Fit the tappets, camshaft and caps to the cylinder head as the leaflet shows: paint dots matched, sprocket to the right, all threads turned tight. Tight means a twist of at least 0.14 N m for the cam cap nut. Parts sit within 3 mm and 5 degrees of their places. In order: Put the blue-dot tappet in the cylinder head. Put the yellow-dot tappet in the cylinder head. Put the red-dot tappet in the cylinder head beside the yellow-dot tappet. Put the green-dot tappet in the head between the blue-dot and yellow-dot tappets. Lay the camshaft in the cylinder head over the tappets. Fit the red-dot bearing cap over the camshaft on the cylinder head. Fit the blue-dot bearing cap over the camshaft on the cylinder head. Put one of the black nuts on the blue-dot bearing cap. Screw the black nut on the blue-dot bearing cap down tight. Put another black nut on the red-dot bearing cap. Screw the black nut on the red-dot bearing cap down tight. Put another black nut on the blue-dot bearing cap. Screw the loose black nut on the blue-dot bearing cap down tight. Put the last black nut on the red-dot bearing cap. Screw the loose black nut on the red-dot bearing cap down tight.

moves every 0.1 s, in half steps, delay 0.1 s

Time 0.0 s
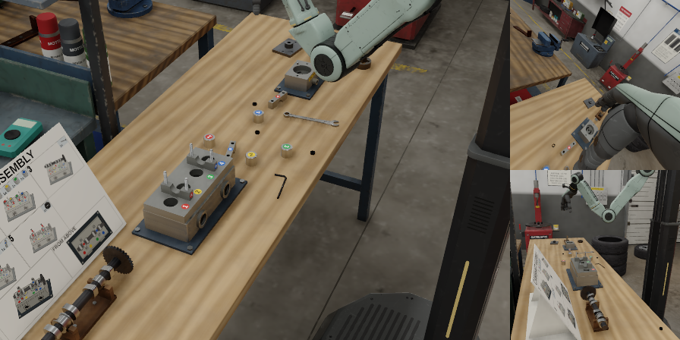C538 R503698690498600503514497599115t519487648i527625649m505626650r484626645e549705620

hold
Rm500498500
Ri497500500m500477498r500488501
Ri495500500m501448482r500451492
Ri493500499m502436455r502430465
Rm502454450r503441438
Rm502481465r503473445
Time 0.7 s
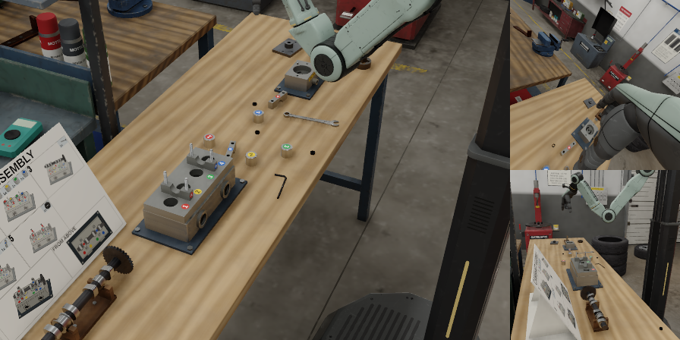C538 R503698690498600503514497599083t519487647i520622650m507557608r486553610e549705620

hold
Rm500498492r500500491
Ri500501500m500500494
R498500500500496500500t500503501i500497500m500500496
R492502497500492500500t500507501i500494500
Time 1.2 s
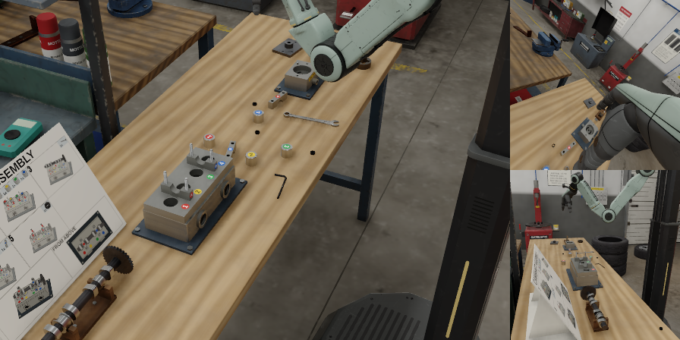C538 R503698690498600503513497599080t520488648i520620650m508553590r487548580e549705620

R484504495502484500500t500510501i500491500
R477506492502476500500t500511500i500490500
R467508489504466500500t500510500i500490500
R461510488504458502500t500510500i500490500
R461514488504456502500t500510500i500490500
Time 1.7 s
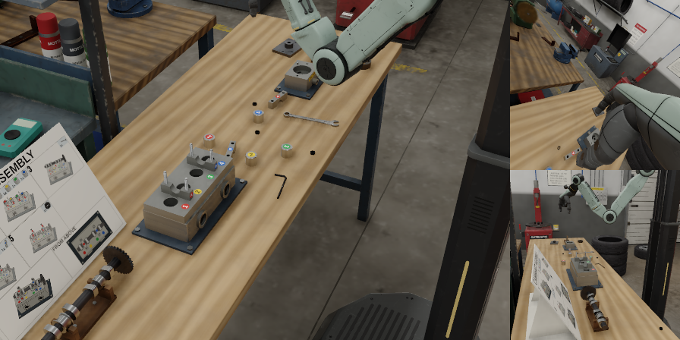C538 R496700688496600505486495599055t520504649i520604650m508553590r487548580e551707618

R465520489504456500500t500511500i500489500
R475538488502460500500t500511500i500489500
R489558487500464500500t500510500i500495500
R503582486498470500500t500510500i500495500
R515600485498474500500t500503499i500494499m500500499
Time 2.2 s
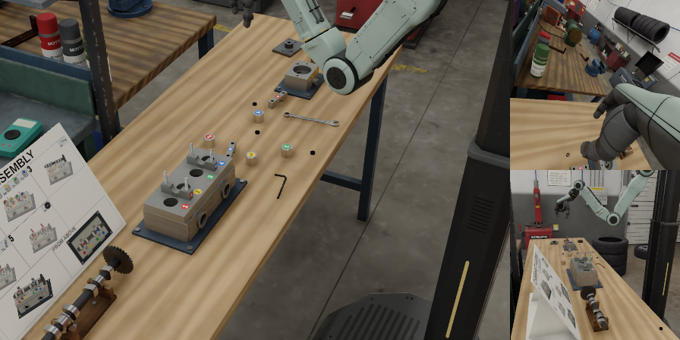C538 R490713684496600505452494588033t520520649i520591650m508552590r487548580e560713613

R523614486498476498500t501515498i502480497m500500497r500501497
R527616487498478498500t499500500i499500500m500500501r500501500
R527616487498478498500t500501500i500501500m500500501r500500501
R525616486498478498500t499495501i498509501
R523614486498478498500
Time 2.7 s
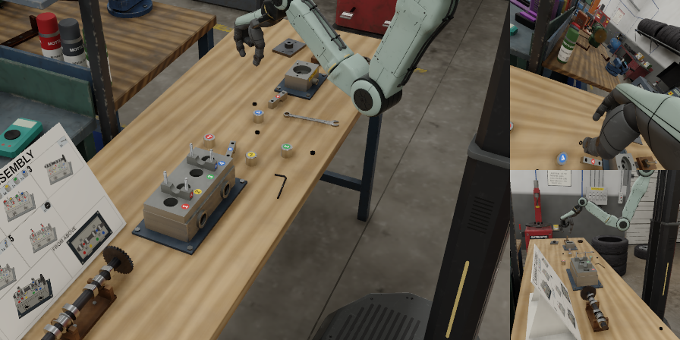C538 R497744680498600502434497575025t519525648i520586649m508552589r487548580e576721602

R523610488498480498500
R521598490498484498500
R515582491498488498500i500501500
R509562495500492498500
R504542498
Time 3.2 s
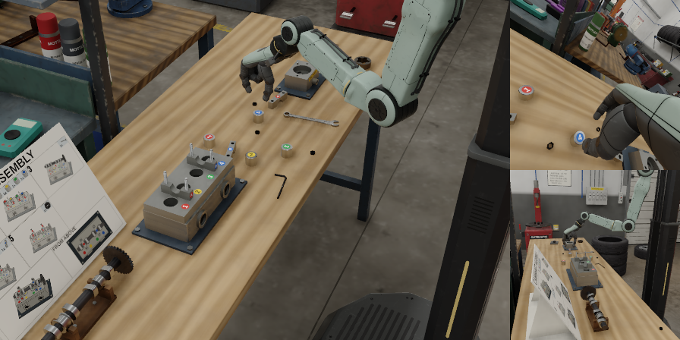C538 R502769678500600500424500565028t519523649i519589650m508552589r487548580e582723596

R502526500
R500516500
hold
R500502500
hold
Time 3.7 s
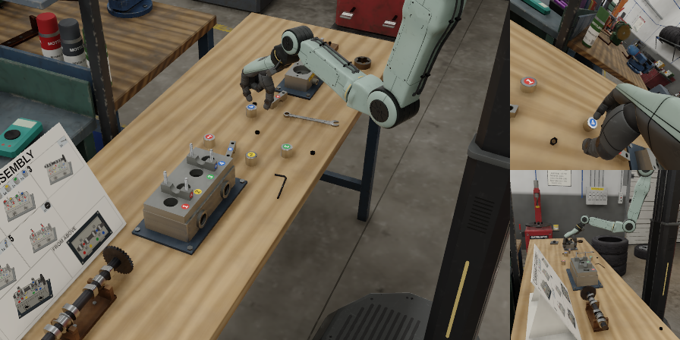C538 R502773678500600500424500565028t519523649i519589650m508552589r487548580e583723596

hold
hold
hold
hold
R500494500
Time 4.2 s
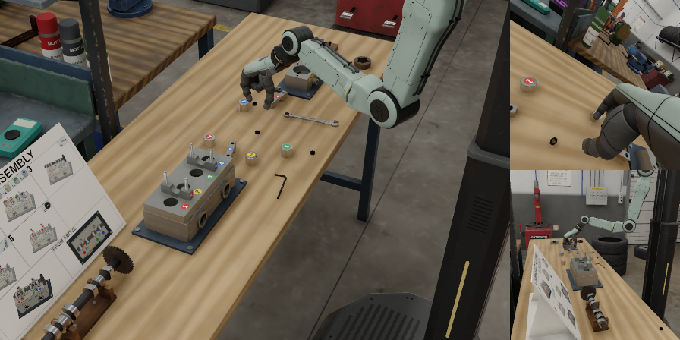C538 R502773678500600500424500565028t519523649i519589650m508552589r487548580e583723596

R502486502
R507474509502500502500
R517464516506500505500
R528456527
R534454539502500502500
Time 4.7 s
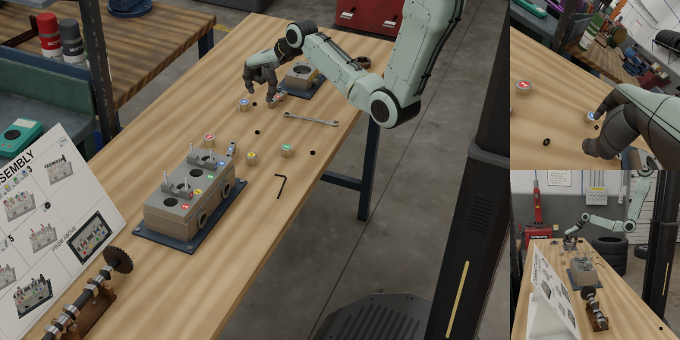C538 R505765681498600503424496565028t519523649i519589650m508552589r487548580e584723596

R536462544
R532474541498500498500
R523490532494500495500
R516500520494500495500
R507504509
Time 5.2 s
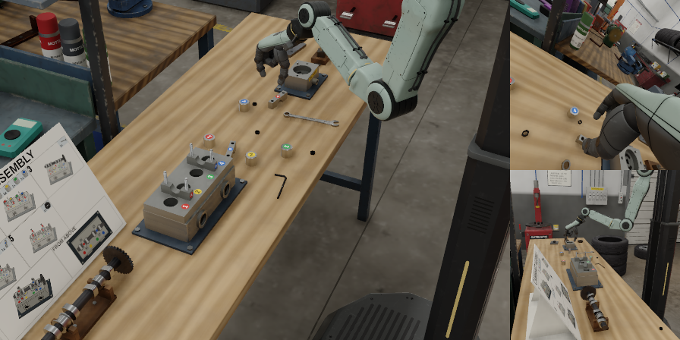C538 R513760691499600500424499565028t519523649i519589650m508552589r487548580e582722603

R502508502500500498500
hold
hold
hold
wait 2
R492500499502500502500
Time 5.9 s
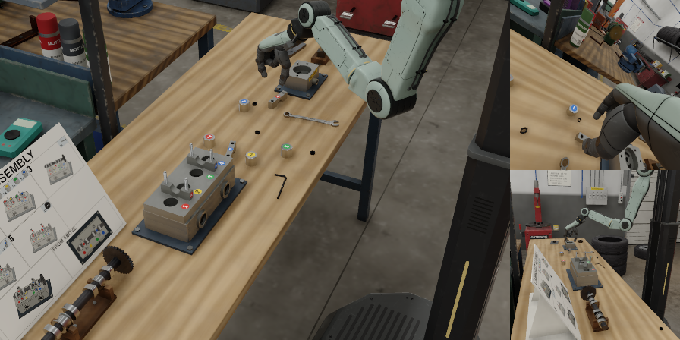C538 R513761691500600500424500565028t519523649i519589650m508552589r487548580e582722603

R480504500504500504500
R458514502506500505500
R437524504508500505500
R425536505504500502500
R423542507498502500500
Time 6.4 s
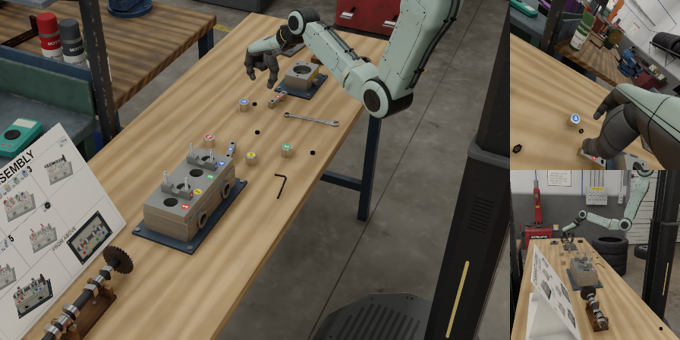C538 R500766692497600504424495564028t519523649i519589650m508552589r487548580e578720605

R441540507494502495500
R461532504494500495500
R482520502496500498500
R494508499
hold
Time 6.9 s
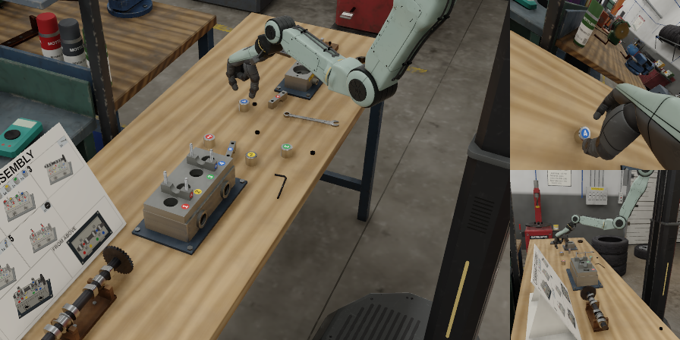C538 R491773693500600500424500565028t519523649i519589650m508552589r487548580e571718610

R500500500
hold
hold
hold
R502508500t500502500i500499500
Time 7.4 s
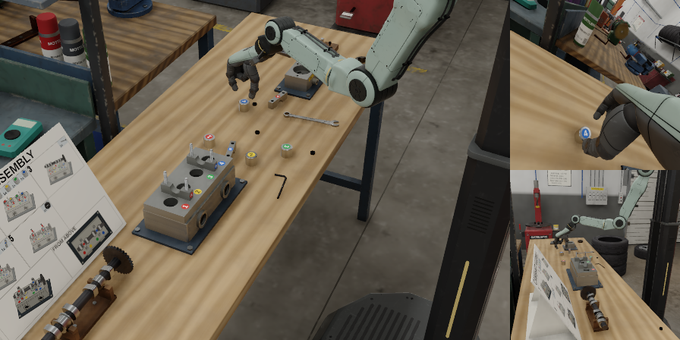C538 R491773693500600500424500565028t519523649i519589650m508552589r487548580e571718610

R502516500
R502526498t501509499i501492499m500500499r500500499
R500534500t500501500i500499500m500500501r500500501
R500534500t500502500i500499500m500500501r500500501
R500528500t500498501r500500501
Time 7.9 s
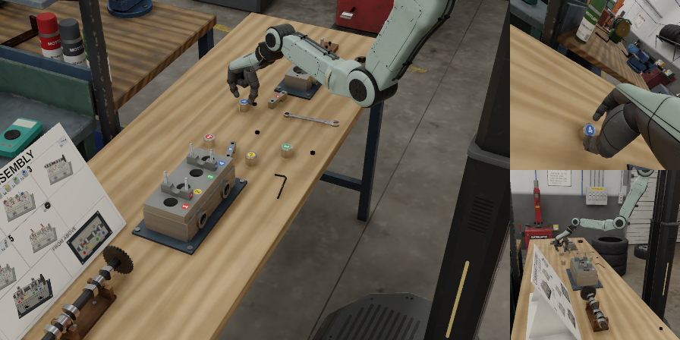C538 R491781693500600500424500565022t520528649i520586650m508552590r487548580e571717610

R500518500t500499500
R500510500r500500499
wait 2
Rt500502500
Rt500505500i500496500
Ri500493500
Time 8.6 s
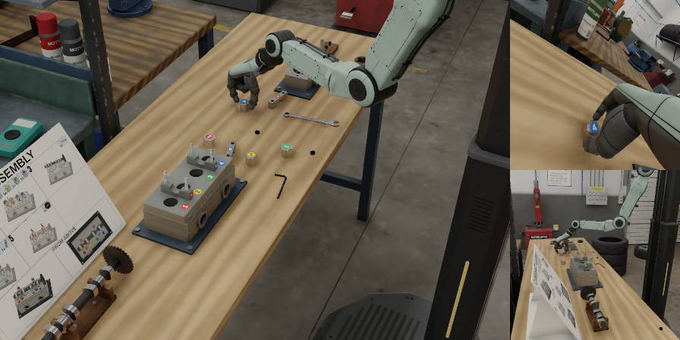C538 R491783693500600500424500565022t520528649i520586650m508552590r487548580e571717610

Rt500504500i501491500
Rt500504500i500496500
Rt500505499i500496499m500500499
Rt502521494i503482494m500500497r500500497
Rt503533488i505469488m500499496r500500496
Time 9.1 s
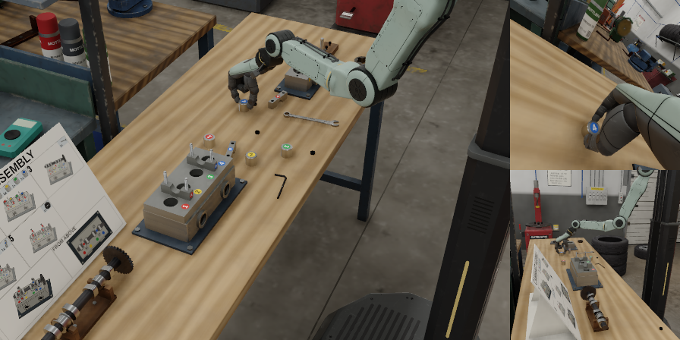C538 R491783693500600500424500565015t520532649i520580650m508552589r487548579e571717610

Rt504535486i506466486m500500496
Rt504536486i507465486m500500496r500500497
Rt504535487i506465486m500500496r500500497
Rt504533488i505466487m500500496r500500497
Rt504531489i506469488m500500496r500501497
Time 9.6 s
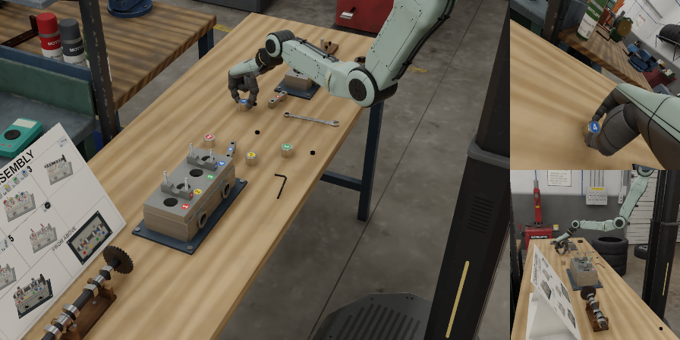C538 R491783693500600500424500565012t519534648i520579649m508552583r487548574e571717610

Rt504527491i505473491m500500496r500501497
R500494500t503525492i504475492m500500496r500501497
R500484500t503523493i501476492m500501497r500501497
R500470498t503522493i502477492
R499460492500500502500i503478493m500502499r500501498
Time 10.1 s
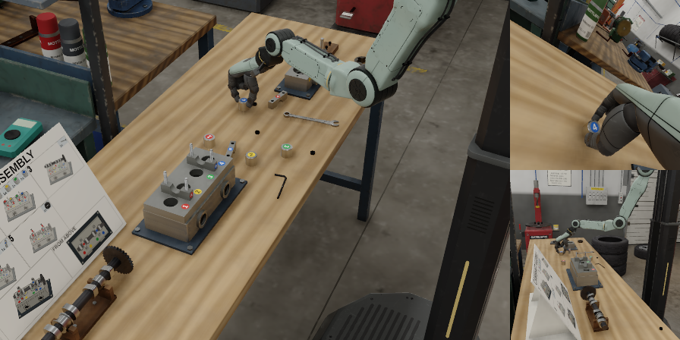C538 R491781693500600500424500565013t519534648i520579650m508553577r487550569e571718610

R496448478503498506500t503521494m500501499r500502499
R494440459509498511500
R490436439513498515500t503522493i504477492
R485436420516496520500
R483438408518494524500
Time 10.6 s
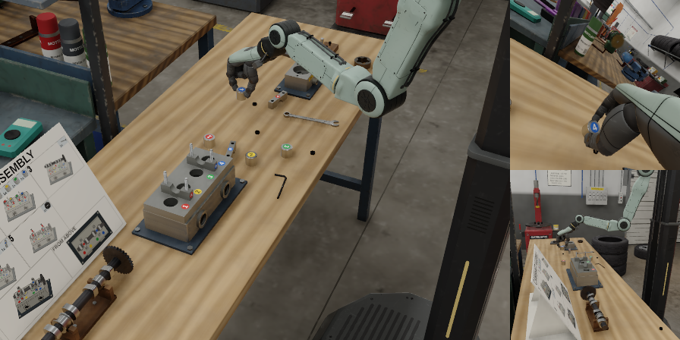C538 R489765683490599508424487563014t520534648i520579650m508554576r486552568e580722597

R483440402518494526500t503525492i504475492
R481444400516494524500t503527491i504474491
R478450397512492521500
R476458395505490515500
R476464395499490508500
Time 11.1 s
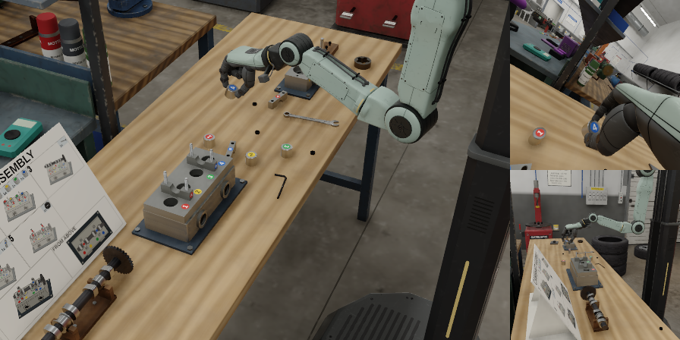C538 R483750656469593521425463555014t520534648i520579650m508554576r486552568e595725581

R472472395496488502500
R470482393491488493500
R470492393488488483500t503526492i504475492
R468500393486488475500
R466506394487488471500
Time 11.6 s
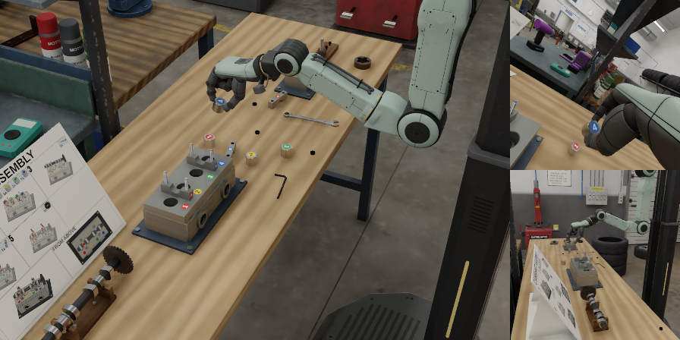C538 R476744626474596513418471549014t520534648i520579650m508554576r486552568e594725581

R467514398485488466500t502525492
R472518415487490471500t502524492i504476492
R478522434490492477500t503523493i504477493
R486524456491494485500
R492522477495496491500t502522493
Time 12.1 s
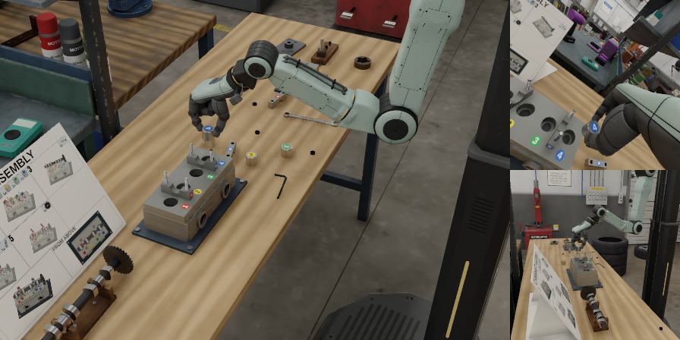C538 R470749603498600502410497544014t520534648i521579650m508554576r486552568e580724582

R497518492i503478493
R500512498t502521494
hold
hold
hold
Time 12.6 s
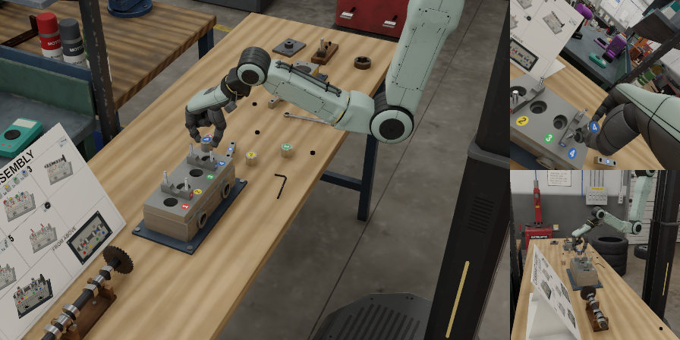C538 R469753601500600500410500543014t520534648i520579650m508554576r486552568e579724582

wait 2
R500504498
R500510496
R503518494502500502500
R503522494
R502520496
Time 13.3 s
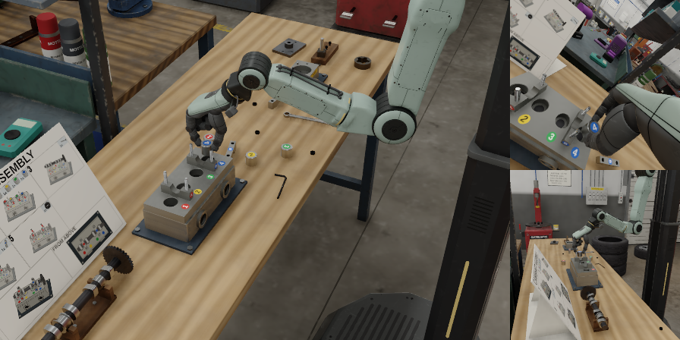C538 R470756600499600501410499543014t520533648i520579650m508554576r486552568e581724582

R500516498
hold
hold
hold
R500500500
R500502500
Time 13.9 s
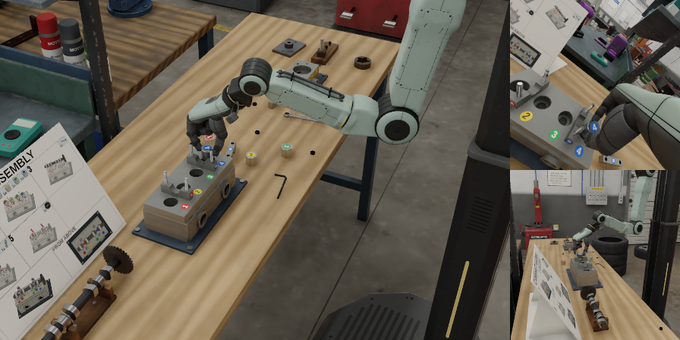C538 R470759600499600501410499543014t520533648i520579650m508554576r486552568e582724582

R500506500
R500508500
R500510500
R500510500
R500510500
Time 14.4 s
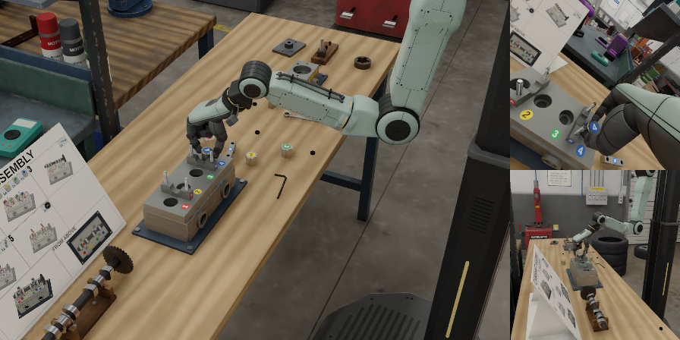C538 R470761600499600501410499543014t520533648i520579650m508554576r486552568e583724582

R500510500
R500510500
R500508500
R500506500t502516496i503484496
R500504500t501505499i501494499
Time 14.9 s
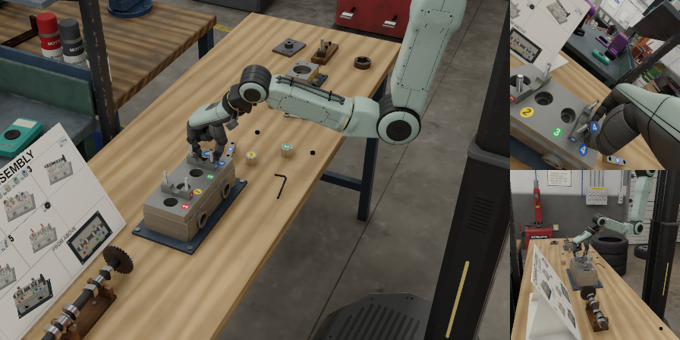C538 R469763600499600501410499543014t520533648i521579650m508554576r486552568e583724582

Rt500499500i499500500
Ri499500500
Rt500499500i500501500
hold
Rt500498500i500502500
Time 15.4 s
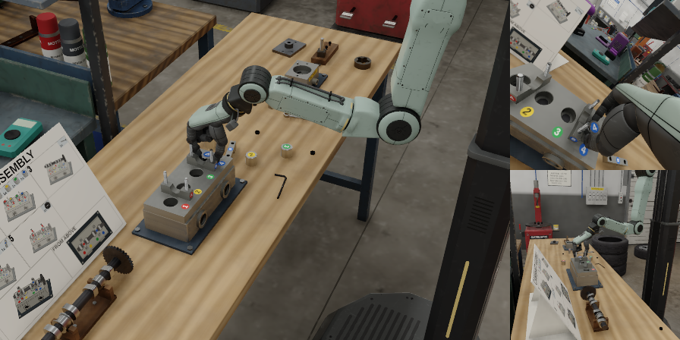C538 R469764600499600501410499543017t520532649i520582650m508554576r486552568e583724582

Rt500497500i500502499
Ri500501500
Rt500499500
Ri500499500
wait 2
R500492500
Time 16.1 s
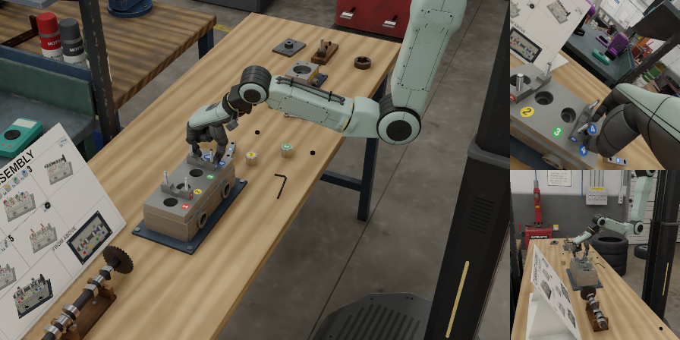C538 R469764600499600501410499543020t520529648i520582650m508554576r486552568e583724582

R500484500
R500470500i500501500m500499505r500498504
R504458502m500499507r500497507
R511454509502500504500m500500507r500497508
R522460520503500508500t500498500i500502500m500500504r500499507
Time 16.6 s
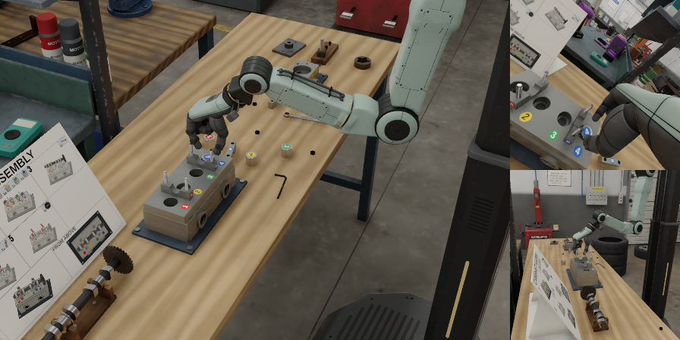C538 R470755601497600501410497543020t520529648i520583650m508553582r487549574e583724582

R543478536505500515500t500494500i499506500m500500503r500499505
R557496552504498516500i499505500m500500503r500500503
R568520563503498512500
R574538569500500504500m500500503r500500501
R568552565497502492500
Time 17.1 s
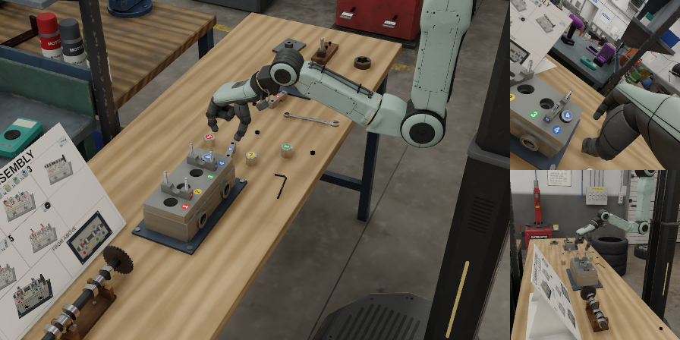C538 R486756615487599503410487542028t520524648i519589650m508553586r487548579e601725578

R557558558496502484500m500500502
R542556546496500482500m500500502
R529550533497500486500
R516540518499500492500
R507532507
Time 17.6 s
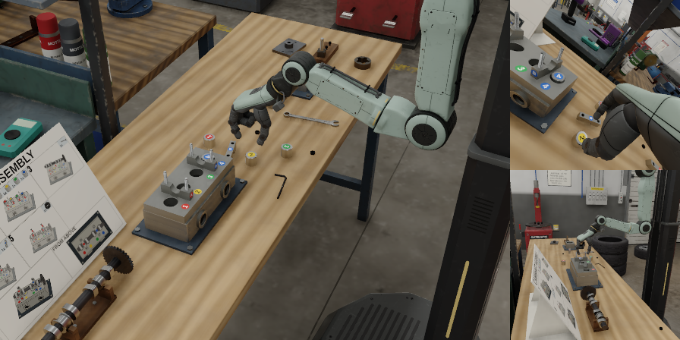C538 R497770626499600499409500542028t520523648i519589650m508553589r487548580e601725577

R502520502
R500512500
hold
hold
hold
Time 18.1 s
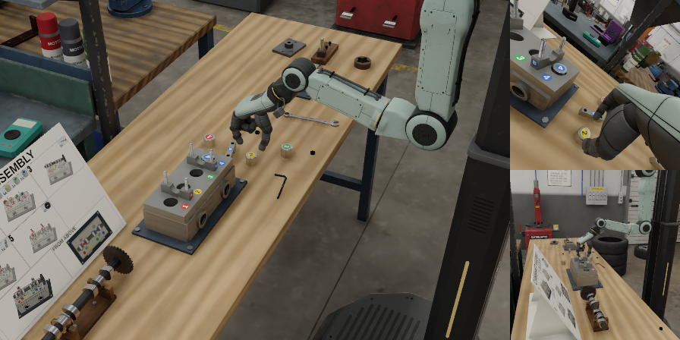C538 R497773626500600500409500542028t520523648i519589650m508553589r487548580e602725577

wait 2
R500508498t500503500i500497500
R500516498t500507499i501493499m500500499r500500499
R500526498t500501500i500499500m499500500r500501500
R500534498t500502500i500498500r500501500
R500534498t500510498i501490498m500500498r500500498
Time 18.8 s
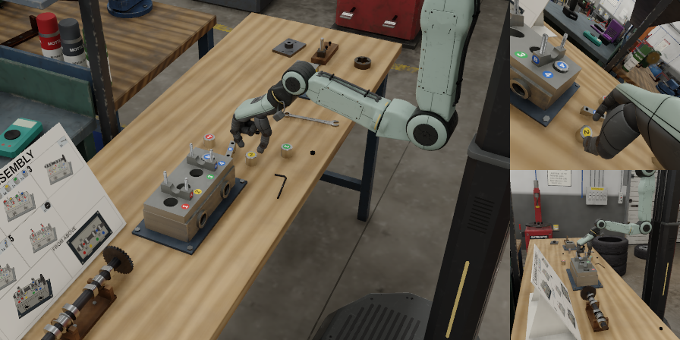C538 R497778626500600500409500542023t520527648i520585650m508553589r487549579e602725577

R502528498t500499500i499500500m500500501r500499500
R502518498t499497501i499503501
R500510500i499506501
R500504500
hold
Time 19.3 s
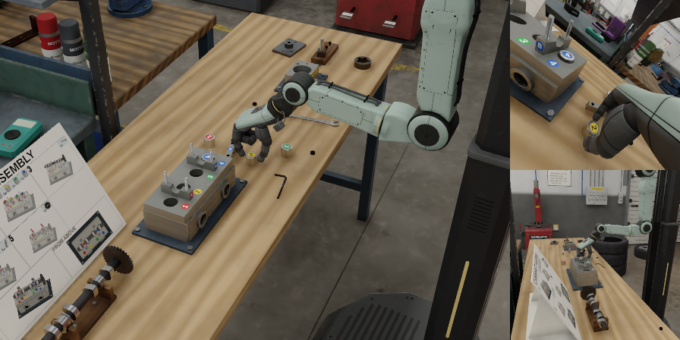C538 R497783625500600500409500542023t519527649i520585650m508553590r487548579e603724576

R500500500t500504500i500498500
Rt500507500i500496500
Rt500507500i500496500
Rt500506500i500495500
Ri500495500
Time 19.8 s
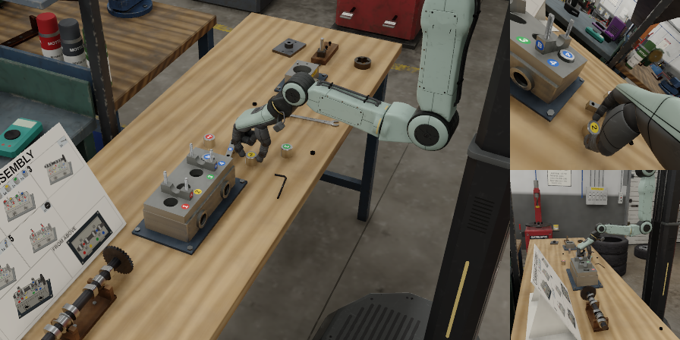C538 R497783625500600500409500542016t519533649i520582650m508553590r487548579e603724576

Rt501507498i501493498m500500499
Rt502521493i503480494m500500496r500501497
Rt503532488i505470489r500500496
Rt503530489i505471490m500500496
Rt503530489i505470489m500500496r500500497
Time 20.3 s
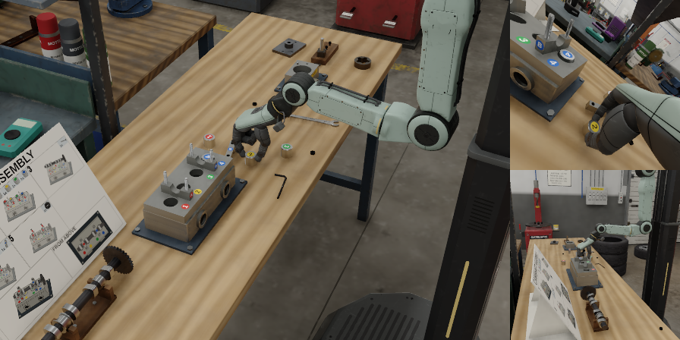C538 R497783625500600500409500542012t519536648i520580650m508553586r487548576e603724576

Rm500500496r500500497
Rt503528490i505472490m500500496r500500497
Rt503527491i505472491m500500496r500501497
Rt503526491i504474491m500500496r500501497
R500494500t503525492i504474492m500500497r500501497
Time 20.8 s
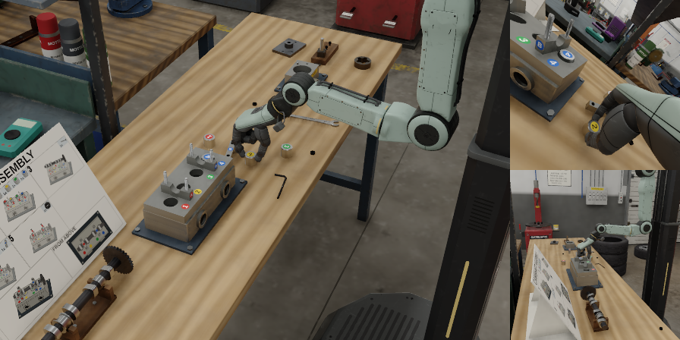C538 R497783625500600500409500542012t519536648i521580650m508553579r487549571e603724576

R500484500i504475492m500501497r500501497
R500472498t503524492
R496458496i503476492r500502498
R491444487502500504500t503523493
R484432476503500510500
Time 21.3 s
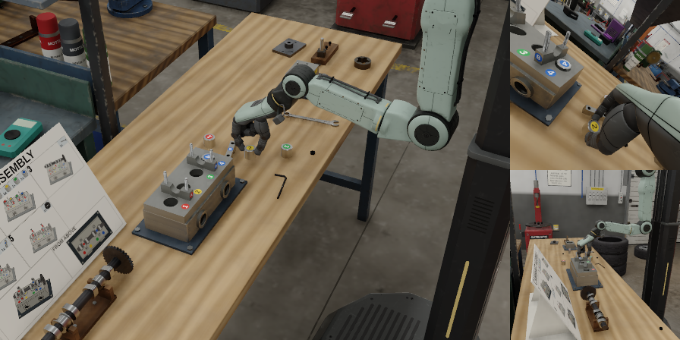C538 R496774624498600500409498542013t519536648i520581650m508554576r487551567e603724576

R475424462503498514500
R466420451502498518500
R461420444502498522500
R457420440504498524500
R456420436504498524500
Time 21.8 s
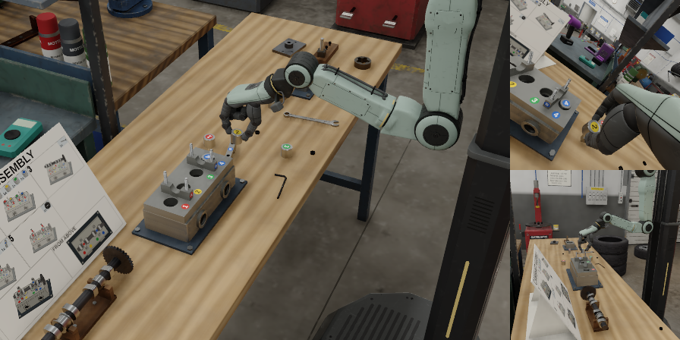C538 R486752611480598504411480541013t519535648i520580650m508554576r487552567e606724577

R454426435502498522500
R450444433
R442466428
R437492424497500488500
R433512421494502475500
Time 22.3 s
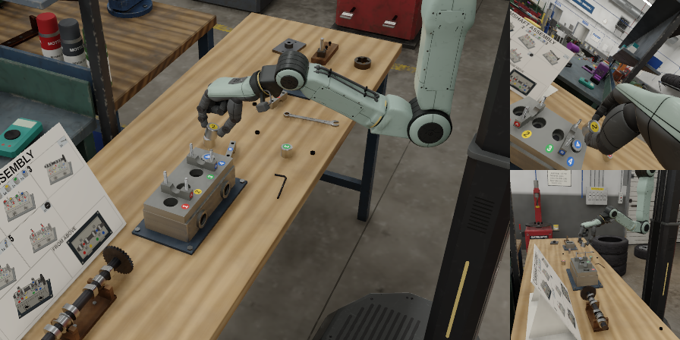C538 R471740592474596505412474540013t519535648i520580650m508554576r487552567e595725580

R433524423495502471500
R437532426495502471500
R449534439494502475500
R462536456496502482500
R478538476497500490500
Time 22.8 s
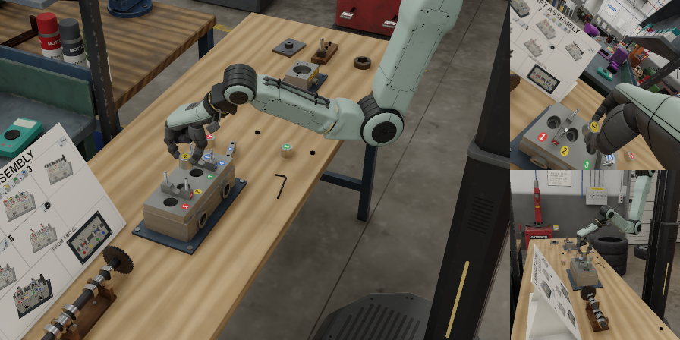C538 R457749573498600501410498543013t519535648i520580650m508554576r487552567e568721576

R491538489498500496500
R498534498
R500528500
R502520500
R502512500
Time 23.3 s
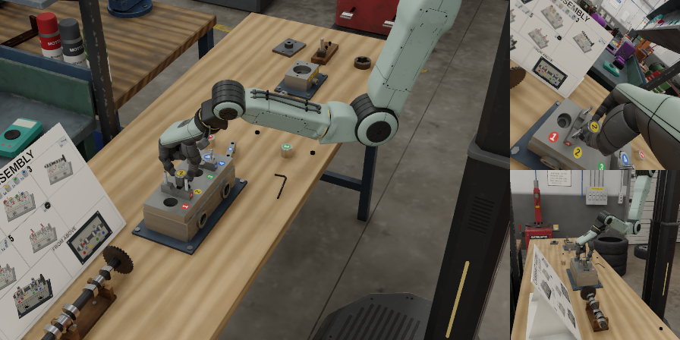C538 R456757572500600500410500543013t519535648i520580650m508554576r487552567e568721576

hold
R500500502
hold
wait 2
R500500500
R502502500
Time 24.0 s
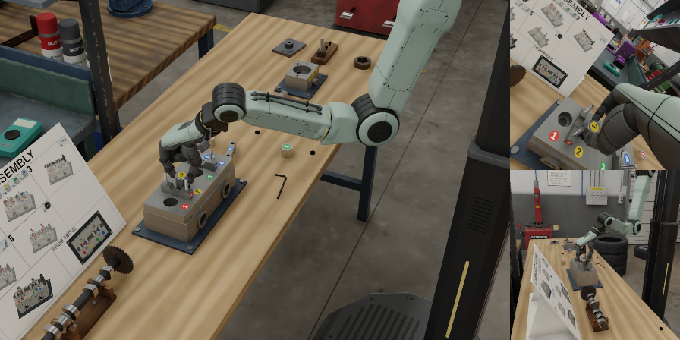C538 R456758572500600500410500543013t519535648i520580650m508554576r487552567e568721576

R502504500
R502508500502500500500
R502510500
R500508498
R500508498
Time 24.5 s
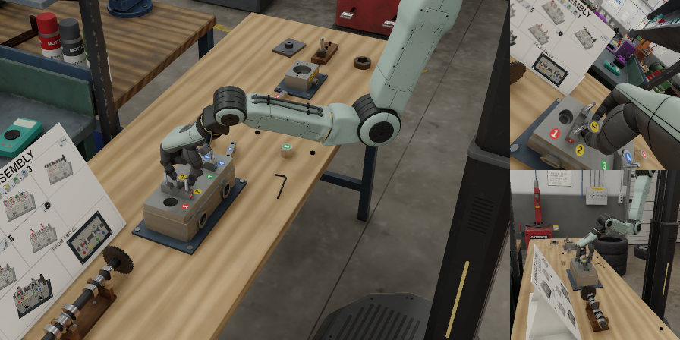C538 R456760572500600501410499543013t519535648i520580650m508554576r487552567e569721576

R500508500
R500510500
R500510500
R500508500
R500506500
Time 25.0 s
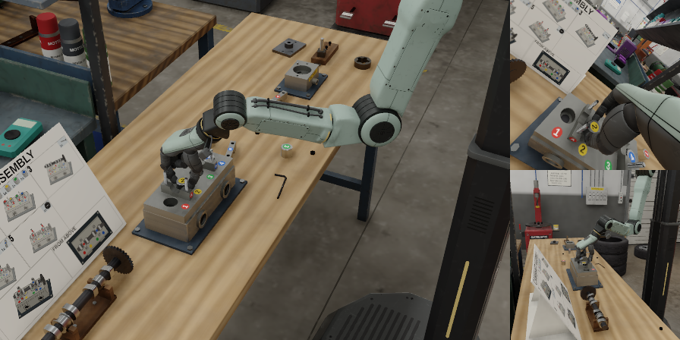C538 R456763572500600501410499543013t519535648i520580650m508554576r487552567e569721576

R500504500t501512497i502488497
Rt500501500i500499500
Rt500499500i500501500
hold
Rt500500499i500500499
Rt500499500i500501500
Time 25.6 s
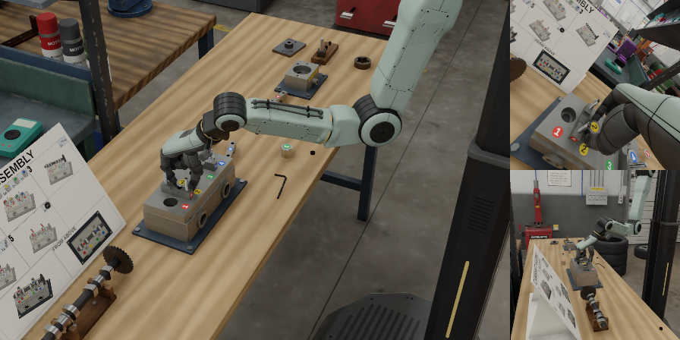C538 R456764572500600501410499543016t519533649i520582650m508554576r487552567e569721576

Ri500502500
Rt501498500
Rt501497500m500499506r500498505
Rt500497500i500499500m500498509r500499506
Rm500498509r500499506
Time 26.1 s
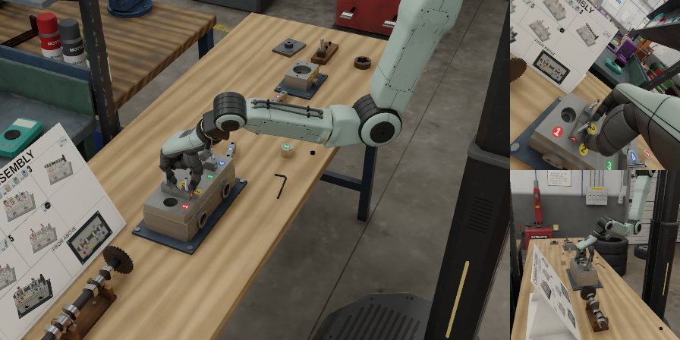C538 R456763572500600501410499543019t520530649i520584650m508553580r487550570e569721576

Rm500500503r500499507
Rm500500503
R502496500m500500503r500499505
R502490500m500500503
R500478500m500501502
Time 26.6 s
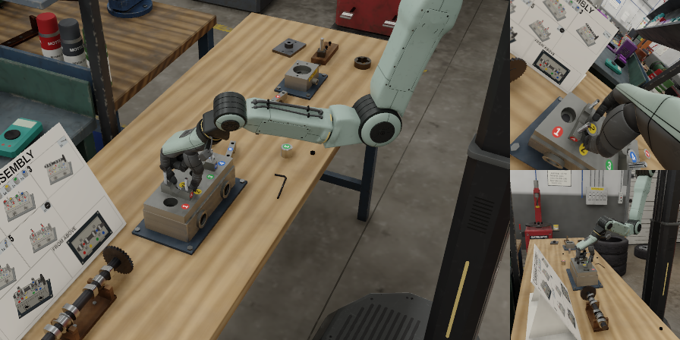C538 R456763572500600501410499543019t520529649i520584650m508551587r487549579e569721576

R500464500m500501502
R501454508500500502500
R504448520501500506500
R508454541503500512500t500496500i499504500
R514464566504500520500t500495500i499505500
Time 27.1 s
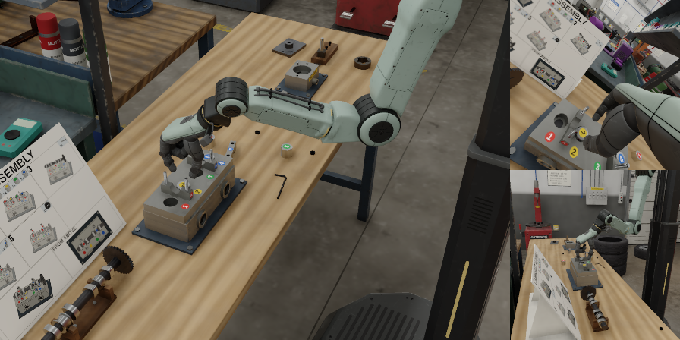C538 R457752575496600502410495543020t520529649i520584650m508552589r487549580e571722577

R518476588506500527500
R522486605505502531500i500502500
R524496611507502529500t500499500
R520504612508502523500
R516516610507502509500
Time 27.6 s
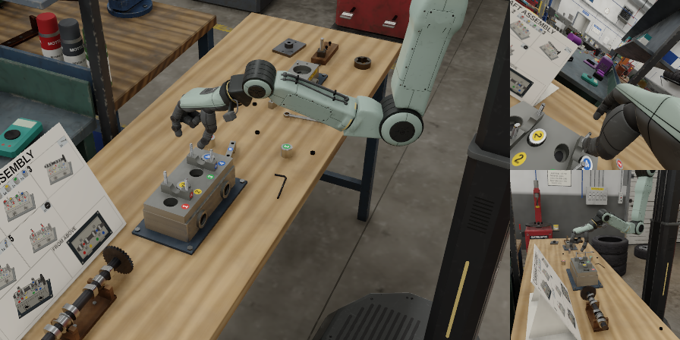C538 R461747601472596507414472543027t519524649i520588650m508552590r487549580e588725581

R514530608509504493500
R510542603510504479500
R507550601509504469500
R507554597507504465500
R508554591507504465500
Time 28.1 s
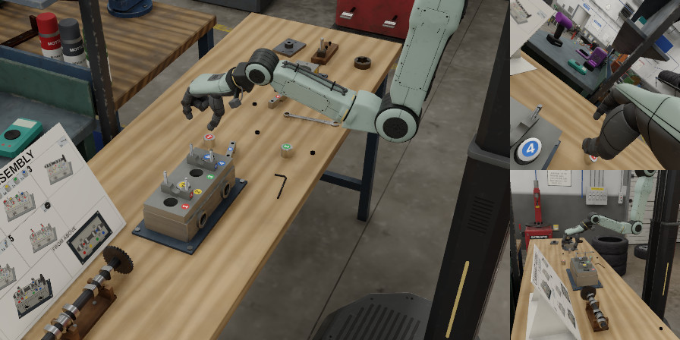C538 R464757630487598514412482543027t519524649i520588650m508552590r487549580e579723587

R505552577507504469500
R505548557506504476500
R503540534505502486500
R503532514503500494500
R502524504502500498500
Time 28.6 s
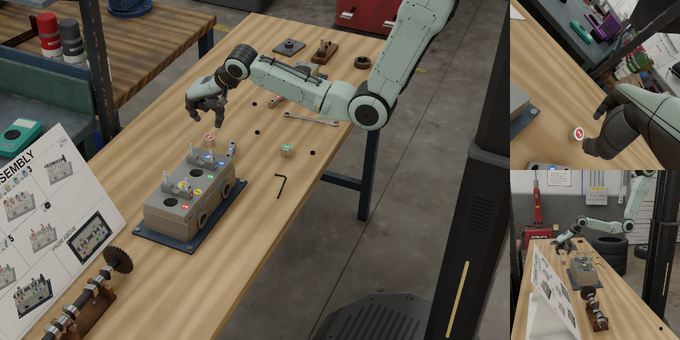C538 R467770647509598518411500545027t519524649i520588650m508552590r487549580e569721592

R500516500
R498508498
hold
hold
R502500500
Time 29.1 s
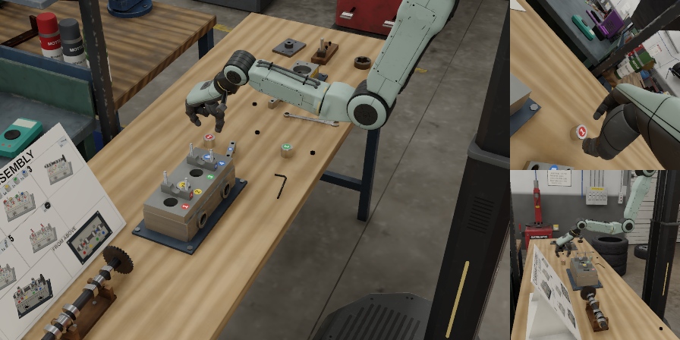C538 R467773647509598519411500545027t519524649i520588650m508552590r487549580e569721592

hold
R500500500
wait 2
R500508500t500503500i500497500
R500516498t501506499i501495499m500500499r500500499
R502526498t500501500i500499500m499500500r500499500
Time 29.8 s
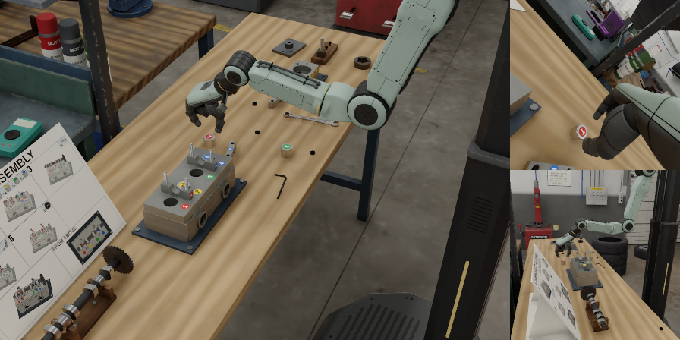C538 R467774647509598519411500545025t519525649i520587650m508552590r487549580e569721592

R502532498t500502500i500498500
R500534498t501509499i501491499m500500498r500500498
R500528500t500501500i499500500m501500500r500501500
R500518500t499497500m500500501
R500510500t499494501i499505501r500500501
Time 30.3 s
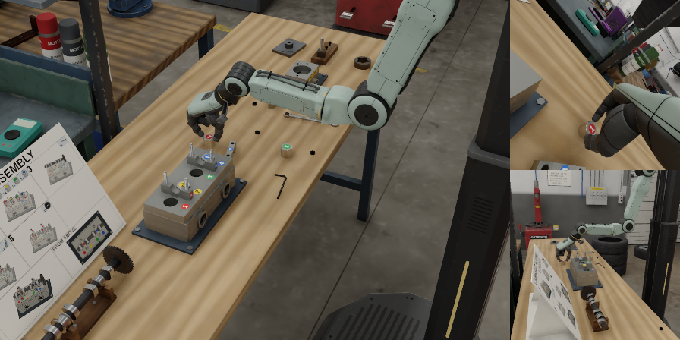C538 R467782646509598519411500545018t520531648i520583649m508552588r487549579e569721592

R500504500
Rt500499500
Rt500503500i500498500
Rt500507500i500495500
Rt500505500i500495500
Rt500505500i500494500
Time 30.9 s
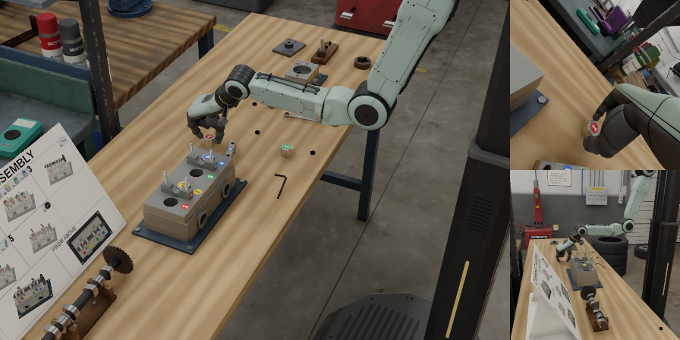C538 R467783646509598519411500545018t519531649i520583650m508552590r487549579e569721592

Rt500501500i500497500
Rt501514496i502486496m500500498r500500499
Rt503528491i505473491m500500496r500500496
Rt504533488i506468488
R500500500t503531489i505470488m500500496r500500496
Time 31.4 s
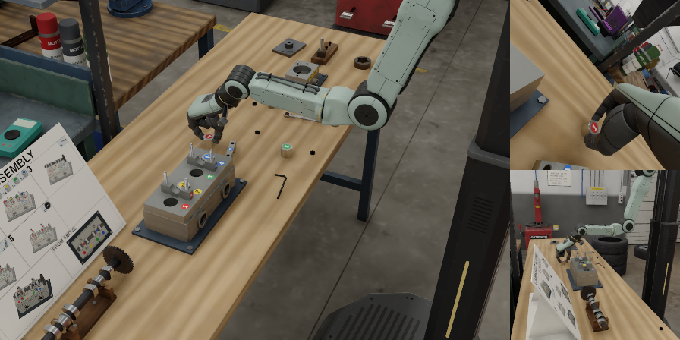C538 R467783646509598519411500545012t520534648i523579650m508552586r487549576e569721592

Ri503469488m500500496r500500497
Rt504529490i502470489m500500496r500500497
Rt504528491i504472490m500500496r500501497
Rt504527491i504474491m500500496r500501497
Rt504524493i504477493m500500496r500501497
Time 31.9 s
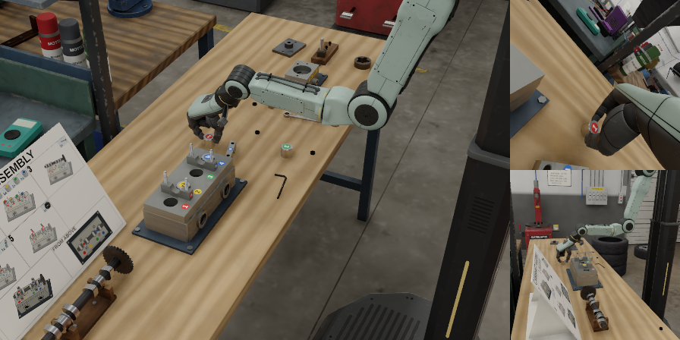C538 R467783646509598519411500545013t519534648i520579650m508552580r487549571e569721592

R500492500t504523493i504478493m500500497r500501497
R500482500t503522494i503479494m500501498
R500468496t503521494m500501498r500501498
R499456490500500504500t503520494i503480494m500501499r500501499
R496444476497498510500i503480494
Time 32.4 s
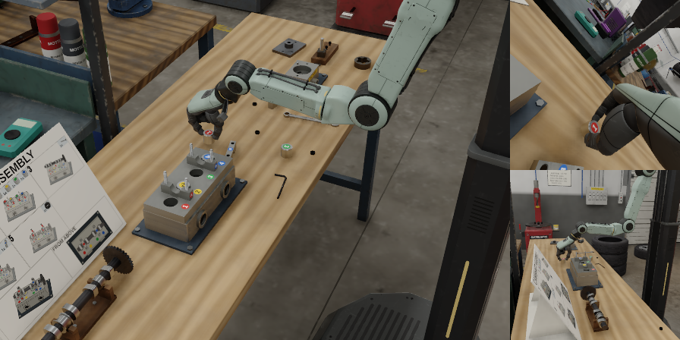C538 R467777645508598519411499545013t520534648i520579650m508553576r487551568e570721591

R496436457496498518500t503519494i503481494
R492432435495498528500
R490434417493496535500t502520494i503479494
R489434405492496539500t503523493i504478493
R487434402492496539500t503525492i504476492
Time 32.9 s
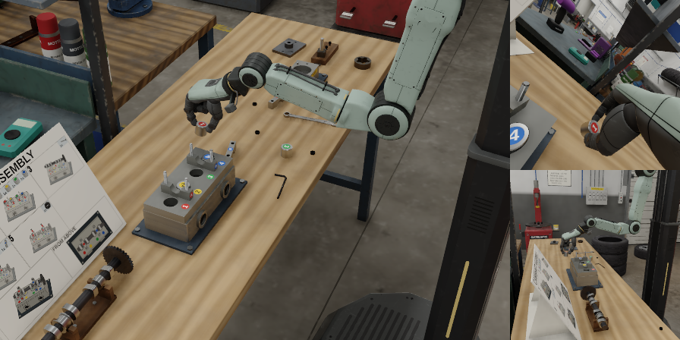C538 R463759627481597514413477543014t520534648i520579650m508554576r487551568e584724584

R485432404493496533500
R485430406492496525500
R484428410493496515500
R482428412493496507500
R478442412494498495500
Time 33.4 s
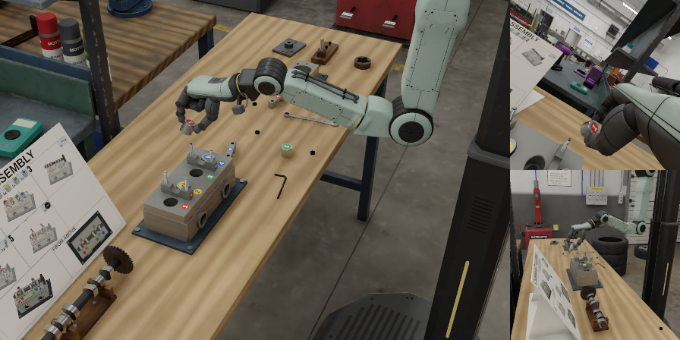C538 R458739601461592507418462542013t520534648i520579650m508554576r487551568e589725581

R477462407497500486500
R473486403504500474500t503524493
R471508399507500465500
R470522395510502459500
R471530399512502459500
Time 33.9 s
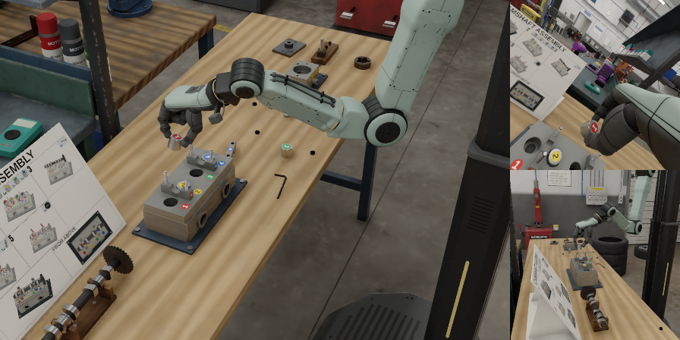C538 R453737574486598512411482542013t520534648i520579650m508554576r487551568e567721575

R476534413510502463500t502523493i504477493
R482536432507502471500
R490538459504500482500
R496540480501500492500
R499542494t502522494i502478493
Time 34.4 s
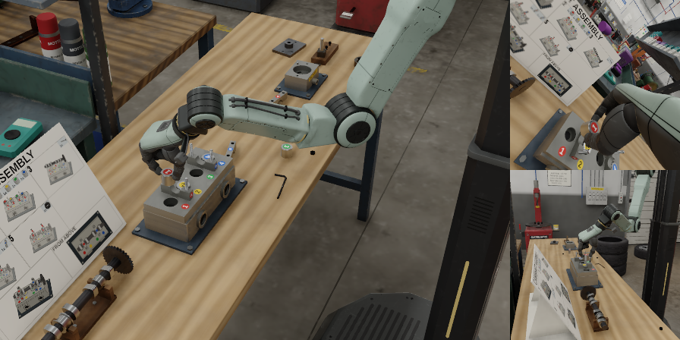C538 R449748558509598519410500543013t520534648i521579650m508554576r487551568e552714566

R500542500500500500500
R502540500t502521494
R500532500i503479494
R500522500
R500514500
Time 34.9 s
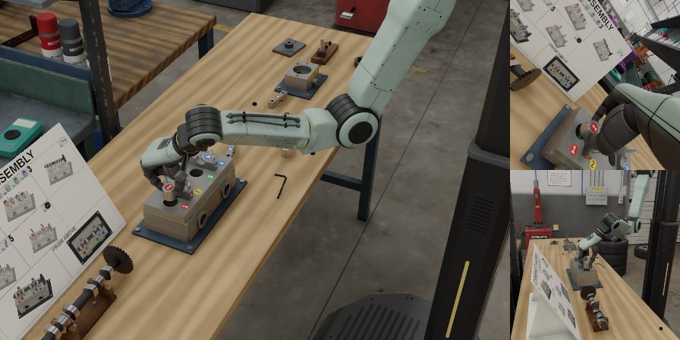C538 R449757558509598519410500543014t520534648i520579650m508554576r487551568e553715566

hold
Rt502520494i503480494
Rt502519494i503481494
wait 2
R500500502t502521494i503479494
R502504502t502523493i503478493
R502506500500500502500i504477493
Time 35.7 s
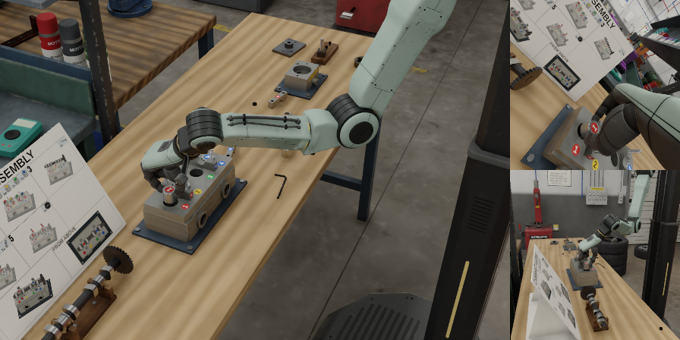C538 R449758558509598519410500543014t520534648i520579650m508554576r487551568e554715566

R500508500502500502500
R500510500
R500512500
R502512500i503478493
R500510500
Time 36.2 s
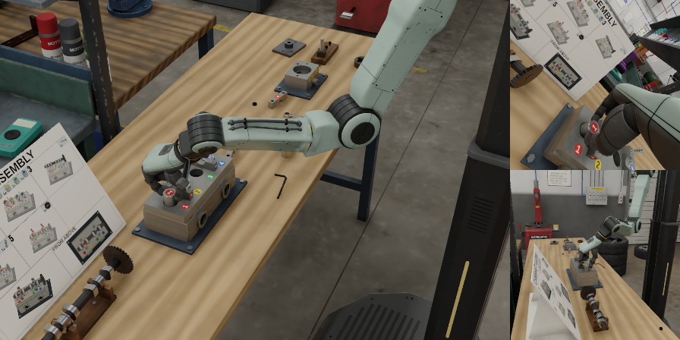C538 R449761558508598520410499543014t520534648i521579650m508554576r487551568e555715566

R500508500
R500508500
Rt501512497i501488497
Rt500501500i500499500
R500502500t500499500i500501500
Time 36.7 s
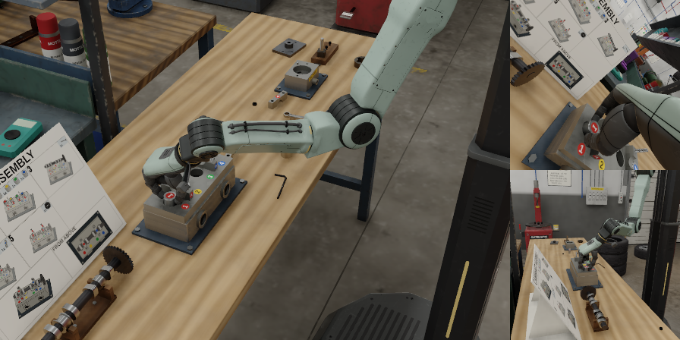C538 R450763558508598520410499543014t520533648i520579650m508554576r487551567e555716566

hold
Rt500500499i500500499
Rt500499500i500501500
Rt500498500i500502500
hold
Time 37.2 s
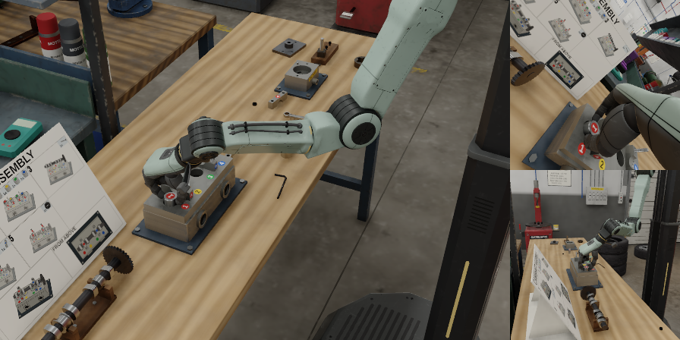C538 R450763558508598520410498543018t520531648i520582650m508554576r487551567e555716566

hold
hold
R500494502
R500484502
R500468500m500499504r500499504
R500454500m500499508r500498507
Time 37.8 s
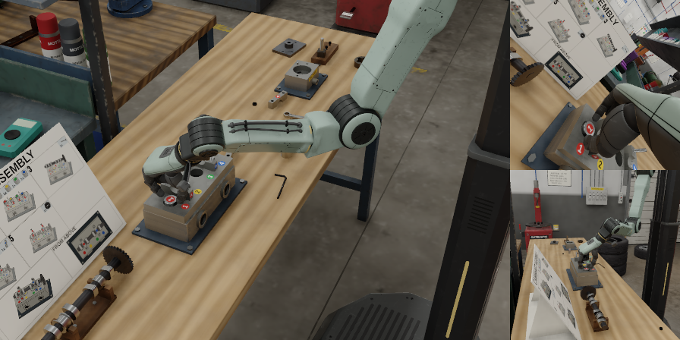C538 R450761559508598520410499543020t520529648i520583650m508554576r487551568e555715566

R502442502m500498509r500497508
R507436507498500504500t500498500i500502500m500500503r500499506
R520438520495502512500t500494500i499505500m500500503r500499505
R537446536492504517500m500500503r500500503
R551454553490506525500m500500503r500500502
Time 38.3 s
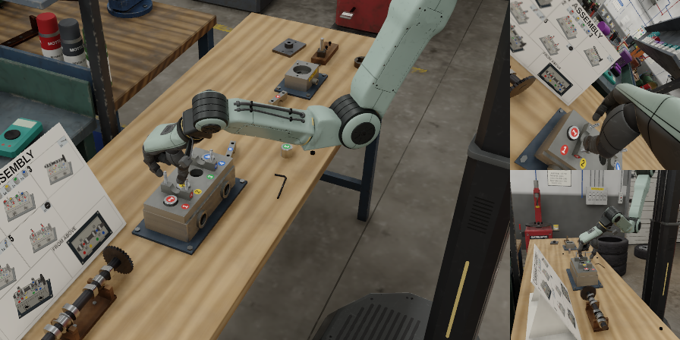C538 R452745561502599517410494544024t520526648i520587650m508552585r487548578e559718569

R562464564487506531500m500500503
R570472571487508535500
R573476573485510535500m500501502
R575488575487510527500
R575504577489512515500
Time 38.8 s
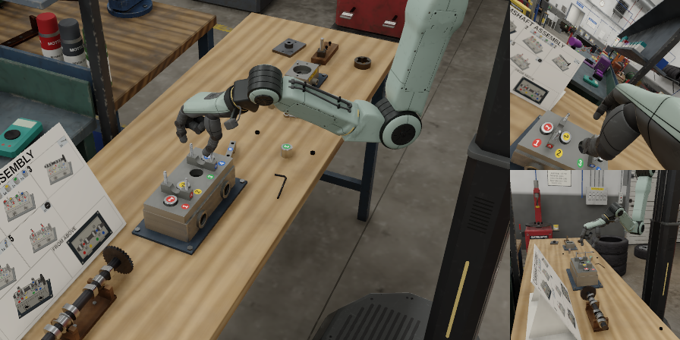C538 R469736579474596505418475552028t520524648i519589650m508552589r487548579e591725580

R571526577492516501500
R567546577495518485500
R565560576496518476500
R565564576497520472500
R567560577501522472500
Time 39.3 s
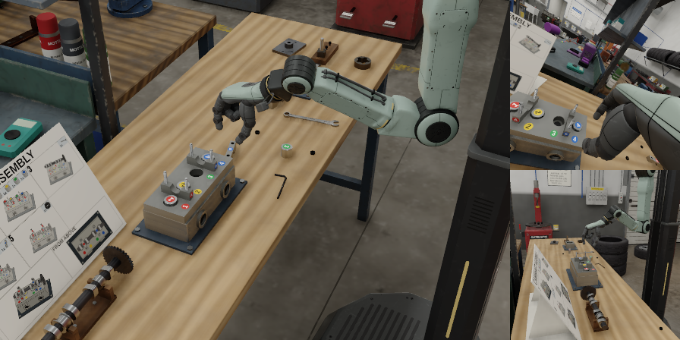C538 R488746600482598501426485565028t520524648i519589650m508552589r487548579e605724580

R571556577502522474500
R573552579504524474500
R573546581506528476500
R571540579510528479500
R567538575510528479500
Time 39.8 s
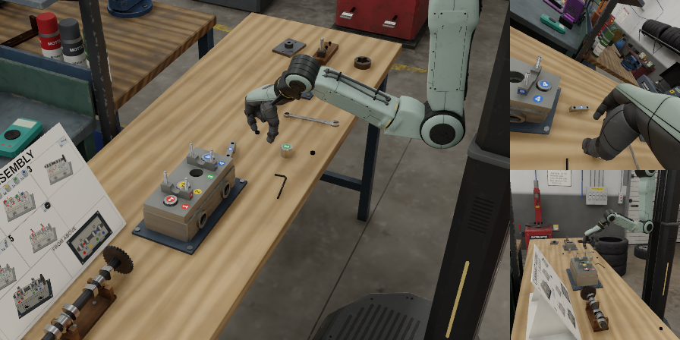C538 R509760622505600505441499581028t520524648i519589650m508552589r487548579e609724577

R556538564510522483500
R542538548509516487500
R527536531507512491500
R513532515
R504524504502502498500
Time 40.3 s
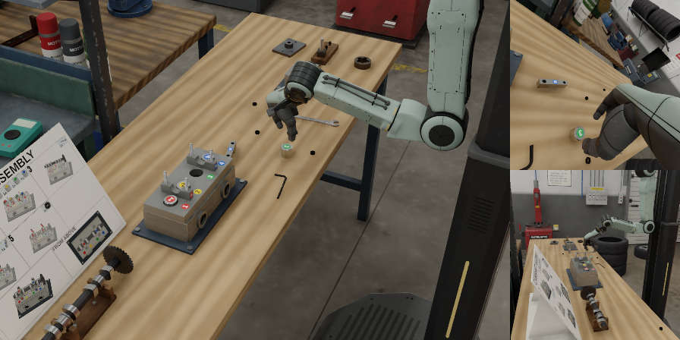C538 R521770635518598509455500589028t520524648i519589650m508552589r487548579e609724575

R500516500
R498508500
hold
R500500500
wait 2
R500506500t500502500i500497500
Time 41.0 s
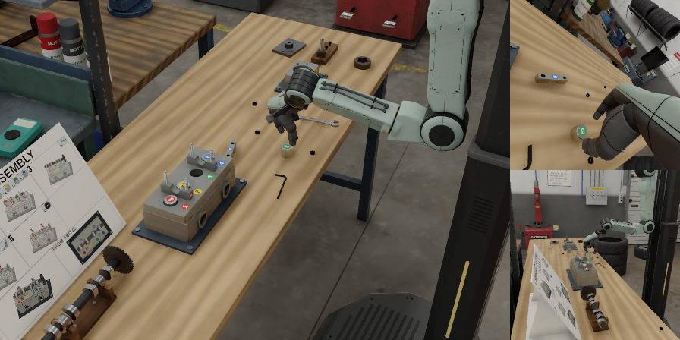C538 R521773635518598509455500589028t520524648i519589650m508552589r487548579e609724575

R500516500
R500528498t500511499i501489498m500500498r500500498
R502534498t500502500i500499500m500500501r500500501
R502532498m500500501r500500501
R500528500
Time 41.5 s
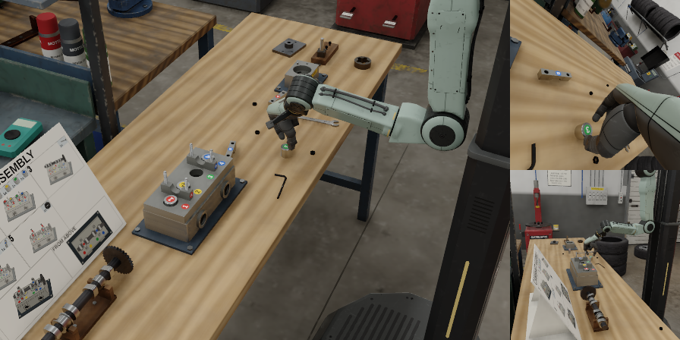C538 R522780635519598509455500589019t520530648i520583650m508552589r487548579e610724575

R500520500
R500510500
R500504500
hold
hold
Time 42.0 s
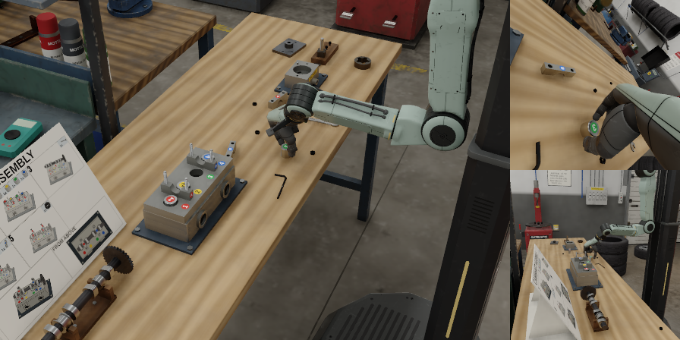C538 R522783635519598510455500589023t520527648i520586650m508552590r487548580e609724575

Rt500503500i500496500
Rt500504500i500494500
hold
Rt500503500i501494500
Rt500503500
Rt500505499i501493498
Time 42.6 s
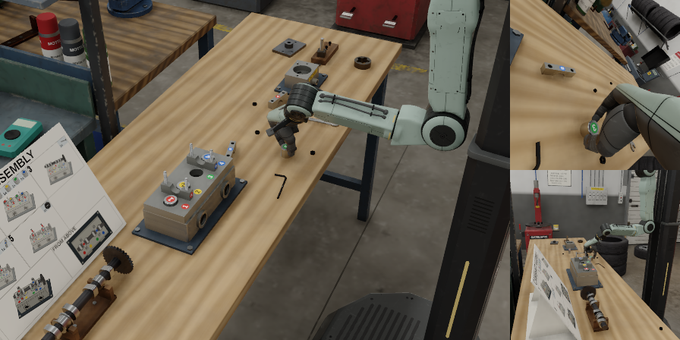C538 R522783635518598509455500589016t520530649i521580651m508552590r487548580e609724575

Rt502520495i503480494m500500497r500500497
Rt503532489i505469488m500499496r500500496
Rt503532489i505469488
Rm500500496r500500497
Rt504530490i505471489m500500496r500500497
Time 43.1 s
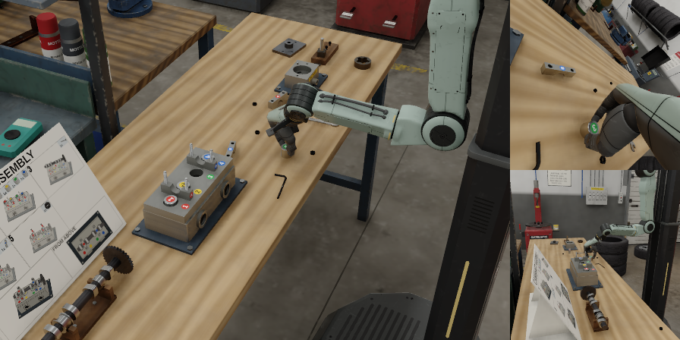C538 R522783635519598509455500589013t519532648i520577650m508552585r487549576e609724575

Rt504527491i505473490m500500496r500500497
Rt503525493i504475492m500500496r500500497
R500496500t503522494i504478493m500500496r500501497
R500490500t503520495i503479494m500500496r500501497
R498478500t503518495i503481494r500501497
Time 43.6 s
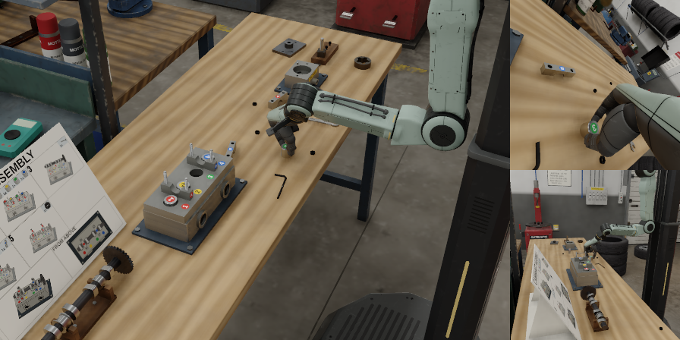C538 R522782635518598509455500589014t519532648i521578650m508552579r487549571e610724575

R496462498500498502500t502517496i502483495m500501498r500501497
R486448495501496506500t502516496i502485495
R471440489501492510500m500502499r500502499
R451434483502486518500t502516496i502485496m500501499
R434434476504482526500t503519495i503483495
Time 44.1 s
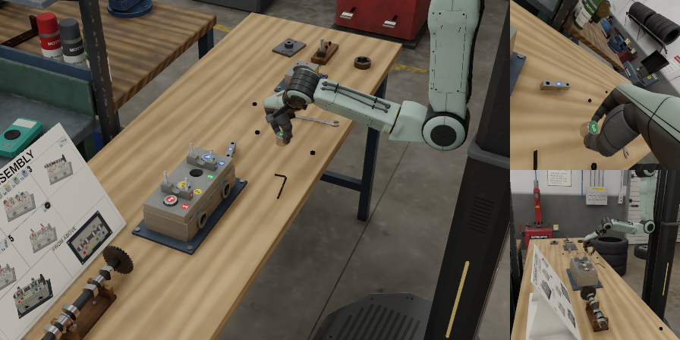C538 R515768633509599512450495586015t520532648i520578650m508554576r487552568e610724576

R422436471505478533500t503522494i503480494
R414436470505476535500t503521494
R413438468503476534500
R413442462503476530500
R418450454504476518500
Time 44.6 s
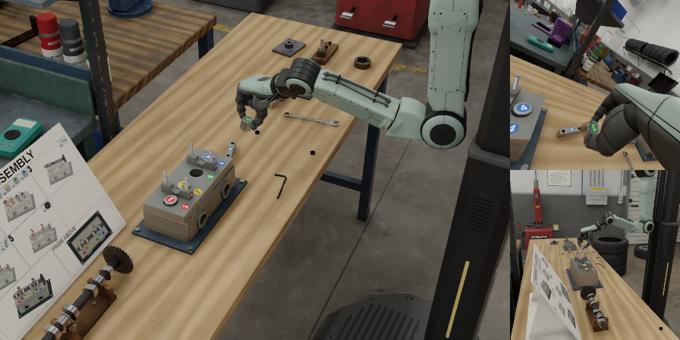C538 R491751624477596514437474573014t520532648i520578650m508554576r487552568e608724578

R423460441504476504500
R429470427505476488500
R434480413506476474500
R438488408505476466500
R441490406506476462500
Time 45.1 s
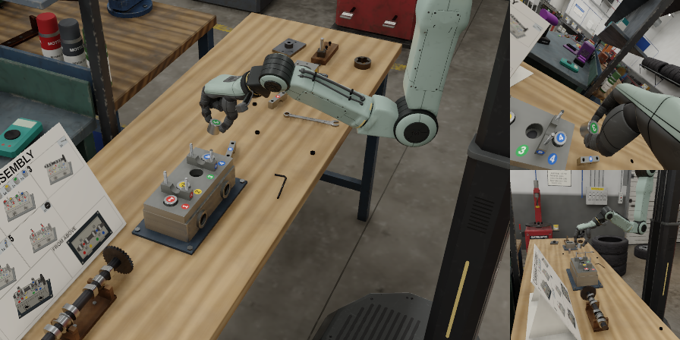C538 R472744603488598515419481556014t520532648i520578650m508554576r487552568e586724581

R448496417505480464500
R458504432503484472500
R472518453502488480500
R484528474501492488500
R493536489
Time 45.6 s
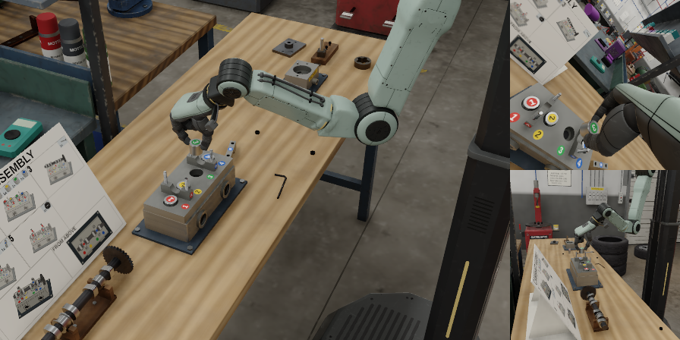C538 R463747587509598519410500544014t520532648i520578650m508554576r487552568e567721577

R498542496
R502542500
R502536500
R500526500
R500516500
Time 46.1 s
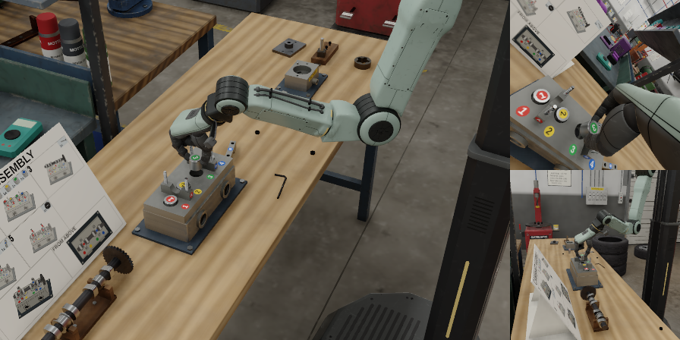C538 R463757586509598519410500543014t520532648i520578650m508554576r487552568e569722577

R500510502
hold
hold
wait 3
R502500500
R502502500
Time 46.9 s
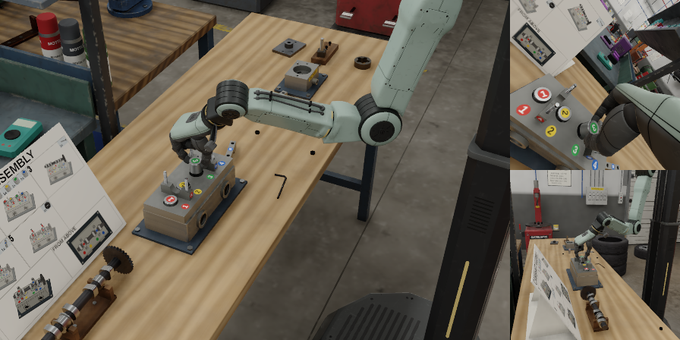C538 R463758587509598519410500543014t520532648i520578650m508554576r487552568e570722577

R500506500
R500510500
R500510500
R500510500
R500510500
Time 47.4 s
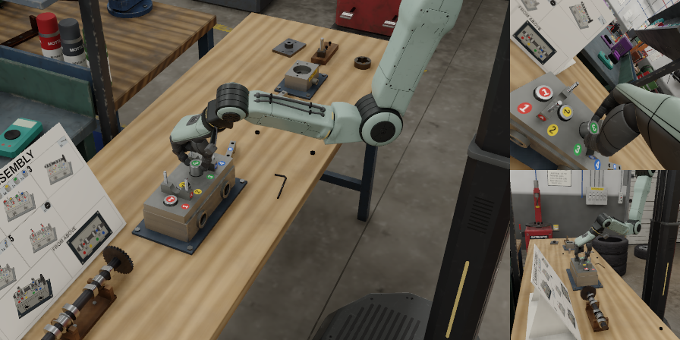C538 R463761587509598519410500543014t520532648i520578650m508554576r487552568e570722577

R502512500
R502512500
R500508500
Rt501510498i501490498
R500504500t500501500i500500501
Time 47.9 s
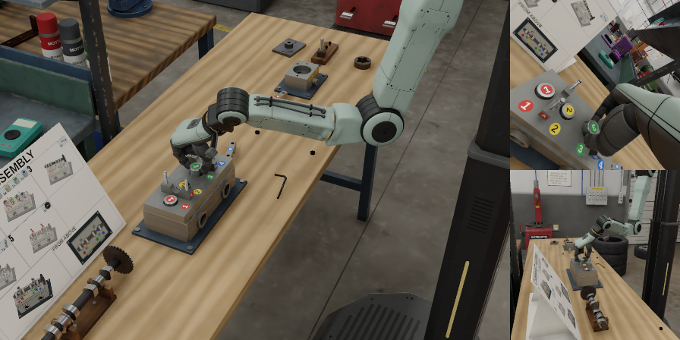C538 R463763587509598519410499543015t520532648i520578650m508554576r487552567e571722577

R500504500t500499500i500501500
hold
Rt500499500i500500499
Rt500499500
Rt500497500i500502500
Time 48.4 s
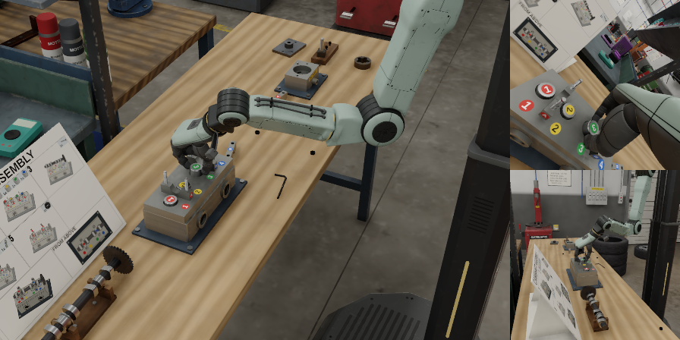C538 R463763586508598520410499543018t520530649i520580650m508554576r487552567e571722577

Rt500498500i500502500
Rt500499500
Rt500501500
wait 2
R500494500
R500484500
R498468502i500501500m500499503r500499503
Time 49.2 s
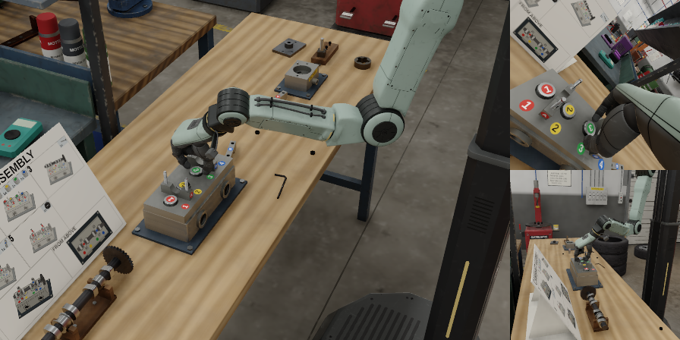C538 R463762586509598519410500543020t520529649i520582650m508554576r487552568e571722577

R498454502m500499508r500497507
R500446500497498506500m500498509r500497508
R500448500497494512500m500499508r500498507
R500458502494490520500m500500503r500499505
R498468502491486527500m500500503r500500503
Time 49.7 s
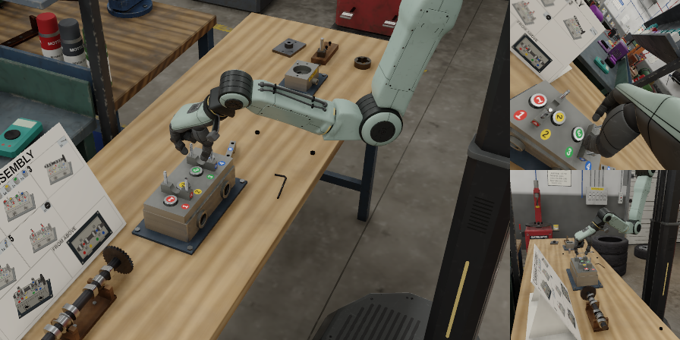C538 R462749587502598517409494540019t520529649i520583650m508552586r487548577e573722578

R498474504491482535500m499500503r500500502
R498480504490480537500
R500484502491482535500m500501502
R498486502491486531500m500501501
R498490502492490523500
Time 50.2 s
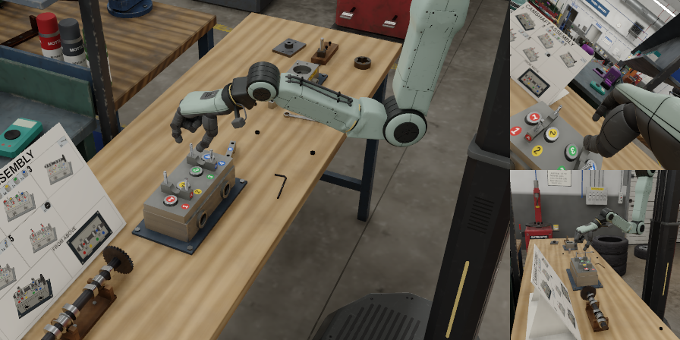C538 R460743587469595506409469527019t520529649i520584650m508552589r487548580e590725580

R500496502495494516500
R500498502499496508500
hold
hold
hold
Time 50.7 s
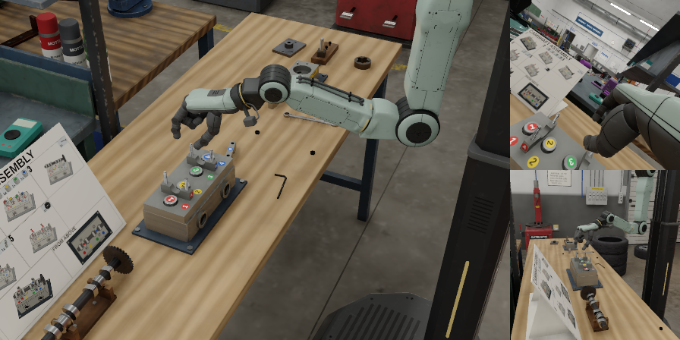C538 R460742587460592502411461524019t520529649i520584650m508552590r487548580e593725581

B504500500
B514500500
B524500500
R494504503498500500500 B526500500
B518500500
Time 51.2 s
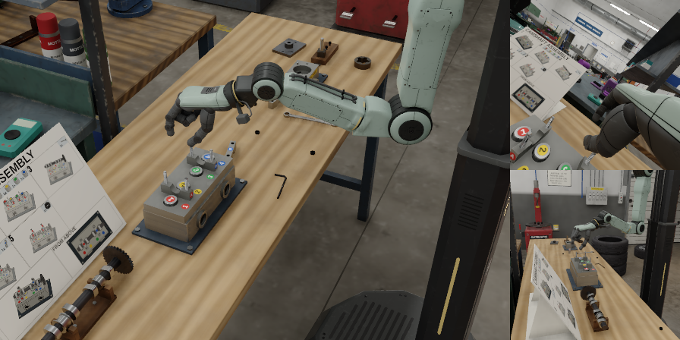C538 R452742591460592502411461524019t520529649i520584650m508552590r487548580e586725585

R500500500
hold
hold
hold
hold
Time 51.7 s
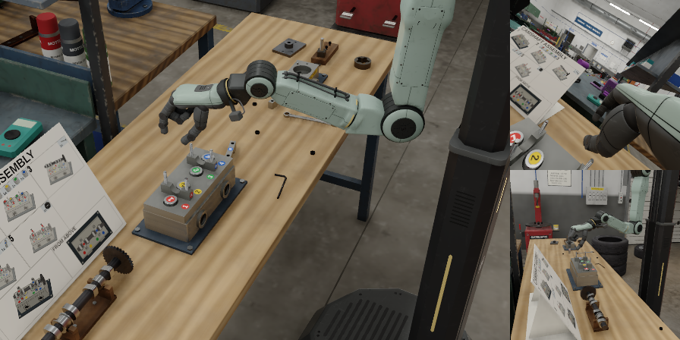C538 R452741591460591502411460524019t520529649i520584650m508552590r487548580e585725585

hold
hold
hold
hold
hold
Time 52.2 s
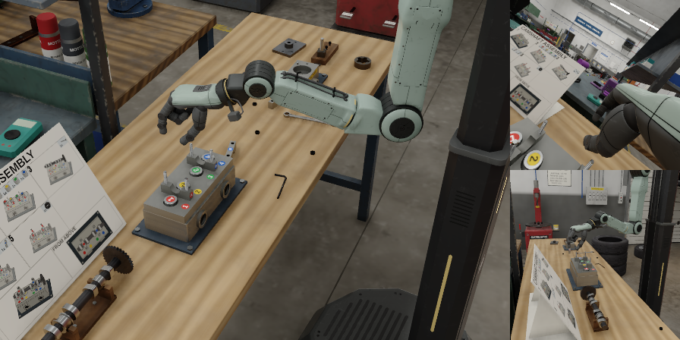C538 R451742592460592502411461524019t520529649i520584650m508552590r487548580e585725585

hold
hold
Re496512500
Re494520499
R500496500e492524501
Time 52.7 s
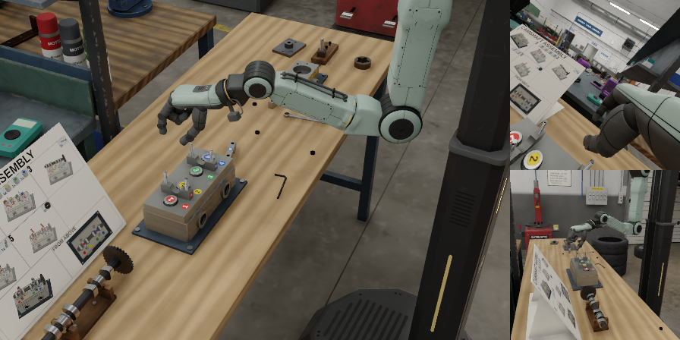C538 R451742592460592502411461524019t520529649i520584650m508552590r487548580e584727585

Re490524501
Re488530501
Re486534501
Re484536500
Re482538500
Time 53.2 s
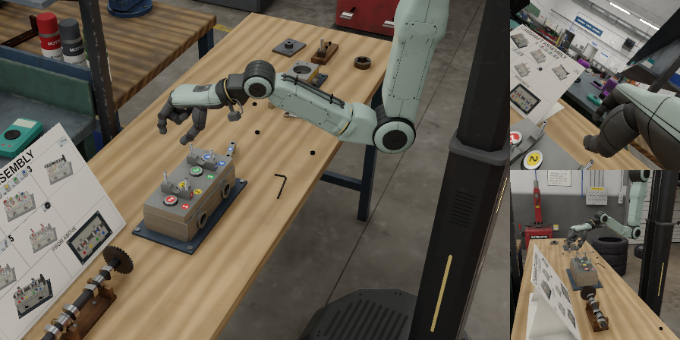C538 R451742592460592502411461524019t520529649i520584650m508552590r487548580e581735586

Re480540500
Re478540500
Re478540500
Re476538502
Re476538502
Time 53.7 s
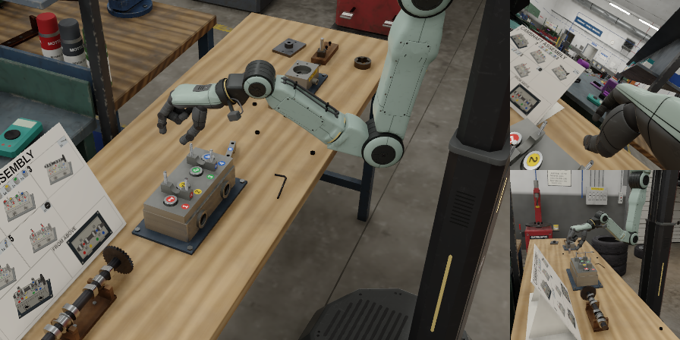C538 R451742592460591502411460524019t520529649i520584650m508552590r487548580e575746586

Re474538502
R500500500e474538502
R500502500e474534502
Re478528502
Re482522500
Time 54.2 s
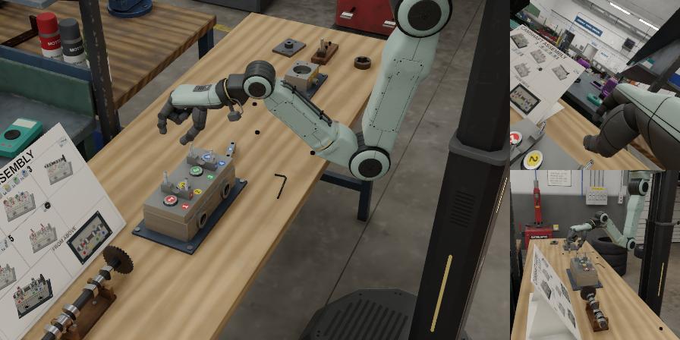C538 R451742592460592502411461524019t520529649i520584650m508552590r487548580e568756586

Re484518500
hold
R500502500e492508501
hold
hold
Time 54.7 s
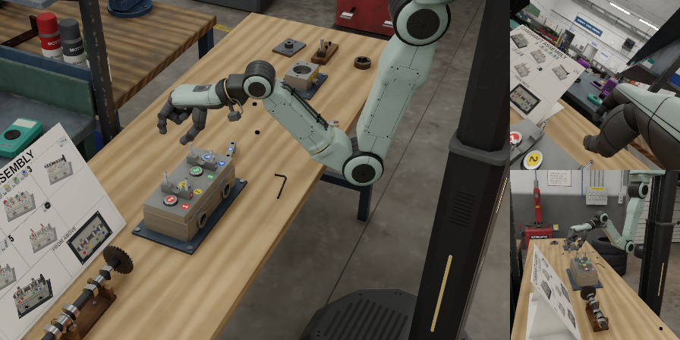C538 R451742592460592502411461524019t520529649i520584650m508552590r487548580e566759586

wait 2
Rt500499500
R500500500t499493501i500508501m500501507
Rt499480502i500521502m499506528
Rt500470501i506529501m498535552
Rt501469499i508528499m498559549
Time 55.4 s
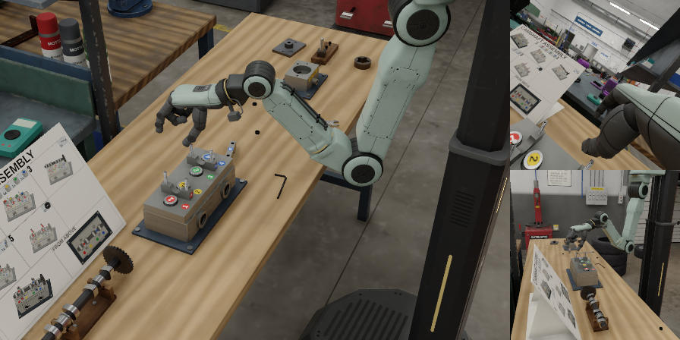C538 R451742592460592502411461524052t519511651i521604652m506560622r487548580e566759586

Rt501476497i507519498m498561529
Ri506512497m503540507
Rm503519500
Ri502503499
Rt500503501i500501500m501500500
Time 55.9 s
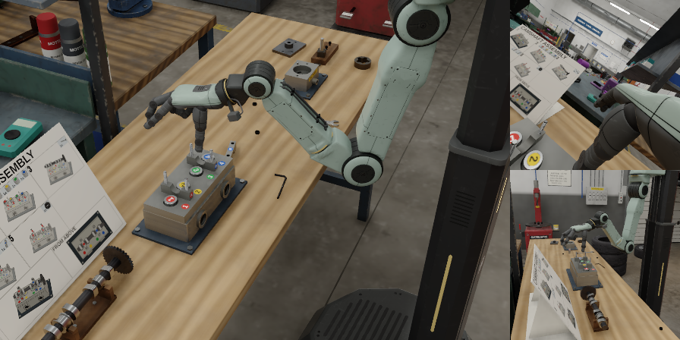C538 R451742592460592502411461524115t520487648i531622650m508625650r487548580e566759586

R497500494t500508501i500498500m500494500
R494498483498500500500t499511501i500494500m500491500
R485496462496500500500t499511500i500491500m500490500
R475494441494500501500t500510500i500490500m500490500
R465492420494500501500t500510500i500490500m500489500
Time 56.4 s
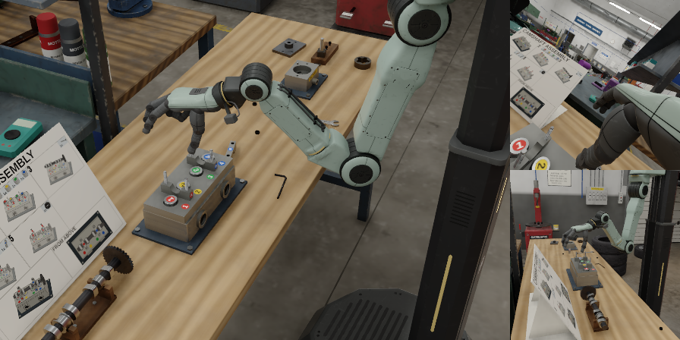C538 R448741584460591499411461525092t519502649i530612650m508613650r487548580e562758584

R459490406492500501500t500511500i500490500m500489500
R457492398490500501500t500511500i500490500m500489500
R458498396490500501500t500511500i500490500m500489500
R458510396490502501500t500510500i500490500m500489500
R457520398490504503500t500509500i500490500m500490500
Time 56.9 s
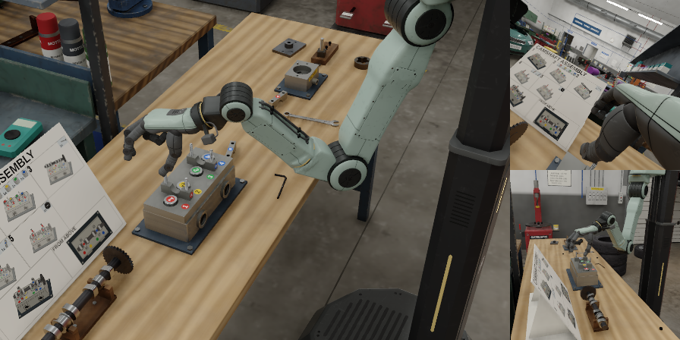C538 R436741556459591492412463530058t519518649i530596650m508595650r487548580e551754575

R457528398490504501500t500502500i500495500m500495500
R457534398492504499500t500502500i500496500m500497500
R455536399494504495500i500497499
R455536397499506490500t501509499i500493499m500495499r500500498
R459532406503506484500t500502500i500499500m500499500r500500501
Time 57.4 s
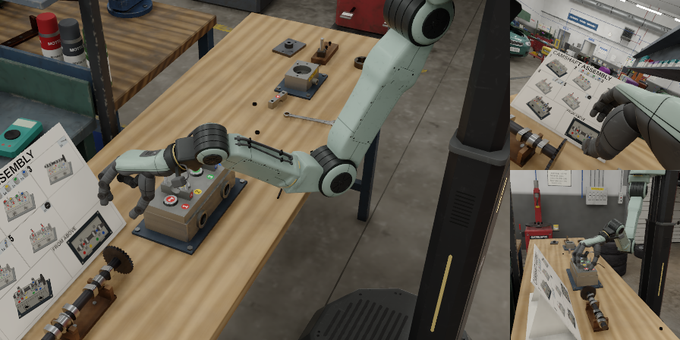C538 R424750528462592490412468536045t520524649i530587650m508588650r487548579e541748562

R463528418506506480500r500500501
R467524427508508481500r500500501
R470520435508508481500m500501500
R473520445508506483500t500499500
R476520452507504485500
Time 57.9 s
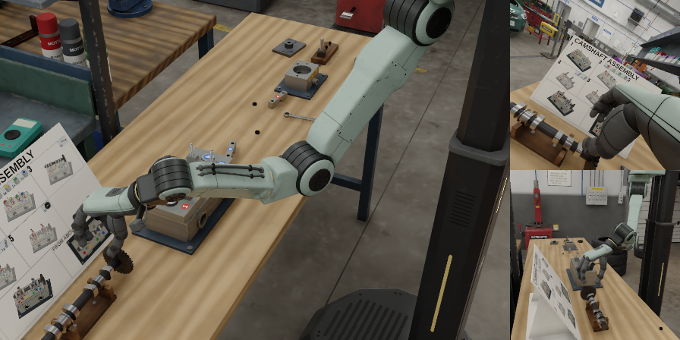C538 R416757508479598499410481540045t520524649i530588650m508588650r487548580e526731546

R478520454505504486500
R482520458505504488500
R483524464505504490500
R488528475503502492500
R495528487
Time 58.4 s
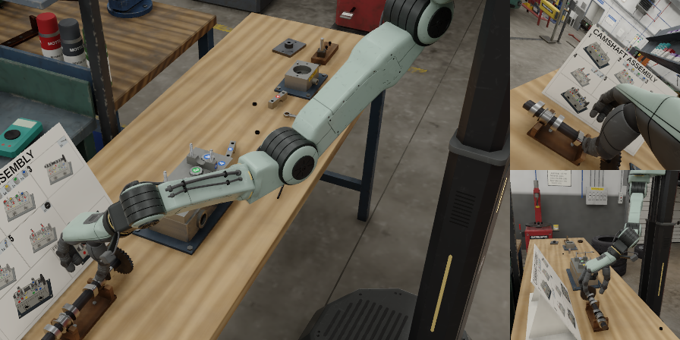C538 R411763498490599505410489543045t520524649i530588650m508588650r487548580e516715536

R498522496
R500514498500500500500
R500508500
hold
hold
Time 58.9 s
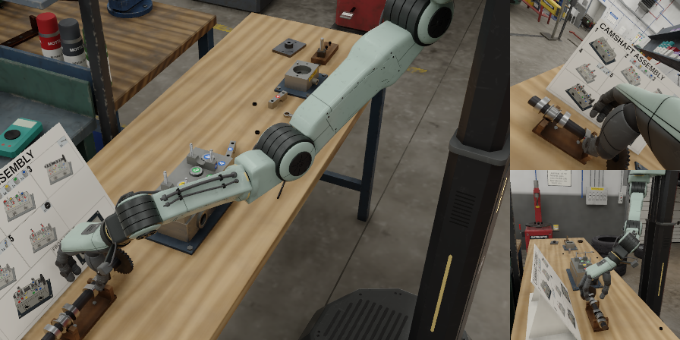C538 R411767497491599505410490543045t520524649i530588650m508588650r487548580e516713535

hold
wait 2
R502508500t500503500i500498500m500497500
R502518500t500506499i500497499m500498499r500500499
R500532500t500502500i500498500m500499500r499500500
R500540500t500503500i500498500m500499500r499500500
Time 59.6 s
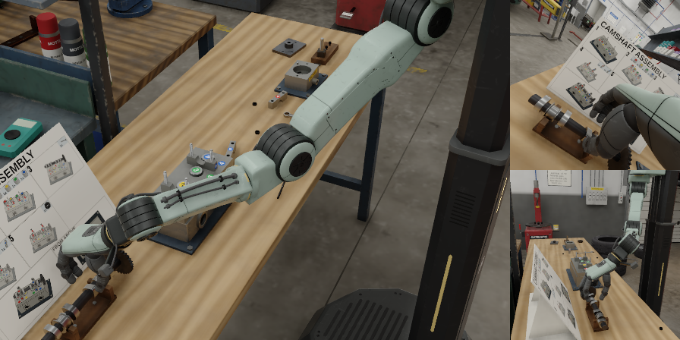C538 R411770497491599505410490543039t520527648i530586650m508586649r487548579e516713535

R500538502t500507499i500496500m500497500r500501498
R500532502t500501500i500499500m501500500r501500500
R500522500t500497500i500502500m500500501
R500512500
hold
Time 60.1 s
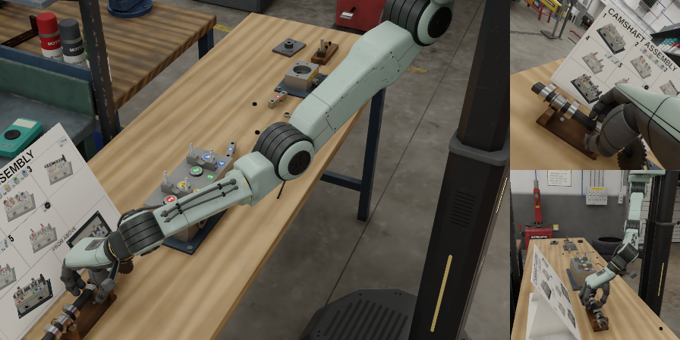C538 R411779497491599505410490543038t520528648i530585650m508586650r487548579e515712535

hold
Rt500501500i500498500m500497499
Rt500505500i500495500m500494499
hold
Rt500504500i500495500m500496500
Rt500503500i500495500m500496500
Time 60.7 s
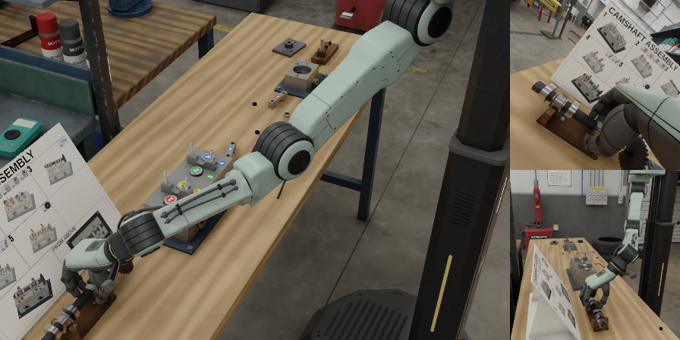C538 R411779497491599505410490543031t520531648i530581650m508580649r487548579e515712535

Rt500503500i500495500m500496500
Rt500504500i500495500m500501500
Rt500499500i500495500
Ri500495500
Ri500494500
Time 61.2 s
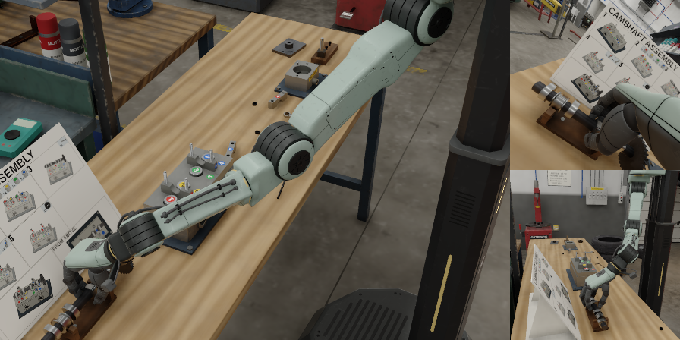C538 R411779497491599505410490543026t520532649i531574650m508580650r487548579e515712535

Rt500501500i500498500
Rt501513497i499494497m500494498r500500499
Rt502520495i498491496m500491497r500500496
Rt501518495
Rt502520494i498489496m500491497r500500496
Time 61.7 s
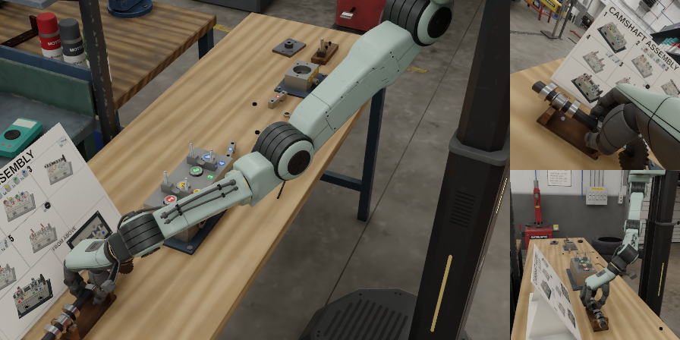C538 R411779497491599505410490543021t520535648i530572650m508578649r487548576e515712535

Rt502524492i498487495m499489496r500500497
Rt502526491i498486495r500500497
Ri498486495m499488495r500500497
Rr500501497
Rr500501497
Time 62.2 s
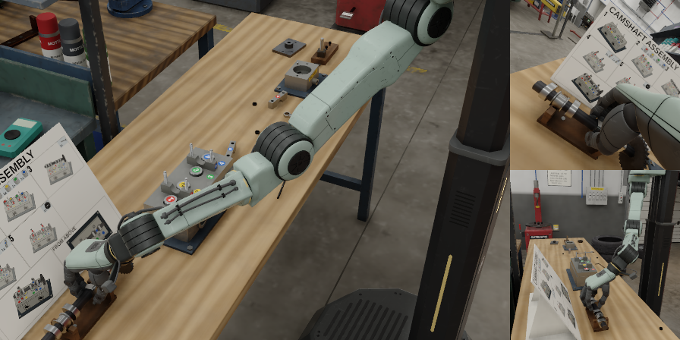C538 R411779497491599505410490543020t520536648i531572650m507578649r487549571e515712535

hold
Rr499501498
hold
R500494500
Rr500502499
R500492500
Rt503529489i497484494m500486494
Rt504533487i497482493m500484493
Rt504537485i497480492m499483492
hold
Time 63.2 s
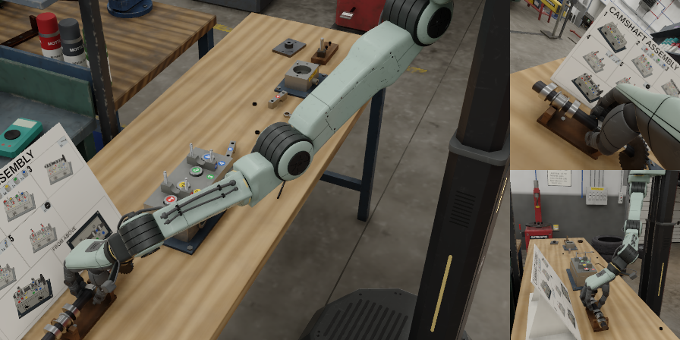C538 R411779497491599505410490543019t520536648i531571649m507577649r486552568e515713535

R500490500m499483493
R500484500
R500478500
R500470500
R502466500
R502460500
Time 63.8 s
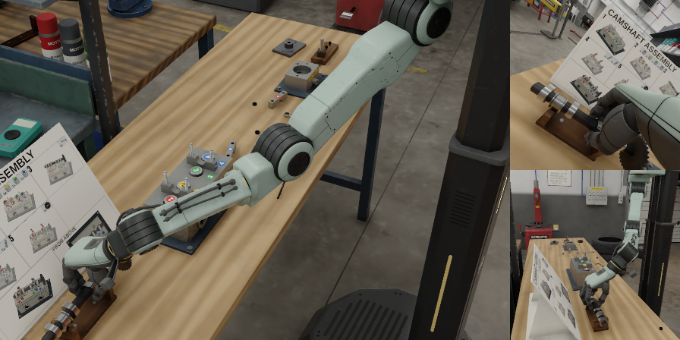C538 R411776497491599505410490543019t519536648i531571650m508577649r486552568e516713535

R502466500
R500476500
hold
hold
hold
hold
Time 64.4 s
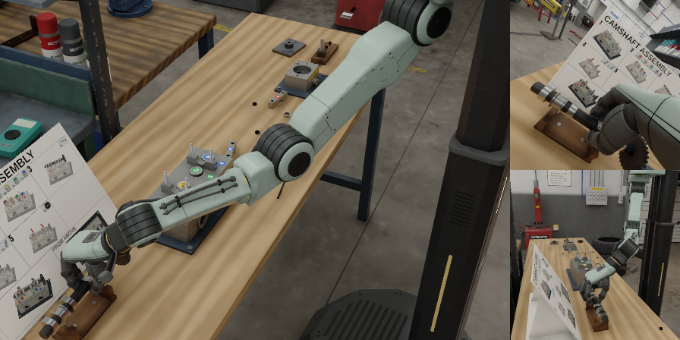C538 R411773497491599505410490543019t519536648i531571650m508578649r486552568e516713535

hold
hold
hold
R504490500
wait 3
R504486502
R504480502
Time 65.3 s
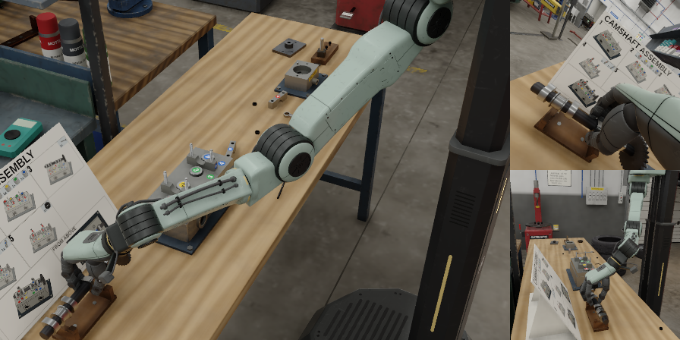C538 R411773497491599505410490543019t519536648i531571650m508578649r486552568e516714535

R502472500
R502464500
R505456507500500502500
R511450515500500504500
R518446524501500506500
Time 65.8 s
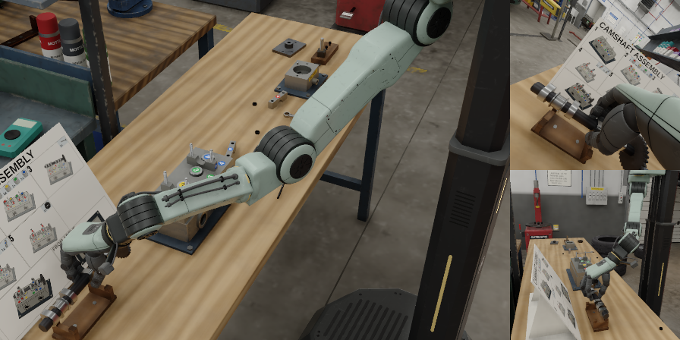C538 R412765499490599505410488543019t519536648i531571650m508577649r486552568e518717537

R525444532503498508500
R530442543505498511500
R533442551507498513500
R537442558507498515500t505537485i496482493m500482492
R540444562507498515500
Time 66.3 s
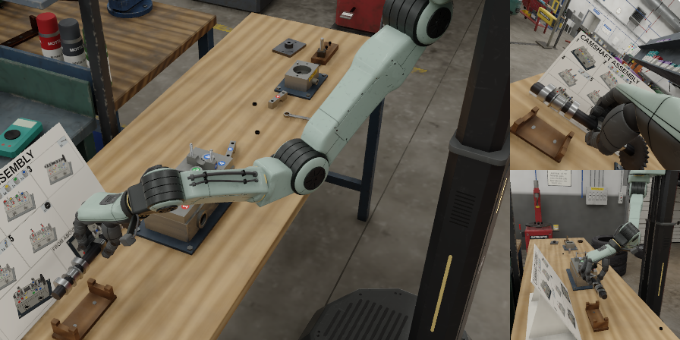C538 R419753511479597509411477540019t519536648i531571650m508577649r486552568e527731544

R542444562507498515500
R544446564507498515500
R542452566505498513500
R542458568505498509500
R544462570503500506500
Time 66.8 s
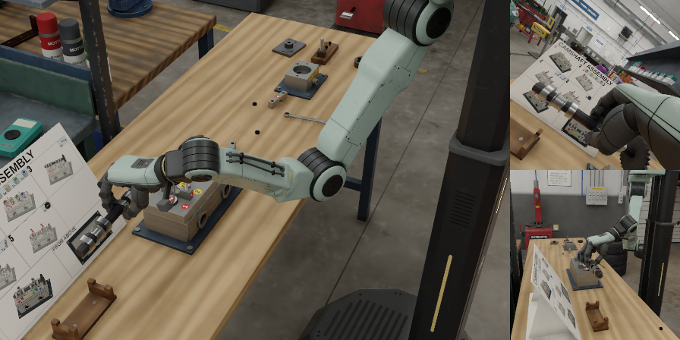C538 R430741529468594513414465536019t520536648i529571650m509577649r486552568e538743554

R545466573502500504500
R545470575502500502500
R545474575
R543480574500500498500
R543482574498502496500
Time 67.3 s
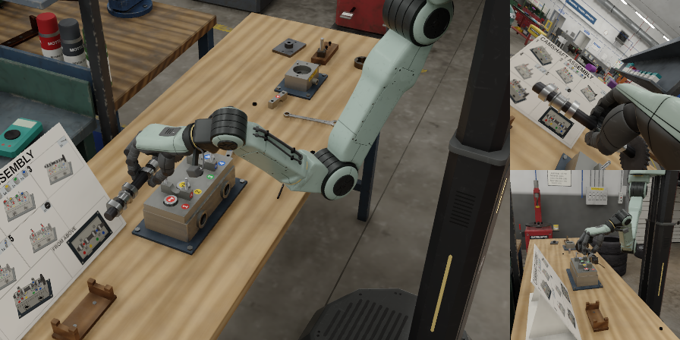C538 R441736549466593514414463536019t520536648i529571650m509577649r486552568e546751564

R543484574497502494500
R543488574495502489500
R543494574495504485500
R541496574493504485500
R539498572494504483500
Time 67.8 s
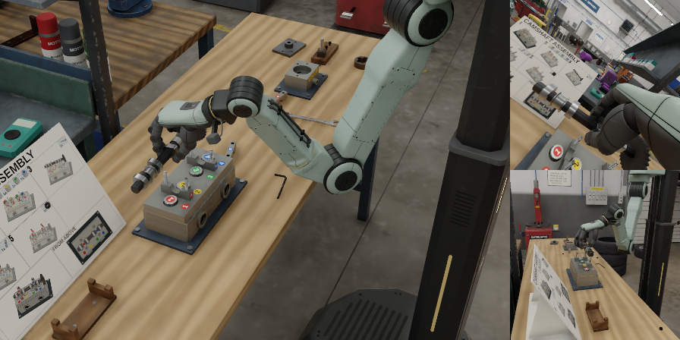C538 R453736569476597510412474539019t520536648i529571650m509577649r486552568e549753573

R540500570494504483500
R534502561493504485500
R529506551495502487500
R521510536497502490500
R516516526497502494500
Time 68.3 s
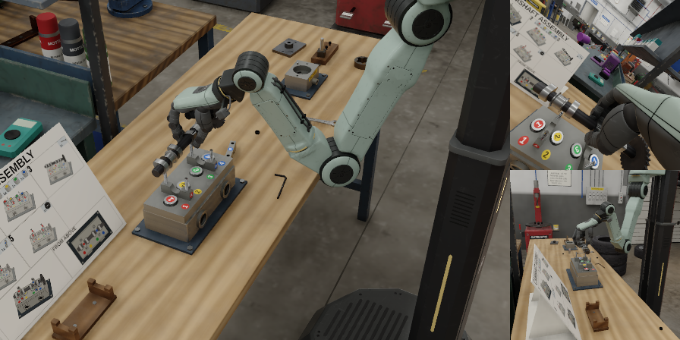C538 R461740584489599505410488542019t520536648i529571650m509577649r486552568e550754580

R509518515498502496500
R505520507
R504522500
R502522498
R502520498
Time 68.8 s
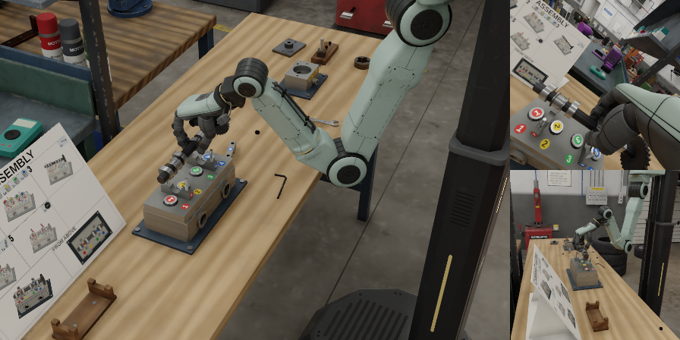C538 R463748586491599505410490543019t520536648i529572650m509577649r486552568e556756582

R502518500
R502514500
R502508500
R502502500
R502496500
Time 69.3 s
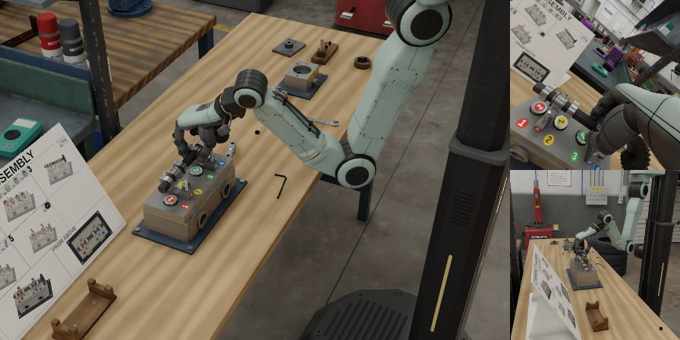C538 R462754586491599505410490543019t520536648i529572650m509577649r486552568e560758582

R504494498
Rt504538484i498483493m498483492
hold
R502490500
hold
hold
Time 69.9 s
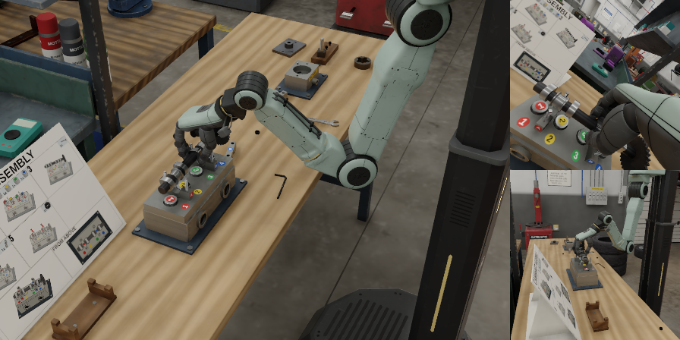C538 R463755586491599505410490543019t520536648i530572650m507577649r486552568e561758582

R502492500
R502494500498498502500
R502498500
R502500500498498502500
R502500500498498502500
R504500500498498502500
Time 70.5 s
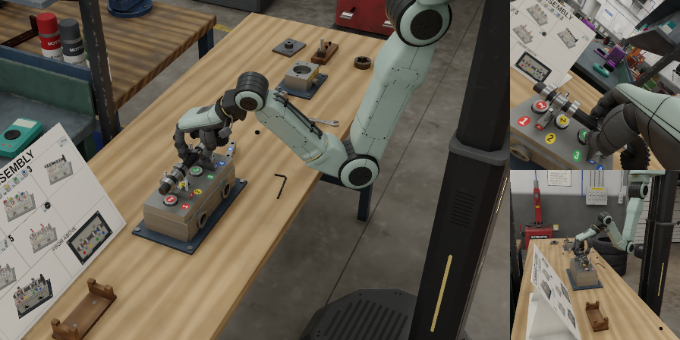C538 R463756586490599503410490542019t520536648i530572650m507577649r486552568e563758583

R504502500498498502500
R502502500
R502502500
R502502500
R502502498
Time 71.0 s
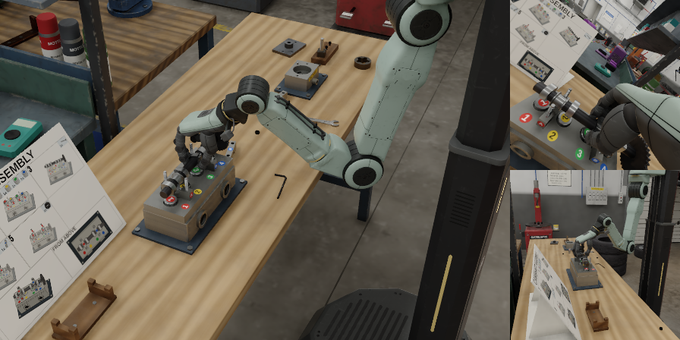C538 R463759586490599502409490541019t520536648i530572650m507577649r486552568e565759583

R502500500
R502500500
R502502500
R502502500
R502498500
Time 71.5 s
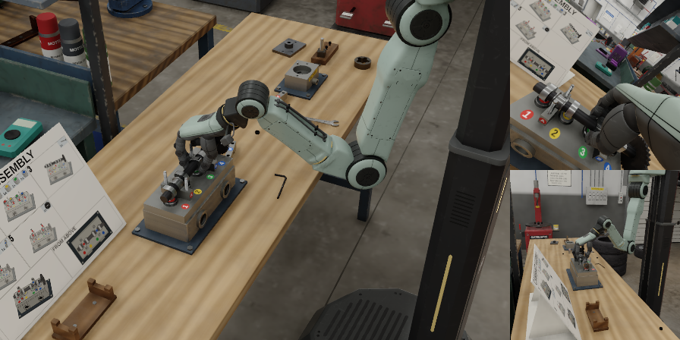C538 R463762586489599502409489541019t520536648i530572650m507577649r486552567e567759583

R502506500t501522493i499490497m500490496
Rt500502500i500499500m500499500
Rt500499500i500501500m500501500
hold
Rt500500499i500501500m500501500
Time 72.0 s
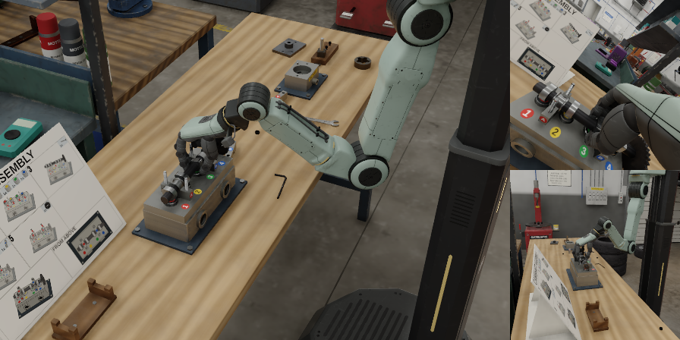C538 R463763586489599502410489541023t519534649i530573650m507579649r486552567e568759584

Rt500499500
Rt500496500i499504500m500504500
Rt500492500i500512499m500509500r500498506
Rt500492500i500513499m501510500
Ri501508500m501505500r500498511
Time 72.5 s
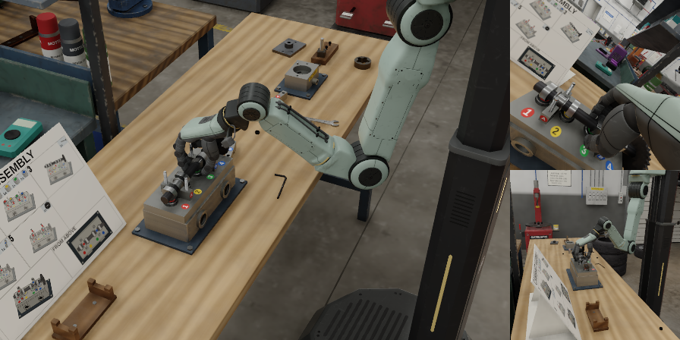C538 R463763586489599502410489542039t519528648i530584650m507587650r486549571e568760584

Rt500496500r500499510
Rt500497501m500498500r500499510
Rr500501509
Rr500502508
Rr499503507
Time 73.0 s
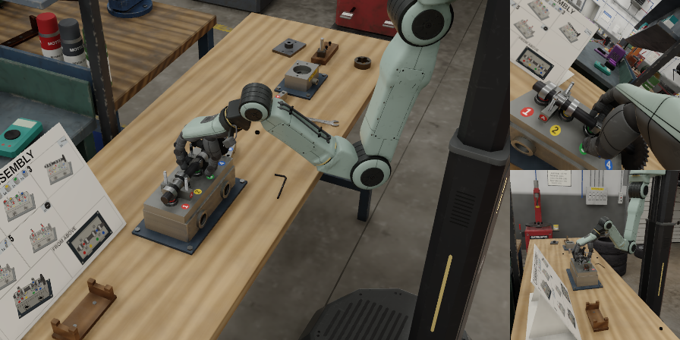C538 R464763586488599502410488543043t520524649i531587650m508587649r487546582e569760584

Rr499504504
Rt500501500
R494500495r499503501
R494492495r499503501
R494480495r499502501
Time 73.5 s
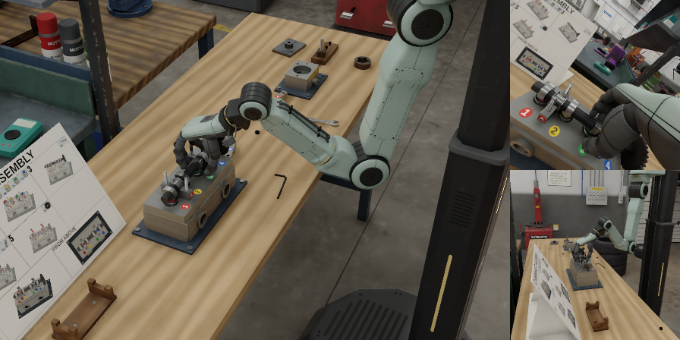C538 R463762587488599502410489542043t520524649i531587650m508587649r486550586e568760584

R496466496t500501500r500501500
R498454500500496502500r500498496
R500446502499494506500r501498495
R498448502501490512500r500498495
R494456499504484520500
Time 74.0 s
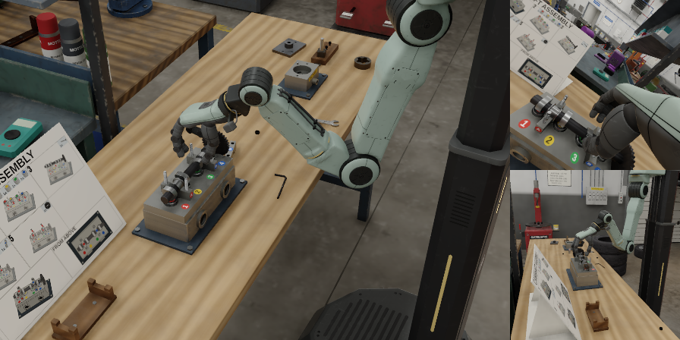C538 R462750586484599501409484537043t520525649i531587650m508587649r486549581e562758583

R492466499504482526500r500499499
R494474499504482526500
R496480502504484524500
R496488500502488518500
R498494500501494510500
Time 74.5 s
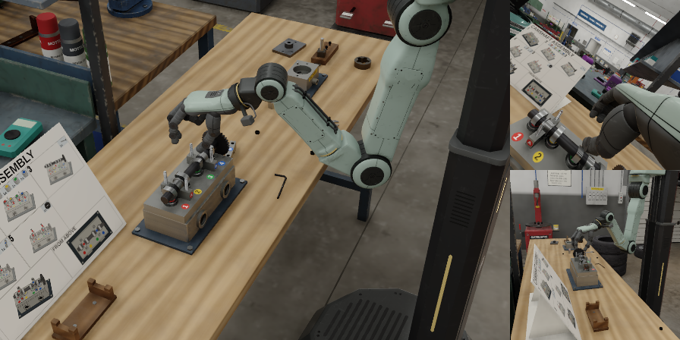C538 R460743586462593501410463523043t520525649i531587650m508587649r486548580e572760585

R498498500
hold
R500500500
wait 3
R498502500500498500500
R498504500
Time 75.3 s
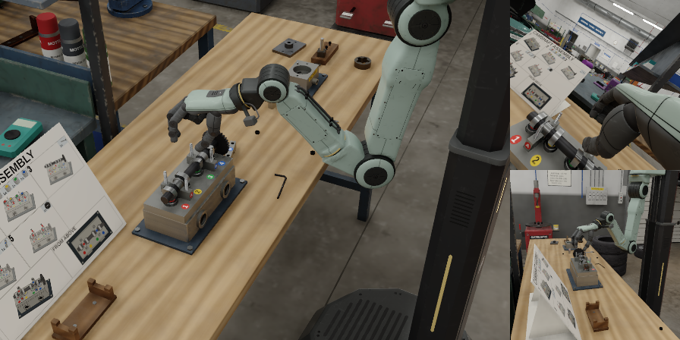C538 R459742586461592500410462521043t520525649i531587650m508587649r486548580e573760585

hold
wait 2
Ri500501500m500499500
Rt499492501i498510502m499489494
Rt499479502i495523502m498472476
Rt500468500i494532500m499470457
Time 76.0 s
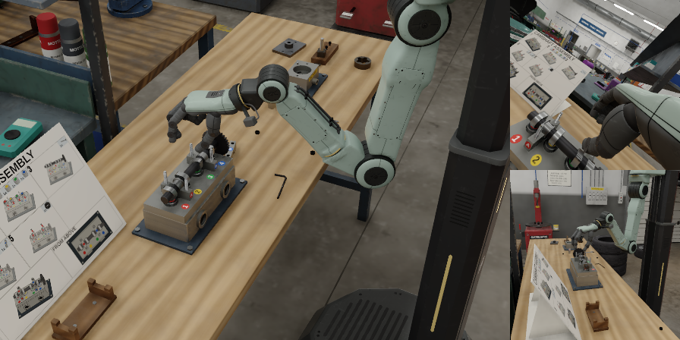C538 R459743586461592500410462521050t519516650i529598652m506573640r486548580e573760585

Rt500471497i493527496m502480453
Ri493515496m501493471
Rt500492498m501497488
Rm500499493
Rm500500495
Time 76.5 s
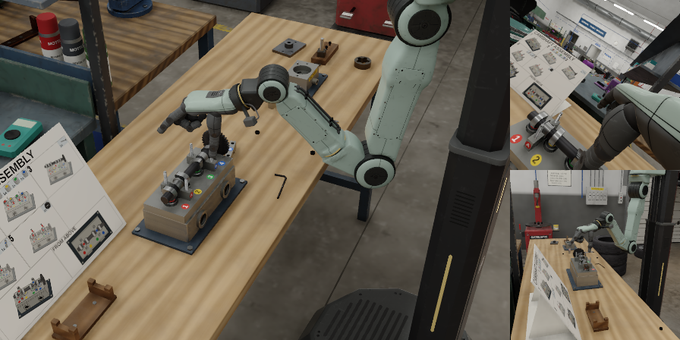C538 R459743586461592500410462521082t519487647i519625648m508552593r486548580e573760585

hold
R502498502500502500500t500503501i500491502
R507494513498506500500t500506501i500489502
R513490527496514500500t500509501i500490501
R524484546496522500500t500510500i500494500
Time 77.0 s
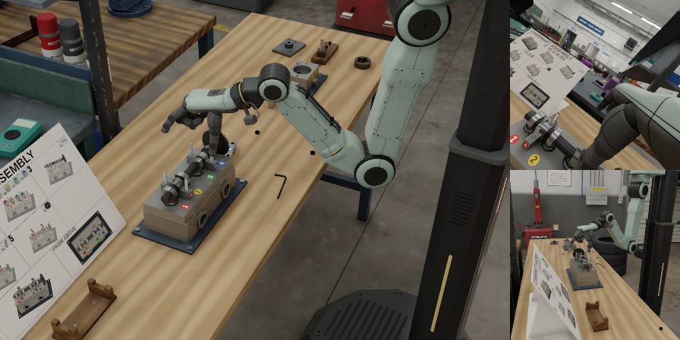C538 R461742589461592501411462526071t519493649i519614650m508552590r486548580e573760585

R534476563494530499500t500507500i500498500
R541470578492538499500t500508501i500491501m500500498r500500499
R544470589492544499500t500501500i500499500m500500499
R546476593494546499500t500501500i500499500
R548488593494546501500t501511500i501491500m500500498r500500498
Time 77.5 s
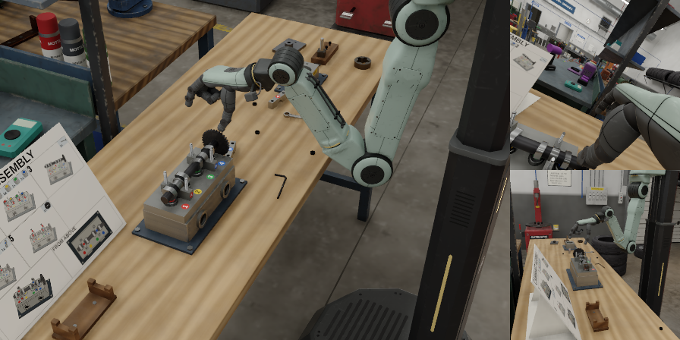C538 R472735611463592508427465558060t520502649i519609650m508552589r486548579e572760587

R548504593494546501500t500501500i500501500m500500501r500500501
R548518593494546501500r500500501
R546530591494546503500
R546540591494546503500
R546544591494548503500
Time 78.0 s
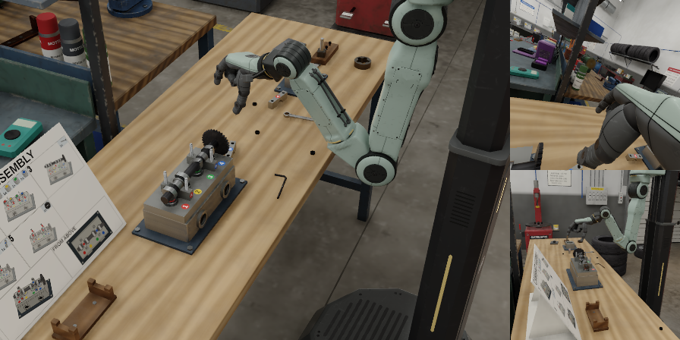C538 R484740636465592516459469586059t520503649i519610650m508552590r486548580e577761588

R546544591494548503500
R546544591496546504500
R546544591496546504500
R546544591494546503500
R546542593492546503500
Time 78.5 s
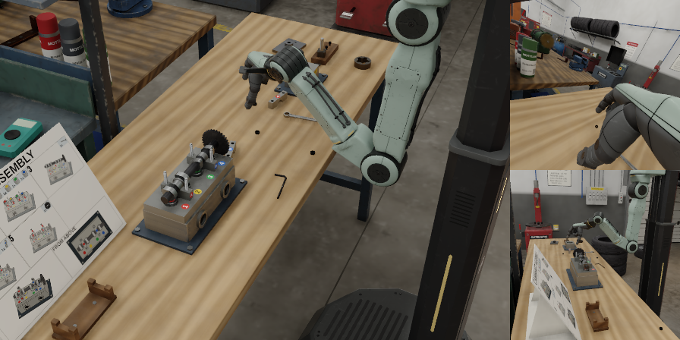C538 R497752661470592524500475597059t519503649i519610650m508552590r486548580e580761589

R545540595489546505500
R547538597487546507500
R549538599487544509500
R549536597485542509500
R546536591485540509500
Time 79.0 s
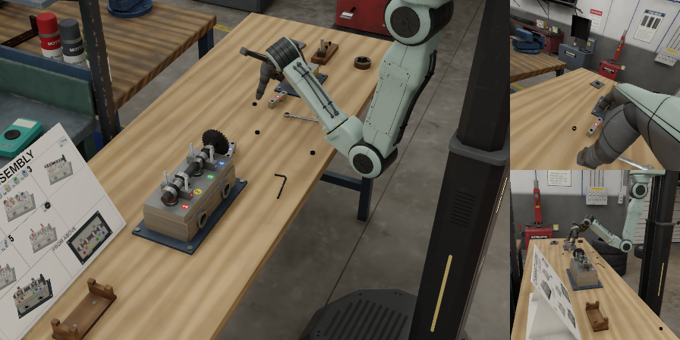C538 R510763687473593523541490591059t519503649i519610650m508552590r486548580e573760597

R541536580487536507500
R530536563489528505500
R520534542494518503500
R510532521498508502500
R503526506500504500500
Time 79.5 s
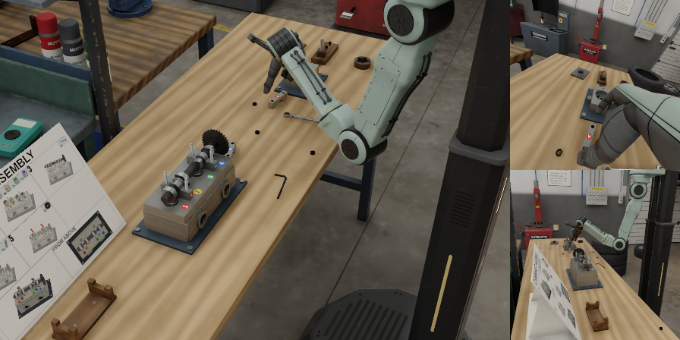C538 R518772702473594520559500580059t519503649i519610650m508552590r486548580e569758605

R502518500500502500500
R500510500
hold
hold
hold
hold
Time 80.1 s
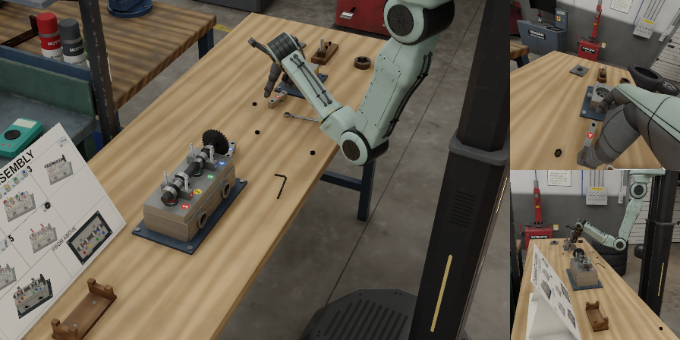C538 R518775702473594521560500580059t519503649i519610650m508552590r486548580e570758604

hold
R500508500t500499500i500501500
R502518500t500504500i500496500m500500499r500500499
R502528500t500500499i500499500m501500500r501500500
R502534500t500504500i500496500m500500499r500500499
R502534498t500499500i500501500m500500501r500500501
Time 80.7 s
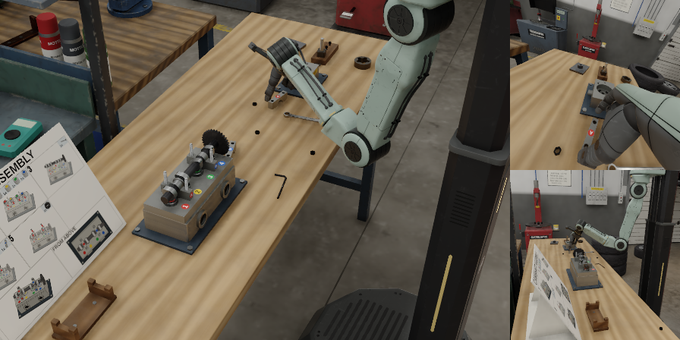C538 R518780702473594520560500580056t520504649i519608650m508552589r487548579e571759603

R500528500
R500520500
R500512500
hold
hold
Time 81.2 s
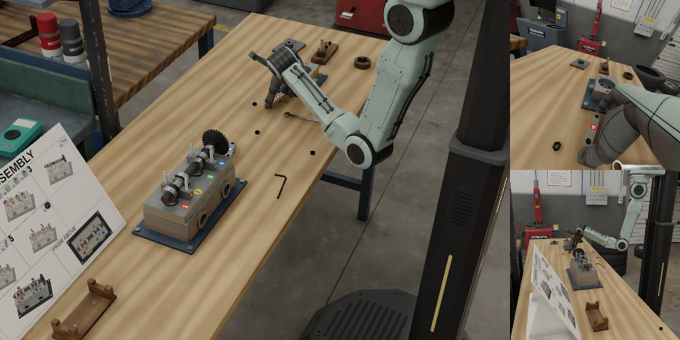C538 R518785702473594521560500580057t520504649i519608650m508552590r487548580e572759601

Rt500501500i500499500
Rt500505500i500496500
Rt500507499i500493498
Rt500509494i500491493
R500500500t500502499i500499500m500500499
Rt500515501i501486502m500500497r500500498
Rt501529501i503470501m500499496r500500496
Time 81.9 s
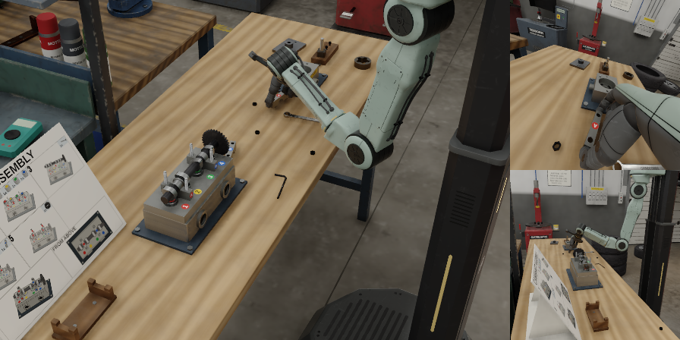C538 R518785702473594521560500580050t519509647i519604649m508552589r487549580e572759601

Rt503541495i505458494m500500496
Rm500500496r500500496
Rt503543492i504459492m500500496r500500497
Rt503541492i504460492m500500496r500500497
Ri504461493m500500496r500500497
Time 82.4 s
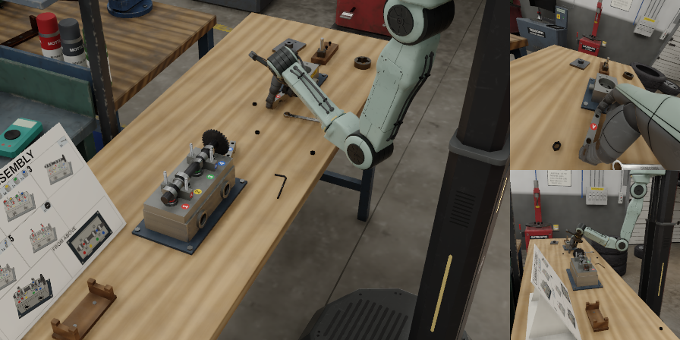C538 R518785702473594520560500580048t519510649i519602650m508552582r487549574e572759601

Rt503539493i505462493m500500496r500501497
hold
R500492500t503538494i504463494m500501497r500501497
R500482498i503463494r500501497
R497468494m500501498
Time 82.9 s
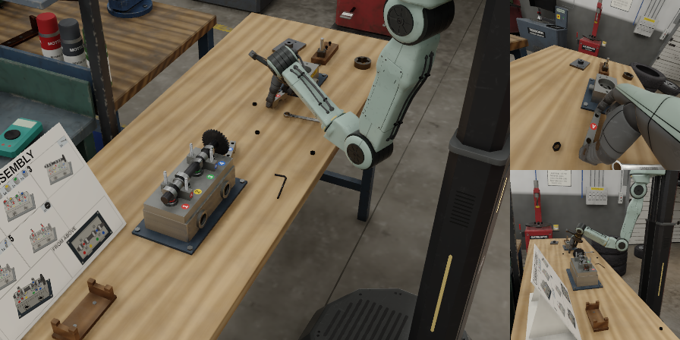C538 R518784702473594521560500580048t519510649i521602650m508553577r487550569e572759602

R493454485502496498500i503462493m500501499r500501498
R487442471504490496500
R476436452506484497500
R466434431511478495500
R460434414513474493500
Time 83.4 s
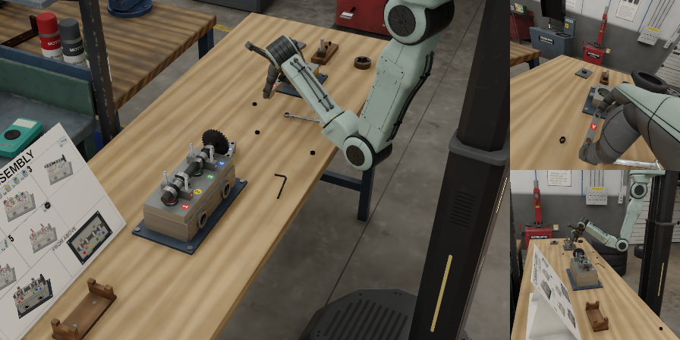C538 R513768691473594523551494586049t519510649i520602650m508554576r487551567e572759599

R457434406513470491500i504463494r500501500
R455440403513468491500
R453448403511466495500
R451456399508464497500
R449464397506460497500
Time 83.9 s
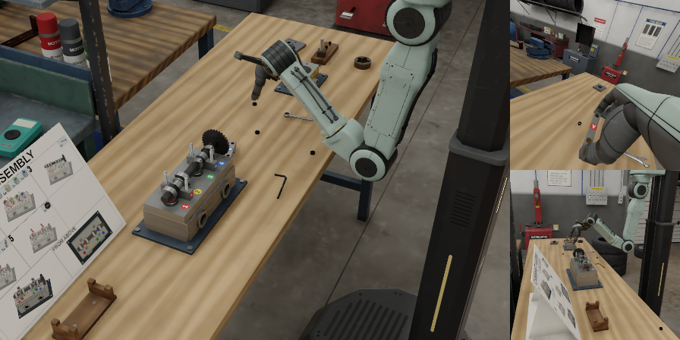C538 R501752665472592526522480595049t519510649i520602650m508554576r487552567e575760591

R450470395504458496500
R448474393502458498500
R448476393502456498500
R448476393502456498500
R448476393502456498500
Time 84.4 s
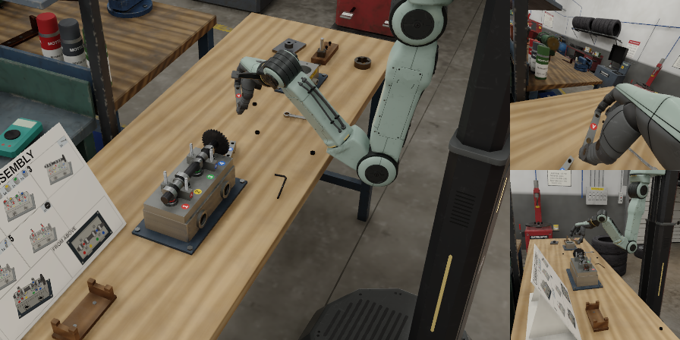C538 R487745635466592518484475595049t519510649i520602650m508554576r487552567e576761587

R446476392502456498500
R446476392504456498500
R446476392502456498500
R448478393500456498500
R447484397496458496500
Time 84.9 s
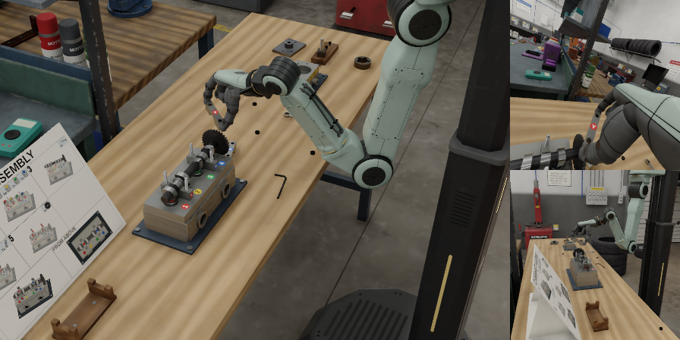C538 R472738606463593507447473580049t520510649i520602650m508554576r487552567e569760584

R447490401491458493500
R447498403485458491500
R449506407481460488500t504538494
R450510411479462486500
R454512417477464486500
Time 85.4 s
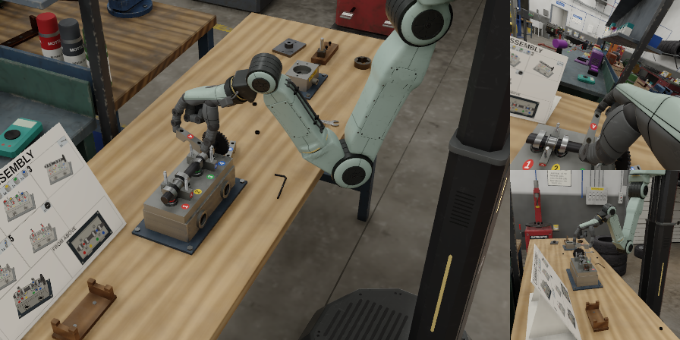C538 R459738578474595483419488558049t520510649i520602650m508554576r487552567e554756581

R460516432481470488500
R470520451487478493500
R483522472490488495500
R493522487
R496516496498498500500
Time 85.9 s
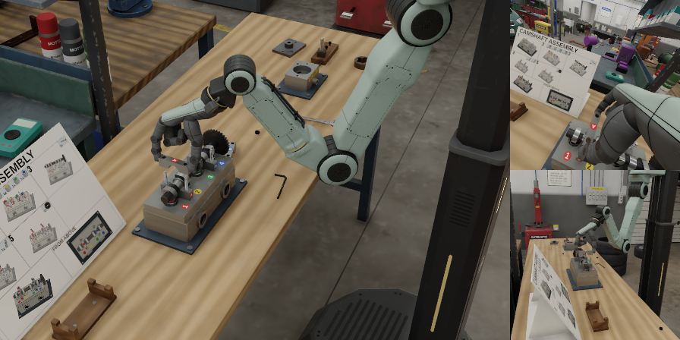C538 R453744566485594470410500544049t521510649i520602650m508554576r487552567e549754581

R498510500
hold
R500502500
hold
hold
hold
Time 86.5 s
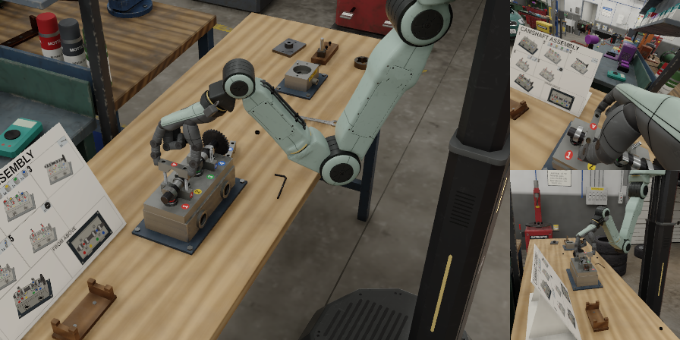C538 R453745566485594470410500543049t521510649i520602650m508554576r487552567e550754581

R500500500
R500504500
R500506500502500500500
R500508500
R502510500502500500500
R502512502
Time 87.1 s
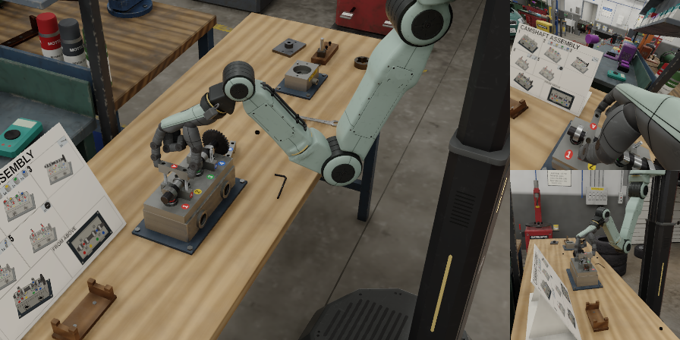C538 R453747566485594471410499543049t521510649i520602650m508554576r487552567e551755581

R500510502
R500510500
R500512500
R500512500
R500510500
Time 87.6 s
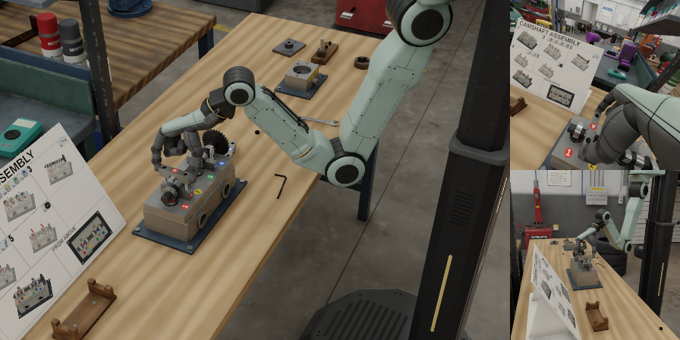C538 R453750566485595471410499543049t521510649i520602650m508554576r487552567e554756581

R500510500
R500510500
R500512500
R500512500
R502512500
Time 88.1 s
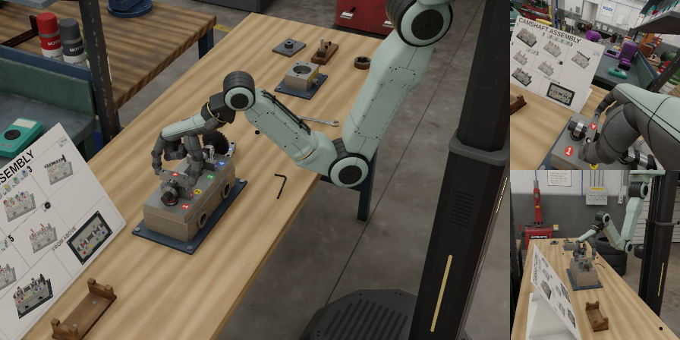C538 R453753566486595471410499543049t521510649i520602650m508554576r487552567e556756582

R500510500
R500510500
R500510500
R500508500
R500506500t501527497i502473497
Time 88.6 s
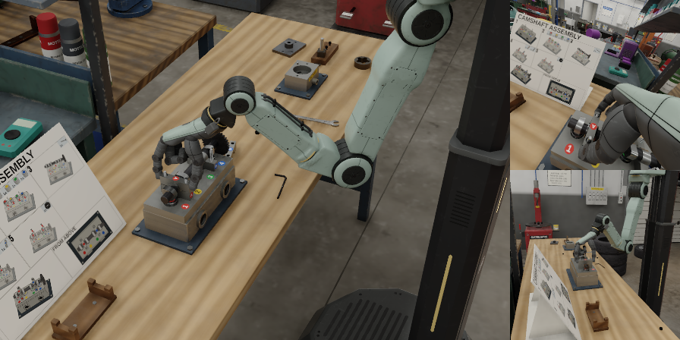C538 R453756566485595471410499543049t521510649i520602650m508554576r487552567e558757582

Rt500508500i500492500
Rt500499500i500501500
hold
Ri501500500
Rt500499500i501500500
Rt500497500i500503500
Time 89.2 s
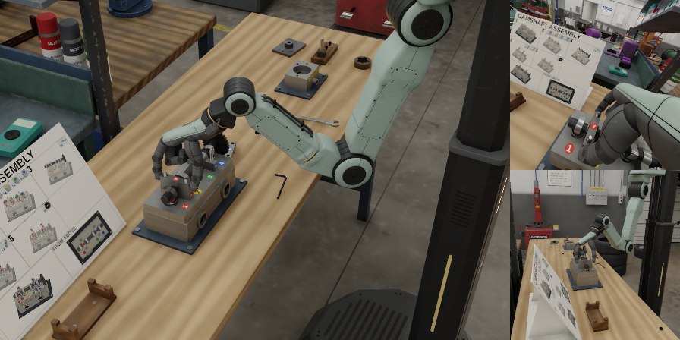C538 R453757566485595471410499543053t521508649i520605650m508554576r487552567e558757582

hold
hold
Rm500499506r500498505
R500500500t499500500i500499500m500500507r500497508
Rm500500507r500498509
Rm500500507r500499507
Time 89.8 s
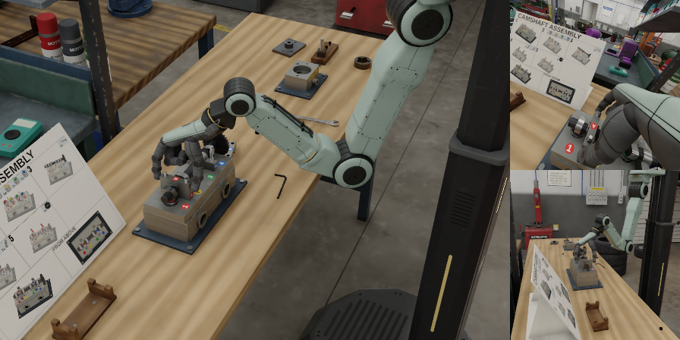C538 R453757566485595471410499543056t520505649i520607650m508553582r487549573e558757582

Rm500499506
Rr500499502
R500498500m500500502r500500501
R500492500m500500501r500500501
R500482500502498500500
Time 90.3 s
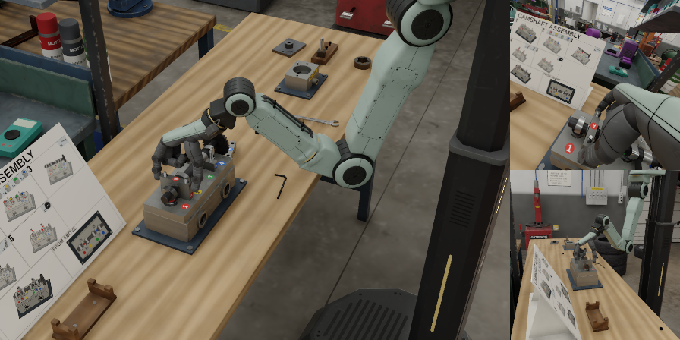C538 R453756566485595471410499543055t520505649i520606650m508553589r487548579e558757582

R500470500504496502500
R498464498507496507500
R496462498513492513500
R494464495518486518500
R494472495522484522500
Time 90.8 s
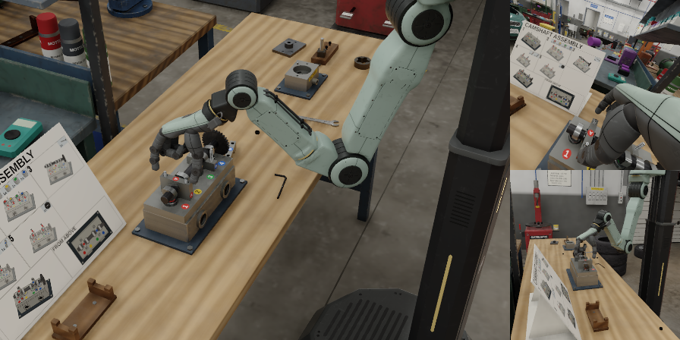C538 R452748566480595477408489538055t520505649i520606650m508553589r487548580e556756581

R495478493524482524500
R494482495524482524500
R494486495520486522500
R496490498513490515500
R498494500507494509500
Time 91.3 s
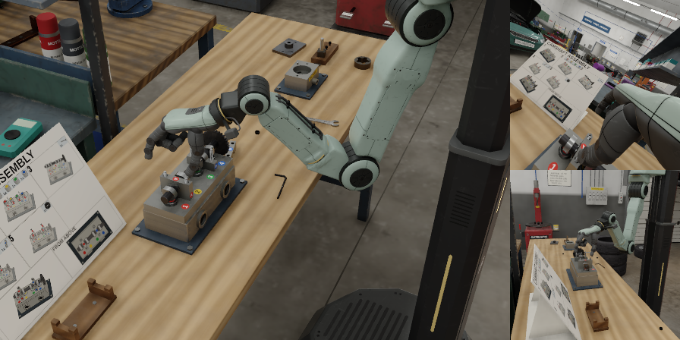C538 R450742565463592493408464519055t520505649i520606650m508553589r487548580e563758581

hold
R500500500
R500500500500500500500
hold
R500498500
R500488500e500490500
R500474500e502474500
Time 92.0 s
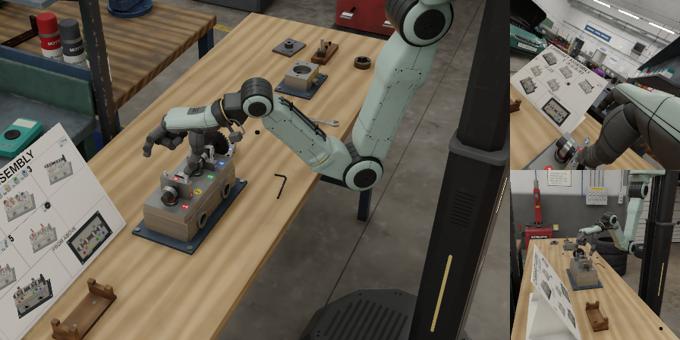C538 R450741565460592494409462516055t520505649i520606650m508553589r487548580e563758581

R500466500e502464500
R500468500e502466500
R500482500e502480500
hold
R500500500
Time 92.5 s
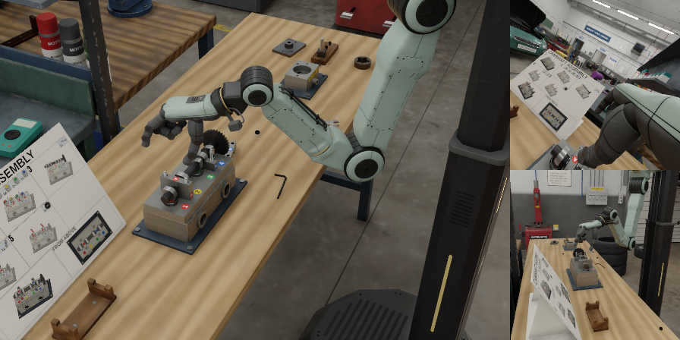C538 R450734565460592494409462516055t520505649i520606650m508553589r487548580e564751581

hold
hold
hold
R500492500
R502484504500502500500t500499500i500502500
R502474516498508500500t500498500i500503500
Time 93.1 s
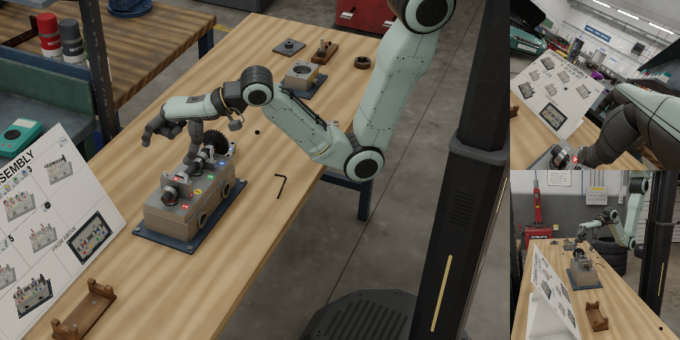C538 R450733565460592494409462516055t520505649i520606650m508553589r487548580e562751581

R503464530496516500500
R503456549494526501500
R504454563490534501500t500499500
R507454573488540499500
R506454581488544499500
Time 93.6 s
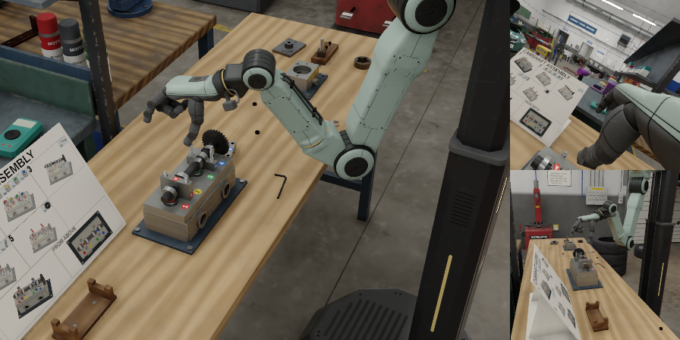C538 R451723578459591497416463539059t520503649i520609650m508553589r487548580e554748580

R506454583490546499500
R508454583490546499500
R511464579488546499500
R515480578488546499500
R525508573488544497500
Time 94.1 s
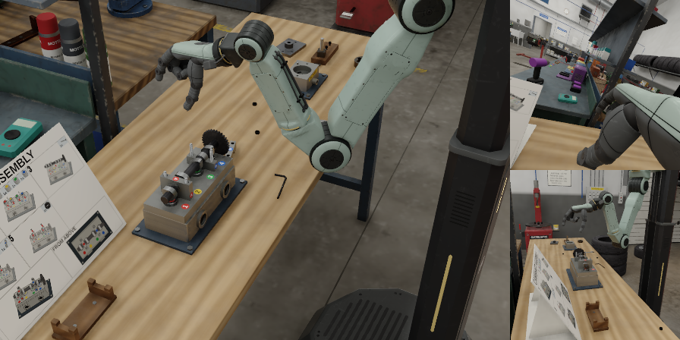C538 R453711600459591503440470574059t520503649i520609650m508553589r487548580e541743582

R538536566486544499500
R549566559486542499500
R555586555486542499500
R557594554486542499500
R557596554484540497500
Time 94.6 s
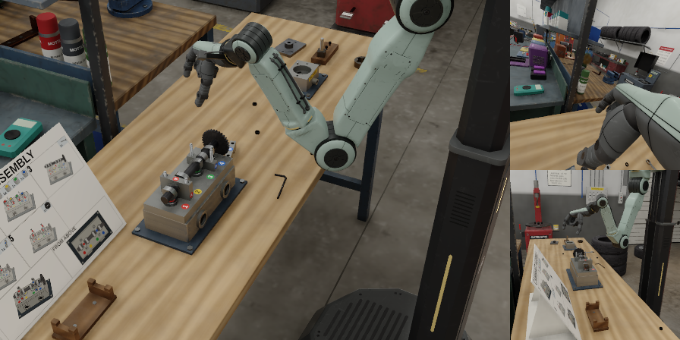C538 R465727617462592506475483595059t520503649i520609650m508553589r487548580e554749586

R555596553484540497500
R555592551486540499500
R550586545488536499500
R543578538490530499500
R528568527492520497500
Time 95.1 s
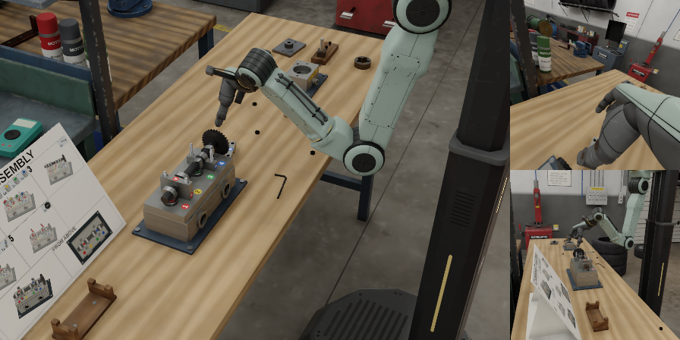C538 R480752631465594506510497599059t520503649i520609650m508553589r487549580e570753588

R517556516494512497500
R507546507498506500500
R502542500
R500542498
R500538500
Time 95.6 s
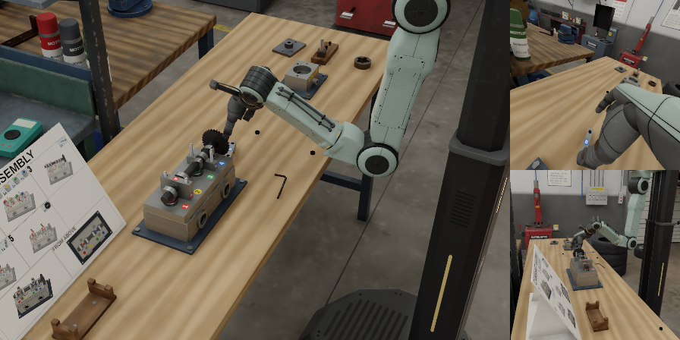C538 R483766634466594506518500598059t520503649i520609650m508553589r487549580e577753587

R500534500
R500528500
R500522498
R500512500
R500506500
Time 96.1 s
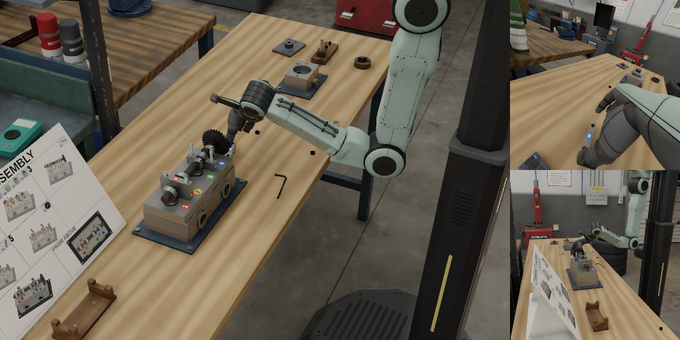C538 R483774634466594506518500598059t520503649i520609650m508553589r487549580e580754586

hold
hold
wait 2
R500506500t500501500
R500516500
R502526500
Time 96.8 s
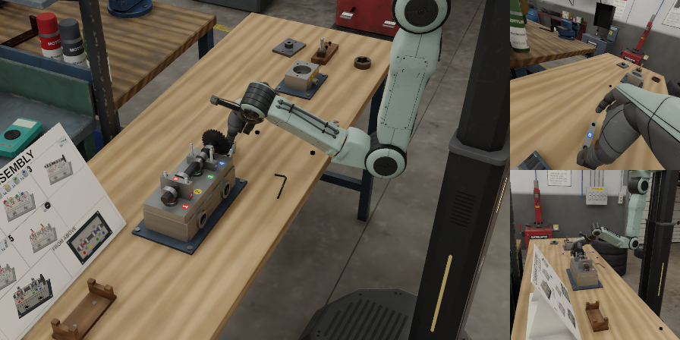C538 R483776634466594506518500598059t520503649i520609650m508553589r487549580e581754586

R502534500
R500534500
R500528500
R500520500
R500512500
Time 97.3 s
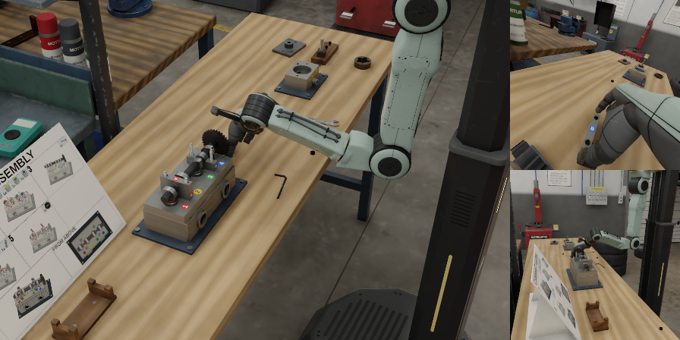C538 R483784634466594506518500598058t520503649i520609650m508553589r487549580e583754586

hold
hold
Rt500501500i500498500
Rt500505500i500494500
Rt500507500i500491497
Rt500509495i500494499
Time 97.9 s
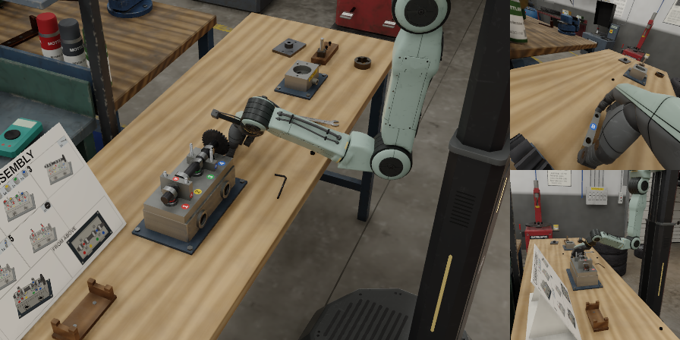C538 R483785634466594506518500598052t520507649i520604649m508553589r487549580e584754586

Rt500504498i500497500
Rt500514501i501482501m500500498r500500498
Rt501527500i503465496m500500496r500500496
Rt503541495i505457491
Rt503544493i504460491m500500496r500500496
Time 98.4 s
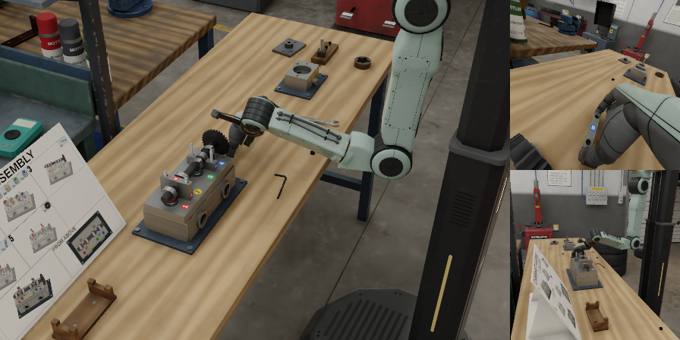C538 R483785634466594506518500598050t519507649i520600649m508553586r487549576e584754586

Ri504461490m500500496r500500497
Rt503542493m500500496r500500497
Rt503540494i506463492m500500496r500501497
Rt502538494i506465492m500500496r500501497
Rt501537495i505466493r500501497
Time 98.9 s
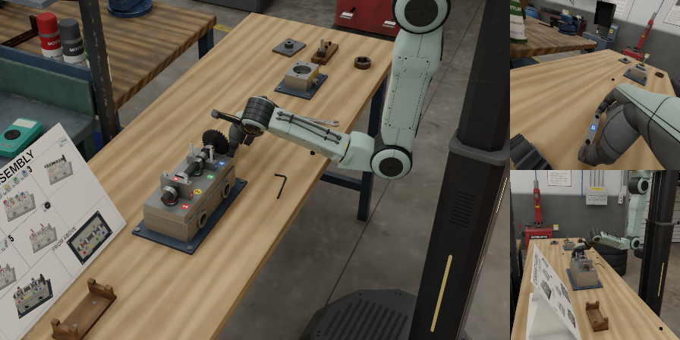C538 R483785634466594506518500598049t520508649i520600649m508553580r487549571e584754586

R500492500t501536495i503467493m500500497r500501497
R500482500t501535496m500501497
R500468500i504468494r500501498
R500454500t502534496r500501499
R500440500
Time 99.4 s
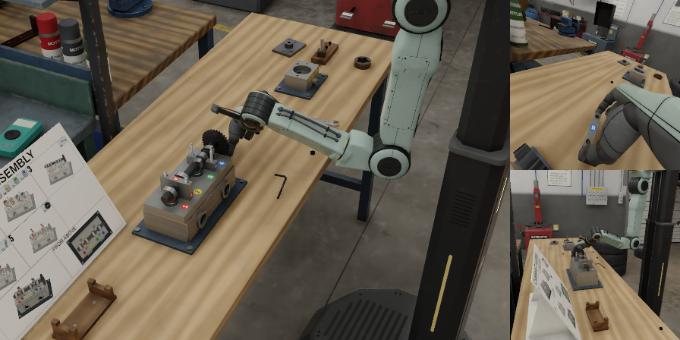C538 R483778634466594506518500598050t519508649i520600649m508554576r487551568e582754586

R498430498500498498500i503469494
R495426491502492498500
R492424483504484496500
R489420471509476495500
R483416462511468493500
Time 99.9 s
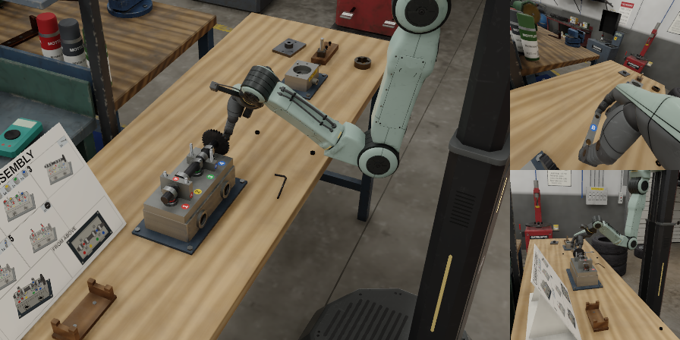C538 R482758630468594506506496600050t519508649i519600649m508554576r487551567e574753587

R480416456513460491500
R478416454513458491500
R478418452511458491500
R478424452509456493500t502533496i504469495
R478444454505456494500
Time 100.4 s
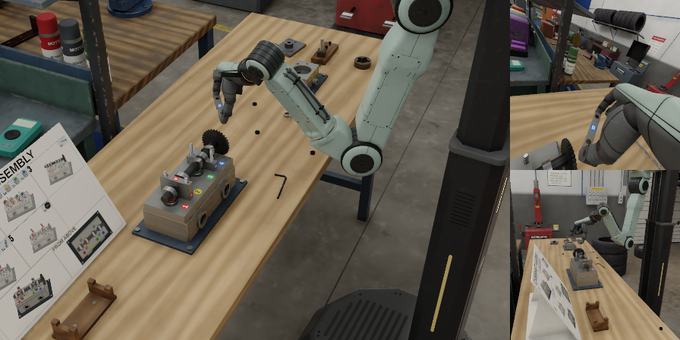C538 R476735617473596505467486593050t519508649i519600649m508554576r487551567e562751586

R480466456500456496500
R480490458494456497500
R480508458488456499500
R480520460484456500500
R482526460484456500500
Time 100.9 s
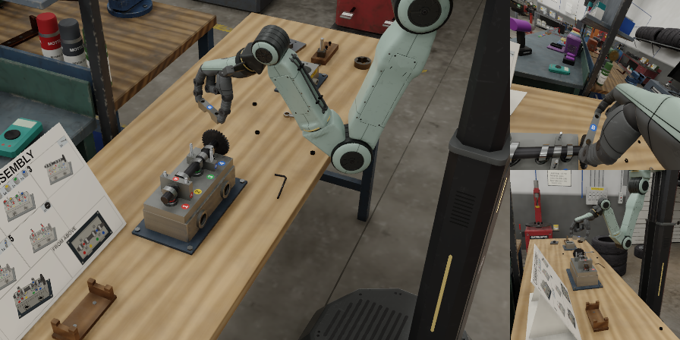C538 R471733604477597489431492572050t519508649i520600649m508554576r487551567e559750588

R482528460484458500500
R481528462484460500500
R485530470486468499500
R488530479490476499500
R493528487494486501500
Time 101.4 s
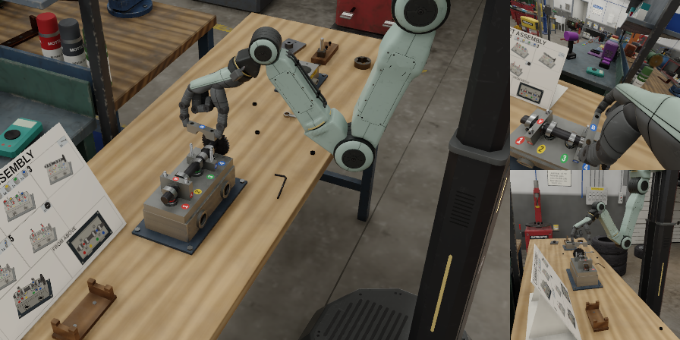C538 R467741595485595471411500545050t519508649i520600649m508554576r487551567e562751590

R498524496496494502500
R500518498
R500512500
R500506500
hold
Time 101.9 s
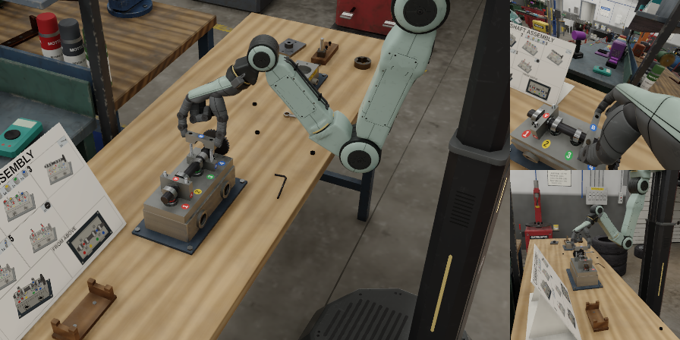C538 R466745594485594469410500543050t519508649i520600649m508554576r487551567e565752590

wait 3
R500500500
R498502500500500498500
R498506502
R498508502500500498500
R498510502500502496500
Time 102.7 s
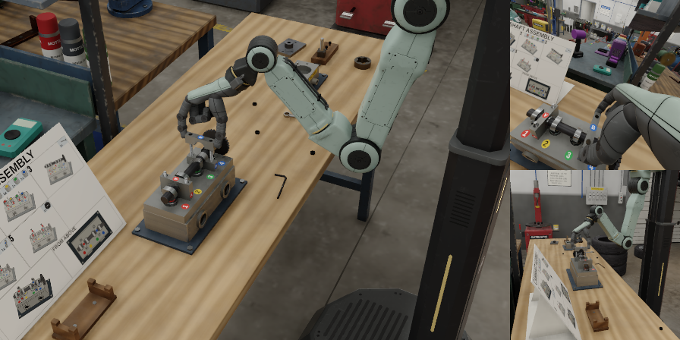C538 R466746594486594469410501543050t519508649i520600649m508554576r487551567e565752590

R500508500
R500510500t503533496
R500510500
R500510500
R500510500
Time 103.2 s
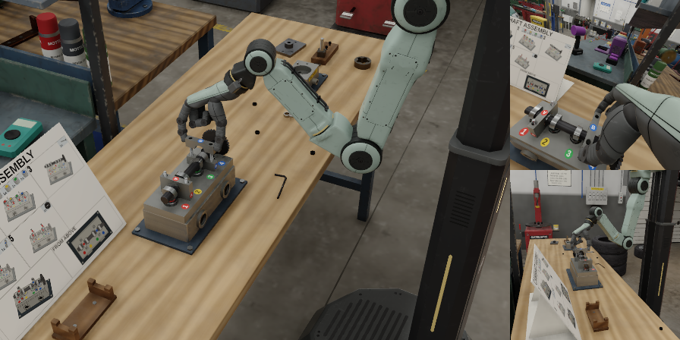C538 R466749594487594469410502544050t519508649i520600649m508554576r487551567e566752589

R500510500
R500510500
R500510500
R500510500
R500510500
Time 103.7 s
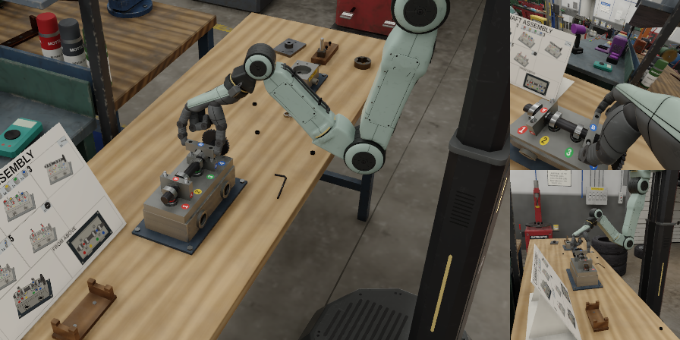C538 R466752594487594469410502544050t519508649i520600649m508554576r487551567e568752589

R500510500
R502510500
R502510500
R500510500
R500510500
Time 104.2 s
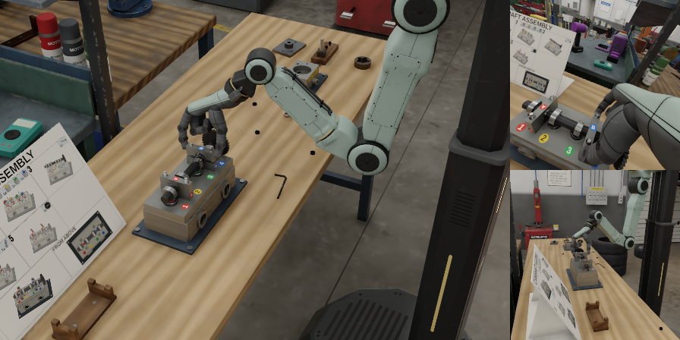C538 R466755594487594469410502544050t520508649i520600649m508554576r487551567e570752589

R500510500
R500508500
R500504500t501517500i501484499
Rt499500500i500499500
Rt500499500i500500501
Ri500501501
Rt501500500
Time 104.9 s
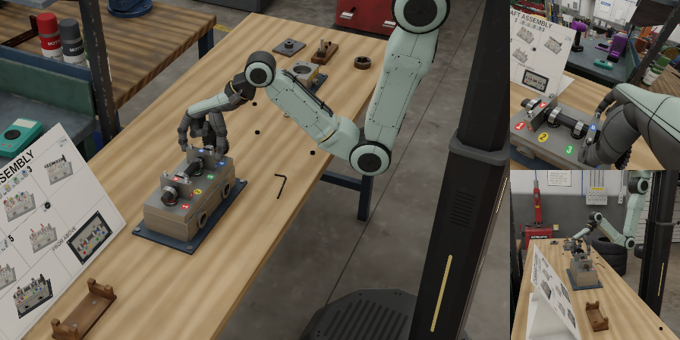C538 R466756594487594469410502544053t520506649i520603650m508554576r487551567e571753588

Rt500499500i500500501
Rt500496500i501503500
Ri500503500
Rt500498500i500503500m500500501r500500501
R500500500t500501500m500499506r500498506
Rt500503500m500498509r500499506
Rm500498509r500499507
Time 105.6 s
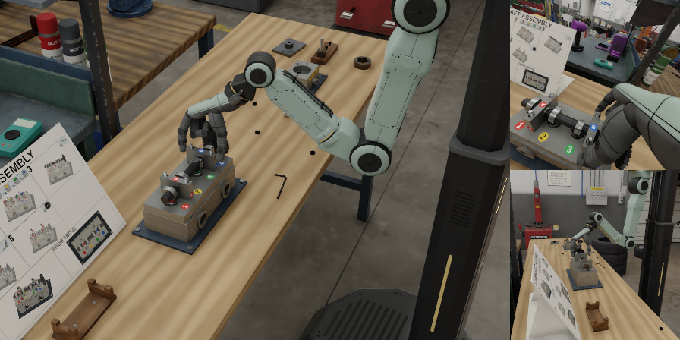C538 R466757594487594470410502544058t520503649i520607650m508553579r487550571e571753588

Rm500500507r500499506
R500496500m500501505r500499505
R500490500r500499503
R504480504502500502500
R509472513506502503500
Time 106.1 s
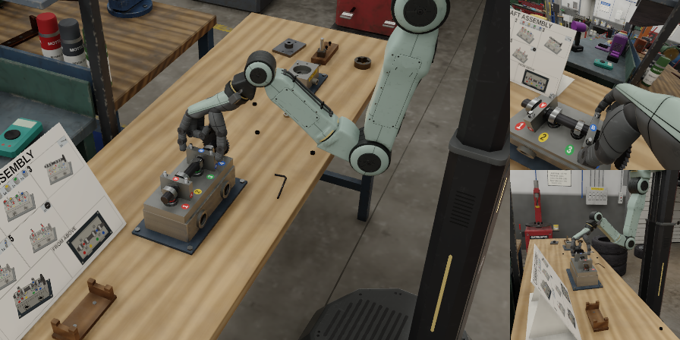C538 R466755594487594470410502544056t520505649i520607650m508552589r487548579e571753589

R517468528512504505500t500503500i500497500r500500501
R528468545517508508500t500506500i500494498
R540474564523512510500t500508495i500491492
R549480581529514513500t501511488i501490487
R554490589533514515500t501510484i502491483
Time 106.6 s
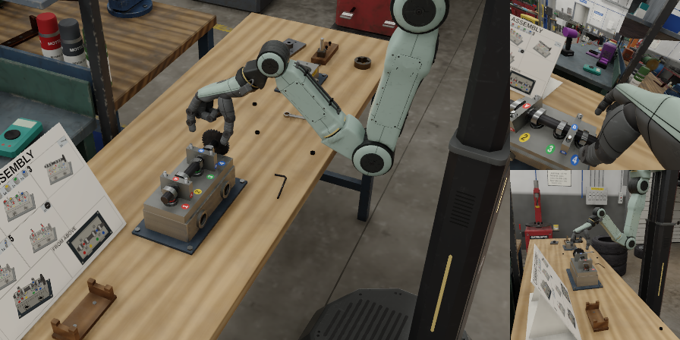C538 R473747607478597486414488549043t520513646i520597645m508553589r487548580e578753588

R554498591531514513500t501506487i502491488
R552510591526514506500t501506491i501491494
R548524589516514500500t501508496i501490499
R544540587507514491500t501510498i501490500
R540556586500512484500t501508499i501495500
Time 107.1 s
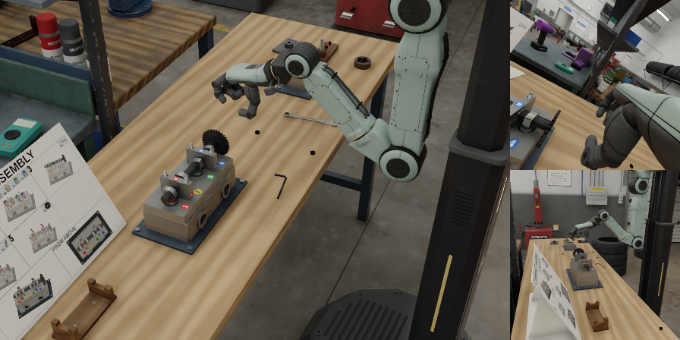C538 R487750633472596510422472555022t522526629i523582630m508553589r487548580e591754583

R538564584494510479500t500506499i500496500
R538568584490510477500t500505500i500498500
R537566580490510479500t500498499i500497499
R533564573490510479500t501505497i502490496m500500497r500500497
R529560559494508483500t500499500i500499500m500500501r499500500
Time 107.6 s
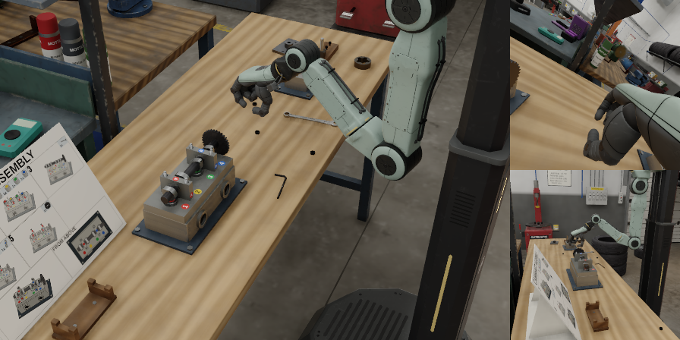C538 R498767655491600503424491564012t522533628i524576630m508552589r487548580e584754587

R520552544495506487500t500502501i500503501m500500501r500500501
R513544527497504492500t499501502i499505502
R505532513500502496500
R502522502t500501500
R500514498
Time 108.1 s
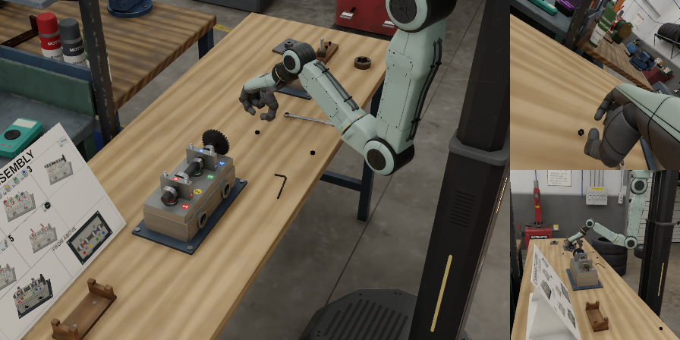C538 R503780664500600499426500567008t522537629i524576630m508552589r487548580e583754589

R500508500
hold
hold
hold
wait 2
R498508498
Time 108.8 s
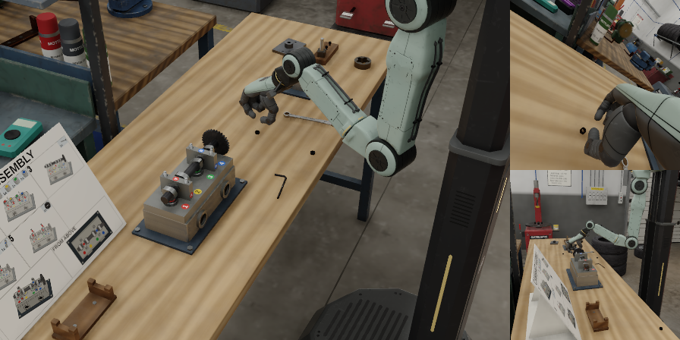C538 R503781664500600500426500567008t522537629i524576630m508552589r487548580e584754588

R498520496
R497534494
R497542494
R496536496500498500500
R498526498
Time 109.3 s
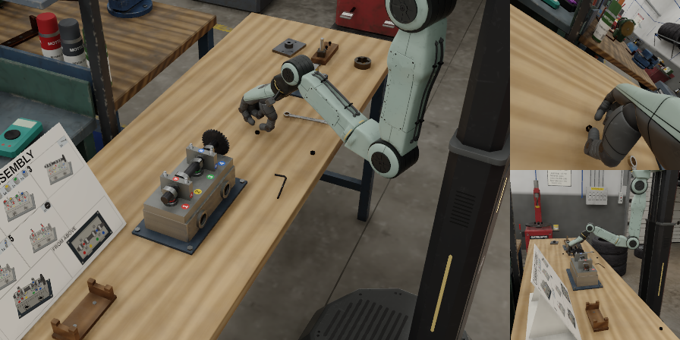C538 R502789662500600500426500567008t522537629i524576630m508552589r487548580e585754586

R498516498
R500510500t500501500i500499500
R500506500t500504500i501495500
R500504500
Rt500503500i500496501
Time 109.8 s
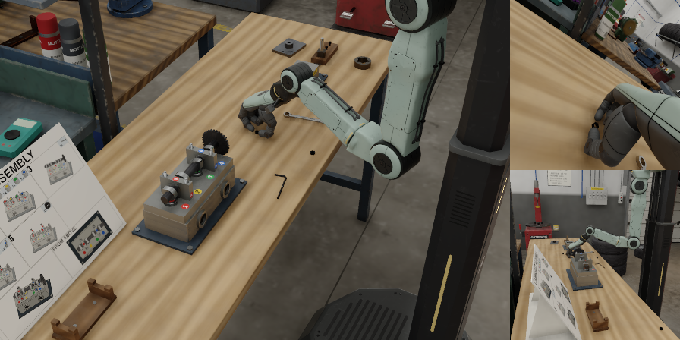C538 R501792662500600500425500566005t522539629i524573630m508552589r487548580e586754586

R500506498i500496501
Rt500502500i500496501
R502506498t500499500i500499501
Rt500503498i500497499m500500499r500500498
Rt501508496i501493496m500500496r500500496
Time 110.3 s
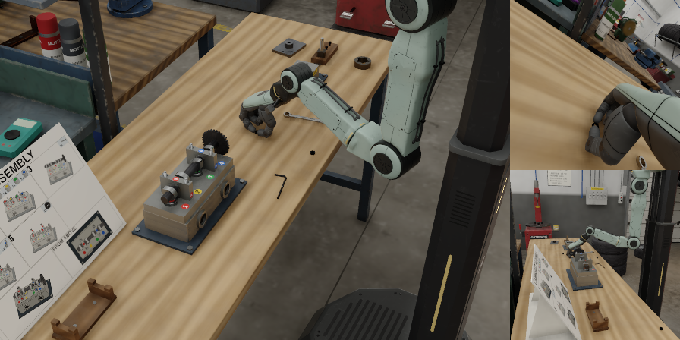C538 R501792662500600500425500566001t522540629i524569630m508552589r487548580e586754586

Rt502512494i502490494
Rm500500496r500500496
Rt501512495i502489495m500500496r500500497
Rm500500496r500500497
Rm500500496r500500497
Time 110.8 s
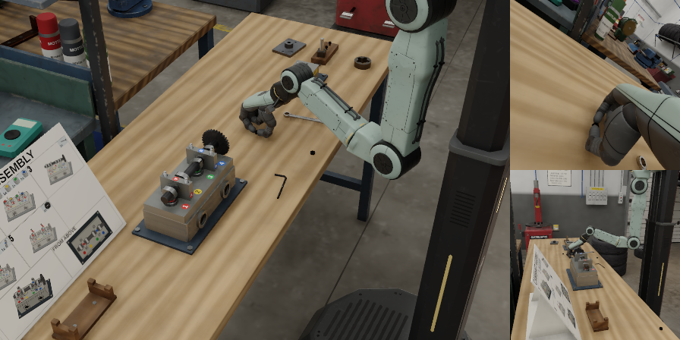C538 R501792662500600500425500566000t522541628i524569630m508553583r487549574e586754586

Rm500500496r500501497
hold
R502504500m500500497r500501497
R502500498
R502490498m500501498r500501498
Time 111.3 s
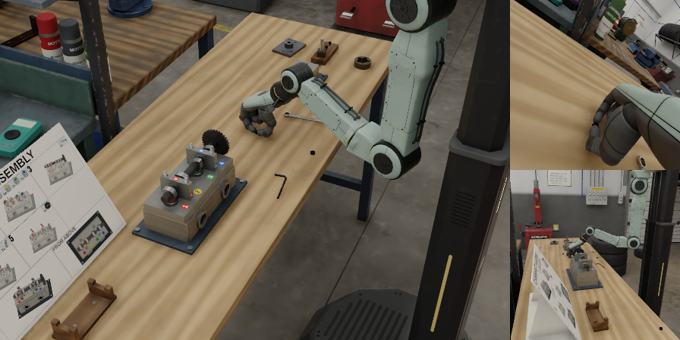C538 R501792662500600500425500566000t522542628i524569630m508553578r487550570e586754586

R500476500
R500460500m500501499r500502499
R498448500
R495440493502496502500
R490436483504488504500
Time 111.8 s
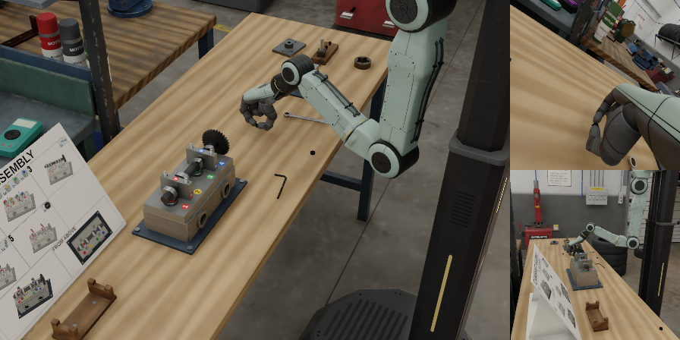C538 R501782662500600500425499566000t522542628i524569631m508554576r487552568e584754588

R481440468507480507500
R474444455509472509500
R469450445511466511500
R464452438513460515500
R462452436514458517500
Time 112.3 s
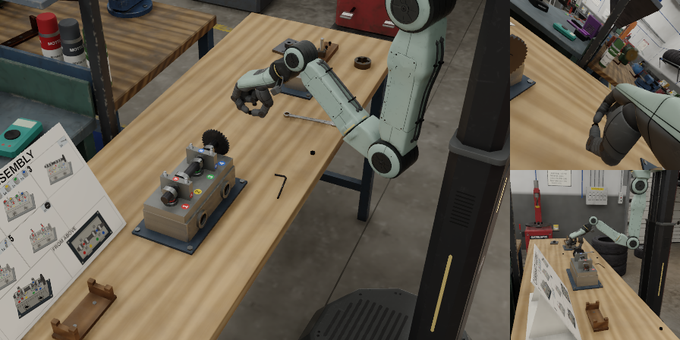C538 R494767651490599508412487545000t522542628i524569631m508554576r487552568e586754586

R464452436515458515500
R464454436513458515500
R462456436513458515500
R460462438509458509500
R458468438506458503500
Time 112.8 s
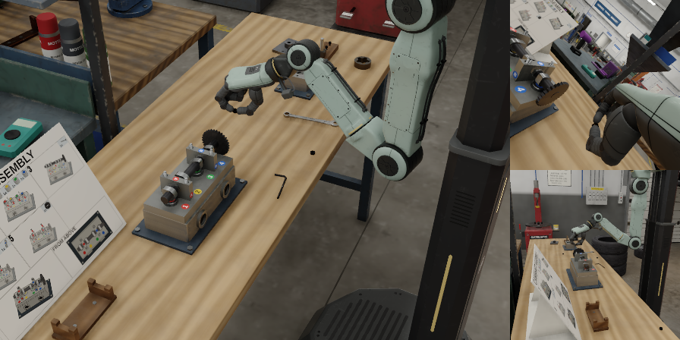C538 R484754633472595514404471505000t522542628i524569631m508554576r487552568e586754586

R455476440503458494500
R455484440499460488500
R453488439498460482500
R454490437498458480500
R454492437498458478500
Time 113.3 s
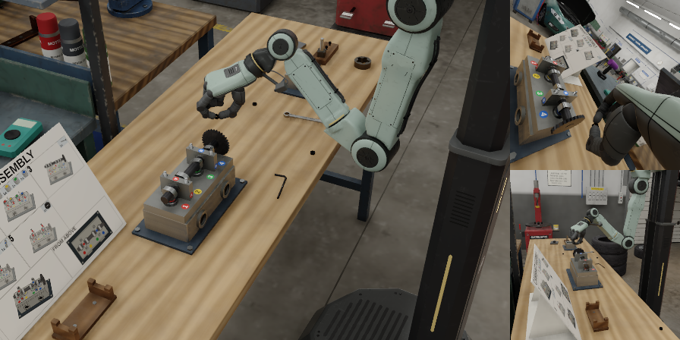C538 R472749616478597506407481468000t522542628i524569631m508554576r487552568e567751596

R453492439498460478500
R455494442496462478500
R459496446498466480500
R468504457497474486500
R477510470497482490500
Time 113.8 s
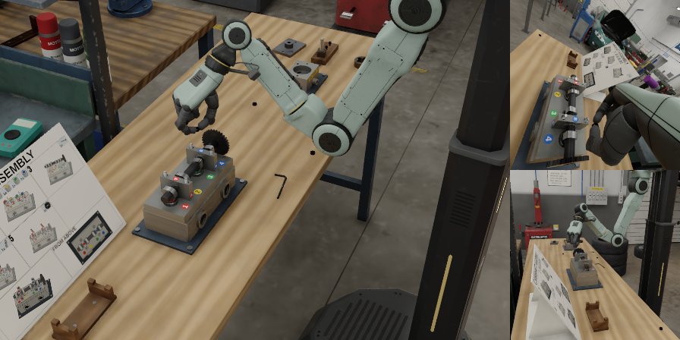C538 R461747600496600501422498437000t522542628i524569631m508554576r487552568e546744600

R487516485499488494500t503511495i503488493
R497518494
R500514498
R500508500t502513495i501487493
R500504500
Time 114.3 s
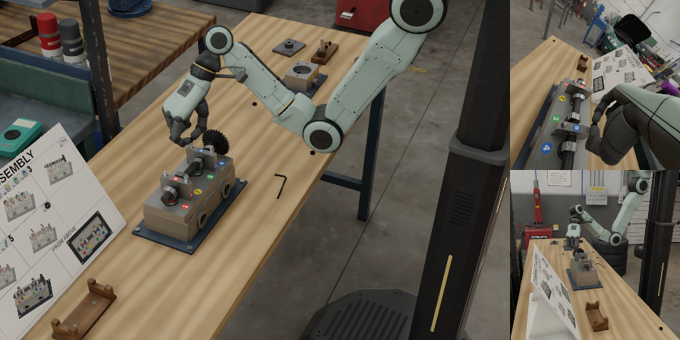C538 R459751596500600500427500432000t523542629i527568631m508554576r487552568e544744599

hold
hold
hold
hold
R500502500
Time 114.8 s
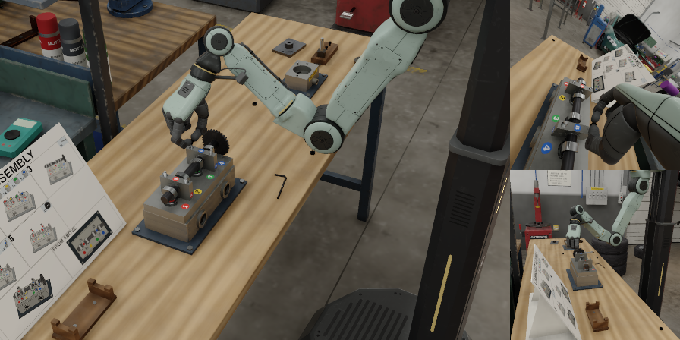C538 R459752596500600500427500432000t524542630i529567631m508554576r487552568e544744599

R500506500
R502508500
R502510500
R502512500
R500514500
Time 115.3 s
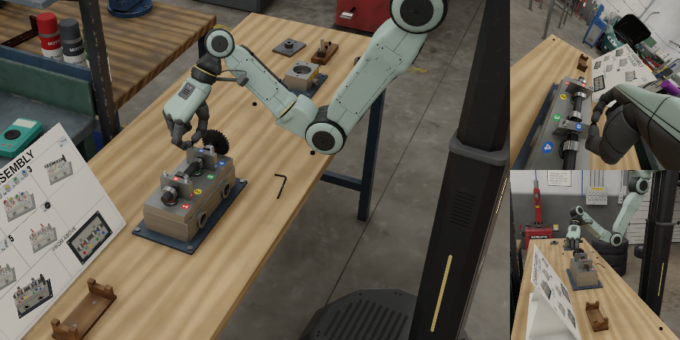C538 R459754597500600500427500432000t523542630i529567631m508554576r487552568e546744599

R500514500
R500512500t503513493i498488492
hold
R500500500
hold
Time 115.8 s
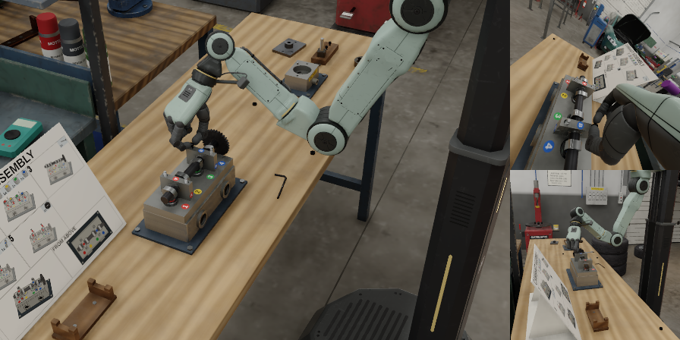C538 R459755597500600500427500432000t523541630i524568631m508554576r487552568e546745599

hold
R500500500i502488494
hold
hold
R500502500500504500500i502489494
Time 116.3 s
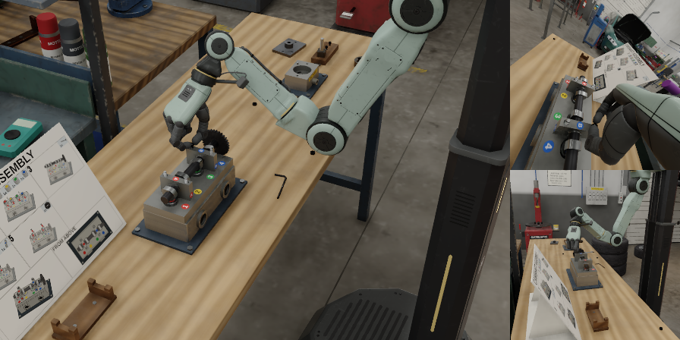C538 R459755597500600500427500432000t524541630i524568631m508554576r487552568e546745599

R502504500500522500500t501507497i501495497
R502506500500542500500t500501500i500499500
R502508500500562500500
R502506500500576500500i500499500
R502506500500580500500
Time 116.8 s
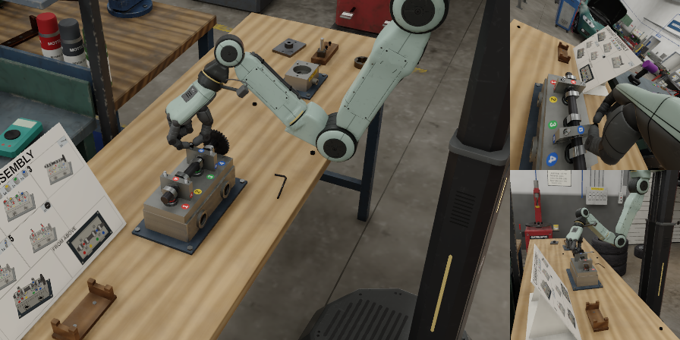C538 R459755597500600500405500470001t524541630i524568631m508554576r487552568e554748594

R502504500502582500500
R504504500502582500500
R502502500500582500500
R502502500500582500500i500497499
R502504500502580500500
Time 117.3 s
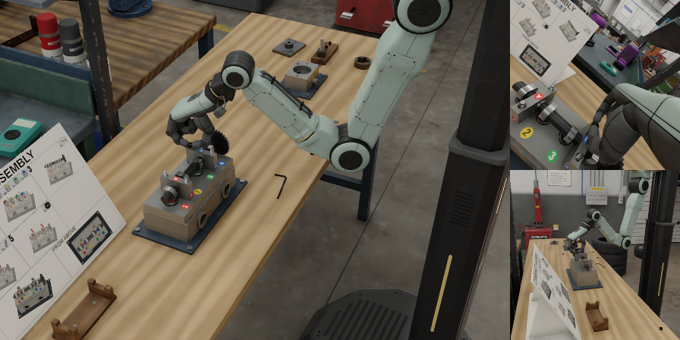C538 R460755597500600499411501545001t524541630i524569631m508554576r487552568e557750586

R504504498502580500500
R504502498502580500500t500497500i500499498
R504502498502568498500t500493500i499503498
R502502498500552498500t499492499i499506498m500499506r500498505
R502500498500532500500t499497499i499506499m500500507r500499506
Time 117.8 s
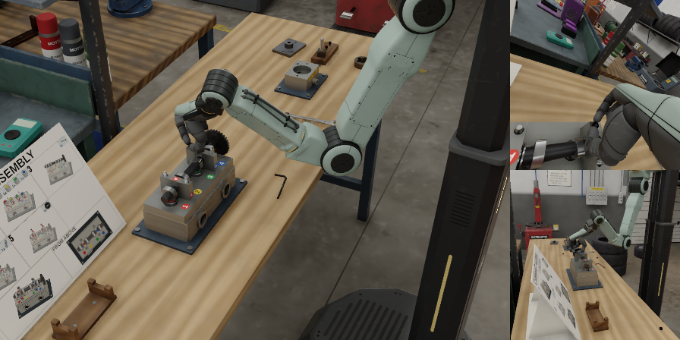C538 R460756597500600500456500590008t524536629i524572630m508553577r487551569e548746581

R502500500500510500500t499501499m500500507r500499506
R500498500500480498500t499503500i500501501m500500507r500499506
R498500502500454500500i500499501m500499506r500498505
R498500502500432500500m500500503r500498504
R500500500500418500500m500500502
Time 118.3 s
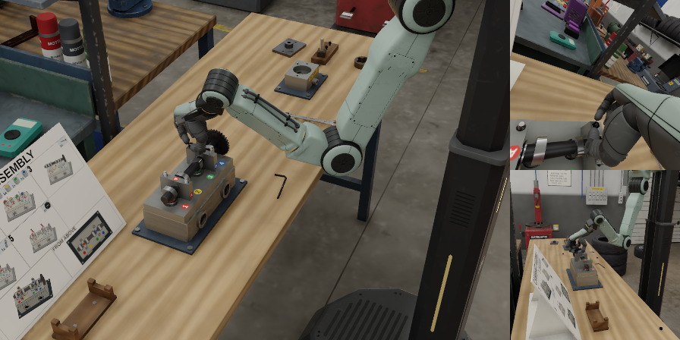C538 R460756597501600500435501576008t522537629i524575630m508553588r487548578e553748583

R500500500500414502500r500500501
R498500502500414502500
R498498502500416502500
R498500500498418502500
R498500498498418500500
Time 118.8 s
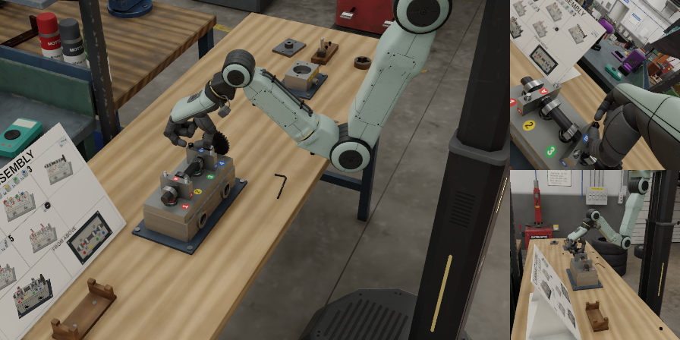C538 R460756597500600500400500506007t522538629i524575630m508553589r487548579e558750590

R498500500500416500500
R498500500498414500500t500501500i500498500
R500500500498412500500t500504500i500495500
R500498500498414500500
R498498500498426500500t500504500i501495500
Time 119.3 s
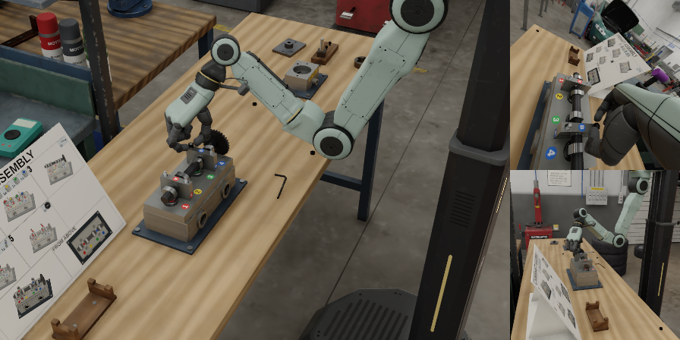C538 R459756596500600501427501432003t522540629i524571631m508553589r487548579e547745598

R498498500498446500500t500502498i500498498
R498500498498474500500t501509494i502492495m500500497r500500497
R498500498500500500500t502515491i503487492m500500496r500500496
R500500500500528498500t502516491i503487492
R500500500500552498500m500500496r500500497
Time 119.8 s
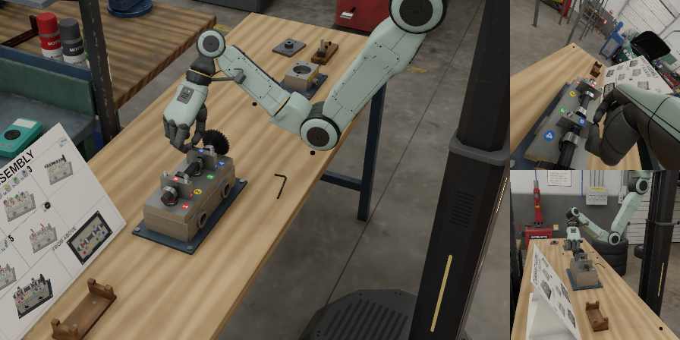C538 R459756597500600500438500422000t523541628i527568629m508553585r487548576e543743600

R502500500500572500500t501517491i501485492m500500496r500500497
R502500498500584500500t501517492i500486493m500500496r500500497
R502500500500588500500t501516492m500500496r500501497
R502500500500586500500t501515493i501487493m500500496r500501497
R502502500500584500500t501513493i501488493r500501497
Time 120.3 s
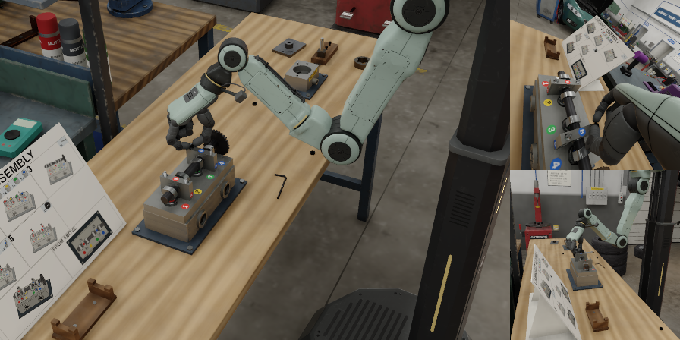C538 R459756597501600499401500485000t523542628i525569630m508553579r487549571e556749592

R502502500502584500500t501510495i501490495m500501497r500501497
R504502500502584500500t501509495i502491495
R504502500500584500500t501509496r500501498
R504502500500584500500t501508496i502492495r499502499
R504502500500586500500
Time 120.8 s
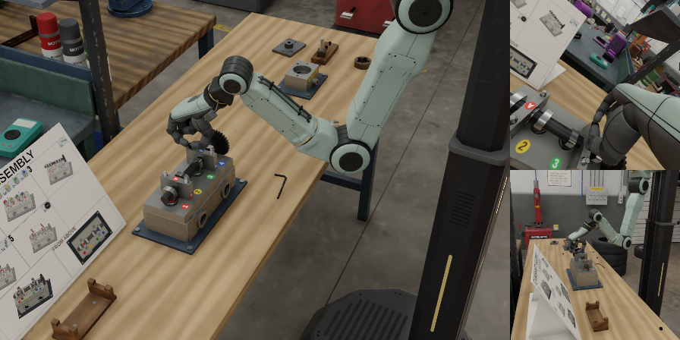C538 R460756597500600499420500560000t523542628i525569630m508554576r486551567e556749585

R504502498502580498500t500504498i500496498r500500501
R504502498502568498500t499500500i499500500r501499501
R504502498500548498500t500499500
R504500498500524500500i500501500
R504500500500506500500t500498500
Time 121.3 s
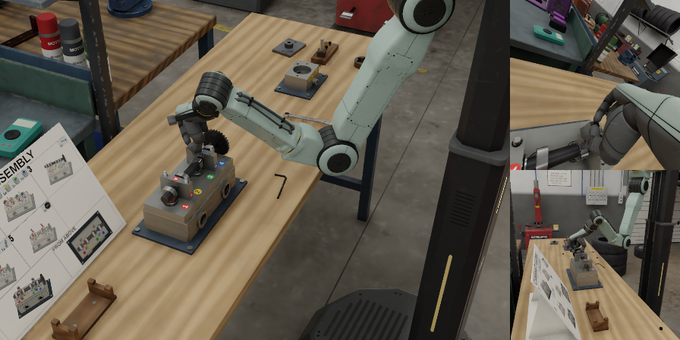C538 R460756597500600500461500592002t523542628i524571631m508554576r487551568e547746580

Rt500498500i501501499
R500500500500498498500t500496500i500503500
Ri500504500
hold
Rm500499506r500498505
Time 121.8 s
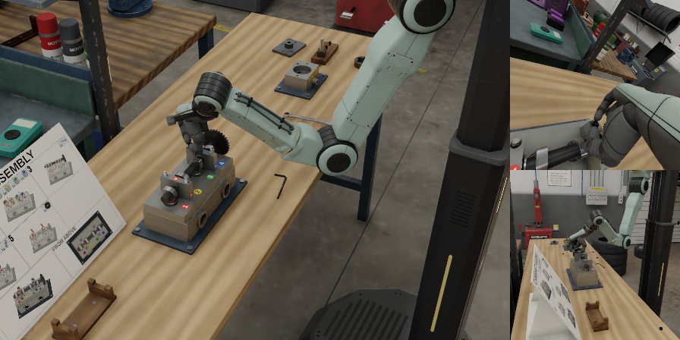C538 R460756597500600500461500592007t523538628i524575630m508554576r487551568e547746580

Rt499500500i499500500m500498509r500497507
R498500502500486502500m500498509r500498508
R496500504500464502500m500500507r500500506
R498500504500444500500
R498500502500426500500r500500502
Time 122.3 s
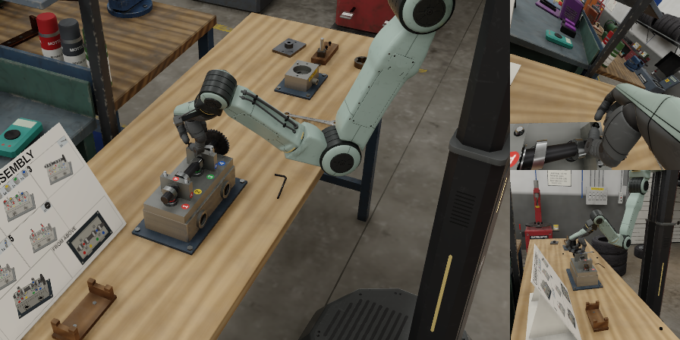C538 R460756597500600500439500579007t522538628i524575630m508552588r487549578e552748582

R500500500500416500500m500500502
R500500500500414500500r500500501
R498500500498416502500
R498498498498416502500
R500500498500416502500
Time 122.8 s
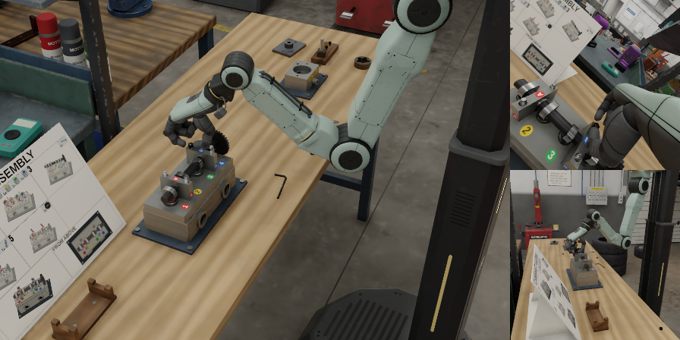C538 R459756597500600500401500512007t522538628i524575630m508552590r487549580e558750589

R500500500498416500500
R500500500498416500500i500499500
R500500500498414500500t500503500i500496500
R500500500498412500500i501495500
R500498500498422500500t500503500i501495500
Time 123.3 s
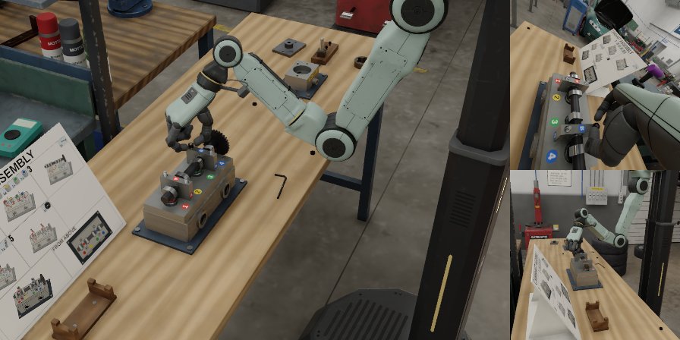C538 R459756596500600500423500436003t522539628i524572630m508552590r487549580e548746598

R500498500500436500500t500499500i500499500
R500500498500462498500t500501499i500499499m500500498r500500499
R498500498498490498500t500503499i500497499m500500497r500500498
R500500500498518498500t500504499m500500497r500500497
R500500500500542500500m500500498
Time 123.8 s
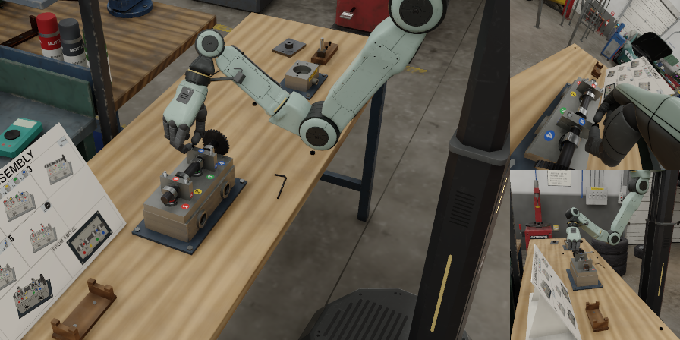C538 R459756596500600500441500419001t522540628i524569630m508552587r487549578e543743600

R500500500500566500500t500504499i500497499m500500498
R500500500500582500500t501505499r500500499
R500502500500588500500i501496498m500500498r500501498
R500502500502586500500t501506498i501495498
R500502502502584500500t501507497i501494497m500500498r500501498
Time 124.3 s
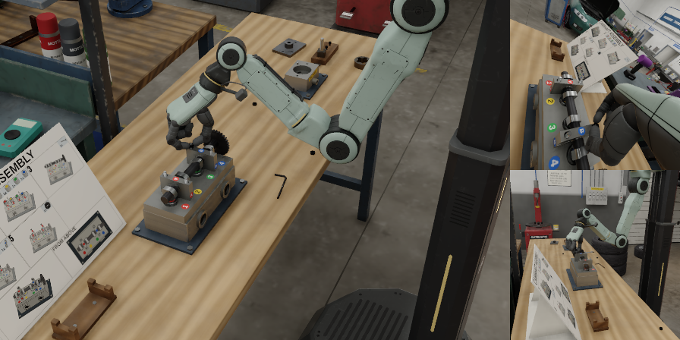C538 R459756597500600500402500479000t522541628i525569630m508552584r487549575e555749593

R500502500500584500500m500500498r500500498
R500502500500584500500t501507497i501493496m500501497r500500498
R502502500502582500500t501508497i502492496r500500498
R502502500502584500500t501509497m500501498r499501498
R500502500502586500500i502491495m500500498r499501498
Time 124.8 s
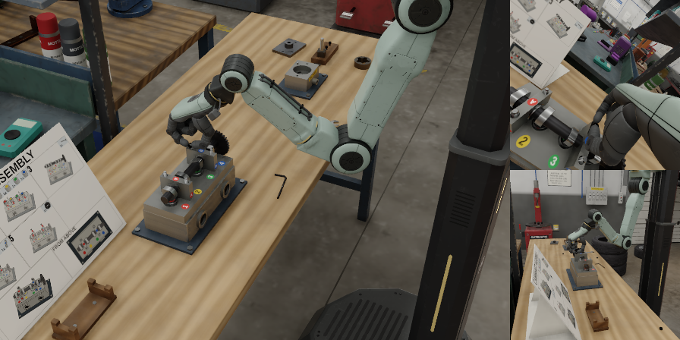C538 R460756597500600499416500555000t523542628i525569631m508553581r487550572e557749585

R500502500502584498500t501506498i501493497r500500499
R500502500500572498500t500502499i500498499m500500501r501499501
R500502500500556498500t500499500i499500500
R500502500500532498500i500501500
R500502500500508498500t500499500i500502500
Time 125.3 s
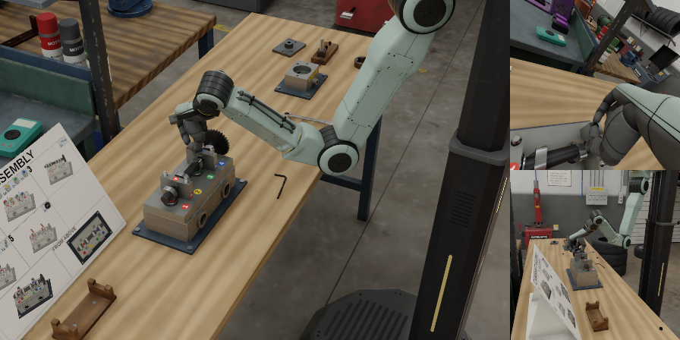C538 R460756597500600500460500592001t522541628i525569631m508553581r487550572e547746580

R500502502500478500500t500498500
R500502502500452500500t500496500i499504500
R500500500500430500500t500496500
R500498500500416500500
R500498500500414500500t501500500i500502500m500499504r500499504
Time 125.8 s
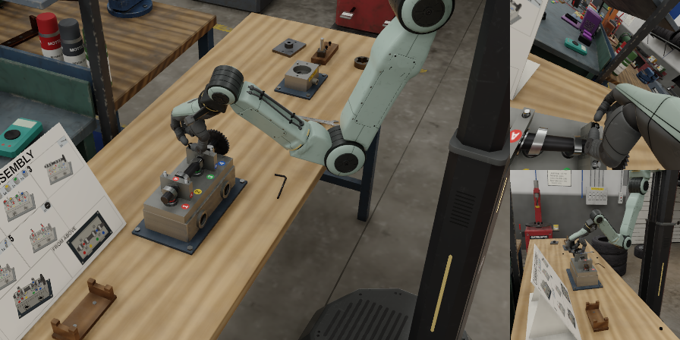C538 R460756597501600500422501562008t522536628i524574631m508553581r487550572e555749584

R498500500500416502500t500501500m500499506r500499505
R498500498500418502500i500501500m500499506r499499506
R500500498498418500500m499500504
R500500500498418500500
R500500500498416502500m500500502r500500501
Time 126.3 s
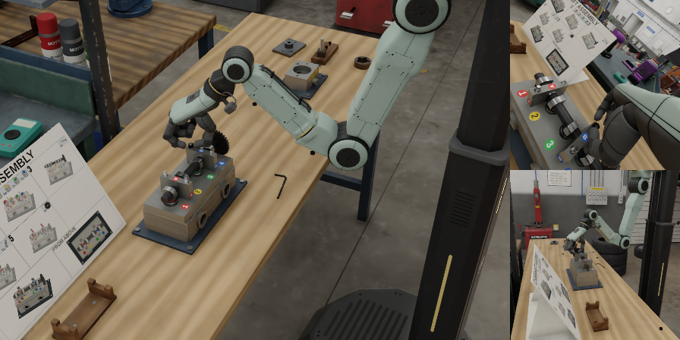C538 R459756597501600501401501489007t522537628i524575631m508552588r486548579e557749591

R498498498498414500500t500502500i500497500
R500500498498412500500t500504500i500495500
R500500500498414500500i501495500
R500498500500426500500t500499500i500499499
R500498500500448500500t500505497i501495496m500500498r500500499
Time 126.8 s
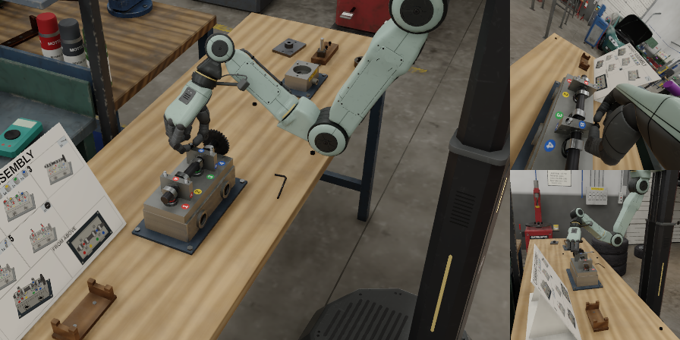C538 R459756596499600501437500422002t523540629i525570631m508552590r486548579e544744600

R498500500498476498500t501513494i502488493m500500496r500500496
R498500500498504498500t502520489i503482489
R500500500500532500500t502518490i503484490m500500496r500500496
R500500500500554500500t502520490i503483490m500500496r500500497
R500500500500574500500t502518491i501484491m500500496r500500497
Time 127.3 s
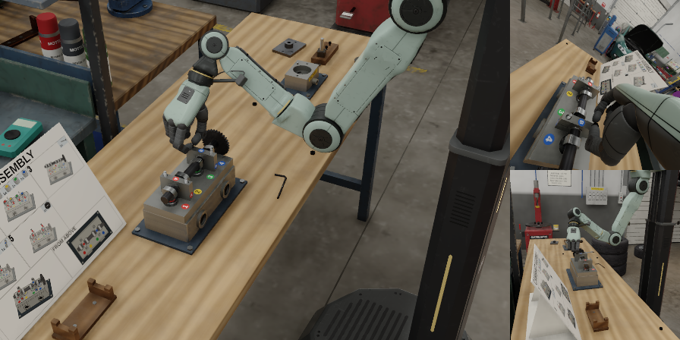C538 R459756597500600500429500430000t523541628i527568629m508552584r486548574e546745599

R500502500500586500500t501517492i501485492m500500496r500501497
R500502502500588500500t501516492i503486492m500500496r500501497
R500502502500584500500t501514493i502487493m500500496r500501497
R500502500500584500500t501512494i501489494r500501497
R500502502500584500500t501510495i502490495m500501498
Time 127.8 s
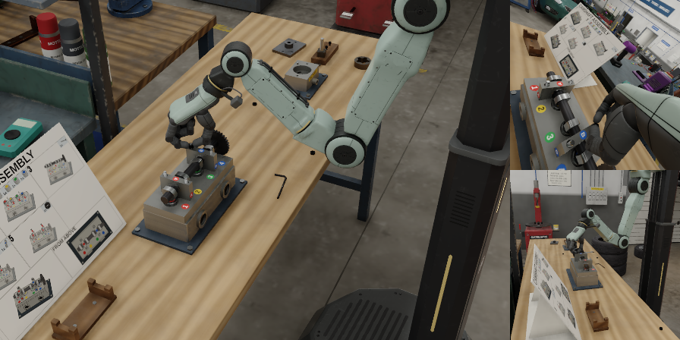C538 R459756597500600500400500503000t523542628i524569630m508552578r486550569e558750590

R502502502500582500500i502491495m500501498r500501498
R502502502502582500500t501509496m500502498r500502499
R502502502502584498500t501508496i501492496
R502502502500586498500
R502502500500578500500t500504498i501496498
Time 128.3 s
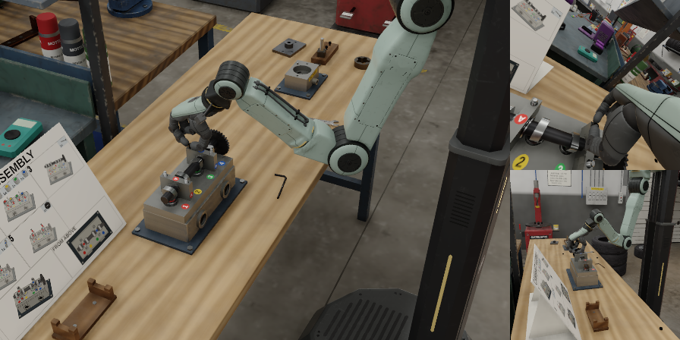C538 R460756597500600500433500574001t523541628i524569630m508554575r486552568e553748583

R502502500500564500500t499500500i501500500m500499501r500499500
R502502500500544500500t500499500i500501500
R500502500500520498500
Rt500498500i500501500
R500500502500498500500t500498500i500502500
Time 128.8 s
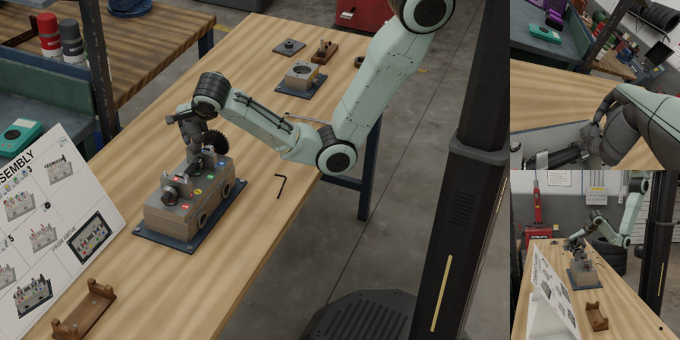C538 R460756597500600500462500592002t523540628i525570630m508553576r486551568e547746580

Rt500496500i500504500
R500500500500498500500t500496500
Rt500498500i499503500m500500502r500499502
Rt500501500m500499507r500498506
Rm500498509r500497508
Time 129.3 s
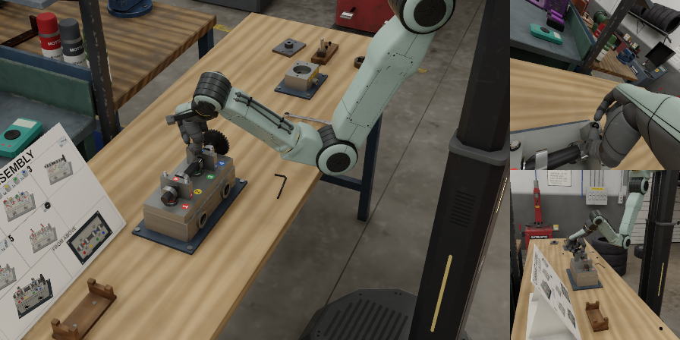C538 R460756597500600500461500592008t523537628i524574630m508553579r486550570e547746580

R500500500500486500500m500499508r500499507
R500500500500462500500i500501500m500500506r500500506
R500500500500440500500
R500500500500424500500m500501503
R500500500500416502500r500500501
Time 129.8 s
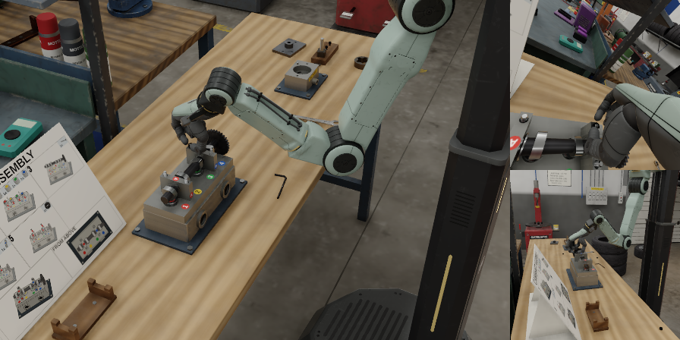C538 R460756597501600500427500568007t523538628i524575630m508552589r486549579e554749584

R498500500500414502500
R498498500498416500500
R500500500498416500500
R500500500498416502500
R500500498498416502500
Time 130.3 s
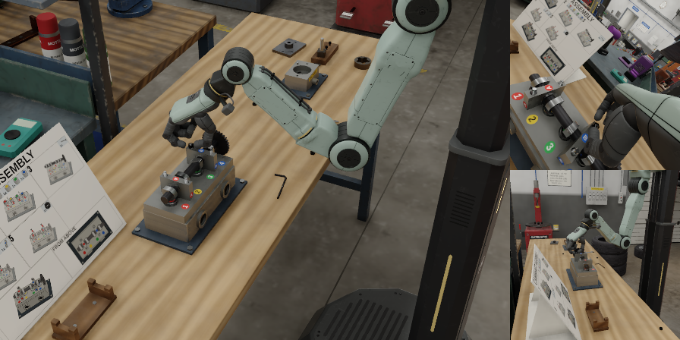C538 R459756597500600500400500495007t523538628i524575630m508553590r486548579e557749591

R500498498498416500500i500499500
R498498500500414500500t499504500i500496500
R498500500500412500500i500495500
R500500500498422500500
R500498500498438500500t500499500i500499500
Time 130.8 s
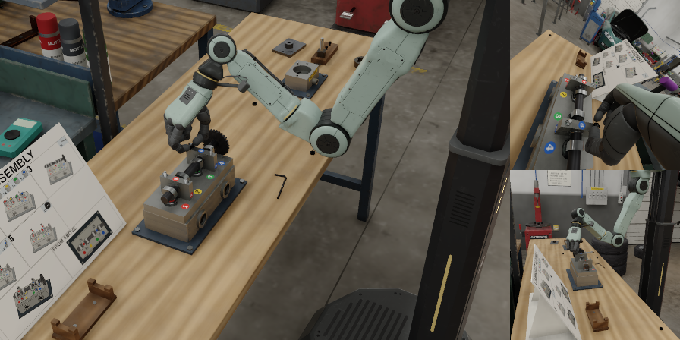C538 R459756597499600501433500425002t522540628i524571630m508553590r486548579e545744599

R498500498498464498500t500501499i500498499m500500498r500500499
R498500498498492498500t500502499i500497499m500500497r500500498
R500500500500522498500t501503499r500500497
R500500500500546500500t500504499i500498499m500500498
R500500500500566500500i500498499
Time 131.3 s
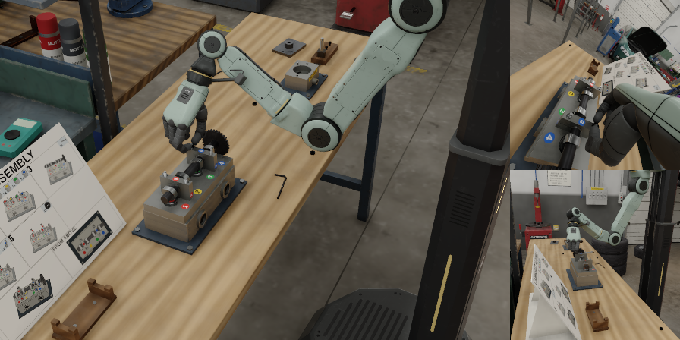C538 R459756597500600500432500427001t522540628i524569630m508553587r486549577e545744599

R500500500500582500500t501504499i501497499m500500498r500500499
R500502500500588500500t501505499i501496499r500501498
R500502500500586502500t501506498i501495498m500500498
R500500500502584502500
R500502500502584500500t501507497i501494497m500500498r500500499
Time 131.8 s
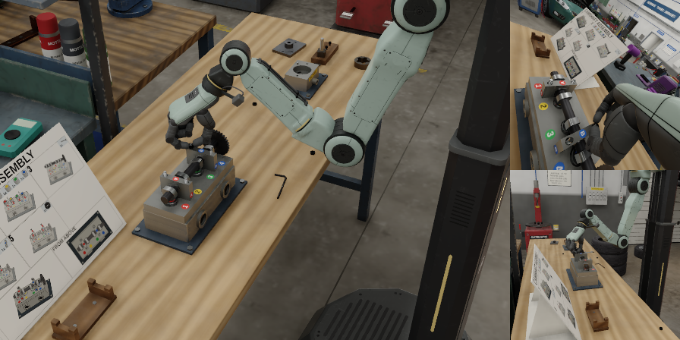C538 R459756597500600499400500496000t522541628i525569630m508553584r486549575e557749591

R500502500502584500500t501507497m500500498r500500498
R502502500502582500500t501508497i501493496m500500498
R502502500500584500500i501492496m500500498r500501498
R500502500500586498500t501509497m500500497r500501498
R502502500500582498500t501506498i501494497m500500499
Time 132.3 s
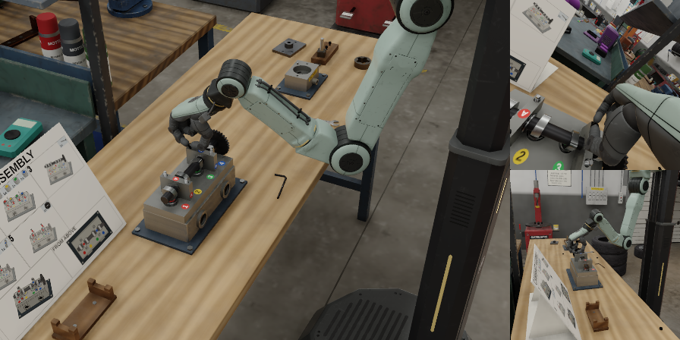C538 R460756597500600499428500569000t522542628i524569630m509553581r486550572e554749584

R502502500502570498500t500501499i500499499m500500501r500499501
R500502500502554498500t500499500i500501500m500500502
R500502500500530500500
R500502502500502500500t500499500i500501500
R500500502500474498500t500498500i500502500
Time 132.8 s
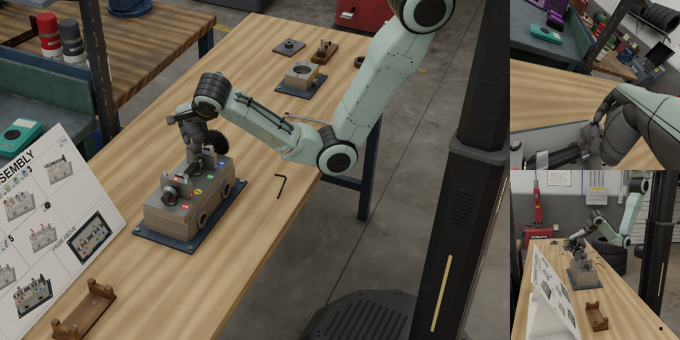C538 R460756597499600500460500591002t522541628i524570630m509553582r486549573e548746580

R500500502500450498500t500496500i500504500
R500500500500428500500t500496500
R500500500500416502500t500498500m500500501r500500501
R500500500500416502500i499502500m500500504r500499504
R498500498498418500500m500500505r500499505
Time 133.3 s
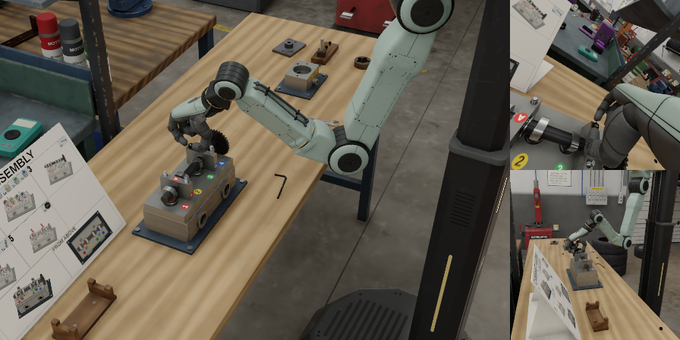C538 R460756597500600501412500548007t522537628i524574630m509553583r486549574e557750586

R498500498498418500500m499500505r500500505
R498500500500420502500m499500504r500500503
R500498500500420502500t500500501
R500498498498416500500
R500500498498414500500t500502500i500497500
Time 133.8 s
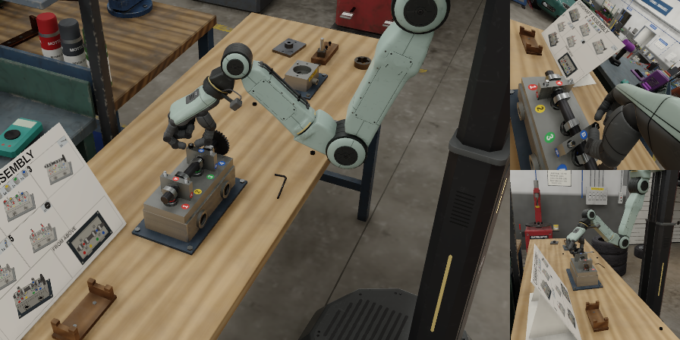C538 R459756597500600501404500473008t522537629i524576631m508553589r486548579e555749593

R498500500498410500500t500504500i501495500
R498500500498414500500t500504500i501495500
R500498500498428500500t500499500i501495500
R500498498498448500500t500502498i500497498m500500499
Rt501510495i501491495m500500497r500500497
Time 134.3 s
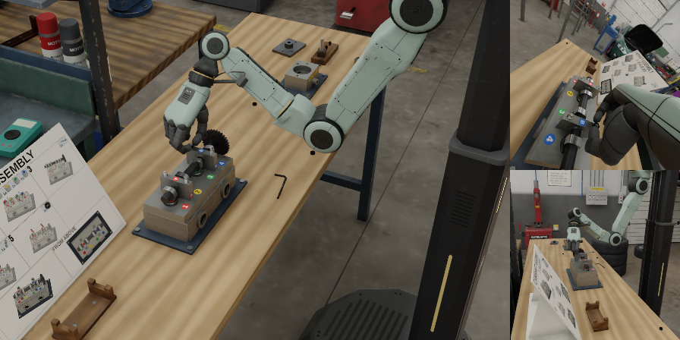C538 R459756596499600500444500417003t522539628i525569630m508553589r486548579e542743600

R500500500500504498500t502520491i503484490m500500496r500500496
R502500500500530498500t502519491m500500496
R500500500500554500500i503484491m500500496r500500497
R500502500500574500500t502517491i502485491m500500496r500500497
R500502500500586500500t501515492i501486492m500500496r500500497
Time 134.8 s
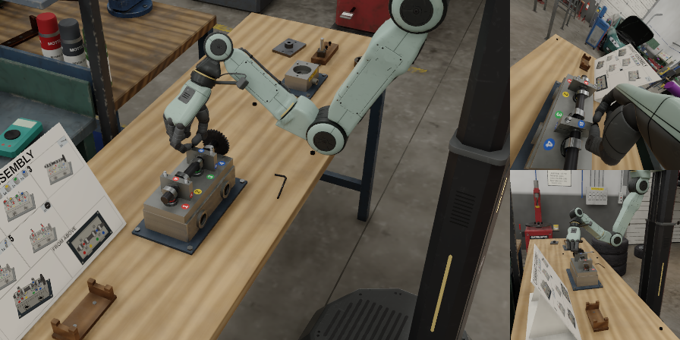C538 R459756597500600500419500441000t522542628i524569630m508553583r486548574e549746597

R500502500500588500500t502514493i503487493m500500496r500501497
R500502502500586500500t502512494i503488494m500500496r500501497
R500502502500584500500i502489494m501500497r500501497
R502502500502584500500t501510495i500491495m501501497r500501497
R502502500502584500500r500501498
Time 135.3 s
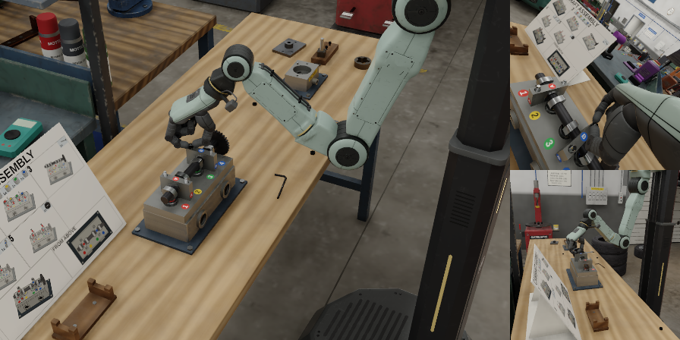C538 R459756597500600500402501518000t523542628i525568630m508553577r486550569e558750589

R502502500502584500500t501509496i502492496m500501499r500502498
R502502500500584500500
R502502500500586500500t501508496i501492496
R500502500502578500500t500504498i500496498
R500502500502566498500t499500500i499500500r500499501
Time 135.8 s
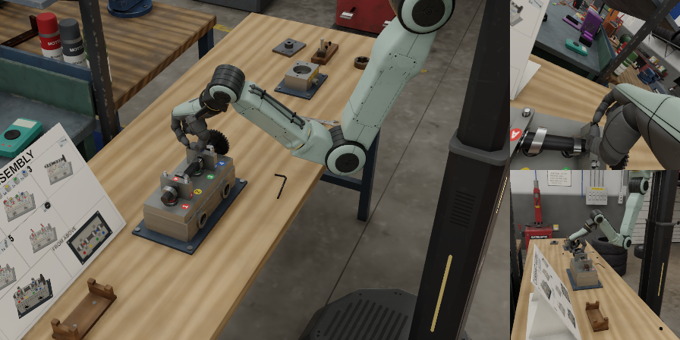C538 R460756597499600500443500582001t522542628i525568630m509554576r486552567e551748582

R502502500500544498500t500499500i500501500
R502502500500520500500i500501500
Rt500498500i500501500
R500502502500498500500t501498500i500502500
Rt500495500i499504500
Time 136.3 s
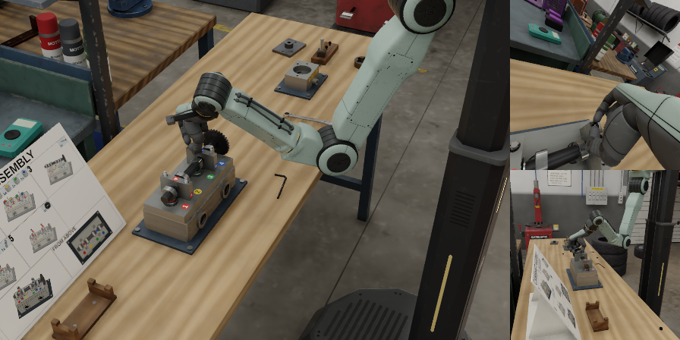C538 R460756597500600500461500592003t522540628i525570630m509554576r486551568e548746580

hold
Rt500498500i500503500m500499501r500500501
Rt500501500i500502500m500499506r500498506
Rm500500507r500499506
R500498500500486500500m499500507r500499507
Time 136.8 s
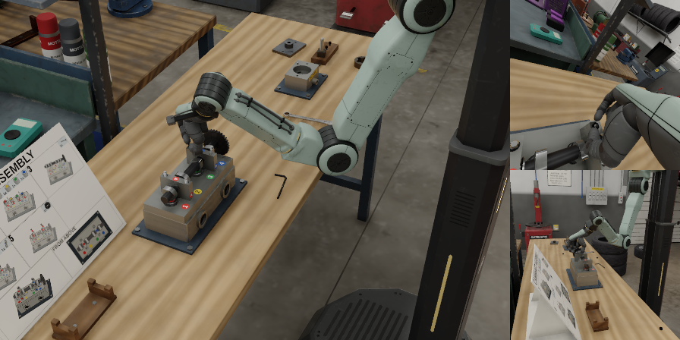C538 R460756597500600500461500592008t522537628i524575630m509553581r486549573e548746580

R498498500500462500500m499500507r500499506
R500500500500440500500m500499506
R500500500500424500500r500500503
R500500500500416500500m500500502
R500500500500414500500r500500501
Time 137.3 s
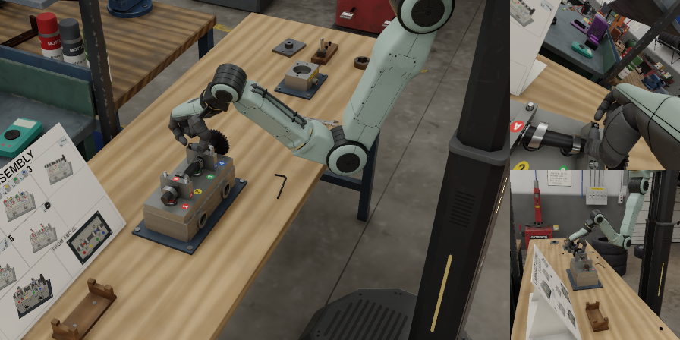C538 R460756597501600500417500555007t522537628i524575631m508552589r486549579e556749585

R498500498498416502500
R498500498498418502500
R500500500500420502500
R500500500500418500500
R500500498498416500500i500499500
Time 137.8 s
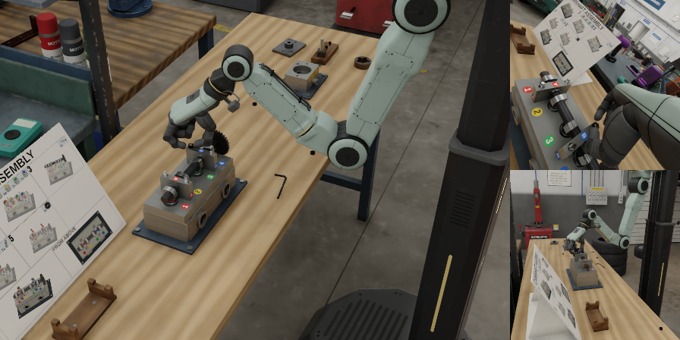C538 R459756597500600501402500481007t522537628i524575631m508552589r486548580e556749592

R498498498498412500500t500504500i500496500
R500500500498412500500i500495500
R500500500498422500500i500495500
R500500500498436498500t500499500i500499499
R500500498500462498500t500506497i501495496m500500498r500500498
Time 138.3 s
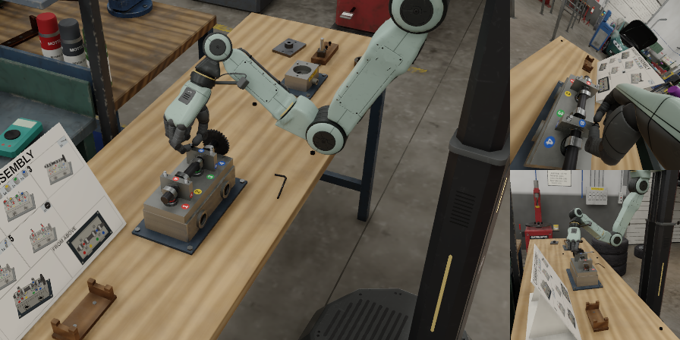C538 R459756597500600500441500419002t523540628i524570630m508552589r486548580e543743600

Rt501513493i502488492m500500496r500500496
R500500498498518500500t502519490i503484490
R500498500498544500500i503485491m500500496r500500496
R500500500500566500500t502519491i503483491m500500496r500500497
R500500498500582500500m500500496r500500497
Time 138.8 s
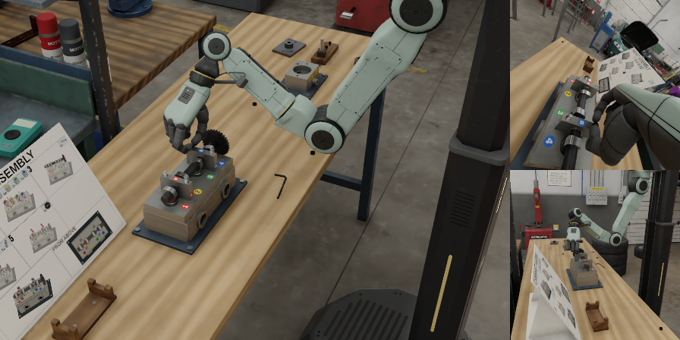C538 R459756597500600500424500435000t523542628i527569629m508553583r487549574e548745598

R500500500500588500500t502517492i501484492m500500496r500501497
R500502502500586500500t503516492i502486492m500500496r500501497
R500502502500584500500t503514493i503488493r500501497
R500502502500584500500t502512494i502490494m500501497r500501497
R500502500502584500500t502509495i500492495r500501497
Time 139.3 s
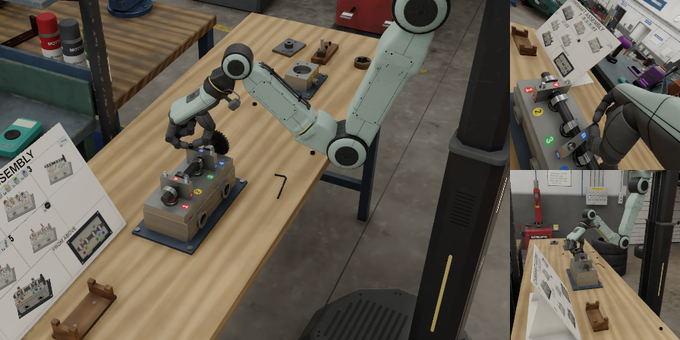C538 R459756597500600499401500511000t523542628i527568630m508553578r486550570e558750589

R500502500502584500500i499492496m500501498r500501498
R500502502500584500500t501508496i501492496r500501499
R502502502500584500500
R502502502500582498500t501506497i501494497
R502502500500572498500t500502499i500498499
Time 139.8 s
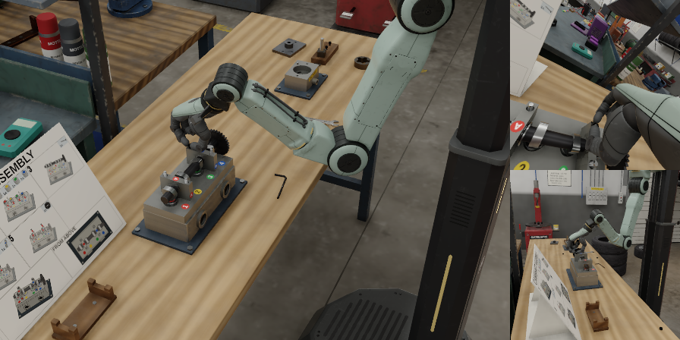C538 R460756597499600499438500578001t523541628i525568630m508554576r486551568e552748582

R502502500500556498500t499500500i500501500
R502502500500532498500t500499500i500501500
R500502500500506498500i500502500
R500500502500476500500t500498500
R500500502500450500500t500496500i499504500
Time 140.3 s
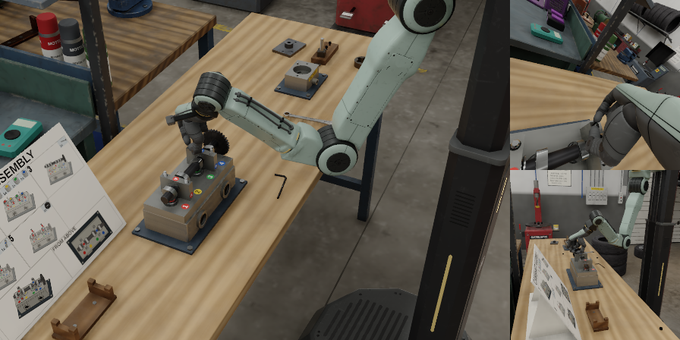C538 R460756597500600500454500589003t522540628i524570630m508554576r486551568e549747581

R498500500500430500500t500495500
R498500500500418500500t500497500m500500502r500499501
R500500500500416502500t500500501i500502500m500499506r500498506
R500498498500418502500m500500507
R498498498500418502500m500500507r500499507
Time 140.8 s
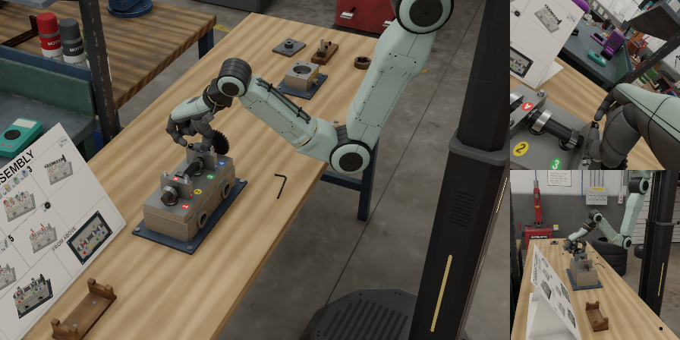C538 R460756597501600501407500536008t522537629i524575630m508553581r486549572e558750587

R498500498498418502500t500501500m500500507r500499506
R500500500498418500500m500499506r500499505
R500500500498418500500m500500503r500500503
R498500498498416500500t500502500i500498501m500500502r500500502
R498498498498412500500t500504500i500496501m500500501
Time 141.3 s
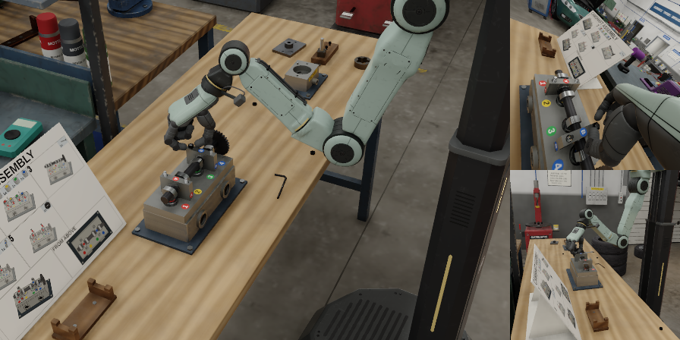C538 R459757596500600501409501460007t522538629i524575630m508553589r487548579e553748594

R500498500498412500500t500504500i500495501
R500498500498426500500t500499499i500497499
R500498500498446500500t500505497i501495497m500500499r500500498
R498500500500472500500t501512493i502489493m500500496r500500496
R498500500500500500500t502519490i503484490
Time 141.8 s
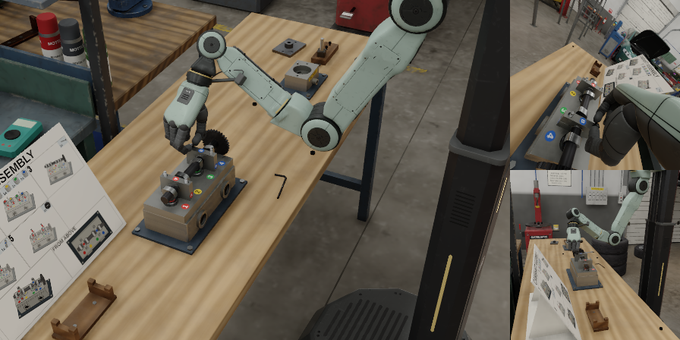C538 R459756597499600500446500416001t523541628i525569629m508553588r487548578e542742601

R500500500500530500500m500500496r500500496
R500500498498552498500t502519491i502484491m500500496r500500497
R500500498500572498500t502518492i498485492m500500496r500500497
R500500500500586500500t502516492i498486492m500500496r500501497
R498502502500588502500t503515492i501487492m500500496r500501497
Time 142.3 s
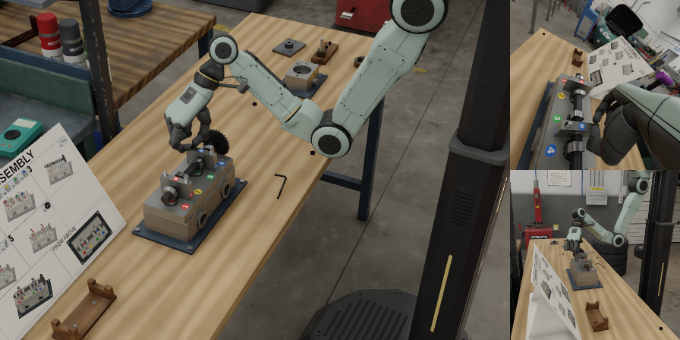C538 R459756597500600500411500455000t522542628i527568630m508553581r487549573e552747595

R500502500500586500500t503512494i499490494r500501497
R500502500502584500500t503510495i497492495m500500497r500501497
R500502502502584500500t502508496i501492496m500501497
R500502502500584500500r500501498
R500502502500584500500i501493496r500502499
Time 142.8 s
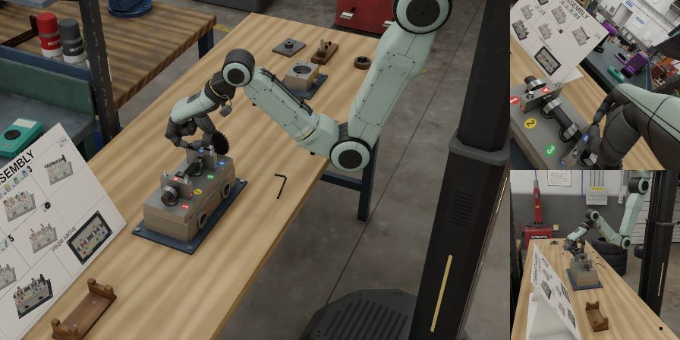C538 R459756597500600500405500533000t523542628i524569630m508554576r486550568e558750587

R502502502500584500500
R502502502500586500500
R502502502502578500500t501504498i501496498
R502502502502566500500t499500500i500500501r500499500
R502502502500546498500t500499500i500501500
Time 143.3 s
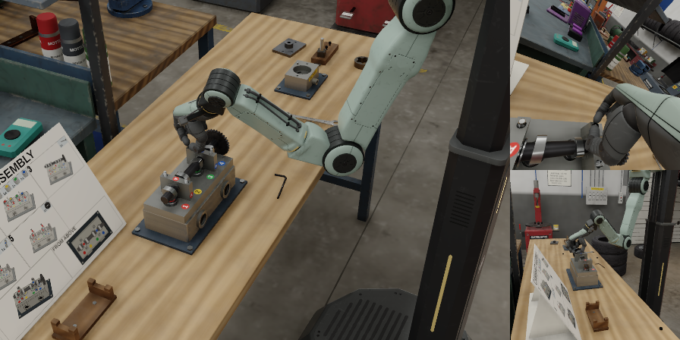C538 R460756597499600500453499588001t523541628i525569630m508554576r486552568e549747581

R500502500500522498500
Rt500498500i500502500
R500500500500498500500
Rt500496500i499504500
hold
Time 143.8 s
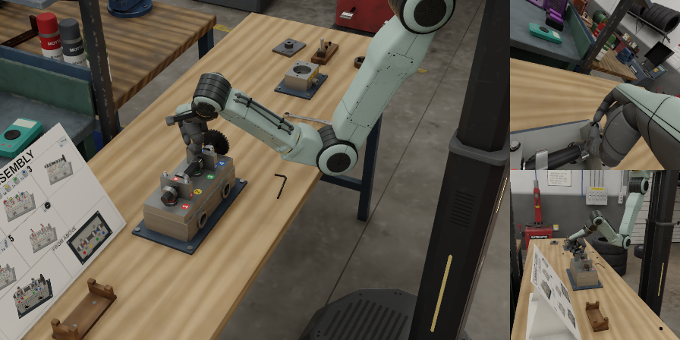C538 R460756597500600500461500592005t523539628i524572631m508554576r486551568e547746580

Rt500499501i500503500m500499506r500498505
Ri500502500m500500507r500499506
Rm500500507r500499506
R500500500500486500500m500500507r500499507
R500500502500464500500m500499506
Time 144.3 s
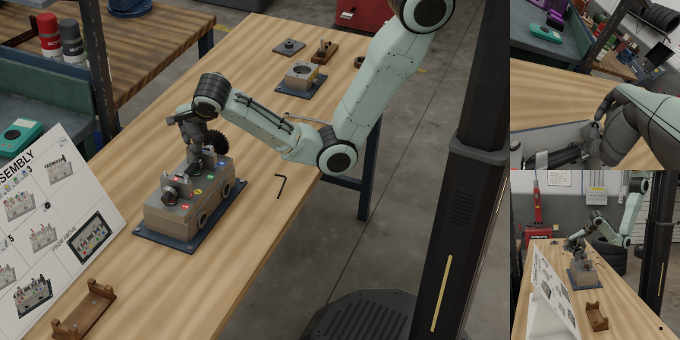C538 R460756597500600500457500590007t523538629i524575630m508553585r487549575e548746580

R500500502500442500500m500499505r500499504
R500500500500426500500m500500502
R498500500500416500500m500500501r500500501
R498500500498414502500
R498500498498416502500
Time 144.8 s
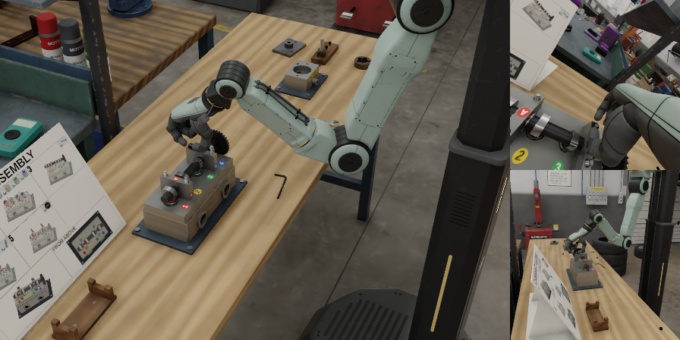C538 R459757597501600500409500542007t523538629i524575630m508552589r487548580e558750586

R500500498500418502500
R500500500500420500500
R500500500498420500500
R498500498498418500500
R498498498498414500500t499504500i500496500
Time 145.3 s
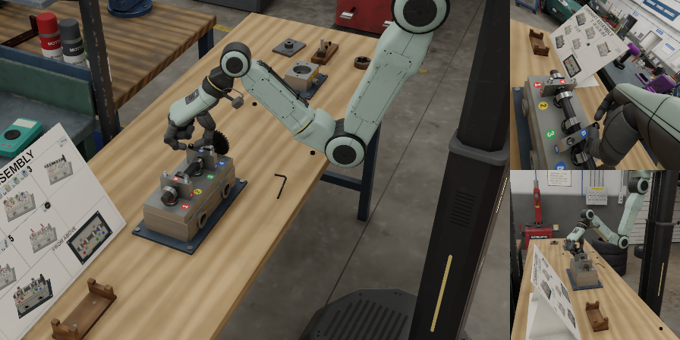C538 R459757597500600501406500467007t523538629i524575630m508552589r487548580e554748594

R500500498498410500500i500495500
R500500500498418500500t500501500
R500498500498434500500t500500499i500500499
R498500500498460498500t501506496i501495497m500500498r500500498
Rt501514492i502488493m500500496r500500496
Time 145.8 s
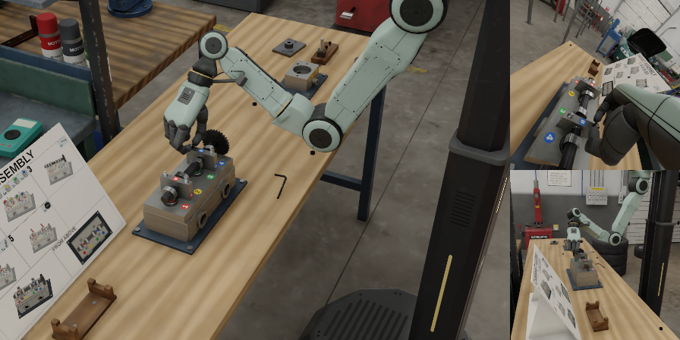C538 R459757596500600500445500416002t523540628i524570629m508552589r487548579e542742601

R502500500500516500500t503521488i504482489
R500498500500540500500t502518491i503485492m500500496r500500496
R500498500500564500500t502519490i503484491m500500496r500500497
R500500500500582500500t502518490i503484491m500500496r500500497
R500500500500586500500t502517491i502486492m500500496r500501497
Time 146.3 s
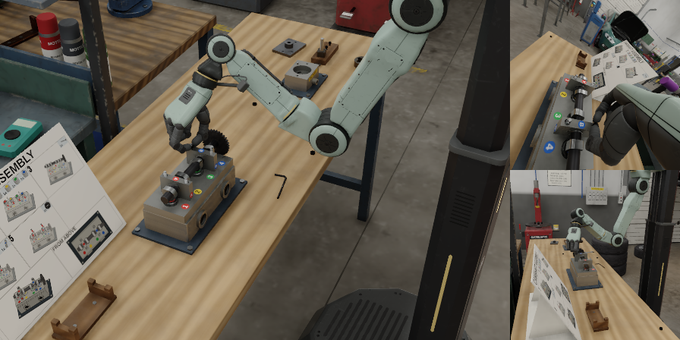C538 R459756597500600500415500448000t522542628i527568629m508552582r487548573e551747596

R500500498500586500500t502515492i500487493m500500496r500501497
R500502498500584500500t502514493i500489494m500500496r500501497
R500502500502584500500t502513494i500489494m500501497r500501497
R500502502502584500500t502512494i502491494m500501498
R502502502500584500500t502510495i501492495m500501498r500501498
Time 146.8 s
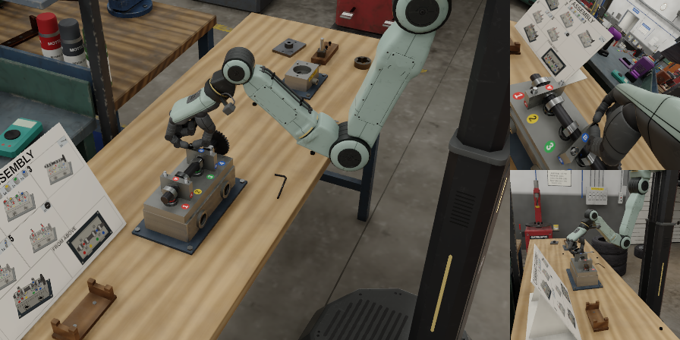C538 R459756597500600500403500525000t522542628i524569630m508553577r487550569e559750588

R502502502500584500500m500501499r500502499
R500502502500584500500t502509496
R500502500500584498500t502507497i501494497
R500502500500574498500t500503499i500498499r500499500
R500500500502556498500t499500500i500501500
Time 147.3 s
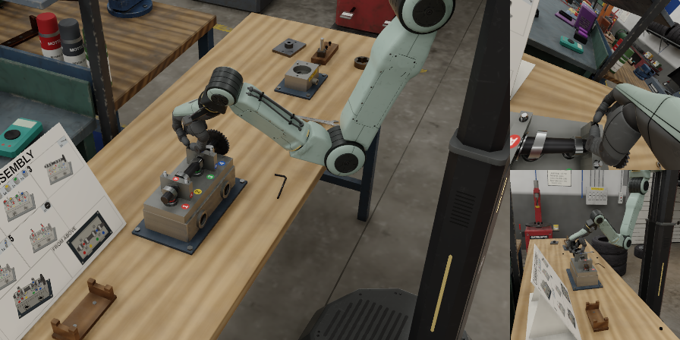C538 R460756597499600499448500585001t522542628i525569630m508554576r487552568e550747581

R500500500502532498500t500499500
R500502502500510498500t500499500
R500502502498480500500t501498500i500502500
R500500500500452500500t500496500i499504500
R500500500500432500500
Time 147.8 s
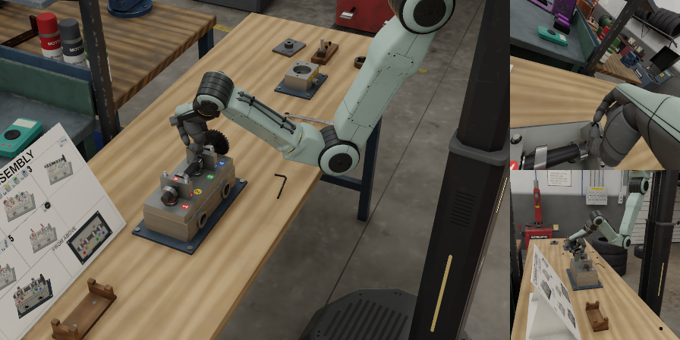C538 R460757597500600500446500584005t522539628i525571630m508554576r487551568e551747582

R498500500500418500500m500499502r500499501
R500500500500416500500t500500501i500502500m500499506r500498506
R500500500500418502500t500501500m500498509r500499506
R498500498498418502500m500499509r500499507
R498500498498418500500i499501501m500500507r500499506
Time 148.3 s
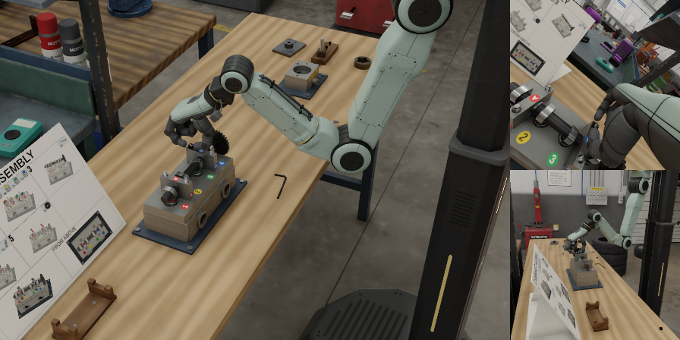C538 R459757597500600501402500522007t522537629i524575630m508552585r487549574e559750588

R498498500498420500500r500499505
R500500500498418500500m500500502r500500503
R500500498498416500500t500501500i500498500m500500502r500500502
R500500498498412500500t501504500i501495500
R500500500498412500500i501495500
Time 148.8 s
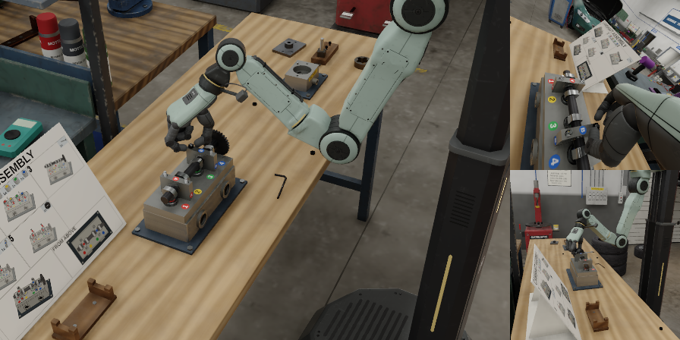C538 R459757596500600501416501446005t522539628i524573631m508552590r487548580e551747596

R500498500498424500500t500500501i501495500
R500498500498442500500t500501499i500498498m500500499r500500499
R500500500500470500500t500508495i501493495m500500497r500500497
R498500500500498500500t502516492i503487492m500499496r500500496
R500500500498526498500t502516492i503486492m500500496r500500496
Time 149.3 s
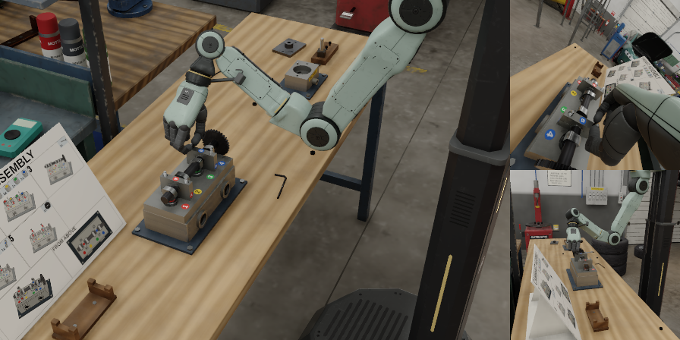C538 R459757597499600500444500417000t523541627i525569629m508552587r487548577e542743600

R500500500498550498500t502518491i503484491m500500496r500500496
R500500498500570500500m500500496r500500497
R500500500502584500500t501517492i501485492m500500496r500500497
R500502502500588500500t502516492i503486492m500500496r500501497
R500502500500586500500t501513493i501488493m500500496r500501497
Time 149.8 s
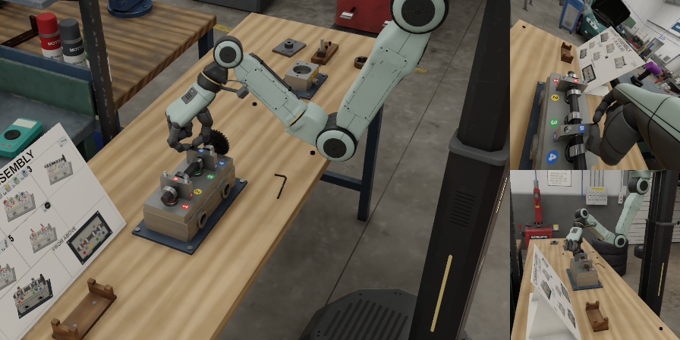C538 R459756597501600500405500468000t522542628i530567630m508552581r487549572e554748594

R500502500502584500500t502511494i496491494m500500496r500501497
R500502502502584500500t502510495i499491495m500501497
R500502504500584502500t502509496i501491496r500501498
R502502504500584502500i502492496m500502499r500502499
R502502502500584500500r500502499
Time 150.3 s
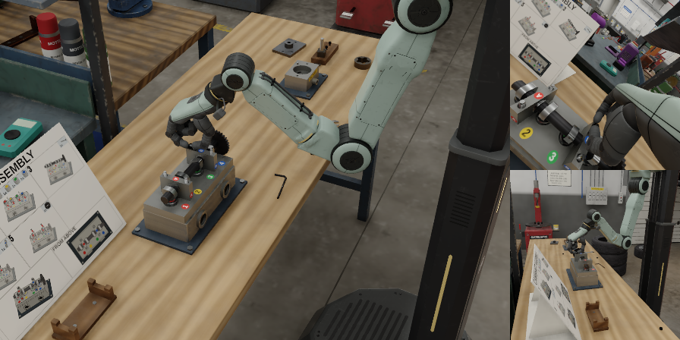C538 R459756597500600499411500545000t523541628i524569630m508553576r487550568e558750586

R502502502500586498500
R502502502500580498500t501505498i500496498
R502502500502568498500t500501500i499500500m500499500r500499500
R502502500502548500500t500499500i499501500
R500502502500524500500
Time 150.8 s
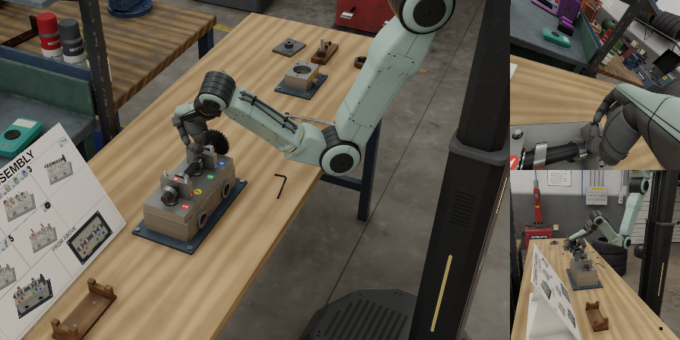C538 R460757597499600500459499591001t523541628i524569630m508554576r487551568e548746580

R500502502t500498500i500501500
Rt500498500i500502500
Rt500496500i500504500
R500500500500498500500t500496500
Rm500500501r500500501
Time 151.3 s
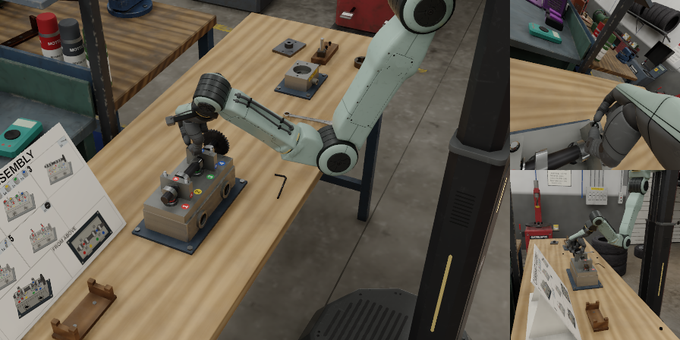C538 R460757597500600500461500592007t523537628i524573630m508553576r487551568e548746580

Rt500500501i500502500m500499506r500498506
Rm500498509r500499506
R498500500500488500500i499501500m500499509r500499507
R498500500500466500500m500500507r500499506
R500500500500444500500t500501499r500499505
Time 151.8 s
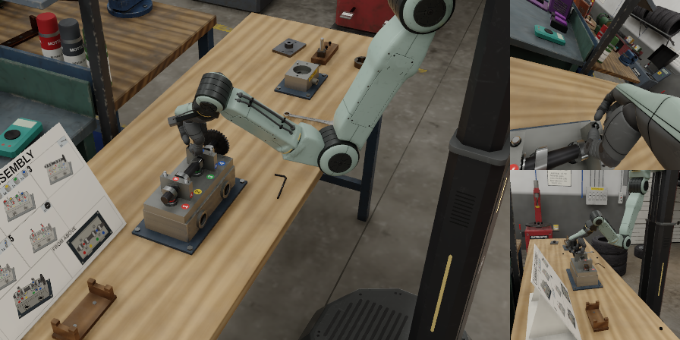C538 R459757597500600500450500587007t523537629i524575630m508552587r487549576e550747581

R502500500500426500500
R500500500500418500500
R498498500500418500500m500501501
R498500500498418502500
R498500500498420502500
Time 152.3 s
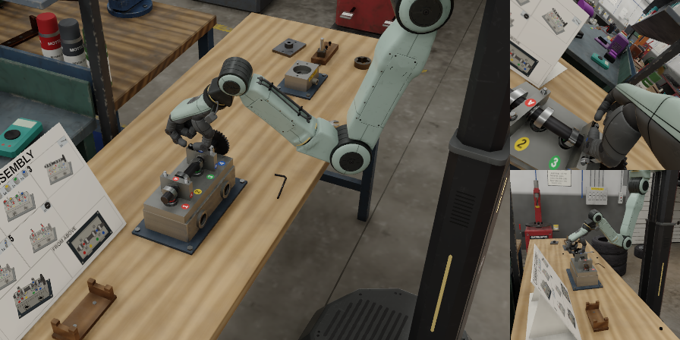C538 R459757597501600500405501530007t523538628i524575630m508553589r487548579e558750587

R500500500500420502500
R500498498500418500500r500500501
R500500498498418500500
R498500498498416500500t499502500i500497500
R500500498498412500500t500504500i501495500
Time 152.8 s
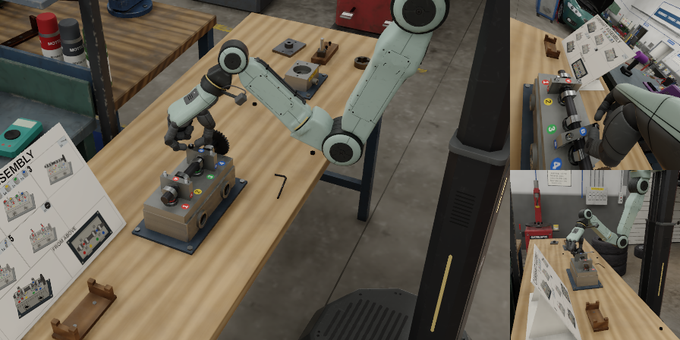C538 R459757597500600501411500455006t522538628i524574630m508553589r487548580e553748595

R500498500498416500500
R500500500498430498500t500499500i500501500
R500500500498454498500t500501499i500499499m500500499r500500498
Rm500500498r500500497
R500500500500510500500t500503499i500496499m500500497
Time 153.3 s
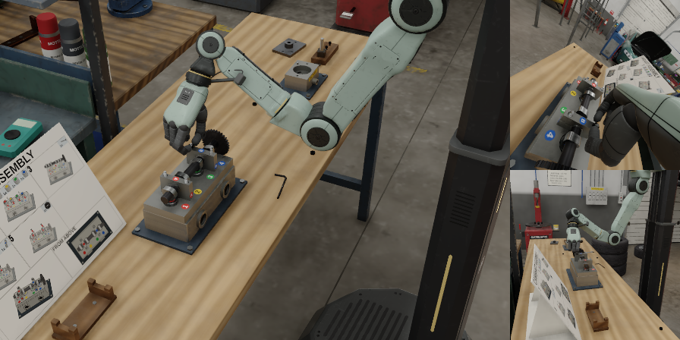C538 R459757596500600500446500416002t523540628i524570630m508553588r487548578e542742601

R500500500500536500500t500504499r500501498
R500500500500558500500m500500498
R500500500500578500500i500497499
R500500500500586500500t501504499r500500499
R500500500500586500500t501505499i501496499m500500499
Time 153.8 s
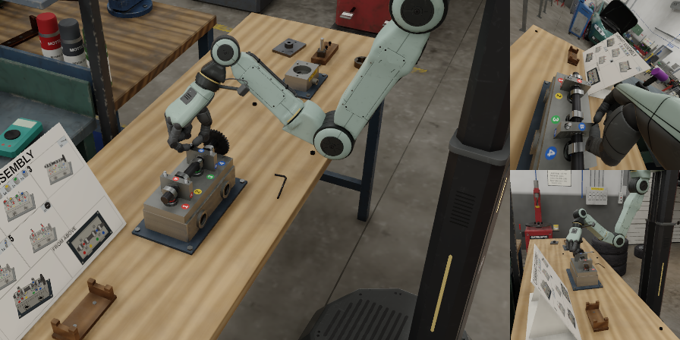C538 R459757597500600500409500459001t522541628i524569630m508553585r487549576e553748595

R500500500502584500500i501495498m500500498r500500498
R500502500502582500500t501506498i501494498
R500502500500580500500t501507497i501493497m500500498r500500498
R502502500500582500500t501508497m500500498
R502502502502582500500i501492496m500500497r500501498
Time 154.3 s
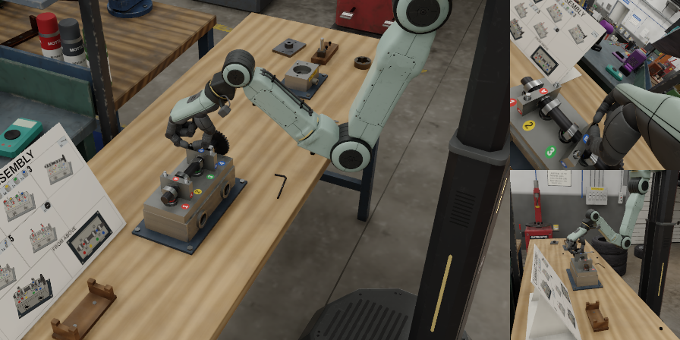C538 R459756597500600499406500535000t522542628i524569631m509553583r487549574e559750587

R502502500502584498500t501509496r500501497
R502504500502586498500m500500498
R500502500500578500500t500504498i501496498m499500500r500499500
R502502500500564500500t500499500i500499500m500500501r500499502
R500502502500540498500i500501500
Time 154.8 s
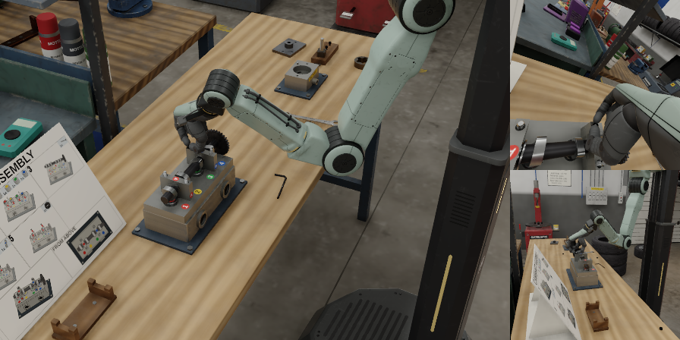C538 R460756597499600500454500589000t523541628i524569631m508553581r487549572e549747581

R500502500500518498500t500499500
R500502500500488498500t500499500i500502500m500500501
R500502502500460498500t500498500i499503500
R500500502500438500500t500495500i499505500
R498500500500422500500t500495500
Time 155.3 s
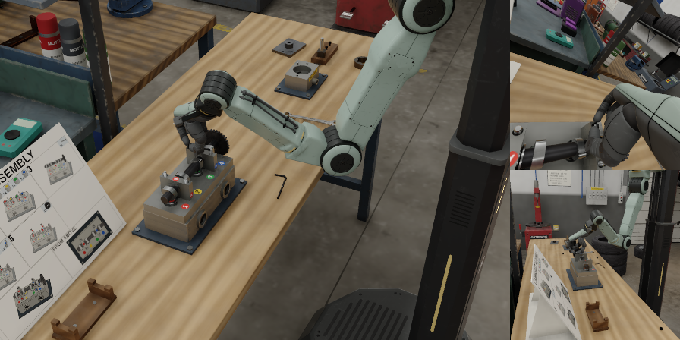C538 R460757597501600500438500579005t522538628i524572631m508553582r487549573e552748582

R498500500500414500500t500498500i499503500m500500501r500500501
R500500498500416502500t500501500i500501500m500500504r500499504
R500500498498418502500m500500505r500499505
R498500498498420502500m500500505r500500505
R498498500500420502500
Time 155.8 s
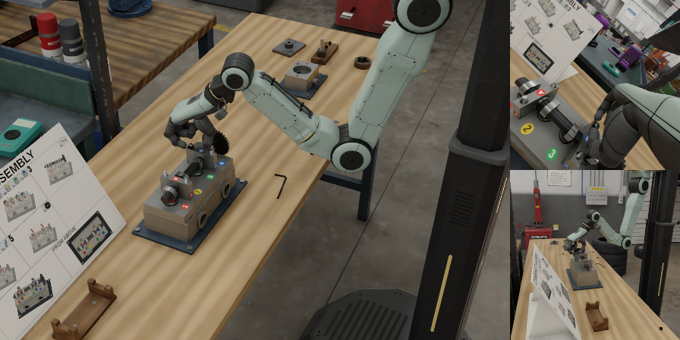C538 R459757597501600500401501512008t522537628i524575631m508553587r487548578e559750589

R498498500500418500500m499500502
R500500498498416500500i500499500m499500502r500500501
R500500498498412500500t500504501i501495500
R500500500498410500500
R500498500498420500500i501495500
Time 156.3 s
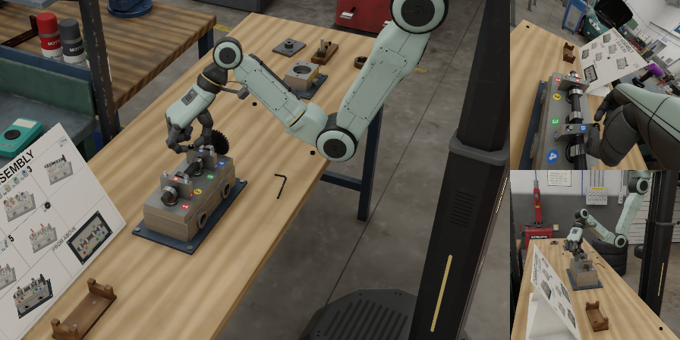C538 R459757596500600501423501436003t523540629i524571631m508553590r487549580e548746597

R500498500498436500500t500499499i500499499
R498500500498462500500t500501498i500498498m500500498r500500498
Rt500504498i500496498m500500497r500500497
R500500500500518498500m500500496r500500497
R500498500500544500500t500504499r500500497
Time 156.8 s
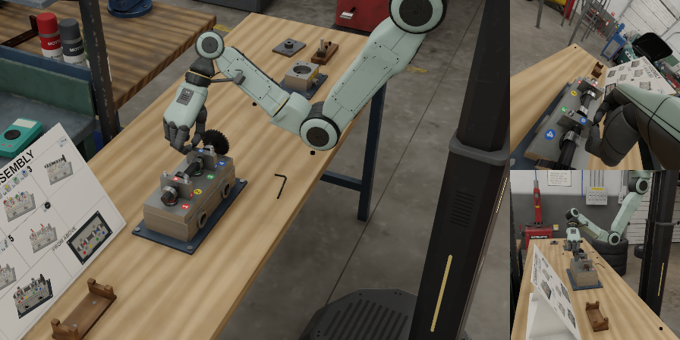C538 R459757597500600500441500419001t523541628i524569630m508553587r487549577e543743600

R500500500500566500500t500505498i501495498m500500497
R500500500500580500500t500506498
R500500500500586500500t501506498i501494498m500500498r500501498
R500502502500586500500t501507498i501493497m500500498
R502502502502582500500t501508497i501492496r500501498
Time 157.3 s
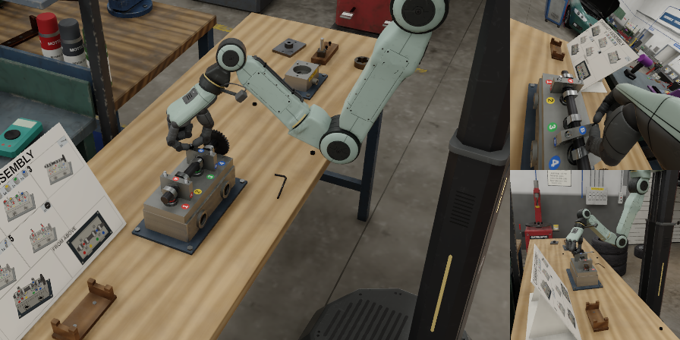C538 R459757597501600499402500479000t522541628i525568631m508553583r487550574e556749593

R502502500502580500500m500500498r500500498
R502502502502580500500t501509496i502491495m500500497r500500497
R502502502500582500500i502490495m500500497r500501497
R502502500500584500500m500500497r500501497
R502502500502584500500i502491495m500501497
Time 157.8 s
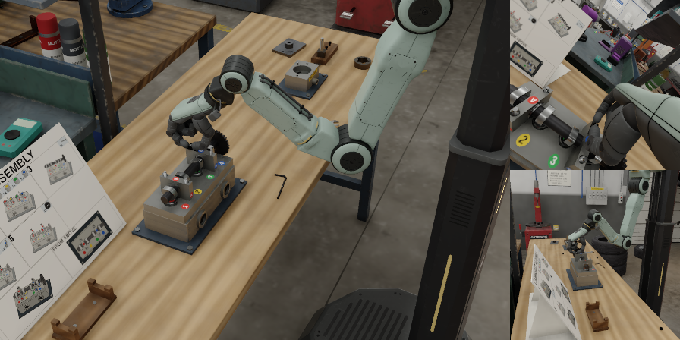C538 R460757597500600499416500554000t523541628i525568631m508553579r487551570e557750585

R502502500502584498500t500506497i501493496
R502502500500572498500t500502499i500498499m500500501r500500501
R500502500500556500500t500499500i499500500m500499502
R502502500500534500500i500501500
Rt500499500
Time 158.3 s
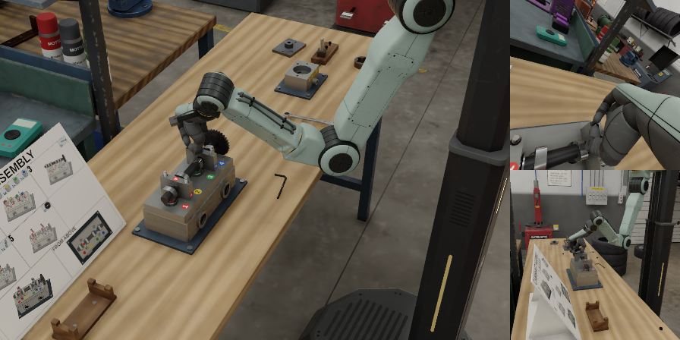C538 R460757597499600500461500592001t522540628i524569631m508553579r487551570e548746580

Rt500499500i500502500
Rt500496500i500504500
Rt500495500i499506500
Rt500496500
Rt500499500i499504500
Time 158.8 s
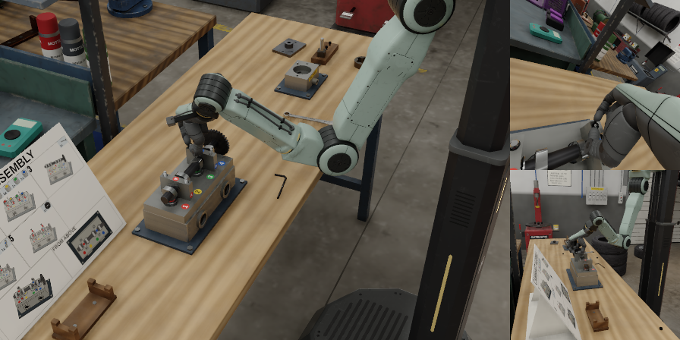C538 R460757597500600500461500592009t522536628i524574630m508553579r487551570e548746580

Rt500502500
R498500500500494500500i500499500
R498500500500476500500i500499500m500500504r500499504
R500500502500454500500m500500507r500499506
R500500502500432500500m500500507r500499506
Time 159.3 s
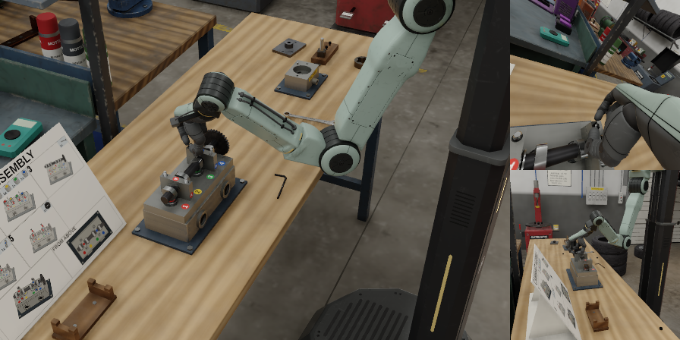C538 R460757597500600500445500583007t522538628i524575630m508552583r487550574e551747582

R500498500500418500500m500499504r500499505
R500498498500416500500m500500503
R498500498498418502500r500499502
R498500500498418502500m500501502
R500500500500418502500r500500501
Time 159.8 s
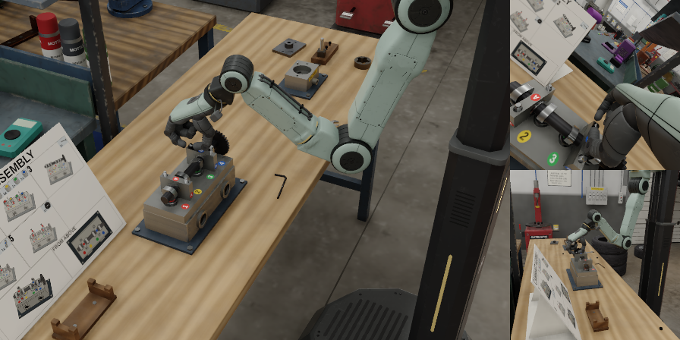C538 R459757597501600500402501521007t522538628i524575630m508552588r487548579e559750588

R500500498498418502500m500500501
R498500498498418500500
R498500498498416500500
R500500498498412500500
R500498500500412500500
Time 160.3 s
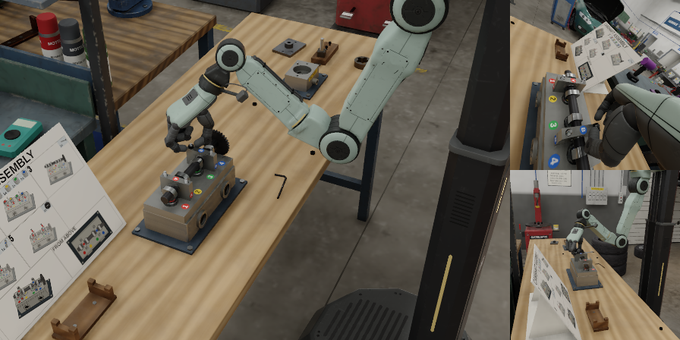C538 R459757596500600500417500444007t522538628i524575630m508552589r487549579e551747596

R500498500500424500500t500500501
R500498500498442498500i500498500
R500500500498468498500t500504500i501495500
hold
Rt500501500i501495500
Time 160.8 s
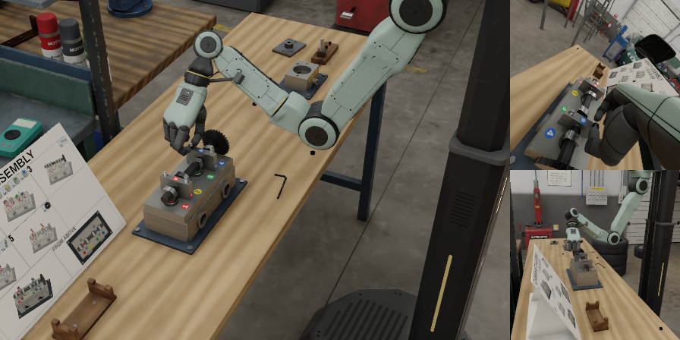C538 R459757596500600500449500414003t522540629i524571630m508552589r487549579e541742601

Rt500498500i500495500
Ri500495500
Rt500504498i500496498
R500500500t500504498i500498498m500500498r500500498
Rt501506498i501496498m500500497
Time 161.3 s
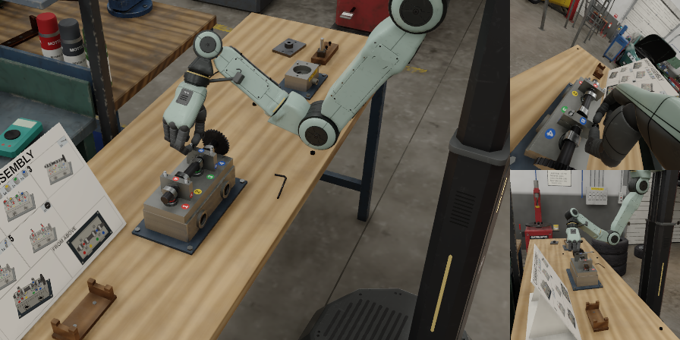C538 R459757596500600500448500414001t522540628i525568630m508552589r487549579e541742601

Rm500500497r500500497
R500500500500502500500t501505499i501495498m500500497
Rt501506498i501494497r500500498
R502500500500506500500t501507498i501493497
R500500500500520500500i501493496m500500499r500501498
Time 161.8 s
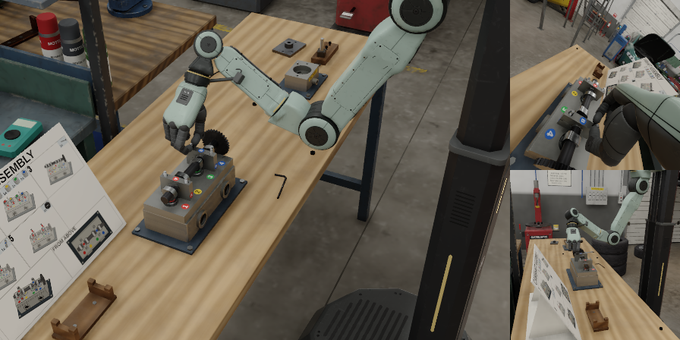C538 R459757596500600500446500416000t522541628i525568631m508552585r487549576e542742601

R500500500500534500500t501508497i502492496m500500499
R500502500500548500500
R500502500500558500500t501509496i502490495m500500499r500500499
R500502500500562500500
R502502500500564500500t501511496i501489494m500500498
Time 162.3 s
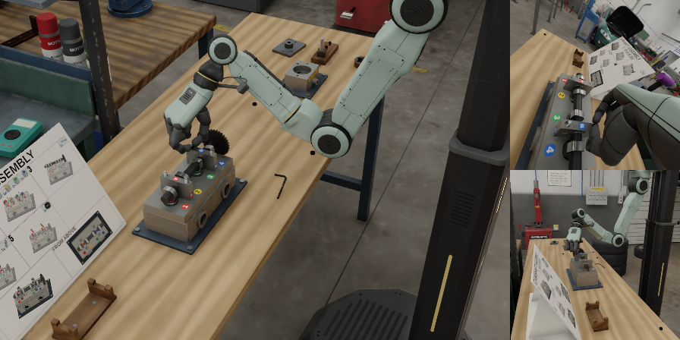C538 R459757597500600500414500449000t522541628i526567631m508552583r487550574e551747596

R502502500502564500500
R502502500502560500500t502512495i502488493r500500499
R502502502500552500500
R500502500500540500500t502513494i502487492m500500499
R500502500502526500500
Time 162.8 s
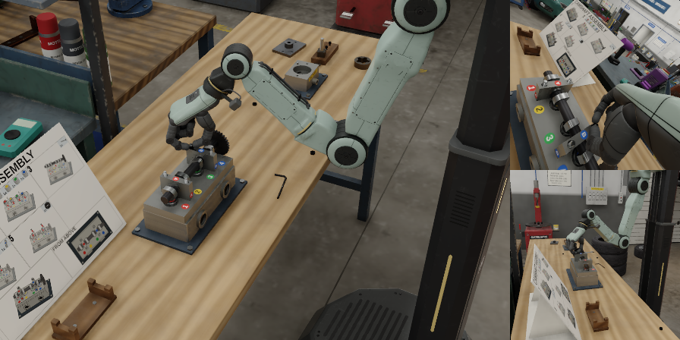C538 R459757597500600500400500498000t522542629i527567631m508552582r487549573e558750591

R500502498500516500500t502513493i500486491r500501499
R500502498500514500500
R500502500500512500500t503515493i500485491m500501499
R500502498500512500500
R500502498500514500500t503516492i500484489m500500499r500500499
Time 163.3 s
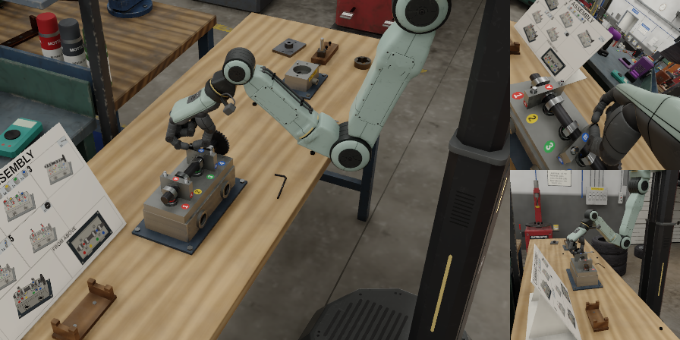C538 R459757597500600500401500512000t522542629i527567632m508553580r487550572e559750589

R500502500500512500500
R500502500500512498500
R500502500502514498500t504517491i502482488m500500499r500500499
R500502502500514500500
R500502502500512500500t504519490i503481487m500501498r500500499
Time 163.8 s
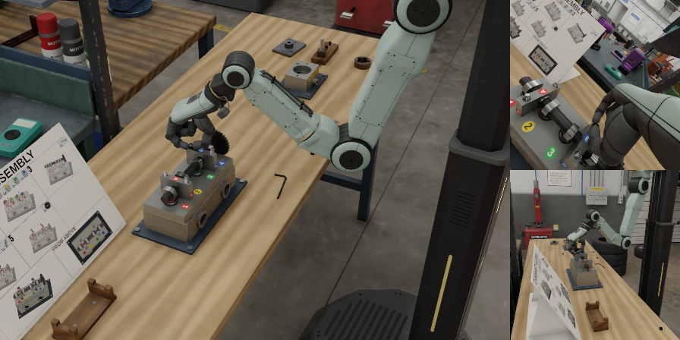C538 R459757597500600500403500524000t522542629i526568632m508553579r487550570e559750588

R500502500500512500500
R500502500500512500500
R502502502500512500500t505520489i504480486r500501499
R502502502500514500500
R502502502500514500500t505522488i505479485m500500499
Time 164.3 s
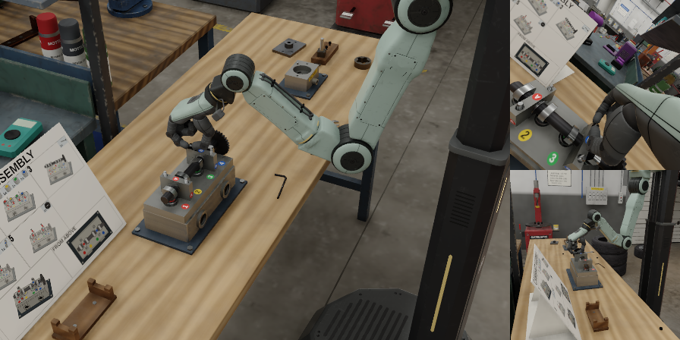C538 R459757597500600500407500536000t522541629i525568632m508554578r487551569e559750587

R500502502500512498500
R500502502500512498500
R502502502500514500500t505523487i505478484m500500499r500500499
R502502502500514500500
R502502502500512500500
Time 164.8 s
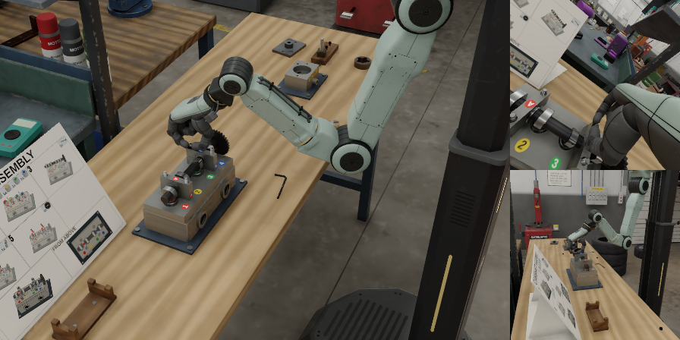C538 R459757597500600500412500547000t522541629i525568632m508554576r487551568e558750586

R502502500502512500500
R502502500500514500500
R502502502500514500500
R502502502500512500500
R502502500500512500500
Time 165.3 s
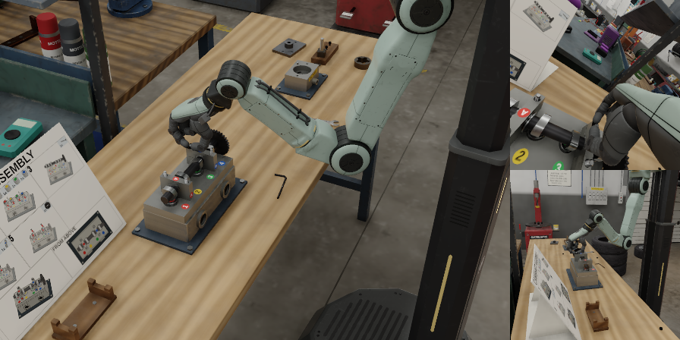C538 R459757597500600500418500558000t522541629i525568632m508554576r487551568e557749585

R502502500500514500500
R500502500500512500500
hold
hold
hold
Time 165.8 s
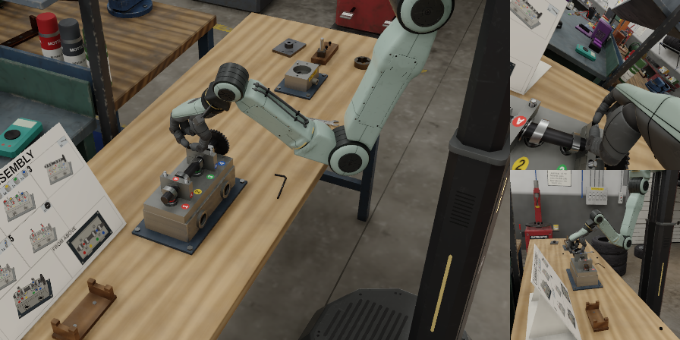C538 R459757597500600500423500564000t522541629i525568632m508554576r487551568e556749584

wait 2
Rt503517492i503484490
Rt501505498i501495498
Rt500499500i501500500
R502502502500498498500i500501500
Rt500498500i500502500
R500502500500498500500
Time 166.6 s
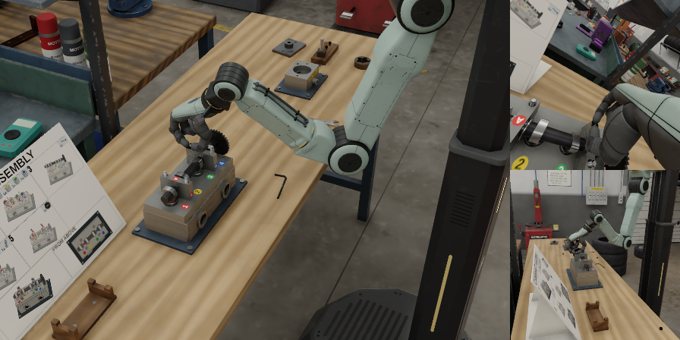C538 R460757597500600500423500563002t522540629i525568631m508554576r487551568e556749584

Rt500496500i499504500
R500502500500498500500t500495500i498509500m500499504r500499504
Rt500497500i498509500m500500507r500498507
R500500500500498500500t500500499m500500507r500497508
R500500500t500501500i500500499m500500507r500499506
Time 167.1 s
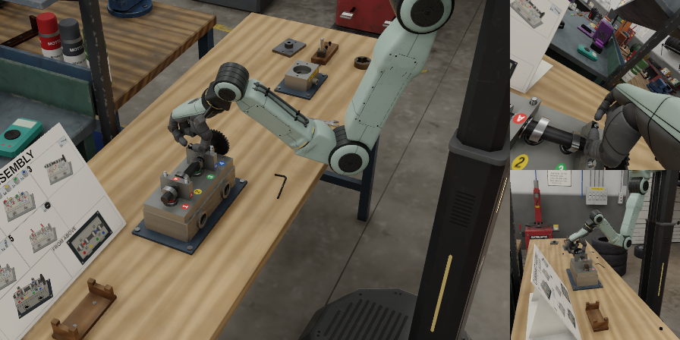C538 R460757597500600500422500562010t522536629i523578631m508553582r487549575e556749584

Ri500498500m500499506r500499504
Rt500501500i500497500m500499505r500500503
Rm500500502
R498500500500496500500m500500501
R498500500500480500500m500500501
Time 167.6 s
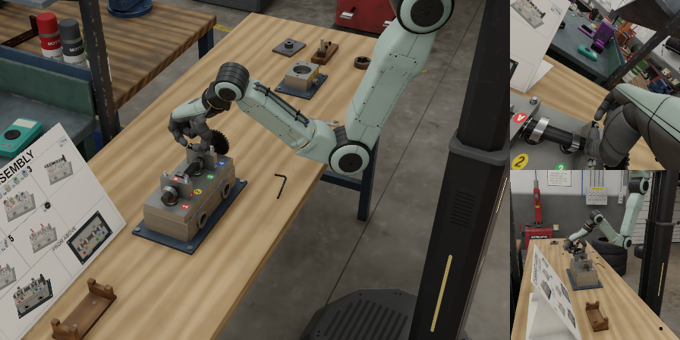C538 R459757597500600500421500561007t522538628i524575631m508552589r487548579e556749584

R500500500500458500500
R500500498500438500500
R500500500500426500500
R500500500500420502500
R500500498498420502500
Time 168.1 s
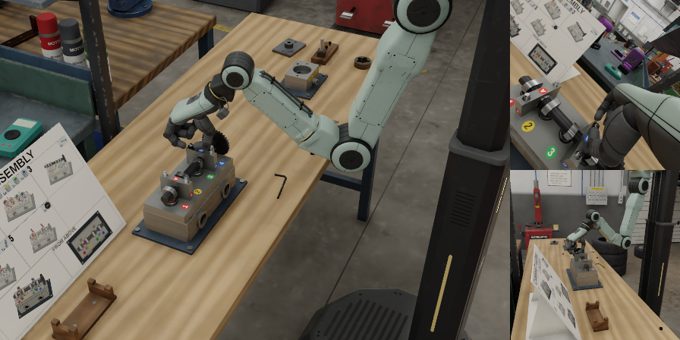C538 R459757597500600501400500507007t522538628i524575631m508552589r487548579e559750589

R500500500498432500500
R500500500500448500500i500498500
R500498500500470500500t500504500i501495500
Ri501495500
R500500500i501495500
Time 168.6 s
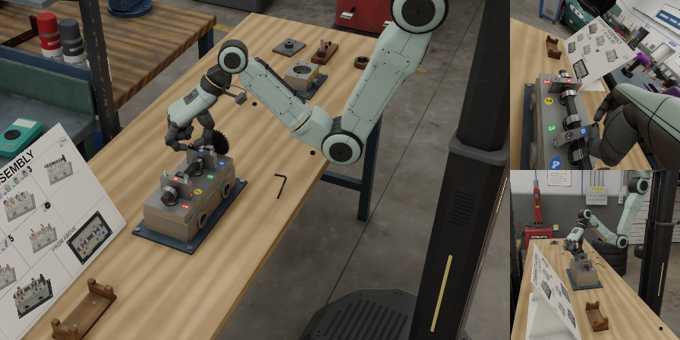C538 R459757597500600501406500467002t522540629i524571631m508552589r487548579e555748594

Rt500498500i500495500
Ri500495500
Rt501503498i501496497m500500499
Rt502513494i503489492m500500497r500500497
Rt503521490i504483488m500500496r500500496
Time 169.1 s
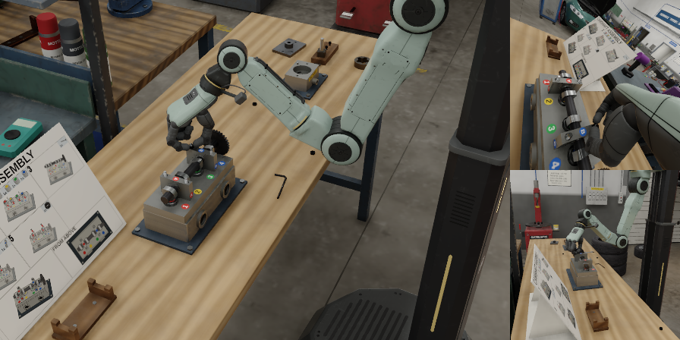C538 R459757597500600500405500468000t522540628i525567630m508552588r487548579e554748594

Rt503522489i504481487m500500496
Rt503522488i504479486m500500496r500500497
Rm500500496r500500497
R500502500500502500500m500500496r500500497
Rm500500496r500501497
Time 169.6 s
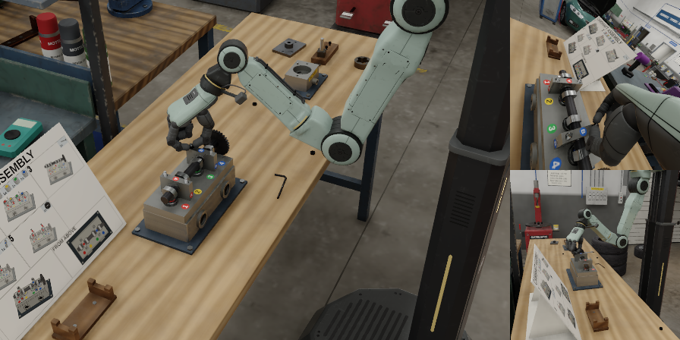C538 R459757597500600500405500468000t522541628i524568631m508552582r487549573e555748593

R500502500500504500500t504523488m500500496r500501497
R500502502500520500500
R500502502500534500500m500501497r500501497
R500502502500540500500
R500502502500540500500
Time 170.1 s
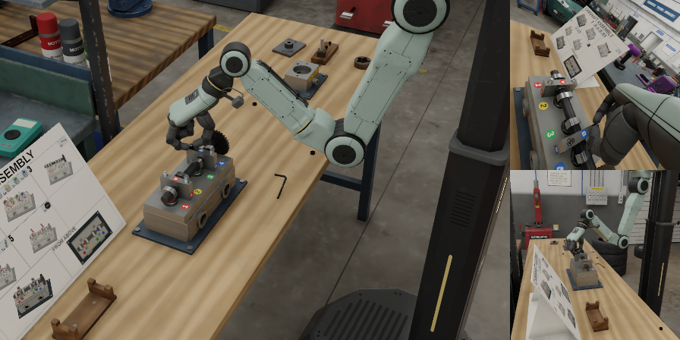C538 R459757597500600500401500489000t521541628i524568631m508553576r487550569e557749591

R500502502500530500500m500501499r499502499
R502502502500520500500
R502502502500514500500
R500502502500514500500
R500502502500514500500
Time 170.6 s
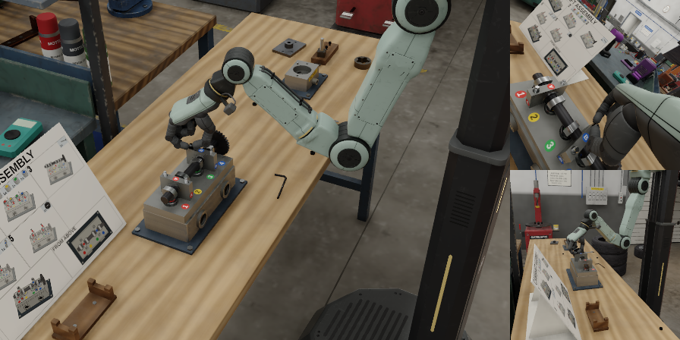C538 R459757597500600500400500509001t522541629i524568631m508554575r486552568e558750589

R502502502500512500500
R502502502500512500500
R500502502500514500500
R502502502500514500500
R502502502500514500500
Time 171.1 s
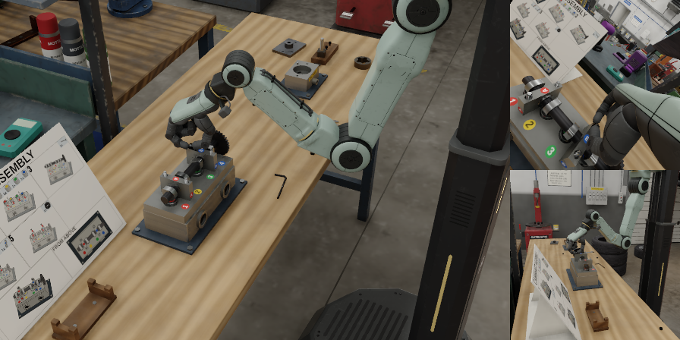C538 R459757597500600500402500521001t522542629i524568631m508554575r486552568e559750588

R500502502500512500500
R502502502500512500500
R502502502500514500500
R502502502500514500500
R502502502500514500500
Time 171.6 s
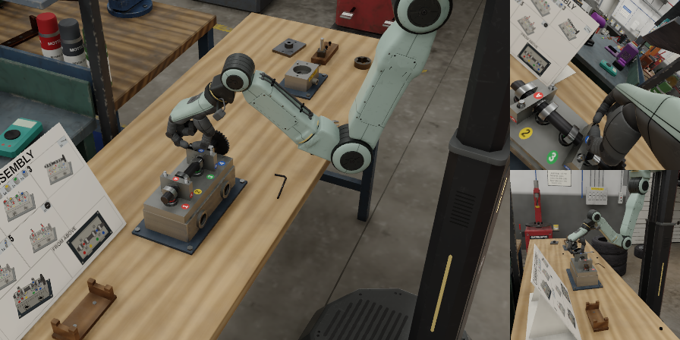C538 R459757597500600500406500533001t522542629i524568631m508554575r486552568e559750587

R502502502500512500500
R502502502500512500500
R502502502500514500500
R502502502500514500500
R502502502500514500500
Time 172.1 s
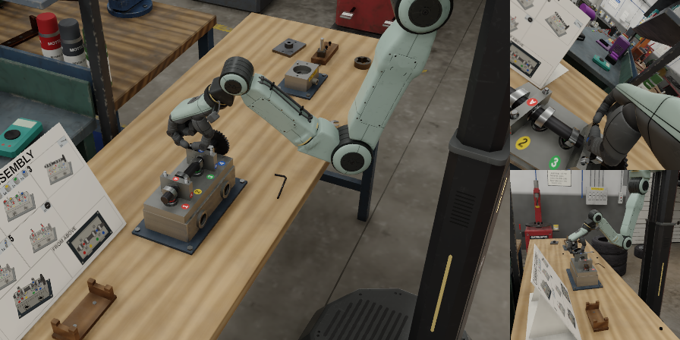C538 R459757597500600500411500545000t521542629i524568631m508554575r486552568e558750586

R502502502500514498500
R502502502500514498500
R502502502500512500500
R502502502500512500500
R502502502500514500500
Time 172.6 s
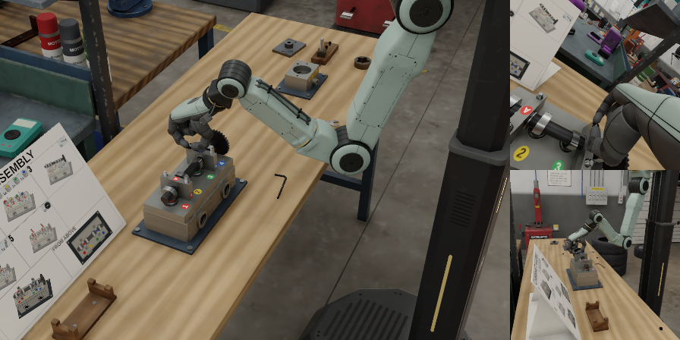C538 R459757597500600500416500555000t521542629i524568631m508554575r486552568e557750585

R502502502500514500500
R502502502500514500500
R504502504500514498500
hold
R504502504500504500500
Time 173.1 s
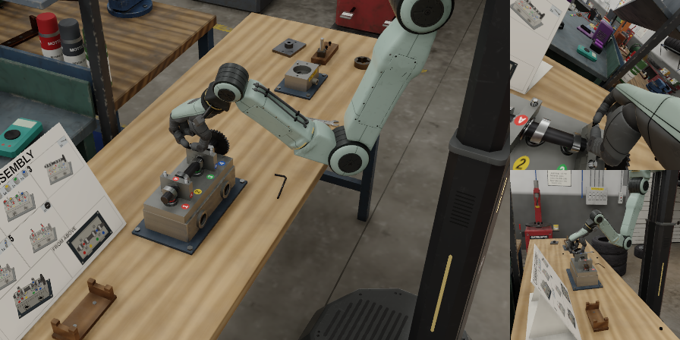C538 R459757597500600500423500564000t520542629i524568631m508554575r486552568e556749584

hold
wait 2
R500500502500500500500
hold
Rt507523486
hold
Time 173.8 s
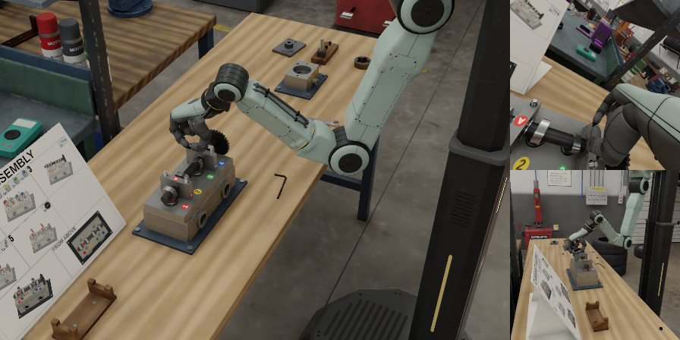C538 R459757597499600500423499563000t520542629i524568631m508554575r486552568e556749584

R500500500500500500500
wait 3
R502502502t505516491i503484490
R502502504500502498500t502505498i501495498
R502502502t499500500i499500500
Rt498499500i498501500
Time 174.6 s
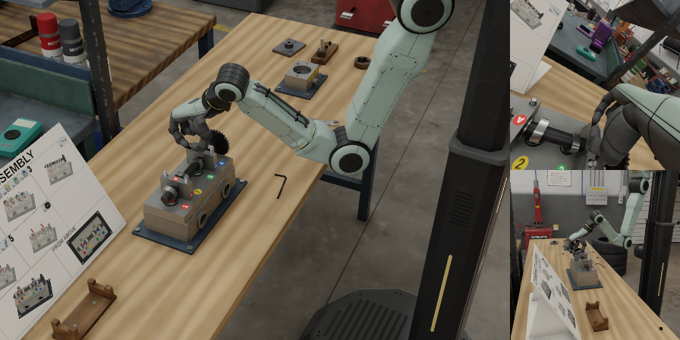C538 R460757597500600500423500564000t521541629i526568632m508554575r486552568e556749584

R502502502500498500500t499498500i499502500
R502502502
Rt500496500i499504500
Rt501495500i499508500m500499505r500498504
R498502500500498500500t502498500i499509500m500499507r500499506
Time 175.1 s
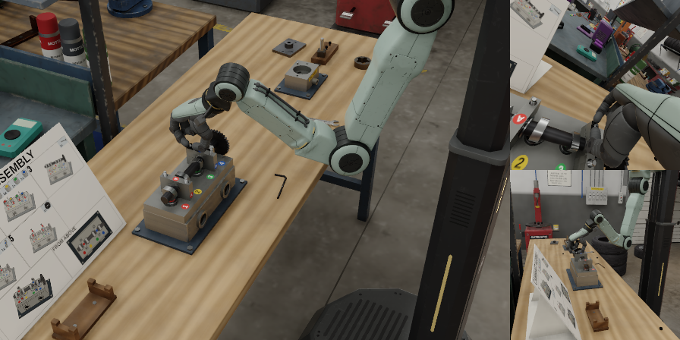C538 R460757597500600500422500563005t520538628i524571631m508554576r486552568e556749584

Ri499505499m500500507r500499506
Ri500500499m500500507r501499506
Ri500498500m500500506r501498505
Rt500501500m500499505r500498505
Rm500500502r500499503
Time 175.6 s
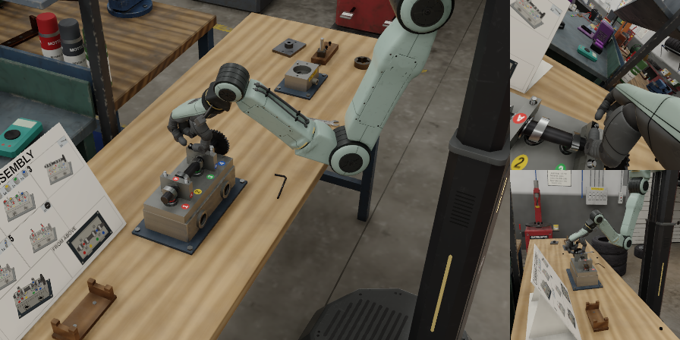C538 R459757597500600500422500562009t522537628i523576630m508553587r487549577e556749584

R500500500500498500500i500499500m500500502
R500500500500492500500
R502498500500488500500
R502498500500486500500
R500500500500486500500i500498500
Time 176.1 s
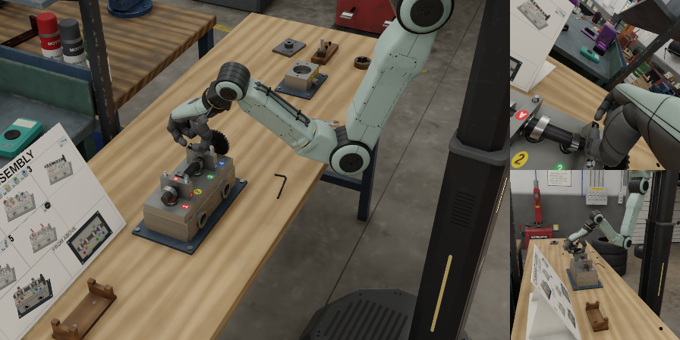C538 R460757597500600500418500557007t522538628i524575631m508553590r487548580e557750585

R500502500500492500500t500503500i500495500
hold
R500500500t500503500i500495500
Rt500499500i500500499
Rt501502499i501496498m500500499r500500499
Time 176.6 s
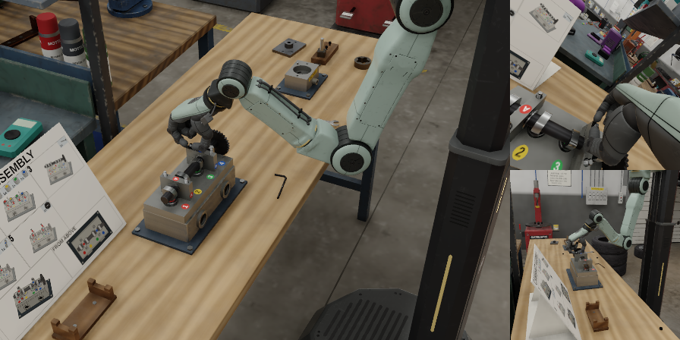C538 R459757597500600500415500553003t522540629i524571631m508553590r487548580e558750585

Rt501502498m500500498r500500498
Rt501503499i501496499m500500497r500500497
hold
Ri500497499m500500498
Rt500503499
Rt500504499i500496499r500500499
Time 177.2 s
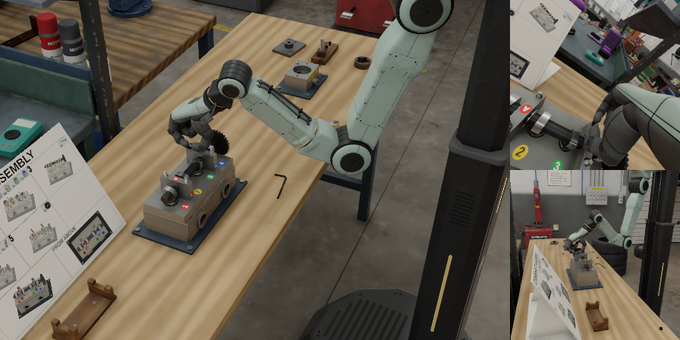C538 R459757597500600500415500553000t522541628i524569630m508553586r487548576e558750585

Rm500500499
R500500500500502500500t500505498i501495498r500501499
Rt500506498i501494497m500500499r500501499
R500502500500506500500t501507498i501493497m500500499
R500502500500510500500
R500502500498512500500t501508497i501492496m500500499r500500499
R500502500500514500500
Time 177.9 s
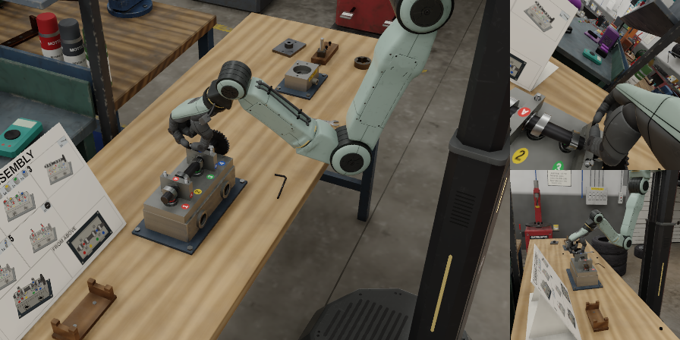C538 R459757597499600500418499557000t522541629i524568631m508553584r487549575e557749585

R502502500500514498500t502509496i502491495m500500498r500500499
R502502502500512498500
R502502502500512500500t502510495i502490494r500500499
R502502502500514500500
R502502502500514500500t503511495i502489494m500500499r500500499
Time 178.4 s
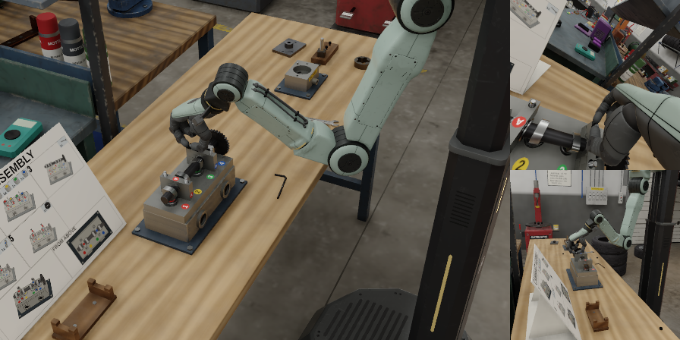C538 R459757597500600500425500567000t521542628i525569631m508553582r487549574e555749584

R502502502500512500500
R502502502500512500500t503513494i502488493r500501499
R502502500500514500500
R502502500500514498500t503514493i502487492m500500499r500500499
R502502502500514498500
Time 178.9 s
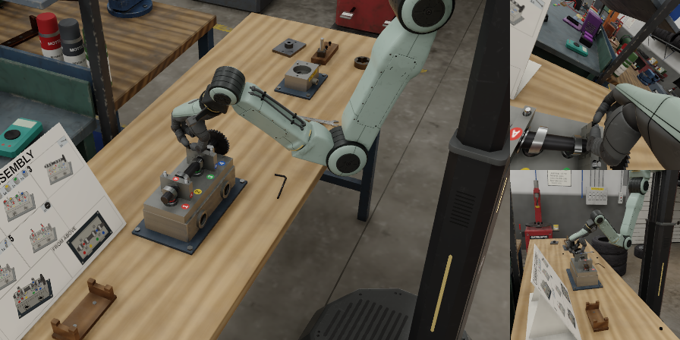C538 R459757597500600500434499575000t520541628i524569631m508553581r487550572e553748583

R502502502500512500500t505515493i503485491m500500499r500500499
R502502502500512500500
R502502502498514500500t505516492m500500499r500501499
R502502502498512500500t505517492i502484490
R502502502500508500500
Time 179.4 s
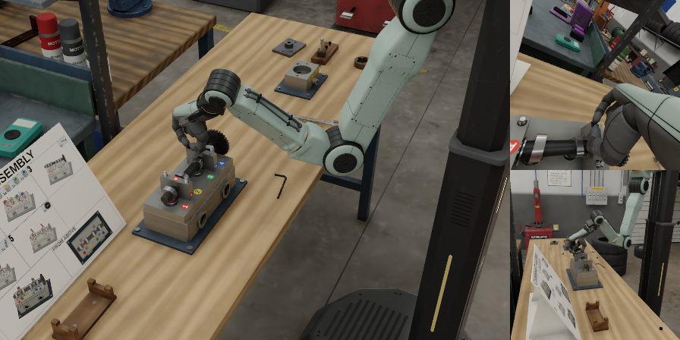C538 R460757597500600500443500582000t520541629i526568631m508553580r487551571e551748582

Rt505518491i502483489m500500499r500500499
hold
Rt506519490i504482488m500500498r500500499
hold
hold
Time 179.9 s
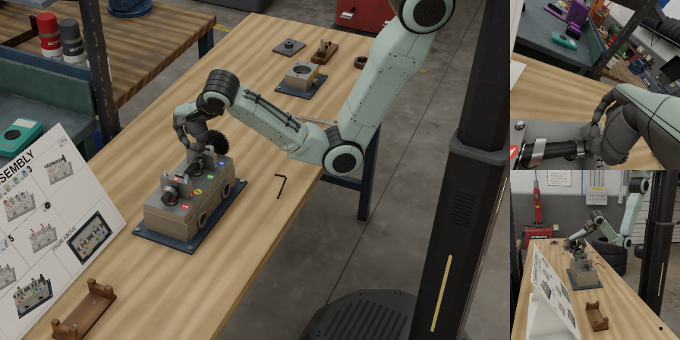C538 R460756597500600500444500583000t521542629i525568631m509553578r487551570e551747582

Rt505520489i504481487m500501499r500500499
hold
R500500500500500500500t506521488i505480486
R500500500
Rt505522487i504479485m500500499r500501499
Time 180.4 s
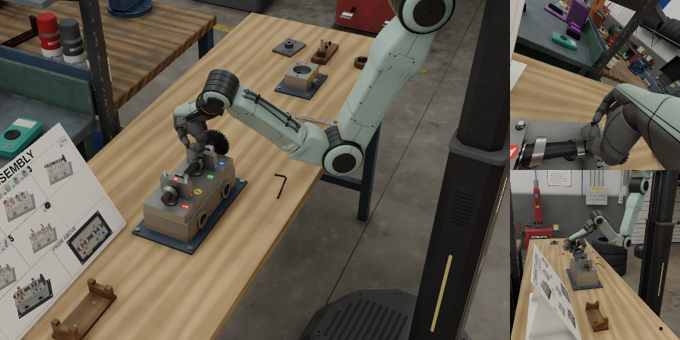C538 R460757597500600500444500583001t521542629i524568631m509554577r487551569e551748582

hold
Rt505520490i504481488
Rt502509496i501492495
R502502502t499500500i499500500m500500501r500499501
R502504502t500499500i500501500
Rt500499500i500501500
R500502502500498498500t500498500i500502500
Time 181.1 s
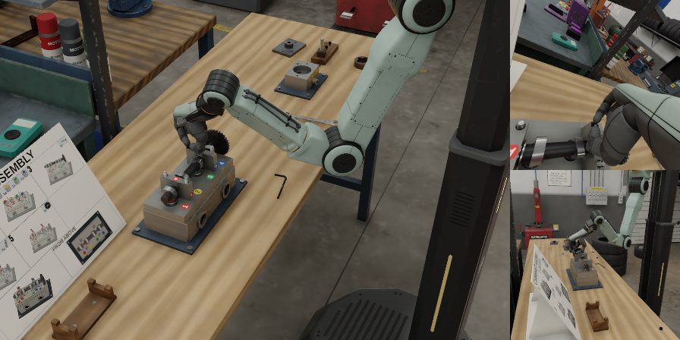C538 R460757597500600500444500583001t521541629i524569631m509554577r487551569e551748582

R500502500t500497500i499503500
Rt500494500i499507500m500499502r500499502
Rt501495500m500499506r500498506
R500500500500498502500t501499500i499505500m500500507r500499507
Rt501502500i500501500m499500507r500499507
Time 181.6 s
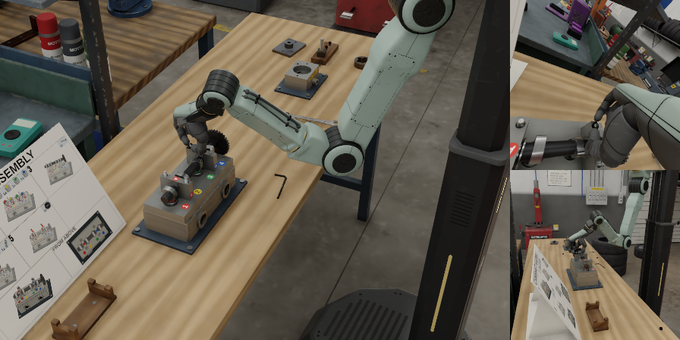C538 R460757597500600500443500582010t522535629i524576631m509553581r487549573e552748582

Ri500499500m499500506
Rm500499505r500499503
Rm500500502
Rm500500502r500500501
R500500500500498500500m500500501
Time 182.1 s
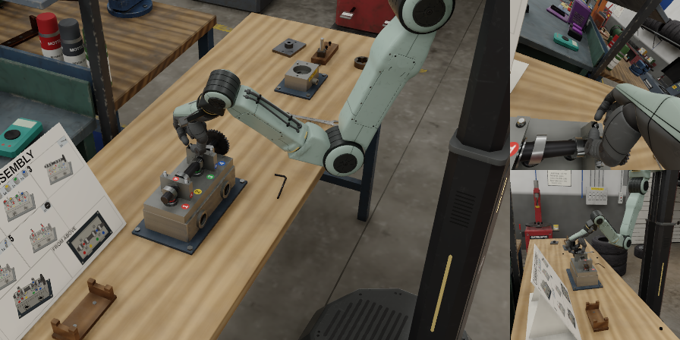C538 R460757597500600500443500582007t522537629i523576631m508552589r487548579e552748582

R500500500500484500500
R500500500500466500500
R498500500500448500500
R498500500500434500500
R500500500500428500500
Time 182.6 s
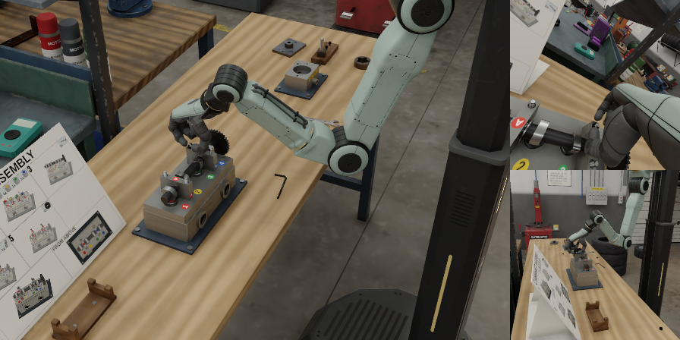C538 R459757597500600500417500555007t522538628i523576631m508552589r487548579e557749585

R500500500500426500500
R500500500498424500500
R498498500498426502500
R498498500498436502500
R500500500500450500500i500499500
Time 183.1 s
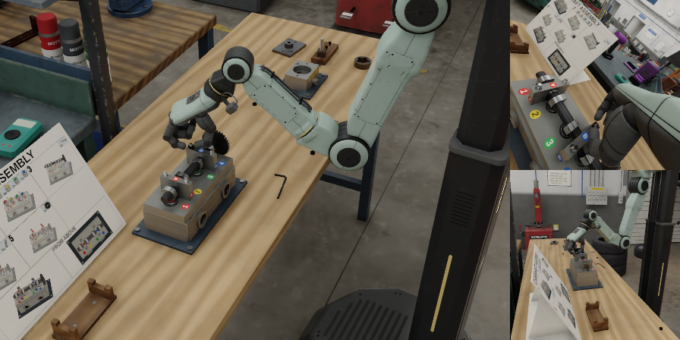C538 R459757597500600500400500491007t522538628i524575631m508552589r487548579e557749591

R500500500500470500500t500503500i501495500
Rt500504500
R500500500498498500500i501495500
Rt500499500i500495500
Rt500497500i500495500
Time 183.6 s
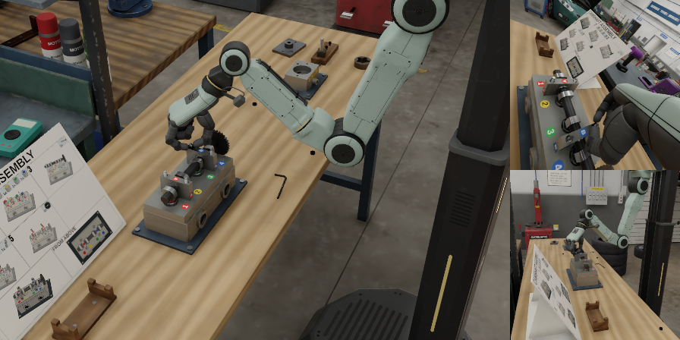C538 R459757597500600500403500477001t522540629i525569631m508552589r487548579e556749593

Rt500501499i500498498
Rt501511495i502491494m500500497r500500498
Rt502519491i503484489m500499496r500500496
Rt503521489i504480487
Rm500500496r500500496
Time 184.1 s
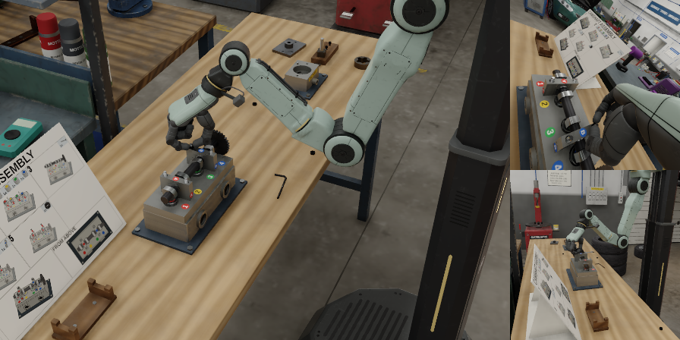C538 R459757597500600500403500477000t523541628i527568630m508551586r487548576e556749593

Rt502522488i502478486m500500496r500500497
R500500498500502500500t503522488i503478486m500500496r500500497
Rm500500496r500501497
R500502500500502500500
R500502500500506500500t504522487m500500496r500501497
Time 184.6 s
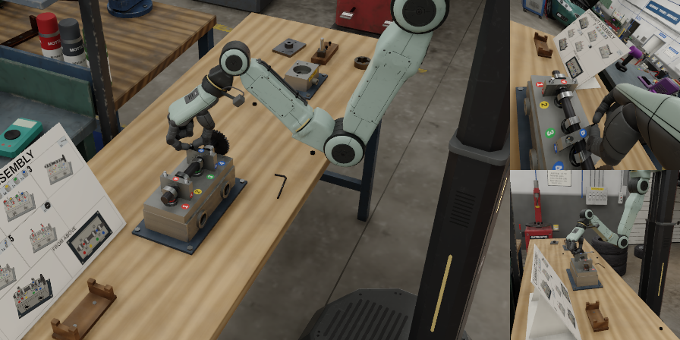C538 R459757597500600500402500478000t522541629i525568631m508552580r487549571e556749592

R500502500500510500500
R500502500500512500500m500501498r500501497
R500502500502512500500
R500502500502512498500m500502499r500502499
R500502500500514498500
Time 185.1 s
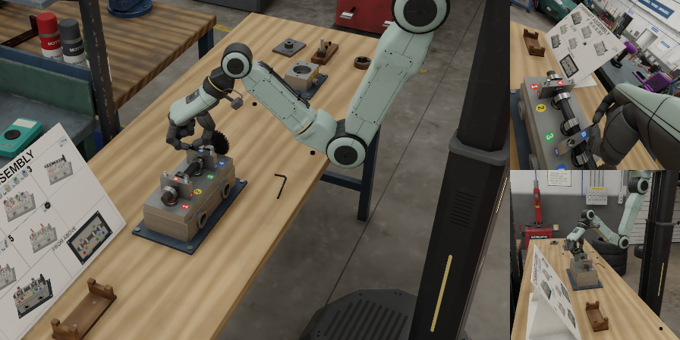C538 R459757597500600500401500488000t521541629i525568631m508553577r487551568e557749591

R500502500500514500500
R500502502500512500500
R500502502500512500500
R500502502500514500500
R500502502500514500500
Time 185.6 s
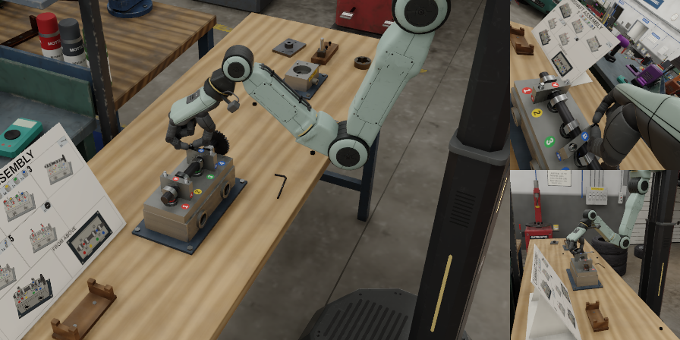C538 R459757597500600500400500500000t520541629i525568631m508554576r487552568e558750590

R500502502500514500500
R500502502500514500500
R500502502500514498500
R500502502500514498500
R500502504500514500500t509523487
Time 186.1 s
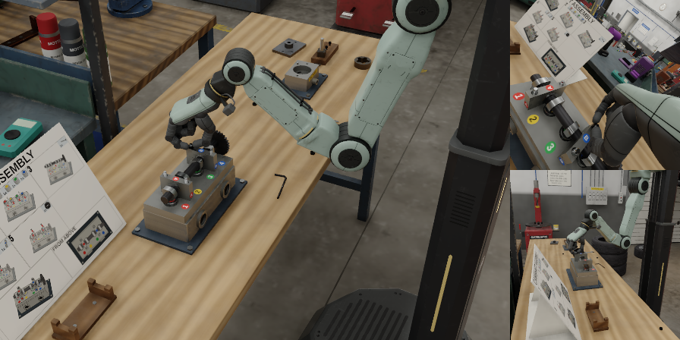C538 R459757597500600500401500512000t518541629i526568631m508554576r487552568e559750589

R502502504500514500500
R502502504500514500500
hold
hold
hold
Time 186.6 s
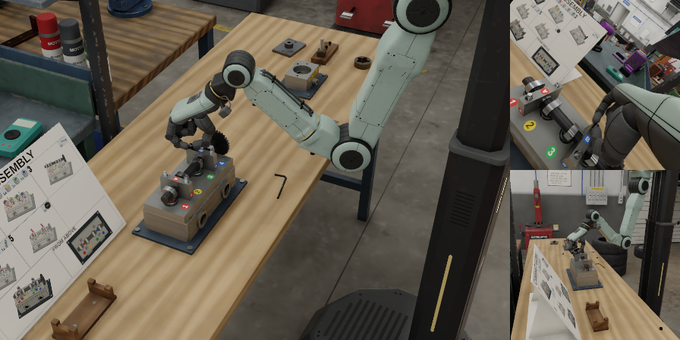C538 R459757597500600500402500519000t518541629i526568632m508554576r487552568e559750588

hold
hold
R500500502500500500500
hold
hold
Rt511523486
R500500500500500500500
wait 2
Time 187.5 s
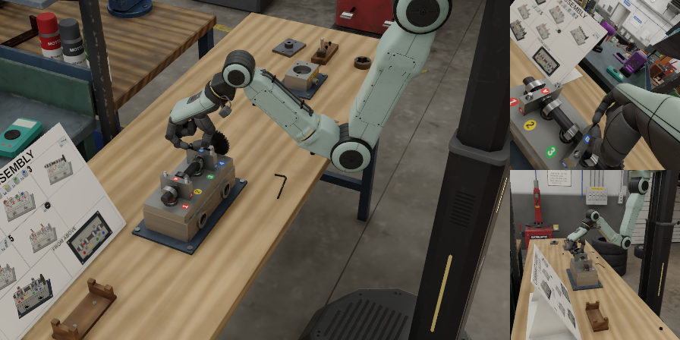C538 R459756597500600500402500518001t520541629i526568632m508554576r487552568e559750588

hold
R500502502500502500500t507519490i502482488
R500504504500504500500t503508497i501493496
Rt499500500i499500500
R500504502502500498500t499499500i499501500
Ri500502500
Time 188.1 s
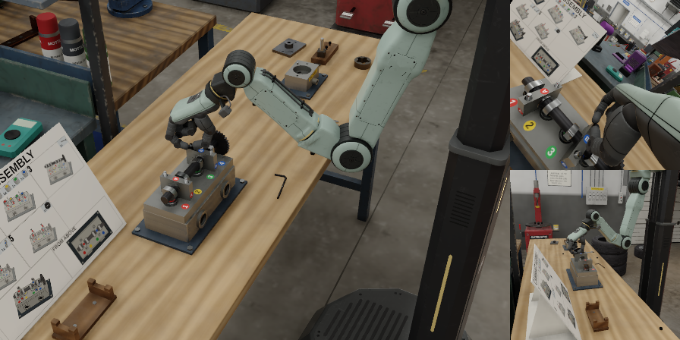C538 R459756597500600500402500519001t520541629i526568632m508554576r487552568e559750588

R500502502500498500500t500498500i500502500
Rt500497500i500504500
Rt501493501i499508500m500499503r500499503
R500502500t501495500i498508499m500499508r500498507
R500502500500498500500t501499500i498507499m500498509r500497508
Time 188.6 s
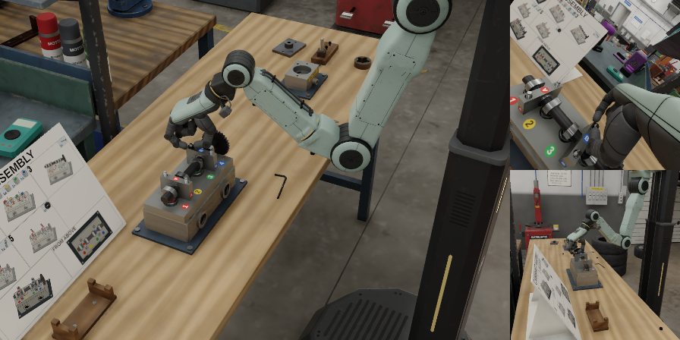C538 R459757597500600500402500518009t521535629i525574631m508553578r487551570e559750588

Rt501502500i498501500m500500508r500498507
Rt501503500i499498500m500500505r500499505
Rt501502500i500497500m500500504
Rt501502500m500500502
R500498500t501501500r500500501
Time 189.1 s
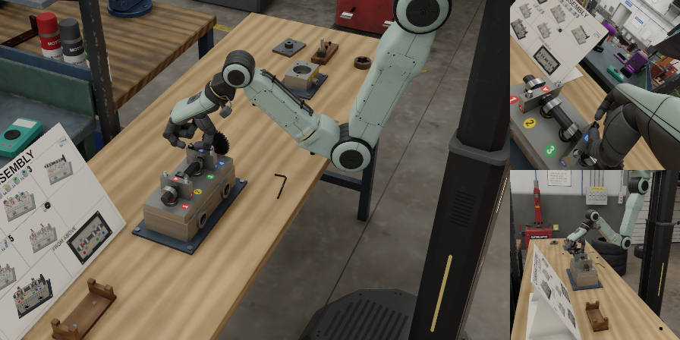C538 R459757597500600500402500518007t522538629i523576631m508552589r487548579e559750589

R500492500
R500484502
R505472511502502504500
R512464525503504508500t500498500i500501500
R522460546505506515500
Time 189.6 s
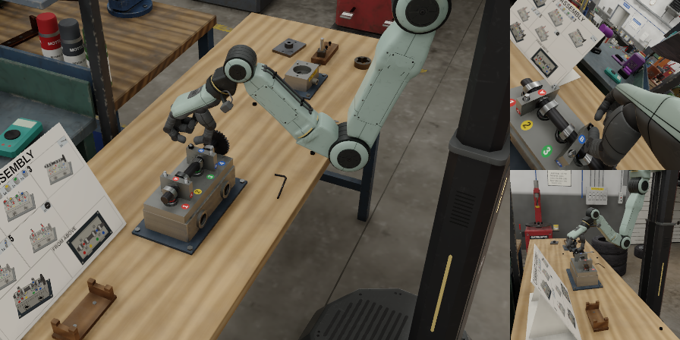C538 R460751600497600501402496519007t523538629i523576631m508552589r487548580e558750589

R532458567506508521500
R540460586509510529500
R545466597511512533500
R547480599509512529500
R545496601510514523500
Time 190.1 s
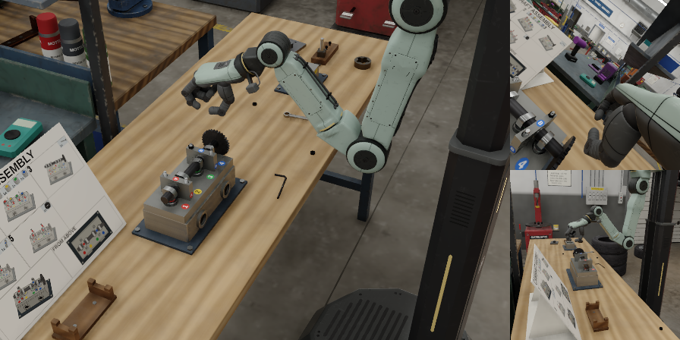C538 R470741623472596510408470527009t523536629i524577631m508552589r487548580e574753590

R541518600509514515500
R539536598507514509500
R539552598508514503500
R539560596506514499500
R537562596504514496500
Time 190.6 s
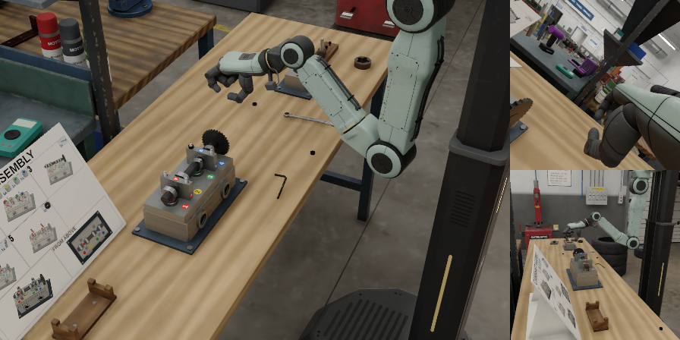C538 R481751651467592519415462536009t523536629i524577631m508552589r487548580e585754587

R535562596504512496500
R537558600499512492500
R536552604493512485500
R536544606486512479500
R536540608480510476500
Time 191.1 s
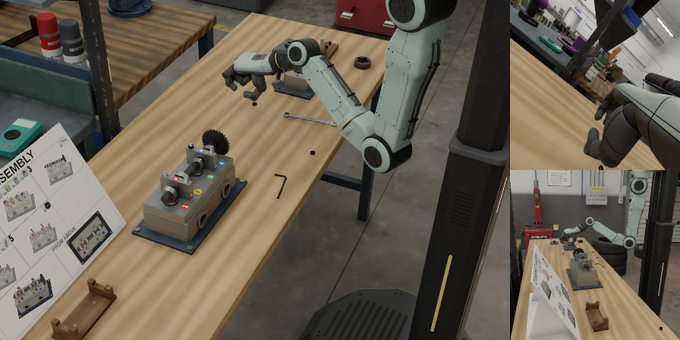C538 R491766678479596517416473546009t523536629i524577631m508552589r487548580e579753595

R532536603478508474500
R531536595480508474500
R525534575484508480500
R517534552489504487500
R510532527495502491500
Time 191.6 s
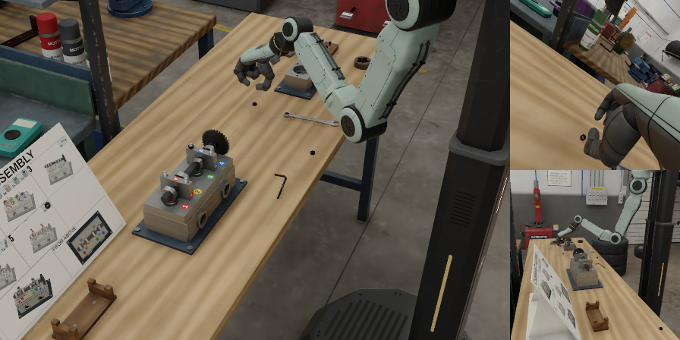C538 R499776700498600501416498554009t523536629i524577631m508552589r487548580e569747617

R505528511498502496500
R502520502
R500512500
hold
hold
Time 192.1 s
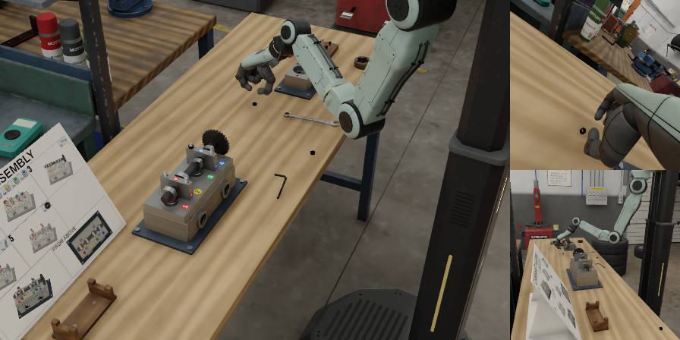C538 R500781702500600500416500554009t523536629i524577631m508552589r487548580e569747617

R500500500
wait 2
R498508498
R498520496
R499534494
R497540492500502500500
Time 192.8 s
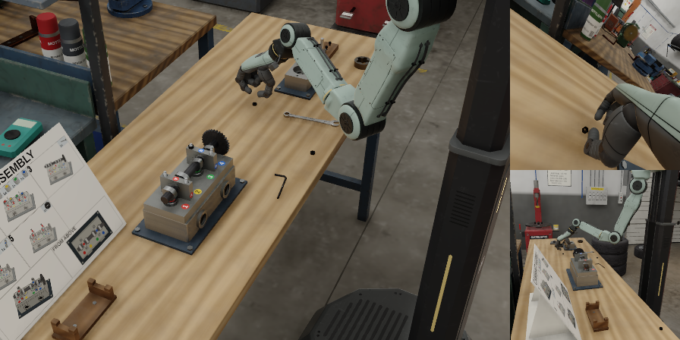C538 R500785701500600500416500555009t523536629i524577631m508552589r487548580e569748616

R497536492
R498528496
R498516498
R500510500t499502500i500498500
R500504500t500505500i501495500
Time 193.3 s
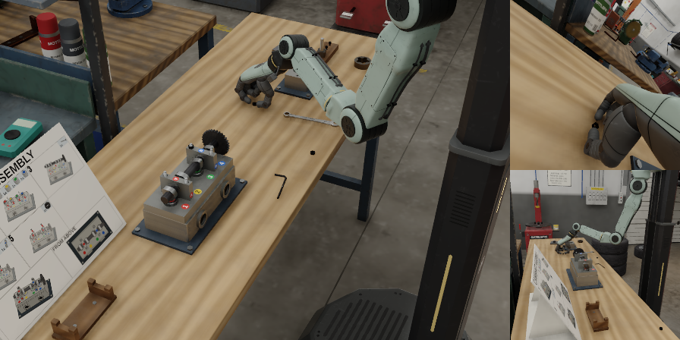C538 R499792700500600500417500555008t522537629i524576630m508552589r487548580e570748614

R500506500
Rt500503500i500495500
R502506498i500496501
R502506498t500502500i500496501
Rt500499499i500499500
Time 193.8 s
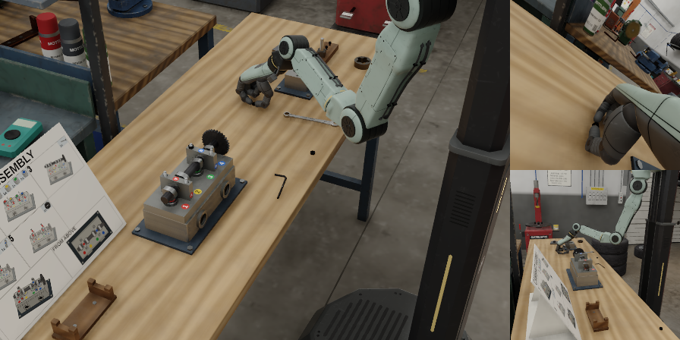C538 R499792700500600500417500555001t522541629i524570630m508552589r487548580e570748614

Rt501504497i501496497m500500498r500500497
Rt501509495i502492495m500500496r500500496
Rt501510495i502491496
Rt501511495i502490496m500500496r500500496
Rm500500496
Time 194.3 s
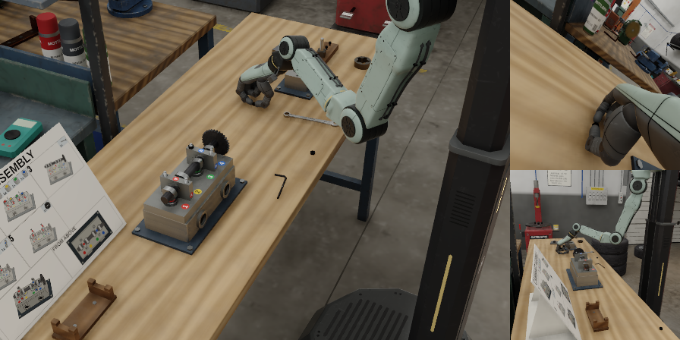C538 R499792700500600500417500555000t523542628i525569629m508552585r487548575e570748614

R500506498t501511495m500500496r500500497
Ri501489495m500500496r500501497
hold
Rt501512495m500500496r500501497
R502504500
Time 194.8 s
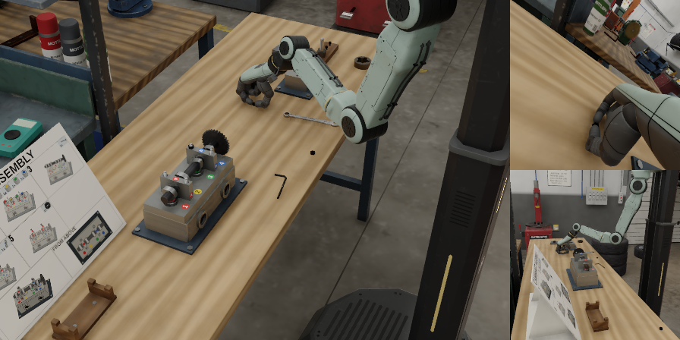C538 R499792700499600500417500555000t522541628i525569630m508552579r487550571e570748614

R502500500m500501497r500501497
R500492500
R500480500
R500462500r499501499
R500450498
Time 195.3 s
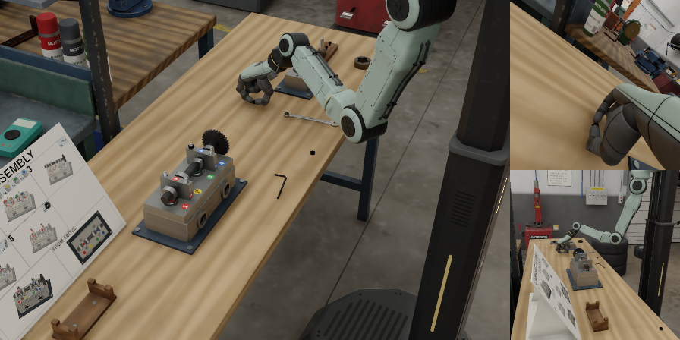C538 R499788700500600500417500555000t522542628i524569630m508553576r487551568e569748615

R497442490504498502500
R492442477506494505500
R484448456509488509500
R478454440515482513500
R473462421520476518500
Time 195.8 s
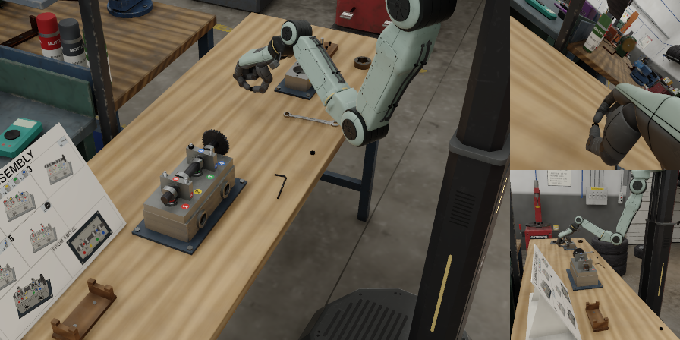C538 R496773692493599508413490548000t522542628i524569630m508553576r486551567e571750609

R469466407524472520500
R467470402524470520500
R465470400520468518500
R463470400515466513500
R459470400511466509500
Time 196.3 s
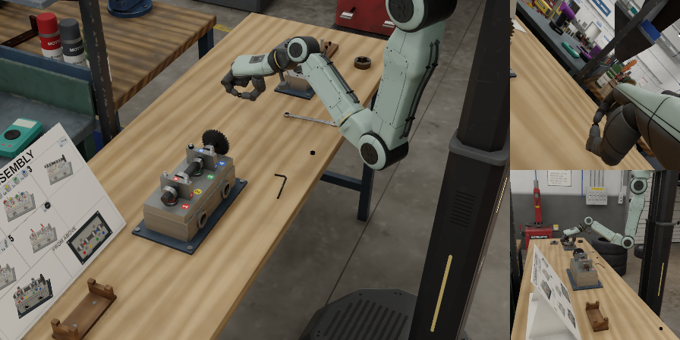C538 R486764666472593523407468517000t522542628i524569630m508553576r486551567e581753592

R457470398507464507500
R457468398504462502500
R457468398502462498500
R457468398502462498500
R458468396502462498500
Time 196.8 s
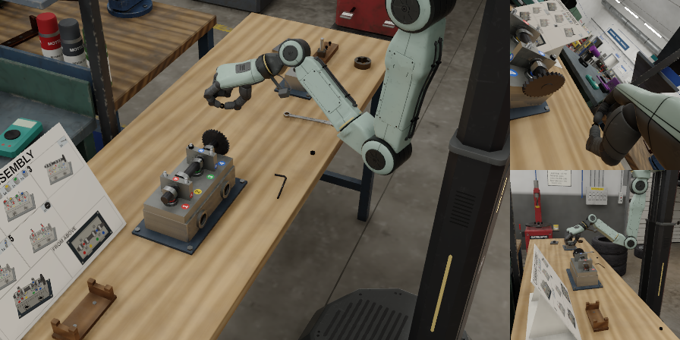C538 R474755638464592518407467483000t522542628i524569630m508553576r486551567e580754590

R456466395502464498500
R455466397502464498500
R455468397502462498500
R455472399500462496500
R455476401501464490500
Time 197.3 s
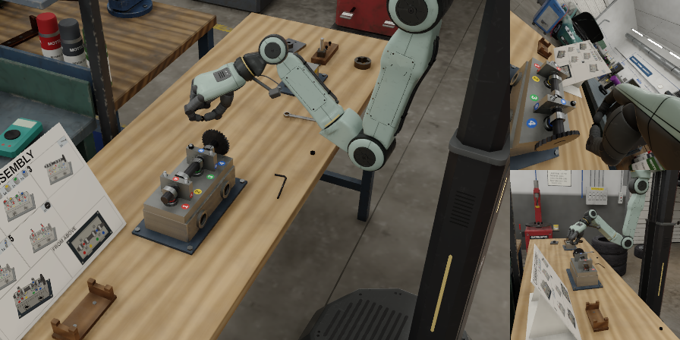C538 R463746609462592508418471452000t522542628i524569630m508553576r486551567e569752594

R455484403501466484500
R455494403500468478500t503511495m500501500
R455502405499468472500
R454506409499470470500
R458510416501472470500
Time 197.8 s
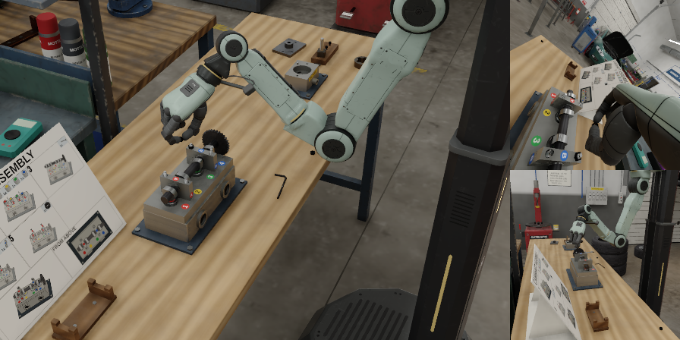C538 R452745583482598501431488428001t523541629i525568630m508554576r486551567e545745594

R463512424501476472500
R471516441500482480500
R482518458499486486500
R492520479499492492500
R497518494
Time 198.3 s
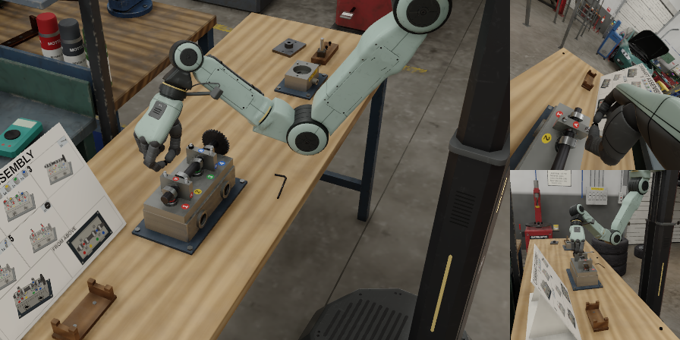C538 R446750569500600501443501418001t523541629i525568630m508554576r486551567e531738590

R500516498
R500510500
hold
hold
hold
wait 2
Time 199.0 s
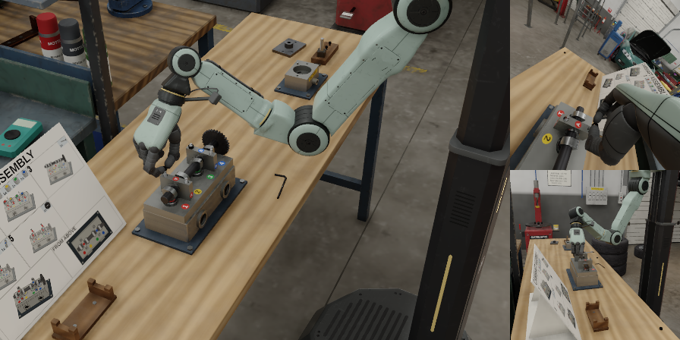C538 R446752569500600500442500418001t523541629i525568630m508554576r486551567e533738590

R500502500
R500504500
R500508500
R500510502
R500512502
R500510500
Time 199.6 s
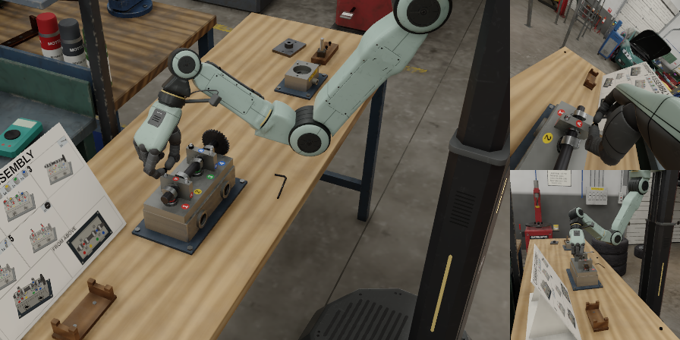C538 R446754569500600500442500418001t523541629i525568630m508554576r486551567e533739590

R500510500
R500508500
hold
R500506500
hold
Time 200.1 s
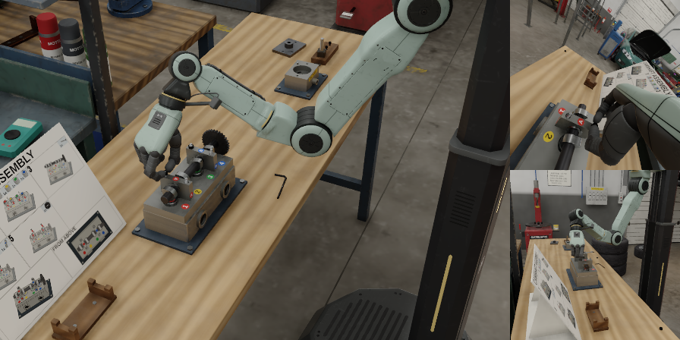C538 R446755569500600500442500418001t524541629i525568630m508554576r486551567e534739590

hold
R502504498500522500500t500511495i502490494
R502502498500546500500t500510496i502491495
R502502498500562500500t501509496
R502502500500574500500i502492495
R502502500500580500500t501508496i501492495
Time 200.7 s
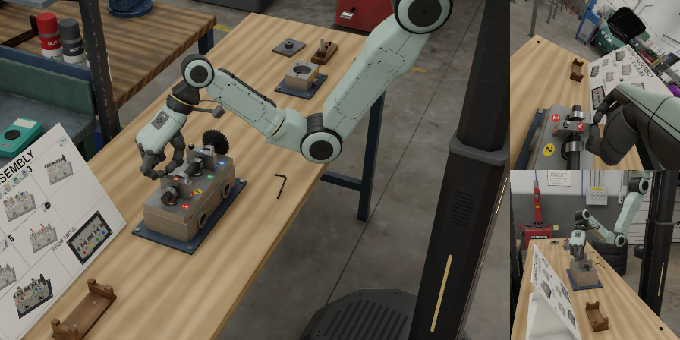C538 R446755569500600500413500451001t523541629i525568630m508554576r486551567e542744586

R502502500500582500500t501508497
R502502500500582500500
R502502500500582500500
R502502500502582500500
R502502500502582500500
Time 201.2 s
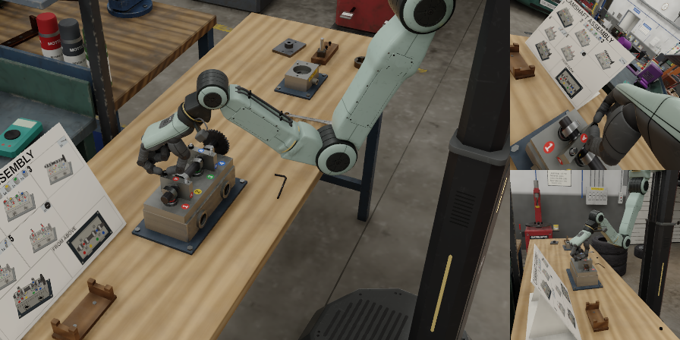C538 R446755569500600500403500525001t523542629i524569630m508554576r486551567e547746579

R502502500502582500500
R502502500500578500500t501506498i501494497
R502502500500568500500t500502499i500498499
R500502500502552500500t500499500i500501500
R500502500502530500500
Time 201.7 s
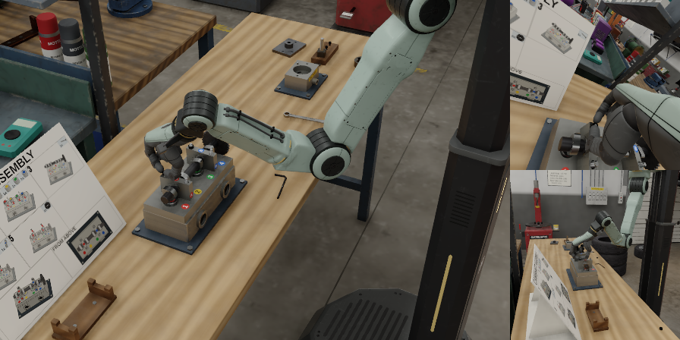C538 R446755569500600500439500579001t522541628i524569630m508554576r486551567e540741571

Rt500499500i500502500
R500500500500480498500t500499500
R500500500500454498500t500496500i499503500
R500500502500434500500i499503500
R498500500500422500500i499504500m500499503r500499503
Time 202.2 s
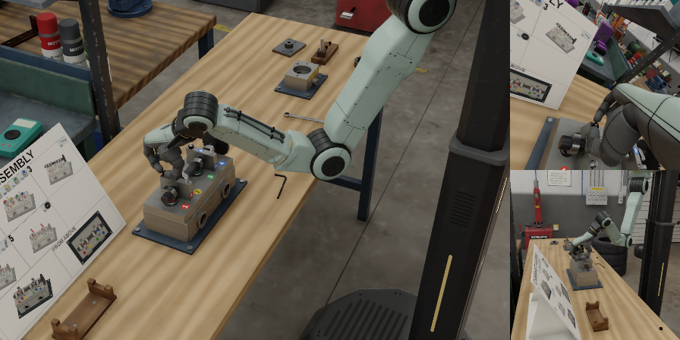C538 R446756569501600500421500561007t522537628i524572630m508554576r486551567e543744574

R498500500500418502500t500500501m500499507r501498507
R500500498498418502500t500501500m500500507r501498509
R500498498498420500500m500500507r501498508
R498498500498420500500m500499506r500499505
R498498500498418502500r500500503
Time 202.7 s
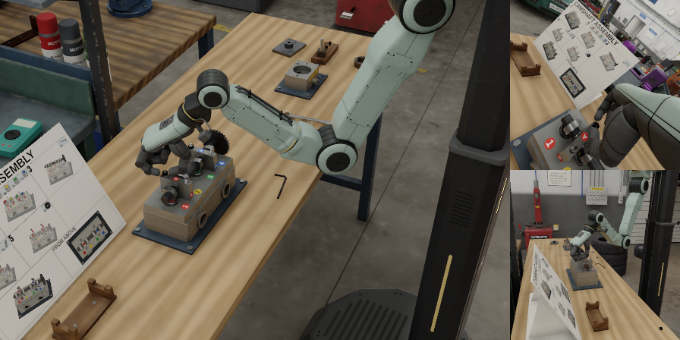C538 R446756569501600501401501488007t522538628i524575630m508553586r487548578e546746582

R500500500498418500500m500500503
R500500498498416500500t500501500i500499500m500500502r500500501
R498500498498414500500t500504500i501495500
R500500500498414500500
R500498500498424500500t500500501i500495500
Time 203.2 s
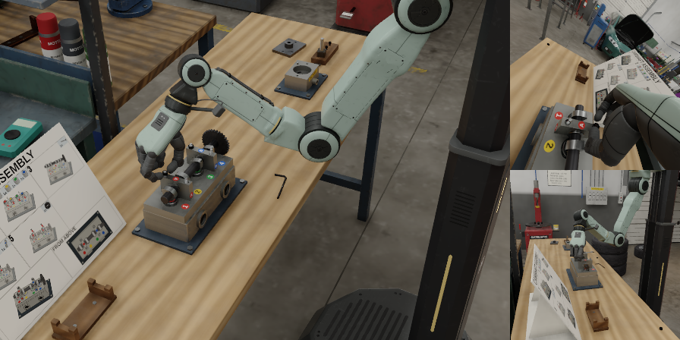C538 R446756568500600500439500421003t522540629i524571630m508552589r487548579e536740589

R500498500500440500500t500500499i500499499
R500498500500466498500t501507496i501494496m500500498r500500498
R500500498498492498500t502517492i503486492m500500496r500500496
R500500500498520498500t502518491i503485492
R500500500500544500500t502518491i503485491m500500496r500500496
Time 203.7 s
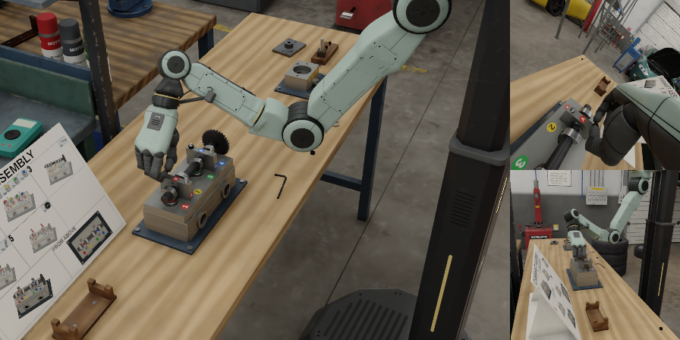C538 R446755569500600500458500409000t523542628i525569630m508552586r487548576e530737591

R500502500502566500500i502484491m500500496r500500497
R500502500500580500500t501516492i502486492m500500496r500500497
R500502500500586500500t502515493i502487493m500500496r500501497
R500502500500586500500t501513494i501488494m500500496r500501497
R500502502500584500500i502489494m500500496r500501497
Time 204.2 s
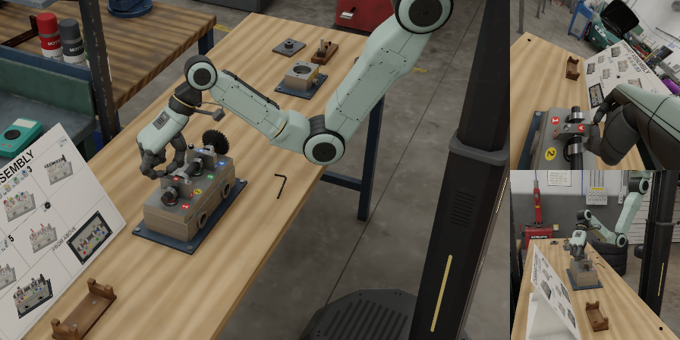C538 R446755569500600500409500459000t522542628i525569630m508553579r487549571e543744586

R500502502500582500500t501511494i501490494r500501497
R500502502500582500500t502510495i502491495m500501498
R502502502502582500500t502509496r500501498
R502502502502584500500t501509496i501492496m500501499r499502499
R502504502500586500500i501492496
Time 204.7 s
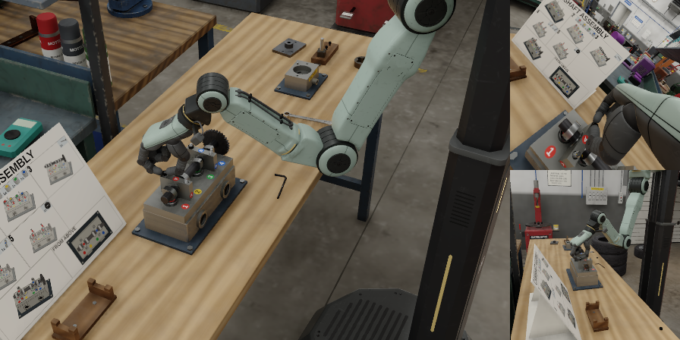C538 R446755569500600500406500535000t523542629i525569630m508554576r487551567e546745577

R502504502500584500500t501506497i501494497
R502502502502572500500t500502499i500498499r501499500
R502502502502558498500t500499500i501500500
R502502502500534498500i500501500
R502502500500512500500t500499500i500502500
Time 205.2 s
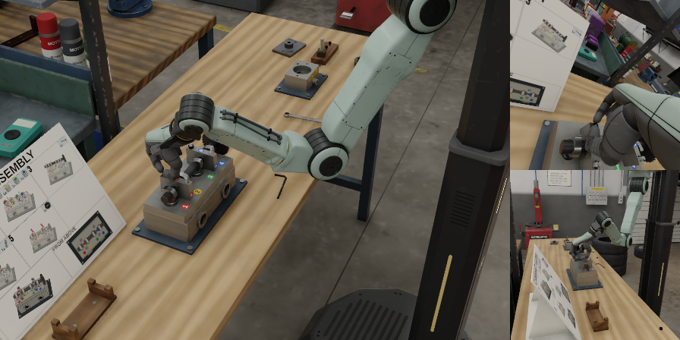C538 R446756569500600500442500582001t523541628i525569630m508554576r487551567e539741570

Rt500499500
Rt500496500i500503500
R498500500500498498500t500495500i500504500
Rt500497500m500499502r500499502
Rt500500501i499503500m500499507r500499506
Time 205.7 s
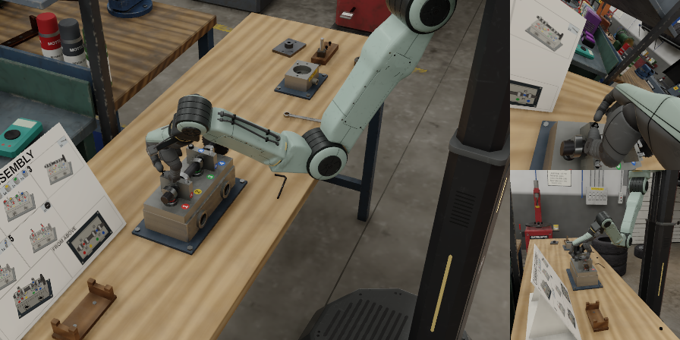C538 R446756569500600500443500582008t523536628i525574630m508553576r487551568e539741570

Rt500501500m500498509r500498509
R500500500500496500500t500501500m500499508
R500500500500476500500m500500506r500499506
R500500500500454500500m500501504
R500500500500434502500
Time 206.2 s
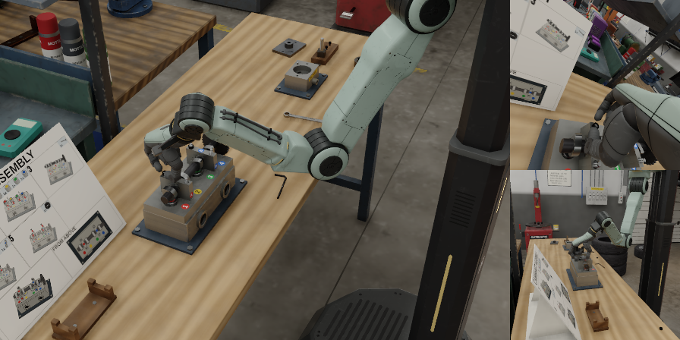C538 R446756569501600500429500570007t522537629i524575630m508552588r487548579e541742572

R500498500500420502500
R500500500500416500500m500500501
R498500500498418500500
R498500500498420500500r500500501
R498500500498420502500
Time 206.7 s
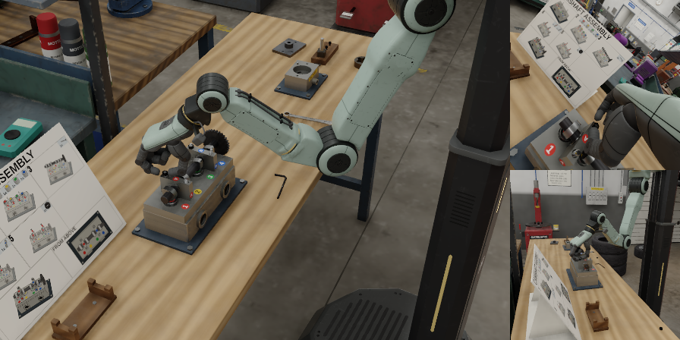C538 R446756569501600501400501501007t522537629i524575630m508552589r487548579e547746581

R500500498498420502500
R500500498498418500500
R500500500498416500500t500501500i500498500
R498500500498414500500t500504500i501495500
R500500500500416498500
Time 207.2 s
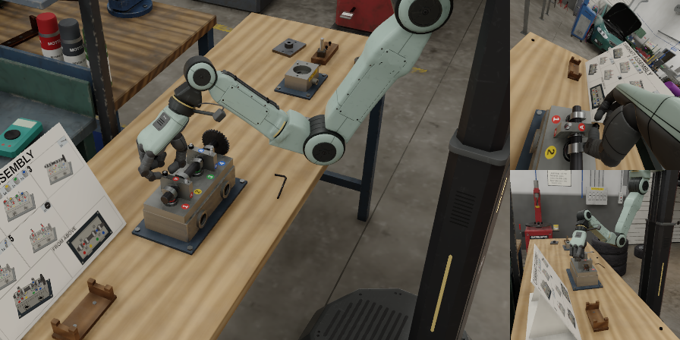C538 R446756568499600500429500430005t523539628i524573630m508552589r487548580e538742588

R500498500500426498500t500503500i501495500
R500498498498442498500t500500499i500499499r500500499
R500500500498468498500t500501499i500499499m500500498r500500498
R500500500498494500500t500503499i500498499m500500497r500500497
R500500500500524500500
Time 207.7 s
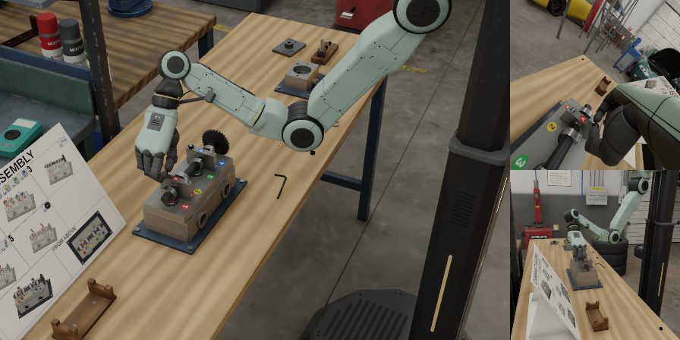C538 R446756568500600500464500407001t523540628i525569629m508552588r487548578e529736591

R500500500500548498500t500503499i500498500
R500500500500568498500t500504499i500497499m500500499r500501499
R500500500500580500500t500505498i500496498m500500498r500501498
R500502500500584502500i501495498
R500502502500584502500t501506498m500500498r500500498
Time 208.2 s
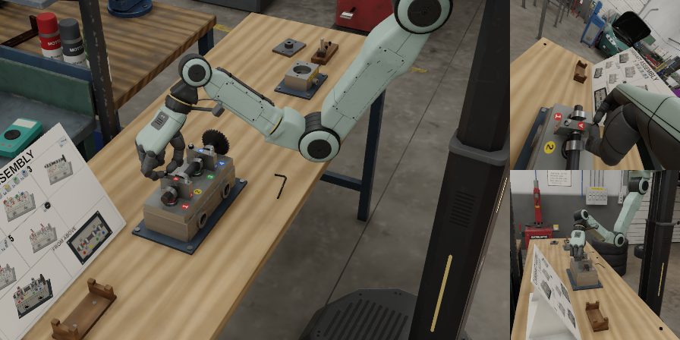C538 R446756569500600500415500447000t522541628i524569630m508552585r487549575e542744587

R500502502502582500500i501494498m500500498
R500502502502580500500t501507498i501493497m500500498r499500498
R500502500500580500500t500507497m500500498
R502502500500582500500t500509497i501492496m500500498r500501498
R502502502502584498500t501509496i502491495m500501497r500501498
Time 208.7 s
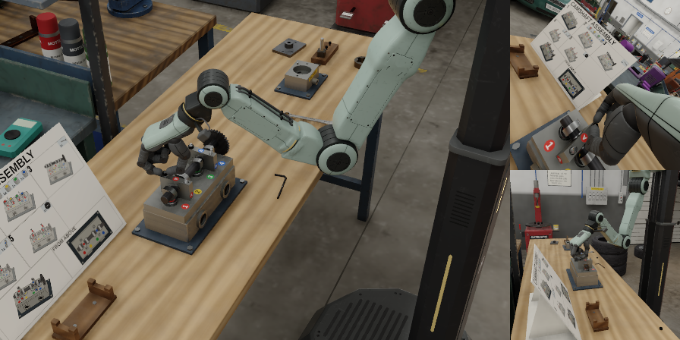C538 R446756569500600499402500521000t523542629i524569631m508553582r486550573e547746579

R502502502502586498500i502490495m500500497r500501497
R502504502502584500500t500507497i501493496r500500498
R502502500500572500500t500502499i500498499m500500501r500500501
R502502500500554498500t499500500i500501500m500500502
R500502502500530498500t500499500m500500502
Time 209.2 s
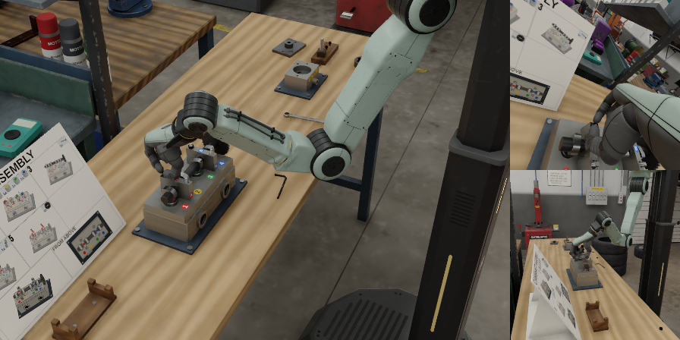C538 R446756569500600500439500580000t523542628i524569631m509553580r486550572e540741570

R500502500500506498500t500499500i500502500
R500502500500476500500t500498500
R498502502500452500500t500496500i499504500
R500500502500432500500t500495500i499504500
R500498500500420500500t500497500
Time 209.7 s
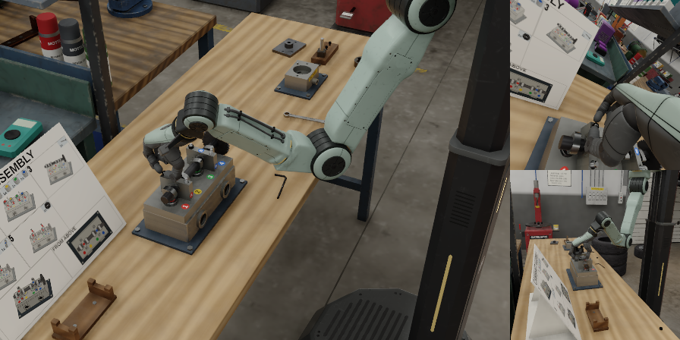C538 R446756569501600500420500560006t523537628i524573631m509553581r486550572e544744574

R500500498500418500500t499500500i500502500m500500504r500499504
R498500498498418502500m500500506r500498505
R498500498498418502500m499500506r500499505
R498498500498420502500m499500504r500499504
R498498500498420500500
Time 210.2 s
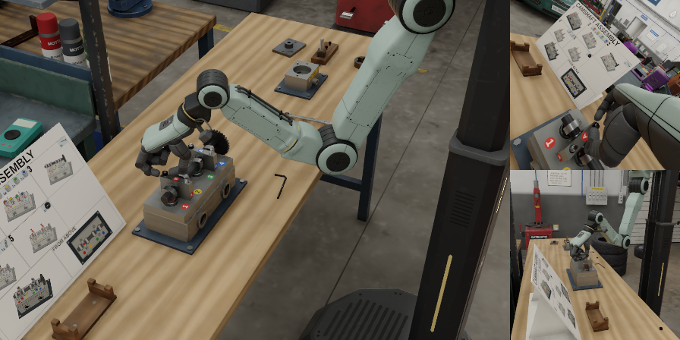C538 R446756569500600501401500487007t522537628i524575631m508552588r486549578e547746583

R500498498500416500500
R500500498498414500500t500501501i500497500m500500501r500500501
R500500500498414500500t500504501i500495500
R500498500498416500500t500504500i500495500
R500498498498426500500t500504500i501495500
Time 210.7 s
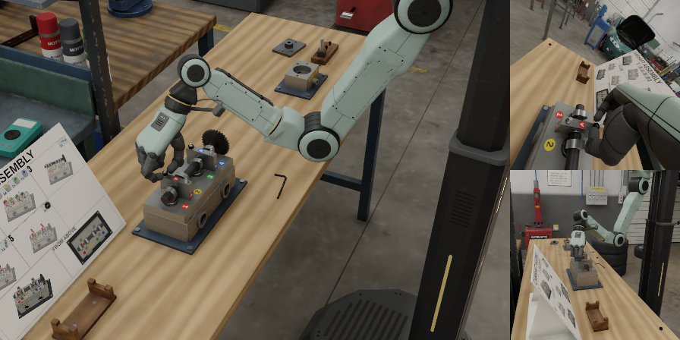C538 R446756569500600501440500420003t522540629i524571631m508552589r486548580e535740590

R498498498498440500500t500501499i500498499
R498498500500468498500t501507495i502493495m500500498r500500497
R500498500500494498500t501513492i502488492m500500496r500500496
R500500500498522500500
R500500500498548500500t501513494i502488494m500500496r500500496
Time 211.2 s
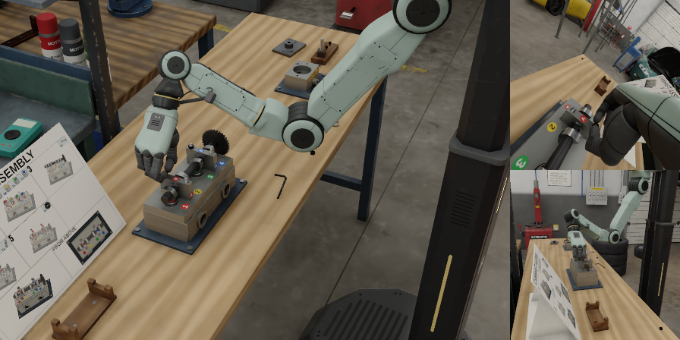C538 R446756568500600500457500410000t523541628i524569630m508552586r486548576e531737591

R500500500500568500500t501511496i502490495m500500496
R500500500500580500500t501512495i502488494m500500496r500500497
R500500502500584500500t502513494i503487493m500500496r500501497
R500500502500584500500i502488494m500500496r500501497
R500502500500582500500t501511495i502489494m500500496r500501497
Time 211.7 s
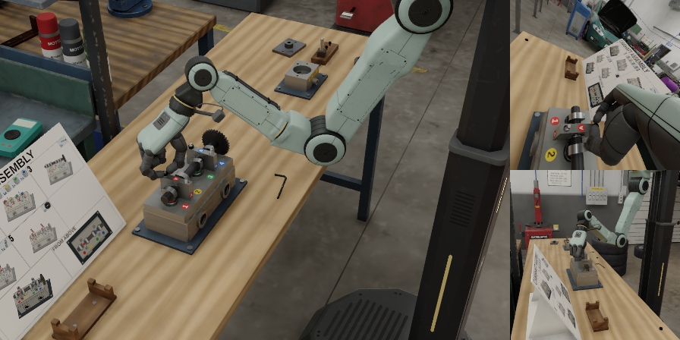C538 R446756569500600499408500461000t523542628i525568630m508552580r486549571e544745585

R500502500502580500500t501510496i501490495r500501497
R500502502502580500500t501509496i502491495m500501498
R502502502500580500500r500501498
R502502502500580500500t500508497i501492496m500501499r500502499
R502502502500582498500
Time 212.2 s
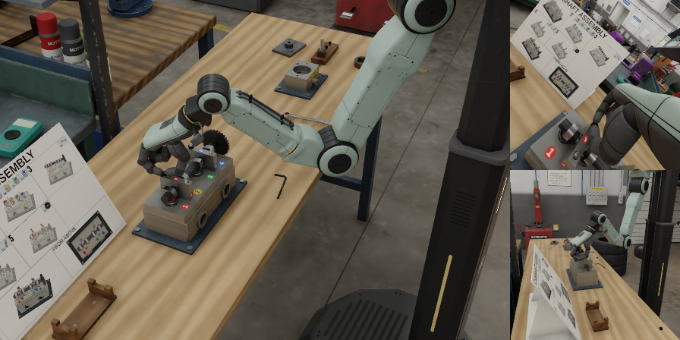C538 R446756569500600499407500536000t523542628i525568631m508554576r486551568e547745577

R502502500500584498500t500506498i501494497
R502502502502574500500t500502499i501498499r500499500
R502502502502556500500t500499500i501500500
R502502502500532498500i500501500
R500502500500512498500t500499500i500502500
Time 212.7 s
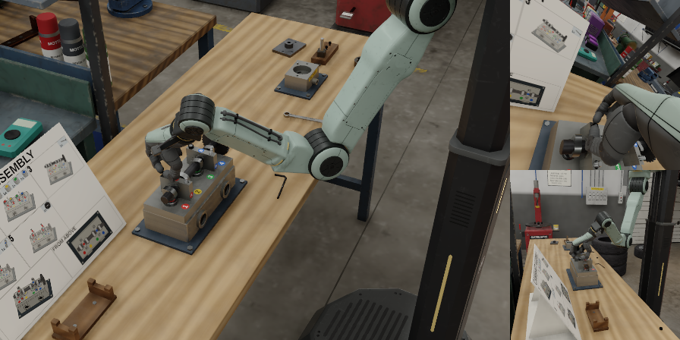C538 R446756569500600500442500582001t523541629i525569631m508554576r486551568e539741570

Rt500498500
R500500500500498500500t500496500i499503500
Rt500495500i499504500
Rt500497500i499504500m500499503r500499503
Rt500501500m500499507r500499506
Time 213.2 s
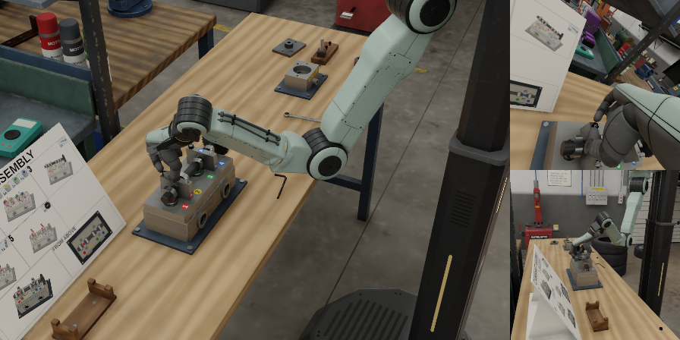C538 R446756569500600500443500582009t523536628i524574631m508553577r486550568e539741570

Rm500500507r500499506
R500500500500496500500t500501500m500500507r500499507
R500500500500476500500m500500507r500499506
R500500500500454500500r500499505
R500500500500434500500
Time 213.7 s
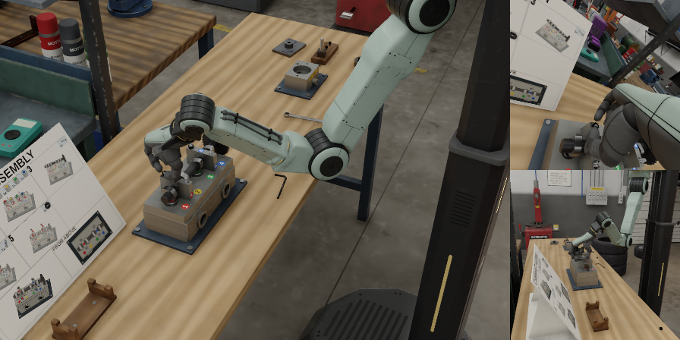C538 R446756569500600500429500570007t522537628i524575631m508552588r486548579e542743572

R498500500500422500500m500500501
R498500500498420500500
R500500500498420502500
R500500500498420502500
R500500498500420500500
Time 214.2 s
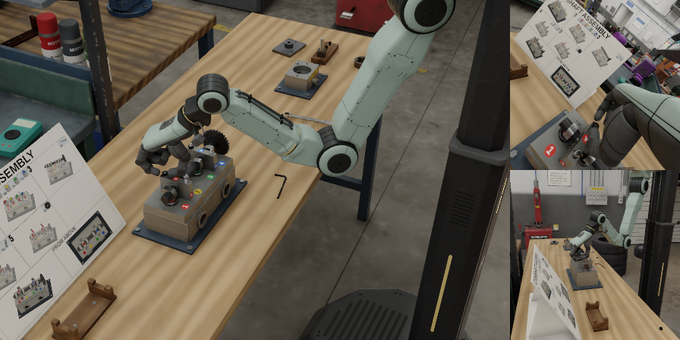C538 R446756569500600500400500503007t523537628i524575631m508552589r486548580e548746581

R498498498500420500500
R498500500498418500500
R500500500498416500500t500501500i500498500
R500498500498414500500t500504500i501495500
R500498500498414498500
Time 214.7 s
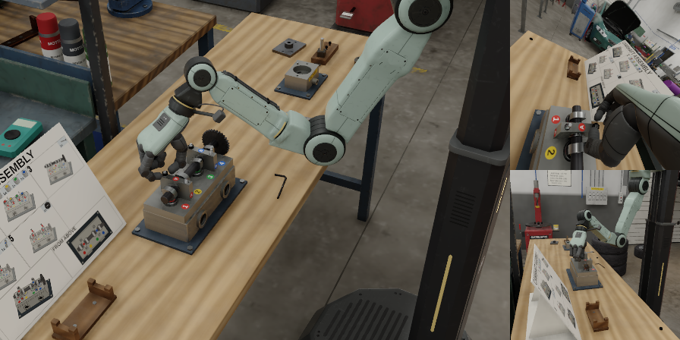C538 R446756569499600501428500431005t523539628i524573631m508552589r486548580e539742588

R500500498498426498500t499504500i500495500
R500500498498440500500t500499500i500499499
R500500500498466500500t500501499i500497498m500500499r500500499
R500500500500492498500t500503498i501496498m500500498r500500498
R500500500500520498500m500500497r500501497
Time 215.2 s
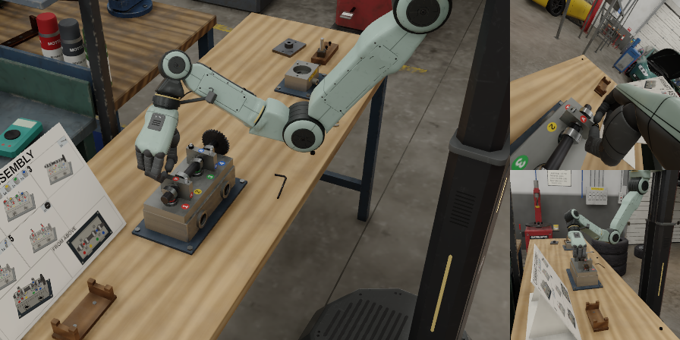C538 R446756568499600500464500407001t523541628i525569630m508552588r486548579e529736591

R500500500500544498500t500504499m500500497r500501497
R500502502500566500500i500496499m500500497
R500502502500580500500t501505499i501495498r500500498
R500502502500586500500t501506498i501494497m500500498r500500498
R500502502500586500500i501493497m500500498r500500498
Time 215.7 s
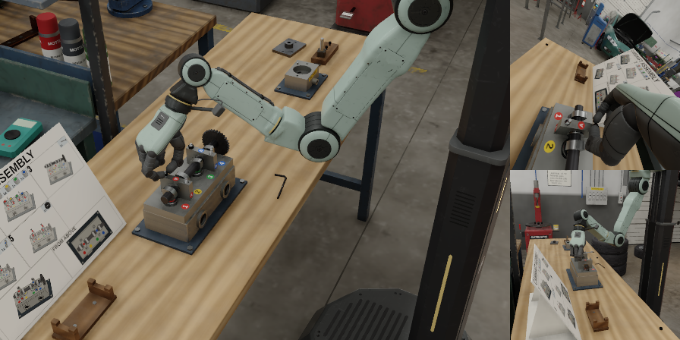C538 R446756569500600500416500446000t523541628i525568631m508553584r486549575e541743587

R500502502500582500500t500507497i501492496m500500497r500501498
R502502502500580500500t500508497m500500497r500501497
R502502502502580500500i501491496m500500497r500501497
R502502502502580500500t501509497i502491495m500501497r500501497
R502504502502580500500t501508497m500501497r500501497
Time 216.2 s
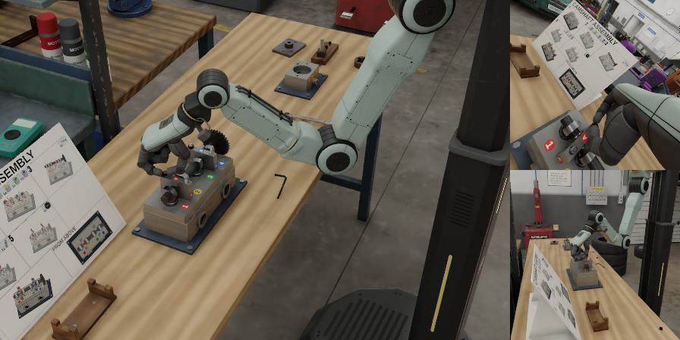C538 R446756569500600500402500520000t523542629i524568631m508553579r486551571e547746579

R502504502500582500500t500507497m500501497
R502504502500584498500t500505498i501493497
R502504500500574498500t500502499i500497499m500500501r500500501
R502504500502560498500t499500500i499500500
R502504500500536498500t500499500i500501500
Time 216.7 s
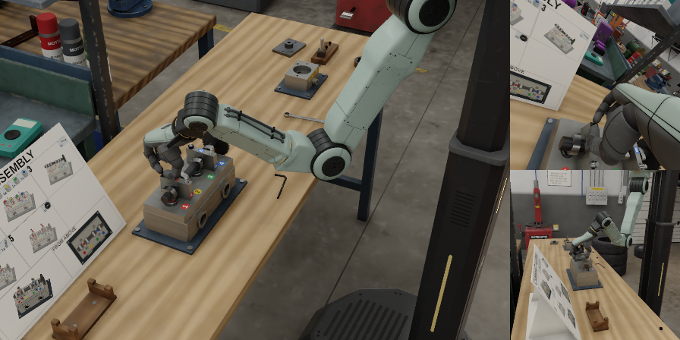C538 R446756569499600500438500579001t523541628i525568631m508554578r486551569e540741571

Rt500499500i500502500
R500502502500482500500t500498500i500502500
R500502500500454500500t500497500i500503500
R500500500500434500500t500495500i499504500
R498498500500422500500i499504500m500499502r500499502
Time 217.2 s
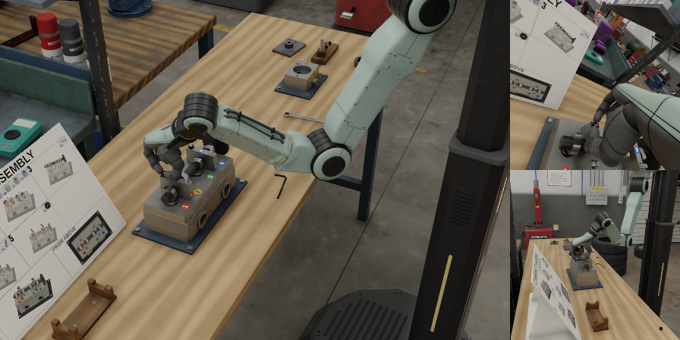C538 R446756569500600500422500562006t523538628i524572631m508554578r486551570e543744573

R498498500500418500500t500499501m500499506r500498505
R500500500500418500500t500501500m500499508r500498507
R498500498498418502500m500500507r500499506
R498500498498420502500m500500505r500499505
R500498500498420500500t499501500i500500499
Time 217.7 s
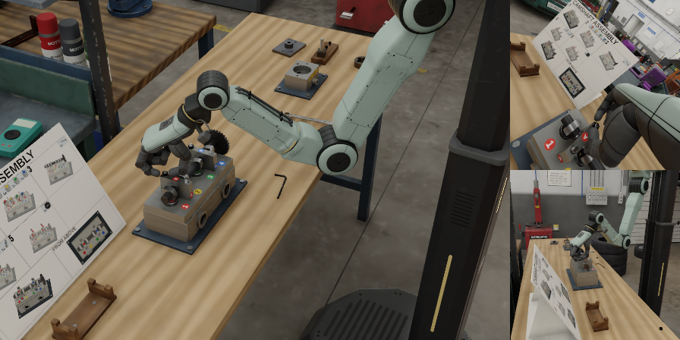C538 R446756569500600501401500490008t523537628i524575631m508552588r486549578e547746582

R500498500498418500500
R498500498498416500500i500498499m500500501
R498500498498414500500t500504500i500495500
R500498500498412500500
R500498500498422500500i500495500
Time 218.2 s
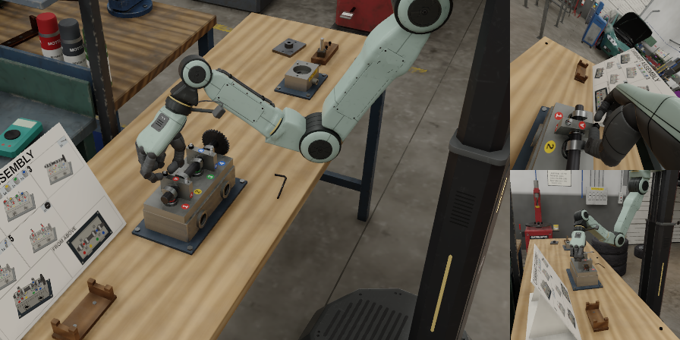C538 R446756568500600501438500421003t522540629i524571631m508552589r486548579e536740589

R500498500498438500500t500502498i500498498
R500498500500462498500t500501499m500500498r500500498
R498500498500488498500t500503499i500498499m500500497
R498500498500518500500m500500497r500501497
R500500500500542500500i500498500m500500498
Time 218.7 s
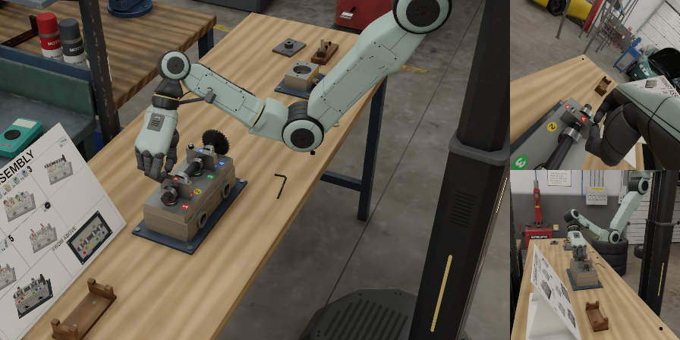C538 R446756568500600500459500409001t522541628i525569629m508552587r486549577e530737591

R500500500500564500500
R500502500500580500500t501504499i501497499m500500499
R500502502500586500500i501496499m500500499r500500499
R500502502500584500500t501505498i501496498m500500498
R500502500500582500500i500495498r500500498
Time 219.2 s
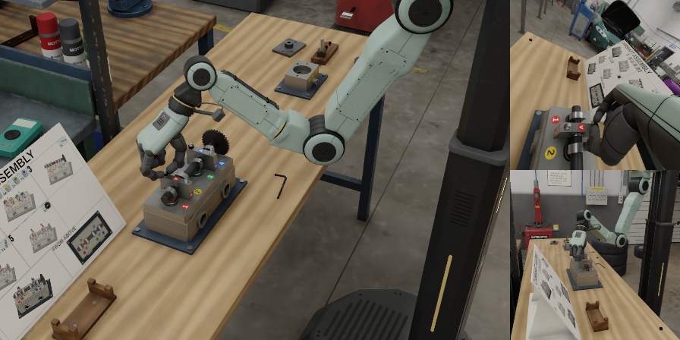C538 R446756569501600500409500458000t523541628i525569630m508552585r486549575e543744586

R500502500500582500500t500506498i500494497m500500498
R500502502500580502500i501493497r500500498
R502502502502580500500t500507498m500500498
R502502502502580500500t501508497i502492496m500500498r500501498
R502504502502584500500m500501498r500501498
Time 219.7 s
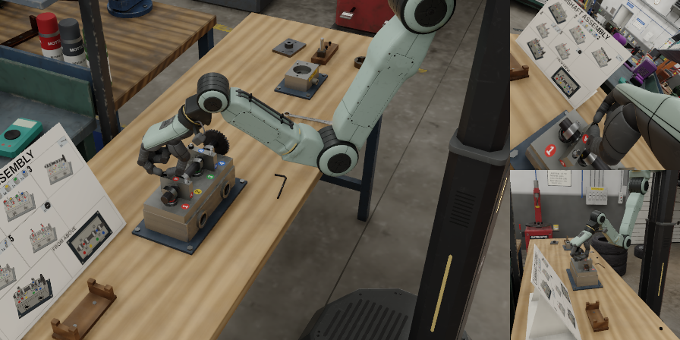C538 R446756569500600500405500532000t523542628i525569631m508552582r486550573e547746578

R502504502500586500500t500507497i501492496m500501498
R500502500500576498500t500503499i500497498m500500499r500499500
R500502500500562498500t499500500i499500500m500499501r500499501
R502502500500538498500t500499500i500501500
R502502502502516498500t500499500r500500501
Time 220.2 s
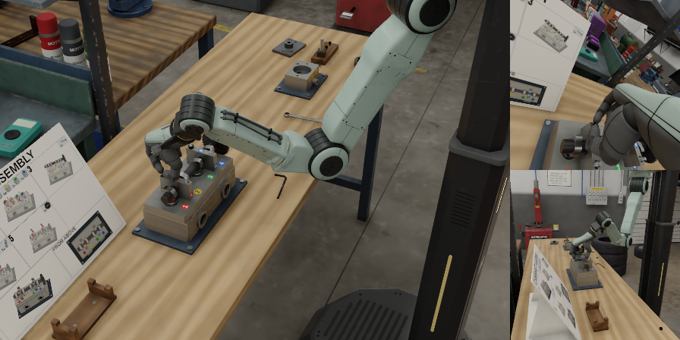C538 R446756569500600499442500581000t522542628i524569631m508552581r486549572e539741570

Rt500498500i500502500
R500502500500498500500t500497500i500503500
Rt500495500i500504500
Rt500497500m500500501
Rt500499501i499503500m500500504r500499503
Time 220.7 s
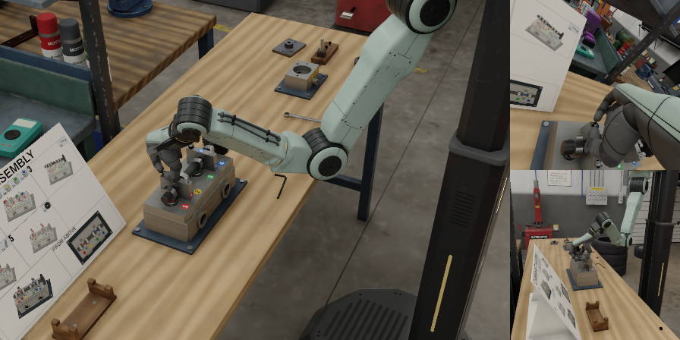C538 R446756569500600500443500582007t523537628i524574631m508552582r486549573e539741570

Rm500500506r500499505
R500498500500498500500t500501500m500500506r500499505
R500498500500480500500
R498500500500458500500r500500502
R500500500500438500500
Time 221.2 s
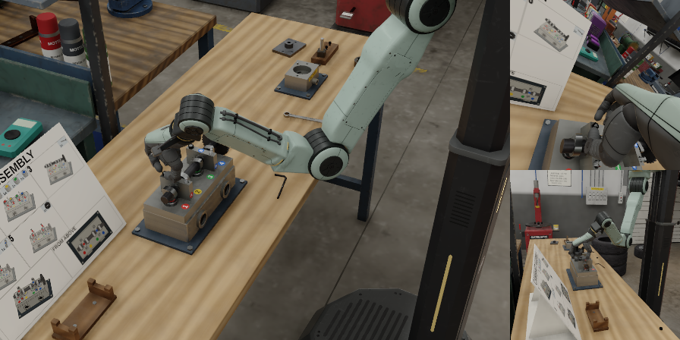C538 R446756569500600500430500572007t523537628i523576631m508552589r486548579e541742572

R500500500500424500500
R500500500500420502500m500500501
R498500500498420502500
R498500500498420500500
R500500500498420500500
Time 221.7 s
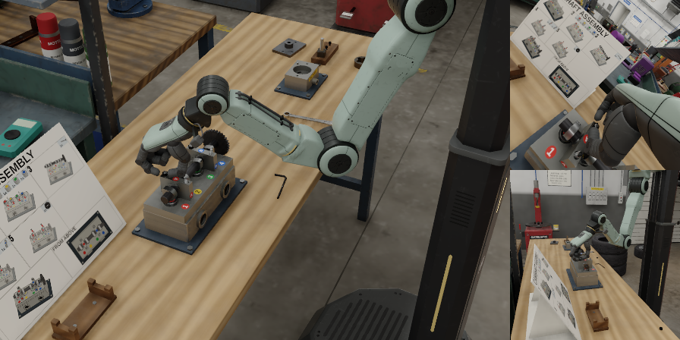C538 R446756569501600501400500506007t523538628i523576631m508552590r486548579e547746580

R500500500498420500500
R500498500498418500500
R500498498498416500500i500499500
R498500498498416500500t500503500i501495500
R498500498498414500500t500504500
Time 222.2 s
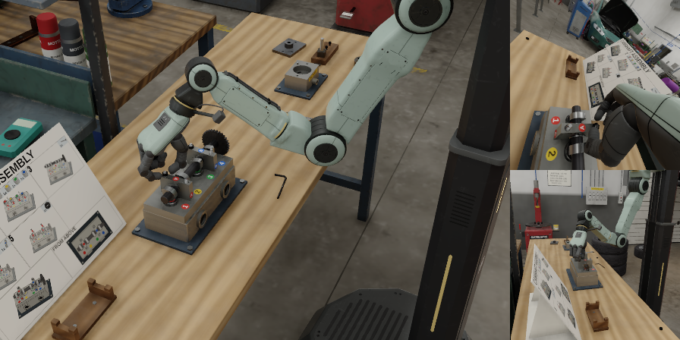C538 R446756568500600501425500434006t523538628i524574631m508552590r486548579e539742588

R500500500498422500500i501495500
R500500500500436500500t500499500i500499499
R500500500500460498500t500501499i500498498m500500498r500500499
Rt500503498i500497498m500500497r500500498
R500500500498516498500r500501497
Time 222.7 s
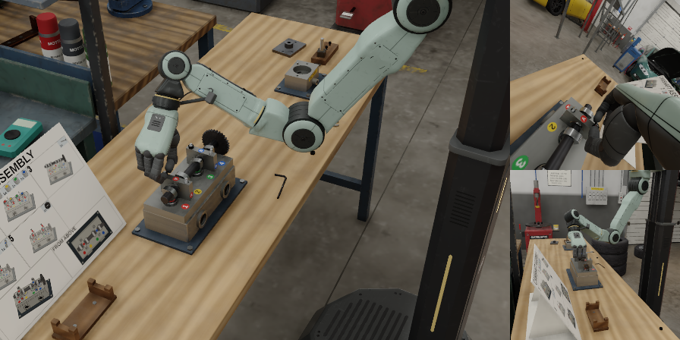C538 R446756568500600500465500407001t523540628i525569629m508552588r486548578e529736591

R500498500500542500500m500500498
R500500500500562500500i500498500
R500502500500578500500t500503499i501497499m500500498r500500499
R500502502500584500500t500504499i500496499
R500502500500584500500t501505499i501495498m500500498r500500498
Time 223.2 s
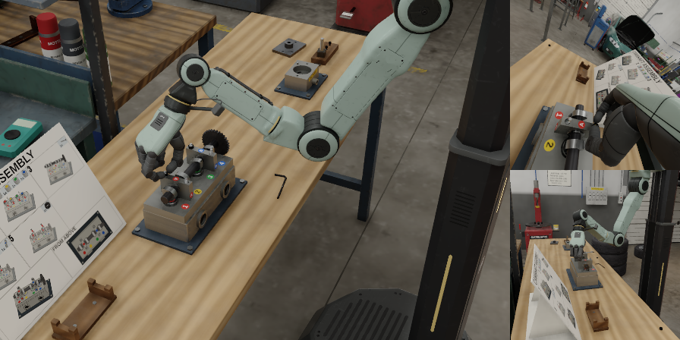C538 R446756569500600500418500443000t522541628i525569630m508552585r486549576e541743587

R500502500502582500500t501506499i501494498
R500502502502580500500t501507498i501493497m500500498r500500498
R500502502502580500500i501492496
R502502500500580500500t500508497m500501498r500501498
R502504500500580500500i502491495m500501497r500501498
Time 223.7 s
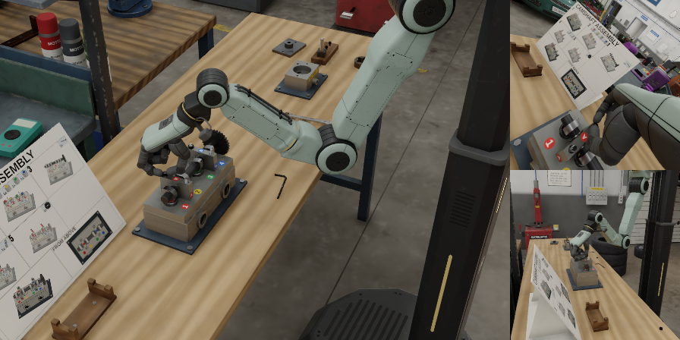C538 R446756569500600499401500516000t523542628i524569631m508553582r486549573e547746580

R502504502502582500500t501509496r500501497
R502504500502584498500t501508497m500500498
R502502500502576498500t500504499i501496498m500500499r500500499
R502502500500564500500t499500500i499500500m500500502r500500502
R502502500500542500500t499499500i499501500m500500502
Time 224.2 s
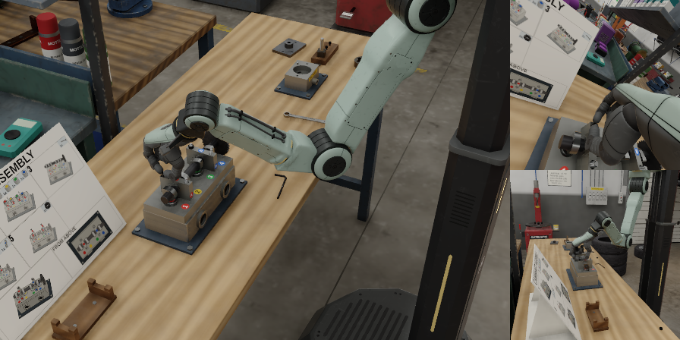C538 R446756569499600500437500578000t523542628i525569631m509553580r486550571e540742571

Rt500498500
R500502500500488498500i500501500
R498502500500462498500t500497500i500502500
R498500502500438500500t500496500i499505500
R500500500500424500500t500498500m500500501r500499501
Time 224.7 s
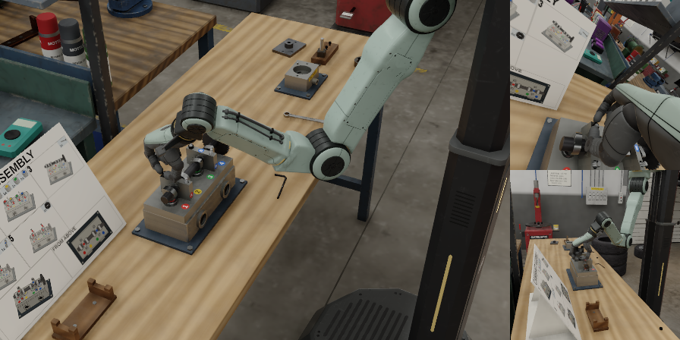C538 R446756569500600500423500564005t523538628i524572631m509553582r486550572e543743573

R500500500500418500500m500499504r500499504
R500498500500418502500m500499506r500499505
R498498500498418502500m499500506r500499505
R498500498498420500500t499500500
R498500498498420500500
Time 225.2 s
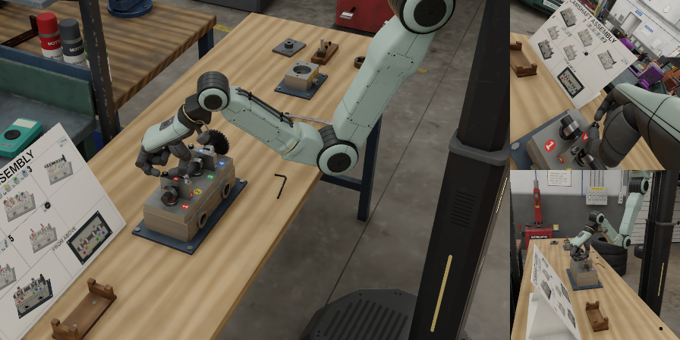C538 R446756569500600501400501493007t523537628i524575631m508552588r486549579e547746582

R500500500498418500500m500500501r500500501
R500498500498418500500i500499499
R500498500498418500500t500503500i500495499
R500498500498416500500t500504501i500495500
R500498498498420500500t500504500i500495500
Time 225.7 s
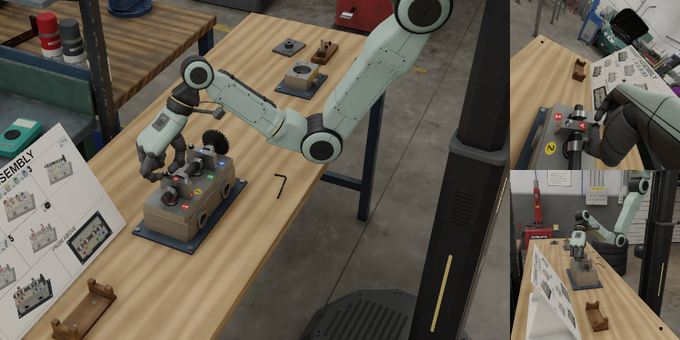C538 R446756568500600501434500425003t522540629i524572631m508552589r486549579e537741589

R498498498498432500500t500499500i500497500
R498500500498454500500t501502498i501497498m500500499r500500499
Rt500502498m500500498r500500498
R500500500500510498500t500504499i500497499m500500497r500500497
R500498500500534498500
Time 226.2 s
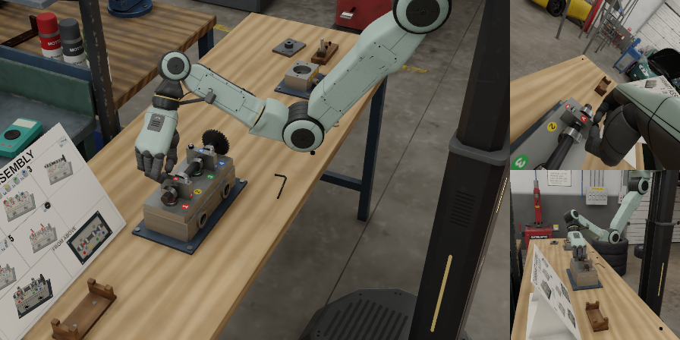C538 R446756568500600500460500408001t523540628i525569630m508552587r486549577e530737591

R500498500500556500500t500504499i500497499m500500498r500500498
R500500500500576500500t501505498i501496498m500500498
R500502502500584500500t501506498i501495497m500500498r500501498
R500502502500584500500i501494497m500500498r500501498
R500502500502584500500t500506498m500500498r500501498
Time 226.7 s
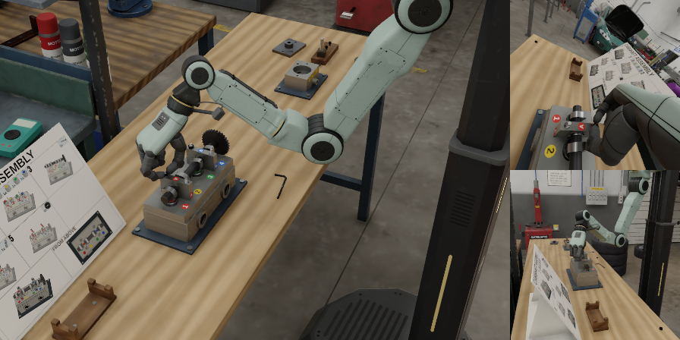C538 R446756569501600499411500454000t523541628i524569630m508552584r486549574e543744586

R500502500502582500500t500507497i501493496m500500497r500500498
R500502500502580500500i502492496r500500498
R502502502502578500500t501508497i502491496m500501497r500501498
R502502502500578500500t501509496i502491495m500501497r500501497
R502502500500582500500i501490495
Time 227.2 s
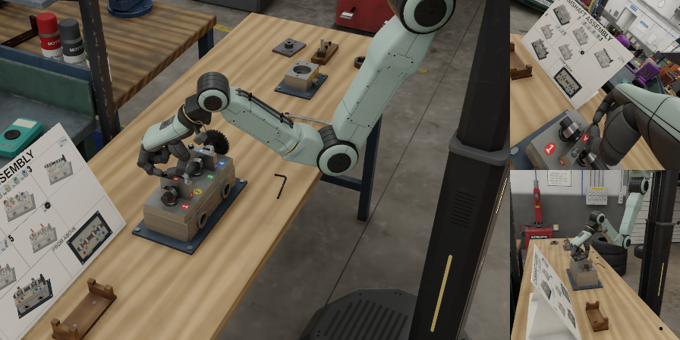C538 R446756569500600499404500528000t523542628i525569631m508553580r486551571e547746578

R502502500502586500500t500510496m500500497r500501497
R502502500502578498500t500505498i501495497m500500499r500500499
R502502500500566498500t500499500i501500500m500500501r500500502
R502502500500546498500i501500500m500500502
R500502500500522498500i500501500
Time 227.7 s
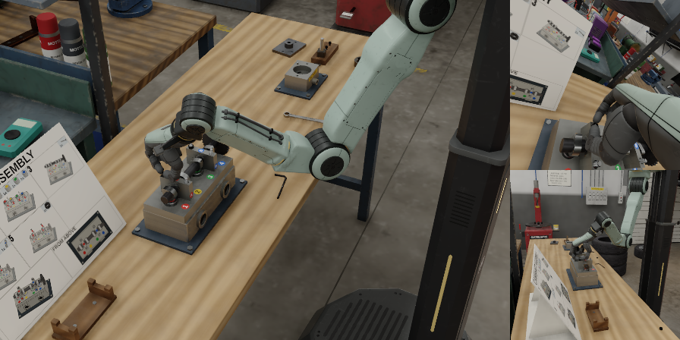C538 R446756569500600500441500581001t523541628i525569631m508553579r486551571e539741570

Rt500498500i500502500
R500502500500498500500t500498500
Rt500495500i500504500
Rt500497500i499505500m500500502r500499501
Rm500499506r500498505
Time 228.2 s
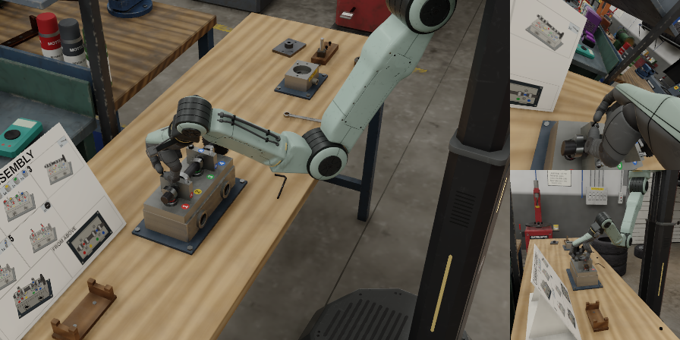C538 R446757569500600500443500582008t523537628i525573631m508553580r486551572e539741570

Rt500501501m500500507r500499506
Rm500500506r500499506
R500498500500486500500m500500504
R500498500500464500500r500499502
R500500500500444500500m500500502
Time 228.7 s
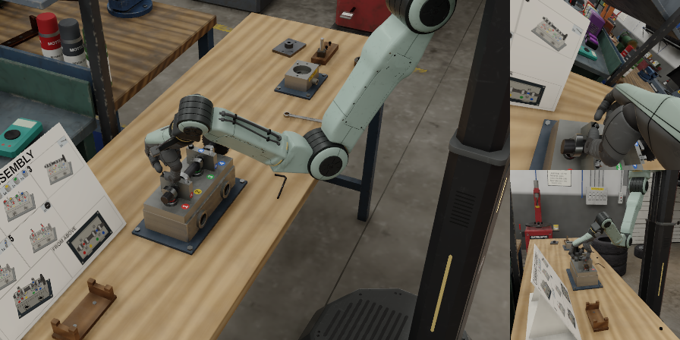C538 R446756569500600500433500574007t523538629i524576631m508553588r486549579e541742571

R500500500500428500500m500500501
R500500500500420502500
R498500500500418502500
R498500500500420500500
R500498500498420500500
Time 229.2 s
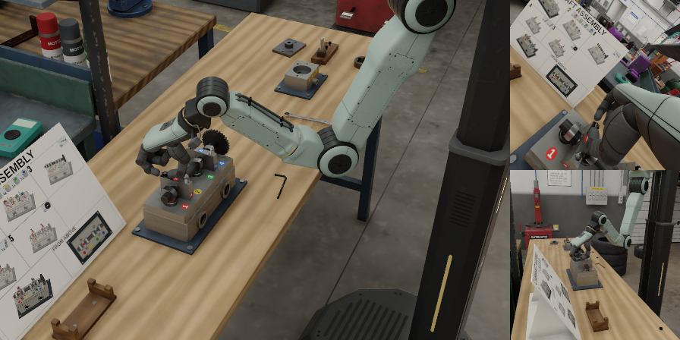C538 R446757569501600501401501510007t523538629i524576631m508553589r486548579e547746580

R500498500498420502500
R498500500498420502500
R498500500498418500500
R500500498498414498500t500503500i500496500
R500500498498414498500t499504500i500495500
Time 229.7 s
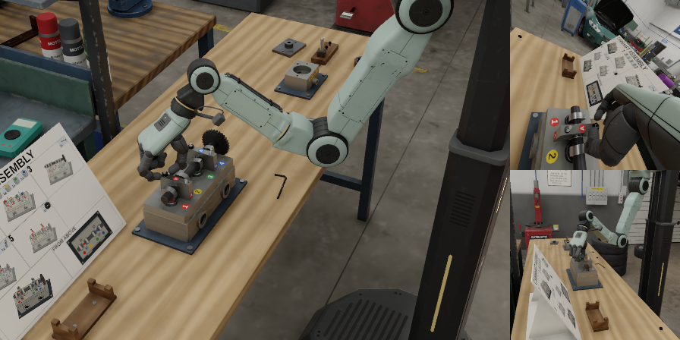C538 R446757568500600501422500437006t523538629i524575631m508553589r486548579e540743588

R500498500498418500500i500495500
R500498500498430500500t500500499i500498499
R500498500500452500500t500506496i501494496m500500498r500500498
R498500500500480498500t500503497i500497497m500500496r500500497
R498500500500508498500t500503499i500498499
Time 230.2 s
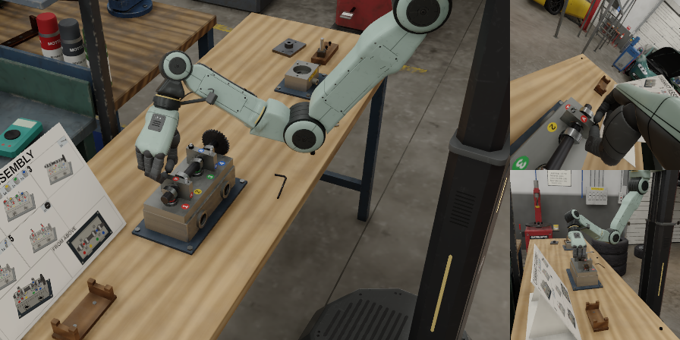C538 R446756568500600500464500407001t523541628i525569629m508553587r486548578e529736591

R500500500500534500500i500498500r500501498
R500500500500556500500t500504499i500497499m500500499
R500502500498574500500t501505499i501496499m500500499r500501498
R500502500500582500500t501506498i501495498m500500498
R500502500500584500500i501494498
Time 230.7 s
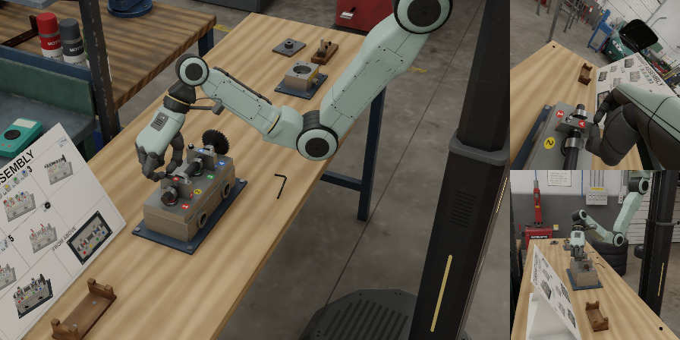C538 R446756569500600500421500439000t523542628i525569630m508553584r486549575e540743588

R500502500500584500500t501507497i501493497m500500498r500500499
R500502502500582500500m500500498r500500498
R500502502500580500500t501508497i502492496m500500498
R500502502502580500500t500509496i501491495m500500498r500501498
R500502500502580500500t500510496i501491495m500500497r500501498
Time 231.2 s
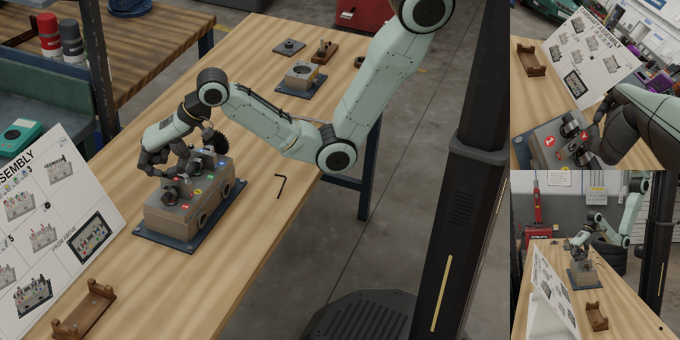C538 R446756569500600499401500512000t523542628i525569630m508553581r486550572e548746580

R502504500502582500500i502490495r500501497
R502504502500584498500t501511495m500501497r500501497
R502502502500580498500t500506498i501494497m500500499r500500499
R502504500500568498500t500501500i500499500m500500501r500500502
R502504500500548500500t499499500i499501500r500499502
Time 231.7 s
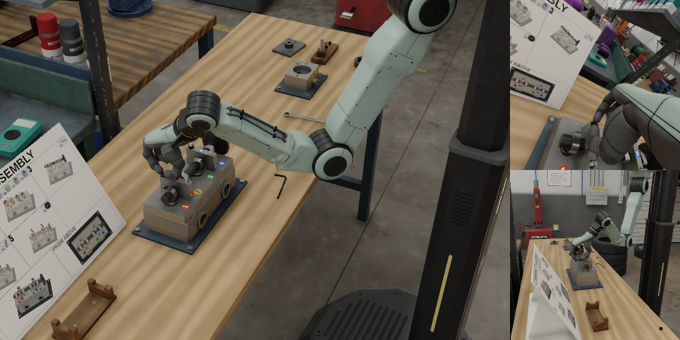C538 R446756569500600500435500576000t523542628i525569631m508553579r486551570e541742571

R502502500500524498500t500499500
R500502500500496498500t500498500i500502500m500500501
R498502500500468500500t500498500i500502500
R500502502500444500500t500495500i499504500
R500500500500428500500
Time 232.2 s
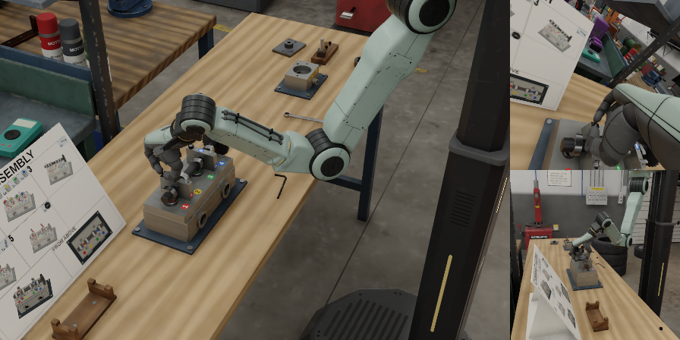C538 R446757569500600500426500567004t523539628i524572631m508553580r486550571e543743573

R500498500500420500500t500498500i500503500m500499502r500500502
R498498500500416500500m500499506r500499505
R498500500500418502500i500501500m500500507r500499506
R500500500498420502500m500500506r500499505
R500498498498420500500r500499503
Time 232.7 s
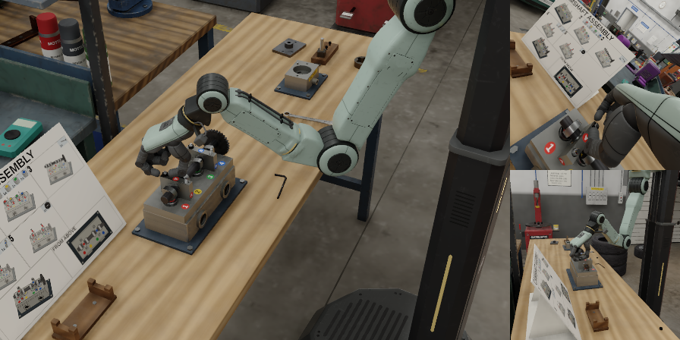C538 R446757569500600501400500498008t523537628i524575631m508552587r486549577e548746581

R498498498498418500500m500500502r500500502
R498500498498418500500
R500500500498418500500t499502501i500497500r500500501
R500498500498414500500t499505501i500495500
R500498500498416500500t500504500i501495500
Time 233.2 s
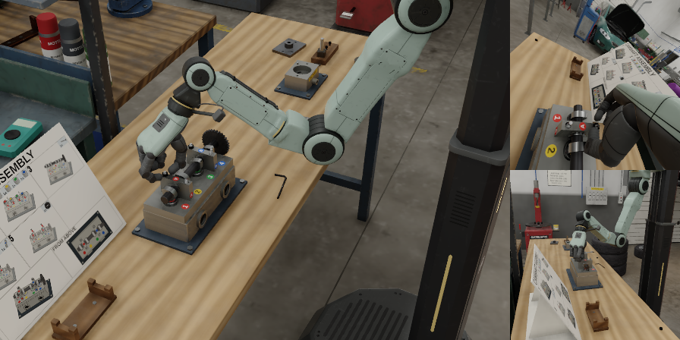C538 R446757568500600501431501428005t522539629i524573631m508552589r486548580e538742589

R500498500498428500500t500504500i500496500
R498498498498446500500t500501498i500497498
R498498500t501508495i502492495m500500497r500500497
R498498500500500498500t501514492i502488492m500500496r500500496
R500498500500528500500i502488493
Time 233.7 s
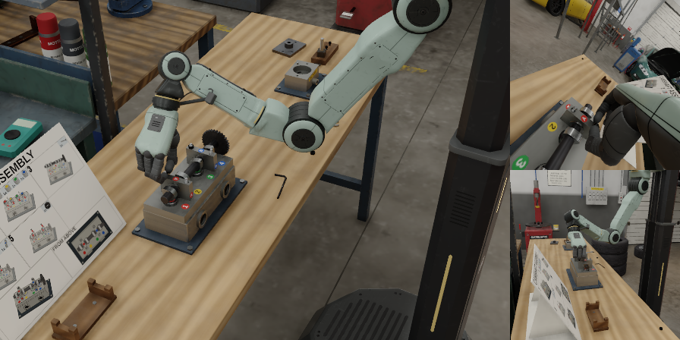C538 R446757568500600500462500408000t523541628i524569630m508552587r486548577e530737591

R500498500500550500500t501515493i503486493m500500496r500500497
R500500500500570500500t501514493m500500496r500500497
R500500500500582500500t501514494m500500496r500500497
R500500500500584500500t501512494i500489494m500500496r500501497
R500500500500584500500t502510495i499491495m500500496r500501497
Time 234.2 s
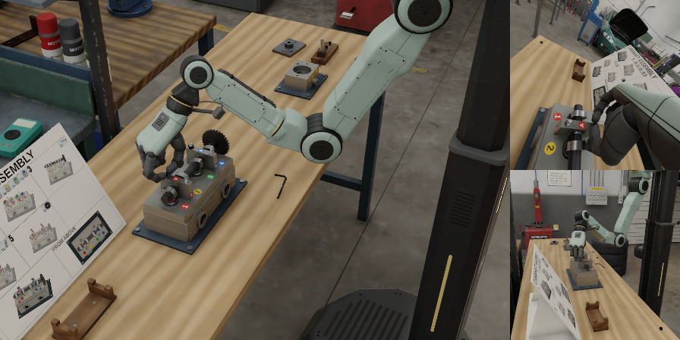C538 R446756569500600500414500450000t521542629i528568631m508552581r486549572e542744587

R500502502500582500500t502509495i498492495m500500496r500501497
R500502502500580500500t502508496i499493496m500501497r500501497
R502500502502580500500t501507497i500494496
R502500502502578500500m500501499r500501498
R502500502500580500500r500502499
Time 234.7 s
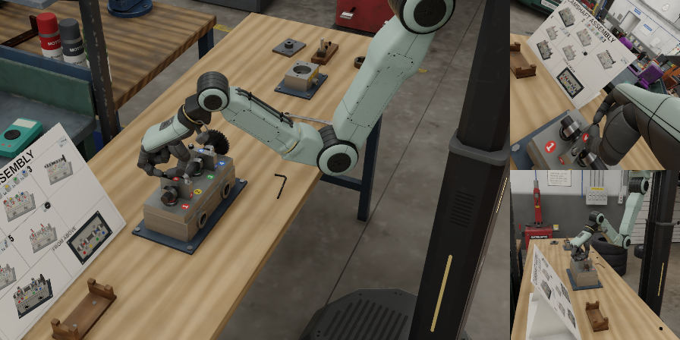C538 R446756569500600500403500524000t523542628i524569631m508554576r486550568e547746579

R502500502500584500500i502493496
R502500502502582500500t500504498i501495497r500501500
R502500502502570500500t500501500i500499500r500499500
R502500500500552500500t500499500i499501500
R502500500500528500500
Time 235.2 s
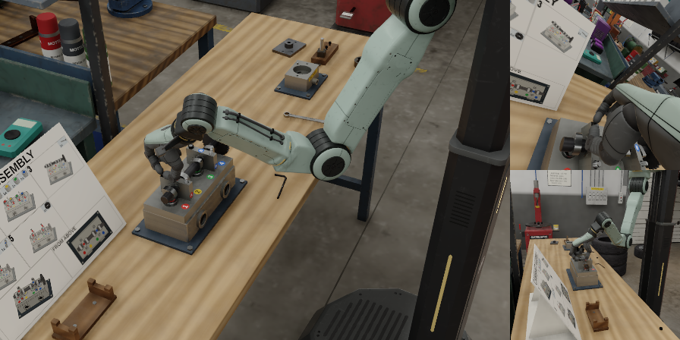C538 R446756569499600500440500580001t523541629i524569631m508554576r486551568e540741570

R502502502500510498500t500499500i500501500
R500502502500500498500t500498500i500502500
Rt500495500i500504500
R500500500500498500500t500495500
Rt500497500i500503500m500499502r500499502
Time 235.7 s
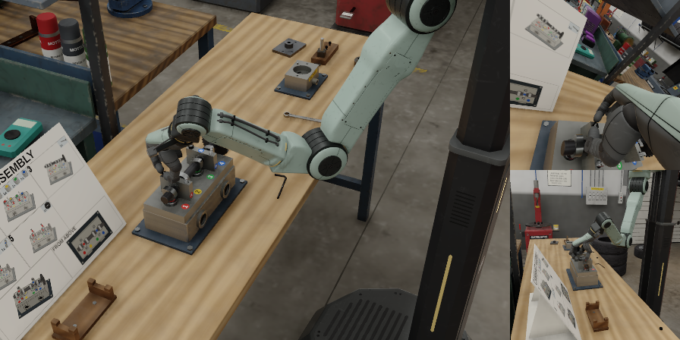C538 R446757569500600500443500582008t523537628i524573631m508554576r486551568e539741570

Rt499501500i499502500m500499507r500499506
Rm500498509r500499506
R500500500500492500500m500499508r500499507
R500500500500472500500m500500506r500499506
R500500500500450500500m500501504r500499505
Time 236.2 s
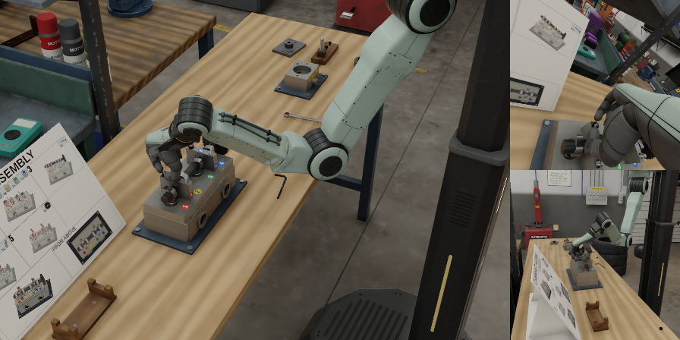C538 R446757569500600500435500576007t522538628i524575631m508552587r486549577e541742571

R500498500500432500500
R498498500500422502500
R498500500498418502500m500500501
R498500500498418500500
R500500500500420500500
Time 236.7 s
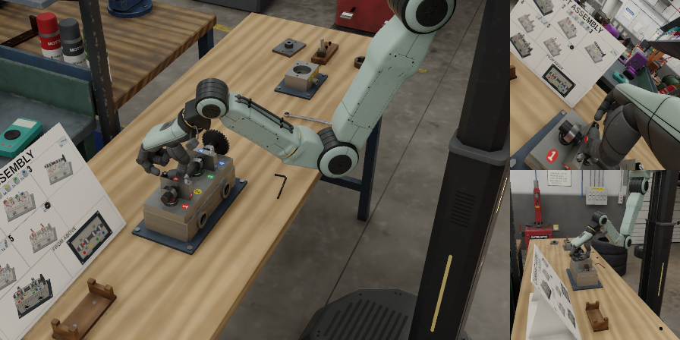C538 R446757569501600501401501515007t522538628i524575631m508552589r486548579e548746580

R500498500498420502500
R500500498498418500500
R498500498498418500500
R498500500498416500500t500501500i500497500
R500498500498414500500t500504500i501495500
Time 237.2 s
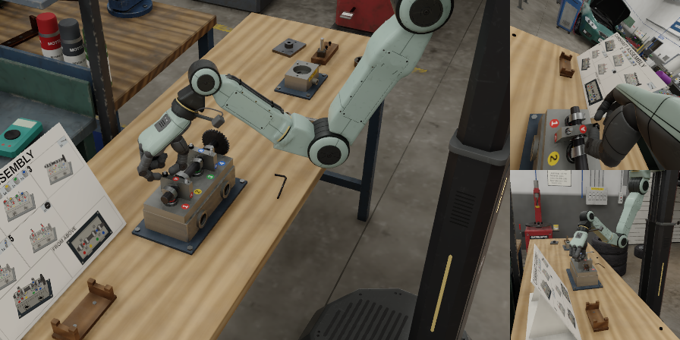C538 R446757568500600501419500441007t522538628i524575631m508552589r486548579e541743587

R500498500498416500500i501495500
R500498500498428500500t500503500i501496500
R500498498500444498500t500500499i500498499
R500500498500470498500t500501498i500498498m500500498r500500499
R498500500498498498500t500503498i500497498m500500497r500500498
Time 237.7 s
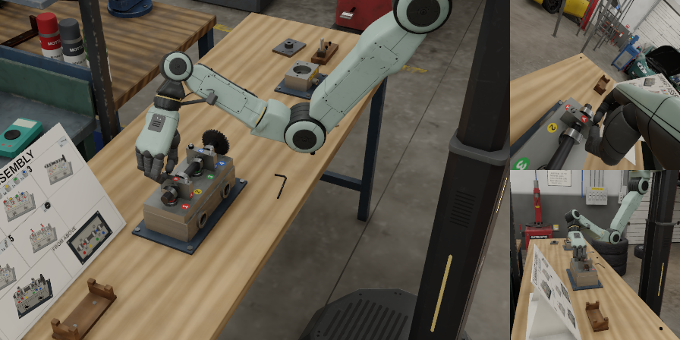C538 R446757568500600500464500407001t523540628i525569630m508552589r486548579e529736591

R500500502500526500500t500504499r500500497
R500500500500550500500m500500498
R500500500500570500500i501496499m500500498
R500502500500582500500t501504499r500501498
R500502502500584500500t501505499i501495498m500500498
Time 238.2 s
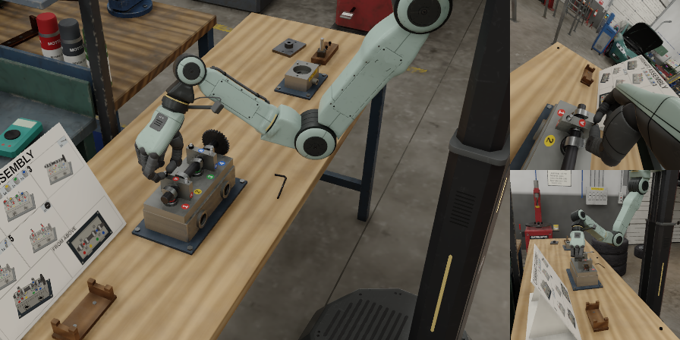C538 R446756569500600500424500435000t522541628i525568630m508552585r486549576e540742588

R500502502500584500500t501506498i501494497m500500498r500501498
R500502500500582500500i501493497m500500498r500500498
R500502500502580500500t500507497i501492496m500500498r500500498
R502502500502580500500m500500498r500500498
R502502502502580500500t501508497i502491496m500501497r500501498
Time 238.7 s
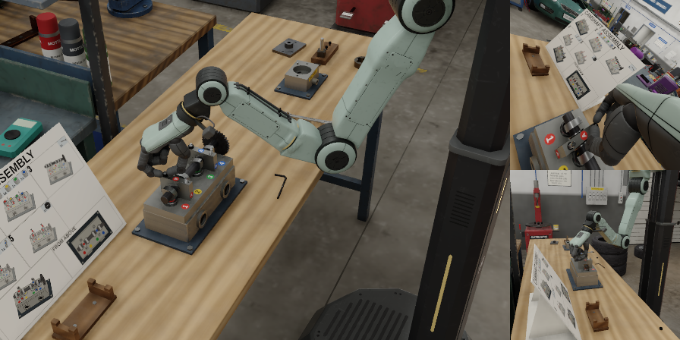C538 R446756569500600500400500507000t523541628i524569631m508553582r486550573e548746581

R502502502500580500500t501509497i502490495r500501498
R502502502500582500500t501509496m500501497r500501497
R502504500500580498500t500507497i501492496r500500498
R502504500502570498500t500502499i501497499m500499500r500500501
R502504500502556498500t500499500i501500500m500499502
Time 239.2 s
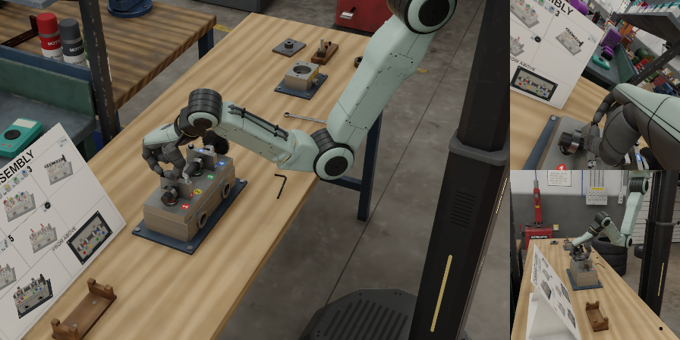C538 R446756569500600500431500572000t523541628i525568631m509554579r486550570e542743572

R502504500500534498500i500501500
R500502500500510498500t500499500
R500502500500480500500t500498500i499502500
R500502500500454500500t500496500i500504500
R500500500500434500500t500495500i500504500
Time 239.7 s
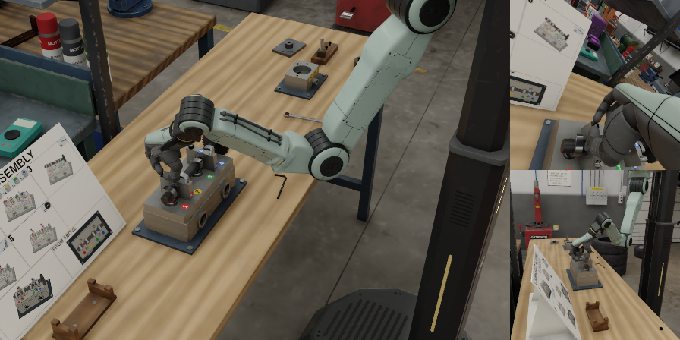C538 R446757569500600500430500571004t523539628i525571631m508553580r486551571e542743572

R500500500500420500500t500497500
R498498500500416500500t500500501i499503500m500500503r500499503
R498498500500418502500m500500506r500498505
R500500500498420502500t499501500m500500506r500498505
R500500498498420500500m499500505r500499504
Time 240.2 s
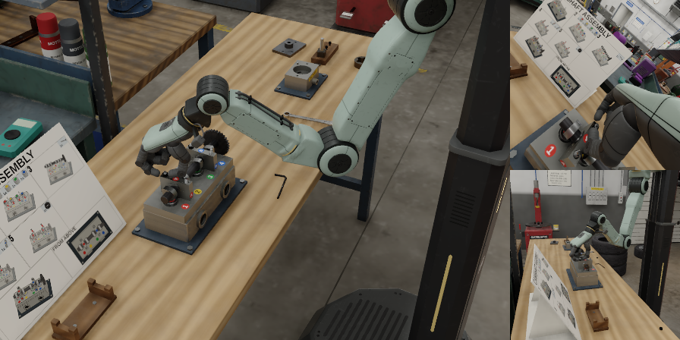C538 R446757569500600501400500503008t523537629i524575631m508553586r486549576e548746581

R498498498498420500500r500500503
R498500500498420500500m500500502
R500500500498418500500t500501500i500498499m500500502r500500502
R500498500498416500500t500504500i500495499
R500498500498414500500i500495500
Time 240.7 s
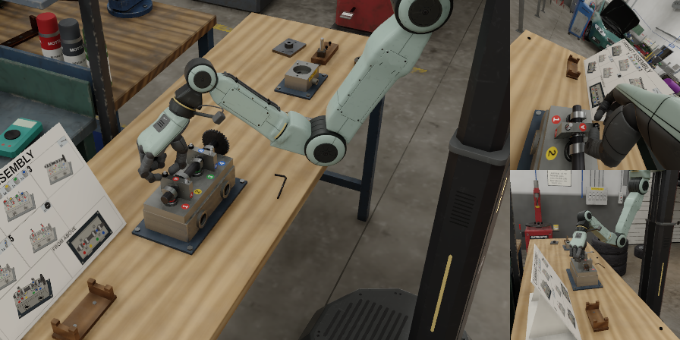C538 R446757568500600501426500433005t522538628i524574630m508552590r486548580e539742588

R500498498498424500500i500495500
R500498498498438500500t500499500i500499500
R498500500500462498500t500501499i500498499m500500498r500500498
R498500500500488498500t500503498i500497498m500500497
R500500500500518500500t500504499m500500497r500500497
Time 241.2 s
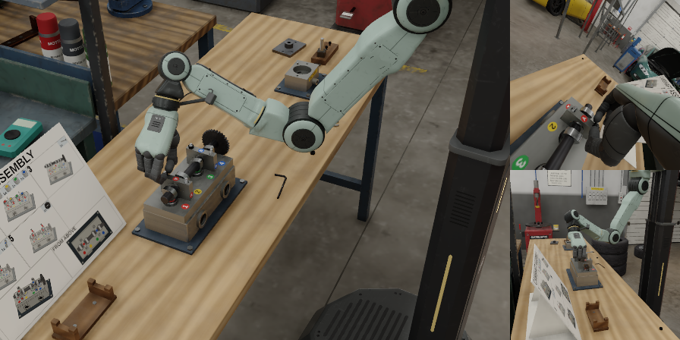C538 R446757568500600500464500407001t523540628i524569630m508552588r486548578e529736591

R500500500500544500500i500498499m500500498
R500500500500564500500i500497499m500500498
R500500500500578500500t501504499r500501498
R500500502500584500500t501505498i501496498m500500498
R500502502500584500500t501506498i501495498m500500498r500501498
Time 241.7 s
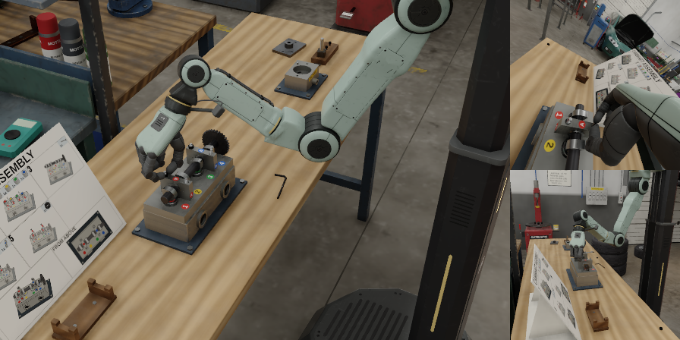C538 R446757569500600500417500444000t522541628i524569630m508553585r486549575e541743587

R500502500500584500500i501494498m500500498
R502502500500582500500i501494497m500500498r500500498
R502502500502580500500t500507497i501493496m500500498
R502502500502578500500t501508497i502492496m500500498r500500498
R502502502502580500500i502491496m500500498r500501498
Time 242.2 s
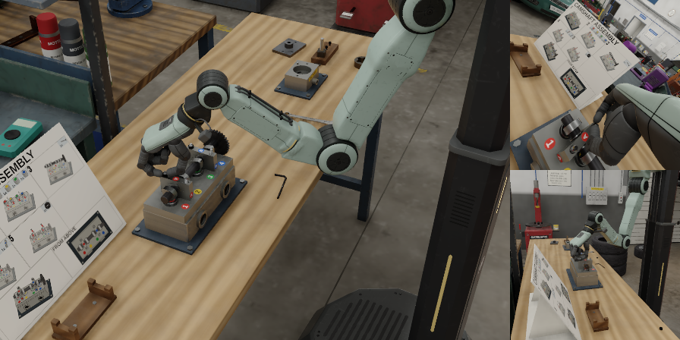C538 R446757569500600500402500518000t523542628i525569630m508553582r486550573e548746579

R502502502500582500500t501509496i502491495m500501497r500501497
R502502500500582500500t500508496
R502502500502574498500t500504498i500496498m500500499r500499500
R500502500502562498500t500499500i499500500m500499502r500499502
R500502500500540498500i500501500
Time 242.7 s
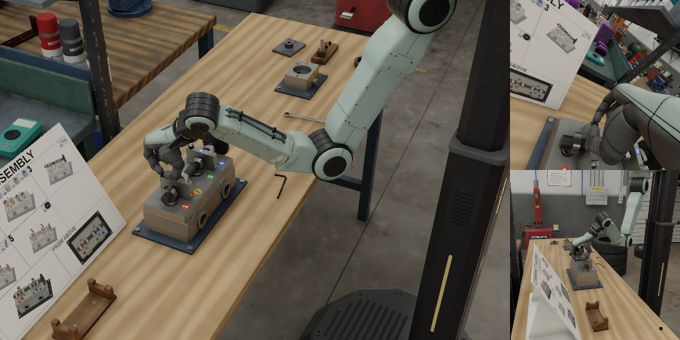C538 R446757569500600500437500578000t523541628i525569631m508553580r486550571e540742571

R502502500500518500500t500499500
Rt500499500i500502500
R500502500500498498500t500497500i500503500
R498500500500496498500t500495500i500504500
Rt500496500
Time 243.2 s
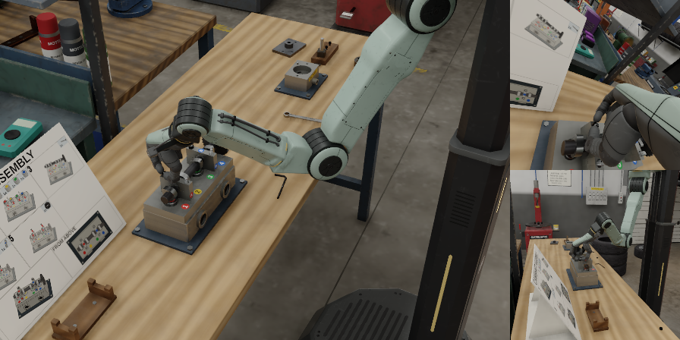C538 R446757569500600500443500582005t523538628i525572631m508552581r486550572e539741570

Rt499499500i499503500m500500504r500499503
Rm500500506r500499505
Rm500500506r500499506
R500500500500484500500m500500504
R500500500500460500500m500500503
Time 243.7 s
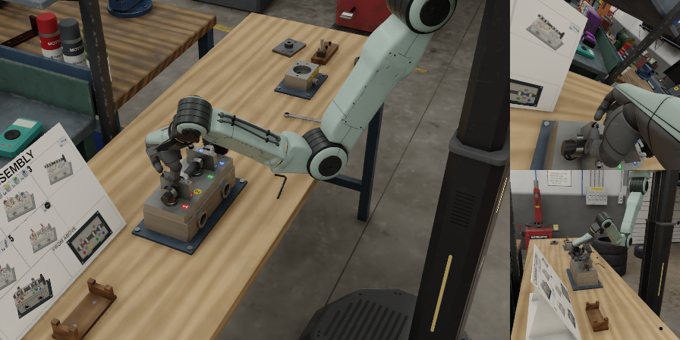C538 R446757569500600500439500579007t522537628i524575631m508552588r487548578e540741570

R500500502500438500500r500500501
R500500500500424500500r500500501
R500500500498418502500
R500500500498418502500
R498500500500420502500
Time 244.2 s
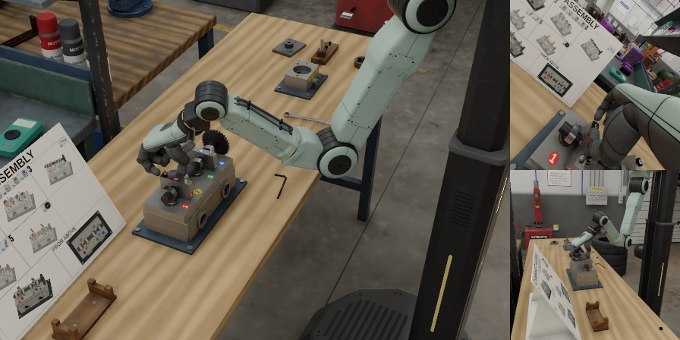C538 R446757569500600500402500521008t522537628i524575631m508552589r487548579e548746579

R498500498500420500500
R500498498498418500500
R500498500498418500500
R500500500498420500500
R500500498498418500500
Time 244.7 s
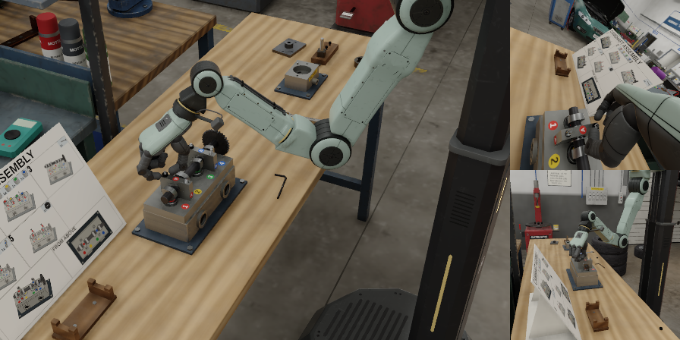C538 R446757569500600501415500448008t522537628i524575631m508552589r487548579e543744586

R500500498498414498500
R500500500498420498500
R500498500498432500500
R500498500498454500500t500503501i500496500
R500498500500480498500t500504501i500495500
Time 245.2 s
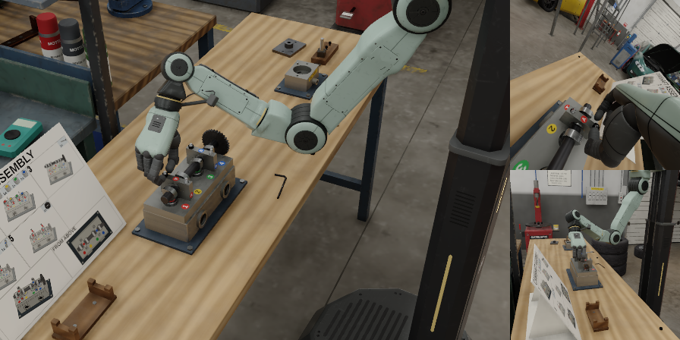C538 R446757568499600500465500406007t522538628i524575631m508552589r487548580e530736591

Rt500504500i500495500
Rt500503500i500495500
Rt500498500i500495500
Ri501495500
Rt501504498i501496498
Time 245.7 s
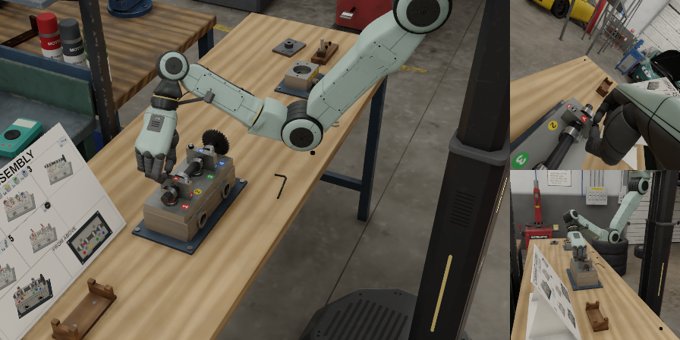C538 R446757568500600500467500406002t522539629i524568632m508552589r487548580e529736591

Rt502514493i503489492m500500497r500501497
Rt503522489i504482487m500500496r500500496
Rt503522487i504480485
Rt503523488i504478485m500500496r500500497
Rm500500496r500500497
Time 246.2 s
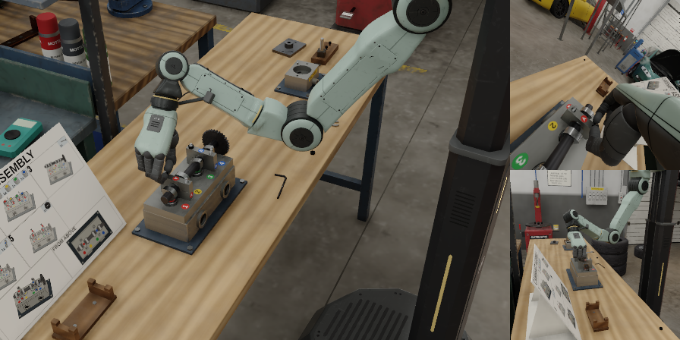C538 R446757568500600500466500406000t522541628i524568631m508552585r487548575e529736591

R500500500500500500500m500500496r500500497
R500502500500502500500t504523487m500500496r500501497
R500502500500510500500m500500496r500501497
R500502500500524500500
R500502500500540500500m500501497r500501497
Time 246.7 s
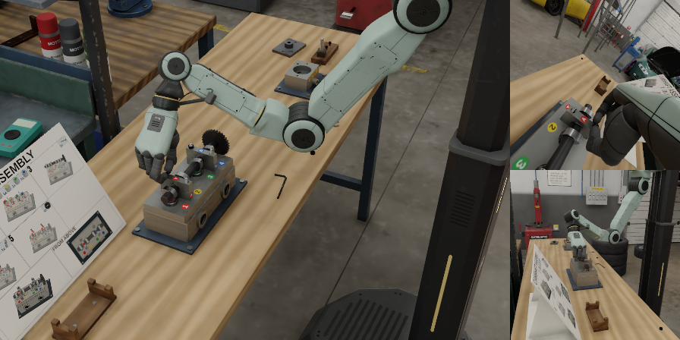C538 R446757568500600500457500410000t521541629i524568631m508552578r486550571e531737591

R500502500500552500500
R500502502500560500500
R500502502500564500500m500501499r500502499
R500502502502564500500
R500502502502564500500
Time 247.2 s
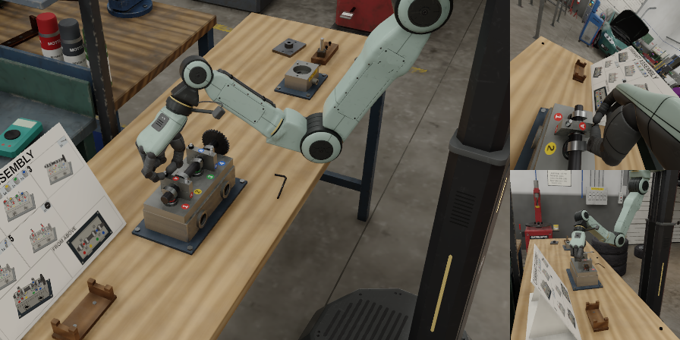C538 R446757568500600500416500445000t520542629i524568632m508554576r486552568e542744587

R500502502500558500500
R500502504500548502500
R500502504500536502500
R500502504500524500500
R500502504500518498500
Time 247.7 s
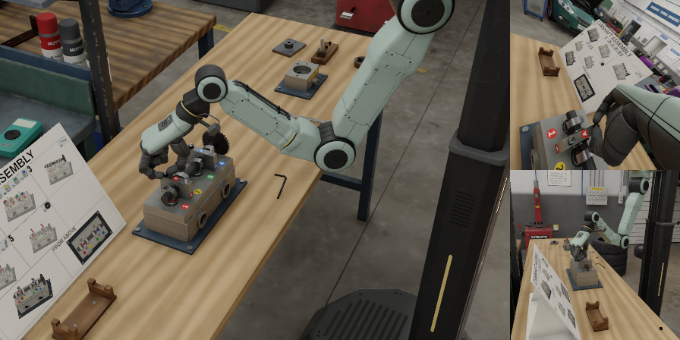C538 R446757568500600499402500481000t517542629i525568632m508554576r486552568e547746583

R499502506502516500500
R499502506502514500500
R499502506500514500500
R499502506500514500500t511523487
R499502506500514500500
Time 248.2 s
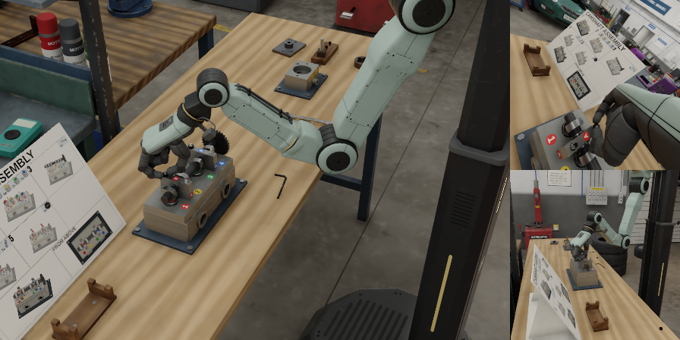C538 R446757568499600500400499494000t516542629i525568632m508554576r486552568e548746582

R499502506500514498500
R499502508500514498500
R499502508500514500500
R499502508500514500500
R499502508500516500500
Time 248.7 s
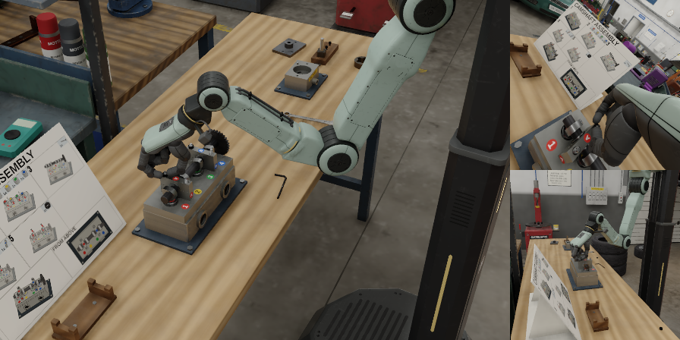C538 R446757568500600500400500506000t517542629i525568632m508554576r486552568e548746580

R501502508500516500500
R501502508500514500500
R501502510500514500500
R501500510500514500500
R501500510500514498500
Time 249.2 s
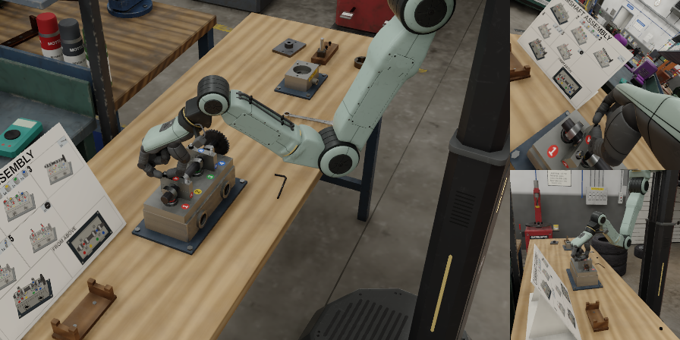C538 R446757568499600500402499519000t518542629i525567631m508554576r486552568e548746579

R501500510500514498500t511523486
R503500510500514500500
R503500510500514500500
R503500510500514500500t505522487i504481487
R505500511500514500500
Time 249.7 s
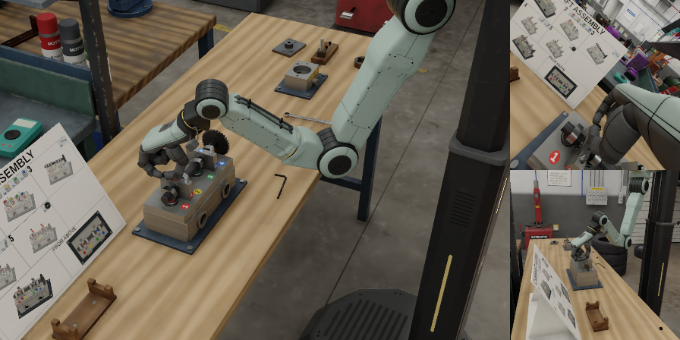C538 R446757568500600500405500531000t523542629i525566631m508554576r486552568e547746577

R505500513500514500500
R505500513500514500500
R507500513500514500500t500517490i504480487
R509500511500514500500i504481488
R509500511500514498500
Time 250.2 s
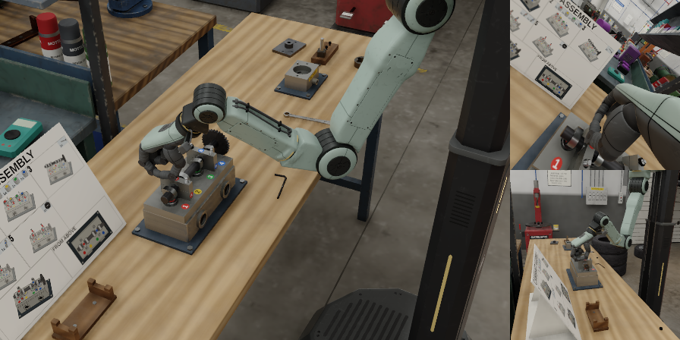C538 R445757568499600500409499542000t526550626i526563629m508554576r486552568e546745576

R509500511500512498500t500518489i504480487
hold
hold
R509502511
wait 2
R502498502500500500500
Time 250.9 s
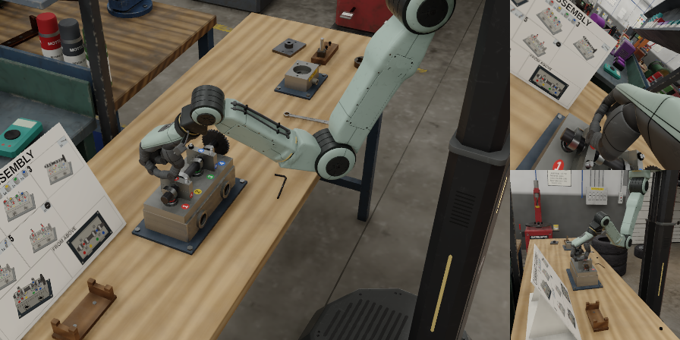C538 R445756568500600500412500547000t526550627i526563630m508554576r486552568e545745575

hold
Ri504480486
R504500504t500519488
R500500500
hold
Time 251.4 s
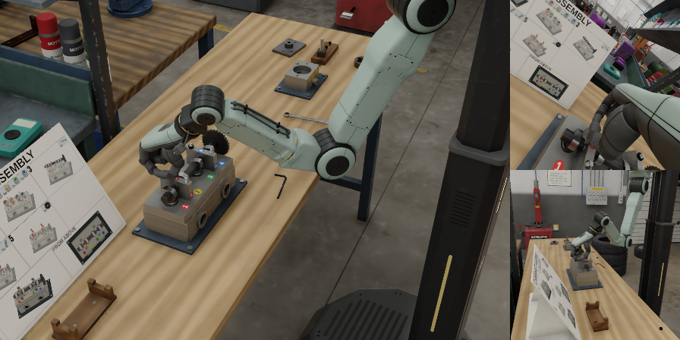C538 R445756568500600500412500547000t526550627i526562630m508554576r486552568e545744575

Rt500518488
Ri504481486
Rt500517488i504482486
R504500504t500514489i504485488m500500501r500499501
R507502509t498502495i501498495m500500502r500498505
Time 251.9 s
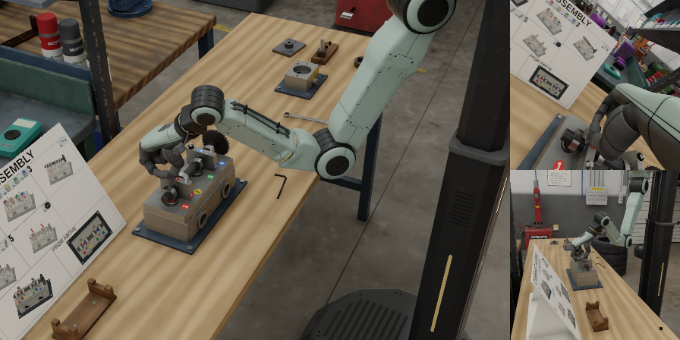C538 R445756568500600500412500547000t525549627i525562630m508554576r486552568e545745575

R507504511500498500500t497489500i499512500m500499507r500499507
R507502511t496484503i498517503m500499507r500497509
R507498511t496484504r500498508
R503498508500498500500t496490503i499506501m500500507
R500500500t499498501r500500502
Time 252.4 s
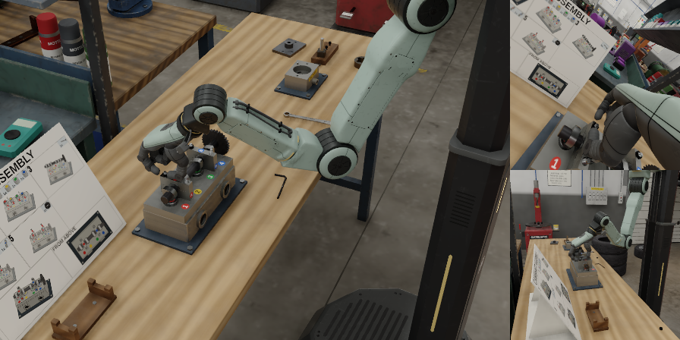C538 R446757570500600500411500546012t522534628i524579631m508553585r487548580e546745576

R500502496500498500500t499501501i500499500m500500505
R500502496500498500500t500502500i500499500
R500500500500498500500t500503499i500498500
R500500500
R500500500t501501500
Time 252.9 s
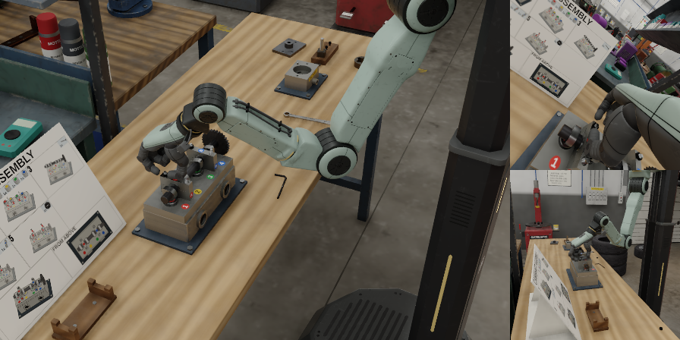C538 R446757569500600500410500544009t521537628i524577631m508553590r487548580e546745576

hold
hold
R500500500500478500500
R500500500500454500500
R500500500500436500500
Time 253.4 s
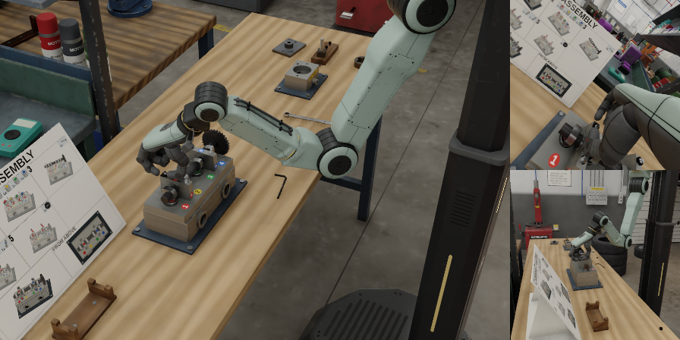C538 R446757569500600500404500529008t522537628i524576631m508553590r487548580e547746578

R500498500500426500500
R498500500498422500500
R498500498498420500500
R500498498498426502500
R500500500498438502500t500498500
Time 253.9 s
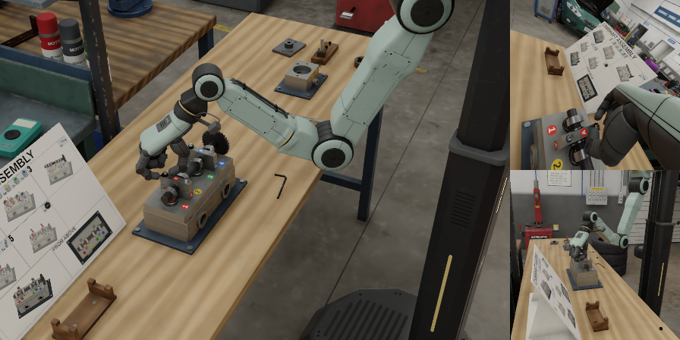C538 R446757568500600501409500459008t522537628i524576631m508553590r487548580e544745585

R500500500498460500500t500502500i500497500
R500498500t500503500i500496500
R500498500500496500500i501495500
Rt500503500i501495500
R500500500i501495500
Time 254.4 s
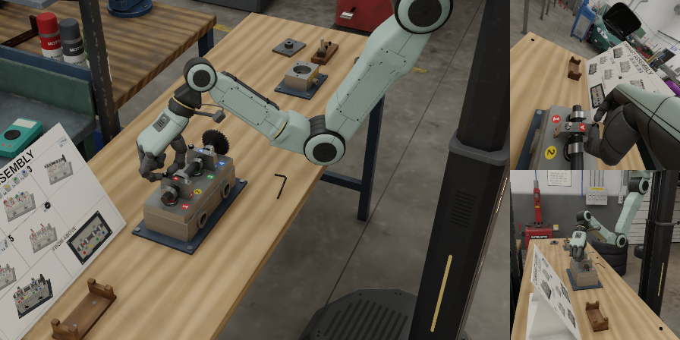C538 R446757569500600500418500442003t522540629i524571631m508553590r487548580e542744587

Rt500499500i500495500
Rt500497500i500495500
Rt500504498i500496497m500500499r500500499
Rt501514494i502488492m500500496r500500497
Rt502522489i504482487r500500496
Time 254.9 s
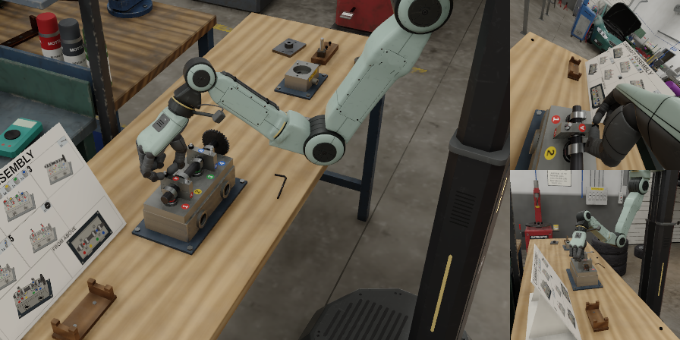C538 R446757568500600500418500443001t522540628i525567631m508553588r487548579e542743587

Rt503522488i505480486m500500496
R500500500500502500500t503523488i505478486m500500496r500500497
Ri505478485m500500496r500500497
R500502500500502500500t503521489i505480487m500500496r500500497
R500502500500510500500t502517491i503484489m500500496r500501497
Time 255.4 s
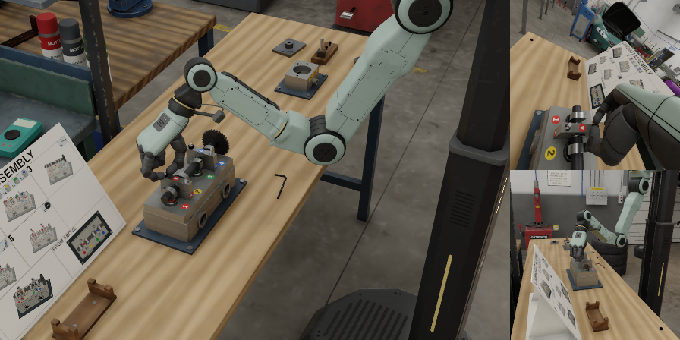C538 R446757568500600500417500444000t522541629i524567631m508553582r487548573e542744587

R500502502500520500500t502513494i503487492m500500496r500501497
R500502500500530500500t502514493i503486491m500500497r500501497
R502502500500540498500t502516492i501484490m500500497r500501497
R500502500500540498500t502518490i502482488m500501497r500501497
R500502502500534500500t504521488i505480486m500501498r500501498
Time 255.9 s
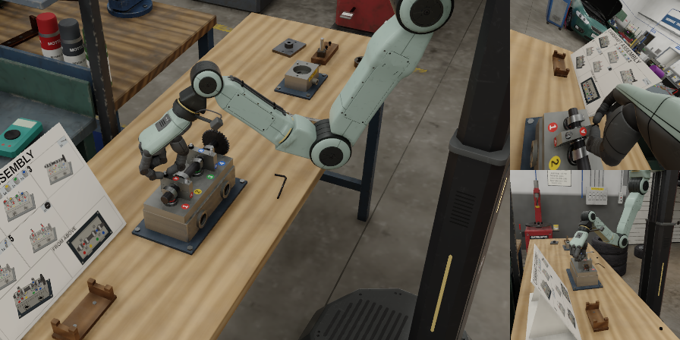C538 R446757568500600500405500470000t521541629i525567631m508554576r487550569e545745584

R502502502500526500500t505523487i505478485r500502499
R500502502500518500500
R500502502500514500500
R502502504500514500500
R502502504500514500500
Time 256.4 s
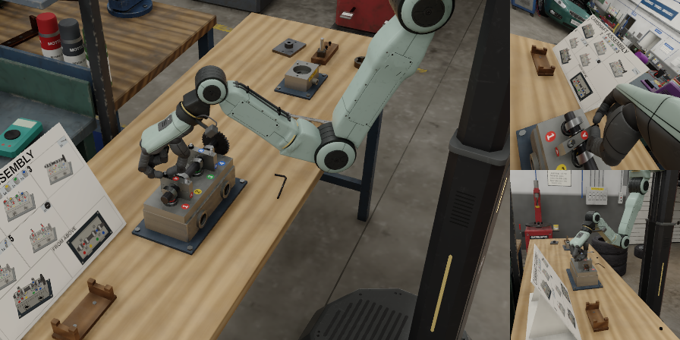C538 R446757569500600499401500487001t521541629i524568632m508554575r486552568e547746583

R500502504502514500500
R502502502502514500500
R502502504500514500500
R502502504500512498500
R502502504500514498500
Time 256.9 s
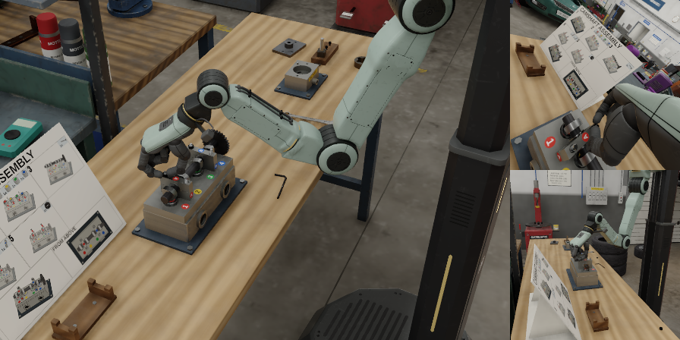C538 R446757569500600500400500499001t521541629i524568632m508554575r486552568e548746581

R502502504500514500500
R502502504500514500500
R502502504500514500500
R502502504500514500500
R502502502500514498500
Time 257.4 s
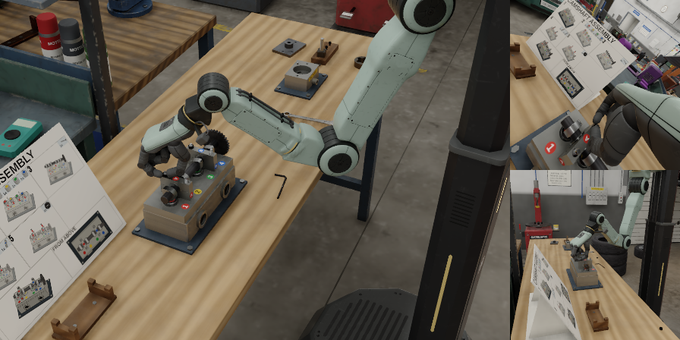C538 R446757569499600500401499512001t520541629i524568632m508554575r486552568e548746580

R502502502500514498500
R502502504500514500500
R502502504500514500500
R502502504500514498500
R502502504500514498500
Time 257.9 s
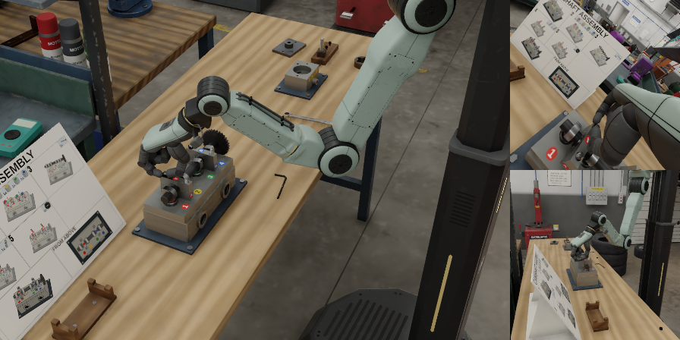C538 R446757568500600500403500524001t519541629i524568632m508554575r486552568e547746579

R502502504500514500500
R502502504500514500500
R502502504500514500500
R502502504500516498500
R504502504500516498500
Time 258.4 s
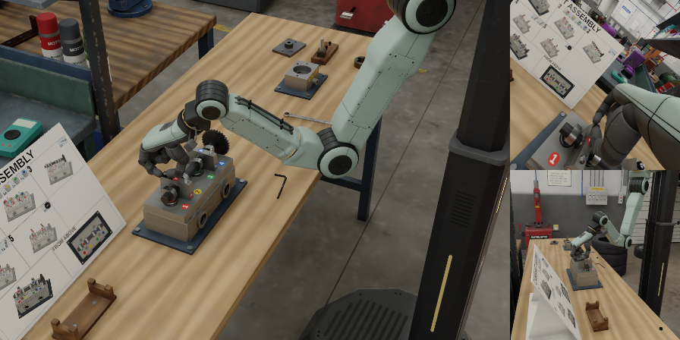C538 R446757568500600500407500536001t518541629i524568632m508554575r486552568e547745577

R504502504500514500500t509523487i505478485
R504502504500514500500
R503502506500514498500
R504502504500510498500
R504502504500506500500
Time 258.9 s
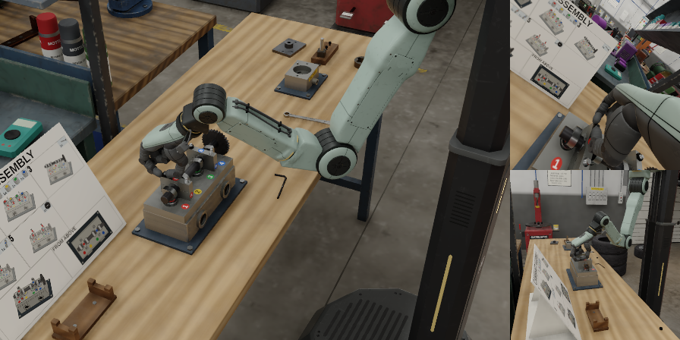C538 R446756568500600500411500546000t518541629i525568632m508554575r486552568e546745576

Rt510523486
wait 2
R500500502500500500500
hold
Rt511524486
hold
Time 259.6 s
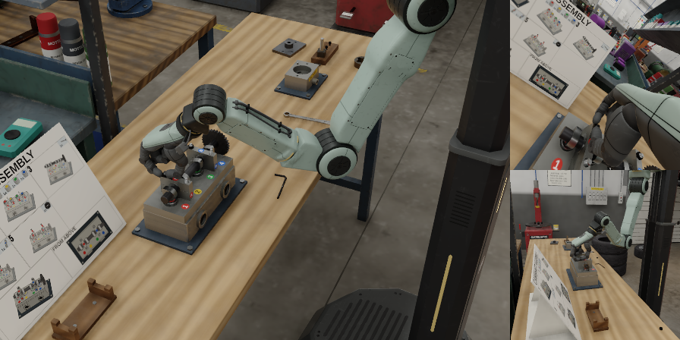C538 R446756568499600500411499546001t519541629i525567632m508554575r486552568e546745576

R500500500500500500500
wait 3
R502502504t510522487i504480486
R503504506500502498500t505510495i502490494
Rt499500500i500500501
R503502506500500500500t499499500i500501500
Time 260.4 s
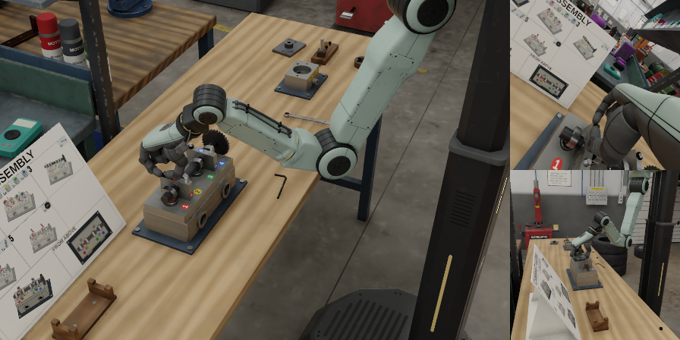C538 R446757569500600500411500546001t521541629i526567632m508554575r486552568e546745576

R504502504500498500500
Rt499498500i499502500
Rt499497500i499502500
R500502502500498500500t500494500i499507500m500499502r500499502
Rt501496500i498509499m500499507r500498506
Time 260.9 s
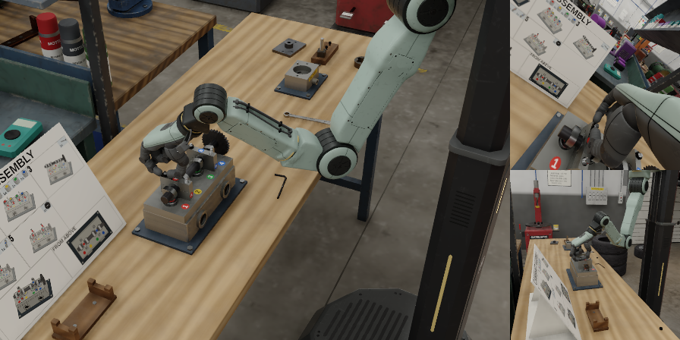C538 R446757569500600500411500545006t519537629i525571631m508554576r487552568e546745576

R500502500t502499500i498508499r500499506
Rt502502500i499502499m500500507r500499507
Ri500498500m499500507r500499506
Rt501502500m499500506r500498505
Rt501502500m500500504
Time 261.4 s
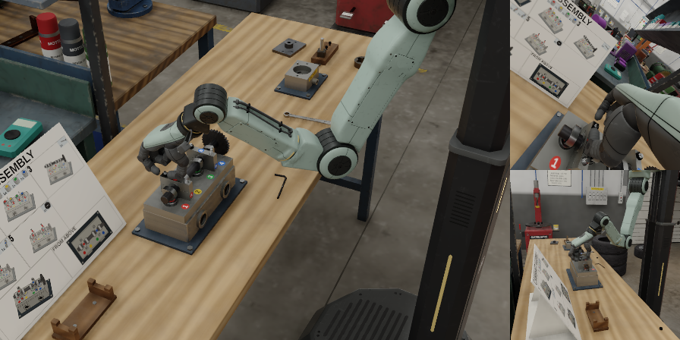C538 R446757569500600500411500545008t522537629i523576631m508553587r487549578e546745576

R500500500500496500500
R500500500500476500500t501501500m500500501
R500500500500454500500
R500500500500444500500t500499500
R500498500500448500500i500498500
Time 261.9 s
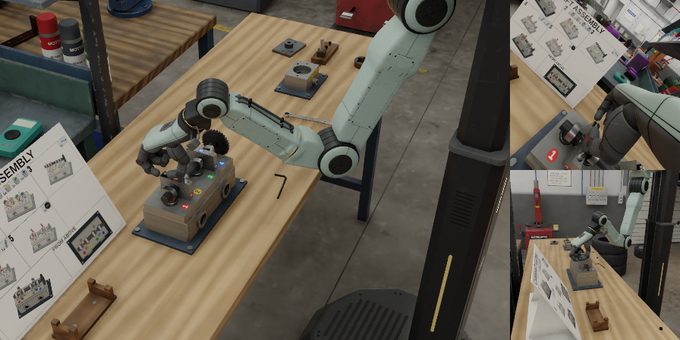C538 R446757569500600500401500517006t523539629i523576631m508553589r487548579e548746579

R500500500500468500500t500503500i501495500
R500500500t500504500i501495500
R500500500498498500500t500504500i501495500
Rt499498500i500495500
Rt500498500i500495500
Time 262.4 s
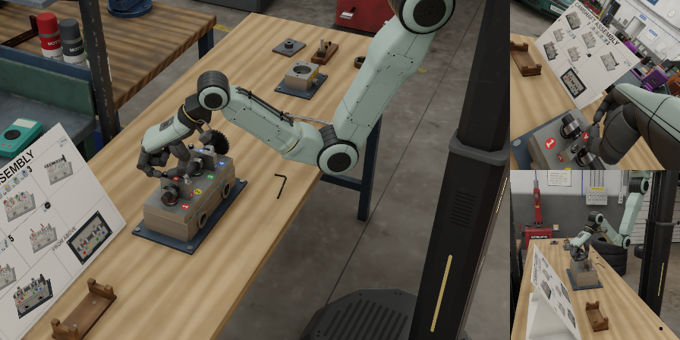C538 R446757569500600500400500503001t522541629i525569631m508553589r487548579e548746581

Rt500503498i500496498
Rt501513494i502489493m500500497r500500498
Rt503521489i504483488m500500496r500500496
Rt503522488i504480486
Rt503521489i504480487m500500496r500500497
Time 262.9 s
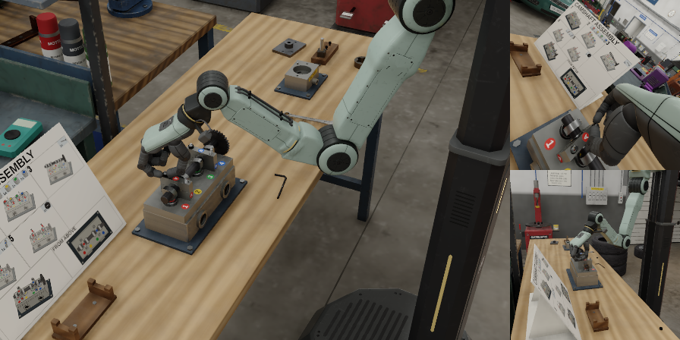C538 R446757569500600500400500503000t522541628i525568631m508553586r487549576e548746581

Rt502517492i503483490m500500496r500500497
R500500498500502500500t501513494i502487492m500500496r500500497
Rt501511495i501488493m500500496r500501497
R500502498500502500500t501514493i501486491m500500496r500501497
R500502500500506500500t502513494i502486492r500501497
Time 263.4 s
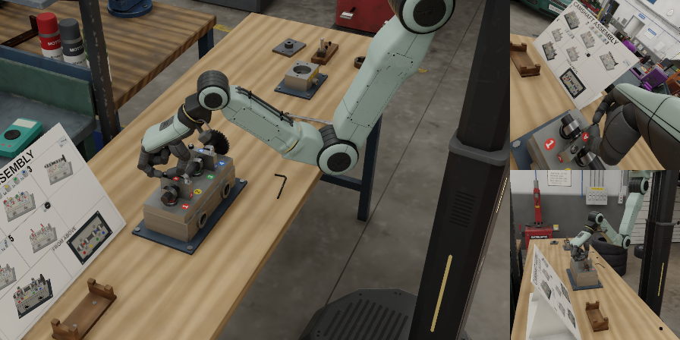C538 R446757569500600500400500504000t521542629i524568631m508553579r487549571e548746581

R500502502500510500500t502512495i502488493m500500497r500501497
R500502500500512500500t502511495m500501497r500501497
R500502500502512500500t502513494i501487492r500501498
R500502502500512500500t503515492i503485490r500502499
R500502502500512500500t504517491i504483489
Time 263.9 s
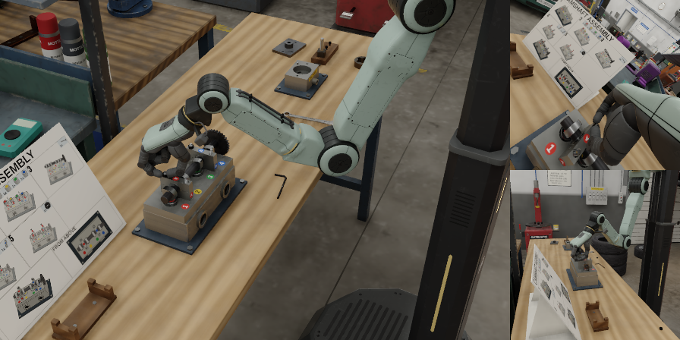C538 R446757569500600500401500514000t521542629i527568631m508554575r487551567e548746580

R500502500500512500500t504519489i502481487
R500502500500512498500t504521488i501480486
R500502504500512498500t506523487i504478485
R502502504500512500500t507523487
R502502504500512500500
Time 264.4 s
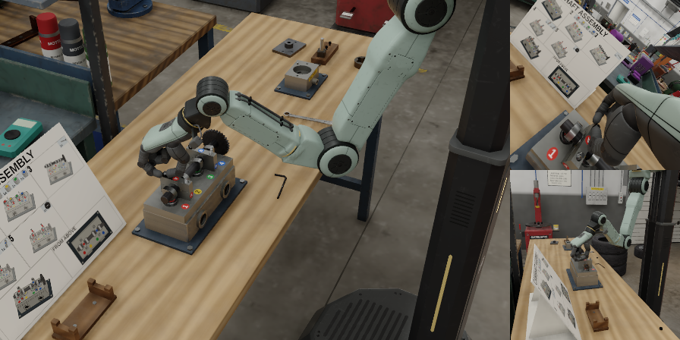C538 R446757568500600500403500525000t519542629i525568631m508554575r487552567e548746578

R502502504500512500500
R502502504500514500500
R501502506500514500500
R501502506500512498500
R501502506502512498500
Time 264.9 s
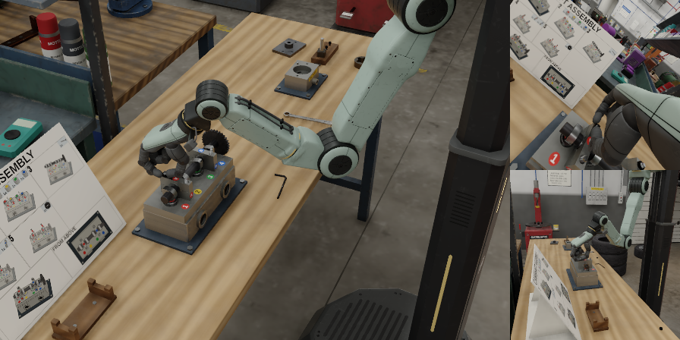C538 R446757568500600500406500535000t518542629i525568631m508554575r487552567e547746577

hold
R501502506500504500500t510523486i504479485
hold
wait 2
R500500502500500500500
hold
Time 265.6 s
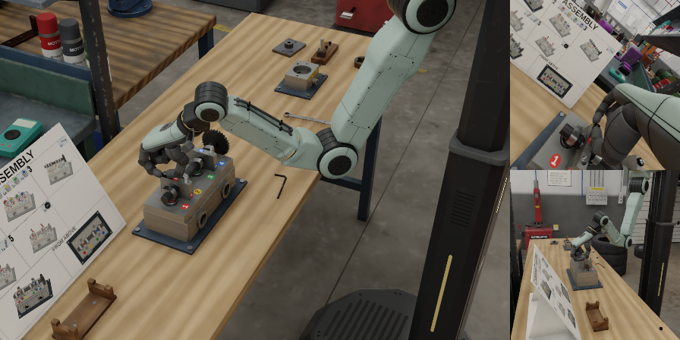C538 R446757568500600500407500538000t518542629i525568631m508554575r487552567e547745577

R500500502
hold
R500500500500500500500t511523486
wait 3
R502502504t507517491i503484490
R501502506500502500500t502505498i501495498
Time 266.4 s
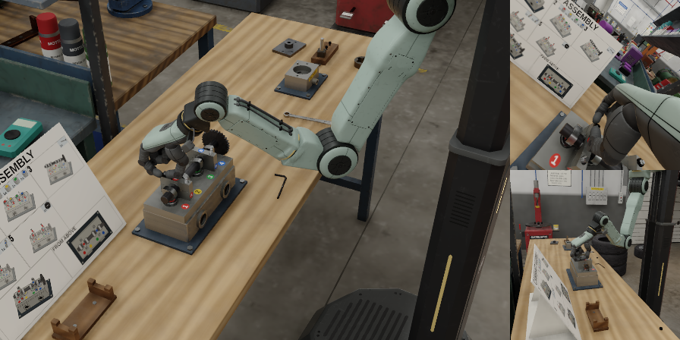C538 R446757568500600500407500537000t520541629i524568631m508554575r487552567e547745577

Rt499500500i501500500
Rt500499500i501501500
R501502506500500500500i500502500
R502502502500498500500t500498500
R500502500t499496500i499504500
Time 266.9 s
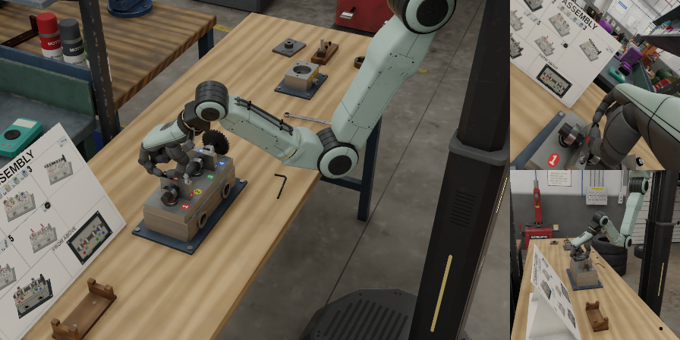C538 R446757569500600500407500537003t520540629i525569631m508554575r487552567e547746577

R500502500500498500500t500494500i498508499m500499505r500498504
Rt501496500i498509500m500498508r500499506
Rt502500500i498507500m500499510r500499506
Ri500501500m500500507r500499506
Rt502502500i501498500m500501506r500498505
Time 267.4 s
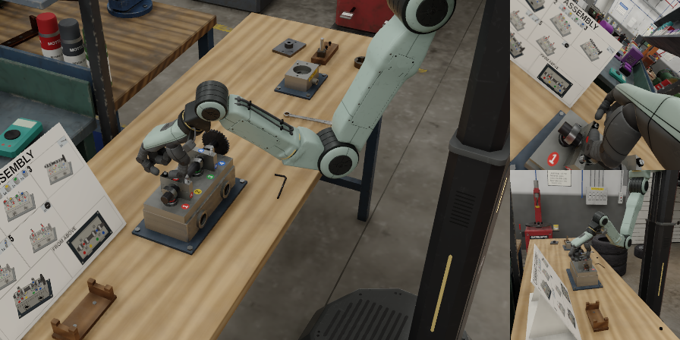C538 R446757569500600500407500536010t521536629i523578631m508552586r487550574e547746577

Ri500497500r500498505
Ri500498500
R500498500m500500501
R500492500
R500484500500498500500
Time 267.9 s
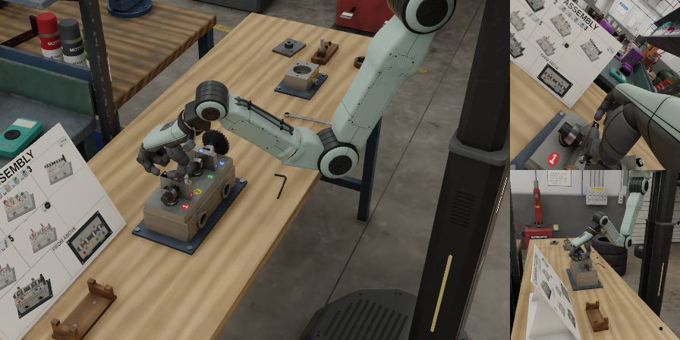C538 R446756569500600500407500536007t523538629i524576631m508553589r487548579e547746577

R500474500500496504500
R498466500499496508500t499500500
R498464500500492516500
R498466500502486524500
R498474500501482530500
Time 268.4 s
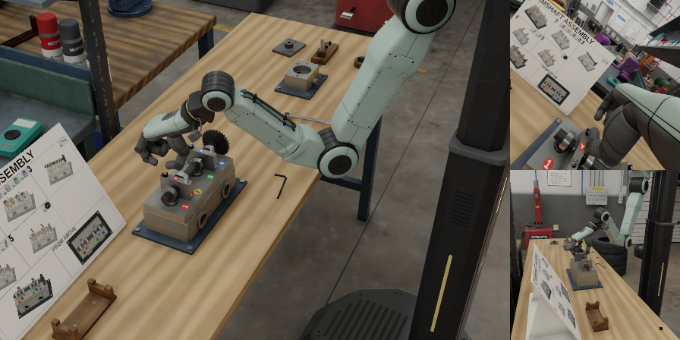C538 R445748569488599500405489529007t522538629i524576631m508553589r487548579e549747578

R496478500499480536500
R496482502499482534500
R498486502499484530500
R498492500500488522500
R498494500499494514500
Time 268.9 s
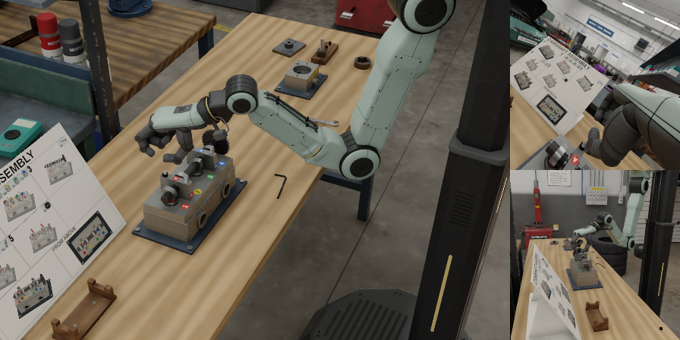C538 R443743569462592496408462514007t522538629i524576631m508553589r487548579e563751582

R498498500499498506500
R500500500
hold
hold
B496500500
B485500500
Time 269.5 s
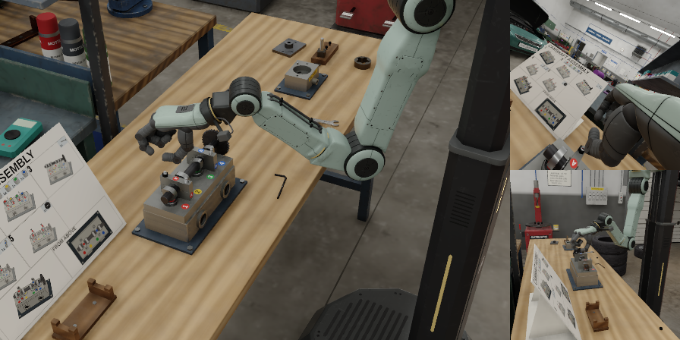C538 R443742569459591495409460514007t522538629i524576631m508553589r487548579e565751582

B471500500
B461500499
B460500499
B467500499
B481500500
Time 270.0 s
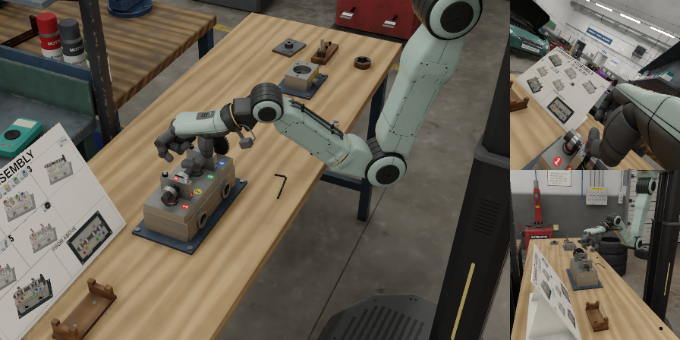C538 R459742560459591496409460513007t522538629i524576631m508553589r487548579e581751573

hold
hold
hold
hold
hold
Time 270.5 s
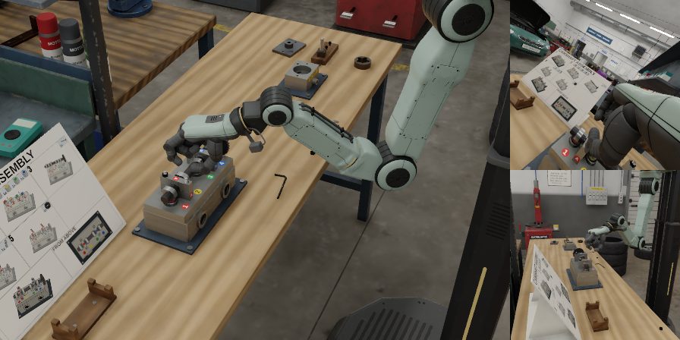C538 R460743559459591495409460514007t522538629i524576631m508553589r487548579e582751572

hold
hold
R507500509502498500500t500499500i500501500
R520496520504496498500
R539492536506494499500
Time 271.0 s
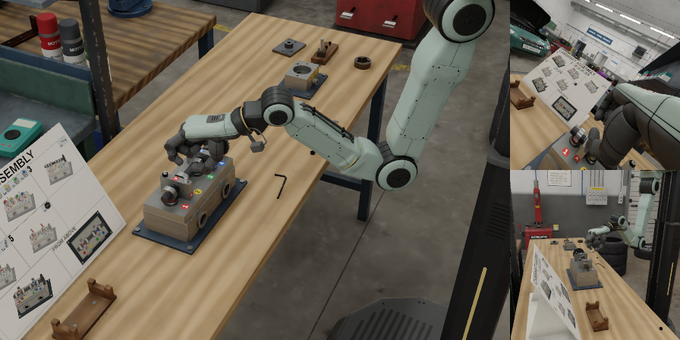C538 R461742560459591496409460512008t522537629i524576631m508553589r487548579e583752573

R553490553508492499500
R566490568510488497500
R577492576513486495500
R581500578513488495500
R579512578511488493500
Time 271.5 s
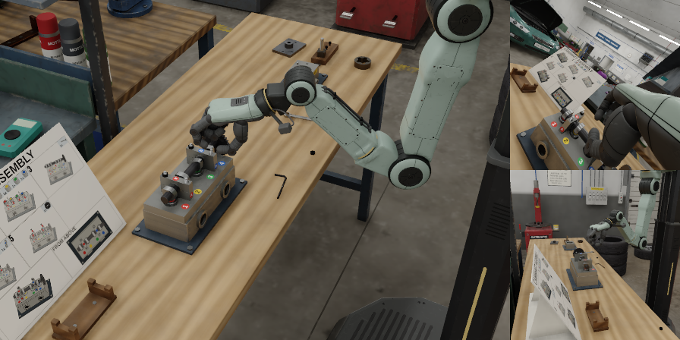C538 R479740577461592500408461499009t522537629i524577631m508553589r487548579e597754576

R575528577511490491500
R573542577509492489500
R573554575509494487500
R573558573509494487500
R573560573507494487500
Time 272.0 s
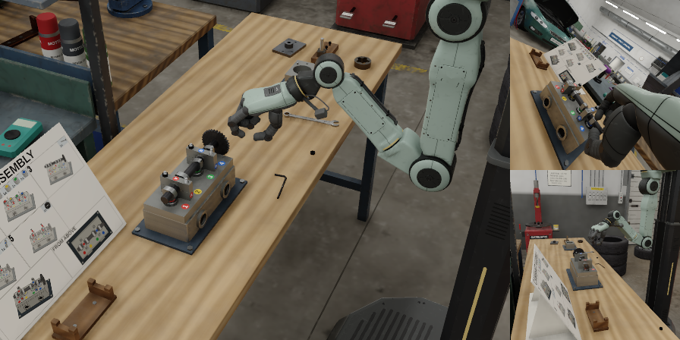C538 R500750598469595506405470488009t522537629i524577631m508553589r487548579e610754572

R573558575505496486500
R571554575503498484500
R571550575502498482500
R573546577498498480500
R573540581494500477500
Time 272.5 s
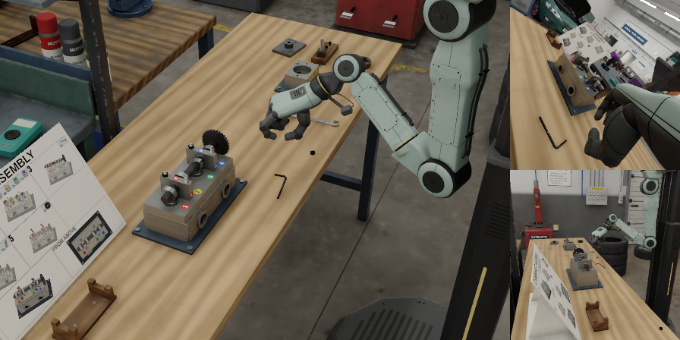C538 R520765618481598507403482484009t522537629i524577631m508553589r487548579e610753568

R571538579492500477500
R567538573494500477500
R553538559496502482500
R538536542495502485500
R522534524
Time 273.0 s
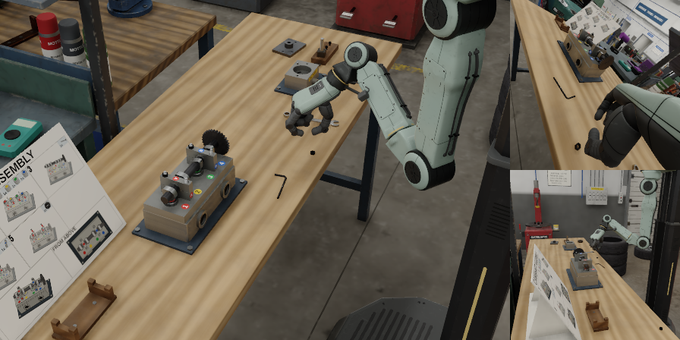C538 R538775636497600501401497484009t522537629i524577631m508553589r487548579e604754576

R509530511
R504522504
R500512500500500498500
hold
R500502500
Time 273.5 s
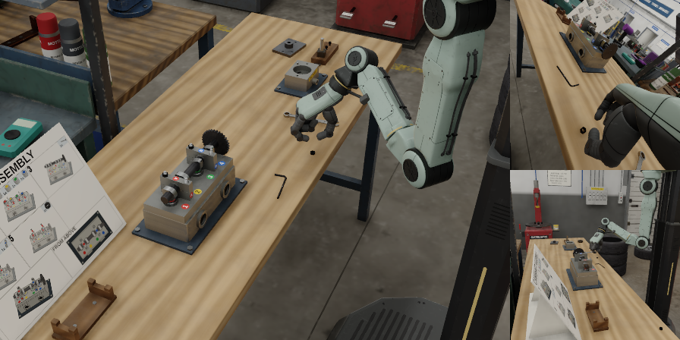C538 R540781638500600500401500484009t522537629i524577631m508553589r487548579e604754576

hold
hold
hold
R500508498
R500520496
R501532494
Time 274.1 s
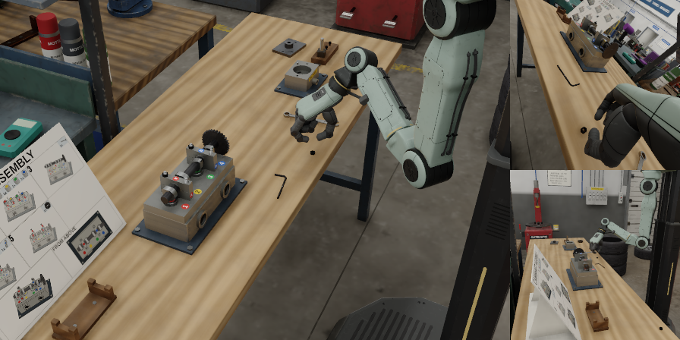C538 R540783638500600500401500484009t522537629i524577631m508553589r487548579e604754575

R501540492
R501536494500498500500
R500528496
R500518498
R500510500t500501500i500498500
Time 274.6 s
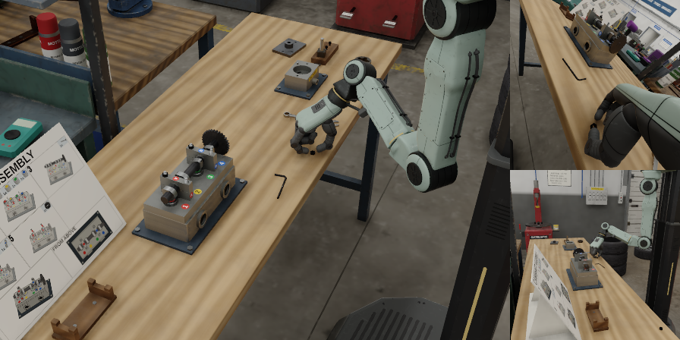C538 R540792637500600499401500484009t522537629i524577631m508553589r487548579e606754572

R500504500t500505500i500495500
R502504500
R502506500t500503500i500496501
Ri500496501
R500506500t500502500i500496501
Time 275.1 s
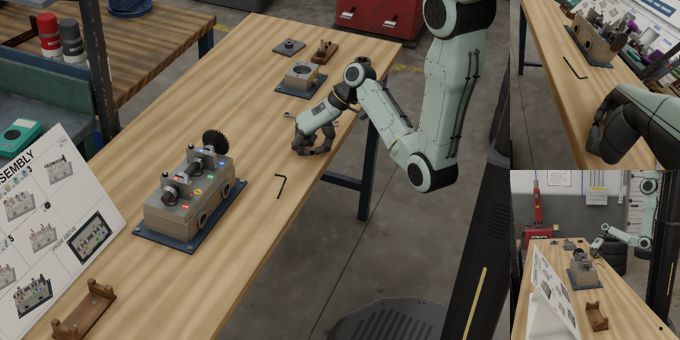C538 R540792637500600500401500484002t522541629i524571630m508553589r487548579e606754572

Rt500503500i500499501
Rt501503498i501498499m500500499r500500499
Rt501507496i501493497m500500496r500500497
Rt502510494i502489494r500500496
Rm500500496
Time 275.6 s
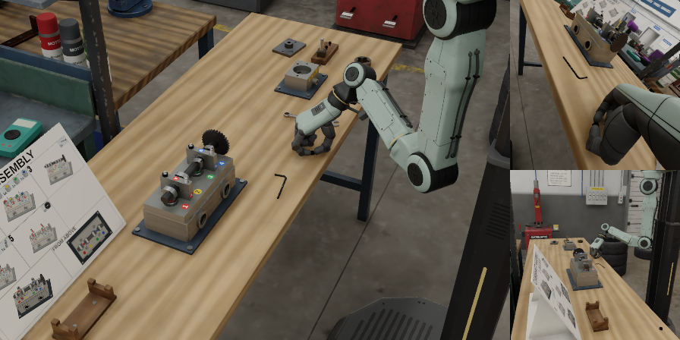C538 R540792637500600500401500484000t522542628i525570629m508553587r487548577e606754572

Rt501511495i502489495m500500496r500500497
Rm500500496r500500497
Rm500500496r500500497
Rm500500496r500501497
hold
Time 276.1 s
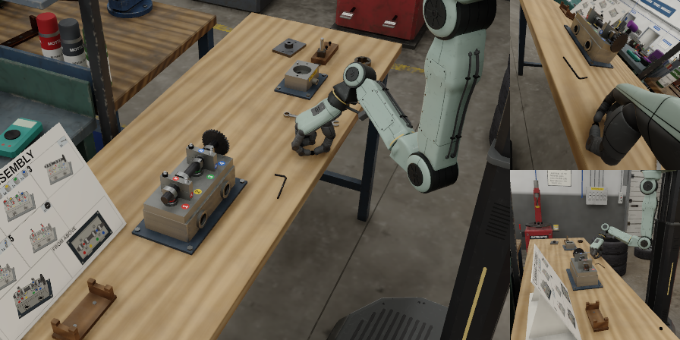C538 R540792637500600500401500484000t522542628i524570630m508553581r487549572e606754572

R502504500m500500497r500501497
R502500500
R502490500m500501498r500501497
R502480500
R500464500
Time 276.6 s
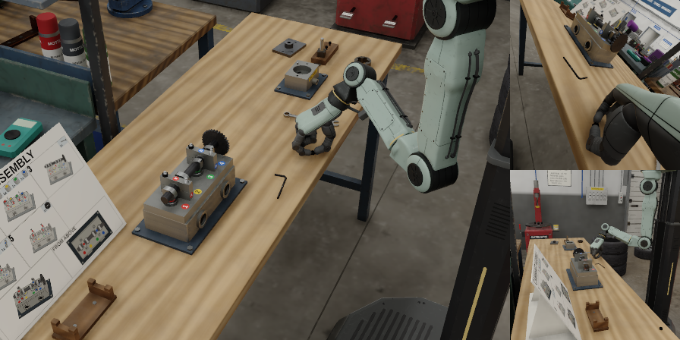C538 R540791637500600500401500484000t522542628i524569630m508553577r487550568e606754572

R498452500r500501499
R492442495502498502500
R485438489504494504500
R470436477505490509500
R453436465507486513500
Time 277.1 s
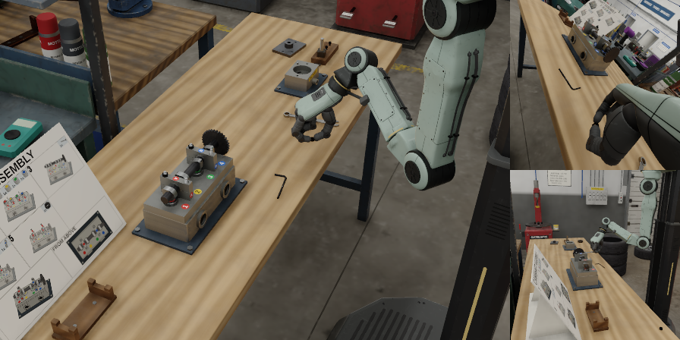C538 R538776635497600502402498481000t522542628i524569630m508554576r487551567e604754575

R438438454508482517500
R429440447510478519500
R425442445512476521500
R423442443512476523500
R419448442508476519500
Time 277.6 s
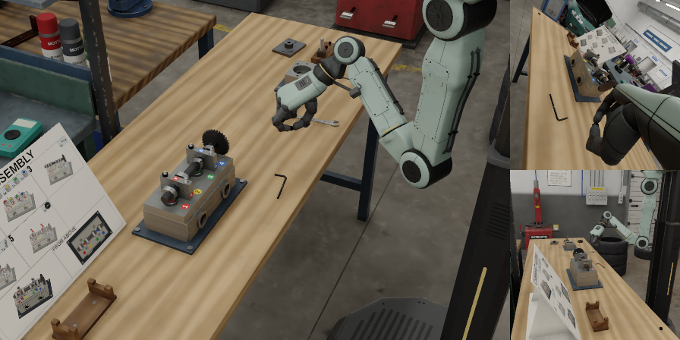C538 R519759622480598510409486462000t522542628i524569630m508554576r487551567e602754578

R415454442505478511500
R411464441500480500500
R405474441497480490500
R401482440494480481500
R401486438492482475500
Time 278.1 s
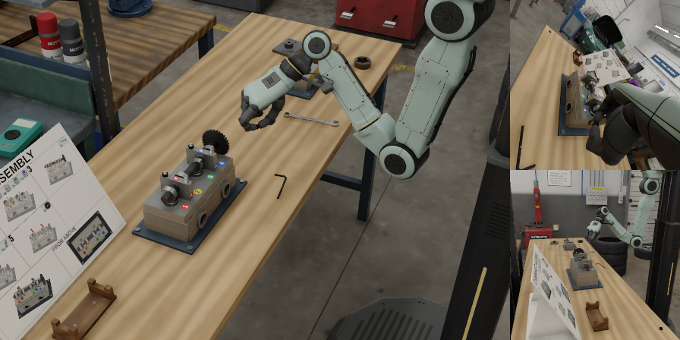C538 R495749605478597508418487444000t522542628i524569630m508554576r487551567e582751588

R407492443492484475500
R418496450492486479500
R437504460494490483500
R456510472495494489500
R477516486497496494500
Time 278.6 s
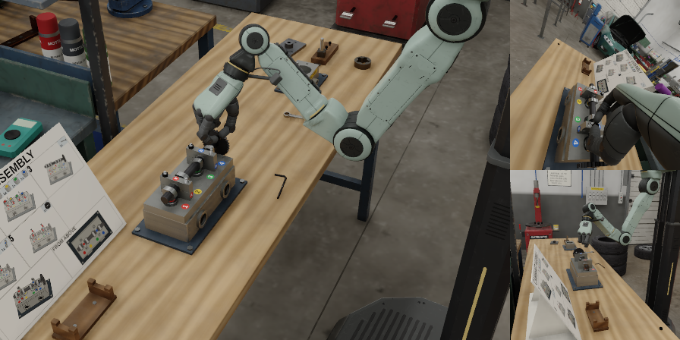C538 R474748591499600501425500434000t522542628i524569630m508554576r487551567e559742591

R492518497
R498514502
R500510502
R500504500
hold
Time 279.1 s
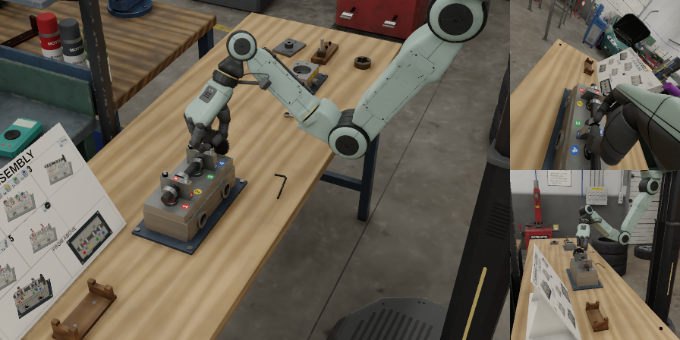C538 R473752590500600500426500433000t522542628i524569630m508554576r487551567e559742591

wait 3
R500502500
R500506502
R498510502
R498510500
R500510500
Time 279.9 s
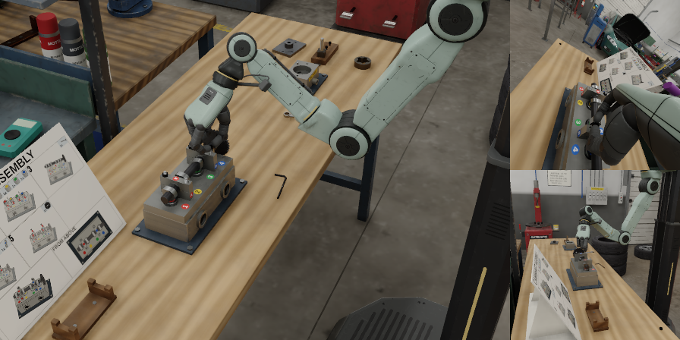C538 R472753590500600500425500433000t522542628i524569630m508554576r487551567e560742591

R500512500
R500512500
R500512500
R500508500
hold
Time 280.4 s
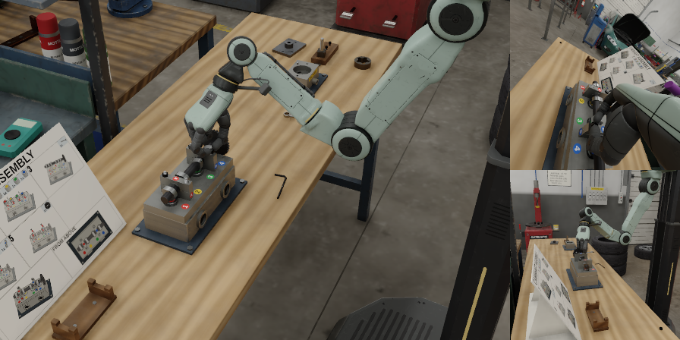C538 R472755590500600500426500433000t522542628i524569630m508554576r487551567e561743591

hold
R500504500
R500500500
R500492500
R500484500
R500480500t503512495i503487493
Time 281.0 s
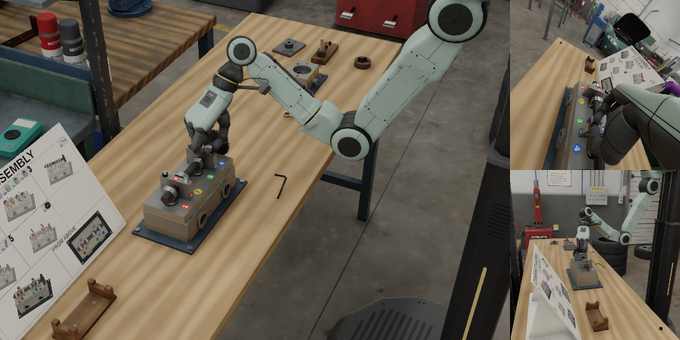C538 R472754590501600500425500433000t522542629i524569631m508554576r487551567e560743591

R500482500
Rt501508497i501494498m500500499
Rt501508497i500493498
Rt499499502i498501503m500499514r500497513
R500500500t500502502i499500503
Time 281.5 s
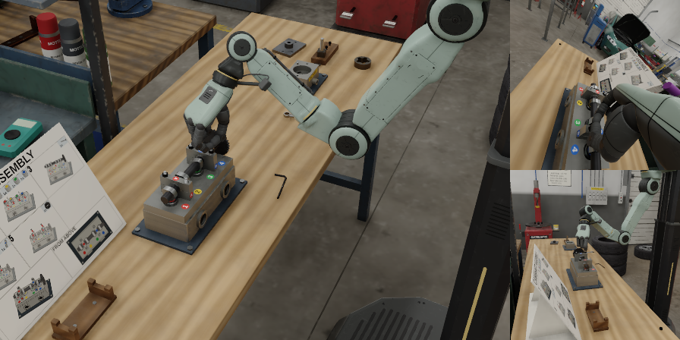C538 R472752590500600500425500433000t522548627i526562629m508553579r487550570e559742591

Rt500502499i500499500m500500510r500498509
Rt501504498i501497498m500500501r500500501
Rt501499498i500502499
Rt500493500i499509500m500500501r500500501
Rt500490501i498512501
hold
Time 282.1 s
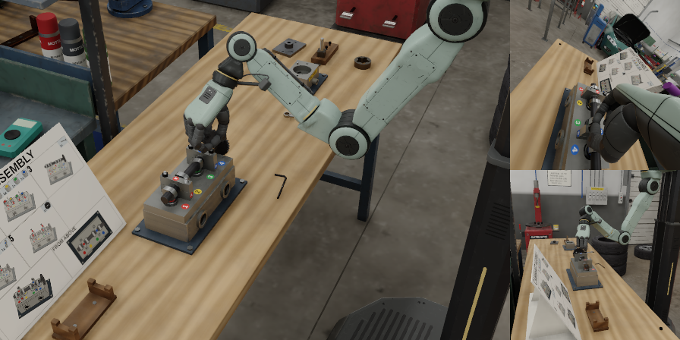C538 R472752590500600500425500433000t522544628i525568630m508552589r487548579e559742591

hold
hold
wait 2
R500504500
R500508500
R502512498
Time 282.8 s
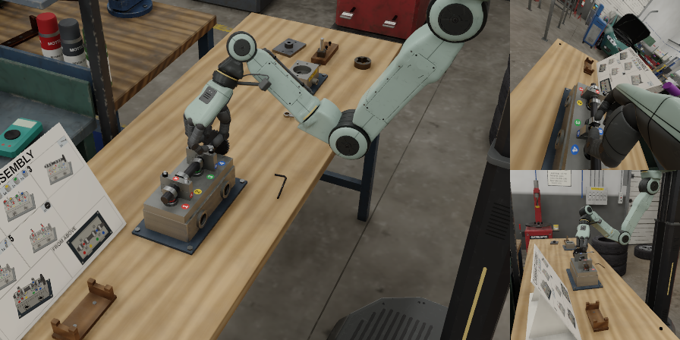C538 R472753590500600500425500433007t522538629i524575631m508553589r487548580e559742591

R502514498
R500512498
R500508498
hold
hold
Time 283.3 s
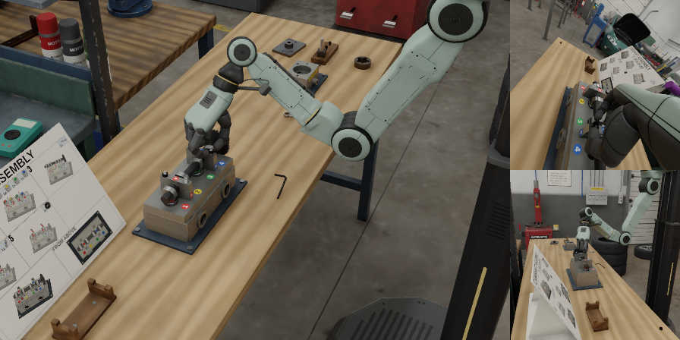C538 R472756590500600500425500433007t522538629i524575631m508553589r487548580e561743590

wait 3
Rt500505500i500497500
R500500502t500507500i501495500
Ri501495500
Rt500500499i500499500
Rt501505496i501496497m500500498r500500498
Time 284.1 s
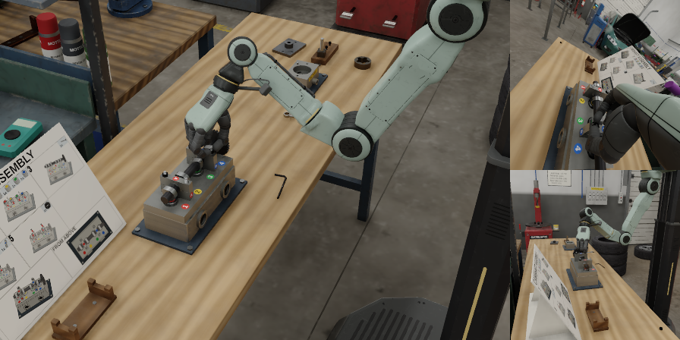C538 R473755590500600500425500433001t522542630i524570631m508553589r487548580e561743591

R498502498t502511493i502491494m500499496r500500496
Rt501512494i502491495
Rt501512494i501490495m500500496r500500496
Rt501513494m500500496r500500497
Ri502489495m500500496r500500497
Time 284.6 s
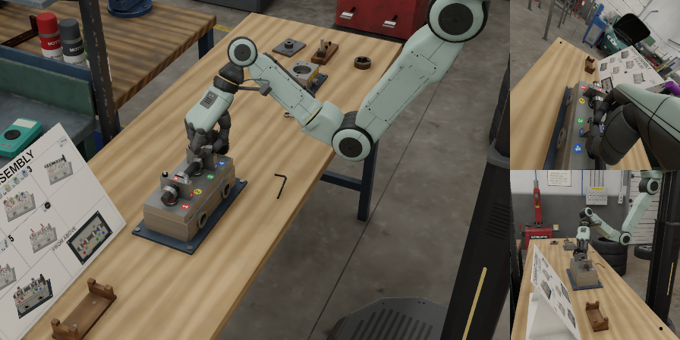C538 R473756590500600500425500433000t523542628i524569630m508552584r487548574e561743591

Rt501514493i502488494m500500496r500501497
R500502500500502500500t501515493m500500496r500501497
R500502500500510500500t501514493i502489494m500500497r500501497
R498502500500526500500t501513493i502490494m500501497r500501497
R498502500500546500500t501512494i502490495
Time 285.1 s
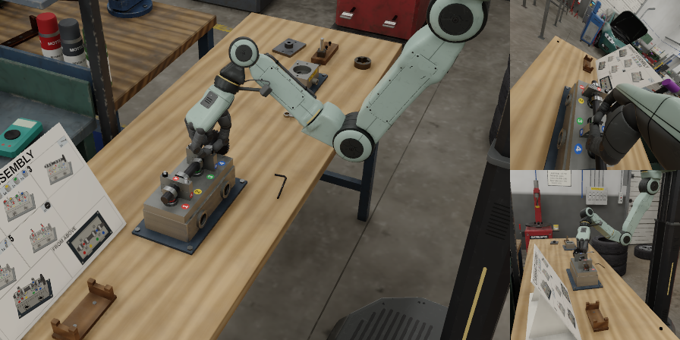C538 R473755590500600500420500441000t522542629i524569630m508552578r487550569e563744589

R500502500500564500500i502491495m500501498r500501498
R500502500500576500500t501511494m500501499r500502499
R500502500502580500500t501511495m500501499
R500502500502582500500
R500502500500582500500
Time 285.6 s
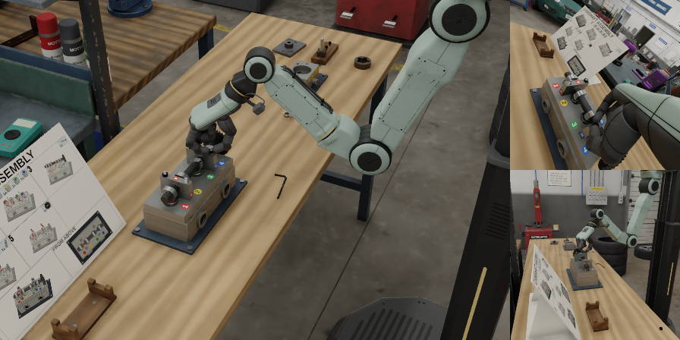C538 R473755590500600500400500506000t522542629i525569630m508554576r487552568e571748581

R500502502500582500500t501510495
R502502502500582500500i501492496
R502502502502580500500
R502502500502580500500
R502502500500576498500t500507497i501494497
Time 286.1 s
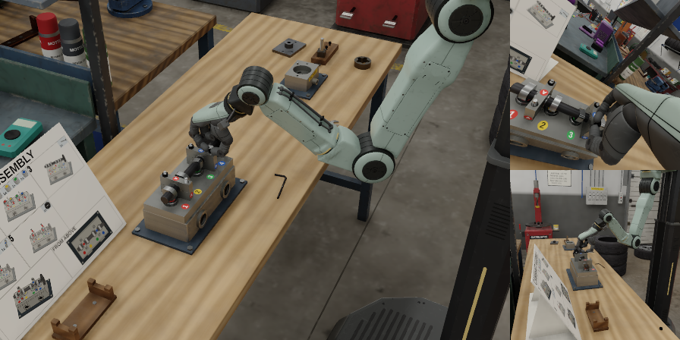C538 R473755591499600500432500574000t523542629i524570630m508554576r487552568e568747574

R502502502500564498500t500501499i500498499
R502502502500548500500t500499500i500501500
R502502500500526500500
R502500500500502498500t500499500i500502500
R500500502500474498500t500498500
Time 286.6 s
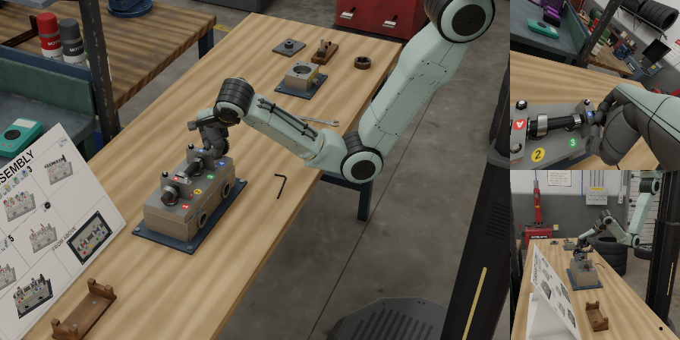C538 R473756591500600500462500593002t523541628i524571630m508554576r487552568e561744571

R498502502500448500500t500496500i500504500
R498500500500428502500t500496500i500503500
R500500500500416502500
R500498500500414500500t500499500m500499506r500498505
R498498498498414500500i499501500m500499507r500499506
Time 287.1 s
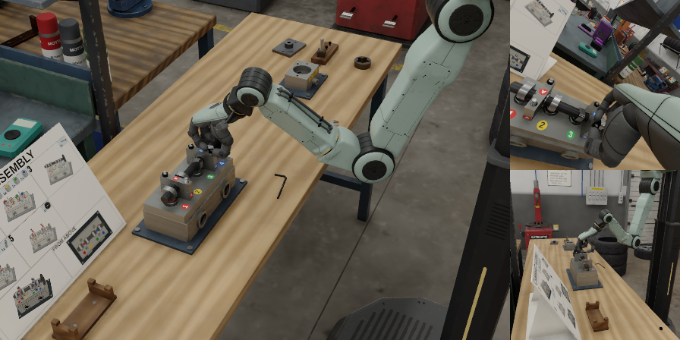C538 R473756591501600501413500550008t523537628i524574630m508554577r487551569e571748577

R498500498498416502500m500500507r500499506
R498498500498418502500m500500507r500499506
R500498500498418502500m500499506r500498505
R498498500498416502500m500499505r500498504
R498500498500414500500t499503500i500497500r500499503
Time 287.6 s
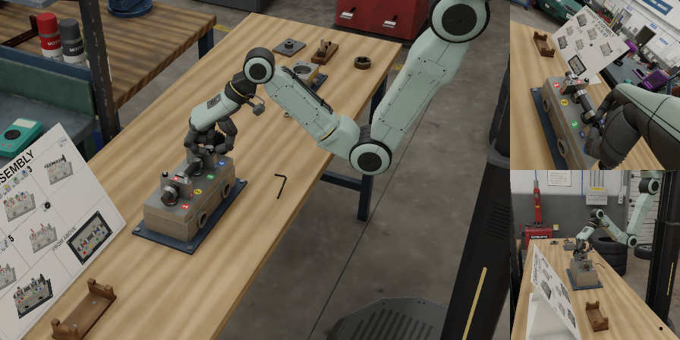C538 R473756590500600500403501474008t523537628i524575630m508552588r487548578e569747585

R498498498500410500500t499505500i500496500
R500498500498416500500t500504500i501496500
R500498500498430500500t500498500i500496500
R500498500498450500500t500502499i500497499m500500499r500500499
Rt501510495i502491495m500500497r500500497
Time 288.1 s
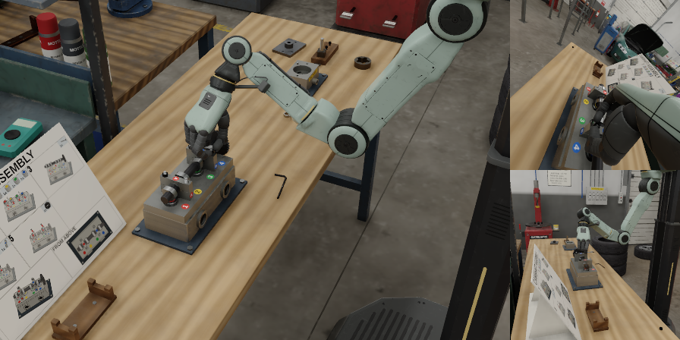C538 R473756590500600501442500418002t522539628i524570630m508552589r487548580e557741592

R500500500498506500500t502520490i503483490m500500496r500500496
R500498500500534500500m500500496r500500496
R500498500500556500500t502518491i502484491m500500496r500500496
R500500498500576500500t502517491i499485491m500500496r500500497
R500500500500586500500t503515492i500487492m500500496r500500497
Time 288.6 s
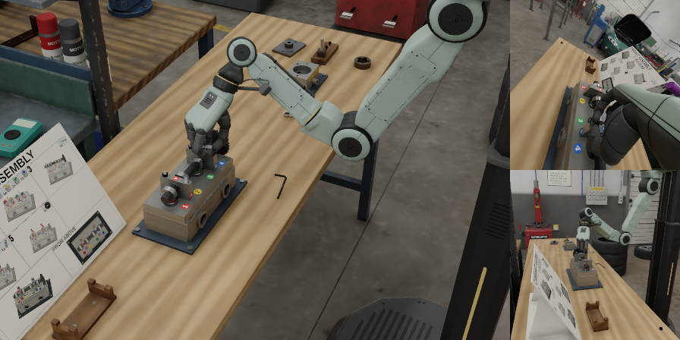C538 R473756590500600500416500445000t522542628i526568630m508552583r487548574e564745589

R500502502500586500500t502513493i501488493m500500496r500501497
R500502500500584500500t502511494i498490494m500500496r500501497
R500502500502584500500t502510495i499491495m500500497r500501497
R502502502502584500500t502509496i502492495m500501497r500501497
R502502502500582500500i502492495r500501498
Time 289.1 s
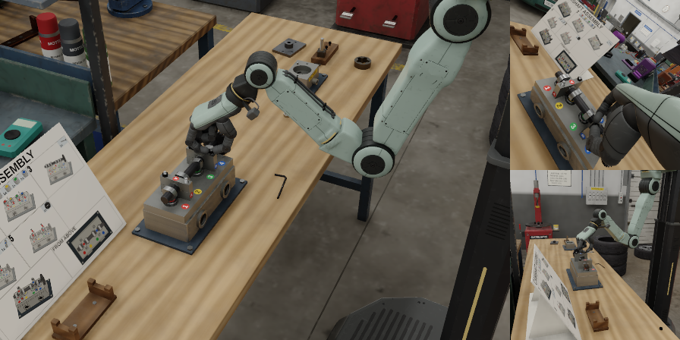C538 R473756590500600500403500523000t523542628i525569630m508553577r487550569e572749580

R502502502500582500500t501508497i500492496m500502499r500502499
R502502500500584500500i500492496
R502502500500586498500t501507497i501493496r500501499
R502502500500578498500t500503498i501497498m500499500
R502502500502564500500t500500499i501500500r500499500
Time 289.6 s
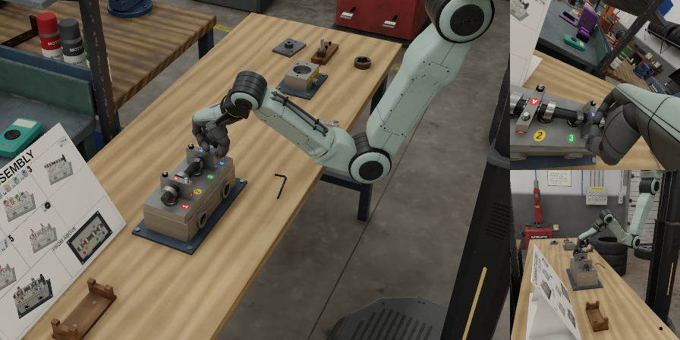C538 R473756591500600499447500585001t523542628i525569630m508554576r487552567e564746573

R502500500502540500500t500499500
R502500500500516498500t500499500i500501500
Rt500498500i500502500
R500502502500498500500t500497500i500503500
Rt500496500i499504500
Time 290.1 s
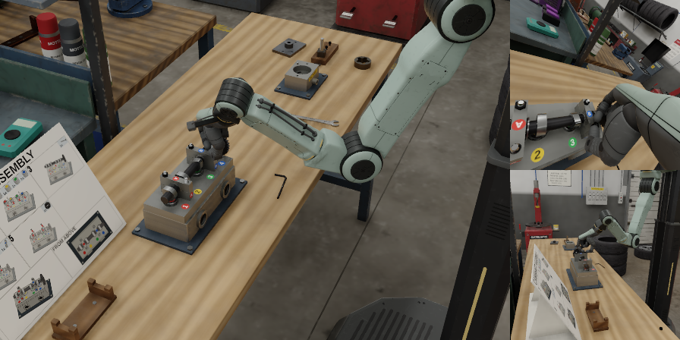C538 R473756591500600500463500593003t523540628i525571630m508553576r487551568e561744571

Rt500498501i499504500m500499504r500499504
R500498500m500499508r500499506
Rt499500500m500499510r500499506
Rt499500500m500500508r500499507
Rm499500505r500499506
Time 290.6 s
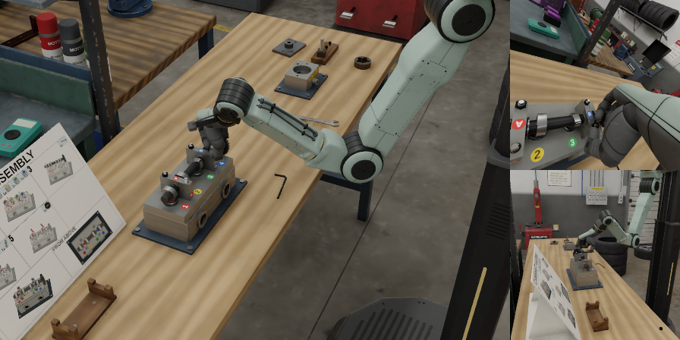C538 R473756591500600500463500593007t522538628i524575630m508552586r487549575e561744571

R500500500500492500500m499501503
R500500500500472500500r500500502
R500500500500450500500i499500500
R500500500500430500500
R500500500500418500500
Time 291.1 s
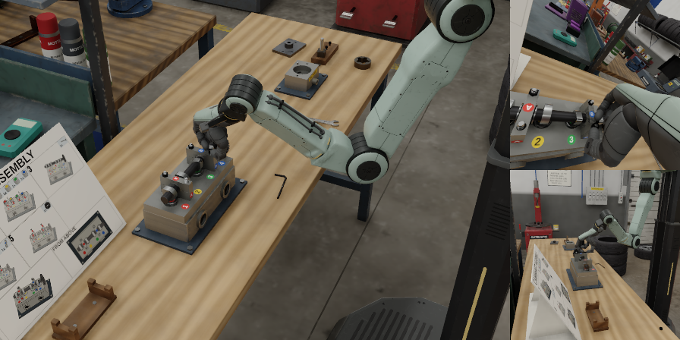C538 R473756591500600500433500574008t522537629i524575631m507553589r487548579e567747574

R500500500498414500500
R498500500498416502500
R498500500500418502500
R500498498500418502500
R500498498498418500500
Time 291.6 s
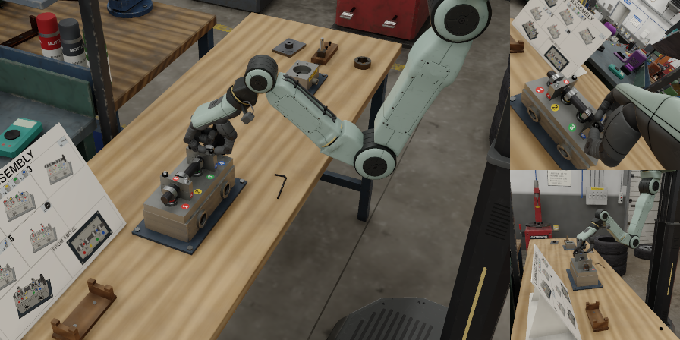C538 R473756590500600501400500504008t522537629i524575631m507553589r487548579e572748581

R498500500498418500500
R498500500498416500500t500503500i500497500
R500500500498412500500t500504500i501495500
R500498500498416500500t500504500
R500498500498430500500t500498500i501495500
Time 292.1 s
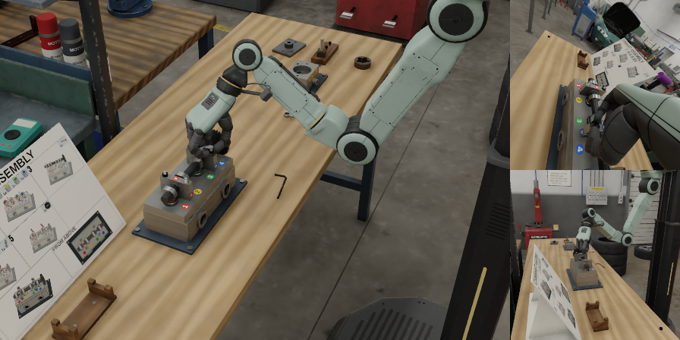C538 R473756590500600501427500432003t522540629i524571631m507553589r487548579e561743590

R498500498498450500500t500502498i500497498m500500499r500500499
Rt501510494i501491494m501500497r500500497
R500500500500506498500t502520490i503484490m501500496r500500496
R500498500500534498500m500500496
R500498500500558500500m500500496r500500497
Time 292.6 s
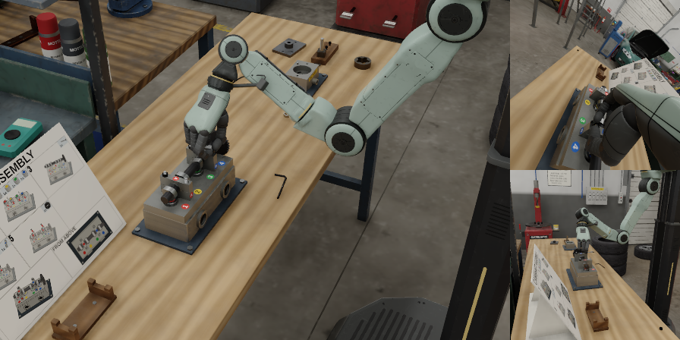C538 R472756590500600500435500424000t522541628i526568629m508553585r487549576e558742592

R500500500500576500500t503517492i502485492m500500496r500500497
R502500500500586500500t502515493i501487493m500500496r500500497
R500500500500586500500t502514493i502488493m500500496r500501497
R500502500500584500500t502511494i502490494m500500496r500501497
R502502500500584500500t502510495i502491495m500500497r500501497
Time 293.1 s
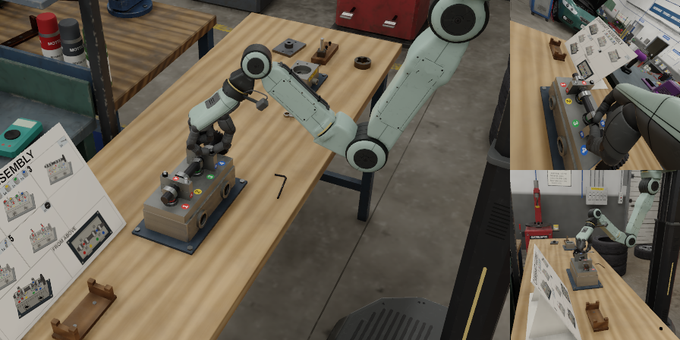C538 R472756590500600499400500491000t522542629i525569630m508553579r487549571e570748583

R502502500502584500500t502509496i501492496m500501497r500501497
R502502500502584500500t501508496i501492496
R502502500500584500500r500501498
R502502500500584500500t501507496i501493496r499502499
R502502500500586498500t501507497i501494497r500501499
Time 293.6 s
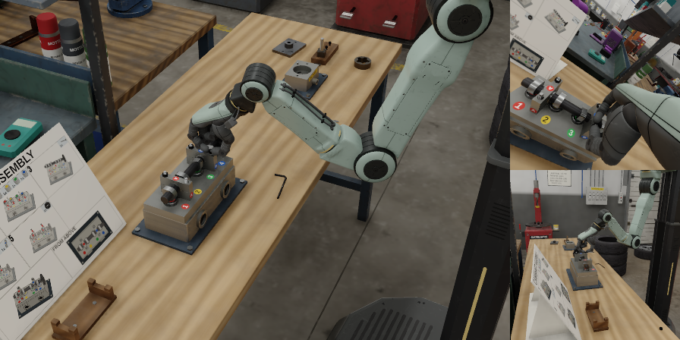C538 R473756591499600499424500565000t522542629i524569630m508554576r486551567e569748575

R502502500500578498500t501503499i501497499r500500501
R502500500502564498500t499500500i500500501r501499501
R502500500502540498500t500499500i500501500
R502502500500516500500t500499500
R500502500500488500500t500498500i500502500
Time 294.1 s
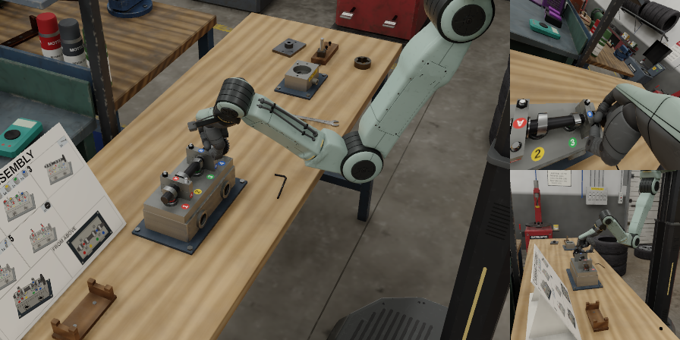C538 R473756591500600500463500593002t522541629i525570630m508554576r487551568e561744571

R500500500500460500500t500497500i499502500
R500500500500438500500t500495500i499505500
R500500500500422500500t500497500m500500502r500499501
R498498500500416500500t500499500m500499506r500498506
R498498500500416502500m500500507r499499506
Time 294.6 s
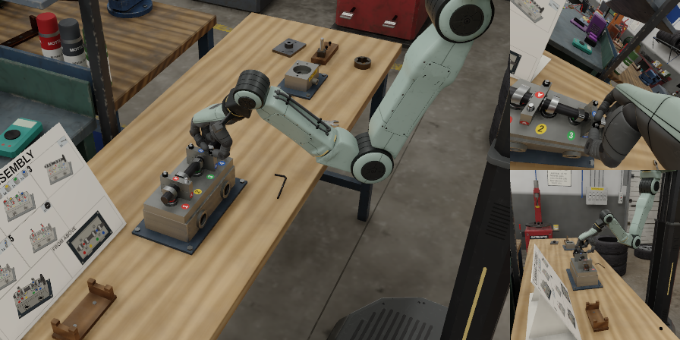C538 R473756591501600501418500557008t522537628i524575630m508553578r487550570e570748576

R500500500498418502500m500500507r499499507
R500500500498420500500m500500507r500499506
R498500500500420500500m500499506
R498498500498418502500
R498498500498416502500i500499500m500500502r500500501
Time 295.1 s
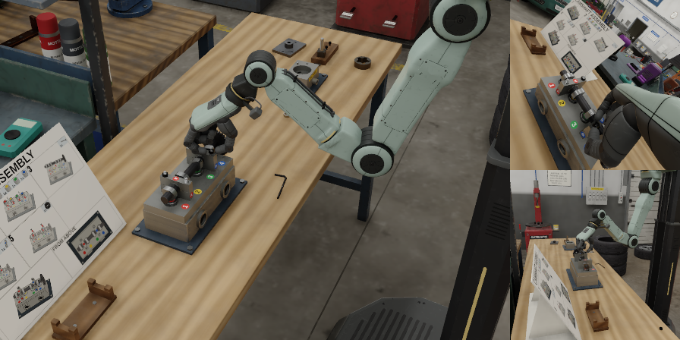C538 R473756590500600501401500484008t522537628i524575631m508552588r487548579e570748584

R500500500498414500500t500504500i500496500
R500500498498412500500i501495500
R498498500498420500500i501495500
R498498500498436500500t500498500i500499500
R500498500500460500500t501504497i501495497m500500499r500500499
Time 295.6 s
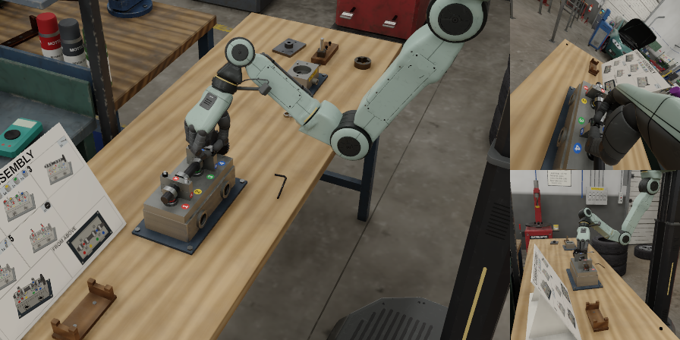C538 R473756590500600500439500421003t522540629i524570631m508553589r487548579e558741592

R500498500500486500500t501513493i502489493m500500496r500500497
R500498500498516498500t502520490i503482489r500500496
R500500500498540498500i503484491m500500496
R500500500500562500500t502518492m500500496r500500497
R500500498502582500500t502517492i501485491m500500496r500500497
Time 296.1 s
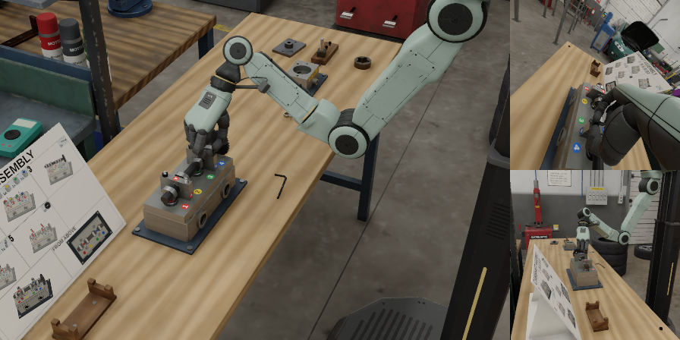C538 R472756590500600500423500436000t523542628i526569630m508553584r487548575e561743590

R500502500500588500500t501515493i501486492m500500496r500500497
R500502500500586500500t502513494i502487493m500500496r500501497
R500502502500584500500t502511495i502489494r500501497
R500502502500584500500t502510495i502490494m500500497r500501497
R502502500502584500500t501508496i500492495m500501497r500501497
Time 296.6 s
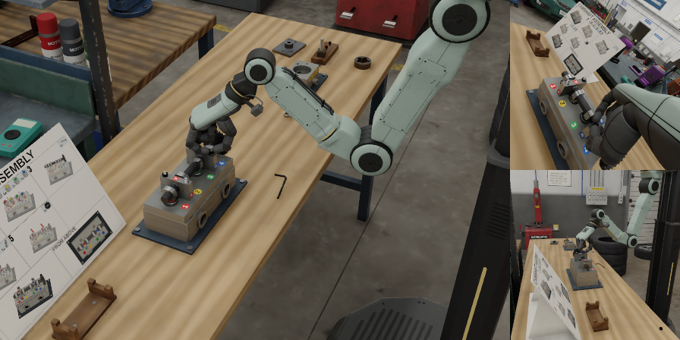C538 R473756590500600499401501511000t523542628i525569631m508553578r487549570e572748581

R502502500502584500500
R502502502500584500500t501507497r499502499
R502502502500584500500r499502499
R502502500502584498500t500505498i501494497
R502502500502574498500t500502499i500498499r501499500
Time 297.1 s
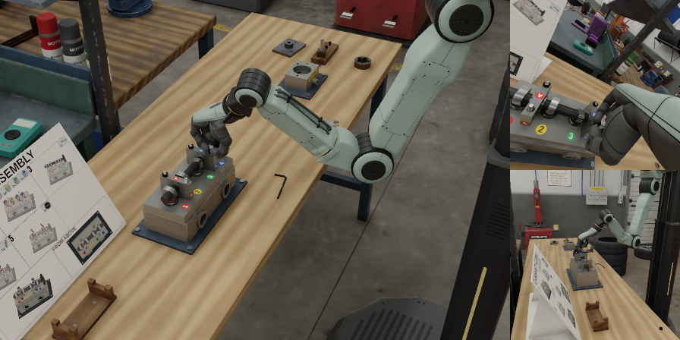C538 R473756591500600500439500579000t523542628i524569630m508554576r486552567e566746573

R502502500500558500500t499500500i500501500
R502502500500532500500t500499500
R502502500500512498500i500501500
R500502502500502498500t500498500i500502500
R500500500500496500500t500496500i500504500
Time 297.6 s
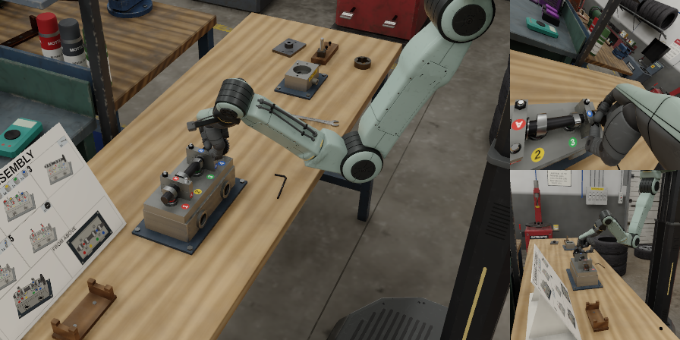C538 R473756591500600500464500593002t523541628i524571630m508554576r487550568e561744571

R500500500t500495500i499504500
Rt500497500m500499502r500499502
Rt500500501m500499507r500499506
Ri500501500m500498509r500498507
R500500500500496500500m500499509r500499507
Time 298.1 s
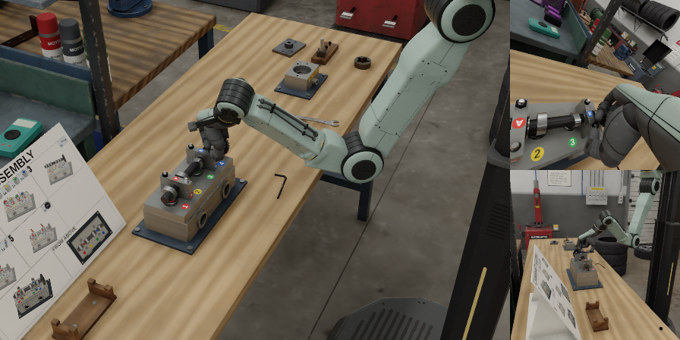C538 R473756591500600500462500593007t522537629i524575630m508552582r487549573e561744571

R500498500500478500500m500500506r500499506
R500498500500454500500m500501504
R500500502500432500500
R500500500500420500500
R498500500500416502500
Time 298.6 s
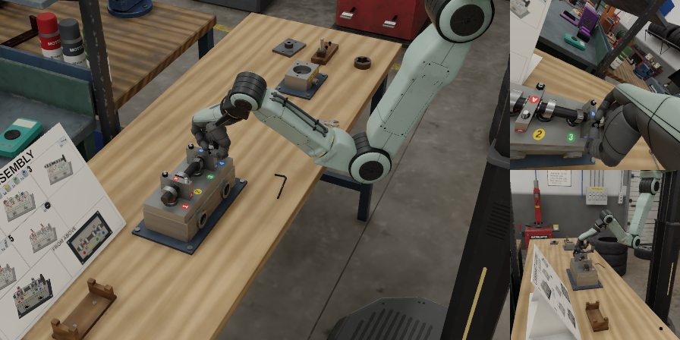C538 R473756591501600500424500565007t522538629i524575631m508553589r487548579e569748575

R498500500498414502500r500500501
R498500500498416502500m500500501
R498498500500420502500
R500500498500420500500
R500500498498418500500
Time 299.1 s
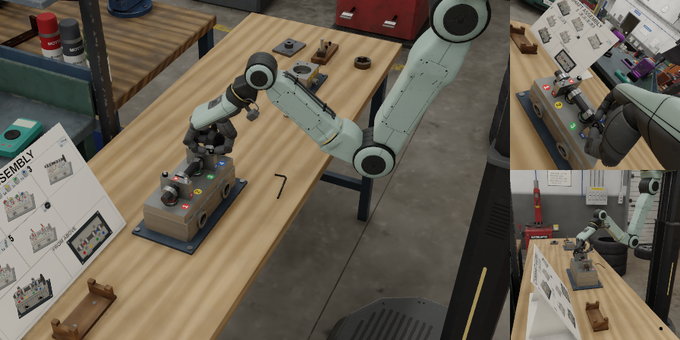C538 R473756590500600501400500492007t522538629i524575631m508553590r487548580e571748583

R498500498498416500500t500502500i500498500
R500500500498412500500t500504500i501495500
R500498500498412500500t500504500
R500498500498426500500t500499500i501495500
R500500498498446500500t500502498i500498498m500500499r500501499
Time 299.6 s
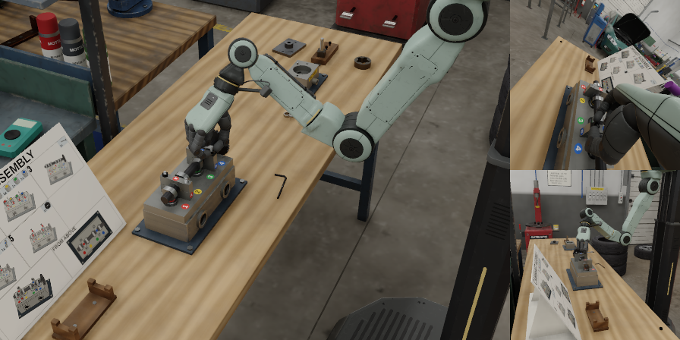C538 R473756590499600500435500424002t523540629i525570631m508553590r487548580e559742592

R500500500500474498500t501509495i501492495m500500496r500500497
R500500500500502498500t502516492i503487492r500500496
R500498500500528500500t502516492i503486492m500500496
R500500500498552500500t501518491i502485492m500500496r500500496
R500500500500574500500t501517491m500500496
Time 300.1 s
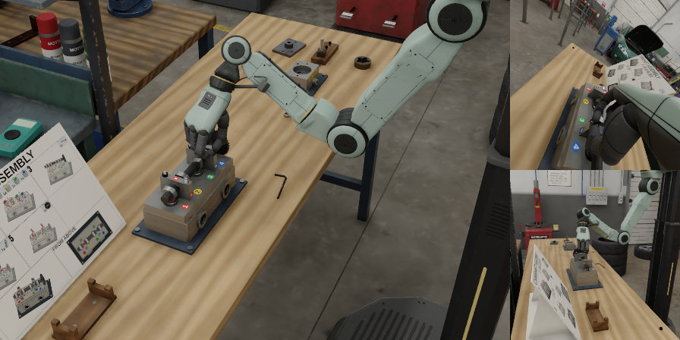C538 R472756590500600500428500431000t523542628i528568629m508553584r487548575e560743591

R500500500500586500500t502516492i500486493m500500496r500500497
R500502502500586500500t502515493i501487493m500500496r500501497
R500502502500584500500t502513494i500489494m500500496r500501497
R500502502500584500500t502511495i497491495m500500497r500501497
R500502504500584500500t501509495i501492495m500501497r499501497
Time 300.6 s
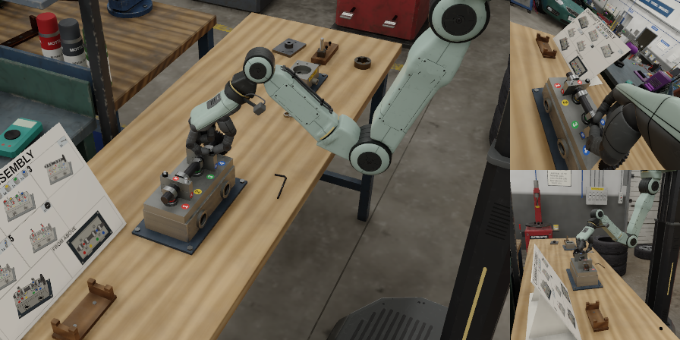C538 R472756590500600499400500504000t522542629i525569631m508553578r487549570e572748582

R502502504500584500500t501508496i501493496
R502502504502582500500t501507496i501494496r499502498
R502502502502584498500
R504502502500586498500
R504502502500578500500t500503499i501496499
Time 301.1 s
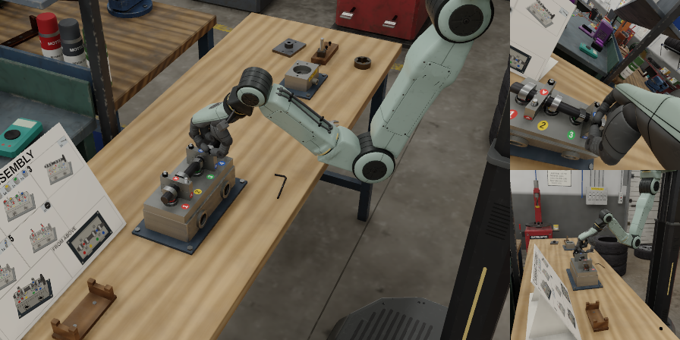C538 R473756591500600500433500574000t524542628i524569630m508554576r486552567e567747574

R502500502500566500500t499500500i500499500r500499501
R502500502500546500500t500499500i500501500
R502502502500522498500
R502500500500494498500t500499500i500502500
R500500500500466500500t500498500
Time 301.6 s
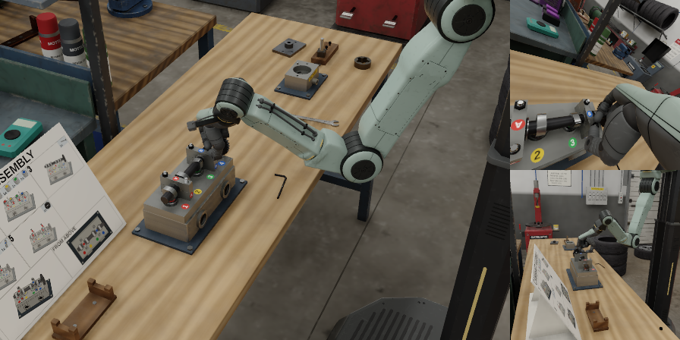C538 R473756591500600500461500592002t524541628i524570630m508554576r486551568e561744571

R498500502500440500500t499495500i499504500
R498500500500422500500
R500500500500416502500t499499500i499503500m500499505r500499504
R500500500500418502500m500498508r501499506
R498498498500418502500i500501500m500498509r501499507
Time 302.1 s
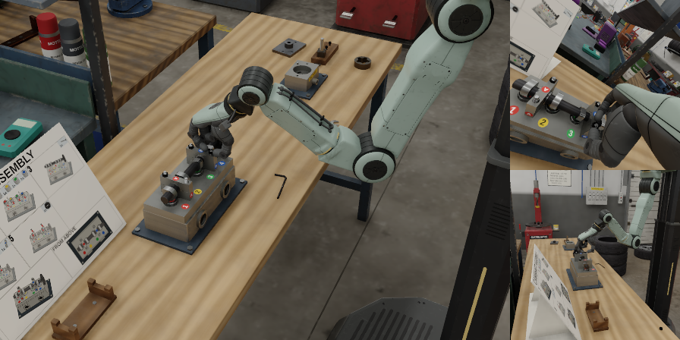C538 R473756591501600501411500546007t523537628i524574630m508552581r486550572e571749577

R498498498498418502500m499500507r500499507
R498500500498420500500m499501505r500499505
R498500500498418500500
R498498498498416502500m500500502r500500502
R500498498498414502500t499503500i500496500
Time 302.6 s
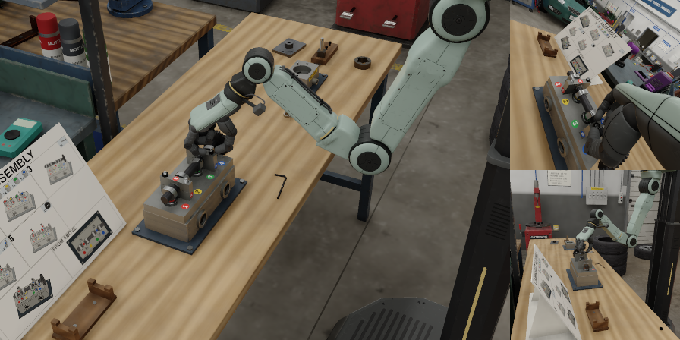C538 R472756590500600501404500471007t523537628i524575630m508552588r487548579e569747585

R500498500498414500500t499504500i500495500m500500501
R500498500498420500500t500504500
R500498500500432500500t500498500i500500499
R498500498500454500500t501501499i501498499m500500499r500500499
Rm500500498r500500498
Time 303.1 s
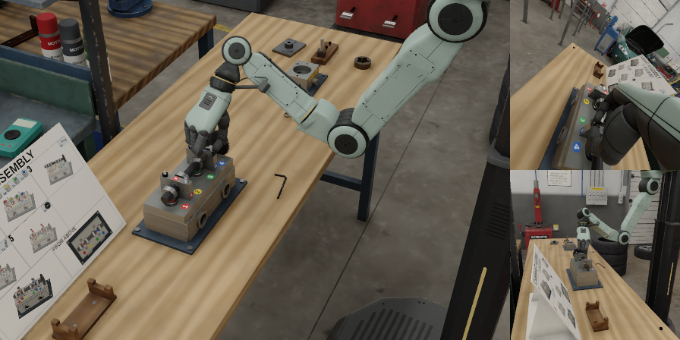C538 R472756590499600501442500418003t522539628i524571630m508552589r486549580e557741592

R500498500498510498500t500504499i500496499m500500497r500500497
R500498502498534500500t500504499i500497499r500500497
R500500500500558500500m500500498
R500502500500578500500i500497499
R500502500500586500500t500504499r500500499
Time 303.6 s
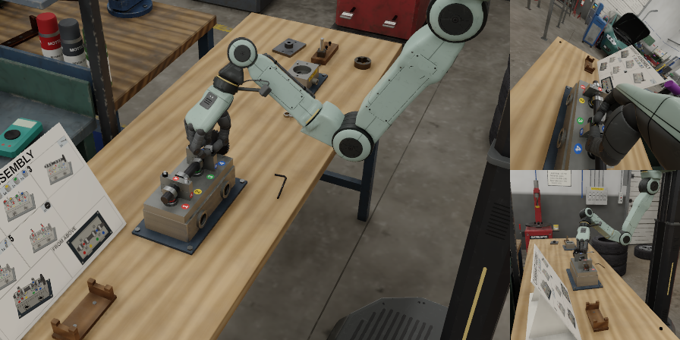C538 R472756590500600500415500447000t522541628i524569630m508552585r487549576e564745589

R500502500500586500500i501496499m500500499
R500502500502584500500t501505498i501495498m500500498r500501498
R502502502502584500500t501506498i501494498
R502502500502584500500t501507497i501494497m500500498r500501498
R502502500502584500500i501493497
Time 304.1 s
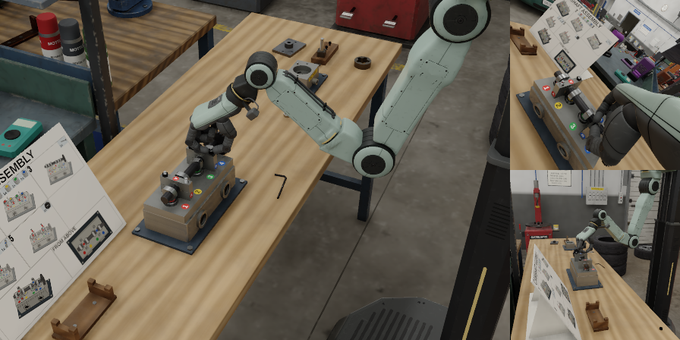C538 R473756591500600500403500524000t523542628i525569630m508552583r486550574e572749580

R502502500500584500500t500508497i501492496m500501498r500500498
R502502502500586500500t501508497m500501498r500500498
R502504502500586498500t501507497
R502502500502576498500t500503499i500497499r500501500
R502502500502562498500t499500500i500501500m500499501r500500501
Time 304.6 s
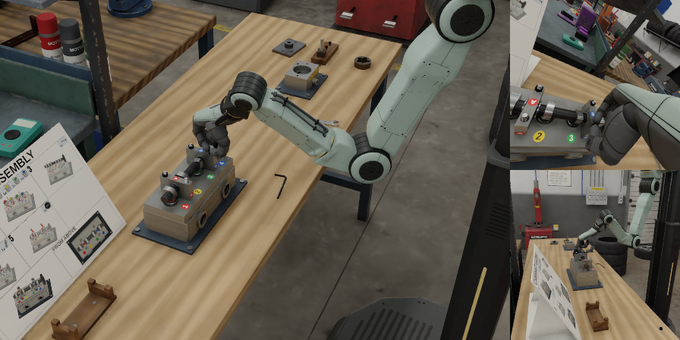C538 R473756591500600500448500585000t523542628i524569630m508553581r486550572e564746573

R502502500500538498500t500499500
R502502500500514500500t500499500
R500502502500502500500t500498500i500501500m500500501
Rt500497500i500503500
Rt500496500i499504500
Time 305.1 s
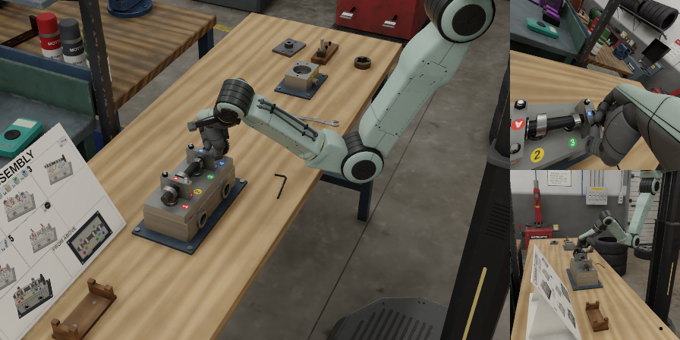C538 R473756591500600500464500593003t522540628i524571630m508552582r487550573e561744571

R500500500500498500500t500496500
Rt500499500i500502500m500500502r500499503
Ri500501500m500499504r500499505
R500500500500498500500i500501500m500499504r500499505
R500500500500482500500m500500504r500500504
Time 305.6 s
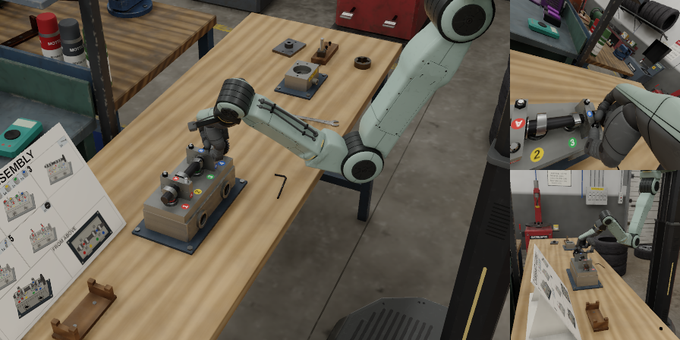C538 R473756591500600500462500593007t522537628i524575631m508551586r487549577e561744571

R500500500500458500500t500500501
R500500500500436500500m500501502
R500500500500422500500
R498498500500416500500
R498498500500414502500m500500501
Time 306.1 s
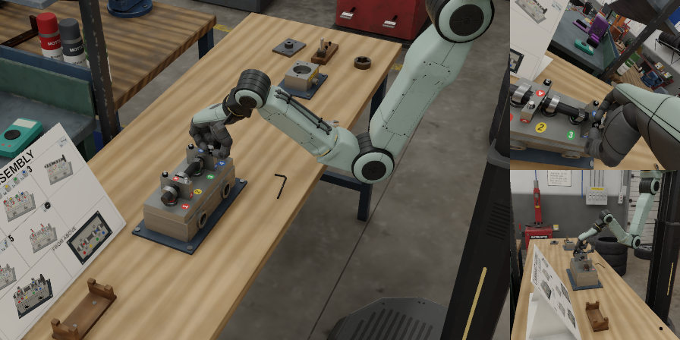C538 R473756591501600501416500555007t522537629i524575631m508552589r487549579e570748576

R498500500498416502500
R498500500498418502500
R498500498498420500500
R500500498498418500500
R500498498498416500500t500501500i500498500
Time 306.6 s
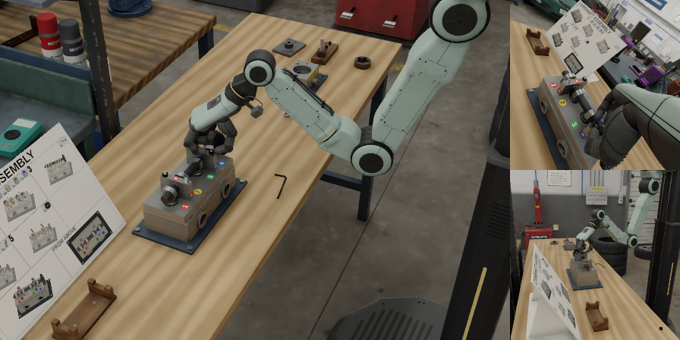C538 R472756590500600501402501480007t522537629i524575631m508552589r487549579e570747584

R500500498498412500500t500505500i501495500
R500500500498412500500
R500498500498424500500i501495500
R500498500498440500500t500500499i500499499
R498500500500468500500t501507496i501493496m500500497r500500498
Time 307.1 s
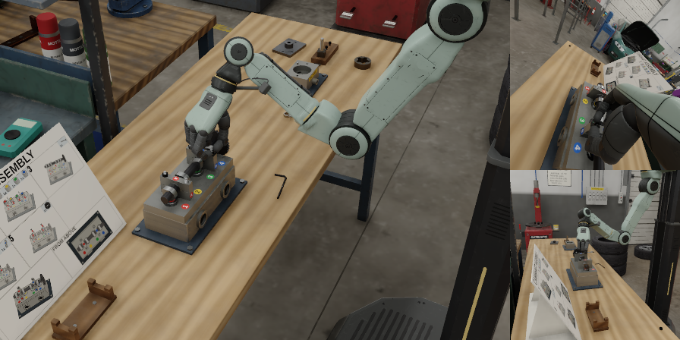C538 R473756590500600500441500420001t523541629i525569631m508552589r487549579e557741592

R498500500500496500500t501513492i502488492m500500496r500500496
R500500498500524498500t501512494i502490494
R500500500500546498500t501513493i502489493m500500496r500500497
R500500500500568500500i502488493m500500496r500500497
R500500500500584500500m500500496r500500497
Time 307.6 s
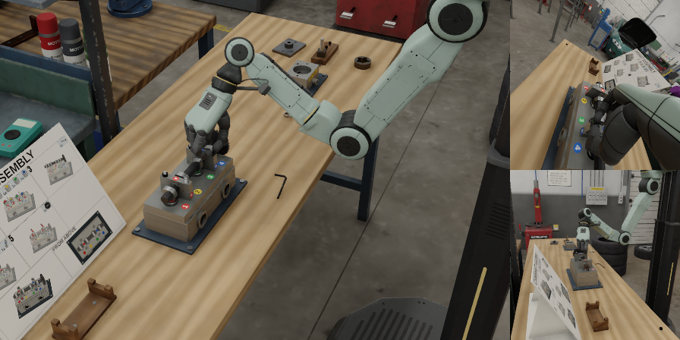C538 R473756590500600500420500440000t523542628i524569629m508552583r487549574e563744589

R500500502500588500500t501512494i502489494m500500496r500501497
R500500502500586502500t501511494m500500496r500501497
R500500502500584502500
R500500502500582500500i502490494m500501497r500501497
R502500502500582500500t501510494
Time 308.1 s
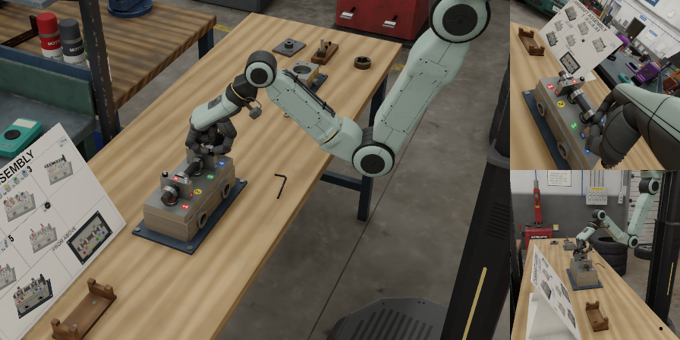C538 R472756591500600500401500516000t523542628i524569630m508553578r487550570e572749580

R502500502500582500500m500501498r500501498
R502500502500584500500t500512494i502488494m500501499r500501499
R502500502500586498500
R502500502502580498500t500508497i501493497
R504500502502568500500t500501499i500499499
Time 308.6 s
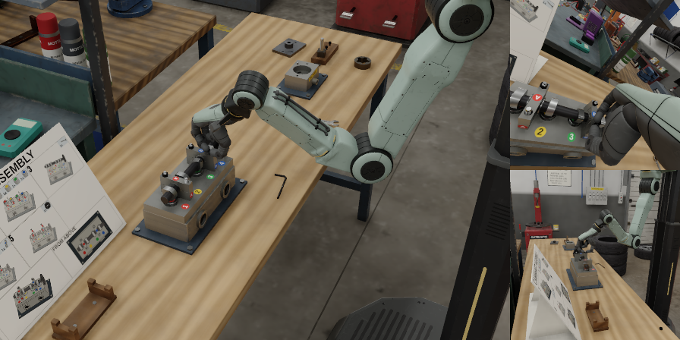C538 R473756591500600500442500582001t523542628i524569630m508554576r486552568e566746573

R504500502500550500500t500499500i500501500m500499500r500499500
R502500502500528500500
R500500502500500500500t500499500i500501500
R500500502500470498500t500499500i500502500
R500500500500446498500t500497500i499503500
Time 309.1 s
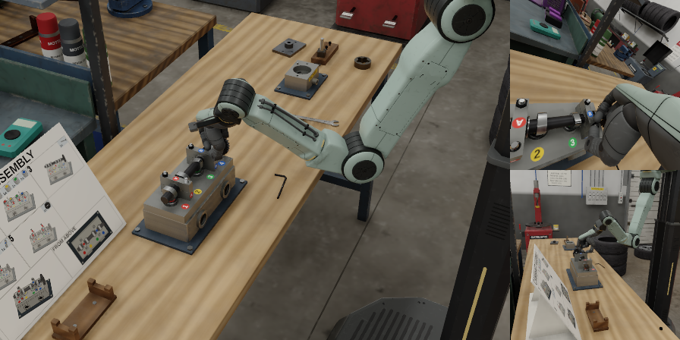C538 R473756591500600500454500589003t524540628i524570630m508553576r487551568e563745572

R498500500500428500500t500496500
R498500500498416502500t500498500i500503500m500500502r500500502
R500500500498416502500i500502500m500500507r500499506
R500498498500418502500t499501500m500499510r500497508
R498498498500418502500m500499509r500498508
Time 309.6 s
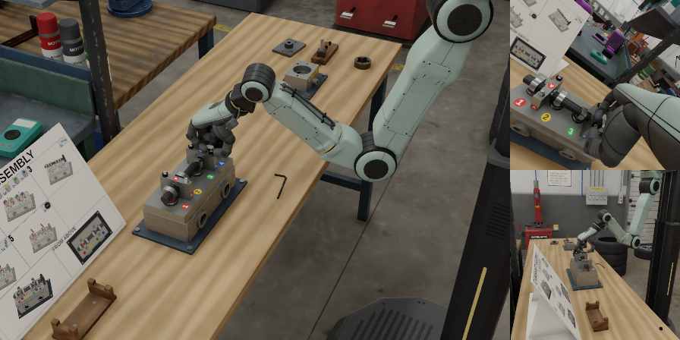C538 R473756591501600501406500535007t523537628i524574630m508553583r487549573e572749578

R498500498498418500500i500501501m500500506r500499506
R498500500498418500500
R498498500498418502500m500500502
R500498498498416502500t500502501i500497500
R500500498498412500500t500504501i500495500m500500501
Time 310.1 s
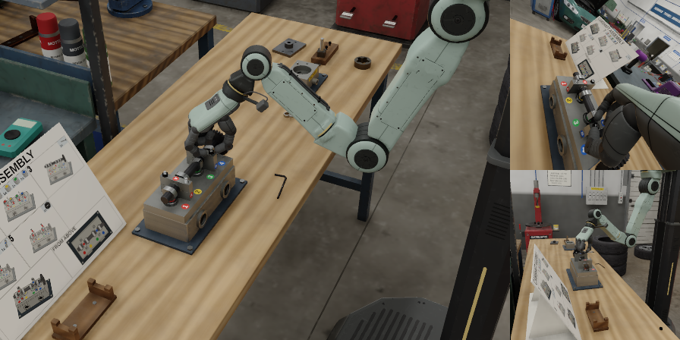C538 R473756590500600501409500459006t523538628i524575631m508552589r487548579e567746587

R500500498498416500500i500495500
R500498500498430500500t499500500i501496500
R498498500498450500500t500502498i501497498m500500499
R498498500500476500500t501509495i502492495m500500497r500501497
R500500500500502500500t501515492i502488492m500500496r500500496
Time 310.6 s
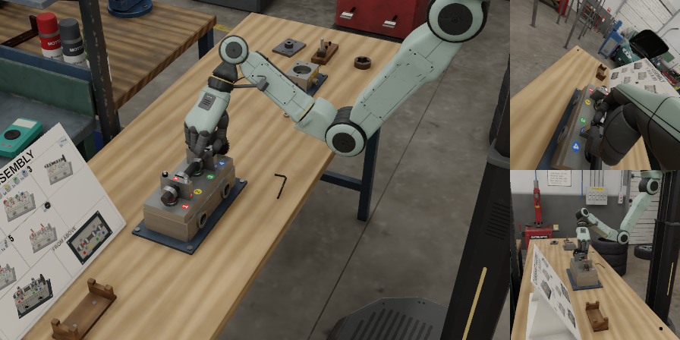C538 R472756590500600500443500418000t523541628i525569630m508552588r487548579e557741593

R500500500500530500500t501513493m500500496
R500500500500554500500t501515493i502487493m500500496r500500497
R500500500500574500500m500500496r500500497
R500500502498586500500t502514493m500500496r500500497
R500500502500586500500t502513494i503488494m500500496r500501497
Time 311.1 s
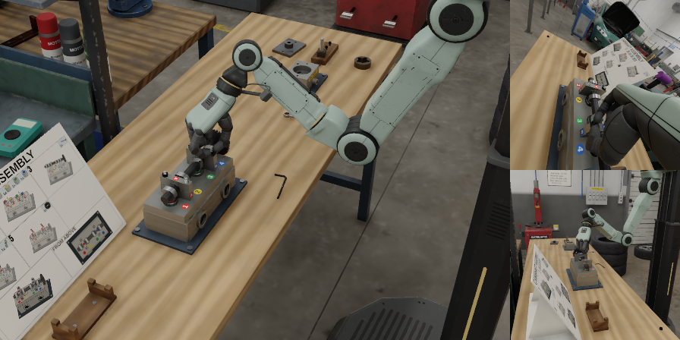C538 R473756590500600500409500459000t522542628i524569630m508552581r487548573e567746587

R500500502500584500500t501512494i502489494m500500496r500501497
R500500502500582500500t501511495m500500497r500501497
R500502502500582500500t501509495i501491495m500501497r500501497
R502502502502582500500t501509496
R502502502500582500500t501508496i502492496m500501499r500502498
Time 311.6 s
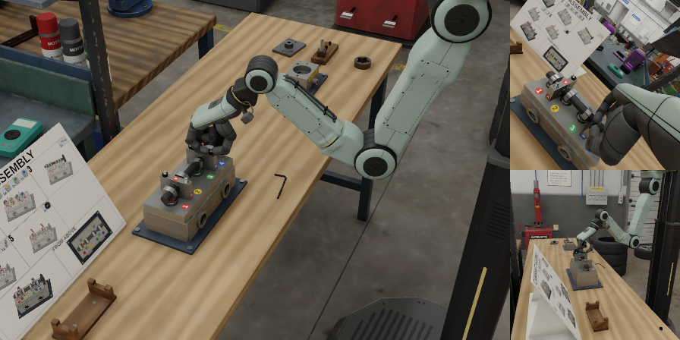C538 R473756591500600500407500536000t523542628i525569631m508553576r486550568e572749578

R502502502500584500500
R502502502500586498500t500507497i500493496
R502502502500578498500t500503498i500497498
R502500502500566500500t499500500i501500500r500499501
R502500502500544500500i501501500
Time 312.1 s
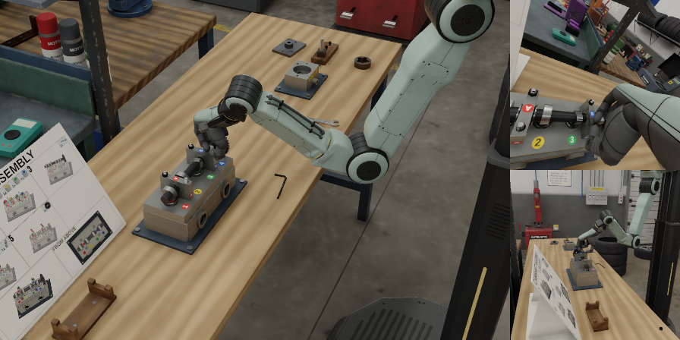C538 R473756591499600500456500590001t523541628i525569630m508554576r487552567e563745572

R502500502500518498500t500499500
Rt500499500i499502500
Rt500498500
R500502500500498500500t500495500i500504500
hold
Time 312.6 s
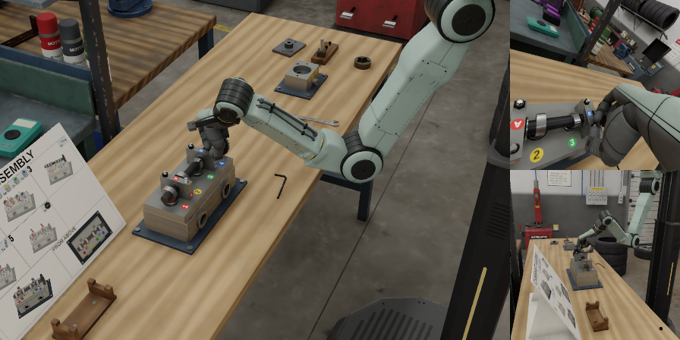C538 R473756591500600500463500593005t522539628i525571630m508554576r487551568e561744571

R500500500i500503500m500500501
Rt500501500i499502500m500499506r500498505
Rm500500507r500497507
R500500500500486500500i499501500m500500507r500498508
R498500500500462500500m500500507r500500506
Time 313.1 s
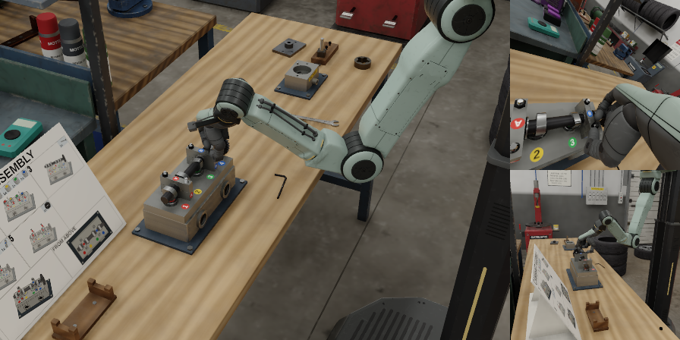C538 R473757591500600500459500591008t522537628i524575630m508553583r487548575e562745572

R500500500500440500500m500499506r500500504
R500498500500424502500
R500498500500416502500r500500501
R498500500500414502500r500500501
R498500498500416500500m500500501
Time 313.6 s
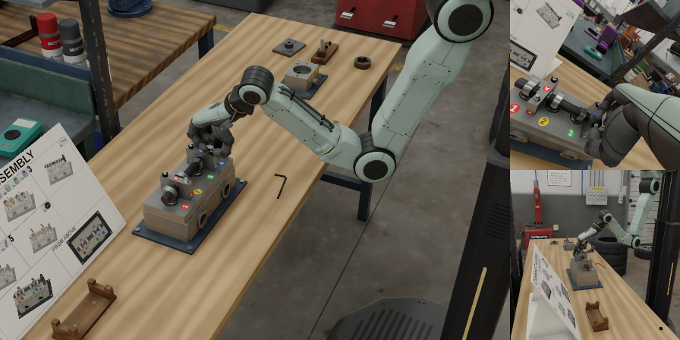C538 R473757591500600500410500543007t522537628i524575630m508552589r487548579e572749578

R498500498498418500500
R500500500498420502500
R500498500498420502500
R500498498498416500500i500499500
R498500498498412500500t500504500i500496500
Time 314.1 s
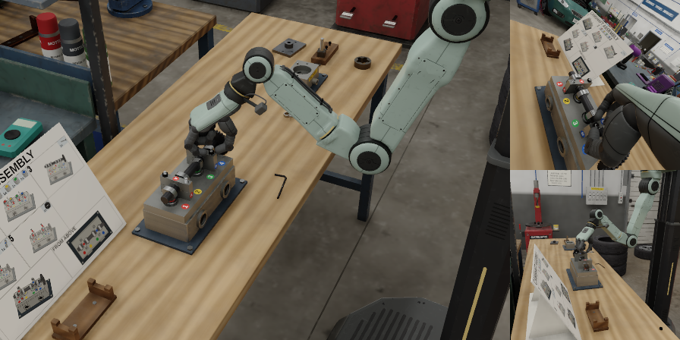C538 R473756590500600501406500467007t522537628i524575630m508552590r487548580e568747586

R498500500498412500500i500495500
R500500500498422500500i501495500
R500498500500436500500t500499500i500499500
R500498498500462498500t500501499i500499499m500500498r500501499
R500500498498490498500t500503499i500497499m500500497r500501498
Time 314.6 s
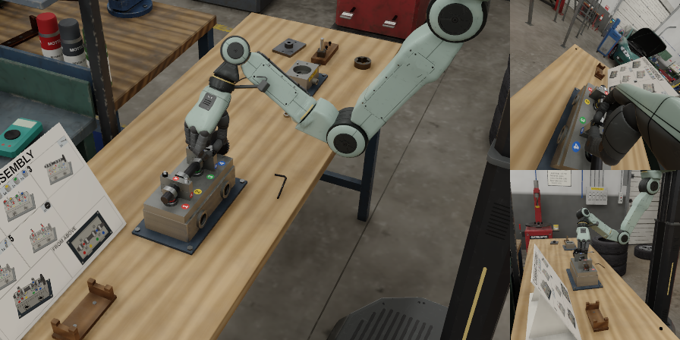C538 R472756590500600501443500418002t523540628i524570630m508552589r487548579e556741593

R500502500498518500500i501497499m500500497r500501497
R500500502500542500500m500500498
R500500500500566498500t500504499i500497499
R500502500500582500500t500504499m500500498r500500499
R500502502500586500500t500505498i500495498m500500498r500500498
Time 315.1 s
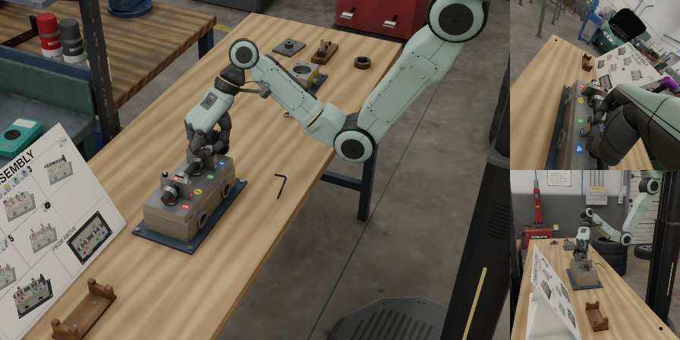C538 R472756590500600500413500451000t522541628i524569630m508552586r487549576e565745588

R500502502500586500500t501506498m500500498
R500502502502582500500t501506498i501494497m500500498r500500498
R500502502502580500500t501507498i501493497m500500498r500500498
R500502502502580500500t501507497i502492496m500501497r500501498
R502502502502582500500t500508497r500501498
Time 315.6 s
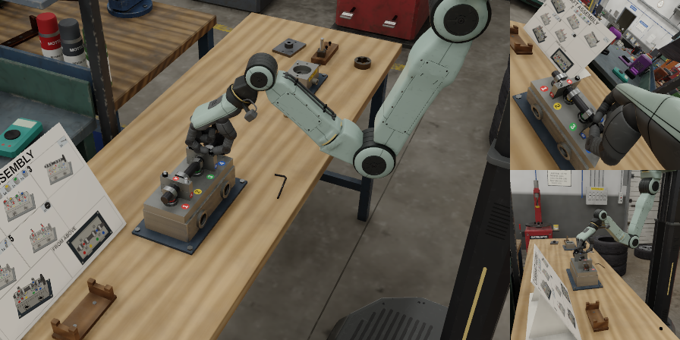C538 R473756591500600500404500527000t523542628i524569631m508553582r487549573e572749579

R502502502500582500500i502491495m500501497r500501498
R502502502500584500500t500509496i501490495r500501497
R502504502500584500500t500507497i501492496r500500498
R502502502500574498500t500502499i501497499m500500501r500500501
R502502502500558498500t499500500i501501500
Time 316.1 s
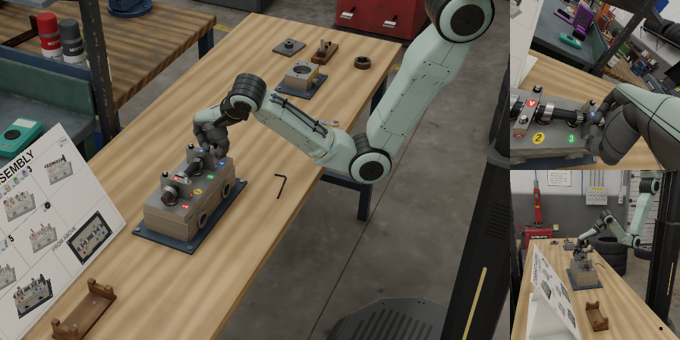C538 R473756591499600500450500587000t524542628i525569631m508554580r487550570e564746572

R502502502500532498500t500499500
Rt500499500i500502500
R500502502500480500500t500498500i500502500
R498502500500452500500t500496500i500504500
R498502500500430500500t500496500
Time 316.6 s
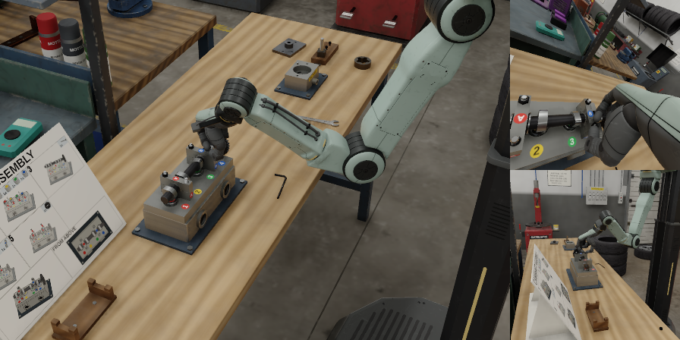C538 R473757591500600500448500585005t523539628i525572631m508554580r487551572e564746573

R498500500500418500500i499503500m500500501r500499501
R500498500500416500500t499500500i499503500m500499503r500499503
R498500498498418502500i499502500m500499503r500499503
R498500498498418502500m500499505r500499504
R498498498500418502500m500500504r500499503
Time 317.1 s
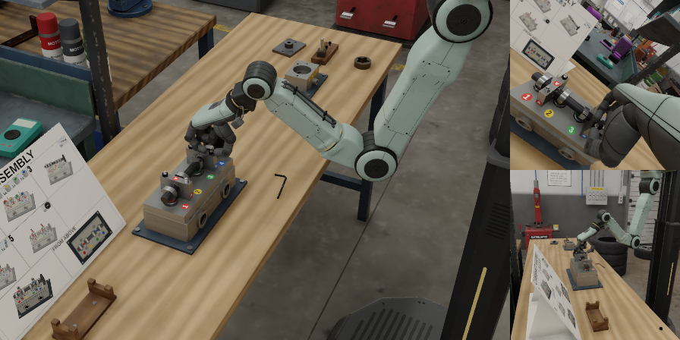C538 R473757591501600500403501525008t523537628i524575631m508552584r487549575e572749579

R498498498498418502500
R500500500498416500500m500500502r500500502
R500500500498416500500t500501501i500498500m499500503r500500503
R500498498498414500500t500504500i500495500
R500498498498414500500t500504500i500495500
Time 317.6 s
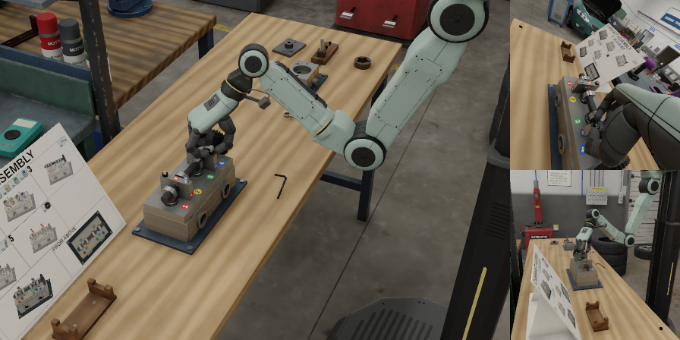C538 R473757590500600501414501449005t523538629i524573631m508552589r487549580e565745588

R498498498498424500500t500504500i500495500
R498498500498440500500t500498500i500499500
R500498500500468500500t500503498i501496498m500500499r500500498
R498498500500494500500t501510494i502490494m501500496r500500496
R500498500498522500500t501515493i502486492
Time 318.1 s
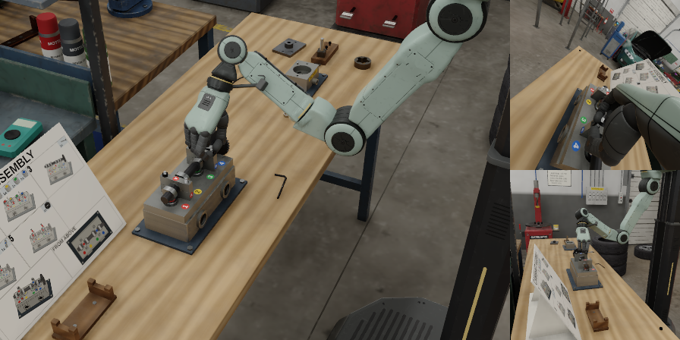C538 R473757590500600501443501418001t523541628i525569630m508552588r487549578e557741592

R500498500498548500500t501511496i502490495m500500496r500500496
R500498500500570500500t500512495i502489494m500500496r500500497
R500500502502584500500i503488493m500500496r500500497
R500500502502586500500t501514493i503486492m500500496r500501497
R500500502500584502500t500512495i502488494m500500496r500501497
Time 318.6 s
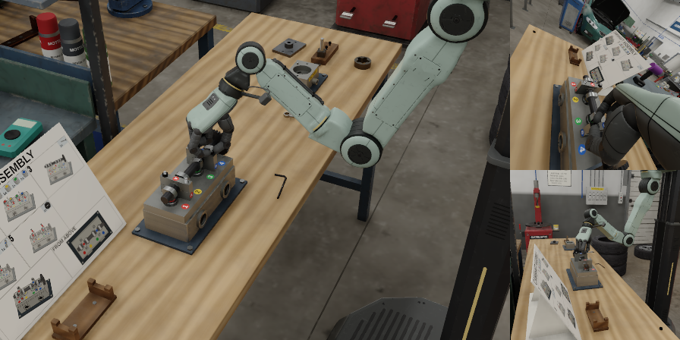C538 R472757590501600500405501469000t523542628i526568631m508553581r487549573e568747585

R500500500500582502500t501511495i500489494m500500496r500501497
R500500502500580500500t501510496i500490495m500500497r500501497
R502502502500580500500t500508496i501491495m500501497r500501497
R502502502500582500500t500507497i501492496r500501498
R502502502500582498500t500506497i501493496m500501499r500501499
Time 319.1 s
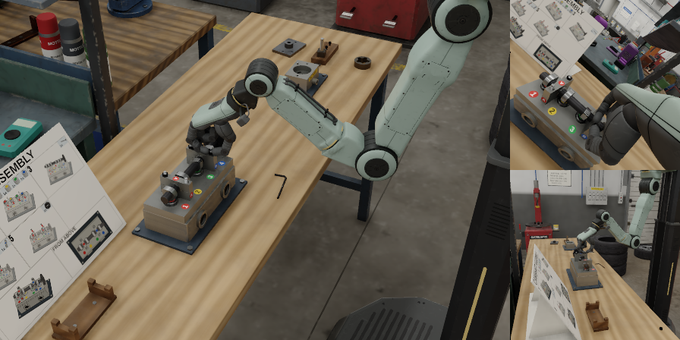C538 R472757591499600499411500545000t523542629i524568631m508553576r487551568e572749577

R504502502500584498500t500505497
R504502502502582498500t500504499i501496498
R504500502502570500500t500501500i500499500
R504500502500554500500t499500500i500501500
R502500502500530498500t500499500
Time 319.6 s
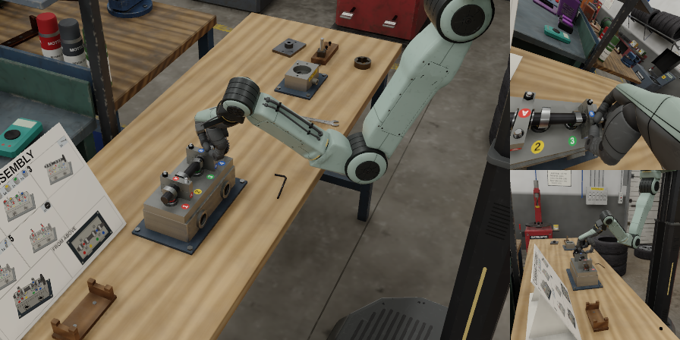C538 R473756591499600500460500592001t523541629i524569631m508554576r487551568e562745572

Rt500499500i500501500
Rt500499500i500502500
R500502500500498500500t499496500i499504500
Rt499495500i499505500m500499505r500498505
R500500500i499504500m500499507r500499506
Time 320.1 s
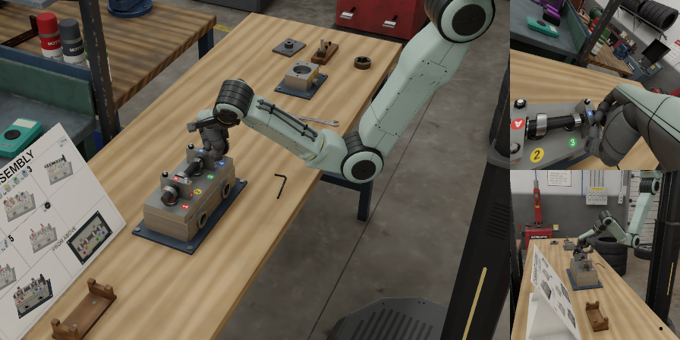C538 R473757591500600500463500593007t523537629i524573631m508553577r487551569e561744571

Rt499499500i499504500m500500507r500499506
Rt500502500m500500507r500499506
R500500500500492500500t500502500m500500506r500499506
R500500500500472500500m500500505r500499504
R500500500498448500500i500499500
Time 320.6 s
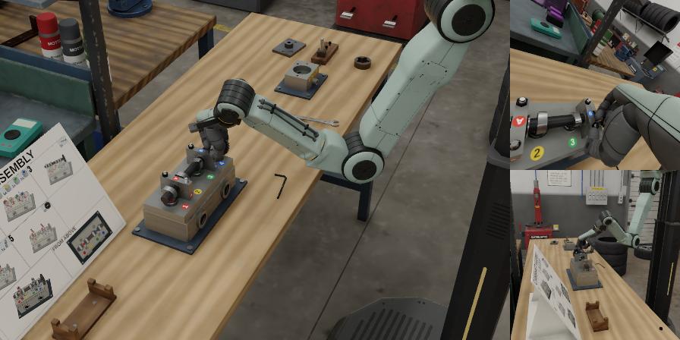C538 R473757591500600500454500589008t523537629i523577631m508553588r487549579e563745572

R500500500498428500500r500500501
R498500500500418502500
R498500500500418502500i500499500
R498500500500418502500
R498500498500420500500
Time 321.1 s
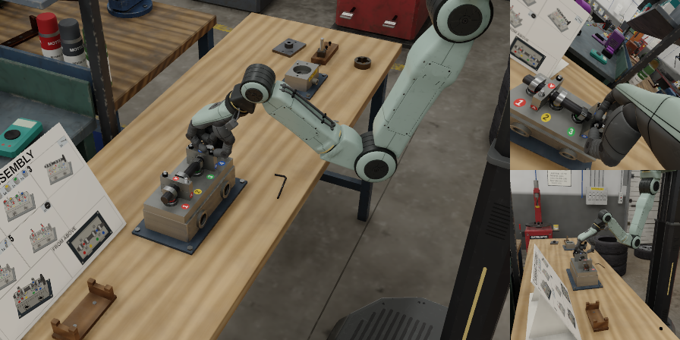C538 R473757591500600501406500535007t523537629i524575631m508553589r487549580e572749578

R500500498498420500500
R500500500498420502500
R500500500498418502500
R498500498498414500500t500502500i501497500
R498500498498412498500t500504500i501495500
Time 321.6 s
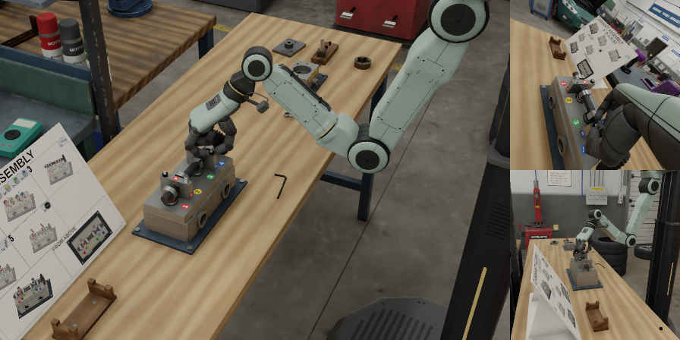C538 R473757590500600501409500459007t523538629i524575631m508553589r487549580e567746586

R500498500498416500500i501495500
R500498500498428500500t499500500i500496500
R500498498498448500500t500502498i500497498m500500499r500500499
R500498500500476500500t501509495i502492495m500500497r500500497
R500500500500504498500t502515492i503487492m500500496r500500496
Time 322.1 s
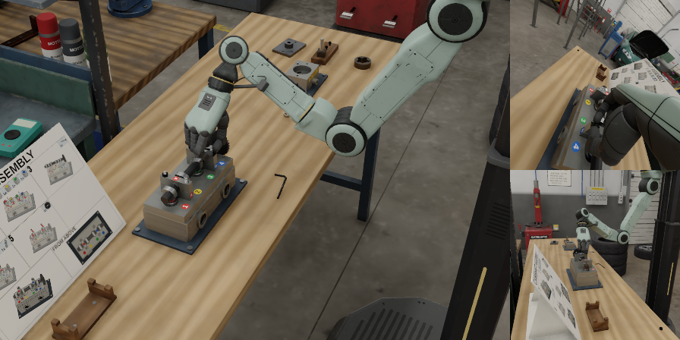C538 R473757590499600500444500417001t523541628i525569630m508553588r487549579e557741593

R500500500500530498500m500500496
R500500500500554500500t501516492i501486492m500500496r500500497
R500500500500574500500t501516493m500500496r500500497
R500500502500586500500t501515493i502487493m500500496r500500497
R500502502500588500500t501513493i503488493m500500496r500501497
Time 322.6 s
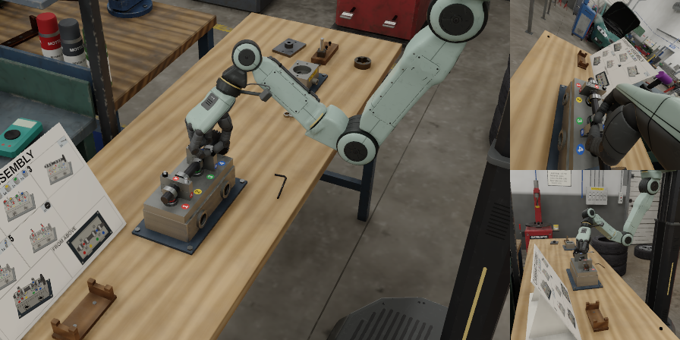C538 R472756590501600500409500458000t523542628i524569630m508553581r487549573e566746587

R500502502500584500500t501512494i502489494m500500496r500501497
R500502502500580502500t501510495m500500497r500501497
R502502502502580500500i501491495m500501497r500501497
R502502502500580500500t500509496
R502502502500582500500r500501498
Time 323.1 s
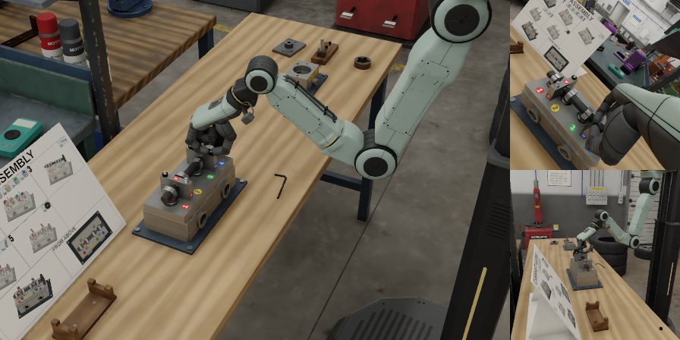C538 R472757591500600500406500535000t523542628i525569630m508554576r487551569e572749578

R502502502500584500500t500508496r500501499
R502502502500584498500
R502502502500578498500t500504498i500496498
R502502502500566500500t500501500i500500501r500499501
R504502502500546500500t500499500i500501500
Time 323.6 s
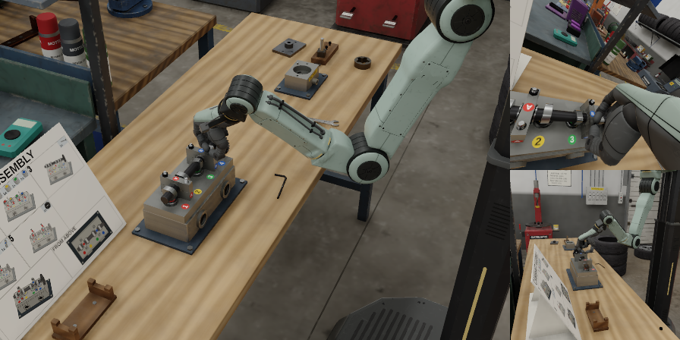C538 R473757591499600500455500589001t523541628i525569630m508554576r487551568e563745572

R502502502500522498500
R500500502500494498500t500499500i500502499
R498500502500466500500t500498500i500502500
R500502500500442500500t500496500i500504500
R500500500500422500500t500495500
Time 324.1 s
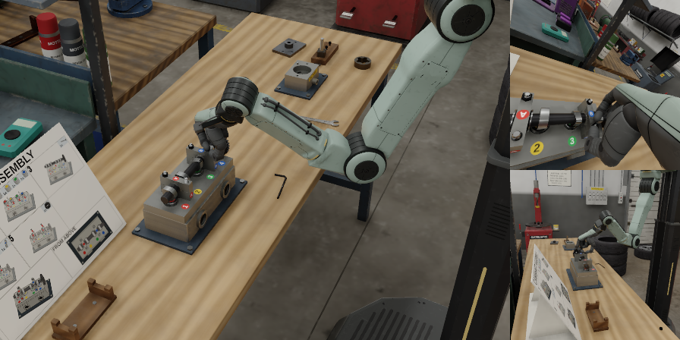C538 R473757591501600500443500582005t524539628i525572630m508554576r487551568e566746573

R498498500500414502500t500497500m500500501
R498500500500416502500t499500500i499502500m500499503r500500502
R498500498500418502500m500499506r500499505
R498498498498418502500m500499506r500498506
R498498498498418500500m500499505
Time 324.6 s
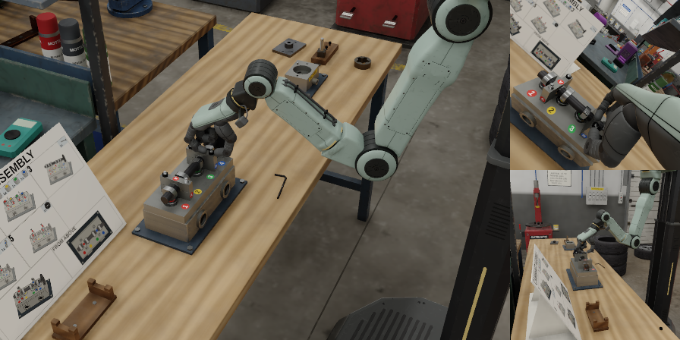C538 R473757591501600501402500517008t523537628i524575630m508553581r487549573e572749580

R498500500498418500500m500500504r500500503
R498500500498416502500i499500501m500500507r500500505
R500498498498414502500t500503501i500497501
R500498498498412500500t500504501i500496501
R500498498498420500500i501495500r500500501
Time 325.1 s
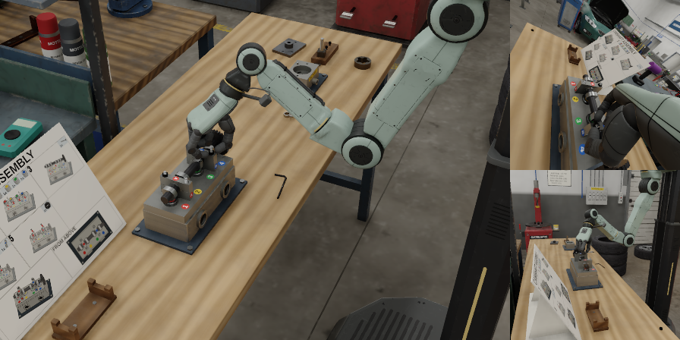C538 R473757590500600501419501441004t523539629i524573631m508552589r487549579e563744589

R498498500498432500500t499503500i500496500
R498498500500454500500t500502498i501496498
Rt501510494i502489493m500500497r500500497
R500500500498510500500t501513493i502488492m500499496
R500498500498534500500t501512494r500500496
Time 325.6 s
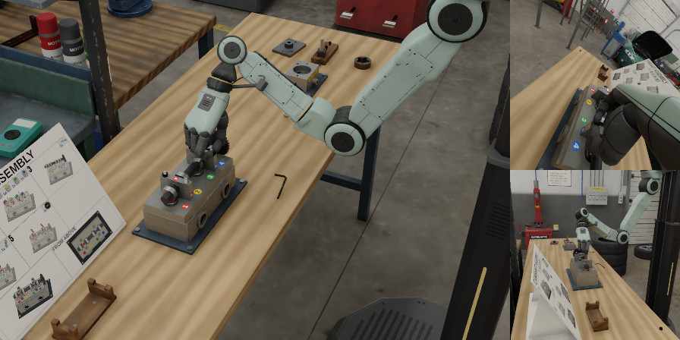C538 R473757590500600500440500420000t523541628i524569630m508552587r487549577e557741592

R500498500500558500500t501514494i503486493m500500496r500500497
R498500502500578500500t500512495i502488494m500500496r500500497
R500500502500586502500t500513494i502487493m500500496r500500497
R500500502502586502500t500512494i501488493m500500496r500501497
R500500502500584500500t500509495i502490494m500500496r500501497
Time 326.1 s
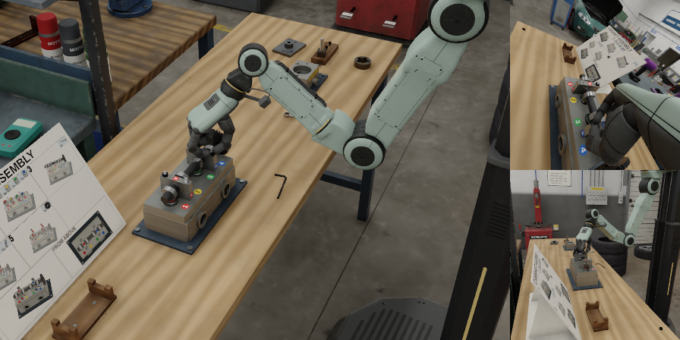C538 R472757590500600500403500477000t523542628i524568631m508552581r487549572e570747584

R500500502500580500500t500508496i502491495m500500496r500501497
R502500502500580500500i501492495m500501497r500501497
R502500504500580500500t500507497i501493496
R502500504500582500500t500506497m500502498r500501498
R504500502500584500500r500501499
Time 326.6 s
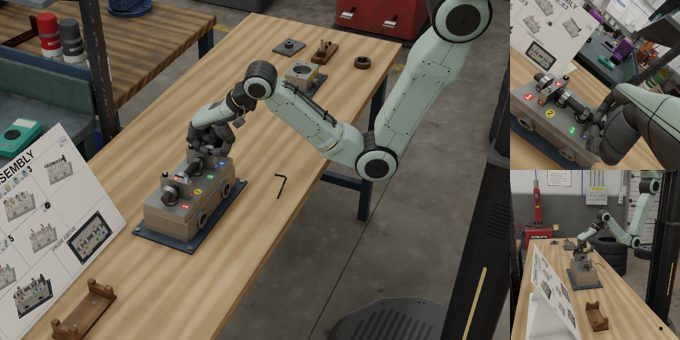C538 R472757591500600499414500552000t523542628i524569631m508553576r487551568e571749577

R504502502500586498500i501494496
R504502502500576498500t500502499i501497499m500500501
R504500502502562500500t500500501i500500501m500499501r500499501
R504500502502540500500t500499500i500501500
R502502502500518498500
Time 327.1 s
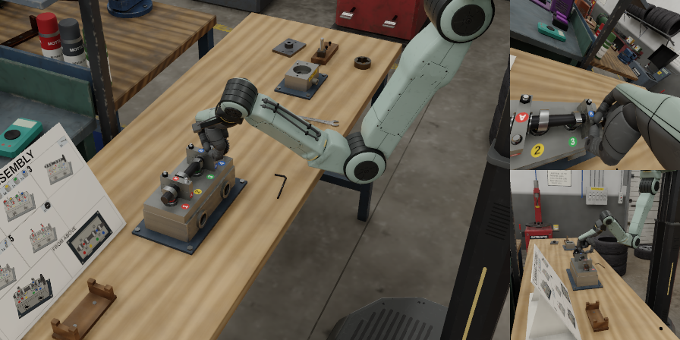C538 R473757591499600501462499592001t524541629i525569631m508553576r487550568e562745571

Rt500499500i500502500
Rt499498500i499503500
R500500500500498500500t499495500i499505500
Ri499505500
R500500500500498500500i499504500
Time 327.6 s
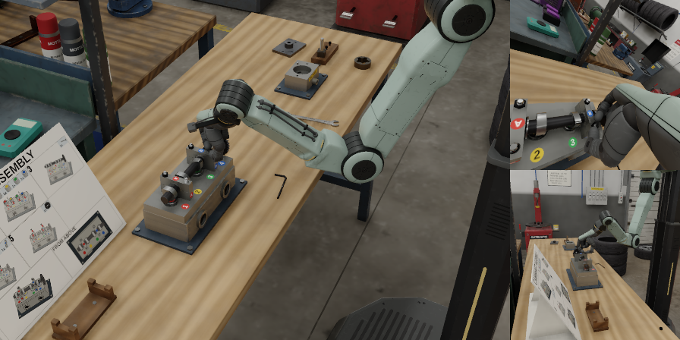C538 R473757591500600500463500593008t523536628i524574630m508553576r487550569e561744571

Rt500501500i499503501
hold
R500500500500486500500
R498500500500464500500i500500501
R498502500498442500500
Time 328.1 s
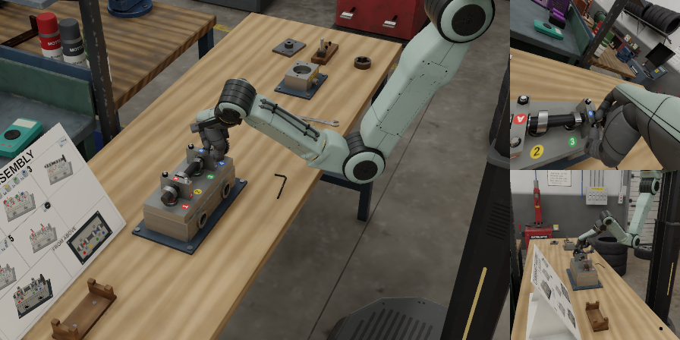C538 R473757591500600500451500587009t523537628i523576631m508553576r487550569e564746572

R500502500498428500500i500499500
R500502500500420500500
R498502498500418502500i500499500
R498502498500418502500
R498502498500418500500m500499506r500499505
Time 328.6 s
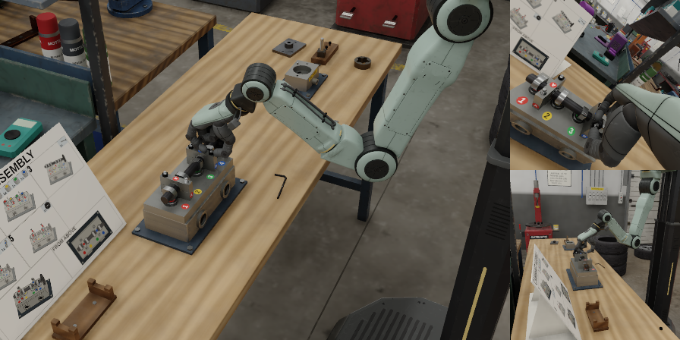C538 R473757591500600501405500532008t523537628i524574631m508553576r487550569e572749579

R500500500498418500500t499503500i500496500m499499513r500498511
R500500500498418500500t500504500i501495500
R498500500498426500500i501495500
R498500500498442502500t500503500
R500500500498466500500t500499500i500499500
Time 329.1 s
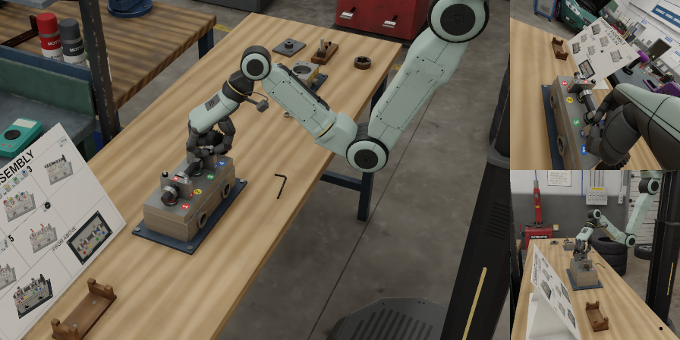C538 R472757590500600501407500463001t523540629i525570631m507552589r487548579e568747586

Rt500507496i501492496m500500498r500500498
R500500500500514500500t502514492i503485491m501500496r500500496
R500500500500538500500t501512494i502487493
R502500500500560500500t501510496i500490495m500500496r500500496
R502500500500576500500t503510496m500500496r500500497
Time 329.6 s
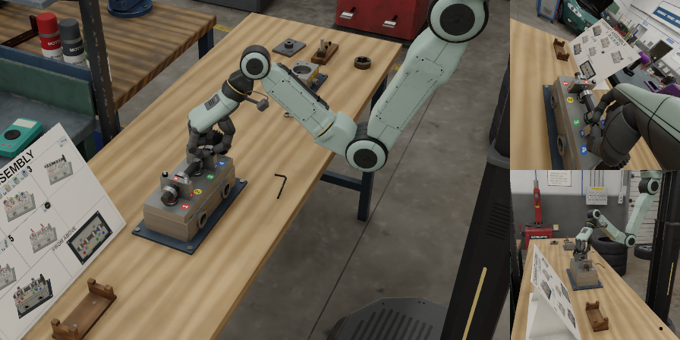C538 R472757590500600500401500484000t521541628i524568631m508552585r487548575e570748584

R502500502500582500500i502489494m500500496r500500497
R502500502500580500500m500500496r500501497
R502500502500574500500t501506498i501494497m500500499r500500499
R502500502502564500500t500501500i500499500m500500502r500500501
R502500500502546500500t500499500i500501500r500499502
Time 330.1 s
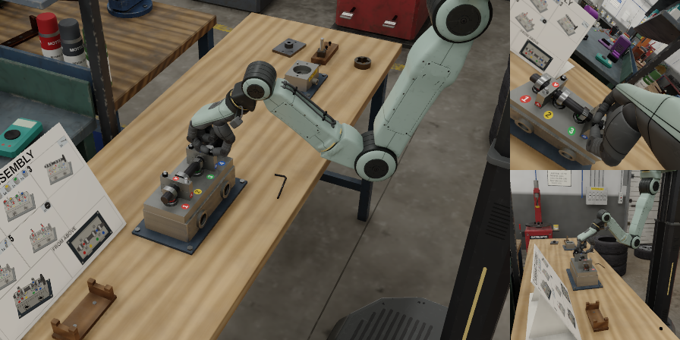C538 R473757591500600500415500552000t521541628i524568631m508552581r487549572e571748577

R502502500500524500500i500501500
Rt500498500i500501500r500500501
Rt500498500i500502500
R500500500502496500500t500495500i499505500
Rt500496500i499506500
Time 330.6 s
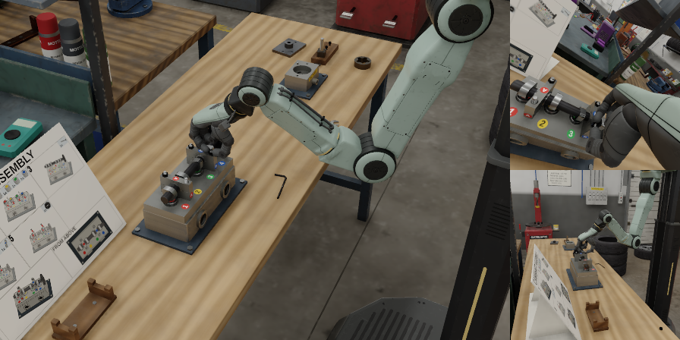C538 R473757591500600500420500560004t521538628i524571630m508552583r487548574e571748576

Rt500499500i499505500
Ri499503500
hold
R500500500500492500500i500500501
R500500500500474500500i500499501
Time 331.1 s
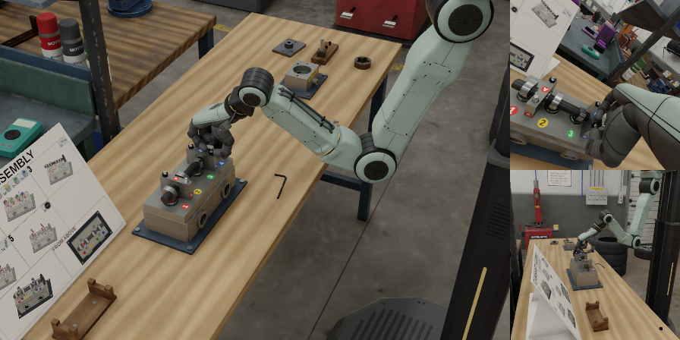C538 R473757591500600500418500558008t521537628i524576631m508552583r487548574e571748576

R500500500500452500500
R500502500498436500500i500499500
R500502500498426500500i500499500
R498502498500424500500
R498502498500422500500i500499500
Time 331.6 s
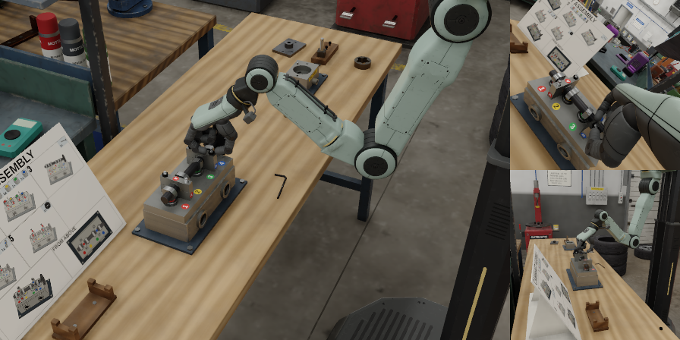C538 R472757591500600500400500502007t521537628i524574631m508552583r487548574e572749582

R500500498500422500500
R500500500498430500500
R500500500498442500500i500502500m500500502r500500502
R500500500498460500500t501502501i500496500m500500507r500500506
R500498500500480500500t502505501i501495500
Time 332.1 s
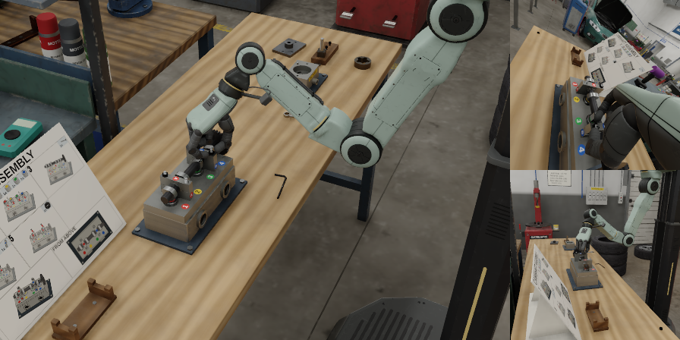C538 R472757590499600500416500446006t521537629i524574631m508552585r487548576e565745588

Rt501505500
Ri500500499
Rt500502498i500496498m500500499r500500499
Rm500500498r500500498
Rt501502498m500500497r500500497
R500500500500502498500t501503499i501496499
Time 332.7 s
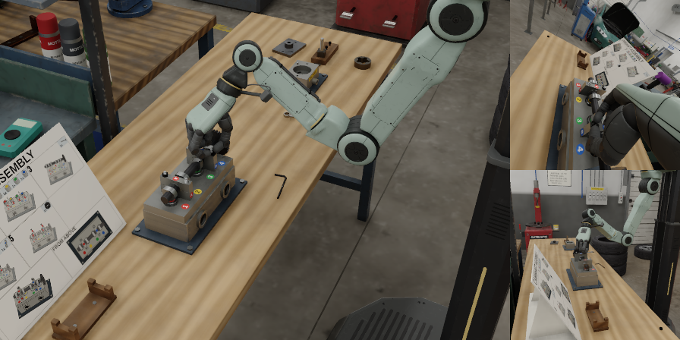C538 R472757590499600500417500444000t522541628i525568630m508552588r487548578e564745589

Rt501504499m500500498
R500502500500502500500t501505498i501495498m500500498r500501499
R502502500500512500500t501506498i501494498r500501498
R502502500500528500500t501507497i501494497m500500498
R500502502500548500500i501493496
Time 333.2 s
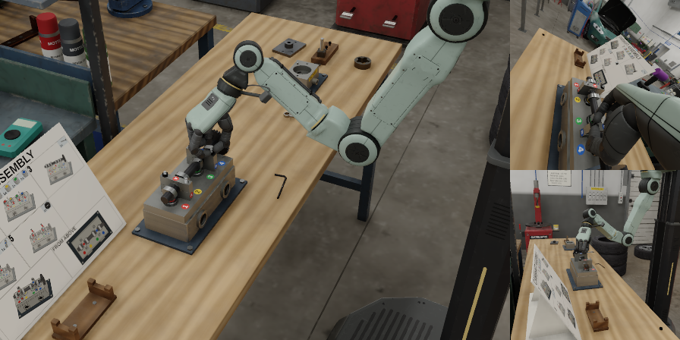C538 R472757590500600500412500453000t522541628i525568631m508552585r487549575e566746587

R502502502500566500500t501508497r500500499
R502502502500576500500
R502502502500578500500t501508496i501491495m500500499r500500499
R502502502500572502500
R502502502502560502500t502509496i502490495m500500499r500500499
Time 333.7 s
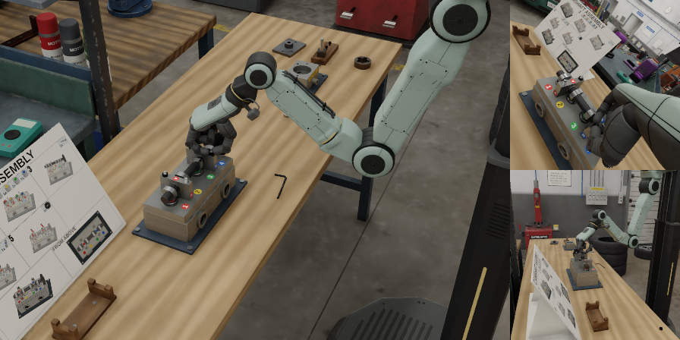C538 R472757590500600499402500518000t520541628i524568631m508552583r487549574e573749580

R502502504502546500500t503511495i502489494m500500499
R502502504500528498500
R502502504500516500500
R502502504500514500500t505512495i503487493m500500499r500501499
R504502504500514500500
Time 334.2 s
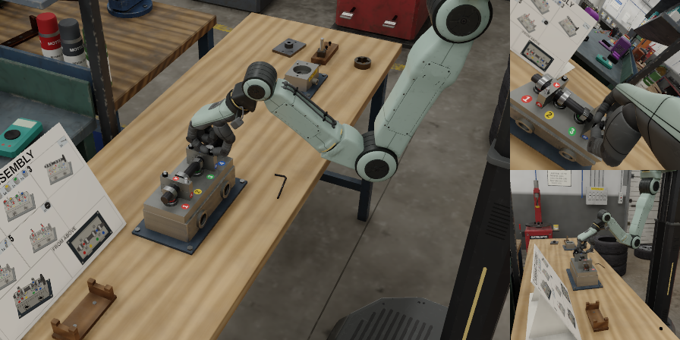C538 R472757591500600500410500543000t519541628i525568631m508552582r487550573e572749578

R502502502500514500500t505514494i502487492m500500499
R502502500500512498500
R502502502500512498500t505515493i501486491m500501499r500500499
R504502504500514500500
R504502504500514500500t506516492i503484490m500500499r500500499
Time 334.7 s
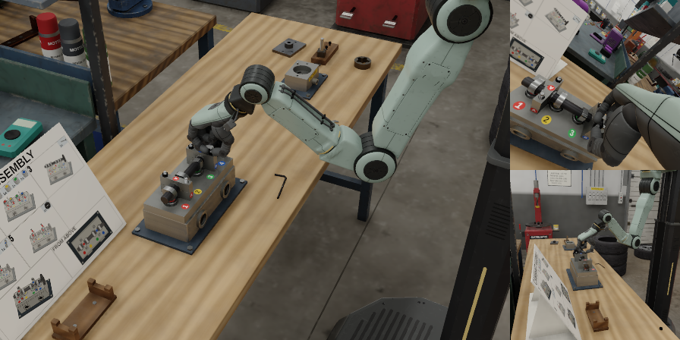C538 R472757590500600500416500554001t519541629i524569631m508553581r487550572e571748576

R504502504500514500500
R504502504500514500500t506517492i502483490m500500499r500500499
R500502500500512500500
R500502502500512498500t505518491i500483489m500500499r500500499
R504504504500514498500t507519490i502482488m500500499
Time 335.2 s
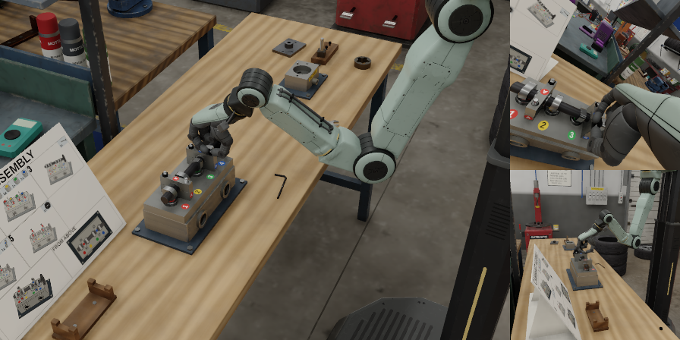C538 R472756590500600500423500564000t519541629i526568631m508553579r487550570e570748575

R504504504500514500500
R504504504500514500500t508520489m500500499r500501499
R506502505500514500500i503481487
R506502505500514500500t509521488m500501499r500501499
R505502507500514498500
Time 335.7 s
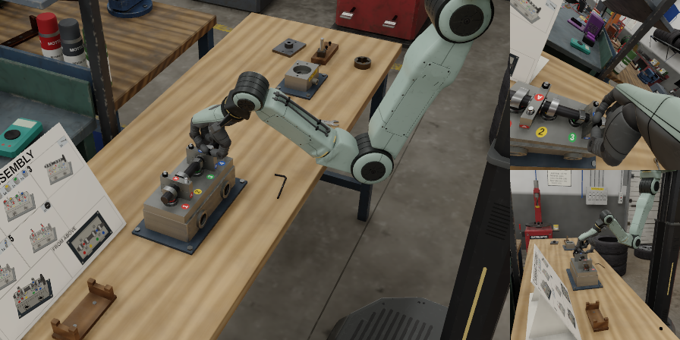C538 R472757590499600500432499573000t519541629i525568631m508553578r487551569e568747574

R505502507500514498500t509522487i504480486m500500499r500500499
R507502507500514500500
R507502507500514500500t509524487i504479486m500500499r500500499
R509502507500514500500
R510502505500514500500
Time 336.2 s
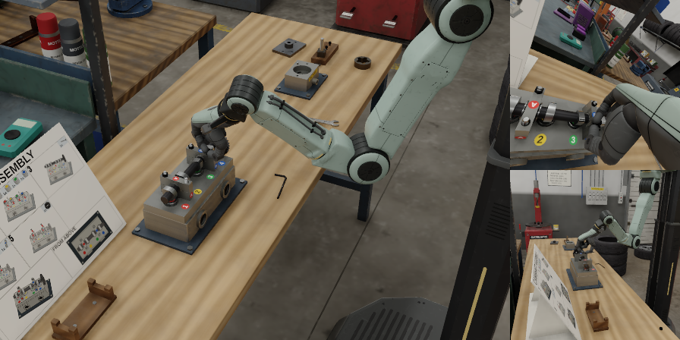C538 R472757590499600500441499581000t524542629i525567631m508554577r487551568e566746573

R510502505498514498500
R509502507498514498500
R509502507500514500500
R511502507500512500500
hold
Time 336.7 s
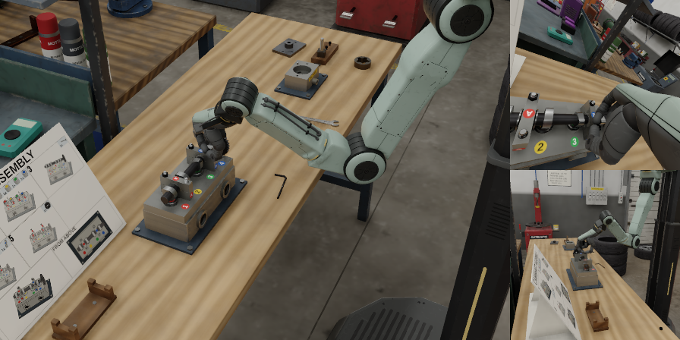C538 R472757590500600500451500587000t523543629i525566630m508554577r487551568e563745572

Rt503522486m500500499r500500499
hold
hold
hold
hold
hold
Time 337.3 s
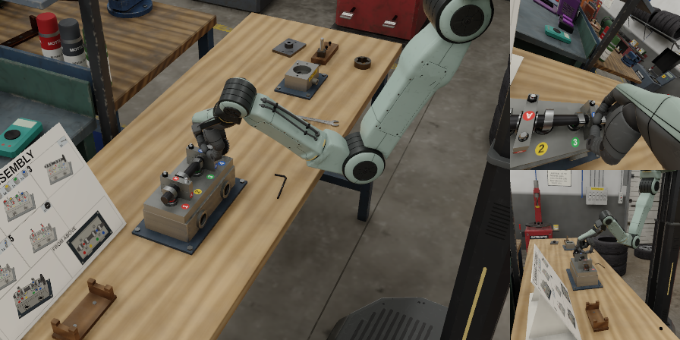C538 R471757590500600500452500588000t522543629i526564629m509554576r487551567e563745572

R504498502
hold
Rt503521488i503485492
Ri503485491
hold
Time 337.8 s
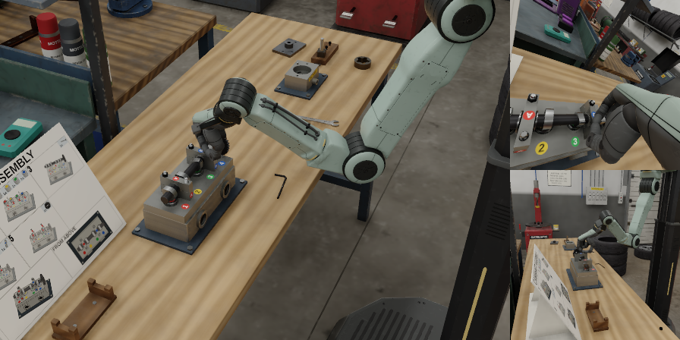C538 R471756590500600500452500588000t524546627i526559627m509554576r487551567e562745572

Rt503522487i504483489
R502500502t502522487i503484489
Rt502521487i504484489
Ri504485489
Rt502520487i504486489
R500500500500500500500t502519487
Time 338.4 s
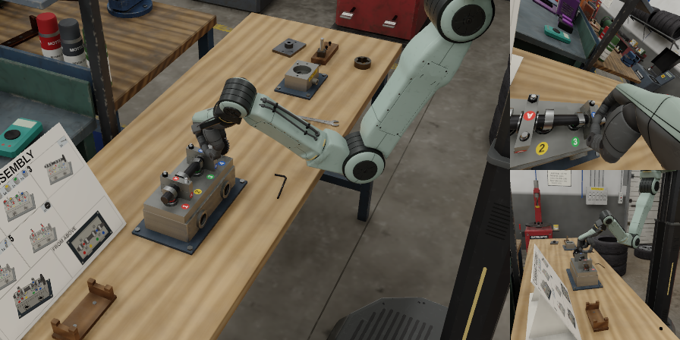C538 R471756589500600500452500588000t523547628i526559628m509554576r487551567e562745572

Ri504487489
Rt502518487
Rt502517487i504488489
Rt502516488i504488490
R504500504t502513489i504491492m500500501r500500501
R509502511500498500500t500502495i502502498m500499505r500499505
R511504511t498488501i499516504m499499511r500499508
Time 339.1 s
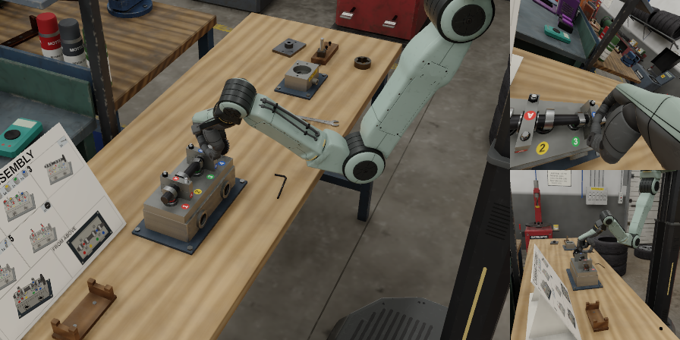C538 R472757589500600500452500588000t524547625i526560626m509554576r487551568e563745572

R509502509500498500500t497483503i498522506m499499507r500497511
Rt496485504i498517505m500500508r500498508
Rt498494502i498508502m500500505
R498502500500498500500t500501500i500500501
Rt500503499i499497500
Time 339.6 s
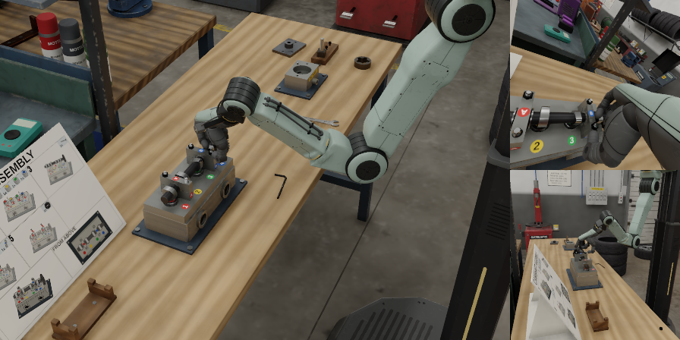C538 R473757591500600500451500587016t521531628i524580630m508552589r487548580e564746572

R500502500500498500500t500503499i499496500
Rt500503500i499495500
Ri500495500
hold
Rt501501501
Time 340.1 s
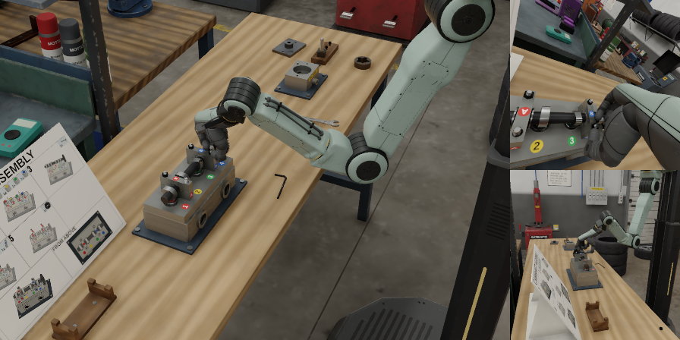C538 R473757591500600500450500587008t522536628i524574630m508552590r487548580e564746572

R500500500500498500500i499499501
R500500500i499500501
Ri499501501
R500502500500492500500
R500502500500472500500t500501500
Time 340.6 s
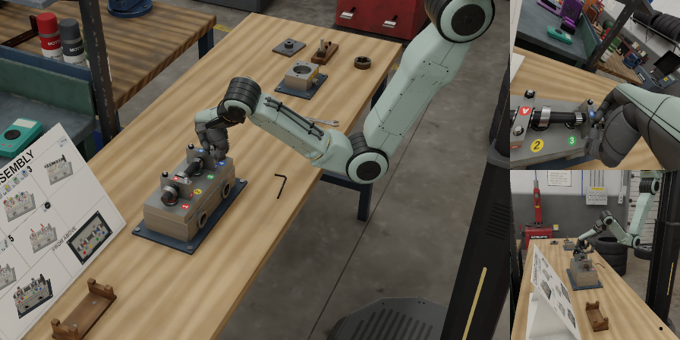C538 R473757591500600500449499586007t523537629i524573631m508552590r487548580e565746573

R498502500498452498500i499502500
R498502500498436498500
R498502498500424500500
R498502498500420502500i499502501
R500502500500428502500
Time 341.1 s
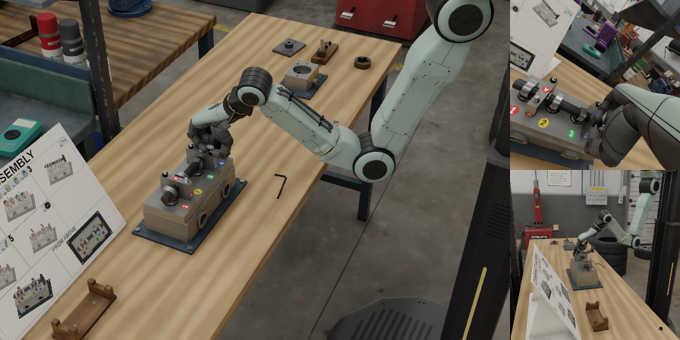C538 R472757591501600500411500546007t523537629i524575630m508552590r487548580e572749578

R500500500500440502500
R500500500498458500500t499503500i500498500
R500502500498482500500t500505500i501496500
Rt500504500
R500500500500500500500t500498500i500497500
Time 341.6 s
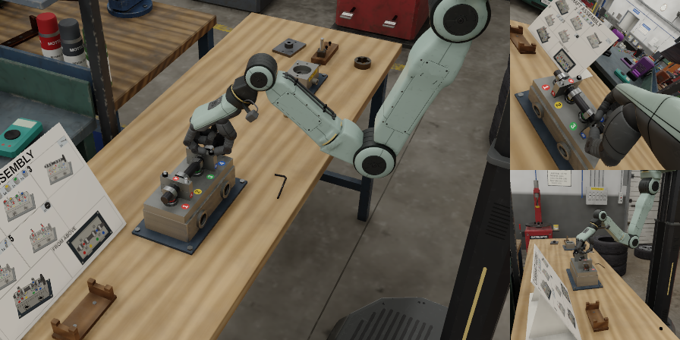C538 R472757591500600500400500509003t522540629i524573631m508552590r487548580e572749581

Rt500499499i500500499
Rt500502498i500499498m500500498r500500499
Rt501504498i501498498m500500497r500500497
Rt500503499i500498499m500500497
Rm500500498
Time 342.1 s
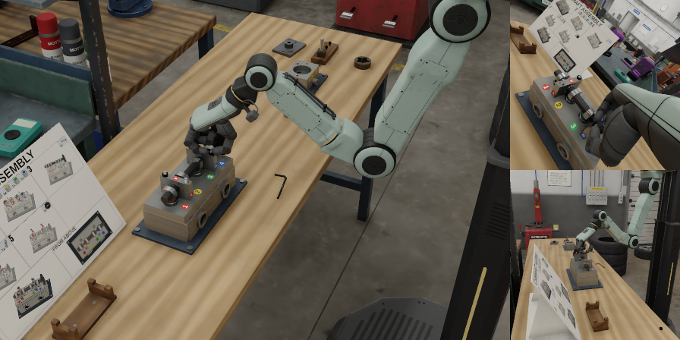C538 R472757591500600500400500509002t522541627i525570629m508553587r487548578e572749581

Ri500500501
Rr500501499
Rt500503499i500499500m500500499
Ri500498499
Rt501504499i501497499m500500499r500500499
Rt501505499m500500499
Rt501506498i501496499m500500499r500500499
Ri500495498m500500499r500500499
Rt501507497i500494498m500500499
R498502500500502500500t501508497i501494497m500500499r500500499
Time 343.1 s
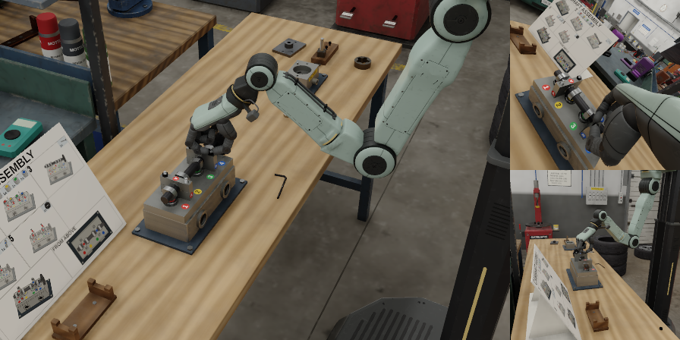C538 R472757591500600500400500509000t522541628i525569630m508553584r487549575e572749581

Rt501509497i501493497m500500499
R500502500500508500500t501510496i501492496m500500499r500500499
R500502500500522500500m500500499
R500502502500532500500t502511495i502491495m500500499r500500499
R500502502500536500500
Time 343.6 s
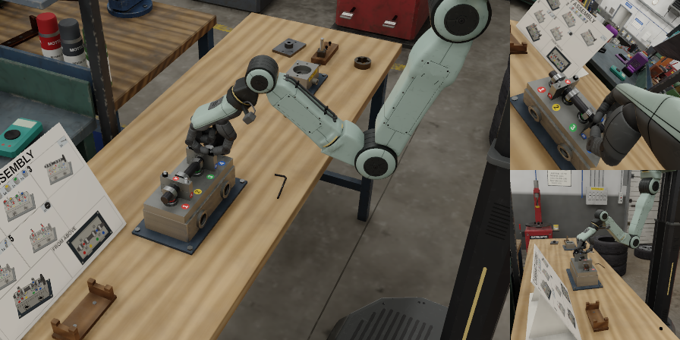C538 R472757590500600500403500523000t521542628i524569630m508553582r487549573e573749579

R500502502500532500500
R500504502500524498500t504512494i502489494m500500499r500501499
R500504502500516498500
R500504502500514500500t505514494i502488494m500500499r500501499
R500504502500514500500
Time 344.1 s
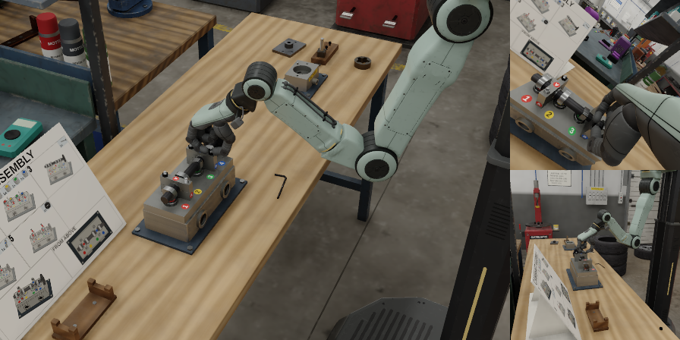C538 R472757591500600500410500544000t520542628i526569630m508553581r487550572e572749577

R500504502500512500500t505515493i501487493m500500499r500500499
R500504502500512500500
R500504502500514498500t506516491i501487492m500500498r500500499
R500504502500514498500
R500504502500514500500t506517491i500486492r500500499
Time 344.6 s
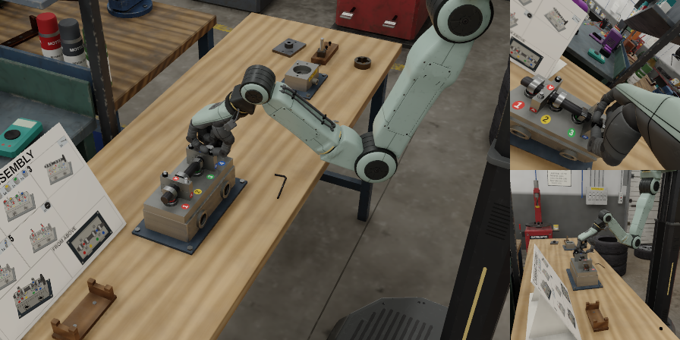C538 R473757591500600500416500554000t520542628i530567630m508553579r487550571e571748576

R498504500500512500500i498486491m500501499
R498504502500512500500t506518491
R503504506500514498500t507519489r500501499
R503502506498514500500
R503502506498514500500t508521489i504484490m500500499
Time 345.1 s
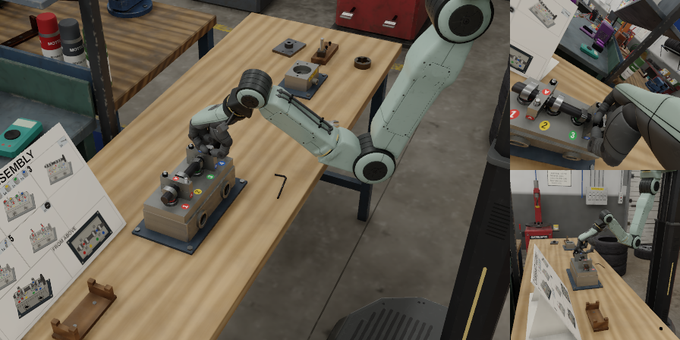C538 R472757590500600500423500564000t519541629i524568630m508554578r487551570e570748575

R505502507500514500500
R505502507500514500500t509522488i504483489r500500499
R505502509500514498500
R505502509500514498500t509523487i504482489m500500499
R507502507500514500500
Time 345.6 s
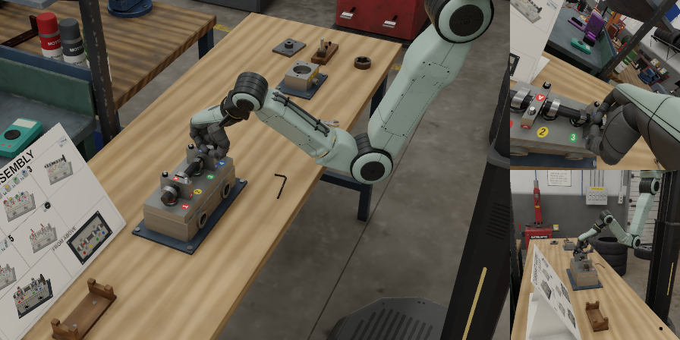C538 R472757590500600500432500573000t525543629i525568630m508554577r487551569e567747574

R507502507500514500500
R507502507500514500500i504482488r499500499
R507502507500514500500
R507502507500514500500
R507502509500514500500
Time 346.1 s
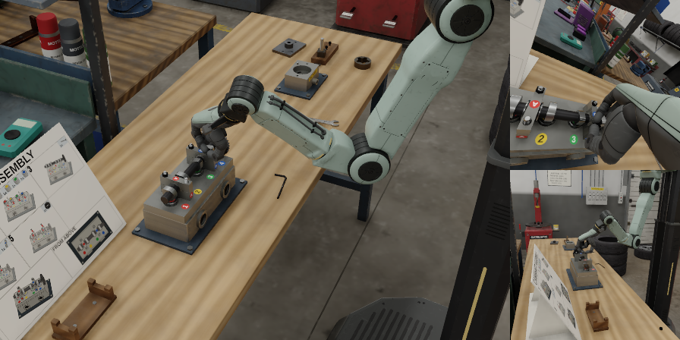C538 R472757590500600500441499581000t524543629i525568630m508554577r486551568e566746573

R507502509498514500500
R509502509498514498500
R512500505500514498500t499515491i504481489m500501499
R512500505500512500500
hold
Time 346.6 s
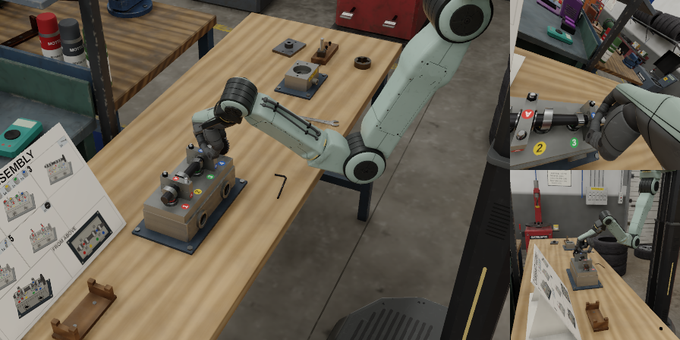C538 R471757591500600500451500587000t527551626i525564629m508554576r486551568e563745572

Rt499517490i504481488
hold
hold
Rt499518489i504481488
hold
hold
R504498502500500500500i504480487
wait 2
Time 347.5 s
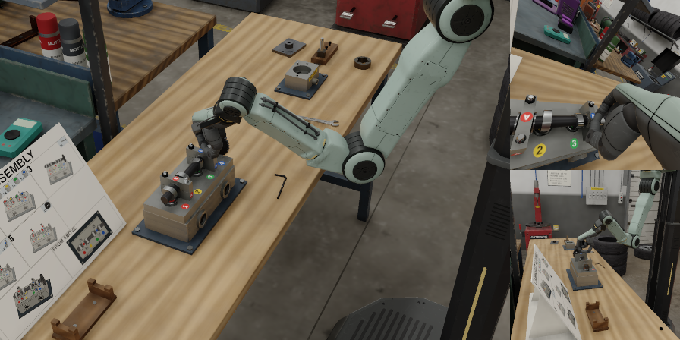C538 R471756591500600500452500588000t526551627i525563630m508555576r486551568e562745572

Rt500519488
R502500500
hold
Rt500518488
hold
R500500500500500500500t500517488i504482487
Rt500516488
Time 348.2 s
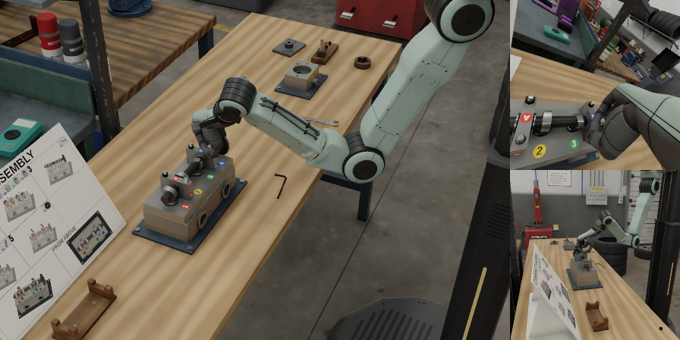C538 R471756591500600500453500588000t526551627i525563630m508555576r486551568e562745572

Ri504483487
Rt500515487i505484487
Rr500501500
R506500501t499509491i503490491m500499502r501500501
R512504501500498500500t497496498i500504498m500498508r501499506
R514504503t496484502i498516502m500499508r501497511
R512502503500498498500t496482504i498518504m500499510
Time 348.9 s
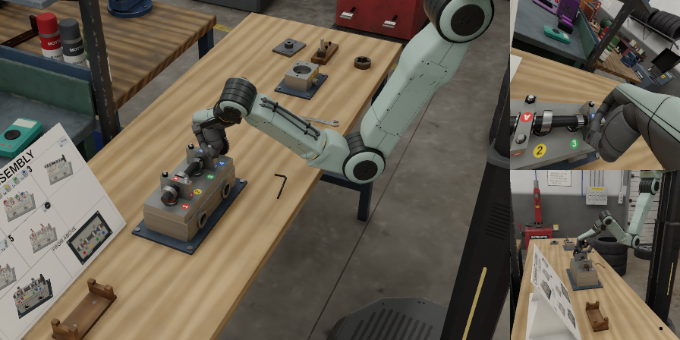C538 R471757590499600500452499588000t525549624i525565627m508553581r487550571e563745572

Rt497485505i498516504r500499506
R502504500500498500500i500504502m500500505
Rt500500501i500499501
R498502500500498500500t500503500i500496500
R500502500t500504499i500495500
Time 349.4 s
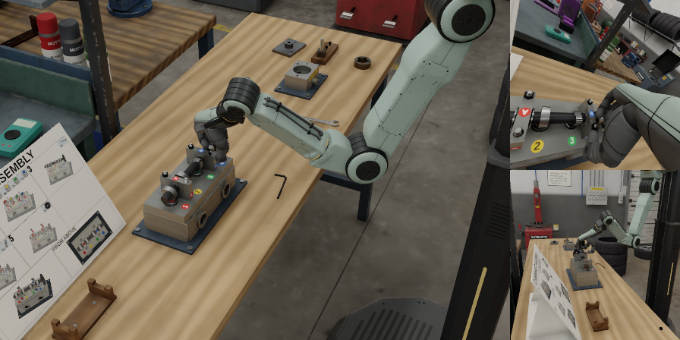C538 R473757591500600501451499587015t522532629i524580631m508552589r487549580e564746572

R502502500498498500500i500494500
Rt500502500i500495500
hold
hold
Rt500501500
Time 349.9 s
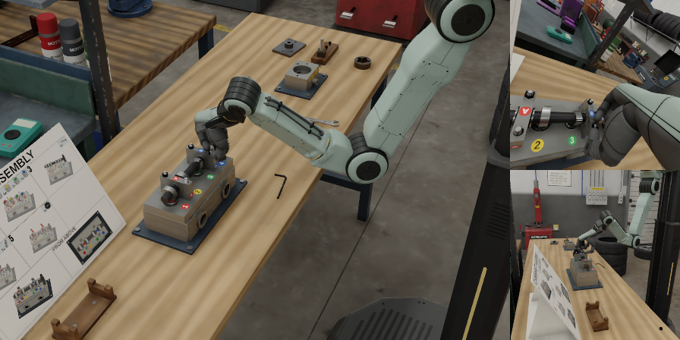C538 R473757591500600500450500586007t522536628i524573630m508553589r487549580e564746573

R500500500500498498500
R498500500500484498500i500501500
R498500498500464500500
R500500500500444502500i500502500
R500500500500430502500
R500500500500424500500i499502500
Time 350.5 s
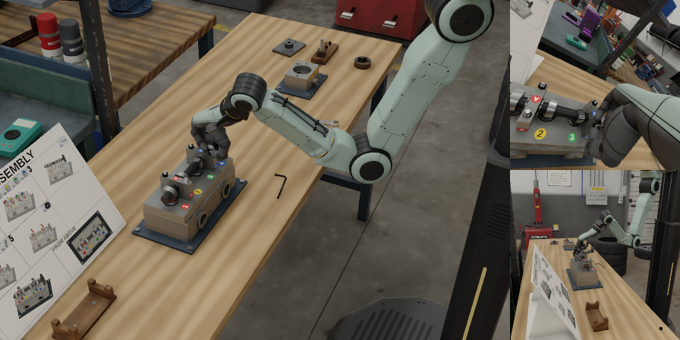C538 R473757591500600500425500566007t522537628i524574630m508553590r487549580e570748576

R498500500500424500500
R498500500500432502500
R500500500498446502500t500501500i500501500
R500500500498468500500t500504500i500497500
Rt500505500
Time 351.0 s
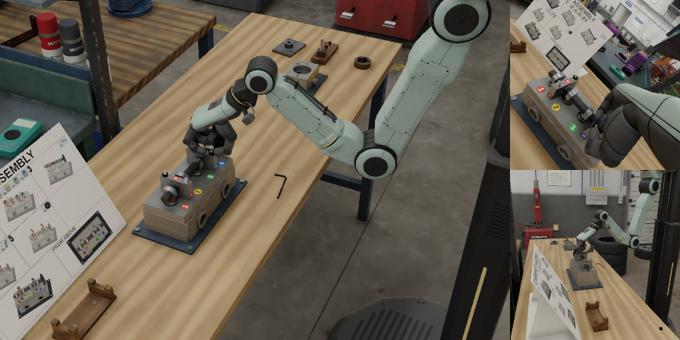C538 R472757590500600500401500511007t522538628i524576630m508553590r487549580e572749581

hold
Rt500497500i500497500
Rt500497500
Ri500497500
Ri500497500
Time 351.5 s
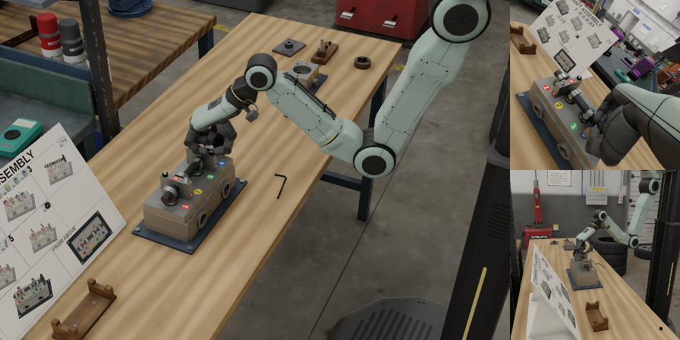C538 R472757590500600500400500509005t522538629i524571631m508553590r487549580e572749581

Ri500497500
Ri501497500
Ri501497500
Rt500501500i500501500
Rt501506498i500498498m500500499r500500499
Rt502513495i502491494m500500496r500500497
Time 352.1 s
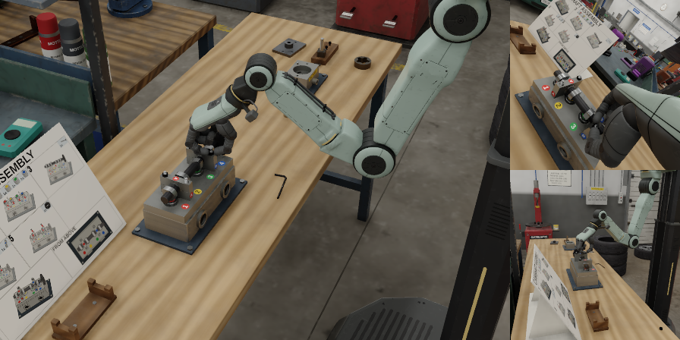C538 R472757590500600500400500509003t522538629i525568631m508553590r487549580e572749581

Rt503520490i504483489r500500496
Ri503483489m500500496
Rt503519490i504481489m500500496r500500497
Rt503520489i504480487m500500496r500500497
Rt503522488i505478486m500500496r500500497
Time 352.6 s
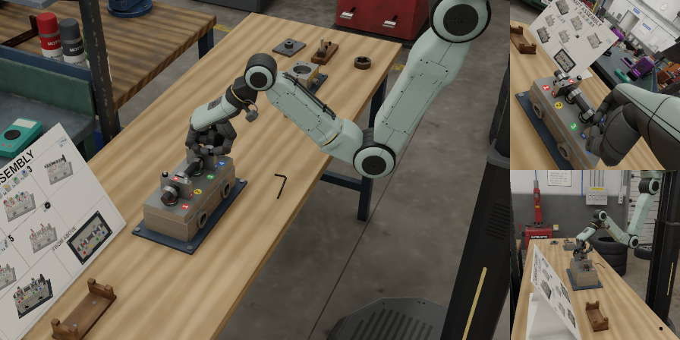C538 R472757590500600500400500509000t522541628i524568631m508553583r487549575e572749581

R500502500500502500500m500500496r500500497
R500502500500504500500m500500496r500501497
R502502500500514500500
R502502502500526500500m500501497r500501497
R502502502500534500500
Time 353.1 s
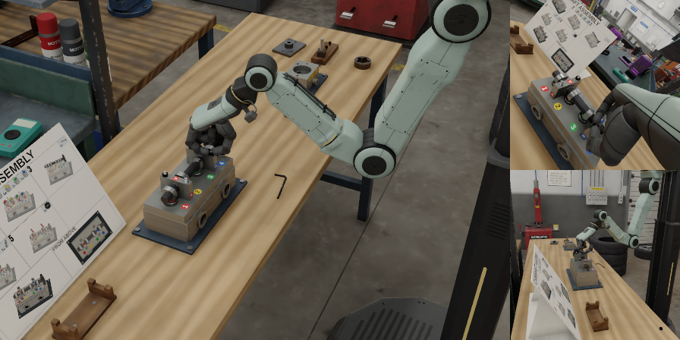C538 R472757590500600500401500517000t521541629i524568631m508553578r487550570e572749580

R502502502500536500500
R502502502500528500500r499502499
R502502504500520500500
R502502504500516500500
R502502504500514500500
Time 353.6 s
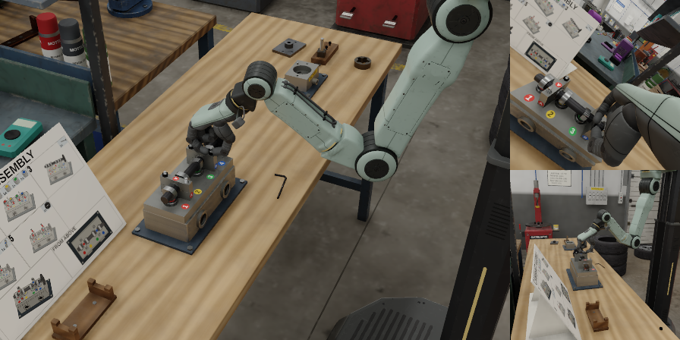C538 R472757590500600500409500541000t518541629i524568631m508554576r486552568e572749578

R504502504500514500500
R504502504500514500500
R504502504500514498500
R504502504500514498500
R503502506500514500500t510522487
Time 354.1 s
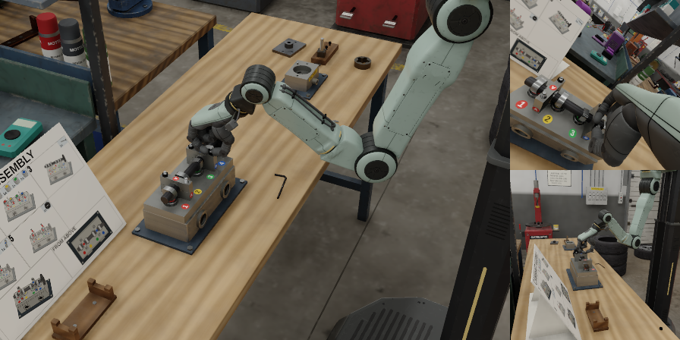C538 R472757590500600500414500551000t517541629i524568631m508554576r486552568e571748576

R503502506500514500500
R503502506500514500500
R505502507500516500500
R505502507500516500500
R505502507500514500500
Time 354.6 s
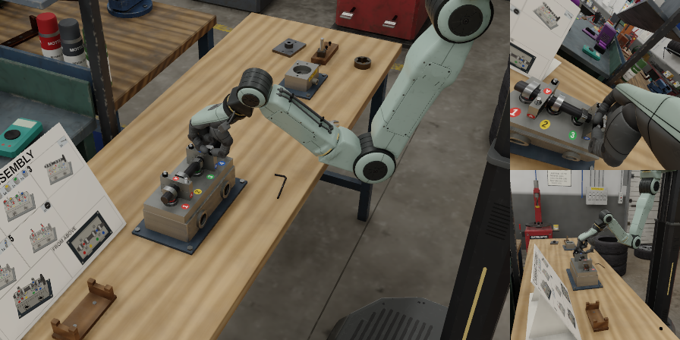C538 R472757590500600500421500562000t518541629i525567631m508554576r486552568e570748575

R505502507500514500500
R505502507500514500500
R505502507500514498500
R507502507498514498500
R507502507498514500500
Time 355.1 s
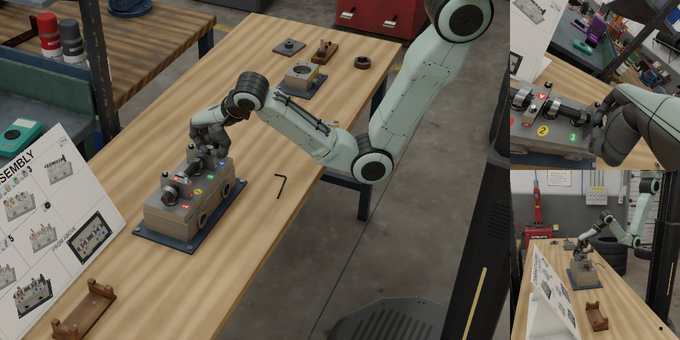C538 R472757590500600500429500571000t518541629i525567631m508554576r486552568e568747574

R507502507500514500500
R507502507500514500500t510523486i504480486
R507502507500514500500
R507502507500514500500
R508502505500514500500
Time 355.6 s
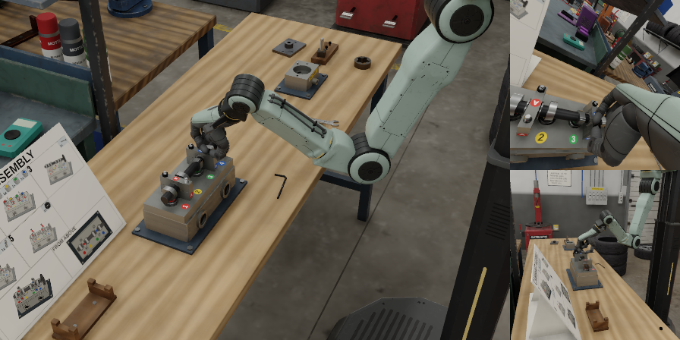C538 R472757590500600500439500579000t524542628i526566630m508554576r486552568e566746573

R509500507500514500500
R509500507500514500500
R511500507500514500500t505521487i503484489
R511500507500514500500
R511500507500510500500t503520488i503483489
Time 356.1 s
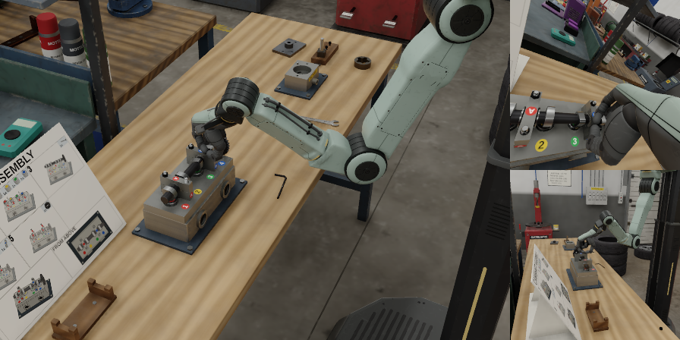C538 R471757590500600500449499586000t522543628i526564629m508554576r486552568e563745572

Rt501517491i504481489
hold
R514500505i504481488
Rt501518489i504480487
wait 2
R504498500t501519488i504480486
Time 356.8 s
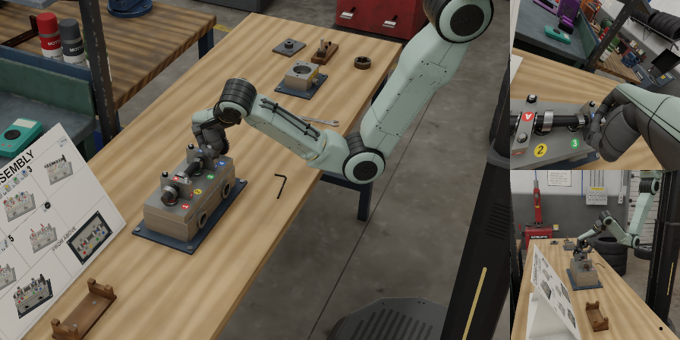C538 R471757590499600501452499588000t525549627i526561630m508554576r486552568e563745572

R504498500500500500500
hold
Rt501520488
R502500500
hold
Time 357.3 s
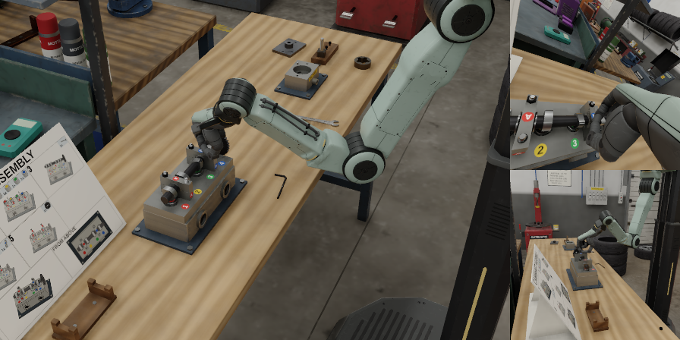C538 R471756590500600501452499588000t525549627i526561630m508554576r486552568e562745572

Rt501519488i504481486
Ri504482486
R500500500t501518487
Rt501517487i504483486
Ri504484487
Rt501516488
Rt501515488i504485487
R506500503t500511491i503490491m500500502r500499501
R514502505t499498497i501504498m500497505r500498505
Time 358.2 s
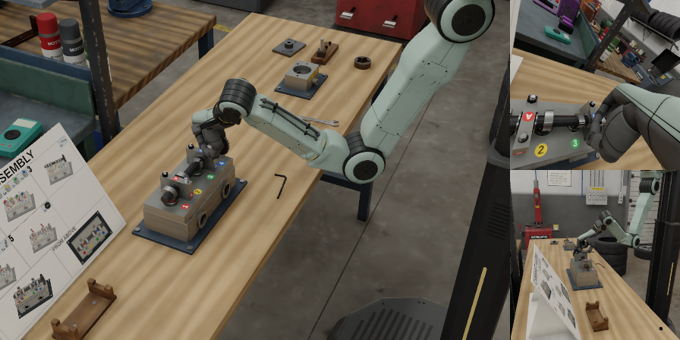C538 R471757590499600501452499588000t525548625i526562628m508554576r486552568e563745572

R513504507498500498500t498486502i499517502m500497509r501497511
R513502507498498498500t497483504i498519504m500500507
Ri498516504m500501508r500499506
Rt498495502i499505502r500500502
R498502500t500501501i499500501r500500501
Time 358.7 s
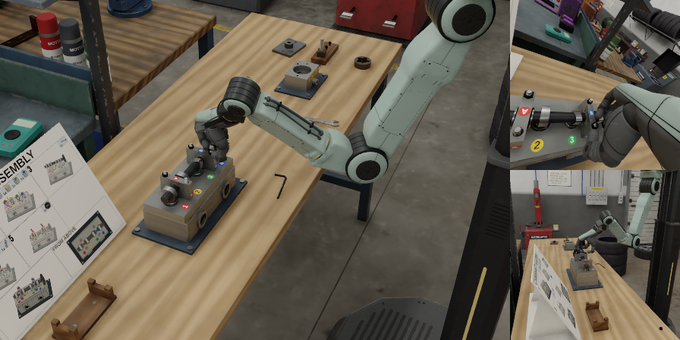C538 R473757591500600500451500587015t522532628i524580631m508552588r487549579e564746572

R498502500500498500500t500503500i499497501
Ri499496501
R500502500500498500500t500502500i500496500
Rt500502500i500496500
hold
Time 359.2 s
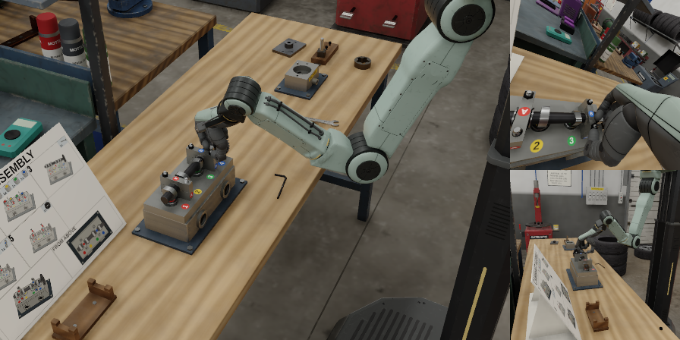C538 R473757591499600500450500586009t522535629i524575631m508552589r487549579e564746573

R500502498
hold
Ri499500500
R500502500500486500500t500501500i499501500
R498502498500466500500
R498500498500446500500
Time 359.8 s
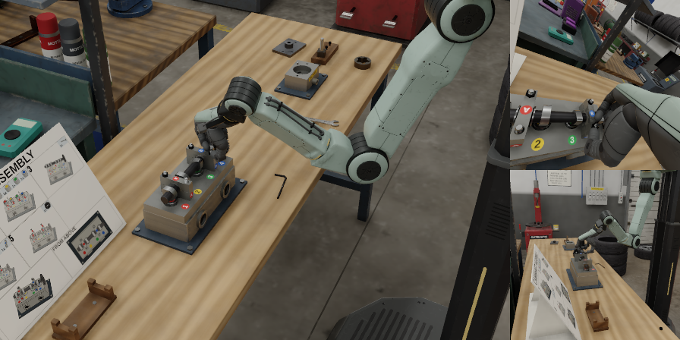C538 R473757591500600500443500582007t522537629i524574630m508552589r487549579e567747573

R500500500500430500500i499501500
R500502500500422500500i499501500
R500502500500422500500i499501500
R498500500500432500500i499501501
R498500500498444502500
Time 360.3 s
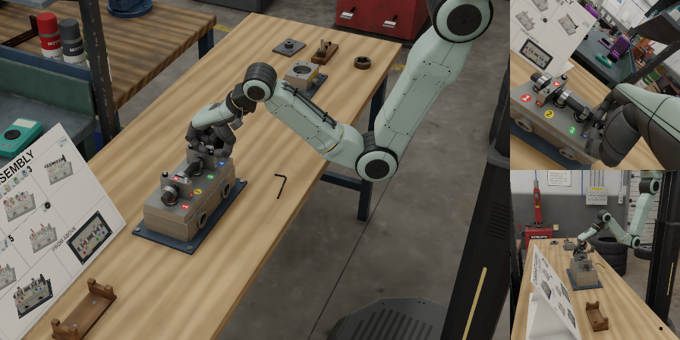C538 R473757590501600501404500529007t522537629i524575630m508552589r487549579e573749579

R498500500498466502500t500504500i500498501
R500500500500488500500t500505500i500496500
R502500500500498500500
Rt500498500i501496500
Rt500501498i500498498
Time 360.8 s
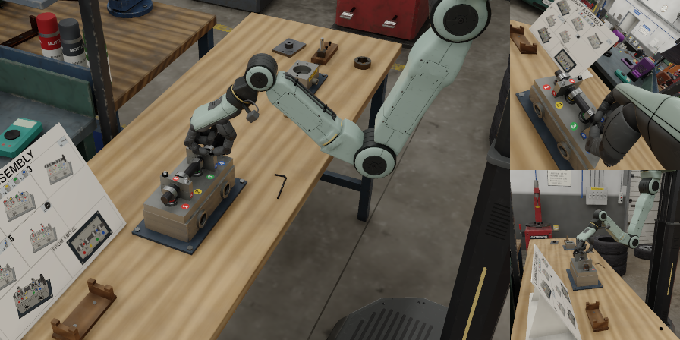C538 R473757590500600500400500508002t522541629i524572631m508552589r487549579e573749581

Rt501503498i501498498m500500498r500500498
Rt501504498i501498498m500500497r500500497
Rt500502500i500499500
hold
Rt500502500i500498500m500500499r500500499
R498502500500502500500t500503499i500497499
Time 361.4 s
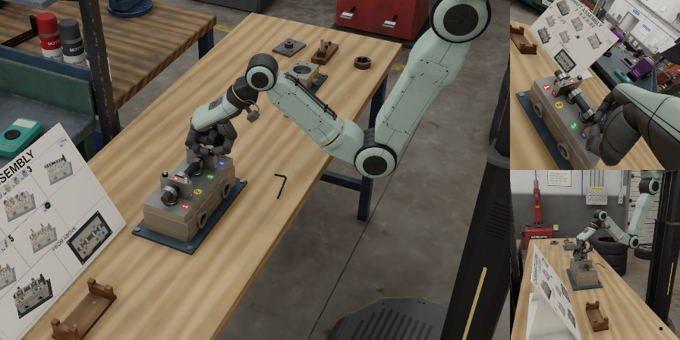C538 R473757590500600500400500508000t522542628i524570630m508552586r487549577e573749581

R498502500500504500500i501496499m500500499
R500502500500512500500t501505498i501496498r500500499
R500502502500526500500i501495498m500500499
R500502502500534500500t501506498i501494498
R500502500500536500500t501507498m500500499r500501499
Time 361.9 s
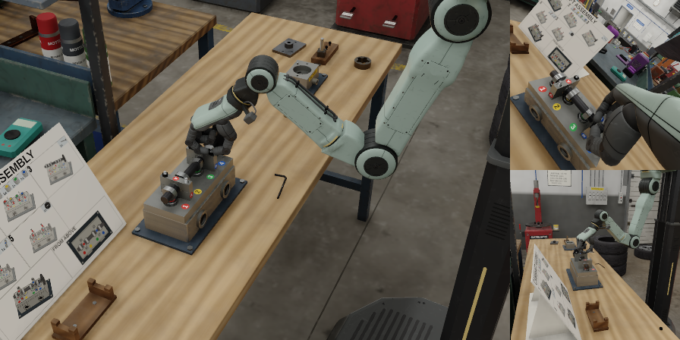C538 R472757590499600500402500522000t522542628i525569630m508552585r487549575e573749579

R500502500500530498500t502507497i501493497
R500502502500520498500
R500504502500516500500t503509496i501492496m500501499r500500499
R502502502500514500500
R502502502500514500500
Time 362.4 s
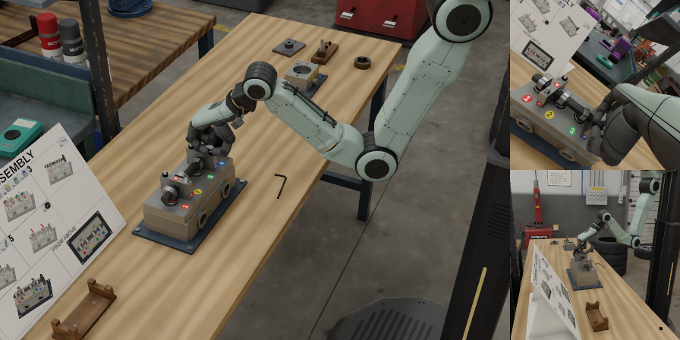C538 R472757590500600500410500543000t521541628i525569630m508553584r487550574e572749577

R502504502500514500500t503511495i501491495m500500499r500500499
R502504502500514500500
R502502504500514498500t504512494i502489494m500500498
R502502504500514498500
R502502504500514500500
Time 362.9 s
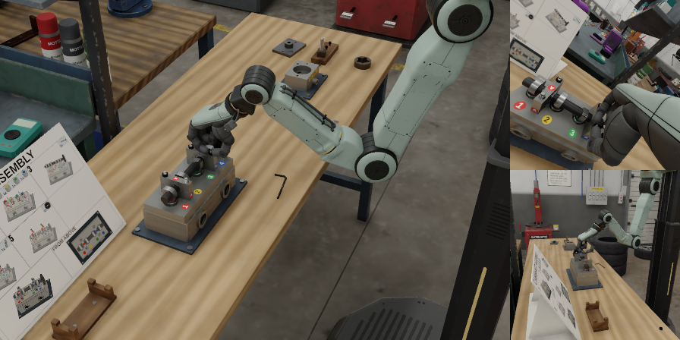C538 R472757590500600500416500554000t520541628i525569630m508553582r487550573e571748576

R502502504500514500500t505514493i502488493m500500499r500501499
R502502504500514500500
R504502504500514500500
R504502504500514500500t506515492i502487492m500500499r500500499
R504502504500514498500
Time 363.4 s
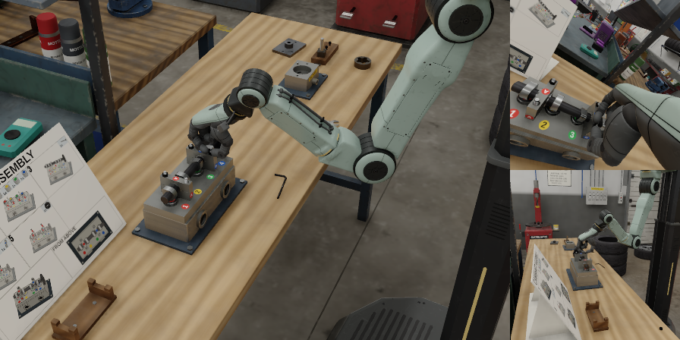C538 R472757590499600500423499564000t520542628i526569630m508553581r487550572e570748575

R502502504500514500500t506517492i501486492m500500499r500500499
R502502502500514500500
R502502504500514500500t506518491i501485491m500500499r500500499
R505502507500514498500
R507502507498514500500
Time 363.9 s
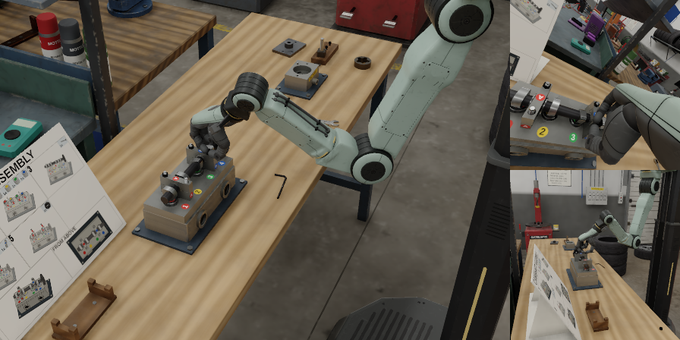C538 R472757590500600500431499573000t524543628i525568630m508553579r487550571e567747574

R507502507500514500500t502517490i503485491m500500499r500501499
R509502507500514500500
R509502507500514500500t502519489i503485491m500501499
R507502507500514500500
R507502507500514500500t502519488i502484490m500501499r500500499
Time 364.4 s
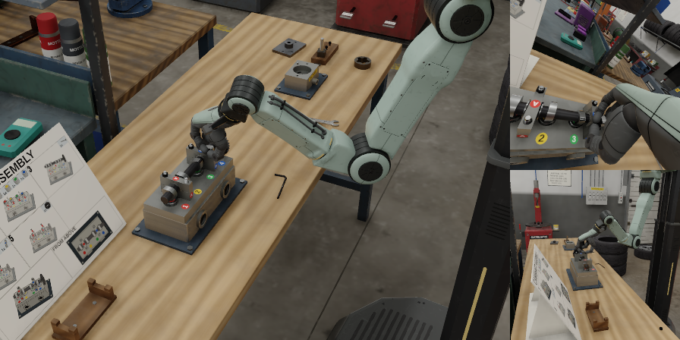C538 R472757590499600500441499581000t523544628i526566629m508554578r487551570e566746573

R511502509500514498500
R511502509498514498500t504520487m500500499
R509502509500514500500t502520487i503483489r499500499
R511502509500510500500
R511502509500506500500
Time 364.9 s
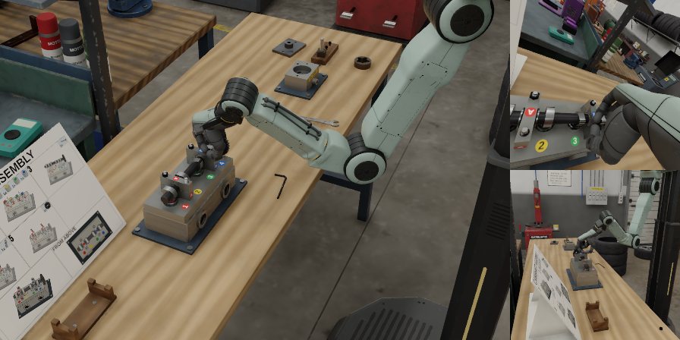C538 R472757590500600500451500587000t522544628i526566629m508554577r486551568e563745572

R511502509
hold
hold
R504498502
hold
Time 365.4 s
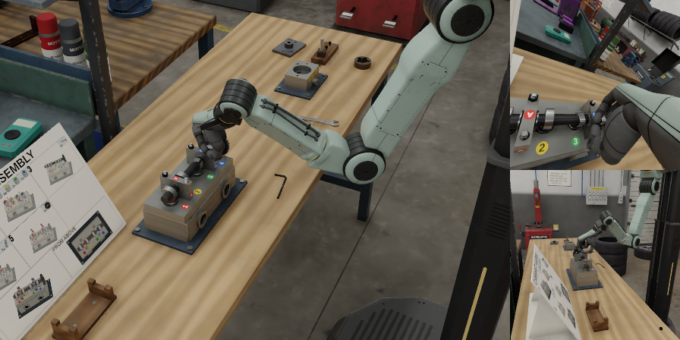C538 R472757589500600500452500588000t522545628i526561626m508554577r486551568e563745572

Rt503520489i502486492m500500499
Ri503486492
Rt503520490
R500500502t503520489i503485490
hold
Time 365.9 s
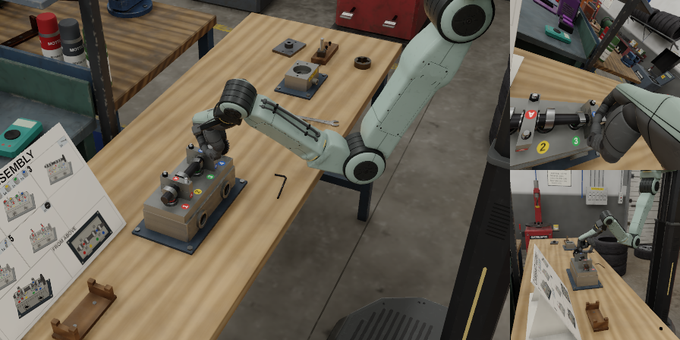C538 R471756589500600500452500588000t522548627i526561628m509554576r486551568e562745571

Rt503519488
Rt503518488i504485490
R500500500i504486490
Rt503517488i504487490
hold
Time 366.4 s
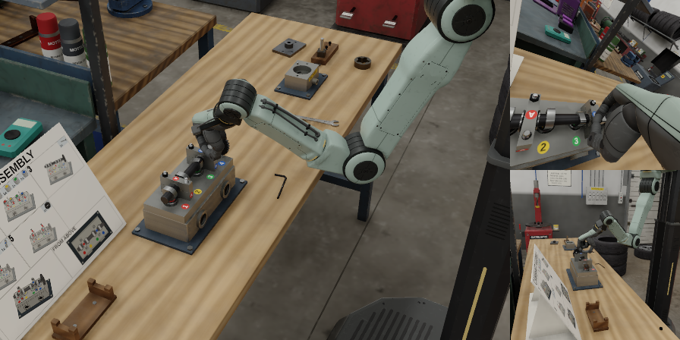C538 R471757589500600500452500588000t522549627i526561628m509554576r486551568e562745571

Rt503516488i504488490
R502500502t503515488i504489490
R505500509t502507493i503496495m500500502r501499502
R509500513500498500500t500493499i500509501m500499505r501498507
R509500513t498484503i498519505m499499511r501498509
Rt497483504i497519506m499500509r500499507
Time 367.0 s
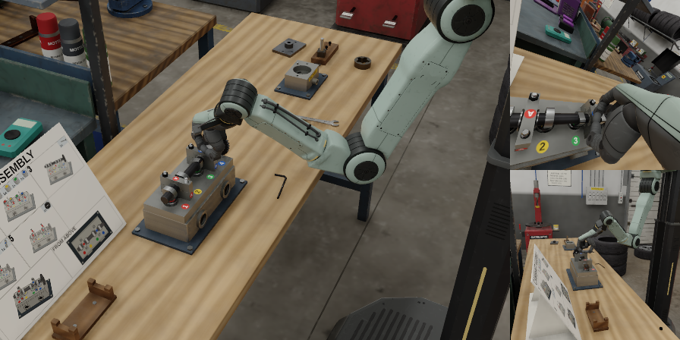C538 R472757590500600500451500587000t525545625i528566626m508553579r487549573e563745572

R506500505500498500500t496488503i497511503m500500507r500499506
Rt500498501i499502501m500500504
Rt500502500i499498500r500500502
R498502500500498500500t501504500i500497500
Ri499496500
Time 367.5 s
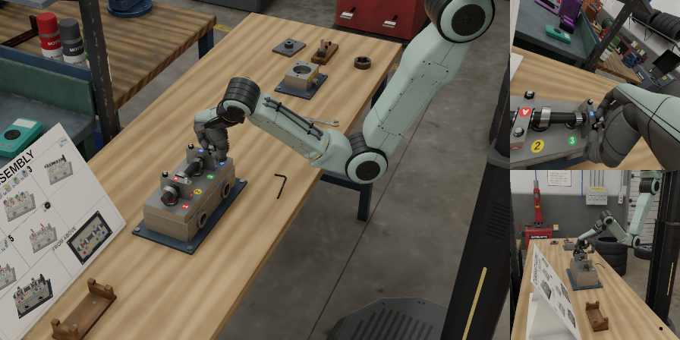C538 R473757591500600500450500587014t522533629i524579631m508553589r487548580e564746572

Rt500502500i499496500
Rt500502500i499496500
hold
hold
hold
R500500500500480500500
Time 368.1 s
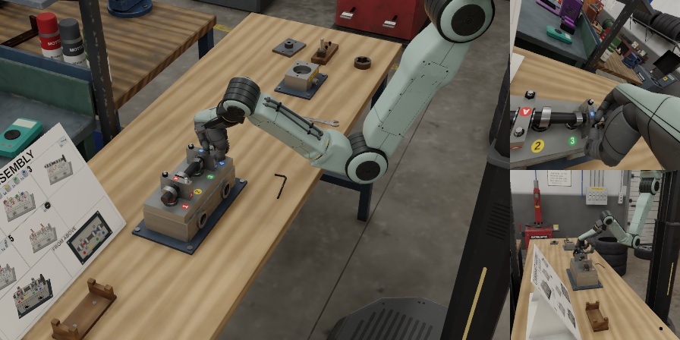C538 R473757591500600500450500587008t522537629i524574631m508553589r487549580e564746572

R500500500500456500500t500501500
R500500500500440500500
R500500500500428500500i499500499
R500500500498422500500i499501499
R498500500498424500500i500502500
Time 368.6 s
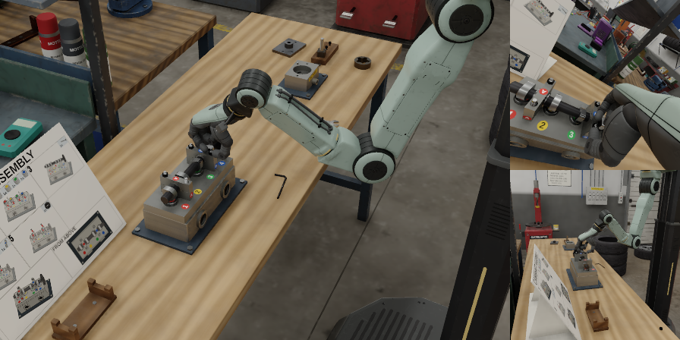C538 R473757591501600501414500551007t522538629i524574630m508553589r487549580e572749577

R498500500500436502500
R500500500500450502500t500501500i500500501
R500500500498472500500t500505500i500497500
R500498500498492500500
Ri500496500
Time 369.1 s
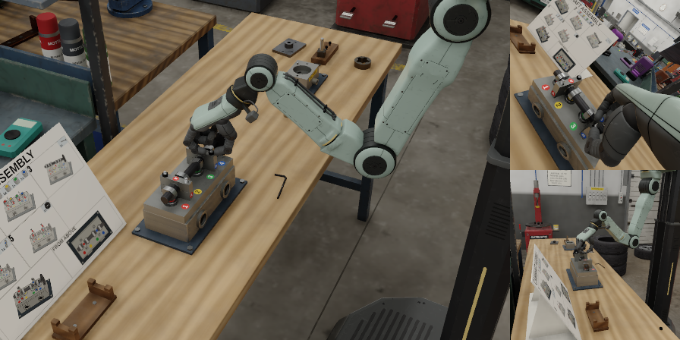C538 R472757591500600500400500508004t522540629i524574631m508553589r487549580e572749581

R500500500t500498500i501497500
Ri500496500
Ri500496500
Ri500496500
Ri500499500
Rt501506497i501497497m500500499r500500499
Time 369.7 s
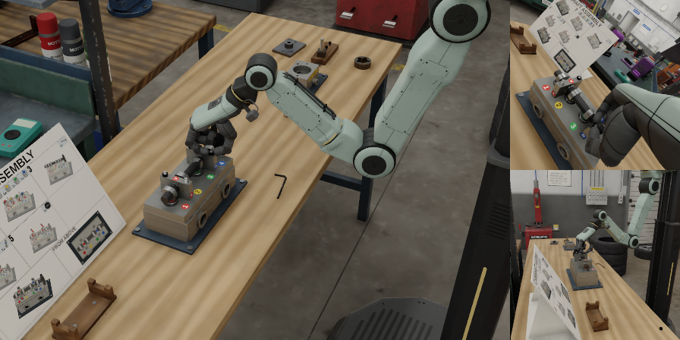C538 R472757591500600500400500509001t522540628i524568631m508553589r487549580e572749581

Rt502514494i503490493m500500496r500500496
Rt503521489i504483488
Rt503522488i504481487m500500496r500500496
Ri503480487m500500496r500500497
Rm500500496r500500497
R500502502500502500500i505479486m500500496r500500497
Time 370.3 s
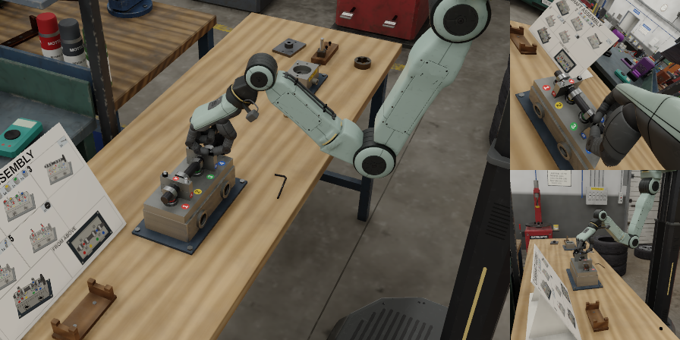C538 R472757590500600500400500509000t522542628i525568631m508553582r487549574e572749581

R500502500500504500500m500500496r500501497
R500502500500508500500
R500502502500510500500m500500497r500501497
R500502502500512500500
R500502502500514500500m500501498r500501497
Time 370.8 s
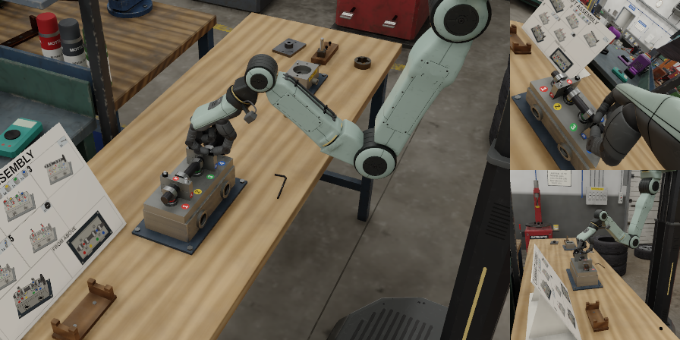C538 R472757590500600500401500516000t521542628i524568631m508553577r487550569e572749580

R500502502500514500500
R500502502500514500500
R500502502500514500500
R502502502500514500500
R502502504500514500500
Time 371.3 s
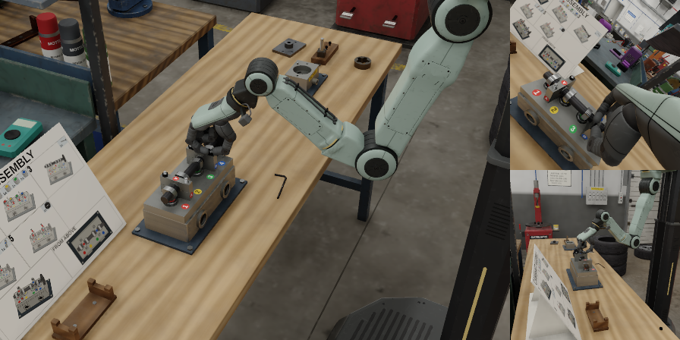C538 R472757590500600500404500528000t520542628i524568631m508554576r487551568e573749579

R500502504500514500500
R502502504500514500500
R502502504500514500500
R502502504500514498500
R502502504500514498500
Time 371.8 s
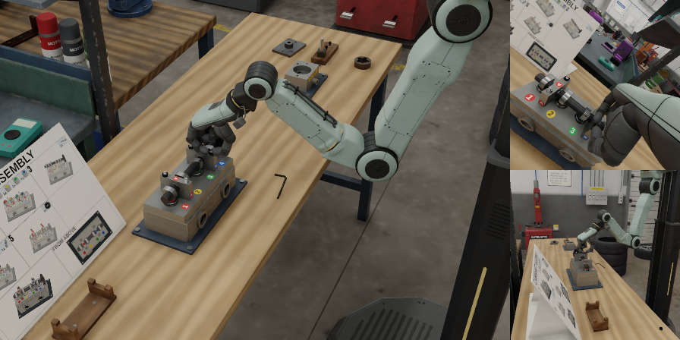C538 R472757590500600500408500539000t518542628i524568631m508554576r487551568e572749578

R502502504500514500500
R502502504500514500500t509522487r499501500
R501502506500514500500
R501502506500514500500
R504502504500516500500
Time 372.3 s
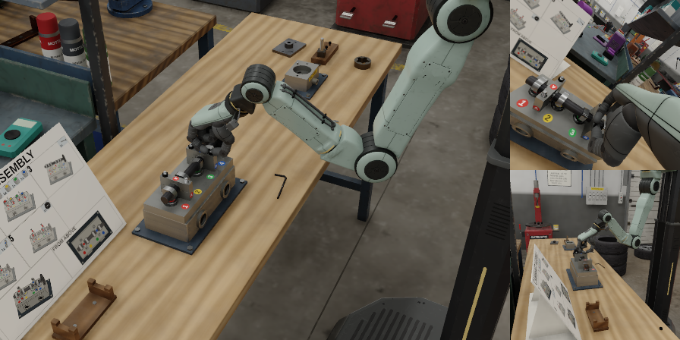C538 R472757590500600500413500550000t518542628i524568631m508554576r486552568e571748577

R504502504500516500500
R503502506500514500500
R503502506500514500500
R503502506500514500500
R503502506500514500500
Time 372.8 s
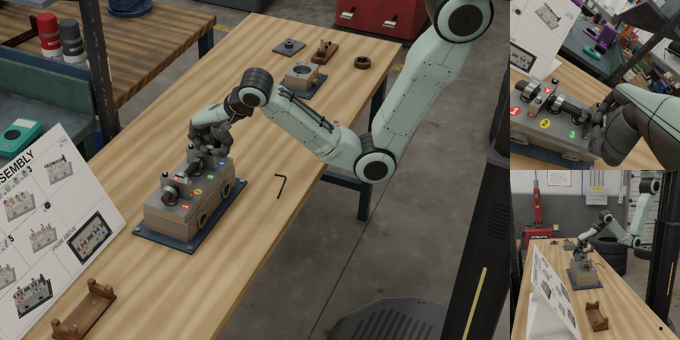C538 R472757590500600500420499560000t518542628i525568631m508554576r486552568e570748576

R503502506500516500500
R503502506500516500500
R503502506498514500500
R505502507498514498500
R505502507500514498500t510523487i504480487
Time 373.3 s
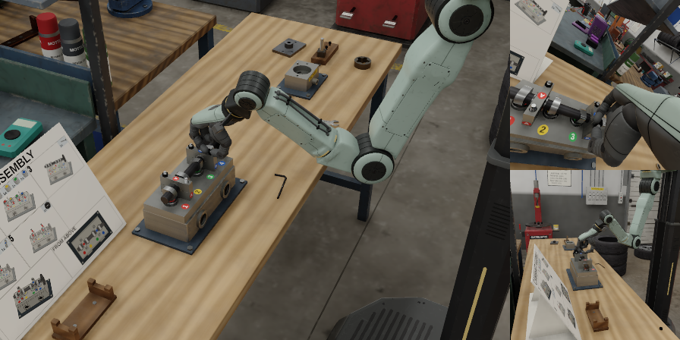C538 R472757590500600500428500570001t518541628i525568631m508554576r486552568e568747575

R505502507500516500500
R505502507500516500500
R506502505500514500500
R506502505500514500500
R506502505500514500500
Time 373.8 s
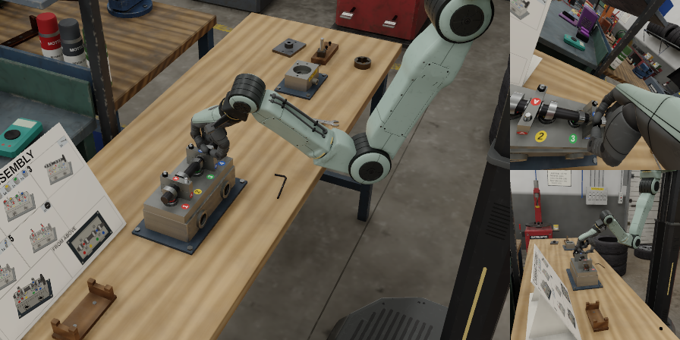C538 R472757590500600500438500578000t519541629i526567630m508554576r486552568e566747573

hold
hold
hold
Rt509524486
hold
hold
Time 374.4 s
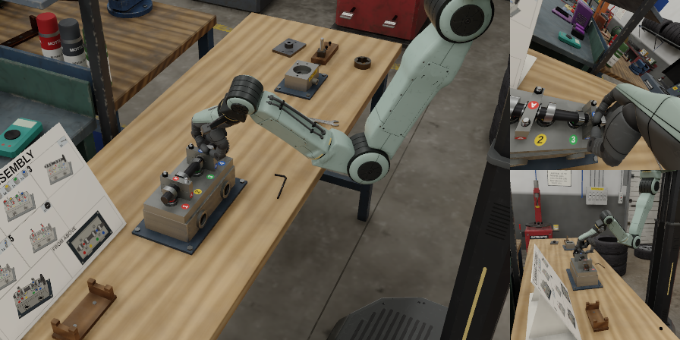C538 R472757590500600500441500580000t525543628i526567630m508554576r486552568e566746573

R502498502t504521487
hold
hold
hold
R506500505t503513493i502488493
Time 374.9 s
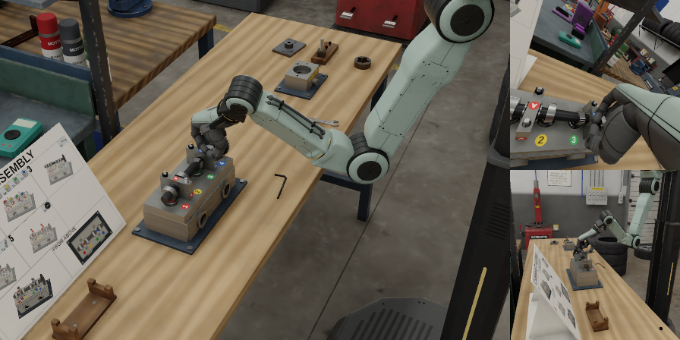C538 R471757590500600500441500581000t526550625i526564629m508554576r486552568e565746573

R512500505t498496502i500501500m500499503r500499502
R510500503500498500500t496491503i498507502m500499507r500499506
Rt495487504i497510502m500498509r501499506
Rt494485504i498511501m500499508r501499507
R506500505500498500500t493489502i498506500m500500506r500499506
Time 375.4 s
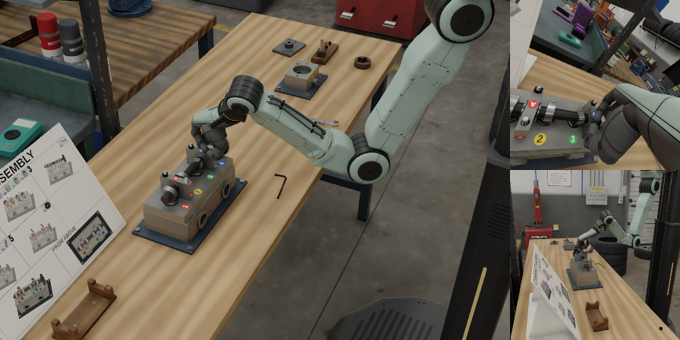C538 R473757591500600500440500580005t524538629i525573630m508552585r487550574e566747573

Rt498497500r500498505
R498500500500498500500t500502499i499499500m500501502r500499503
Rt501504499
R500500500500498500500m500500501
hold
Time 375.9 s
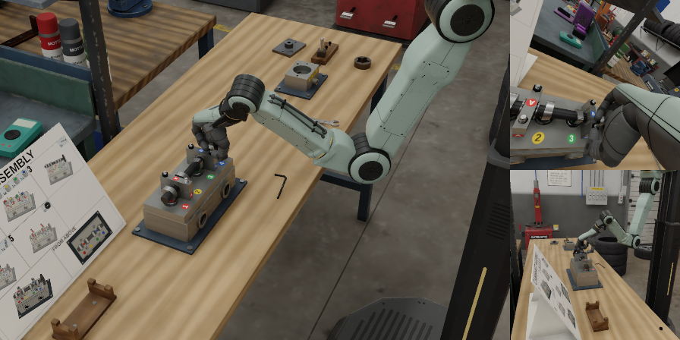C538 R473757591500600500439500579008t522537629i524575630m508553589r487549579e566747573

hold
hold
R500500500500480500500
R500500500500456500500
R500500500498436500500
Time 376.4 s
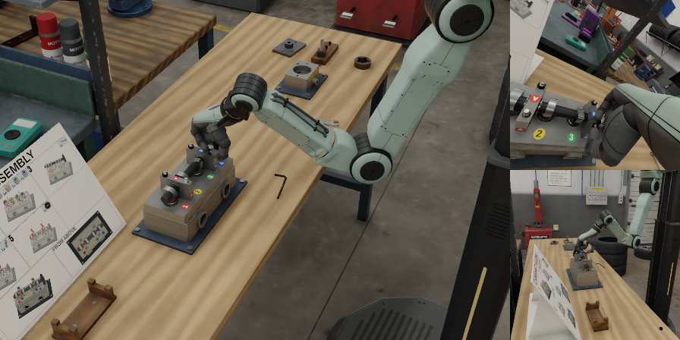C538 R473757591500600501427500568007t522537628i524575630m508552590r487549580e569748575

R500500500498426500500
R500500500500434502500
R498500500500448502500i500498500
R500500500500470502500t500503500i500495500
R500500500
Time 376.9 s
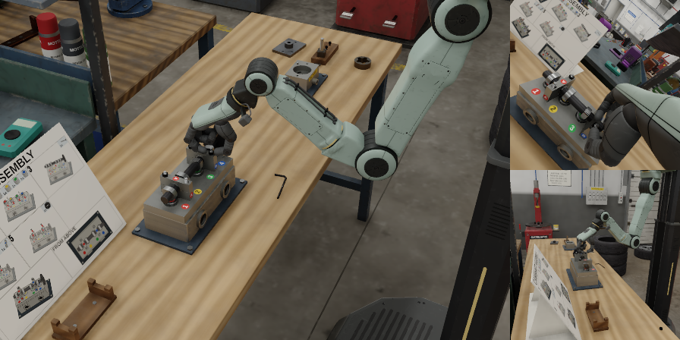C538 R472757591500600501402500522006t522538628i524573631m508552590r487549580e573749580

Rt500503500i500495500
Rt500503500i500495500
Rt500503500i500495500
Rt500499500i500499500
Rt501502498i501497498m500500499r500500499
Rt501504498i501495497m500500498r500500498
Ri501495498m500500497
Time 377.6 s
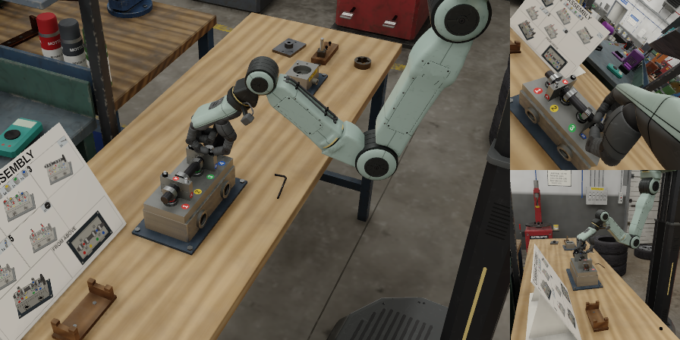C538 R472757591499600500402499522000t522541628i525568631m508552589r487549579e573749580

R502500500500502498500t501505499i501495498m500500497r500500498
Ri501494497r500500498
R500502500500502500500t500505498m500500498
R500502500500506500500t500506497i501493496r500501498
R502502500500510500500
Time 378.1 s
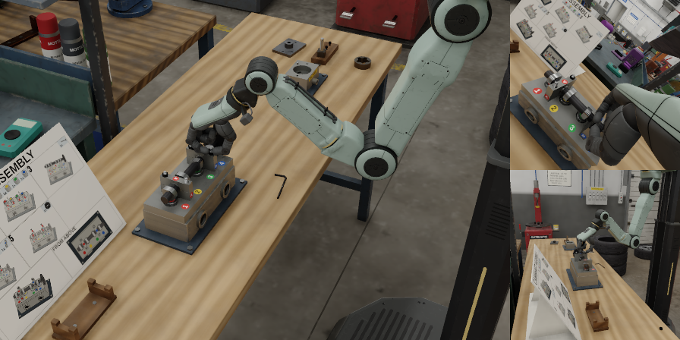C538 R472757591500600500403500525000t522542628i525568631m508552585r487549576e573749579

R502502500500512500500t501507497i501492496m500500499
R502500500500512500500i502491495r500500499
R502500500500512500500t502508497i502490495m500500498
R502502502500512500500
R502502500500512500500t502509496i501489494r500500499
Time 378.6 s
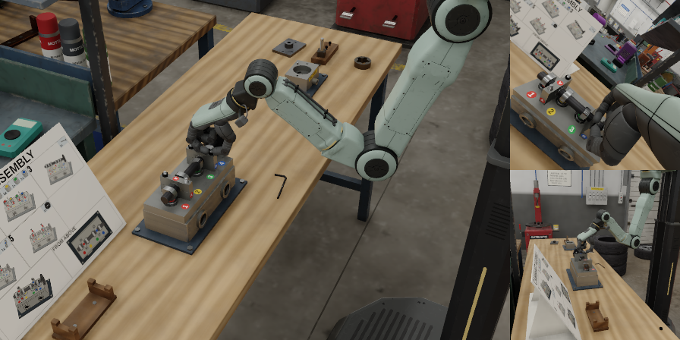C538 R473757591500600500406500535000t521542628i525568631m508552583r487549574e572749578

R502502500500512500500
R502502502500512500500t503510495i502488493m500500499r500500499
R502502502500512500500
R502502502500512500500t504512495i503487493r500500499
R502502502500512500500
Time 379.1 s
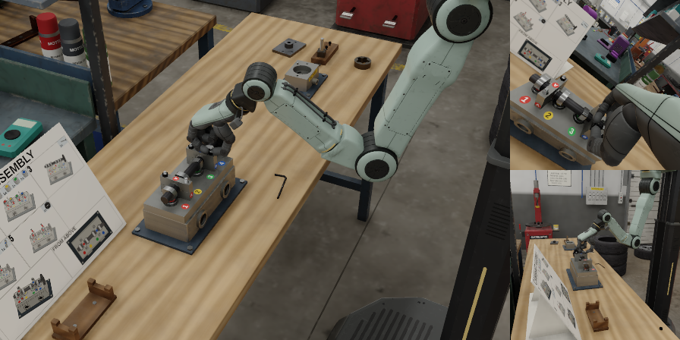C538 R472757591500600500411500545000t520541628i524569631m508552582r487549573e572749577

R502502502500512500500t505513494i503486491m500500499
R502502500500512500500
R500502500500512500500t504514493i501485490m500501499r500501499
R500502500500512500500
Rt505515493i501484490m500500499r500501499
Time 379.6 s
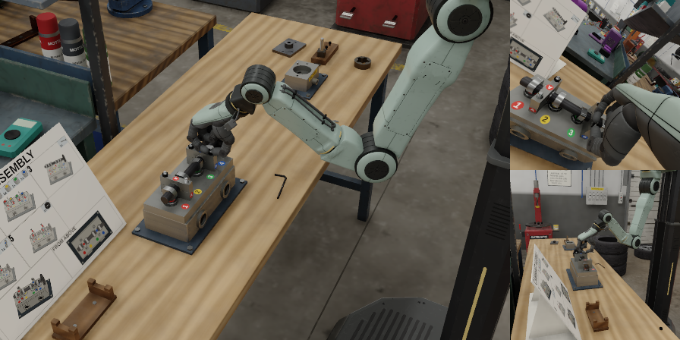C538 R473757591499600500416499554000t521542628i528568631m508553581r487550572e571748576

R500502500
Rt505516492i501483489m500500499r500500499
R502502502500502498500
Rt507518491i503482488m500500499r500500499
hold
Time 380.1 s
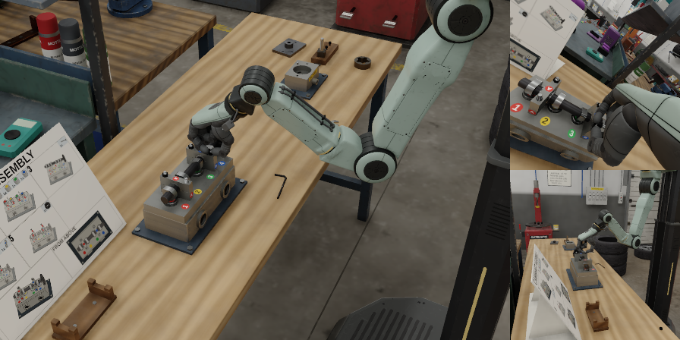C538 R472756591500600500416500555000t519542628i525568632m508553579r487551570e571748576

hold
Rt507519490i503480487m500501499r500500499
R500500500500500500500
Rt507520489i503480486m500500498
hold
Rt508522488i504479485m500500499r500501499
Rt507519490i503481487
R502500502t503508496i501491495
R502502504t501500500i501500500r500499501
R502502504500500500500t500499500i500501500
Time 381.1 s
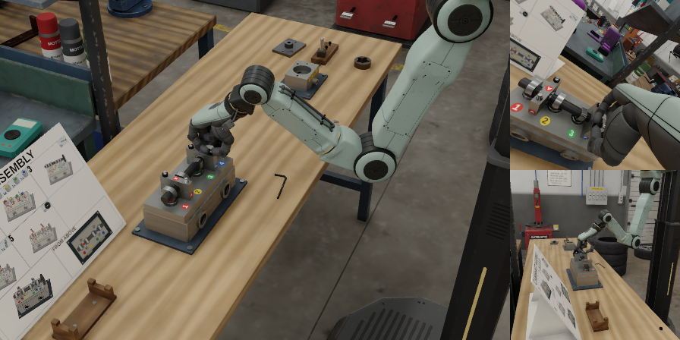C538 R472756591500600500416500555001t519541628i525568632m508554577r487551569e571748576

Rt500499500
Rt500498500i500502500
R500502500500498500500t500497500i500503500
Rt500494501i499508500m500499503r500499502
Rt501496501i498508500m500499507r500499506
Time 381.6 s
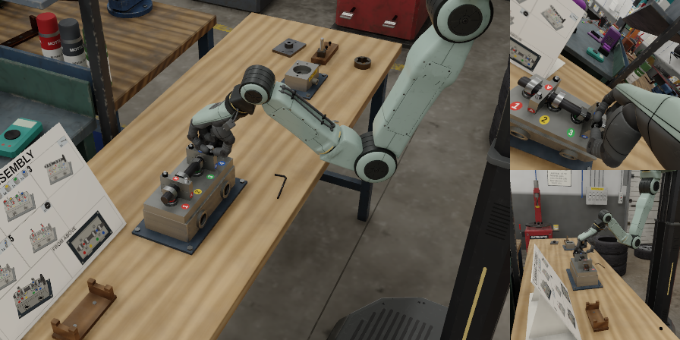C538 R473757591500600500416500554006t520538629i525572631m508553578r487550570e571748576

R500500500500498500500t502499500i498507500m500500507r500499507
Rt502502500m500500507r500499506
Ri499502500m500500506r500499504
Rt501501500i499500500
Rr500500502
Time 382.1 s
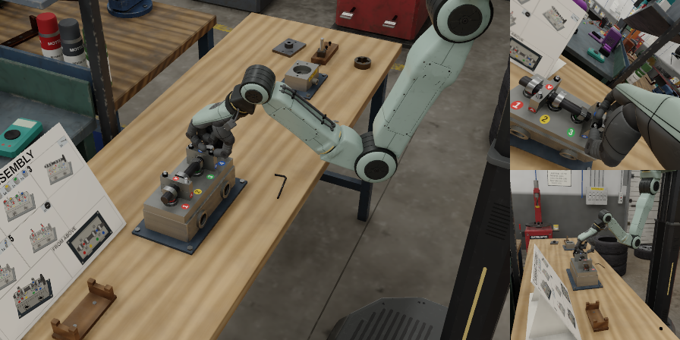C538 R473757591500600500415500553009t522537629i523578631m508553589r487548579e571748577

Ri500498500
Rm500500501
R500496500i500498500
R500488500i500498500
R500476500500498502500
R500468500501496506500
R498464500503492514500
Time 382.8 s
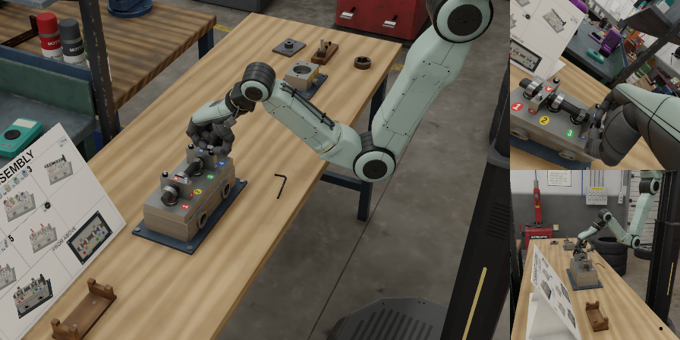C538 R473753591499600500415499552007t522537629i524575631m508552590r487548580e570748577

R498464500506490521500
R498470502507486529500
R496478500507482535500
R496482500507482533500
R496484502507484529500
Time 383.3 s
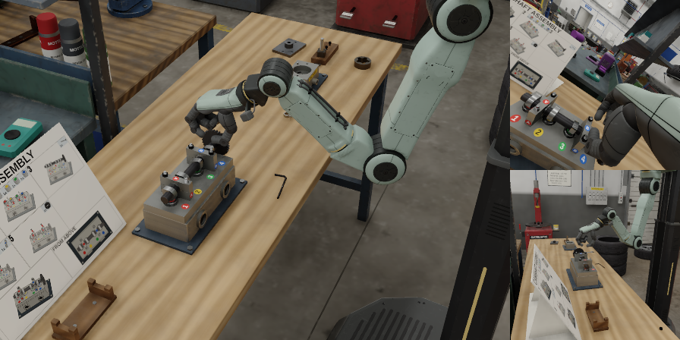C538 R471745591474597504412475540007t522537629i524575631m508552590r487548580e582751577

R498490502504488522500
R498494500503494514500
R498496500501498508500
R500500500
hold
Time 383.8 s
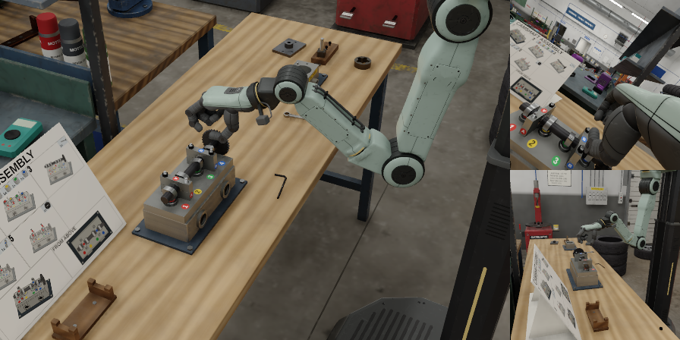C538 R469742591460592505414461532007t522537629i524575631m508552590r487548580e589753577

hold
hold
B506500500
B519500500
B533500501
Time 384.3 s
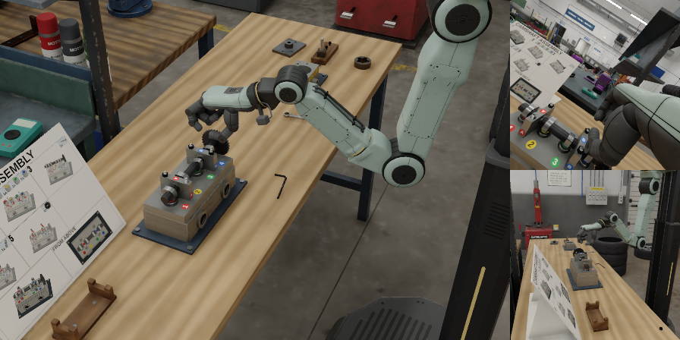C538 R467742593460591505414460533007t522537629i524575631m508552590r487548580e586753579

B542500501
B544500501
B540500501
B530500501
B515500501
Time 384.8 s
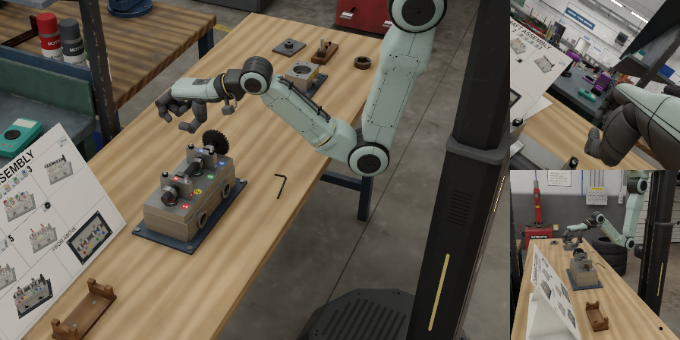C538 R447743604460592505414461532007t522537629i524575631m508552590r487548580e568753589

hold
hold
hold
hold
hold
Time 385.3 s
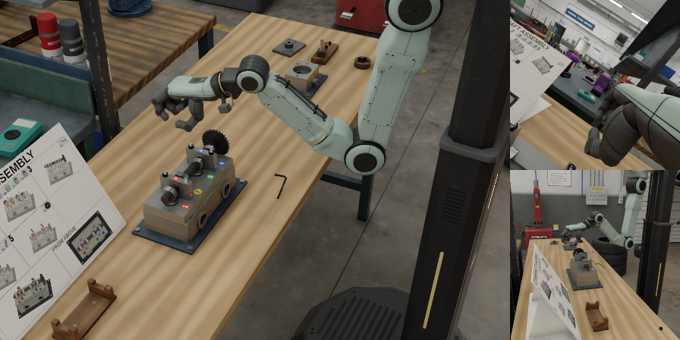C538 R447742603460592505414461532007t522537629i524575631m508552590r487548580e567753589

hold
hold
hold
hold
Re492510501
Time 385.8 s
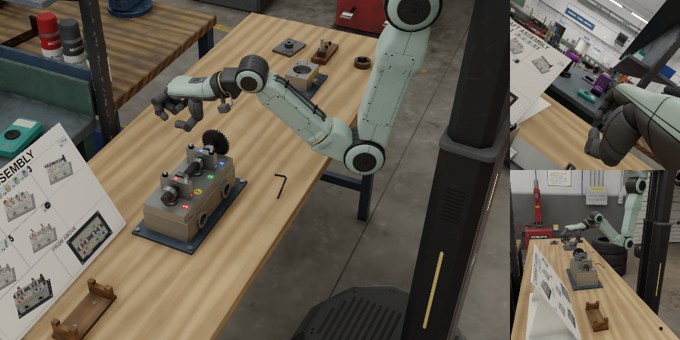C538 R447742603460592505414461532007t522537629i524575631m508552590r487548580e567753589

R500498500e484518500
Re478526502
Re476528502
Re472530503
Re470530503
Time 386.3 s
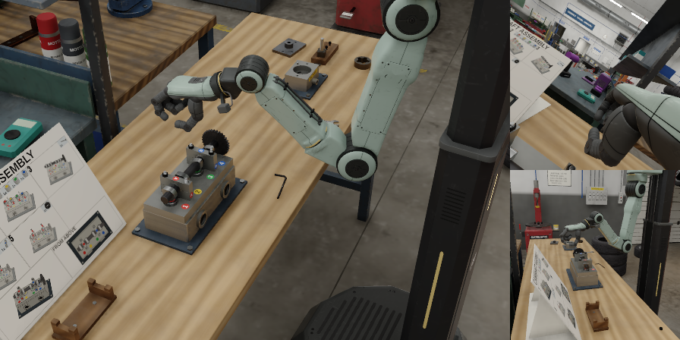C538 R447742603460591505414461532007t522537629i524575631m508552590r487548580e561760590

R500500500e472528503
R500500500e476524502
Re482518502
hold
hold
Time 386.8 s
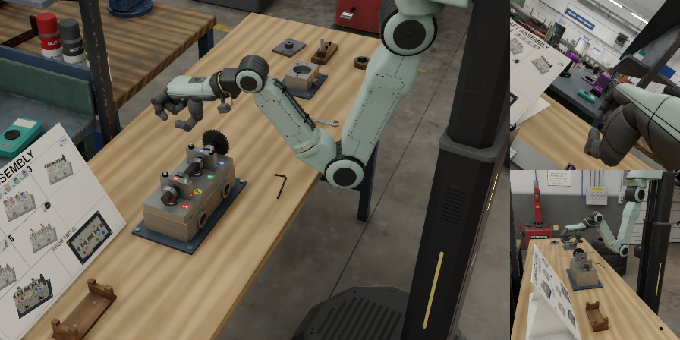C538 R447742603460591505414461532007t522537629i524575631m508552590r487548580e556765590

R500502500
hold
hold
R499500488500496500500t500499500i500501500
R500498474500492500500
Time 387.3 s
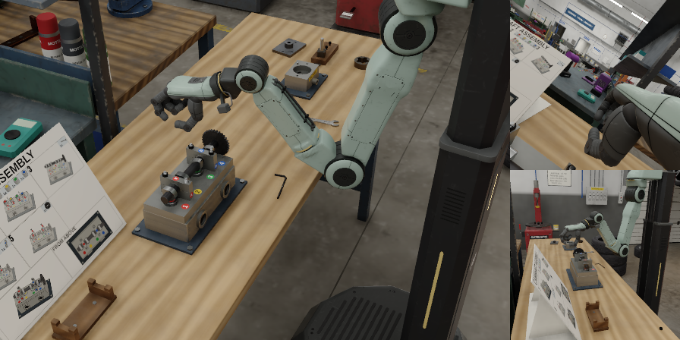C538 R447742602460592504414461531008t522537629i524575631m508552590r487548580e556765590

R501494450502486500500
R501492428502480500500
R498490409502476500500
R498490395502472500500
R499494387502468500500
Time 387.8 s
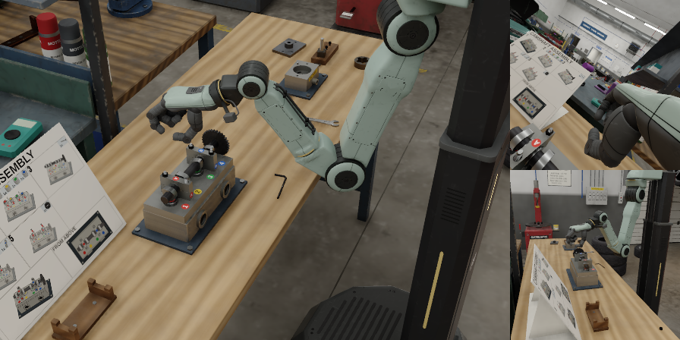C538 R447740581460591499409460513009t522537629i524576631m508553590r487548580e555765586

R499500385502468500500
R499510387502470502500
R499518387502472502500
R499526387502472502500
R499528387502472502500
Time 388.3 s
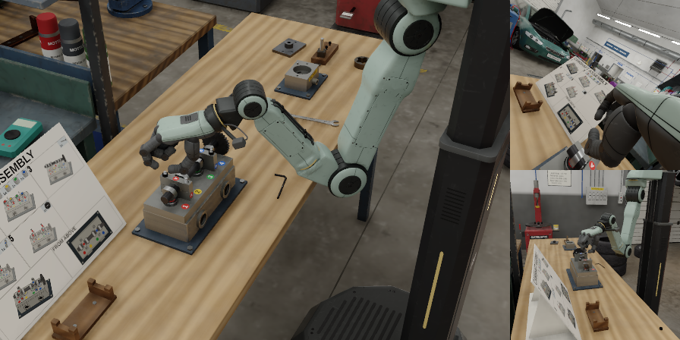C538 R447743550460591491410459487009t522537629i524576631m508553590r487548580e555764580

R499530387500472504500
R499530387500472504500
R499532387500472504500
R499530387500474504500
R499530387502474502500
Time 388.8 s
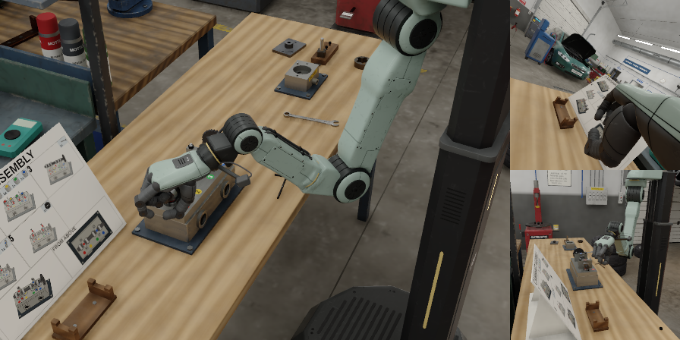C538 R447752518461590482417457464009t522537629i524576631m508553590r487548580e554764575

R497530387502472502500
R497530387500472504500
R497530387500474504500
R499530387502474502500
R497530387504474498500
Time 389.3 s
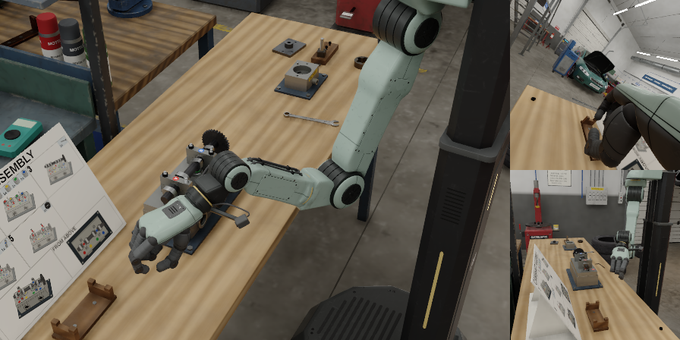C538 R447760487465590476430457443009t522537629i524576631m508553590r487548580e548760565

R494530389509476493500
R494530391513478487500
R493528401516480483500
R494524413518484480500
R493522421518486480500
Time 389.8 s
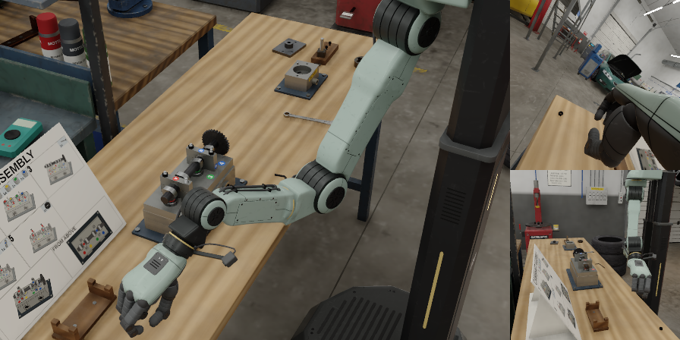C538 R446768459481597483438475425009t522537629i524576631m508553590r487548580e534747547

R494518435516488483500
R495518445515490485500
R495518449513492487500
R496520453511492489500
R496524461509494491500
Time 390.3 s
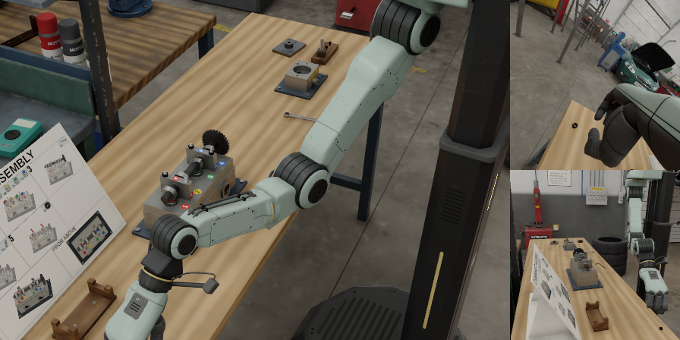C538 R446774443496600496444495417009t522537629i524576631m508553590r487548580e523728532

R497526472507496493500
R498526484504498496500
R499524494
R500518500
R500510500
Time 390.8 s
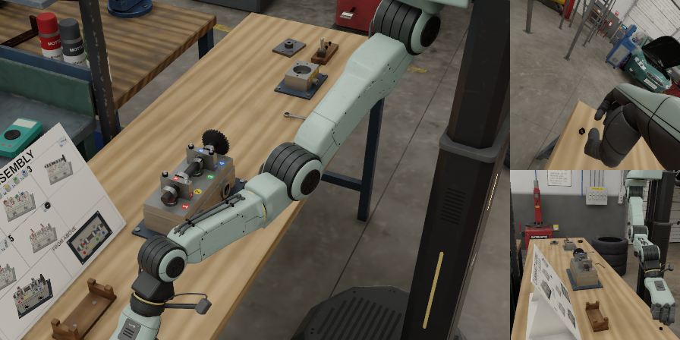C538 R446781439500600500446500416009t522537629i524576631m508553590r487548580e520720527

hold
hold
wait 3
R502508500
R504520498
R506534497
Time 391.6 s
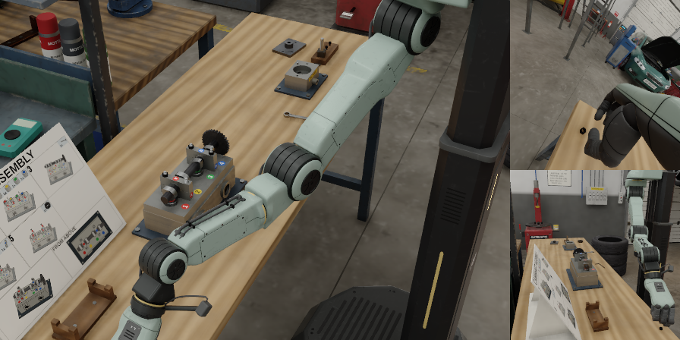C538 R446783439500600500446500416009t522537629i524576631m508553590r487548580e520720527

R508540497
R506536499
R504526498
R502514498
R500508500t500502500i500498500
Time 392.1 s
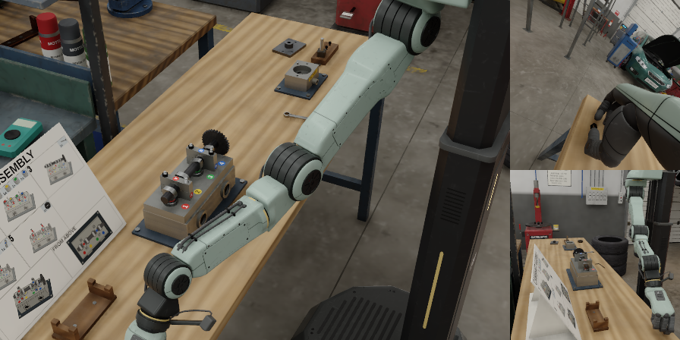C538 R448792438500600500446500416009t522537629i524576631m508553590r487548580e520719526

R500504502t500505500i500495500
R500506502
Ri500495500
R500508502t500502500i500496501
Rt500502500i500496501
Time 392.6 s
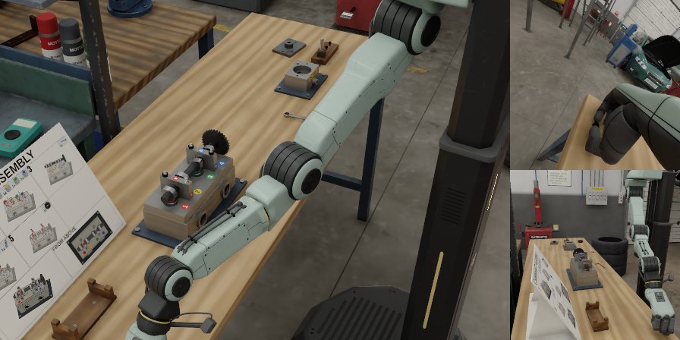C538 R447792438500600500446499416001t522541629i524571630m508553590r487548580e519718526

Rt500500499i500499500
Rt501505497i501495497m500500497r500500497
Rt502509494i502491494m500499496r500500496
Rt502510495i502491495
Rt501512495i502489495m500500496r500500496
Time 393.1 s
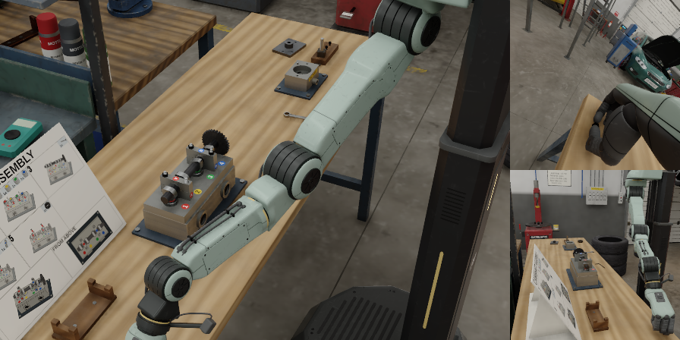C538 R447792438500600499446499416000t523542628i525569629m508552587r487548577e519718526

Rm500500496
Rm500500496r500500497
Rm500500496r500501497
R502506502
Rm500500496r500501497
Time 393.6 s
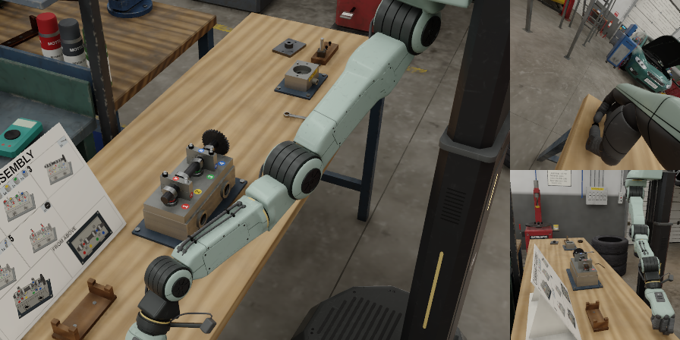C538 R447792438500600499446499416000t522542628i524569630m508552580r487549572e519718526

hold
R502504502m500501497r500501497
R502502502
R502494502
R502484502m500501499r500501499
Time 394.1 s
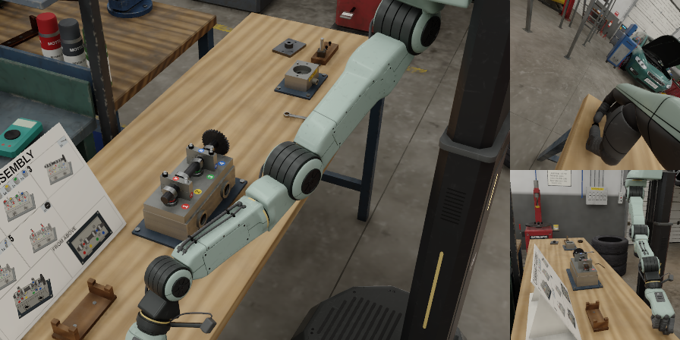C538 R447792438500600500446500416000t522542628i524569630m508553576r487551568e520719526

R500472500
R500462500
R502456502
R505450507498500502500
R511444513496500504500
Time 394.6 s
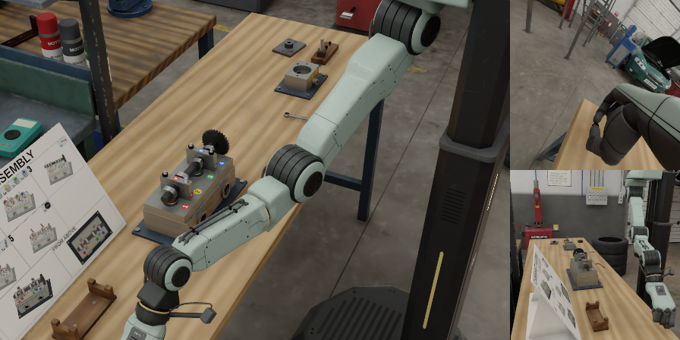C538 R448783438499600500446499416000t522542628i524569630m508554576r487551567e522723528

R516440518493500505500
R520438522491500507500
R524438526491500507500
R525438529491500507500
R527436531489500509500
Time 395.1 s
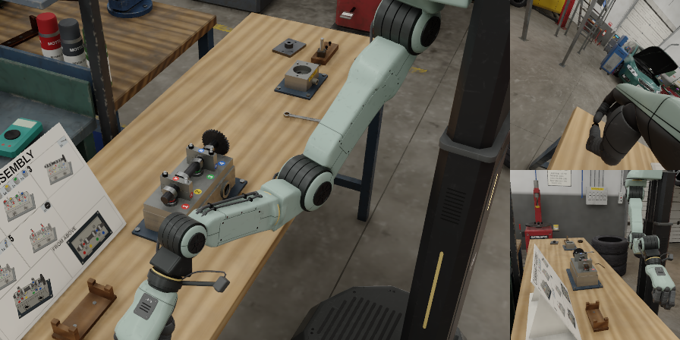C538 R453766444493599492446489417000t522542628i524569630m508554576r487551567e529736536

R533432537487500511500
R538432542487498513500
R544440548487498515500
R549450555485500515500
R551464557485500513500
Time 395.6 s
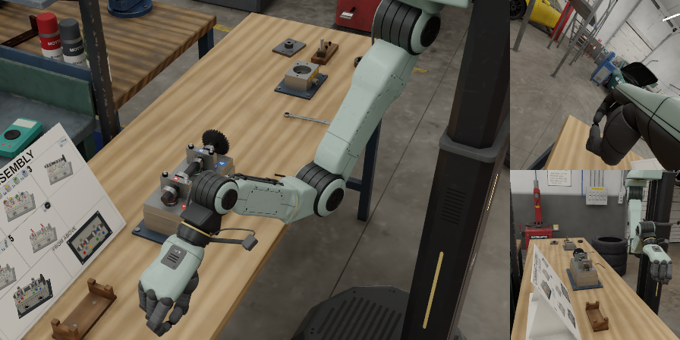C538 R462748455480596479449471419000t522542628i524569630m508554576r487551567e539749547

R549476553485500511500
R538488542489500509500
R524494526493500505500
R509498513
R502500504
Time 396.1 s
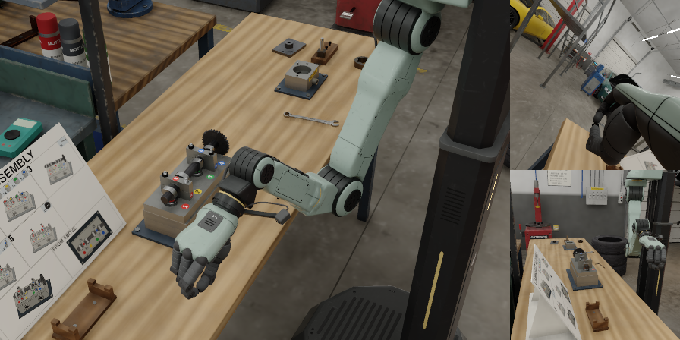C538 R472743466472591468452458423000t522542628i524569630m508554576r487551567e548757556

R500502500500500500500
hold
hold
R500494500
R500482500e498484498
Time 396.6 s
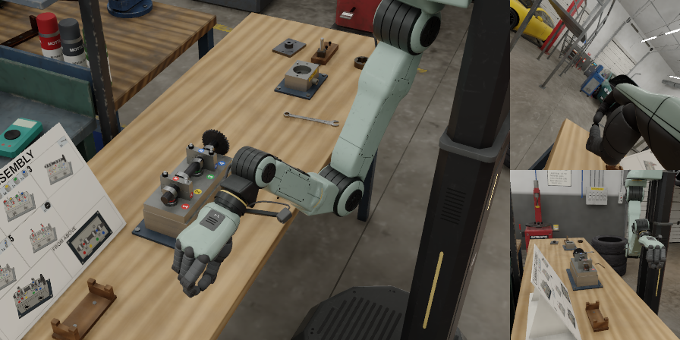C538 R472743466472591468452458423000t522542628i524569630m508554576r487551567e548757556

R500466500e498466500
R500452500e498456498
R500448502e496454498
R500452500e496456498
R500456500e498458498
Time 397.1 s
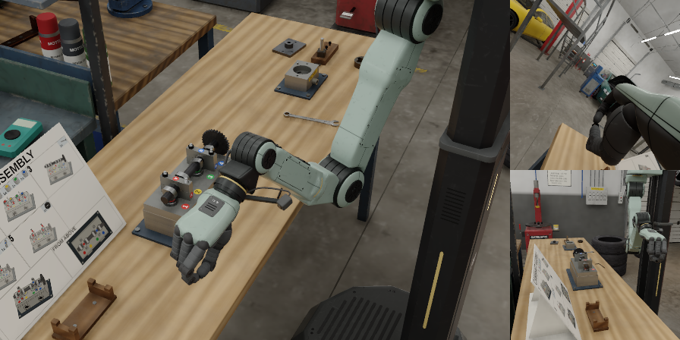C538 R472732466472590468452458423000t522542628i524569630m508554576r487551567e547746555

R500460500e500460500
R500460500e500460502
R500462500e500460502
R500466500e502462502
R500476500e505466507
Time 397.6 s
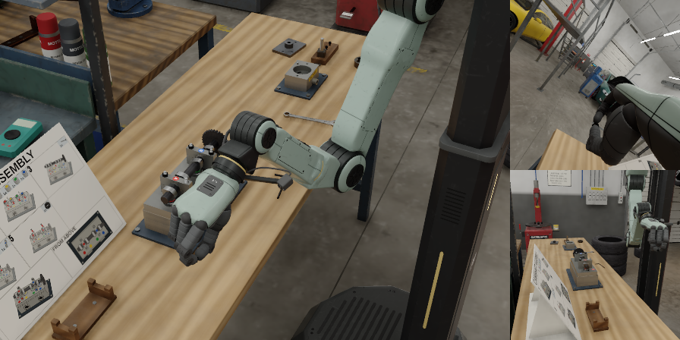C538 R472721466472591468452458423000t522542628i524569630m508554576r487551567e547735555

hold
hold
R500500502
hold
hold
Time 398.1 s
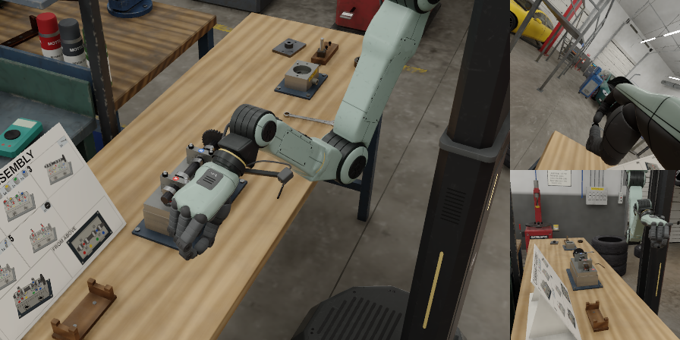C538 R472719466472591468452458423000t522542628i524569630m508554576r487551567e548733556

R502496500
R502492500t503511495i503488493
R500486500
R500476500
R500462500
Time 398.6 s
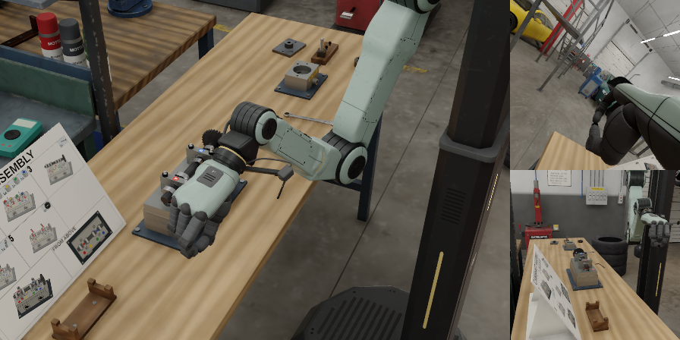C538 R472717466472591468452458423000t523542629i527568630m508554576r487551567e547732555

R500452502
R499448510502498500500
R496446524
R494454546504498502500
R492464568506498503500
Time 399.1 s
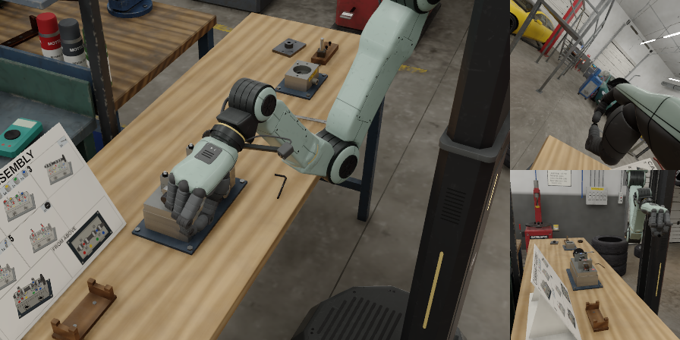C538 R472703469471591469453458422000t523542629i527568630m508554576r487551567e540728552

R488476587508498503500
R486486601508498503500
R486500607508498503500
R486514605510496503500
R487534597510498503500
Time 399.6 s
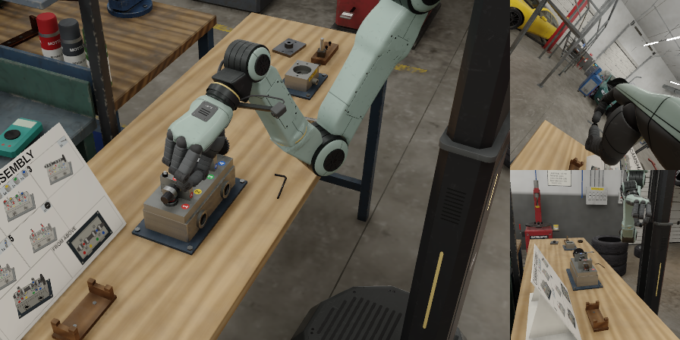C538 R468699495468591474456462419000t523542629i527568630m508554576r487551567e536730563

R487552591508500503500
R488566585508500503500
R490574583508500501500
R488578585508500497500
R486576585509502493500
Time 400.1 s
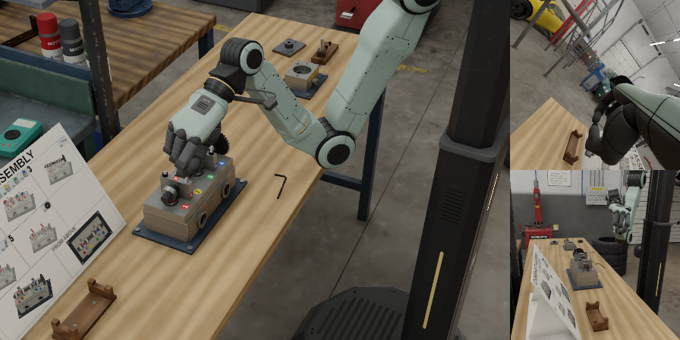C538 R465716520467592480457467416000t523542629i527568630m508554576r487551567e547738578

R486572587511502487500
R486568589514502483500
R481564591514502477500
R481562593515502471500
R482558587515502473500
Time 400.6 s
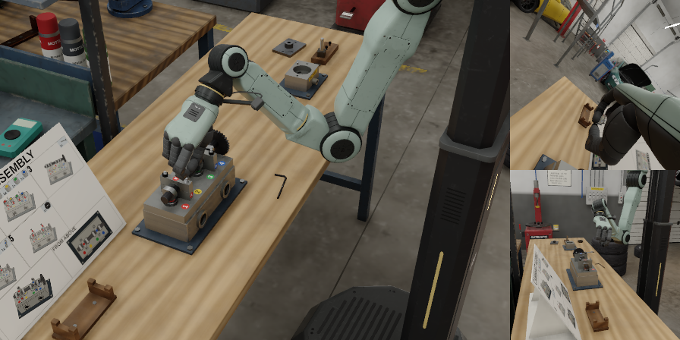C538 R461735545482598490452483414000t523542629i527568630m508554576r487551567e547738586

R485554577512502477500t503512494i500490494
R488548559510502481500
R492542541509500487500
R496532522507500495500
R499522508502502498500
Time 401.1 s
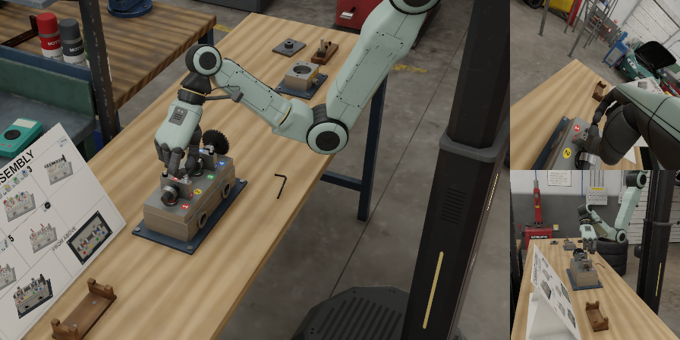C538 R458749562500600499450499413000t524541629i526568630m508554576r487551567e543737589

R500514502
R500508500
hold
hold
hold
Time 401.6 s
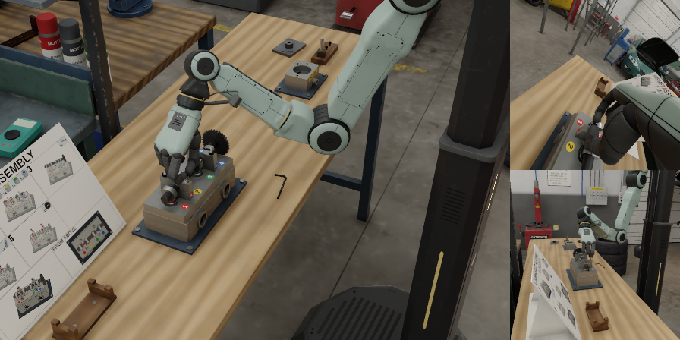C538 R458752562500600500449500414000t525541630i526567629m508554576r487551567e544737589

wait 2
R500502500
R502504498
R502506498
R502508500
R502510500t501513493i500491496
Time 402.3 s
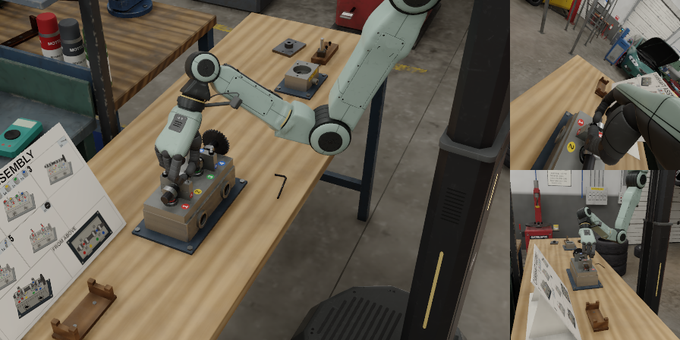C538 R459753562500600500449500414000t525541630i526567629m508554576r487551567e545737589

R500514500
R498510500
R500506500
R500506500
hold
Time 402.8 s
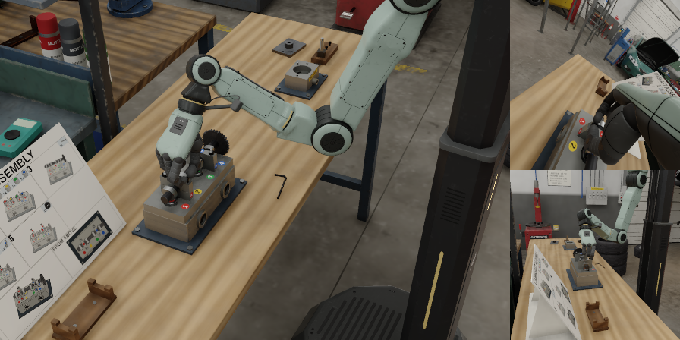C538 R459755562500600500449500414001t525541629i524568630m508554576r487551567e546738589

hold
R502508500500520498500t500510494i502492495
R502508500500544498500t500509495i501493496
R502508500500564500500t500508496i501494497
R502506500500576500500t500509496i501493497
R502506500500578500500t501510495i502492496
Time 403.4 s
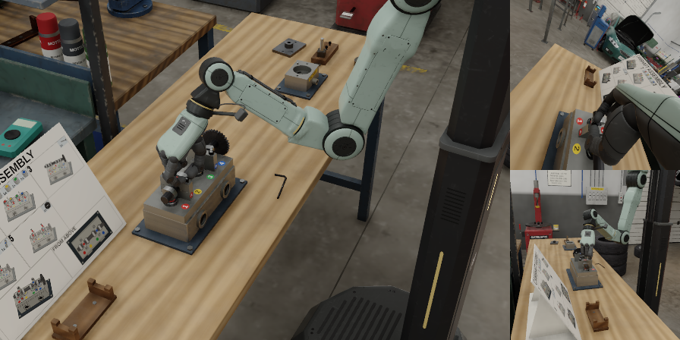C538 R459755562500600500417500444001t523542628i524569630m508554576r487551567e555741587

R502506500500578500500i502491496
R502506500500576500500
R502506500500574500500
R502506500502576500500
R502506500502576500500
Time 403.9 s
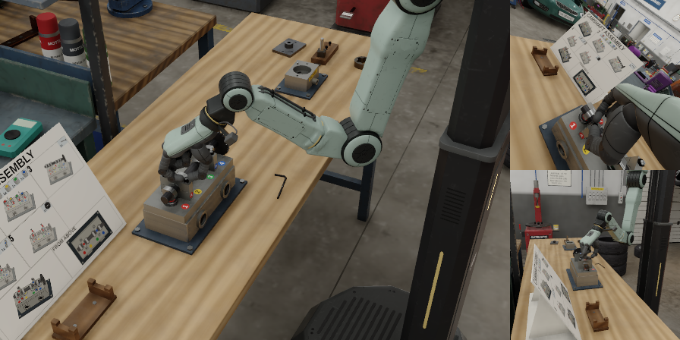C538 R459755563500600500401500512000t523542628i525569630m508554576r487551567e561742583

R502506500500578500500
R502506500500580500500t501509496
R502504500500574498500t500504498i500496498
R502504500500560498500t499500500i500500501
R502504500500540498500t500499500i500501500
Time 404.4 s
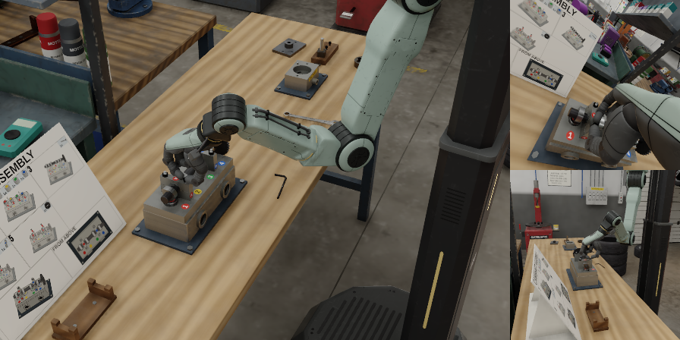C538 R459755563500600500430500572001t523542628i525569630m508554576r487551567e553739575

R502504502500518500500
R500502502502492500500t501498500i500502499
R500502500502464500500t500498500i500502500
R498500500500442500500t500496500i500504500
R500500500498428500500i499504500m500499503r500499503
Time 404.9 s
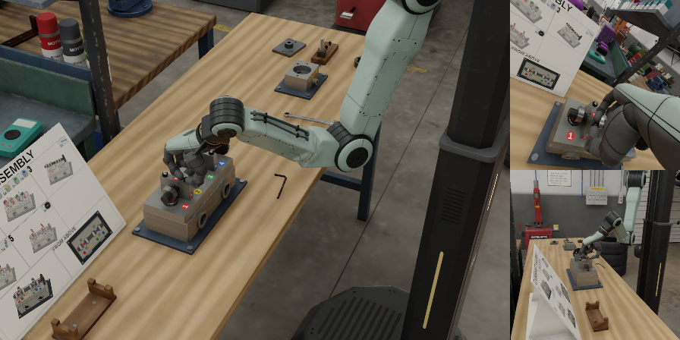C538 R459756563500600500419500559005t523539628i525572630m508554576r487551567e556740577

R500500500500422500500t499499500i499503500m500498508r500498507
R500500500500422500500t499500501m500498509r500498509
R498498498498424500500m500499508r500498508
R498500498498426502500m500501506r500499505
R498500500498426502500r500500503
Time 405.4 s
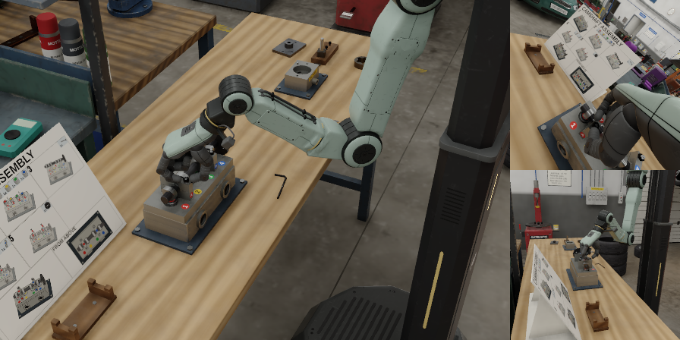C538 R459756562501600501400501490007t522537629i524575630m508552587r487548578e561742584

R500498500498426500500m500501503
R500498500500426500500r500500501
R500500498500424500500t500501500i500499501
R500500498498418500500t500505500i500496501
R500500500498414500500i500495500
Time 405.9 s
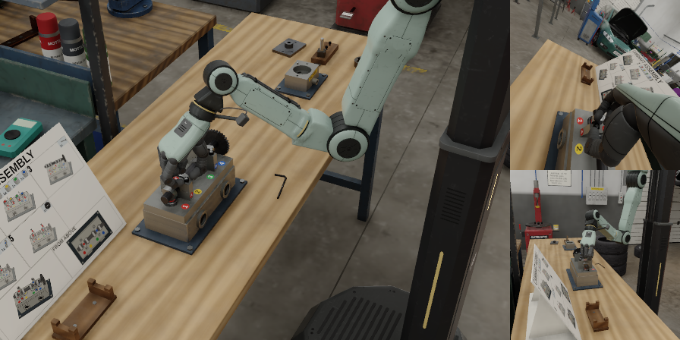C538 R459756562500600501432500426005t523539629i524573631m508553590r487548580e552740588

R500498500498424498500i500495500
R500498500500438498500t500500499i500498499
R498498500500462500500t500505496i501494496m500500497r500500498
R498500498500490498500t501511493i502489493m500499496r500500496
R500500500500518498500t501513494i502489494
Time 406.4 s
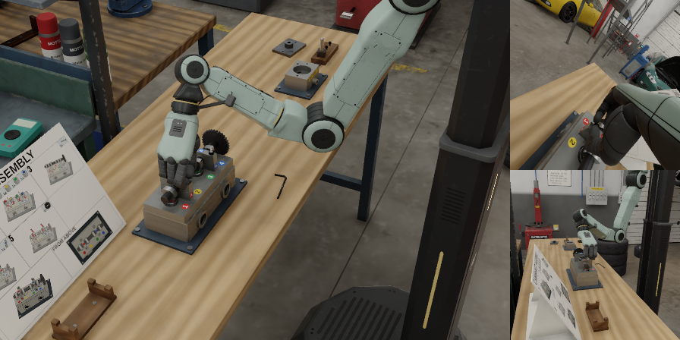C538 R459756562500600500472500404000t523541628i525569629m508553587r487548578e540735590

R500500500498542500500t501513494i502489494m500500496r500500496
R500500500500564500500t501511495i502491495m500500496r500500497
R500500500500580500500t501514493i503487493m500500496r500500497
R500500502500582500500t501514494m500500496r500501497
R500500500500578500500t501513494i501488494m500500496r500501497
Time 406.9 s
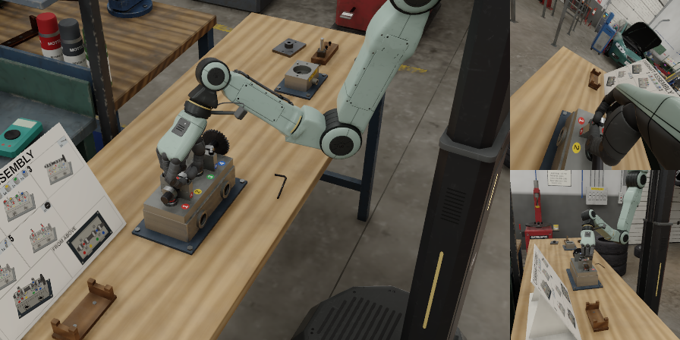C538 R459756562500600500423500437000t523542628i527568630m508552581r487549572e554740587

R500502500500578500500i500489494m500500496r500501497
R500502502500578500500t501511495i500490495r500501497
R500502502502576500500t502510495i502491495m500501498
R502502502502576500500t501509496r500501498
R502502504500576500500t501508496i501492496m500502499r500502499
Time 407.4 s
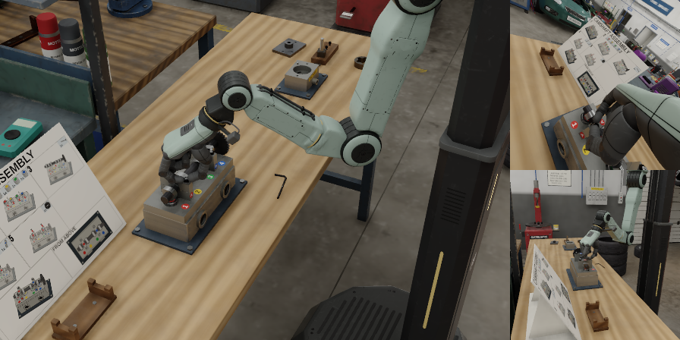C538 R459756563500600500400500505000t523542628i525569631m508553577r487550568e561742583

R502502502500576500500m500501499
R502502502500580500500i501493496
R502502502500578500500t500504498i501495498
R502502502500568498500t500501500i500499500r500499500
R502502502500550498500t500499500i500501500
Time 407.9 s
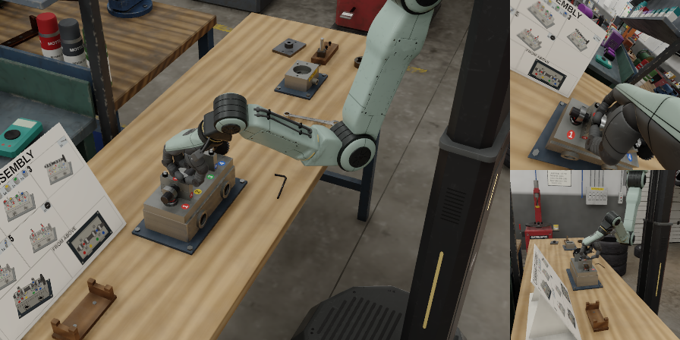C538 R459756563500600500428500569001t523542628i525569631m508554576r487552567e554739576

R502502502500526498500
Rt500499500i500502500
Rt500498500
R500500500500498500500t500495500i500504500
Rt500495500
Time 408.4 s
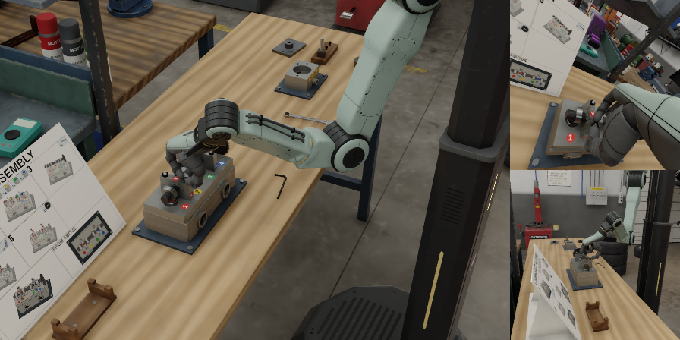C538 R460756563500600500436500577005t523539628i525571631m508554576r487551567e552739574

Rt500497500i500504500m500499503r500499502
Rt499501500i499502500m500499507r500498506
Rm500500507r500497508
R500500500500490500500m500500507r500498507
R498500500500468500500m499500506r500500506
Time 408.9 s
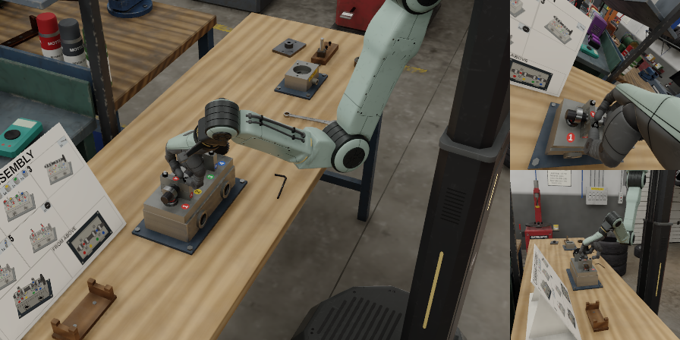C538 R460756563500600500434500575008t522537628i524575631m508553584r487548575e552739575

R498500500500448500500m499499505
R500500500500432500500m500500504
R500498500500424502500m500500502r500500501
R500498500500422502500
R500500500500424502500
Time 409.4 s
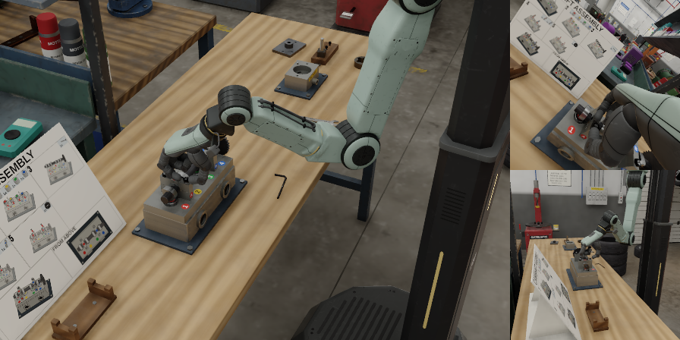C538 R459756563500600501402500521007t522537628i524575631m508553589r487549579e560742582

R500500500498424500500
R500500500498426500500
R498500500498426502500
R498500500498426500500
R500500498500424500500i500499500
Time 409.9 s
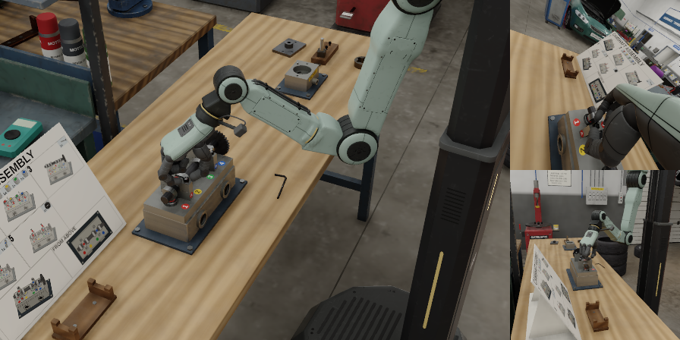C538 R459756562500600500412500452007t522537628i524575631m508553589r487549579e558741586

R500500498500420500500t500503500i500496500
R500500500498416498500t500504500i500495500
R500498500498422498500i501495500
R500498500500434498500t500499500i500499499
R500500500500458498500t500501499i501498498m500500499r500500499
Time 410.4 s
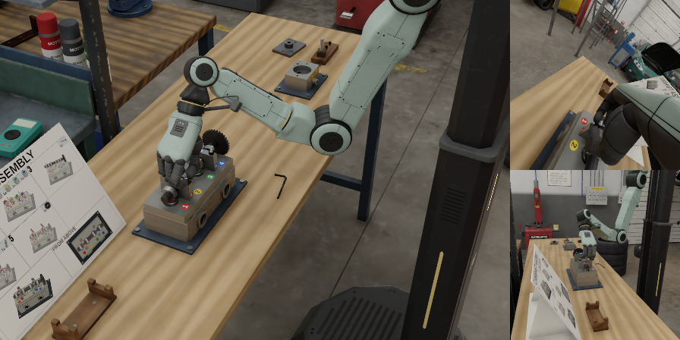C538 R459756562499600500466500406002t523540628i525570631m508553589r487549579e542736589

Rm500500498r500500498
R502500500500514498500t500503499i500497499m500500497r500500497
R502500500500538500500
R500500500500560500500t500503499m500500498
R500500500500576500500t500504499i500496499r500500499
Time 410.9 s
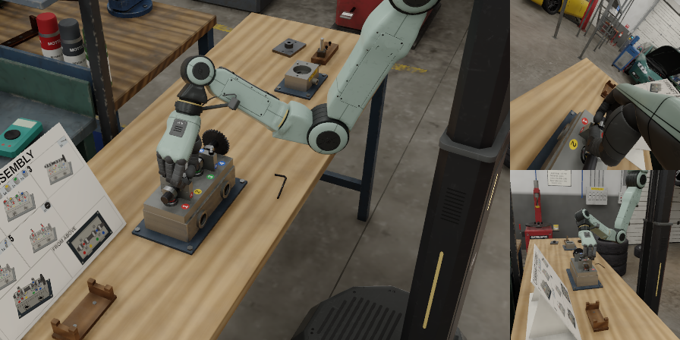C538 R459756562500600500449500414001t522541628i524569630m508553586r487549576e546738589

R500502502500582500500i501496499m500500498
R500502502500580500500t501505498i501495498r500501498
R500502502500578502500t501506498i501494497m500500498
R500502502500576502500i501493497m500500498r500501498
R500502502502574500500t501507498m500500498
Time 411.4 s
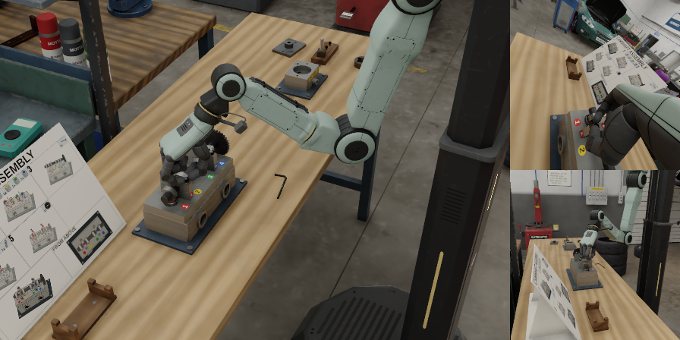C538 R459756562500600499404500473000t522541628i524569630m508553583r487550574e560742585

R500502502502574500500t501508497i502492496m500500498r500500498
R502502502500574500500i502491496m500500498
R502502502500576500500t500509496i501490495m500500498r500500498
R502504502500580498500i501489494m500500498r500501498
R502504502500580498500t500507497i501492496
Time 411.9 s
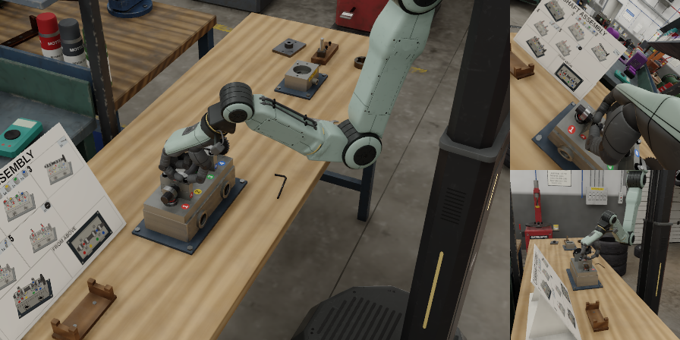C538 R459756563500600499410500543000t523542628i524569631m508553580r487550571e559741580

R502502502502570498500t500502499i501497499m500500501r500500501
R502502502502556498500t500499500i501500500
R502504502500534500500i501501500
R502502502500508500500t500499500i500502500
R500502500500478498500t500498500i500502500
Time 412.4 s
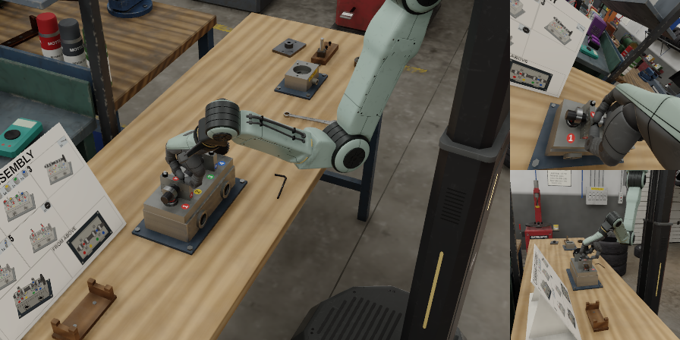C538 R460756563499600500436499577002t523541628i525570631m508553581r487550572e552739574

R498502500500454498500t500496500i500504500
R500500500500436500500t500495500
R500498500498424502500t499498501i499504500m500500502r500499502
R500498500498422500500t499500501m500500505r500499505
R500500500500424500500m500500506r500499505
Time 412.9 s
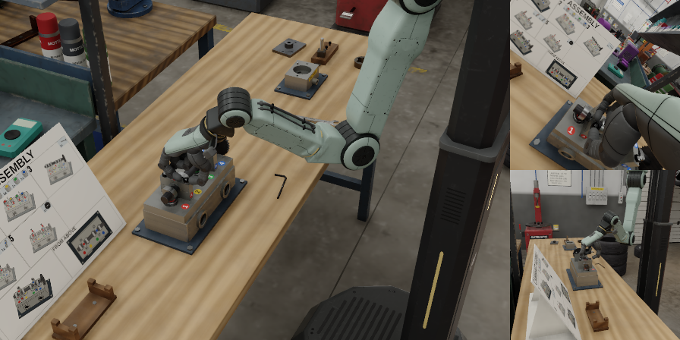C538 R459756563501600500404501527008t523537629i524575631m508553583r487549574e560742581

R498500498500424502500i499500500m500500505r500499504
R498500498498424502500m500500503r500500503
R498498498498426500500m500500502r500500502
R500498500498426500500
R500500500498424500500
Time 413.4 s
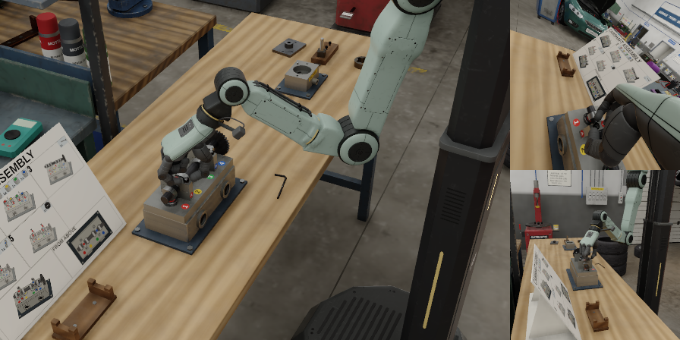C538 R459756562500600501409501458008t522537629i524575631m508553589r487549579e558741586

R500500500498422500500t500502500i501497500
R500498498498418500500t500504500i501495500
R500498498500418500500t500504500i501495500
R500500500500428500500t500504500i500496500
R500500500498446498500t500499499i500499499
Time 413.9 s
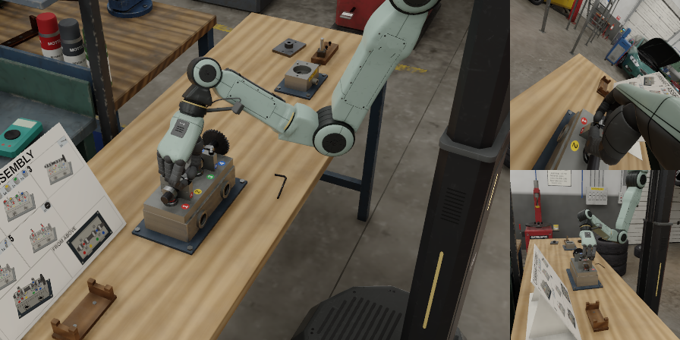C538 R459756562499600500462500408002t523541629i525570631m508553589r487549579e544737589

R498498500500474498500t500504497i501495497m500500498r500500498
R498500500500502498500t501510494i502490494m500500496r500500496
R500500500500528498500t501514492i502487492
R500500500500552500500t501512494i502489493m500500496r500500496
R500500500500570500500t500511495i502488494m500500496r500500497
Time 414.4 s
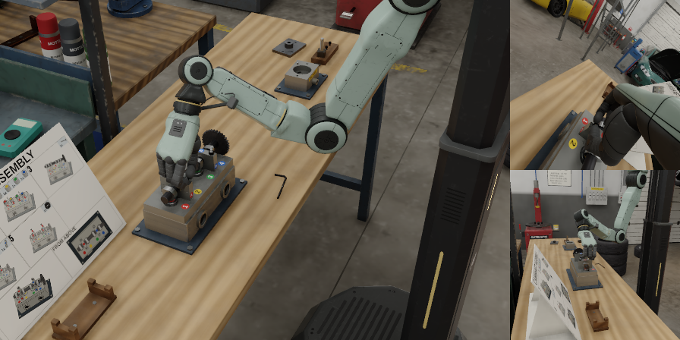C538 R459756562500600500453500412000t523541628i524569630m508553585r487549575e545737589

R500500500500580500500t501513495m500500496r500500497
R500500500500582500500t501514494i503486493m500500496r500501497
R502502502500580500500t501513494i503487493m500500496r500501497
R502502502500576500500t501511494i502488493r500501497
R502502500500574500500t501510495i500490494m500500497r500501497
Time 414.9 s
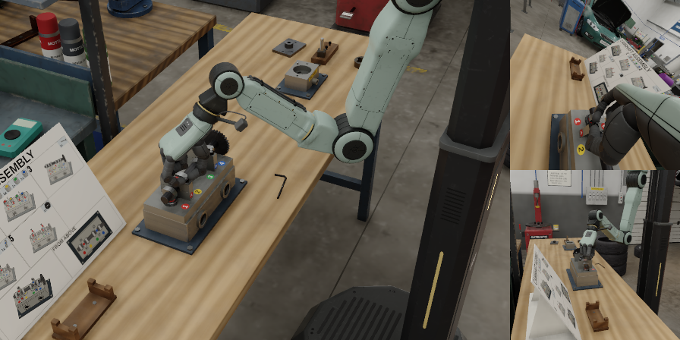C538 R459756563500600500406500467000t523542628i526568631m508553578r487550570e559742586

R502502500500574500500t501508496i500491495m500501497
R502502502502574500500r499501498
R502502502502576500500t501507497i501492496r499501499
R502502502500580500500
R502502502500582500500
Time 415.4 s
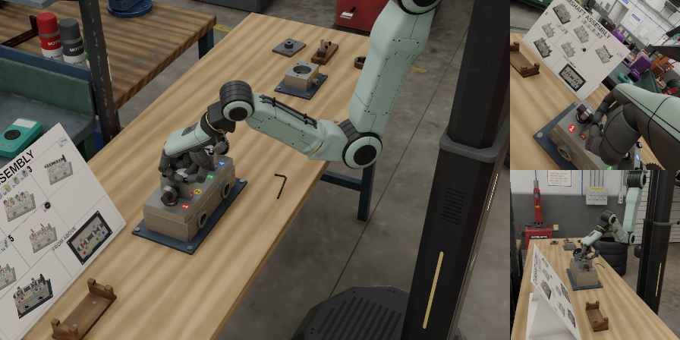C538 R459756563500600499407500538000t523542628i525568631m508554576r486551567e559741580

R502502502502574498500t500503499i500496498
R502502502502562498500t499500500i499500500
R502502500500542500500t500499500i500501500
R502502500500520500500t500499500
Rt500498500i500502500
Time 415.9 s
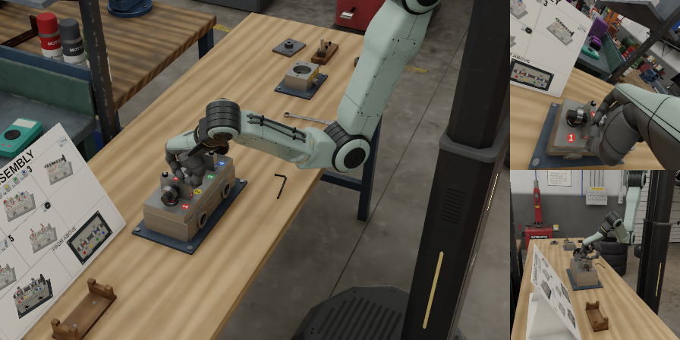C538 R459756563499600500436500577002t523541628i525569631m508554576r486551567e552739574

R500500500500498498500t500498500i500502500
Rt500495500i500505500
Rt500497500i500505500m500499503r500499503
R500500500t500499500i499503500m500499507r500499506
Rm500500507r501499506
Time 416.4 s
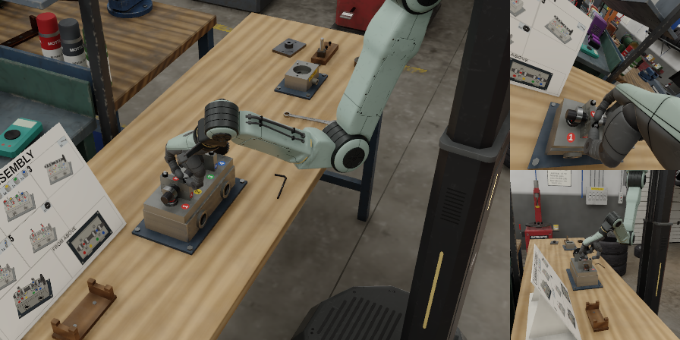C538 R460756563500600500436500577008t523537628i525575631m508553579r486550570e552739574

Rt499501501m500500507r501499507
R500500500500484500500m500500507r500499506
R498500500500462500500r500499505
R500500502500442502500m500500504
R500500502500430502500
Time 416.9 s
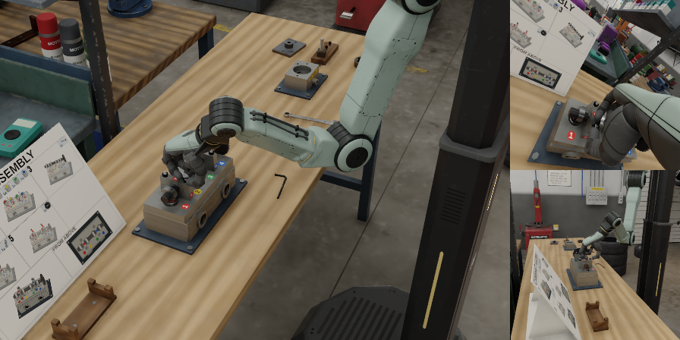C538 R459756563500600500418500557007t522538629i524575631m508553589r487549579e556740577

R500498500498424500500
R500498498498424500500
R498500498500426502500
R500502500500426502500
R500500500498426500500
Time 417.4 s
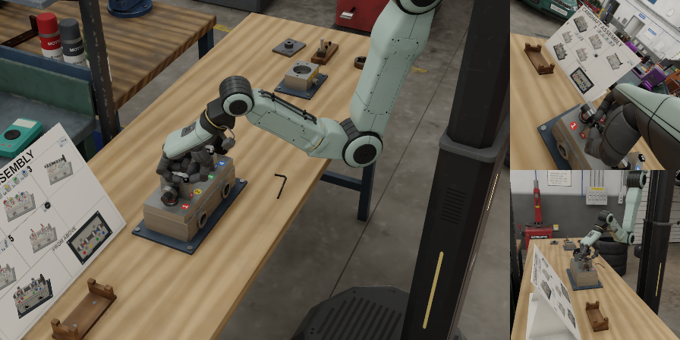C538 R459756563500600501401500490007t522538629i524575631m508553590r487549579e562742584

R500498500498426500500
R498498500498424500500
R500500498500424500500t500501500i500498500
R500500498500420500500t500504500i500495500
R500500500498416498500t500504500i500495500
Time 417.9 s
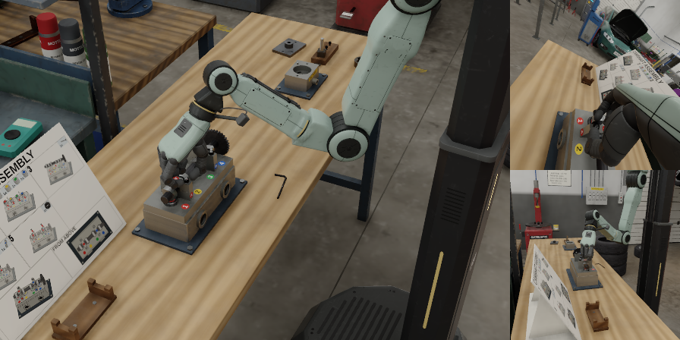C538 R459756562499600501433500426005t522539629i524573631m508553590r487549579e552740588

R500500500498424498500t500504500i500495500
R500500500498438500500t500502498i500497498m500500499
R498500500500464500500t500503498i500497498m500500497r500500498
R498500500500490498500t500504498i501497498m500500496r500500497
R500500500500518498500r500500497
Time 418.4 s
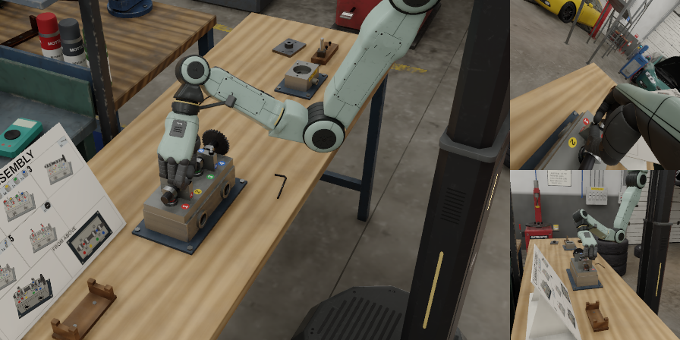C538 R459756562499600500472500404000t523541628i524569630m508553587r487549578e541736590

R500500500500542498500m500500497r500500497
R500502500500564498500t500505498i500496499
R498502500500580500500i500495498m500500498r500501498
R500502502500582500500t501506497m500500498r500501498
R500502502500580500500t500507497i501494497m500500498
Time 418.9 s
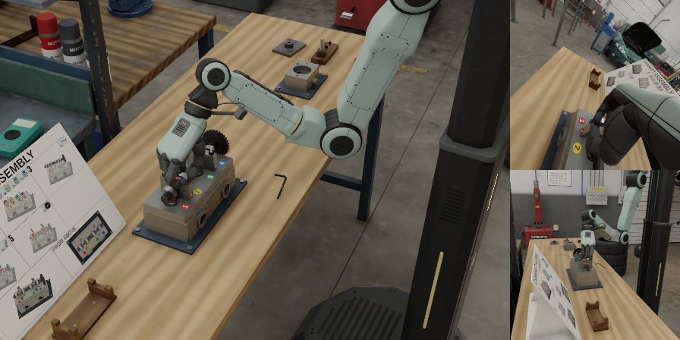C538 R459756562500600500423500437000t523541628i524569630m508553583r487550574e554740587

R500502502500576500500t500508497i501493497m500500498r500500498
R500502502502574500500m500500498r500500498
R500502502502574500500t501509496i502492496m500500497r500501498
R500502504500574500500t501509496i502490496r500501498
R500502504500574500500t501510496i502490495m500501497r500501497
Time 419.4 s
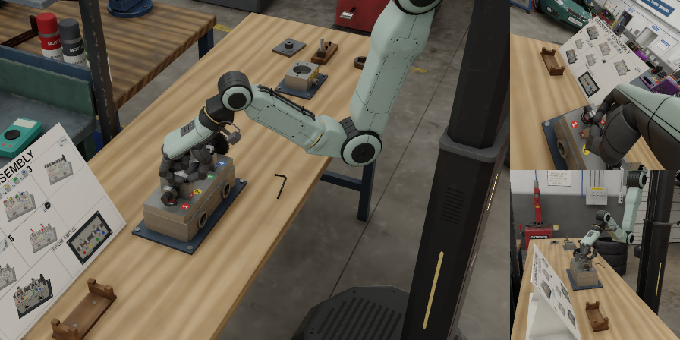C538 R459756563500600500400500503000t523542629i525569631m508553579r487551571e561742583

R502502502500576500500t500509496m500501497
R502504502500580500500i501492496r500501498
R502504502500580498500t500505497i501495497
R502502502502568498500t500501499i500499499m500500501r500500501
R502502502502552498500t500499500i500501500
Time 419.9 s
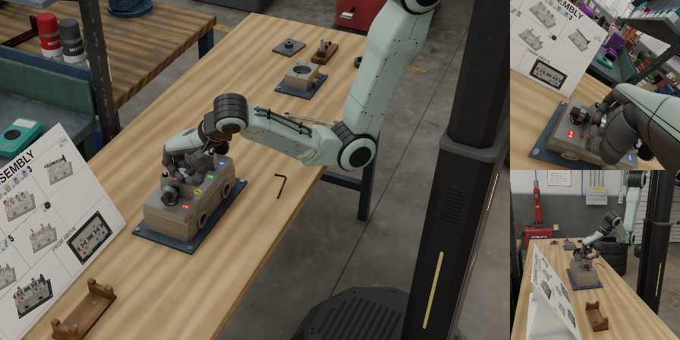C538 R459756563500600500427500568001t524542629i525569631m508554577r487552568e554740576

R502502502500528500500
R502502502500504500500t500499500i500501500
R500502500500474498500t500498500i500502500
R498500500500450498500t500495500i500504500
R498500500498432500500t500494500i500504500
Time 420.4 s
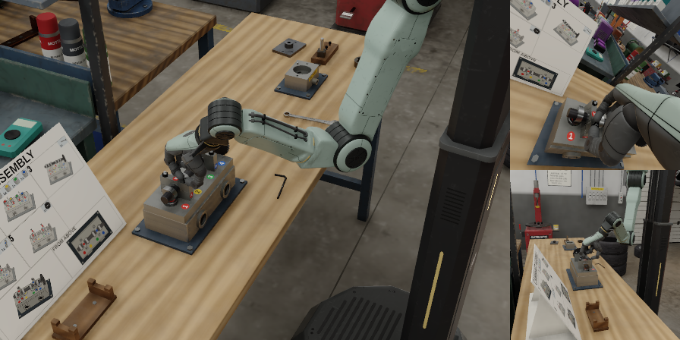C538 R459756563501600501423500563005t524539629i525571631m508554578r487551569e555740576

R500498500498422502500t499497500i499504500m500499504r500499503
R500498500500422502500t499501500m500499507r500498506
R500500500500424502500m500500507r500498507
R498500498498426500500m500500507r500499506
R498500498498426500500r500499504
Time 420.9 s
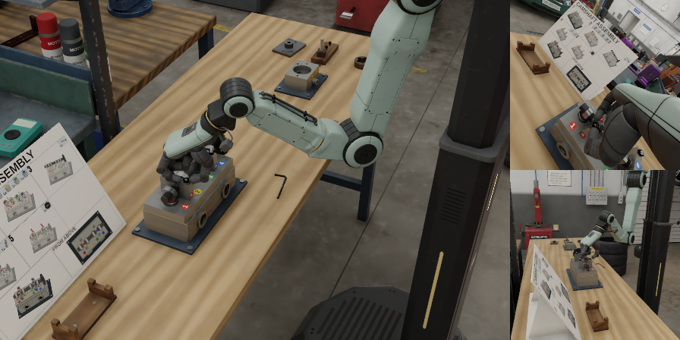C538 R459756563501600501400501496008t523537629i524575631m508553586r487549577e562742584

R498498500498426502500m500499503
R500498500498424502500
R500498500500424500500r500500501
R500500498500422500500t499502500i500496500m500500501
R500500498498416498500t499504500i500495500
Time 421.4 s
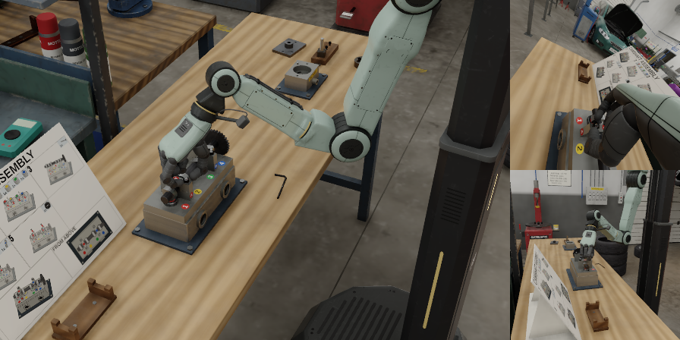C538 R459756562499600501428500431007t523538629i524575631m508552589r487548579e553740588

R500500498498418498500t500504500i501495500
R500498500498432500500t500503500i500496500
R500498500500452498500t500500499i500498499
R500500500500478498500t500502498i500497498m500500497r500500498
R498500498500508498500r500500497
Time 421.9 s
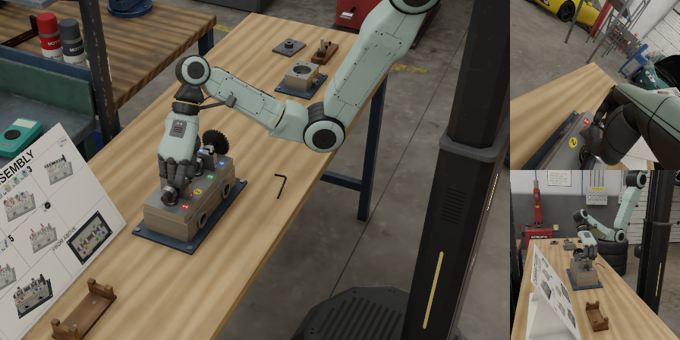C538 R459756562499600500473500404001t522540628i524569630m508552589r487548579e540735590

R500500500500534498500t500503499i500497499m500500497r500500497
R500500500500556500500t500504499m500500497r500501497
R500500502500574500500i501496499
R500502502500582500500t501505499i501495498m500500498r500501498
R500502502500580502500t501505498i501494497m500500498
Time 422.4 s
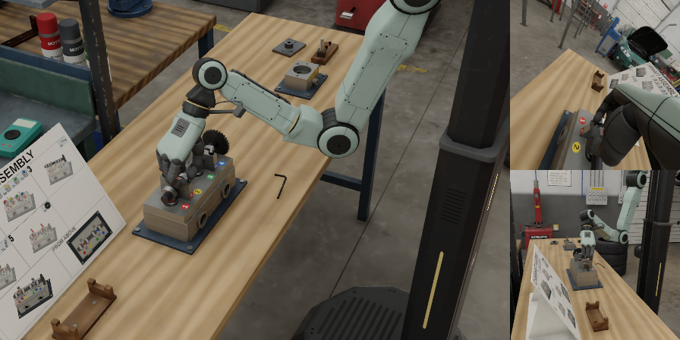C538 R459756562501600500426501432000t522541628i525569631m508552584r487549575e553740588

R500502502500576502500t501506498i501493497r500500498
R500502502500576500500t501507498m500500498
R500502502500574500500i502492496m500501498r500500498
R502502502502574500500t501508497i502491496m500501497r500501498
R502502502502574500500t500509496i501490495r500501498
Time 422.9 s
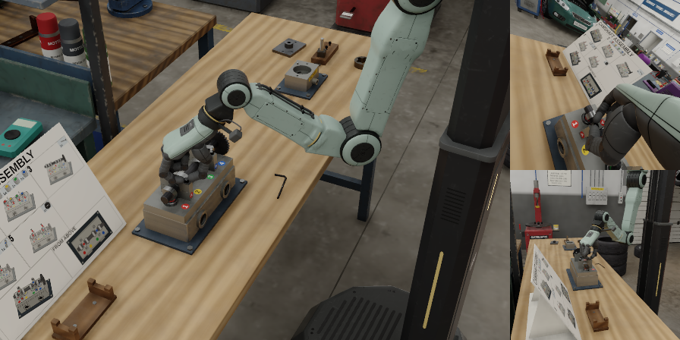C538 R459756563500600500400500498000t523542628i525569631m508553581r487550572e562742584

R502504502500574500500i501490494m500500497r500501498
R502504502500576500500m500500497r500501497
R502504502500578498500t500507497i502492495
R502502502500572498500t500503499i501496498m500501500r499500500
R502502502502562498500t499500500i500500501m500500502r500499502
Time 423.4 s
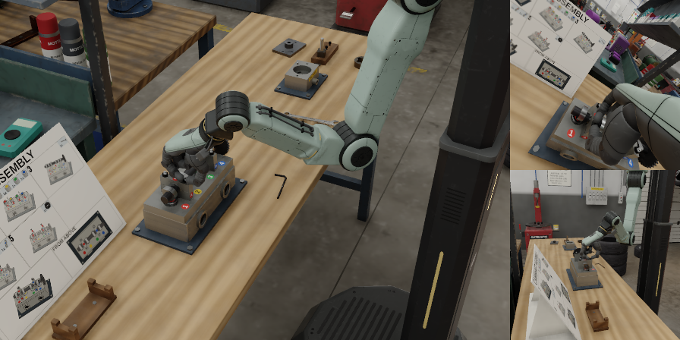C538 R459756563499600499423500564000t523542628i525569631m508554578r486551569e555740577

R502502502502540498500t500499500i500501500
R502502502500518498500t500499500
Rt500498500i500502500
R500502500500498500500t500498500i499503500
Rt500495500i499504500
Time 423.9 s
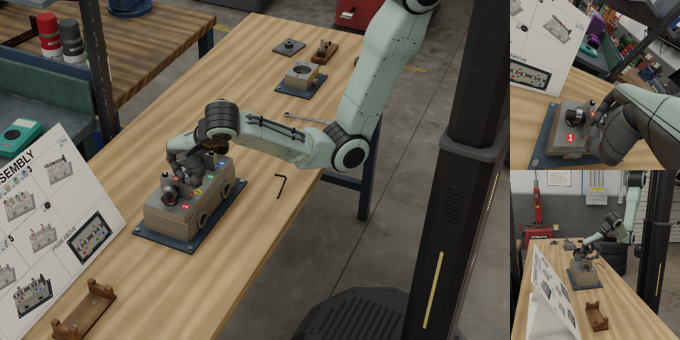C538 R460756563500600500436500577004t523539628i524571631m508553579r487550571e552739574

Rt500495500
Rt500498500i500503499m500500503r500499502
Rt499501500m500499506r500499505
R500500500500498500500i500501500m500500507r500499506
R500498500500482500500m499500506r500499506
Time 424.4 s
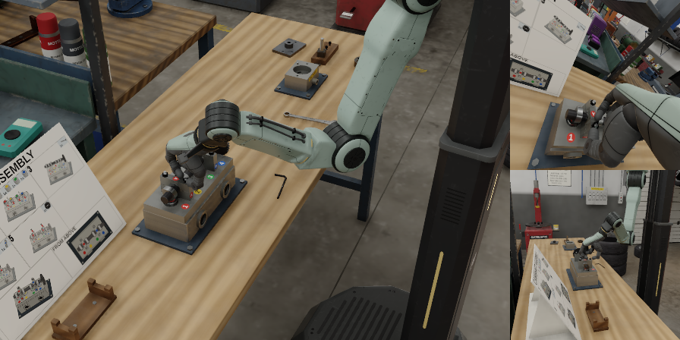C538 R460756563500600500435500576008t523537628i524575630m508553585r487549575e552739574

R498498500500460500500
R500500500500442500500m500500502
R500500500498428500500r500500501
R500500500498422500500m500500501
R500500500500424502500
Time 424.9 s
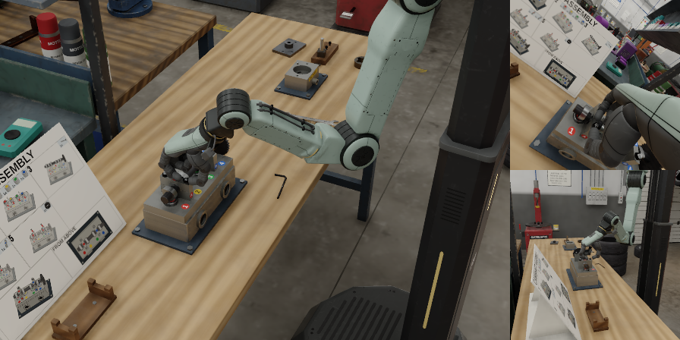C538 R459756563501600500405501530008t522537628i524575631m508553589r487548579e560742581

R500500500500426502500
R500500500498426500500
R498498500498426500500
R498500500498426500500
R500500498500426500500
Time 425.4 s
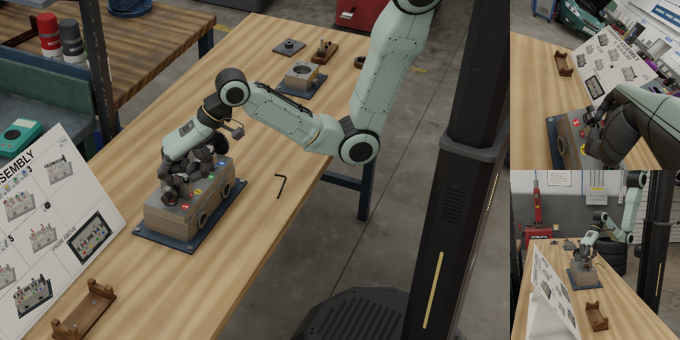C538 R459756562500600500408500461008t522537628i524575631m508553589r487548579e559742586

R500500498500424500500t500501501i500498500
R500500500498420500500t500504501i501495500
R500500500498416498500i501495500
R500500500500426498500t500504500i501495500
R500500500500440498500t500500499i500498499
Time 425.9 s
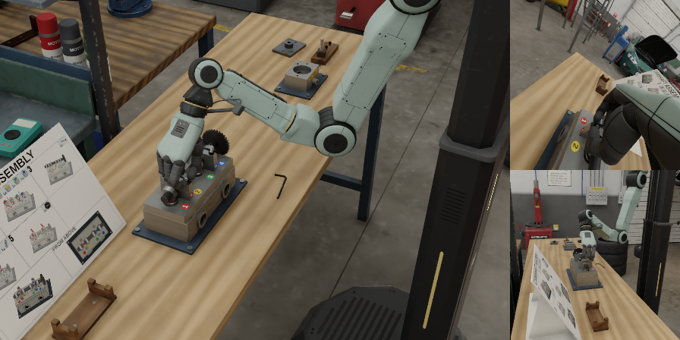C538 R459756562499600501458500409002t523540629i525570631m508553589r487548579e544737589

R500500500498466498500t501506496i501494496m500500498r500500498
R500500500498492498500t501512493i502489493m500500496r500500496
R500500500500522498500t501513493i502488493
R500500500500546500500t501515493i502486493m500500496r500500496
R500500500500566500500t500513494i502487494m500500496r500500497
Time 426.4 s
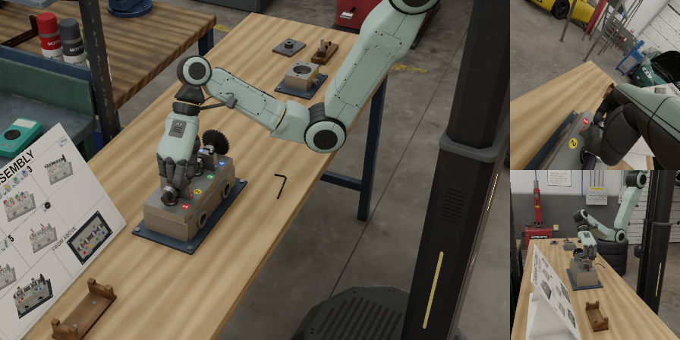C538 R459756562500600500457500410000t523541628i524568630m508553585r487548575e545737589

R500500500500580500500i503487493m500500496r500500497
R500502502500582500500i502488493m500500496r500501497
R502502502500578500500t501511495i502490494m500500496r500501497
R500502502502576500500t501509496i501491495r500501497
R500502502502576500500t501508496i502491495m500500497r500501497
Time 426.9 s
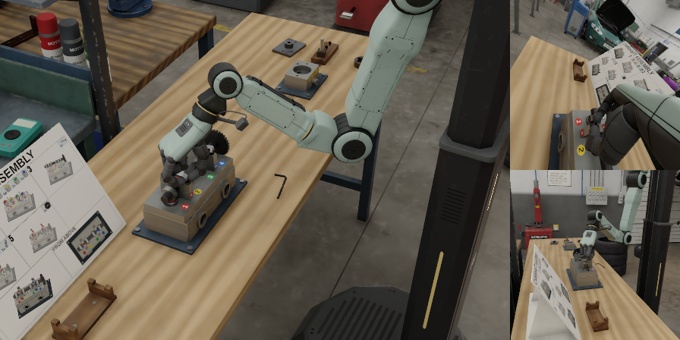C538 R459756562500600500407500463000t523541628i525568631m508553578r487550570e559742586

R502502502500574500500i501492496m500501497
R502502502500574500500t500507497r500502498
R502502502500574500500i501493496
R502502502502576500500
R502502502502578498500t500506497
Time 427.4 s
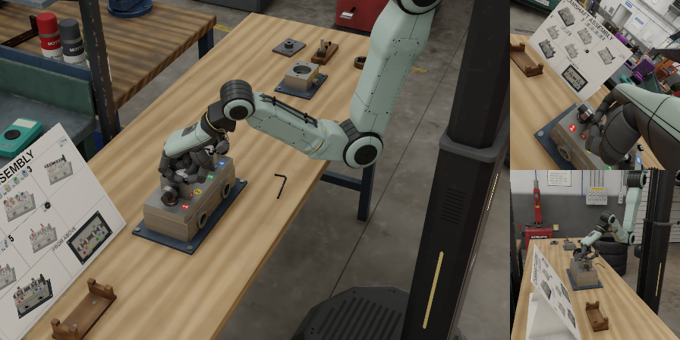C538 R459756563500600500406500533001t523542628i525568631m508554576r487552567e560742581

R502502502500576498500t500504498i500495497
R502502502500566500500t500501500i500499500
R504502502500552500500t500499500i500501500
R504502502500530500500
R500502500500502498500t500499500i500501500
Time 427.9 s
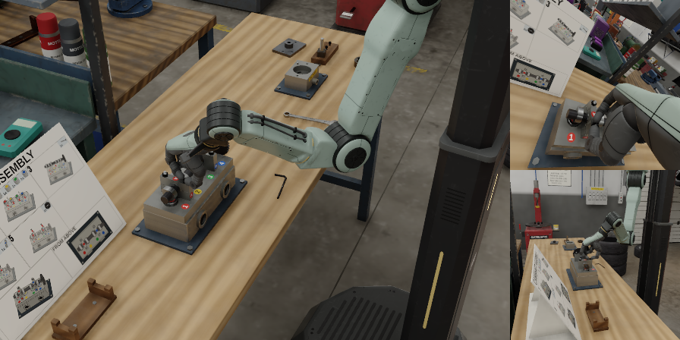C538 R460756563499600500436500577002t523541628i525569631m508554576r487552567e552739574

R498500500500472498500t500498500i500501500
R498500500500450500500t500496500i500504500
R500500500500432500500t500495500
R500498500500424500500t500498500i500504500m500499504r500498504
R500498500498422502500t499500500i499502500m500499507r500497507
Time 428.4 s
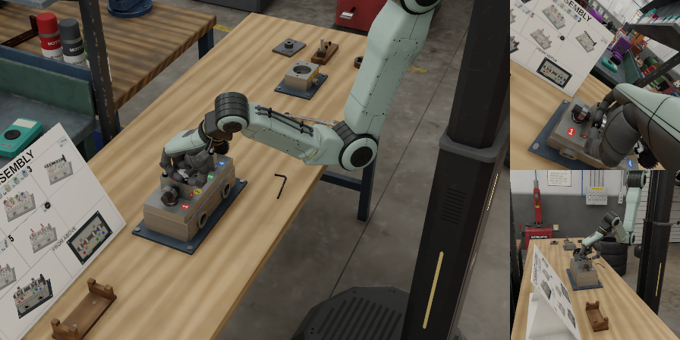C538 R459756563501600501408501538008t523536628i525574631m508554576r487551568e559741580

R498498498498424502500m500500507r500497508
R498498498498426502500m500500507r500499507
R498500500498426502500m500500507r500500505
R500500500498426500500t500501501
R500498500500424500500r500500502
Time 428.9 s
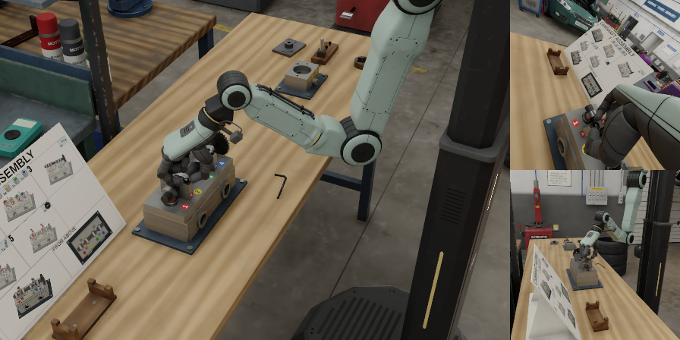C538 R459757562501600500405501469008t522537628i524575631m508553588r487549578e560742585

R498498500500424500500m500500501
R500500498498420500500t500502500i500497500m500500501
R500500498498416500500t500504500i501495500
R500498500498420500500
R500498500498432498500t500504500i501496500
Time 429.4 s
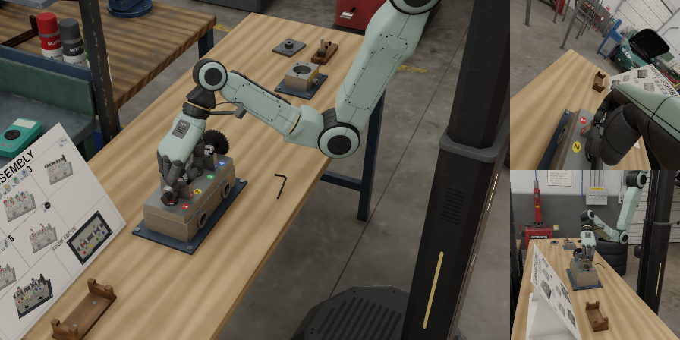C538 R459757562499600500453500412002t523540629i525571631m508553589r487549579e546738589

R498498500500452498500t500503498i500497498m500500499r500500499
Rt500509494i501491494m500500496r500500497
R498500498500506500500t501513492i502488492r500500496
R500500500500534500500m500500496
R500500500500556500500t501515493i503487493m500500496r500500497
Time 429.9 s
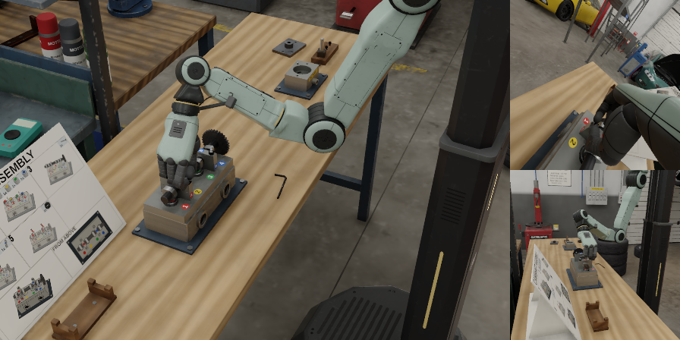C538 R459756562500600500462500408000t523542628i524569630m508553585r487549576e543737589

R500500500500574498500m500500496r500500497
R500500500498582500500t501514494i502487494m500500496r500500497
R500500500500582500500t501513494i500488494m500500496r500501497
R500502500500578500500t502512494i500489494r500501497
R500502502500576500500t501510495i501490495m500500497r500501497
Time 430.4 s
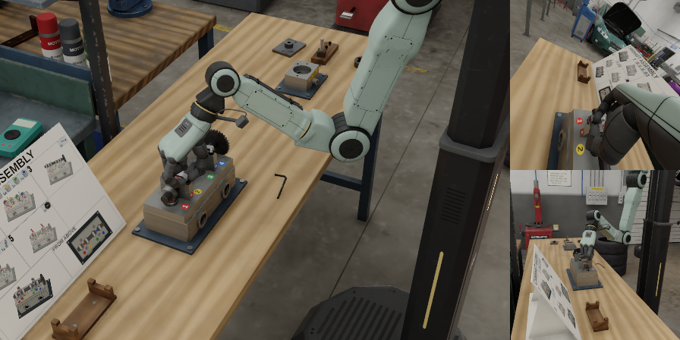C538 R459756562500600500410500456000t523542629i525569630m508553579r487550571e558741586

R500502502500574500500t501509495i501491495m500501497r500501497
R500502502502574500500t501508496i502492496
R502502502502574500500t500507496i501493496r500501498
R502502502500576500500r500501499
R502502502500578500500
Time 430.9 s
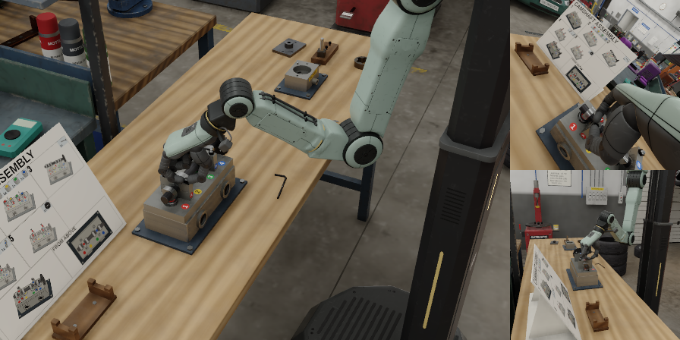C538 R459756562500600500403500526000t523542628i524569630m508554576r487551567e561742581

R502502502500578500500t500506497
R502502502500572500500t500503499i501497499
R502502502500560498500t500500501i500500501
R502502502500540498500t500499500i500501500
R502502502500518498500
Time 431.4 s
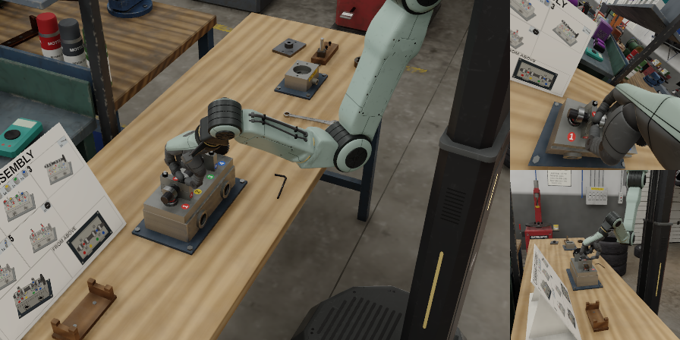C538 R459756563500600500435500576001t523541629i524569631m508554576r487551567e552739574

Rt500498500i500502500
R500500500500498500500t500498500i500503500
R500500500500496500500t500496500i499504500
Rt500496500
Rt499498500i499502500m500499504r500498504
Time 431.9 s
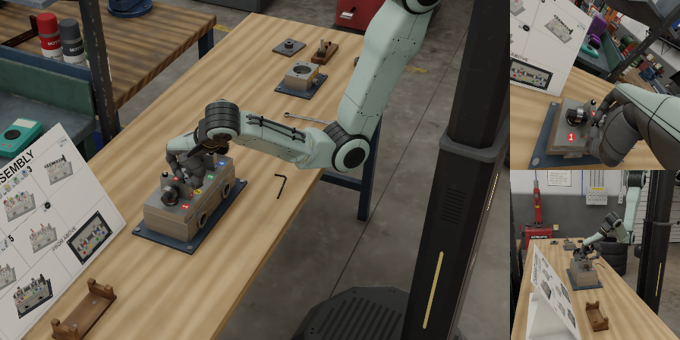C538 R460757563500600500436500576008t523537628i524574631m508554576r487551567e552739574

Rt499500500m500498508r500497507
Ri500501500m500498509r500498509
R500498500500484500500m500500507r500499507
R498498500500460500500m500501505r500500505
R500500500500440500500m500500503
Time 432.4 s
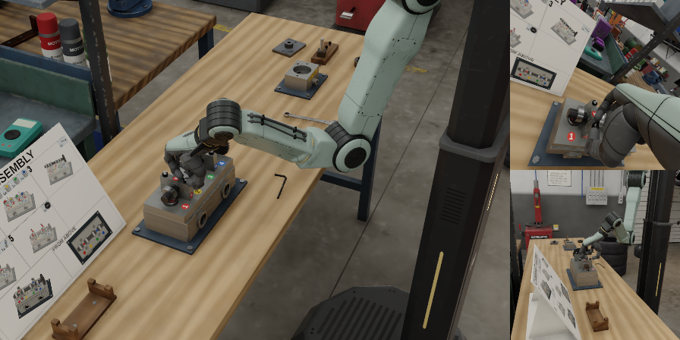C538 R459756563501600500425500566008t522537628i524575631m508552587r487548578e554740576

R500500500500428502500m500500503
R500500500500424502500r500500501
R500500500500424500500
R500500500498426500500
R500500500498426500500
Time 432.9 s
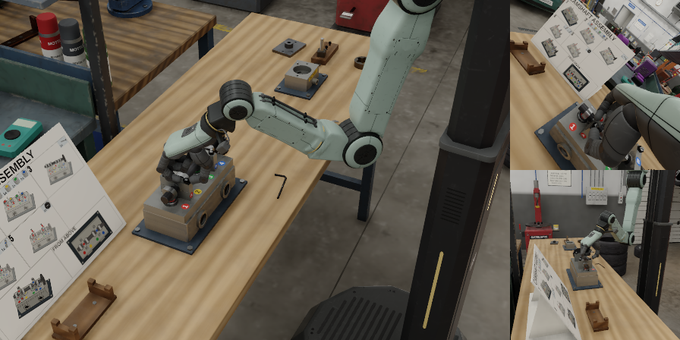C538 R459757563501600501400501503008t522537628i524575631m508552590r487548580e562742583

R500500500498426502500
R498498500498426502500
R498500500500426500500
R500500498500424500500t500501500i500498500
R500500498498418498500t500504500i500495500
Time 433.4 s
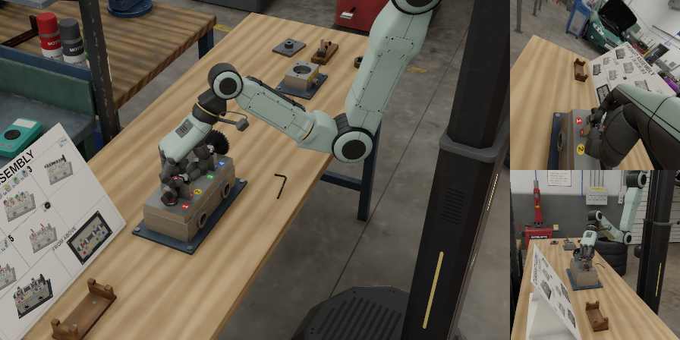C538 R459756562499600501423500436007t522537628i524575631m508552590r487548580e555741587

R500500500498416498500
R500500502500426500500i501495500
R500500500500442500500t500499500i500498499
R500500498500466498500t500501499i500498498m500500498r500500498
R500500500500492498500t500503499i500497498m500500497
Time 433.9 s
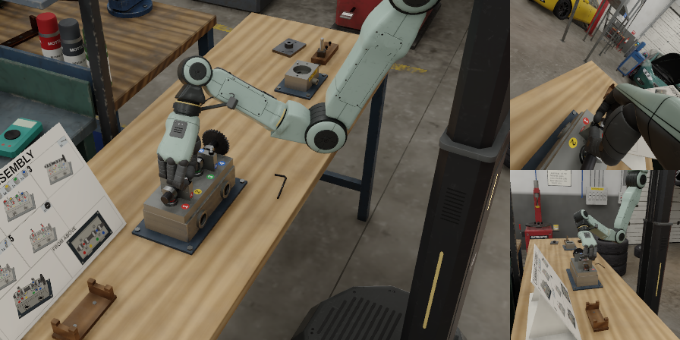C538 R459756562499600500472500404002t522540628i524569630m508552589r487548579e541736590

R500500500498522498500m500500497r500500497
R500500500498546498500m500500498
R500500500500566500500t500504499i500496499m500500498r500501498
R500502502502580500500t501505498m500500498
R500502502500582500500t501506498i501495498m500500498r500501498
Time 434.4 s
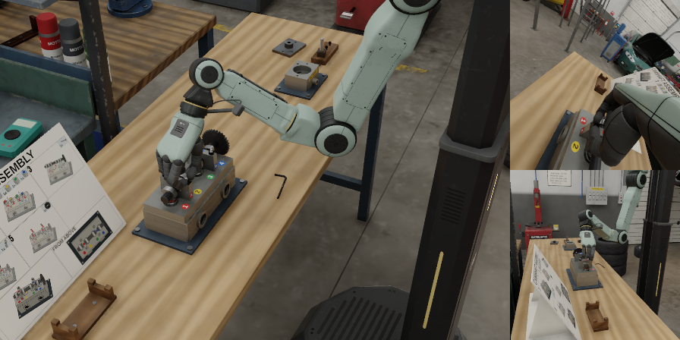C538 R459756562500600500432500427001t522541628i524569630m508552585r487549576e551740588

R502502502500578500500i501494498m500500498
R502502502500576500500t501507498i502493497m500500498r500500498
R502502502502574500500t501507497i502492496m500500498r500500498
R502502502502574500500t500508497i501491496m500500497r500500498
R502502500500574500500t501508496i501490495r500501498
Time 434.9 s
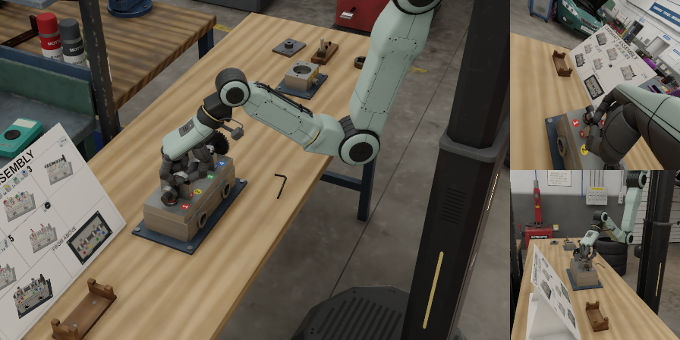C538 R459756563500600500400500490000t523542628i525569631m508552582r487550573e561742584

R502502500500576500500m500501497r500501497
R502504502502578500500t501509496m500501497r500501497
R502504502502578500500t500508497m500501497r500501497
R502502500500576498500t500505498i501494497m500500499r500500499
R502502500500566498500t500501499i500498499m500500501r500500501
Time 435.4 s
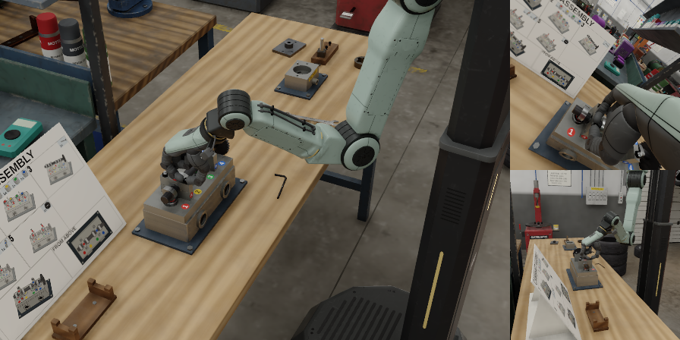C538 R459756563499600499419500559000t523542629i525569631m508554578r487551569e556740578

R502502500502552498500t500499500i500501500m500499502
R502502500502530498500
R502502500500504498500t500499500i500502500m500500501
R500502500500474500500t500498500
R498502502500450500500t500495500i499504500
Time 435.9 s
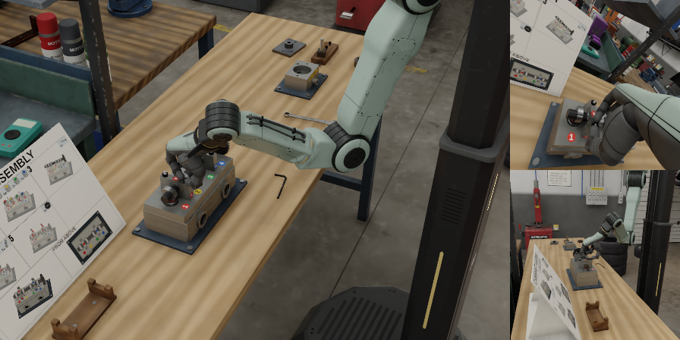C538 R459757563500600500430500571002t523540628i525570631m508553580r487551570e553739575

R500500502500432500500
R500498500500422500500t500498500i499504500
R500500498500422500500i500503500m500500501r500499502
R498500498498424502500t500501500m500499505r500498505
R498500500498426502500m500499506r500499506
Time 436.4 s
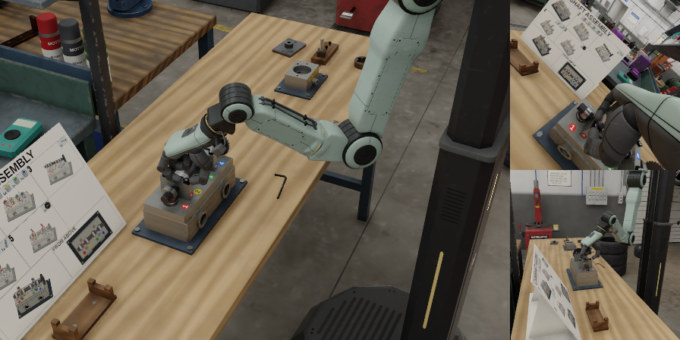C538 R459757563501600500401500510008t523537628i524576631m508553581r487550572e562742583

R500498500498426500500m500500507r500499506
R500498500500426500500i500499500r500499504
R500498500500424502500m500500503r500499503
R500500500498424500500t499500501
R500500500498420498500t499502501i500497500r500500501
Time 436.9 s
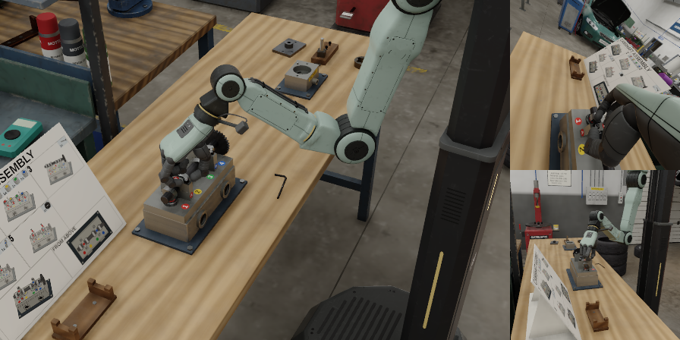C538 R459757562500600501418500443007t523537628i524575631m508552589r487548579e556741587

R498500498498416500500t499504500i500495500
R498500498498420500500t500504500i500495500
R500498500500432498500t500500499i500496500
R500498500500452498500t501503498i501496498m500500499r500500499
Rt501510494i502491494m500500497r500500497
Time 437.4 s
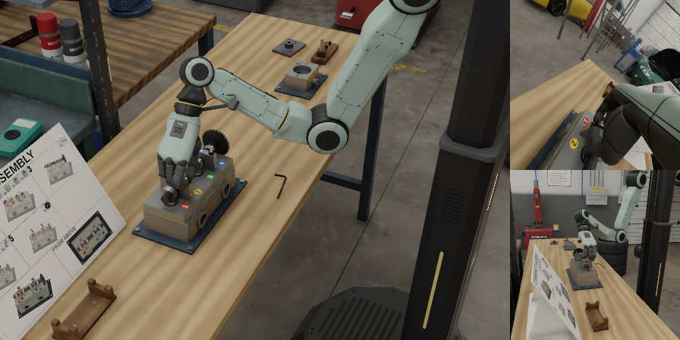C538 R459757562500600500470500404001t522540628i524569631m508552589r487548579e541736590

R500500500500506500500t502516492i503487491m500500496r500500496
R502500500500532500500t501514493m500500496
R500500500500556500500t501516493i502486492m500500496r500500497
R500500500500574500500t501515493m500500496r500500497
R500500502500582500500t501514494i503487493m500500496r500500497
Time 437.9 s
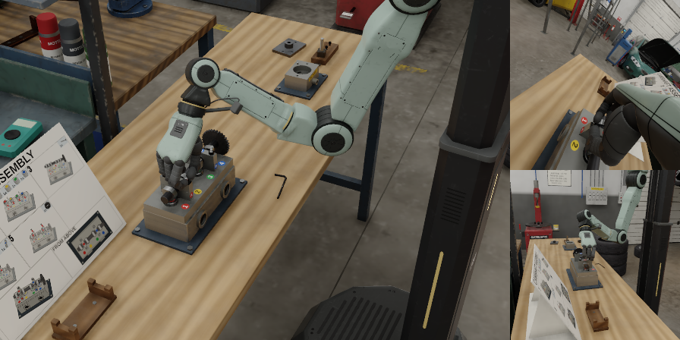C538 R459757562500600500439500421000t523542628i524569630m508552582r487548574e550739588

R500500502500582500500t501512494i502488493m500500496r500501497
R500500502500578500500t501511495i502489494m500500496r500501497
R500502500500576500500t501510495i502490494r500501497
R500502502500574502500t501509496i502491495m500501498r500501497
R500502502500574502500t501508496
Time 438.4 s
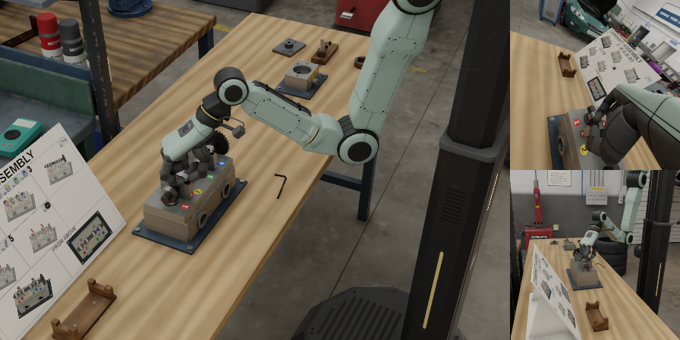C538 R459756563500600500401500483000t523542628i525569631m508553577r487550569e562742585

R500502500500574500500m500502499r500501498
R502502502500572498500m500501499r500502499
R502502502500574498500t500508497
R502502502502578500500t500507497i501492496
R502502502502572500500t500504499i500496498r500499500
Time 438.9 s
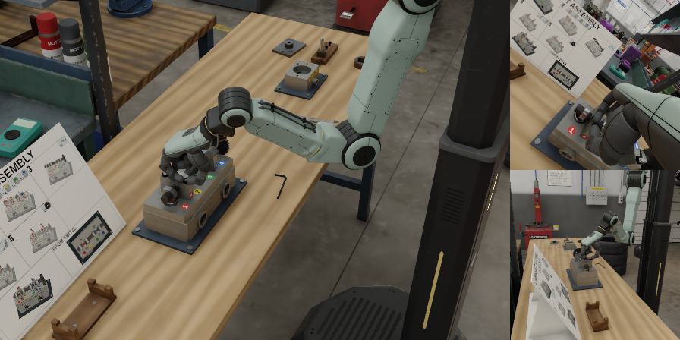C538 R459756563500600500415500552001t523542628i525569631m508554576r487552567e558741579

R502502502500562498500t500500499i501500500
R502502502500542498500t500499500i500501500
R502500502500520500500i500501500
R502500500t500499500i500502500
R500500500500498500500t500498500i500502500
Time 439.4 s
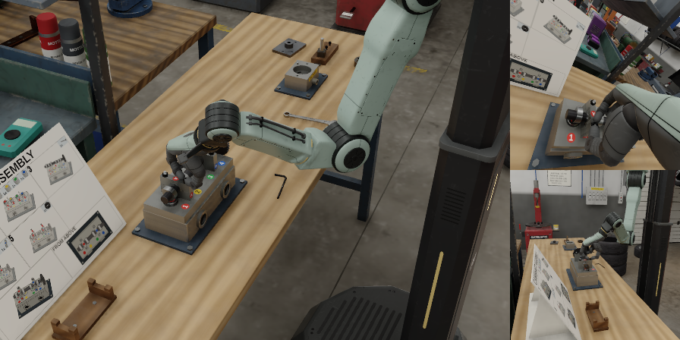C538 R460757563499600500437500577002t523541628i525570631m508554576r487551567e552739574

Rt500495500i500504500
Rt500496500m500500501r500500501
Rt499499501i499503500m500499506r500498506
Rm500499507r500497507
Rm500500507r500498508
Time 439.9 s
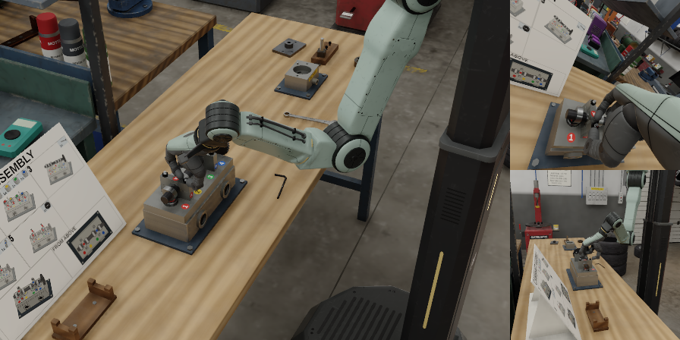C538 R460757563500600500436500577008t522537629i524575631m508553581r487549572e552739574

R500500500500484500500m499500507r500500506
R498500500500462500500m499499506r500500505
R500500500500444500500
R500500500500430500500m500500502r500500501
R500500500500422500500
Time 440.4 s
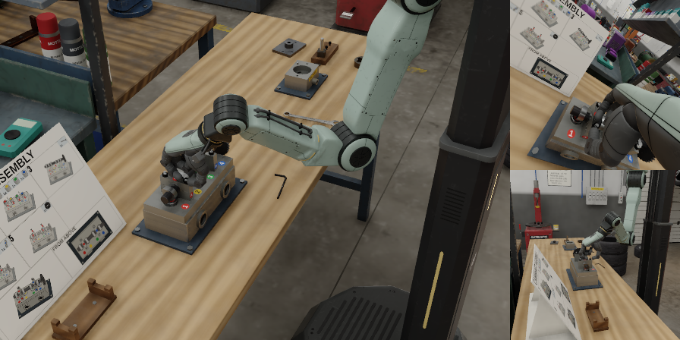C538 R459757563500600500411500546007t522537629i524575631m508552589r487548579e558741579

R500500500500422500500
R500500500498426500500
R500500500498428500500
R498498500498428502500
R498498498498426502500
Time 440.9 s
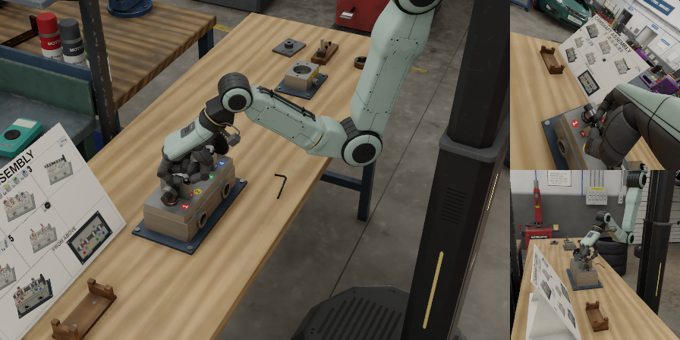C538 R459757563500600501403500476007t522537629i524575631m508553589r487548579e561742585

R500500498500424500500
R500500500500424500500t500501500i500498500
R500500500498420498500t500505500i500495500
R500500500498416498500
R500500500498424498500i501495500
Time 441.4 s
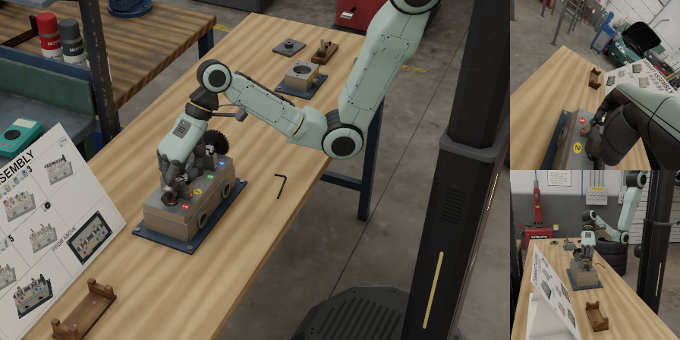C538 R459757562499600500446500416002t522541629i524571631m508553589r487548579e548738589

R500500500500438498500t500500499i500499499
R500500500500464498500t500501498i500498498m500500498r500500498
R500500498500490498500m500500497
R500502498500518498500t500503499i500497499r500501497
R500500500500542500500m500500498
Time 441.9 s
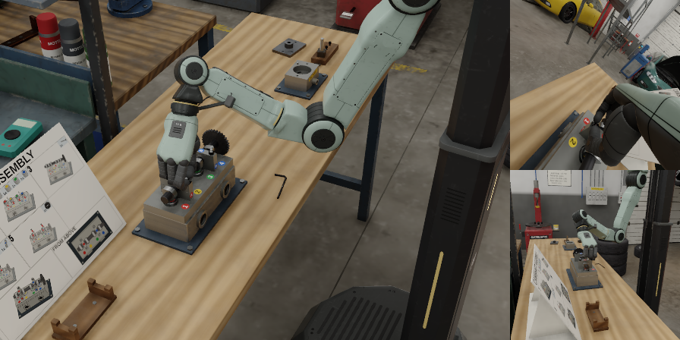C538 R459757562500600500467500406001t522541628i525569629m508553586r487549577e542736590

R500500500500564500500m500500498r500501498
R500502500500580500500t501504499i501497499m500500497r500500498
R500502502500584500500i501496498r500500498
R500502502500580500500t501505498i501495498m500500498r500500498
R500502502500576500500t501506498i501494497
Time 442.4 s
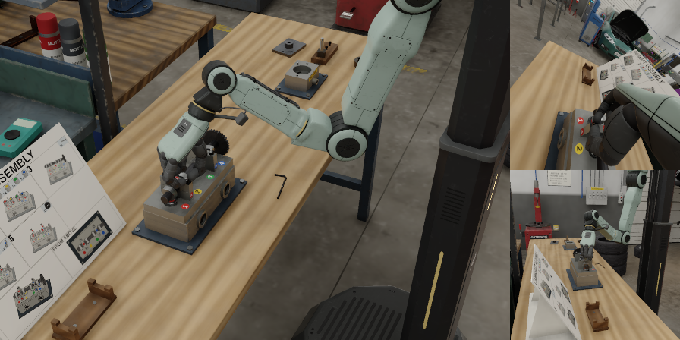C538 R459756562501600500414500449000t523541628i525569630m508553583r487549574e557741587

R500502502502574502500m500500499
R502502502502574502500t500507498i501493497m500500499r500500499
R502502502500574500500t500507497i501492496m500500498
R500502502500574500500t500507497r500501498
R500504502502574500500t500508496i501491495m500500498
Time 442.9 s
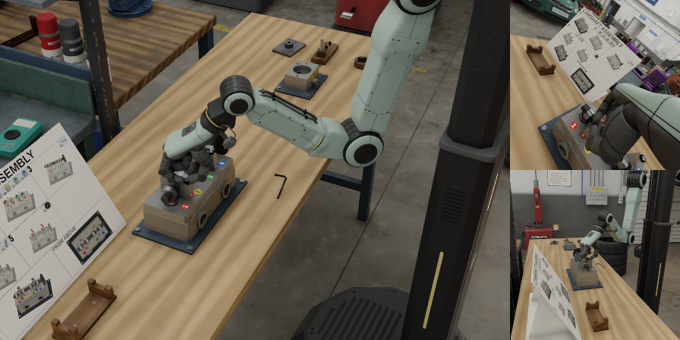C538 R459756563500600499401500517000t523542628i524569631m508553581r487550572e562742582

R502504502500576498500i502490495m500501498r500501498
R502502502500576498500t500507497i501492496
R502502502500568498500t500502499i500497499m500500501r500499500
R502502502500556500500t500499500i500501500r500499501
R502502502502534500500
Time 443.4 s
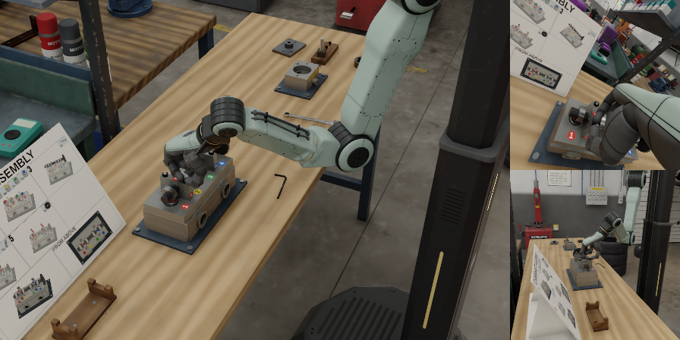C538 R459756563499600500432500573000t523541628i524569631m508553580r487550571e553739575

R502502502500508498500t500499500i500502500
R500502500500478498500t500499500
R498502500500454500500t500496500i500503500
R500500500500436500500t500495500i500503500
R500500500500424500500t500497500i499504500
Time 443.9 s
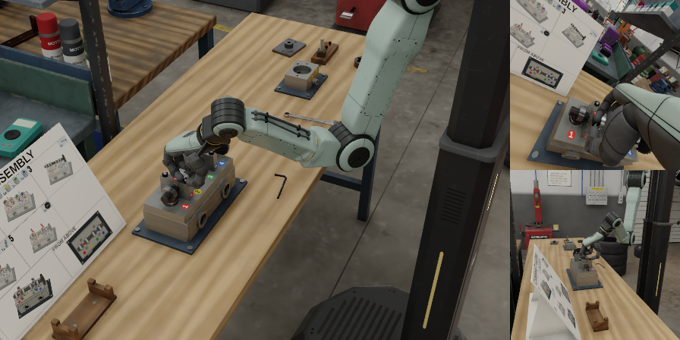C538 R459757563500600500416500554006t523538628i524572630m508553581r487550571e557741578

R498500498500422500500t500500501
R498500498498424500500t500501500
R498500500498426502500m500500502r500500502
R500498500498426502500m500499503r500500503
R500498500498426500500m500499504r500499504
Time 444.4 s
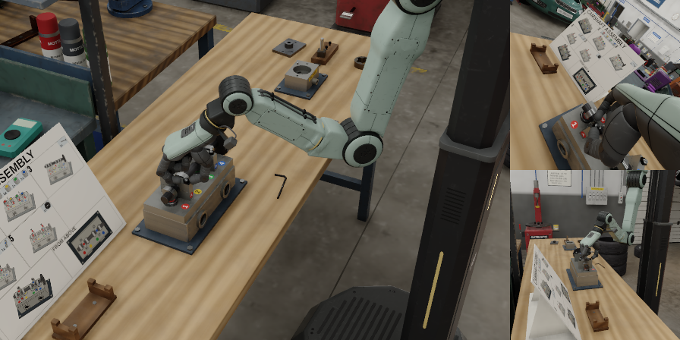C538 R459757563500600500401500485007t523537628i524575630m508553582r487550573e562742584

R500498498500426500500m500500504r500499504
R498500498500424500500m500500505r500499504
R498500500498422500500t499502500i500497500m500500505r500500504
R500500500498420500500t499504500i500495500r500500503
R500500500498420500500i501495500
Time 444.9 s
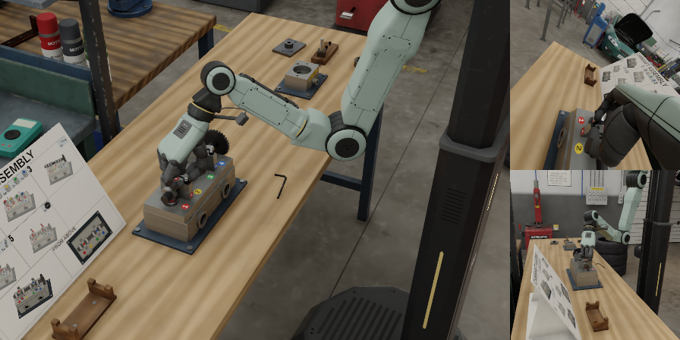C538 R459757562500600501437500423004t522539628i524573631m508552589r487549579e551739588

R500498500498428498500t500503501i500496500
R500498500500444498500t500500499i500498499m500501500
R500500498500472498500t500501499m500500498r500500498
R500500498500500498500t500503499i500497499m500500497r500500497
R500500500500526500500m500500497r500500497
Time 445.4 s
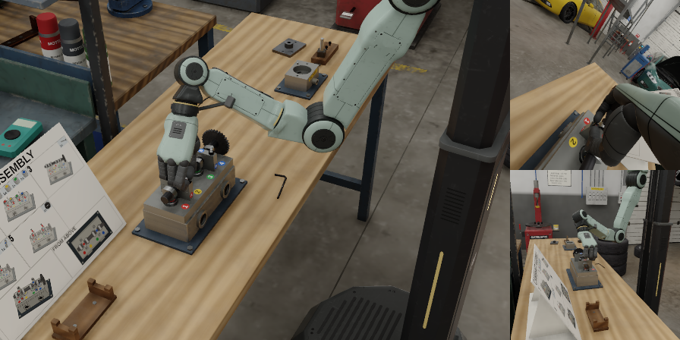C538 R459757562500600500471500404001t522540628i524569630m508552588r487549578e541736590

R500500500500548500500m500500497r500500498
R500500500500568500500t501504499i501496499r500501498
R498502502500582500500t501505498i501495498m500500498r500501498
R500502502500584500500t501506498m500500498
R500502502500580500500i501494497m500500498r500500498
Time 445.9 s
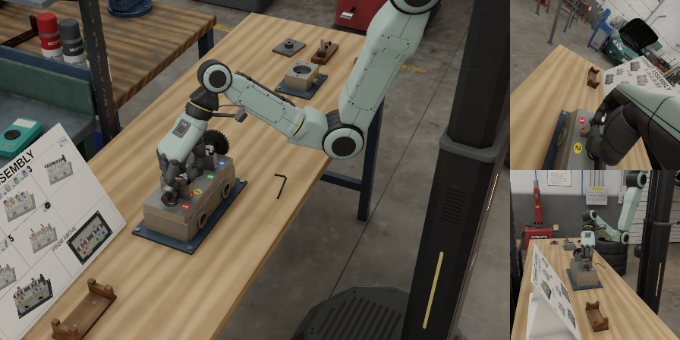C538 R459757562501600500420500440000t522541628i525569631m508552584r487550575e555741587

R500502502500576502500t500507498i501493497m500500498r500500498
R500502502500574502500t501507497i501492496m500500497r500500497
R502502502502574500500t501508497r500501497
R500502502502574500500t501508496i502491495m500501497
R502502502500574500500m500501497r500501498
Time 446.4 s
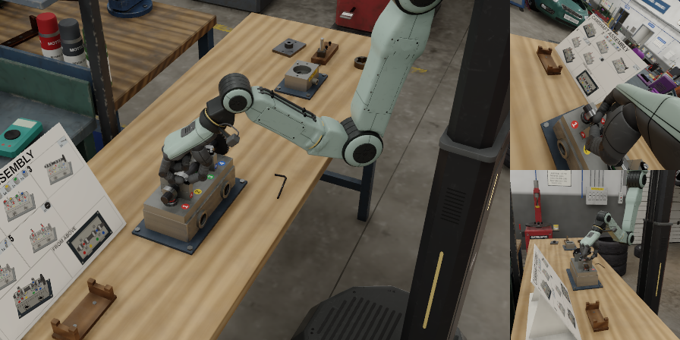C538 R459757563500600500400500507000t523542629i524569631m508553580r487550571e562742583

R502502502500574500500m500501497r500501497
R502502502500576498500m500501497
R502502502500576498500t500505498i501495497m500500499r500500499
R502502502502566500500t500501500i500499500m500500501r500499502
R502502502502550500500t500499500i500501500m500499502
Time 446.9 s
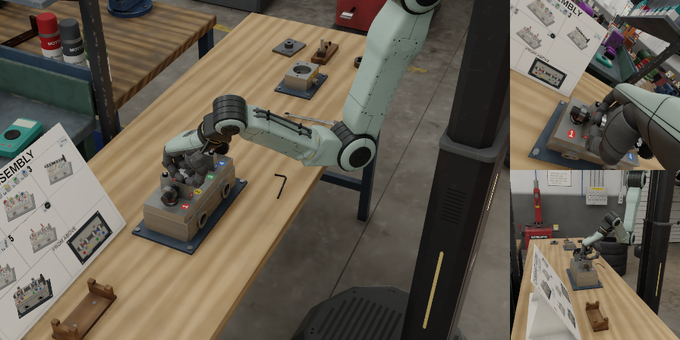C538 R459757563499600500428500569000t523542628i525569631m508554577r487551569e554740576

R502502502500526498500
Rt500499500i500502500
Rt500498500
R500500500500498500500t499495500i499505500
Rt499495500i499506500
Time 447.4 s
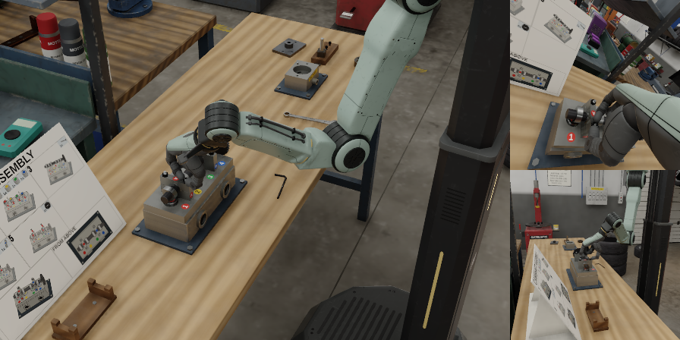C538 R460757563500600500436500577004t523539628i525571631m508553579r487550570e552739574

Rt500497500
Rt500501500i499503501
hold
R498500500500490500500
R498500500500470500500i500501501
R500502500500448500500
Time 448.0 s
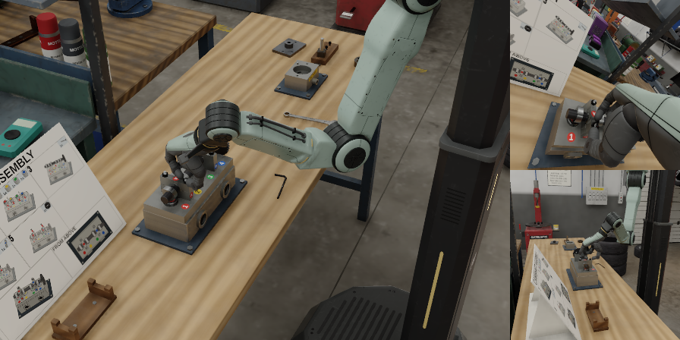C538 R459757563500600500431500572008t523537628i523576631m508553579r487550570e554739576

R500502500500432500500i501500500
R500502500500422500500
R500502500498422500500i500499500
R500500500498424500500
R500500498498426502500i500499501
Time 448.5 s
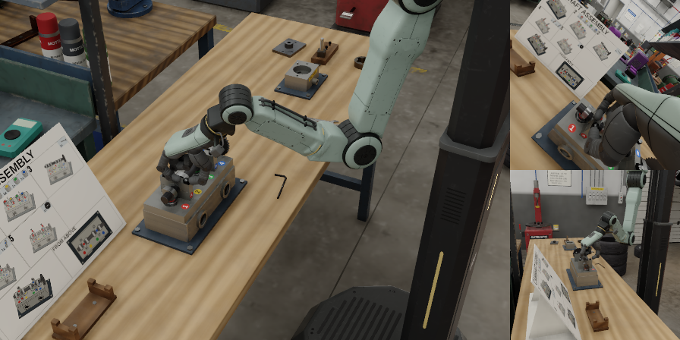C538 R459757563501600500401501514008t523538628i524575631m508553579r487550570e562742583

R498500498498426502500i500499500m500500501
R500500500500426500500i500501500m500500503r500500502
R500500500500426500500m500500504r500499503
R498500500498424500500i500501500m500499506r500499505
R500500500498420500500m500499506r500499506
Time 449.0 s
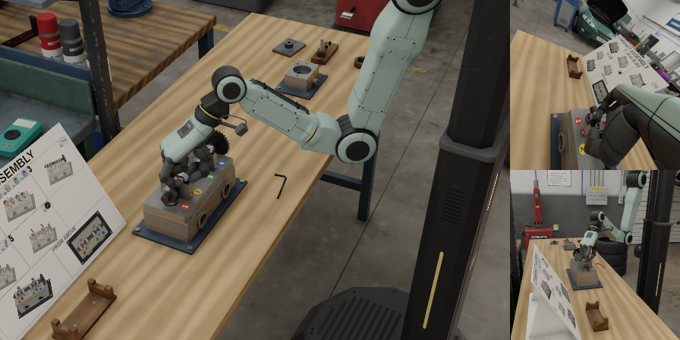C538 R459757562500600501416500446007t523538628i524576631m508553582r487550573e556741587

R500500500500414500500m500500505r500499505
R500500500500420498500m500500504r500499504
R500498498498434498500
R500498500498454498500t499502501i500496500
R500500500500478498500t499504501i500494500
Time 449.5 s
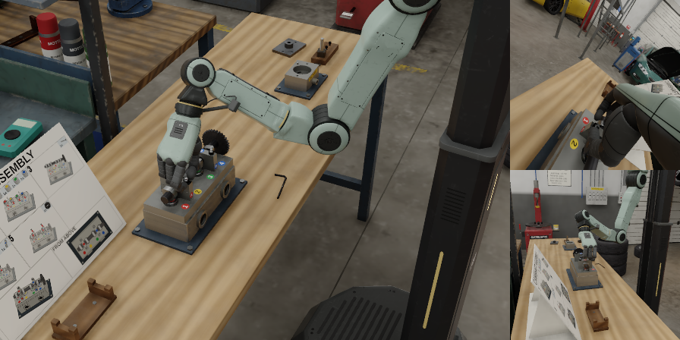C538 R459757562499600500470500404007t523538628i524576631m508552589r487548579e541736590

R502500500
Rt500498500i500494500
Ri501494500
Rt501501498i501497498
Rt501511495i502491493m500500498r500501498
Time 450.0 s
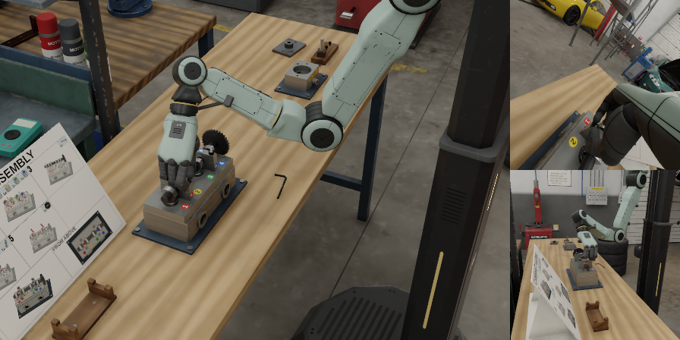C538 R459757562500600500476500403003t522538629i524568632m508552589r487548580e540735590

Rt502520490i503484488m500500496r500500496
Rt503522489i505480486
Ri504479486m500500496r500500496
R502500500500500500500t502522488i504477485m500500496r500500497
Rm500500496r500500497
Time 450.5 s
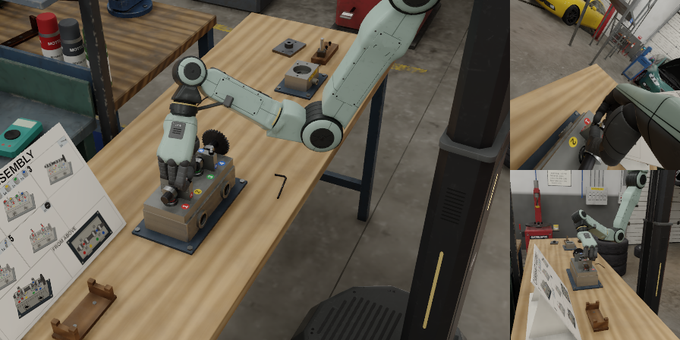C538 R459757562500600500475500403000t522541628i524569631m508552584r487548575e540735590

R500500500500500500500m500500496r500501497
R500500500500502500500
R500500500500510500500m500500496r500501497
R500500500500522500500
R498500502500538500500m500501497r500501497
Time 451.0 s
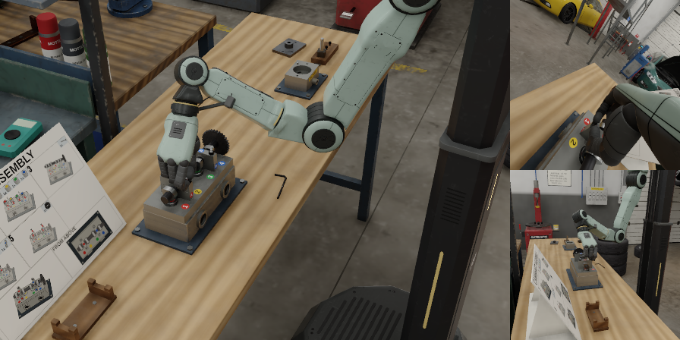C538 R459757562500600500468500405000t522541628i524568631m508552578r487550570e543736590

R498500502500552500500
R498500502502560500500
R500500502500564500500i505479485m500501499r500501499
R500500502500564500500
R500500504500562500500
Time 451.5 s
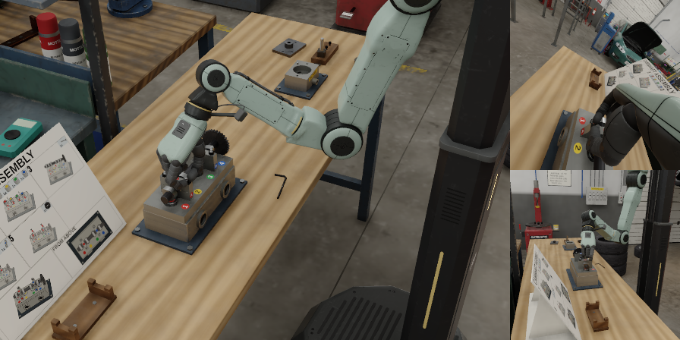C538 R459757562500600500424500434000t522541629i524568631m508554576r487551567e555741587

R500500504500556500500
R500500502500546500500
R500500502500534500500
R502500504500522500500
R502500504500514500500
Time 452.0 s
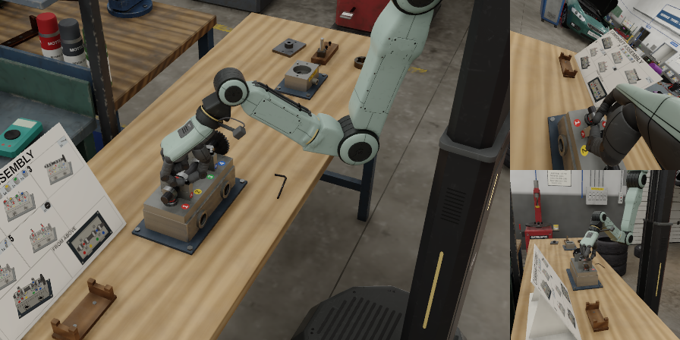C538 R459757562500600500404500473000t521541629i524568631m508554575r487551567e561742585

R502500504500512500500
R502500504500512500500
R502500504502512500500
R502500504502512500500
R502500504500514498500
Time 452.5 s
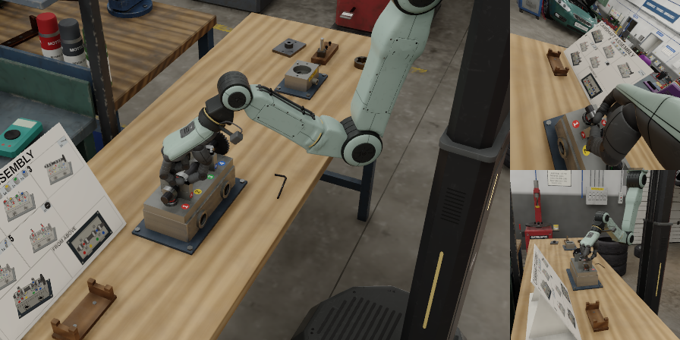C538 R459757562499600500401499485000t521541628i524568631m508554575r487551567e562742584

R502500504500514498500
R502500504500512500500
R502500504500512500500
R502500504500512498500
R502500504500514498500
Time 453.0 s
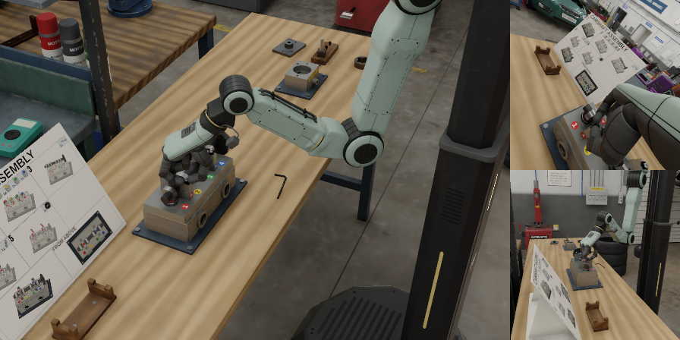C538 R459757562499600500400499497000t521541628i524568631m508554575r487551567e562742584

R502500504500514500500
R502500504500512500500
R502500504500512498500
R502500504500514498500
R502500504500514500500t506522487
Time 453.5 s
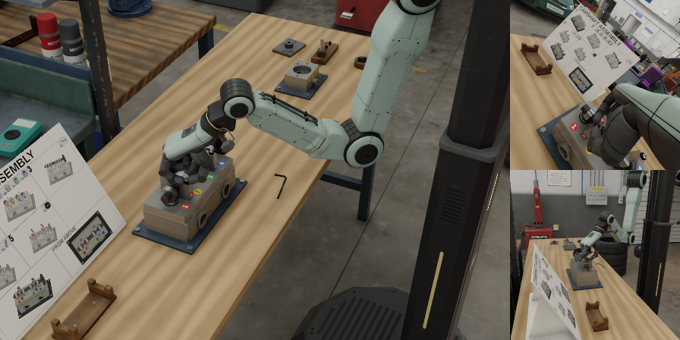C538 R459757562500600500400500510000t520541629i525568631m508554575r487551567e562742583

R501500506500512500500
R501500506500512498500
R501500506500514498500
R501500506500514498500
R503500506500514500500
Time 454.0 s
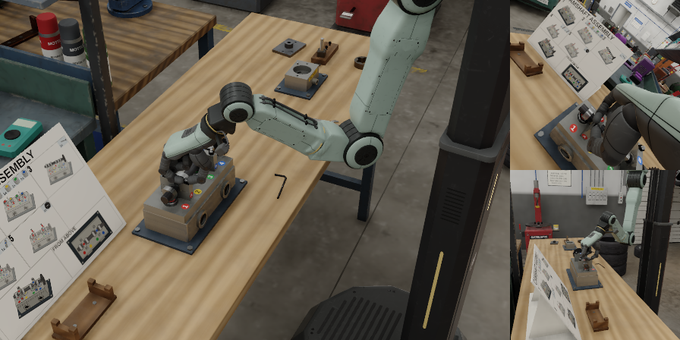C538 R459757562500600500402499522000t519541629i525568631m508554575r487551567e561742582

R503500506500514500500
R503500506500514498500
R503500506500514498500i504480486
R503500506500514498500
R503500506498514498500
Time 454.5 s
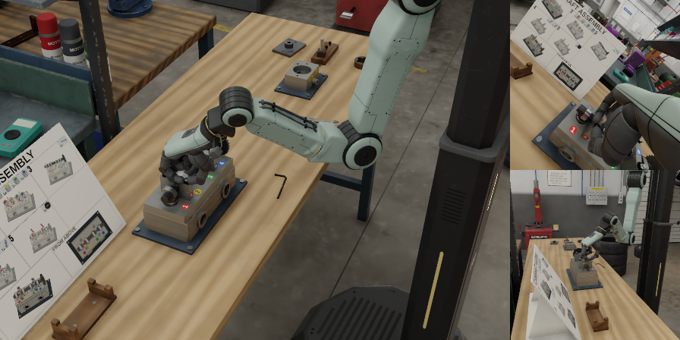C538 R459757562499600500406499534000t518542629i525568631m508554575r487551567e560742580

R503500506500510498500
Rt509522487
hold
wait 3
R502498502500500500500
hold
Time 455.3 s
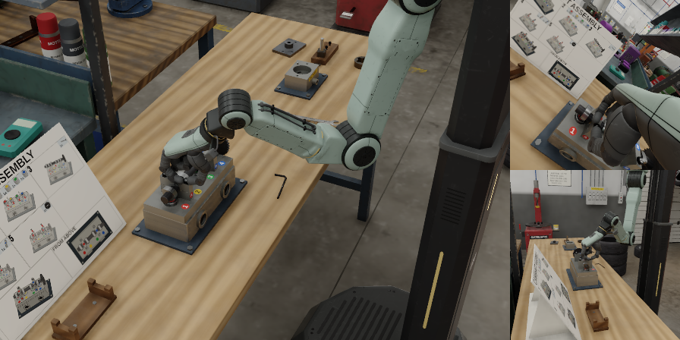C538 R459757562500600500408499539000t519542629i525568632m508554575r487551567e560741580

hold
Rt509523486
R500500500500500500500
hold
hold
hold
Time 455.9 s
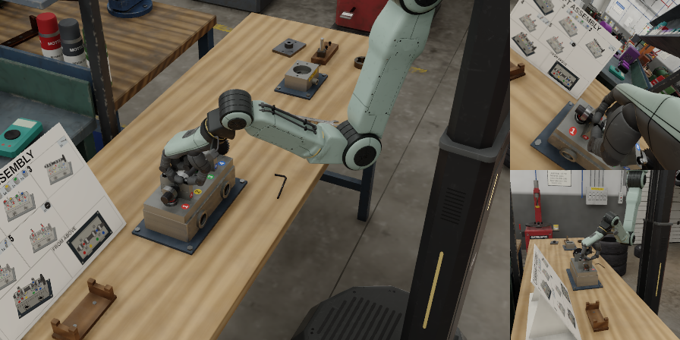C538 R459757562499600500408499539000t519542629i525568632m508554575r487551567e560741580

R502500504t507517491i502485491
R501500506498500498500t502505498i500495498
Rt499500500i499500500
R502502504t499499500i499501500
Rt499499500i500502500
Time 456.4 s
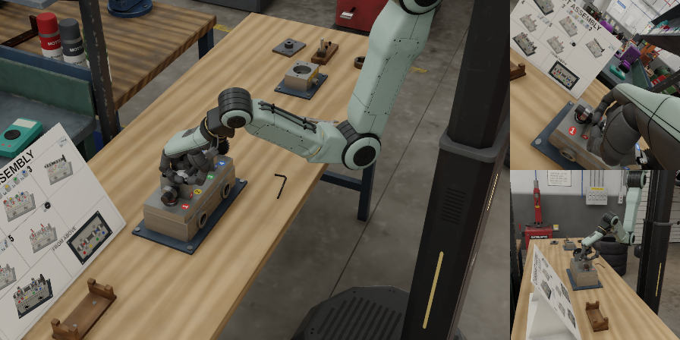C538 R459757562500600500408500539001t520541629i525568632m508554575r487551567e560741580

R502502502500498500500t500498500
Rt499496500i499504500
R500502500500498500500t501493500i499508499m500499505r500499504
Rt502497500i498508499m500498508r500499506
R500500500500498498500t502500500i498507499m500499510r500499506
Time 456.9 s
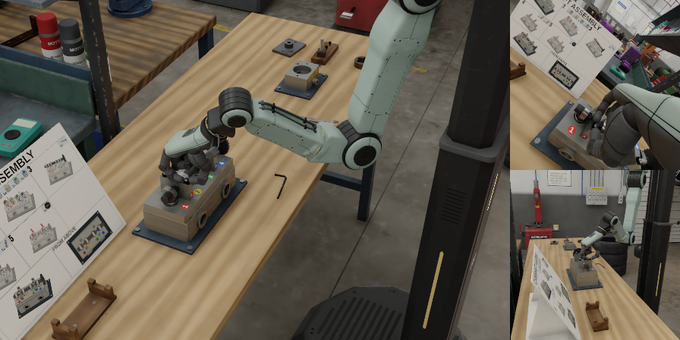C538 R459757563500600500407500538009t520535629i525574631m508553578r487551569e560742580

Rt501502500i498502500m500500507r500499507
Rt501502500i499499500m500500506r500499506
Ri500497500r500499505
hold
R500500500500496502500i500498500
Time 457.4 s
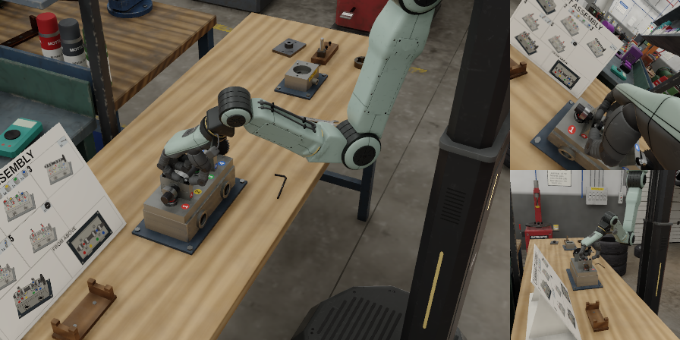C538 R459757563500600500407501537007t522538629i523576630m508552589r487549579e560741580

R500500500500476502500
R500500500500456500500
R500500500500448500500
R500500500500450500500i500499500
R500498500500470500500t500503500i500495500
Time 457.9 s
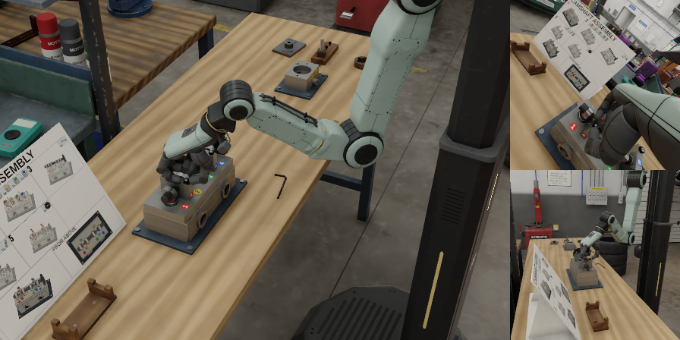C538 R459757563500600500400500505006t522538629i524575630m508552589r487549579e562742583

hold
Rt500504500i501495500
R500500500500500500500t500503500i501495500
Rt500499500i500495500
Rt500502498i500497498
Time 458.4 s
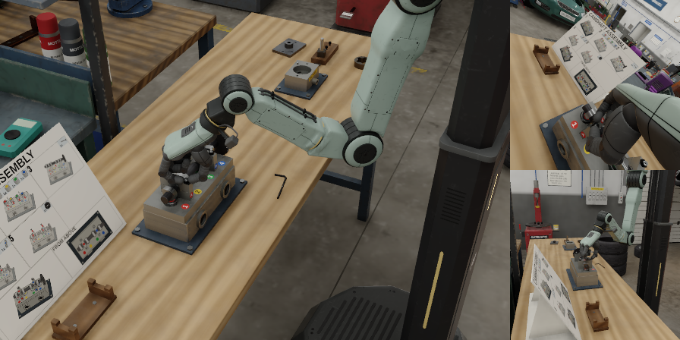C538 R459757563500600500400500496000t522541629i525569631m508552589r487549579e562742584

Rt501512493i502490493m500500497r500500497
Rt503520489i504483488m500500496
Rt503522488i504480487r500500496
Rt504523488i505479487m500500496r500500497
Rm500500496r500500497
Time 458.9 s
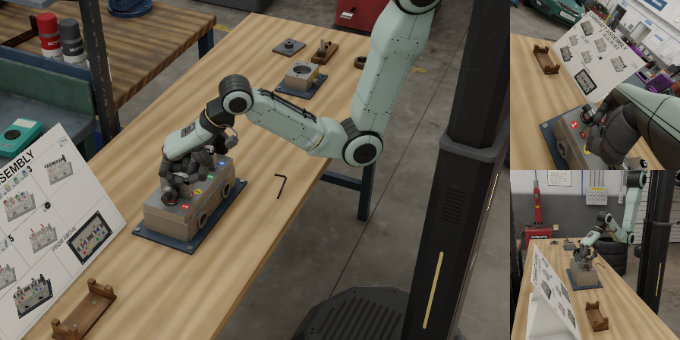C538 R459757563500600500400500496000t522542628i525569631m508552585r487549576e562742584

R500502500500502500500t503522487i504478485m500500496r500500497
Ri505478485m500500496r500500497
R500502500500502500500m500500496r500501497
R500502500500506500500m500500496r500501497
R500502500500510500500
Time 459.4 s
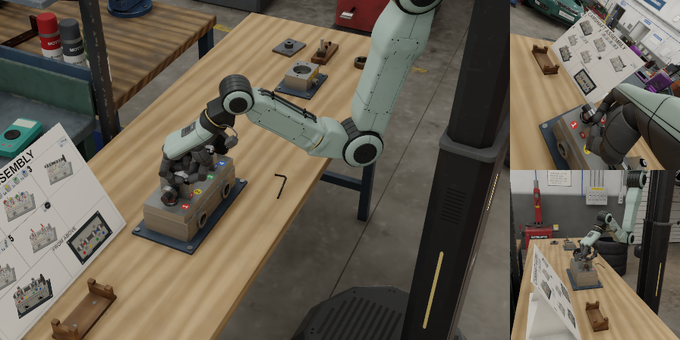C538 R459757563500600500400500498000t522542629i525568631m508552578r487549571e562742584

R500502500500512500500m500501498r500501498
R502502500500512500500
R500502502500512500500m500502499r499501498
R500502502500512500500
R502502502500512500500
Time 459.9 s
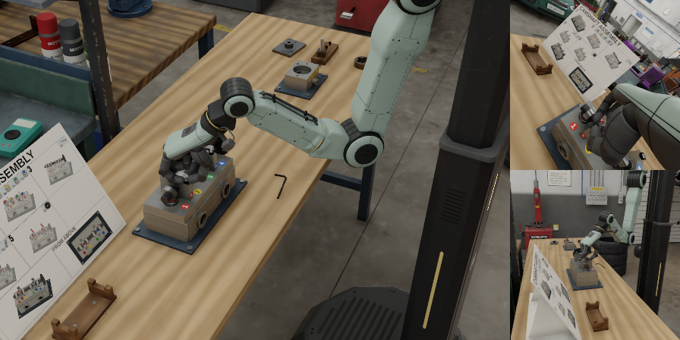C538 R459757562500600500400500509000t521542629i525569631m508554576r486551568e562742583

R500502502500512498500
R500502502500512498500
R502502502500512500500
R502502502500514500500
R502502502500514500500
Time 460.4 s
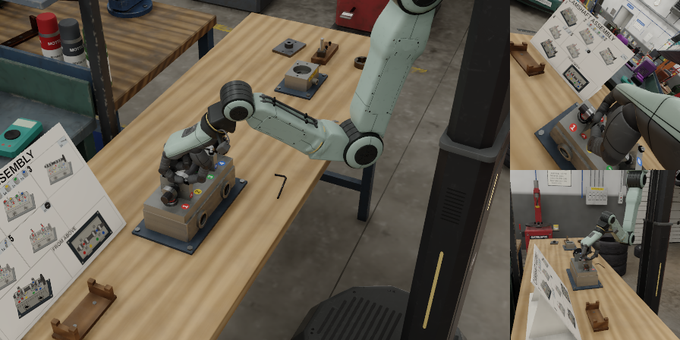C538 R459757562499600500402499519000t520542629i525569631m508554576r486551567e562742582

R502502502500512500500
R502502504500512498500
R502502504500512498500
R502502504500512500500t508522487r500501500
hold
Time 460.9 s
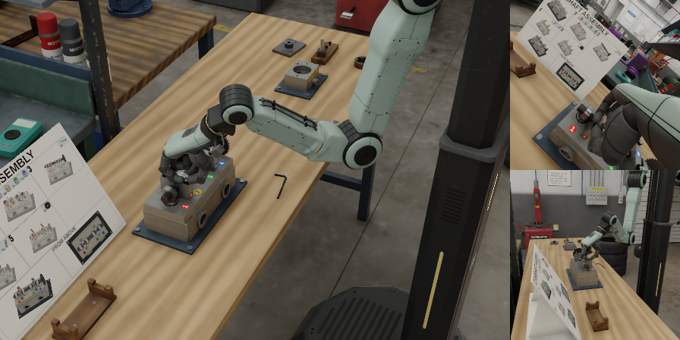C538 R459757562500600500404500530000t519542629i525569631m508554576r486551567e561742581

hold
hold
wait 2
R500500502500500500500
hold
hold
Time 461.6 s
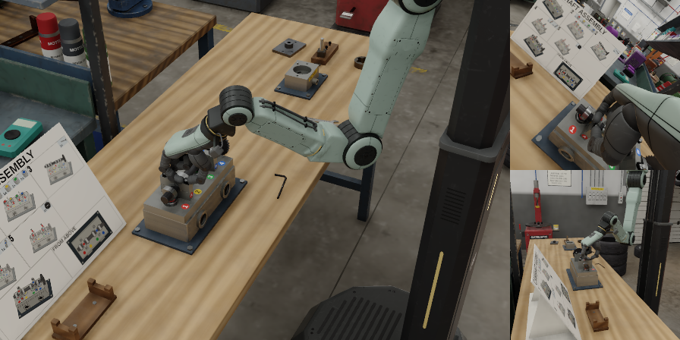C538 R459757562499600500405499531000t519542629i525569631m508554576r486552567e561742581

hold
R500500500500500500500
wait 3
R500502502500502500500t506516492i503484490
R502502504t502505498i501495497
R502502504500502498500t500499500i500501500
hold
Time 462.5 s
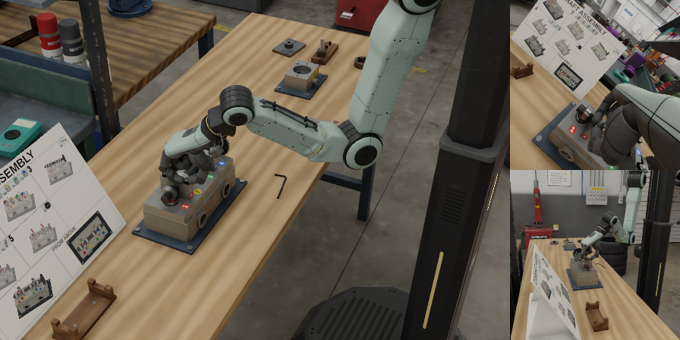C538 R459757562500600500405500531001t519542629i525569631m508554576r486552567e561742581

Rt500498500i500501500
R500502502500498500500i500501500
Rt500496500i500504500
Rt501495500i499508500m500499505r500498504
Rt502496500i498508500m500499507r500499506
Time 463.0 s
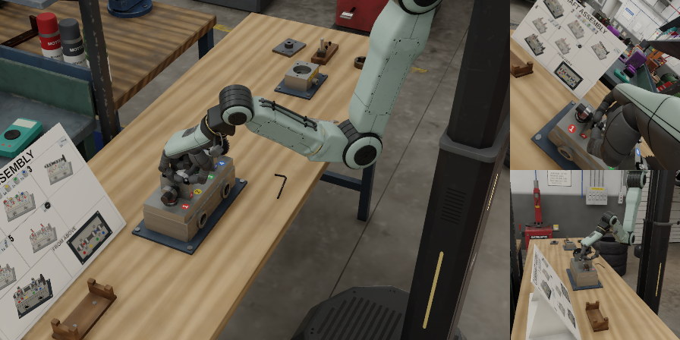C538 R459757563500600500405500530007t519537629i525573631m508554577r486551568e561742581

R500500500500498500500t502500500m500500507r500499506
Rt502501500m499500507r501499507
Rm499499506
Rt501501500m500499505r500498505
Ri500499499r500499503
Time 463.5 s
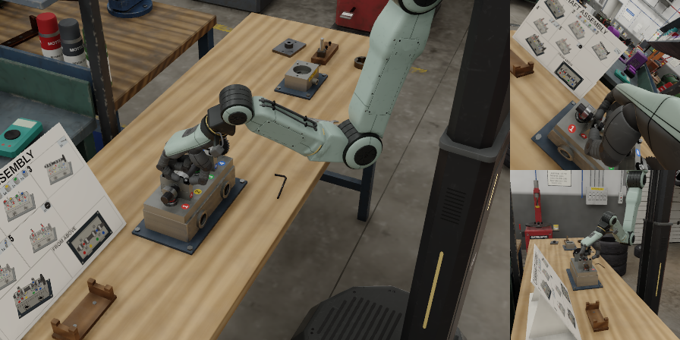C538 R459757563500600500404500529009t522537629i523578631m508552588r487549578e561742581

Rm500500502
R500494500i500498500
R502484500
R506474501500498502500i500498500
R510466501499494506500t500496500i500502500
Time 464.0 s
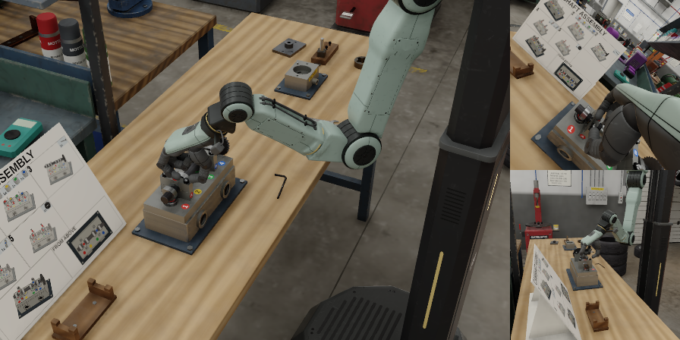C538 R460754563499600500404499529007t522538629i523576630m508552589r487548580e560742581

R520458504501486510500t500493501i499506500
R531456507501478514500t500490502i499509500
R541460508500472520500t500489502i499510500
R549466509500470522500t499489504i498511504
R551466511502468524500t496489509i498510509
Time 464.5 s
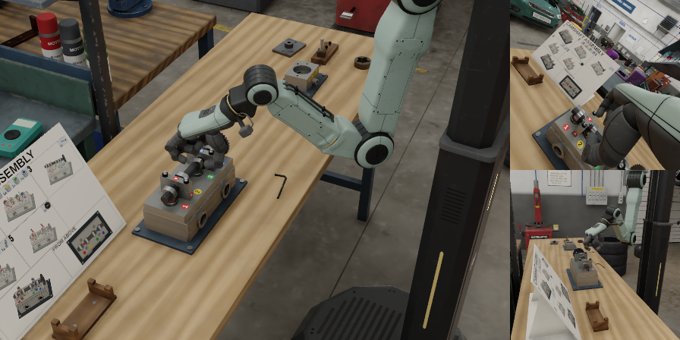C538 R468743565484599499402484508027t522524631i522589632m508552590r487548580e573744585

R549466511502466524500t496490513i498507513
R545472510500470520500t499493512i498508513
R537476510500476518500i499505508
R526484506501482512500
R516490503499490508500
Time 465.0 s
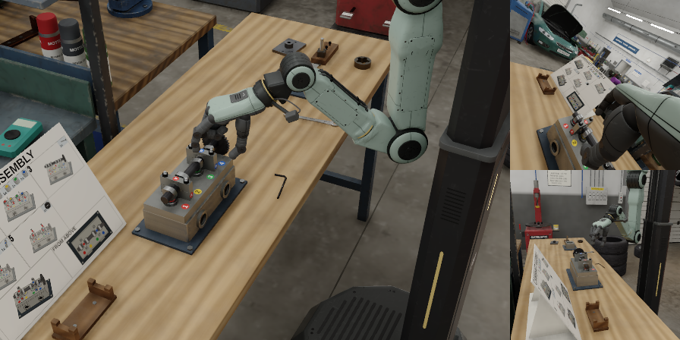C538 R478735567467594494407466483044t520513646i519601648m508552590r487548580e592744589

R506496501
Rt500498501
hold
R500500500500498500500
hold
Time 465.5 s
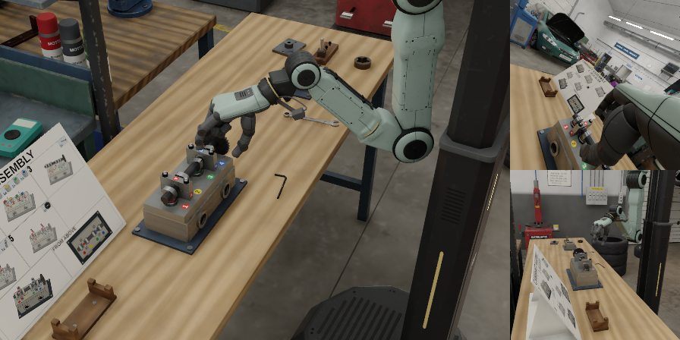C538 R479734567465594493408465481046t520512648i519601648m508552590r487548580e594743589

hold
hold
hold
hold
hold
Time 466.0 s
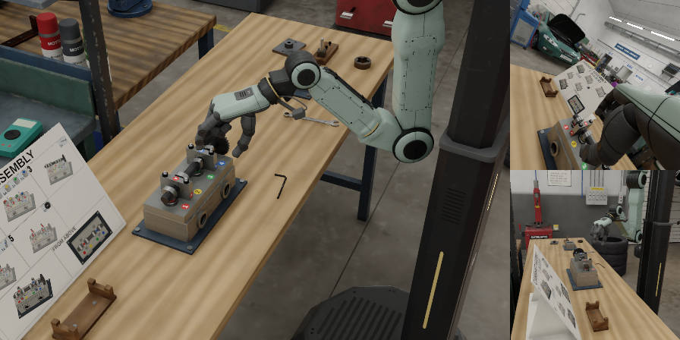C538 R479734567465594493408465481046t520512648i519601648m508552590r487548580e594743589

hold
hold
hold
hold
hold
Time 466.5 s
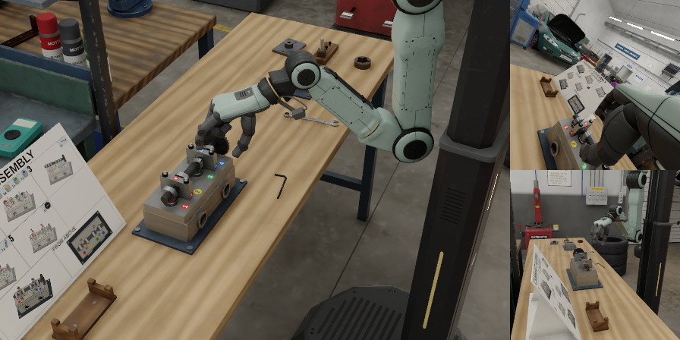C538 R479734567465594493408465481046t520512648i519601648m508552590r487548580e594743589

done
